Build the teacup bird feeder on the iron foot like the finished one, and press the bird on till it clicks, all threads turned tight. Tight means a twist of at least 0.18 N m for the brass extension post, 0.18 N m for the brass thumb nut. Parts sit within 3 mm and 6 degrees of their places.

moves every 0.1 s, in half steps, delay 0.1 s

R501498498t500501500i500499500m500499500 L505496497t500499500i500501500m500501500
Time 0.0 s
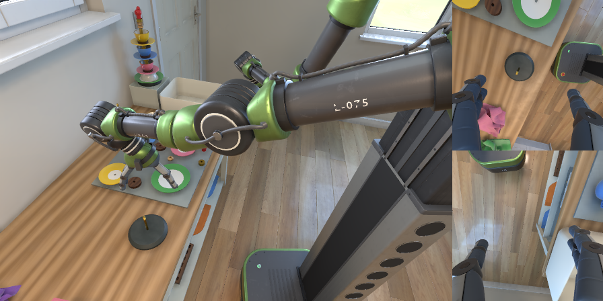C542 R542665514500600500400500498126t500425646i512574647m488574647e565601437 L449646369500600500600500502126t500575645i512426647m488426647e506560335

R498490493500496500500t500509500i500491500m500491500 L498492499502500504500t500491500i500509500m500509500
R490476487502490501500t500512500i500488500m500488500 L486488501504502508500t500488500i500512500m500512500
R476468473502478501500t500511500i500489500m500489500 L475486503506508515500t500489500i500511500m500511500
R461468453502466504500t500510499i500490499m500490499 L464486499509516520500t500496500i500499500m500499500
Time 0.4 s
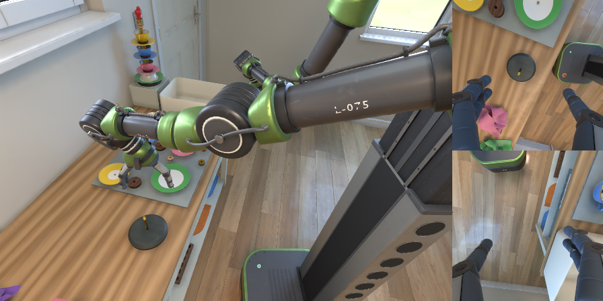C542 R540663513500600500400500495112t500435646i512564647m488564647e565602436 L447645369498600501600502501113t500566646i512436647m488436647e506561335

R448476431499452504500t500505500i500499500m500499500 L464492494509526523500t500490501i500507501m500507501
R439482414499444504500t500510501i500493501m500493501 L463498488508536525500t500497500i500504500m500504500
R435486406499438504500t500503500i500497500m500497500 L470504483507544524500t500497499i500503499m500503499
R435488403499436504500t500504500 L476508483504550521500t500500499i500499500m500499500
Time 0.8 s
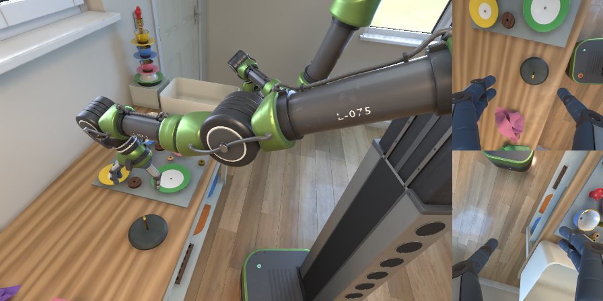C542 R531659501498600500406498467096t500444646i512557647m488557647e567604428 L440644369485599508598516486100t500558646i512441647m488441647e508564334

R439488401497436503500i500498499m500498499 L481508482502552520500t500485501i500510501m500510501
R442488401497436503500t500509500i500494500m500494500 L487510484499552517500t500499500i500501500m500501500
R446486402497436503500t500522499i500484500m500484500 L493508484499552514500t500503499i500501499m500501499
R448484403497436503500t500506500i500495500m500495500 L497510482498554512500t500508499
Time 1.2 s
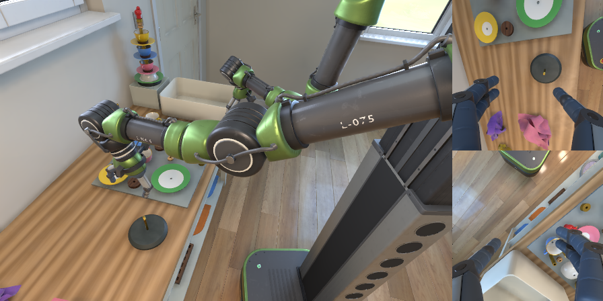C542 R520657484497600498425496434085t500450646i512552647m488552647e573605418 L436646366478596515587526458090t500552646i512445648m488445648e511569332

R451484403496436502500t500492500i500504500m500504500 L501508480498554509500
R453482402496436502500t500486500 L505508478496556507500i500499500m500499500
R456482402496434502500 L508506481495554506500
R458482403497436503500 L512506479493554505500
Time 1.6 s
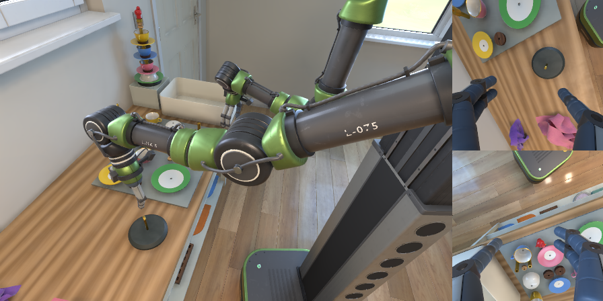C542 R511655468498600495455495411087t500448646i512552647m488552647e579605413 L436647363479595521567530432100t500559645i512442647m488442647e514573331

R462482404496436502500 L515504479492554504500
R464482406497436500500 L519504477493556502500
R465480404497436500500 L522502474493556502500
R465480404499436502500 L524502471493554499500
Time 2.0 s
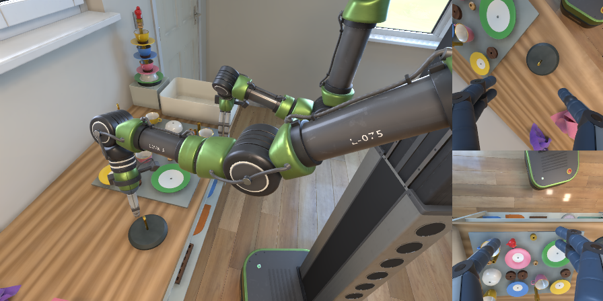C542 R504652452500600493492493401090t500446646i512553647m488553647e584605411 L438648360484596523540528413100t500559645i512442647m488442647e518578329

R466480402499436502500 L525500469492554501500
R468480404499436502500 L528498466491554498500
R468480404499436502500 L532496461491554498500
R469480402499436502500 L531492459491554498500
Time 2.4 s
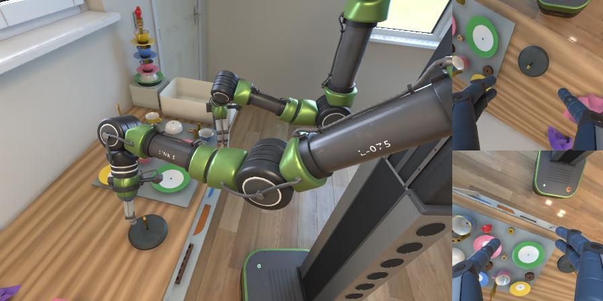C542 R498649435503600494530493405090t500446646i512553647m488553647e587605412 L442648355492597522510523403100t500559645i512442647m488442647e524584326

R470480401499436502500 L534490455490554500500
R470480398499436502500 L538488451490554500500
R470482398499436502500 L540486445490554500500
R470482395500436503500 L542482439490554500500
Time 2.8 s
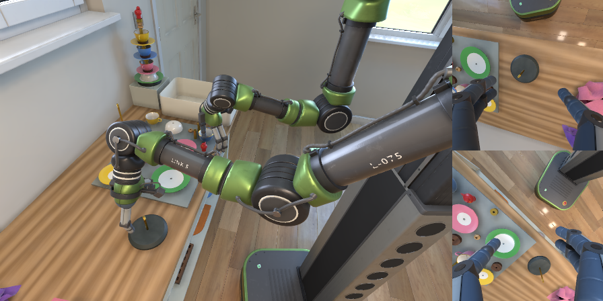C542 R493645418504600495564493423090t500446646i512553647m488553647e587605414 L448647347500598518479518404100t500559645i512442647m488442647e531590322

R471482393500436503500 L543480435490554502500
R471480391500436503500 L545476429490554502500
R470480388499436504500 L545474423489554504500
R470480385501436506500 L546472419488552505500
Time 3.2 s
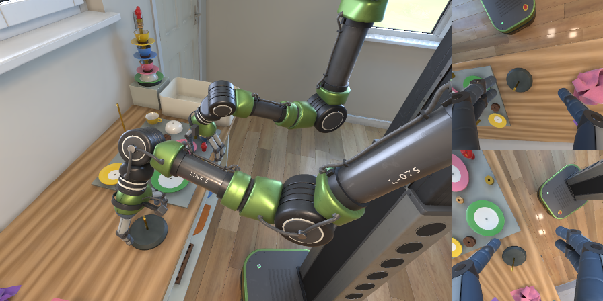C542 R487642400505600498588495453090t500446646i512553647m488553647e582605415 L455643336504599512449512415100t500559645i512442647m488442647e542596316

R469480387501438506500 L543472419486548507500
R469482392501444506500 L541474425486542507500
R474484409501454506500 L532480436488536505500
R479486428499464504500 L525488448491526505500
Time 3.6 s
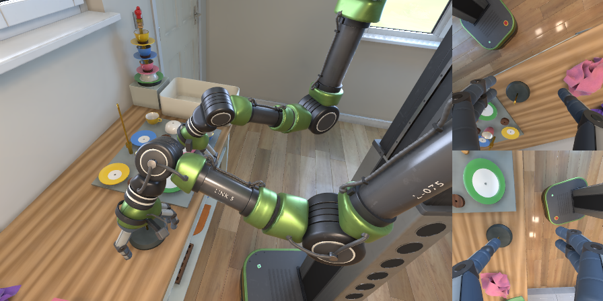C542 R481639381502600500599498487090t500446646i512553647m488553647e575605413 L462639322502600504427504432100t500559645i512442647m488442647e554602310

R487490453499476504500 L517494467493518505500
R493494476 L510496485
hold
hold
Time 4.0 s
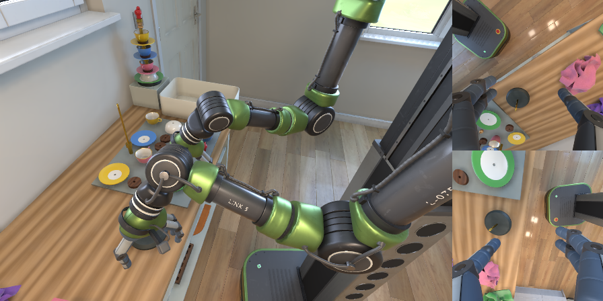C542 R479638373500600500600500501090t500446646i512553647m488553647e571605410 L465638316500600500420500440100t500559645i512442647m488442647e560603308

hold
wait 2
L503498500
R504498501
hold
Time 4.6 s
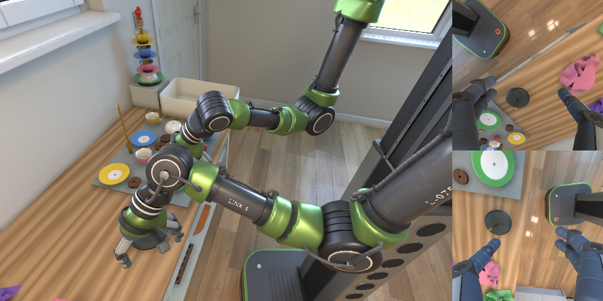C542 R479638373500600500600500501090t500446646i512553647m488553647e571605410 L465638316500600500420500440100t500559645i512442647m488442647e560603308

hold
hold
B501499500
B504493497
B509483493
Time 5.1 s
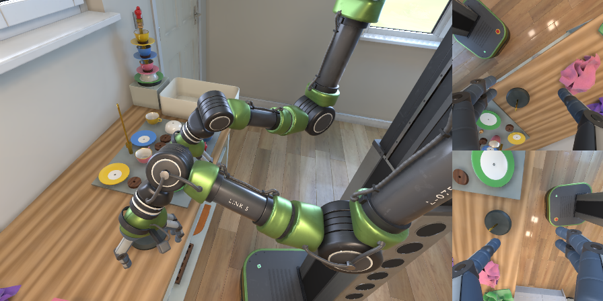C542 R479638373500600500600500501090t500446646i512553647m488553647e571605411 L465638316500600500420500440100t500559645i512442647m488442647e560603308

B516470489
L498498512498500499500 B522459485
R497502513498500499500 B527450481
R497502510 B529444478
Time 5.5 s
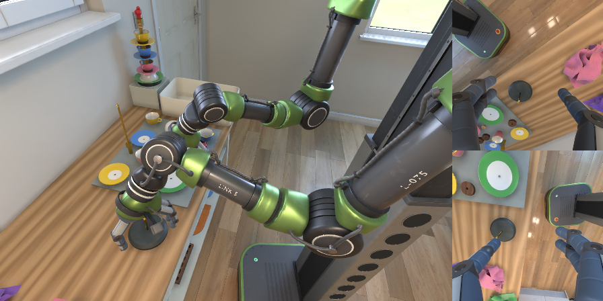C542 R474637385500600501600500498090t500446646i512553647m488553647e567605422 L458638329500600501419500442100t500559645i512442647m488442647e553603319

L500500503 B531440478
B531441478
B529444479
B526450480
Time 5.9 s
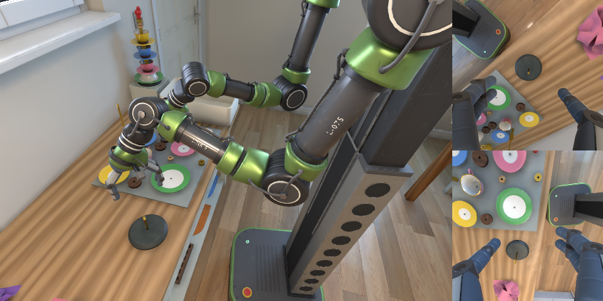C542 R462638419500600500600500492090t500446646i512553647m488553647e558605447 L443638363500600500415500447100t500559645i512442647m488442647e538603346

B522457483
B518467487
B512479492
B505491497
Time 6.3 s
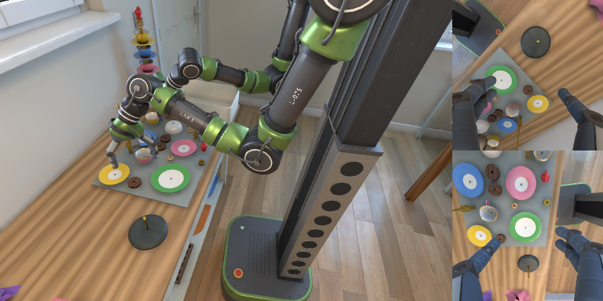C542 R456638444500600499599500487090t500446646i512553647m488553647e553605467 L434638389500600499413500451100t500559645i512442647m488442647e528603367

hold
hold
hold
hold
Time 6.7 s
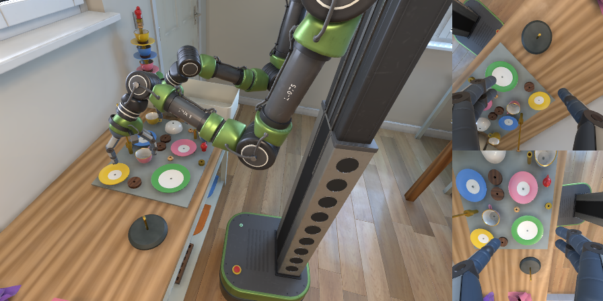C542 R456638445500600500599500486090t500446646i512553647m488553647e552605469 L433638391500600500412500452100t500559645i512442647m488442647e527603369

hold
hold
hold
hold
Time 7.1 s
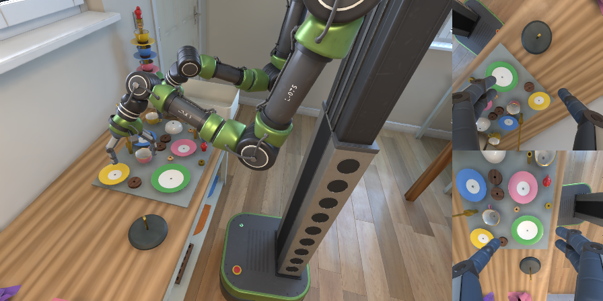C542 R455638446500600500599500486090t500446646i512553647m488553647e552605469 L433638392500600500412500452100t500559645i512442647m488442647e526603369

hold
hold
hold
hold
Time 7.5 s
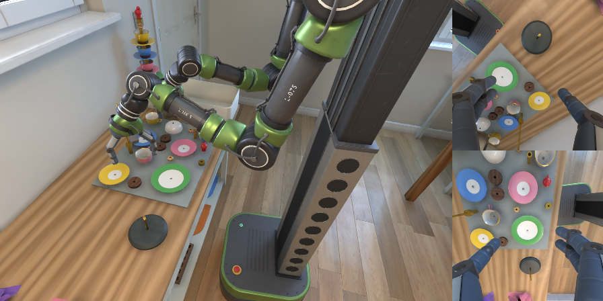C542 R456638446500600500599500486090t500446646i512553647m488553647e552605469 L433638391500600500412500452100t500559645i512442647m488442647e527603369

R502502501 L502502501
R502510501e498512499 L502510501e499510502
R503522500e498524499 L503522500e499524502
R503538500e498540499 L503538500e499540502
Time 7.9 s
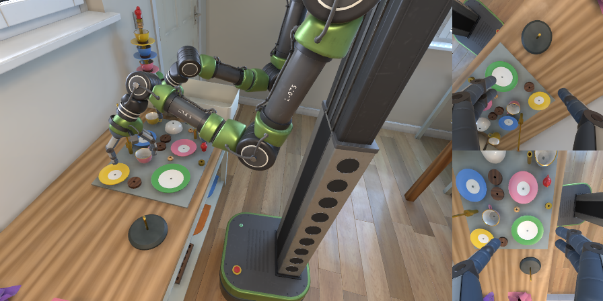C542 R455638446500600500599500486090t500446646i512553647m488553647e552605469 L433638392500600500412500452100t500559645i512442647m488442647e527603369

R503550500e500548500 L503550500e500548500
R503564500e502552501 L503562500e501552498
R503562500e500552500 L503560500e500552500
R503556500e500552500 L503556500e500552500
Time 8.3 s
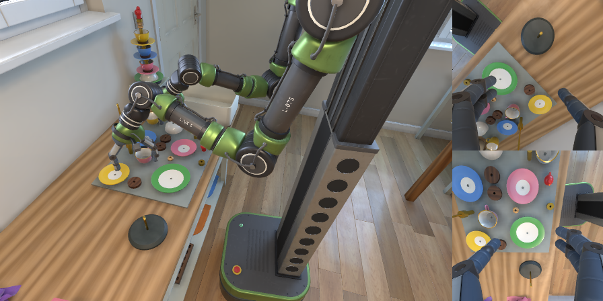C542 R455647446500600500599500486090t500446646i512553647m488553647e552613469 L433646392500600500412500452100t500559645i512442647m488442647e527611369

R503550500e498552499 L501550498e497552500
R503550500e498552499 L501550498e497552500
R503552500e498552499 L501552498e497552500
R500548500e497552500 L502548501e497552500
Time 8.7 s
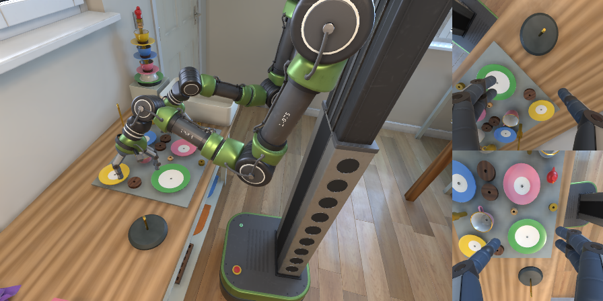C542 R456656446500600500599500486090t500446646i512553647m488553647e553622470 L433656392500600500412500452100t500559645i512442647m488442647e527620369

R500548500e497552500 L502548501e497552500
R502548501e497552500 L502548501e497552500
R503552500e500552500 L503552500e499552502
R503552500e500552500 L503552500e500552500
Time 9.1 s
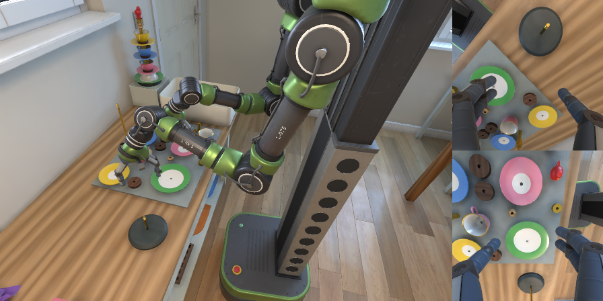C542 R455665446500600500599500486090t500446646i512553647m488553647e552631470 L433665392500600500412500452100t500559645i512442647m488442647e527629369

R503550500e498552499 L503550500e499552502
R503550500e498552499 L503550500e497552500
R503548500e497552500 L503548500e497552500
R500542500e496552499 L500542500e496552502
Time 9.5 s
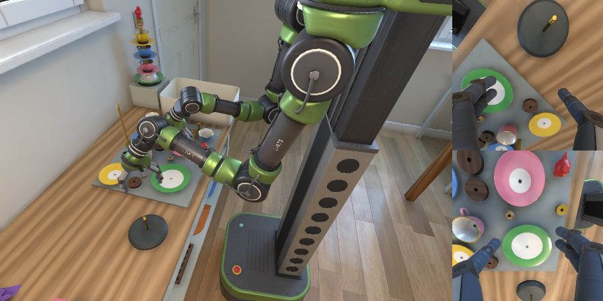C542 R456674446500600500599500486090t500446646i512553647m488553647e552640470 L433674392500600500412500452100t500559645i512442647m488442647e527638369

R500530500e494544498 L500530500e496542502
hold
R503504500 L503504500
hold
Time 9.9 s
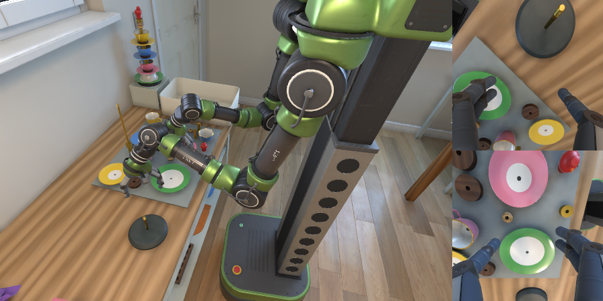C542 R455680446500600500599500486090t500446646i512553647m488553647e552647469 L433680392500600500412500452100t500559645i512442647m488442647e526646369

hold
hold
hold
R500516497 L500516500
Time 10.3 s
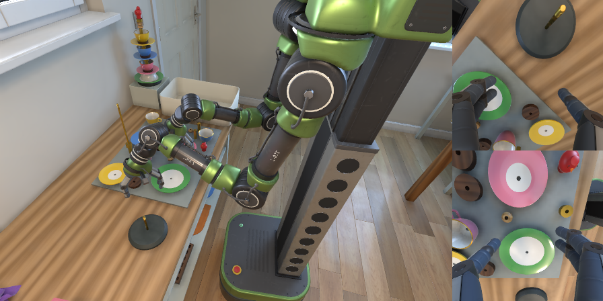C542 R456680446500600500599500486090t500446646i512553647m488553647e552647469 L433680392500600500412500452100t500559645i512442647m488442647e527646369

R498534496 L500534497
R499554494 L500552497
R499562494 L501562498
R501566496 L503566500
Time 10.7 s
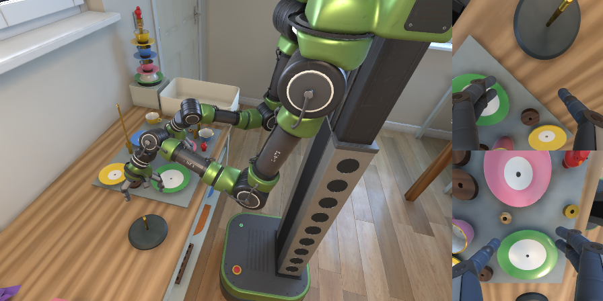C542 R455686445500600500599500486090t500446646i512553647m488553647e552647470 L433686391500600500412500452100t500559645i512442647m488442647e527646369

R501566498 L503566500
R501560498 L503560500
R501550498 L502550501
R499532494 L502532507
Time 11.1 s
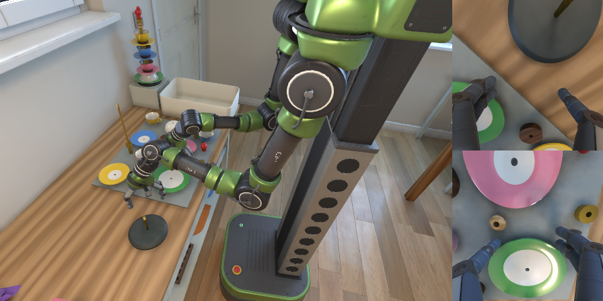C542 R455697445500600500599500486090t500446646i512553647m488553647e554648470 L433697391501600500412500452100t500559645i512442647m488442647e529646368

R499516489 L504514511
R499504486 L506504515
R498504483i500499500m500499500 L506502515
R499504486 L505502512
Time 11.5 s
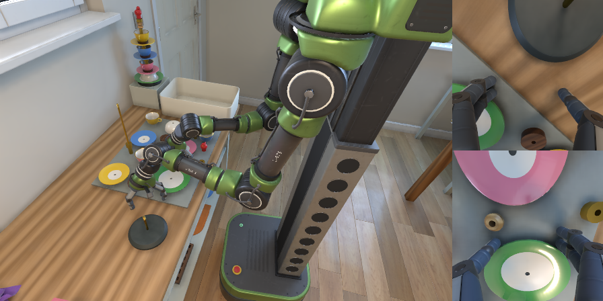C542 R455700443501600500599499486091t500446646i512554647m488554647e553647470 L434700393500600500412500452100t500559645i512442647m488442647e529646369

R499504489 L504502511499498502500
R500504490499498502500m500498500
Ri500498500 Lm500497500
Rt500501500m500497500 Lm500495500
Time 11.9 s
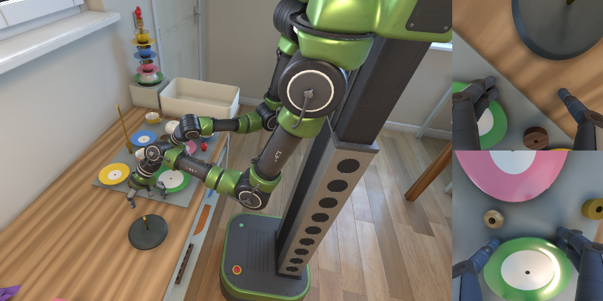C542 R454700442501600500599499487093t500445646i512554646m488555646e552647469 L434700394501600500412500452098t500559645i512442647m488446647e528646369

Rt500504500i500497500m500496500 Lm500494499
Rt500509501i500493501m500493501 Lm500493499
Rt500512501i500491501m500490501 Lm500492499
Rt500510501i500492501m500492501
Rt500506500i500495501m500494501 L502504504503496503500m500491499
R501500493492500504500t500503500i500497501m500495501 L503502503514496509500m500490499
R502496494483500504500t500502500i500498501m500496501 L504500501527496517500
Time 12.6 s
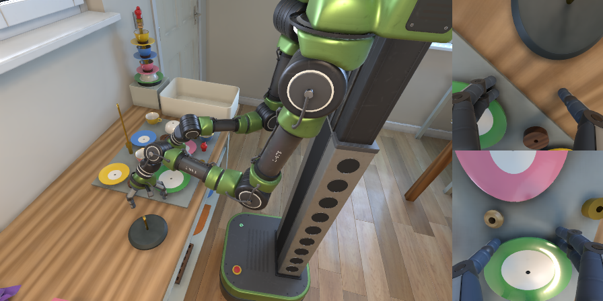C542 R454700442501600500599499486090t500446646i512553646m488555646e552647469 L434700394501600501412501452098t500559645i512442647m488446647e528646369

R501490496476498507500t500501500i500499500m500496500 L506494499538498523500m500489499
R503486497474498510500t500499500i500501500m500498500 L506492499541498526500m500488498
R503480497474498510500m500497500 L506488499541498526500
R503474497475500508500i500501500 L506484499539496525500m500487497
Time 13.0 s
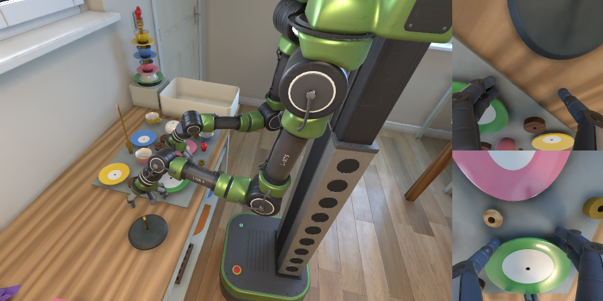C542 R454699442498599488599501486092t500445645i512552647m488556646e555648471 L434699394489597521412501452099t500559645i512441646m488445648e537647365

R500468487t500503500i500498500m500495500 L506474492529496518500m500487497
R500462474490498502500t500507501i500495501m500492501 L505466481m500486497
R498454452t500510501i500493501m500490501 L503454461
R498444433499496502500t500507500i500496500m500492501 L504446441503496500500m500486497
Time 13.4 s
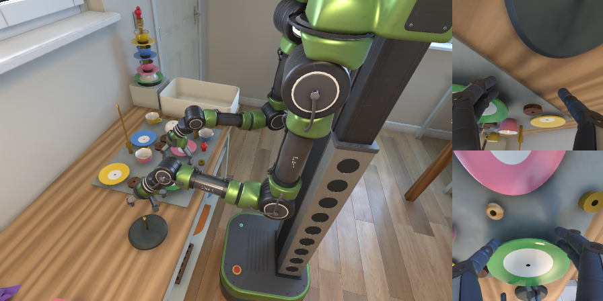C542 R454694440495598480599502487090t500446646i512550647m488556646e558648471 L434695392480592535412499452099t500559645i512442647m488444647e545648362

R494432412499496502500t500503500i500500499m500493501 L505434421503494500500m500486496
R494424400499494502500t500501500i500503500m500494501 L506424407501492498500
R493418391497494500500t500500501m500494501 L506420399500492500500
R492416387497492500500i500503500m500495501 L507418394500492500500
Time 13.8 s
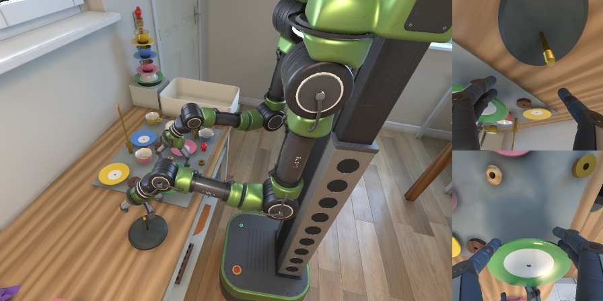C542 R454683427495598480599502489089t500447645i512549647m488557646e553647469 L435684377479591535414500449100t500559645i512442647m488443647e546648362

R489416385497492500500t500500501i500502500 L505420390500490500500
R488418382497492500500t500502500i500500499m500492501 L503422389500490500500m500487497
R485424379499492502500t500507500i500496500m500488501 L503426386500490500500
R482428377499490502500t500513500i500491500m500484501 L504432384500488500500m500487497
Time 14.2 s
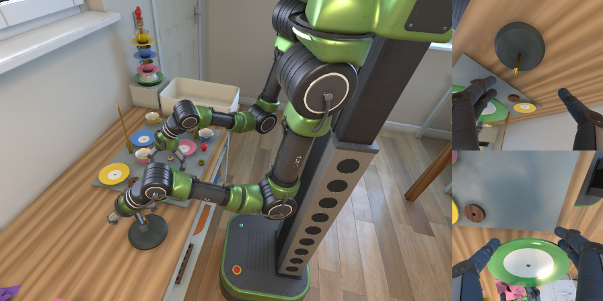C542 R452670408496598479600502494091t500446646i512550647m488557646e542646462 L435671358477591534416500446100t500559645i512442647m488442646e544648362

R478434376497488500500t500516500i500490501m500482501 L504438382501486498500
R476440377497486500500t500509500i500495500m500487501 L504444382501484498500
R479448384498484499500t500502500i500502500m500492501 L506450391500484500500
R484454396498486499500t500497500i500506500m500496500 L509456404500484500500
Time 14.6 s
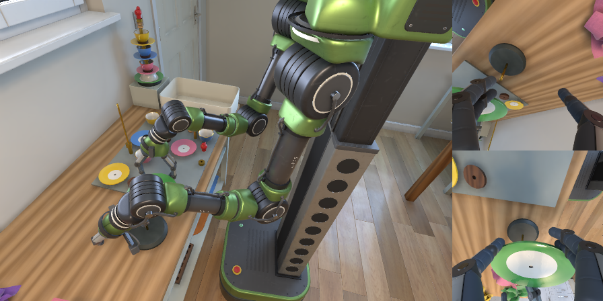C542 R447660388498598479600502501076t500453646i512542647m488552647e531641450 L435661337475591533420500440100t500559645i512442647m488442646e536647359

R489460416497488500500t500496500i500507500m500498500 L510464425500486500500
R495466437497490500500t500496500m500499500 L510470446500488500500
R498478462t500497500i500504500 L508480471m500487498
Rt500497500i500503500m500499501
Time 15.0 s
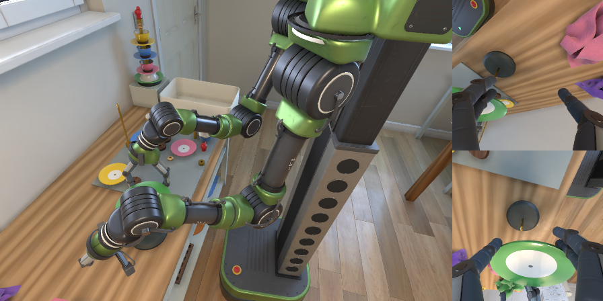C542 R445655375500598479600502508085t500449646i512549647m488553646e523635441 L435656323473591531425500434100t500559645i512442647m488442646e531646354

R501492493 L504494501
Ri500502500
Ri500502499m500497500
Lm500503500
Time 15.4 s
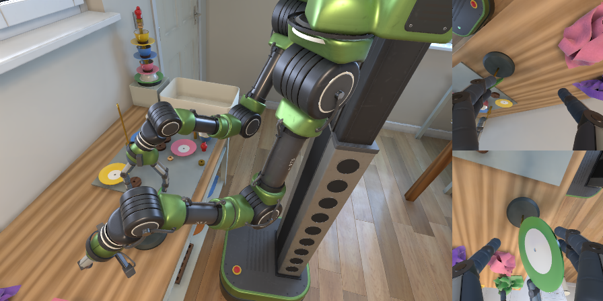C542 R445654373500598478600502509089t500447646i512551647m488554647e522634440 L436655323472591530425500434105t500559645i512442647m488431645e530646354

Lm500510502
Ri500501500 Lm500511502
hold
hold
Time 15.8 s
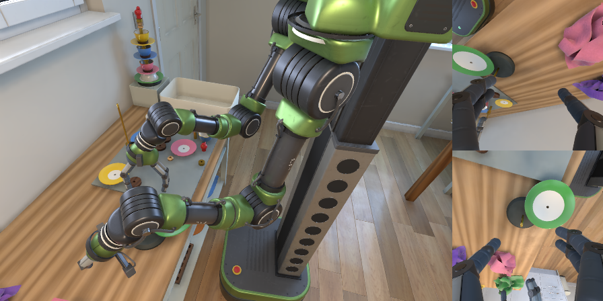C542 R445654373500598478600502509089t500447646i512553646m488553647e522634439 L436655323472591530425500433101t500559645i512442647m488439646e530646354

hold
Lm500501500
hold
hold
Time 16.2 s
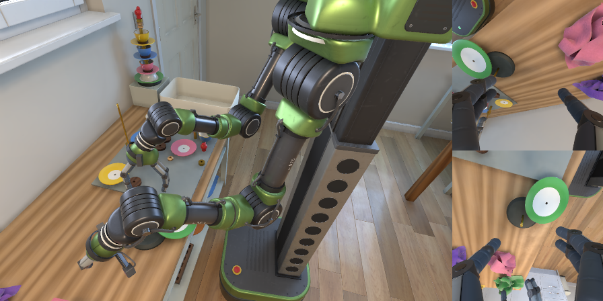C542 R445654373500598478600502509090t500447646i512553647m488553647e522634439 L436655323472591530425500433100t500559645i512442647m488441647e530646354

hold
hold
hold
R514512509499504502500t500496499i500504500m500504500 L506510508500502500500
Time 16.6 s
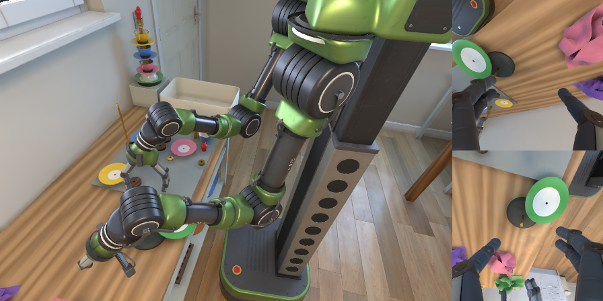C542 R445654373500598478600502509090t500447646i512553647m488553647e522634439 L436655323472591530425500433100t500559645i512442647m488442647e530646354

R526528519499510504500t500494499i500505500m500505500 L510524516500504500500
R544550531496518507500 L515542525500506497500
R558564540495524512500t500497500 L520554532500508497500
R570580547494530513500 L524568540499512494500
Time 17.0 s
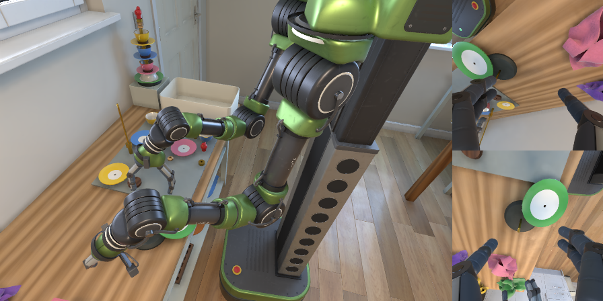C542 R449659376496597477600505502099t500441645i512557647m488557647e527637442 L437660325474591531424500435100t500559645i512442647m488442647e533647356

R578590553496532515500 L527580546499514494500
R581592556496534515500 L528586548499514494500
R581590556497534516500 L528586548499514494500
R576582552499532514500 L526580547499512494500
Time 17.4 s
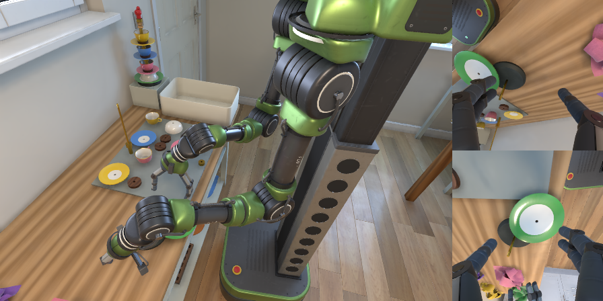C542 R462674385483596477598513483100t500441645i512558647m488558647e543645455 L441673333480592533419503441100t500559645i512442647m488442647e540648360

R570572547499530514500 L524570543500512497500
R558558540498526512500 L521554535500510497500
R546544530498520509500 L515540525
R529526518499512504500 L510522516498504499500
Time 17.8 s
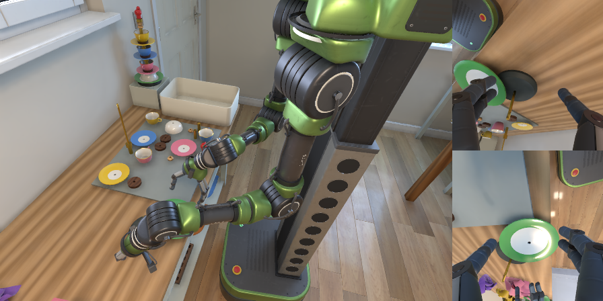C542 R473686393471594480592521466100t500441645i512558647m488558647e555647467 L445685340484593534415505447100t500559645i512442647m488442647e547648363

hold
R505502504
hold
hold
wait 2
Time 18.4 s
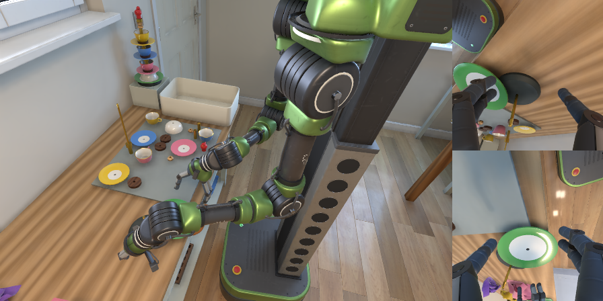C542 R475689395470593481590522462100t500441645i512558647m488558647e557648469 L446687341485593533415505448100t500559645i512442647m488442647e549648364

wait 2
R498518499502502501500 L503516503
R493536496 L505536504
R490552497503500503500 L506554505
R487554497 L506558505
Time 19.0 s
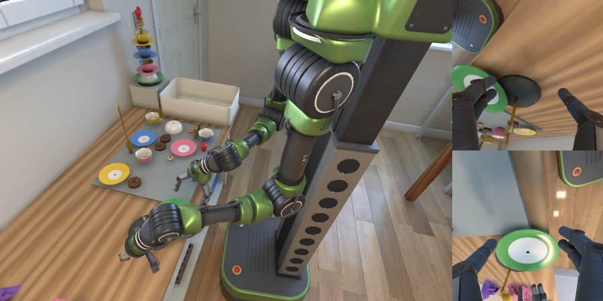C542 R474693394469593482590522462100t500441645i512558647m488558647e557648469 L446691341485593533415505448100t500559645i512442647m488442647e549648364

R488552498 L506554505
R491542498 L506546505
R492526494500500500500 L506528508
R493510489 L507514511
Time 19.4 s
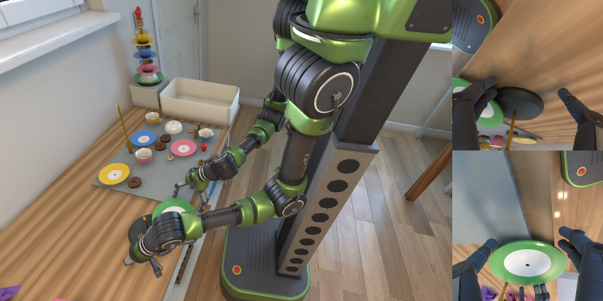C542 R472701394469593482590523463100t500441645i512558647m488558647e556648467 L447700342485593534415505448100t500559645i512442647m488442647e550648364

R493502486 L504502514
R495498488 L504498514
R496498489 L504498517
R496498492 L506498515
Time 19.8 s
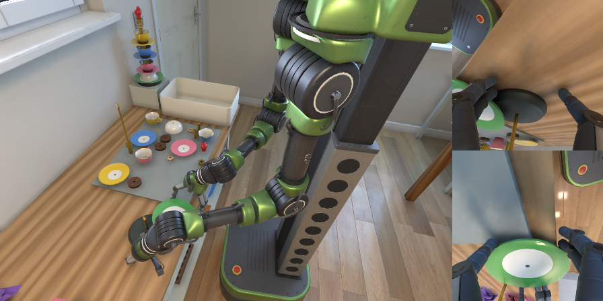C542 R471702391469593483590523463100t500440645i512558647m488558647e554647465 L447701344485593533415505448099t500559645i512442647m488443647e552647365

hold
L504498508m500495500
R501496496t500503501 Lm500494499
Lm500492499
Rt500504501 Lm500491499
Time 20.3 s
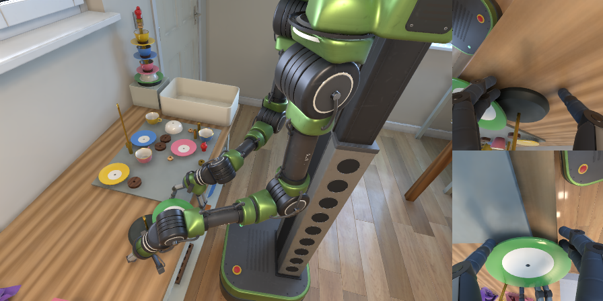C542 R470702391469593483590523462103t500438645i512558647m488558646e553647464 L448701345485593533414505449097t500559645i512442647m488447647e552647365

Lm500490498
Rt500505501 Lm500489498
Lm500489498
R501494496t500506501 L502496507m500488498
R502490494 L504494508m500487498
R501484493 L504488508
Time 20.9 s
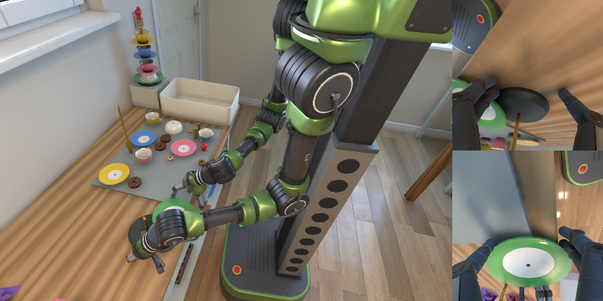C542 R470702391469593483590523462102t500439645i512558647m488559646e553647464 L448701345485593533414504449098t500559645i512442647m488446647e552647365

R501478493t500506501m500498501 L504484508m500487497
R501472493498498499500 L504476508m500486497
R501466493498498496500m500497501 L504470508
R499456492498498490500 L504462508m500485497
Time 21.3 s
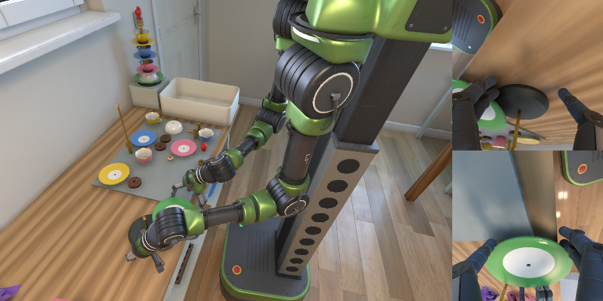C542 R470700391469594483589523461102t500440645i512558647m488560647e553647464 L448699345485593533414504449098t500559645i512442647m488445647e552647365

R499446492499498486500m500496500 L501458508
R496438492498496480500t500506500 L501452508m500484496
R496436492496496479500m500495500 L501450508
R496434492496496479500t500507501 L501446508m500483496
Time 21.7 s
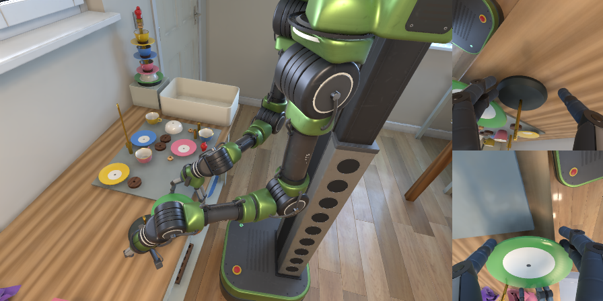C542 R470692391476596483591516461102t500440645i512558647m488559646e552647462 L447692345485593533414504449099t500559645i512442647m488445647e552647365

R499436492497498482500m500495501 L501446508
R499438492497498487500m500495501 L501448508m500482496
R499444492 L504452508
R501452493500498497500t500507501m500494501 L504460508m500482495
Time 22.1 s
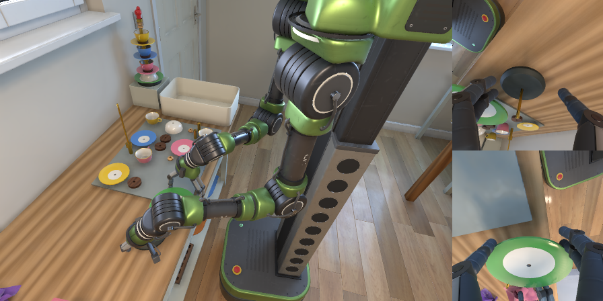C542 R470682391487597482592505461101t500440645i512558647m488559646e548646459 L447683345485593533414504449099t500559645i512442647m488444647e550648364

R501460493 L505466509m500482495
R501470493 L505474509m500481495
R501478493t500507501 L504482508
Rm500493501 L504490508
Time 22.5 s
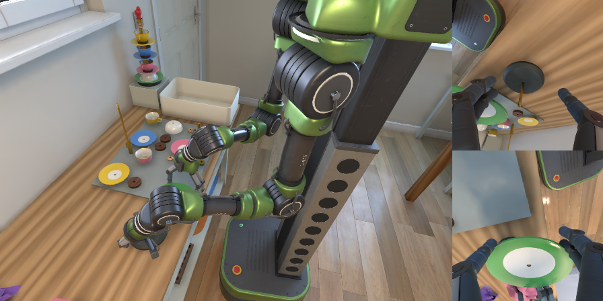C542 R470676391489598482592503461101t500440645i512558647m488559646e547646457 L447677345485593533414504449099t500559645i512442647m488444647e549648363

Rm500493502 L502494510m500481495
Rt500508502 Lm500481495
Rm500492502
Lm500480495
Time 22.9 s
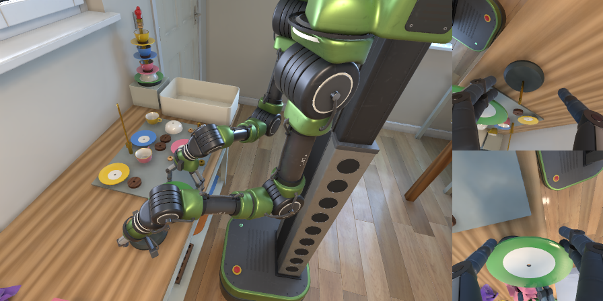C542 R470675391489598482592503461101t500440645i512558647m488560646e546646457 L447676345485593533414504449099t500559645i512442647m488443647e548648363

R498494490t500508501 L502498507
R487492484m500491501 L492496501
R474490478 L479494494
R456488469 L461492484m500480494
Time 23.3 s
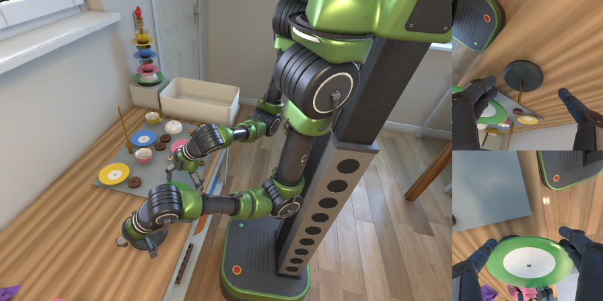C542 R469675391489598482592503461101t500441646i512558647m488559647e546646457 L446675344485593533414504449100t500559645i512442647m488443647e548648363

R444486462499496502500 L451490478501496498500
R435484460m500490501 L442488473501494498500
R432484457499494502500 L440488472
R431484459m500490501 L440490472502494501500
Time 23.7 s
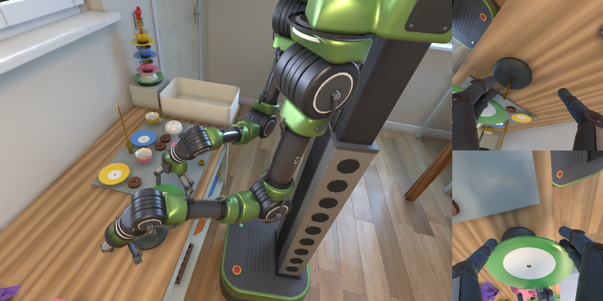C542 R459673386489598482593503463101t500441646i512558647m488559646e540643451 L437674339485593533414505449100t500559645i512442647m488442646e538647360

R435486460m500490501 L443492472502494501500
R447496464 L454502478
R462506471496498502500m500489501 L467512486500494500500
R478518479 L483524496m500482495
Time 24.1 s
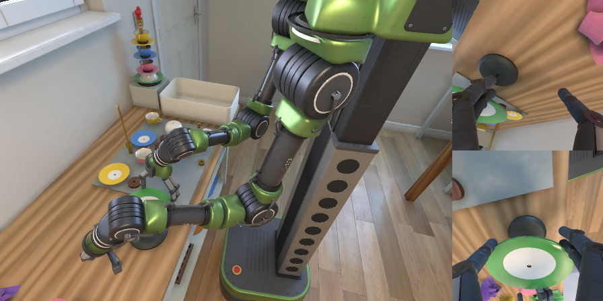C542 R449673380490598482593503464100t500441646i512558647m488559646e531639444 L427673333484593534415505447101t500559645i512442647m488441646e528646355

R490522487 L495528503
R499518492 L501522508
R501508493m500489502 L505512509
Lm500483496
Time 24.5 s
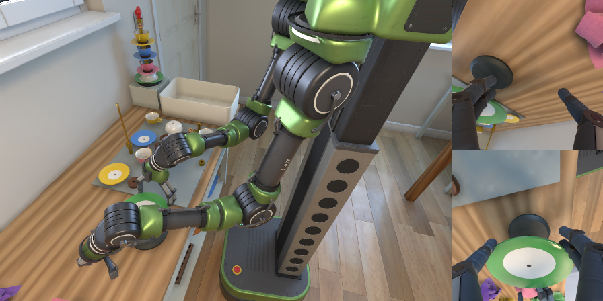C542 R447677379490598481593503465100t500441646i512558647m488559646e530639443 L425677332484593533416505446101t500559645i512442647m488441646e526646354

hold
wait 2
R501498493 L504504511m500484496
R501504493 L504508511
R501508493t500508500 L504514511
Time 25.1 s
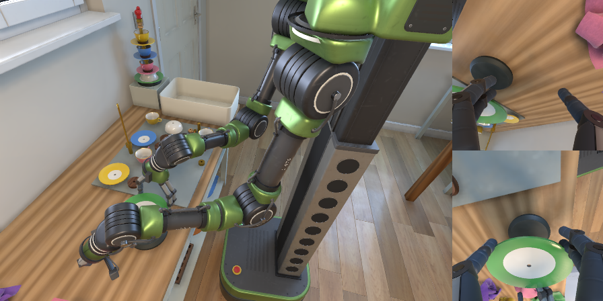C542 R447677379490598481594503465100t500441646i512558647m488559646e530639443 L425678332484593533416505446100t500559645i512442647m488441647e527646355

R501510493m500488501 L505514509
R501508493 L504514508
R501508493 L504514508
R501508493t500508501 L505514509
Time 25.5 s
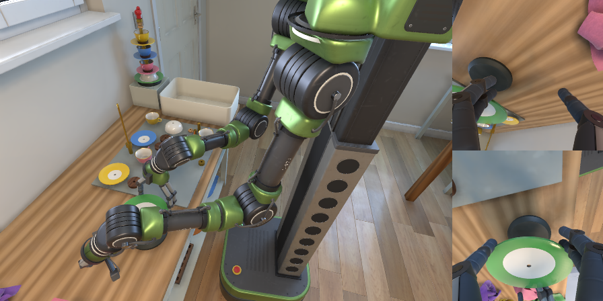C542 R447680379490598481593503465100t500441645i512558647m488558646e530639443 L425680332484593533416505446100t500559645i512442647m488442647e527646355

R501508493 L505514509m500484495
R501504493t500508502m500489502
hold
hold
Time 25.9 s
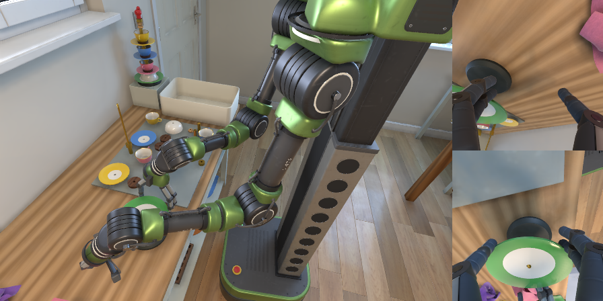C542 R447682379490598481594503465100t500441645i512558647m488558646e530639444 L425682332484593533416505446100t500559645i512442647m488442647e528646355

hold
hold
R501512493 L505516509
R502530494m500488501 L505536509
R502550494 L505556509
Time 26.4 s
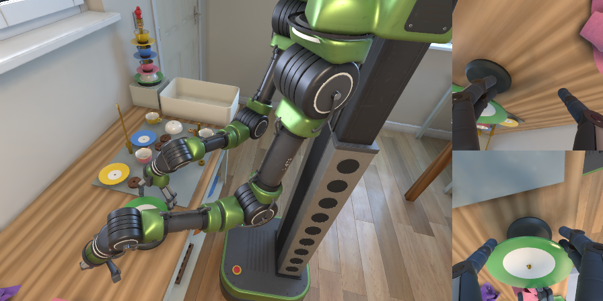C542 R447682379490598481593503465100t500441645i512558647m488558647e530639444 L425683332484593533416505446100t500559645i512442647m488442647e528646355

R502558494 L505566509
R501560493 L505566509
R501554493 L505560509
R501540493 L505546509m500485496
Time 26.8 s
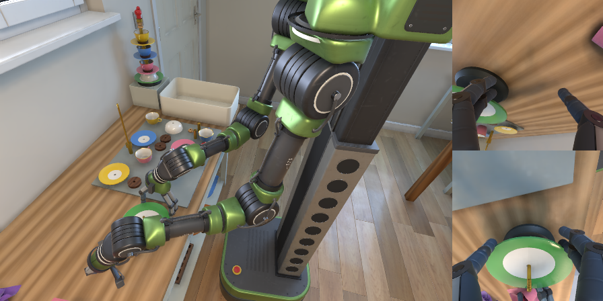C542 R447692379490598481594503465100t500441645i512558647m488558647e531639444 L425693332484593533416505446100t500559645i512442647m488441646e529646356

R501526493 L505532509
R501512493m500489501 L504518508
R499504494t500505502i500504500m500493502 L503508505
R501496498t500504502m500494502 L502502501
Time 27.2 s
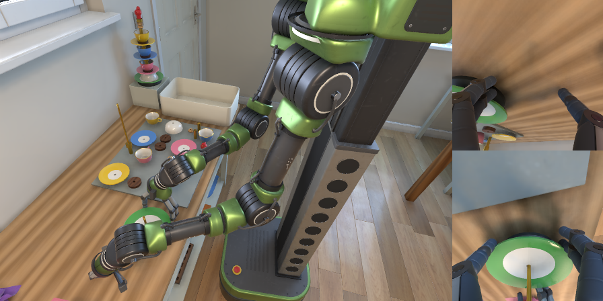C542 R447699379490598481594503465100t500441645i512558647m488558647e531639444 L425699332484593533416505446100t500559645i512442647m488442646e529646356

R502494504t500503502m500495502 L503500497
R502496510 L502500491
R503496515500500500500t500502501m500495501 L500498487m500489497
R503498518t500501500m500497501 L500498484m500493498
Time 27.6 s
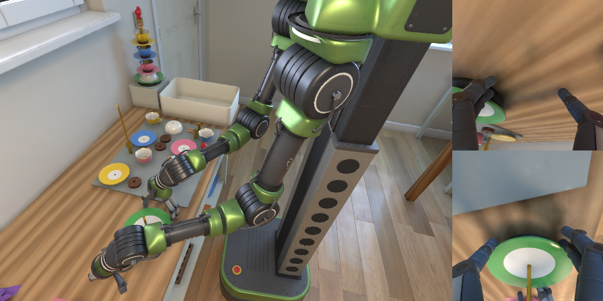C542 R447699380489598481594503465101t500441647i512561647m488558648e532640445 L425700331484593533416505446103t500559645i512442647m488436645e529646355

R505498519t500497499m500499500 L500496484m500498500
R504498514t500495498m500502499 L500498490m500503501
Rm500505499 L501498496m500510503
Rt500497499m500506499 Lm500511503
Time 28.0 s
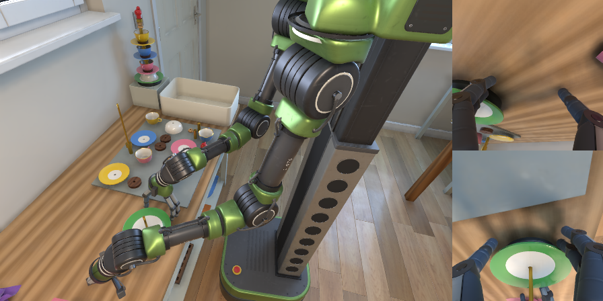C542 R447699383489598481594503465101t500440647i512561647m488556648e533641447 L425700328484593533416505445106t500559645i512442647m488430644e528646354

Lm500509502
hold
R502496501 L502496501m500503500
R502480501 L502484501
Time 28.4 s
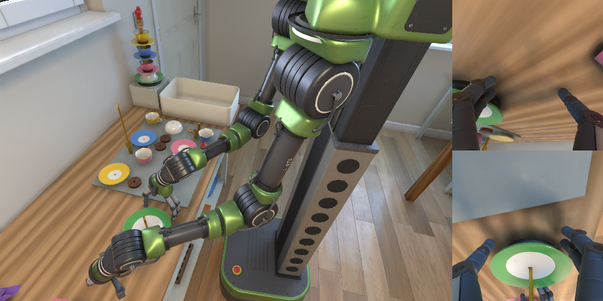C542 R448699383489598481594503465107t500437646i512561647m488561647e533641447 L425700328484593533416505445101t500559645i512442647m488440646e528646354

R500460503m500501500 L502468501
R497440510500502500500t500505501i500496501m500498500 L502450501
R488432524501504498500t500501500i500499500m500499500 L502438501t500501500i500499500m500499500
R470438556503508500500t500506501i500495501m500496501 L501426496502498504500
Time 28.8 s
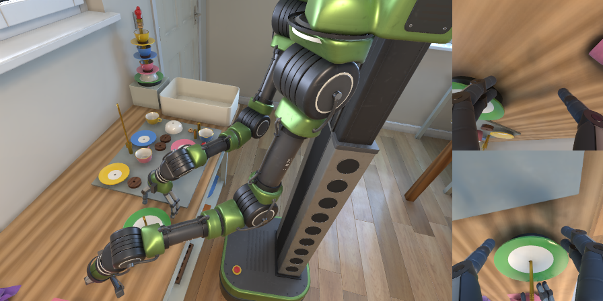C542 R447693383489598481594503465106t500438646i512561647m488562647e533641447 L425696328484593533416505445100t500559645i512442647m488442646e528646354

R453450588504514498500t500499499i500501499m500500499 L500416490508494509500
R441464620505518497500 L501402483516490515500
R438472635505522497500m500501499 L506390477522486521500
R443478645505522497500i500501500 L513384472527486524500
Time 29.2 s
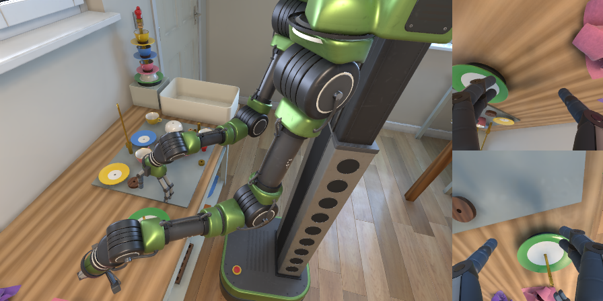C542 R440684396489598483591503458102t500440646i512559647m488560647e530641450 L424682327479591536418504443101t500560645i512441647m488441646e528646354

R451484648508522496500t500499500 L518382468531488525500
R458486649508522496500 L524382468532490527500
R464490651508522496500 L528380466534494528500
R470490654505522497500 L534382468534498528500
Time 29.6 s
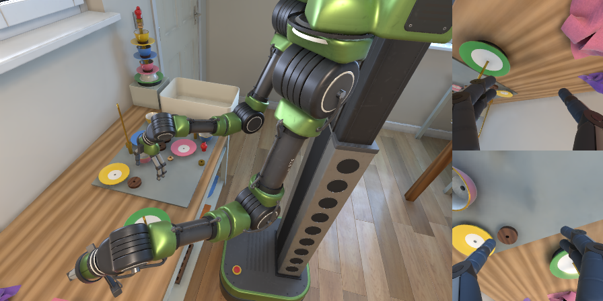C542 R431681421490599488585502447105t500438645i512560647m488560646e528641456 L426662322463579549422502437101t500560645i512441647m488441646e529646351

R479494656507522495500 L539384468534502528500
R486494656507522495500 L547388471532506527500
R494496658507522495500 L553392471531512525500
R503498657505522494500 L560396471529516524500
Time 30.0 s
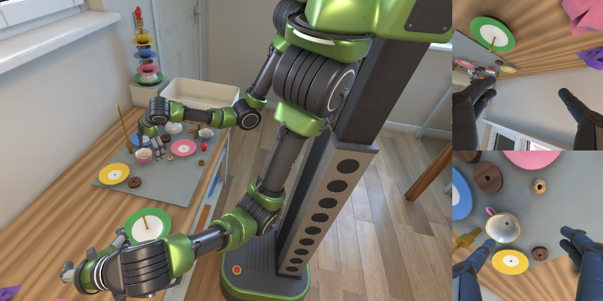C542 R426680447492599493577502437105t500438645i512560647m488560646e526642463 L432642316451561562422502437102t500560645i512441647m488441646e529645347

R510502658505522494500 L564400472525520523500
R518504655505524494500 L567410475522520521500
R525506655505524494500 L565422478518520520500
R534508654505524494500 L559436481514520517500
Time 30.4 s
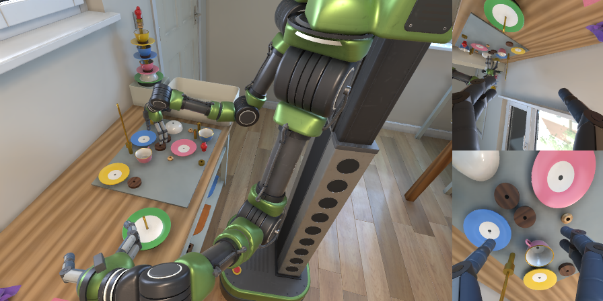C542 R427680474495600496568501427105t500438645i512560647m488560646e527642469 L442625311451543576416500446102t500560645i512441647m488441646e529643339

R539510651505522494500 L552448483511518514500
R543514636504520495500 L543458489508516512500
R543520618504518495500 L536468491505512509500
R536524589503514497500 L528478494505510507500
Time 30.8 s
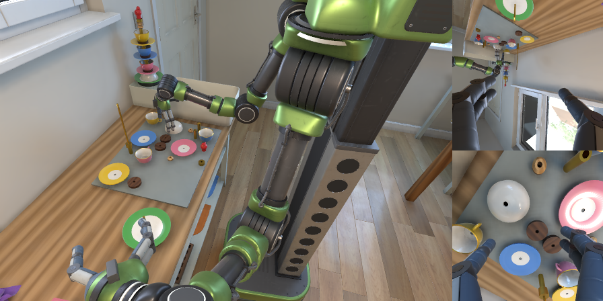C542 R433682500498600499558500418105t500438645i512560647m488560646e529643476 L452615308456533583411496455102t500560645i512441647m488441646e529642334

R527528561503510497500 L521484494503508505500
R516520534
L506494499
hold
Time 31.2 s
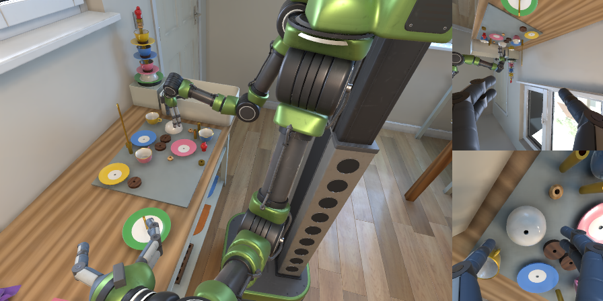C542 R438687512500600499552500415105t500438645i512560647m488560646e531643478 L455612307459530586409493459102t500560645i512441647m488441646e529641331

hold
hold
R503512503
R503528503
R505544504
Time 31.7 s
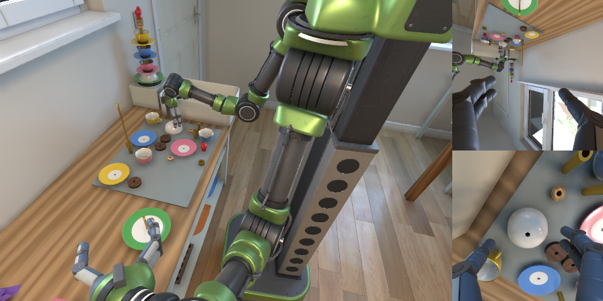C542 R438687513500600500552500415105t500438645i512560647m488560646e531643478 L455611307459530586409493459102t500560645i512441647m488441646e529641331

R503552503
R502552501
R502546501
R502528501
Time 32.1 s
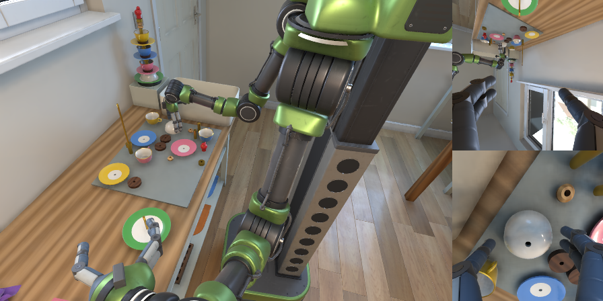C542 R438696513500600500552500415105t500438645i512560647m488560646e532644478 L455611307459530586409493459102t500560645i512441647m488441646e529641331

hold
hold
R502500501t500505500i500496500m500495500
Rt500513500i500488500m500487500
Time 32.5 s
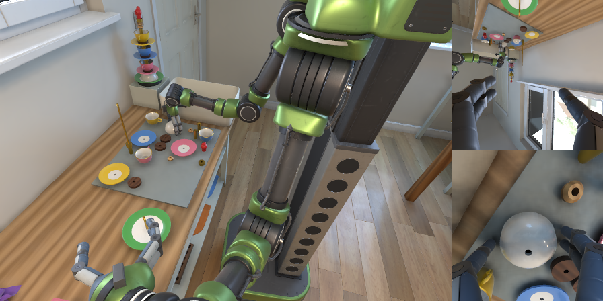C542 R438699513500600500552500415105t500438645i512560647m488560646e532644478 L455611307459530586409493459102t500560645i512441647m488441646e529641331

Rt500513500i500488500
Rt500513500i500488500m500488500
Rt500501500i500499500m500499500
Rt500507500i500497500m500494500
Rt500514500i500491500m500489500
Rt500520499i500487500m500484500
Rt500518499i500487500
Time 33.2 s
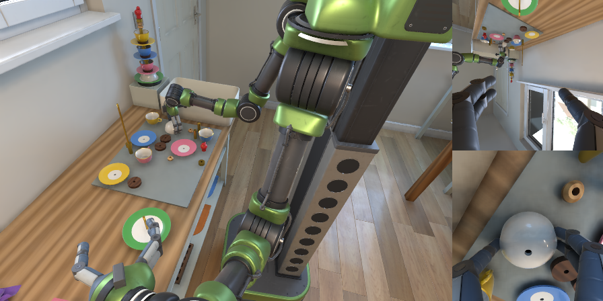C542 R438699513500600500552500415081t500451645i512549646m488550646e532644478 L455611307459530586409493459102t500560645i512441647m488441646e529641331

Rt500520498i500484499m500482499
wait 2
R502480501
R501464498
R498448480502496501500
R497446456501492498500
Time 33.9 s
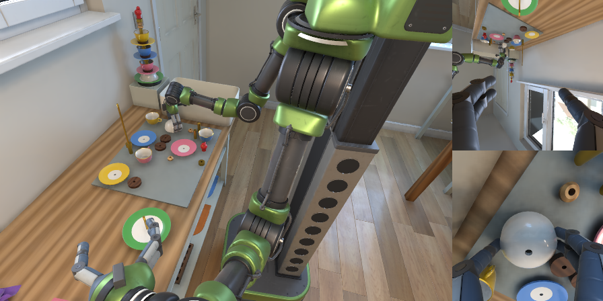C542 R438696513500600500552500415081t500452645i512549646m488550646e532644478 L455611307459530586409493459102t500560645i512441647m488441646e529641331

R493450417501482498500
R492456387501476498500
R493462360503470497500
R496464350504468498500
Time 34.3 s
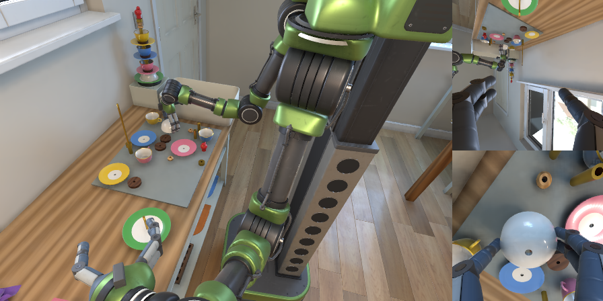C542 R437688499500600501561501420081t500452645i512549646m488550646e532644475 L455611307459530586409493459102t500560645i512441647m488441646e529641331

R500464345505466497500
R503466345503466497500
R503466345503466497500
R505466346503468497500
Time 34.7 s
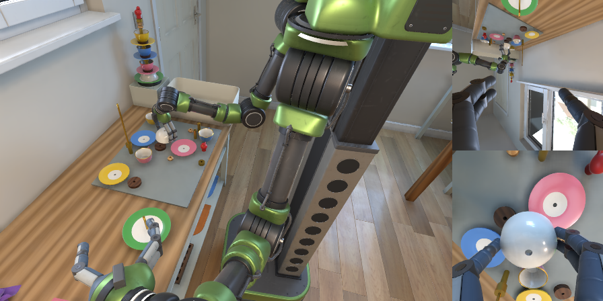C542 R437682472502600505575502434081t500452645i512549646m488550646e533644469 L455611307459530586409493459102t500560645i512441647m488441646e529641331

R506468345503468497500
R509470344501468498500
R509472344501468498500
R509474344500470500500
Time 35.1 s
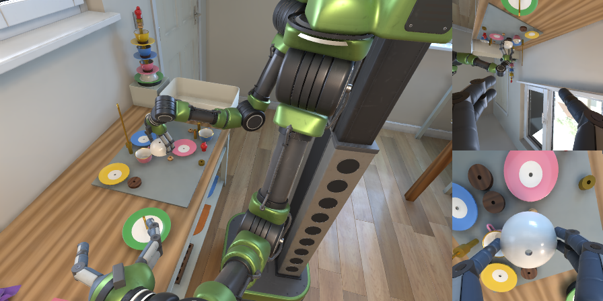C542 R437677445502600508587502450081t500452645i512549646m488550646e531643462 L455611307459530586409493459102t500560645i512441647m488441646e529641331

R507474343500470500500
R507478343497472500500
R507480343497472500500
R507482343497474500500
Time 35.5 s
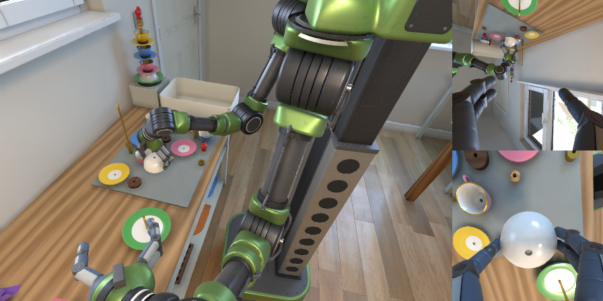C542 R438673418500600508594502466081t500452645i512549646m488550646e526640453 L455611307459530586409493459102t500560645i512441647m488441646e529641331

R507484343494474501500
R507486343494474501500
R507490346492476501500
R509496350492478501500
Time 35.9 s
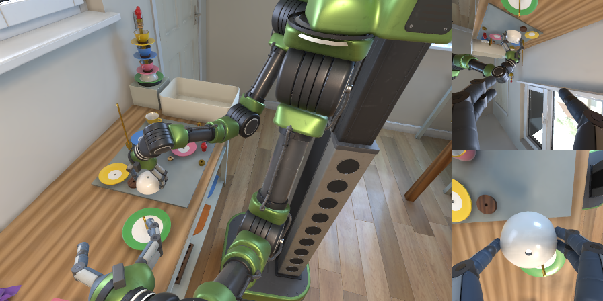C542 R439671390499600506598502481081t500452645i512549646m488550646e521634440 L455611307459530586409493459102t500560645i512441647m488441646e529641331

R507502366490482500500
R506510389490484500500
R504522426
R505532460494494501500 L503498503
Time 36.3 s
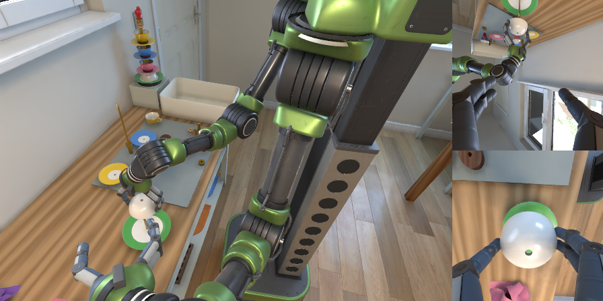C542 R440672367499600502600501492081t500452645i512549646m488550646e517626429 L455611307459530586409493459102t500560645i512441647m488441646e529641331

R504540485
R501542498
R502542501
R500538503
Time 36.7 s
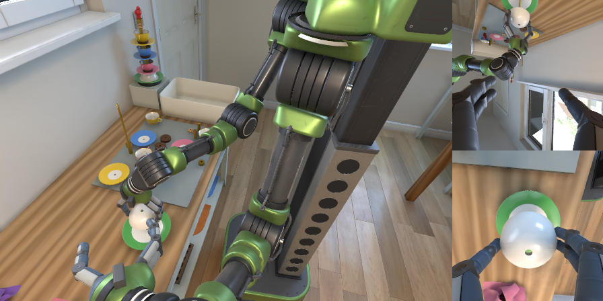C542 R440679364499600500600501493081t500452645i512549646m488550646e517625426 L455611307459530586409493459102t500560645i512441647m488441646e529641331

R502526501
hold
hold
hold
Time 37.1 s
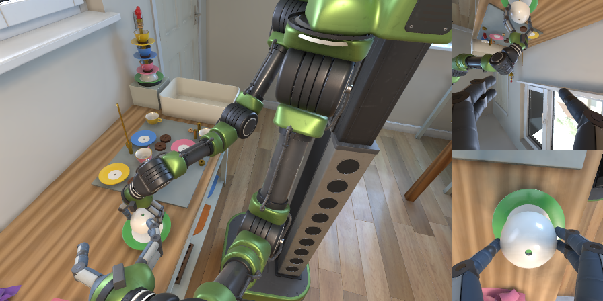C542 R440684364499600500600501493081t500452645i512549646m488550646e517625426 L455612307459530586409493459102t500560645i512441647m488441646e529641331

hold
hold
R502496504
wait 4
R503502503
R503506503
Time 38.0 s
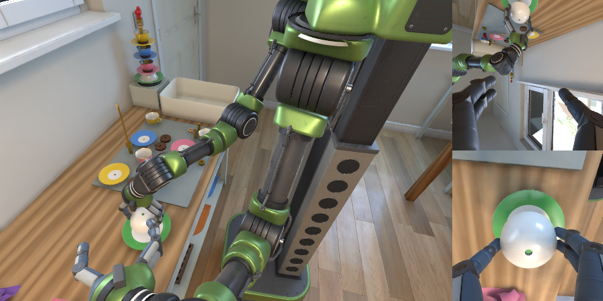C542 R440684364499600500600501493081t500452645i512549646m488550646e517625426 L455611307459530586409493459102t500560645i512441647m488441646e529641331

R503510503500500497500
R502510501
R502508501
R503508500
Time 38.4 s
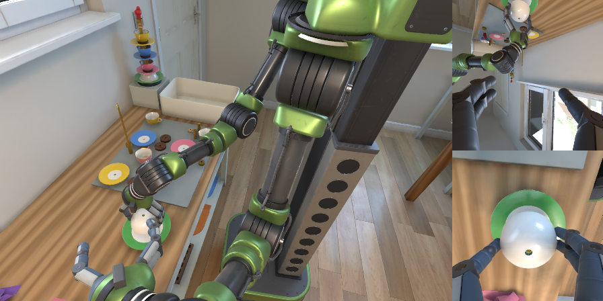C542 R440686364500600500600500493081t500452645i512549646m488550646e516624426 L455611307459530586409493459102t500560645i512441647m488441646e529641331

R504510501
R503510503
R503506503
hold
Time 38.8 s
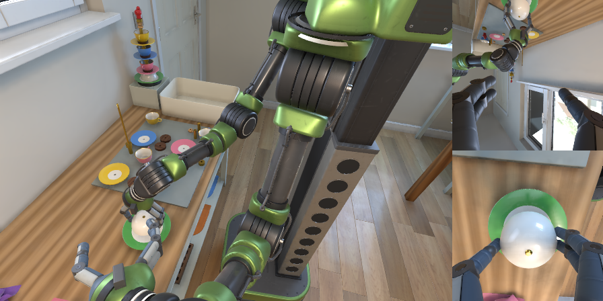C542 R440688364500600500600500493081t500452645i512549646m488550646e516624426 L455611307459530586409493459102t500560645i512441647m488441646e529641331

R502498501
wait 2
R502516501
R502534501
R503544503
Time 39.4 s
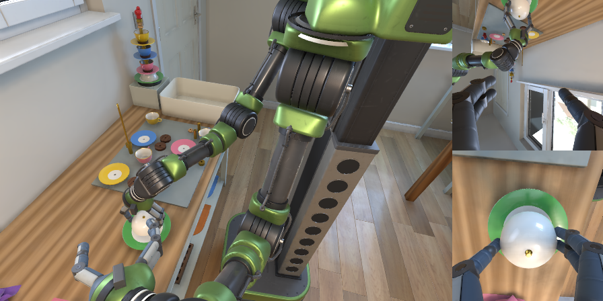C542 R440688364500600500600500493081t500452645i512549646m488550646e516624426 L455611307459530586409493459102t500560645i512441647m488441646e529641331

R503538503499500502500
R503524503
Rt500514499i500488500m500486500
Rt500505500i500496500m500495500
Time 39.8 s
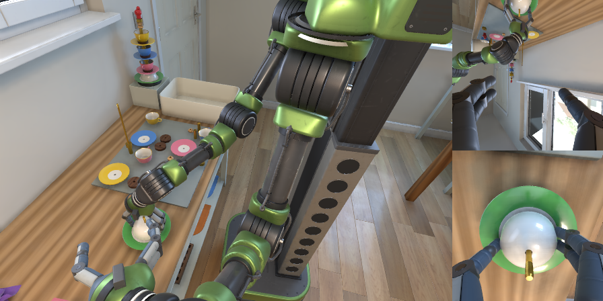C542 R440695364500600500600500493081t500452645i512549646m488550646e516623425 L455612307459530586409493459102t500560645i512441647m488441646e529641331

R502498501t500499500i500501500m500501500
Rt500498500i500502500m500502500
Rt500497500i500503500m500504500
Rt500496500i500504500m500504500
Rt500493500i500507500m500507500
Ri500505500m500504500
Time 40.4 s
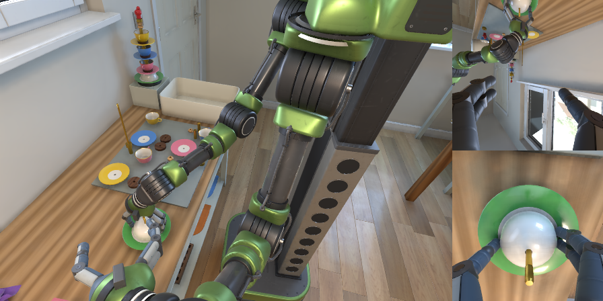C542 R440696364500600499600500493088t500448645i512552646m488553646e516623425 L455611307459530586409493459102t500560645i512441647m488441646e529641331

Rm500502500
hold
hold
Rt500499501
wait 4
R503482503
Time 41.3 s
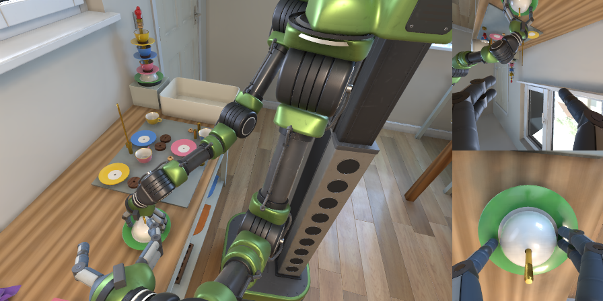C542 R440696364500600499600500493098t500442646i512557647m488557646e516623425 L455611307459530586409493459102t500560645i512441647m488441646e529641331

R503462505t500495499i500505500m500505500
R509442515501506498500t500486499i500513500m500513500
R513440534501516498500t500486500i500515500m500515500
R520458573503528500500t500489500i500512500m500513500
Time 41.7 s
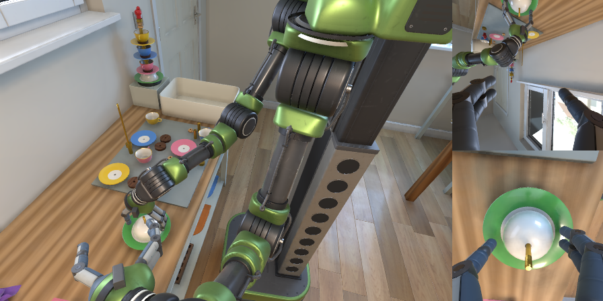C542 R440691364500600500600500493107t500437646i512561647m488561647e517625427 L455612307459530586409493459102t500560645i512441647m488441646e529641331

R524482613504538498500t500494500i500506500m500506500
R524500641504542498500
R521508651504542498500
R520510656504540498500
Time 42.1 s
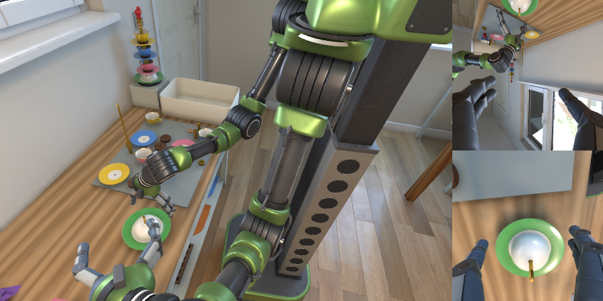C542 R444686380501600501596500474126t500425645i512574647m488574647e522633436 L455611307459530586409493459102t500560645i512441647m488441646e529641331

R520508656504538498500
R521504657503538500500
R523502656503536500500
R527502656501534498500
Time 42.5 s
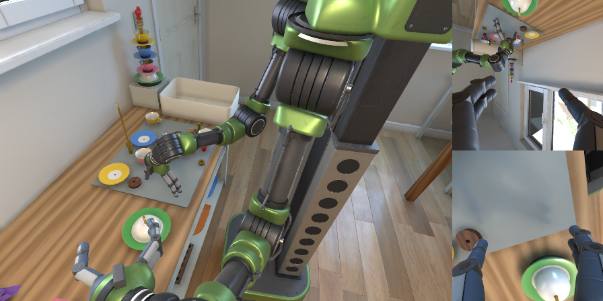C542 R447688407502600502588499452126t500425645i512574647m488574647e530640450 L455611307459530586409493459102t500560645i512441647m488441646e529641331

R528500655501534498500
R530498656501534498500
R531496655502534501500
R531498655500534500500
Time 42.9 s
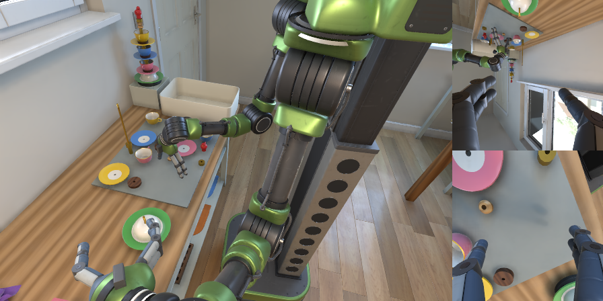C542 R451688433503600502576499435126t500425645i512574647m488574647e538645461 L455611307459530586409493459102t500560645i512441647m488441646e529641331

R531500652499534502500
R527504641499532502500
R521510626500528503500
R512520595500522503500
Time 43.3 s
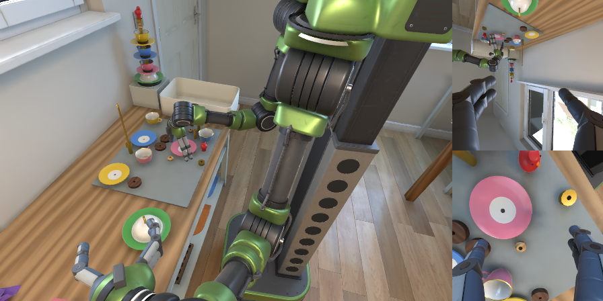C542 R456688459502600500561498421126t500425645i512574647m488574647e547647468 L455611307459530586409493459102t500560645i512441647m488441646e529641331

R505524566500516503500
R502520535
hold
hold
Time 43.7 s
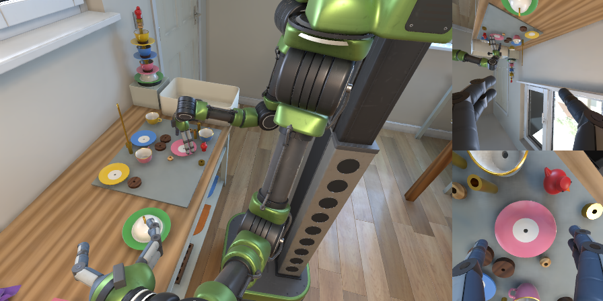C542 R457691473501600499552499415126t500425645i512574647m488574647e551647470 L455611307459530586409493459102t500560645i512441647m488441646e529641331

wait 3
R502500501
hold
hold
R503516500
R501534498499502502500
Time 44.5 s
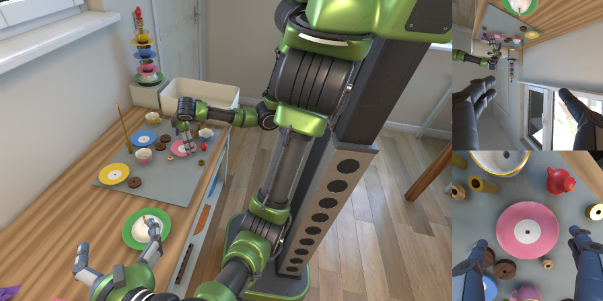C542 R457692473501600500552499415126t500425645i512574647m488574647e551647470 L455611307459530586409493459102t500560645i512441647m488441646e529641331

R501548498
R502546501
R502532501
hold
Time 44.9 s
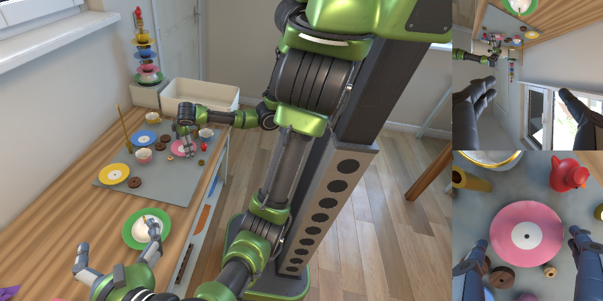C542 R457698473501600499551499414126t500425645i512574647m488574647e551647471 L455611307459530586409493459102t500560645i512441647m488441646e529641331

hold
Rt500505500i500496500m500496500
Rt500512500i500488500m500488500
Rt500512500i500488500m500488500
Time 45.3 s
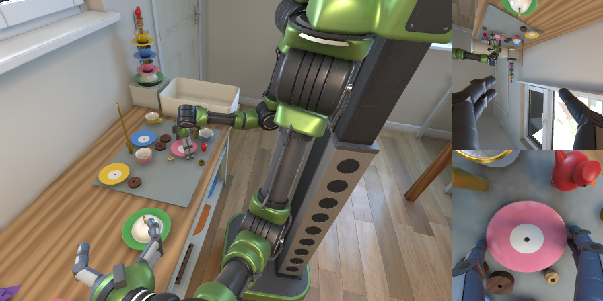C542 R457700473500600499551499414126t500425645i512573647m488573647e551647471 L455611307459530586409493459102t500560645i512441647m488441646e529641331

Rt500504501i500498501m500498501
Rt500506503i500496502m500497502
Rt500512505i500492504m500493504
Ri500489503m500490503
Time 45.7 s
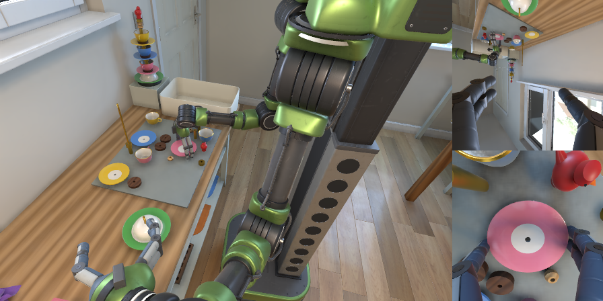C542 R457700473500600499551499414119t500432646i512568647m488567647e551647471 L455612307459530586409493459102t500560645i512441647m488441646e529641331

Rt500513502i500488502m500489502
Rt500513502i500488502
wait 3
R503484503
R501466498
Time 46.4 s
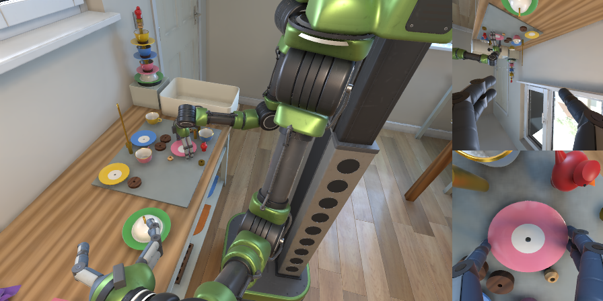C542 R457700473500600499551499414116t500433646i512567647m488566647e551647471 L455611307459530586409493459102t500560645i512441647m488441646e529641331

R494448482500496500500
R486442457499490502500
R475444420499482504500
R470448388499476504500
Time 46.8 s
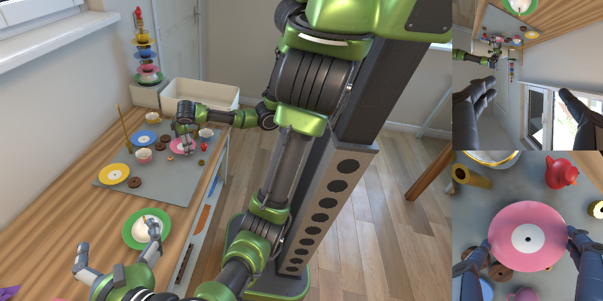C542 R456693470500600499553499415116t500433646i512567647m488566647e550647470 L455611307459530586409493459102t500560645i512441647m488441646e529641331

R472454363497470503500
R477456352499466502500
R483458347500464500500
R487458345500462500500
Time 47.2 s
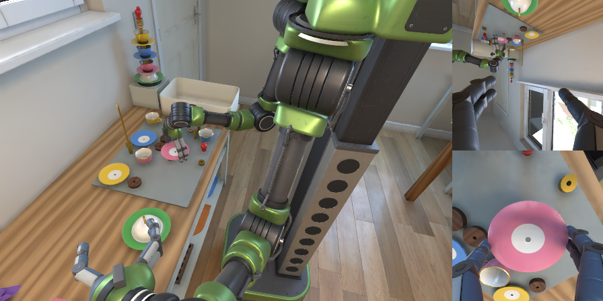C542 R451685449498600499566500425116t500433646i512567647m488566647e543646466 L455612307459530586409493459102t500560645i512441647m488441646e529641331

R493458344501460498500
R496460344501458498500
R496462344503456497500
R494462343501454498500
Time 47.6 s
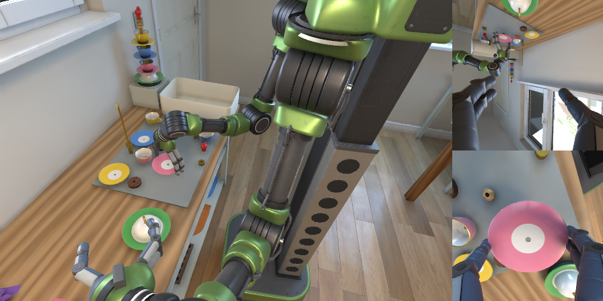C542 R449678422499600500582501442116t500433646i512567647m488566647e535643456 L455611307459530586409493459102t500560645i512441647m488441646e529641331

R490466342501454498500
R484470342501456498500
R476476343500456500500
R472482348500458500500
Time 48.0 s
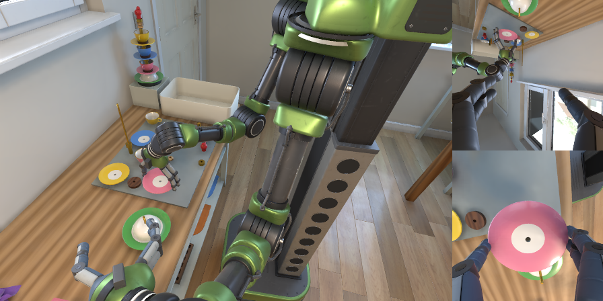C542 R447673394500600502594500466116t500433646i512567647m488566647e526637443 L455611307459530586409493459102t500560645i512441647m488441646e529641331

R471494362497464500500
R473506385494472501500
R478522423494482501500
R489532457494490501500
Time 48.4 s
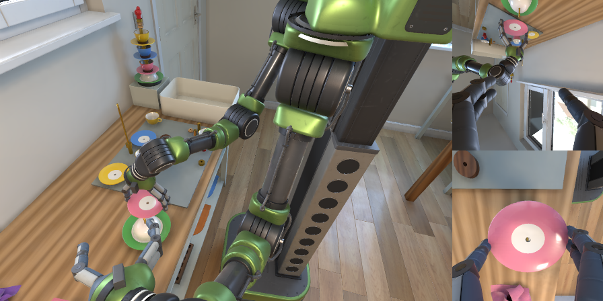C542 R442672369500600502599500488116t500433646i512567647m488566647e518627429 L455612307459530586409493459102t500560645i512441647m488441646e529641331

R496526483
hold
hold
hold
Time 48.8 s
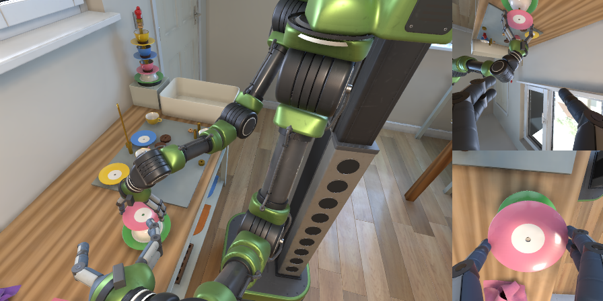C542 R440676363501600500600499493116t500433646i512567647m488566647e516624426 L455611307459530586409493459102t500560645i512441647m488441646e529641331

R502500504
R502502504
R501506506
R502508504
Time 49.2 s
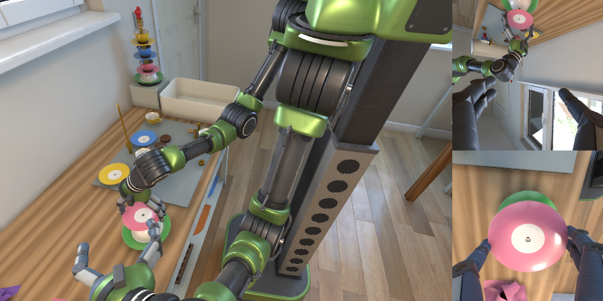C542 R440677363500600500600500493116t500433646i512567647m488566647e516624426 L455612307459530586409493459102t500560645i512441647m488441646e529641331

R502510504
R503510503
R502510501
R502508501
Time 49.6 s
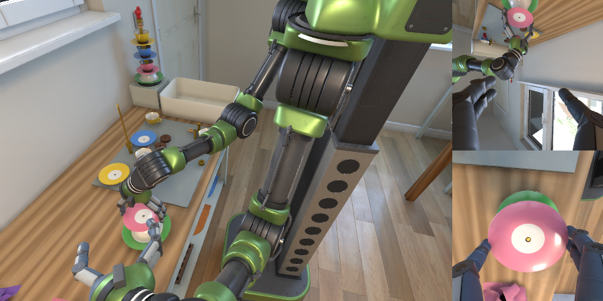C542 R440679364500600500600500493116t500433646i512567647m488566647e516624426 L455611307459530586409493459102t500560645i512441647m488441646e529641331

R502508501
hold
hold
hold
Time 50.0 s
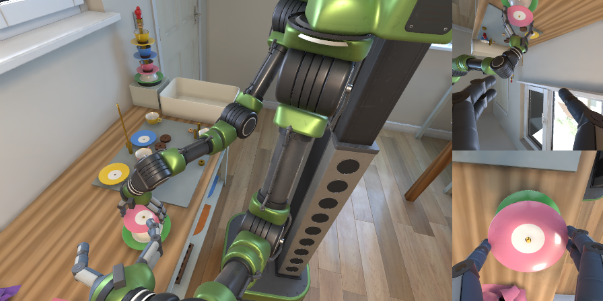C542 R440680364500600500600500493116t500433646i512567647m488566647e516624426 L455612307459530586409493459102t500560645i512441647m488441646e529641331

hold
R503514503
R503530503
R503538503
R502534501
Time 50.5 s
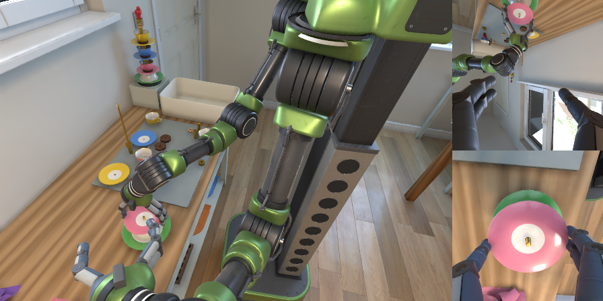C542 R440684364500600500600500493116t500433646i512567647m488566647e516624426 L455611307459530586409493459102t500560645i512441647m488441646e529641331

R502520501
Rt500509502i500491502m500492502
R503500503t500503501i500497501m500497501
Rt500499500i500501500m500501500
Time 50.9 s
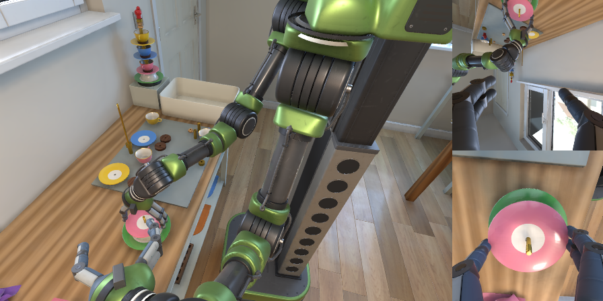C542 R440687364500600500600500493117t500432646i512567647m488566647e516624426 L455611307459530586409493459102t500560645i512441647m488441646e529641331

Rt500498500i500502500m500502500
Rt500497500i500503500m500503500
Rt500496500i500504500m500504500
Rt500495500i500504500m500505500
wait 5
R502478501
R501460506t500504500i500496500m500496500
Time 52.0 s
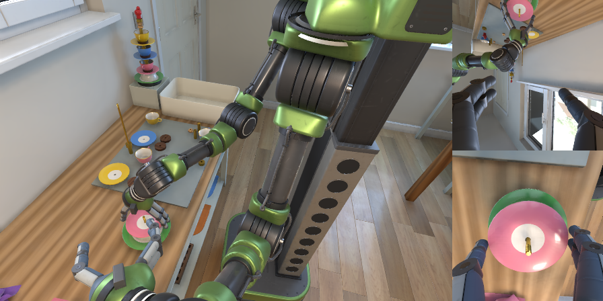C542 R440687364500600500600500493126t500425646i512573647m488574647e516624426 L455611307459530586409493459102t500560645i512441647m488441646e529641331

R498444522t500512500i500488500m500488500
R494448545500504500500
R490464585500508500500t500510499i500490499m500490499
R488484619500512500500t500510499i500490499m500490499
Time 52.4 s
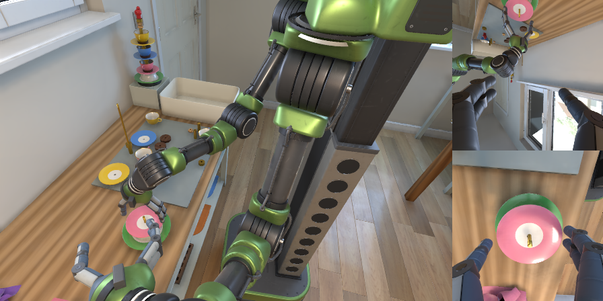C542 R439680367500600500600500492112t500435646i512563647m488563647e517626428 L455612307459530586409493459102t500560645i512441647m488441646e529641331

R486498646501514498500t500511500i500489500m500490500
R489504656501516498500t500512500i500488500m500489500
R492508659501518498500t500512500i500487500m500488500
R496510660500518500500t500506500i500496500m500496500
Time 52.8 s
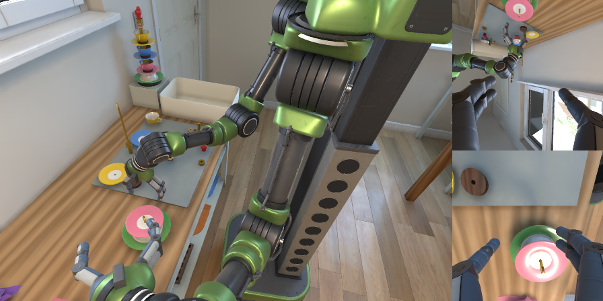C542 R437678389501600500599499485088t500447646i512552647m488552647e520634440 L455611307459530586409493459102t500560645i512441647m488441646e529641331

R499510659500520500500t500504500i500497500m500497500
R499508659501522498500t500503500i500497500m500497500
R500508658501522498500t500503500m500497500
R497510658501524498500t500509500i500493500m500493500
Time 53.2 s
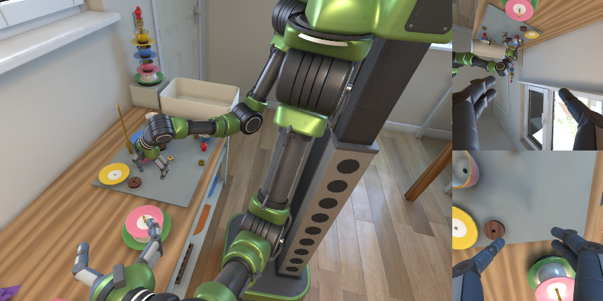C542 R436680416501600499596499473074t500454646i512545647m488546647e526640453 L455611307459530586409493459102t500560645i512441647m488441646e529641331

R497512658501524498500t500502500i500499500m500499500
R494512658501526498500t500507500i500495500m500495500
R493514657501526498500t500498500i500501500m500500499
R490516657500526500500m500500499
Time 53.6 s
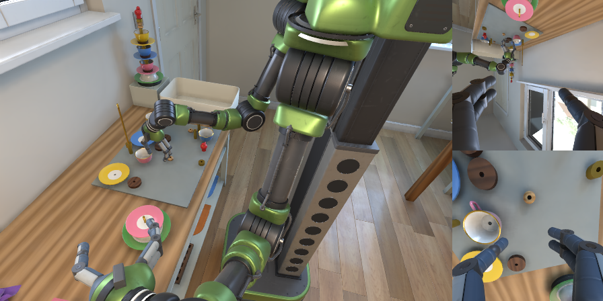C542 R435682443502600499591498460065t500460646i512541647m488542647e531643463 L455611307459530586409493459102t500560645i512441647m488441646e529641331

R487518658502524501500m500501500
R489522656502524501500
R491524643502522501500
R493524626500520500500
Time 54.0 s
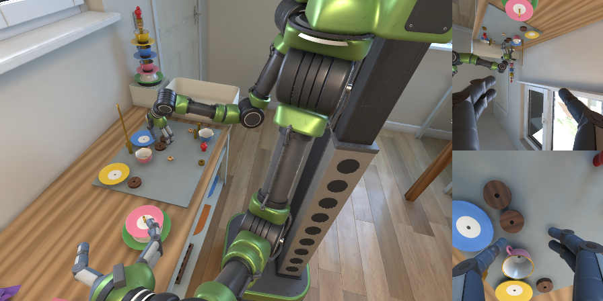C542 R433685470502600499584497446066t500458646i512541647m488542646e531644469 L455611307459530586409493459102t500560645i512441647m488441646e529641331

R495526597500514500500
R498526568500510500500
R501520537
R502510517
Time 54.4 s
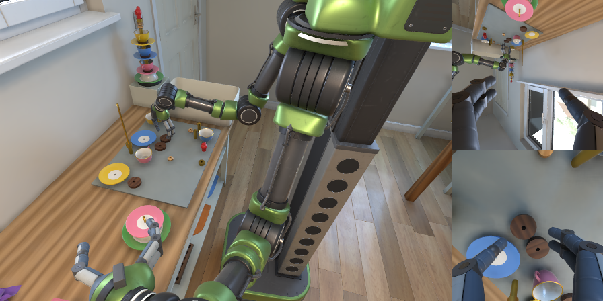C542 R431690488502600498579497438066t500458646i512541647m488542647e530643473 L455611307459530586409493459102t500560645i512441647m488441646e529641331

R501500506502500501500
R502498501
hold
R503502500
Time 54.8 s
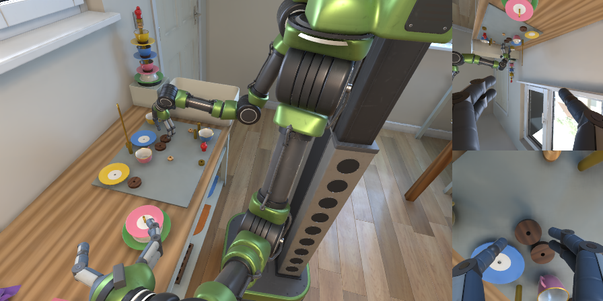C542 R431691490502600498578497438067t500458646i512541647m488542647e530643474 L455611307459530586409493459102t500560645i512441647m488441646e529641331

R502516501
R502532501
R502546501
R502546501
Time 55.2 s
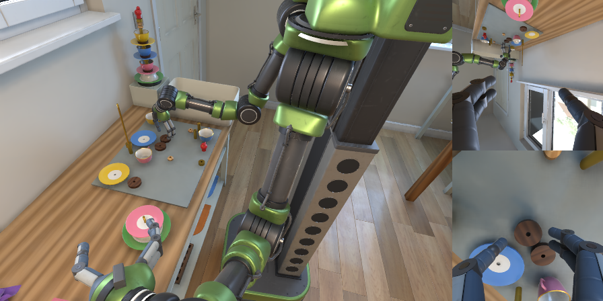C542 R431694490502600498578497438067t500458646i512541647m488542647e530643474 L455611307459530586409493459102t500560645i512441647m488441646e529641331

R502534501500502500500
hold
hold
Rt500504500i500496500m500496500
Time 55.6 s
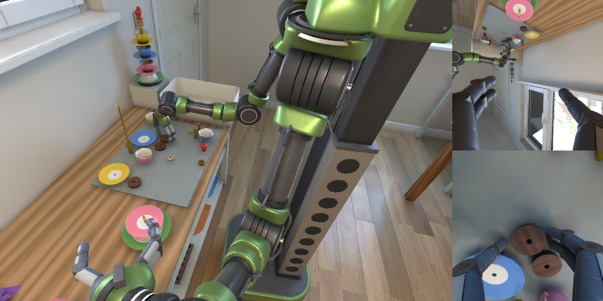C542 R431699490502600499578498437066t500459645i512541647m488542647e530643474 L455611307459530586409493459102t500560645i512441647m488441646e529641331

Rt500512500i500488500m500488500
Ri500488500m500488500
Rt500512500i500488500m500488500
Rt500502500i500498500m500498500
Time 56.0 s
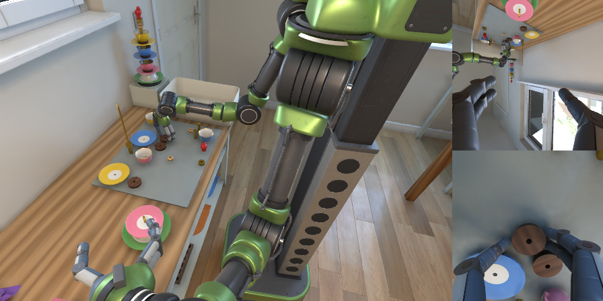C542 R431699490501600499578498437051t500465646i512533647m488533647e530643474 L455612307459530586409493459102t500560645i512441647m488441646e529641331

Rt500507498i500496499m500496499
Rt500512497i500493498m500493498
Rt500514497i500491498m500491498
Rt500514497i500490498m500490498
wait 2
R504484501
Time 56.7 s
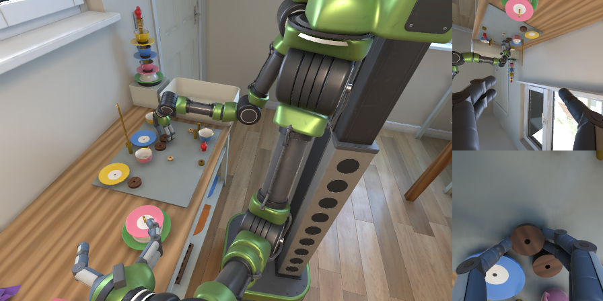C542 R431700490502600499578498437046t500468645i512531646m488531647e530643474 L455611307459530586409493459102t500560645i512441647m488441646e529641331

R501466498
R495446488500496500500
R485438467500494500500
R474438434500488500500
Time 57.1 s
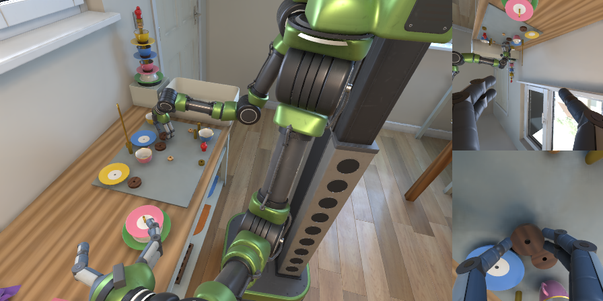C542 R431694489502600499578498438046t500468645i512531646m488531647e530643474 L455611307459530586409493459102t500560645i512441647m488441646e529641331

R465442404500486500500
R461450377500482500500
R462456363500480500500
R467462354500478500500
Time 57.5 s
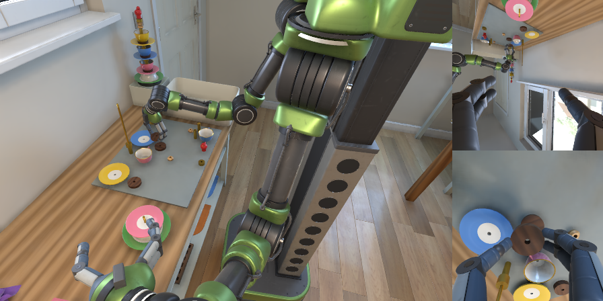C542 R425685472502600499583498445046t500468645i512531646m488531647e525641470 L455611307459530586409493459102t500560645i512441647m488441646e529641331

R474464352500478500500
R484468350500478500500
R491470347497480500500
R499474347497480500500
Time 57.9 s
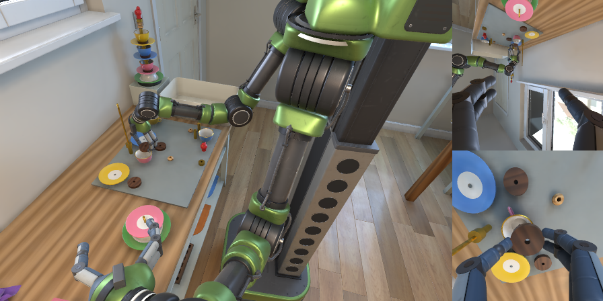C542 R420679447502600500590498456046t500468645i512531646m488531647e518638462 L455611307459530586409493459102t500560645i512441647m488441646e529641331

R505476346497480500500
R513478348500480500500
R520478349500480500500
R528480349499480502500
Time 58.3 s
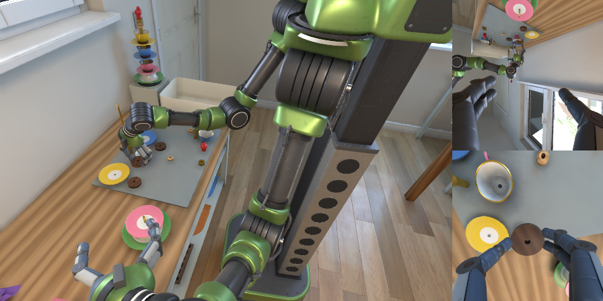C542 R421675420502600500594498467046t500468645i512531646m488531647e514634452 L455612307459530586409493459102t500560645i512441647m488441646e529641331

R535480350499480502500
R544484352499480502500
R551486353499480502500
R557488358499480502500
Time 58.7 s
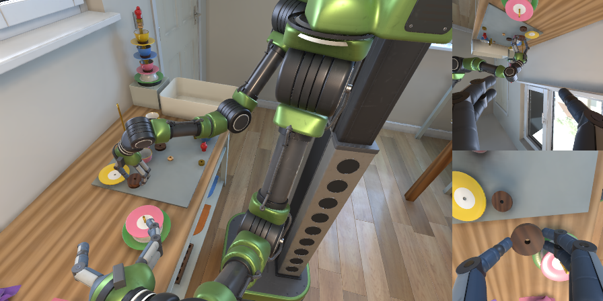C542 R426672394501600501598499479046t500468645i512531646m488531647e513630441 L455611307459530586409493459102t500560645i512441647m488441646e529641331

R560492363499480502500
R560500379500482500500
R555508398500486500500
R541520431498490499500
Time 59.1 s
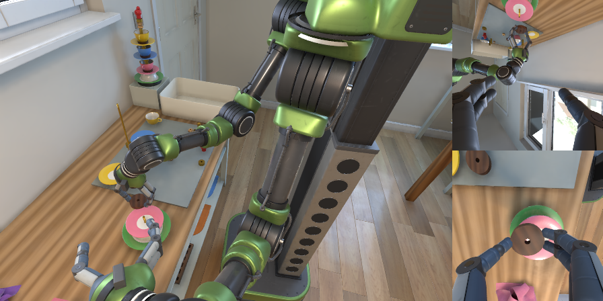C542 R436671371501600501599499490046t500468645i512531646m488531647e514625430 L455611307459530586409493459102t500560645i512441647m488441646e529641331

R526526462
R513522487
hold
hold
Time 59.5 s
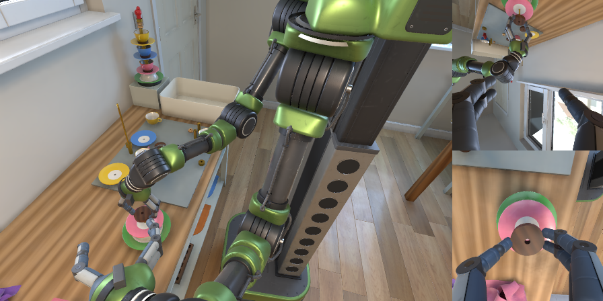C542 R440675363501600501600499493046t500468645i512531646m488531647e516624425 L455611307459530586409493459102t500560645i512441647m488441646e529641331

hold
R502498501
R502500501
R500502503
R500506503
R500508503
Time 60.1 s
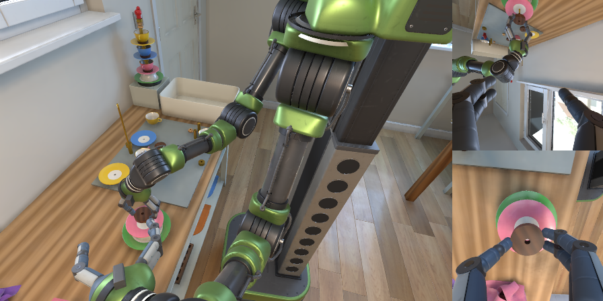C542 R440676363501600501600499493046t500468645i512531646m488531647e516624425 L455612307459530586409493459102t500560645i512441647m488441646e529641331

R502510501
R503510503
R503510503
R503510503
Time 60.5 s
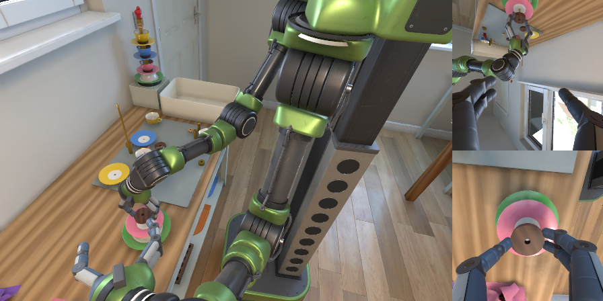C542 R440678363501600500600499493046t500468645i512531646m488531647e516624425 L455611307459530586409493459102t500560645i512441647m488441646e529641331

R502510501
hold
hold
hold
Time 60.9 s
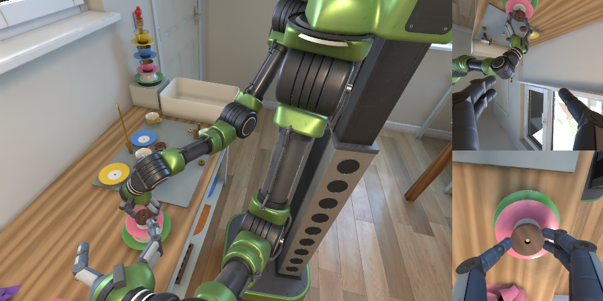C542 R440680363501600501600499493046t500468645i512531646m488531647e516624426 L455611307459530586409493459102t500560645i512441647m488441646e529641331

hold
R503510503
R503522503
R503530503
R502524501
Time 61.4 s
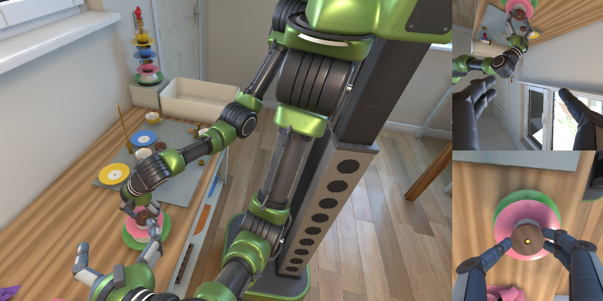C542 R440681363501600501600499493046t500468645i512531646m488531647e516624426 L455611307459530586409493459102t500560645i512441647m488441646e529641331

R502514501
Rt500509498i500492498m500492498
R503500503t500503500i500497500m500497500
Rt500499500i500501500m500501500
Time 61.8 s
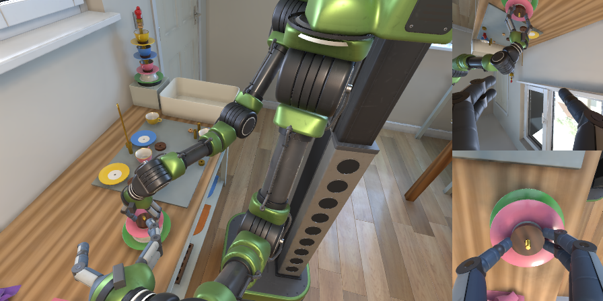C542 R440685363501600501600499493046t500468645i512531646m488531647e516624425 L455612307459530586409493459102t500560645i512441647m488441646e529641331

Rt500498500i500502500m500502500
Rt500497500i500503500m500503500
Rt500497500i500503500m500503500
Ri500503500m500503500
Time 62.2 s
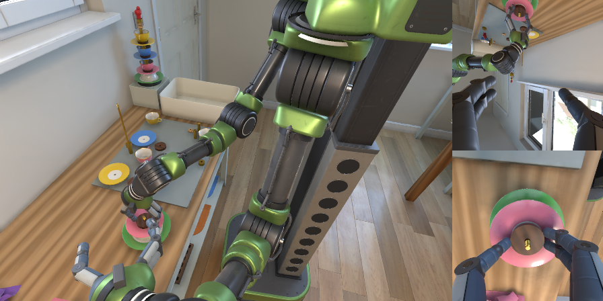C542 R440685363501600500600499493051t500465645i512533647m488533647e516624426 L455611307459530586409493459102t500560645i512441647m488441646e529641331

Ri500503500
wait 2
R502480501
R502462504t500496500i500504500m500505500
R501448514500506500500t500487500i500512500m500513500
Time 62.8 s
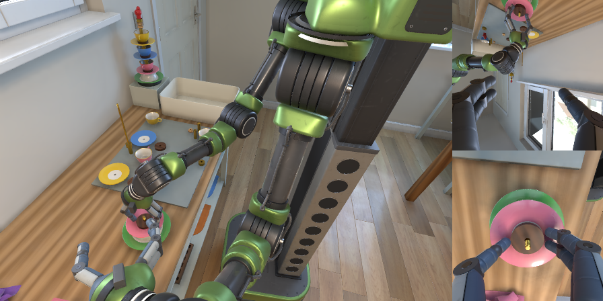C542 R440684363501600501600499493055t500463645i512536647m488536647e516624426 L455612307459530586409493459102t500560645i512441647m488441646e529641331

R502452533501516498500t500486500i500513500m500514500
R503470569501532498500
R500488604503544500500t500495500
R498500635504552501500
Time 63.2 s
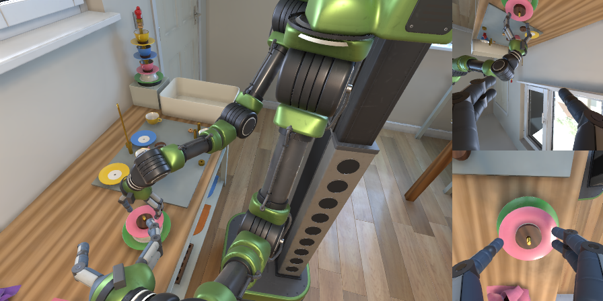C542 R440677368502600501599498485080t500451645i512548647m488548647e516625428 L455611307459530586409493459102t500560645i512441647m488441646e529641331

R492500649506554502500
R487496655504552501500i500501500
R481494655504550501500
R473494653503548500500
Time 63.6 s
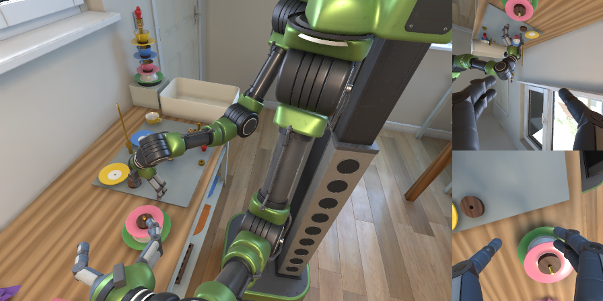C542 R439677392502600502590500456084t500449645i512549647m488550647e519632438 L455611307459530586409493459102t500560645i512441647m488441646e529641331

R467496651503546500500
R456502648502544501500
R448506646500540503500
R440516642500538503500
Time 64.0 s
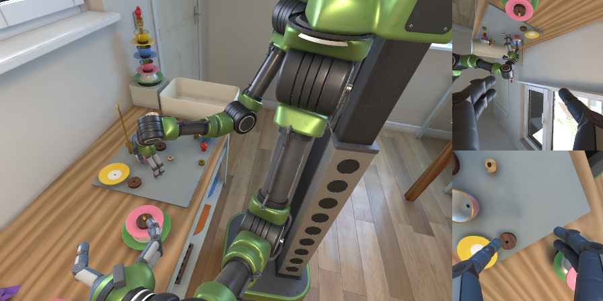C542 R433676418502600502574500433084t500449645i512550647m488550647e518635448 L455611307459530586409493459102t500560645i512441647m488441646e529641331

R435522636499534502500
R437530621499528502500
R444532604497522503500
R457534578497514503500
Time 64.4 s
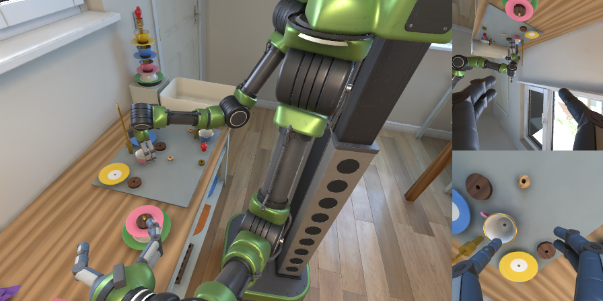C542 R422680441502600501558500419084t500449645i512550647m488550647e512634455 L455611307459530586409493459102t500560645i512441647m488441646e529641331

R470532553497510503500
R484522529
R494510513
hold
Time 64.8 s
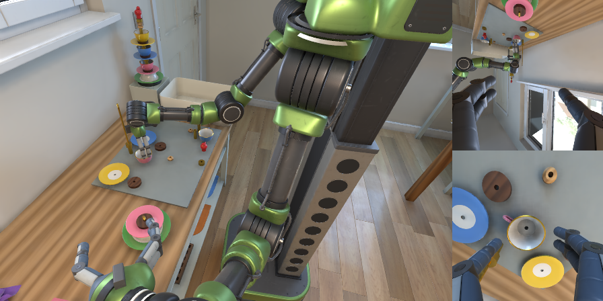C542 R416686452501600499552499415084t500449645i512550647m488550647e508632459 L455611307459530586409493459102t500560645i512441647m488441646e529641331

hold
hold
R502516501500500503500
R502534501
R502550501
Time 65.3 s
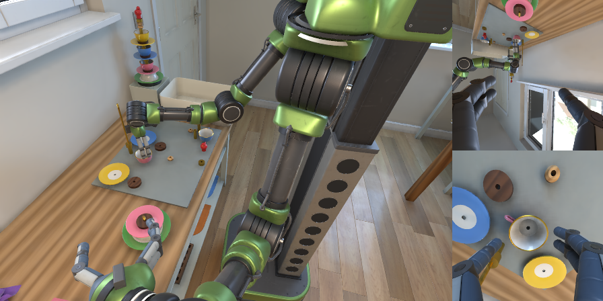C542 R415686452500600500552500414084t500449645i512550647m488550647e508632459 L455611307459530586409493459102t500560645i512441647m488441646e529641331

R502550501
R502534501
hold
R503502503
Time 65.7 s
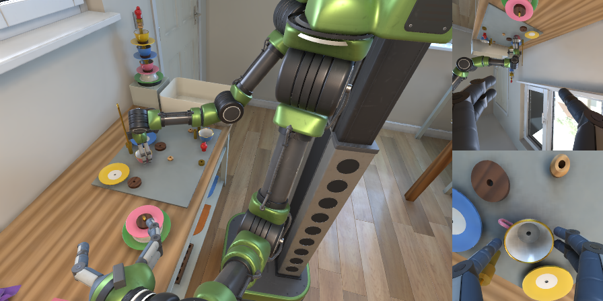C542 R415695452500600500552500414084t500449645i512550647m488550647e508632459 L455611307459530586409493459102t500560645i512441647m488441646e529641331

Rt500505500i500496500m500496500
Rt500513500i500488500m500488500
hold
Rt500512500i500488500m500488500
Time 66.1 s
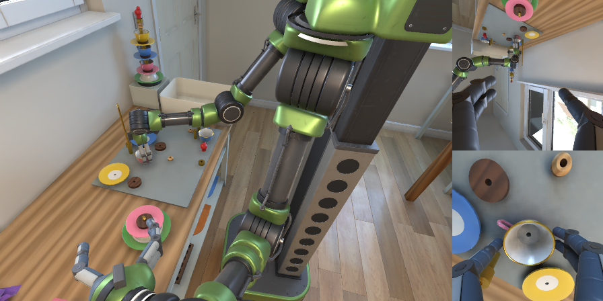C542 R415695452499600500552500414076t500453645i512546647m488546647e508632459 L455611307459530586409493459102t500560645i512441647m488441646e529641331

Rt500501500i500501500m500501500
Rt500505500i500498500m500498500
Rt500510498i500494499m500494499
Rt500512498i500491499m500491499
Rt500514498i500487499m500488499
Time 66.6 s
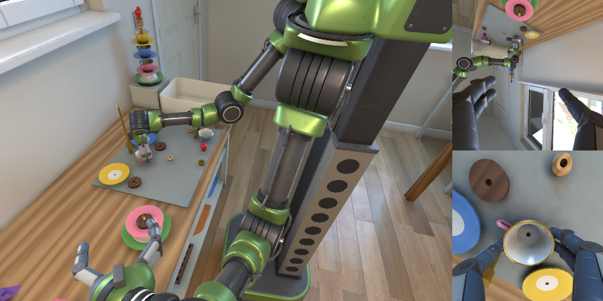C542 R415695452500600500552500414063t500461645i512541647m488541647e508632459 L455611307459530586409493459102t500560645i512441647m488441646e529641331

Rm500487498
Ri500487498
hold
hold
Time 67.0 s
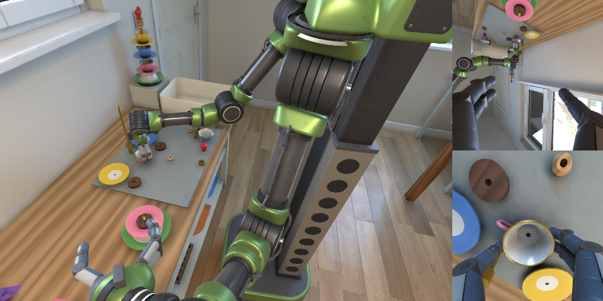C542 R415695452500600500552500414062t500461645i512540647m488540646e508632459 L455611307459530586409493459102t500560645i512441647m488441646e529641331

R502482501
R504464498t500514498i500489499m500489499
R510450482500496500500
R519446461500490500500
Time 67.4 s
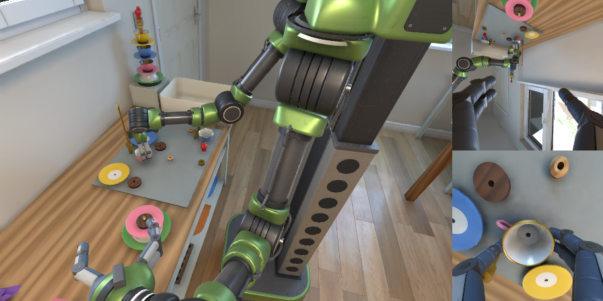C542 R415692452499600500552500414062t500461645i512540646m488540646e508632459 L455611307459530586409493459102t500560645i512441647m488441646e529641331

R531454427501480498500
R542464398501470498500
R548472372501462498500
R547472360498456499500
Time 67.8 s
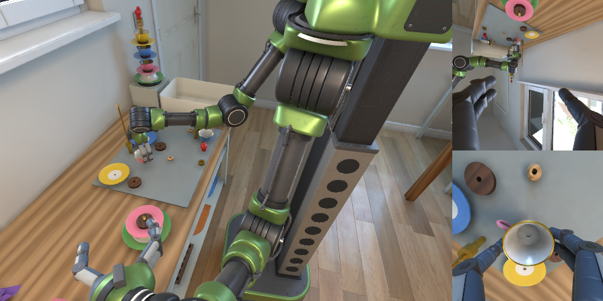C542 R420685439500600501562500422062t500461645i512540647m488540646e512634456 L455611307459530586409493459102t500560645i512441647m488441646e529641331

R544468355498454499500
R538466353498452499500
R532462353498452499500
R529458354498452499500
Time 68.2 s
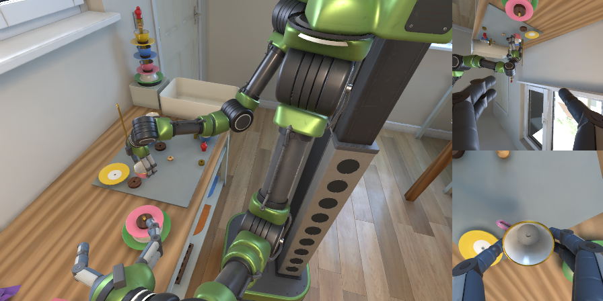C542 R427680414500600501581500442062t500461645i512540647m488540646e516634448 L455611307459530586409493459102t500560645i512441647m488441646e529641331

R529454354497452500500
R531454355497452500500
R533456356497454500500
R537460360499456502500
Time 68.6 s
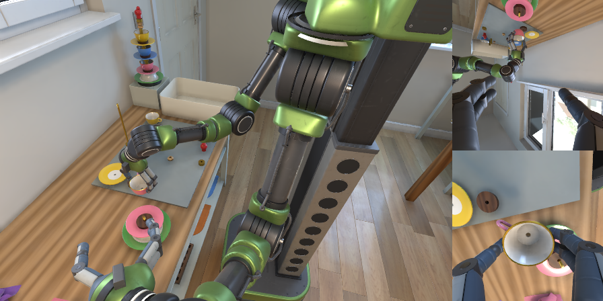C542 R432672388501600500594499467062t500461645i512540647m488540646e515630438 L455612307459530586409493459102t500560645i512441647m488441646e529641331

R539470374499460502500
R539484392499466502500
R530504429497478500500
R520520460497488500500
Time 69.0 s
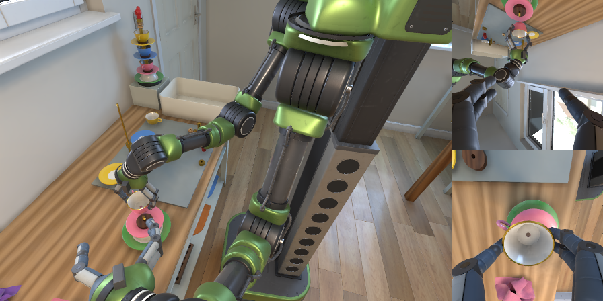C542 R438668367500600500599500490062t500461645i512540647m488540646e515625428 L455612307459530586409493459102t500560645i512441647m488441646e529641331

R510522488
hold
hold
hold
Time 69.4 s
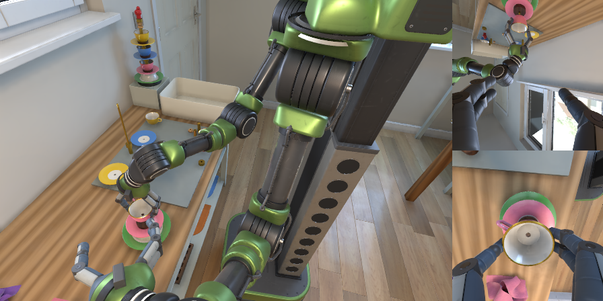C542 R440671364500600499600500493062t500461645i512540647m488540646e516624426 L455611307459530586409493459102t500560645i512441647m488441646e529641331

hold
R503500500
R503504500
R503508500
R503508503
R503510503
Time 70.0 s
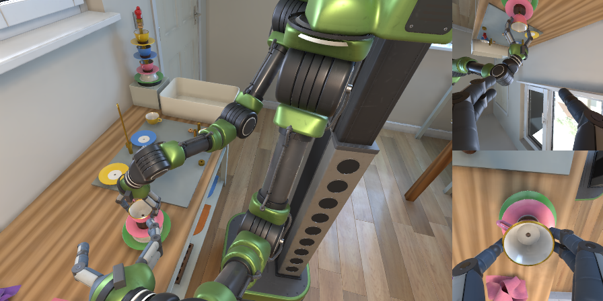C542 R440672363500600499600500493062t500461645i512540647m488540646e516624426 L455612307459530586409493459102t500560645i512441647m488441646e529641331

R503510503
R502510501
R502508501
R502506501
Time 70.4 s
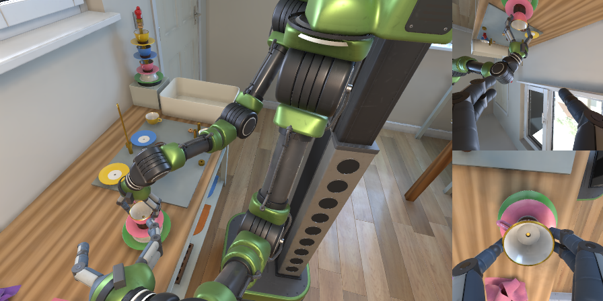C542 R440674363500600499600500493062t500461645i512540647m488540646e516624426 L455611307459530586409493459102t500560645i512441647m488441646e529641331

hold
hold
hold
R503510503
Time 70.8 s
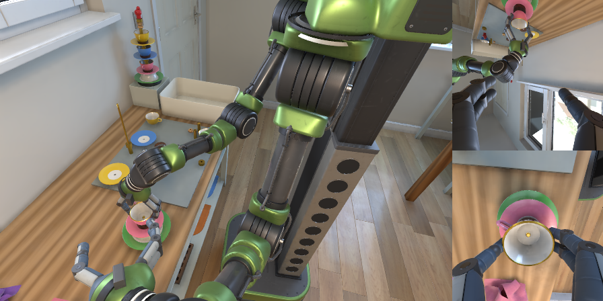C542 R440675363500600499600500493062t500461645i512540647m488540646e516624426 L455611307459530586409493459102t500560645i512441647m488441646e529641331

R503520503499500502500
R503520503
Rt500510498i500491499m500492499
Rt500504500i500497500m500497500
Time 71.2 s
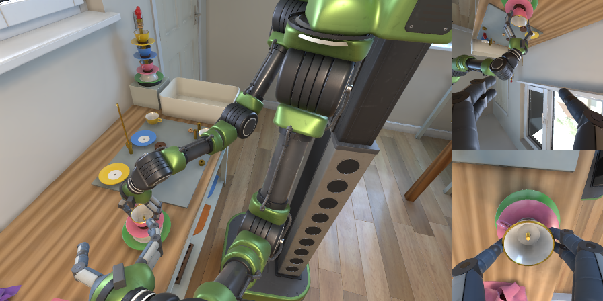C542 R440679363500600499600500493062t500461645i512540647m488540646e517625426 L455612307459530586409493459102t500560645i512441647m488441646e529641331

Rt500499500i500501500m500501500
Rt500498500i500502500m500502500
Rt500497500i500503500m500503500
Rt500496500i500504500m500504500
Rt500492500i500507500m500507500
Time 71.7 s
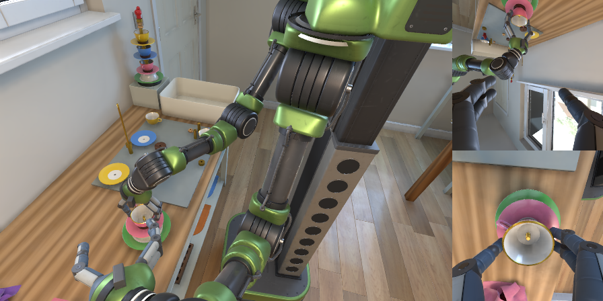C542 R440679363500600499600500493068t500458645i512543647m488542647e517625426 L455611307459530586409493459102t500560645i512441647m488441646e529641331

Rt500494500i500505500m500505500
hold
hold
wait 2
R503480503
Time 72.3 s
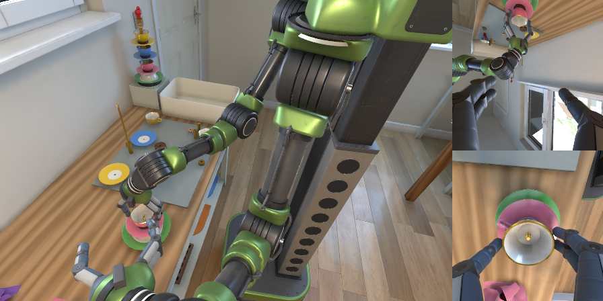C542 R440678363500600499600500493079t500451645i512548647m488547647e517625426 L455612307459530586409493459102t500560645i512441647m488441646e529641331

R500460503t500505500i500496500m500496500
R492440509497506500500t500513500i500488500m500488500
R481436523494514501500m500488500
R464452556490528502500t500512500i500488500m500488500
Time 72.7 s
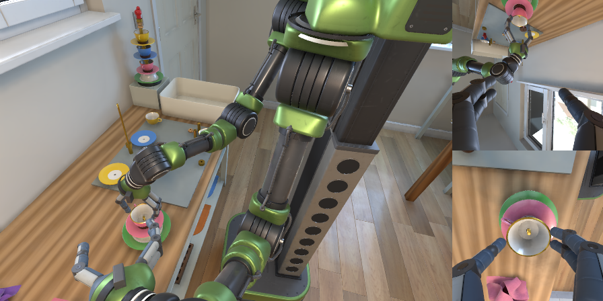C542 R439672364499600498600500491066t500459645i512542647m488541647e516625426 L455611307459530586409493459102t500560645i512441647m488441646e529641331

R449474590487538503500t500501500i500499500m500499500
R448500623486542504500t500508499i500494499m500494499
R456514642487540503500t500503500i500497500m500497500
R471524649487534503500t500505500i500495500m500495500
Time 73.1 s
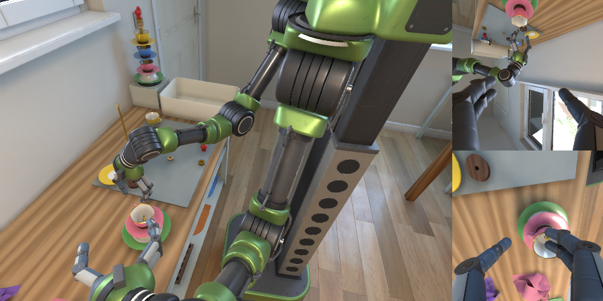C542 R431668379497600491596501470050t500467645i512534646m488534646e514627433 L455612307459530586409493459102t500560645i512441647m488441646e529641331

R481526653490530502500t500500501i500499500m500499500
R491524653492524501500t500511498i500492499m500492499
R495522654492520501500t500501500i500497500m500498500
R500520655492518501500t500508498i500494499m500494499
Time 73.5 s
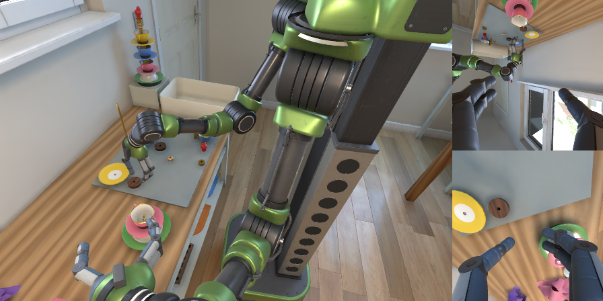C542 R427672405494599486589499454039t500473645i512529646m488529646e518635446 L455611307459530586409493459102t500560645i512441647m488441646e529641331

R500518655490516502500t500496501i500501501m500501501
R494512655490514502500
R489508656491512505500t500495501
R475502653489510507500i500501500m500501500
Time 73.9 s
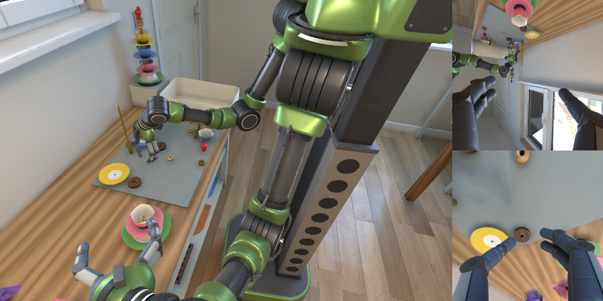C542 R426675431491598480584497446040t500472645i512528647m488528647e525641459 L455611307459530586409493459102t500560645i512441647m488441646e529641331

R464500649488510511500
R443494642487510513500
R431494632487510515500
R422494614489510514500
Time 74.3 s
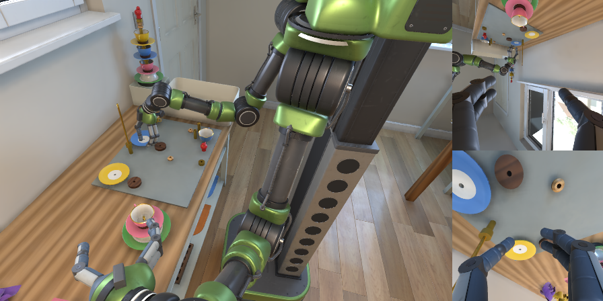C542 R419675456484595474581497442042t500470645i512529647m488529647e526642468 L455611307459530586409493459102t500560645i512441647m488441646e529641331

R424500593490508515500
R435508560493506512500
R449516533495504509500
R470512512
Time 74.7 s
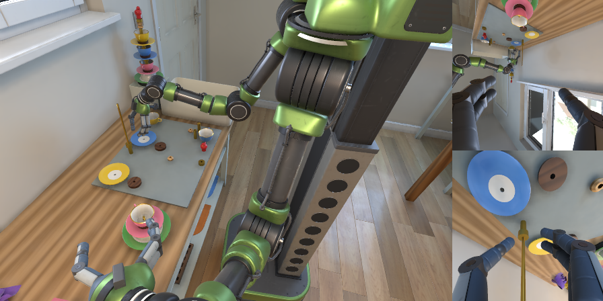C542 R406676471476592469579500438042t500470645i512529647m488529647e519639473 L455612307459530586409493459102t500560645i512441647m488441646e529641331

hold
R499500502
hold
hold
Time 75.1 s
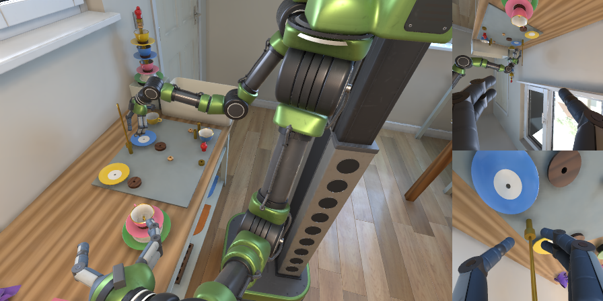C542 R403677472475591468578500438042t500470645i512529647m488529647e516638474 L455611307459530586409493459102t500560645i512441647m488441646e529641331

R494512492
R487526481
R477540471
R475546467500502500500
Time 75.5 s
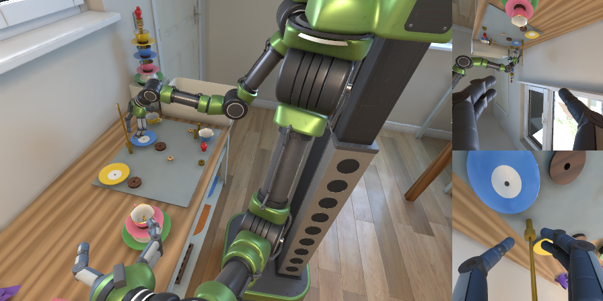C542 R401680470475591468578500438042t500470645i512529647m488529647e516637473 L455611307459530586409493459102t500560645i512441647m488441646e529641331

R475546467
R479540472
R487526481
R495512491499500502500
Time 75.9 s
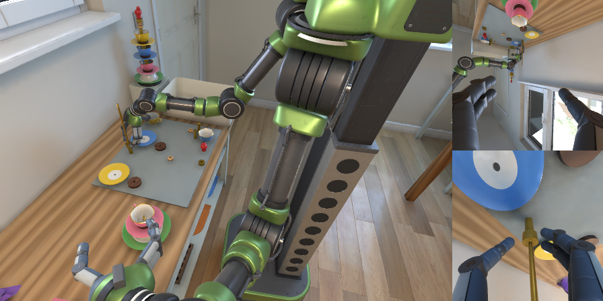C542 R397688464475592469578500437042t500470645i512529647m488529647e512635472 L455612307459530586409493459102t500560645i512441647m488441646e529641331

hold
Rt500504500i500496500m500496500
Rt500512500i500488500m500488500
Ri500488500m500488500
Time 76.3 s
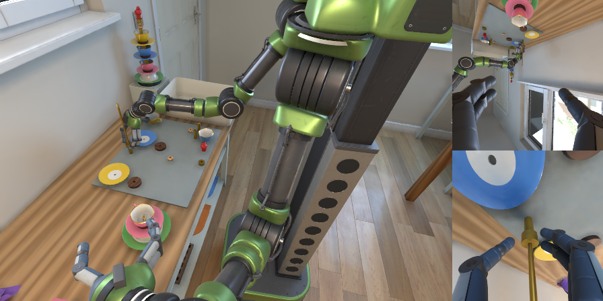C542 R396689463474591468578500437039t500472645i512527647m488527647e511635471 L455611307459530586409493459102t500560645i512441647m488441646e529641331

Rt500512500i500488500m500488500
Rt500502499i500498499m500499499
Rt500508496i500493497m500495497
Rt500516492i500486494m500488494
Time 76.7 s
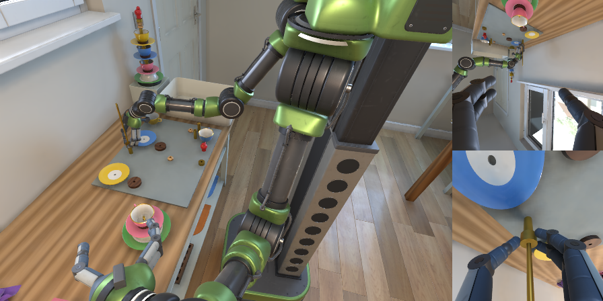C542 R396689463474591468578500437022t500480646i512520647m488519647e511635471 L455611307459530586409493459102t500560645i512441647m488441646e529641331

Rt500522489i500482492m500483493
Ri500482493
Rt500521490i500480492m500482493
Ri500479492m500481493
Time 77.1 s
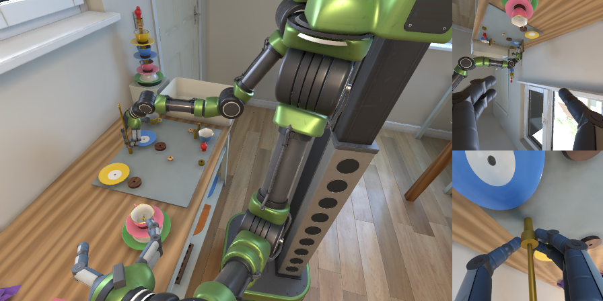C542 R396689463475591468578500437019t500483643i512520646m488518646e511635471 L455612307459530586409493459102t500560645i512441647m488441646e529641331

hold
hold
hold
R500478503
R502460501
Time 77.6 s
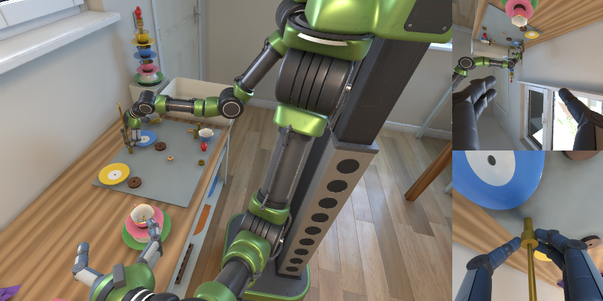C542 R396689463475591468578500437019t500483643i512519646m488518646e511635471 L455611307459530586409493459102t500560645i512441647m488441646e529641331

R501440496
R501434486500496500500
R504430457500488500500
R508430424500478500500
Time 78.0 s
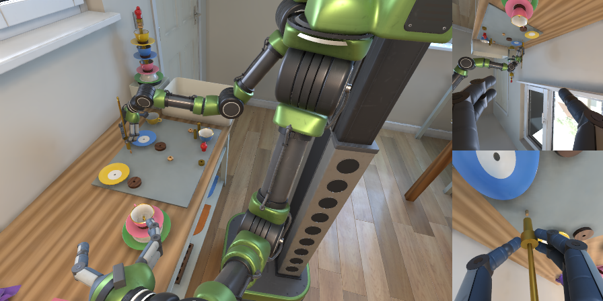C542 R396680462475591468578500438018t500483643i512519646m488518646e511635471 L455611307459530586409493459102t500560645i512441647m488441646e529641331

R515434391500470500500
R522438368500464497500
R530446356500460497500
R535450353500458497500
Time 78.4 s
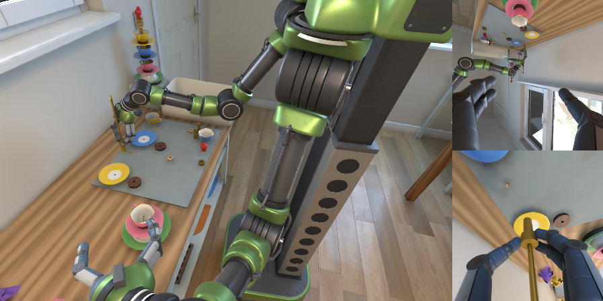C542 R398669443481592465588500453018t500483643i512519646m488518646e509634466 L455612307459530586409493459102t500560645i512441647m488441646e529641331

R544458355500456500500
R550460357500456500500
R557466358500456500500
R561466359498456499500
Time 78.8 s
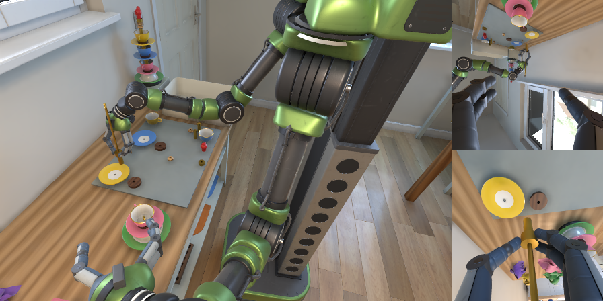C542 R406662418491592462597499477018t500483643i512519646m488518646e509632459 L455612307459530586409493459102t500560645i512441647m488441646e529641331

R567470361498454499500
R573472363498452499500
R579476366500452500500
R586480369500452500500
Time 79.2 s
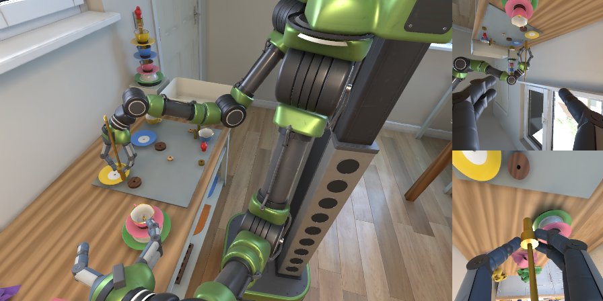C542 R417658393503592461600499504018t500483643i512519646m488518646e509631451 L455612307459530586409493459102t500560645i512441647m488441646e529641331

R590484375499454502500
R591490383499454502500
R581502401499460502500
R568514424500468500500
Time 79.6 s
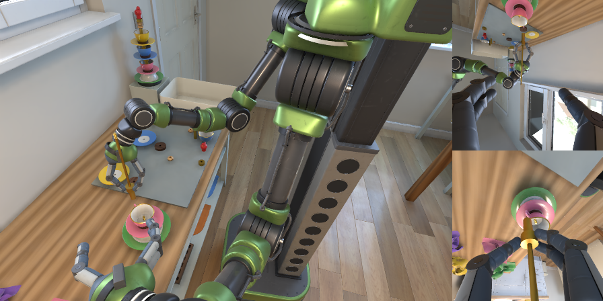C542 R432656372512592463595500531018t500483643i512519646m488518646e512630443 L455612307459530586409493459102t500560645i512441647m488441646e529641331

R542528455498480499500
R522536479
R507540498
R503538503
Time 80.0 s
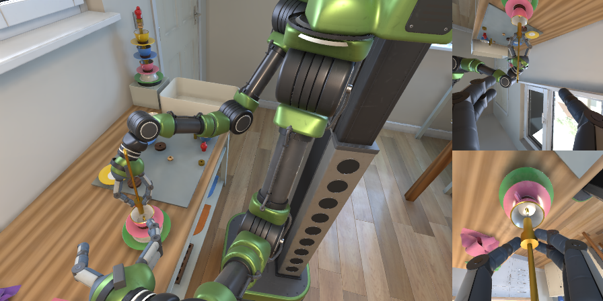C542 R439661363517592465591499542018t500483643i512519646m488518646e514630440 L455612307459530586409493459102t500560645i512441647m488441646e529641331

R503526503
hold
hold
hold
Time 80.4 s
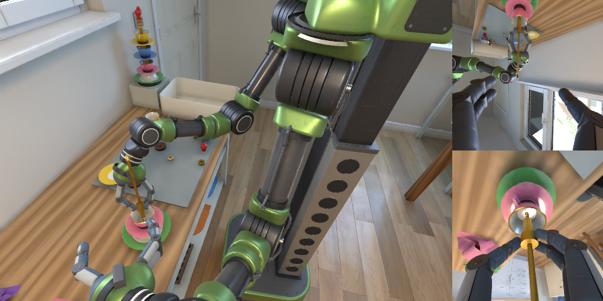C542 R440665363517592465591499542018t500483643i512519646m488518646e515631440 L455612307459530586409493459102t500560645i512441647m488441646e529641331

hold
hold
Rt500520491i500478491m500481492
R502496504
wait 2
R502498501502500501500
R502500501503500500500
R503502500
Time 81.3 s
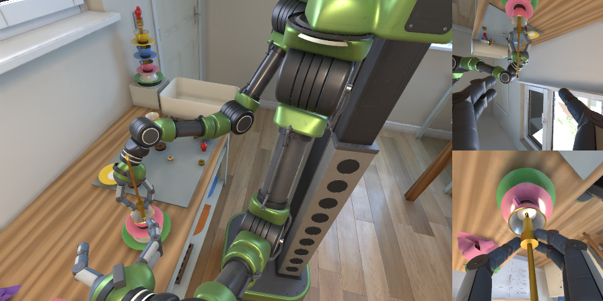C542 R440665364517592465591499542018t500483643i512519646m488518646e515631440 L455612307459530586409493459102t500560645i512441647m488441646e529641331

R503504500504500498500
R502506501
R502506501
R502508501
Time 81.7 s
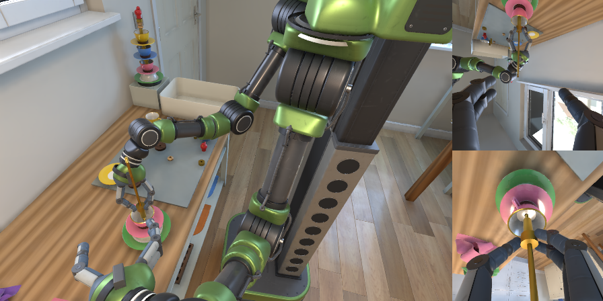C542 R440667363518593467591498542018t500483643i512519646m488518646e515630440 L455612307459530586409493459102t500560645i512441647m488441646e529641331

R502508501
R503510503
R503510503
R503510503
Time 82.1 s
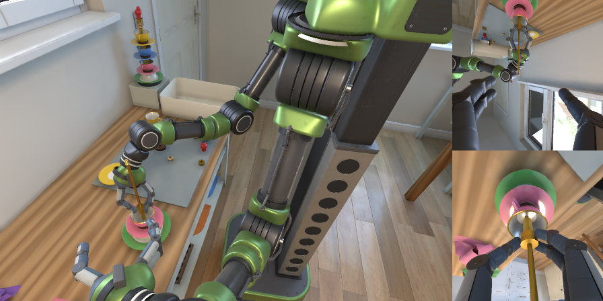C542 R439668363518593467591498542018t500483643i512519646m488518646e515630440 L455611307459530586409493459102t500560645i512441647m488441646e529641331

R502510501
R502508501
R503496503
hold
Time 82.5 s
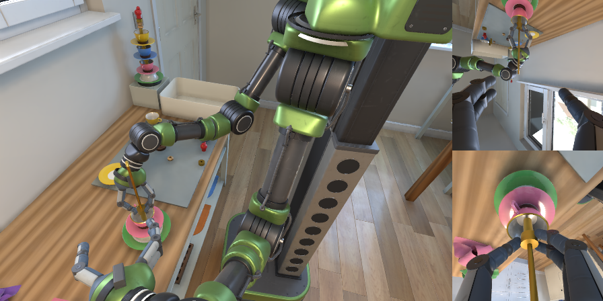C542 R439670363518593467591498542018t500483643i512519646m488518646e515631440 L455611307459530586409493459102t500560645i512441647m488441646e529641331

hold
hold
hold
hold
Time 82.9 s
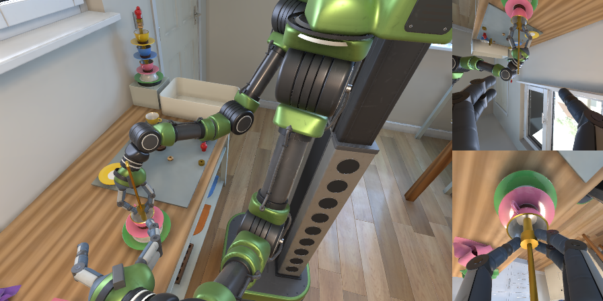C542 R439670364518593467591498542018t500483643i512519646m488517646e515631440 L455612307459530586409493459102t500560645i512441647m488441646e529641331

R502498501500504500500
R503498500500516500500t500521492m500480492
R504500501500554500500
R506500502500596500500i500478490
R507500504500628500500t500521491
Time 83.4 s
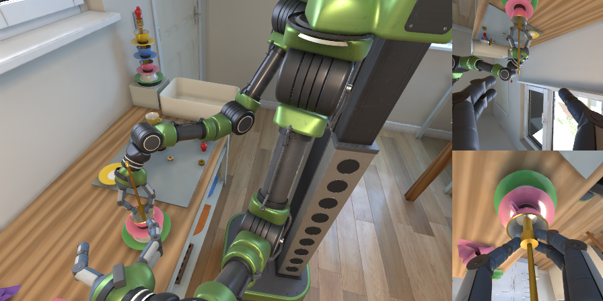C542 R439670364515593466594497533018t500483644i512519646m488517646e516632440 L455611307459530586409493459102t500560645i512441647m488441646e529641331

R509500502499642502500
R507500501500646503500
R506500499500648503500
R505500497502648501500
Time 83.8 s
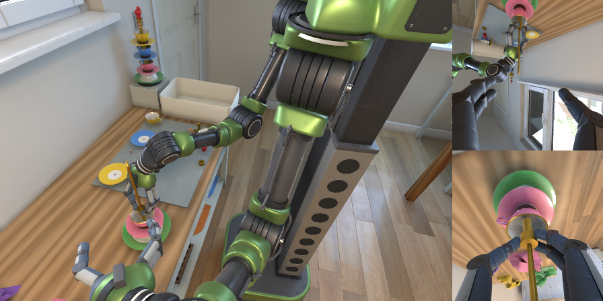C542 R440670364486593465590497457018t500483644i512518646m488517646e523633436 L455611307459530586409493459102t500560645i512441647m488441646e529641331

R504500498500642500500t500517493i500482493m500484494
R503498500502602501500t500507498i500493498m500494498
Rt500499500i500501500m500501500
R499500502500516500500t500498500i500502500m500502500
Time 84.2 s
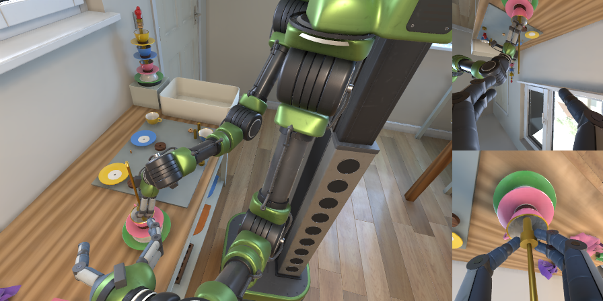C542 R440670364465593486532498405019t500482644i512519646m488517646e519624423 L456611307459530586409493459102t500560645i512441647m488441646e529641331

R499500502500494500500t500498500i500503500m500503500
R499500504500454500500
R501498506500406500500t500499500
R499498507499372502500
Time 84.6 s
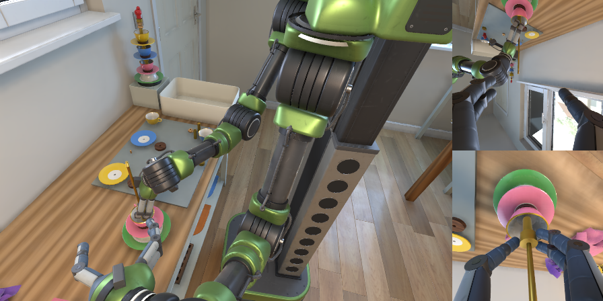C542 R440670364465593486532498405025t500479644i512522646m488520646e519623422 L455612307459530586409493459102t500560645i512441647m488441646e529641331

R499496507499358504500
R496496507498356506500m500501500
R496496505498358506500t500498500m500502500
R493496502496360505500t500498501i500501501
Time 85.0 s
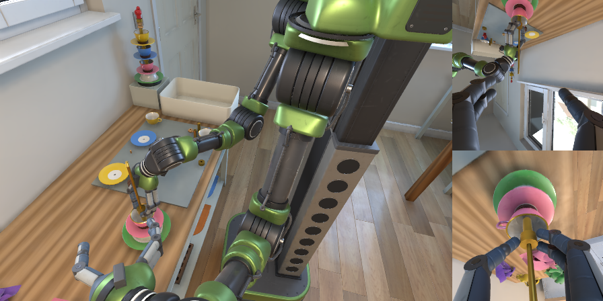C542 R440670364485593465590498456026t500479644i512522646m488521646e524634436 L455611307459530586409493459102t500560645i512441647m488441646e529641331

R494496501495364503500i500500501
R494494501495394503500t500503501i500496500m500497501
Ri500494500
R502496501497480500500t500505500m500496500
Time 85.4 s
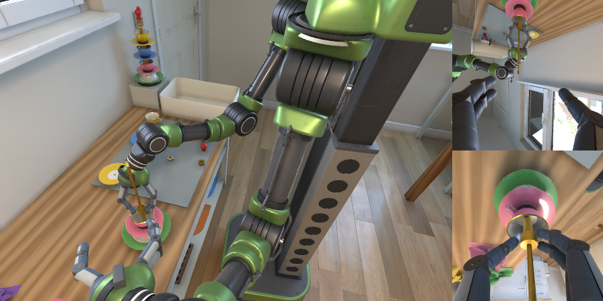C542 R439670364513592463595500532028t500477645i512522647m488522646e518633441 L455612307459530586409493459102t500560645i512441647m488441646e529641331

R503498503498500499500t500505500i500499500m500501500
R503498503500532500500t500501500i500498499m500498499
R505500504500572500500t500511496i500490497m500490497
R510500503500610500500t500520491i500481493m500481494
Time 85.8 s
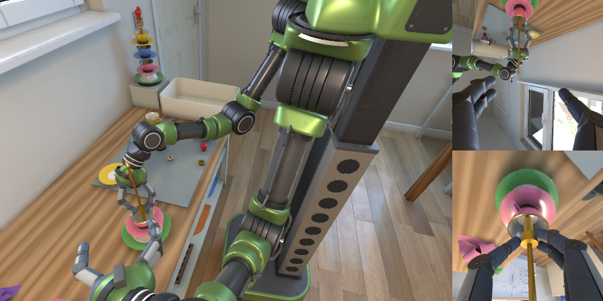C542 R439670364515591462593500537023t500481646i512521647m488521647e517632442 L455611307459530586409493459102t500560645i512441647m488441646e529641331

R510498503500630500500t500525487i500477491m500477491
R510498500499640502500i500479491
R508498499500644503500t500526487
R510496498500648503500t500525487m500478491
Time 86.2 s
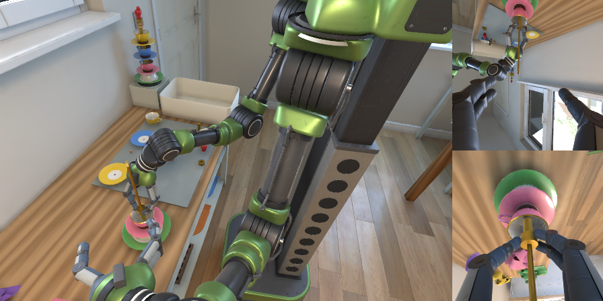C542 R440670364489592462595499469018t500483645i512518646m488519646e525635439 L455611307459530586409493459102t500560645i512441647m488441646e529641331

R508496496502648501500
R507496495502632501500
R504494498502586501500
hold
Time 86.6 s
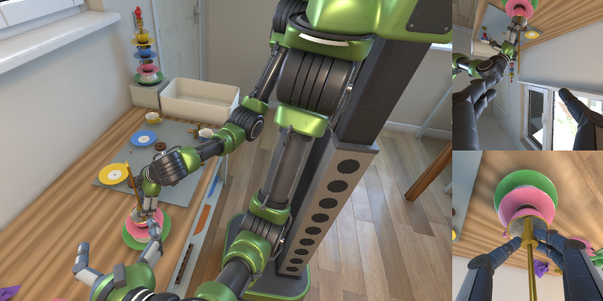C542 R441670364463591483540499408018t500483644i512518646m488519646e522627425 L455611307459530586409493459102t500560645i512441647m488441646e529641331

R500494503502512501500
hold
hold
hold
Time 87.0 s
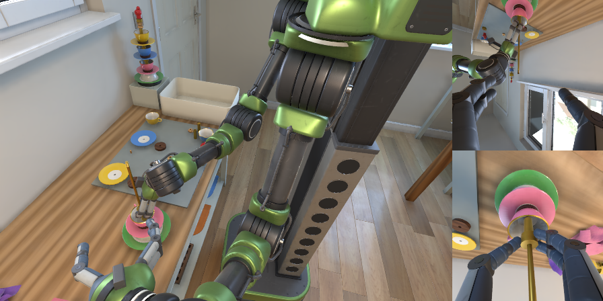C542 R441670364460591491523500403018t500483644i512518646m488519646e520623421 L455611307459530586409493459102t500560645i512441647m488441646e529641331

R502498501500500500500
hold
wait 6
R500498503500498500500t500520491i500483494m500482494
R500496503500496500500t500508497i500493498m500493498
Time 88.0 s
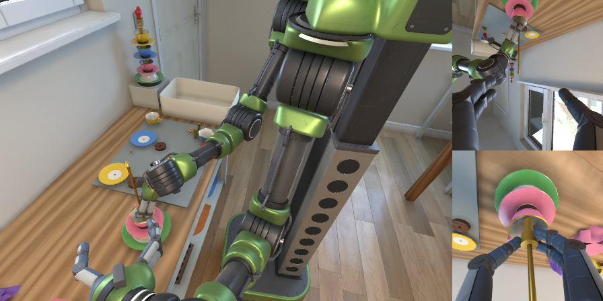C542 R441670364460591491523500403018t500483644i512518646m488519646e520623421 L455611307459530586409493459102t500560645i512441647m488441646e529641331

R500496503500494500500t500499500i500501500m500501500
R500496503500486500500t500498500i500502500m500502500
R497498503500448500500t500497500i500503500m500503500
R496500505500404500500t500497500i500503500m500503500
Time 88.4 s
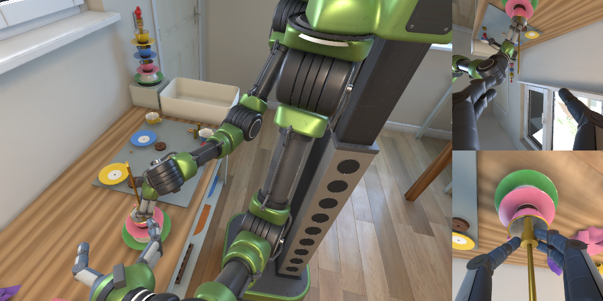C542 R441670364461591489526500404022t500481645i512520647m488521647e520624422 L455611307459530586409493459102t500560645i512441647m488441646e529641331

R496500507500368500500m500502500
R495498509502356501500
R495496506499356502500t500499500
R493498502499358502500t500498500
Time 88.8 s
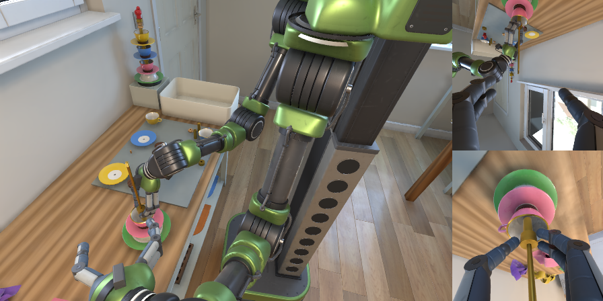C542 R440670364477592468580499440028t500478645i512523647m488523647e525633435 L455611307459530586409493459102t500560645i512441647m488441646e529641331

R493498499497362503500
R491496498496366502500t500500501i500498500m500498500
R493494499496398502500t500503501i500495500m500495500
Rm500495500
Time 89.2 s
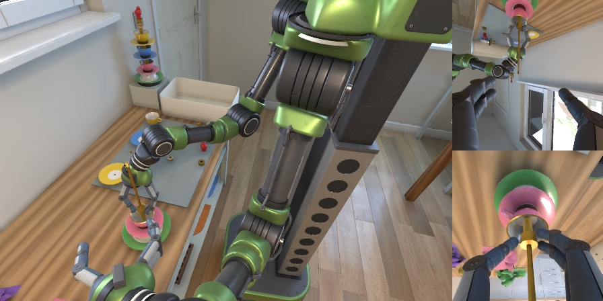C542 R440670364507592461598499518029t500476645i512523647m488523647e520634441 L455612307459530586409493459102t500560645i512441647m488441646e529641331

R502496501497482500500t500505500i500499500m500499500
R503498503500502500500t500506500i500500499
R505498504500536500500t500502499i500497499m500497499
R507500504500578500500t500509496i500490497m500489497
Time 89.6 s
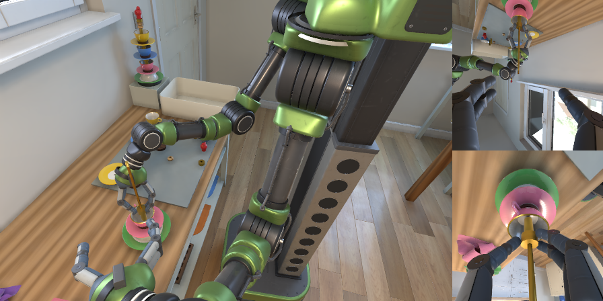C542 R439670364516591463591500540023t500481646i512521647m488521647e516632442 L455611307459530586409493459102t500560645i512441647m488441646e529641331

R512500505500614500500t500519491i500482494m500481493
R512498502500632500500t500525487i500479492m500476490
R510498500500640500500m500478491
R510496498499644502500t500525487m500478491
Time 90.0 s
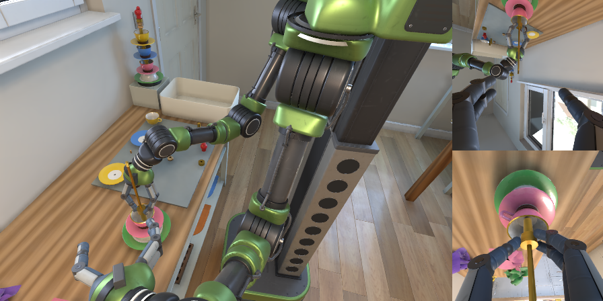C542 R440670364496592460599499487019t500482645i512517646m488519646e524635441 L455611307459530586409493459102t500560645i512441647m488441646e529641331

R510496498500648503500
R509496495500648503500
R507494495503626503500t500514495i500489497m500487496
R504494498502578501500t500501500i500499500m500499500
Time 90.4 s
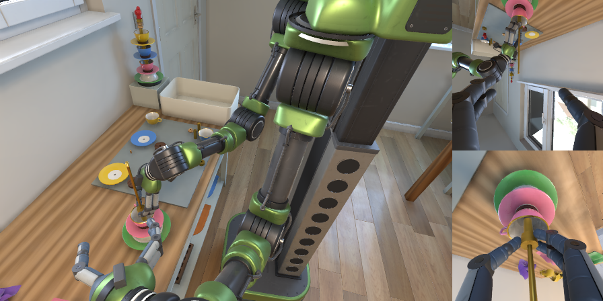C542 R441670364467591477556499417018t500483644i512518646m488519646e523630429 L455611307459530586409493459102t500560645i512441647m488441646e529641331

Rt500499500i500501500m500501500
R500496503500506500500t500498500i500503500m500503500
R499496504500476500500t500497500i500503500m500503500
R496498505500430500500
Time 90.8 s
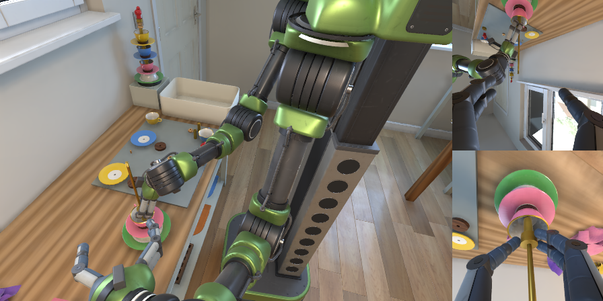C542 R441670364461591490525500403023t500480645i512520646m488521647e520623422 L455612307459530586409493459102t500560645i512441647m488441646e529641331

R498500506500386500500i500501500
R496500507500362500500t500500499
R496498507502356501500
R493496505499356502500t500499500
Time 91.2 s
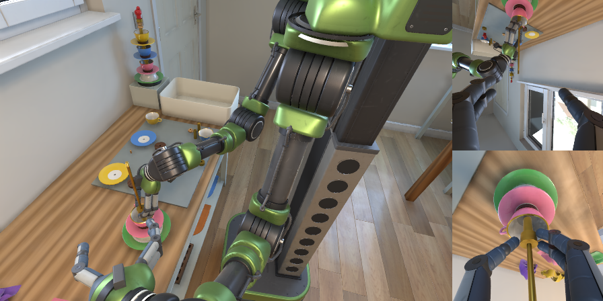C542 R440670364473592471571499430027t500478645i512522646m488523647e524632432 L455612307459530586409493459102t500560645i512441647m488441646e529641331

R493496502499358502500t500498501i500501500
R493496499496362502500t500497501
R491496498496376502500t500503501i500495500m500494500
R494496498496418502500i500495500
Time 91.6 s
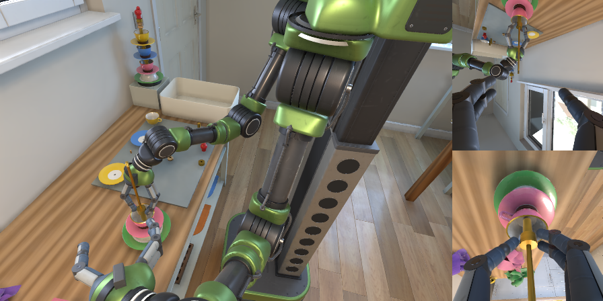C542 R440670364503592461600499506029t500477645i512522646m488523647e521635441 L455611307459530586409493459102t500560645i512441647m488441646e529641331

Rt500505500m500494499
R502498501499492502500t500505500i500500499m500499499
R503498503500512500500t500503499i500496499m500495498
R505498504500552500500t500513495i500488496m500487496
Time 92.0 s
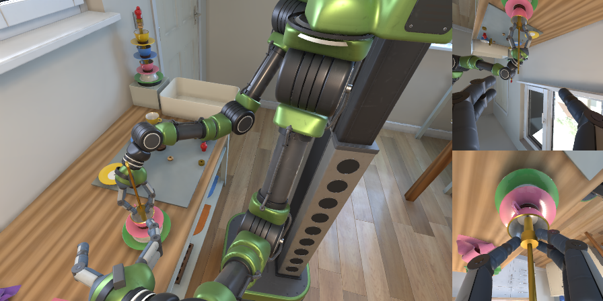C542 R439670364516591463591500541023t500481646i512521647m488520647e516632441 L455611307459530586409493459102t500560645i512441647m488441646e529641331

R509498505500592500500t500518491i500483494m500482493
R511498506500624500500
R510496503500636500500t500521490i500482494m500481493
R512496502499642502500t500524488i500481493m500479492
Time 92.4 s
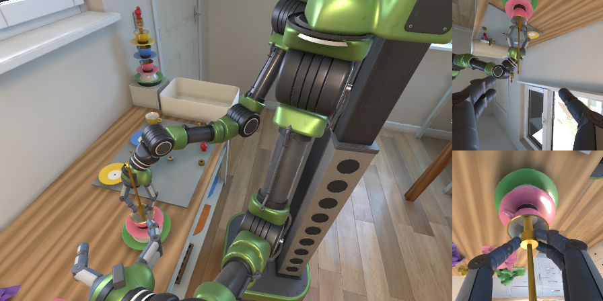C542 R440670364500592460600500499019t500482645i512519646m488518646e523635441 L455612307459530586409493459102t500560645i512441647m488441646e529641331

R510496500500644503500t500525487i500480492m500479491
R510496498502648501500
R508496496502646501500m500479491
R507494498502610501500
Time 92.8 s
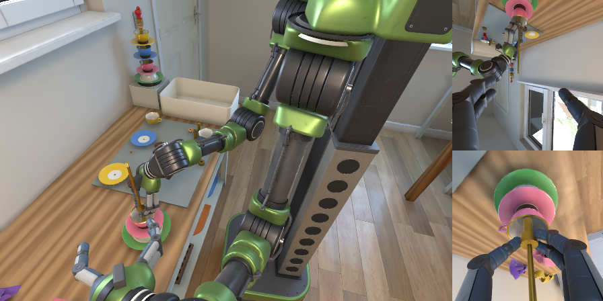C542 R440670364470591473566499425018t500483644i512519646m488518647e524631431 L455611307459530586409493459102t500560645i512441647m488441646e529641331

hold
hold
R502494504500504500500
hold
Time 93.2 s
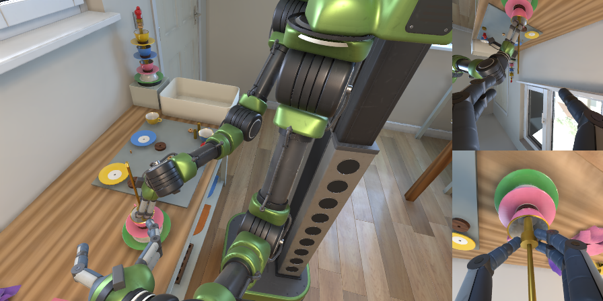C542 R441670364460591491524500403018t500483644i512519646m488518647e520623421 L455612307459530586409493459102t500560645i512441647m488441646e529641331

hold
R503498503500500500500
hold
hold
hold
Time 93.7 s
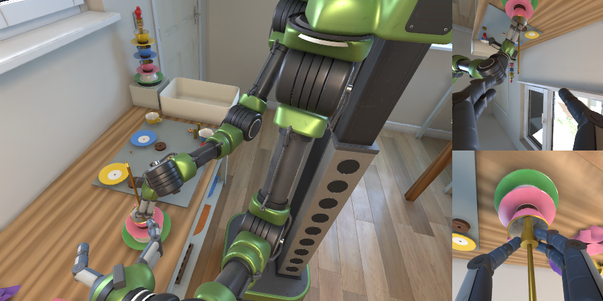C542 R441670364460591491523500403018t500483644i512519646m488518647e520623421 L455612307459530586409493459102t500560645i512441647m488441646e529641331

R503498503500500500500
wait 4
R503496503502498501500t500514495i500488497m500488496
R503496503502496501500t500501500i500499500m500499500
Rt500499500i500501500m500501500
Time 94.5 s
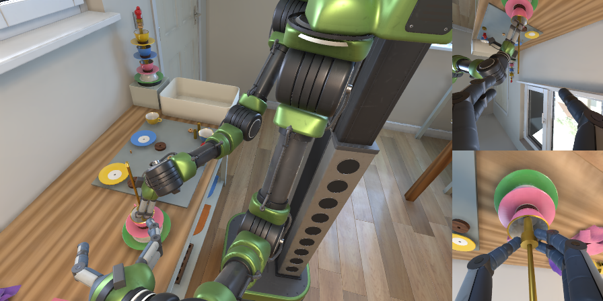C542 R441670364461591490523500403019t500483644i512519646m488518647e520623421 L455612307459530586409493459102t500560645i512441647m488441646e529641331

R500496503500488500500t500498500i500502500m500502500
R499498504500448500500t500497499i500503499m500503499
R498498506500402500500
R496500507500368500500
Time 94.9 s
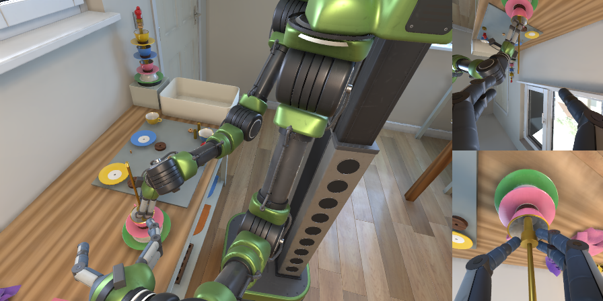C542 R440670364462592487532500405024t500480645i512522646m488521647e521625423 L455612307459530586409493459102t500560645i512441647m488441646e529641331

R495496509499356502500i500500501m500501500
R493496505499356502500t500499501i500500501m500502501
R493498502499358502500t500498501m500501500
R493498499497362503500t500498501m500501500
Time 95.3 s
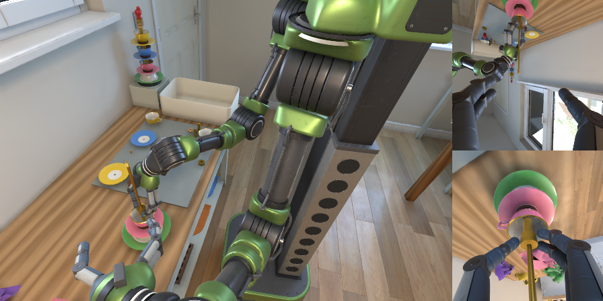C542 R440670364484592464591499458028t500478644i512523647m488523646e525635438 L455611307459530586409493459102t500560645i512441647m488441646e529641331

R491496498497366503500t500500501i500498500m500498500
R493494499496398502500t500503501i500495500m500495500
Ri500495500
R502496501497482500500t500505500i500498500m500495500
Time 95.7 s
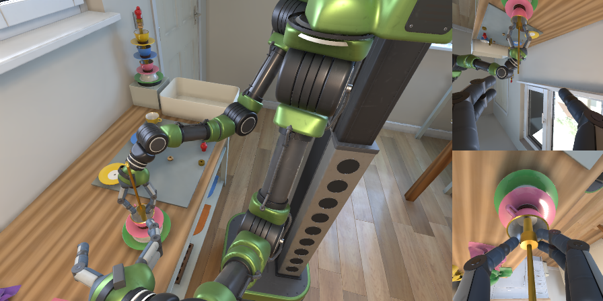C542 R439670364513592463594500533027t500477645i512522647m488522647e517633441 L455612307459530586409493459102t500560645i512441647m488441646e529641331

R503498503499502502500t500505500i500500499m500500499
R505498504500536500500t500504499i500495499m500496499
R507498504500576500500t500513494i500487496m500488496
R510500503500614500500t500522488i500480492m500479492
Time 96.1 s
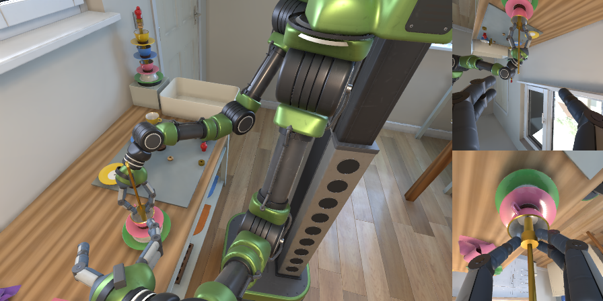C542 R439670364514591462593500536023t500481646i512521647m488521647e517633442 L455611307459530586409493459102t500560645i512441647m488441646e529641331

R510498503500632500500t500525487i500479492m500477491
R512496502500640500500t500525487i500480492
R510496500502644501500
R510496498500646503500
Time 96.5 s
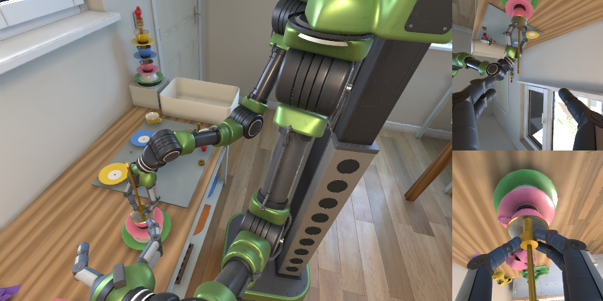C542 R440670364488592462594499467018t500483644i512517646m488518646e525635439 L455611307459530586409493459102t500560645i512441647m488441646e529641331

R508496496500648503500
R507494498502626501500t500514494i500489496m500488496
R504494498502578501500t500501500i500499500m500499500
Rt500499500i500501500m500501500
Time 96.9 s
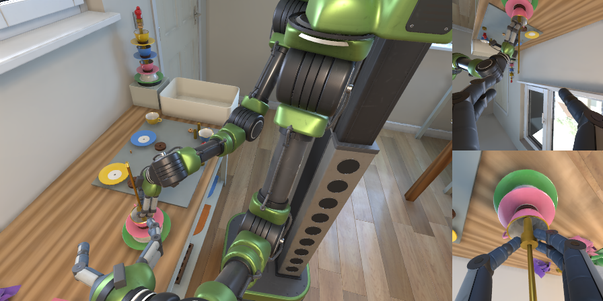C542 R441671364463591484538499408018t500483644i512518646m488518646e522627425 L456611307459530586409493459102t500560645i512441647m488441646e529641331

R500496503502504501500t500498500i500502500m500502500
R499496504501476498500t500497500i500503500m500503500
R499498504501430498500
R498500506500388497500
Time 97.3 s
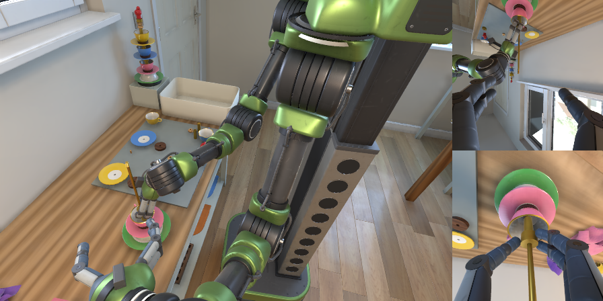C542 R440670364460591489528500404024t500480645i512521646m488521647e520624422 L455611307459530586409493459102t500560645i512441647m488441646e529641331

R496500507500362500500
R495496509499354502500t500499500i500501500m500501500
R493496505499356502500t500498500
R493496502499358502500
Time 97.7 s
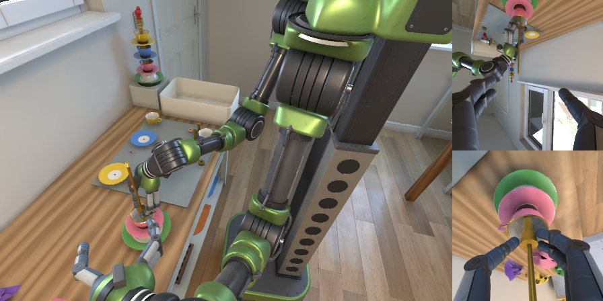C542 R440670364479592466584499446027t500478645i512522646m488522647e525634436 L455611307459530586409493459102t500560645i512441647m488441646e529641331

R491498498499362502500t500498501
R491496498496376502500t500503501i500496501m500494500
R494496498496416502500
R500496500496460502500t500505500i500495500
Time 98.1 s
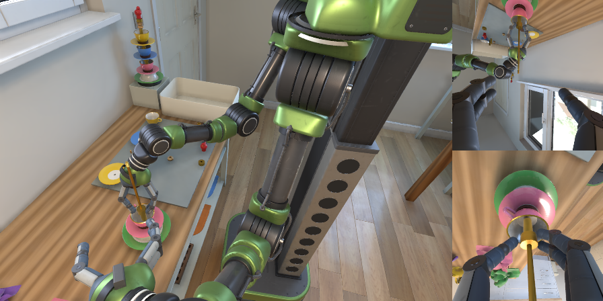C542 R439670364510592462597499525029t500476645i512522646m488522647e519633441 L455612307459530586409493459102t500560645i512441647m488441646e529641331

R503496503497492500500t500506500i500499499m500499499
R503496503498514499500t500503500i500497499m500497499
R505498504498552499500t500508497i500491497m500491497
R509500505501592498500t500517492i500484495m500482494
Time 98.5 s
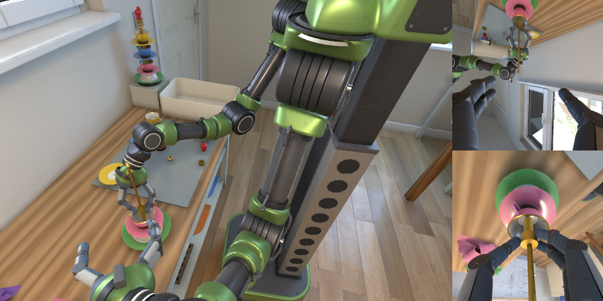C542 R439670364516591463592500539023t500481646i512521647m488521647e516632442 L455611307459530586409493459102t500560645i512441647m488441646e529641331

R512500505500622500500t500526486i500477491m500475490
R512498502500636500500t500525487i500479492
R510496500500642503500t500525487
R510496498502646501500
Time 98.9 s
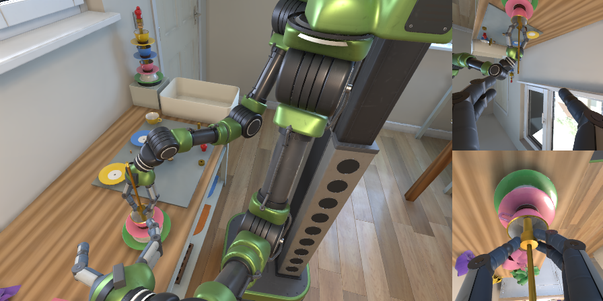C542 R440670364492592460598499479018t500483645i512517646m488518647e524635440 L455611307459530586409493459102t500560645i512441647m488441646e529641331

R508496496502648501500
R507496495502646501500
R505494497502608501500
R503494500502562501500
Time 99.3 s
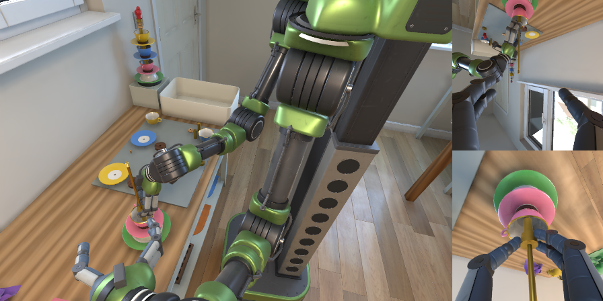C542 R441670364465592480548499412018t500483644i512518646m488518647e523628427 L456611307459530586409493459102t500560645i512441647m488441646e529641331

R502494501502522501500
hold
hold
R503498503500500500500
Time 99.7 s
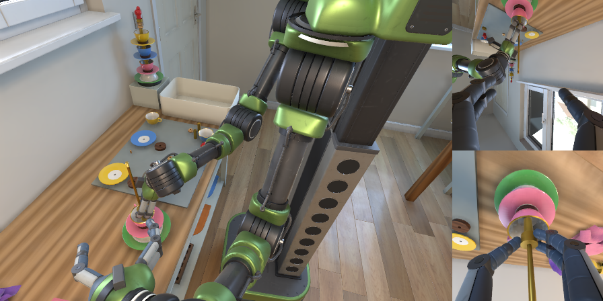C542 R441670364460591491523500403018t500483644i512518646m488518647e520623421 L455612307459530586409493459102t500560645i512441647m488441646e529641331

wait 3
Rt500524489i500481493m500478491
R500496503500498500500t500512495i500491497m500489496
R500496503500496500500t500499500i500500501m500500501
R500496503500494500500t500498500i500501500m500502500
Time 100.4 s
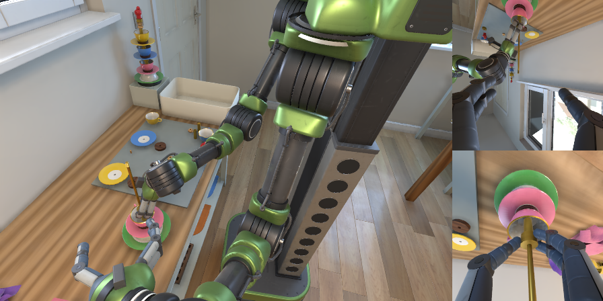C542 R441670364460591491523500403019t500483645i512518646m488518647e520623421 L455612307459530586409493459102t500560645i512441647m488441646e529641331

R500498503500486500500t500497500i500502500m500503500
R497500503500448500500t500497500i500503499m500503499
R496500505500402500500
R496500507500368500500i500502500
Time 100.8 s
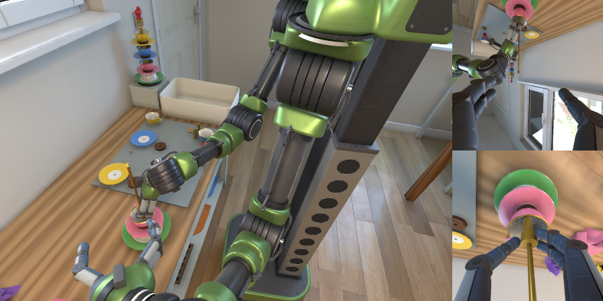C542 R440670364462591486533500406025t500479645i512521647m488522647e521625423 L455612307459530586409493459102t500560645i512441647m488441646e529641331

R495496509502356501500t500499500m500502500
R495496506500356503500t500498500m500501500
R493496502499358502500i500501500
R493498499497362503500
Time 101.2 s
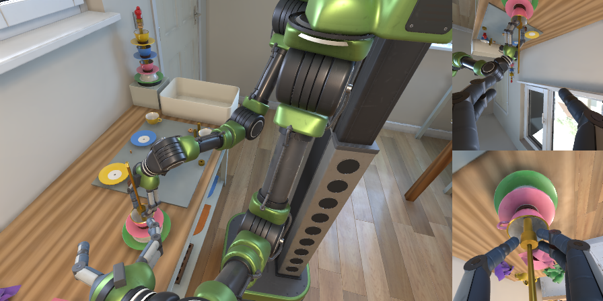C542 R440670364484592464591499458029t500477645i512523646m488524647e525634437 L455611307459530586409493459102t500560645i512441647m488441646e529641331

R491496498496366502500t500500501i500499500m500498500
R494496498496398502500t500506501i500495500m500495500
Rt500504500m500495500
R502496501497482500500t500505500i500495500m500495500
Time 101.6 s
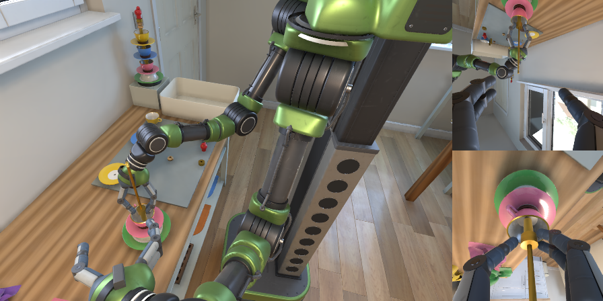C542 R439670364513592463594500533028t500477646i512522646m488522647e517633441 L455612307459530586409493459102t500560645i512441647m488441646e529641331

R503496503500502500500t500501499i500499499m500498499
R505498504500536500500t500508497i500493497m500493497
R507498504500578500500t500518492i500486494m500486494
R509498505500614500500t500526487i500479492m500478491
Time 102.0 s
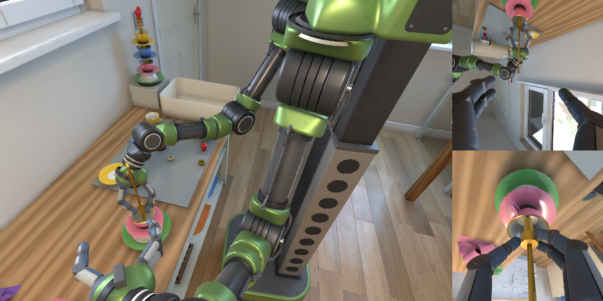C542 R439670364515592463593500537022t500481645i512520646m488520647e517632442 L455611307459530586409493459102t500560645i512441647m488441646e529641331

R510498503499632502500
R512496502499640502500m500480492
R510496500500644503500i500482493
R510496498502646501500
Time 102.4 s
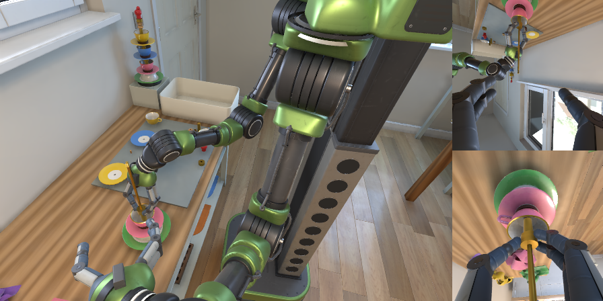C542 R440671364487592462594499467018t500483644i512518645m488518646e525635439 L455611307459530586409493459102t500560645i512441647m488441646e529641331

R508496496502648501500
R508496496502626501500t500514495i500490497m500489497
R504494498502580501500t500501500i500499500m500499500
R503494500502532501500t500499500i500501500m500501500
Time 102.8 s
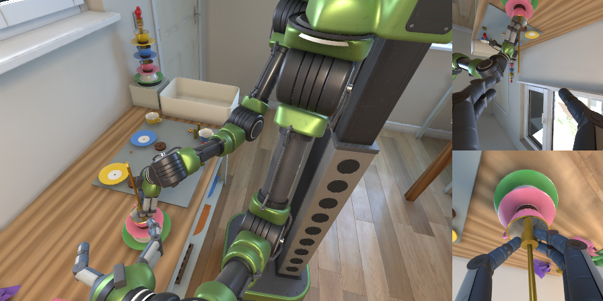C542 R441671364463591484538500408019t500483644i512518645m488519646e522626425 L455611307459530586409493459102t500560645i512441647m488441646e529641331

Rt500498500i500502500m500502500
R500496503500474500500t500498500i500502500m500502500
R499498504500430497500
R496502507500386497500t500499499
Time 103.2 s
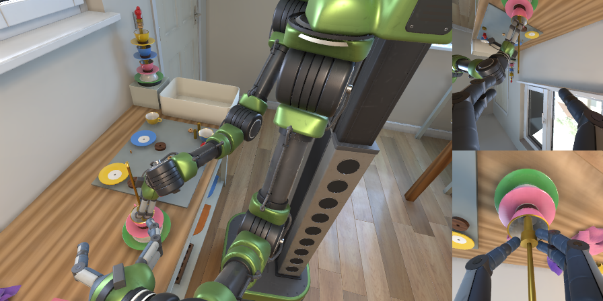C542 R440670364461591489528500404024t500480645i512521646m488521647e520624422 L455611307459530586409493459102t500560645i512441647m488441646e529641331

R496500507500362500500
R495498509499356502500
R495496506497356503500
R493496502497360503500t500498501m500501500
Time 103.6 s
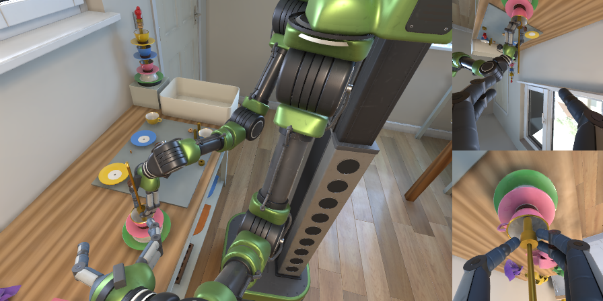C542 R440671364480592466584499446026t500479644i512522646m488522647e525634436 L455611307459530586409493459102t500560645i512441647m488441646e529641331

R493498499497362503500i500501501
R491496498497376503500t500501502i500497501m500495500
R494496498496416502500m500495500
R498496499497460500500t500503501i500495500m500495500
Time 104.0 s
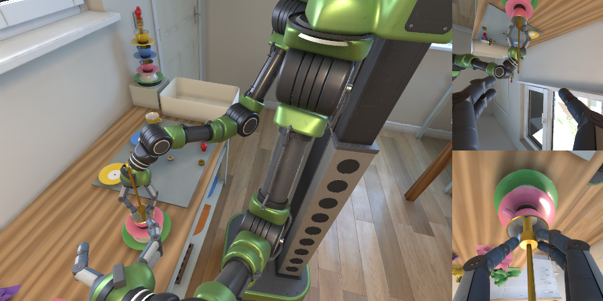C542 R439671364510592462597500524027t500477645i512522647m488522647e519634442 L455612307459530586409493459102t500560645i512441647m488441646e529641331

R503498503498492499500t500505500i500499499m500500499
R503498503500514500500t500506500i500499499m500500499
R505498504500552500500t500507498i500493498m500493498
R509500505501592498500t500516493i500485495m500484495
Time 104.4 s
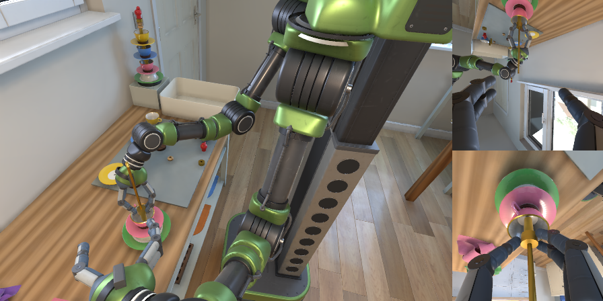C542 R439670364516591462592500539023t500481646i512521647m488521647e516632442 L455611307459530586409493459102t500560645i512441647m488441646e529641331

R512500505500622500500t500524487i500477491m500475491
R510498503500636500500t500525486
R512496502500642503500i500479492
R510496500502646501500
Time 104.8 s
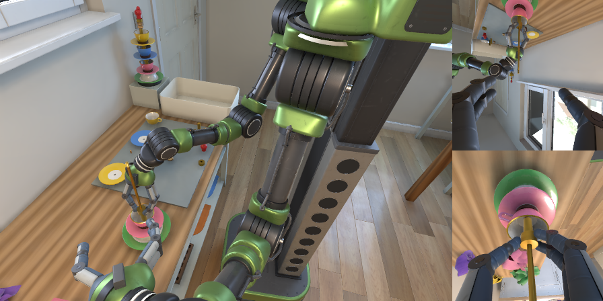C542 R440671364492592460598499479018t500483645i512518646m488518646e524635440 L455611307459530586409493459102t500560645i512441647m488441646e529641331

R510496498502648501500
R508496496502644501500
R507494498502608501500
R504494501502562501500
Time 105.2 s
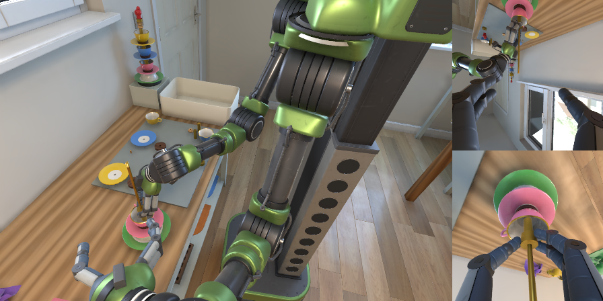C542 R440671364465591480548499412018t500483644i512518646m488518646e523628427 L455611307459530586409493459102t500560645i512441647m488441646e529641331

hold
hold
hold
R502496501501498498500t500521490i500482494m500481493
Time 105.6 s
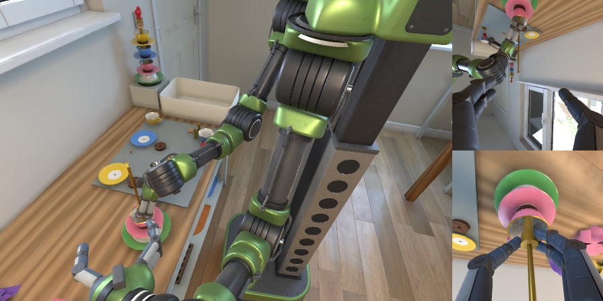C542 R441671364460591491523500403018t500483644i512518646m488518647e520623421 L455612307459530586409493459102t500560645i512441647m488441646e529641331

R502496501501496498500t500509497i500492498m500492498
R502496501500494500500t500499500i500501500m500501500
R500496503500486500500t500498500i500502500m500502500
R499498504500448500500t500497500i500503500m500503500
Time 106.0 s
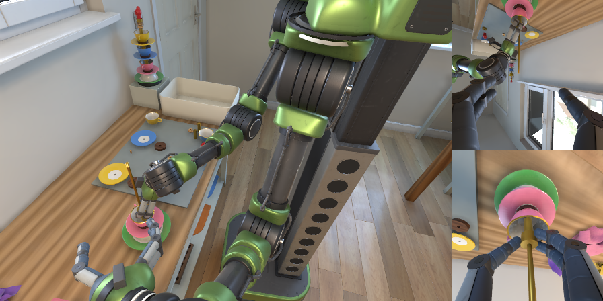C542 R441670364461591490524500403020t500482645i512519647m488519647e520623421 L455611307459530586409493459102t500560645i512441647m488441646e529641331

R498500506500402500500t500497500i500503500m500503500
R496502507500368500500
R495498509502356501500i500501500
R495496506500356503500t500499500
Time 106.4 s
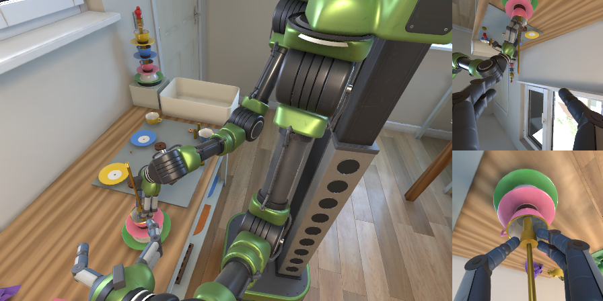C542 R440671364470592474565499424027t500478645i512523647m488522647e524631431 L455612307459530586409493459102t500560645i512441647m488441646e529641331

R495496503499358502500t500498501
R493498499497362500500
R491496498497366500500t500501500i500498500m500497499
R494496498496398502500t500505500i500495500m500494500
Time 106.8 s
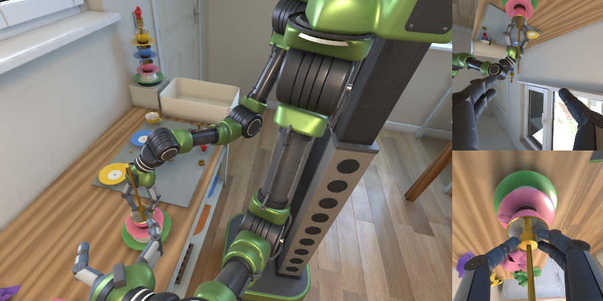C542 R440671364500592461600499498029t500477646i512523647m488523647e522635441 L455611307459530586409493459102t500560645i512441647m488441646e529641331

R497496500i500495500
R502498501497482500500t500505500i500495500m500499500
R503496503500502500500i500498500m500497499
R505498504500536500500t500511496i500490497m500489496
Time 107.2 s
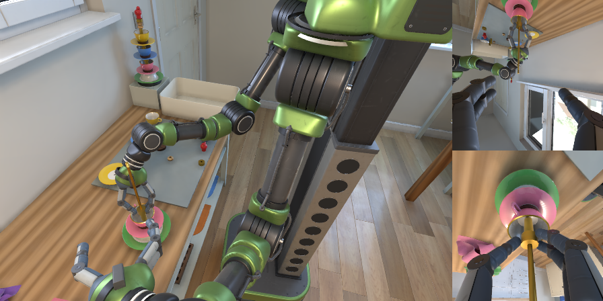C542 R439670364516591463591500541023t500481646i512521647m488520648e516632442 L455612307459530586409493459102t500560645i512441647m488441646e529641331

R507498504500576500500t500519491i500484493m500482493
R510500503500614500500
R510498503500632500500t500520491i500483494m500481493
R512496502499640502500t500524489i500481493m500479492
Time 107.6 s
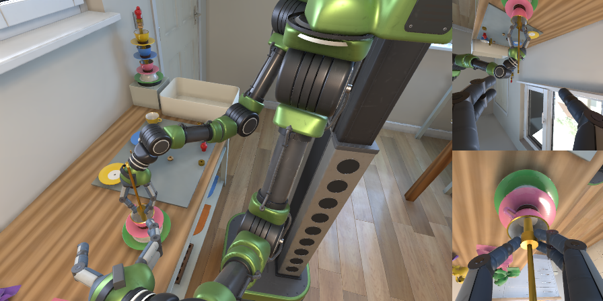C542 R440671364503592460600499507019t500482645i512518646m488519647e522635442 L455612307459530586409493459102t500560645i512441647m488441646e529641331

R510496500499644502500t500526487i500480492m500477491
R510496498500646503500
R508496496502648501500
R507496495502626501500t500515494i500488496m500487496
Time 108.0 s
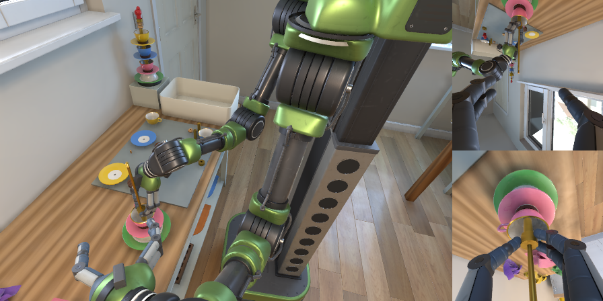C542 R440671365472591470572499431018t500483644i512518646m488518647e525633433 L455611307459530586409493459102t500560645i512441647m488441646e529641331

R504494498502580501500t500501500i500499500m500499500
Rt500499500i500501500m500501500
R500496503501508498500t500498500i500502500m500503500
Rt500497500i500503500m500503500
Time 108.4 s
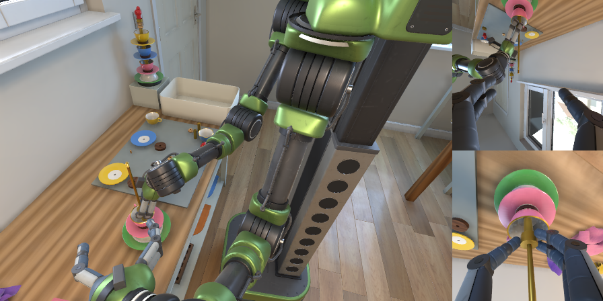C542 R441671364460591490524500403022t500481645i512519647m488520647e520623422 L455612307459530586409493459102t500560645i512441647m488441646e529641331

hold
R502498501500498500500i500502500
R503498500500496500500i500501499
R502498501500472500500
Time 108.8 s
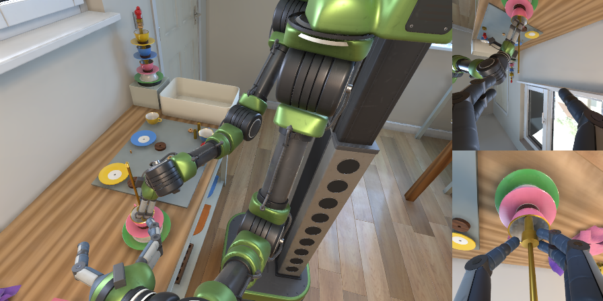C542 R440670364460591491524500403027t500478645i512523647m488523647e520623421 L455611307459530586409493459102t500560645i512441647m488441646e529641331

R502500504498428499500t500499500
R498500509498386499500t500498500m500501499
R497498510500362500500i500500501
R494496508500356503500
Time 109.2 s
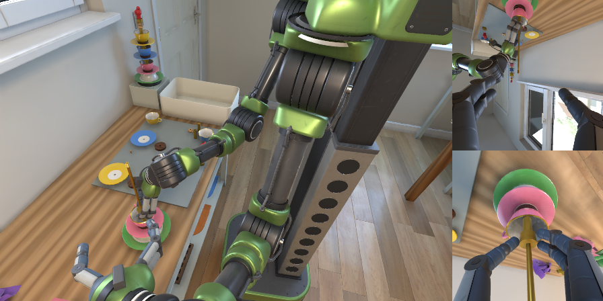C542 R440671364467592478555499416029t500477645i512523646m488523647e523629429 L455612307459530586409493459102t500560645i512441647m488441646e529641331

R493498505500356503500t500499500
R492498501499360502500
R493498499499362502500
R491496498496376502500t500504500i500495500m500496500
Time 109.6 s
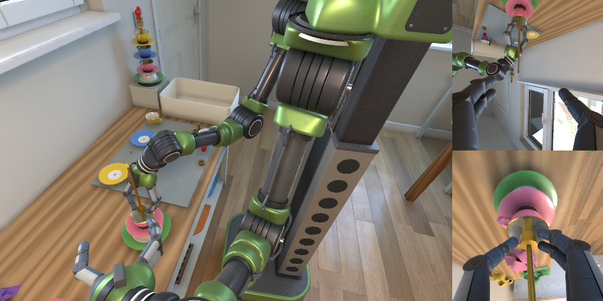C542 R440671364495592461599499486031t500476645i512523647m488524646e524635440 L455611307459530586409493459102t500560645i512441647m488441646e529641331

R496496499496416502500m500490500
Rt500504500i500495500m500494500
R503496503497492500500t500504500i500499499m500501500
R503496503500514500500t500504500
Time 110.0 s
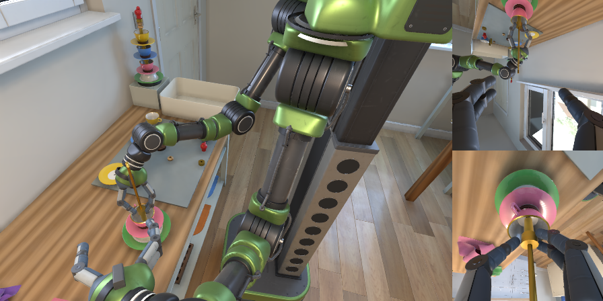C542 R439671364516592463591500541024t500479645i512521647m488520647e516632442 L455612307459530586409493459102t500560645i512441647m488441646e529641331

R505498504500554500500t500499500i500498499m500498499
R507500504501592498500t500509496i500490497m500488496
R512500505500622500500t500519491i500482494m500480494
R512498502499636502500t500526487i500479492m500477492
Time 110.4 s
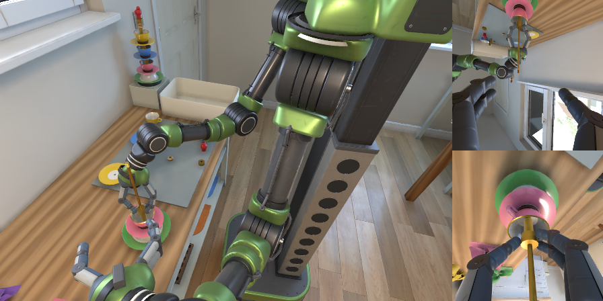C542 R439671364508592461598500518022t500481645i512519646m488520646e520634442 L455612307459530586409493459102t500560645i512441647m488441646e529641331

R510496500500642503500m500479492
R510496498500646503500
R508496496502648501500i500482493
R507496495502646501500
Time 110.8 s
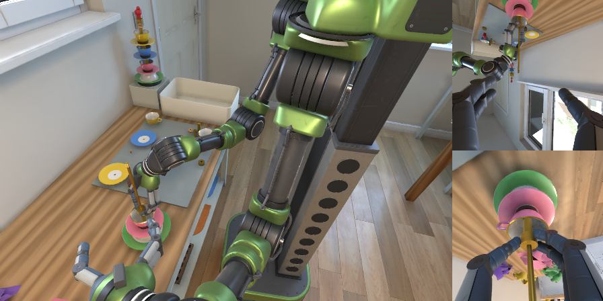C542 R440671365477592467581499441018t500482644i512517646m488518646e525634435 L455611307459530586409493459102t500560645i512441647m488441646e529641331

R504494498502610501500
R503494500503564503500
R500494503502524501500
hold
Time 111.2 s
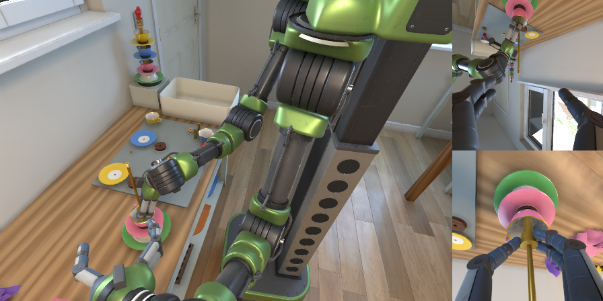C542 R441671364461591490525500403018t500482644i512517646m488518646e520624422 L455612307459530586409493459102t500560645i512441647m488441646e529641331

hold
R503498503500500500500
hold
hold
hold
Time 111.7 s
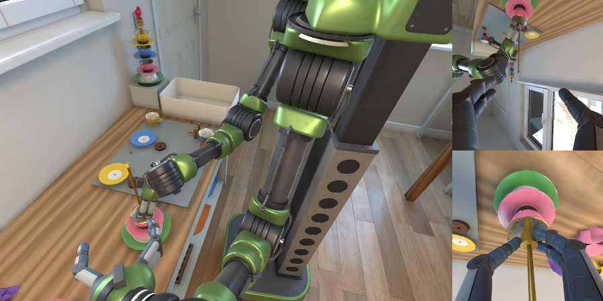C542 R441671364461591490523500403018t500482644i512517646m488518646e520623421 L455611307459530586409493459102t500560645i512441647m488441646e529641331

Rt500523489i500483494
R500496503502498501500t500511496i500491498m500490497
R499496502502496501500t500499500i500500501m500500501
Rt500498500i500501500m500502500
R497498503500488500500t500497500i500502500m500503500
R496498505500448500500i500503499m500503499
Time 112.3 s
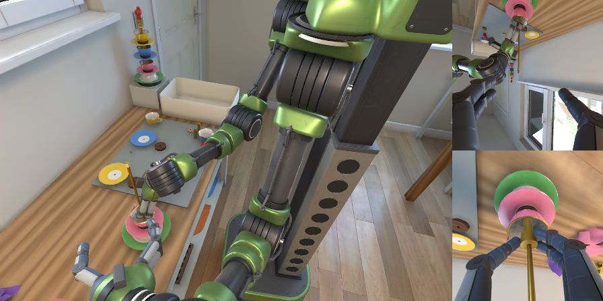C542 R441671364461591490525500403022t500480645i512519647m488520647e520623421 L455611307459530586409493459102t500560645i512441647m488441646e529641331

R495500506500402500500
R496500507500368500500t500499500
R497498510499356502500
R495496506499356502500
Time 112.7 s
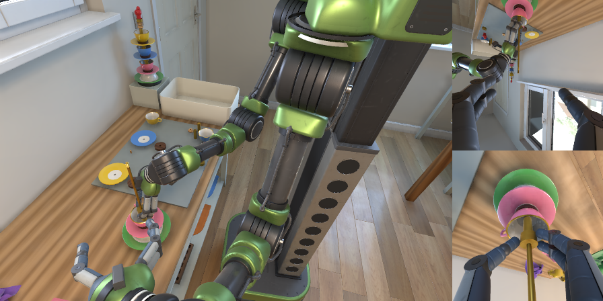C542 R440671364470592474565500424027t500479645i512522646m488523646e524631431 L455612307459530586409493459102t500560645i512441647m488441646e529641331

R495496503499358502500
R493496499497362503500t500499500i500501500
R493496496496366502500t500500501i500500501m500499500
R493496496496398502500t500503501i500497501m500496500
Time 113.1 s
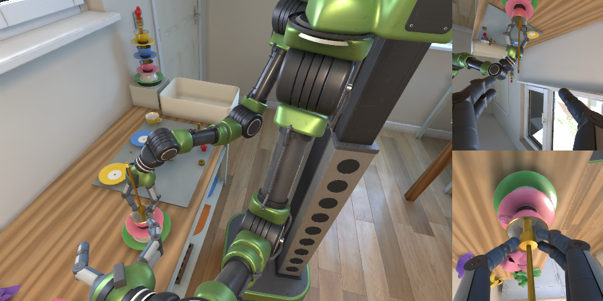C542 R440671364500592461600499498027t500478645i512522646m488523646e522635441 L455611307459530586409493459102t500560645i512441647m488441646e529641331

hold
R502496501497482500500t500504500i500495500m500496500
R503496503497502500500t500505500i500500499m500501500
R505498504500536500500t500504498i500495498m500497499
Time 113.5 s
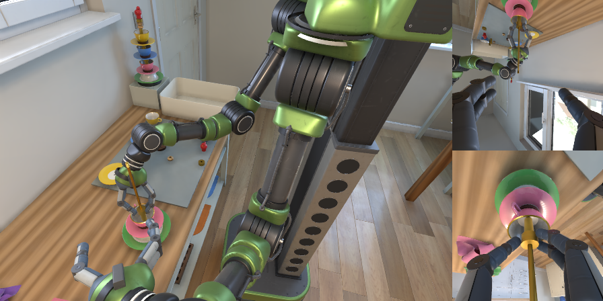C542 R439671364516592463591500541023t500481646i512521647m488521647e516632441 L455612307459530586409493459102t500560645i512441647m488441646e529641331

R506498505500576500500t500514494i500488496m500489496
R512498505500614500500t500523488i500480492m500480492
R512498505500632500500t500525487i500479492m500479492
R512496502499640502500
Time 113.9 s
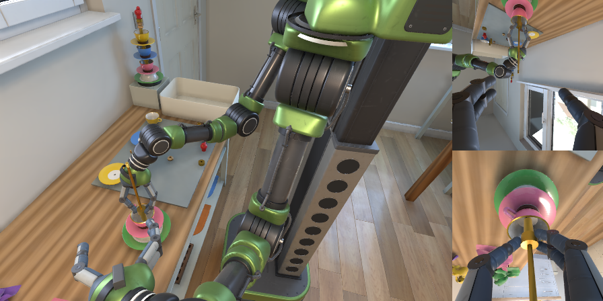C542 R439671364503592460600499507019t500482645i512519646m488519646e522635442 L455612307459530586409493459102t500560645i512441647m488441646e529641331

R511496499502644501500
R510496498502646501500
R509496495502648501500
R508494496502626501500t500514494i500489496m500489496
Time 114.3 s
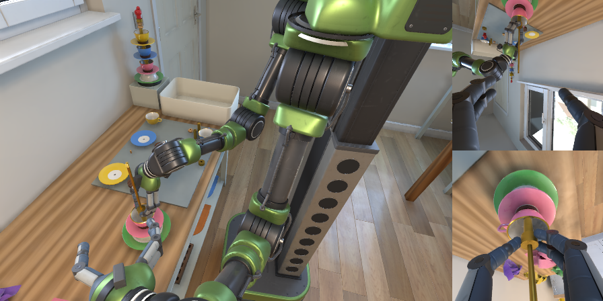C542 R440671365473592471572499431018t500483644i512518646m488519646e525632433 L455611307459530586409493459102t500560645i512441647m488441646e529641331

R504494498502578501500t500501500i500499500m500499500
R503494500502532501500t500499500i500501500m500501500
R502496501500504500500t500498500i500502500m500503500
R500496503500474500500t500498500i500502500m500503500
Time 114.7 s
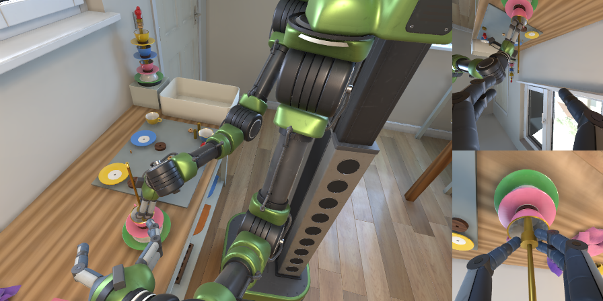C542 R441671364460591490525500403022t500481645i512520646m488520646e520623422 L455612307459530586409493459102t500560645i512441647m488441646e529641331

R499498504500430497500
R498500506501386498500i500501500m500501500
R496500507500362500500
R495498509499356502500
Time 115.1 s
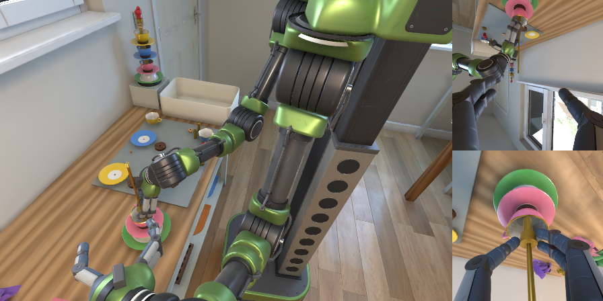C542 R440671364467592478555499416026t500479645i512522646m488523646e523629428 L455612307459530586409493459102t500560645i512441647m488441646e529641331

R495496506499356502500
R493496502497360503500t500499500
R493498499497362503500
R491496498497376503500t500499501i500496501m500496501
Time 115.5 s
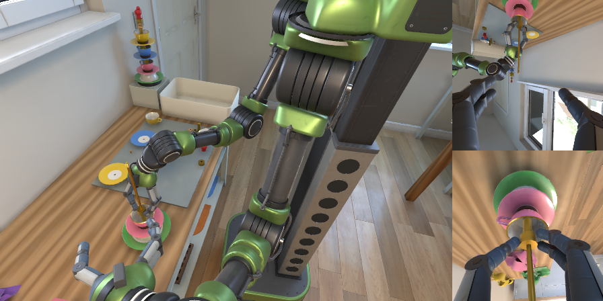C542 R440671364495592461599499486027t500479645i512522646m488522646e524635440 L455611307459530586409493459102t500560645i512441647m488441646e529641331

R494496498497416503500m500496500
R500496500497460500500t500499500i500496500m500496500
R503498503498492499500t500501499i500498499m500498499
R503498503498514499500t500508497i500493497m500493498
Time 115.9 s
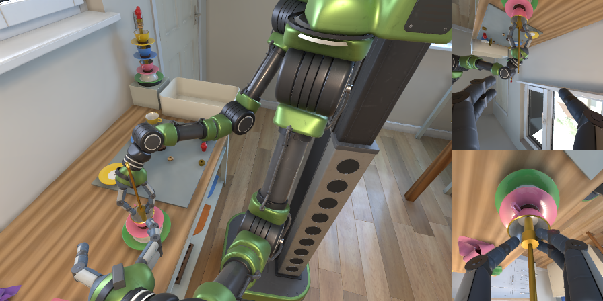C542 R439671364516592463591501541026t500478646i512521648m488521647e516632441 L455612307459530586409493459102t500560645i512441647m488441646e529641331

R505498504500552500500t500518494i500486495m500487495
R507498504500592500500t500525489i500479492m500480492
R510498503500622500500t500523489i500479492m500479491
R510498503500636500500t500523489m500479492
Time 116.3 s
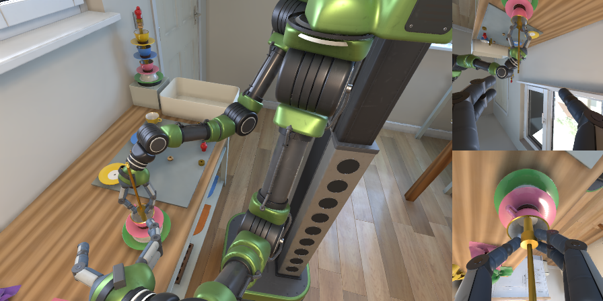C542 R439671364508591460598500518019t500482644i512518646m488519646e520634442 L455612307459530586409493459102t500560645i512441647m488441646e529641331

R512498502502642501500
R510496500502646501500
R510496498502648501500
R508496496502646501500
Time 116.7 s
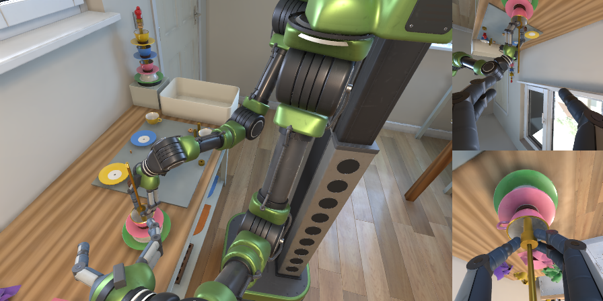C542 R440671364477592467581499441018t500483644i512518646m488518646e525634435 L455611307459530586409493459102t500560645i512441647m488441646e529641331

R507496498502610501500
R504496501502562501500
hold
hold
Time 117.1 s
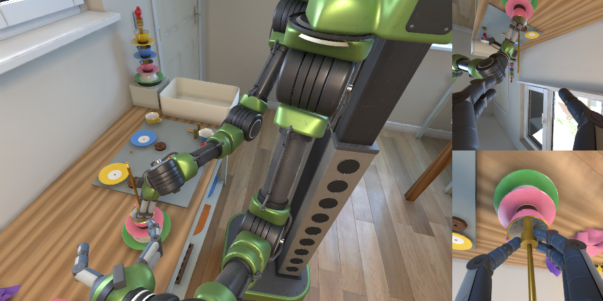C542 R441671364460591490525500403018t500483644i512518646m488518646e520623422 L455612307459530586409493459102t500560645i512441647m488441646e529641331

hold
R500496503501498498500t500520491i500483493m500482493
R502496501501496498500t500508497i500492498m500492498
R502498501500494500500t500499500i500501500m500501500
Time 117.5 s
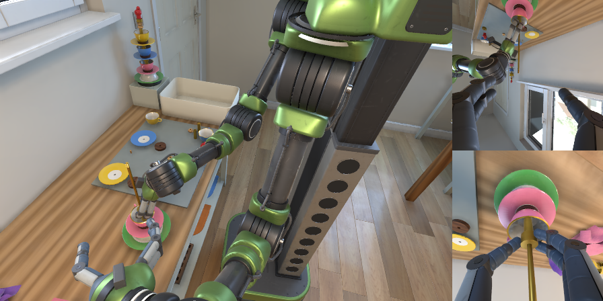C542 R441671364460591491523500403018t500483644i512518646m488518646e520623421 L455611307459530586409493459102t500560645i512441647m488441646e529641331

R500498503500486500500t500498500i500502500m500502500
R499498504500448500500t500497500i500503500m500503500
R498500506501402498500
R496500507500368500500
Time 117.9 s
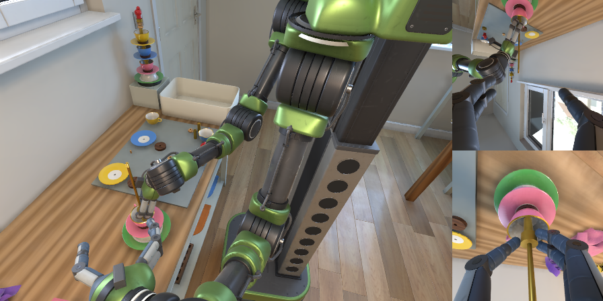C542 R440671364462591487533500405024t500480644i512521646m488521647e521625423 L455611307459530586409493459102t500560645i512441647m488441646e529641331

R495498509499356502500
R495496506499356502500i500501500m500501500
R495498503499358502500t500499501
R493498499499362502500t500498501i500501500m500501500
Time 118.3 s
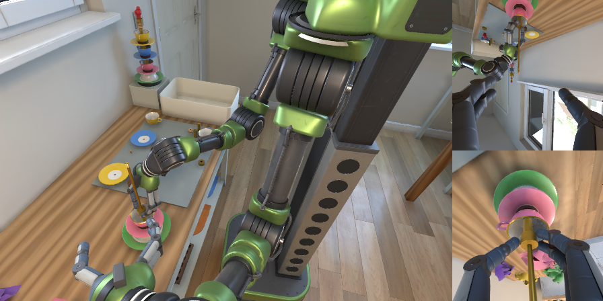C542 R440671364484592464591499458026t500479644i512522646m488522647e525635438 L455611307459530586409493459102t500560645i512441647m488441646e529641331

R491496498496366502500i500499500m500498500
R494494498496398502500t500503501i500495500m500495500
R497496500
R502498501497482500500i500495500m500499499
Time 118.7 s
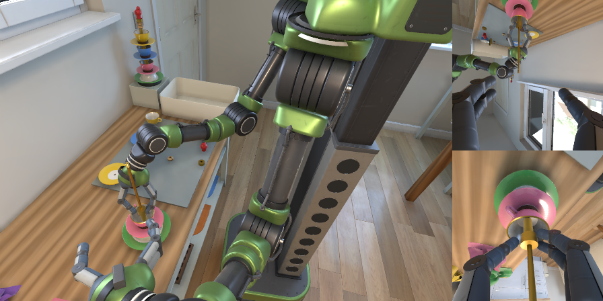C542 R439671364514592462594500533027t500478645i512522646m488521647e517633442 L455612307459530586409493459102t500560645i512441647m488441646e529641331

R503498503500502500500t500505500i500501500m500500499
R505498504500536500500t500502499i500497499m500496499
R507498504500578500500t500512495i500489496m500488497
R510500503500614500500t500521490i500481493m500480493
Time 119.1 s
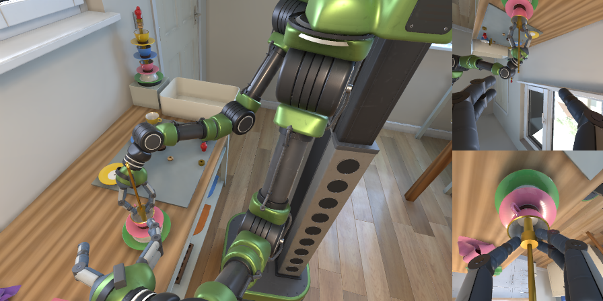C542 R439671364515592463593500537023t500481646i512521647m488521647e517632442 L455611307459530586409493459102t500560645i512441647m488441646e529641331

R512498502500632500500t500526487i500479492m500477491
R510498500499640502500t500525487
R510496500500644503500m500478491
R510496498500646503500
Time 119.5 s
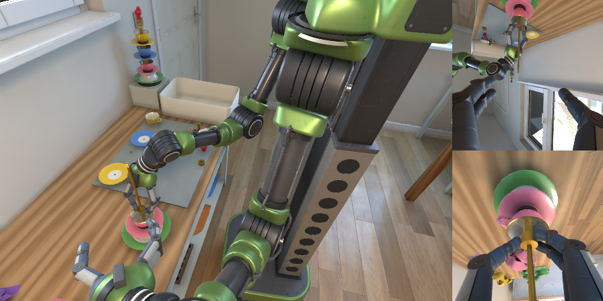C542 R440671364488592462594499467018t500483645i512517646m488518646e525635439 L455611307459530586409493459102t500560645i512441647m488441646e529641331

R508496496502648501500
R505496497502626501500t500514494i500489496m500487496
R504494498502578501500t500501500i500499500m500499500
Rt500499500i500501500m500501500
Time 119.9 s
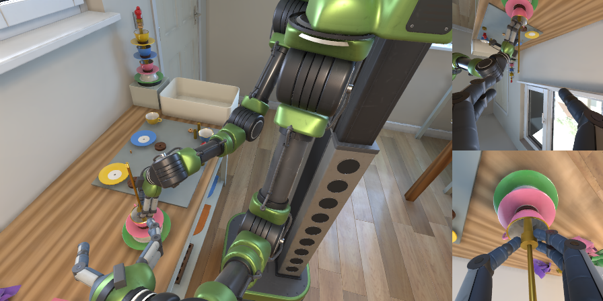C542 R441671364463591484538499408019t500482644i512518646m488519646e522626425 L456611307459530586409493459102t500560645i512441647m488441646e529641331

R500496503501504498500t500498500i500502500m500503500
R499496504501476498500t500497500i500503500m500503500
R498498506500430497500
R498500506500386500500
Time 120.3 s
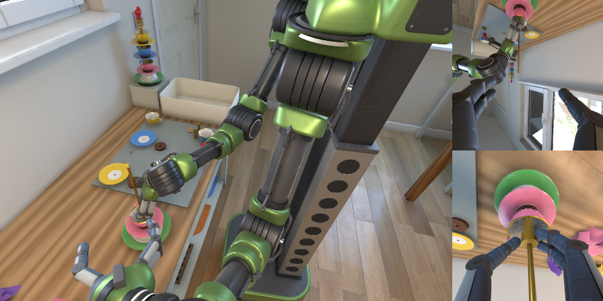C542 R440671364461591489528500404025t500480645i512521646m488522647e520624422 L455611307459530586409493459102t500560645i512441647m488441646e529641331

R496500507500362500500
R495498506499356502500
R493496505499356502500i500501500
R493496502499358502500t500499500m500501500
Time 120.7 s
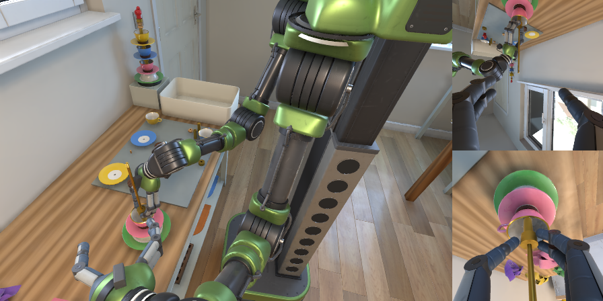C542 R440671364479592467584499446027t500478645i512522646m488523647e525634436 L455611307459530586409493459102t500560645i512441647m488441646e529641331

R493496499497362503500t500498500
R493496496496376502500t500504501i500496501m500494500
R494496498496416502500t500504500i500496500
R498496499497460500500t500504500i500495500
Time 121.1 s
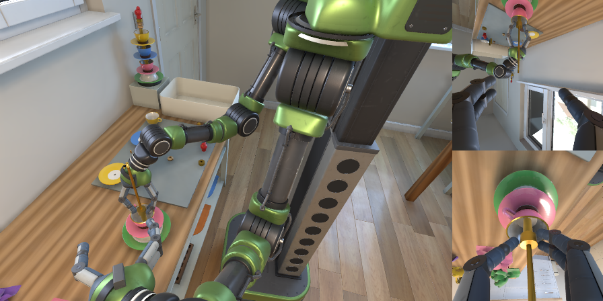C542 R439671364510592462597500524028t500477645i512522647m488523647e519634442 L455612307459530586409493459102t500560645i512441647m488441646e529641331

R502496501497492500500t500505500i500499499m500499499
R503496503498514499500t500506498i500494498m500493497
R505498504500552500500t500515493i500486495m500485494
R509498505500592500500t500524488i500478492m500478491
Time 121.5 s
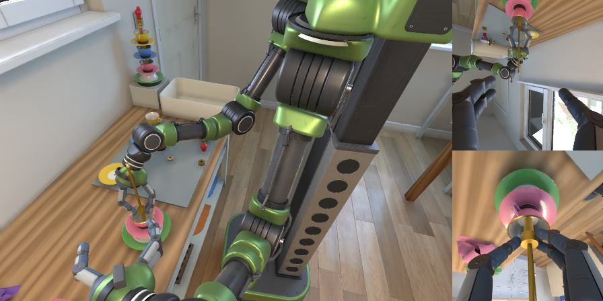C542 R439671364516591462592500539022t500482646i512521647m488520647e517632442 L455611307459530586409493459102t500560645i512441647m488441646e529641331

R512498505500622500500t500525487i500478491m500477490
R512496505500636500500t500524488m500478491
R512496502500642500500i500480492
R510496500502646501500
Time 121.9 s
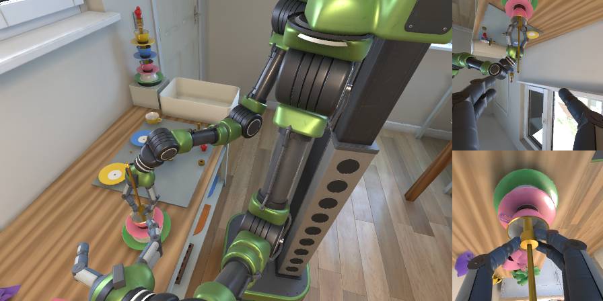C542 R440671364492592460598499479018t500483644i512518646m488518646e524635440 L455612307459530586409493459102t500560645i512441647m488441646e529641331

R510496498502646501500
R508496496502644501500
R507494498502608501500
R506494499502562501500
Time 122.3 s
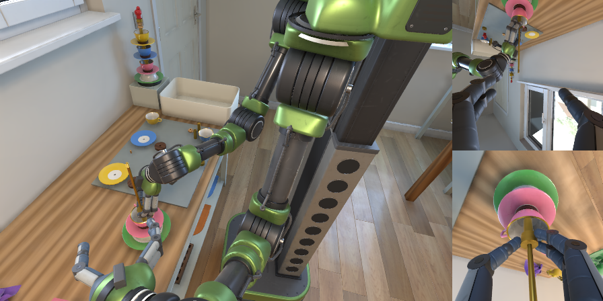C542 R440671364465591480548499412018t500483644i512519646m488518646e523628427 L455611307459530586409493459102t500560645i512441647m488441646e529641331

hold
hold
hold
Rt500520491i500483494m500482493
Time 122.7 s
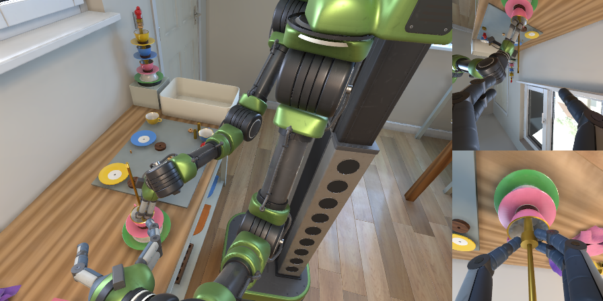C542 R441671364460591491523500403018t500483644i512519646m488518646e520623421 L455612307459530586409493459102t500560645i512441647m488441646e529641331

Rt500519491m500483493
Rt500512496i500490497m500489497
R503496503500498500500t500502499i500498499m500498499
R503496503500496500500t500499500i500501500m500501500
R502498501500494500500t500498500i500502500m500502500
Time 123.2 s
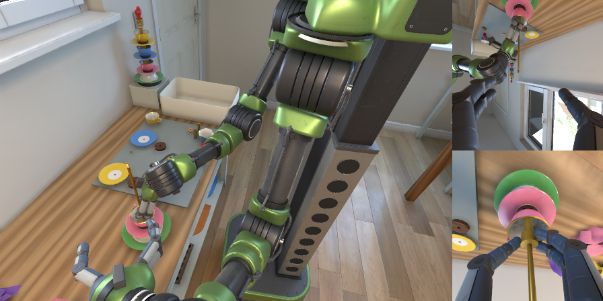C542 R441671364461592491523500403020t500482645i512519646m488519647e520623421 L455612307459530586409493459102t500560645i512441647m488441646e529641331

R500498503500476500500t500497500i500503500m500503500
R499500504500434500500
R498502509500392500500
R498500509500364500500m500502500
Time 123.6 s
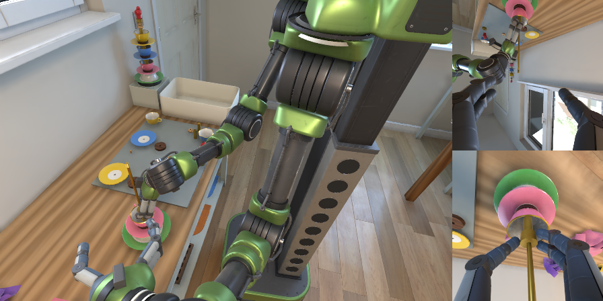C542 R440671364463592485537500407026t500479645i512522647m488522647e521626424 L455612307459530586409493459102t500560645i512441647m488441646e529641331

R495498509499356502500t500499500
R493496505499356502500t500498501
R493498502497358503500
R493498499497362503500
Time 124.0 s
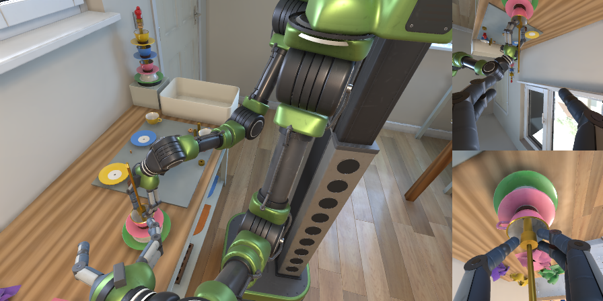C542 R440671364487592463593499464029t500478645i512523647m488523647e525635438 L455611307459530586409493459102t500560645i512441647m488441646e529641331

R493496499496372502500t500504500i500496500m500495500
R493494499496412502500t500506500i500495500m500494500
R497496500497456500500i500495500m500494500
R502498501499490502500t500505500i500499500m500499499
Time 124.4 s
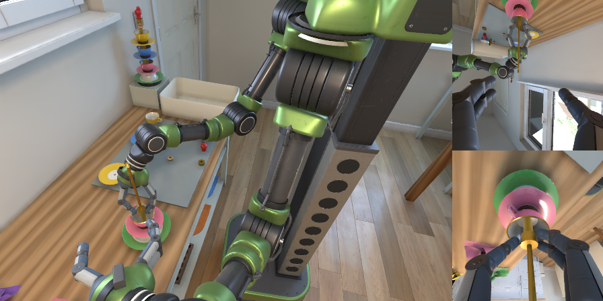C542 R439671364515592463593500536025t500479646i512521647m488521647e517632442 L455612307459530586409493459102t500560645i512441647m488441646e529641331

R503498503500510500500t500506497i500494498m500493497
R507500504500548500500t500516492i500486495m500485494
R509500505500590500500t500525487i500479491m500477491
R512498505500622500500t500525487i500479492m500477491
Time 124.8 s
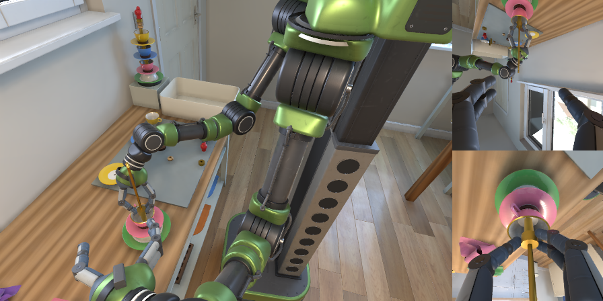C542 R439671364514592462594500534020t500483645i512520646m488520647e517633442 L455612307459530586409493459102t500560645i512441647m488441646e529641331

R512498505500634500500
R512496502500640500500i500481493m500479492
R511496499499644502500
R510496498500648503500
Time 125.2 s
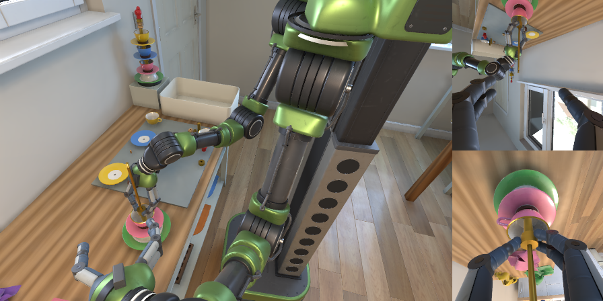C542 R440671364485592463592499462018t500483644i512518646m488519646e525635439 L455611307459530586409493459102t500560645i512441647m488441646e529641331

R509496495502648501500t500522489i500483493m500481492
R508496496502614501500t500510496i500492497m500491497
Rt500499500i500500501m500501500
R502496501502520501500t500498500i500502500m500502500
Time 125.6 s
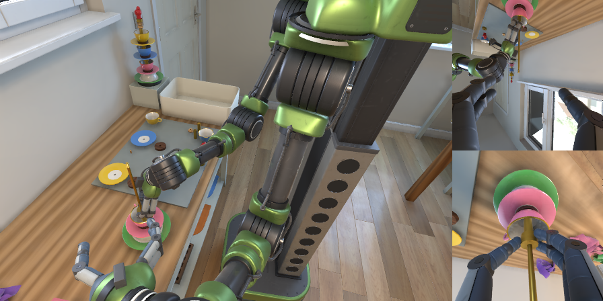C542 R441671364462591486534499406019t500483644i512518646m488519646e521625424 L455611307459530586409493459102t500560645i512441647m488441646e529641331

R500496503501500498500t500498500i500503500m500503500
R499496504501462498500t500498500i500503500m500503500
R498498506500416497500
R499500507500376500500i500501500
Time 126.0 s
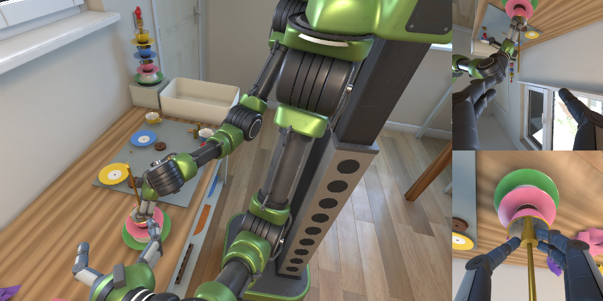C542 R440671364461591488529500404025t500480645i512522646m488522647e520624422 L455611307459530586409493459102t500560645i512441647m488441646e529641331

R496498507500358500500t500498500
R495496506499356502500
R493496505499356502500t500497501
R493498502497360503500i500501500
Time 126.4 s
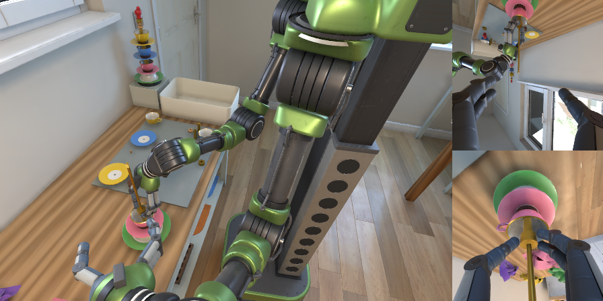C542 R440671364482592465588499452028t500478645i512523646m488523647e525634437 L455611307459530586409493459102t500560645i512441647m488441646e529641331

R493498499497364503500
R493496496496386502500t500505500i500496500m500495500
R496496499496430502500
R500496500497472500500t500505500m500495500
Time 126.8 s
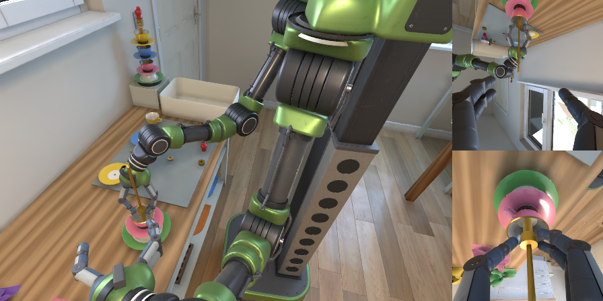C542 R439671364512592462596500529029t500477646i512523646m488523647e518633442 L455612307459530586409493459102t500560645i512441647m488441646e529641331

Rt500505500i500501500m500499500
R503498503500524500500t500503499i500497499m500496499
R506498505500564500500t500513494i500489496m500488495
R509500505500604500500t500522489i500481493m500480492
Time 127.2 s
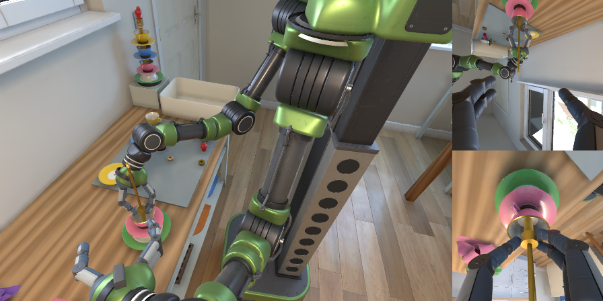C542 R439671364515591463592500538023t500481646i512521647m488521647e517632442 L455611307459530586409493459102t500560645i512441647m488441646e529641331

R512498505500628500500t500525487i500480493m500477491
R512496502500638500500
R510496500499644502500
R510496498500646503500
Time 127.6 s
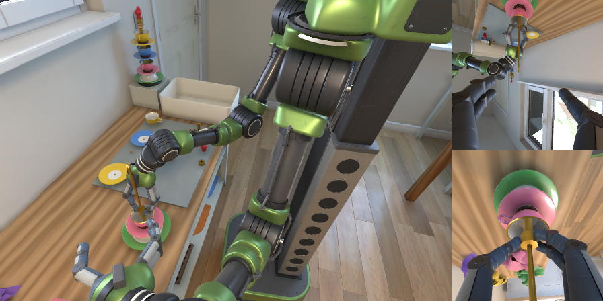C542 R440671364490592461596499473018t500483644i512518645m488518646e525635440 L455611307459530586409493459102t500560645i512441647m488441646e529641331

R508496496502648501500
R508496496502638501500
R507494498502596501500
R500498503500486500500
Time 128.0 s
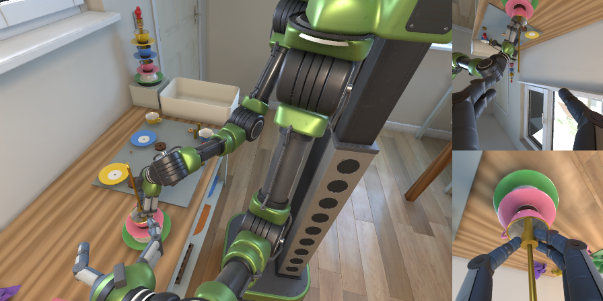C542 R441671364464591482543499410018t500483644i512518645m488518646e522627426 L456611307459530586409493459102t500560645i512441647m488441646e529641331

hold
hold
hold
hold
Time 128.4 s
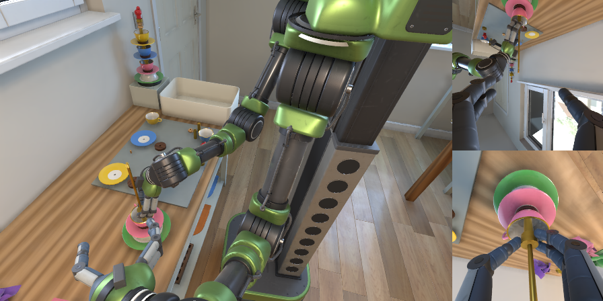C542 R440671364465591480548499412018t500483644i512519646m488518647e523629427 L455611307459530586409493459102t500560645i512441647m488441646e529641331

R503498500502500501500t500519492i500484495m500482493
R503496500t500508497i500494498m500493498
Rt500499500i500501500m500501500
R500496500502492501500t500498500i500502500m500502500
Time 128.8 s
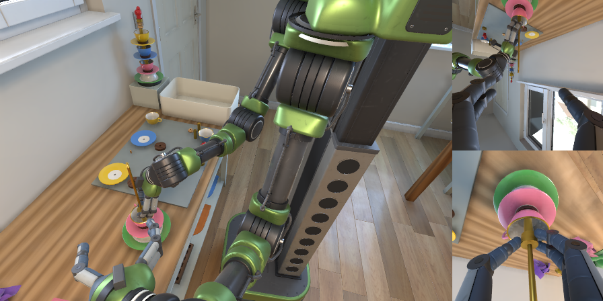C542 R440671364464591480548499412019t500483644i512519646m488518647e523628427 L455612307459530586409493459102t500560645i512441647m488441646e529641331

R499496502502462501500t500497500i500503500m500503500
R497498503502428501500t500497500i500504500m500504500
R498500506500404500500t500495500i500505500m500505500
R498498506500394500500i500503500
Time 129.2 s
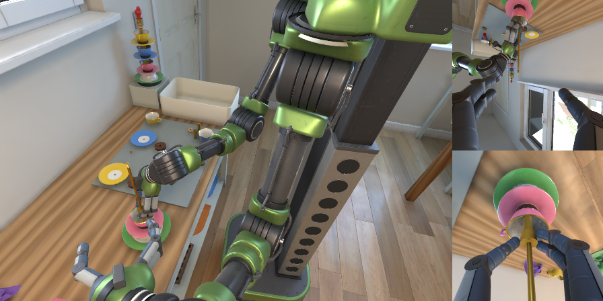C542 R440671364468592475563500422026t500479644i512522646m488521647e524631430 L455612307459530586409493459102t500560645i512441647m488441646e529641331

R496498505500392500500t500497501i500501500
R495496503499398502500t500498501
R496498502499428502500
R497496503497462503500
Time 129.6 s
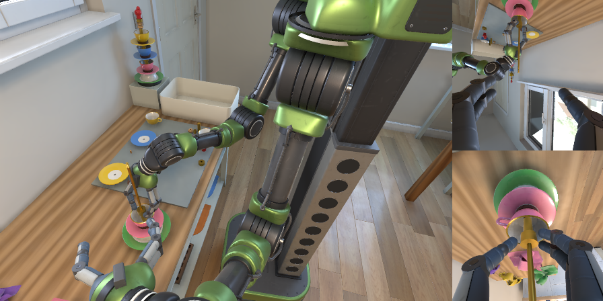C542 R440671364490592462596500474033t500475645i512525646m488525647e524635439 L455611307459530586409493459102t500560645i512441647m488441646e529641331

hold
hold
R503498503500500500500
hold
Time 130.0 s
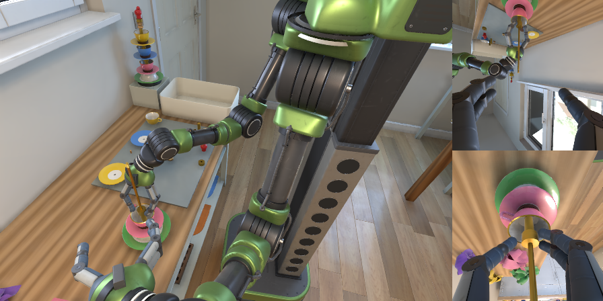C542 R439671364495591459600501490034t500474645i512525646m488525647e524636441 L455612307459530586409493459102t500560645i512441647m488441646e529641331

Rt500504500i500496500m500494499
Rt500505500
Rt500505500i500496500m500494499
Rt500505500i500496500m500498500
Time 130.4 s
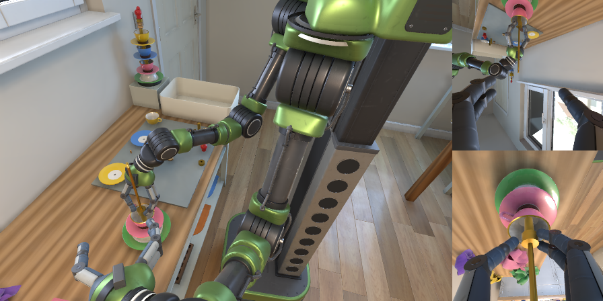C542 R439671364496591460600500490027t500478645i512522646m488522647e524635441 L455612307459530586409493459102t500560645i512441647m488441646e529641331

Rt500505500i500501500m500501500
Rt500505500i500501500m500501500
Rt500501500i500499500m500499500
Rt500511495i500489497m500489497
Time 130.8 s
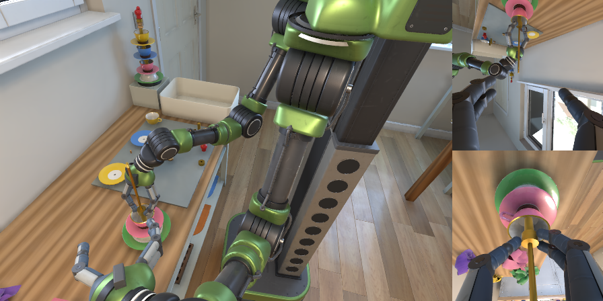C542 R439671364496591460600500490023t500482646i512523647m488522647e524635441 L455611307459530586409493459102t500560645i512441647m488441646e529641331

Rt500522489i500480493m500480493
Rt500529483i500474489m500474489
hold
R503498503t500528484i500475490
R504498501500502500500
R504498501500512500500
R506498502500522500500
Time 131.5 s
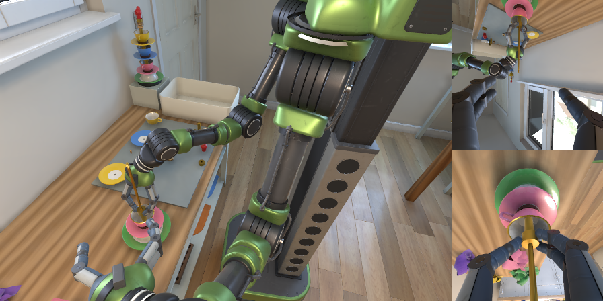C542 R439671364496591460600500490018t500484644i512520646m488519646e524635441 L455612307459530586409493459102t500560645i512441647m488441646e529641331

R506498502499528502500
R506498502499532502500
R506498502500534500500
R506496502500534500500
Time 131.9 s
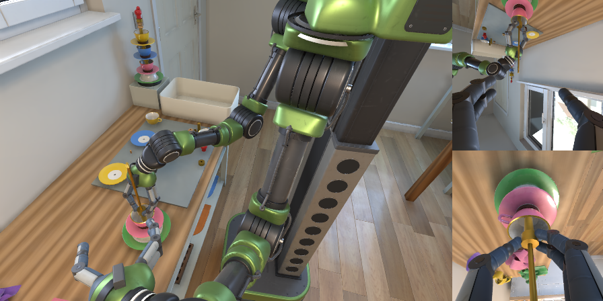C542 R439671364491591460597500477018t500484644i512519646m488519646e525636440 L455612307459530586409493459102t500560645i512441647m488441646e529641331

R504496501500526500500
R504496501499520502500
R503498503500496500500
hold
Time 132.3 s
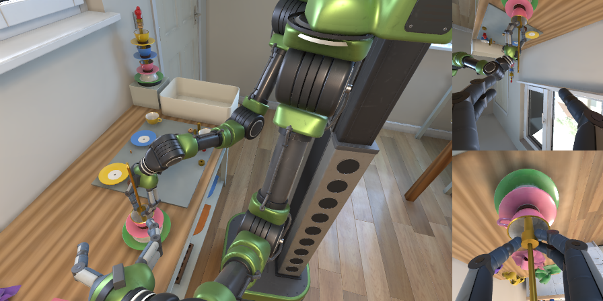C542 R440671364485591463593500462018t500484644i512519645m488519646e525635439 L455612307459530586409493459102t500560645i512441647m488441646e529641331

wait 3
Rt500520491i500485495m500484494
Rt500505498i500496499m500496499
Rt500499500i500501500m500501500
Rt500498500i500502500m500502500
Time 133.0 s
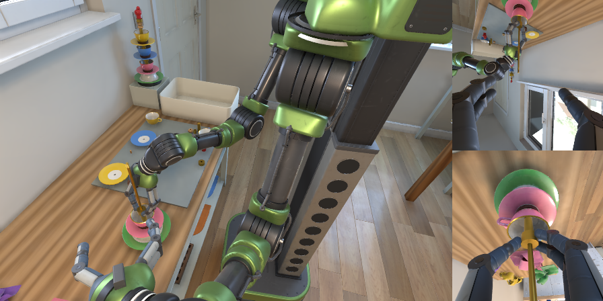C542 R440671364486592462594500466020t500482644i512519646m488519646e525635439 L455611307459530586409493459102t500560645i512441647m488441646e529641331

R502498501t500497500i500504500m500503500
Rt500494500i500505500m500505500
Rt500490500i500508500m500508500
Rt500492501i500505501m500506500
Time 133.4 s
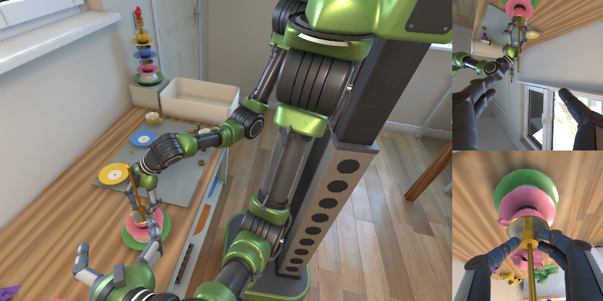C542 R440671364486592462594500466029t500478645i512524646m488523646e525635439 L455612307459530586409493459102t500560645i512441647m488441646e529641331

hold
Rm500501500
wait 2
R505480509
R509464520t500496500i500504500m500504500
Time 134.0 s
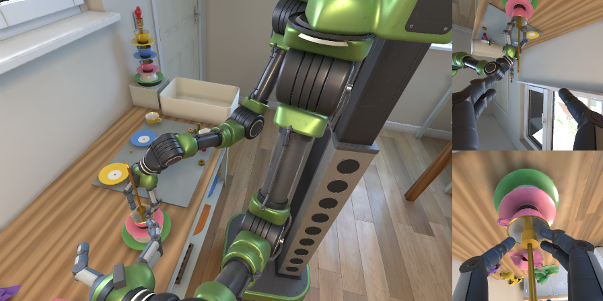C542 R440671364486592462594500466040t500471646i512528647m488528647e525635439 L455611307459530586409493459102t500560645i512441647m488441646e529641331

R511456543501502498500t500488500i500513500m500512500
R510466567505506497500t500480500i500521500m500520500
R500494598509510495500t500474500i500526500m500526500
R488522622513514490500t500472500i500528500m500527500
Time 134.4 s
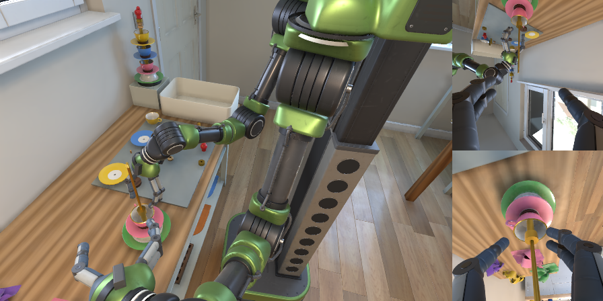C542 R441665372486592464593500464068t500457646i512542647m488541647e526637441 L455611307459530586409493459102t500560645i512441647m488441646e529641331

R471546636514514489500t500473500i500527500m500529500
R456554639514512486500t500483500
R441558638514508486500t500490499i500510499m500511499
R429556634511508486500
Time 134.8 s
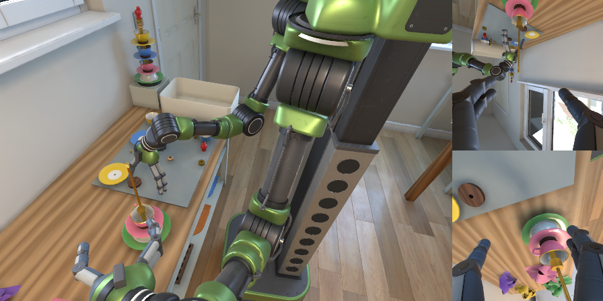C542 R436672395491596472590496457126t500428646i512572647m488573647e527639449 L455611307459530586409493459102t500560645i512441647m488441646e529641331

R421552632509506486500
R416548631507506488500
R417540633506506489500
R417534633505508491500
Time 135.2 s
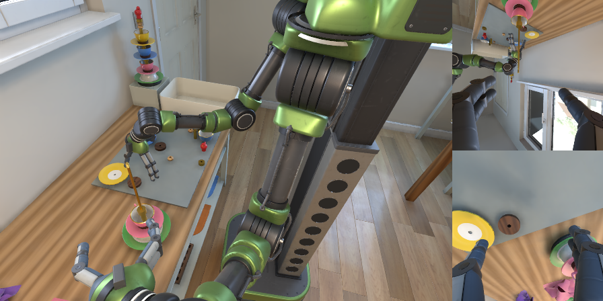C542 R422682417498597477588491453126t500426646i512574647m488574647e519637454 L455612307459530586409493459102t500560645i512441647m488441646e529641331

R420528639505510491500
R425522643504512493500
R432516646504516493500
R441512648505520494500
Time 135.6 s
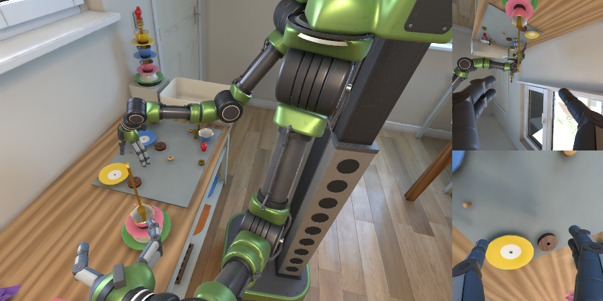C542 R408687441503598479584487448126t500425646i512574647m488574647e508632460 L455611307459530586409493459102t500560645i512441647m488441646e529641331

R454506654508526494500
R467502657511532493500
R488500650515542494500
R507500637519550495500
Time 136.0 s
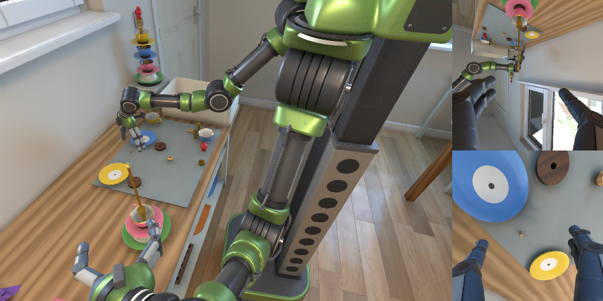C542 R400688467504598483574485435126t500425646i512574647m488574647e498625468 L455612307459530586409493459102t500560645i512441647m488441646e529641331

R522502606521550499500
R530504577522548502500
R531512544520536504500
R525518526516526503500
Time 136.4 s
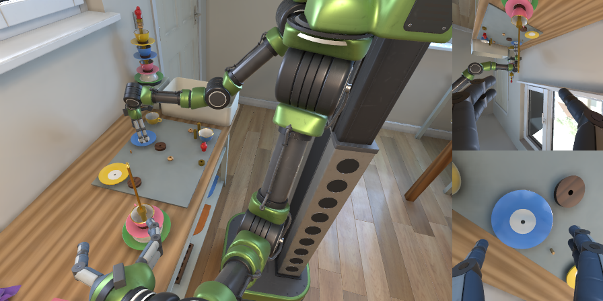C542 R403689485501600494552494415126t500425646i512574647m488574647e497625473 L455611307459530586409493459102t500560645i512441647m488441646e529641331

R517516511509514502500
hold
hold
hold
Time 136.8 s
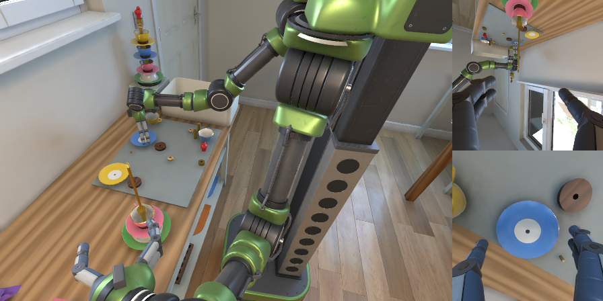C542 R405692487500600499544499410126t500425646i512574647m488574647e499627472 L455611307459530586409493459102t500560645i512441647m488441646e529641331

hold
R502498501
R502508501
R501524498501502498500
R504540498
R501548498
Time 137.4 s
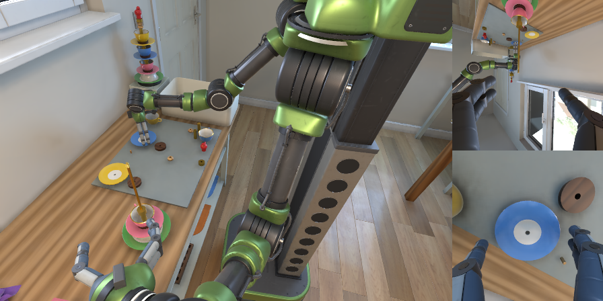C542 R405694487501600499544499410126t500425646i512574647m488574647e499626472 L455611307459530586409493459102t500560645i512441647m488441646e529641331

R503542500
R502524501
hold
hold
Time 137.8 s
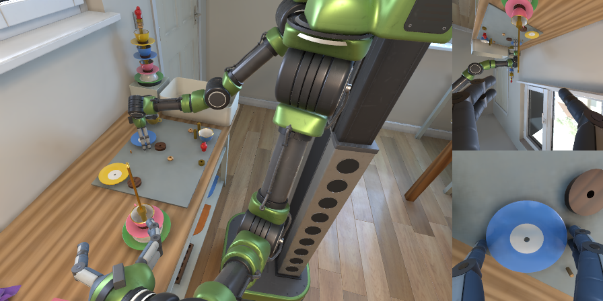C542 R405700487501600500544499410126t500425645i512574647m488574647e497624472 L455611307459530586409493459102t500560645i512441647m488441646e529641331

Rt500509500i500492500m500491500
Rt500512500i500488500m500488500
Rt500512500i500488500m500488500
Rt500503502i500499501m500499501
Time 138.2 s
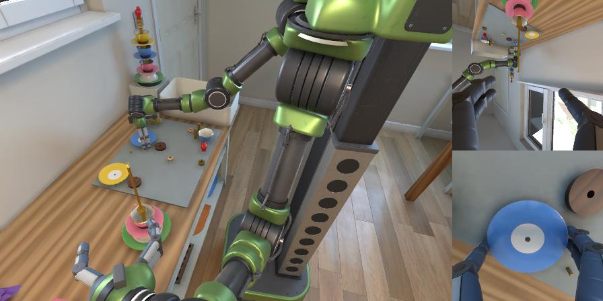C542 R405700487501600500544499410118t500432645i512567646m488567646e497624472 L455611307459530586409493459102t500560645i512441647m488441646e529641331

Rt500507504i500496503m500496503
Rt500512505i500491504m500492504
hold
Rt500513502i500489502m500489502
hold
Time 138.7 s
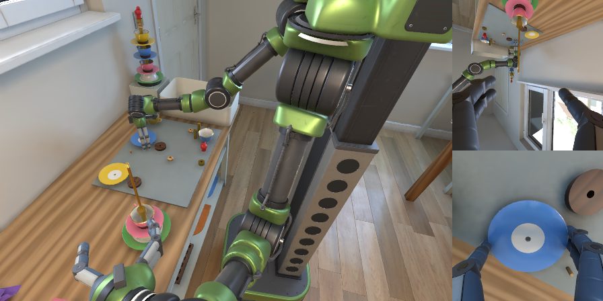C542 R405700487501600500544499410116t500434646i512567647m488567647e497625472 L455611307459530586409493459102t500560645i512441647m488441646e529641331

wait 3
R504484501
R503466500
R501442496
R500424487500498503500
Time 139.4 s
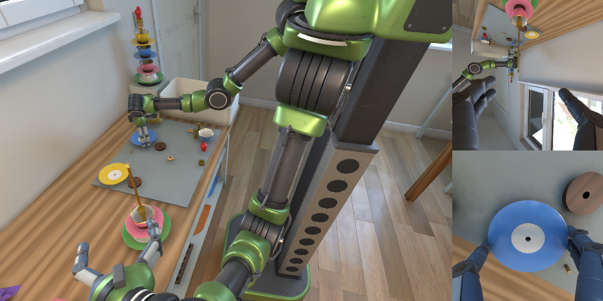C542 R405697487501600500544499410116t500434646i512567647m488567647e498625472 L455612307459530586409493459102t500560645i512441647m488441646e529641331

R509412461499494504500
R517404431498488506500
R527404403494482508500
R531408386491478508500
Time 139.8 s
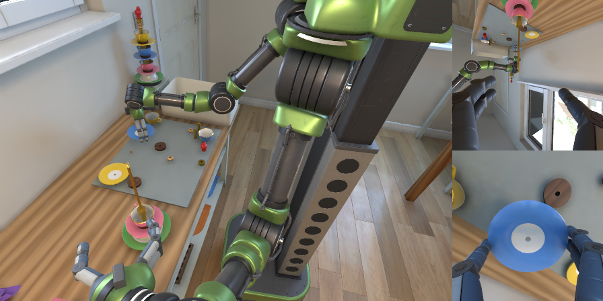C542 R406682479498600499548500412116t500434646i512567647m488567647e502628470 L455611307459530586409493459102t500560645i512441647m488441646e529641331

R534412380491474508500
R530412378491472508500
R528412378489472507500
R526410377489470507500
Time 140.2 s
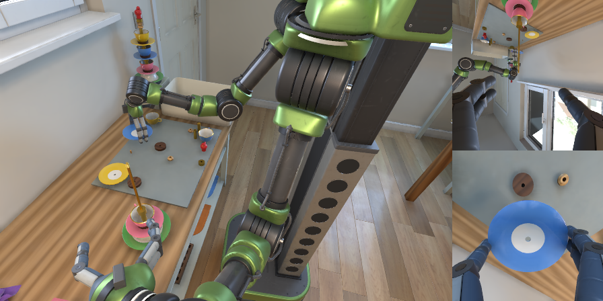C542 R411667458493600493560499420116t500434646i512567647m488567647e508632464 L455611307459530586409493459102t500560645i512441647m488441646e529641331

R522408378489468507500
R519406379491466505500
R518404380492466504500
R518402380492466504500
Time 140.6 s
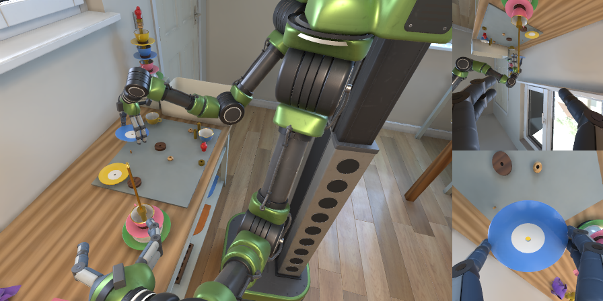C542 R415652437491599486574497433116t500434646i512567647m488567647e509632457 L455611307459530586409493459102t500560645i512441647m488441646e529641331

R519402382495464503500
R521400383496462505500
R524400383499460502500
R527402382500460503500
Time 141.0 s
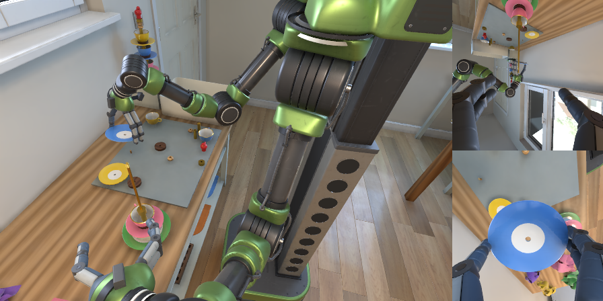C542 R418635416493598482587498451116t500434646i512567647m488567647e504627448 L455612307459530586409493459102t500560645i512441647m488441646e529641331

R529404382503458503500
R534408380506456502500
R540412378508454499500
R549420377513452500500
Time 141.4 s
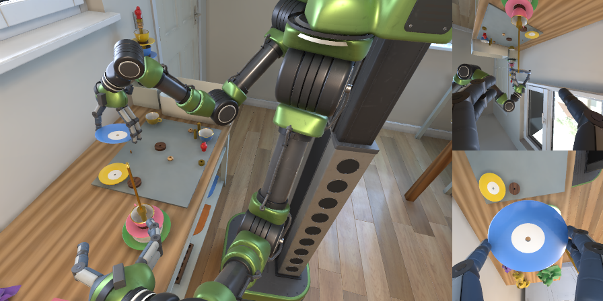C542 R422619395496599483597500475116t500434646i512567647m488567647e500619437 L455612307459530586409493459102t500560645i512441647m488441646e529641331

R559432375516450500500
R567450377519450502500
R570476389520456501500
R566500410520462501500
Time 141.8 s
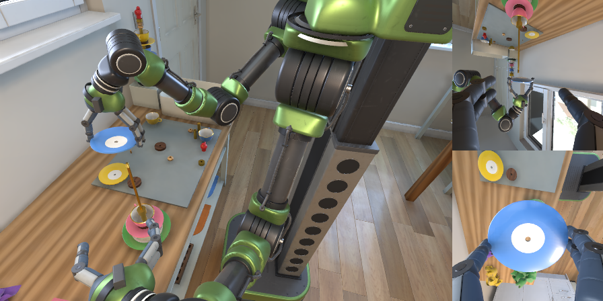C542 R432608374500600493600501504116t500434646i512567647m488567647e500609423 L455612307459530586409493459102t500560645i512441647m488441646e529641331

R548522441513474500500
R528532469507484501500
R512528492
hold
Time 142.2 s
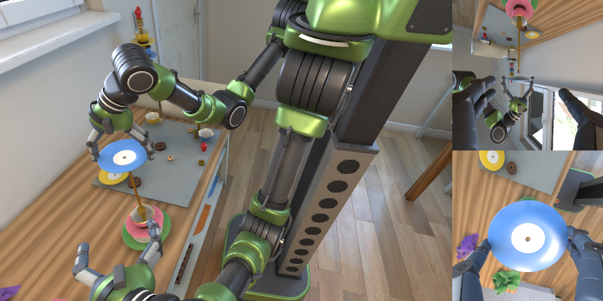C542 R440612363500600501598500519116t500434646i512567647m488567647e505607416 L455612307459530586409493459102t500560645i512441647m488441646e529641331

R503502503
hold
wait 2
R503498503
R505502504
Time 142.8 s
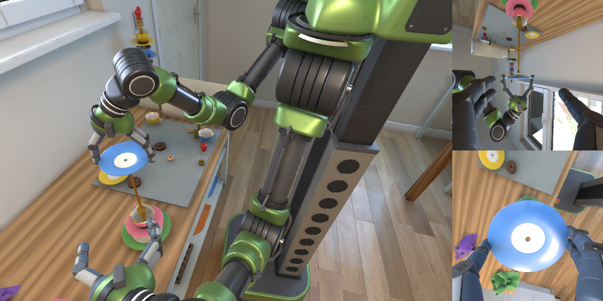C542 R440613363500600501598500519116t500434646i512567647m488567647e506608416 L455612307459530586409493459102t500560645i512441647m488441646e529641331

R505506504498500499500
R505508504
R503510503
R503510503
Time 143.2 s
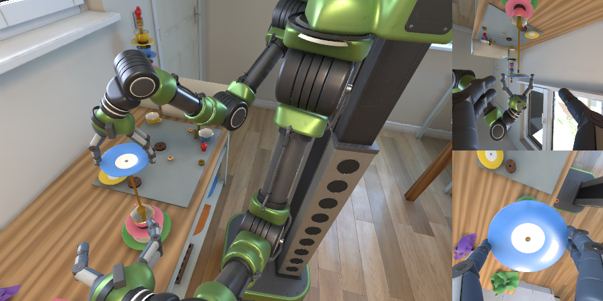C542 R440614363500600501598500519116t500434646i512567647m488567647e506609417 L455611307459530586409493459102t500560645i512441647m488441646e529641331

R503510503t500512503i500489503
R503508503
R503508503
R503506503
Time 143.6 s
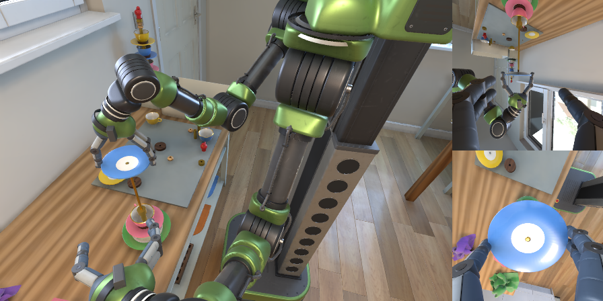C542 R440616363500600500598500519116t500433646i512567647m488566647e506610418 L455612307459530586409493459102t500560645i512441647m488441646e529641331

hold
hold
hold
R502510504493500499500
R502522504484500497500
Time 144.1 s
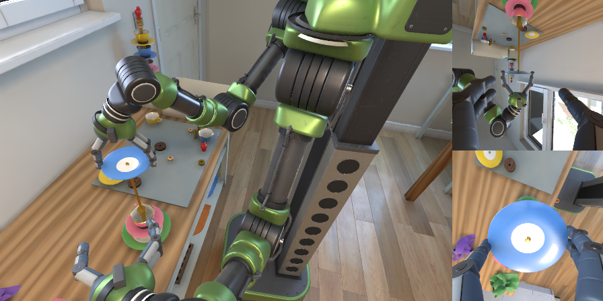C542 R440617363500600500598500519116t500433646i512567648m488566647e507611418 L455611307459530586409493459102t500560645i512441647m488441646e529641331

R501536508475500495500
R501544508471500494500
R502550510468500495500
R502554510468500495500
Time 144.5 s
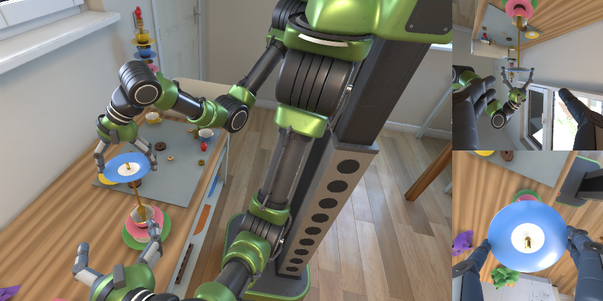C542 R440623364503599489598500519116t500433646i512567648m488566647e508616423 L455612307459530586409493459102t500560645i512441647m488441646e529641331

R502564507477500497500
R501578506487500497500
R503594503494500498500
R503602503
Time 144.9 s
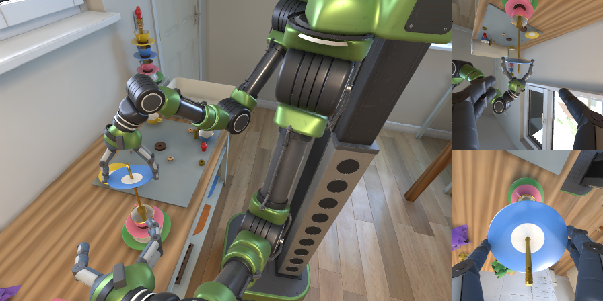C542 R440634364505597475598500519116t500433646i512567648m488566647e511624431 L455611307459530586409493459102t500560645i512441647m488441646e529641331

R503606503
R503606503
R503598503
R503586503
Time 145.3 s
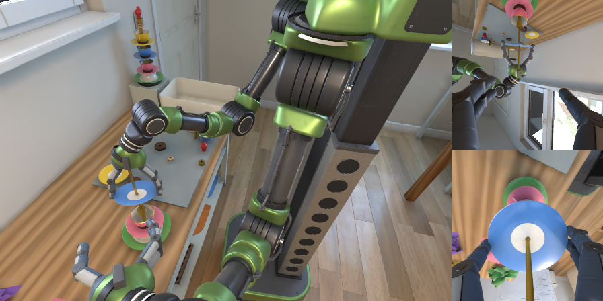C542 R440652364506596474598499519116t500433646i512567648m488566647e516629435 L455611307459530586409493459102t500560645i512441647m488441646e529641331

R503566503
R503546503
R503524503
Rt500509502i500492502m500492502
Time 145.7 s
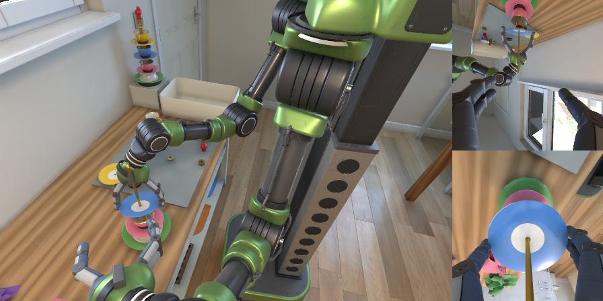C542 R440665364506596474598499519116t500433646i512567648m488566647e518631437 L455612307459530586409493459102t500560645i512441647m488441646e529641331

Rt500503501i500497501m500498501
Rt500499500i500501500m500501500
Rt500498500i500502500m500502500
Rt500497500i500504500m500503500
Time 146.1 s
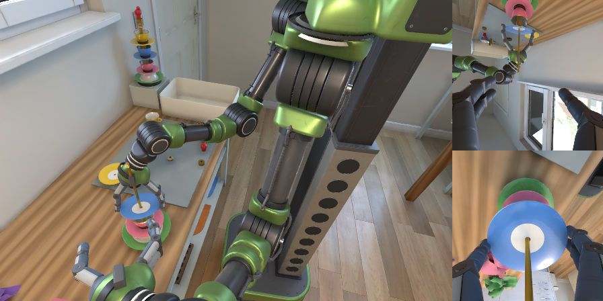C542 R440666364506596473598499519118t500432646i512567648m488567647e519632438 L455611307459530586409493459102t500560645i512441647m488441646e529641331

Rt500497500m500504500
Rt500497500m500504500
R502498501t500497500i500502500m500503500
Rm500502500
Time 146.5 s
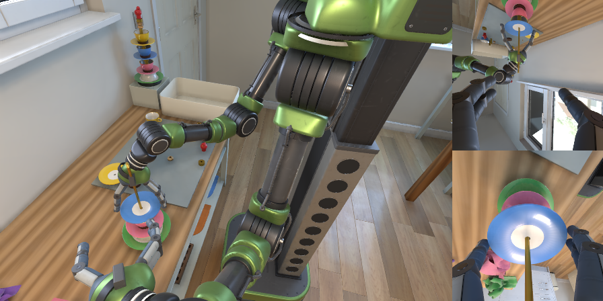C542 R440666364506596474598499519126t500428646i512571647m488572647e519632438 L455612307459530586409493459102t500560645i512441647m488441646e529641331

Rt500498500i500502500
hold
Ri500501500
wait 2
R501478508
R497460516t500504500i500496500m500496500
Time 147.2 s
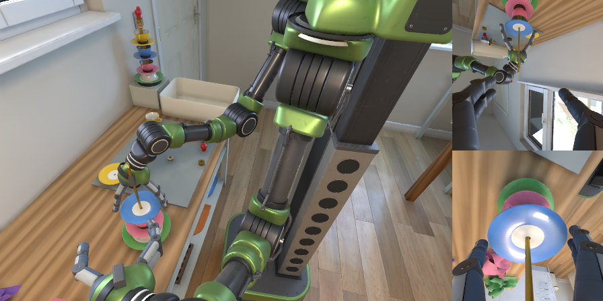C542 R440666364506596473598499519126t500425646i512574647m488574647e519632438 L455611307459530586409493459102t500560645i512441647m488441646e529641331

R488446534500504500500t500512500i500488500m500488500
R478450555498508499500i500489499
R463468589497514497500t500510499i500491499m500490499
R449492619495520496500t500510499i500491499m500490499
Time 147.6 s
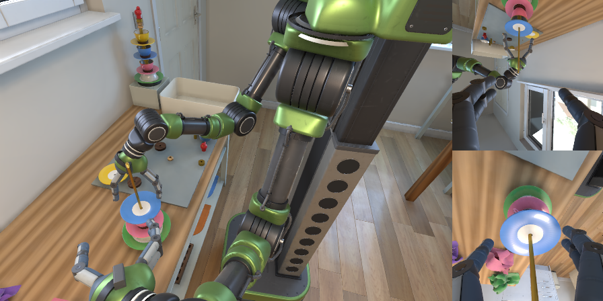C542 R437658370505596473599499517110t500436646i512563647m488562647e517631439 L455612307459530586409493459102t500560645i512441647m488441646e529641331

R444514641495524496500t500511500i500489500m500490500
R445524649495526496500t500512500i500489500m500489500
R454532654494528498500t500512500i500488500m500488500
R459534655494528498500t500511500i500489500m500489500
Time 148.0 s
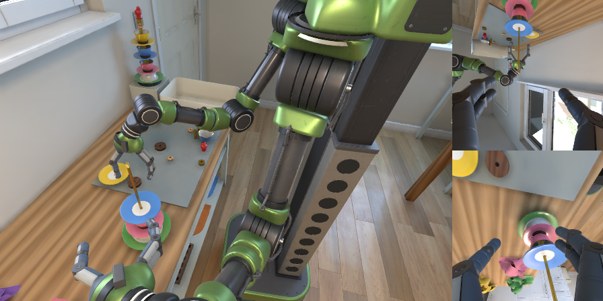C542 R428660394504595469600497503085t500449646i512551647m488551647e516634448 L455611307459530586409493459102t500560645i512441647m488441646e529641331

R469540655494530498500t500501500i500499500m500499500
R476542656494530498500t500505500i500496500m500496500
R486544656494530498500t500500499i500500499m500500499
R493546657494530498500t500505500i500496500m500496500
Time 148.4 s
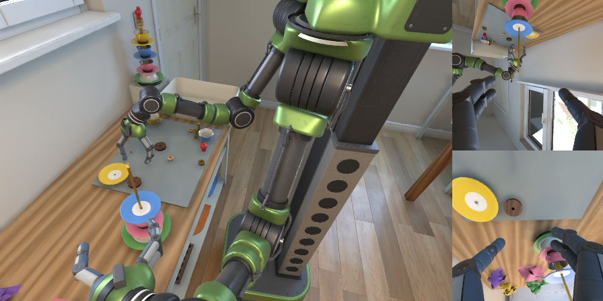C542 R422667420499594465599495485072t500455646i512545647m488544647e519638459 L455611307459530586409493459102t500560645i512441647m488441646e529641331

R503548657494530498500t500503500m500497500
R509550657493532499500
R518554655493532499500t500506500i500495500m500495500
R525556650493532499500t500502500i500499500m500499500
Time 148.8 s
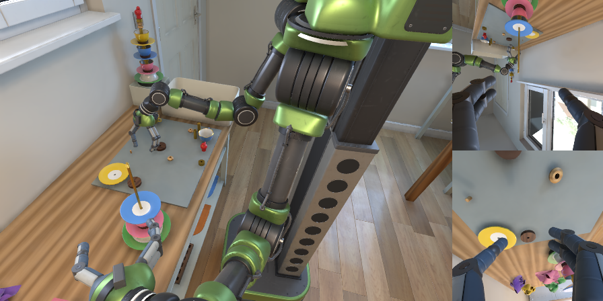C542 R422676447494592462594493468066t500459646i512542647m488541647e525641468 L455611307459530586409493459102t500560645i512441647m488441646e529641331

R531558636494530501500t500499500i500499500
R532556619494528501500
R529554588496522502500t500498500
R523546560497514500500
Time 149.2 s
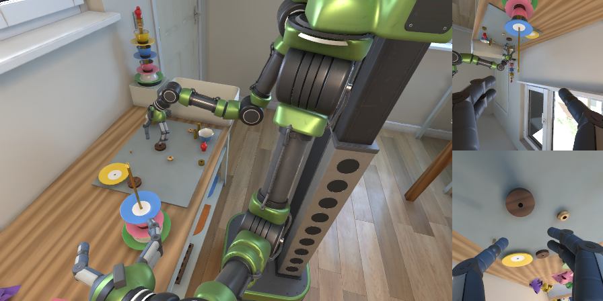C542 R426686470487590459587491452064t500459646i512540647m488540647e533644474 L455611307459530586409493459102t500560645i512441647m488441646e529641331

R513530531
R507514514
hold
hold
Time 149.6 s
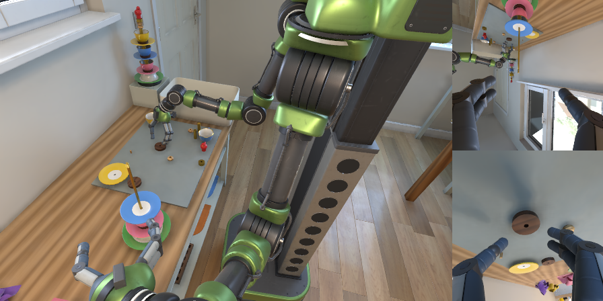C542 R428691475485590459585491448064t500459646i512540647m488540647e537645475 L455611307459530586409493459102t500560645i512441647m488441646e529641331

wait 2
R502498501
R500508500500502500500
R500524500
R501538498
R501546498
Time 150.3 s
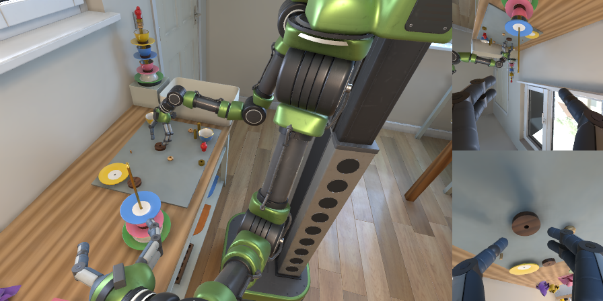C542 R428692475485590460585491448064t500459646i512540647m488540647e537645475 L455611307459530586409493459102t500560645i512441647m488441646e529641331

R503540500
R502524501
hold
hold
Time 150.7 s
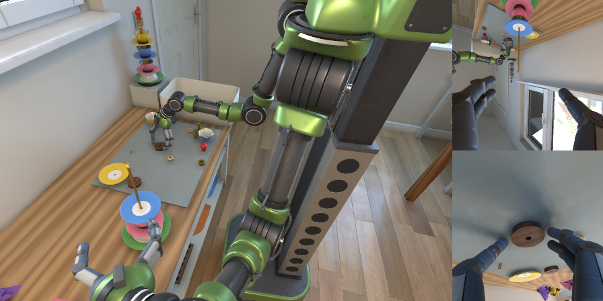C542 R428699475485590460585491448063t500460645i512540647m488540647e537645475 L455611307459530586409493459102t500560645i512441647m488441646e529641331

Rt500508500i500492500m500492500
Rt500512500i500488500m500488500
Rt500512500i500488500m500488500
Rt500501500i500499500m500499500
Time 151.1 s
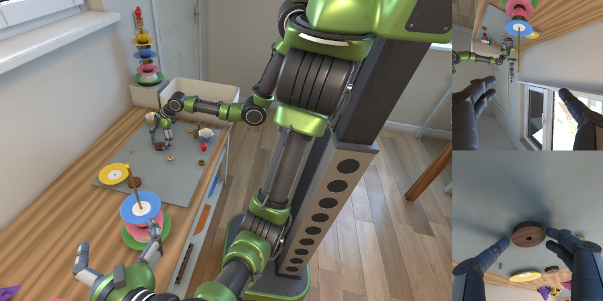C542 R428699475484590460585492448053t500464645i512535647m488534647e537645475 L455612307459530586409493459102t500560645i512441647m488441646e529641331

Rt500503499i500497499m500499499
Rt500506498i500494498m500498499
Rt500508498m500495499
Rt500509499i500492499m500495500
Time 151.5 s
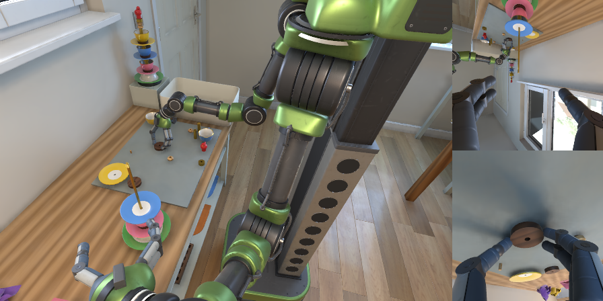C542 R428699475484590460585492448047t500467645i512532647m488530646e537645475 L455611307459530586409493459102t500560645i512441647m488441646e529641331

Rm500496500
Ri500491499
Rt500508499i500489498m500497499
hold
R504492501
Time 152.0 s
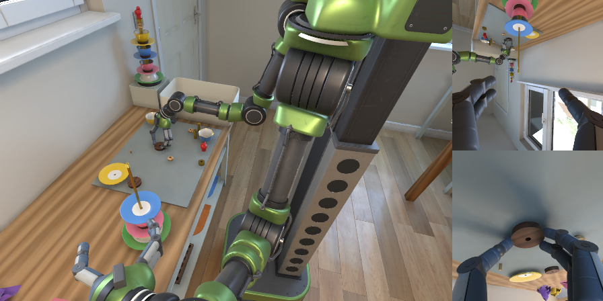C542 R428699475484590460585491448043t500469645i512533647m488526646e537645475 L455611307459530586409493459102t500560645i512441647m488441646e529641331

R504476501
R503454490498498499500
R502438473500496500500
R501428442500490500500
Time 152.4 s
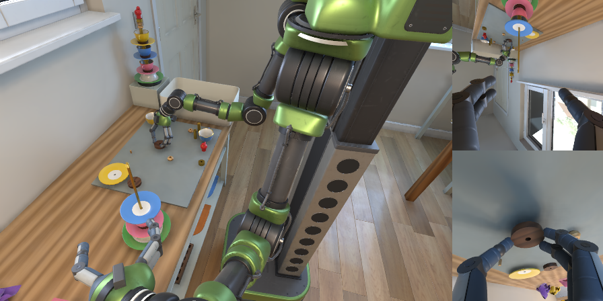C542 R428694474485590459585491448043t500469645i512533647m488526646e537645475 L455611307459530586409493459102t500560645i512441647m488441646e529641331

R500422412503484500500
R502414388504478501500
R503406376505476504500
R506400373505476504500
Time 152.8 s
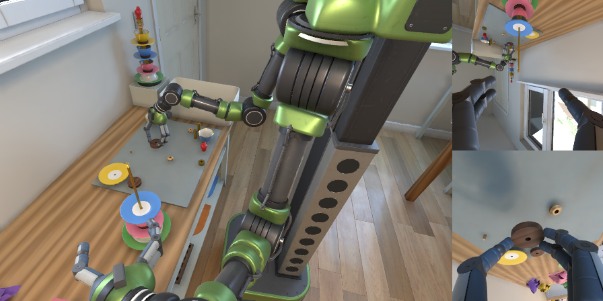C542 R428681459489591460590492456043t500469645i512533647m488526646e535645473 L455611307459530586409493459102t500560645i512441647m488441646e529641331

R509396375505476504500
R512392378503476503500
R515390381502476504500
R519388382502476504500
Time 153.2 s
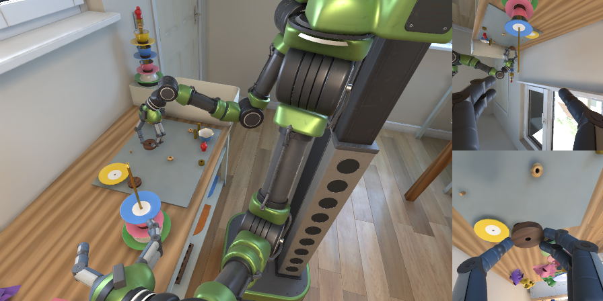C542 R429663437492592462595495469043t500469645i512533647m488526646e531643467 L455611307459530586409493459102t500560645i512441647m488441646e529641331

R523386384502476504500
R525386384500476503500
R527386385499474502500
R528388386499474502500
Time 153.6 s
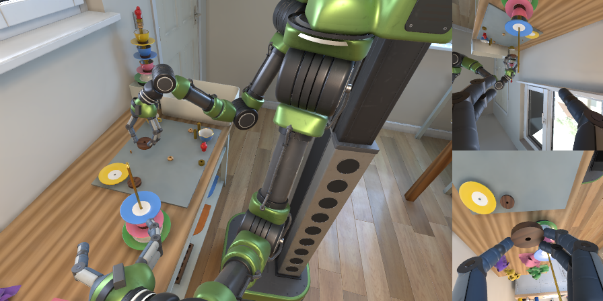C542 R433644417495592462598498483043t500469645i512533647m488526646e523640460 L455611307459530586409493459102t500560645i512441647m488441646e529641331

R530388385500474500500
R530390385498474499500
R528392381497474497500
R523398377495472496500
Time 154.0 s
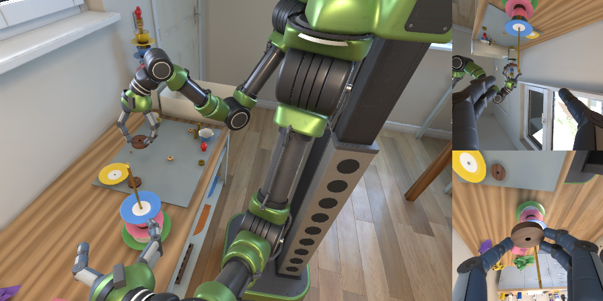C542 R437625396501592462600498498043t500469645i512533647m488526646e513632449 L455611307459530586409493459102t500560645i512441647m488441646e529641331

R520404372497470495500
R511422372496472492500
R502448380496474489500
R498482405496480489500
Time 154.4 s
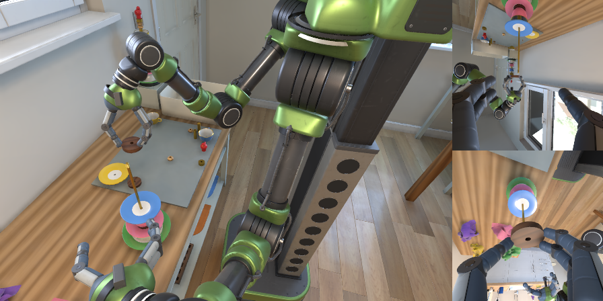C542 R440610374511592461599495515043t500469645i512533647m488526646e503620435 L455612307459530586409493459102t500560645i512441647m488441646e529641331

R497512441
R499526473497494497500
R501520493
hold
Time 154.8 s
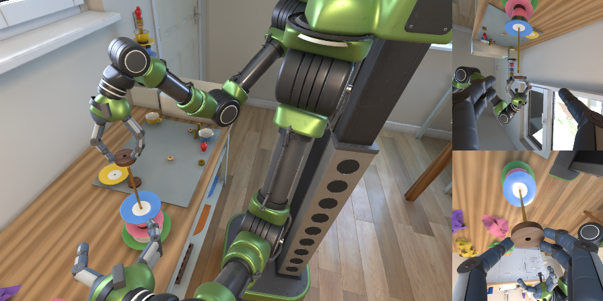C542 R440611363518590461597490523043t500469645i512533647m488526646e500614429 L455612307459530586409493459102t500560645i512441647m488441646e529641331

hold
hold
hold
R503502503
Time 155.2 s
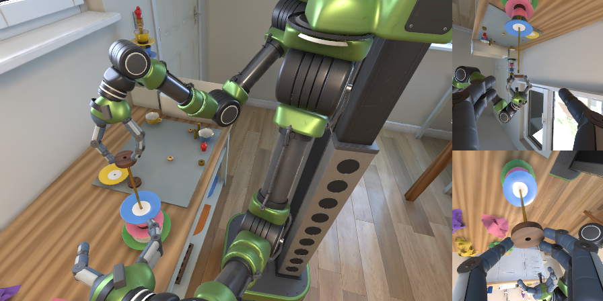C542 R440612363518590461597491523043t500469645i512533647m488526646e501614429 L455612307459530586409493459102t500560645i512441647m488441646e529641331

R503506503
R503510503
R503510503
R503512503
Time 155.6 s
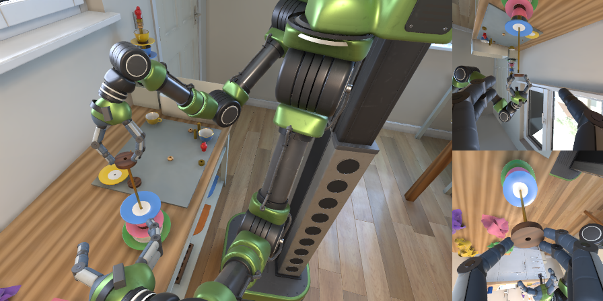C542 R440613363518590461597491523043t500469645i512533647m488526646e501615429 L455611307459530586409493459102t500560645i512441647m488441646e529641331

R503512503
R503512503
R503510503
hold
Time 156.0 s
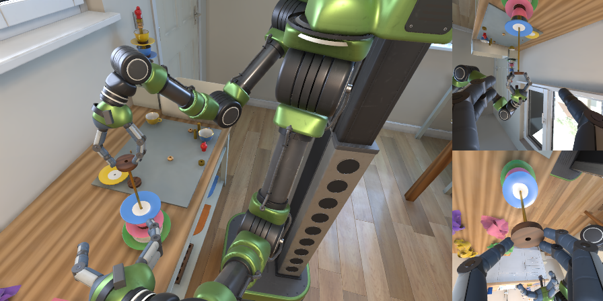C542 R440616363518590461597491523043t500469645i512533647m488526646e502616430 L455612307459530586409493459102t500560645i512441647m488441646e529641331

hold
hold
R502520501
R502544501
R503578503
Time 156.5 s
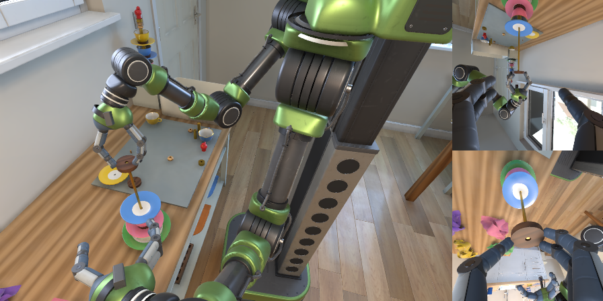C542 R440617363518590461597491523043t500469645i512533647m488526646e502617430 L455611307459530586409493459102t500560645i512441647m488441646e529641331

R503598503
R503612503
R503616503
R503618503
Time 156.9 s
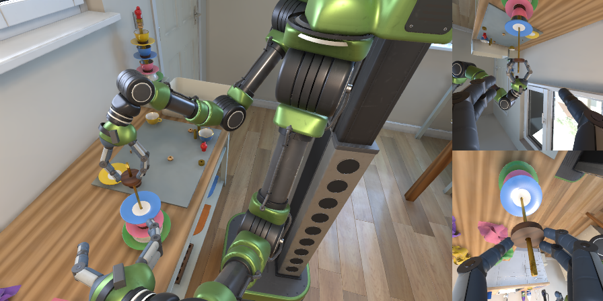C542 R440632363518590461597491523043t500469645i512533647m488526646e507623434 L455611307459530586409493459102t500560645i512441647m488441646e529641331

R503618503
R503612503
R503600503
R503576503
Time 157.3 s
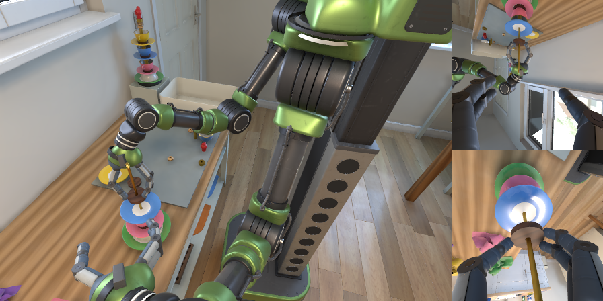C542 R440653363518590461597490523043t500469645i512533647m488526646e513629438 L455611307459530586409493459102t500560645i512441647m488441646e529641331

R503554503
R502528501
Rt500506499i500492499
Rt500502500i500497500m500499500
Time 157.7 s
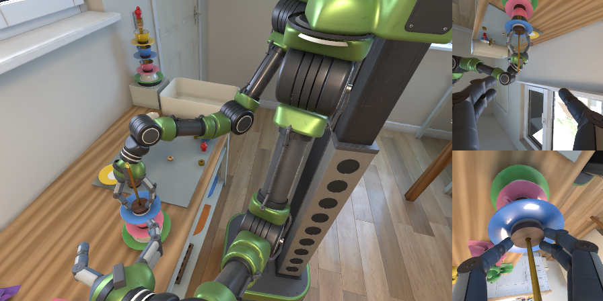C542 R440664364518590461597491523043t500469645i512533647m488526646e515631440 L455611307459530586409493459102t500560645i512441647m488441646e529641331

Rt500499500i500501500m500502500
Rt500497500i500502500m500503500
Rt500496500i500503500m500505500
Rt500495500i500504500m500505500
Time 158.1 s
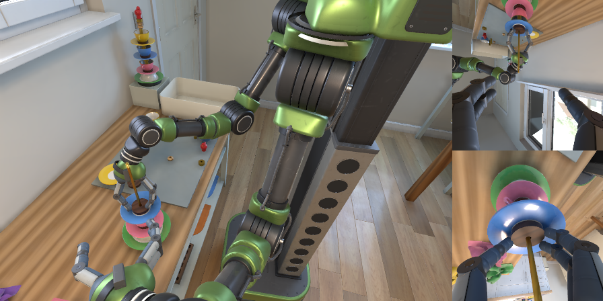C542 R440664363518590461597491523045t500468645i512534647m488526646e515631440 L455611307459530586409493459102t500560645i512441647m488441646e529641331

Ri500503500
Rt500496500i500501500
Ri500499500
Rt500497500
hold
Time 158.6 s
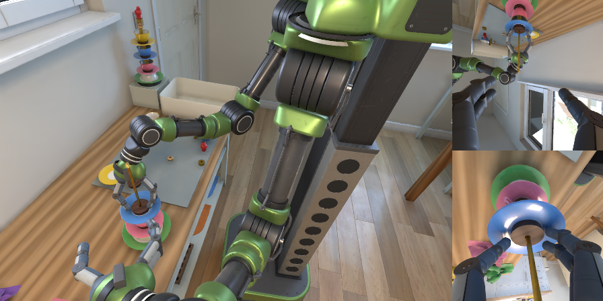C542 R440664363518590461597491523053t500464645i512536647m488531646e515631440 L455611307459530586409493459102t500560645i512441647m488441646e529641331

hold
R500482510
R496466520500502500500t500494500i500503499m500507500
R494450539502508501500t500484500i500512500m500516501
R497452560503514500500t500487500i500513500m500517501
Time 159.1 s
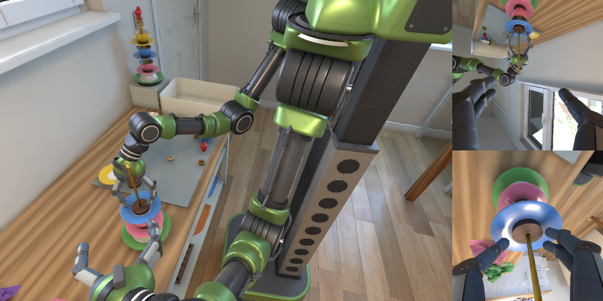C542 R439661365518590461597491522058t500460645i512537646m488534646e515631440 L455612307459530586409493459102t500560645i512441647m488441646e529641331

R508474592506526499500t500492500
R520502620510538498500
R532528637511546499500
R541540645513548497500
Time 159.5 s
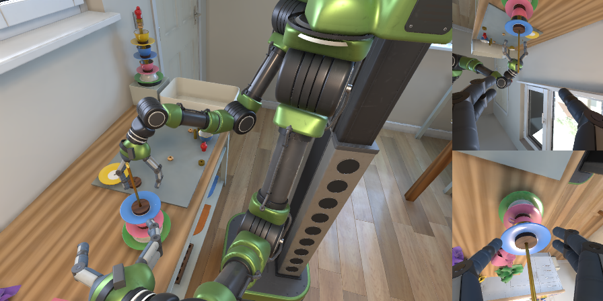C542 R440657381511592462599490506082t500450645i512549647m488548647e518634446 L455612307459530586409493459102t500560645i512441647m488441646e529641331

R547544645510546498500
R549544646510546498500
R551544646508544499500
R557540645510544500500
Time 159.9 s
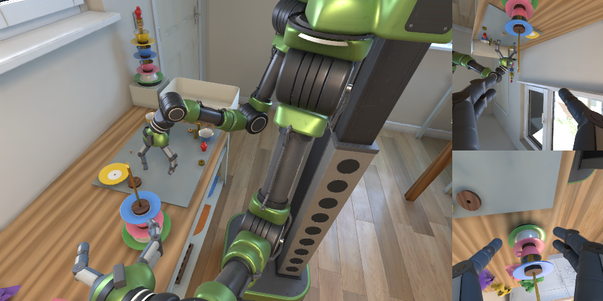C542 R447665406502594465597489477082t500450645i512549647m488549647e532643457 L455611307459530586409493459102t500560645i512441647m488441646e529641331

R560536645510544500500
R564532643508544499500
R567530643508544499500
R568528641508544499500
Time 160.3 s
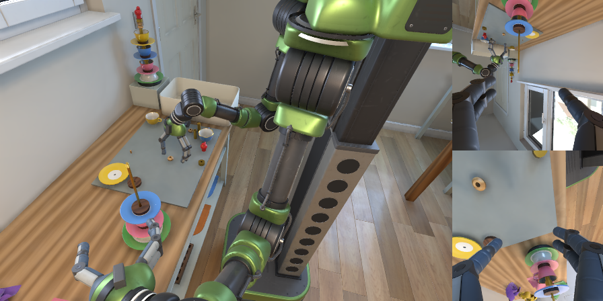C542 R457671430493595470588491453082t500450645i512549647m488549647e549647468 L455611307459530586409493459102t500560645i512441647m488441646e529641331

R570524642509546502500
R571520641509546502500
R572518642507548504500
R572516642506550502500
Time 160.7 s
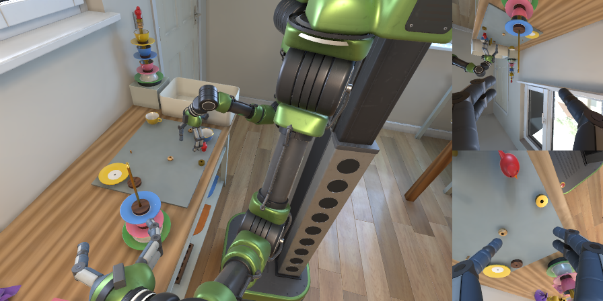C542 R469675455485596477572494430082t500450645i512549647m488549647e567647474 L455611307459530586409493459102t500560645i512441647m488441646e529641331

R570520642506552502500
R564522640507552504500
R550528631506550505500
R535532619505546507500
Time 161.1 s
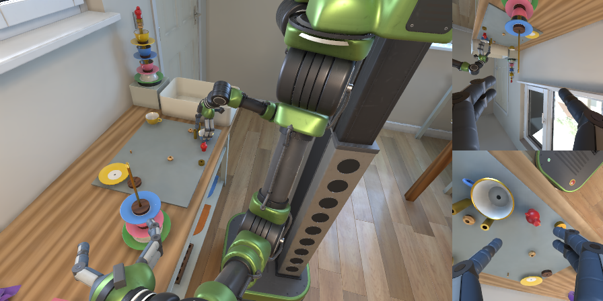C542 R480678479478596485547498412082t500450645i512549647m488549647e583644472 L455611307459530586409493459102t500560645i512441647m488441646e529641331

R518536592503536505500
R506536565502524504500
R501526537
R499514517502506501500
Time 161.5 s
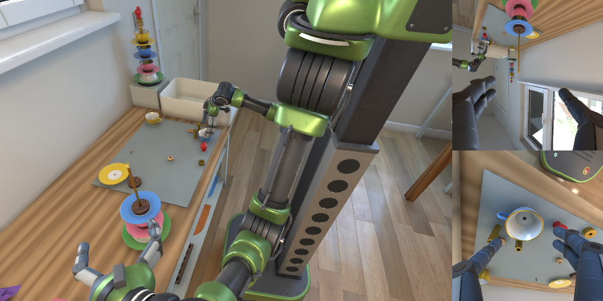C542 R483684494472596491529500404082t500450645i512549647m488549647e587643467 L455611307459530586409493459102t500560645i512441647m488441646e529641331

R501504506502502501500
hold
hold
R502518501
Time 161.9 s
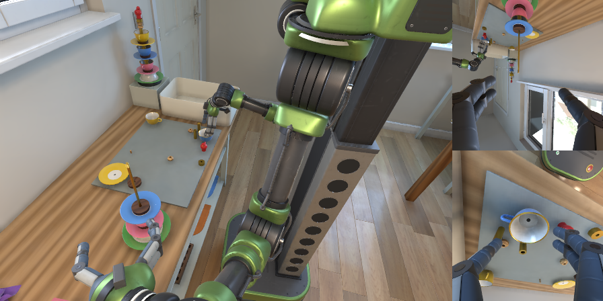C542 R482685495472596492527500404082t500450645i512549647m488549647e587643466 L455611307459530586409493459102t500560645i512441647m488441646e529641331

R502538501
R503556503
R503556503
R502540501
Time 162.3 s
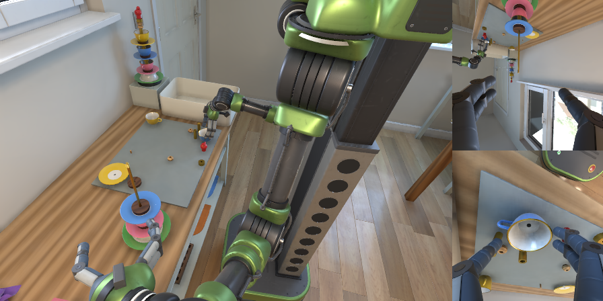C542 R483692495472596492528500404082t500450645i512549647m488549647e587643466 L455611307459530586409493459102t500560645i512441647m488441646e529641331

hold
R502504501499500502500
Rt500505500i500496500m500496500
Rt500513500i500488500m500488500
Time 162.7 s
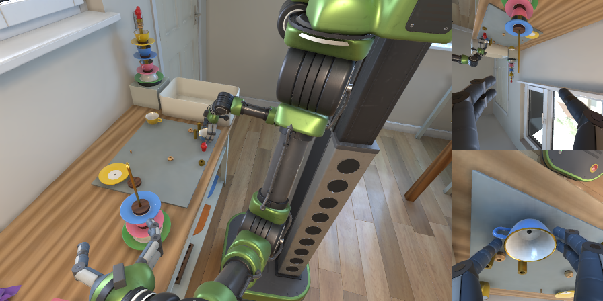C542 R483696495472596492528500404082t500450645i512549647m488549647e588643466 L455611307459530586409493459102t500560645i512441647m488441646e529641331

hold
R502500501t500512500i500488500m500488500
Rt500501500i500501500m500499500
Rt500506499i500498499m500496499
Rt500512498i500494499m500493499
Ri500492499m500491499
Rt500514498i500489499m500487499
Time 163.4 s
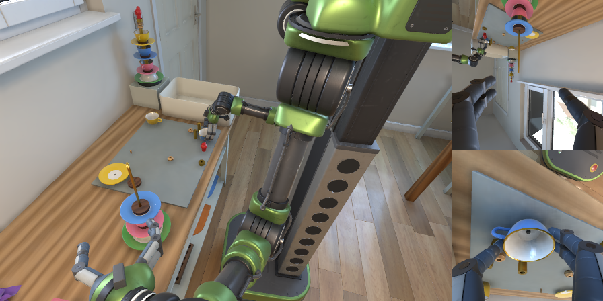C542 R483696495472596492528500404063t500460645i512540646m488541647e588643466 L455611307459530586409493459102t500560645i512441647m488441646e529641331

Ri500488499
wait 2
R502480501
R500462500
R495438493500498500500
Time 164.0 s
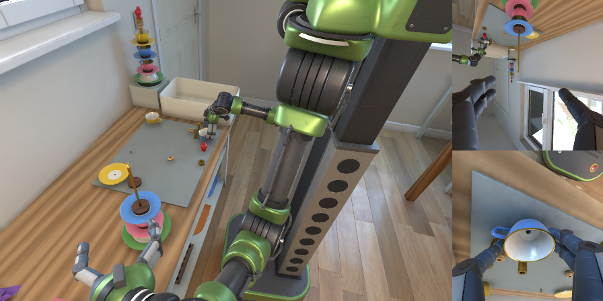C542 R483695495472596492528500404062t500461645i512540646m488540647e588643466 L455611307459530586409493459102t500560645i512441647m488441646e529641331

R486426483501494498500
R469414459503486497500
R454408434503478497500
R444406408503470497500
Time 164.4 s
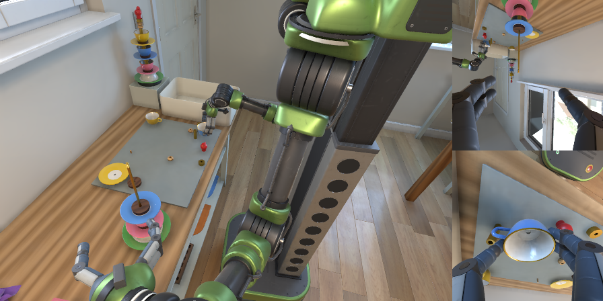C542 R480683493472596492530501405062t500461645i512540646m488540647e585644468 L455611307459530586409493459102t500560645i512441647m488441646e529641331

R441410392503464497500
R439414382503460497500
R441416377504456498500
R445418375503454497500
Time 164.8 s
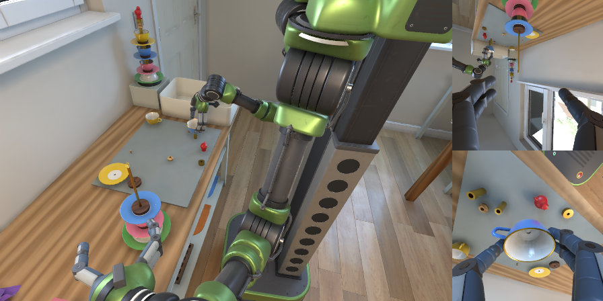C542 R470668475476597489548502412062t500461645i512540646m488540647e572647473 L455611307459530586409493459102t500560645i512441647m488441646e529641331

R449418373503454497500
R452420373501454498500
R453420371501454498500
R456420371501452498500
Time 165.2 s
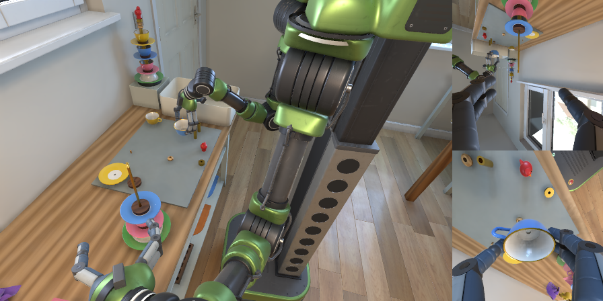C542 R461654453481597486570503429062t500461645i512540646m488540647e553647470 L455611307459530586409493459102t500560645i512441647m488441646e529641331

R459418371500452497500
R462416370500452500500
R462414370500454500500
R463414372500454500500
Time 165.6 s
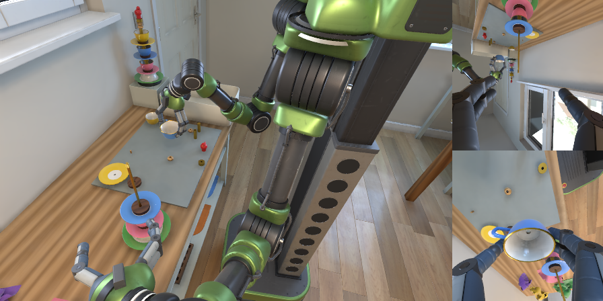C542 R453641430487598482587503451062t500461645i512540646m488540647e534644460 L455612307459530586409493459102t500560645i512441647m488441646e529641331

R466412371500454500500
R469412371497454500500
R470410372497456500500
R473410372494458501500
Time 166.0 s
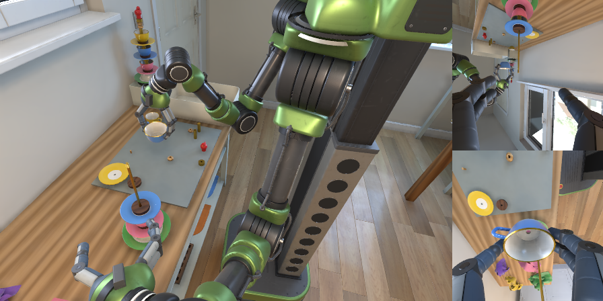C542 R447626408492598480597503477062t500461645i512540646m488540647e518635446 L455612307459530586409493459102t500560645i512441647m488441646e529641331

R476412372494460501500
R478416369493462499500
R480426370493464499500
R484446378491468495500
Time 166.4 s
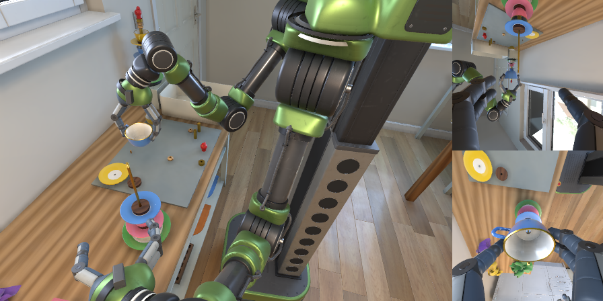C542 R442611385498597477600502501062t500461645i512540646m488540647e507622433 L455612307459530586409493459102t500560645i512441647m488441646e529641331

R489474393491474495500
R496506429491482495500
R500528462
R503528490
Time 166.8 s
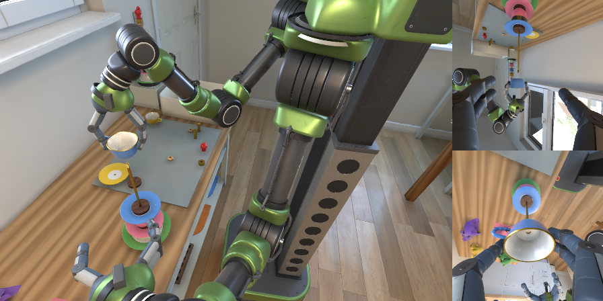C542 R439605365505596473598499518062t500461645i512540646m488540647e501611424 L455612307459530586409493459102t500560645i512441647m488441646e529641331

R503516500
hold
hold
hold
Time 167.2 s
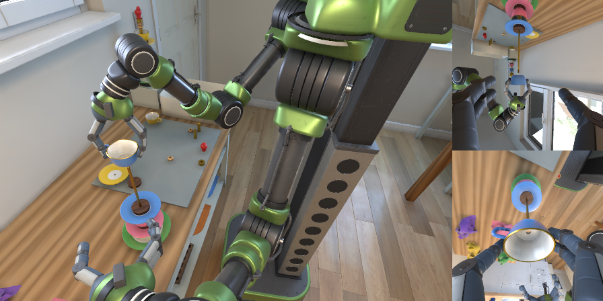C542 R439609364506596472598500520062t500461645i512540646m488540647e503613424 L455611307459530586409493459102t500560645i512441647m488441646e529641331

hold
R503502505
R503506505
R505510504
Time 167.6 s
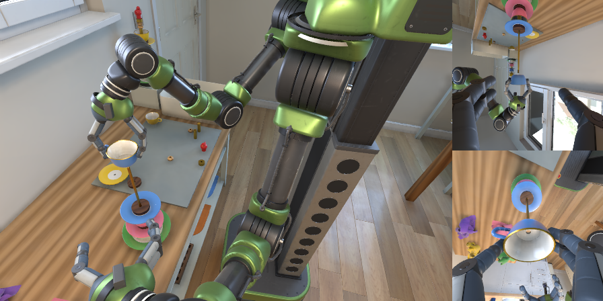C542 R439609364506596472598500519062t500461645i512540646m488540647e503613425 L455612307459530586409493459102t500560645i512441647m488441646e529641331

R503510503
R503510503
R502510501
R502510501
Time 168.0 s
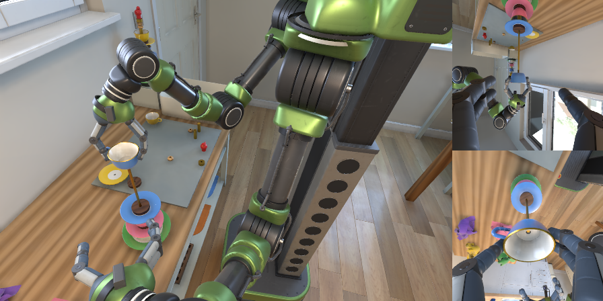C542 R439611364506596472598500519062t500461645i512540646m488540647e503614425 L455611307459530586409493459102t500560645i512441647m488441646e529641331

R503510503
hold
hold
hold
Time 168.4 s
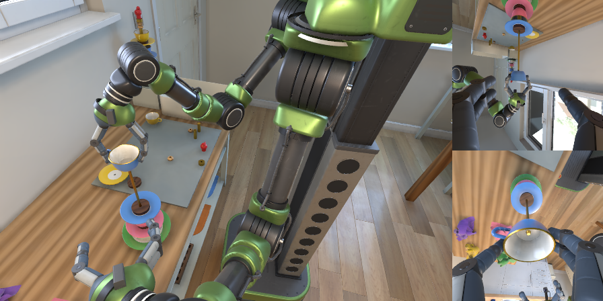C542 R439613364506596472598500519062t500461645i512540646m488540647e504615426 L455612307459530586409493459102t500560645i512441647m488441646e529641331

R503518503
R503542503498500499500
R503572503
R500592503
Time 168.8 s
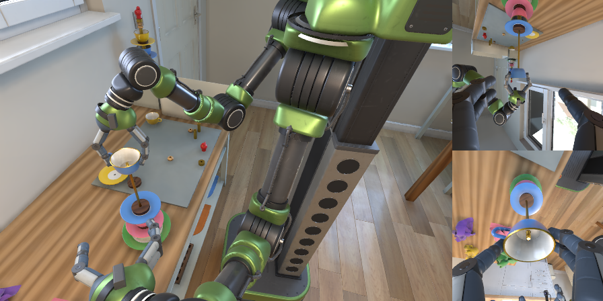C542 R440617364506596472598499519062t500461645i512540646m488540647e505617427 L455612307459530586409493459102t500560645i512441647m488441646e529641331

R502606504497500500500
R503612503
R503612503
R503612503497500500500
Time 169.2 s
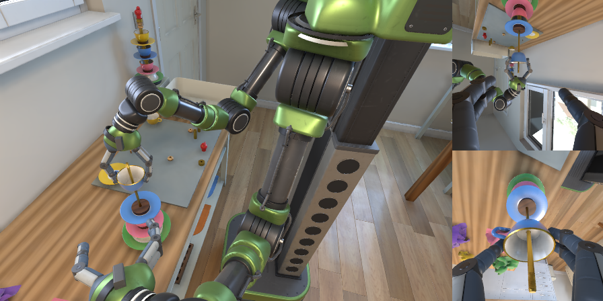C542 R439635364507595470598499519062t500461645i512540647m488540647e510624432 L455611307459530586409493459102t500560645i512441647m488441646e529641331

R503604503
R503594503497500500500
R503570503
R503550503
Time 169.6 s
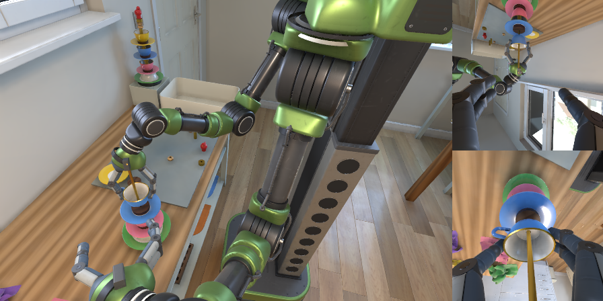C542 R439654364507595469598499520062t500461645i512540647m488540647e515629436 L455611307459530586409493459102t500560645i512441647m488441646e529641331

R503526503
Rt500510499i500491499m500490499
Rt500503500i500497500m500497500
Rt500499500i500501500m500501500
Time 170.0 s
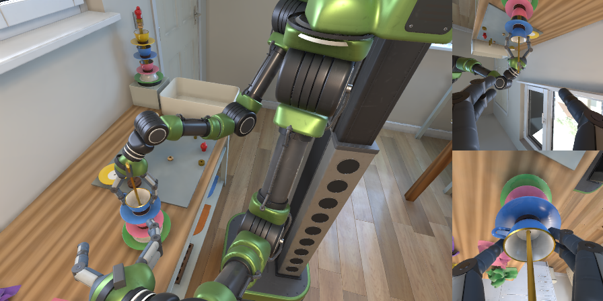C542 R440659364507595469598499520062t500461645i512540647m488540647e517631438 L455611307459530586409493459102t500560645i512441647m488441646e529641331

Rt500498500i500502500m500502500
Rt500497500i500503500m500503500
Rt500496500i500504500m500504500
Rt500492500i500507500m500507500
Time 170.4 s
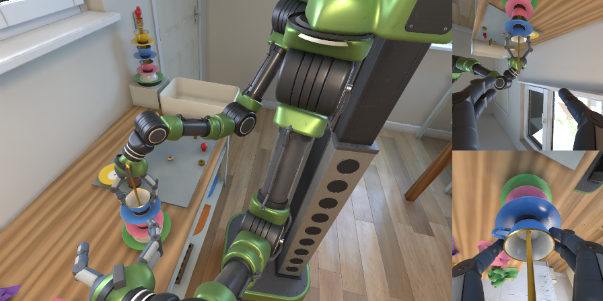C542 R440659364507595469598499519068t500458645i512542647m488543647e517631438 L455611307459530586409493459102t500560645i512441647m488441646e529641331

Rm500505500
Ri500504500m500503500
hold
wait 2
R501480508t500500501
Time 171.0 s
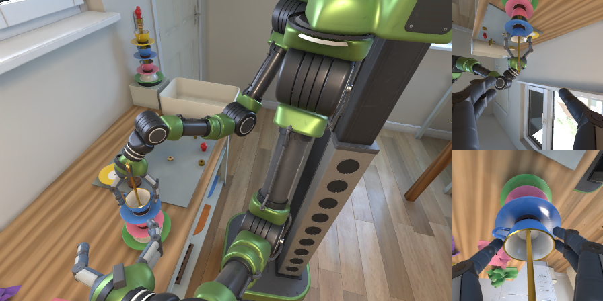C542 R440659364507595469598499520080t500451645i512548647m488548647e517631438 L455612307459530586409493459102t500560645i512441647m488441646e529641331

R499460517500502500500t500505501i500496500m500496500
R491450539498508499500t500513501i500488500m500488500
R483456561498516499500t500512500
R475480596498530499500t500511500i500488500m500488500
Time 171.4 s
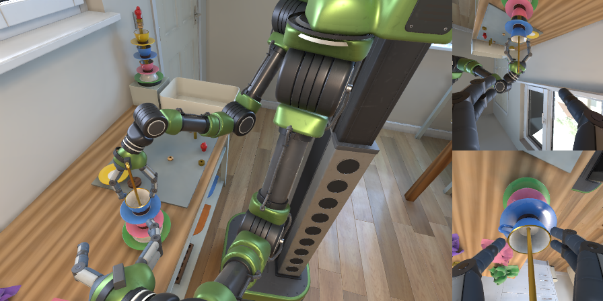C542 R439653368506595469599499517067t500458646i512542647m488542647e516631438 L455612307459530586409493459102t500560645i512441647m488441646e529641331

R471504624500542497500t500512500i500488500m500488500
R471526646500552497500t500512500i500488500m500488500
R474534655500556497500t500502500i500499500m500499500
R482538658500556497500t500505498i500496499m500495499
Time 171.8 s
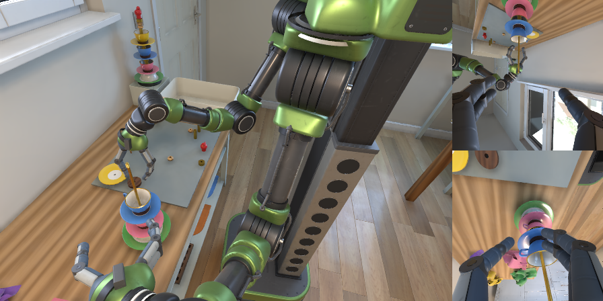C542 R433654389499594467600498492040t500471646i512529647m488529647e518634446 L455611307459530586409493459102t500560645i512441647m488441646e529641331

R487538658498558499500t500504500i500496500m500496500
R496538657498558499500t500504499i500497499m500497499
R503538657500558500500t500505499i500496499m500496499
R513536658500558500500t500502500i500497500m500497500
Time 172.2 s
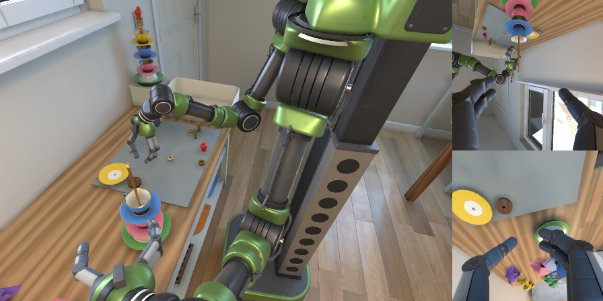C542 R431660415489594468591496459034t500475645i512526646m488526646e525640456 L455611307459530586409493459102t500560645i512441647m488441646e529641331

R520534659500558500500i500499500m500499500
R528532658499560502500t500504500i500497500m500497500
R535532656499560502500t500501500i500500501m500499500
R544532652500560503500t500503499i500497500m500497500
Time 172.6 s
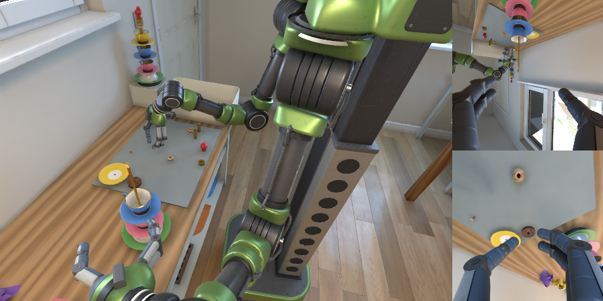C542 R433666443478594472572496430028t500478645i512523646m488523646e535644465 L455611307459530586409493459102t500560645i512441647m488441646e529641331

R550530650500560503500t500498501i500500501m500500501
R560528648502560504500
R567526645502560504500t500497501m500501500
R576526640502560504500
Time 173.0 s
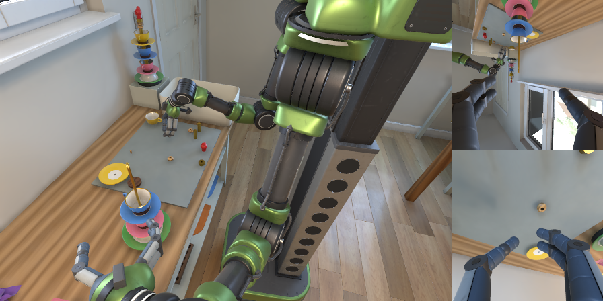C542 R442671468468593482543497410029t500477646i512523647m488523647e547647470 L455611307459530586409493459102t500560645i512441647m488441646e529641331

R583524638502560504500
R593524633502560504500
R596524625505560504500
R596524610505556504500
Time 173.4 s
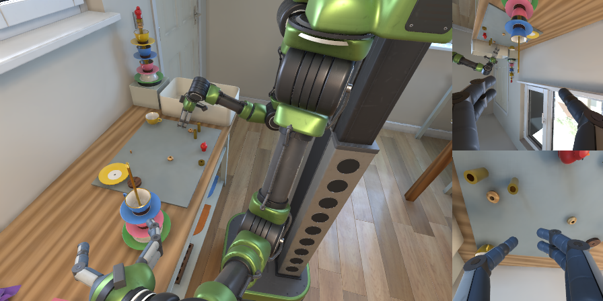C542 R456676492461592494508497400030t500476646i512523647m488523646e560648472 L455611307459530586409493459102t500560645i512441647m488441646e529641331

R590526595505550504500
R574528571503538503500
R554528547502526501500
R531520525503514500500
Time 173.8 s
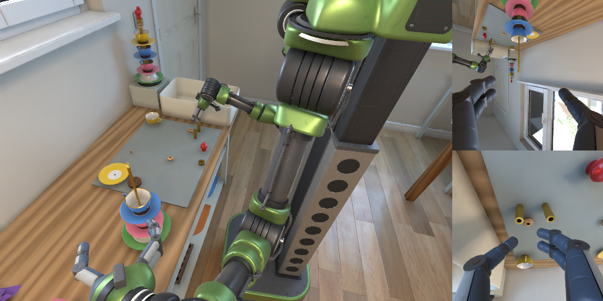C542 R470680508460591507480499402030t500476646i512523647m488523646e571647469 L455611307459530586409493459102t500560645i512441647m488441646e529641331

hold
hold
hold
hold
hold
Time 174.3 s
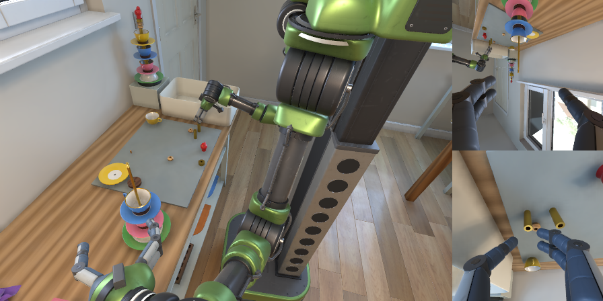C542 R473682510460591510476500403030t500476646i512523647m488523646e574646468 L455611307459530586409493459102t500560645i512441647m488441646e529641331

R502500501
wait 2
R503518500499502502500
R503536500
R503552500
R502550501
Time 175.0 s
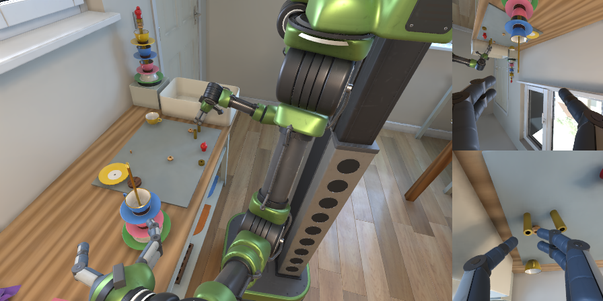C542 R473686510460591510475500403030t500476646i512523647m488523646e574646468 L455612307459530586409493459102t500560645i512441647m488441646e529641331

R502536501
hold
hold
Rt500505499i500495499m500496500
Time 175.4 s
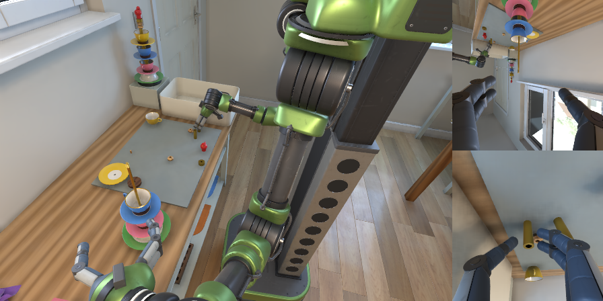C542 R473692510460591510475500403030t500476646i512523647m488523646e575646468 L455611307459530586409493459102t500560645i512441647m488441646e529641331

Ri500494499
Rt500505500i500494500m500496500
Rt500504500i500495500m500495500
Rt500504500i500496500
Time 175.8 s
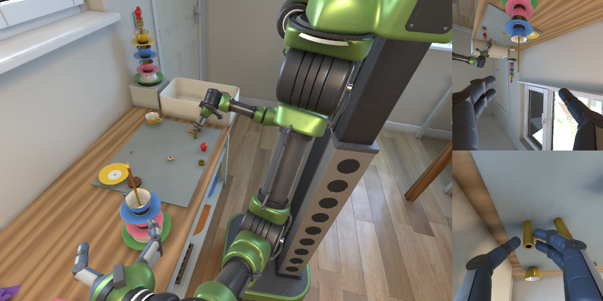C542 R473692510460591510476500403021t500480645i512518647m488519646e575646468 L455611307459530586409493459102t500560645i512441647m488441646e529641331

Rt500505500i500495500m500495500
Rt500504500i500495500m500495500
Rt500504500i500495500m500495500
Rt500499500i500499500m500495500
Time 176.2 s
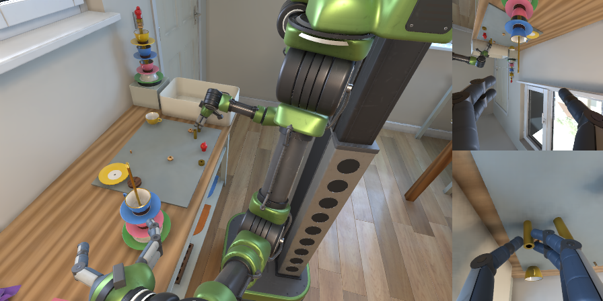C542 R473692510460591510476500403012t500485645i512513647m488514646e575646468 L455611307459530586409493459102t500560645i512441647m488441646e529641331

Rt500499500m500495500
Rt500502499i500498499m500499499
Rt500507498i500495498m500499499
Rm500498498
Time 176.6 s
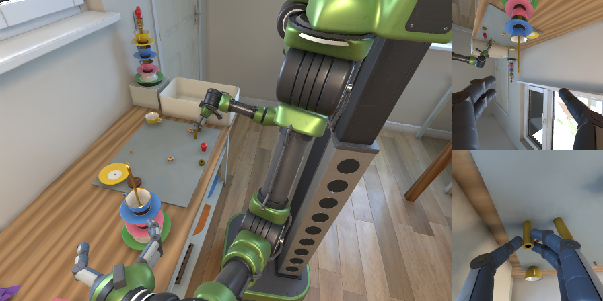C542 R473692510460591510476500403010t500484645i512512647m488511646e575646468 L455611307459530586409493459102t500560645i512441647m488441646e529641331

Ri500495498m500496498
Ri500494498
hold
Rt500505498
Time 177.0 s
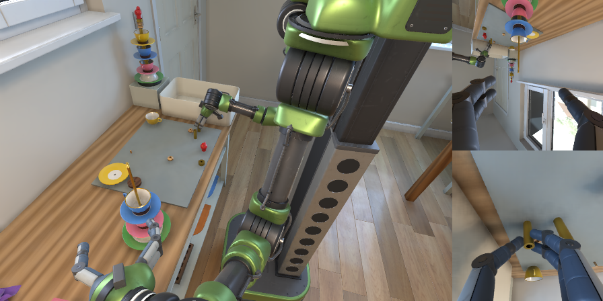C542 R473692510460591510476500403008t500486645i512512646m488511646e575646468 L455611307459530586409493459102t500560645i512441647m488441646e529641331

hold
R503496503i500494498
R503482503m500496499
R503464500t500506498
R498448496500498500500
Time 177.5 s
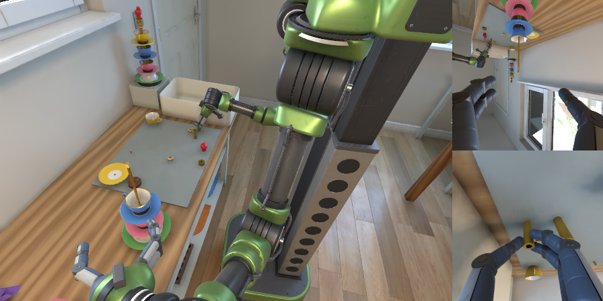C542 R473690510460591510476500403007t500487645i512512646m488510646e575646468 L455611307459530586409493459102t500560645i512441647m488441646e529641331

R492436488500496500500i500493498
R478428469500488500500
R463422447500478503500
R452418419500468503500i500493497m500496498
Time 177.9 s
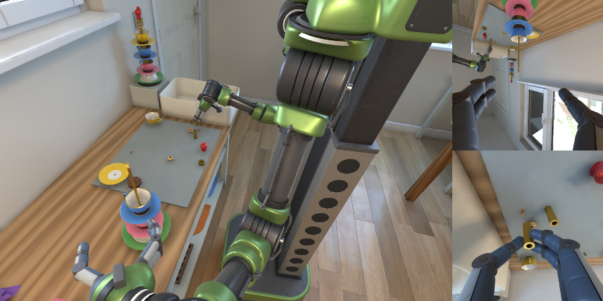C542 R470679507460591508479500402007t500487645i512512647m488510646e573647469 L455611307459530586409493459102t500560645i512441647m488441646e529641331

R447416400500462503500t500506497
R447416384499456502500
R451418377497454500500t500507497i500493497
R456424374497450500500
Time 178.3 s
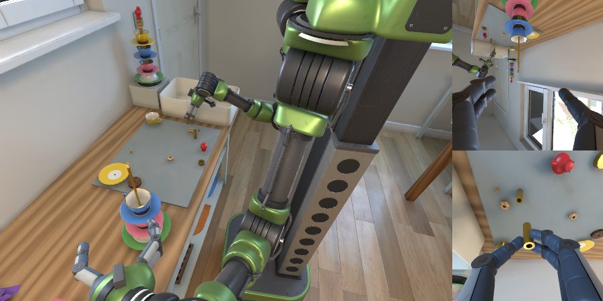C542 R461665489458591499502500400007t500487644i512511646m488510645e566647471 L455611307459530586409493459102t500560645i512441647m488441646e529641331

R462428370497448497500
R467430367497446497500
R471432362498444496500
R473434362498442496500
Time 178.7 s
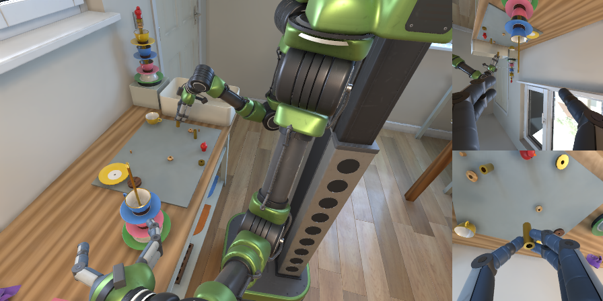C542 R454653466461591486532499405007t500487644i512511646m488510645e555648471 L455611307459530586409493459102t500560645i512441647m488441646e529641331

R478436360499440494500
R481436363499440494500
R482436361501440496500
R482436361501438496500
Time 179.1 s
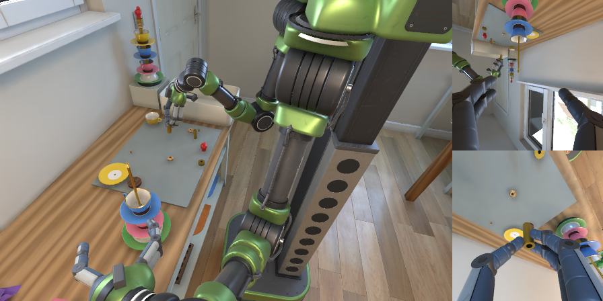C542 R450642442471592475562498422007t500487644i512511646m488510645e541646466 L455612307459530586409493459102t500560645i512441647m488441646e529641331

R483436362503438497500
R483434362503438497500
R484432365501438498500
R482428364501438498500
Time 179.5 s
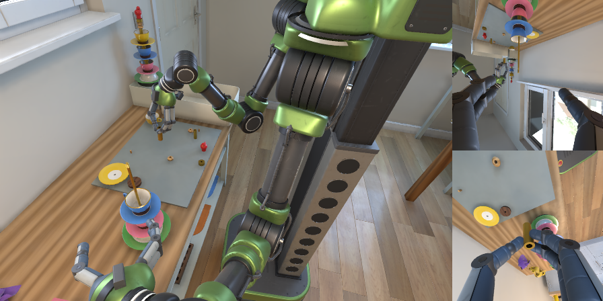C542 R447631417484594469586498450007t500487644i512511646m488510645e527641456 L455612307459530586409493459102t500560645i512441647m488441646e529641331

R481426365500438500500
R481422365500438500500
R481420368497440500500
R480418370497442500500
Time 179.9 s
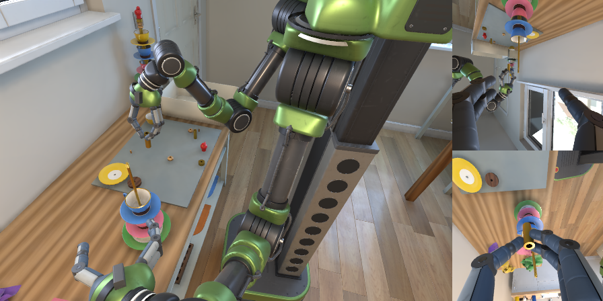C542 R444619393497594466599497485007t500487644i512511646m488510645e513631443 L455612307459530586409493459102t500560645i512441647m488441646e529641331

R479420374494444501500i500492497m500497499
R481428384493450499500
R486444401491458498500
R490472430493472499500
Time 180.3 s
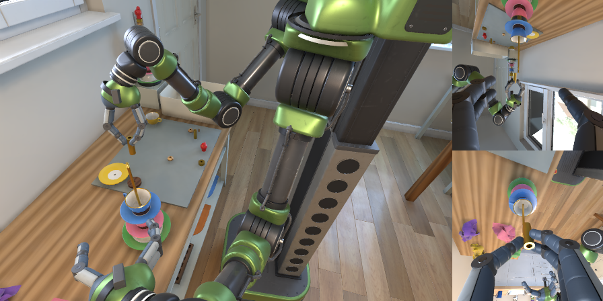C542 R441606372509593465598497517007t500487644i512511646m488510646e502617431 L455612307459530586409493459102t500560645i512441647m488441646e529641331

R495500459494484501500
R498512483
R501510496497498500500
hold
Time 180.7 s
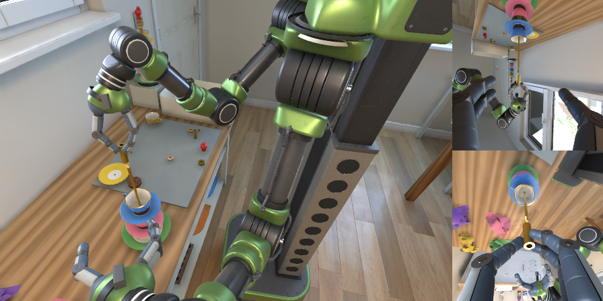C542 R439605364513592464596497527007t500487644i512511646m488510646e499612427 L455611307459530586409493459102t500560645i512441647m488441646e529641331

hold
hold
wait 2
R503498503503500500500
R503498503504500501500
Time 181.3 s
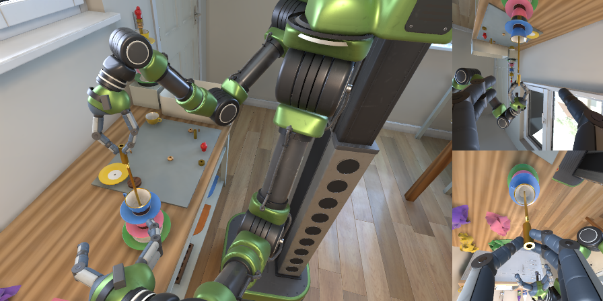C542 R439605364513592464596497527007t500487644i512511646m488510646e500612427 L455612307459530586409493459102t500560645i512441647m488441646e529641331

R503500500506500499500
R503500500506500499500
R503500500506500499500
R504500501507500501500
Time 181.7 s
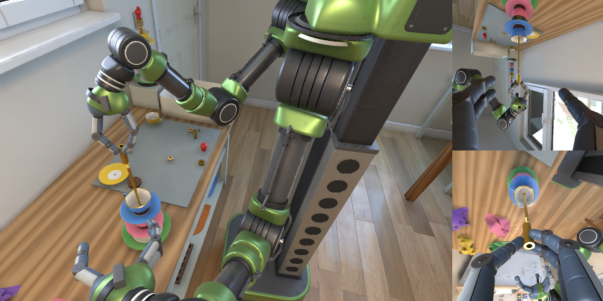C542 R439606364514593467596496527007t500487644i512511646m488510646e499611426 L455611307459530586409493459102t500560645i512441647m488441646e529641331

Ri500491496
R504500501504500501500
R504500501504500501500
R503500500506500499500
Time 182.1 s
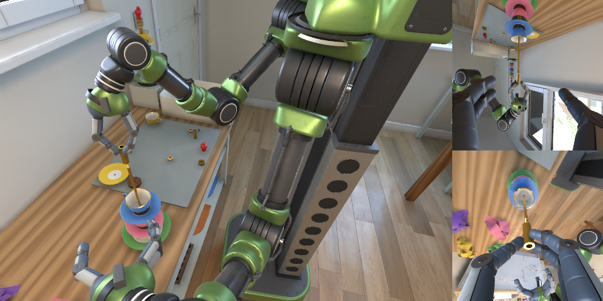C542 R439606364513594470596495527006t500487644i512511646m488510646e499610425 L455611307459530586409493459102t500560645i512441647m488441646e529641331

R502500501506500499500
R502502501506500499500
R503504503504500501500
R503506503
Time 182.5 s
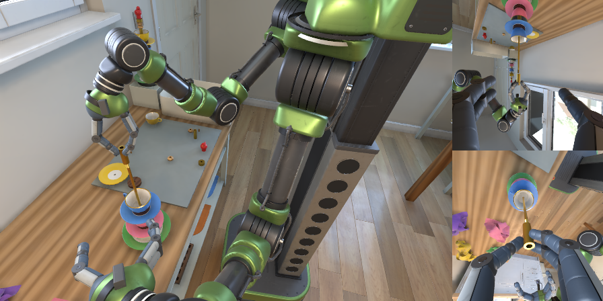C542 R439607363514595473596494527006t500487644i512511646m488510646e499609424 L455612307459530586409493459102t500560645i512441647m488441646e529641331

R503510503
R503512503
R503512503
R503508503
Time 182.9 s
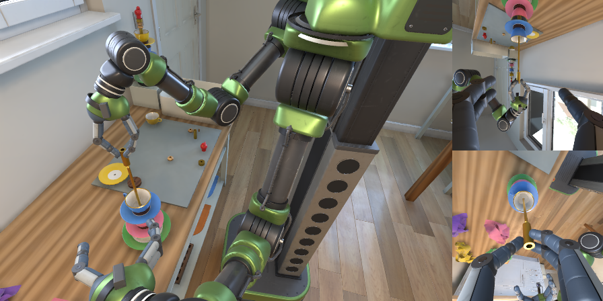C542 R440609363513596474596494527006t500487644i512511646m488510646e500610424 L455611307459530586409493459102t500560645i512441647m488441646e529641331

hold
hold
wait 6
R505518504498500499500
R503540505496500499500
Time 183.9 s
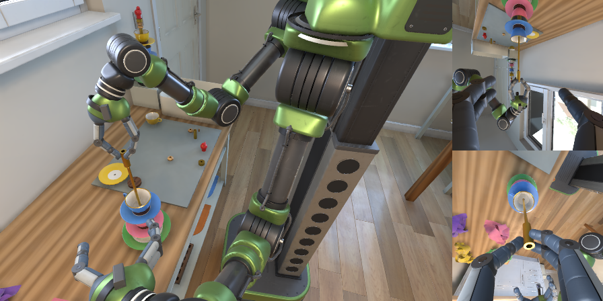C542 R440609363513596474596494527006t500487644i512511646m488510646e500611425 L455611307459530586409493459102t500560645i512441647m488441646e529641331

R503566505493498499500
R501578506491498498500
R501594506
R502604504
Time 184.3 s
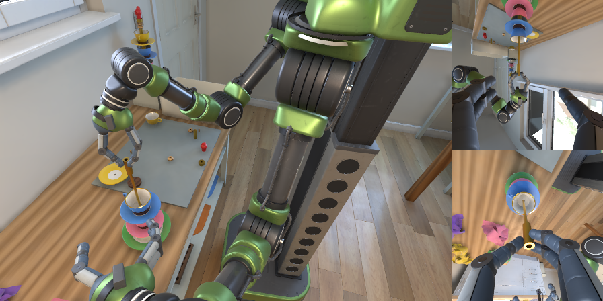C542 R440619364514595471596494528006t500487644i512511646m488510646e503616428 L455611307459530586409493459102t500560645i512441647m488441646e529641331

R503612503
R503612503
R503608503
R503596503499500502500
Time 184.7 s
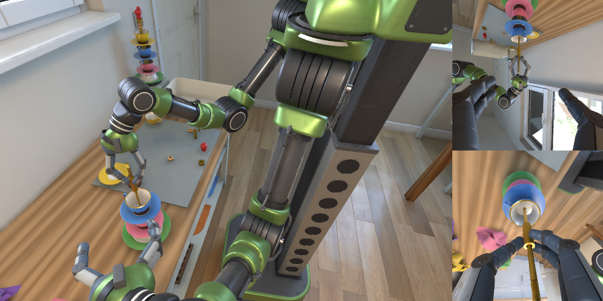C542 R440637364515594470596493528006t500487644i512511646m488510646e509623433 L455612307459530586409493459102t500560645i512441647m488441646e529641331

R503576503
R503554503
R503528503
Rt500505499i500493497m500498500
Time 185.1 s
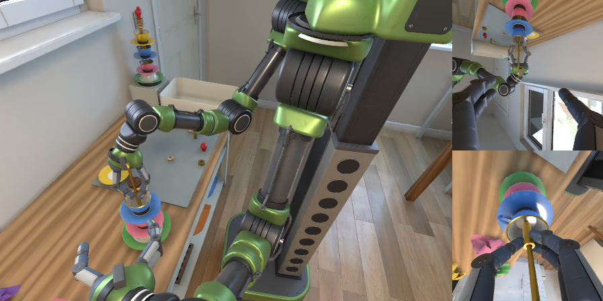C542 R440652364515594470596494528006t500487644i512511646m488510646e513628436 L455611307459530586409493459102t500560645i512441647m488441646e529641331

Rt500502500i500498499m500499500
Rt500499500i500501500m500501500
Rt500498499i500502500m500502499
Rt500497500i500503500m500504500
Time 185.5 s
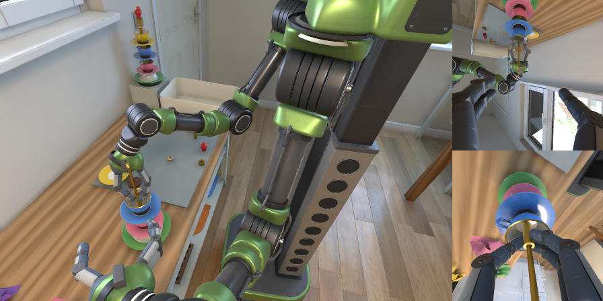C542 R440654364515594469596494528008t500486645i512512646m488510646e513628436 L455612307459530586409493459102t500560645i512441647m488441646e529641331

Rt500496500i500504500m500505500
Rt500492500i500509500m500510500
Rt500494500m500508500
R502498501
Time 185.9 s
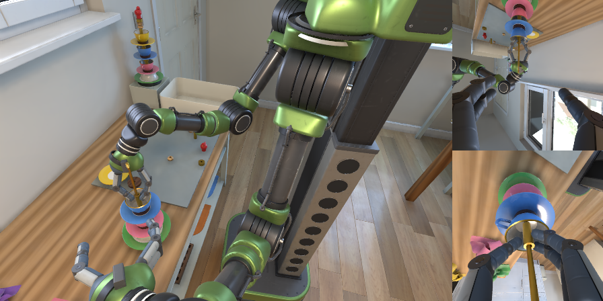C542 R440654364515594469596494528017t500481645i512516646m488516646e513628436 L455611307459530586409493459102t500560645i512441647m488441646e529641331

Rm500503501
Rt500499501
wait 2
R499480507
R496462517t500496500i500505501m500504500
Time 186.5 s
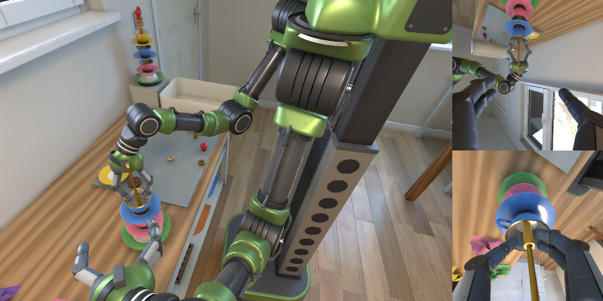C542 R440654364515594469596494528028t500477646i512522646m488522647e513628436 L455611307459530586409493459102t500560645i512441647m488441646e529641331

R485452537500502500500t500488500i500513501m500512500
R477460559502506501500t500480500i500521500m500520500
R468482593504510501500t500475500i500526500m500526500
R464506620507516501500t500472500i500528500m500528500
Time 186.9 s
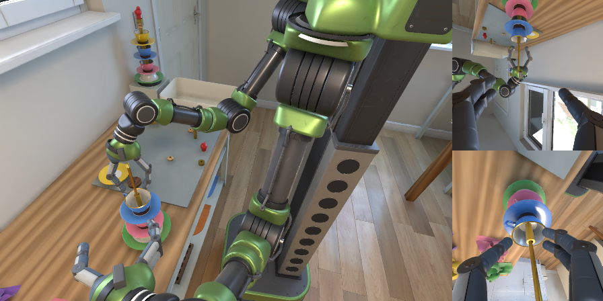C542 R437647371514594470596494526056t500463646i512536647m488535647e511627438 L455612307459530586409493459102t500560645i512441647m488441646e529641331

R463530640510520500500t500472500i500526500m500526500
R469542648511524499500t500477500i500522500m500522500
R476550649514526499500i500515500m500515500
R482552648517528498500t500491499i500510499m500510499
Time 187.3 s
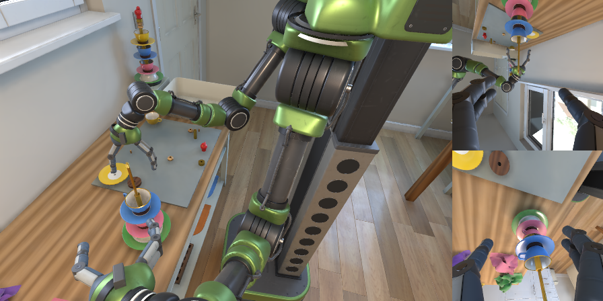C542 R430652394511596473599493514119t500431647i512567648m488567648e512631446 L455611307459530586409493459102t500560645i512441647m488441646e529641331

R483556647520532498500t500496499m500505499
R483558647521534496500
R476560646523536498500
R466560643523536498500
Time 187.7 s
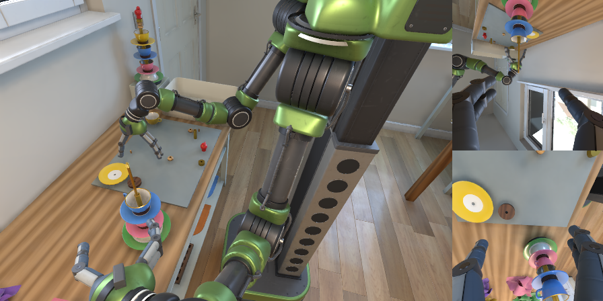C542 R427662419508598482599491494126t500425646i512573647m488573647e516636455 L455611307459530586409493459102t500560645i512441647m488441646e529641331

R454556641521536499500
R446550639520534501500
R438542638517530501500
R436538639514526501500
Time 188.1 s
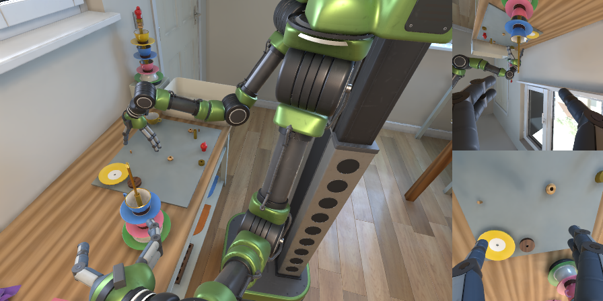C542 R418671444506600492596492473126t500425645i512573647m488574647e514636461 L455611307459530586409493459102t500560645i512441647m488441646e529641331

R436532641510522503500
R439528647509520505500
R447524650507518504500
R453524653506516502500
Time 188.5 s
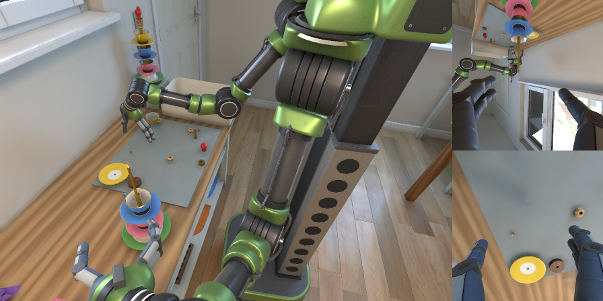C542 R407677468505600498591495460126t500425645i512573647m488574647e507632467 L455612307459530586409493459102t500560645i512441647m488441646e529641331

R460520653505516504500
R468518652503514505500
R477516644501514506500
R486514631501512506500
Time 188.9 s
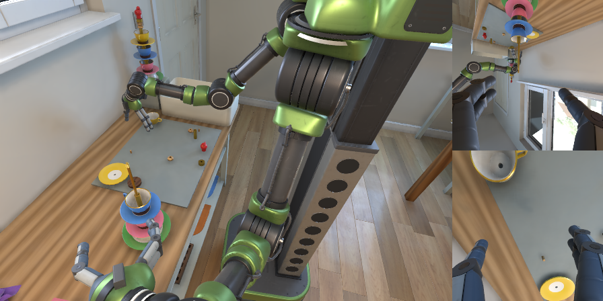C542 R400681494503600500587497451126t500425645i512573647m488574647e500627476 L455612307459530586409493459102t500560645i512441647m488441646e529641331

R495512604501510506500
R501510578
R502506545502504501500
hold
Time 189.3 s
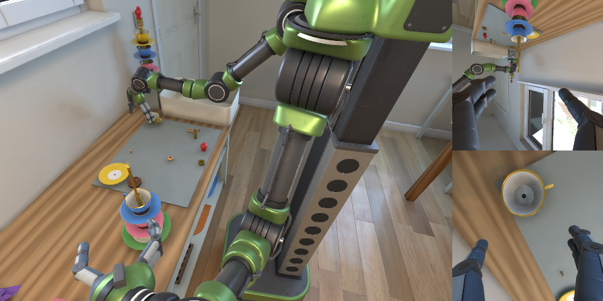C542 R398684512501600499585499447126t500425645i512573647m488574647e498624484 L455611307459530586409493459102t500560645i512441647m488441646e529641331

hold
hold
hold
hold
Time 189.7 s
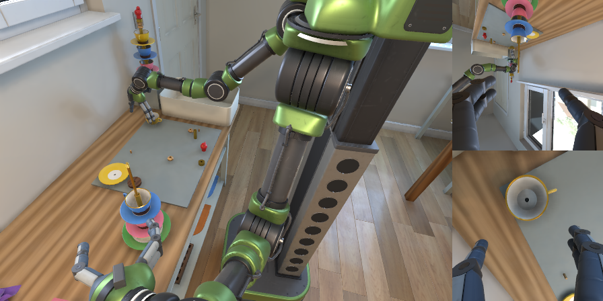C542 R398684513501600500584499446126t500425645i512573647m488574647e497624485 L455611307459530586409493459102t500560645i512441647m488441646e529641331

hold
R501498498
hold
hold
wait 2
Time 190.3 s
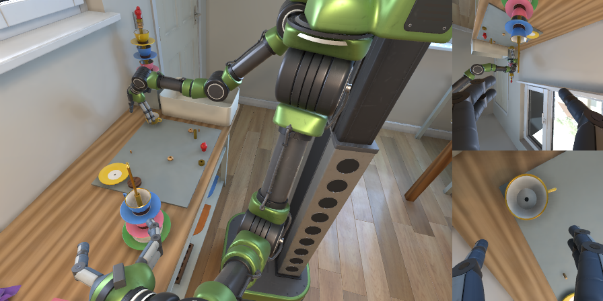C542 R398684513501600500584499446126t500425645i512573647m488574647e497624485 L455611307459530586409493459102t500560645i512441647m488441646e529641331

B498497506
B496492518
B492486532
R505498504499500502500 B489480545
B486475555
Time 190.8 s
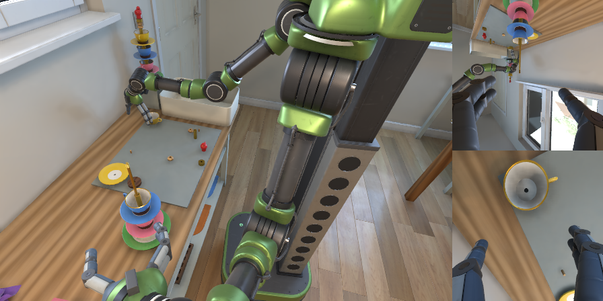C542 R395684507501600500587499450126t500425645i512573647m488574647e496624484 L462612304456530584411493455102t500560645i512441647m488441646e534641332

B485471565
B484468572
B483465578
B482464581
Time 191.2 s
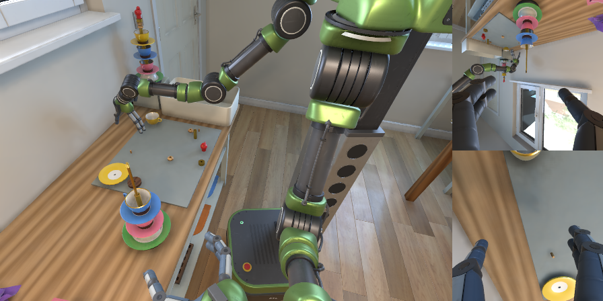C542 R389684486501600500594499466126t500425645i512573647m488574647e492624481 L491611298441530575420493440102t500560645i512441647m488441646e557641337

B481463582
B482464579
B483466575
B485470569
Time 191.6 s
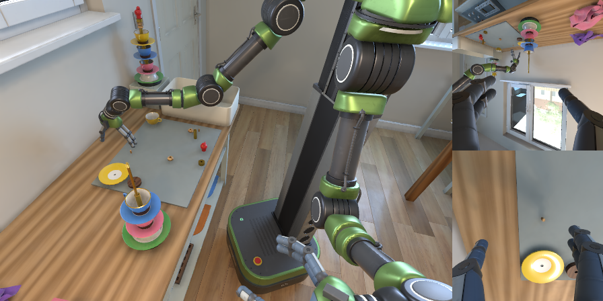C542 R387684456501600500599499488126t500425645i512573647m488574647e488624475 L528611296426530560436493424102t500560645i512441647m488441646e583641350

B486474560
B488478550
B491483538
B494489525
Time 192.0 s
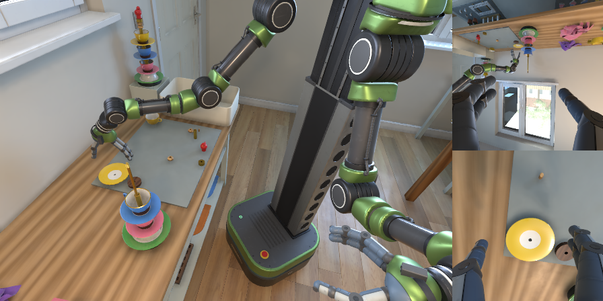C542 R389684434501600500600499506126t500425645i512573647m488574647e485623470 L556611301416530546450493414102t500560645i512441647m488441646e601641364

B497495511
hold
hold
hold
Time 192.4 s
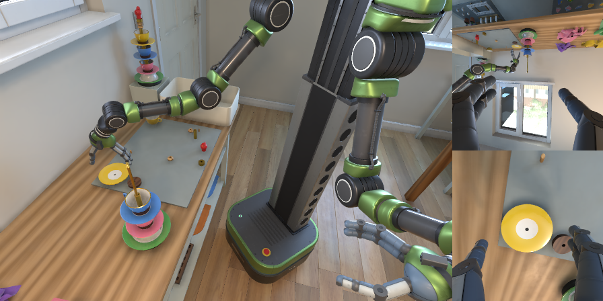C542 R390684428501600500599499510126t500425645i512573647m488574647e484624468 L563611304414530542454493411102t500560645i512441647m488441646e605641368

hold
hold
hold
hold
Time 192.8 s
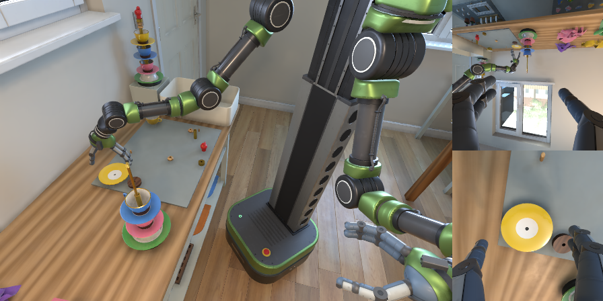C542 R390684428501600500599499510126t500425645i512573647m488574647e485624468 L563611303414530542454493411102t500560645i512441647m488441646e605641368

hold
hold
hold
hold
hold
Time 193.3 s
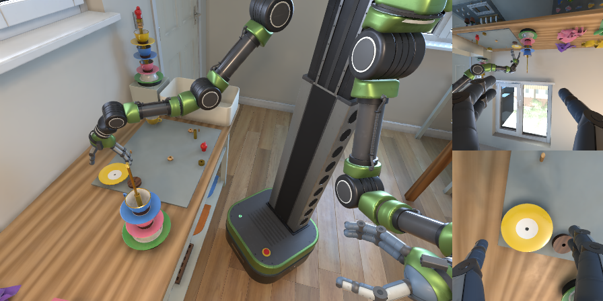C542 R390684428501600500599499510126t500425645i512573647m488574647e485624469 L563611303414530542454493411102t500560645i512441647m488441646e605641368

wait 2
R501518498
R503538497
R502560494
R499568494
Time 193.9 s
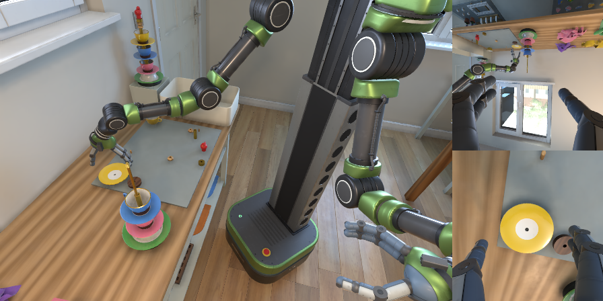C542 R390687428501600500599499510126t500425645i512573647m488574647e484623468 L563611303414530542454493411102t500560645i512441647m488441646e605641368

R501566496
R501556498
R502538501
hold
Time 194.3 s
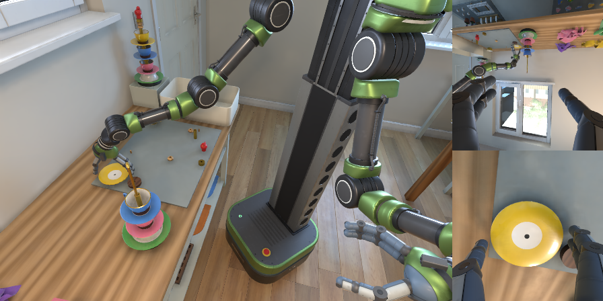C542 R390698427501600500599499510126t500425645i512573647m488574647e482621467 L563611303414530542454493411102t500560645i512441647m488441646e605641368

hold
Rt500504500i500496500m500496500
Rt500512500i500488500m500488500
Rt500512500i500488500m500488500
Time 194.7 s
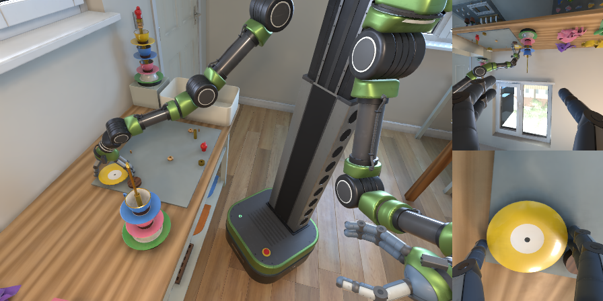C542 R390700427501600500599499510126t500426645i512572647m488572647e481620466 L563611303414530542454493411102t500560645i512441647m488441646e605641368

Rt500504502i500498501m500498501
Rt500507503i500496502m500496502
Rt500513504i500491503m500492503
Rt500513503i500489503m500490503
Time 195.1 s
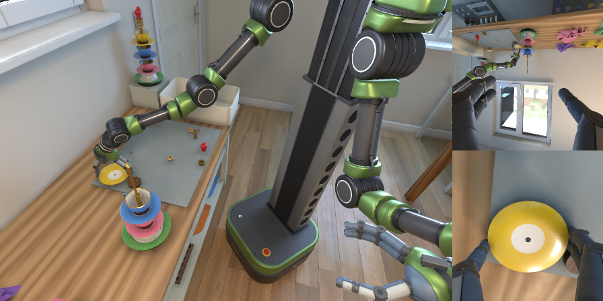C542 R390700427501600500599499510118t500432646i512568647m488567647e481620466 L563611303414530542454493411102t500560645i512441647m488441646e605641368

Rt500513502i500488502m500489502
Rm500488502
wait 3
R503482503
R502462501
R502436491500498500500
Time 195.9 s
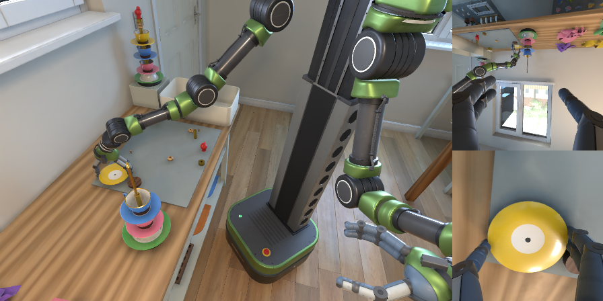C542 R390700427501600500599499510116t500433646i512566647m488565647e481620466 L563611303414530542454493411102t500560645i512441647m488441646e605641368

R502416478502498501500
R513394456503496500500
R522380438504496501500
R534368424506494502500
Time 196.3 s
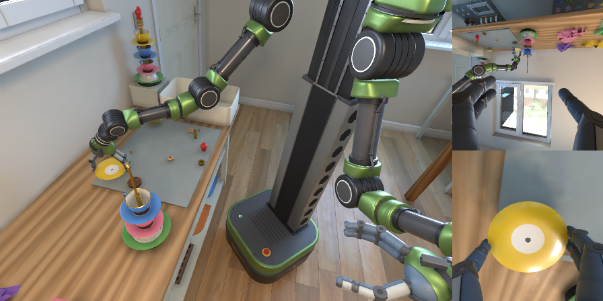C542 R390687423501600501599499511116t500433646i512566647m488565647e484622466 L563611303414530542454493411102t500560645i512441647m488441646e605641368

R542366418507496501500
R549364418507496501500
R555362421507496501500
R559364424
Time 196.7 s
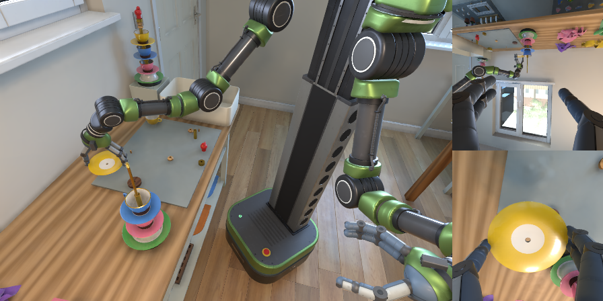C542 R397665410499600505599500514116t500433646i512566647m488565647e485619458 L563611303414530542454493411102t500560645i512441647m488441646e605641368

R562362427504498501500
R566364432504498501500
R569362435
R570364436503498500500
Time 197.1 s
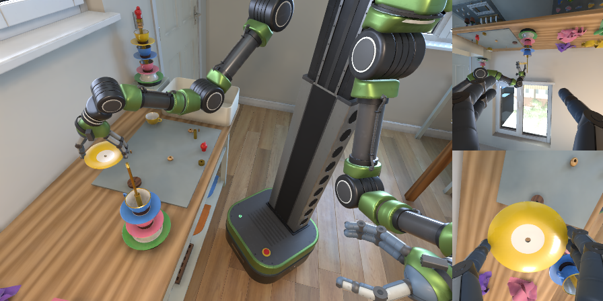C542 R407641397498600508599501516116t500433646i512566647m488565647e487615449 L563611303414530542454493411102t500560645i512441647m488441646e605641368

R572364435501498498500
R574370432498496499500
R578376427497494497500
R587396416493490496500
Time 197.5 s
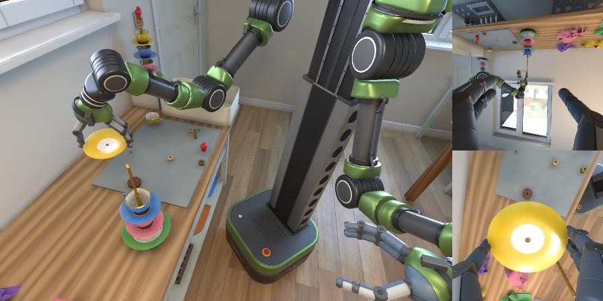C542 R419619385498600509598501517116t500433646i512566647m488565647e488606439 L563611303414530542454493411102t500560645i512441647m488441646e605641368

R590420409490486497500
R585472415488486495500
R570518431490488497500
R544550459493492496500
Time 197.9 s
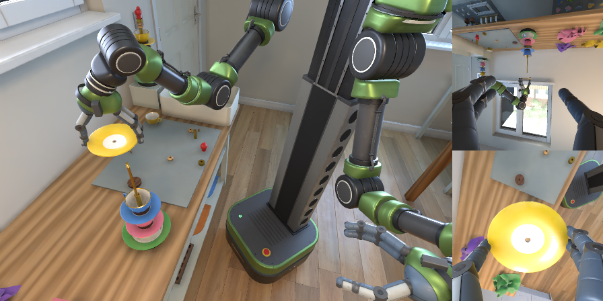C542 R434604369499600503597500524116t500433646i512566647m488565647e493599429 L563612303414530542454493411102t500560645i512441647m488441646e605641368

R522554482
R507536498
hold
hold
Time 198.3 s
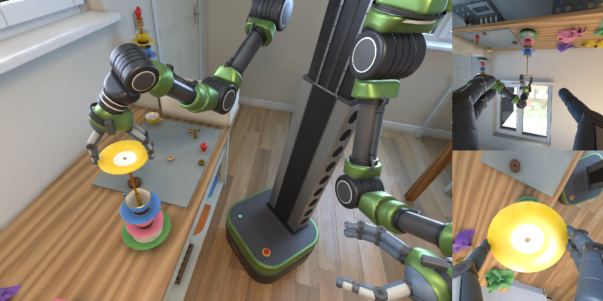C542 R440613363500600501596499527116t500433646i512566647m488565647e497603429 L563611303414530542454493411102t500560645i512441647m488441646e605641368

hold
hold
R502502504
R503506505
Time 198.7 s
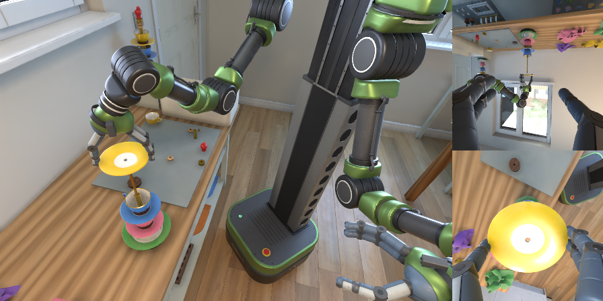C542 R440613363500600500596499527116t500433646i512566647m488565647e497603429 L563612303414530542454493411102t500560645i512441647m488441646e605641368

R503510505
R503510505
R502510504
R502510504
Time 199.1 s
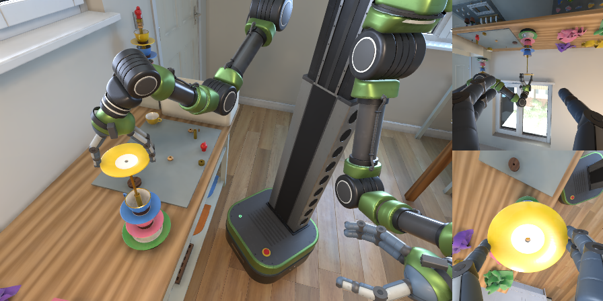C542 R440615364501600500596499527116t500433646i512566647m488565647e497604430 L563611303414530542454493411102t500560645i512441647m488441646e605641368

R500510503
R500510503
hold
hold
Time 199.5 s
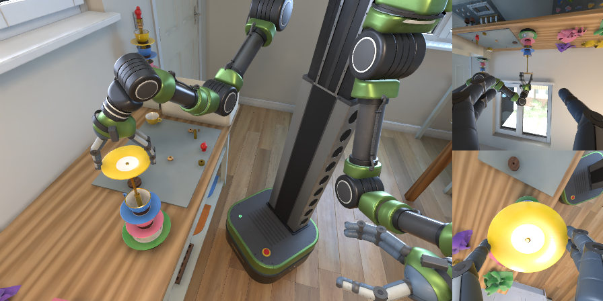C542 R440617364500600500596499528116t500433646i512566647m488565647e498605431 L563612303414530542454493411102t500560645i512441647m488441646e605641368

hold
R502498504
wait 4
R501498506
hold
hold
hold
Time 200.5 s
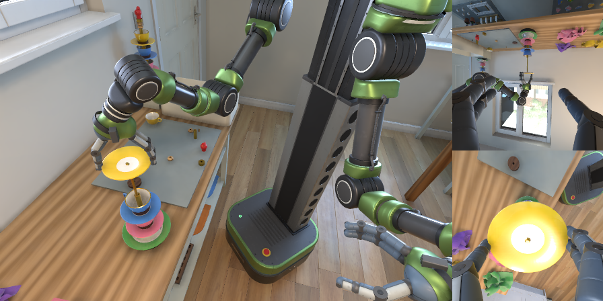C542 R440617364500600500596499527116t500433646i512566647m488565647e498606431 L563612303414530542454493411102t500560645i512441647m488441646e605641368

R501508506493500499500
R499522507484500497500
R498538509474500494500
R498544509471500492500
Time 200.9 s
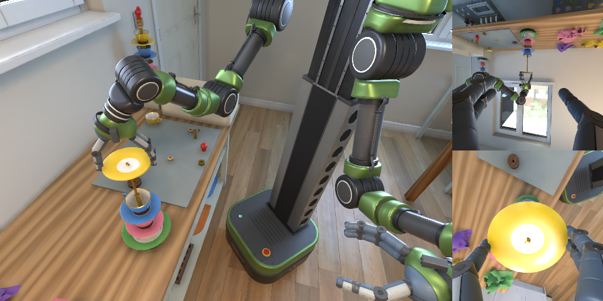C542 R440619364501600497596500528116t500433646i512566647m488565647e498608432 L563612303414530542454493411102t500560645i512441647m488441646e605641368

R498548512468500489500
R500552510469500490500
R500564510475500493500
R501578508484500497500
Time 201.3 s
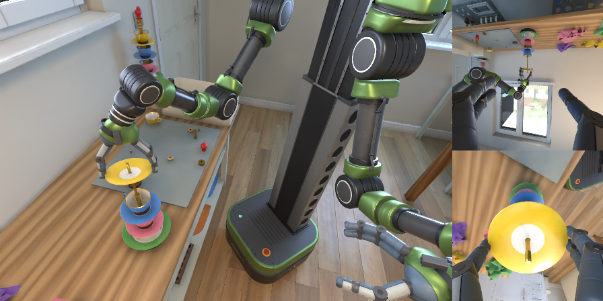C542 R440627365506598479596500528116t500433646i512566647m488565647e498616441 L563611303414530542454493411102t500560645i512441647m488441646e605641368

R501588506491500498500
R501588506
R501572506
R501552506
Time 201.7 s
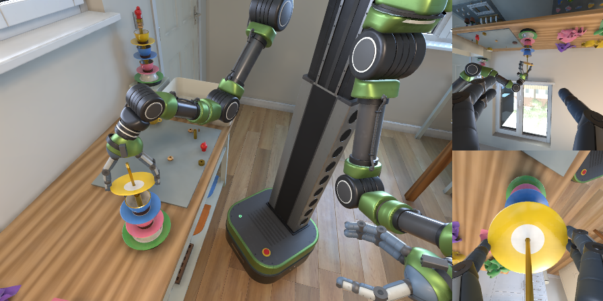C542 R440641365508596472596500528116t500433646i512566647m488565647e501623447 L563612303414530542454493411102t500560645i512441647m488441646e605641368

R502528504
R502512504t500510503i500492502m500493502
Rt500503501i500497501m500498501
Rt500499500i500501500m500501500
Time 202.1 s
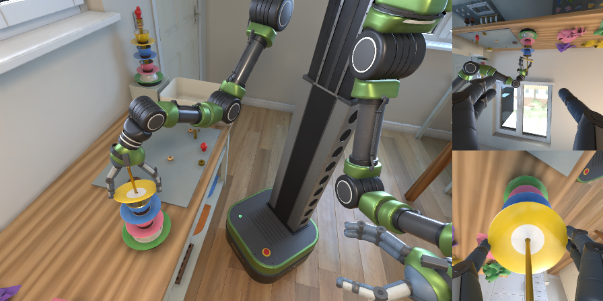C542 R440648365508596472596500527116t500433646i512566647m488565647e503625449 L563612303414530542454493411102t500560645i512441647m488441646e605641368

Rt500498500i500502500m500502500
Rt500497500i500503500m500503500
Rt500496500i500504500m500504500
R500498503t500495500i500505500m500505500
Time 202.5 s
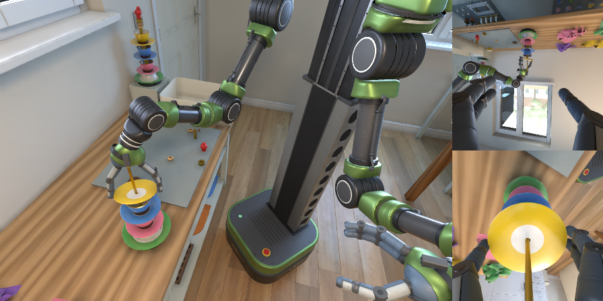C542 R440648365508596472596500528121t500430645i512568647m488568647e503626449 L563611303414530542454493411102t500560645i512441647m488441646e605641368

Ri500504500m500504500
Rm500503500
Ri500501500
hold
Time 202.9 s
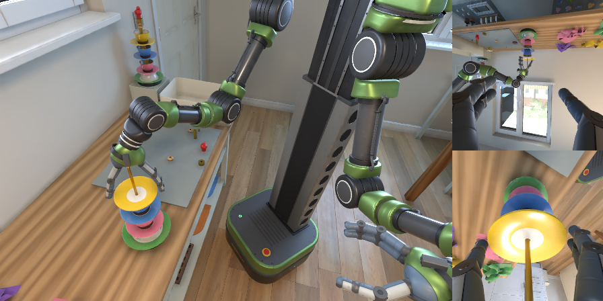C542 R440648365508596472596500528126t500425645i512573647m488573647e503625449 L563612303414530542454493411102t500560645i512441647m488441646e605641368

hold
hold
R499482507
R496464515t500505500i500496500m500496500
R490446528498502499500t500512500i500488500m500488500
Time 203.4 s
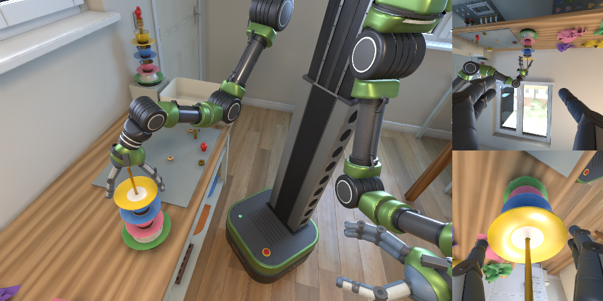C542 R440648365508596472596500528126t500425645i512574647m488574647e503625449 L563611303414530542454493411102t500560645i512441647m488441646e605641368

R483446546497506497500t500512500
R478468578495512493500t500511499i500489499m500490499
R474500608496516492500t500511499i500489499m500490499
R468536624498516490500t500512500i500489500m500489500
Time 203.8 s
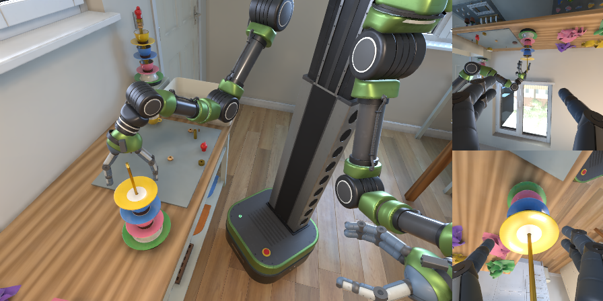C542 R437640372508595470597499525107t500437646i512561647m488562647e501625451 L563612303414530542454493411102t500560645i512441647m488441646e605641368

R460560625499512492500t500513500i500488500m500488500
R449582613498508493500t500513500i500487500m500488500
R440596601497506495500t500511500i500489500m500488500
R439606590497506495500t500504500i500497500m500497500
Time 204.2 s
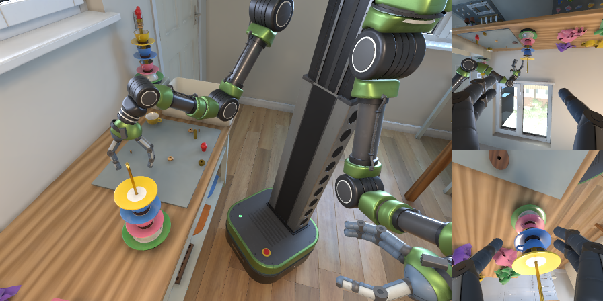C542 R431648392511594468598494517079t500452645i512548647m488548647e501632463 L563611303414530542454493411102t500560645i512441647m488441646e605641368

R440612583494508495500t500503500i500497500m500498500
R442618577493508496500t500502500m500499500
R446620572490510497500t500506500i500495500m500495500
R458616564491510498500t500502500i500499500m500499500
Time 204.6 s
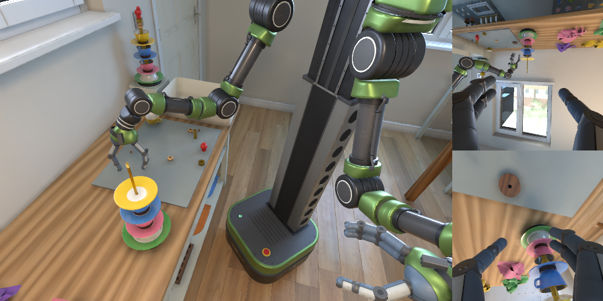C542 R420667406513593465599491513068t500458645i512542646m488543647e502636472 L563612303414530542454493411102t500560645i512441647m488441646e605641368

R468604554491510498500t500505500i500496500m500496500
R480584538494508501500t500498500i500501500m500499500
R490564525494506501500i500501500
R497538513i500501500
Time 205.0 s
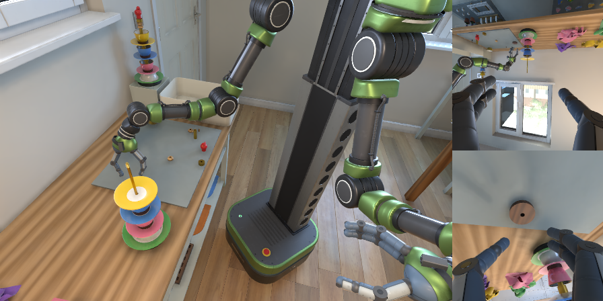C542 R414686415512591459599490508061t500462645i512539646m488540647e502637477 L563611303414530542454493411102t500560645i512441647m488441646e605641368

hold
hold
hold
hold
hold
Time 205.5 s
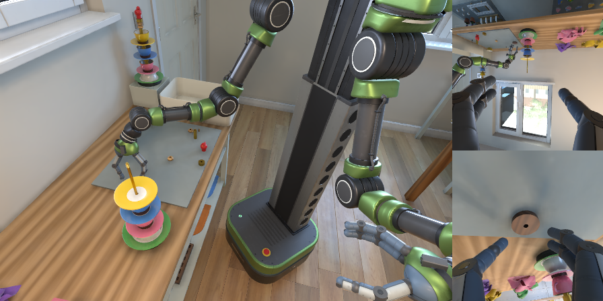C542 R413691417511590458599491507064t500459645i512540646m488540647e503638478 L563611303414530542454493411102t500560645i512441647m488441646e605641368

R500498500
hold
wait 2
R502516501500502500500
R500534500
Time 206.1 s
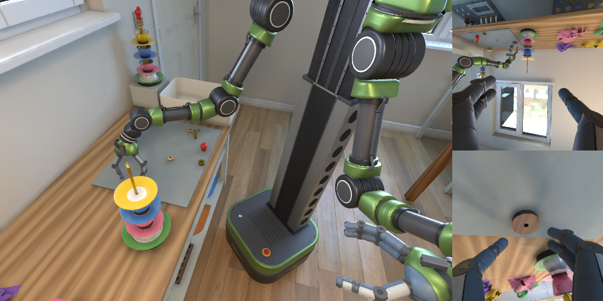C542 R413691417511590458599491507064t500459645i512540646m488540647e502638478 L563611303414530542454493411102t500560645i512441647m488441646e605641368

R500548500
R500546500
R502532501
hold
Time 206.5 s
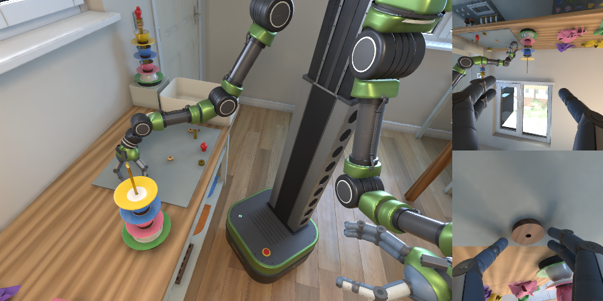C542 R413698416511590458599490506064t500459645i512540646m488540647e502637478 L563611303414530542454493411102t500560645i512441647m488441646e605641368

R503506503
Rt500504500i500496500m500496500
R503506503501500498500t500512500i500488500m500488500
Ri500488500m500488500
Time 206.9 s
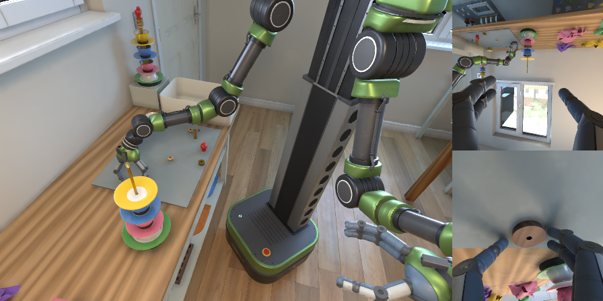C542 R413699416510590458599492506061t500460645i512539647m488538647e502637478 L563611303414530542454493411102t500560645i512441647m488441646e605641368

Rt500512500i500488500m500489500
Rt500502500i500499500m500499500
Rt500504499i500497499m500499499
Rt500508498i500494498m500497498
hold
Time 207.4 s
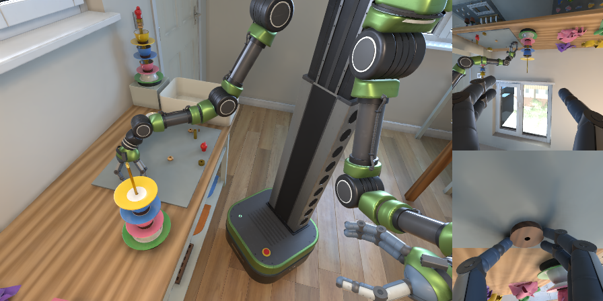C542 R413699416510590458599492506046t500467645i512531647m488528646e502637478 L563611303414530542454493411102t500560645i512441647m488441646e605641368

Rt500509498i500492498m500496499
Rt500508499
Ri500491499
Rm500498500
Rt500508499
hold
R505502504
R505486504
R503468503
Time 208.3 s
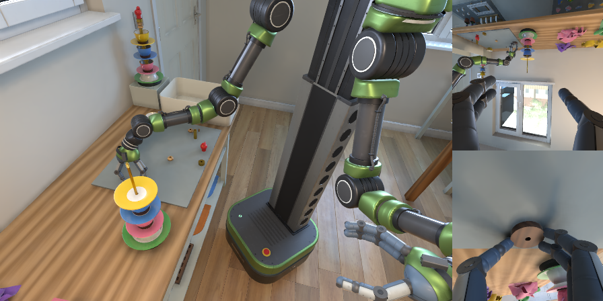C542 R413699416511590458599491506042t500469645i512532647m488524645e502637478 L563611303414530542454493411102t500560645i512441647m488441646e605641368

R501442496
R503422484498498499500i500489498
R509402466497496500500
R515386450497494500500
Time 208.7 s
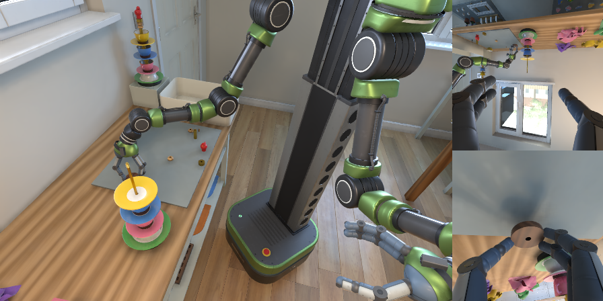C542 R413689415511590458599491506042t500469645i512532647m488525646e502637478 L563611303414530542454493411102t500560645i512441647m488441646e605641368

R524374437496492502500
R530366432497490500500
R537362432499488502500
R545362436499488502500
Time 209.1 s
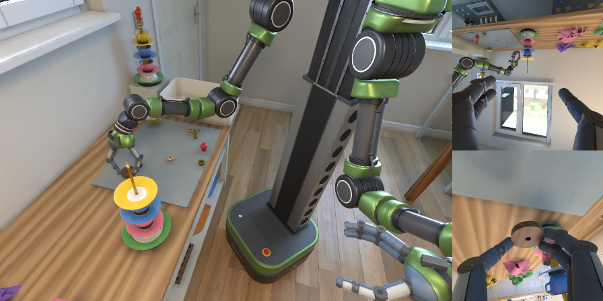C542 R417668404512590457599492511042t500469645i512532647m488525646e501636473 L563611303414530542454493411102t500560645i512441647m488441646e605641368

R549362440499490502500
R554362443499490502500
R557360446502490501500
R557362449503488503500
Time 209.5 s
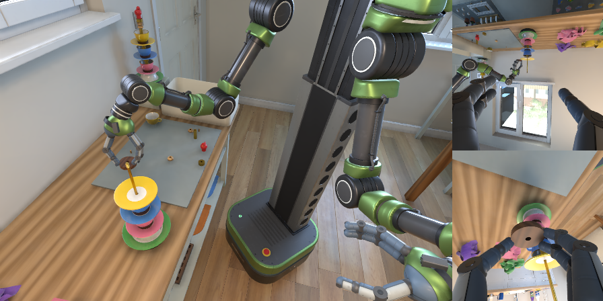C542 R426644393513590458598493517042t500469645i512532647m488525646e498632466 L563611303414530542454493411102t500560645i512441647m488441646e605641368

R559364447503488500500
R558366442503488500500
R553374429503488497500
R544388415503488497500
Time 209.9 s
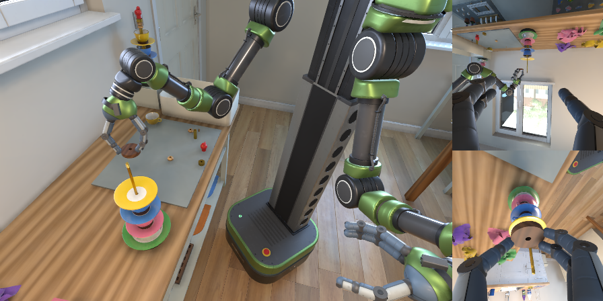C542 R436621383516591461597494524042t500469645i512532647m488525646e495625456 L563611303414530542454493411102t500560645i512441647m488441646e605641368

R529422405501488496500
R513458405501490496500
R503498430
R497520459498496499500
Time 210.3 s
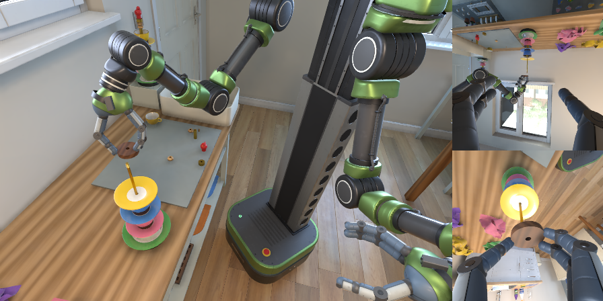C542 R440609367520591463595491530042t500469645i512532647m488525646e491613443 L563612303414530542454493411102t500560645i512441647m488441646e605641368

R499524486
hold
hold
hold
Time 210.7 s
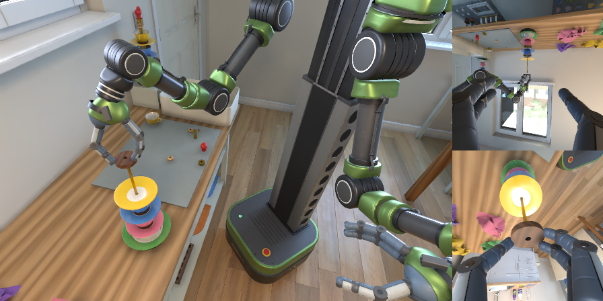C542 R440612363521590463594491531042t500469645i512532647m488525646e491611441 L563611303414530542454493411102t500560645i512441647m488441646e605641368

Rm500497499
hold
R499502504501500498500
R498508506
R498512506
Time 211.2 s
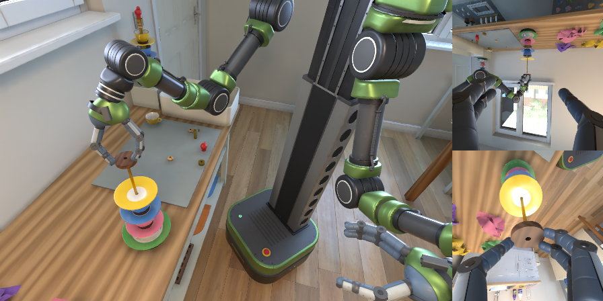C542 R440613363521590463594490531042t500469645i512532647m488525645e491612441 L563612303414530542454493411102t500560645i512441647m488441646e605641368

R499512504
R502512504
R503512503
R503510503
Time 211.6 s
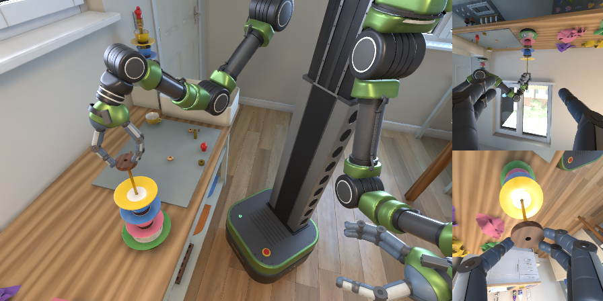C542 R440615363522591463594490531042t500469645i512532647m488525645e491612442 L563611303414530542454493411102t500560645i512441647m488441646e605641368

hold
R500502503
hold
hold
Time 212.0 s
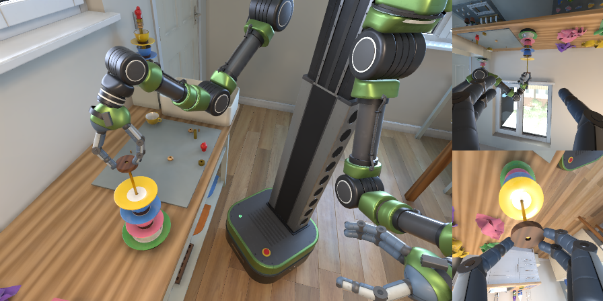C542 R440616363522591463594490531042t500469645i512532647m488525645e492613442 L563611303414530542454493411102t500560645i512441647m488441646e605641368

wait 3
R501498506
hold
hold
R502498504
hold
hold
R502514504
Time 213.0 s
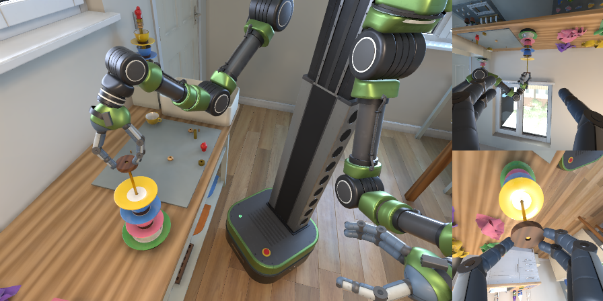C542 R440616363522591463594490531042t500469645i512532647m488525645e492613442 L563612303414530542454493411102t500560645i512441647m488441646e605641368

R500534503
R500560503
R500578503
R502592504502500501500
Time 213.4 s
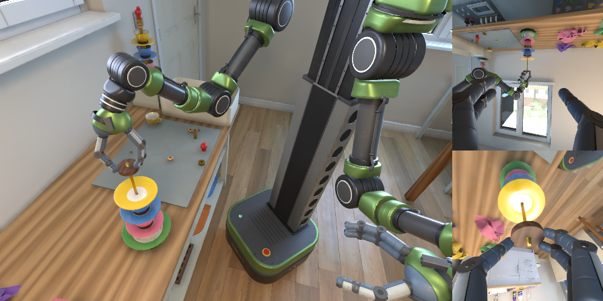C542 R440621363522591463594490531042t500469645i512532647m488525645e493615444 L563611303414530542454493411102t500560645i512441647m488441646e605641368

R502596504
R502588504
R500576503
R500558503
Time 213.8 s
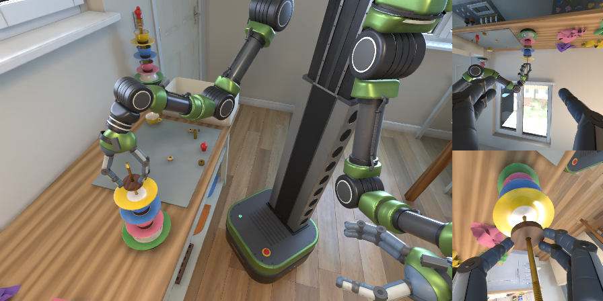C542 R440637363521591464594490531042t500469645i512532647m488525645e497621448 L563611303414530542454493411102t500560645i512441647m488441646e605641368

R500540503
R500522503
Rt500505499i500492498
Rt500502500i500497500m500499500
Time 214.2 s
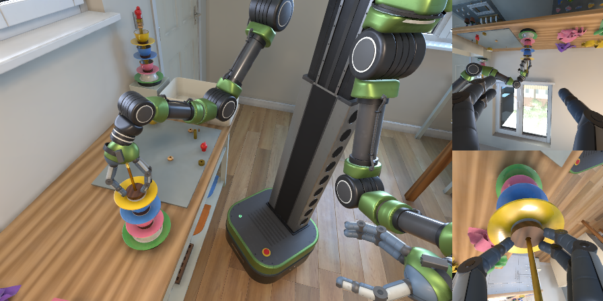C542 R440646363521591464594490531042t500469645i512532647m488525645e499623449 L563611303414530542454493411102t500560645i512441647m488441646e605641368

R502498504t500499500i500501500m500501500
Rt500498500i500502500m500503500
Rt500497500i500503500m500504500
Rt500496500i500504500m500505500
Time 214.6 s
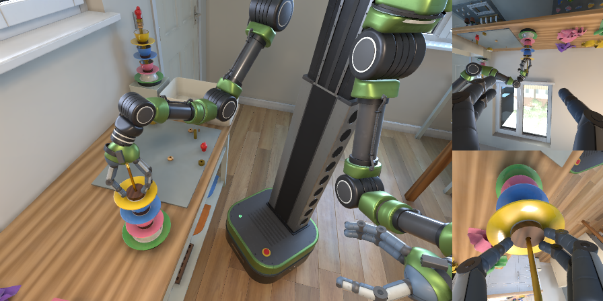C542 R440646364521591464594490531045t500468645i512534647m488525645e499624450 L563611303414530542454493411102t500560645i512441647m488441646e605641368

Ri500503500m500504500
Rt500498500i500501500m500504500
hold
Rt500499500
hold
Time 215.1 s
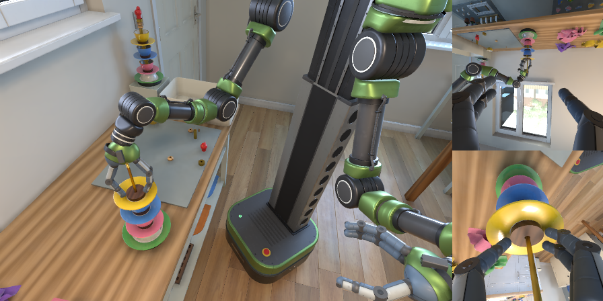C542 R440646364521591464594490531052t500465645i512536647m488532646e499624450 L563611303414530542454493411102t500560645i512441647m488441646e605641368

hold
R497480510t500499500
R491464521
R483452540500502500500m500502500
R475458562502506501500t500496501i500503500m500506501
R470478597503514500500t500488501i500511500m500515501
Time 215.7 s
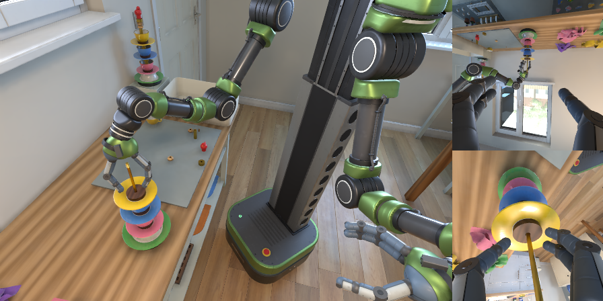C542 R438642366521591464595490531053t500464645i512536647m488532646e498623450 L563612303414530542454493411102t500560645i512441647m488441646e605641368

R469502627506522499500t500487501i500513500m500515501
R475524647507528498500
R481534655508532499500m500506500
R491540656510536498500
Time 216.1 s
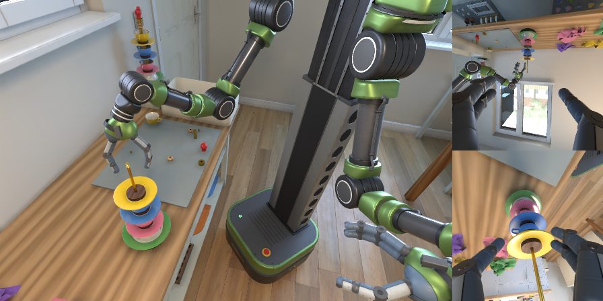C542 R433640385517592464597490520078t500452646i512547647m488546647e498628459 L563611303414530542454493411102t500560645i512441647m488441646e605641368

R499544656511540496500
R504546656512546495500
R507548656512552495500
R504550653512556495500
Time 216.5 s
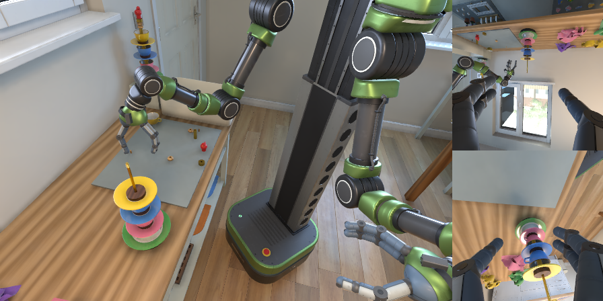C542 R432648411511593466599488497081t500451646i512549647m488549647e505637472 L563611303414530542454493411102t500560645i512441647m488441646e605641368

R498552648514560496500
R485552645513562497500
R472552642513564500500
R459552642510562503500
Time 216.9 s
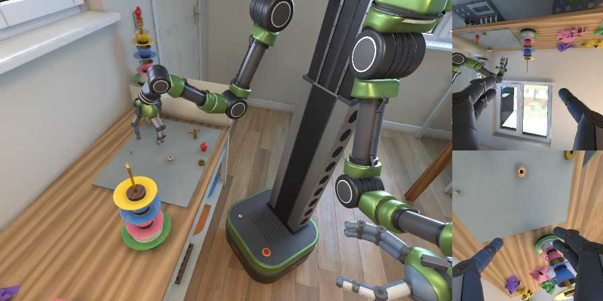C542 R431656437502595470592486462081t500451646i512549647m488549647e513642482 L563611303414530542454493411102t500560645i512441647m488441646e605641368

R449552642509558505500
R442550641508552506500
R440548642508546506500
R442544644508540506500
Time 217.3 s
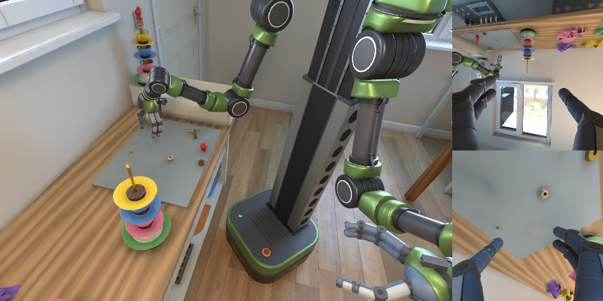C542 R423665461491597476573490432081t500451646i512549647m488549647e516644488 L563611303414530542454493411102t500560645i512441647m488441646e605641368

R445542646506536508500
R451540648506532508500
R460540650504530508500
R468540652504528508500
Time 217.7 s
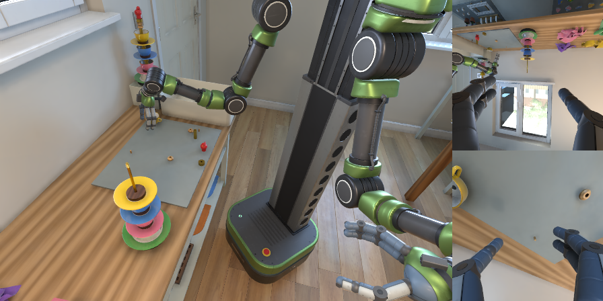C542 R413673486483597483556495417081t500451646i512549647m488549647e514644493 L563611303414530542454493411102t500560645i512441647m488441646e605641368

R478540653502526507500
R486538644502522507500
R493534629502518507500
R500530601502514507500
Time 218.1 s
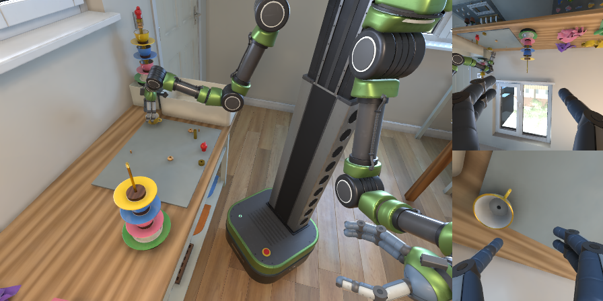C542 R408680512477596487543498410081t500451646i512549647m488549647e513643498 L563611303414530542454493411102t500560645i512441647m488441646e605641368

R503526572502510504500
R505518541
hold
R502502504
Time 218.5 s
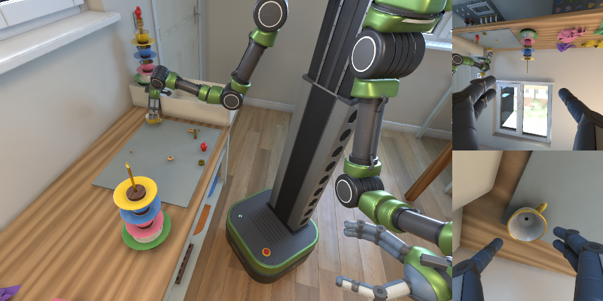C542 R408685526473596489536500407081t500451646i512549647m488549647e513643501 L563611303414530542454493411102t500560645i512441647m488441646e605641368

hold
hold
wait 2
R501500498
hold
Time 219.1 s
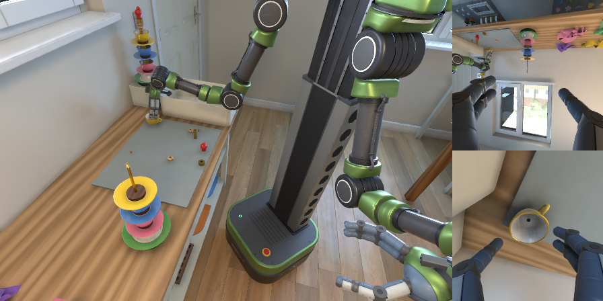C542 R408685527473596490536500407081t500451646i512549647m488549647e514643501 L563611303414530542454493411102t500560645i512441647m488441646e605641368

hold
hold
R502518501499500502500
R503538500
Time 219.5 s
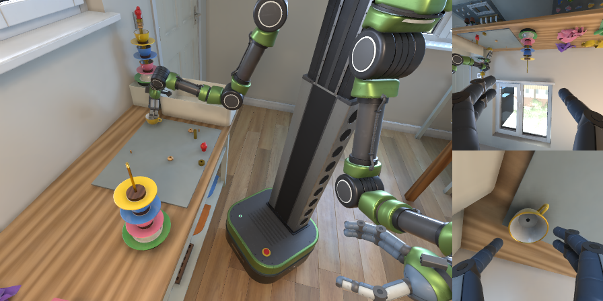C542 R408685526473596490536500407081t500451646i512549647m488549647e514643501 L563611303414530542454493411102t500560645i512441647m488441646e605641368

R503556500
R503556500
R503540500
hold
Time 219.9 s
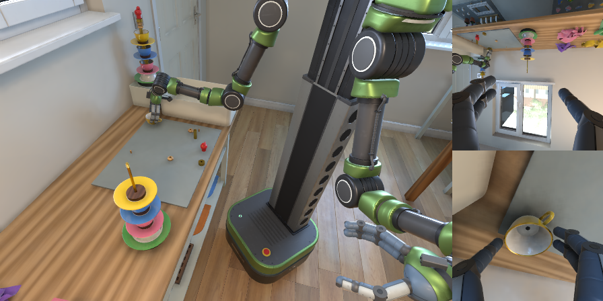C542 R408694526473596489536500407081t500451646i512549647m488549647e515644501 L563611303414530542454493411102t500560645i512441647m488441646e605641368

R502504501
Rt500502500i500497500m500496500
Rt500510500i500489500m500488500
hold
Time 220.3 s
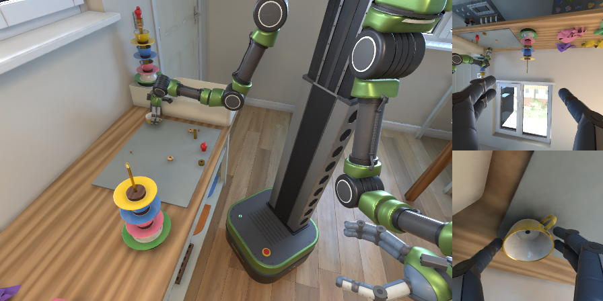C542 R408696526473596489536500407079t500451646i512548647m488547647e515644501 L563611303414530542454493411102t500560645i512441647m488441646e605641368

Rt500510500i500489500m500488500
Rt500499500i500500499m500500499
Rt500504499i500499500m500497500
Rt500510498i500495499m500493499
Rt500513497i500491499m500490499
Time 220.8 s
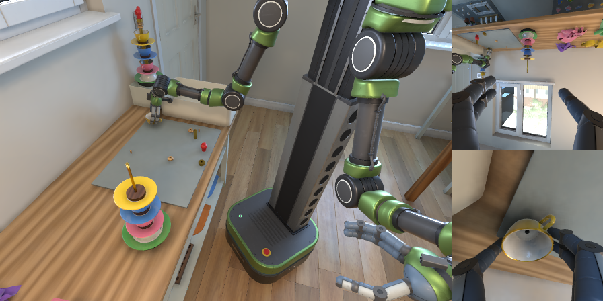C542 R408696526473596489536500407065t500458646i512540647m488540647e515644501 L563611303414530542454493411102t500560645i512441647m488441646e605641368

Rt500511498
Rt500513498i500488498m500486498
hold
hold
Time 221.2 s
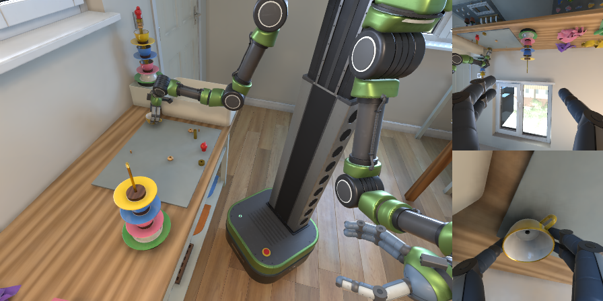C542 R408696526473596489536500407061t500461645i512539646m488539646e515644501 L563611303414530542454493411102t500560645i512441647m488441646e605641368

R502480501
R501460498
R498442480500498500500
R496436455500494500500
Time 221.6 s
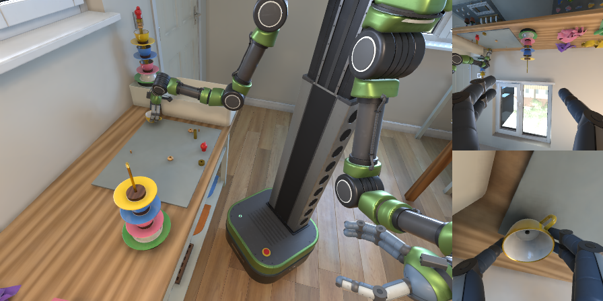C542 R408692526473596489536500407061t500461645i512539646m488539646e515644501 L563611303414530542454493411102t500560645i512441647m488441646e605641368

R492432418502488501500
R492428390502482501500
R496424370503478500500
R500422361500476500500
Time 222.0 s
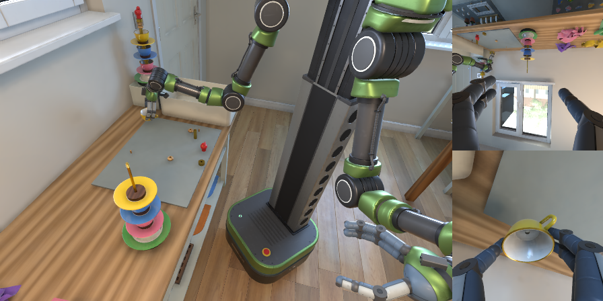C542 R407680512473596488543501410061t500461645i512539646m488539646e514644498 L563611303414530542454493411102t500560645i512441647m488441646e605641368

R509422357500474500500
R514422356499474502500
R519422357500472500500
R524420360499470502500
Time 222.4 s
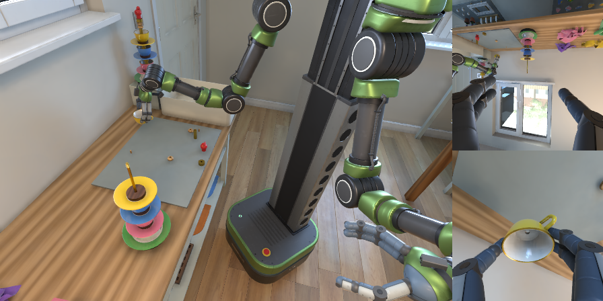C542 R408667487474596485556502417061t500461645i512539646m488539646e513643493 L563611303414530542454493411102t500560645i512441647m488441646e605641368

R529420361499468502500
R536420361497468500500
R539418364498466499500
R543420365498464499500
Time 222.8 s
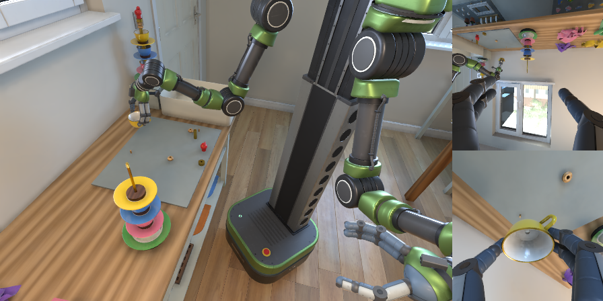C542 R413653462477595481570502429061t500461645i512539646m488539646e510642486 L563611303414530542454493411102t500560645i512441647m488441646e605641368

R545420366498462499500
R547420367498460499500
R548418369498458499500
R548416369498456499500
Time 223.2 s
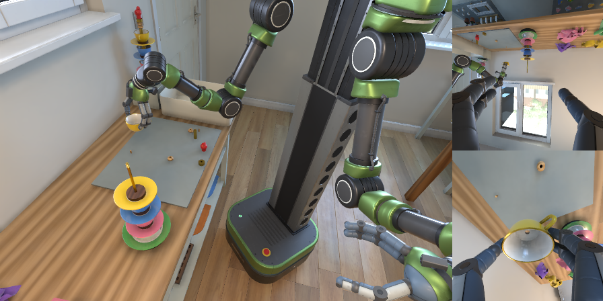C542 R421640439483596476584502446061t500461645i512539646m488539646e506639478 L563611303414530542454493411102t500560645i512441647m488441646e605641368

R548418369500454500500
R545418366500452500500
R543420365500450500500
R539418364500450500500
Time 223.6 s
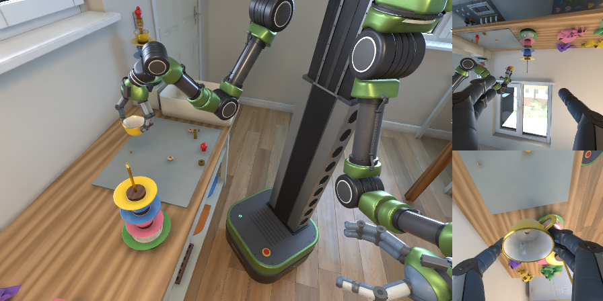C542 R429626415490596473596502471061t500461645i512539646m488539646e501633466 L563611303414530542454493411102t500560645i512441647m488441646e605641368

R535422363501450498500
R532424360501452498500
R528428358501452498500
R527436357500454497500
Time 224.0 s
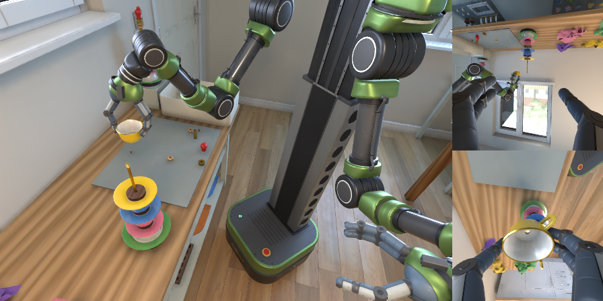C542 R435613391499596473600502501061t500461645i512539646m488539646e496623451 L563612303414530542454493411102t500560645i512441647m488441646e605641368

R524452367500460497500
R521472383499466494500
R515498419498478496500
R508520455498488496500
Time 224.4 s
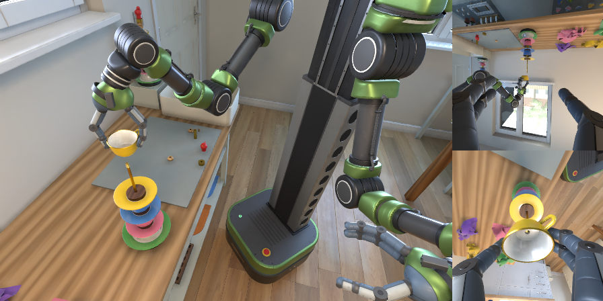C542 R439606368507596474597499524061t500461645i512539646m488539646e493610438 L563612303414530542454493411102t500560645i512441647m488441646e605641368

R503524484498496499500
R501514498
hold
hold
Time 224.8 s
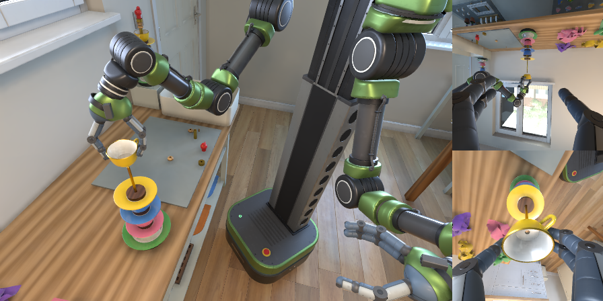C542 R440609364509596474596498528061t500461645i512539646m488539646e493608436 L563611303414530542454493411102t500560645i512441647m488441646e605641368

hold
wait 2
R499498507
hold
hold
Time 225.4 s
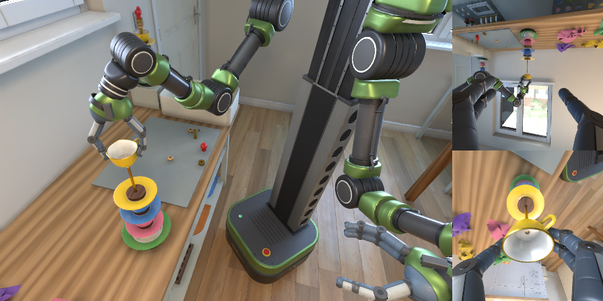C542 R440609364509596474596498527061t500461645i512539646m488539646e494609436 L563611303414530542454493411102t500560645i512441647m488441646e605641368

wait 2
R500500503
R502504501499498502500
R503508503
R503510503
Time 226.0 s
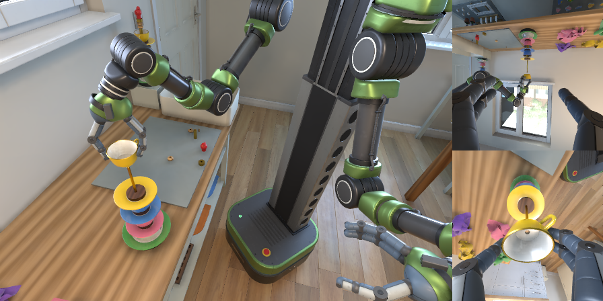C542 R440609364509596474596499528061t500461645i512539646m488539646e494609437 L563612303414530542454493411102t500560645i512441647m488441646e605641368

R502510504
R500510503
R500510503
R500510503
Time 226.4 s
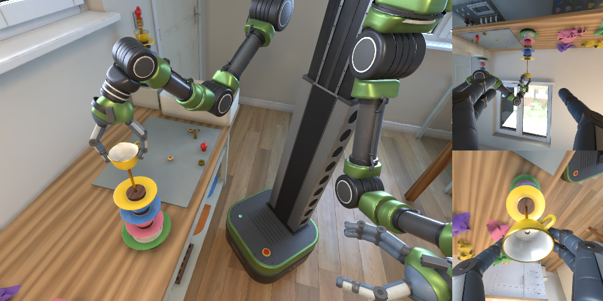C542 R440611364509596474596499528061t500461645i512539646m488539646e494610437 L563611303414530542454493411102t500560645i512441647m488441646e605641368

R502508504
hold
hold
hold
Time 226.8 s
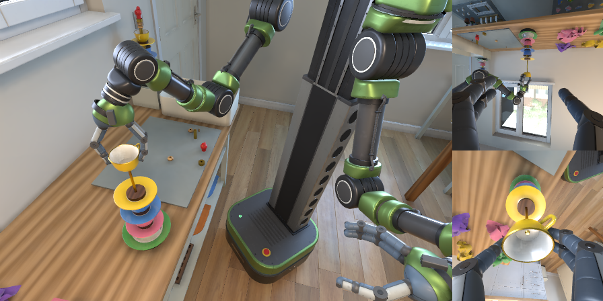C542 R440613364509596474596499528061t500461645i512539646m488539646e495611438 L563611303414530542454493411102t500560645i512441647m488441646e605641368

R500516503497502500500
R499534504496502499500
R501556506
R501564506494500498500
R501576506
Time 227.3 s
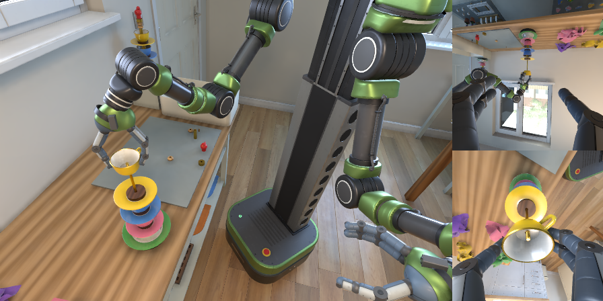C542 R440618364509596472596499527061t500461645i512539646m488539646e496614440 L563612303414530542454493411102t500560645i512441647m488441646e605641368

R501580506496500499500
R502580504
R502572504
R502556504
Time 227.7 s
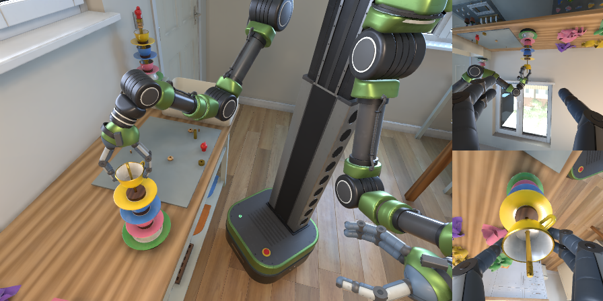C542 R440631364510595470596499527061t500461645i512539646m488539646e499620445 L563611303414530542454493411102t500560645i512441647m488441646e605641368

R500540503
R500522503
Rt500509499i500491499m500490499
Rt500503500i500497500m500497500
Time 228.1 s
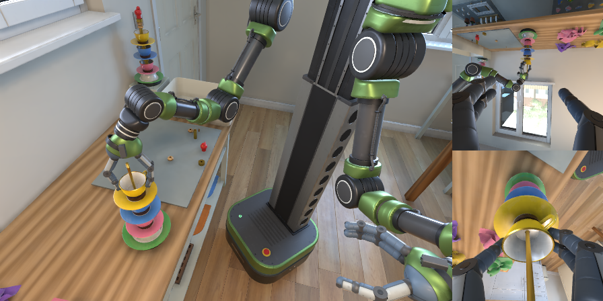C542 R440640364510595470596499527061t500461645i512539646m488539646e501623447 L563611303414530542454493411102t500560645i512441647m488441646e605641368

Rt500499500i500501500m500501500
Rt500498500i500502500m500502500
Rt500497500i500504500m500503500
Rt500496500i500504500m500504500
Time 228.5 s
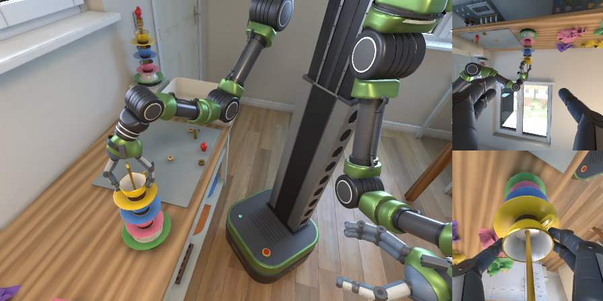C542 R440640364510595470596499527065t500458645i512540646m488541646e501623447 L563611303414530542454493411102t500560645i512441647m488441646e605641368

Rt500493500i500507500m500507500
hold
Rm500504500
Rt500499500m500501500
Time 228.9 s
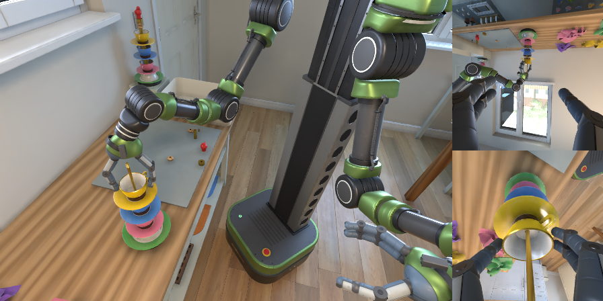C542 R440640364510595470596499527079t500451645i512547646m488547647e501623447 L563611303414530542454493411102t500560645i512441647m488441646e605641368

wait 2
R500480510
R499462517t500505500i500495500m500496500
R501452537502506501500t500513500i500488500m500488500
R507460560506516499500i500488500m500488500
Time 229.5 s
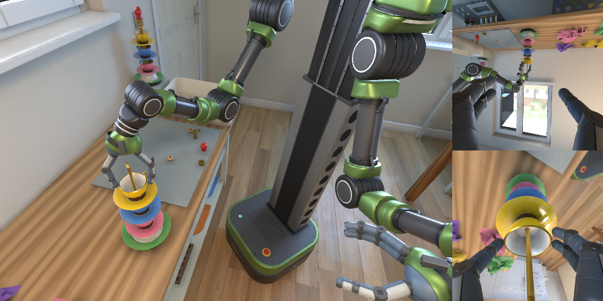C542 R440637365510595470596499527075t500453645i512546646m488546647e500623447 L563612303414530542454493411102t500560645i512441647m488441646e605641368

R516488594508528499500t500512500i500488500m500488500
R523518620511540499500t500512500i500488500m500488500
R528542639514546499500t500512500i500488500m500488500
R529552648514550499500t500501500i500499500m500499500
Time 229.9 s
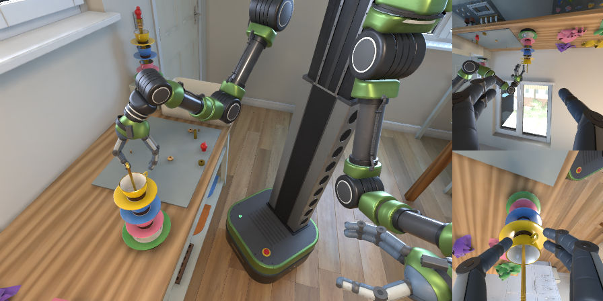C542 R442635381505596473599498510045t500469645i512531646m488531647e503627452 L563612303414530542454493411102t500560645i512441647m488441646e605641368

R528554649514550499500t500505499i500496499m500496499
R526556651514550499500t500501500i500499500m500499500
R524554651513550497500t500505500i500496500m500496500
R522554653513550497500t500506499i500495499m500495499
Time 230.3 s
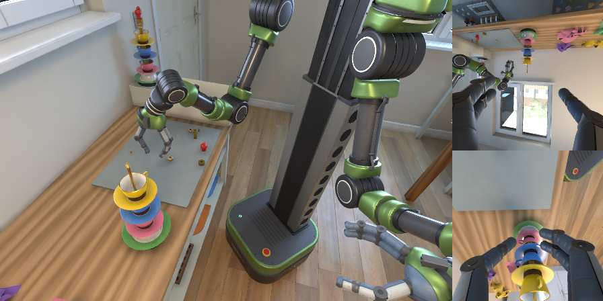C542 R446644406498598480598498481036t500474645i512527646m488527646e512637465 L563611303414530542454493411102t500560645i512441647m488441646e605641368

R524552654513550497500t500500501i500501500m500499500
R525550655513550497500t500503500i500498500m500497500
R527550654513550497500t500499501i500499501m500499501
R528550652511550496500t500502499m500499500
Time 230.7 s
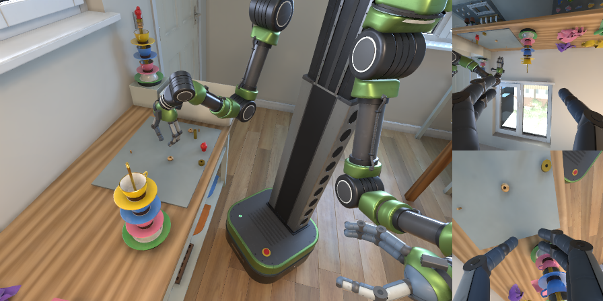C542 R450653432495599487588499453031t500477645i512525646m488524646e521644478 L563611303414530542454493411102t500560645i512441647m488441646e605641368

R531550652511550496500t500499500
R532550650511550496500
R535552650511550496500
R539556648509550495500
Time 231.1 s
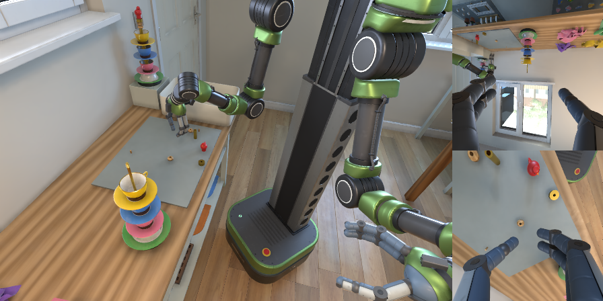C542 R455662458494600494571500429030t500476645i512523647m488523646e532647490 L563611303414530542454493411102t500560645i512441647m488441646e605641368

R544560645508550494500
R547564639505550494500
R545566625504548493500
R542566607502542494500
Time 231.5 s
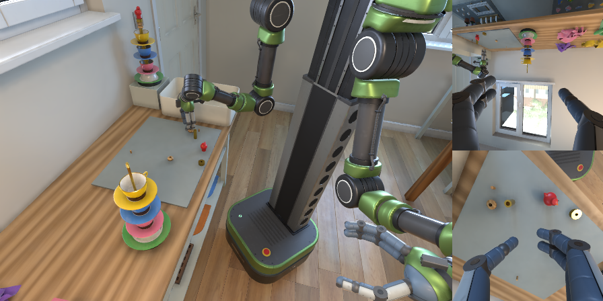C542 R463672482497600499547501411030t500476645i512523647m488523646e545648498 L563611303414530542454493411102t500560645i512441647m488441646e605641368

R532560578501532496500
R524552553500522497500
R513532529501512498500
R505516512
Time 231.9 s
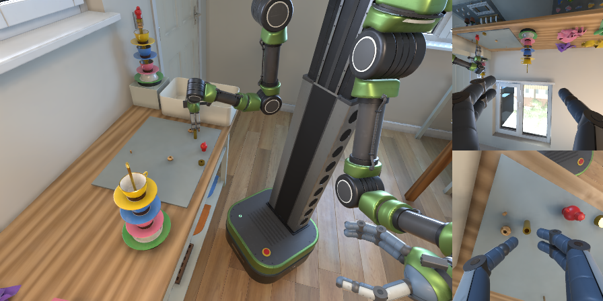C542 R468682495500600500529500404030t500476645i512523647m488523646e554647500 L563611303414530542454493411102t500560645i512441647m488441646e605641368

hold
R502500501500500500500
hold
R502502501
R502518501
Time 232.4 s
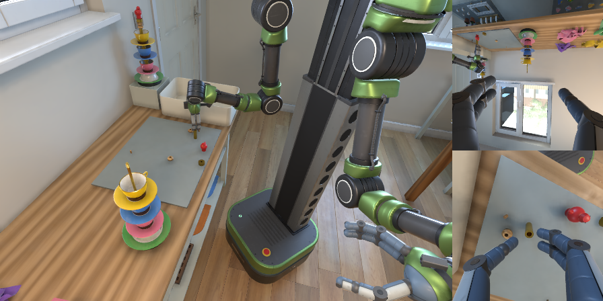C542 R468683496500600500528500404030t500476645i512523647m488523646e555647500 L563611303414530542454493411102t500560645i512441647m488441646e605641368

R502534501498500499500
R502548501
R502548501
R500534503
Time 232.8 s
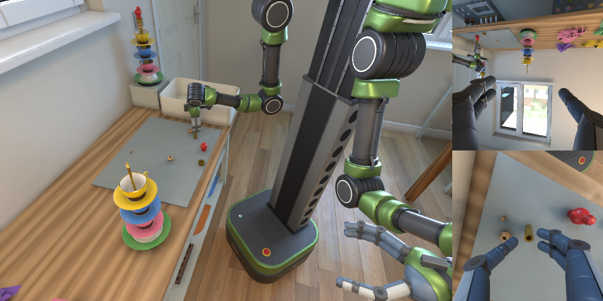C542 R469688496500600500528500404030t500476645i512523647m488523646e556647500 L563611303414530542454493411102t500560645i512441647m488441646e605641368

hold
R500504503
Rt500504500i500496500m500497500
Ri500495500m500496500
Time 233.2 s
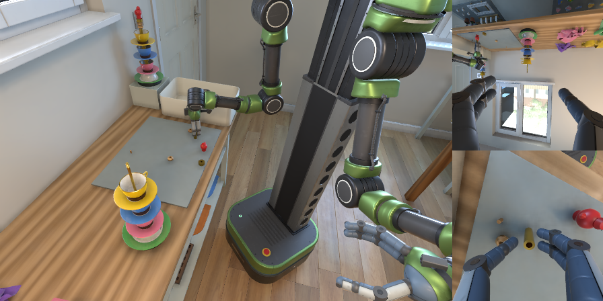C542 R468692496500600500528500404030t500476645i512523647m488523646e556646500 L563611303414530542454493411102t500560645i512441647m488441646e605641368

Rt500504500i500495500
Rt500504500i500495500m500496500
Rt500504500i500495500m500496500
Rt500504500i500495500m500496500
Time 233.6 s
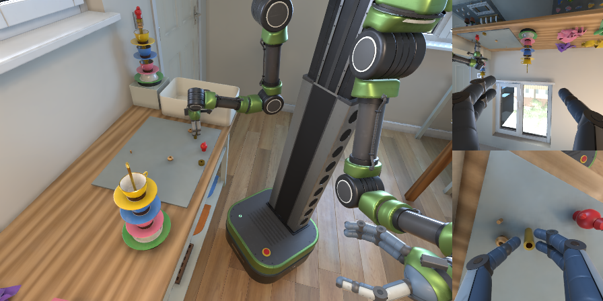C542 R469692496500600500528500404021t500481645i512518647m488519646e556646500 L563611303414530542454493411102t500560645i512441647m488441646e605641368

Rt500504500i500495500m500496500
Rt500504500i500495500m500496500
Rt500504500i500495500m500496500
Rt500504500i500495500m500496500
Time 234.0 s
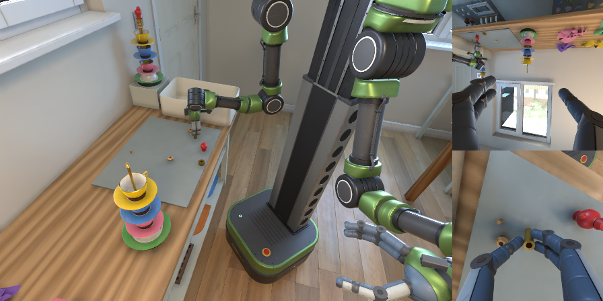C542 R469692496500600500528500404011t500485645i512512647m488515646e556646500 L563611303414530542454493411102t500560645i512441647m488441646e605641368

Rt500499500i500499499m500496500
Rt500499500i500500499m500496500
Rt500504498i500496498m500499499
Rt500508497i500494498m500498499
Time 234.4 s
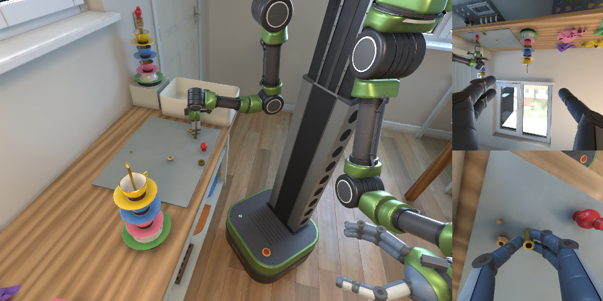C542 R469692496500600500528500404009t500485646i512511647m488511647e556646500 L563611303414530542454493411102t500560645i512441647m488441646e605641368

hold
Rm500497499
hold
Rm500496498
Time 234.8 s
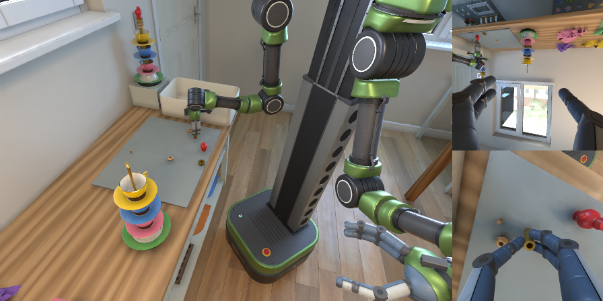C542 R469692496500600500528500404006t500488645i512510647m488512646e556646500 L563611303414530542454493411102t500560645i512441647m488441646e605641368

hold
hold
hold
hold
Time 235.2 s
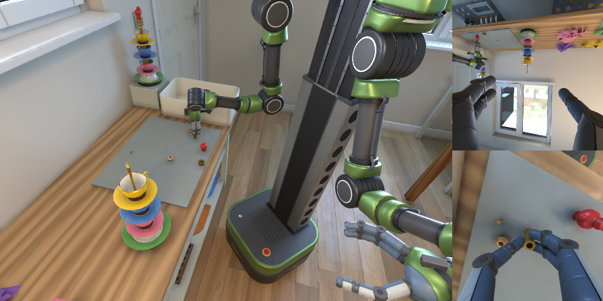C542 R469692496500600500528500404006t500488645i512510647m488512646e556646500 L563611303414530542454493411102t500560645i512441647m488441646e605641368

R502500501
hold
hold
R502482501
R500462500
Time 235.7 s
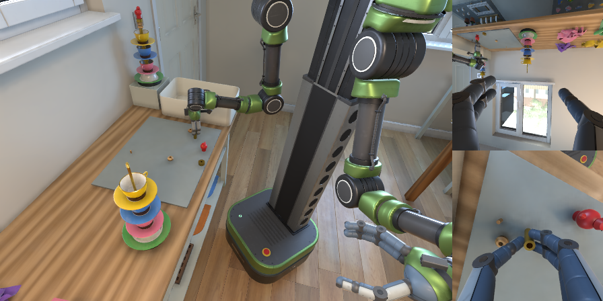C542 R469692496500600500528500404006t500488645i512510647m488512646e556646500 L563611303414530542454493411102t500560645i512441647m488441646e605641368

R496442499499498502500
R491432492499496502500
R474424471497484503500
R459420443493472505500
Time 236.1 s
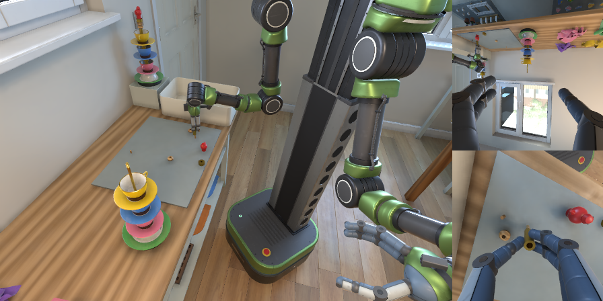C542 R468684495500600499529499404006t500488645i512510647m488512646e555647500 L563611303414530542454493411102t500560645i512441647m488441646e605641368

R443422412491458508500
R438426390488450508500
R441430374488444508500
R448434364486440507500
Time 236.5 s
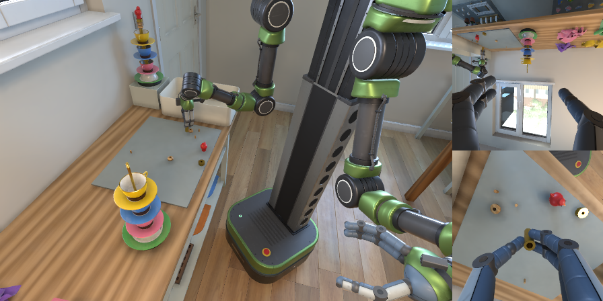C542 R459671482497600495548497412006t500488645i512510647m488512646e544648497 L563611303414530542454493411102t500560645i512441647m488441646e605641368

R453438361486438507500t500507498i500494498m500495498
R458438359488438505500t500508497i500493498
R462438357491440505500m500494498
R464436357492444504500i500492497
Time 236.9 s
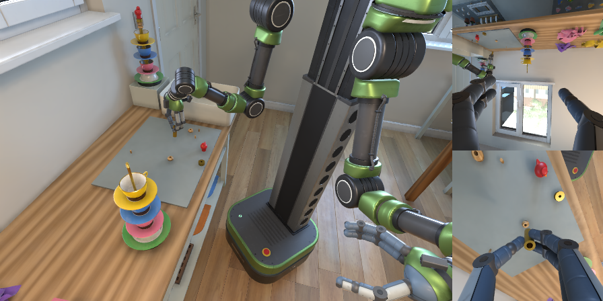C542 R451660458496599487576494435006t500488645i512510647m488512646e531647491 L563611303414530542454493411102t500560645i512441647m488441646e605641368

R464434357493446505500
R466430358496448505500
R468426360499450504500
R471424362500452503500
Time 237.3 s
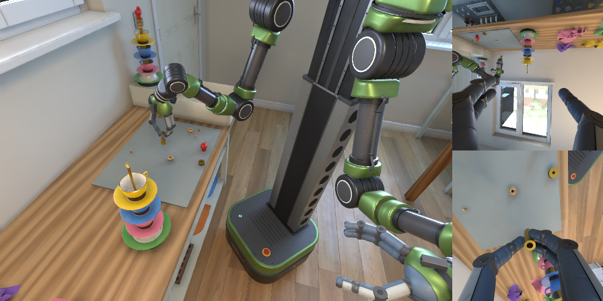C542 R444649433499599483593495464006t500488645i512510647m488512646e517643478 L563612303414530542454493411102t500560645i512441647m488441646e605641368

R472418363503454503500
R475414366504456501500
R478408369506460502500
R483404372506462502500
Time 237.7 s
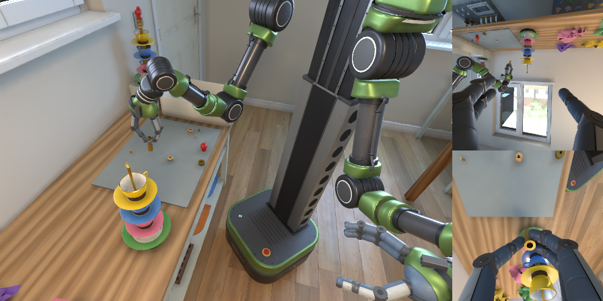C542 R439636408502599486600496491006t500488645i512510647m488512646e505633462 L563612303414530542454493411102t500560645i512441647m488441646e605641368

R489398375507464504500
R494392378509464505500
R501388382510464503500
R507392387510466503500
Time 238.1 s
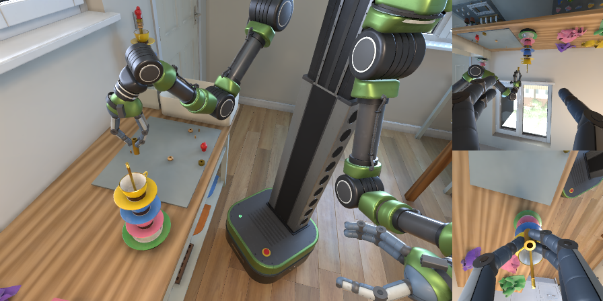C542 R437619386504600492599498513006t500488645i512510647m488512646e496618444 L563612303414530542454493411102t500560645i512441647m488441646e605641368

R514410395510468503500
R518438409510472503500
R515480440507482504500
R510516472504490501500
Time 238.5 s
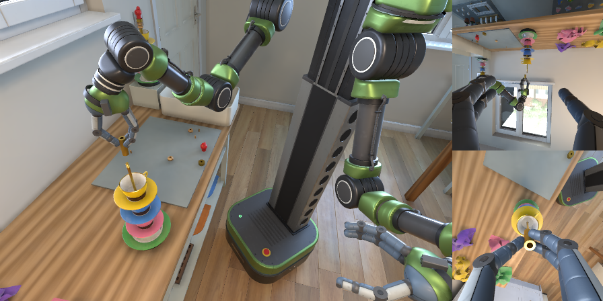C542 R438603367503600500595497532006t500488645i512510647m488512646e493599429 L563612303414530542454493411102t500560645i512441647m488441646e605641368

R504526495t500506498i500494498m500495498
Rt500505498i500495498m500496498
hold
R502500504
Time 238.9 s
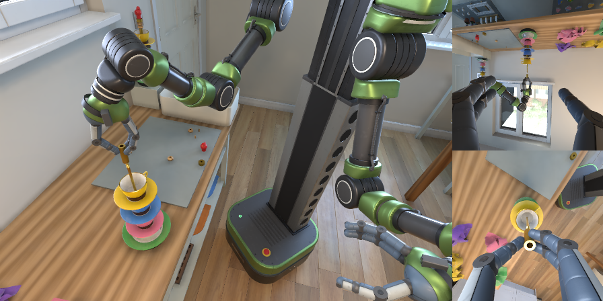C542 R439606363503600502593497536006t500488645i512510647m488512646e494598428 L563611303414530542454493411102t500560645i512441647m488441646e605641368

Rm500496499
hold
hold
hold
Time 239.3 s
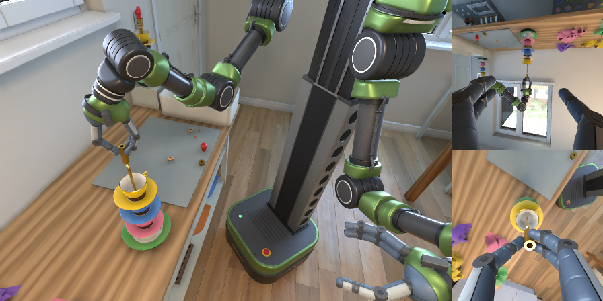C542 R440606363502600502593497536006t500488645i512510647m488512646e495599428 L563612303414530542454493411102t500560645i512441647m488441646e605641368

hold
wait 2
R502500504502500501500
R502502504504500501500
R500502503506500499500
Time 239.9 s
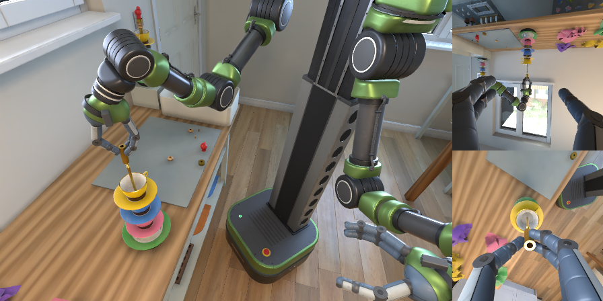C542 R440606363502600502593497536006t500488645i512510647m488512646e495599428 L563611303414530542454493411102t500560645i512441647m488441646e605641368

R500504503506500499500
R500504503
R502508504503500500500
R501510506
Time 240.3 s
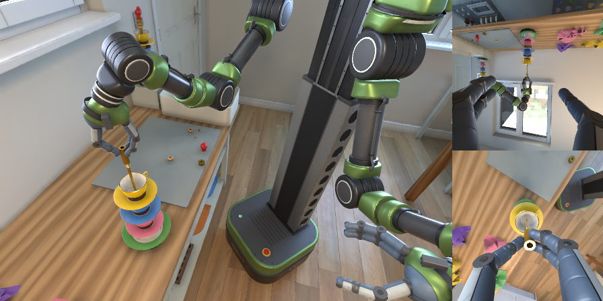C542 R439607363502600505593496536006t500488645i512510647m488512646e495598427 L563612303414530542454493411102t500560645i512441647m488441646e605641368

R502512504
R500512503
R500510503
hold
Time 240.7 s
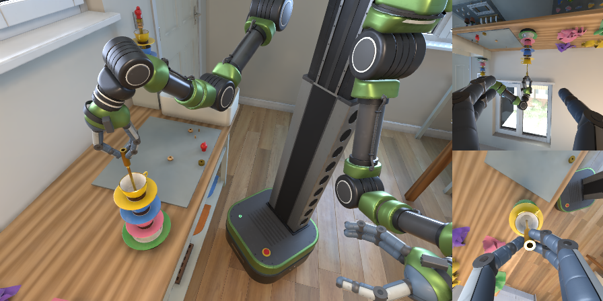C542 R440609363503600506593495536006t500488645i512510647m488512646e495599427 L563611303414530542454493411102t500560645i512441647m488441646e605641368

hold
hold
R502518504
R502542504
R502574504
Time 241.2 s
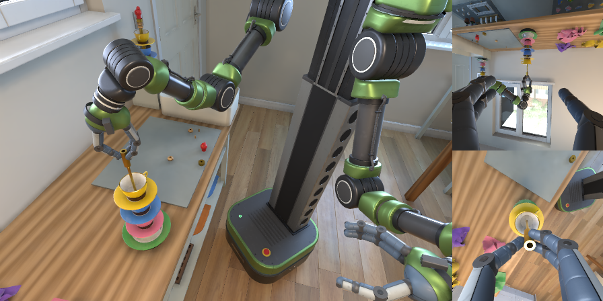C542 R439610363503600506593495536006t500488645i512510647m488512646e495599428 L563611303414530542454493411102t500560645i512441647m488441646e605641368

R500592503
R500600503
R500594503
R500572503
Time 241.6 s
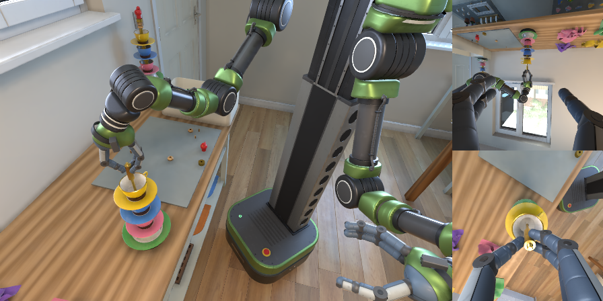C542 R439625363503600506593495536006t500488645i512510647m488512646e497606431 L563611303414530542454493411102t500560645i512441647m488441646e605641368

R500550503497500500500
R502528504
Rt500503499i500496499m500497499
R502502504500500500500t500501500i500499500m500499500
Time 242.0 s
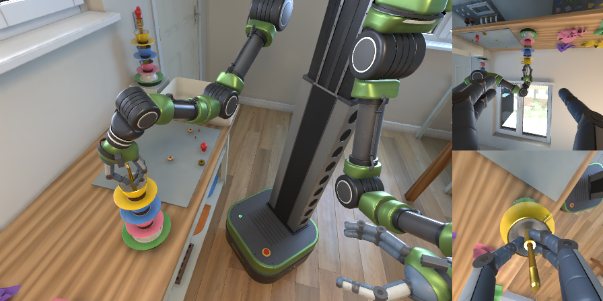C542 R439635363503600505593495536006t500488645i512510647m488512646e499610434 L563611303414530542454493411102t500560645i512441647m488441646e605641368

Rt500499500i500501500m500501500
R500498503t500498500i500502500m500502500
Rt500497500i500503500m500504500
Rt500496500i500504500m500505500
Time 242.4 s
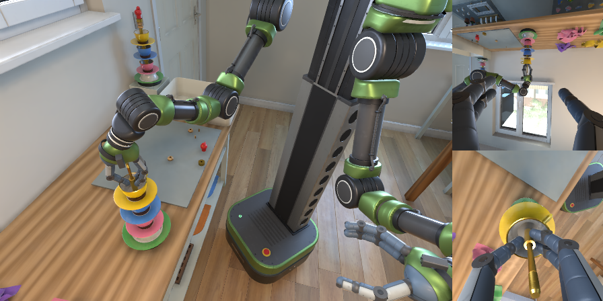C542 R440636363503600506593495536010t500486645i512512647m488513646e499611434 L563611303414530542454493411102t500560645i512441647m488441646e605641368

Rt500494500i500508499m500507500
Rm500504500
hold
Ri500502500
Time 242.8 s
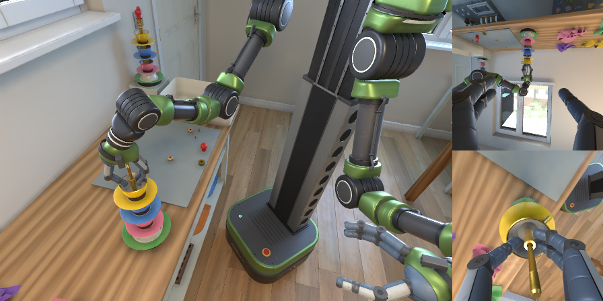C542 R439636363503600506593495536022t500480645i512519646m488519646e499611434 L563611303414530542454493411102t500560645i512441647m488441646e605641368

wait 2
R500478503
R501460506t500495500i500504500m500505500
R501446521500504503500t500493500i500507500m500507500
R503452547503508505500
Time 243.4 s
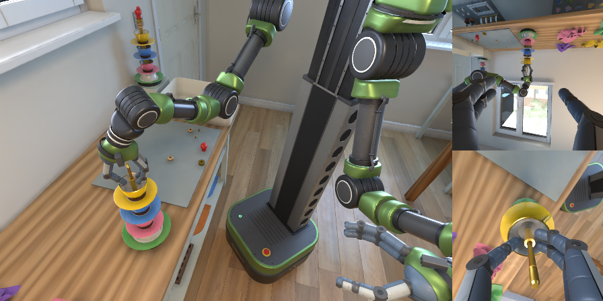C542 R439633363503600506593495536024t500479645i512520646m488520646e499610433 L563611303414530542454493411102t500560645i512441647m488441646e605641368

R506476588505514509500
R509506621507518511500
R511536644507522511500
R510556648505524509500
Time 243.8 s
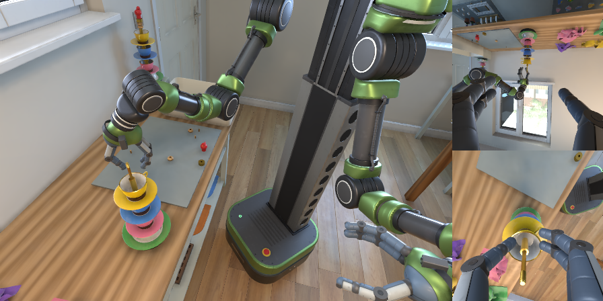C542 R440628375499600508595499530036t500473645i512526646m488526646e500615438 L563612303414530542454493411102t500560645i512441647m488441646e605641368

R504574643505524507500
R497588637506524502500
R489598628504520498500
R482604623501516496500
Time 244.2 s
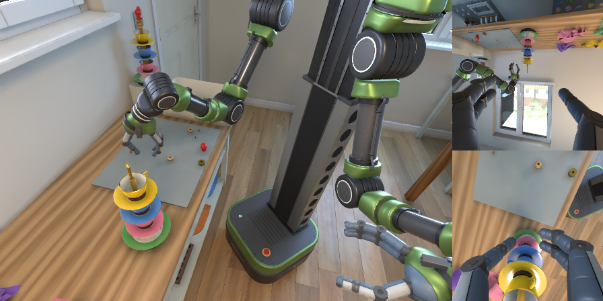C542 R441639399495599510599503516037t500473645i512527646m488526646e507630454 L563611303414530542454493411102t500560645i512441647m488441646e605641368

R479606620497514495500
R481606621495512493500
R488604625494510492500
R499600628491506492500
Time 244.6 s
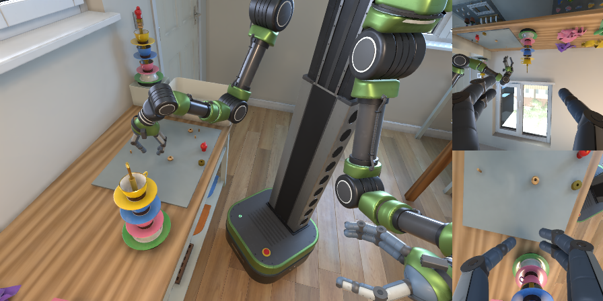C542 R437658420499600510600500507037t500473645i512527646m488526646e512639469 L563611303414530542454493411102t500560645i512441647m488441646e605641368

R512596631489506494500
R524592628487506497500
R532590612
R535588590492502501500
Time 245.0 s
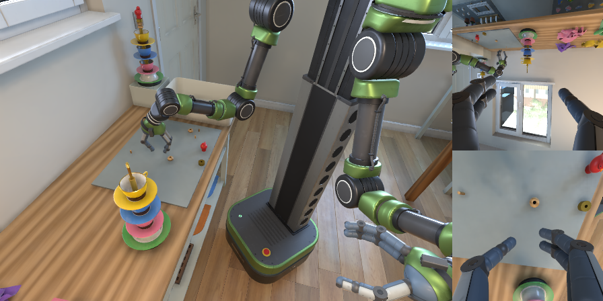C542 R438675441504600504600496503037t500473645i512527646m488526646e523645485 L563611303414530542454493411102t500560645i512441647m488441646e605641368

R527578558
R519564534
R510540513
hold
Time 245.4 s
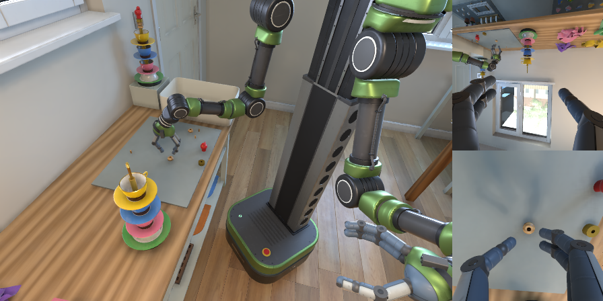C542 R443689454504600500600496502037t500473645i512527646m488526646e534647493 L563611303414530542454493411102t500560645i512441647m488441646e605641368

R502506504
hold
hold
R500516503500502500500
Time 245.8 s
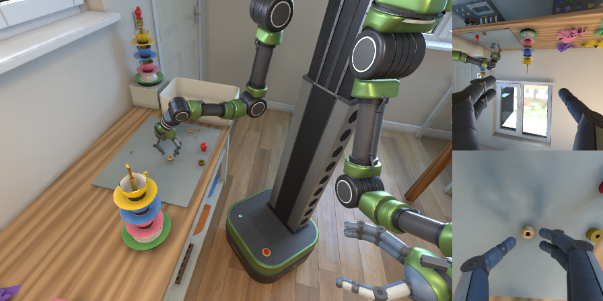C542 R444691454504600500600496502037t500473645i512527646m488526646e536647493 L563611303414530542454493411102t500560645i512441647m488441646e605641368

R500532503
R502546501
R502546501
R502532501
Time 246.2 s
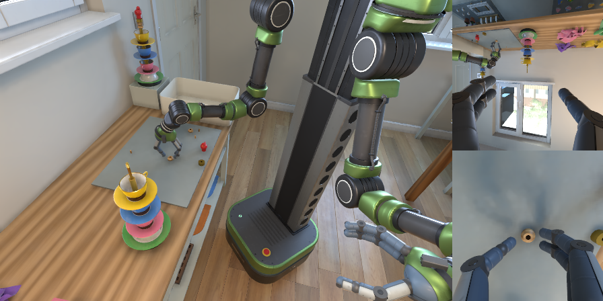C542 R444696454504600500600496502037t500473645i512527646m488526646e536648494 L563611303414530542454493411102t500560645i512441647m488441646e605641368

R500516503
R500504503
Rt500503500i500496500m500496500
Rt500511500i500488500m500488500
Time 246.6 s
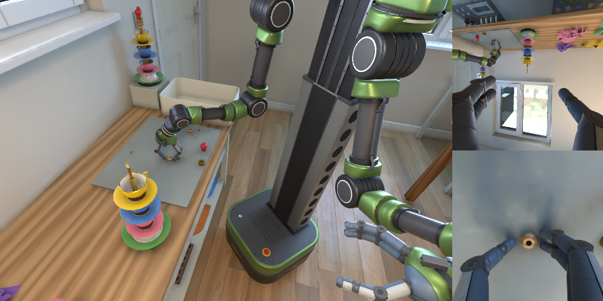C542 R444699454503600500600497502036t500473645i512527646m488526646e536648494 L563611303414530542454493411102t500560645i512441647m488441646e605641368

hold
Rt500511500i500488500m500488500
Rt500501500i500499500m500499500
Rt500503498i500499499m500497498
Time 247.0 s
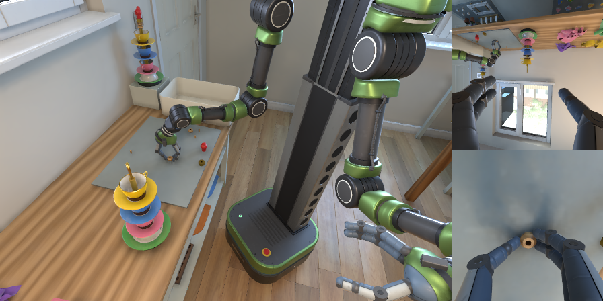C542 R444699454503600500600497502019t500481646i512516647m488517647e536648494 L563612303414530542454493411102t500560645i512441647m488441646e605641368

Rt500507497i500497498m500495497
Rt500508497i500496498m500494497
Rt500508497i500495498m500493497
Rt500508498m500493498
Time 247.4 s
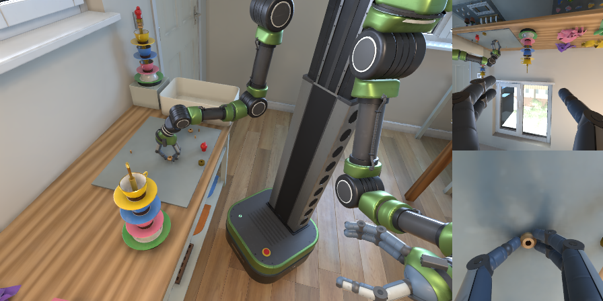C542 R444700454503600500600497502018t500481645i512516646m488517646e536648494 L563612303414530542454493411102t500560645i512441647m488441646e605641368

hold
hold
R503484503
R502466501
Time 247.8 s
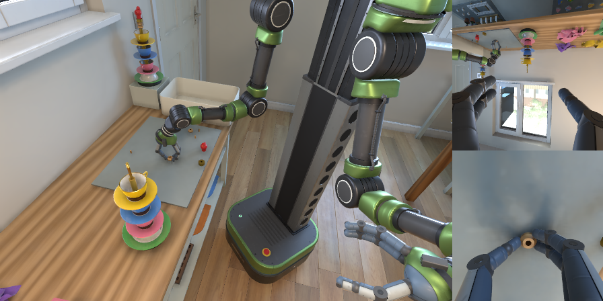C542 R444700454503600500600497502018t500482645i512516646m488517646e536648494 L563611303414530542454493411102t500560645i512441647m488441646e605641368

R498442490
R497428475500498500500
R496416445503494500500
R498410418503492500500
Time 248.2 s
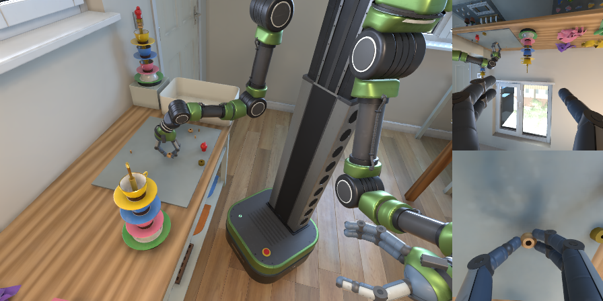C542 R444692452503600500600497502018t500482645i512516646m488517646e535647493 L563611303414530542454493411102t500560645i512441647m488441646e605641368

R497402394503490500500
R500400383503488500500
R502396380503488500500
R504396382503488500500
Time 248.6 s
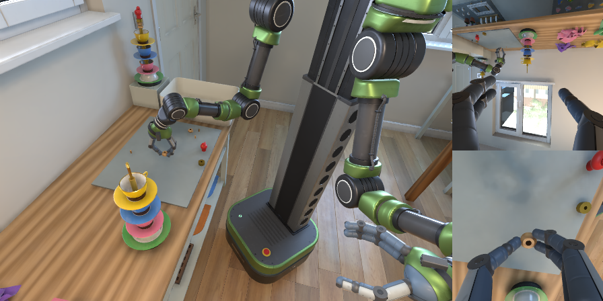C542 R443676436503600502600497507018t500482645i512516646m488517646e525646485 L563611303414530542454493411102t500560645i512441647m488441646e605641368

R504394384503488500500
R506392386503486500500
R504388387501486498500
R505388390500488500500
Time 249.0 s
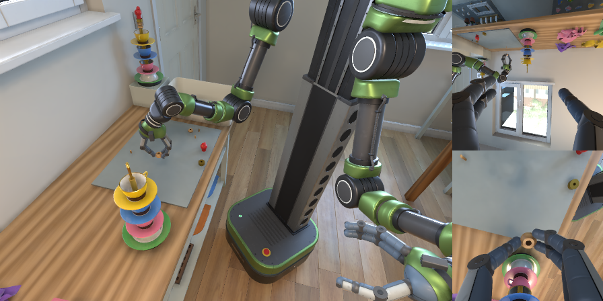C542 R443658416503600505599497515018t500482645i512516646m488517646e515640470 L563611303414530542454493411102t500560645i512441647m488441646e605641368

R502386393498488499500
R501386395498486499500
R498384395498486499500
R497384394498486499500
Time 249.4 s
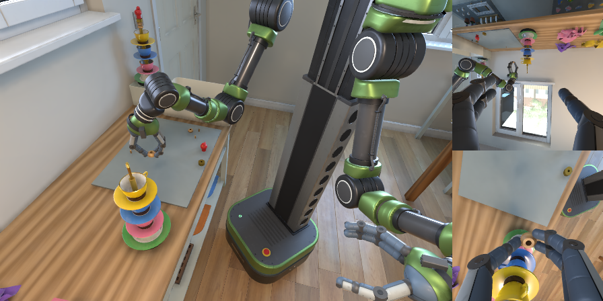C542 R444639396503600505597496522018t500482645i512516646m488517646e506630453 L563612303414530542454493411102t500560645i512441647m488441646e605641368

R492386393496486499500
R488390395494486498500
R483406401494488498500
R484428412494490498500
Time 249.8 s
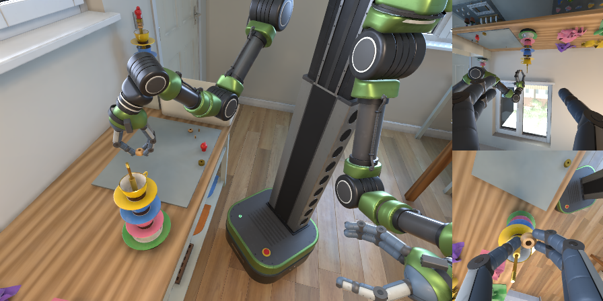C542 R443620377503600505595495530018t500482645i512516646m488517646e498614437 L563612303414530542454493411102t500560645i512441647m488441646e605641368

R488468436
R492498460496496499500
R496512483
R497508497
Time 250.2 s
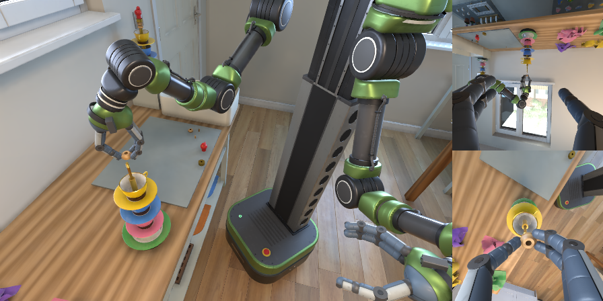C542 R440612364505600503594495535018t500482645i512516646m488517646e495602429 L563612303414530542454493411102t500560645i512441647m488441646e605641368

hold
hold
hold
hold
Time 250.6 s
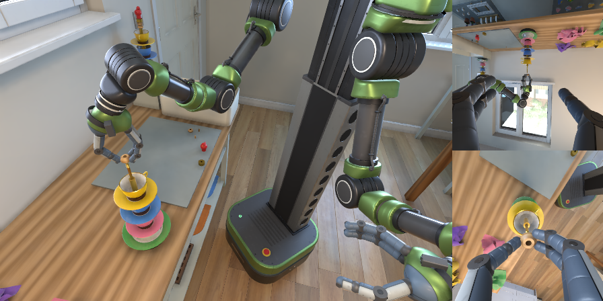C542 R440613363505600502593495535018t500482645i512516646m488517646e495602429 L563611303414530542454493411102t500560645i512441647m488441646e605641368

R502502504
R502506504499500502500
R502510504
R500510503
R500510503
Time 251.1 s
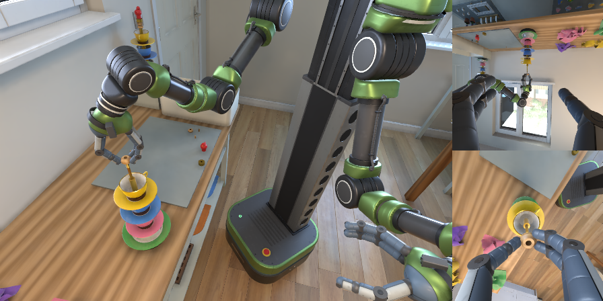C542 R440614364504600502593496535018t500482645i512516646m488517646e496603430 L563611303414530542454493411102t500560645i512441647m488441646e605641368

R500512503
R502512504
R502510504
R502506504
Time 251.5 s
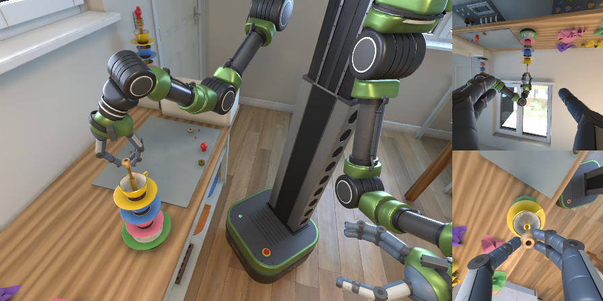C542 R440616363504600502593496535018t500482645i512516646m488517646e496604430 L563612303414530542454493411102t500560645i512441647m488441646e605641368

hold
hold
hold
R500516503
R500534503
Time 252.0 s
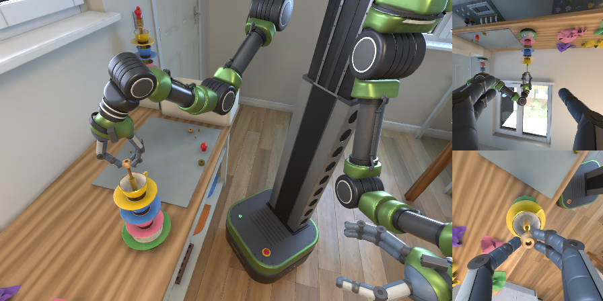C542 R440617363504600502593496535018t500482645i512516646m488517646e496604431 L563611303414530542454493411102t500560645i512441647m488441646e605641368

R500554503498500499500
R500558503
R501554506
R502540504
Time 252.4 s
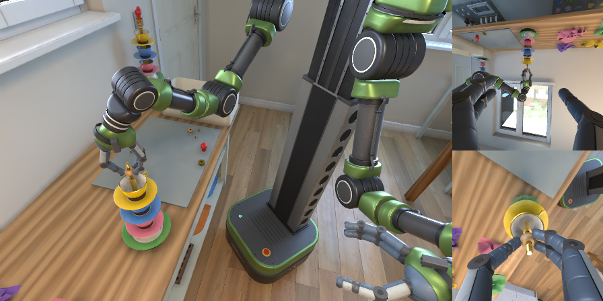C542 R440626363504600501593495535018t500482645i512516646m488517646e497608433 L563611303414530542454493411102t500560645i512441647m488441646e605641368

R502524504
Rt500505498i500497499m500494498
Rt500502500i500499500m500498500
Rt500499500i500501500m500501500
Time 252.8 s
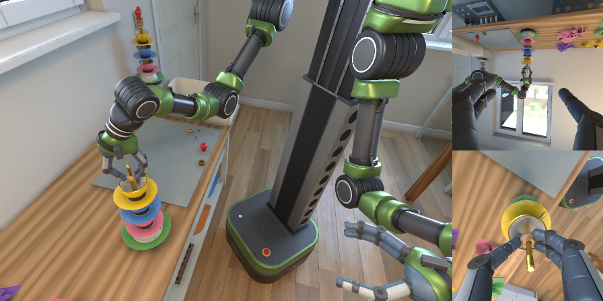C542 R440630363504600501593495535018t500482645i512516646m488517646e498610434 L563611303414530542454493411102t500560645i512441647m488441646e605641368

Rt500498500i500502500m500502500
Rt500497500i500503500m500503500
Rt500496500i500504500m500504500
Rt500495500i500506500m500505500
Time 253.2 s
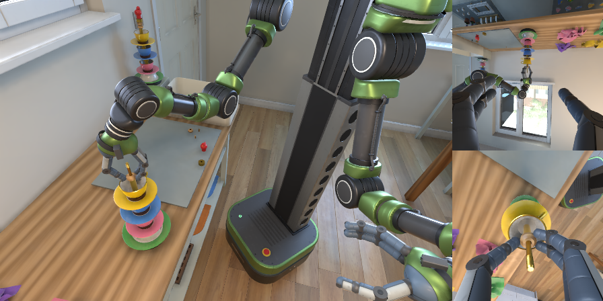C542 R440630363504600501593495535023t500479645i512518646m488520647e498610434 L563612303414530542454493411102t500560645i512441647m488441646e605641368

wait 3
Ri500501500
hold
hold
R500478503
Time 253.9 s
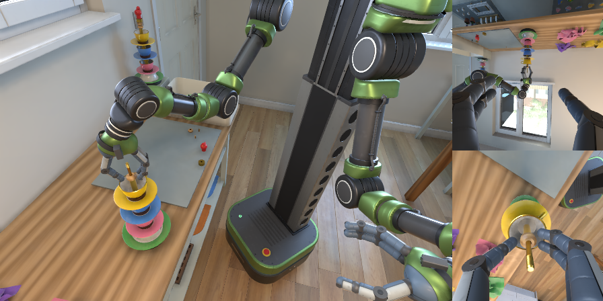C542 R440630363504600501593495535032t500475645i512524646m488524647e498610434 L563611303414530542454493411102t500560645i512441647m488441646e605641368

R498460506t500498500i500502500m500502500
R498448522500506500500
R499458543500516500500i500502500
R502490579502528501500
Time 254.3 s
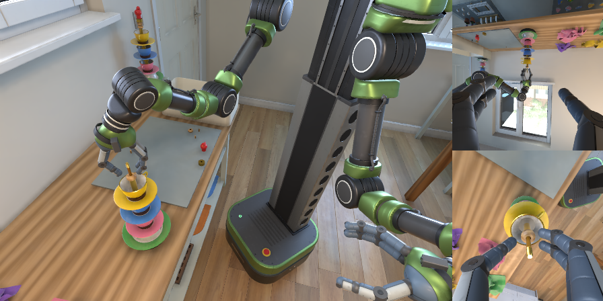C542 R440624365504600501594495534035t500473645i512525646m488526647e497608433 L563612303414530542454493411102t500560645i512441647m488441646e605641368

R505524610503538503500
R509550631504542501500
R511562641504542501500
R513566642504540501500
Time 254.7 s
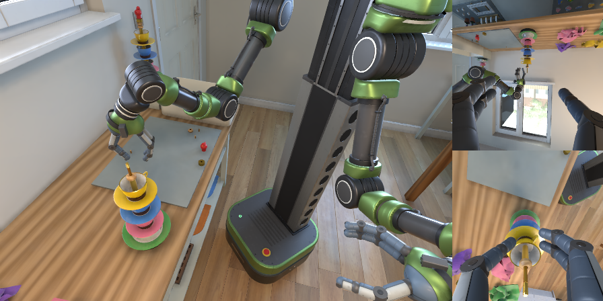C542 R440628383504600501599496513036t500473645i512526646m488526647e499617441 L563611303414530542454493411102t500560645i512441647m488441646e605641368

R516566642506540502500
R517564643506538502500
R519562645505536504500
R522560647503534503500
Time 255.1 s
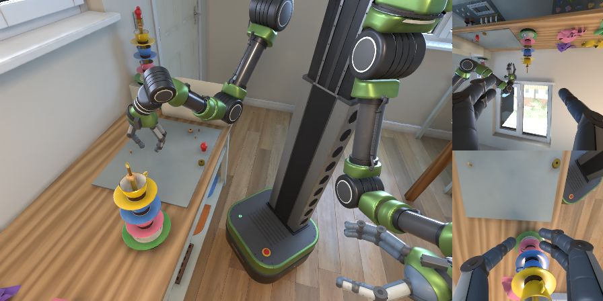C542 R443639407503600503599498490036t500473645i512526646m488526647e505630455 L563611303414530542454493411102t500560645i512441647m488441646e605641368

R522558647503534503500
R522556647504534501500
R525554647506534502500
R527550647504532501500
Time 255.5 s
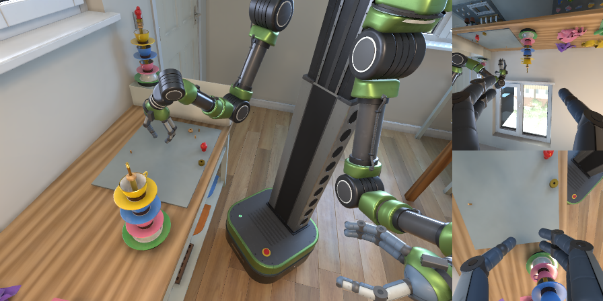C542 R446649432502600503595500470036t500473645i512526646m488526647e514640471 L563611303414530542454493411102t500560645i512441647m488441646e605641368

R530548646504532501500
R530548646504532501500
R530548646504534501500
R530550646503534500500
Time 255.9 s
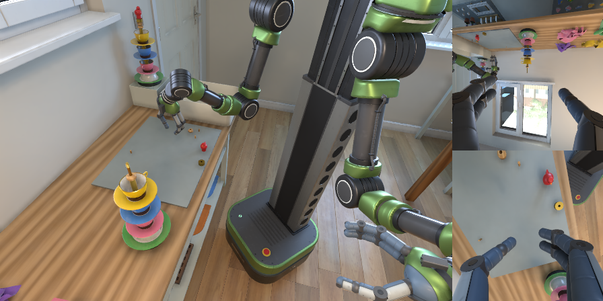C542 R451658457502600505588501452036t500473645i512526646m488526647e526646485 L563611303414530542454493411102t500560645i512441647m488441646e605641368

R530552646502534501500
R530558643500536500500
R530562641499538502500
R528572637496538502500
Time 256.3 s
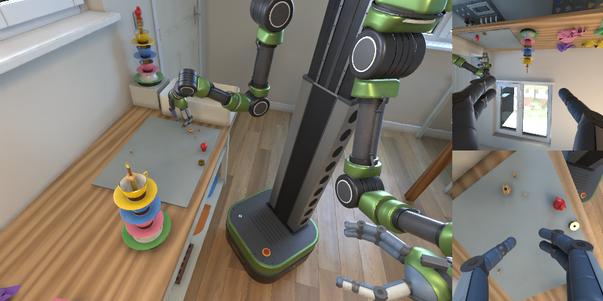C542 R456667481503600505576501435036t500473645i512526646m488526647e539648495 L563611303414530542454493411102t500560645i512441647m488441646e605641368

R524580628493538502500
R518586610492536501500
R512586590493532502500
R506578562493522502500
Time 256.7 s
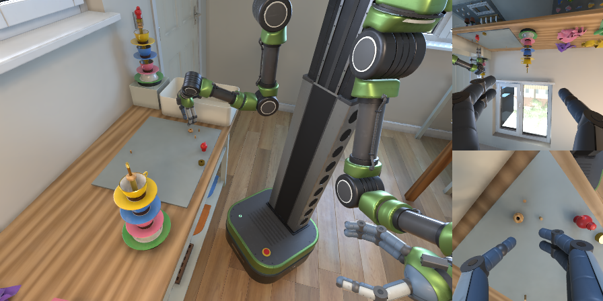C542 R460681502503600499559498419036t500473645i512526646m488526647e551647498 L563611303414530542454493411102t500560645i512441647m488441646e605641368

R505564538496514502500
R503538518
hold
hold
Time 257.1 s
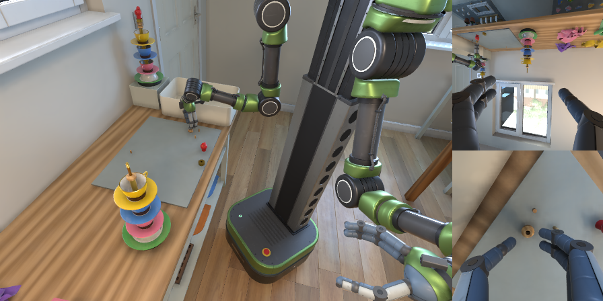C542 R461691508502600497552496415036t500473645i512526646m488526647e554647496 L563611303414530542454493411102t500560645i512441647m488441646e605641368

R502500501
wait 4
R500500500
hold
hold
hold
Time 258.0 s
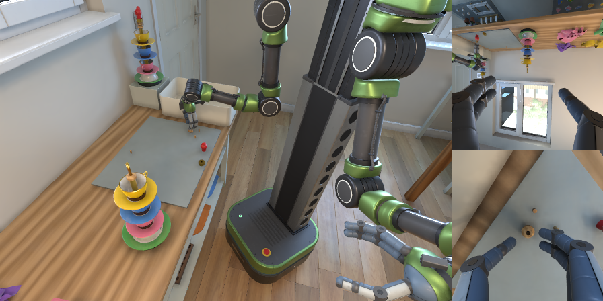C542 R461691508502600497552496415036t500473645i512526646m488526647e554647496 L563611303414530542454493411102t500560645i512441647m488441646e605641368

R502518501
R503534503499502502500
R503550503
R503548503
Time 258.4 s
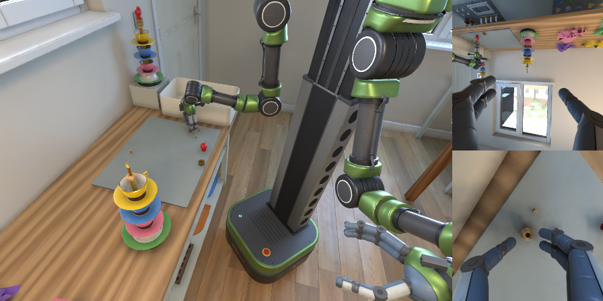C542 R461694508502600497552496415036t500473645i512526646m488526647e555647496 L563611303414530542454493411102t500560645i512441647m488441646e605641368

R502534501500500500500
hold
hold
Rt500503501i500496500m500495500
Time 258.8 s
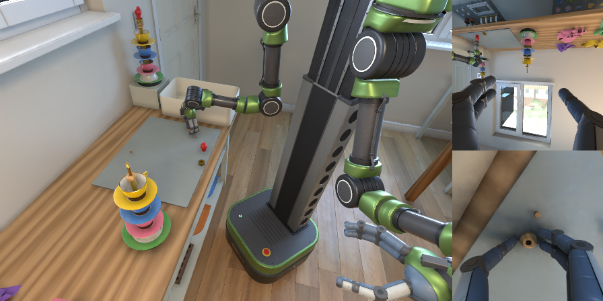C542 R461699508501600497552497414036t500473645i512526646m488526647e555647496 L563611303414530542454493411102t500560645i512441647m488441646e605641368

R500504503t500511501i500488501m500487500
Ri500488500
Rt500513500i500488500m500488500
Rt500506499i500494499m500494499
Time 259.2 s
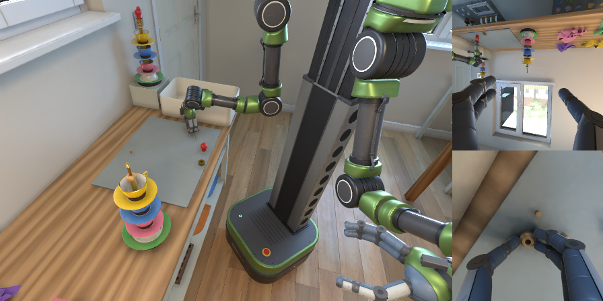C542 R461699508501600497552497414020t500480646i512517647m488516647e555647496 L563611303414530542454493411102t500560645i512441647m488441646e605641368

Rt500504498i500498499m500498499
Rt500507497i500496498m500496498
Rt500511496i500493497m500494497
hold
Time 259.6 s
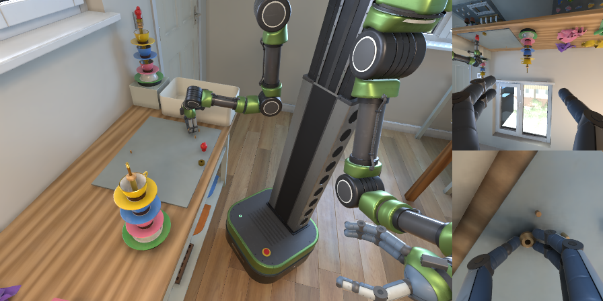C542 R461699508501600497552497414018t500481646i512516647m488515647e555647496 L563612303414530542454493411102t500560645i512441647m488441646e605641368

hold
R503486500
R503468497
R494448482500496500500
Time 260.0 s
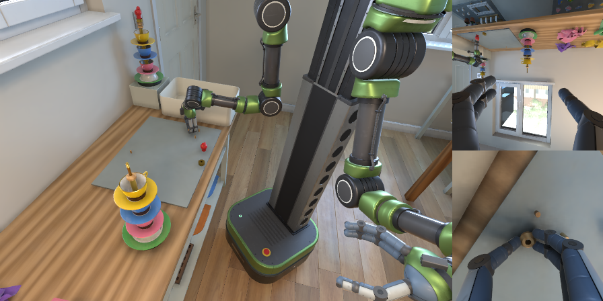C542 R461699508501600497552497414017t500482645i512516647m488515647e555647496 L563611303414530542454493411102t500560645i512441647m488441646e605641368

R486440460500492500500
R477436427500484500500
R470434398500476500500
R471434375500470500500
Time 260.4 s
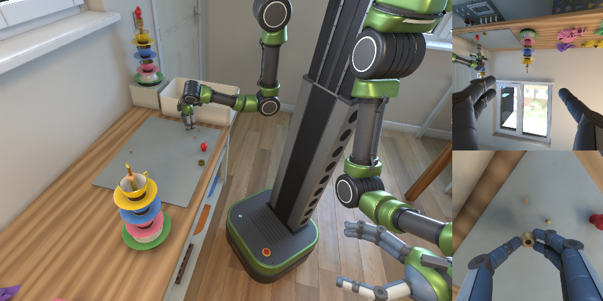C542 R458689500501600497556497418017t500482645i512516647m488515647e553647497 L563611303414530542454493411102t500560645i512441647m488441646e605641368

R472432363500468500500
R479432359500466500500
R483430357500464500500
R490428357500460500500
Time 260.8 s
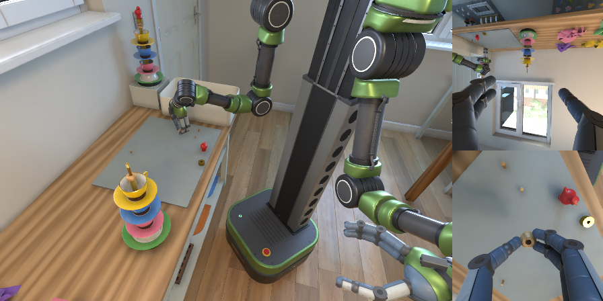C542 R454677477501600499571498430017t500482645i512516647m488515647e542648497 L563611303414530542454493411102t500560645i512441647m488441646e605641368

R493426357498460499500
R497424358497458500500
R496424360497458500500
R498422361497458500500
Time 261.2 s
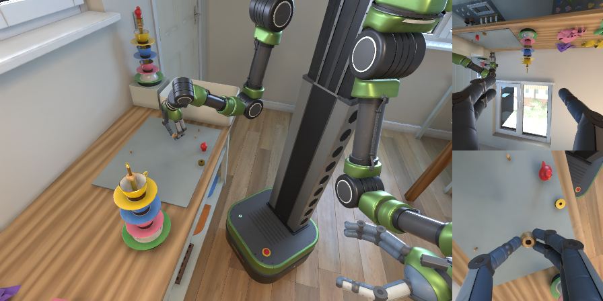C542 R452664452501600500586499449016t500482645i512516647m488515647e531647489 L563611303414530542454493411102t500560645i512441647m488441646e605641368

R496418363498458499500
R494416366500456500500
R491414366500456500500
R486412369499456502500
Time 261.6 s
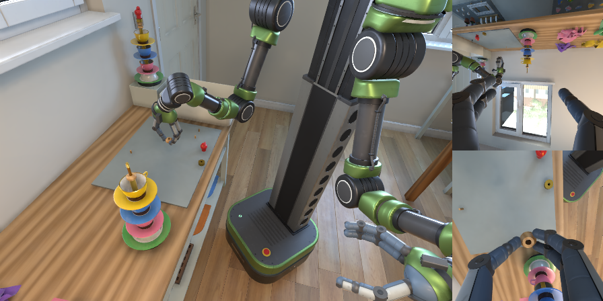C542 R451651428501600500596499473016t500482645i512516647m488515647e520643476 L563612303414530542454493411102t500560645i512441647m488441646e605641368

R483410370499456502500
R479410371499458502500
R476408372500458500500
R473408372500460500500
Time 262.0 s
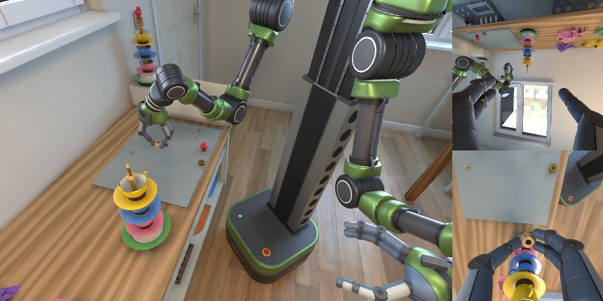C542 R448636404501600501600499498016t500482645i512516647m488515647e510634459 L563611303414530542454493411102t500560645i512441647m488441646e605641368

R472408373500462500500
R471410375497464500500t500508497i500492497m500493497
R474412378496466499500
R477422386497470497500
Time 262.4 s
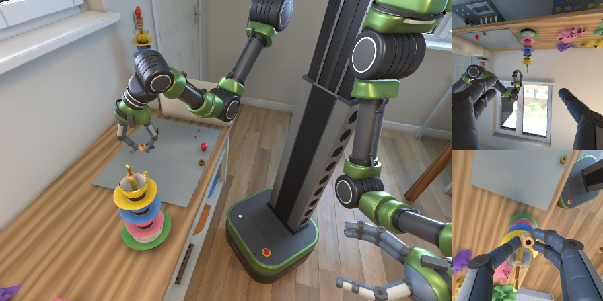C542 R443620382501600502598498521016t500482645i512516647m488515646e501619442 L563612303414530542454493411102t500560645i512441647m488441646e605641368

R484440399495474496500
R491472426495482496500
R496500455497490497500
R498512480498496499500
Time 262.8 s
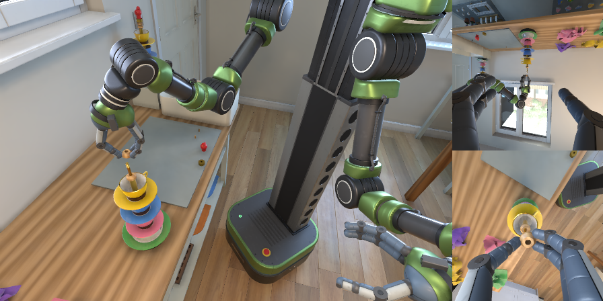C542 R441611365503600501594497535016t500482645i512516647m488514646e496604431 L563612303414530542454493411102t500560645i512441647m488441646e605641368

hold
R500502503
hold
hold
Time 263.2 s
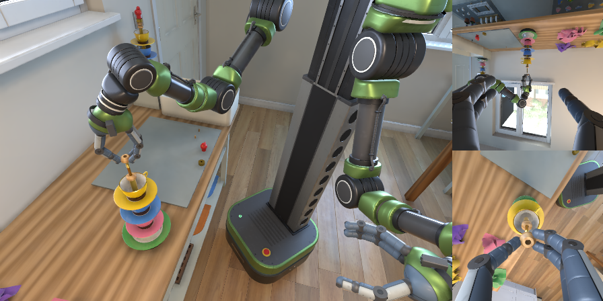C542 R440613363504600501593496536016t500482645i512516647m488514646e496602430 L563611303414530542454493411102t500560645i512441647m488441646e605641368

hold
hold
hold
R501498506
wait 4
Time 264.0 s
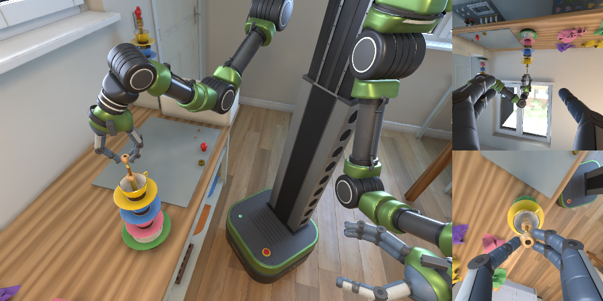C542 R440613364504600501593496536016t500482645i512516647m488514646e496603430 L563611303414530542454493411102t500560645i512441647m488441646e605641368

R500502503501500498500
R499504502
R499508502503500497500
R499508502
R500510503
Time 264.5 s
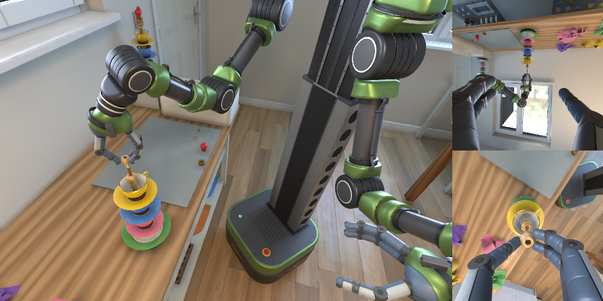C542 R440614363505600502593495536016t500482645i512516647m488514646e495602430 L563611303414530542454493411102t500560645i512441647m488441646e605641368

R500512503
R502512504
R502512504
R502508504
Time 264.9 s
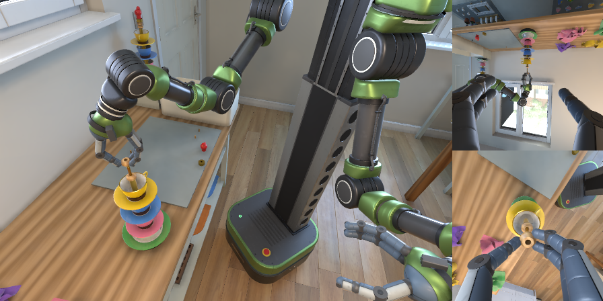C542 R440616363505600502593495536016t500482645i512516647m488514646e496603430 L563611303414530542454493411102t500560645i512441647m488441646e605641368

hold
hold
hold
R502520504
R502540504502500501500
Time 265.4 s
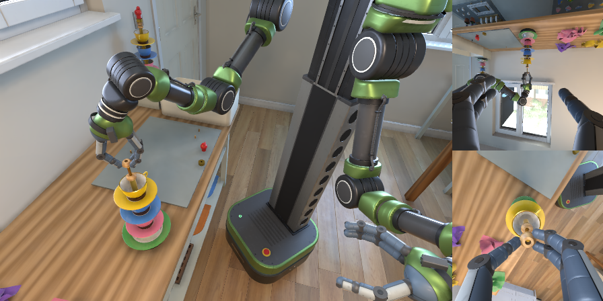C542 R440617363505600502593495536016t500482645i512516647m488514646e496604430 L563611303414530542454493411102t500560645i512441647m488441646e605641368

R502552504
R502544501
R500528503499500502500
Rt500506498i500494498m500496499
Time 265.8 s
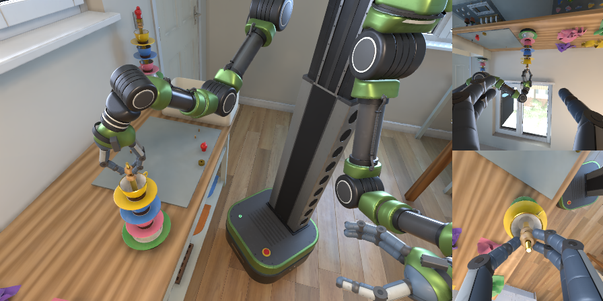C542 R440624363505600503593495536016t500482645i512516647m488514646e497607432 L563611303414530542454493411102t500560645i512441647m488441646e605641368

Rt500502499i500498499m500498499
Rt500499500i500501500m500501500
Rt500498500i500502500m500502500
Rt500497500i500503500m500503500
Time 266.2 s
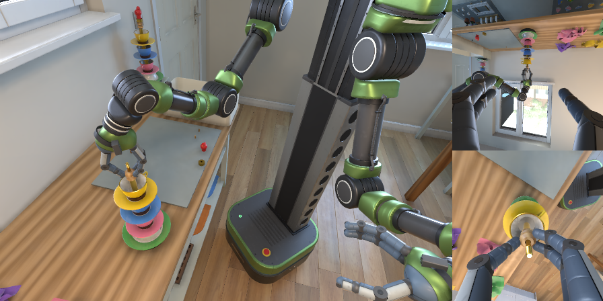C542 R440626363504600502593495536018t500480645i512517647m488515646e498608433 L563611303414530542454493411102t500560645i512441647m488441646e605641368

Rt500496500i500504500m500504500
Rt500496500i500506500m500507500
Rt500498500i500504500
Rm500504500
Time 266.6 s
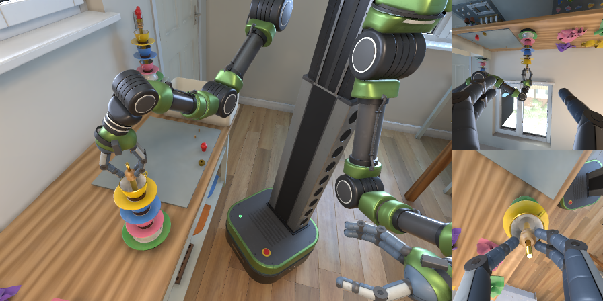C542 R440626363504600502593495536026t500477645i512521647m488519646e498608433 L563612303414530542454493411102t500560645i512441647m488441646e605641368

hold
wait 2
R500478503
R499458504t500496500i500504500m500504500
R499440514t500495500i500505500m500505500
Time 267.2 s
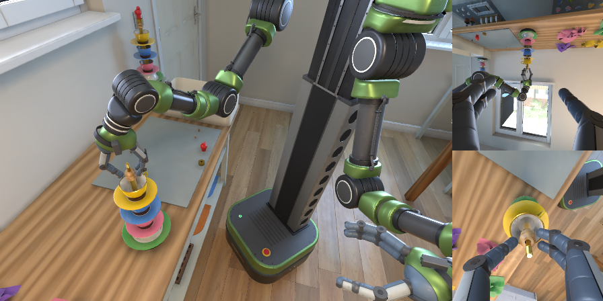C542 R440626363504600502593495536030t500476645i512523647m488523647e498608433 L563612303414530542454493411102t500560645i512441647m488441646e605641368

R496444533498502499500
R498486568497502497500
R500534598494504498500
R506580619493504496500
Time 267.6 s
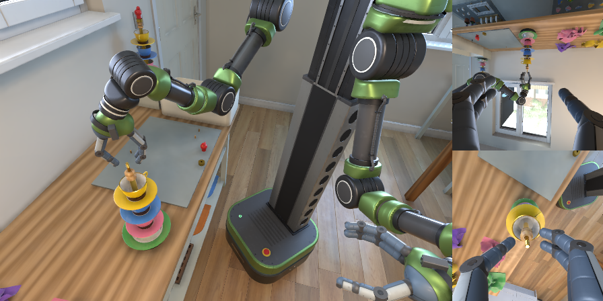C542 R439617368504600501594495535040t500471645i512528647m488528647e496607433 L563612303414530542454493411102t500560645i512441647m488441646e605641368

R508594626493504496500
R517600625493504496500
R524600623494504498500
R536598623496504499500
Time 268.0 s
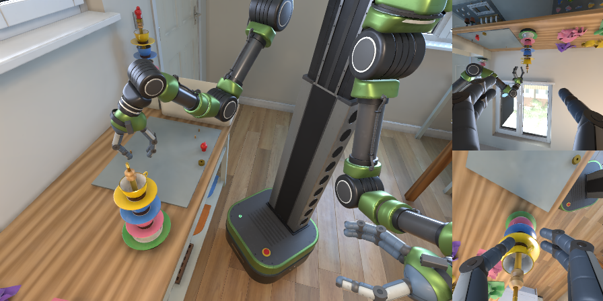C542 R440632388506600497594495533040t500471645i512528647m488528647e500624449 L563611303414530542454493411102t500560645i512441647m488441646e605641368

R544592624498504499500
R556586624500504500500
R566582621504504501500
R574578618506504502500
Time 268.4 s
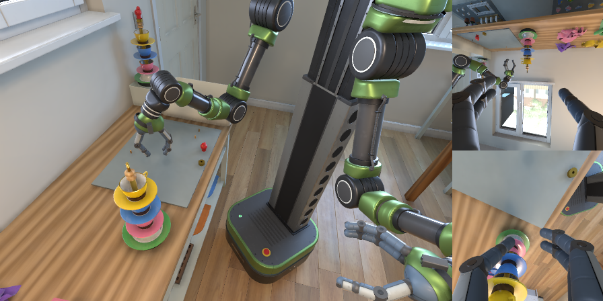C542 R447648408506600494595496531040t500471645i512528647m488528647e512639468 L563611303414530542454493411102t500560645i512441647m488441646e605641368

R581576616507504501500
R584574612507504501500
R586578609507504501500
R584586602507502501500
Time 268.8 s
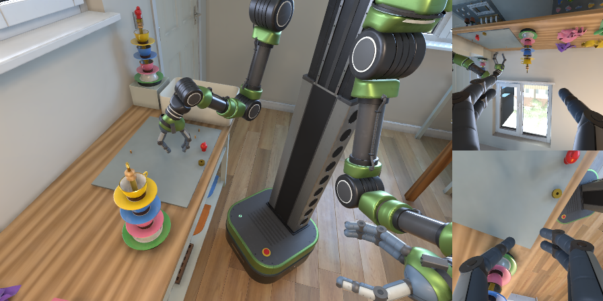C542 R461662428505600497596496528040t500471645i512528647m488528647e530647486 L563611303414530542454493411102t500560645i512441647m488441646e605641368

R580596592506502502500
R568602574504500501500
R556602558
R539588537
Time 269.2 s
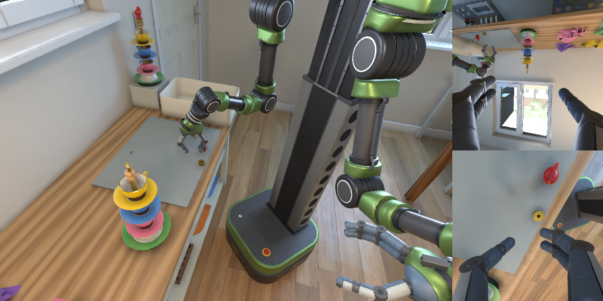C542 R474677444504600501596496527040t500471645i512528647m488528647e550647504 L563611303414530542454493411102t500560645i512441647m488441646e605641368

R527568524
R514540511
hold
hold
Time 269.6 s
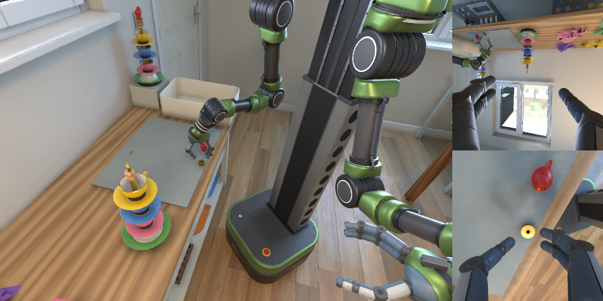C542 R480690449504600501596496527040t500471645i512528647m488528647e558645511 L563611303414530542454493411102t500560645i512441647m488441646e605641368

R500500503
hold
R500502503
R500516503500498500500
R500534503
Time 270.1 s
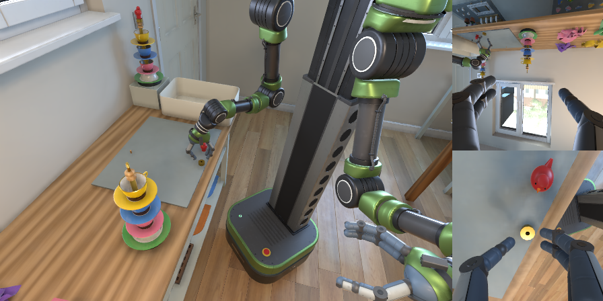C542 R480691449504600501596496527040t500471645i512528647m488528647e558645512 L563611303414530542454493411102t500560645i512441647m488441646e605641368

R500546503
R502548501
R502534501
hold
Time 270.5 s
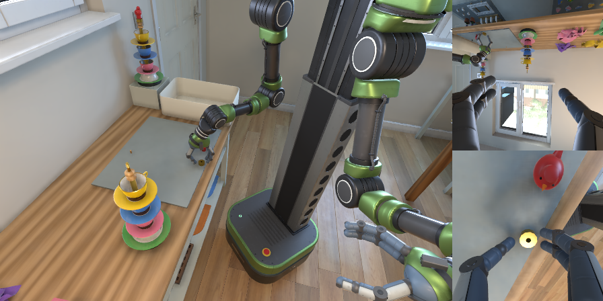C542 R480699449504600502596495528040t500471645i512528647m488528647e558645512 L563611303414530542454493411102t500560645i512441647m488441646e605641368

R500504503
Rt500504500i500495500m500496500
Rt500511500i500487500m500488500
Rt500511500m500488500
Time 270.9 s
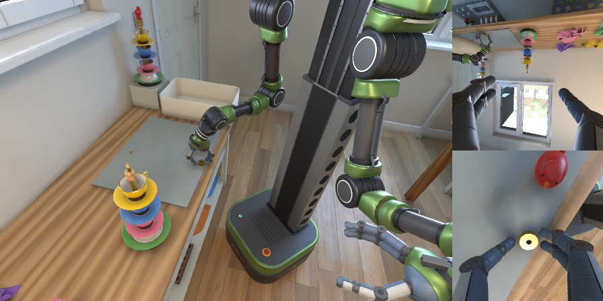C542 R480699449504600501596496528037t500472645i512526647m488526647e558645512 L563611303414530542454493411102t500560645i512441647m488441646e605641368

Rt500511500i500488500m500488500
Rt500501500i500498499m500499500
Rt500504498i500496498m500498498
Rt500508496i500494496m500495497
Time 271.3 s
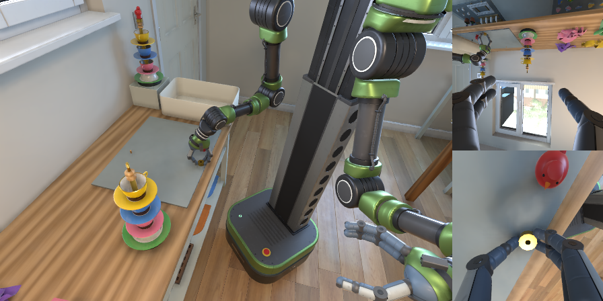C542 R480699449503600501596496528023t500479646i512518647m488518647e558645512 L563612303414530542454493411102t500560645i512441647m488441646e605641368

Rt500510496i500493497m500493497
Rt500510497i500492498
Rm500493498
Ri500492498
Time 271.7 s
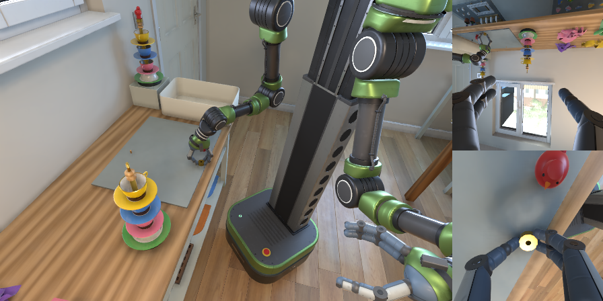C542 R480700449504600501596496528020t500480644i512517646m488518646e558645512 L563612303414530542454493411102t500560645i512441647m488441646e605641368

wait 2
R502498501 L500494503
R502488501e500486500 L500484503e500486500
R500472503e500470500 L502468504e500470500
R500452503e500454500 L502452504e500454500
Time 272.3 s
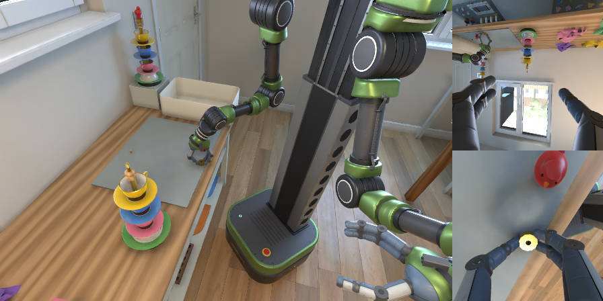C542 R480699449504600501596496528020t500480644i512517647m488518646e558645512 L563610303414530542454493411102t500560645i512441647m488441646e605641367

R500438503e500448500 L502438504e501446496
R500434503e500446500 L502436504e501444496
R500436503e500446500 L500436503e501444496
R500444503e500446500 L500444503e500446500
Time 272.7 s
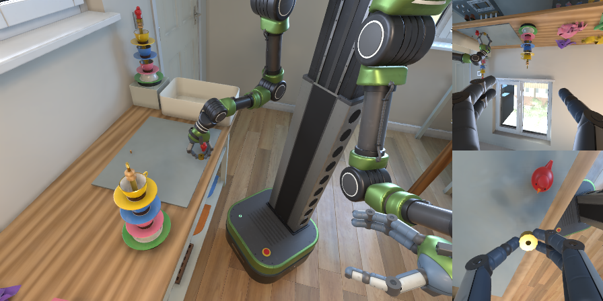C542 R480689449504600501596496528020t500480644i512517647m488518646e558636512 L563600303414530542454493411102t500560645i512441647m488441646e605632367

R502446501e500446500 L500444503e500446500
R502446501e500446500 L500444503e500446500
R502446501e500446500 L502444504e500446500
R500446503e500446500 L502444504e500446500
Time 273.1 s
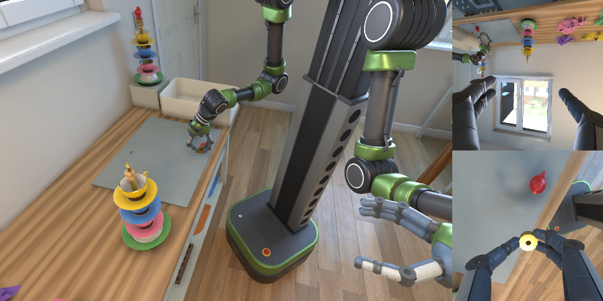C542 R480679449504600501596496528020t500480644i512517647m488518646e558627512 L563591303414530542454493411102t500560645i512441647m488441646e605623367

R500448503e500446500 L502448504e500448503
R500456503e500446500 L502456504e498450506
R500470503e500458500 L500470503e499462507
hold
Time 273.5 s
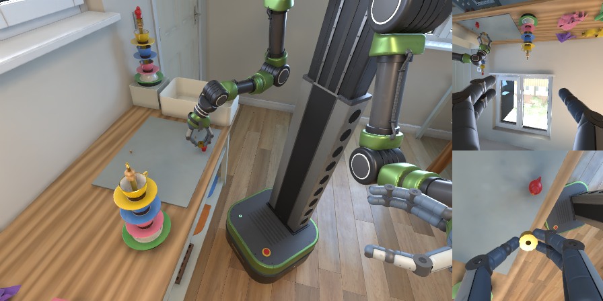C542 R480671449504600501596496528020t500480644i512517647m488518646e558618512 L563582303414530542454493411102t500560645i512441647m488441646e605614367

hold
hold
hold
hold
R497480497
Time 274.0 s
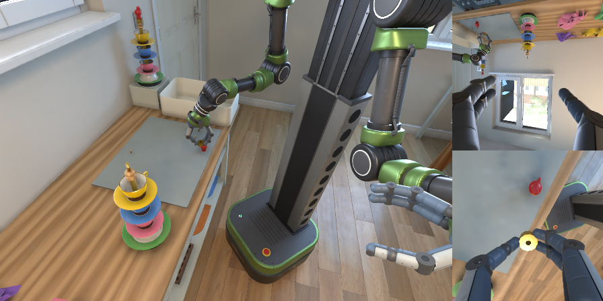C542 R480670449504600501596496528020t500480644i512517647m488518646e558615512 L563582303414530542454493411102t500560645i512441647m488441646e605611368

R490460487
R476438463500496500500
R462428436500494500500
R451424403502490501500
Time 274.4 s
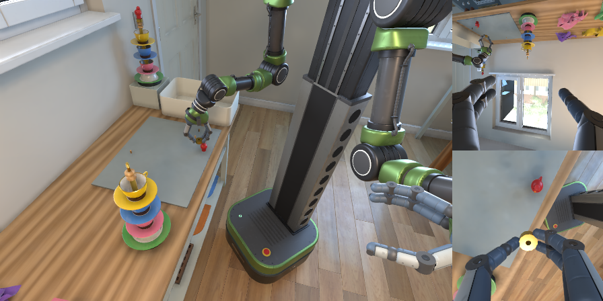C542 R478663446504600502596496529020t500480644i512517647m488518646e556616510 L563581303414530542454493411102t500560645i512441647m488441646e605611368

R444426382503488500500
R446424370503484500500
R448420367503482500500
R453414368502480501500
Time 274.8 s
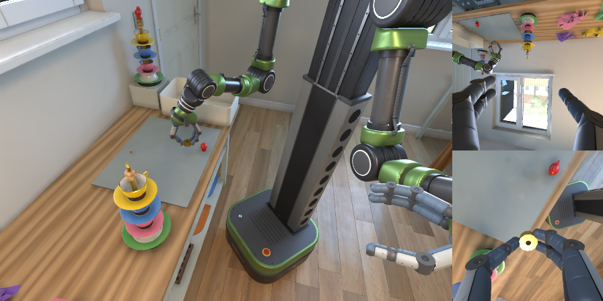C542 R468651425504600504593495536020t500480644i512517647m488518646e540618495 L563582303414530542454493411102t500560645i512441647m488441646e605611368

R455408372502478501500
R454404377502478501500
R450402379502476501500
R444404379500478500500
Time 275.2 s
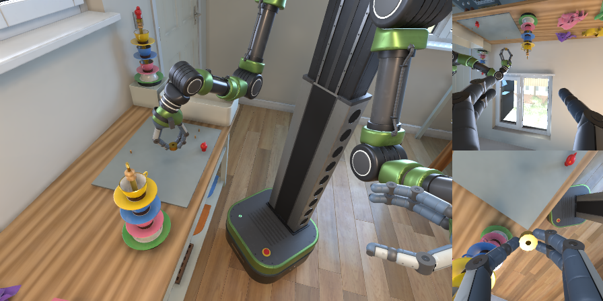C542 R460635403503600506588495548020t500480644i512517647m488518646e524613474 L563581303414530542454493411102t500560645i512441647m488441646e605611368

R438408380500478500500
R435412380498482499500
R434416381497484497500
R439426391494488498500
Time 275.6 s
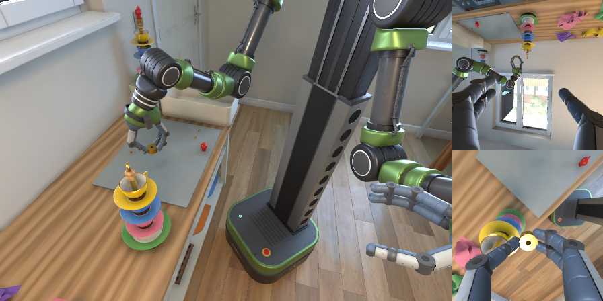C542 R449620381503600507581494558020t500480644i512517647m488518646e510602454 L563582303414530542454493411102t500560645i512441647m488441646e605611368

R446442404494490498500
R463472431
R477498458496496499500
R491510482
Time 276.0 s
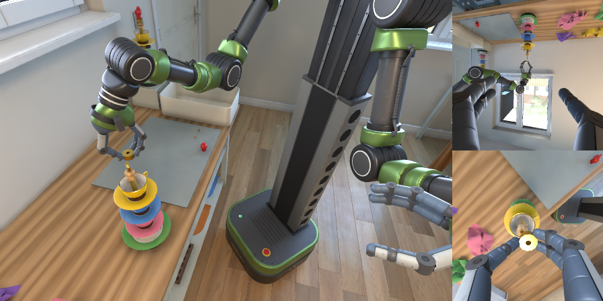C542 R441612365504600505578493563020t500480644i512517647m488518646e500587440 L563582303414530542454493411102t500560645i512441647m488441646e605611368

hold
hold
R502500504499500502500
hold
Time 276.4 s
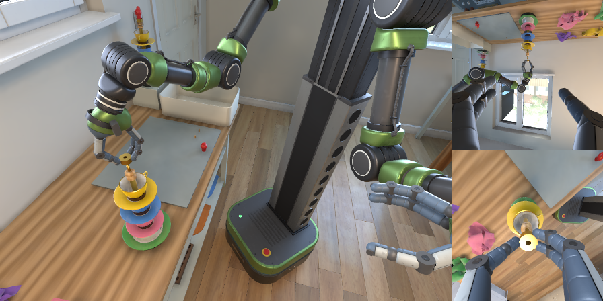C542 R440613364504600504577494563020t500480644i512517647m488518646e499585439 L563581303414530542454493411102t500560645i512441647m488441646e605611368

hold
R502502504500500503500
R502506504
R502510504500500503500
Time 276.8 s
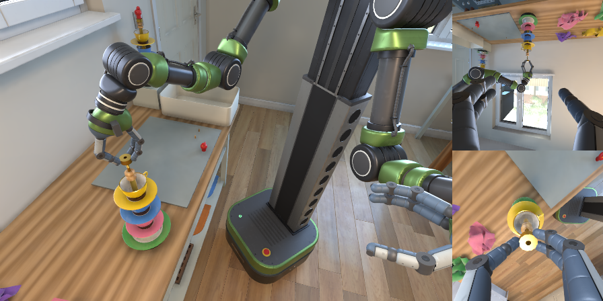C542 R440613363503600504577495563020t500480644i512517647m488518646e499586439 L563581303414530542454493411102t500560645i512441647m488441646e605611368

R502510504
R500510503
R500510503
R500512503
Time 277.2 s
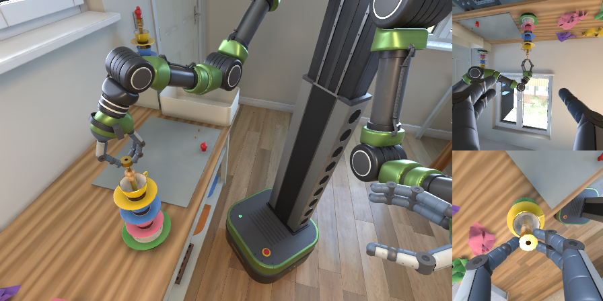C542 R440615364502600504577496563020t500480644i512517647m488518646e500587439 L563581303414530542454493411102t500560645i512441647m488441646e605611368

R502512504
R502512504
R502512504
R500512503
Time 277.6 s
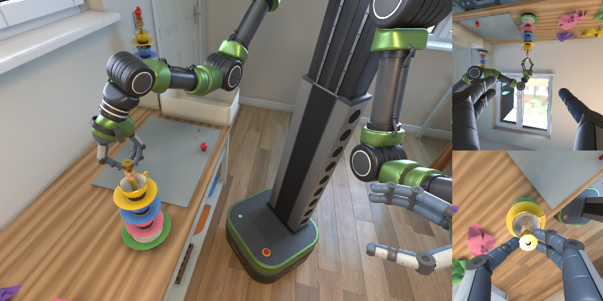C542 R440618364502600504577496563020t500480644i512517647m488518646e500587440 L563581303414530542454493411102t500560645i512441647m488441646e605611368

R500512503
R500512503
R502512504
R502512504
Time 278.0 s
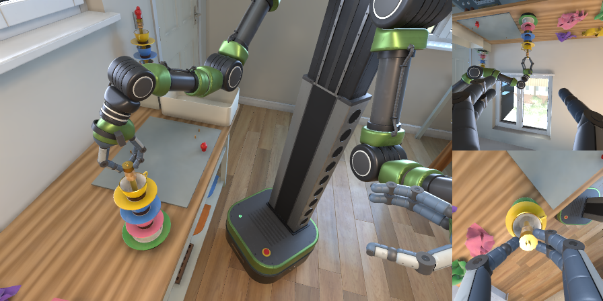C542 R440620363502600504577496563020t500480644i512517647m488518646e501588440 L563581303414530542454493411102t500560645i512441647m488441646e605611368

R502510504
R502498504
hold
hold
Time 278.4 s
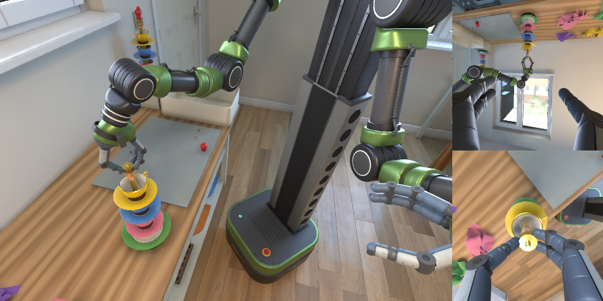C542 R440621364502600504577496563020t500480645i512516647m488518646e501588440 L563581303414530542454493411102t500560645i512441647m488441646e605611368

hold
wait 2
R500498503502504501500
R500498503502516501500t500516494i500487495m500488496
R502500504500556500500t500524489i500480491m500481492
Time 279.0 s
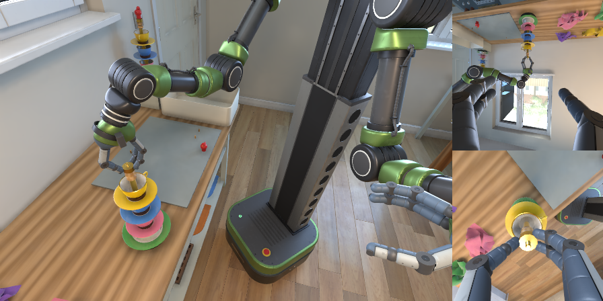C542 R440621364502600504578496563020t500480645i512517647m488518646e501588440 L563581303414530542454493411102t500560645i512441647m488441646e605611368

R502500504500600500500t500525489
R502498504500632500500t500525489i500480491m500480492
R502498504500644500500
R502498504500648500500
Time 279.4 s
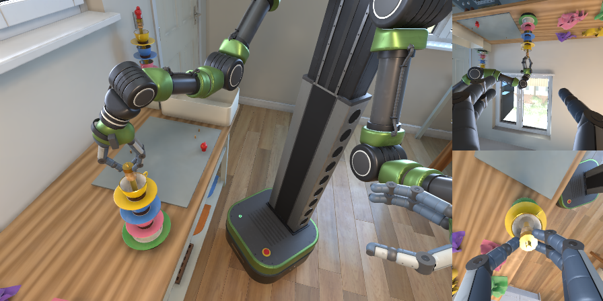C542 R440621364505600503598495521018t500481644i512516646m488517646e501584436 L563581303414530542454493411102t500560645i512441647m488441646e605611368

R502498504500646500500
R502498504502638501500
R502498504502626501500
R502498504502600501500t500514495i500489496m500489497
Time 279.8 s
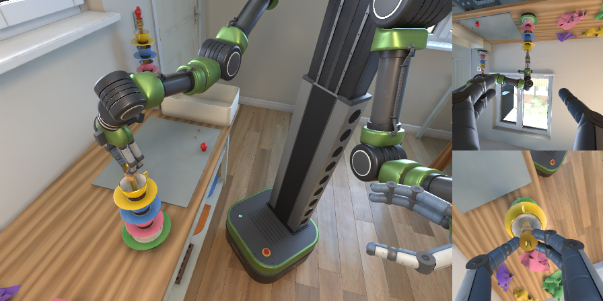C542 R440621364506600498580495440018t500481644i512516646m488517646e497571427 L563581303414530542454493411102t500560645i512441647m488441646e605611368

R499498504500560500500t500501500i500499500m500499500
R499498504500524500500t500499500i500501500m500501500
R499498504500502500500t500498500i500502500m500503500
R499498504500478500500t500497500i500503500m500504500
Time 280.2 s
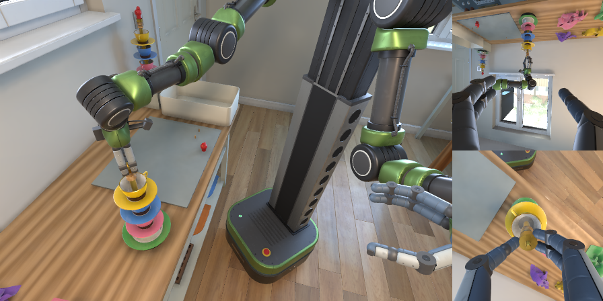C542 R440621364504600497547496412021t500479645i512517647m488518646e493558423 L563581303414530542454493411102t500560645i512441647m488441646e605611368

R500500503498438499500i500503500
R500500503498400499500t500498500i500503500
R501500506499372502500t500500499
R501498506499360502500t500501500i500504500m500502500
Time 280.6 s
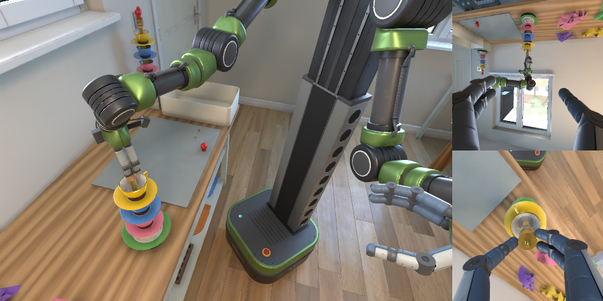C542 R440622363505600498570495429027t500476645i512520647m488521646e496567426 L563582303414530542454493411102t500560645i512441647m488441646e605611368

R501500506499356502500t500499500
R500500503499354502500m500502500
R500502503499354502500t500498501
R500502503496364502500t500503501i500495500m500496500
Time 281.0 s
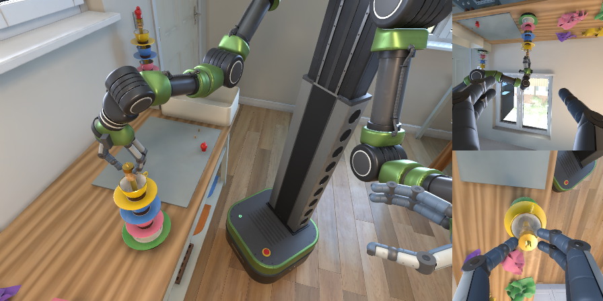C542 R440622364506600502600494505030t500476645i512524647m488523646e501582435 L563581303414530542454493411102t500560645i512441647m488441646e605611368

R500500503496408502500t500509501m500493500
Rt500507500i500495500m500496500
R500498503500492500500t500505500i500495500m500495500
R502498504500514500500t500499500i500495500m500501500
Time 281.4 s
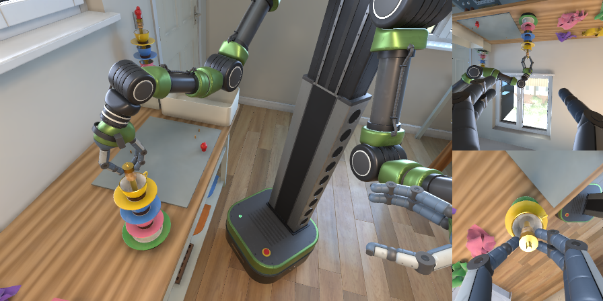C542 R440622363503600503579496562023t500480646i512520647m488520647e501588441 L563581303414530542454493411102t500560645i512441647m488441646e605611368

R501498506501558498500t500503499i500499500m500499500
R501500506500602500500t500513495i500492497m500490497
R501500506500634500500t500522490i500487494m500484494
R501498506500644500500t500524489i500485494m500483494
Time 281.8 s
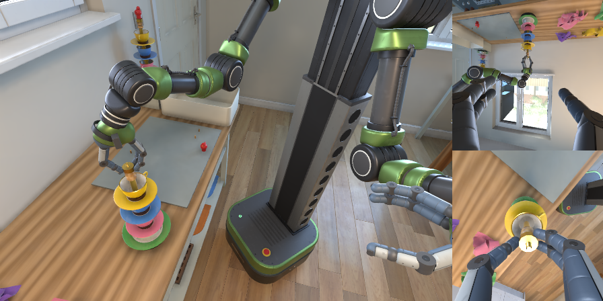C542 R440622364505600502592495539021t500480646i512517647m488520647e501586439 L563581303414530542454493411102t500560645i512441647m488441646e605611368

R502498504500648500500t500525488i500483493m500482493
R502496504502648501500t500527487i500481492m500480492
R502496504502648501500
R502496504503638503500t500526487
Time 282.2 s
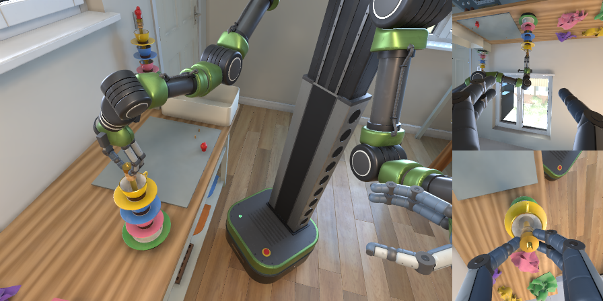C542 R440622364505600498590494456018t500482645i512517646m488518646e499576430 L563581303414530542454493411102t500560645i512441647m488441646e605611368

R502496504502596501500
hold
hold
hold
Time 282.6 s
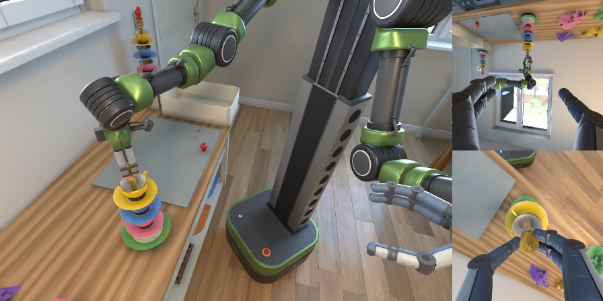C542 R440622364502600496547496412018t500483645i512517646m488518646e494560423 L563581303414530542454493411102t500560645i512441647m488441646e605611368

hold
R502498504
hold
hold
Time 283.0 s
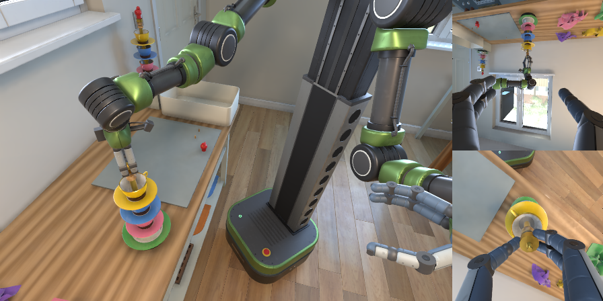C542 R440622364503600496546496411018t500483645i512517646m488518646e494560423 L563581303414530542454493411102t500560645i512441647m488441646e605611368

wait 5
R500498503500498500500t500523489i500483493m500482493
R500496503500496500500t500511496i500492497m500491497
R499496502500494500500t500499500i500501500m500501500
R499496502500486500500t500498500i500502500m500502500
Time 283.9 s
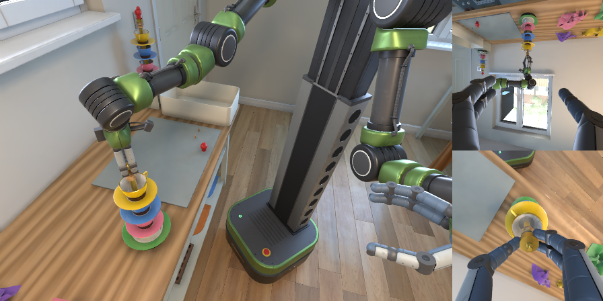C542 R440622364503600496546496412018t500482645i512517646m488518646e494560423 L563581303414530542454493411102t500560645i512441647m488441646e605611368

R499498502500448500500t500498500i500503500m500503500
R499498502500402500500t500497500i500503500m500504500
R500498503500368500500t500496500i500505500m500504500
R502498504500356500500t500496500
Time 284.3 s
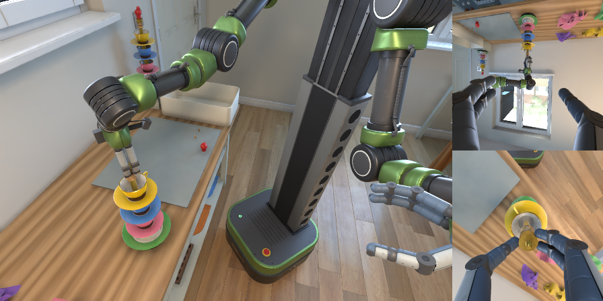C542 R440622363504600497567495426026t500478645i512520646m488521646e496567426 L563581303414530542454493411102t500560645i512441647m488441646e605611368

R502498504499354502500
R501498506499354502500
R499498504499354502500
R500498503499362502500t500504500i500496500m500496500
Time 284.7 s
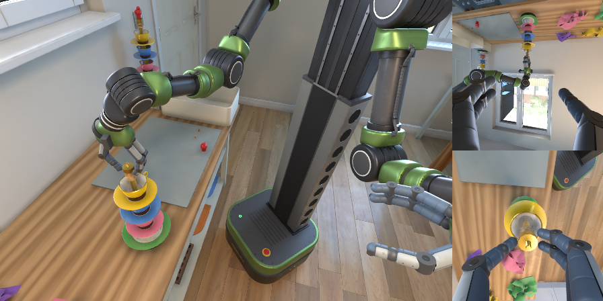C542 R440622363505600501600495503033t500475645i512524646m488524646e501583435 L563581303414530542454493411102t500560645i512441647m488441646e605611368

R499498502499404502500t500508500i500493500m500493500
Rt500507498i500495499m500495499
R500498503499488502500t500502500i500498500m500498500
R502498504500510500500t500499500i500496500m500501500
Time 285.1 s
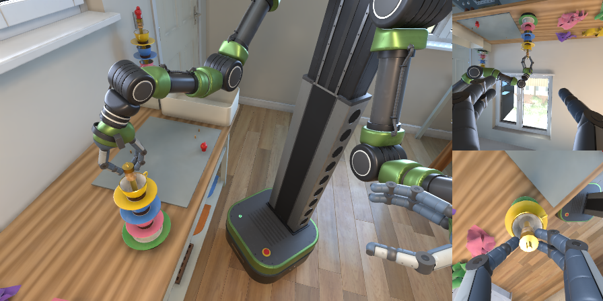C542 R440622363503600503579495561023t500480645i512519646m488520647e501588440 L563581303414530542454493411102t500560645i512441647m488441646e605611368

R501498506500552500500t500506499i500495499m500495499
R501500506500598500500t500517494i500488496m500486496
R501500506500632500500t500523490i500485494m500481493
R501498506500644500500t500519491i500488495m500484494
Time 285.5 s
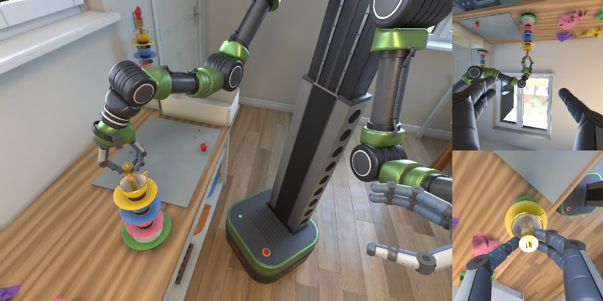C542 R440622364504600502591495541020t500481645i512517646m488520646e501587439 L563581303414530542454493411102t500560645i512441647m488441646e605611368

R502498504500648500500t500520490i500486494m500483493
R502498504502648501500t500522489i500484493m500481492
R502496504502646501500t500523489i500483493m500480492
R502496504502638501500t500519492i500486495m500484494
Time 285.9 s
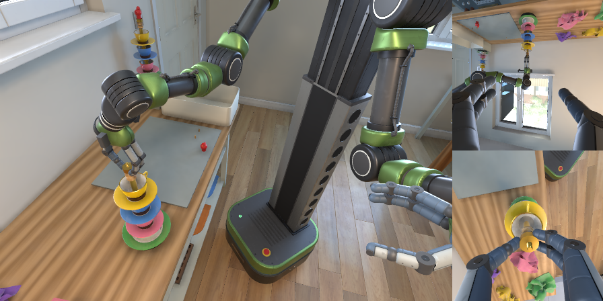C542 R440622364505600498590494458018t500482644i512517645m488518646e499576430 L563581303414530542454493411102t500560645i512441647m488441646e605611368

R502496504502598501500t500507497i500495498m500494498
Rt500499500i500501500m500501500
R499496504502514501500t500498500i500502500m500502500
R499496504500494500500t500498500i500503500m500503500
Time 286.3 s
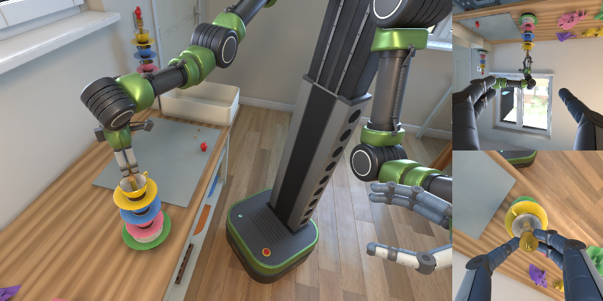C542 R440622364502600496548496412020t500481644i512517646m488519646e494561423 L563581303414530542454493411102t500560645i512441647m488441646e605611368

R499498504500452500500t500498500i500503500m500503500
R500498503498406499500
R502498504500370500500
R502498504500356500500m500501500
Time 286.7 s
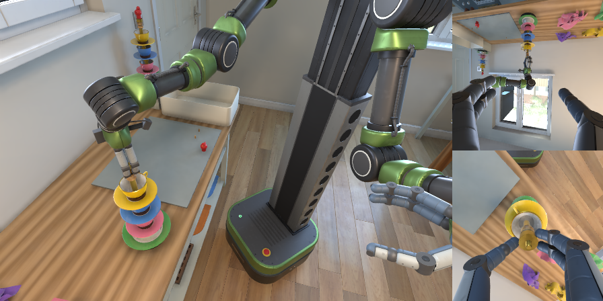C542 R440622363503600497566495425027t500478644i512521646m488522646e496567426 L563581303414530542454493411102t500560645i512441647m488441646e605611368

R502498504502354501500
R500498503502354501500i500501500
R500498503499354502500t500499500i500502500m500501500
R500498503499358502500t500497501i500499501m500498500
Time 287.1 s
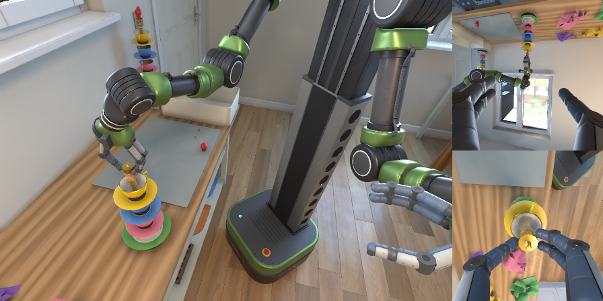C542 R440622363505600501600495500028t500477644i512521646m488523646e501582435 L563581303414530542454493411102t500560645i512441647m488441646e605611368

R500498503499398502500i500497501m500496500
Rm500494500
R500498503500486500500i500495500m500496500
R500500503498508499500i500495500m500501500
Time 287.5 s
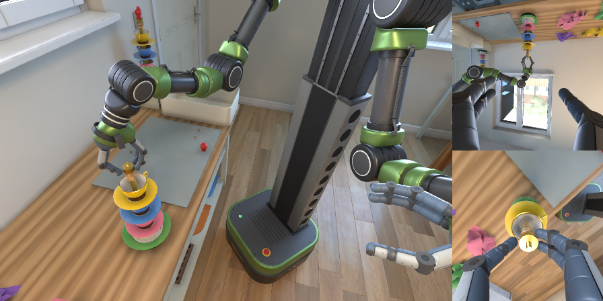C542 R440622363503600504579496561028t500475645i512520647m488521646e501588440 L563581303414530542454493411102t500560645i512441647m488441646e605611368

R501500506498548499500t500502500i500498500m500499500
R501500506500594500500t500510497i500493497m500492497
R501498506500630500500t500519493i500486494m500484495
R500498503502644501500t500525489i500481492m500479492
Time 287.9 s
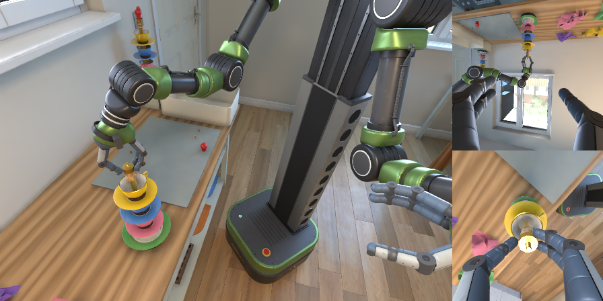C542 R440622364505600502590495543024t500477645i512517647m488520646e501587439 L563581303414530542454493411102t500560645i512441647m488441646e605611368

R500496503500648503500
R500496503500648503500i500481492m500480492
R499494504500646503500t500522490
R499494504502642501500
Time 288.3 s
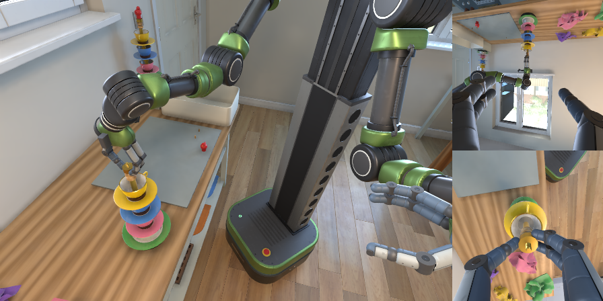C542 R440623364505600498592495460018t500481643i512514645m488517646e499577431 L563581303414530542454493411102t500560645i512441647m488441646e605611368

R498494506502606501500
R498494506502560501500
R498494506502522501500
hold
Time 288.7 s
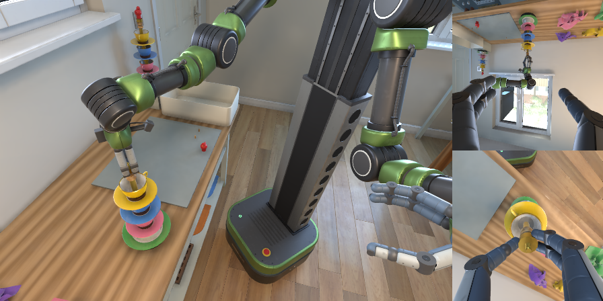C542 R440623364503600496548495412018t500481643i512514645m488517646e494561424 L563581303414530542454493411102t500560645i512441647m488441646e605611368

hold
hold
R501498506
hold
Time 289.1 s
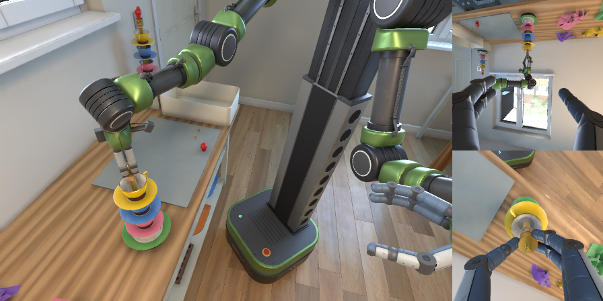C542 R440623364502600497546496411018t500481643i512514645m488517646e494560423 L563581303414530542454493411102t500560645i512441647m488441646e605611368

hold
hold
R502498504
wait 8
R499496504500498500500t500515494i500488495m500487495
R496496505500496500500t500504499i500497499m500497499
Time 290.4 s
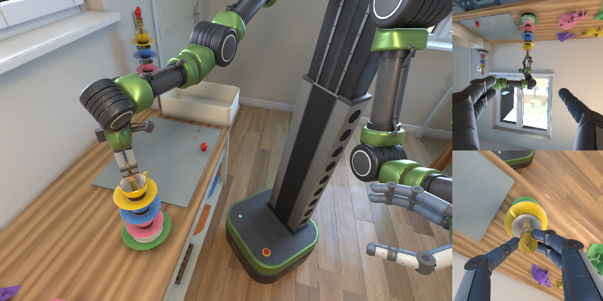C542 R440623364502600496546496411018t500480643i512514645m488517645e494560423 L563581303414530542454493411102t500560645i512441647m488441646e605611368

R496496505500494500500t500499500i500501500m500501500
R498496506500488500500t500498500i500502500m500502500
R497496503500450500500t500497500i500502500m500503500
R497498503500408500500
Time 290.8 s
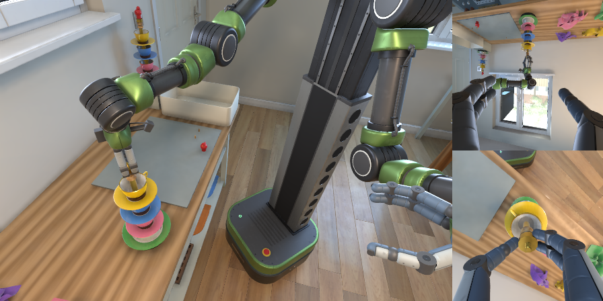C542 R440622364503600497549496413022t500478644i512517646m488519646e494560423 L563581303414530542454493411102t500560645i512441647m488441646e605611368

R499498504500372500500
R501498506499358502500i500500499
R501498506499354502500t500501500
R501498506499354502500t500503500
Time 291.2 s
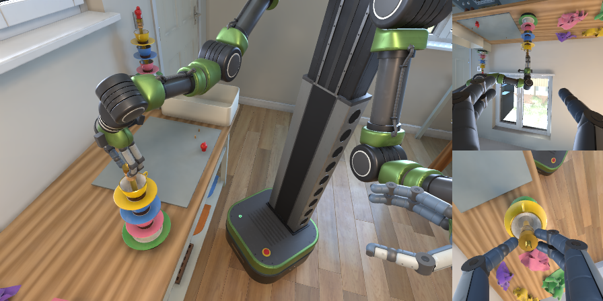C542 R440622363505600499591495459027t500476644i512520646m488521646e499576430 L563581303414530542454493411102t500560645i512441647m488441646e605611368

R500498503500354503500i500498499
R500498503499360502500t500499502i500499501m500498501
R500498500499398502500t500497502i500503502m500497501
Rm500496501
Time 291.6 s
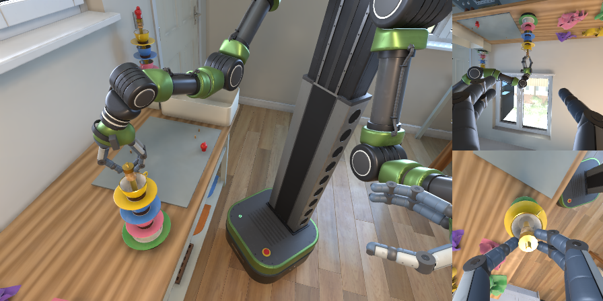C542 R440622363504600503591495542025t500478644i512519645m488521646e501587439 L563581303414530542454493411102t500560645i512441647m488441646e605611368

R500500503500486500500t500503499i500499499m500498499
R501500506500508500500t500514495i500489496m500490496
R501500506500548500500t500524490i500482493m500483493
R501498506500594500500t500525489i500480493m500480492
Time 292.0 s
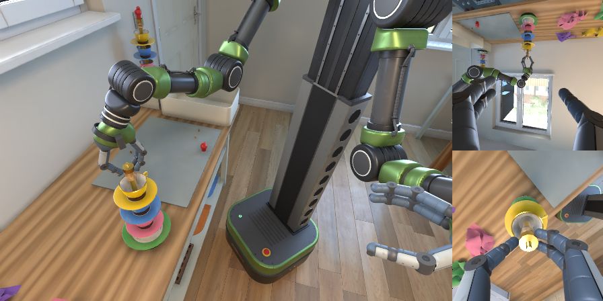C542 R440622363503600503579495561022t500479645i512519646m488519646e501588441 L563581303414530542454493411102t500560645i512441647m488441646e605611368

R501498506500630500500t500518492i500486495m500485494
R501496506500644500500t500515494i500488496m500487495
R501496506500646503500t500518492i500486495m500485494
R501496506500646503500t500517494i500487496m500486495
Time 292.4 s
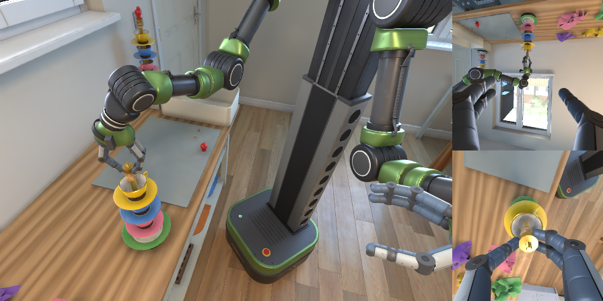C542 R440623364506600500600494502019t500481644i512516645m488517646e501583435 L563581303414530542454493411102t500560645i512441647m488441646e605611368

R501496506500646503500t500519492i500485495m500484494
R501496506500640500500t500514495i500489496m500488496
R501496506502602501500t500506498i500495498m500495498
R501496506t500499500i500501500m500501500
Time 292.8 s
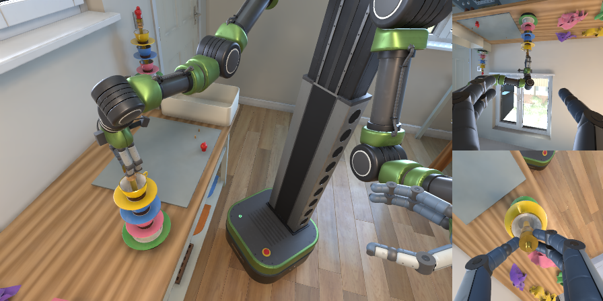C542 R440623364504600497566495425019t500481644i512516646m488517646e496567426 L563581303414530542454493411102t500560645i512441647m488441646e605611368

R501496506500516500500t500498500i500502500m500502500
R501498506498496499500t500497500i500503500m500503500
R500498503498458499500
R500498503500414500500
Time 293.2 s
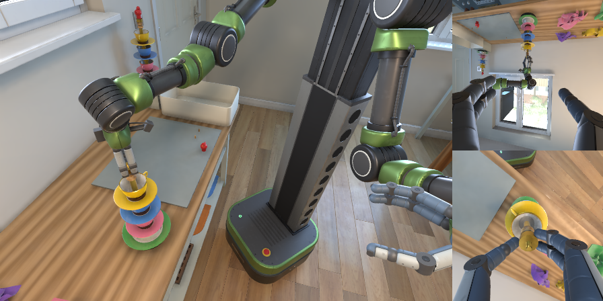C542 R440622364503600497548496412024t500479644i512519646m488520646e494560423 L563581303414530542454493411102t500560645i512441647m488441646e605611368

R500500503500378500500t500501500
R502498504499360502500
R502498504499354502500
R502498504499352502500
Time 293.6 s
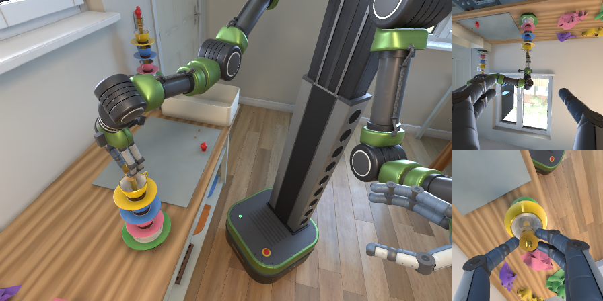C542 R440622363505600499589495454026t500478644i512521646m488521646e499575429 L563581303414530542454493411102t500560645i512441647m488441646e605611368

R500498503499354502500
R502498501499356502500t500497501i500500501
R500498500499390502500i500497501m500496501
hold
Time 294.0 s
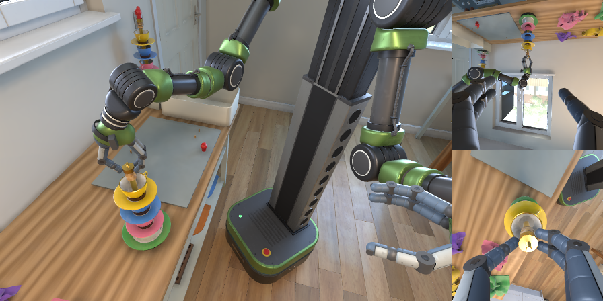C542 R440622363505600502592495539026t500478644i512521646m488521646e501586439 L563581303414530542454493411102t500560645i512441647m488441646e605611368

Ri500495500
R501498506500502500500i500497499m500499499
R501500506500538500500t500508498i500494498m500493498
R501500506500586500500t500517494i500487495m500486495
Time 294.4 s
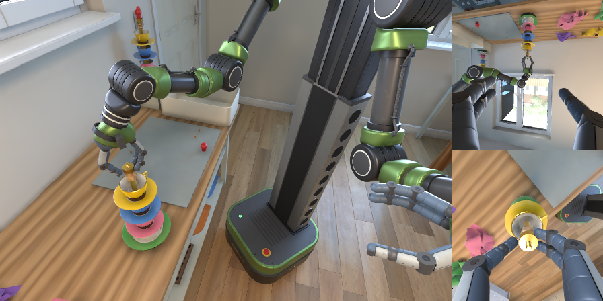C542 R440622363503600503579496561026t500475645i512518647m488519647e501588441 L563581303414530542454493411102t500560645i512441647m488441646e605611368

R499498504500624500500t500525489i500481492m500480492
R499498504500642500500t500523489i500482492m500479491
R499496504502646501500t500523490i500481492m500479491
R501496506500648503500
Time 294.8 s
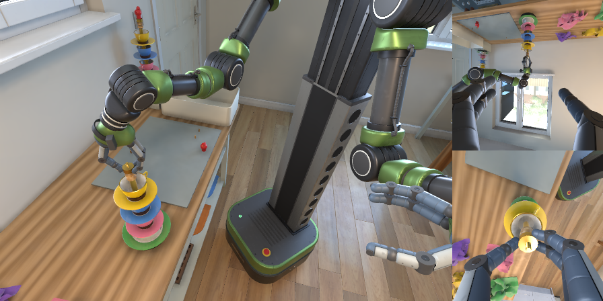C542 R440623364506600501600494506018t500481643i512515645m488517646e501584436 L563581303414530542454493411102t500560645i512441647m488441646e605611368

R501496506500646503500m500479491
R501496506500644503500
R501496506502612501500
R499494507502568501500
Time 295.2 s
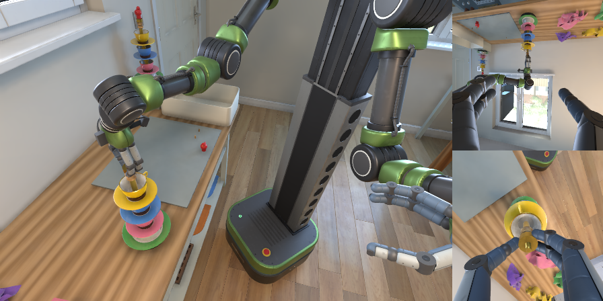C542 R440623364504600496570495428018t500481643i512515645m488517646e497569427 L563581303414530542454493411102t500560645i512441647m488441646e605611368

hold
hold
hold
R502498507
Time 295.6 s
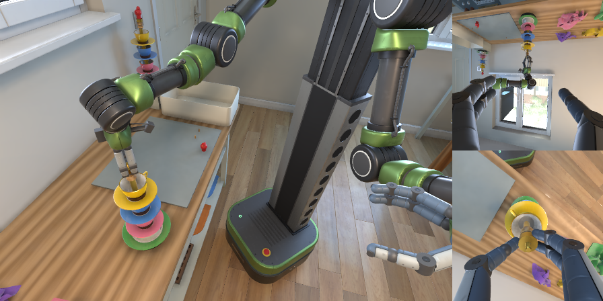C542 R440623364502600497545496411018t500481643i512515645m488517646e494560423 L563582303414530542454493411102t500560645i512441647m488441646e605611368

hold
hold
hold
hold
R501496506500498500500t500513496i500489496m500488496
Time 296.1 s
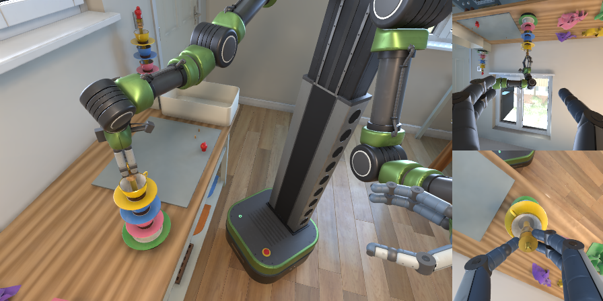C542 R440623364502600497545496411018t500481643i512515645m488517646e494561423 L563581303414530542454493411102t500560645i512441647m488441646e605611368

R498496506498496499500t500501500i500499500m500499500
R498498506498494499500t500499500i500501500m500501500
R498498506498486499500t500498500i500502500m500502500
R497498503500448500500t500497499i500502499m500502499
R497500503501406498500
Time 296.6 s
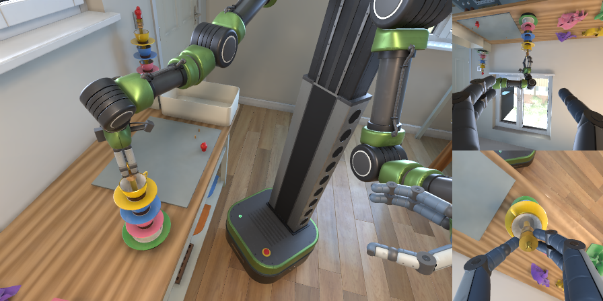C542 R440622364502600496548496412023t500479644i512518646m488520647e494561424 L563581303414530542454493411102t500560645i512441647m488441646e605611368

R500500503500372500500t500499499i500501499
R502498504500358500500t500502500m500501500
R502498504499354502500
R501498506499352502500i500498499
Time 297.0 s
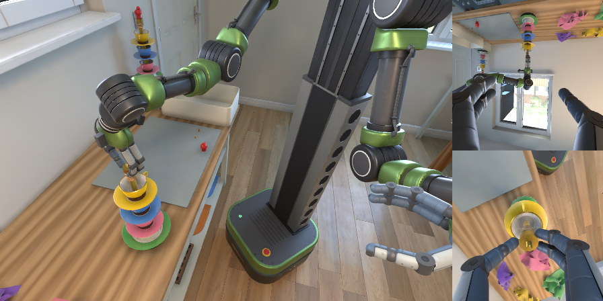C542 R440623363505600499591495458027t500477643i512521646m488521646e499576430 L563582303414530542454493411102t500560645i512441647m488441646e605611368

R500498503499352502500t500500501i500502501m500503501
R502498501499358502500t500496502i500500501m500498501
R500498500499400502500i500498502m500496501
Rm500495500
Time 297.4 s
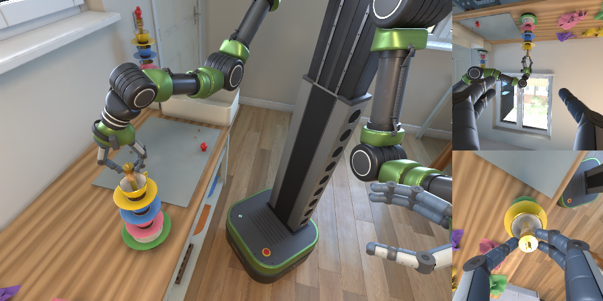C542 R440622364504600502590495543027t500477644i512521646m488522647e501587439 L563581303414530542454493411102t500560645i512441647m488441646e605611368

Ri500496500m500494499
R501498506500508500500t500501500i500499499m500498499
R501498506500548500500t500510497i500492497m500491497
R499498504500594500500t500520493i500485494m500484494
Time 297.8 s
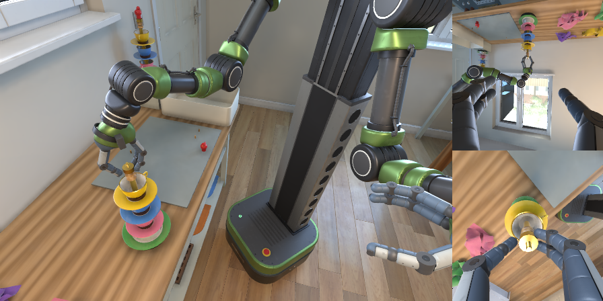C542 R440622363503600503579496561027t500475645i512518647m488519647e501588441 L563581303414530542454493411102t500560645i512441647m488441646e605611368

R499498504500628500500t500526488i500480492m500478491
R499498504500644500500
R499496504502648501500i500482493m500477491
R499496504502648501500t500522490m500477490
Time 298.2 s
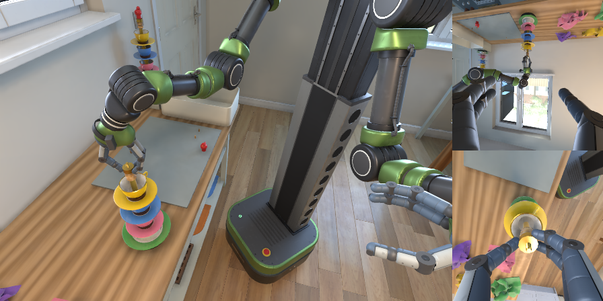C542 R440623364506600500600494502018t500481643i512515645m488518646e501583435 L563581303414530542454493411102t500560645i512441647m488441646e605611368

R499496504502646501500
R499496504502640501500t500519492i500484493m500480492
R498496506503604503500t500508498i500493498m500491498
Rt500499500i500501500m500501500
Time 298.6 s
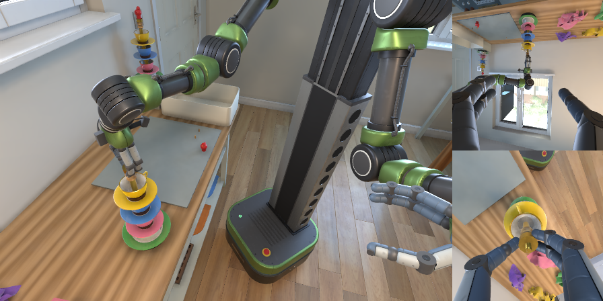C542 R440623364504600496567494426018t500481643i512515645m488518646e496567426 L563581303414530542454493411102t500560645i512441647m488441646e605611368

R498496506502518501500t500498500i500502500m500502500
R498496506500496500500t500497500i500503500m500503500
R499496504500458500500
R499498504500414500500m500502500
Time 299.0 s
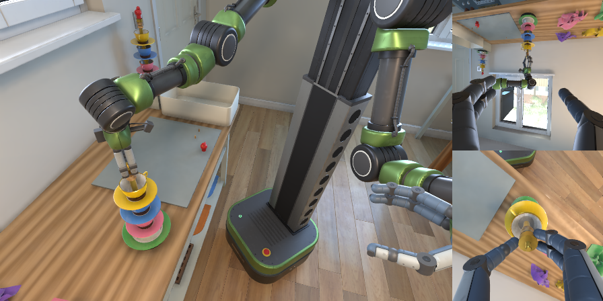C542 R440623364502600497548496412024t500478644i512518646m488520647e494560423 L563581303414530542454493411102t500560645i512441647m488441646e605611368

R502500504500378500500t500501499
R502498504500360500500t500502500i500499499
R502498504500356500500
R501498506499354502500t500501500i500498499
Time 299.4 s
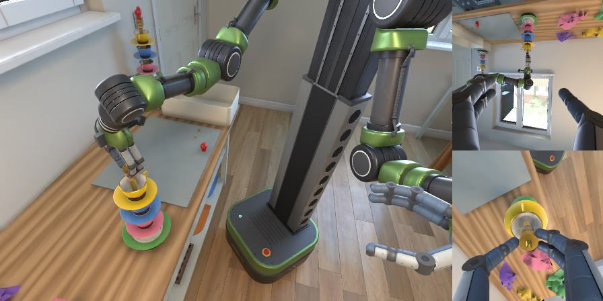C542 R440623363505600498589495455026t500478643i512521646m488522647e499575430 L563581303414530542454493411102t500560645i512441647m488441646e605611368

R499498504499354502500
R500498503499354502500t500497502i500501501m500498500
R500498500499388502500i500502501m500495500
Rm500495500
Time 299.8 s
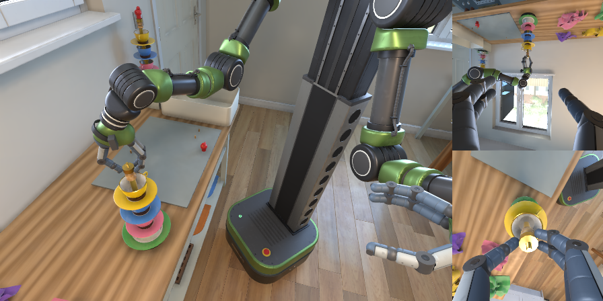C542 R440622364505600502592495539026t500478644i512519646m488522647e501586439 L563581303414530542454493411102t500560645i512441647m488441646e605611368

R502498504499482502500t500501500i500499500m500499499
R501498506500502500500t500512496i500491498m500491497
R501500506500540500500t500522491i500483494m500484493
R499500504501584498500t500525489i500481493m500480492
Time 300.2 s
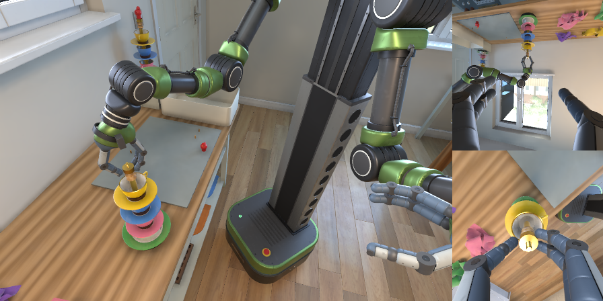C542 R440622363503600503579496561024t500478645i512519646m488519646e501588441 L563581303414530542454493411102t500560645i512441647m488441646e605611368

R501498506500624500500t500516493i500489495m500485494
R501496506500642500500t500515494i500489496m500484494
R501496506500646503500t500517493i500487495m500483494
R501496506500648503500t500516494i500488496m500484494
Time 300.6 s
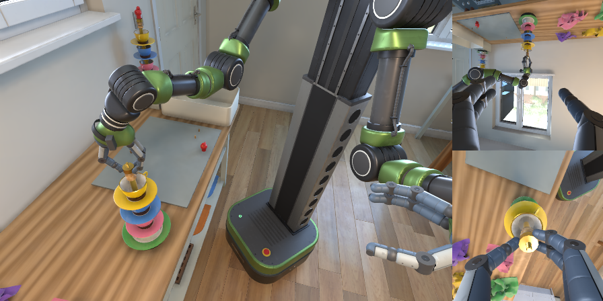C542 R440623364505600501600494506019t500481644i512516645m488518646e501584436 L563581303414530542454493411102t500560645i512441647m488441646e605611368

R501496506500646503500t500519492i500486495m500482493
R501496506500644500500t500521491i500484494m500479492
R501496506502612501500t500523490i500482493m500478491
R501496506502566501500
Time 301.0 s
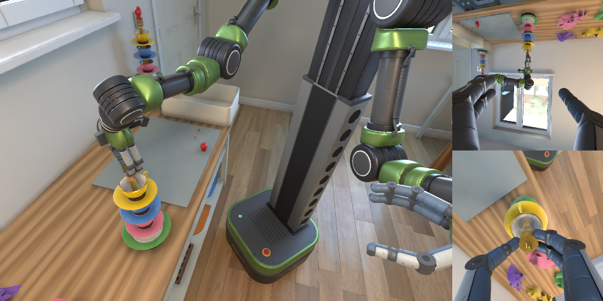C542 R440623364504600497569495428019t500481644i512516645m488518646e497569426 L563581303414530542454493411102t500560645i512441647m488441646e605611368

hold
hold
R498496506498502499500
hold
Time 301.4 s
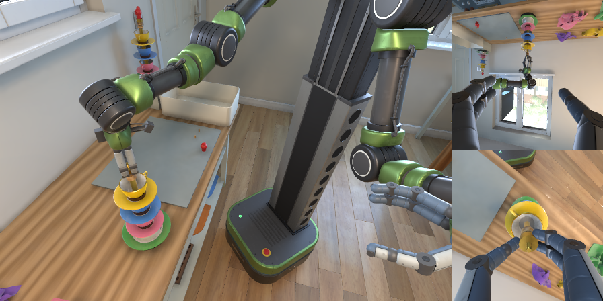C542 R440623364502600497546497411019t500481644i512516645m488518646e494560423 L563582303414530542454493411102t500560645i512441647m488441646e605611368

hold
R501498506500500500500
hold
hold
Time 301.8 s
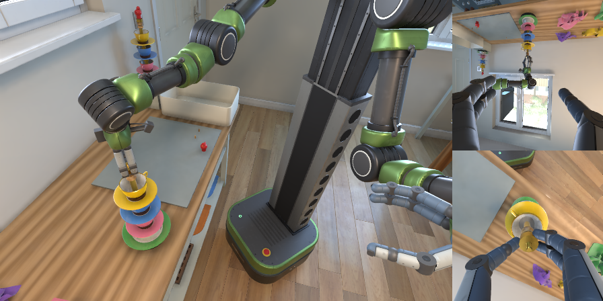C542 R440623364502600497545496411019t500481644i512516645m488518646e493559423 L563581303414530542454493411102t500560645i512441647m488441646e605611368

hold
hold
R501498506497496500500t500513496i500490497m500487496
R499498504497494500500t500501500i500499500m500499500
R499498504497492500500t500499500i500501500m500501500
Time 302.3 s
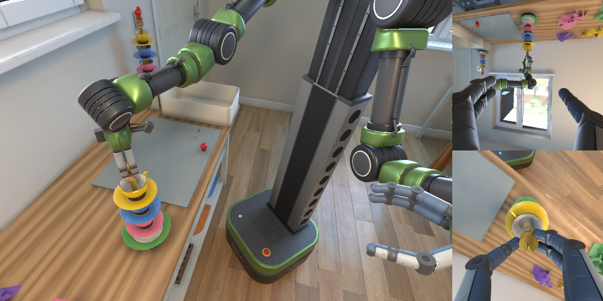C542 R440623364502600497545497411019t500481644i512516646m488518646e494559423 L563581303414530542454493411102t500560645i512441647m488441646e605611368

R499498504498484499500t500498500i500502500m500502500
R499500502498448499500t500497499i500502499m500502499
R499500502498406499500
R500500503500372500500
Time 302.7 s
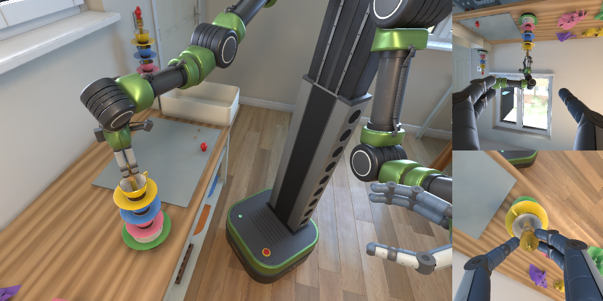C542 R440623364503600497554496416025t500479644i512520646m488521646e494562424 L563581303414530542454493411102t500560645i512441647m488441646e605611368

R502498504499358502500t500501500m500501500
R502498504499354502500
R500498503499354502500i500502500m500502500
R500498503500354503500t500500501i500502501
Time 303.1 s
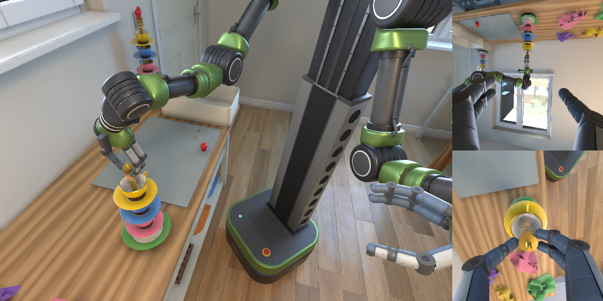C542 R440623364505600499598495479026t500478644i512520645m488522646e500580433 L563581303414530542454493411102t500560645i512441647m488441646e605611368

R500498503499358502500t500496502i500499501m500498501
R499498502499398502500m500491501
Ri500496501
R500498503499486502500i500496500m500495500
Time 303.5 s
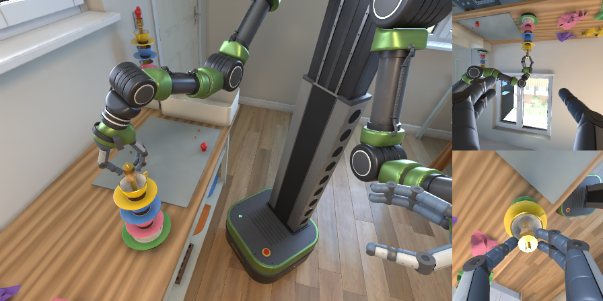C542 R440623364504600503582495556029t500475645i512521646m488521647e501588440 L563581303414530542454493411102t500560645i512441647m488441646e605611368

R502498504500508500500i500495500m500500499
R501500506500548500500t500503499i500498499m500496498
R499500504501594498500t500511497i500493498m500490497
R499498504500630500500t500520493i500487495m500483494
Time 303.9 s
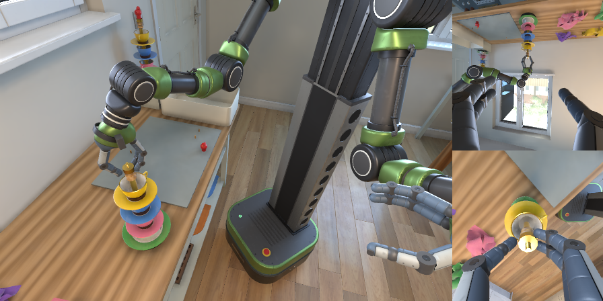C542 R440623364503600503583495556027t500474646i512518647m488519647e501588440 L563581303414530542454493411102t500560645i512441647m488441646e605611368

R500498503499644502500t500525489i500481492m500477491
R500496503500648503500m500477490
R500496503500648503500t500523490i500482493m500475490
R497496503502648501500
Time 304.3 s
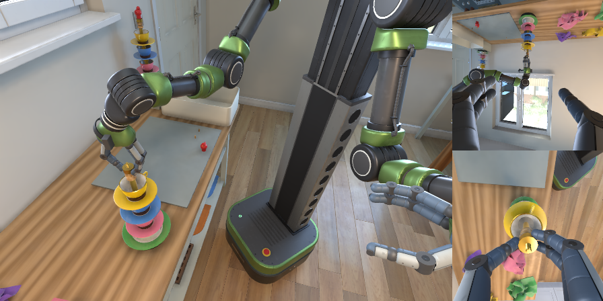C542 R440623364506600499598494481018t500480644i512514645m488517646e500581433 L563581303414530542454493411102t500560645i512441647m488441646e605611368

R497496503502642501500t500519492i500485494m500479492
R498494506502604501500t500508497i500494498m500491497
Rt500499500i500501500m500501500
R498496506502518501500t500499500i500502500m500502500
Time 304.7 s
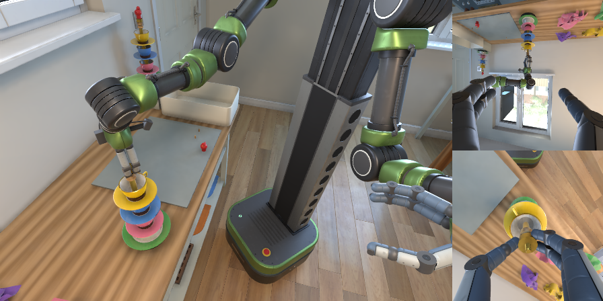C542 R440623364503600496554495416019t500480644i512514646m488517647e495563424 L563581303414530542454493411102t500560645i512441647m488441646e605611368

R498496506502498501500t500498500i500503500m500503500
R498496506500460500500t500498500i500503500m500503500
R499498504500416500500t500498500
R499498504500378500500i500501499
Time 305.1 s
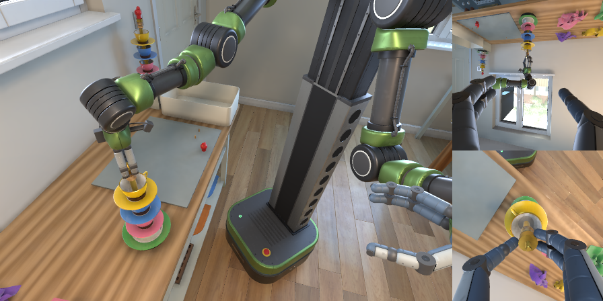C542 R440623364503600496552496415025t500477644i512519646m488520647e494562424 L563581303414530542454493411102t500560645i512441647m488441646e605611368

R502498504502360501500t500501500i500499499
R502498504502354501500t500502500
R502498504499354502500i500498499
R499498504499354502500t500500501i500503500m500503499
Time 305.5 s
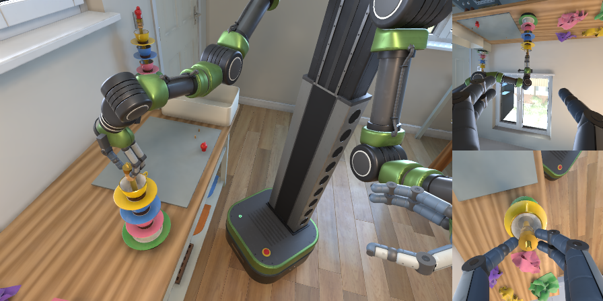C542 R440623363505600500597495475027t500477644i512520646m488522647e500579432 L563581303414530542454493411102t500560645i512441647m488441646e605611368

R500498503499356502500t500497501i500501501m500497499
R499498502499390502500i500502501m500494500
R500498503499438502500i500502501m500496500
R500498503500480500500m500496500
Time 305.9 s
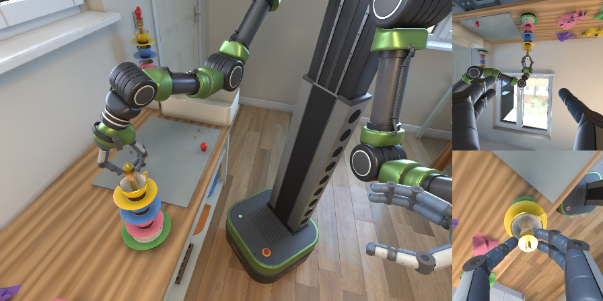C542 R440623363503600503584495554028t500475645i512521646m488520646e501588440 L563581303414530542454493411102t500560645i512441647m488441646e605611368

R502498504500502500500t500507498i500495499m500496498
R501498506500540500500t500518494i500486496m500488495
R501500506500586500500t500526489i500479492m500481492
R501498506500624500500t500520492i500486495m500483494
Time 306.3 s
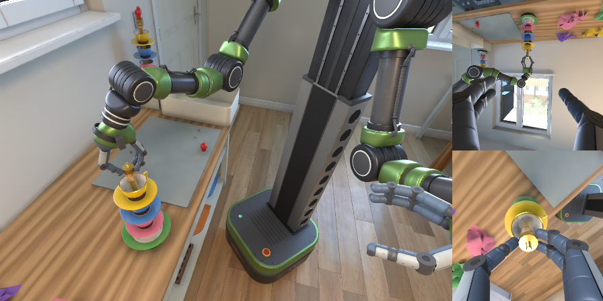C542 R440623363503600503582495557022t500479644i512518646m488518646e501588440 L563581303414530542454493411102t500560645i512441647m488441646e605611368

R501498506500642500500t500516494i500489496m500484494
R501498506499646502500t500518493i500487496m500482494
R501498506500646503500t500521491i500485494m500480492
R501498506502646501500t500523490i500484493m500479491
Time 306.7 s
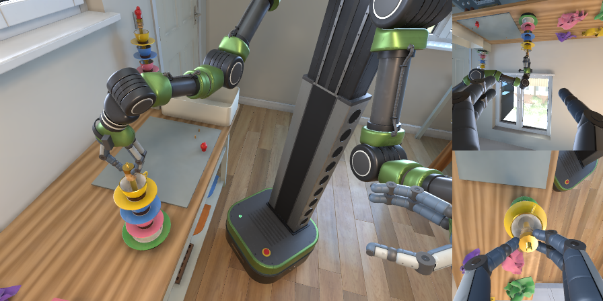C542 R440623364505600500599495484020t500480643i512516645m488518646e501581433 L563581303414530542454493411102t500560645i512441647m488441646e605611368

R501498506502644501500
R501496506502612501500t500519492i500486495m500481493
R501496506502566501500t500521491i500485494m500480492
R499496507500526500500t500522490i500484494m500479491
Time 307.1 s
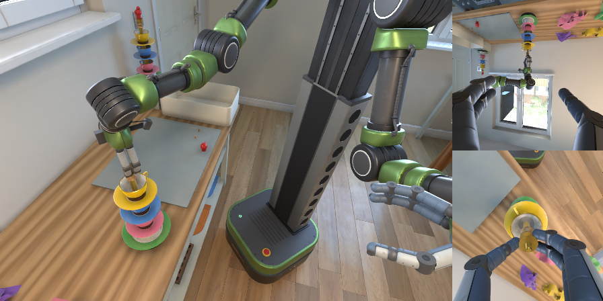C542 R440623364503600497555496417019t500481643i512516645m488518646e495563424 L563581303414530542454493411102t500560645i512441647m488441646e605611368

hold
hold
R499496504t500521491m500480492
R499498504t500510497i500492498m500490497
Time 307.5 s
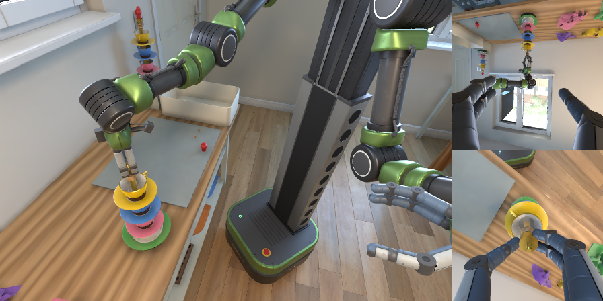C542 R440623364502600497545496411019t500481643i512516645m488518646e494560423 L563581303414530542454493411102t500560645i512441647m488441646e605611368

R499498504498496499500t500499500i500500501m500500501
R499498504498494499500t500498500i500501500m500502500
R499500504500484500500t500497500i500502500m500502500
R499500502500448500500
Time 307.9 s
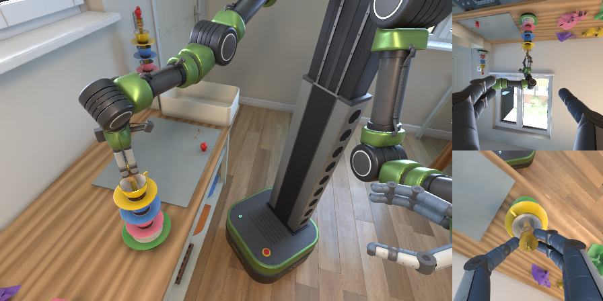C542 R440623364503600497546496412023t500479644i512518646m488520647e494559423 L563581303414530542454493411102t500560645i512441647m488441646e605611368

R500500503498406499500i500501499
R500500503498372499500t500502500
R501498506499358502500
R502496504499354502500i500499499
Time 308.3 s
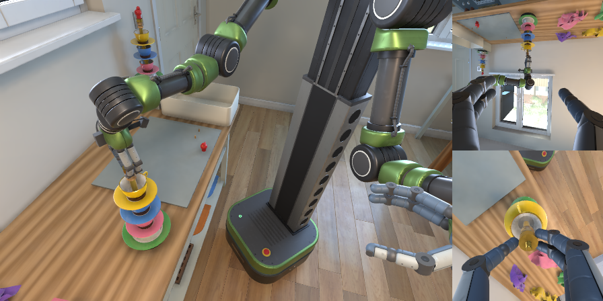C542 R440623364505600498580495440026t500477644i512521646m488520647e497571428 L563582303414530542454493411102t500560645i512441647m488441646e605611368

R502498504499354502500i500499500
R500498503499354502500t500501499
R500500500499358502500t500497501i500500501m500497500
R500498500499398502500i500498501m500495500
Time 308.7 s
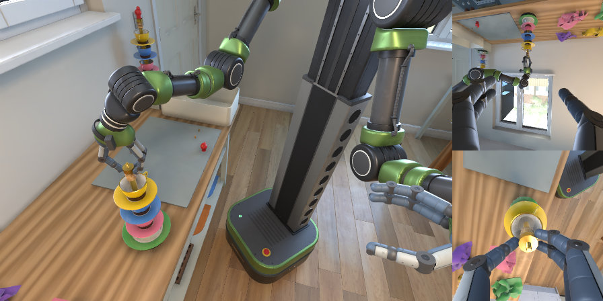C542 R440623364505600502597494522025t500479644i512520645m488521647e501585437 L563581303414530542454493411102t500560645i512441647m488441646e605611368

R500498503499448502500t500497502
R501498506499488502500t500498501i500497501m500501500
R501498506499508502500t500507498i500495498m500494497
R499498504500548500500t500518493i500488495m500486494
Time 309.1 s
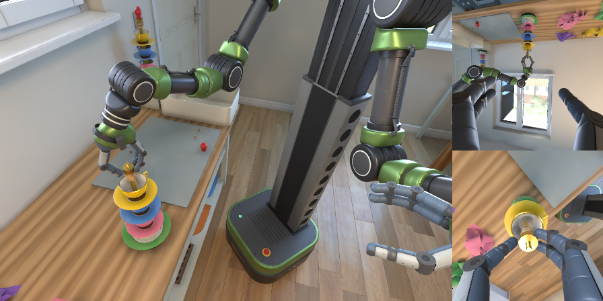C542 R440623363503600503579496562027t500475645i512519647m488518647e501588441 L563581303414530542454493411102t500560645i512441647m488441646e605611368

R499498504500592500500t500526488i500481492m500479491
R499498504500628500500
R501496506500644500500t500523490i500482493m500479492
R501496506499648502500t500522491
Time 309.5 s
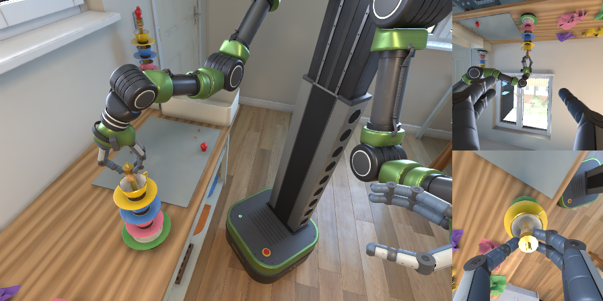C542 R440623364505600502597495524020t500480643i512517645m488517646e501585437 L563581303414530542454493411102t500560645i512441647m488441646e605611368

R501496506500648503500
R501496506500646503500
R501496506502640501500t500519492i500485494m500482493
R501496506502602501500t500508498i500493498m500492498
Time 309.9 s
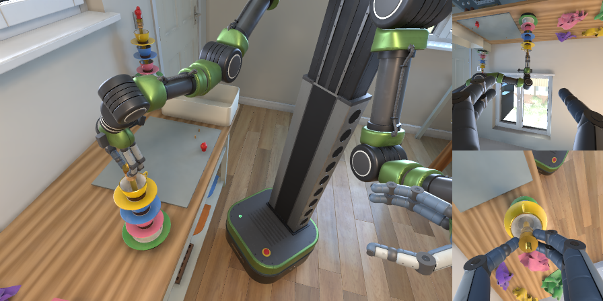C542 R440623364504600497580495441020t500480643i512517645m488516646e498573428 L563581303414530542454493411102t500560645i512441647m488441646e605611368

Rt500499500i500501500m500501500
R499496507500514500500t500498500i500502500m500502500
R499496507498496499500t500498500i500502500m500502500
R499498504498458499500
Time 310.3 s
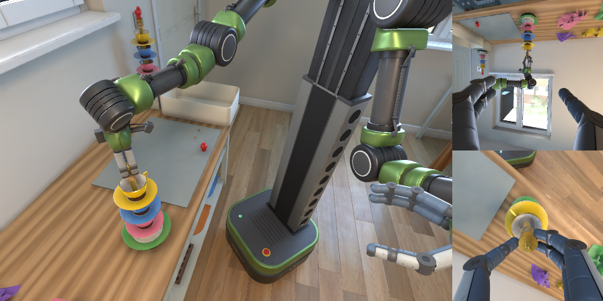C542 R440623364502600497547497412024t500478644i512519646m488518646e494560423 L563582303414530542454493411102t500560645i512441647m488441646e605611368

R500498503498414499500
R502500501500376500500t500502499
R502498504499360502500i500499499
R502498504499354502500t500502500
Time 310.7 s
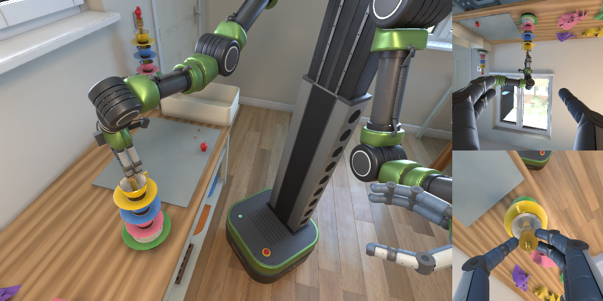C542 R440623364505600498577495437026t500477644i512521646m488519646e497571427 L563581303414530542454493411102t500560645i512441647m488441646e605611368

R502498504499354502500t500501500
R500498503499354502500
R500498503499356502500t500496502i500501501m500499500
R499498502499390502500i500498501m500500501
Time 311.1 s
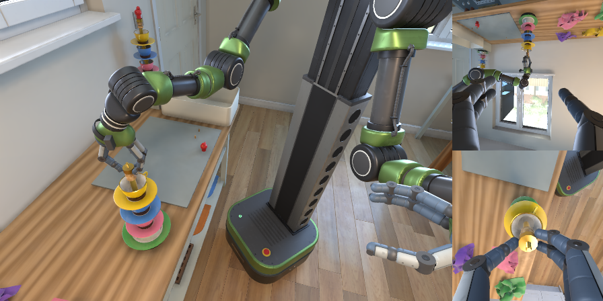C542 R440623364505600501598495518024t500478644i512520645m488520646e501585437 L563581303414530542454493411102t500560645i512441647m488441646e605611368

R500498503499438502500
R500500503499480502500i500497501m500501500
R502500504500502500500t500502500i500499500m500497499
R500500503500538500500t500513496i500492497m500489496
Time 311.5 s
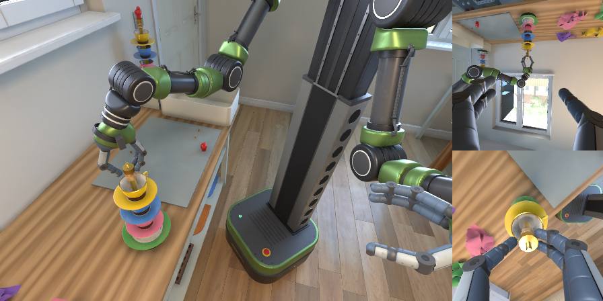C542 R440623363503600503579496562028t500475645i512519647m488520647e501588441 L563581303414530542454493411102t500560645i512441647m488441646e605611368

R501498506500584500500t500523491i500484493m500482493
R499498504500624500500t500525488i500481492m500479491
R501496506500642500500t500523490
R501496506500648500500t500523490i500481493m500479492
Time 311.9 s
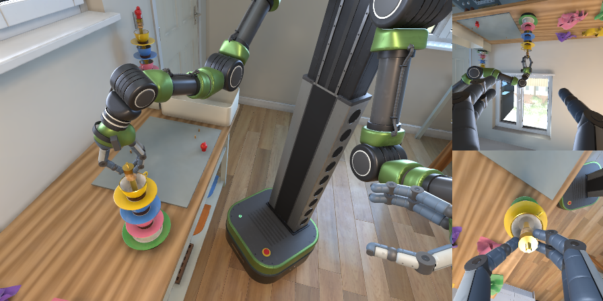C542 R440623364505600502596495528019t500480644i512517645m488516646e501586438 L563581303414530542454493411102t500560645i512441647m488441646e605611368

R501494506500648503500
R501494506500646503500
R501496506502642501500
R501494506502612501500
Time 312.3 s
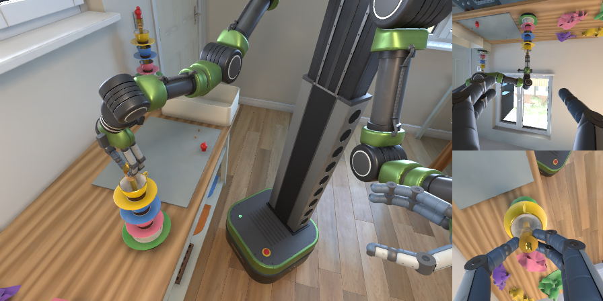C542 R440623364505600498583495444019t500481644i512516646m488516646e498574429 L563581303414530542454493411102t500560645i512441647m488441646e605611368

R499494507502568501500
hold
hold
hold
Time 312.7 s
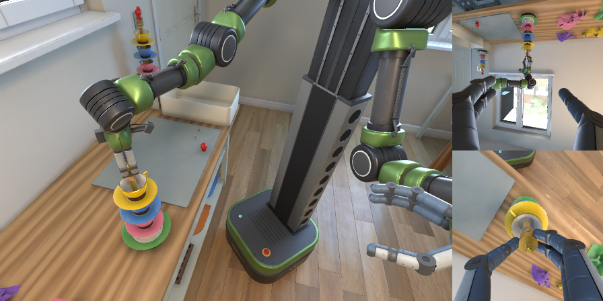C542 R440623364502600497546496411019t500481644i512517646m488516646e494560423 L563582303414530542454493411102t500560645i512441647m488441646e605611368

R502498507500500500500
hold
hold
hold
Ri500481492m500478490
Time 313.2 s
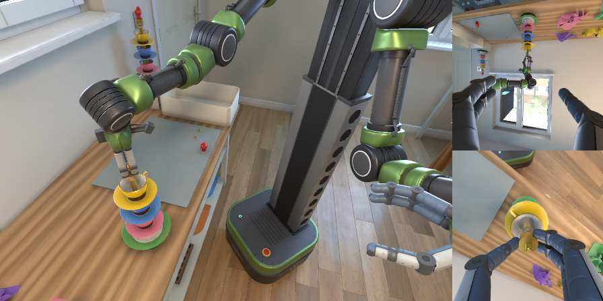C542 R440623364502600497545497411019t500481644i512517646m488516646e494559423 L563581303414530542454493411102t500560645i512441647m488441646e605611368

Rt500513495i500489496m500488495
R499496504498496499500t500501500i500499500m500499500
R498496506498492499500t500499500i500501500m500501500
Rt500498500i500502500m500502500
R499498504498472499500t500497500i500502500m500503500
R500500503498432499500t500497500
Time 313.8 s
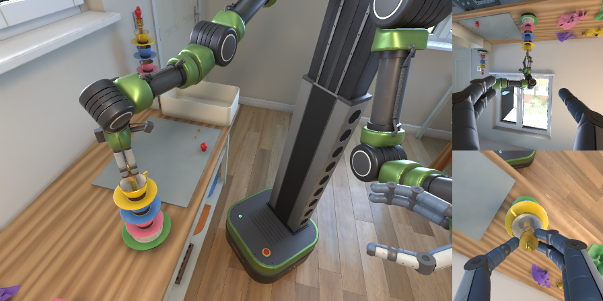C542 R440623364502600497547496412023t500479644i512520647m488519647e494560423 L563581303414530542454493411102t500560645i512441647m488441646e605611368

R500500503500390500500t500499500
R502500504500364500500t500501500i500500499
R500498503499356502500t500501500i500502500m500503500
R502498504499354502500
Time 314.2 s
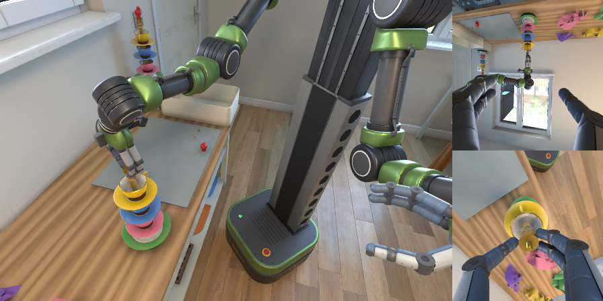C542 R440623364505600498585495447027t500477644i512521646m488521647e498573429 L563581303414530542454493411102t500560645i512441647m488441646e605611368

R500498503499354502500t500498501i500503500m500503500
R500498503499352502500i500502500
R499498502499372502500t500504501i500496500m500495500
R500498503499418502500t500509501i500493501
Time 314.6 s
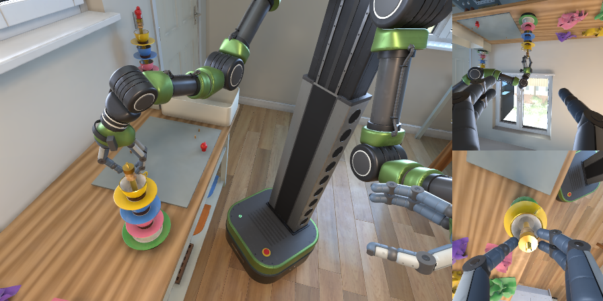C542 R440623364505600502595495531030t500476645i512523646m488524647e501586438 L563581303414530542454493411102t500560645i512441647m488441646e605611368

R500498503499466502500t500504501i500496501
Rt500499500i500495500
R502500504500522500500t500504498i500497499m500496499
R501500506500566500500t500516494i500489496m500489496
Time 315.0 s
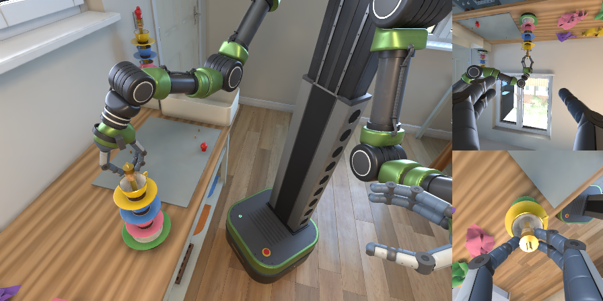C542 R440623363503600503579496562023t500480646i512519647m488520647e501588441 L563581303414530542454493411102t500560645i512441647m488441646e605611368

R501498506500610500500t500525489i500483493m500482493
R501498506500638500500t500523490i500485494m500485494
R501498506500646500500t500524489i500484494m500483494
R503496505500648500500t500525487i500482492m500481492
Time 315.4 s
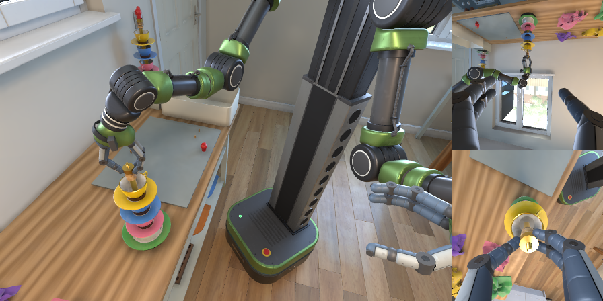C542 R440623364505600501599495515018t500482645i512517646m488518646e501585437 L563581303414530542454493411102t500560645i512441647m488441646e605611368

R503496505502648501500t500526487i500481492m500480492
R502496504502646501500
R502496504503630503500t500517493i500487495m500486495
R502496504502584501500t500504499i500497499m500497499
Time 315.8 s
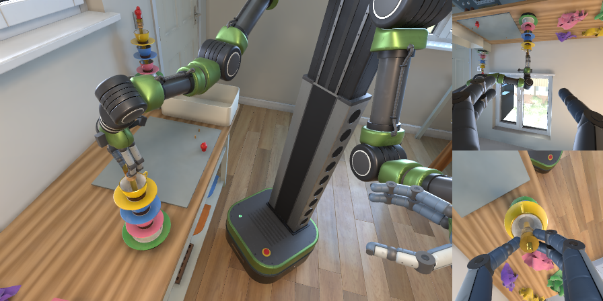C542 R440623364505600497575494435018t500483644i512517646m488518646e497571427 L563581303414530542454493411102t500560645i512441647m488441646e605611368

Rt500499500i500501500m500501500
R499496504500508500500t500498500i500502500m500503500
R499496504500484500500t500497500i500504500m500504500
R499496504500442500500t500496500i500506500m500505500
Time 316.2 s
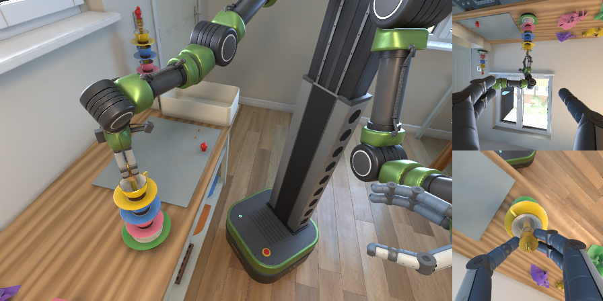C542 R440623364503600496547496412022t500480645i512518646m488520646e494560423 L563581303414530542454493411102t500560645i512441647m488441646e605611368

R500498503500398500500t500495500i500506500
R502498504500368500500t500497500i500504500
R502498504500358500500
R502498504499354502500
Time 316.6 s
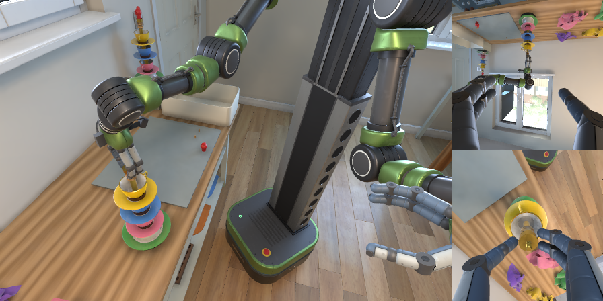C542 R440623363505600498582495444032t500475645i512524646m488524646e498573428 L563581303414530542454493411102t500560645i512441647m488441646e605611368

R499498504499354502500
R499498504499354502500
R500498503499366502500t500504500i500495500m500495500
R500498503499408502500t500508500i500492500m500493500
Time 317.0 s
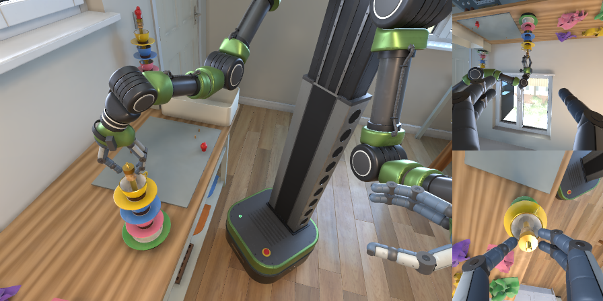C542 R440623364505600502596495526033t500475645i512525646m488524646e501585437 L563581303414530542454493411102t500560645i512441647m488441646e605611368

R500498503499456502500t500507498i500495499m500495499
R500498503499490502500t500502500i500497500m500497500
R502498504500514500500t500498500i500495500m500501500
R501498506500558500500i500496501
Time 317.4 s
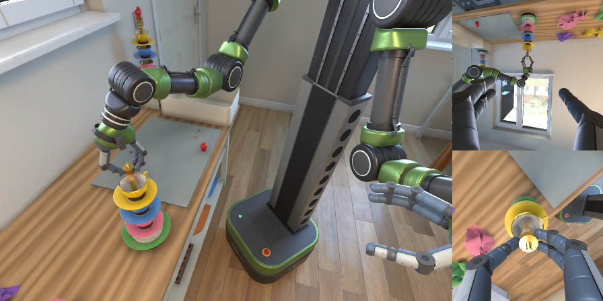C542 R440623363503600503578496562023t500480645i512519646m488520646e501588441 L563581303414530542454493411102t500560645i512441647m488441646e605611368

R501498506500602500500i500499500
R499498504500634500500t500510497i500495498m500492498
R500498503500644500500t500519493i500488495m500485495
R500498503502648501500t500527487i500481491m500479491
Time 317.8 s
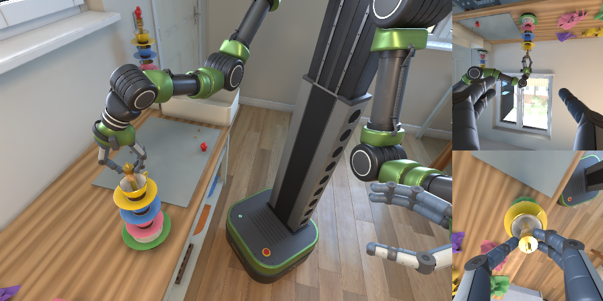C542 R440623364505600501598495519023t500478645i512517647m488520646e501585437 L563581303414530542454493411102t500560645i512441647m488441646e605611368

R502498504500648503500t500525488i500480491m500480492
R502496504500646503500i500480491m500480492
R502494504502636501500
R499494504502596501500
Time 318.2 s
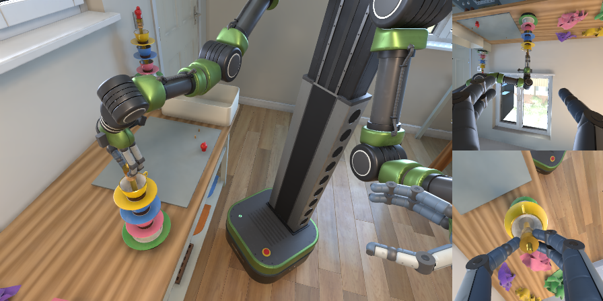C542 R440623364504600497578495438018t500482644i512516646m488518646e498572428 L563581303414530542454493411102t500560645i512441647m488441646e605611368

R499494504502552501500
hold
hold
hold
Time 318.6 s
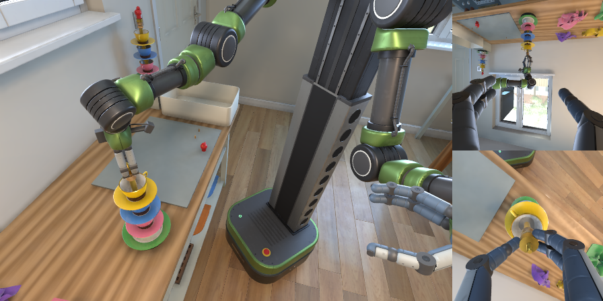C542 R440623364502600496546496411018t500482644i512516646m488518646e494560423 L563581303414530542454493411102t500560645i512441647m488441646e605611368

R501498506
hold
hold
hold
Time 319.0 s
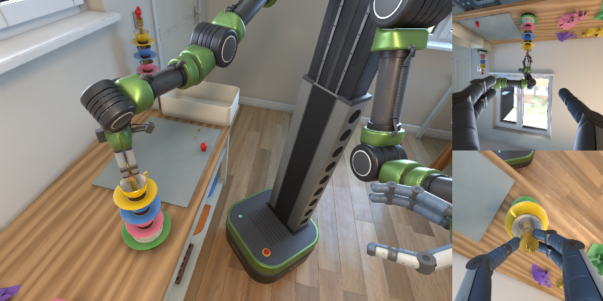C542 R440623364502600496546496411018t500482644i512516646m488518646e494561424 L563581303414530542454493411102t500560645i512441647m488441646e605611368

R502498504
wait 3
Rt500523490i500481492
R499496504500498500500t500511496i500491497m500490497
R497496503500496500500t500499500i500500501m500500501
R497496503500494500500t500499500i500502500m500502500
R497496503500486500500t500498500i500503500m500503500
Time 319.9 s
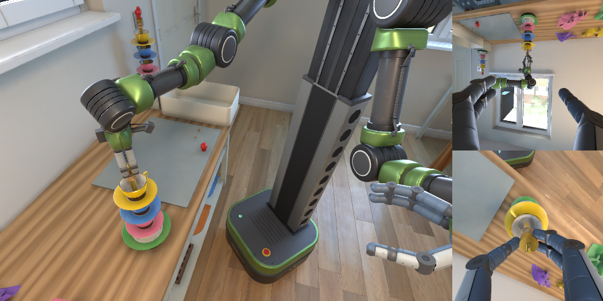C542 R440623364502600496546496411020t500481644i512516646m488519646e494561424 L563581303414530542454493411102t500560645i512441647m488441646e605611368

R497498503500450500500t500498499i500503499m500503499
R499498502500408500500t500498500
R500498503500374500500
R502498504500358500500m500501500
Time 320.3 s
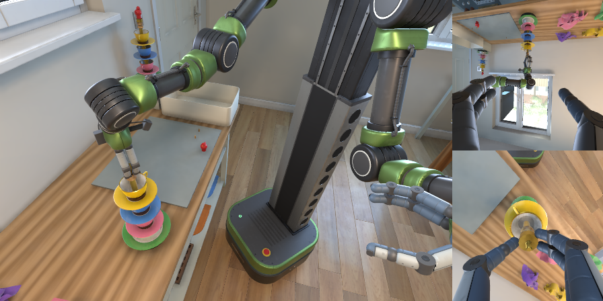C542 R440623363504600497567495426026t500478644i512520646m488521646e496567426 L563581303414530542454493411102t500560645i512441647m488441646e605611368

R502498504500354500500
R501498506500354503500t500501499
R499498504499354502500t500501500i500502500
R500498503499358502500t500501501i500499501m500499501
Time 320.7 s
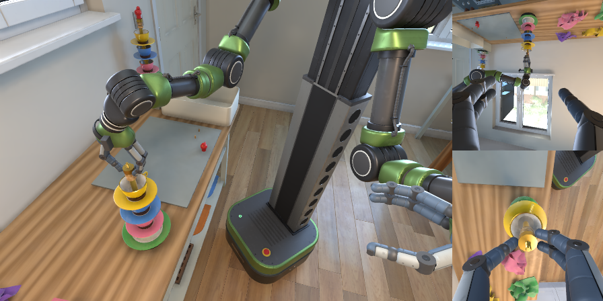C542 R440623363505600501600495501027t500477644i512520646m488522646e501583435 L563581303414530542454493411102t500560645i512441647m488441646e605611368

R499498502499398502500t500497502i500497501m500492501
Rt500497501
R502500504499488502500i500495500m500496500
R502498504500508500500t500501500i500499500m500499500
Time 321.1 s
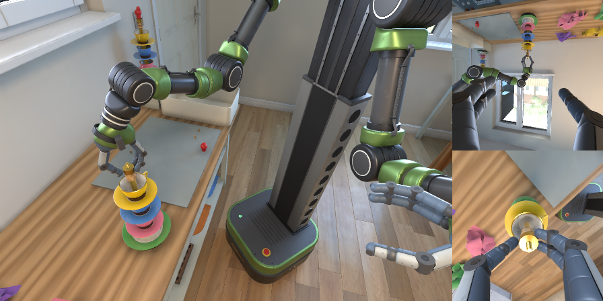C542 R440623363503600503579496561027t500476645i512519647m488519647e501588441 L563581303414530542454493411102t500560645i512441647m488441646e605611368

R499500504500548500500t500508498i500495498m500495498
R499500504500594500500t500517495i500489496m500488496
R499500504500630500500t500524490i500482493m500481492
R499498504500644500500t500524489i500481492m500479491
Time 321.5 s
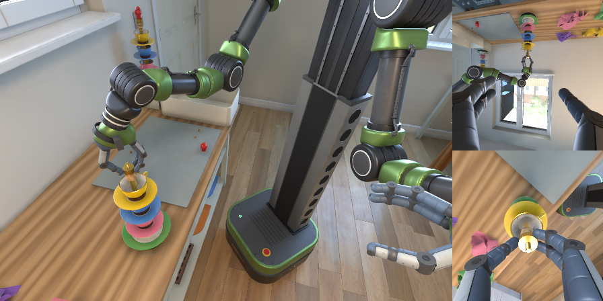C542 R440623364504600502590495543021t500480644i512516646m488518647e501587439 L563581303414530542454493411102t500560645i512441647m488441646e605611368

R501496506500648500500t500524489i500480492m500478491
R501496506500648503500
R501496506502646501500
R501496506502640501500t500520491i500483493m500481492
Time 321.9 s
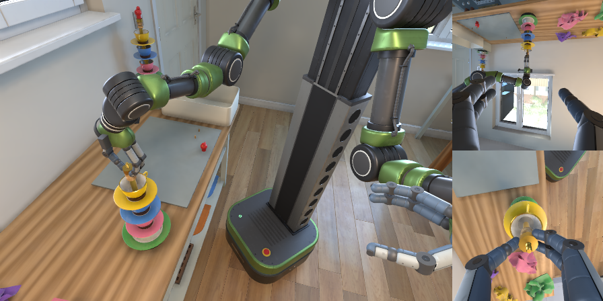C542 R440623364505600498591494460018t500481644i512515646m488517646e499577431 L563581303414530542454493411102t500560645i512441647m488441646e605611368

R501496506502604501500t500509497i500493498m500492498
Rt500499500i500501500m500501500
R498496506502516501500t500498500i500502500m500502500
R498496506500496500500t500497500i500503500m500503500
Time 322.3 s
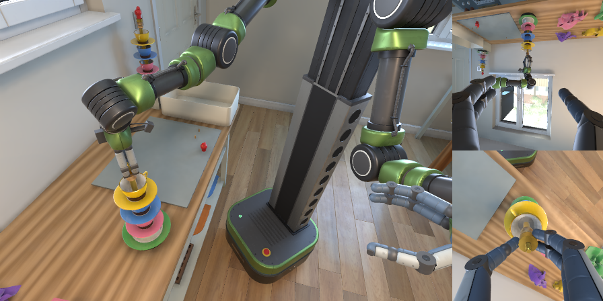C542 R440623364502600496548495412020t500480644i512516646m488517647e494561424 L563581303414530542454493411102t500560645i512441647m488441646e605611368

R499498504500458500500t500497500i500503500m500503500
R499498504500416500500t500498500
R500498503500378500500t500501500
R502498504500360500500
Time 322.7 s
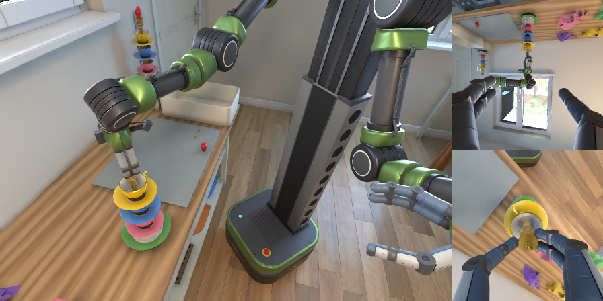C542 R440623364503600497564495423027t500476644i512520646m488521647e496566425 L563581303414530542454493411102t500560645i512441647m488441646e605611368

R502498504500354500500
R502498504502354501500
R499498504500354503500
R500498503499356502500t500497501m500498500
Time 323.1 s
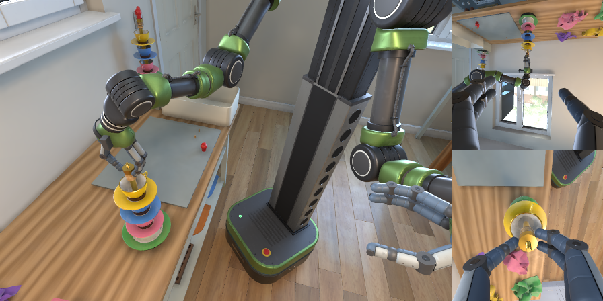C542 R440623364505600500600495496026t500478644i512520646m488521647e501582434 L563581303414530542454493411102t500560645i512441647m488441646e605611368

R500498503499390502500i500496500m500495500
R500498503499438502500t500498501m500495500
R500498503499480502500m500499500
R500498503500502500500i500499500m500498499
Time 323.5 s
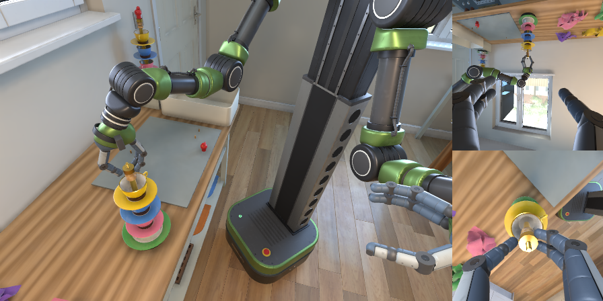C542 R440623363503600503579496561026t500475645i512518646m488519647e501588441 L563581303414530542454493411102t500560645i512441647m488441646e605611368

R499500504498540499500t500508497i500495498m500493497
R499500504498586499500t500518493i500487495m500485494
R499500504500624500500t500525489i500481492m500479491
R499498504500642500500i500482492m500479491
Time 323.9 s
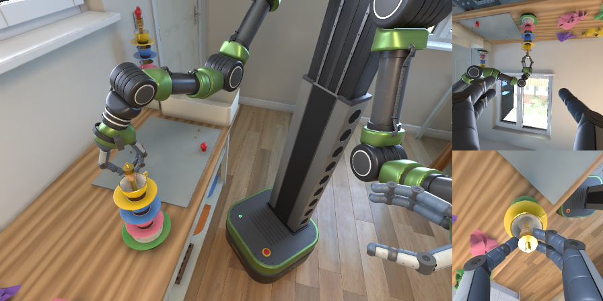C542 R440623364504600502589495546020t500480644i512516646m488517646e501587440 L563581303414530542454493411102t500560645i512441647m488441646e605611368

R499496504502646501500t500522491i500482493
R501496506502648501500m500479492
R501496506502646501500
R501496506502644501500
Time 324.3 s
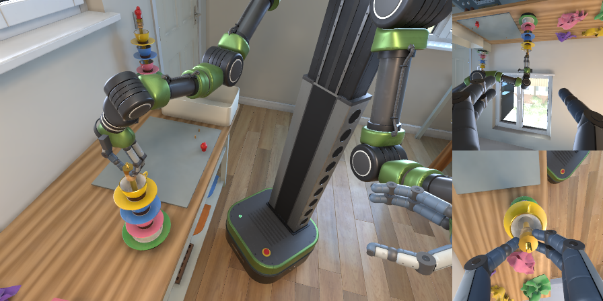C542 R440623364505600498593494464018t500481643i512515645m488516646e499577431 L563581303414530542454493411102t500560645i512441647m488441646e605611368

R499496507502614501500
R499496507502568501500
R499496507502528501500
hold
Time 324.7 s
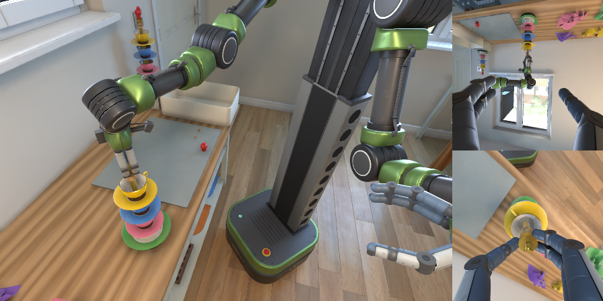C542 R440623364502600496549495413018t500481643i512515645m488516646e494561424 L563581303414530542454493411102t500560645i512441647m488441646e605611368

R501498506500500500500
hold
hold
hold
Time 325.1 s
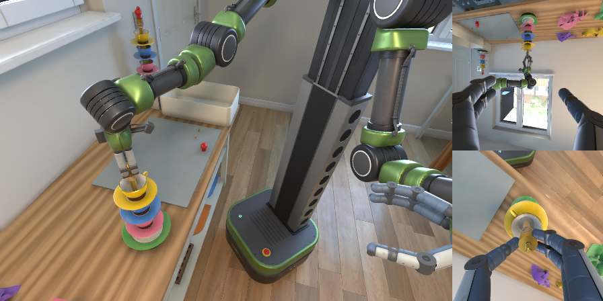C542 R440623364502600496547496412018t500481643i512515645m488516646e494560423 L563581303414530542454493411102t500560645i512441647m488441646e605611368

hold
Rt500520492i500483493m500480492
R499496507t500510497i500492497m500490497
Rt500499500i500500501m500500501
R498496509t500499500i500502500m500502500
R498496509500496500500t500497500i500503500m500502500
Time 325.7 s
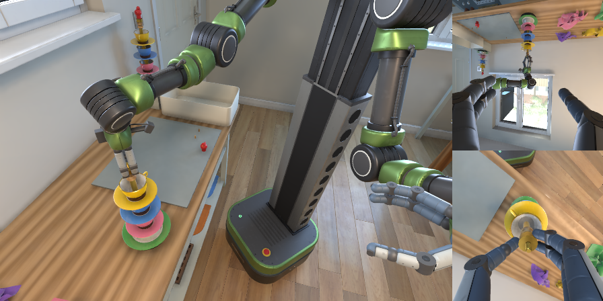C542 R440623364502600496547496412021t500479644i512516646m488518647e494560423 L563581303414530542454493411102t500560645i512441647m488441646e605611368

R498498506498466499500t500497500i500503499m500503499
R499498504498432499500
R499498504500408500500t500501500
R501498506500400500500
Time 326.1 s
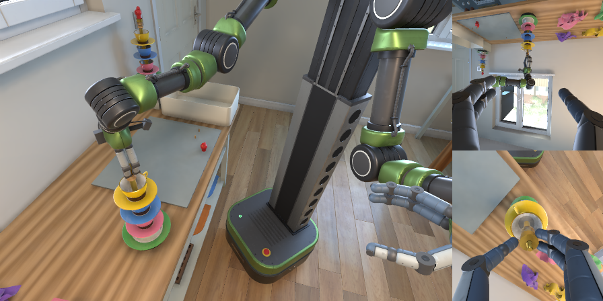C542 R440623364504600496566495425027t500476644i512520646m488521646e495566425 L563581303414530542454493411102t500560645i512441647m488441646e605611368

R502498504500398500500
R502498504500396500500
R500498503499396502500
R500498503499402502500i500501500m500501500
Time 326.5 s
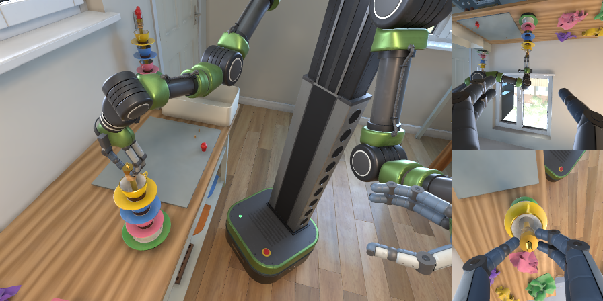C542 R440623364505600499597495476025t500478644i512520646m488521646e500578432 L563581303414530542454493411102t500560645i512441647m488441646e605611368

R500500503499432502500i500501500
R500498503499464502500
Rt500498500i500503500m500502500
Rt500498501i500503501m500502500
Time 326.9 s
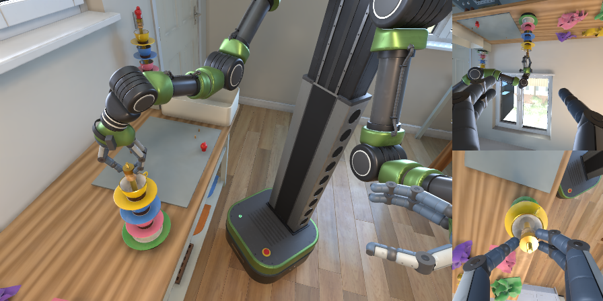C542 R440623364504600501599495514026t500478644i512521646m488522646e501585437 L563581303414530542454493411102t500560645i512441647m488441646e605611368

Rt500497501m500502500
Rt500497501i500502501m500502500
Rt500498501
Rt500503501i500495500m500496500
hold
Rt500505500
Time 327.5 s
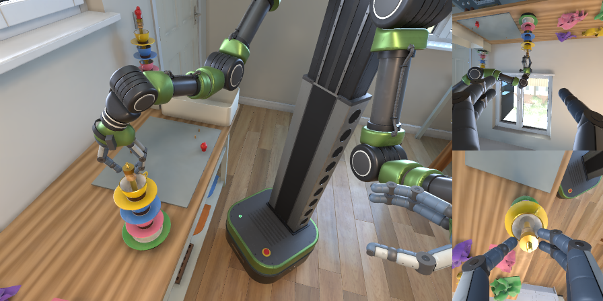C542 R440623364504600500599496514032t500475645i512524647m488524646e501585437 L563581303414530542454493411102t500560645i512441647m488441646e605611368

Rt500505500i500495500m500496500
Rt500505500i500495500m500496500
Rt500500499i500495500m500499500
Rt500507497i500495498m500496498
Rt500519492i500487495m500486495
Rt500530485i500479490m500478491
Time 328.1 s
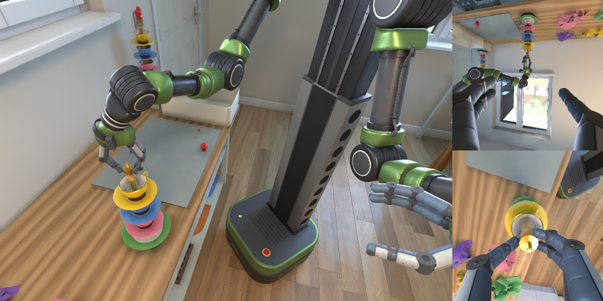C542 R440623364504600500599495514022t500479645i512518647m488520646e501585437 L563581303414530542454493411102t500560645i512441647m488441646e605611368

Rt500531483i500477489m500476490
Rt500530484i500476489
R503496503500500500500t500529485
R503496503500506500500
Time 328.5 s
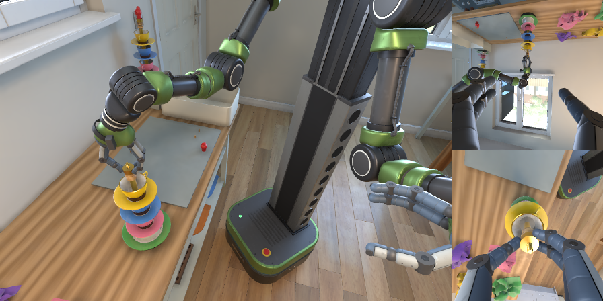C542 R439623364505600501599495514018t500482644i512517646m488519646e501585437 L563581303414530542454493411102t500560645i512441647m488441646e605611368

R502496504500516500500
R502496504500524500500
R502496504500530500500
R502496504500532500500
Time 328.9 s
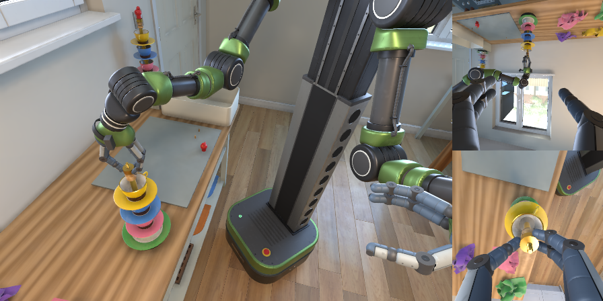C542 R440623364505600500600495504018t500483644i512516646m488519646e501584436 L563581303414530542454493411102t500560645i512441647m488441646e605611368

R500496503499532502500
R502498501499532502500i500479490m500475489
R502498501499534502500
R502496501500530500500
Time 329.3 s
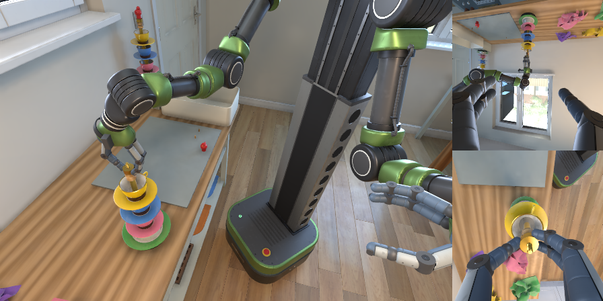C542 R440623364505600499599495486017t500483644i512515646m488519646e501582434 L563581303414530542454493411102t500560645i512441647m488441646e605611368

R499496502500524500500
R499496502500516500500
R499496502500514500500
R499496502500512500500
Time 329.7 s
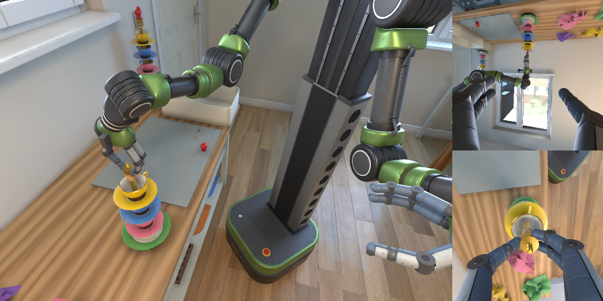C542 R440623364505600499596495474017t500483644i512515646m488520646e500580433 L563581303414530542454493411102t500560645i512441647m488441646e605611368

R499496502500512500500
R499496502499512502500
R500496500499514502500
R500496500499514502500
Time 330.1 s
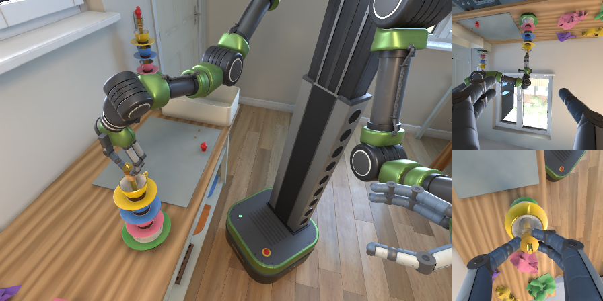C542 R440623364505600499595495468017t500483644i512515646m488520646e500579432 L563581303414530542454493411102t500560645i512441647m488441646e605611368

R500496500500512500500
R499498502500512500500
R499498502500512500500
R499496502500518500500
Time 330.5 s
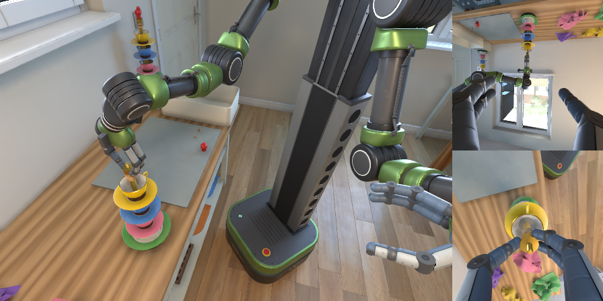C542 R440623364505600498592495462017t500483644i512515646m488520646e500578431 L563581303414530542454493411102t500560645i512441647m488441646e605611368

R499496502500524500500
R499496502499530502500t500527486m500473488
R499498502499532502500
R499496502499530502500
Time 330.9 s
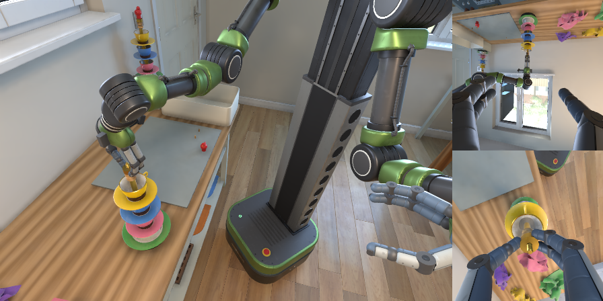C542 R440623364504600498587495450017t500483644i512515646m488520646e499576430 L563581303414530542454493411102t500560645i512441647m488441646e605611368

R499496502500524500500
R500498503500496500500
hold
hold
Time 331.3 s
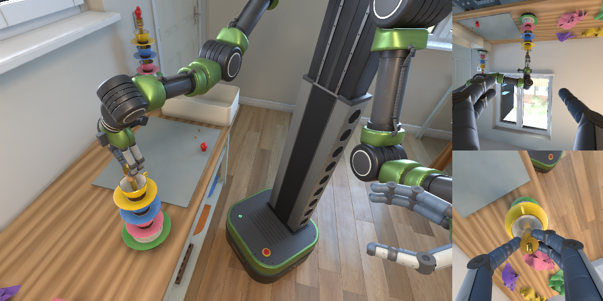C542 R440623364504600498583495444017t500483644i512514646m488520646e498574429 L563581303414530542454493411102t500560645i512441647m488441646e605611368

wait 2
Rt500521491i500484494m500479492
Rt500507497i500495498m500493498
Rt500499500i500501500m500501500
Rt500498500i500502500m500502500
Rt500497500i500503500m500503500
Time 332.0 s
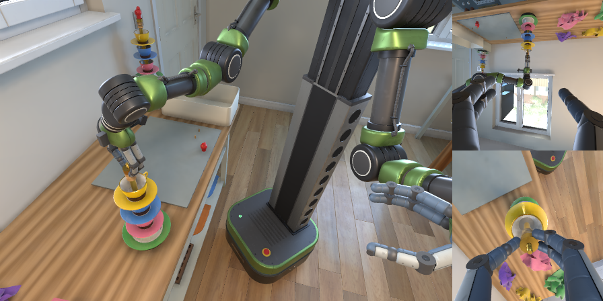C542 R440623364504600498584495446021t500481644i512516646m488521646e499575430 L563581303414530542454493411102t500560645i512441647m488441646e605611368

Rt500497500i500504500m500504500
Rt500491501i500511500m500507500
Rt500493501i500512500m500505500
Rt500494501i500508500m500503500
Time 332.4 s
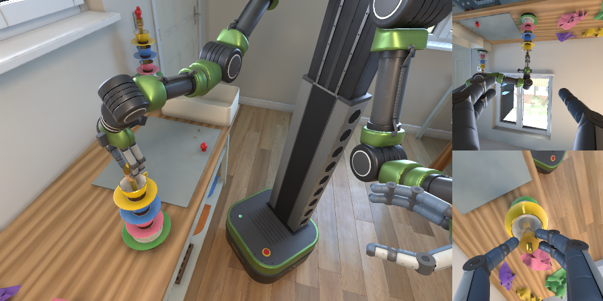C542 R440623364504600498584495446032t500475645i512523646m488526646e499575429 L563581303414530542454493411102t500560645i512441647m488441646e605611368

hold
hold
hold
R501478506
R499456507
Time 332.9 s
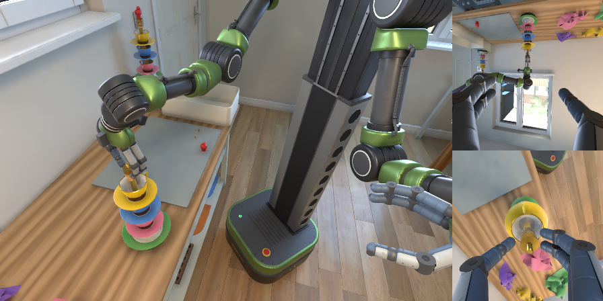C542 R440623364504600498584495446040t500471645i512528646m488528646e499575430 L563581303414530542454493411102t500560645i512441647m488441646e605611368

R494430513
R493424528500498500500t500497500i500503500m500503500
R496456564500494500500
R507506602498488499500t500497500
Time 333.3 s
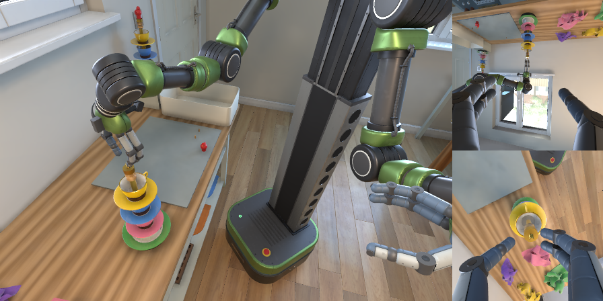C542 R439612367504600497584495447042t500470645i512529646m488529646e498574430 L563581303414530542454493411102t500560645i512441647m488441646e605611368

R524558626500484497500
R540586628500484497500
R553598621500484500500
R563602616502486501500
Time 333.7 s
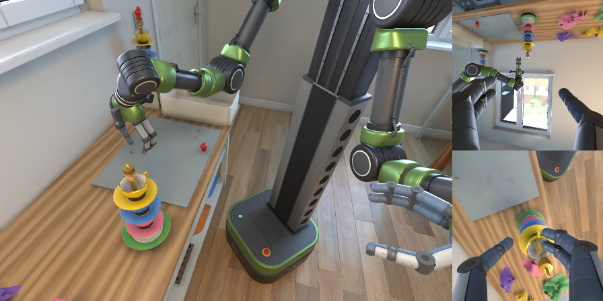C542 R443621386505600497589494454046t500468645i512531646m488531646e503592444 L563581303414530542454493411102t500560645i512441647m488441646e605611368

R571600612502486501500
R575598611502486501500
R578596613500486500500
R578592616500486500500
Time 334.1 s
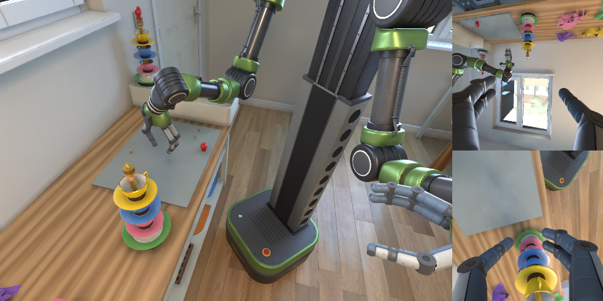C542 R455639405504600498592495462046t500468645i512531646m488531646e516608463 L563581303414530542454493411102t500560645i512441647m488441646e605611368

R577588617502486501500
R575582620502486501500
R568576628502488501500
R562570636500488500500
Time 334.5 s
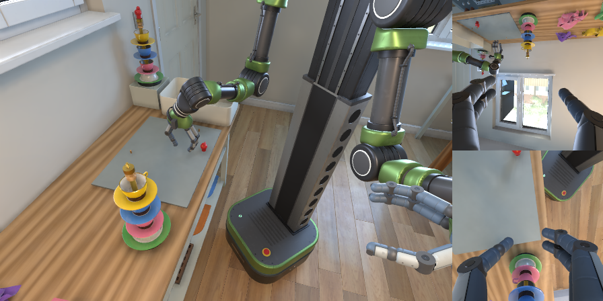C542 R468654425504600498595496470046t500468645i512531646m488531646e532617485 L563581303414530542454493411102t500560645i512441647m488441646e605611368

R553564644500490503500
R542558648500492503500
R531556652502496504500
R523560648502498504500
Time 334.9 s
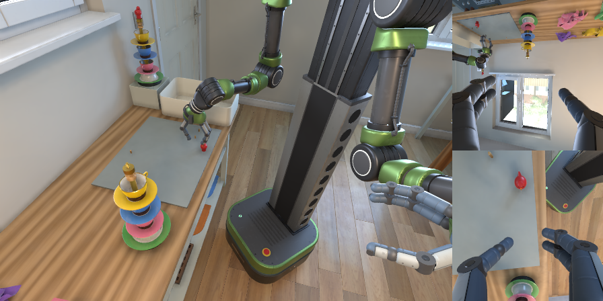C542 R476665450503600499597497475046t500468645i512531646m488531646e550617506 L563581303414530542454493411102t500560645i512441647m488441646e605611368

R520572627503500505500
R519582600
R515580564
R512566536
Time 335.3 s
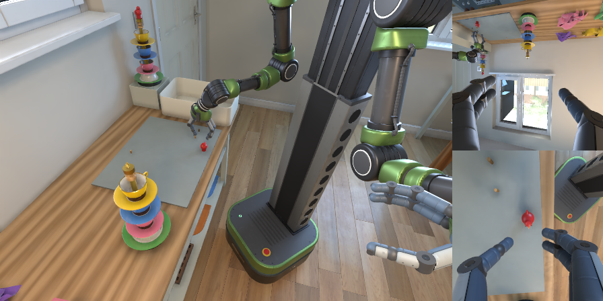C542 R480677470501600500597499476046t500468645i512531646m488531646e567612514 L563581303414530542454493411102t500560645i512441647m488441646e605611368

R506542515
R503520505
hold
hold
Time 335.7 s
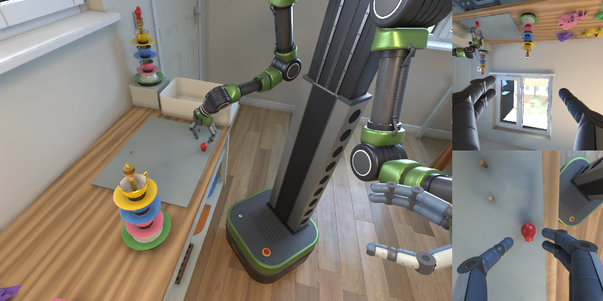C542 R481685473500600500597500476046t500468645i512531646m488531646e569612514 L563581303414530542454493411102t500560645i512441647m488441646e605611368

hold
hold
hold
R499500502
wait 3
R502518501497498500500
R500538500
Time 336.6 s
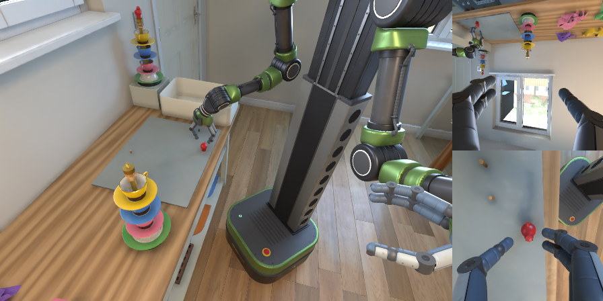C542 R481685473500600500597500476046t500468645i512531646m488531646e569612514 L563581303414530542454493411102t500560645i512441647m488441646e605611368

R500554503
R499554502
R500538503
hold
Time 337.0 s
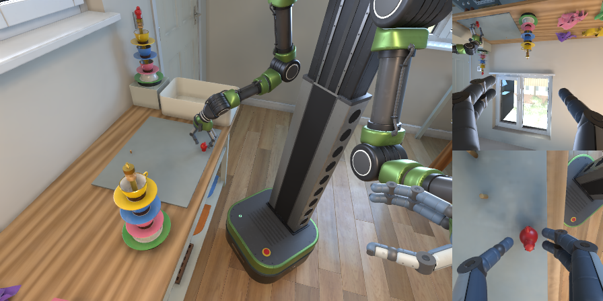C542 R481693473500600499597500476046t500468645i512531646m488531646e568612513 L563581303414530542454493411102t500560645i512441647m488441646e605611368

hold
Rt500504500i500497500m500496500
Rt500512500i500489500m500488500
Rt500512500i500489500
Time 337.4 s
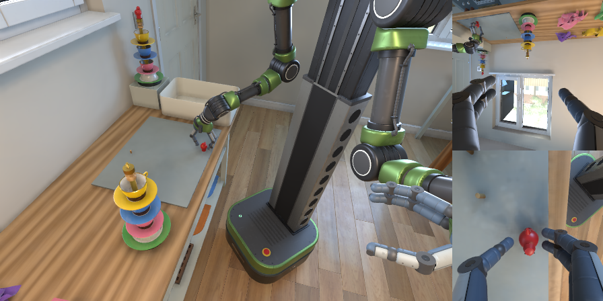C542 R481694473500600499597500476043t500470645i512530646m488529646e568612513 L563581303414530542454493411102t500560645i512441647m488441646e605611368

Rt500512500i500489500m500488500
Rt500505500i500490500m500495500
Rt500503499i500499500m500498499
Rt500508496i500496498m500494497
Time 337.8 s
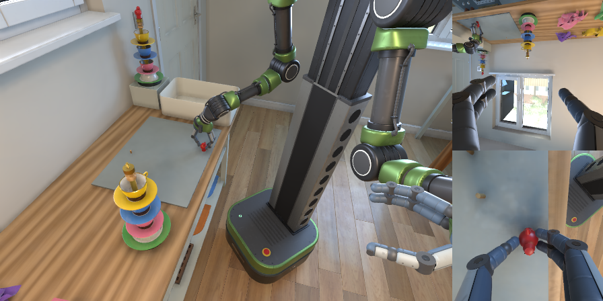C542 R481694473500600499597500476025t500479646i512520647m488521647e568612513 L563581303414530542454493411102t500560645i512441647m488441646e605611368

Rt500515494i500492496m500490496
Rt500513495
Ri500490497
Rt500512496m500489497
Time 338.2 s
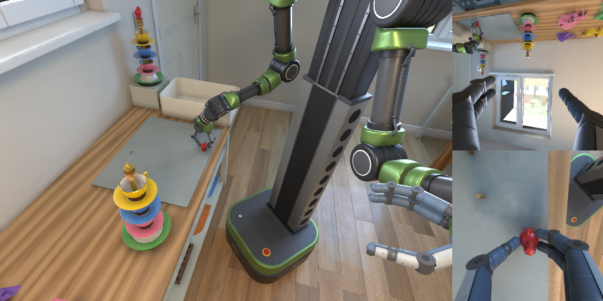C542 R481694473500600499597500476023t500480645i512521646m488520646e568612513 L563581303414530542454493411102t500560645i512441647m488441646e605611368

hold
Rt500513496i500490497
hold
R500496503t500514495i500489496m500488496
R500482503
R500466500
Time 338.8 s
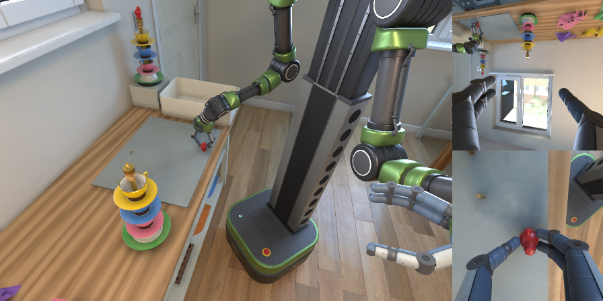C542 R481694473500600499597500476023t500481645i512521646m488520646e568612513 L563581303414530542454493411102t500560645i512441647m488441646e605611368

R498448496
R493440486502498501500
R483436460503492500500
R472434433504486501500
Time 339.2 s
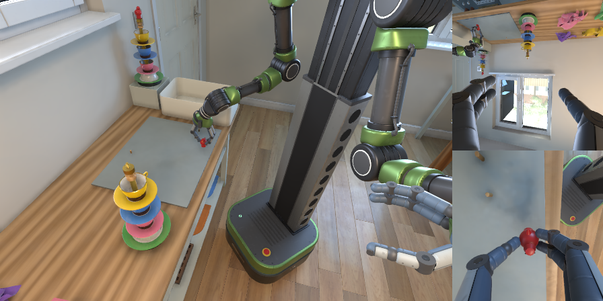C542 R480686472500600500597500477023t500481645i512521646m488520646e569612514 L563581303414530542454493411102t500560645i512441647m488441646e605611368

R462428404506482499500
R459422389506480499500
R458414381507478498500
R460412379507478498500
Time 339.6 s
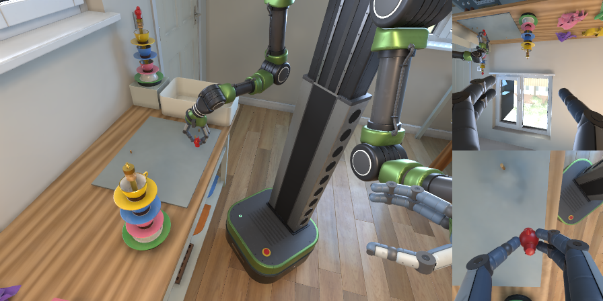C542 R474673455499600503599501487023t500481645i512521646m488520646e558615511 L563581303414530542454493411102t500560645i512441647m488441646e605611368

R461408380506478499500
R461408380506480499500
R463408381504480498500
R460408382503480497500
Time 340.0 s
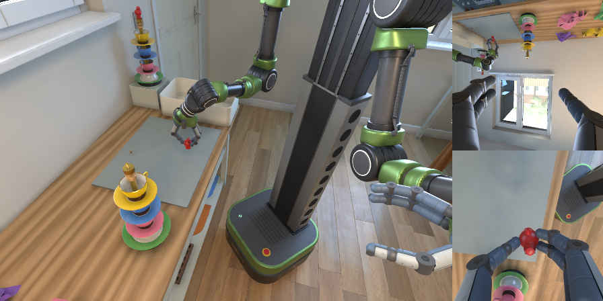C542 R467658434499600507600501500023t500481645i512521646m488520646e542618497 L563581303414530542454493411102t500560645i512441647m488441646e605611368

R459408383501480496500
R457408385500480497500
R457408385500480497500
R457408385497480497500
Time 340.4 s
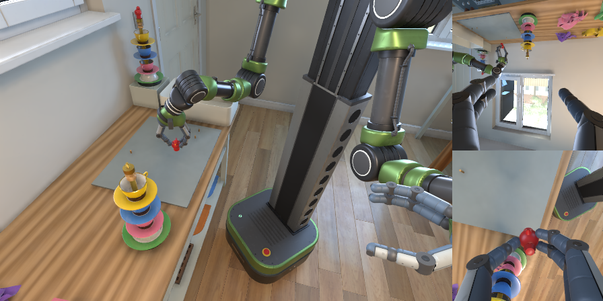C542 R460642414500600509599499512023t500481645i512521646m488520646e528615479 L563581303414530542454493411102t500560645i512441647m488441646e605611368

R454408385497482497500
R452406388496482499500
R452406388496484499500
R453404390494484498500
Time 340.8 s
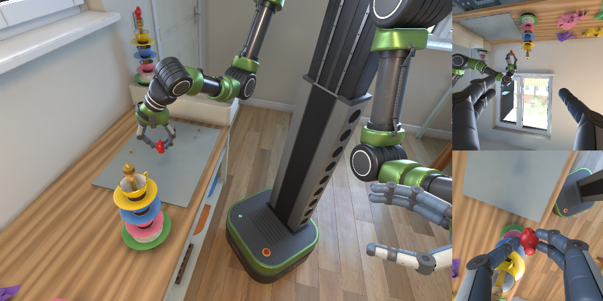C542 R452627393501600508597497523023t500481645i512521646m488520646e516607460 L563581303414530542454493411102t500560645i512441647m488441646e605611368

R455406391494484498500
R455408394491484498500
R460420400491486498500
R464438414491490498500
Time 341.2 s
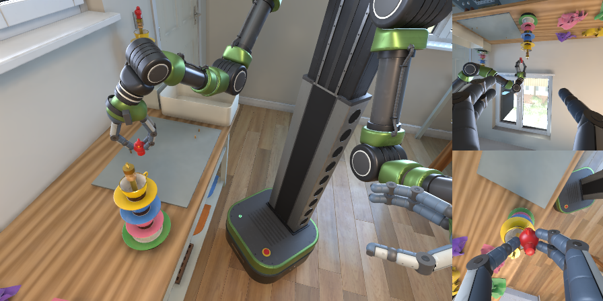C542 R444611374502600505595497532023t500481645i512521646m488520646e505593444 L563581303414530542454493411102t500560645i512441647m488441646e605611368

R477474440493494499500
R487504466496496499500
R495516488497498500500
R498510499
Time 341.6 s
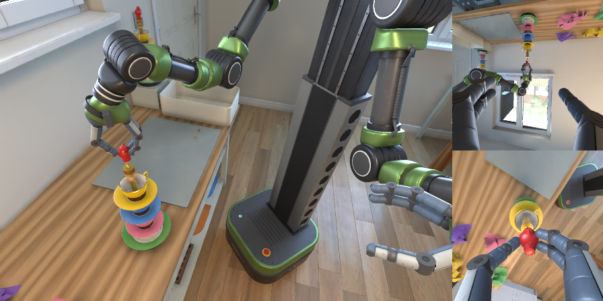C542 R440607363503600502593497536023t500481645i512521646m488520646e500583436 L563581303414530542454493411102t500560645i512441647m488441646e605611368

hold
hold
hold
hold
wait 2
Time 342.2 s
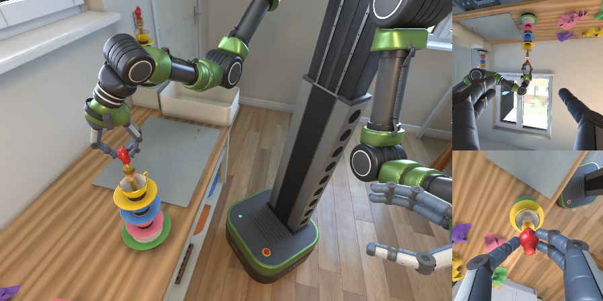C542 R440608363503600501593497536023t500481645i512521646m488520646e500583436 L563581303414530542454493411102t500560645i512441647m488441646e605611368

hold
R503500505
R503504505500500503500
R503508505
R502512504
R502512504
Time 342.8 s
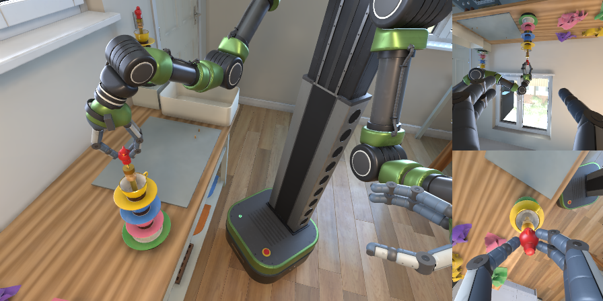C542 R440609363502600502593498536023t500481645i512521646m488520646e501584436 L563581303414530542454493411102t500560645i512441647m488441646e605611368

R500512503
R500512503
R500512503
R502512504
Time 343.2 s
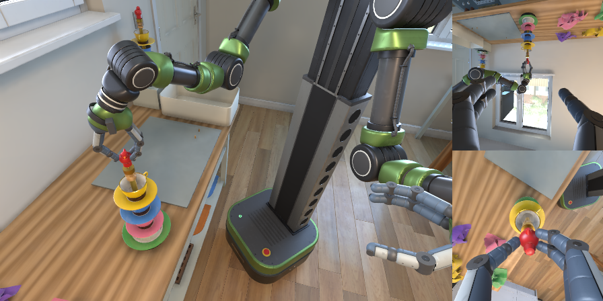C542 R440611363501600502593498536023t500481645i512521646m488520646e501584437 L563581303414530542454493411102t500560645i512441647m488441646e605611368

R502510504
R502508504
R502498504
hold
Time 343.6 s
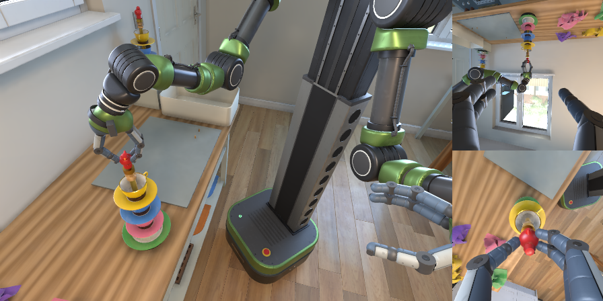C542 R440613363501600501593498536023t500481645i512520646m488520646e501585437 L563581303414530542454493411102t500560645i512441647m488441646e605611368

hold
hold
hold
hold
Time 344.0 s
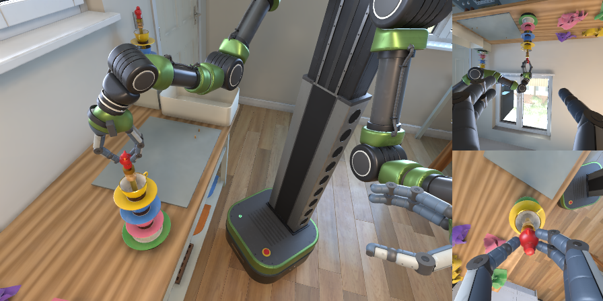C542 R440612363501600502593498536023t500481645i512520646m488520646e501585437 L563582303414530542454493411102t500560645i512441647m488441646e605611368

Rt500521491i500483494m500482493
Rt500529485i500477490m500475489
R502500504i500476490
R502504504
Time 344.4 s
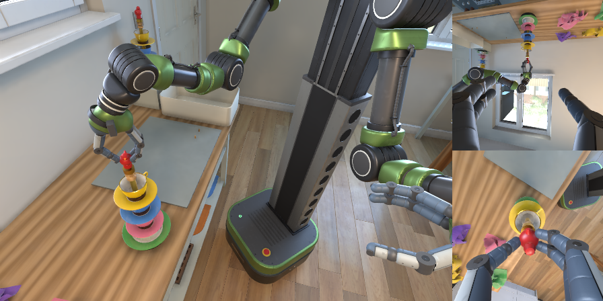C542 R440612363501600502593498536021t500481644i512520646m488520646e501585437 L563581303414530542454493411102t500560645i512441647m488441646e605611368

R502508504
R502510504
R502514504
R502518504
hold
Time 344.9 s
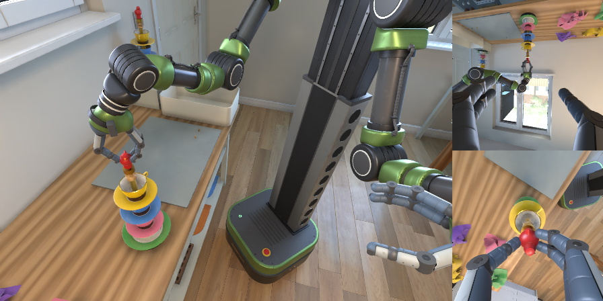C542 R440613363501600501593499536021t500482644i512520646m488519646e501585437 L563581303414530542454493411102t500560645i512441647m488441646e605611368

R502518504
hold
hold
R502522504
R502526504
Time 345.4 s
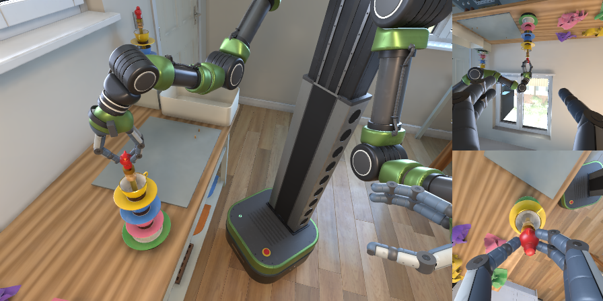C542 R440613363501600501593499536021t500482644i512520645m488520646e501585437 L563581303414530542454493411102t500560645i512441647m488441646e605611368

R502530504t500529485i500477491m500476490
R502532504
hold
hold
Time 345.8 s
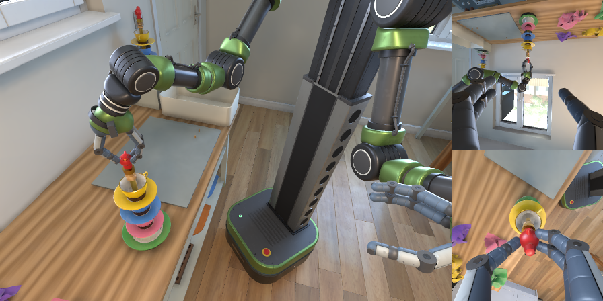C542 R440613363501600501593499536021t500482644i512520645m488520646e501585437 L563581304414530542454493411102t500560645i512441647m488441646e605611368

hold
R502524504
R503516505
R502508504
R503502505
R503500505
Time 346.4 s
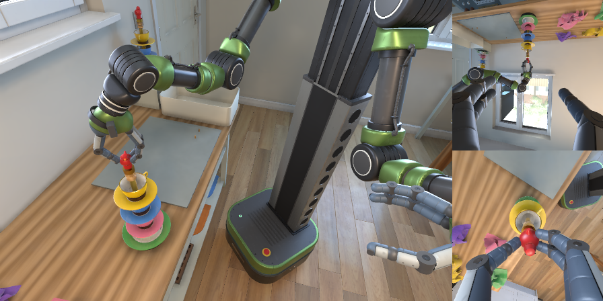C542 R440613363501600501593499536021t500482644i512520645m488520646e501585437 L563581303414530542454493411102t500560645i512441647m488441646e605611368

hold
hold
R503496505
R502492504
hold
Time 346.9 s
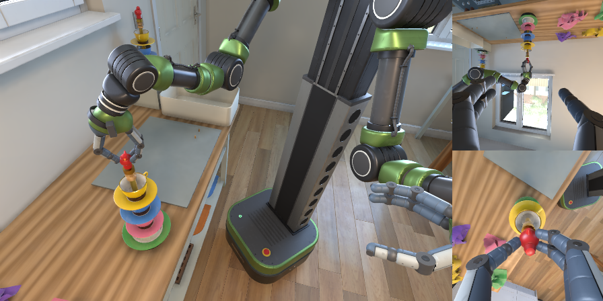C542 R440613363501600502593498536021t500482644i512520645m488520646e501585437 L563581303414530542454493411102t500560645i512441647m488441646e605611368

R502492504
hold
hold
R502498504
hold
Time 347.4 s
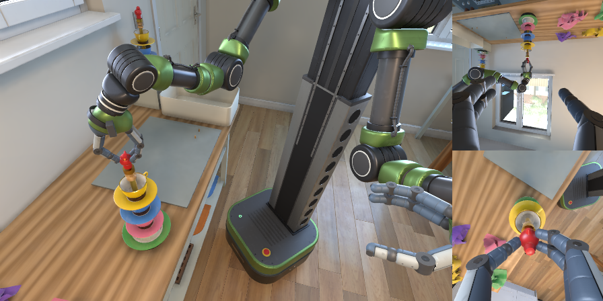C542 R440613363502600502593498536021t500482644i512520646m488520646e501585437 L563581303414530542454493411102t500560645i512441647m488441646e605611368

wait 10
Rt500524489i500481493m500480493
Rt500509497i500492498m500492498
Rt500499500i500501500m500501500
Rt500498500i500502500m500502500
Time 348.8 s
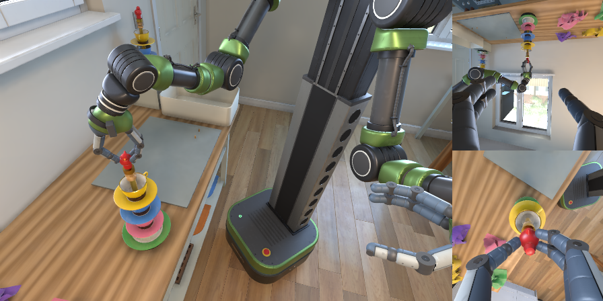C542 R440613363501600502593498536022t500481644i512520646m488520646e501585437 L563581303414530542454493411102t500560645i512441647m488441646e605611368

Rt500498500i500503500m500503500
Rt500497500i500504500m500504500
Rt500489500i500510500m500510500
Rt500488500i500508500
Rt500491501
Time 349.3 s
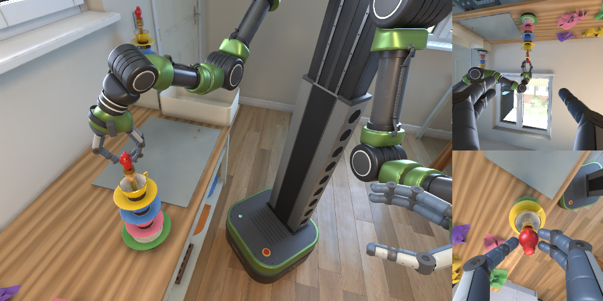C542 R440613363501600502593498536033t500476645i512525646m488525646e501585437 L563581303414530542454493411102t500560645i512441647m488441646e605611368

hold
R500496503t500496501i500504501m500504501
R502478504t500489500i500512500m500512500
R503456505
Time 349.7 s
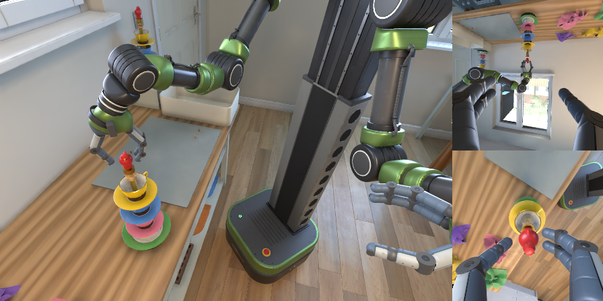C542 R440613363501600502593498536048t500466645i512531646m488532646e501585437 L563581303414530542454493411102t500560645i512441647m488441646e605611368

R512430510i500509500
R526416519
R544414531
R560420541
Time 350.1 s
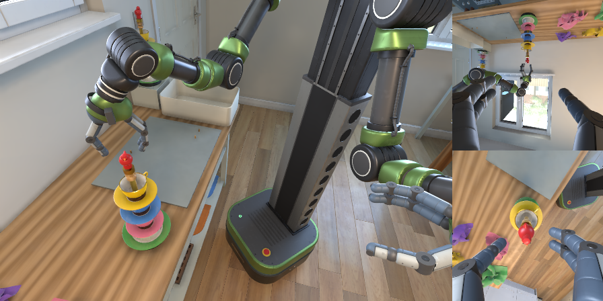C542 R441603364501600501593498536069t500456645i512543646m488542646e501583436 L563581303414530542454493411102t500560645i512441647m488441646e605611368

R560436541
R551450536
R531470525
R515486513
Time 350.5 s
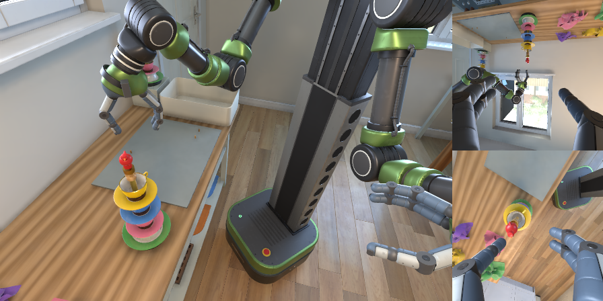C542 R451591370501600501593499536070t500456645i512543647m488543646e504586436 L563581303414530542454493411102t500560645i512441647m488441646e605611368

hold
R500498503
hold
hold
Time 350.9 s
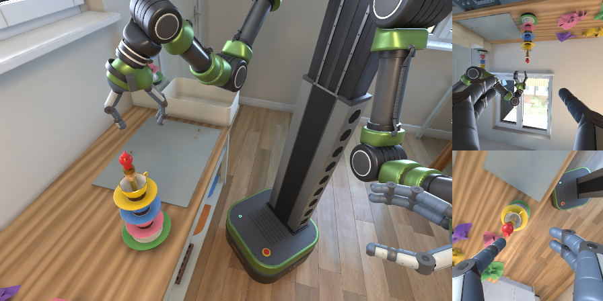C542 R452590371501600501593498536070t500456645i512543647m488543646e504586436 L563581303414530542454493411102t500560645i512441647m488441646e605611368

hold
hold
hold
hold
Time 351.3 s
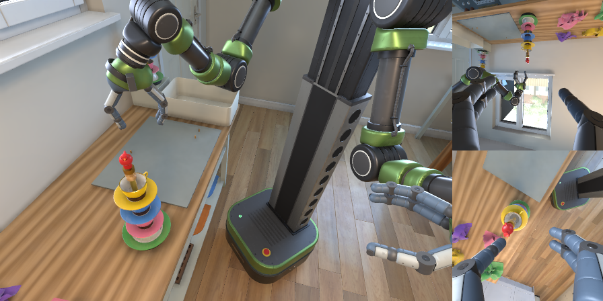C542 R453589371501600502593498536070t500456645i512543647m488543646e504586436 L563581303414530542454493411102t500560645i512441647m488441646e605611368

hold
hold
hold
hold
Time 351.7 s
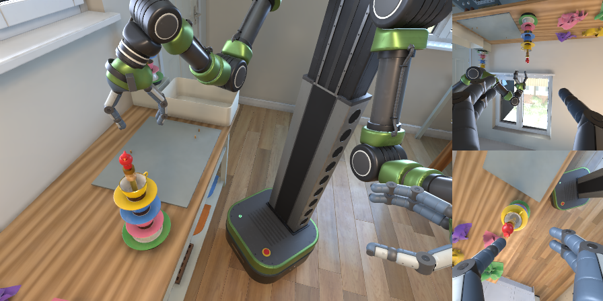C542 R452590371501600502593498536070t500456645i512543647m488543646e504586436 L563581303414530542454493411102t500560645i512441647m488441646e605611368

done
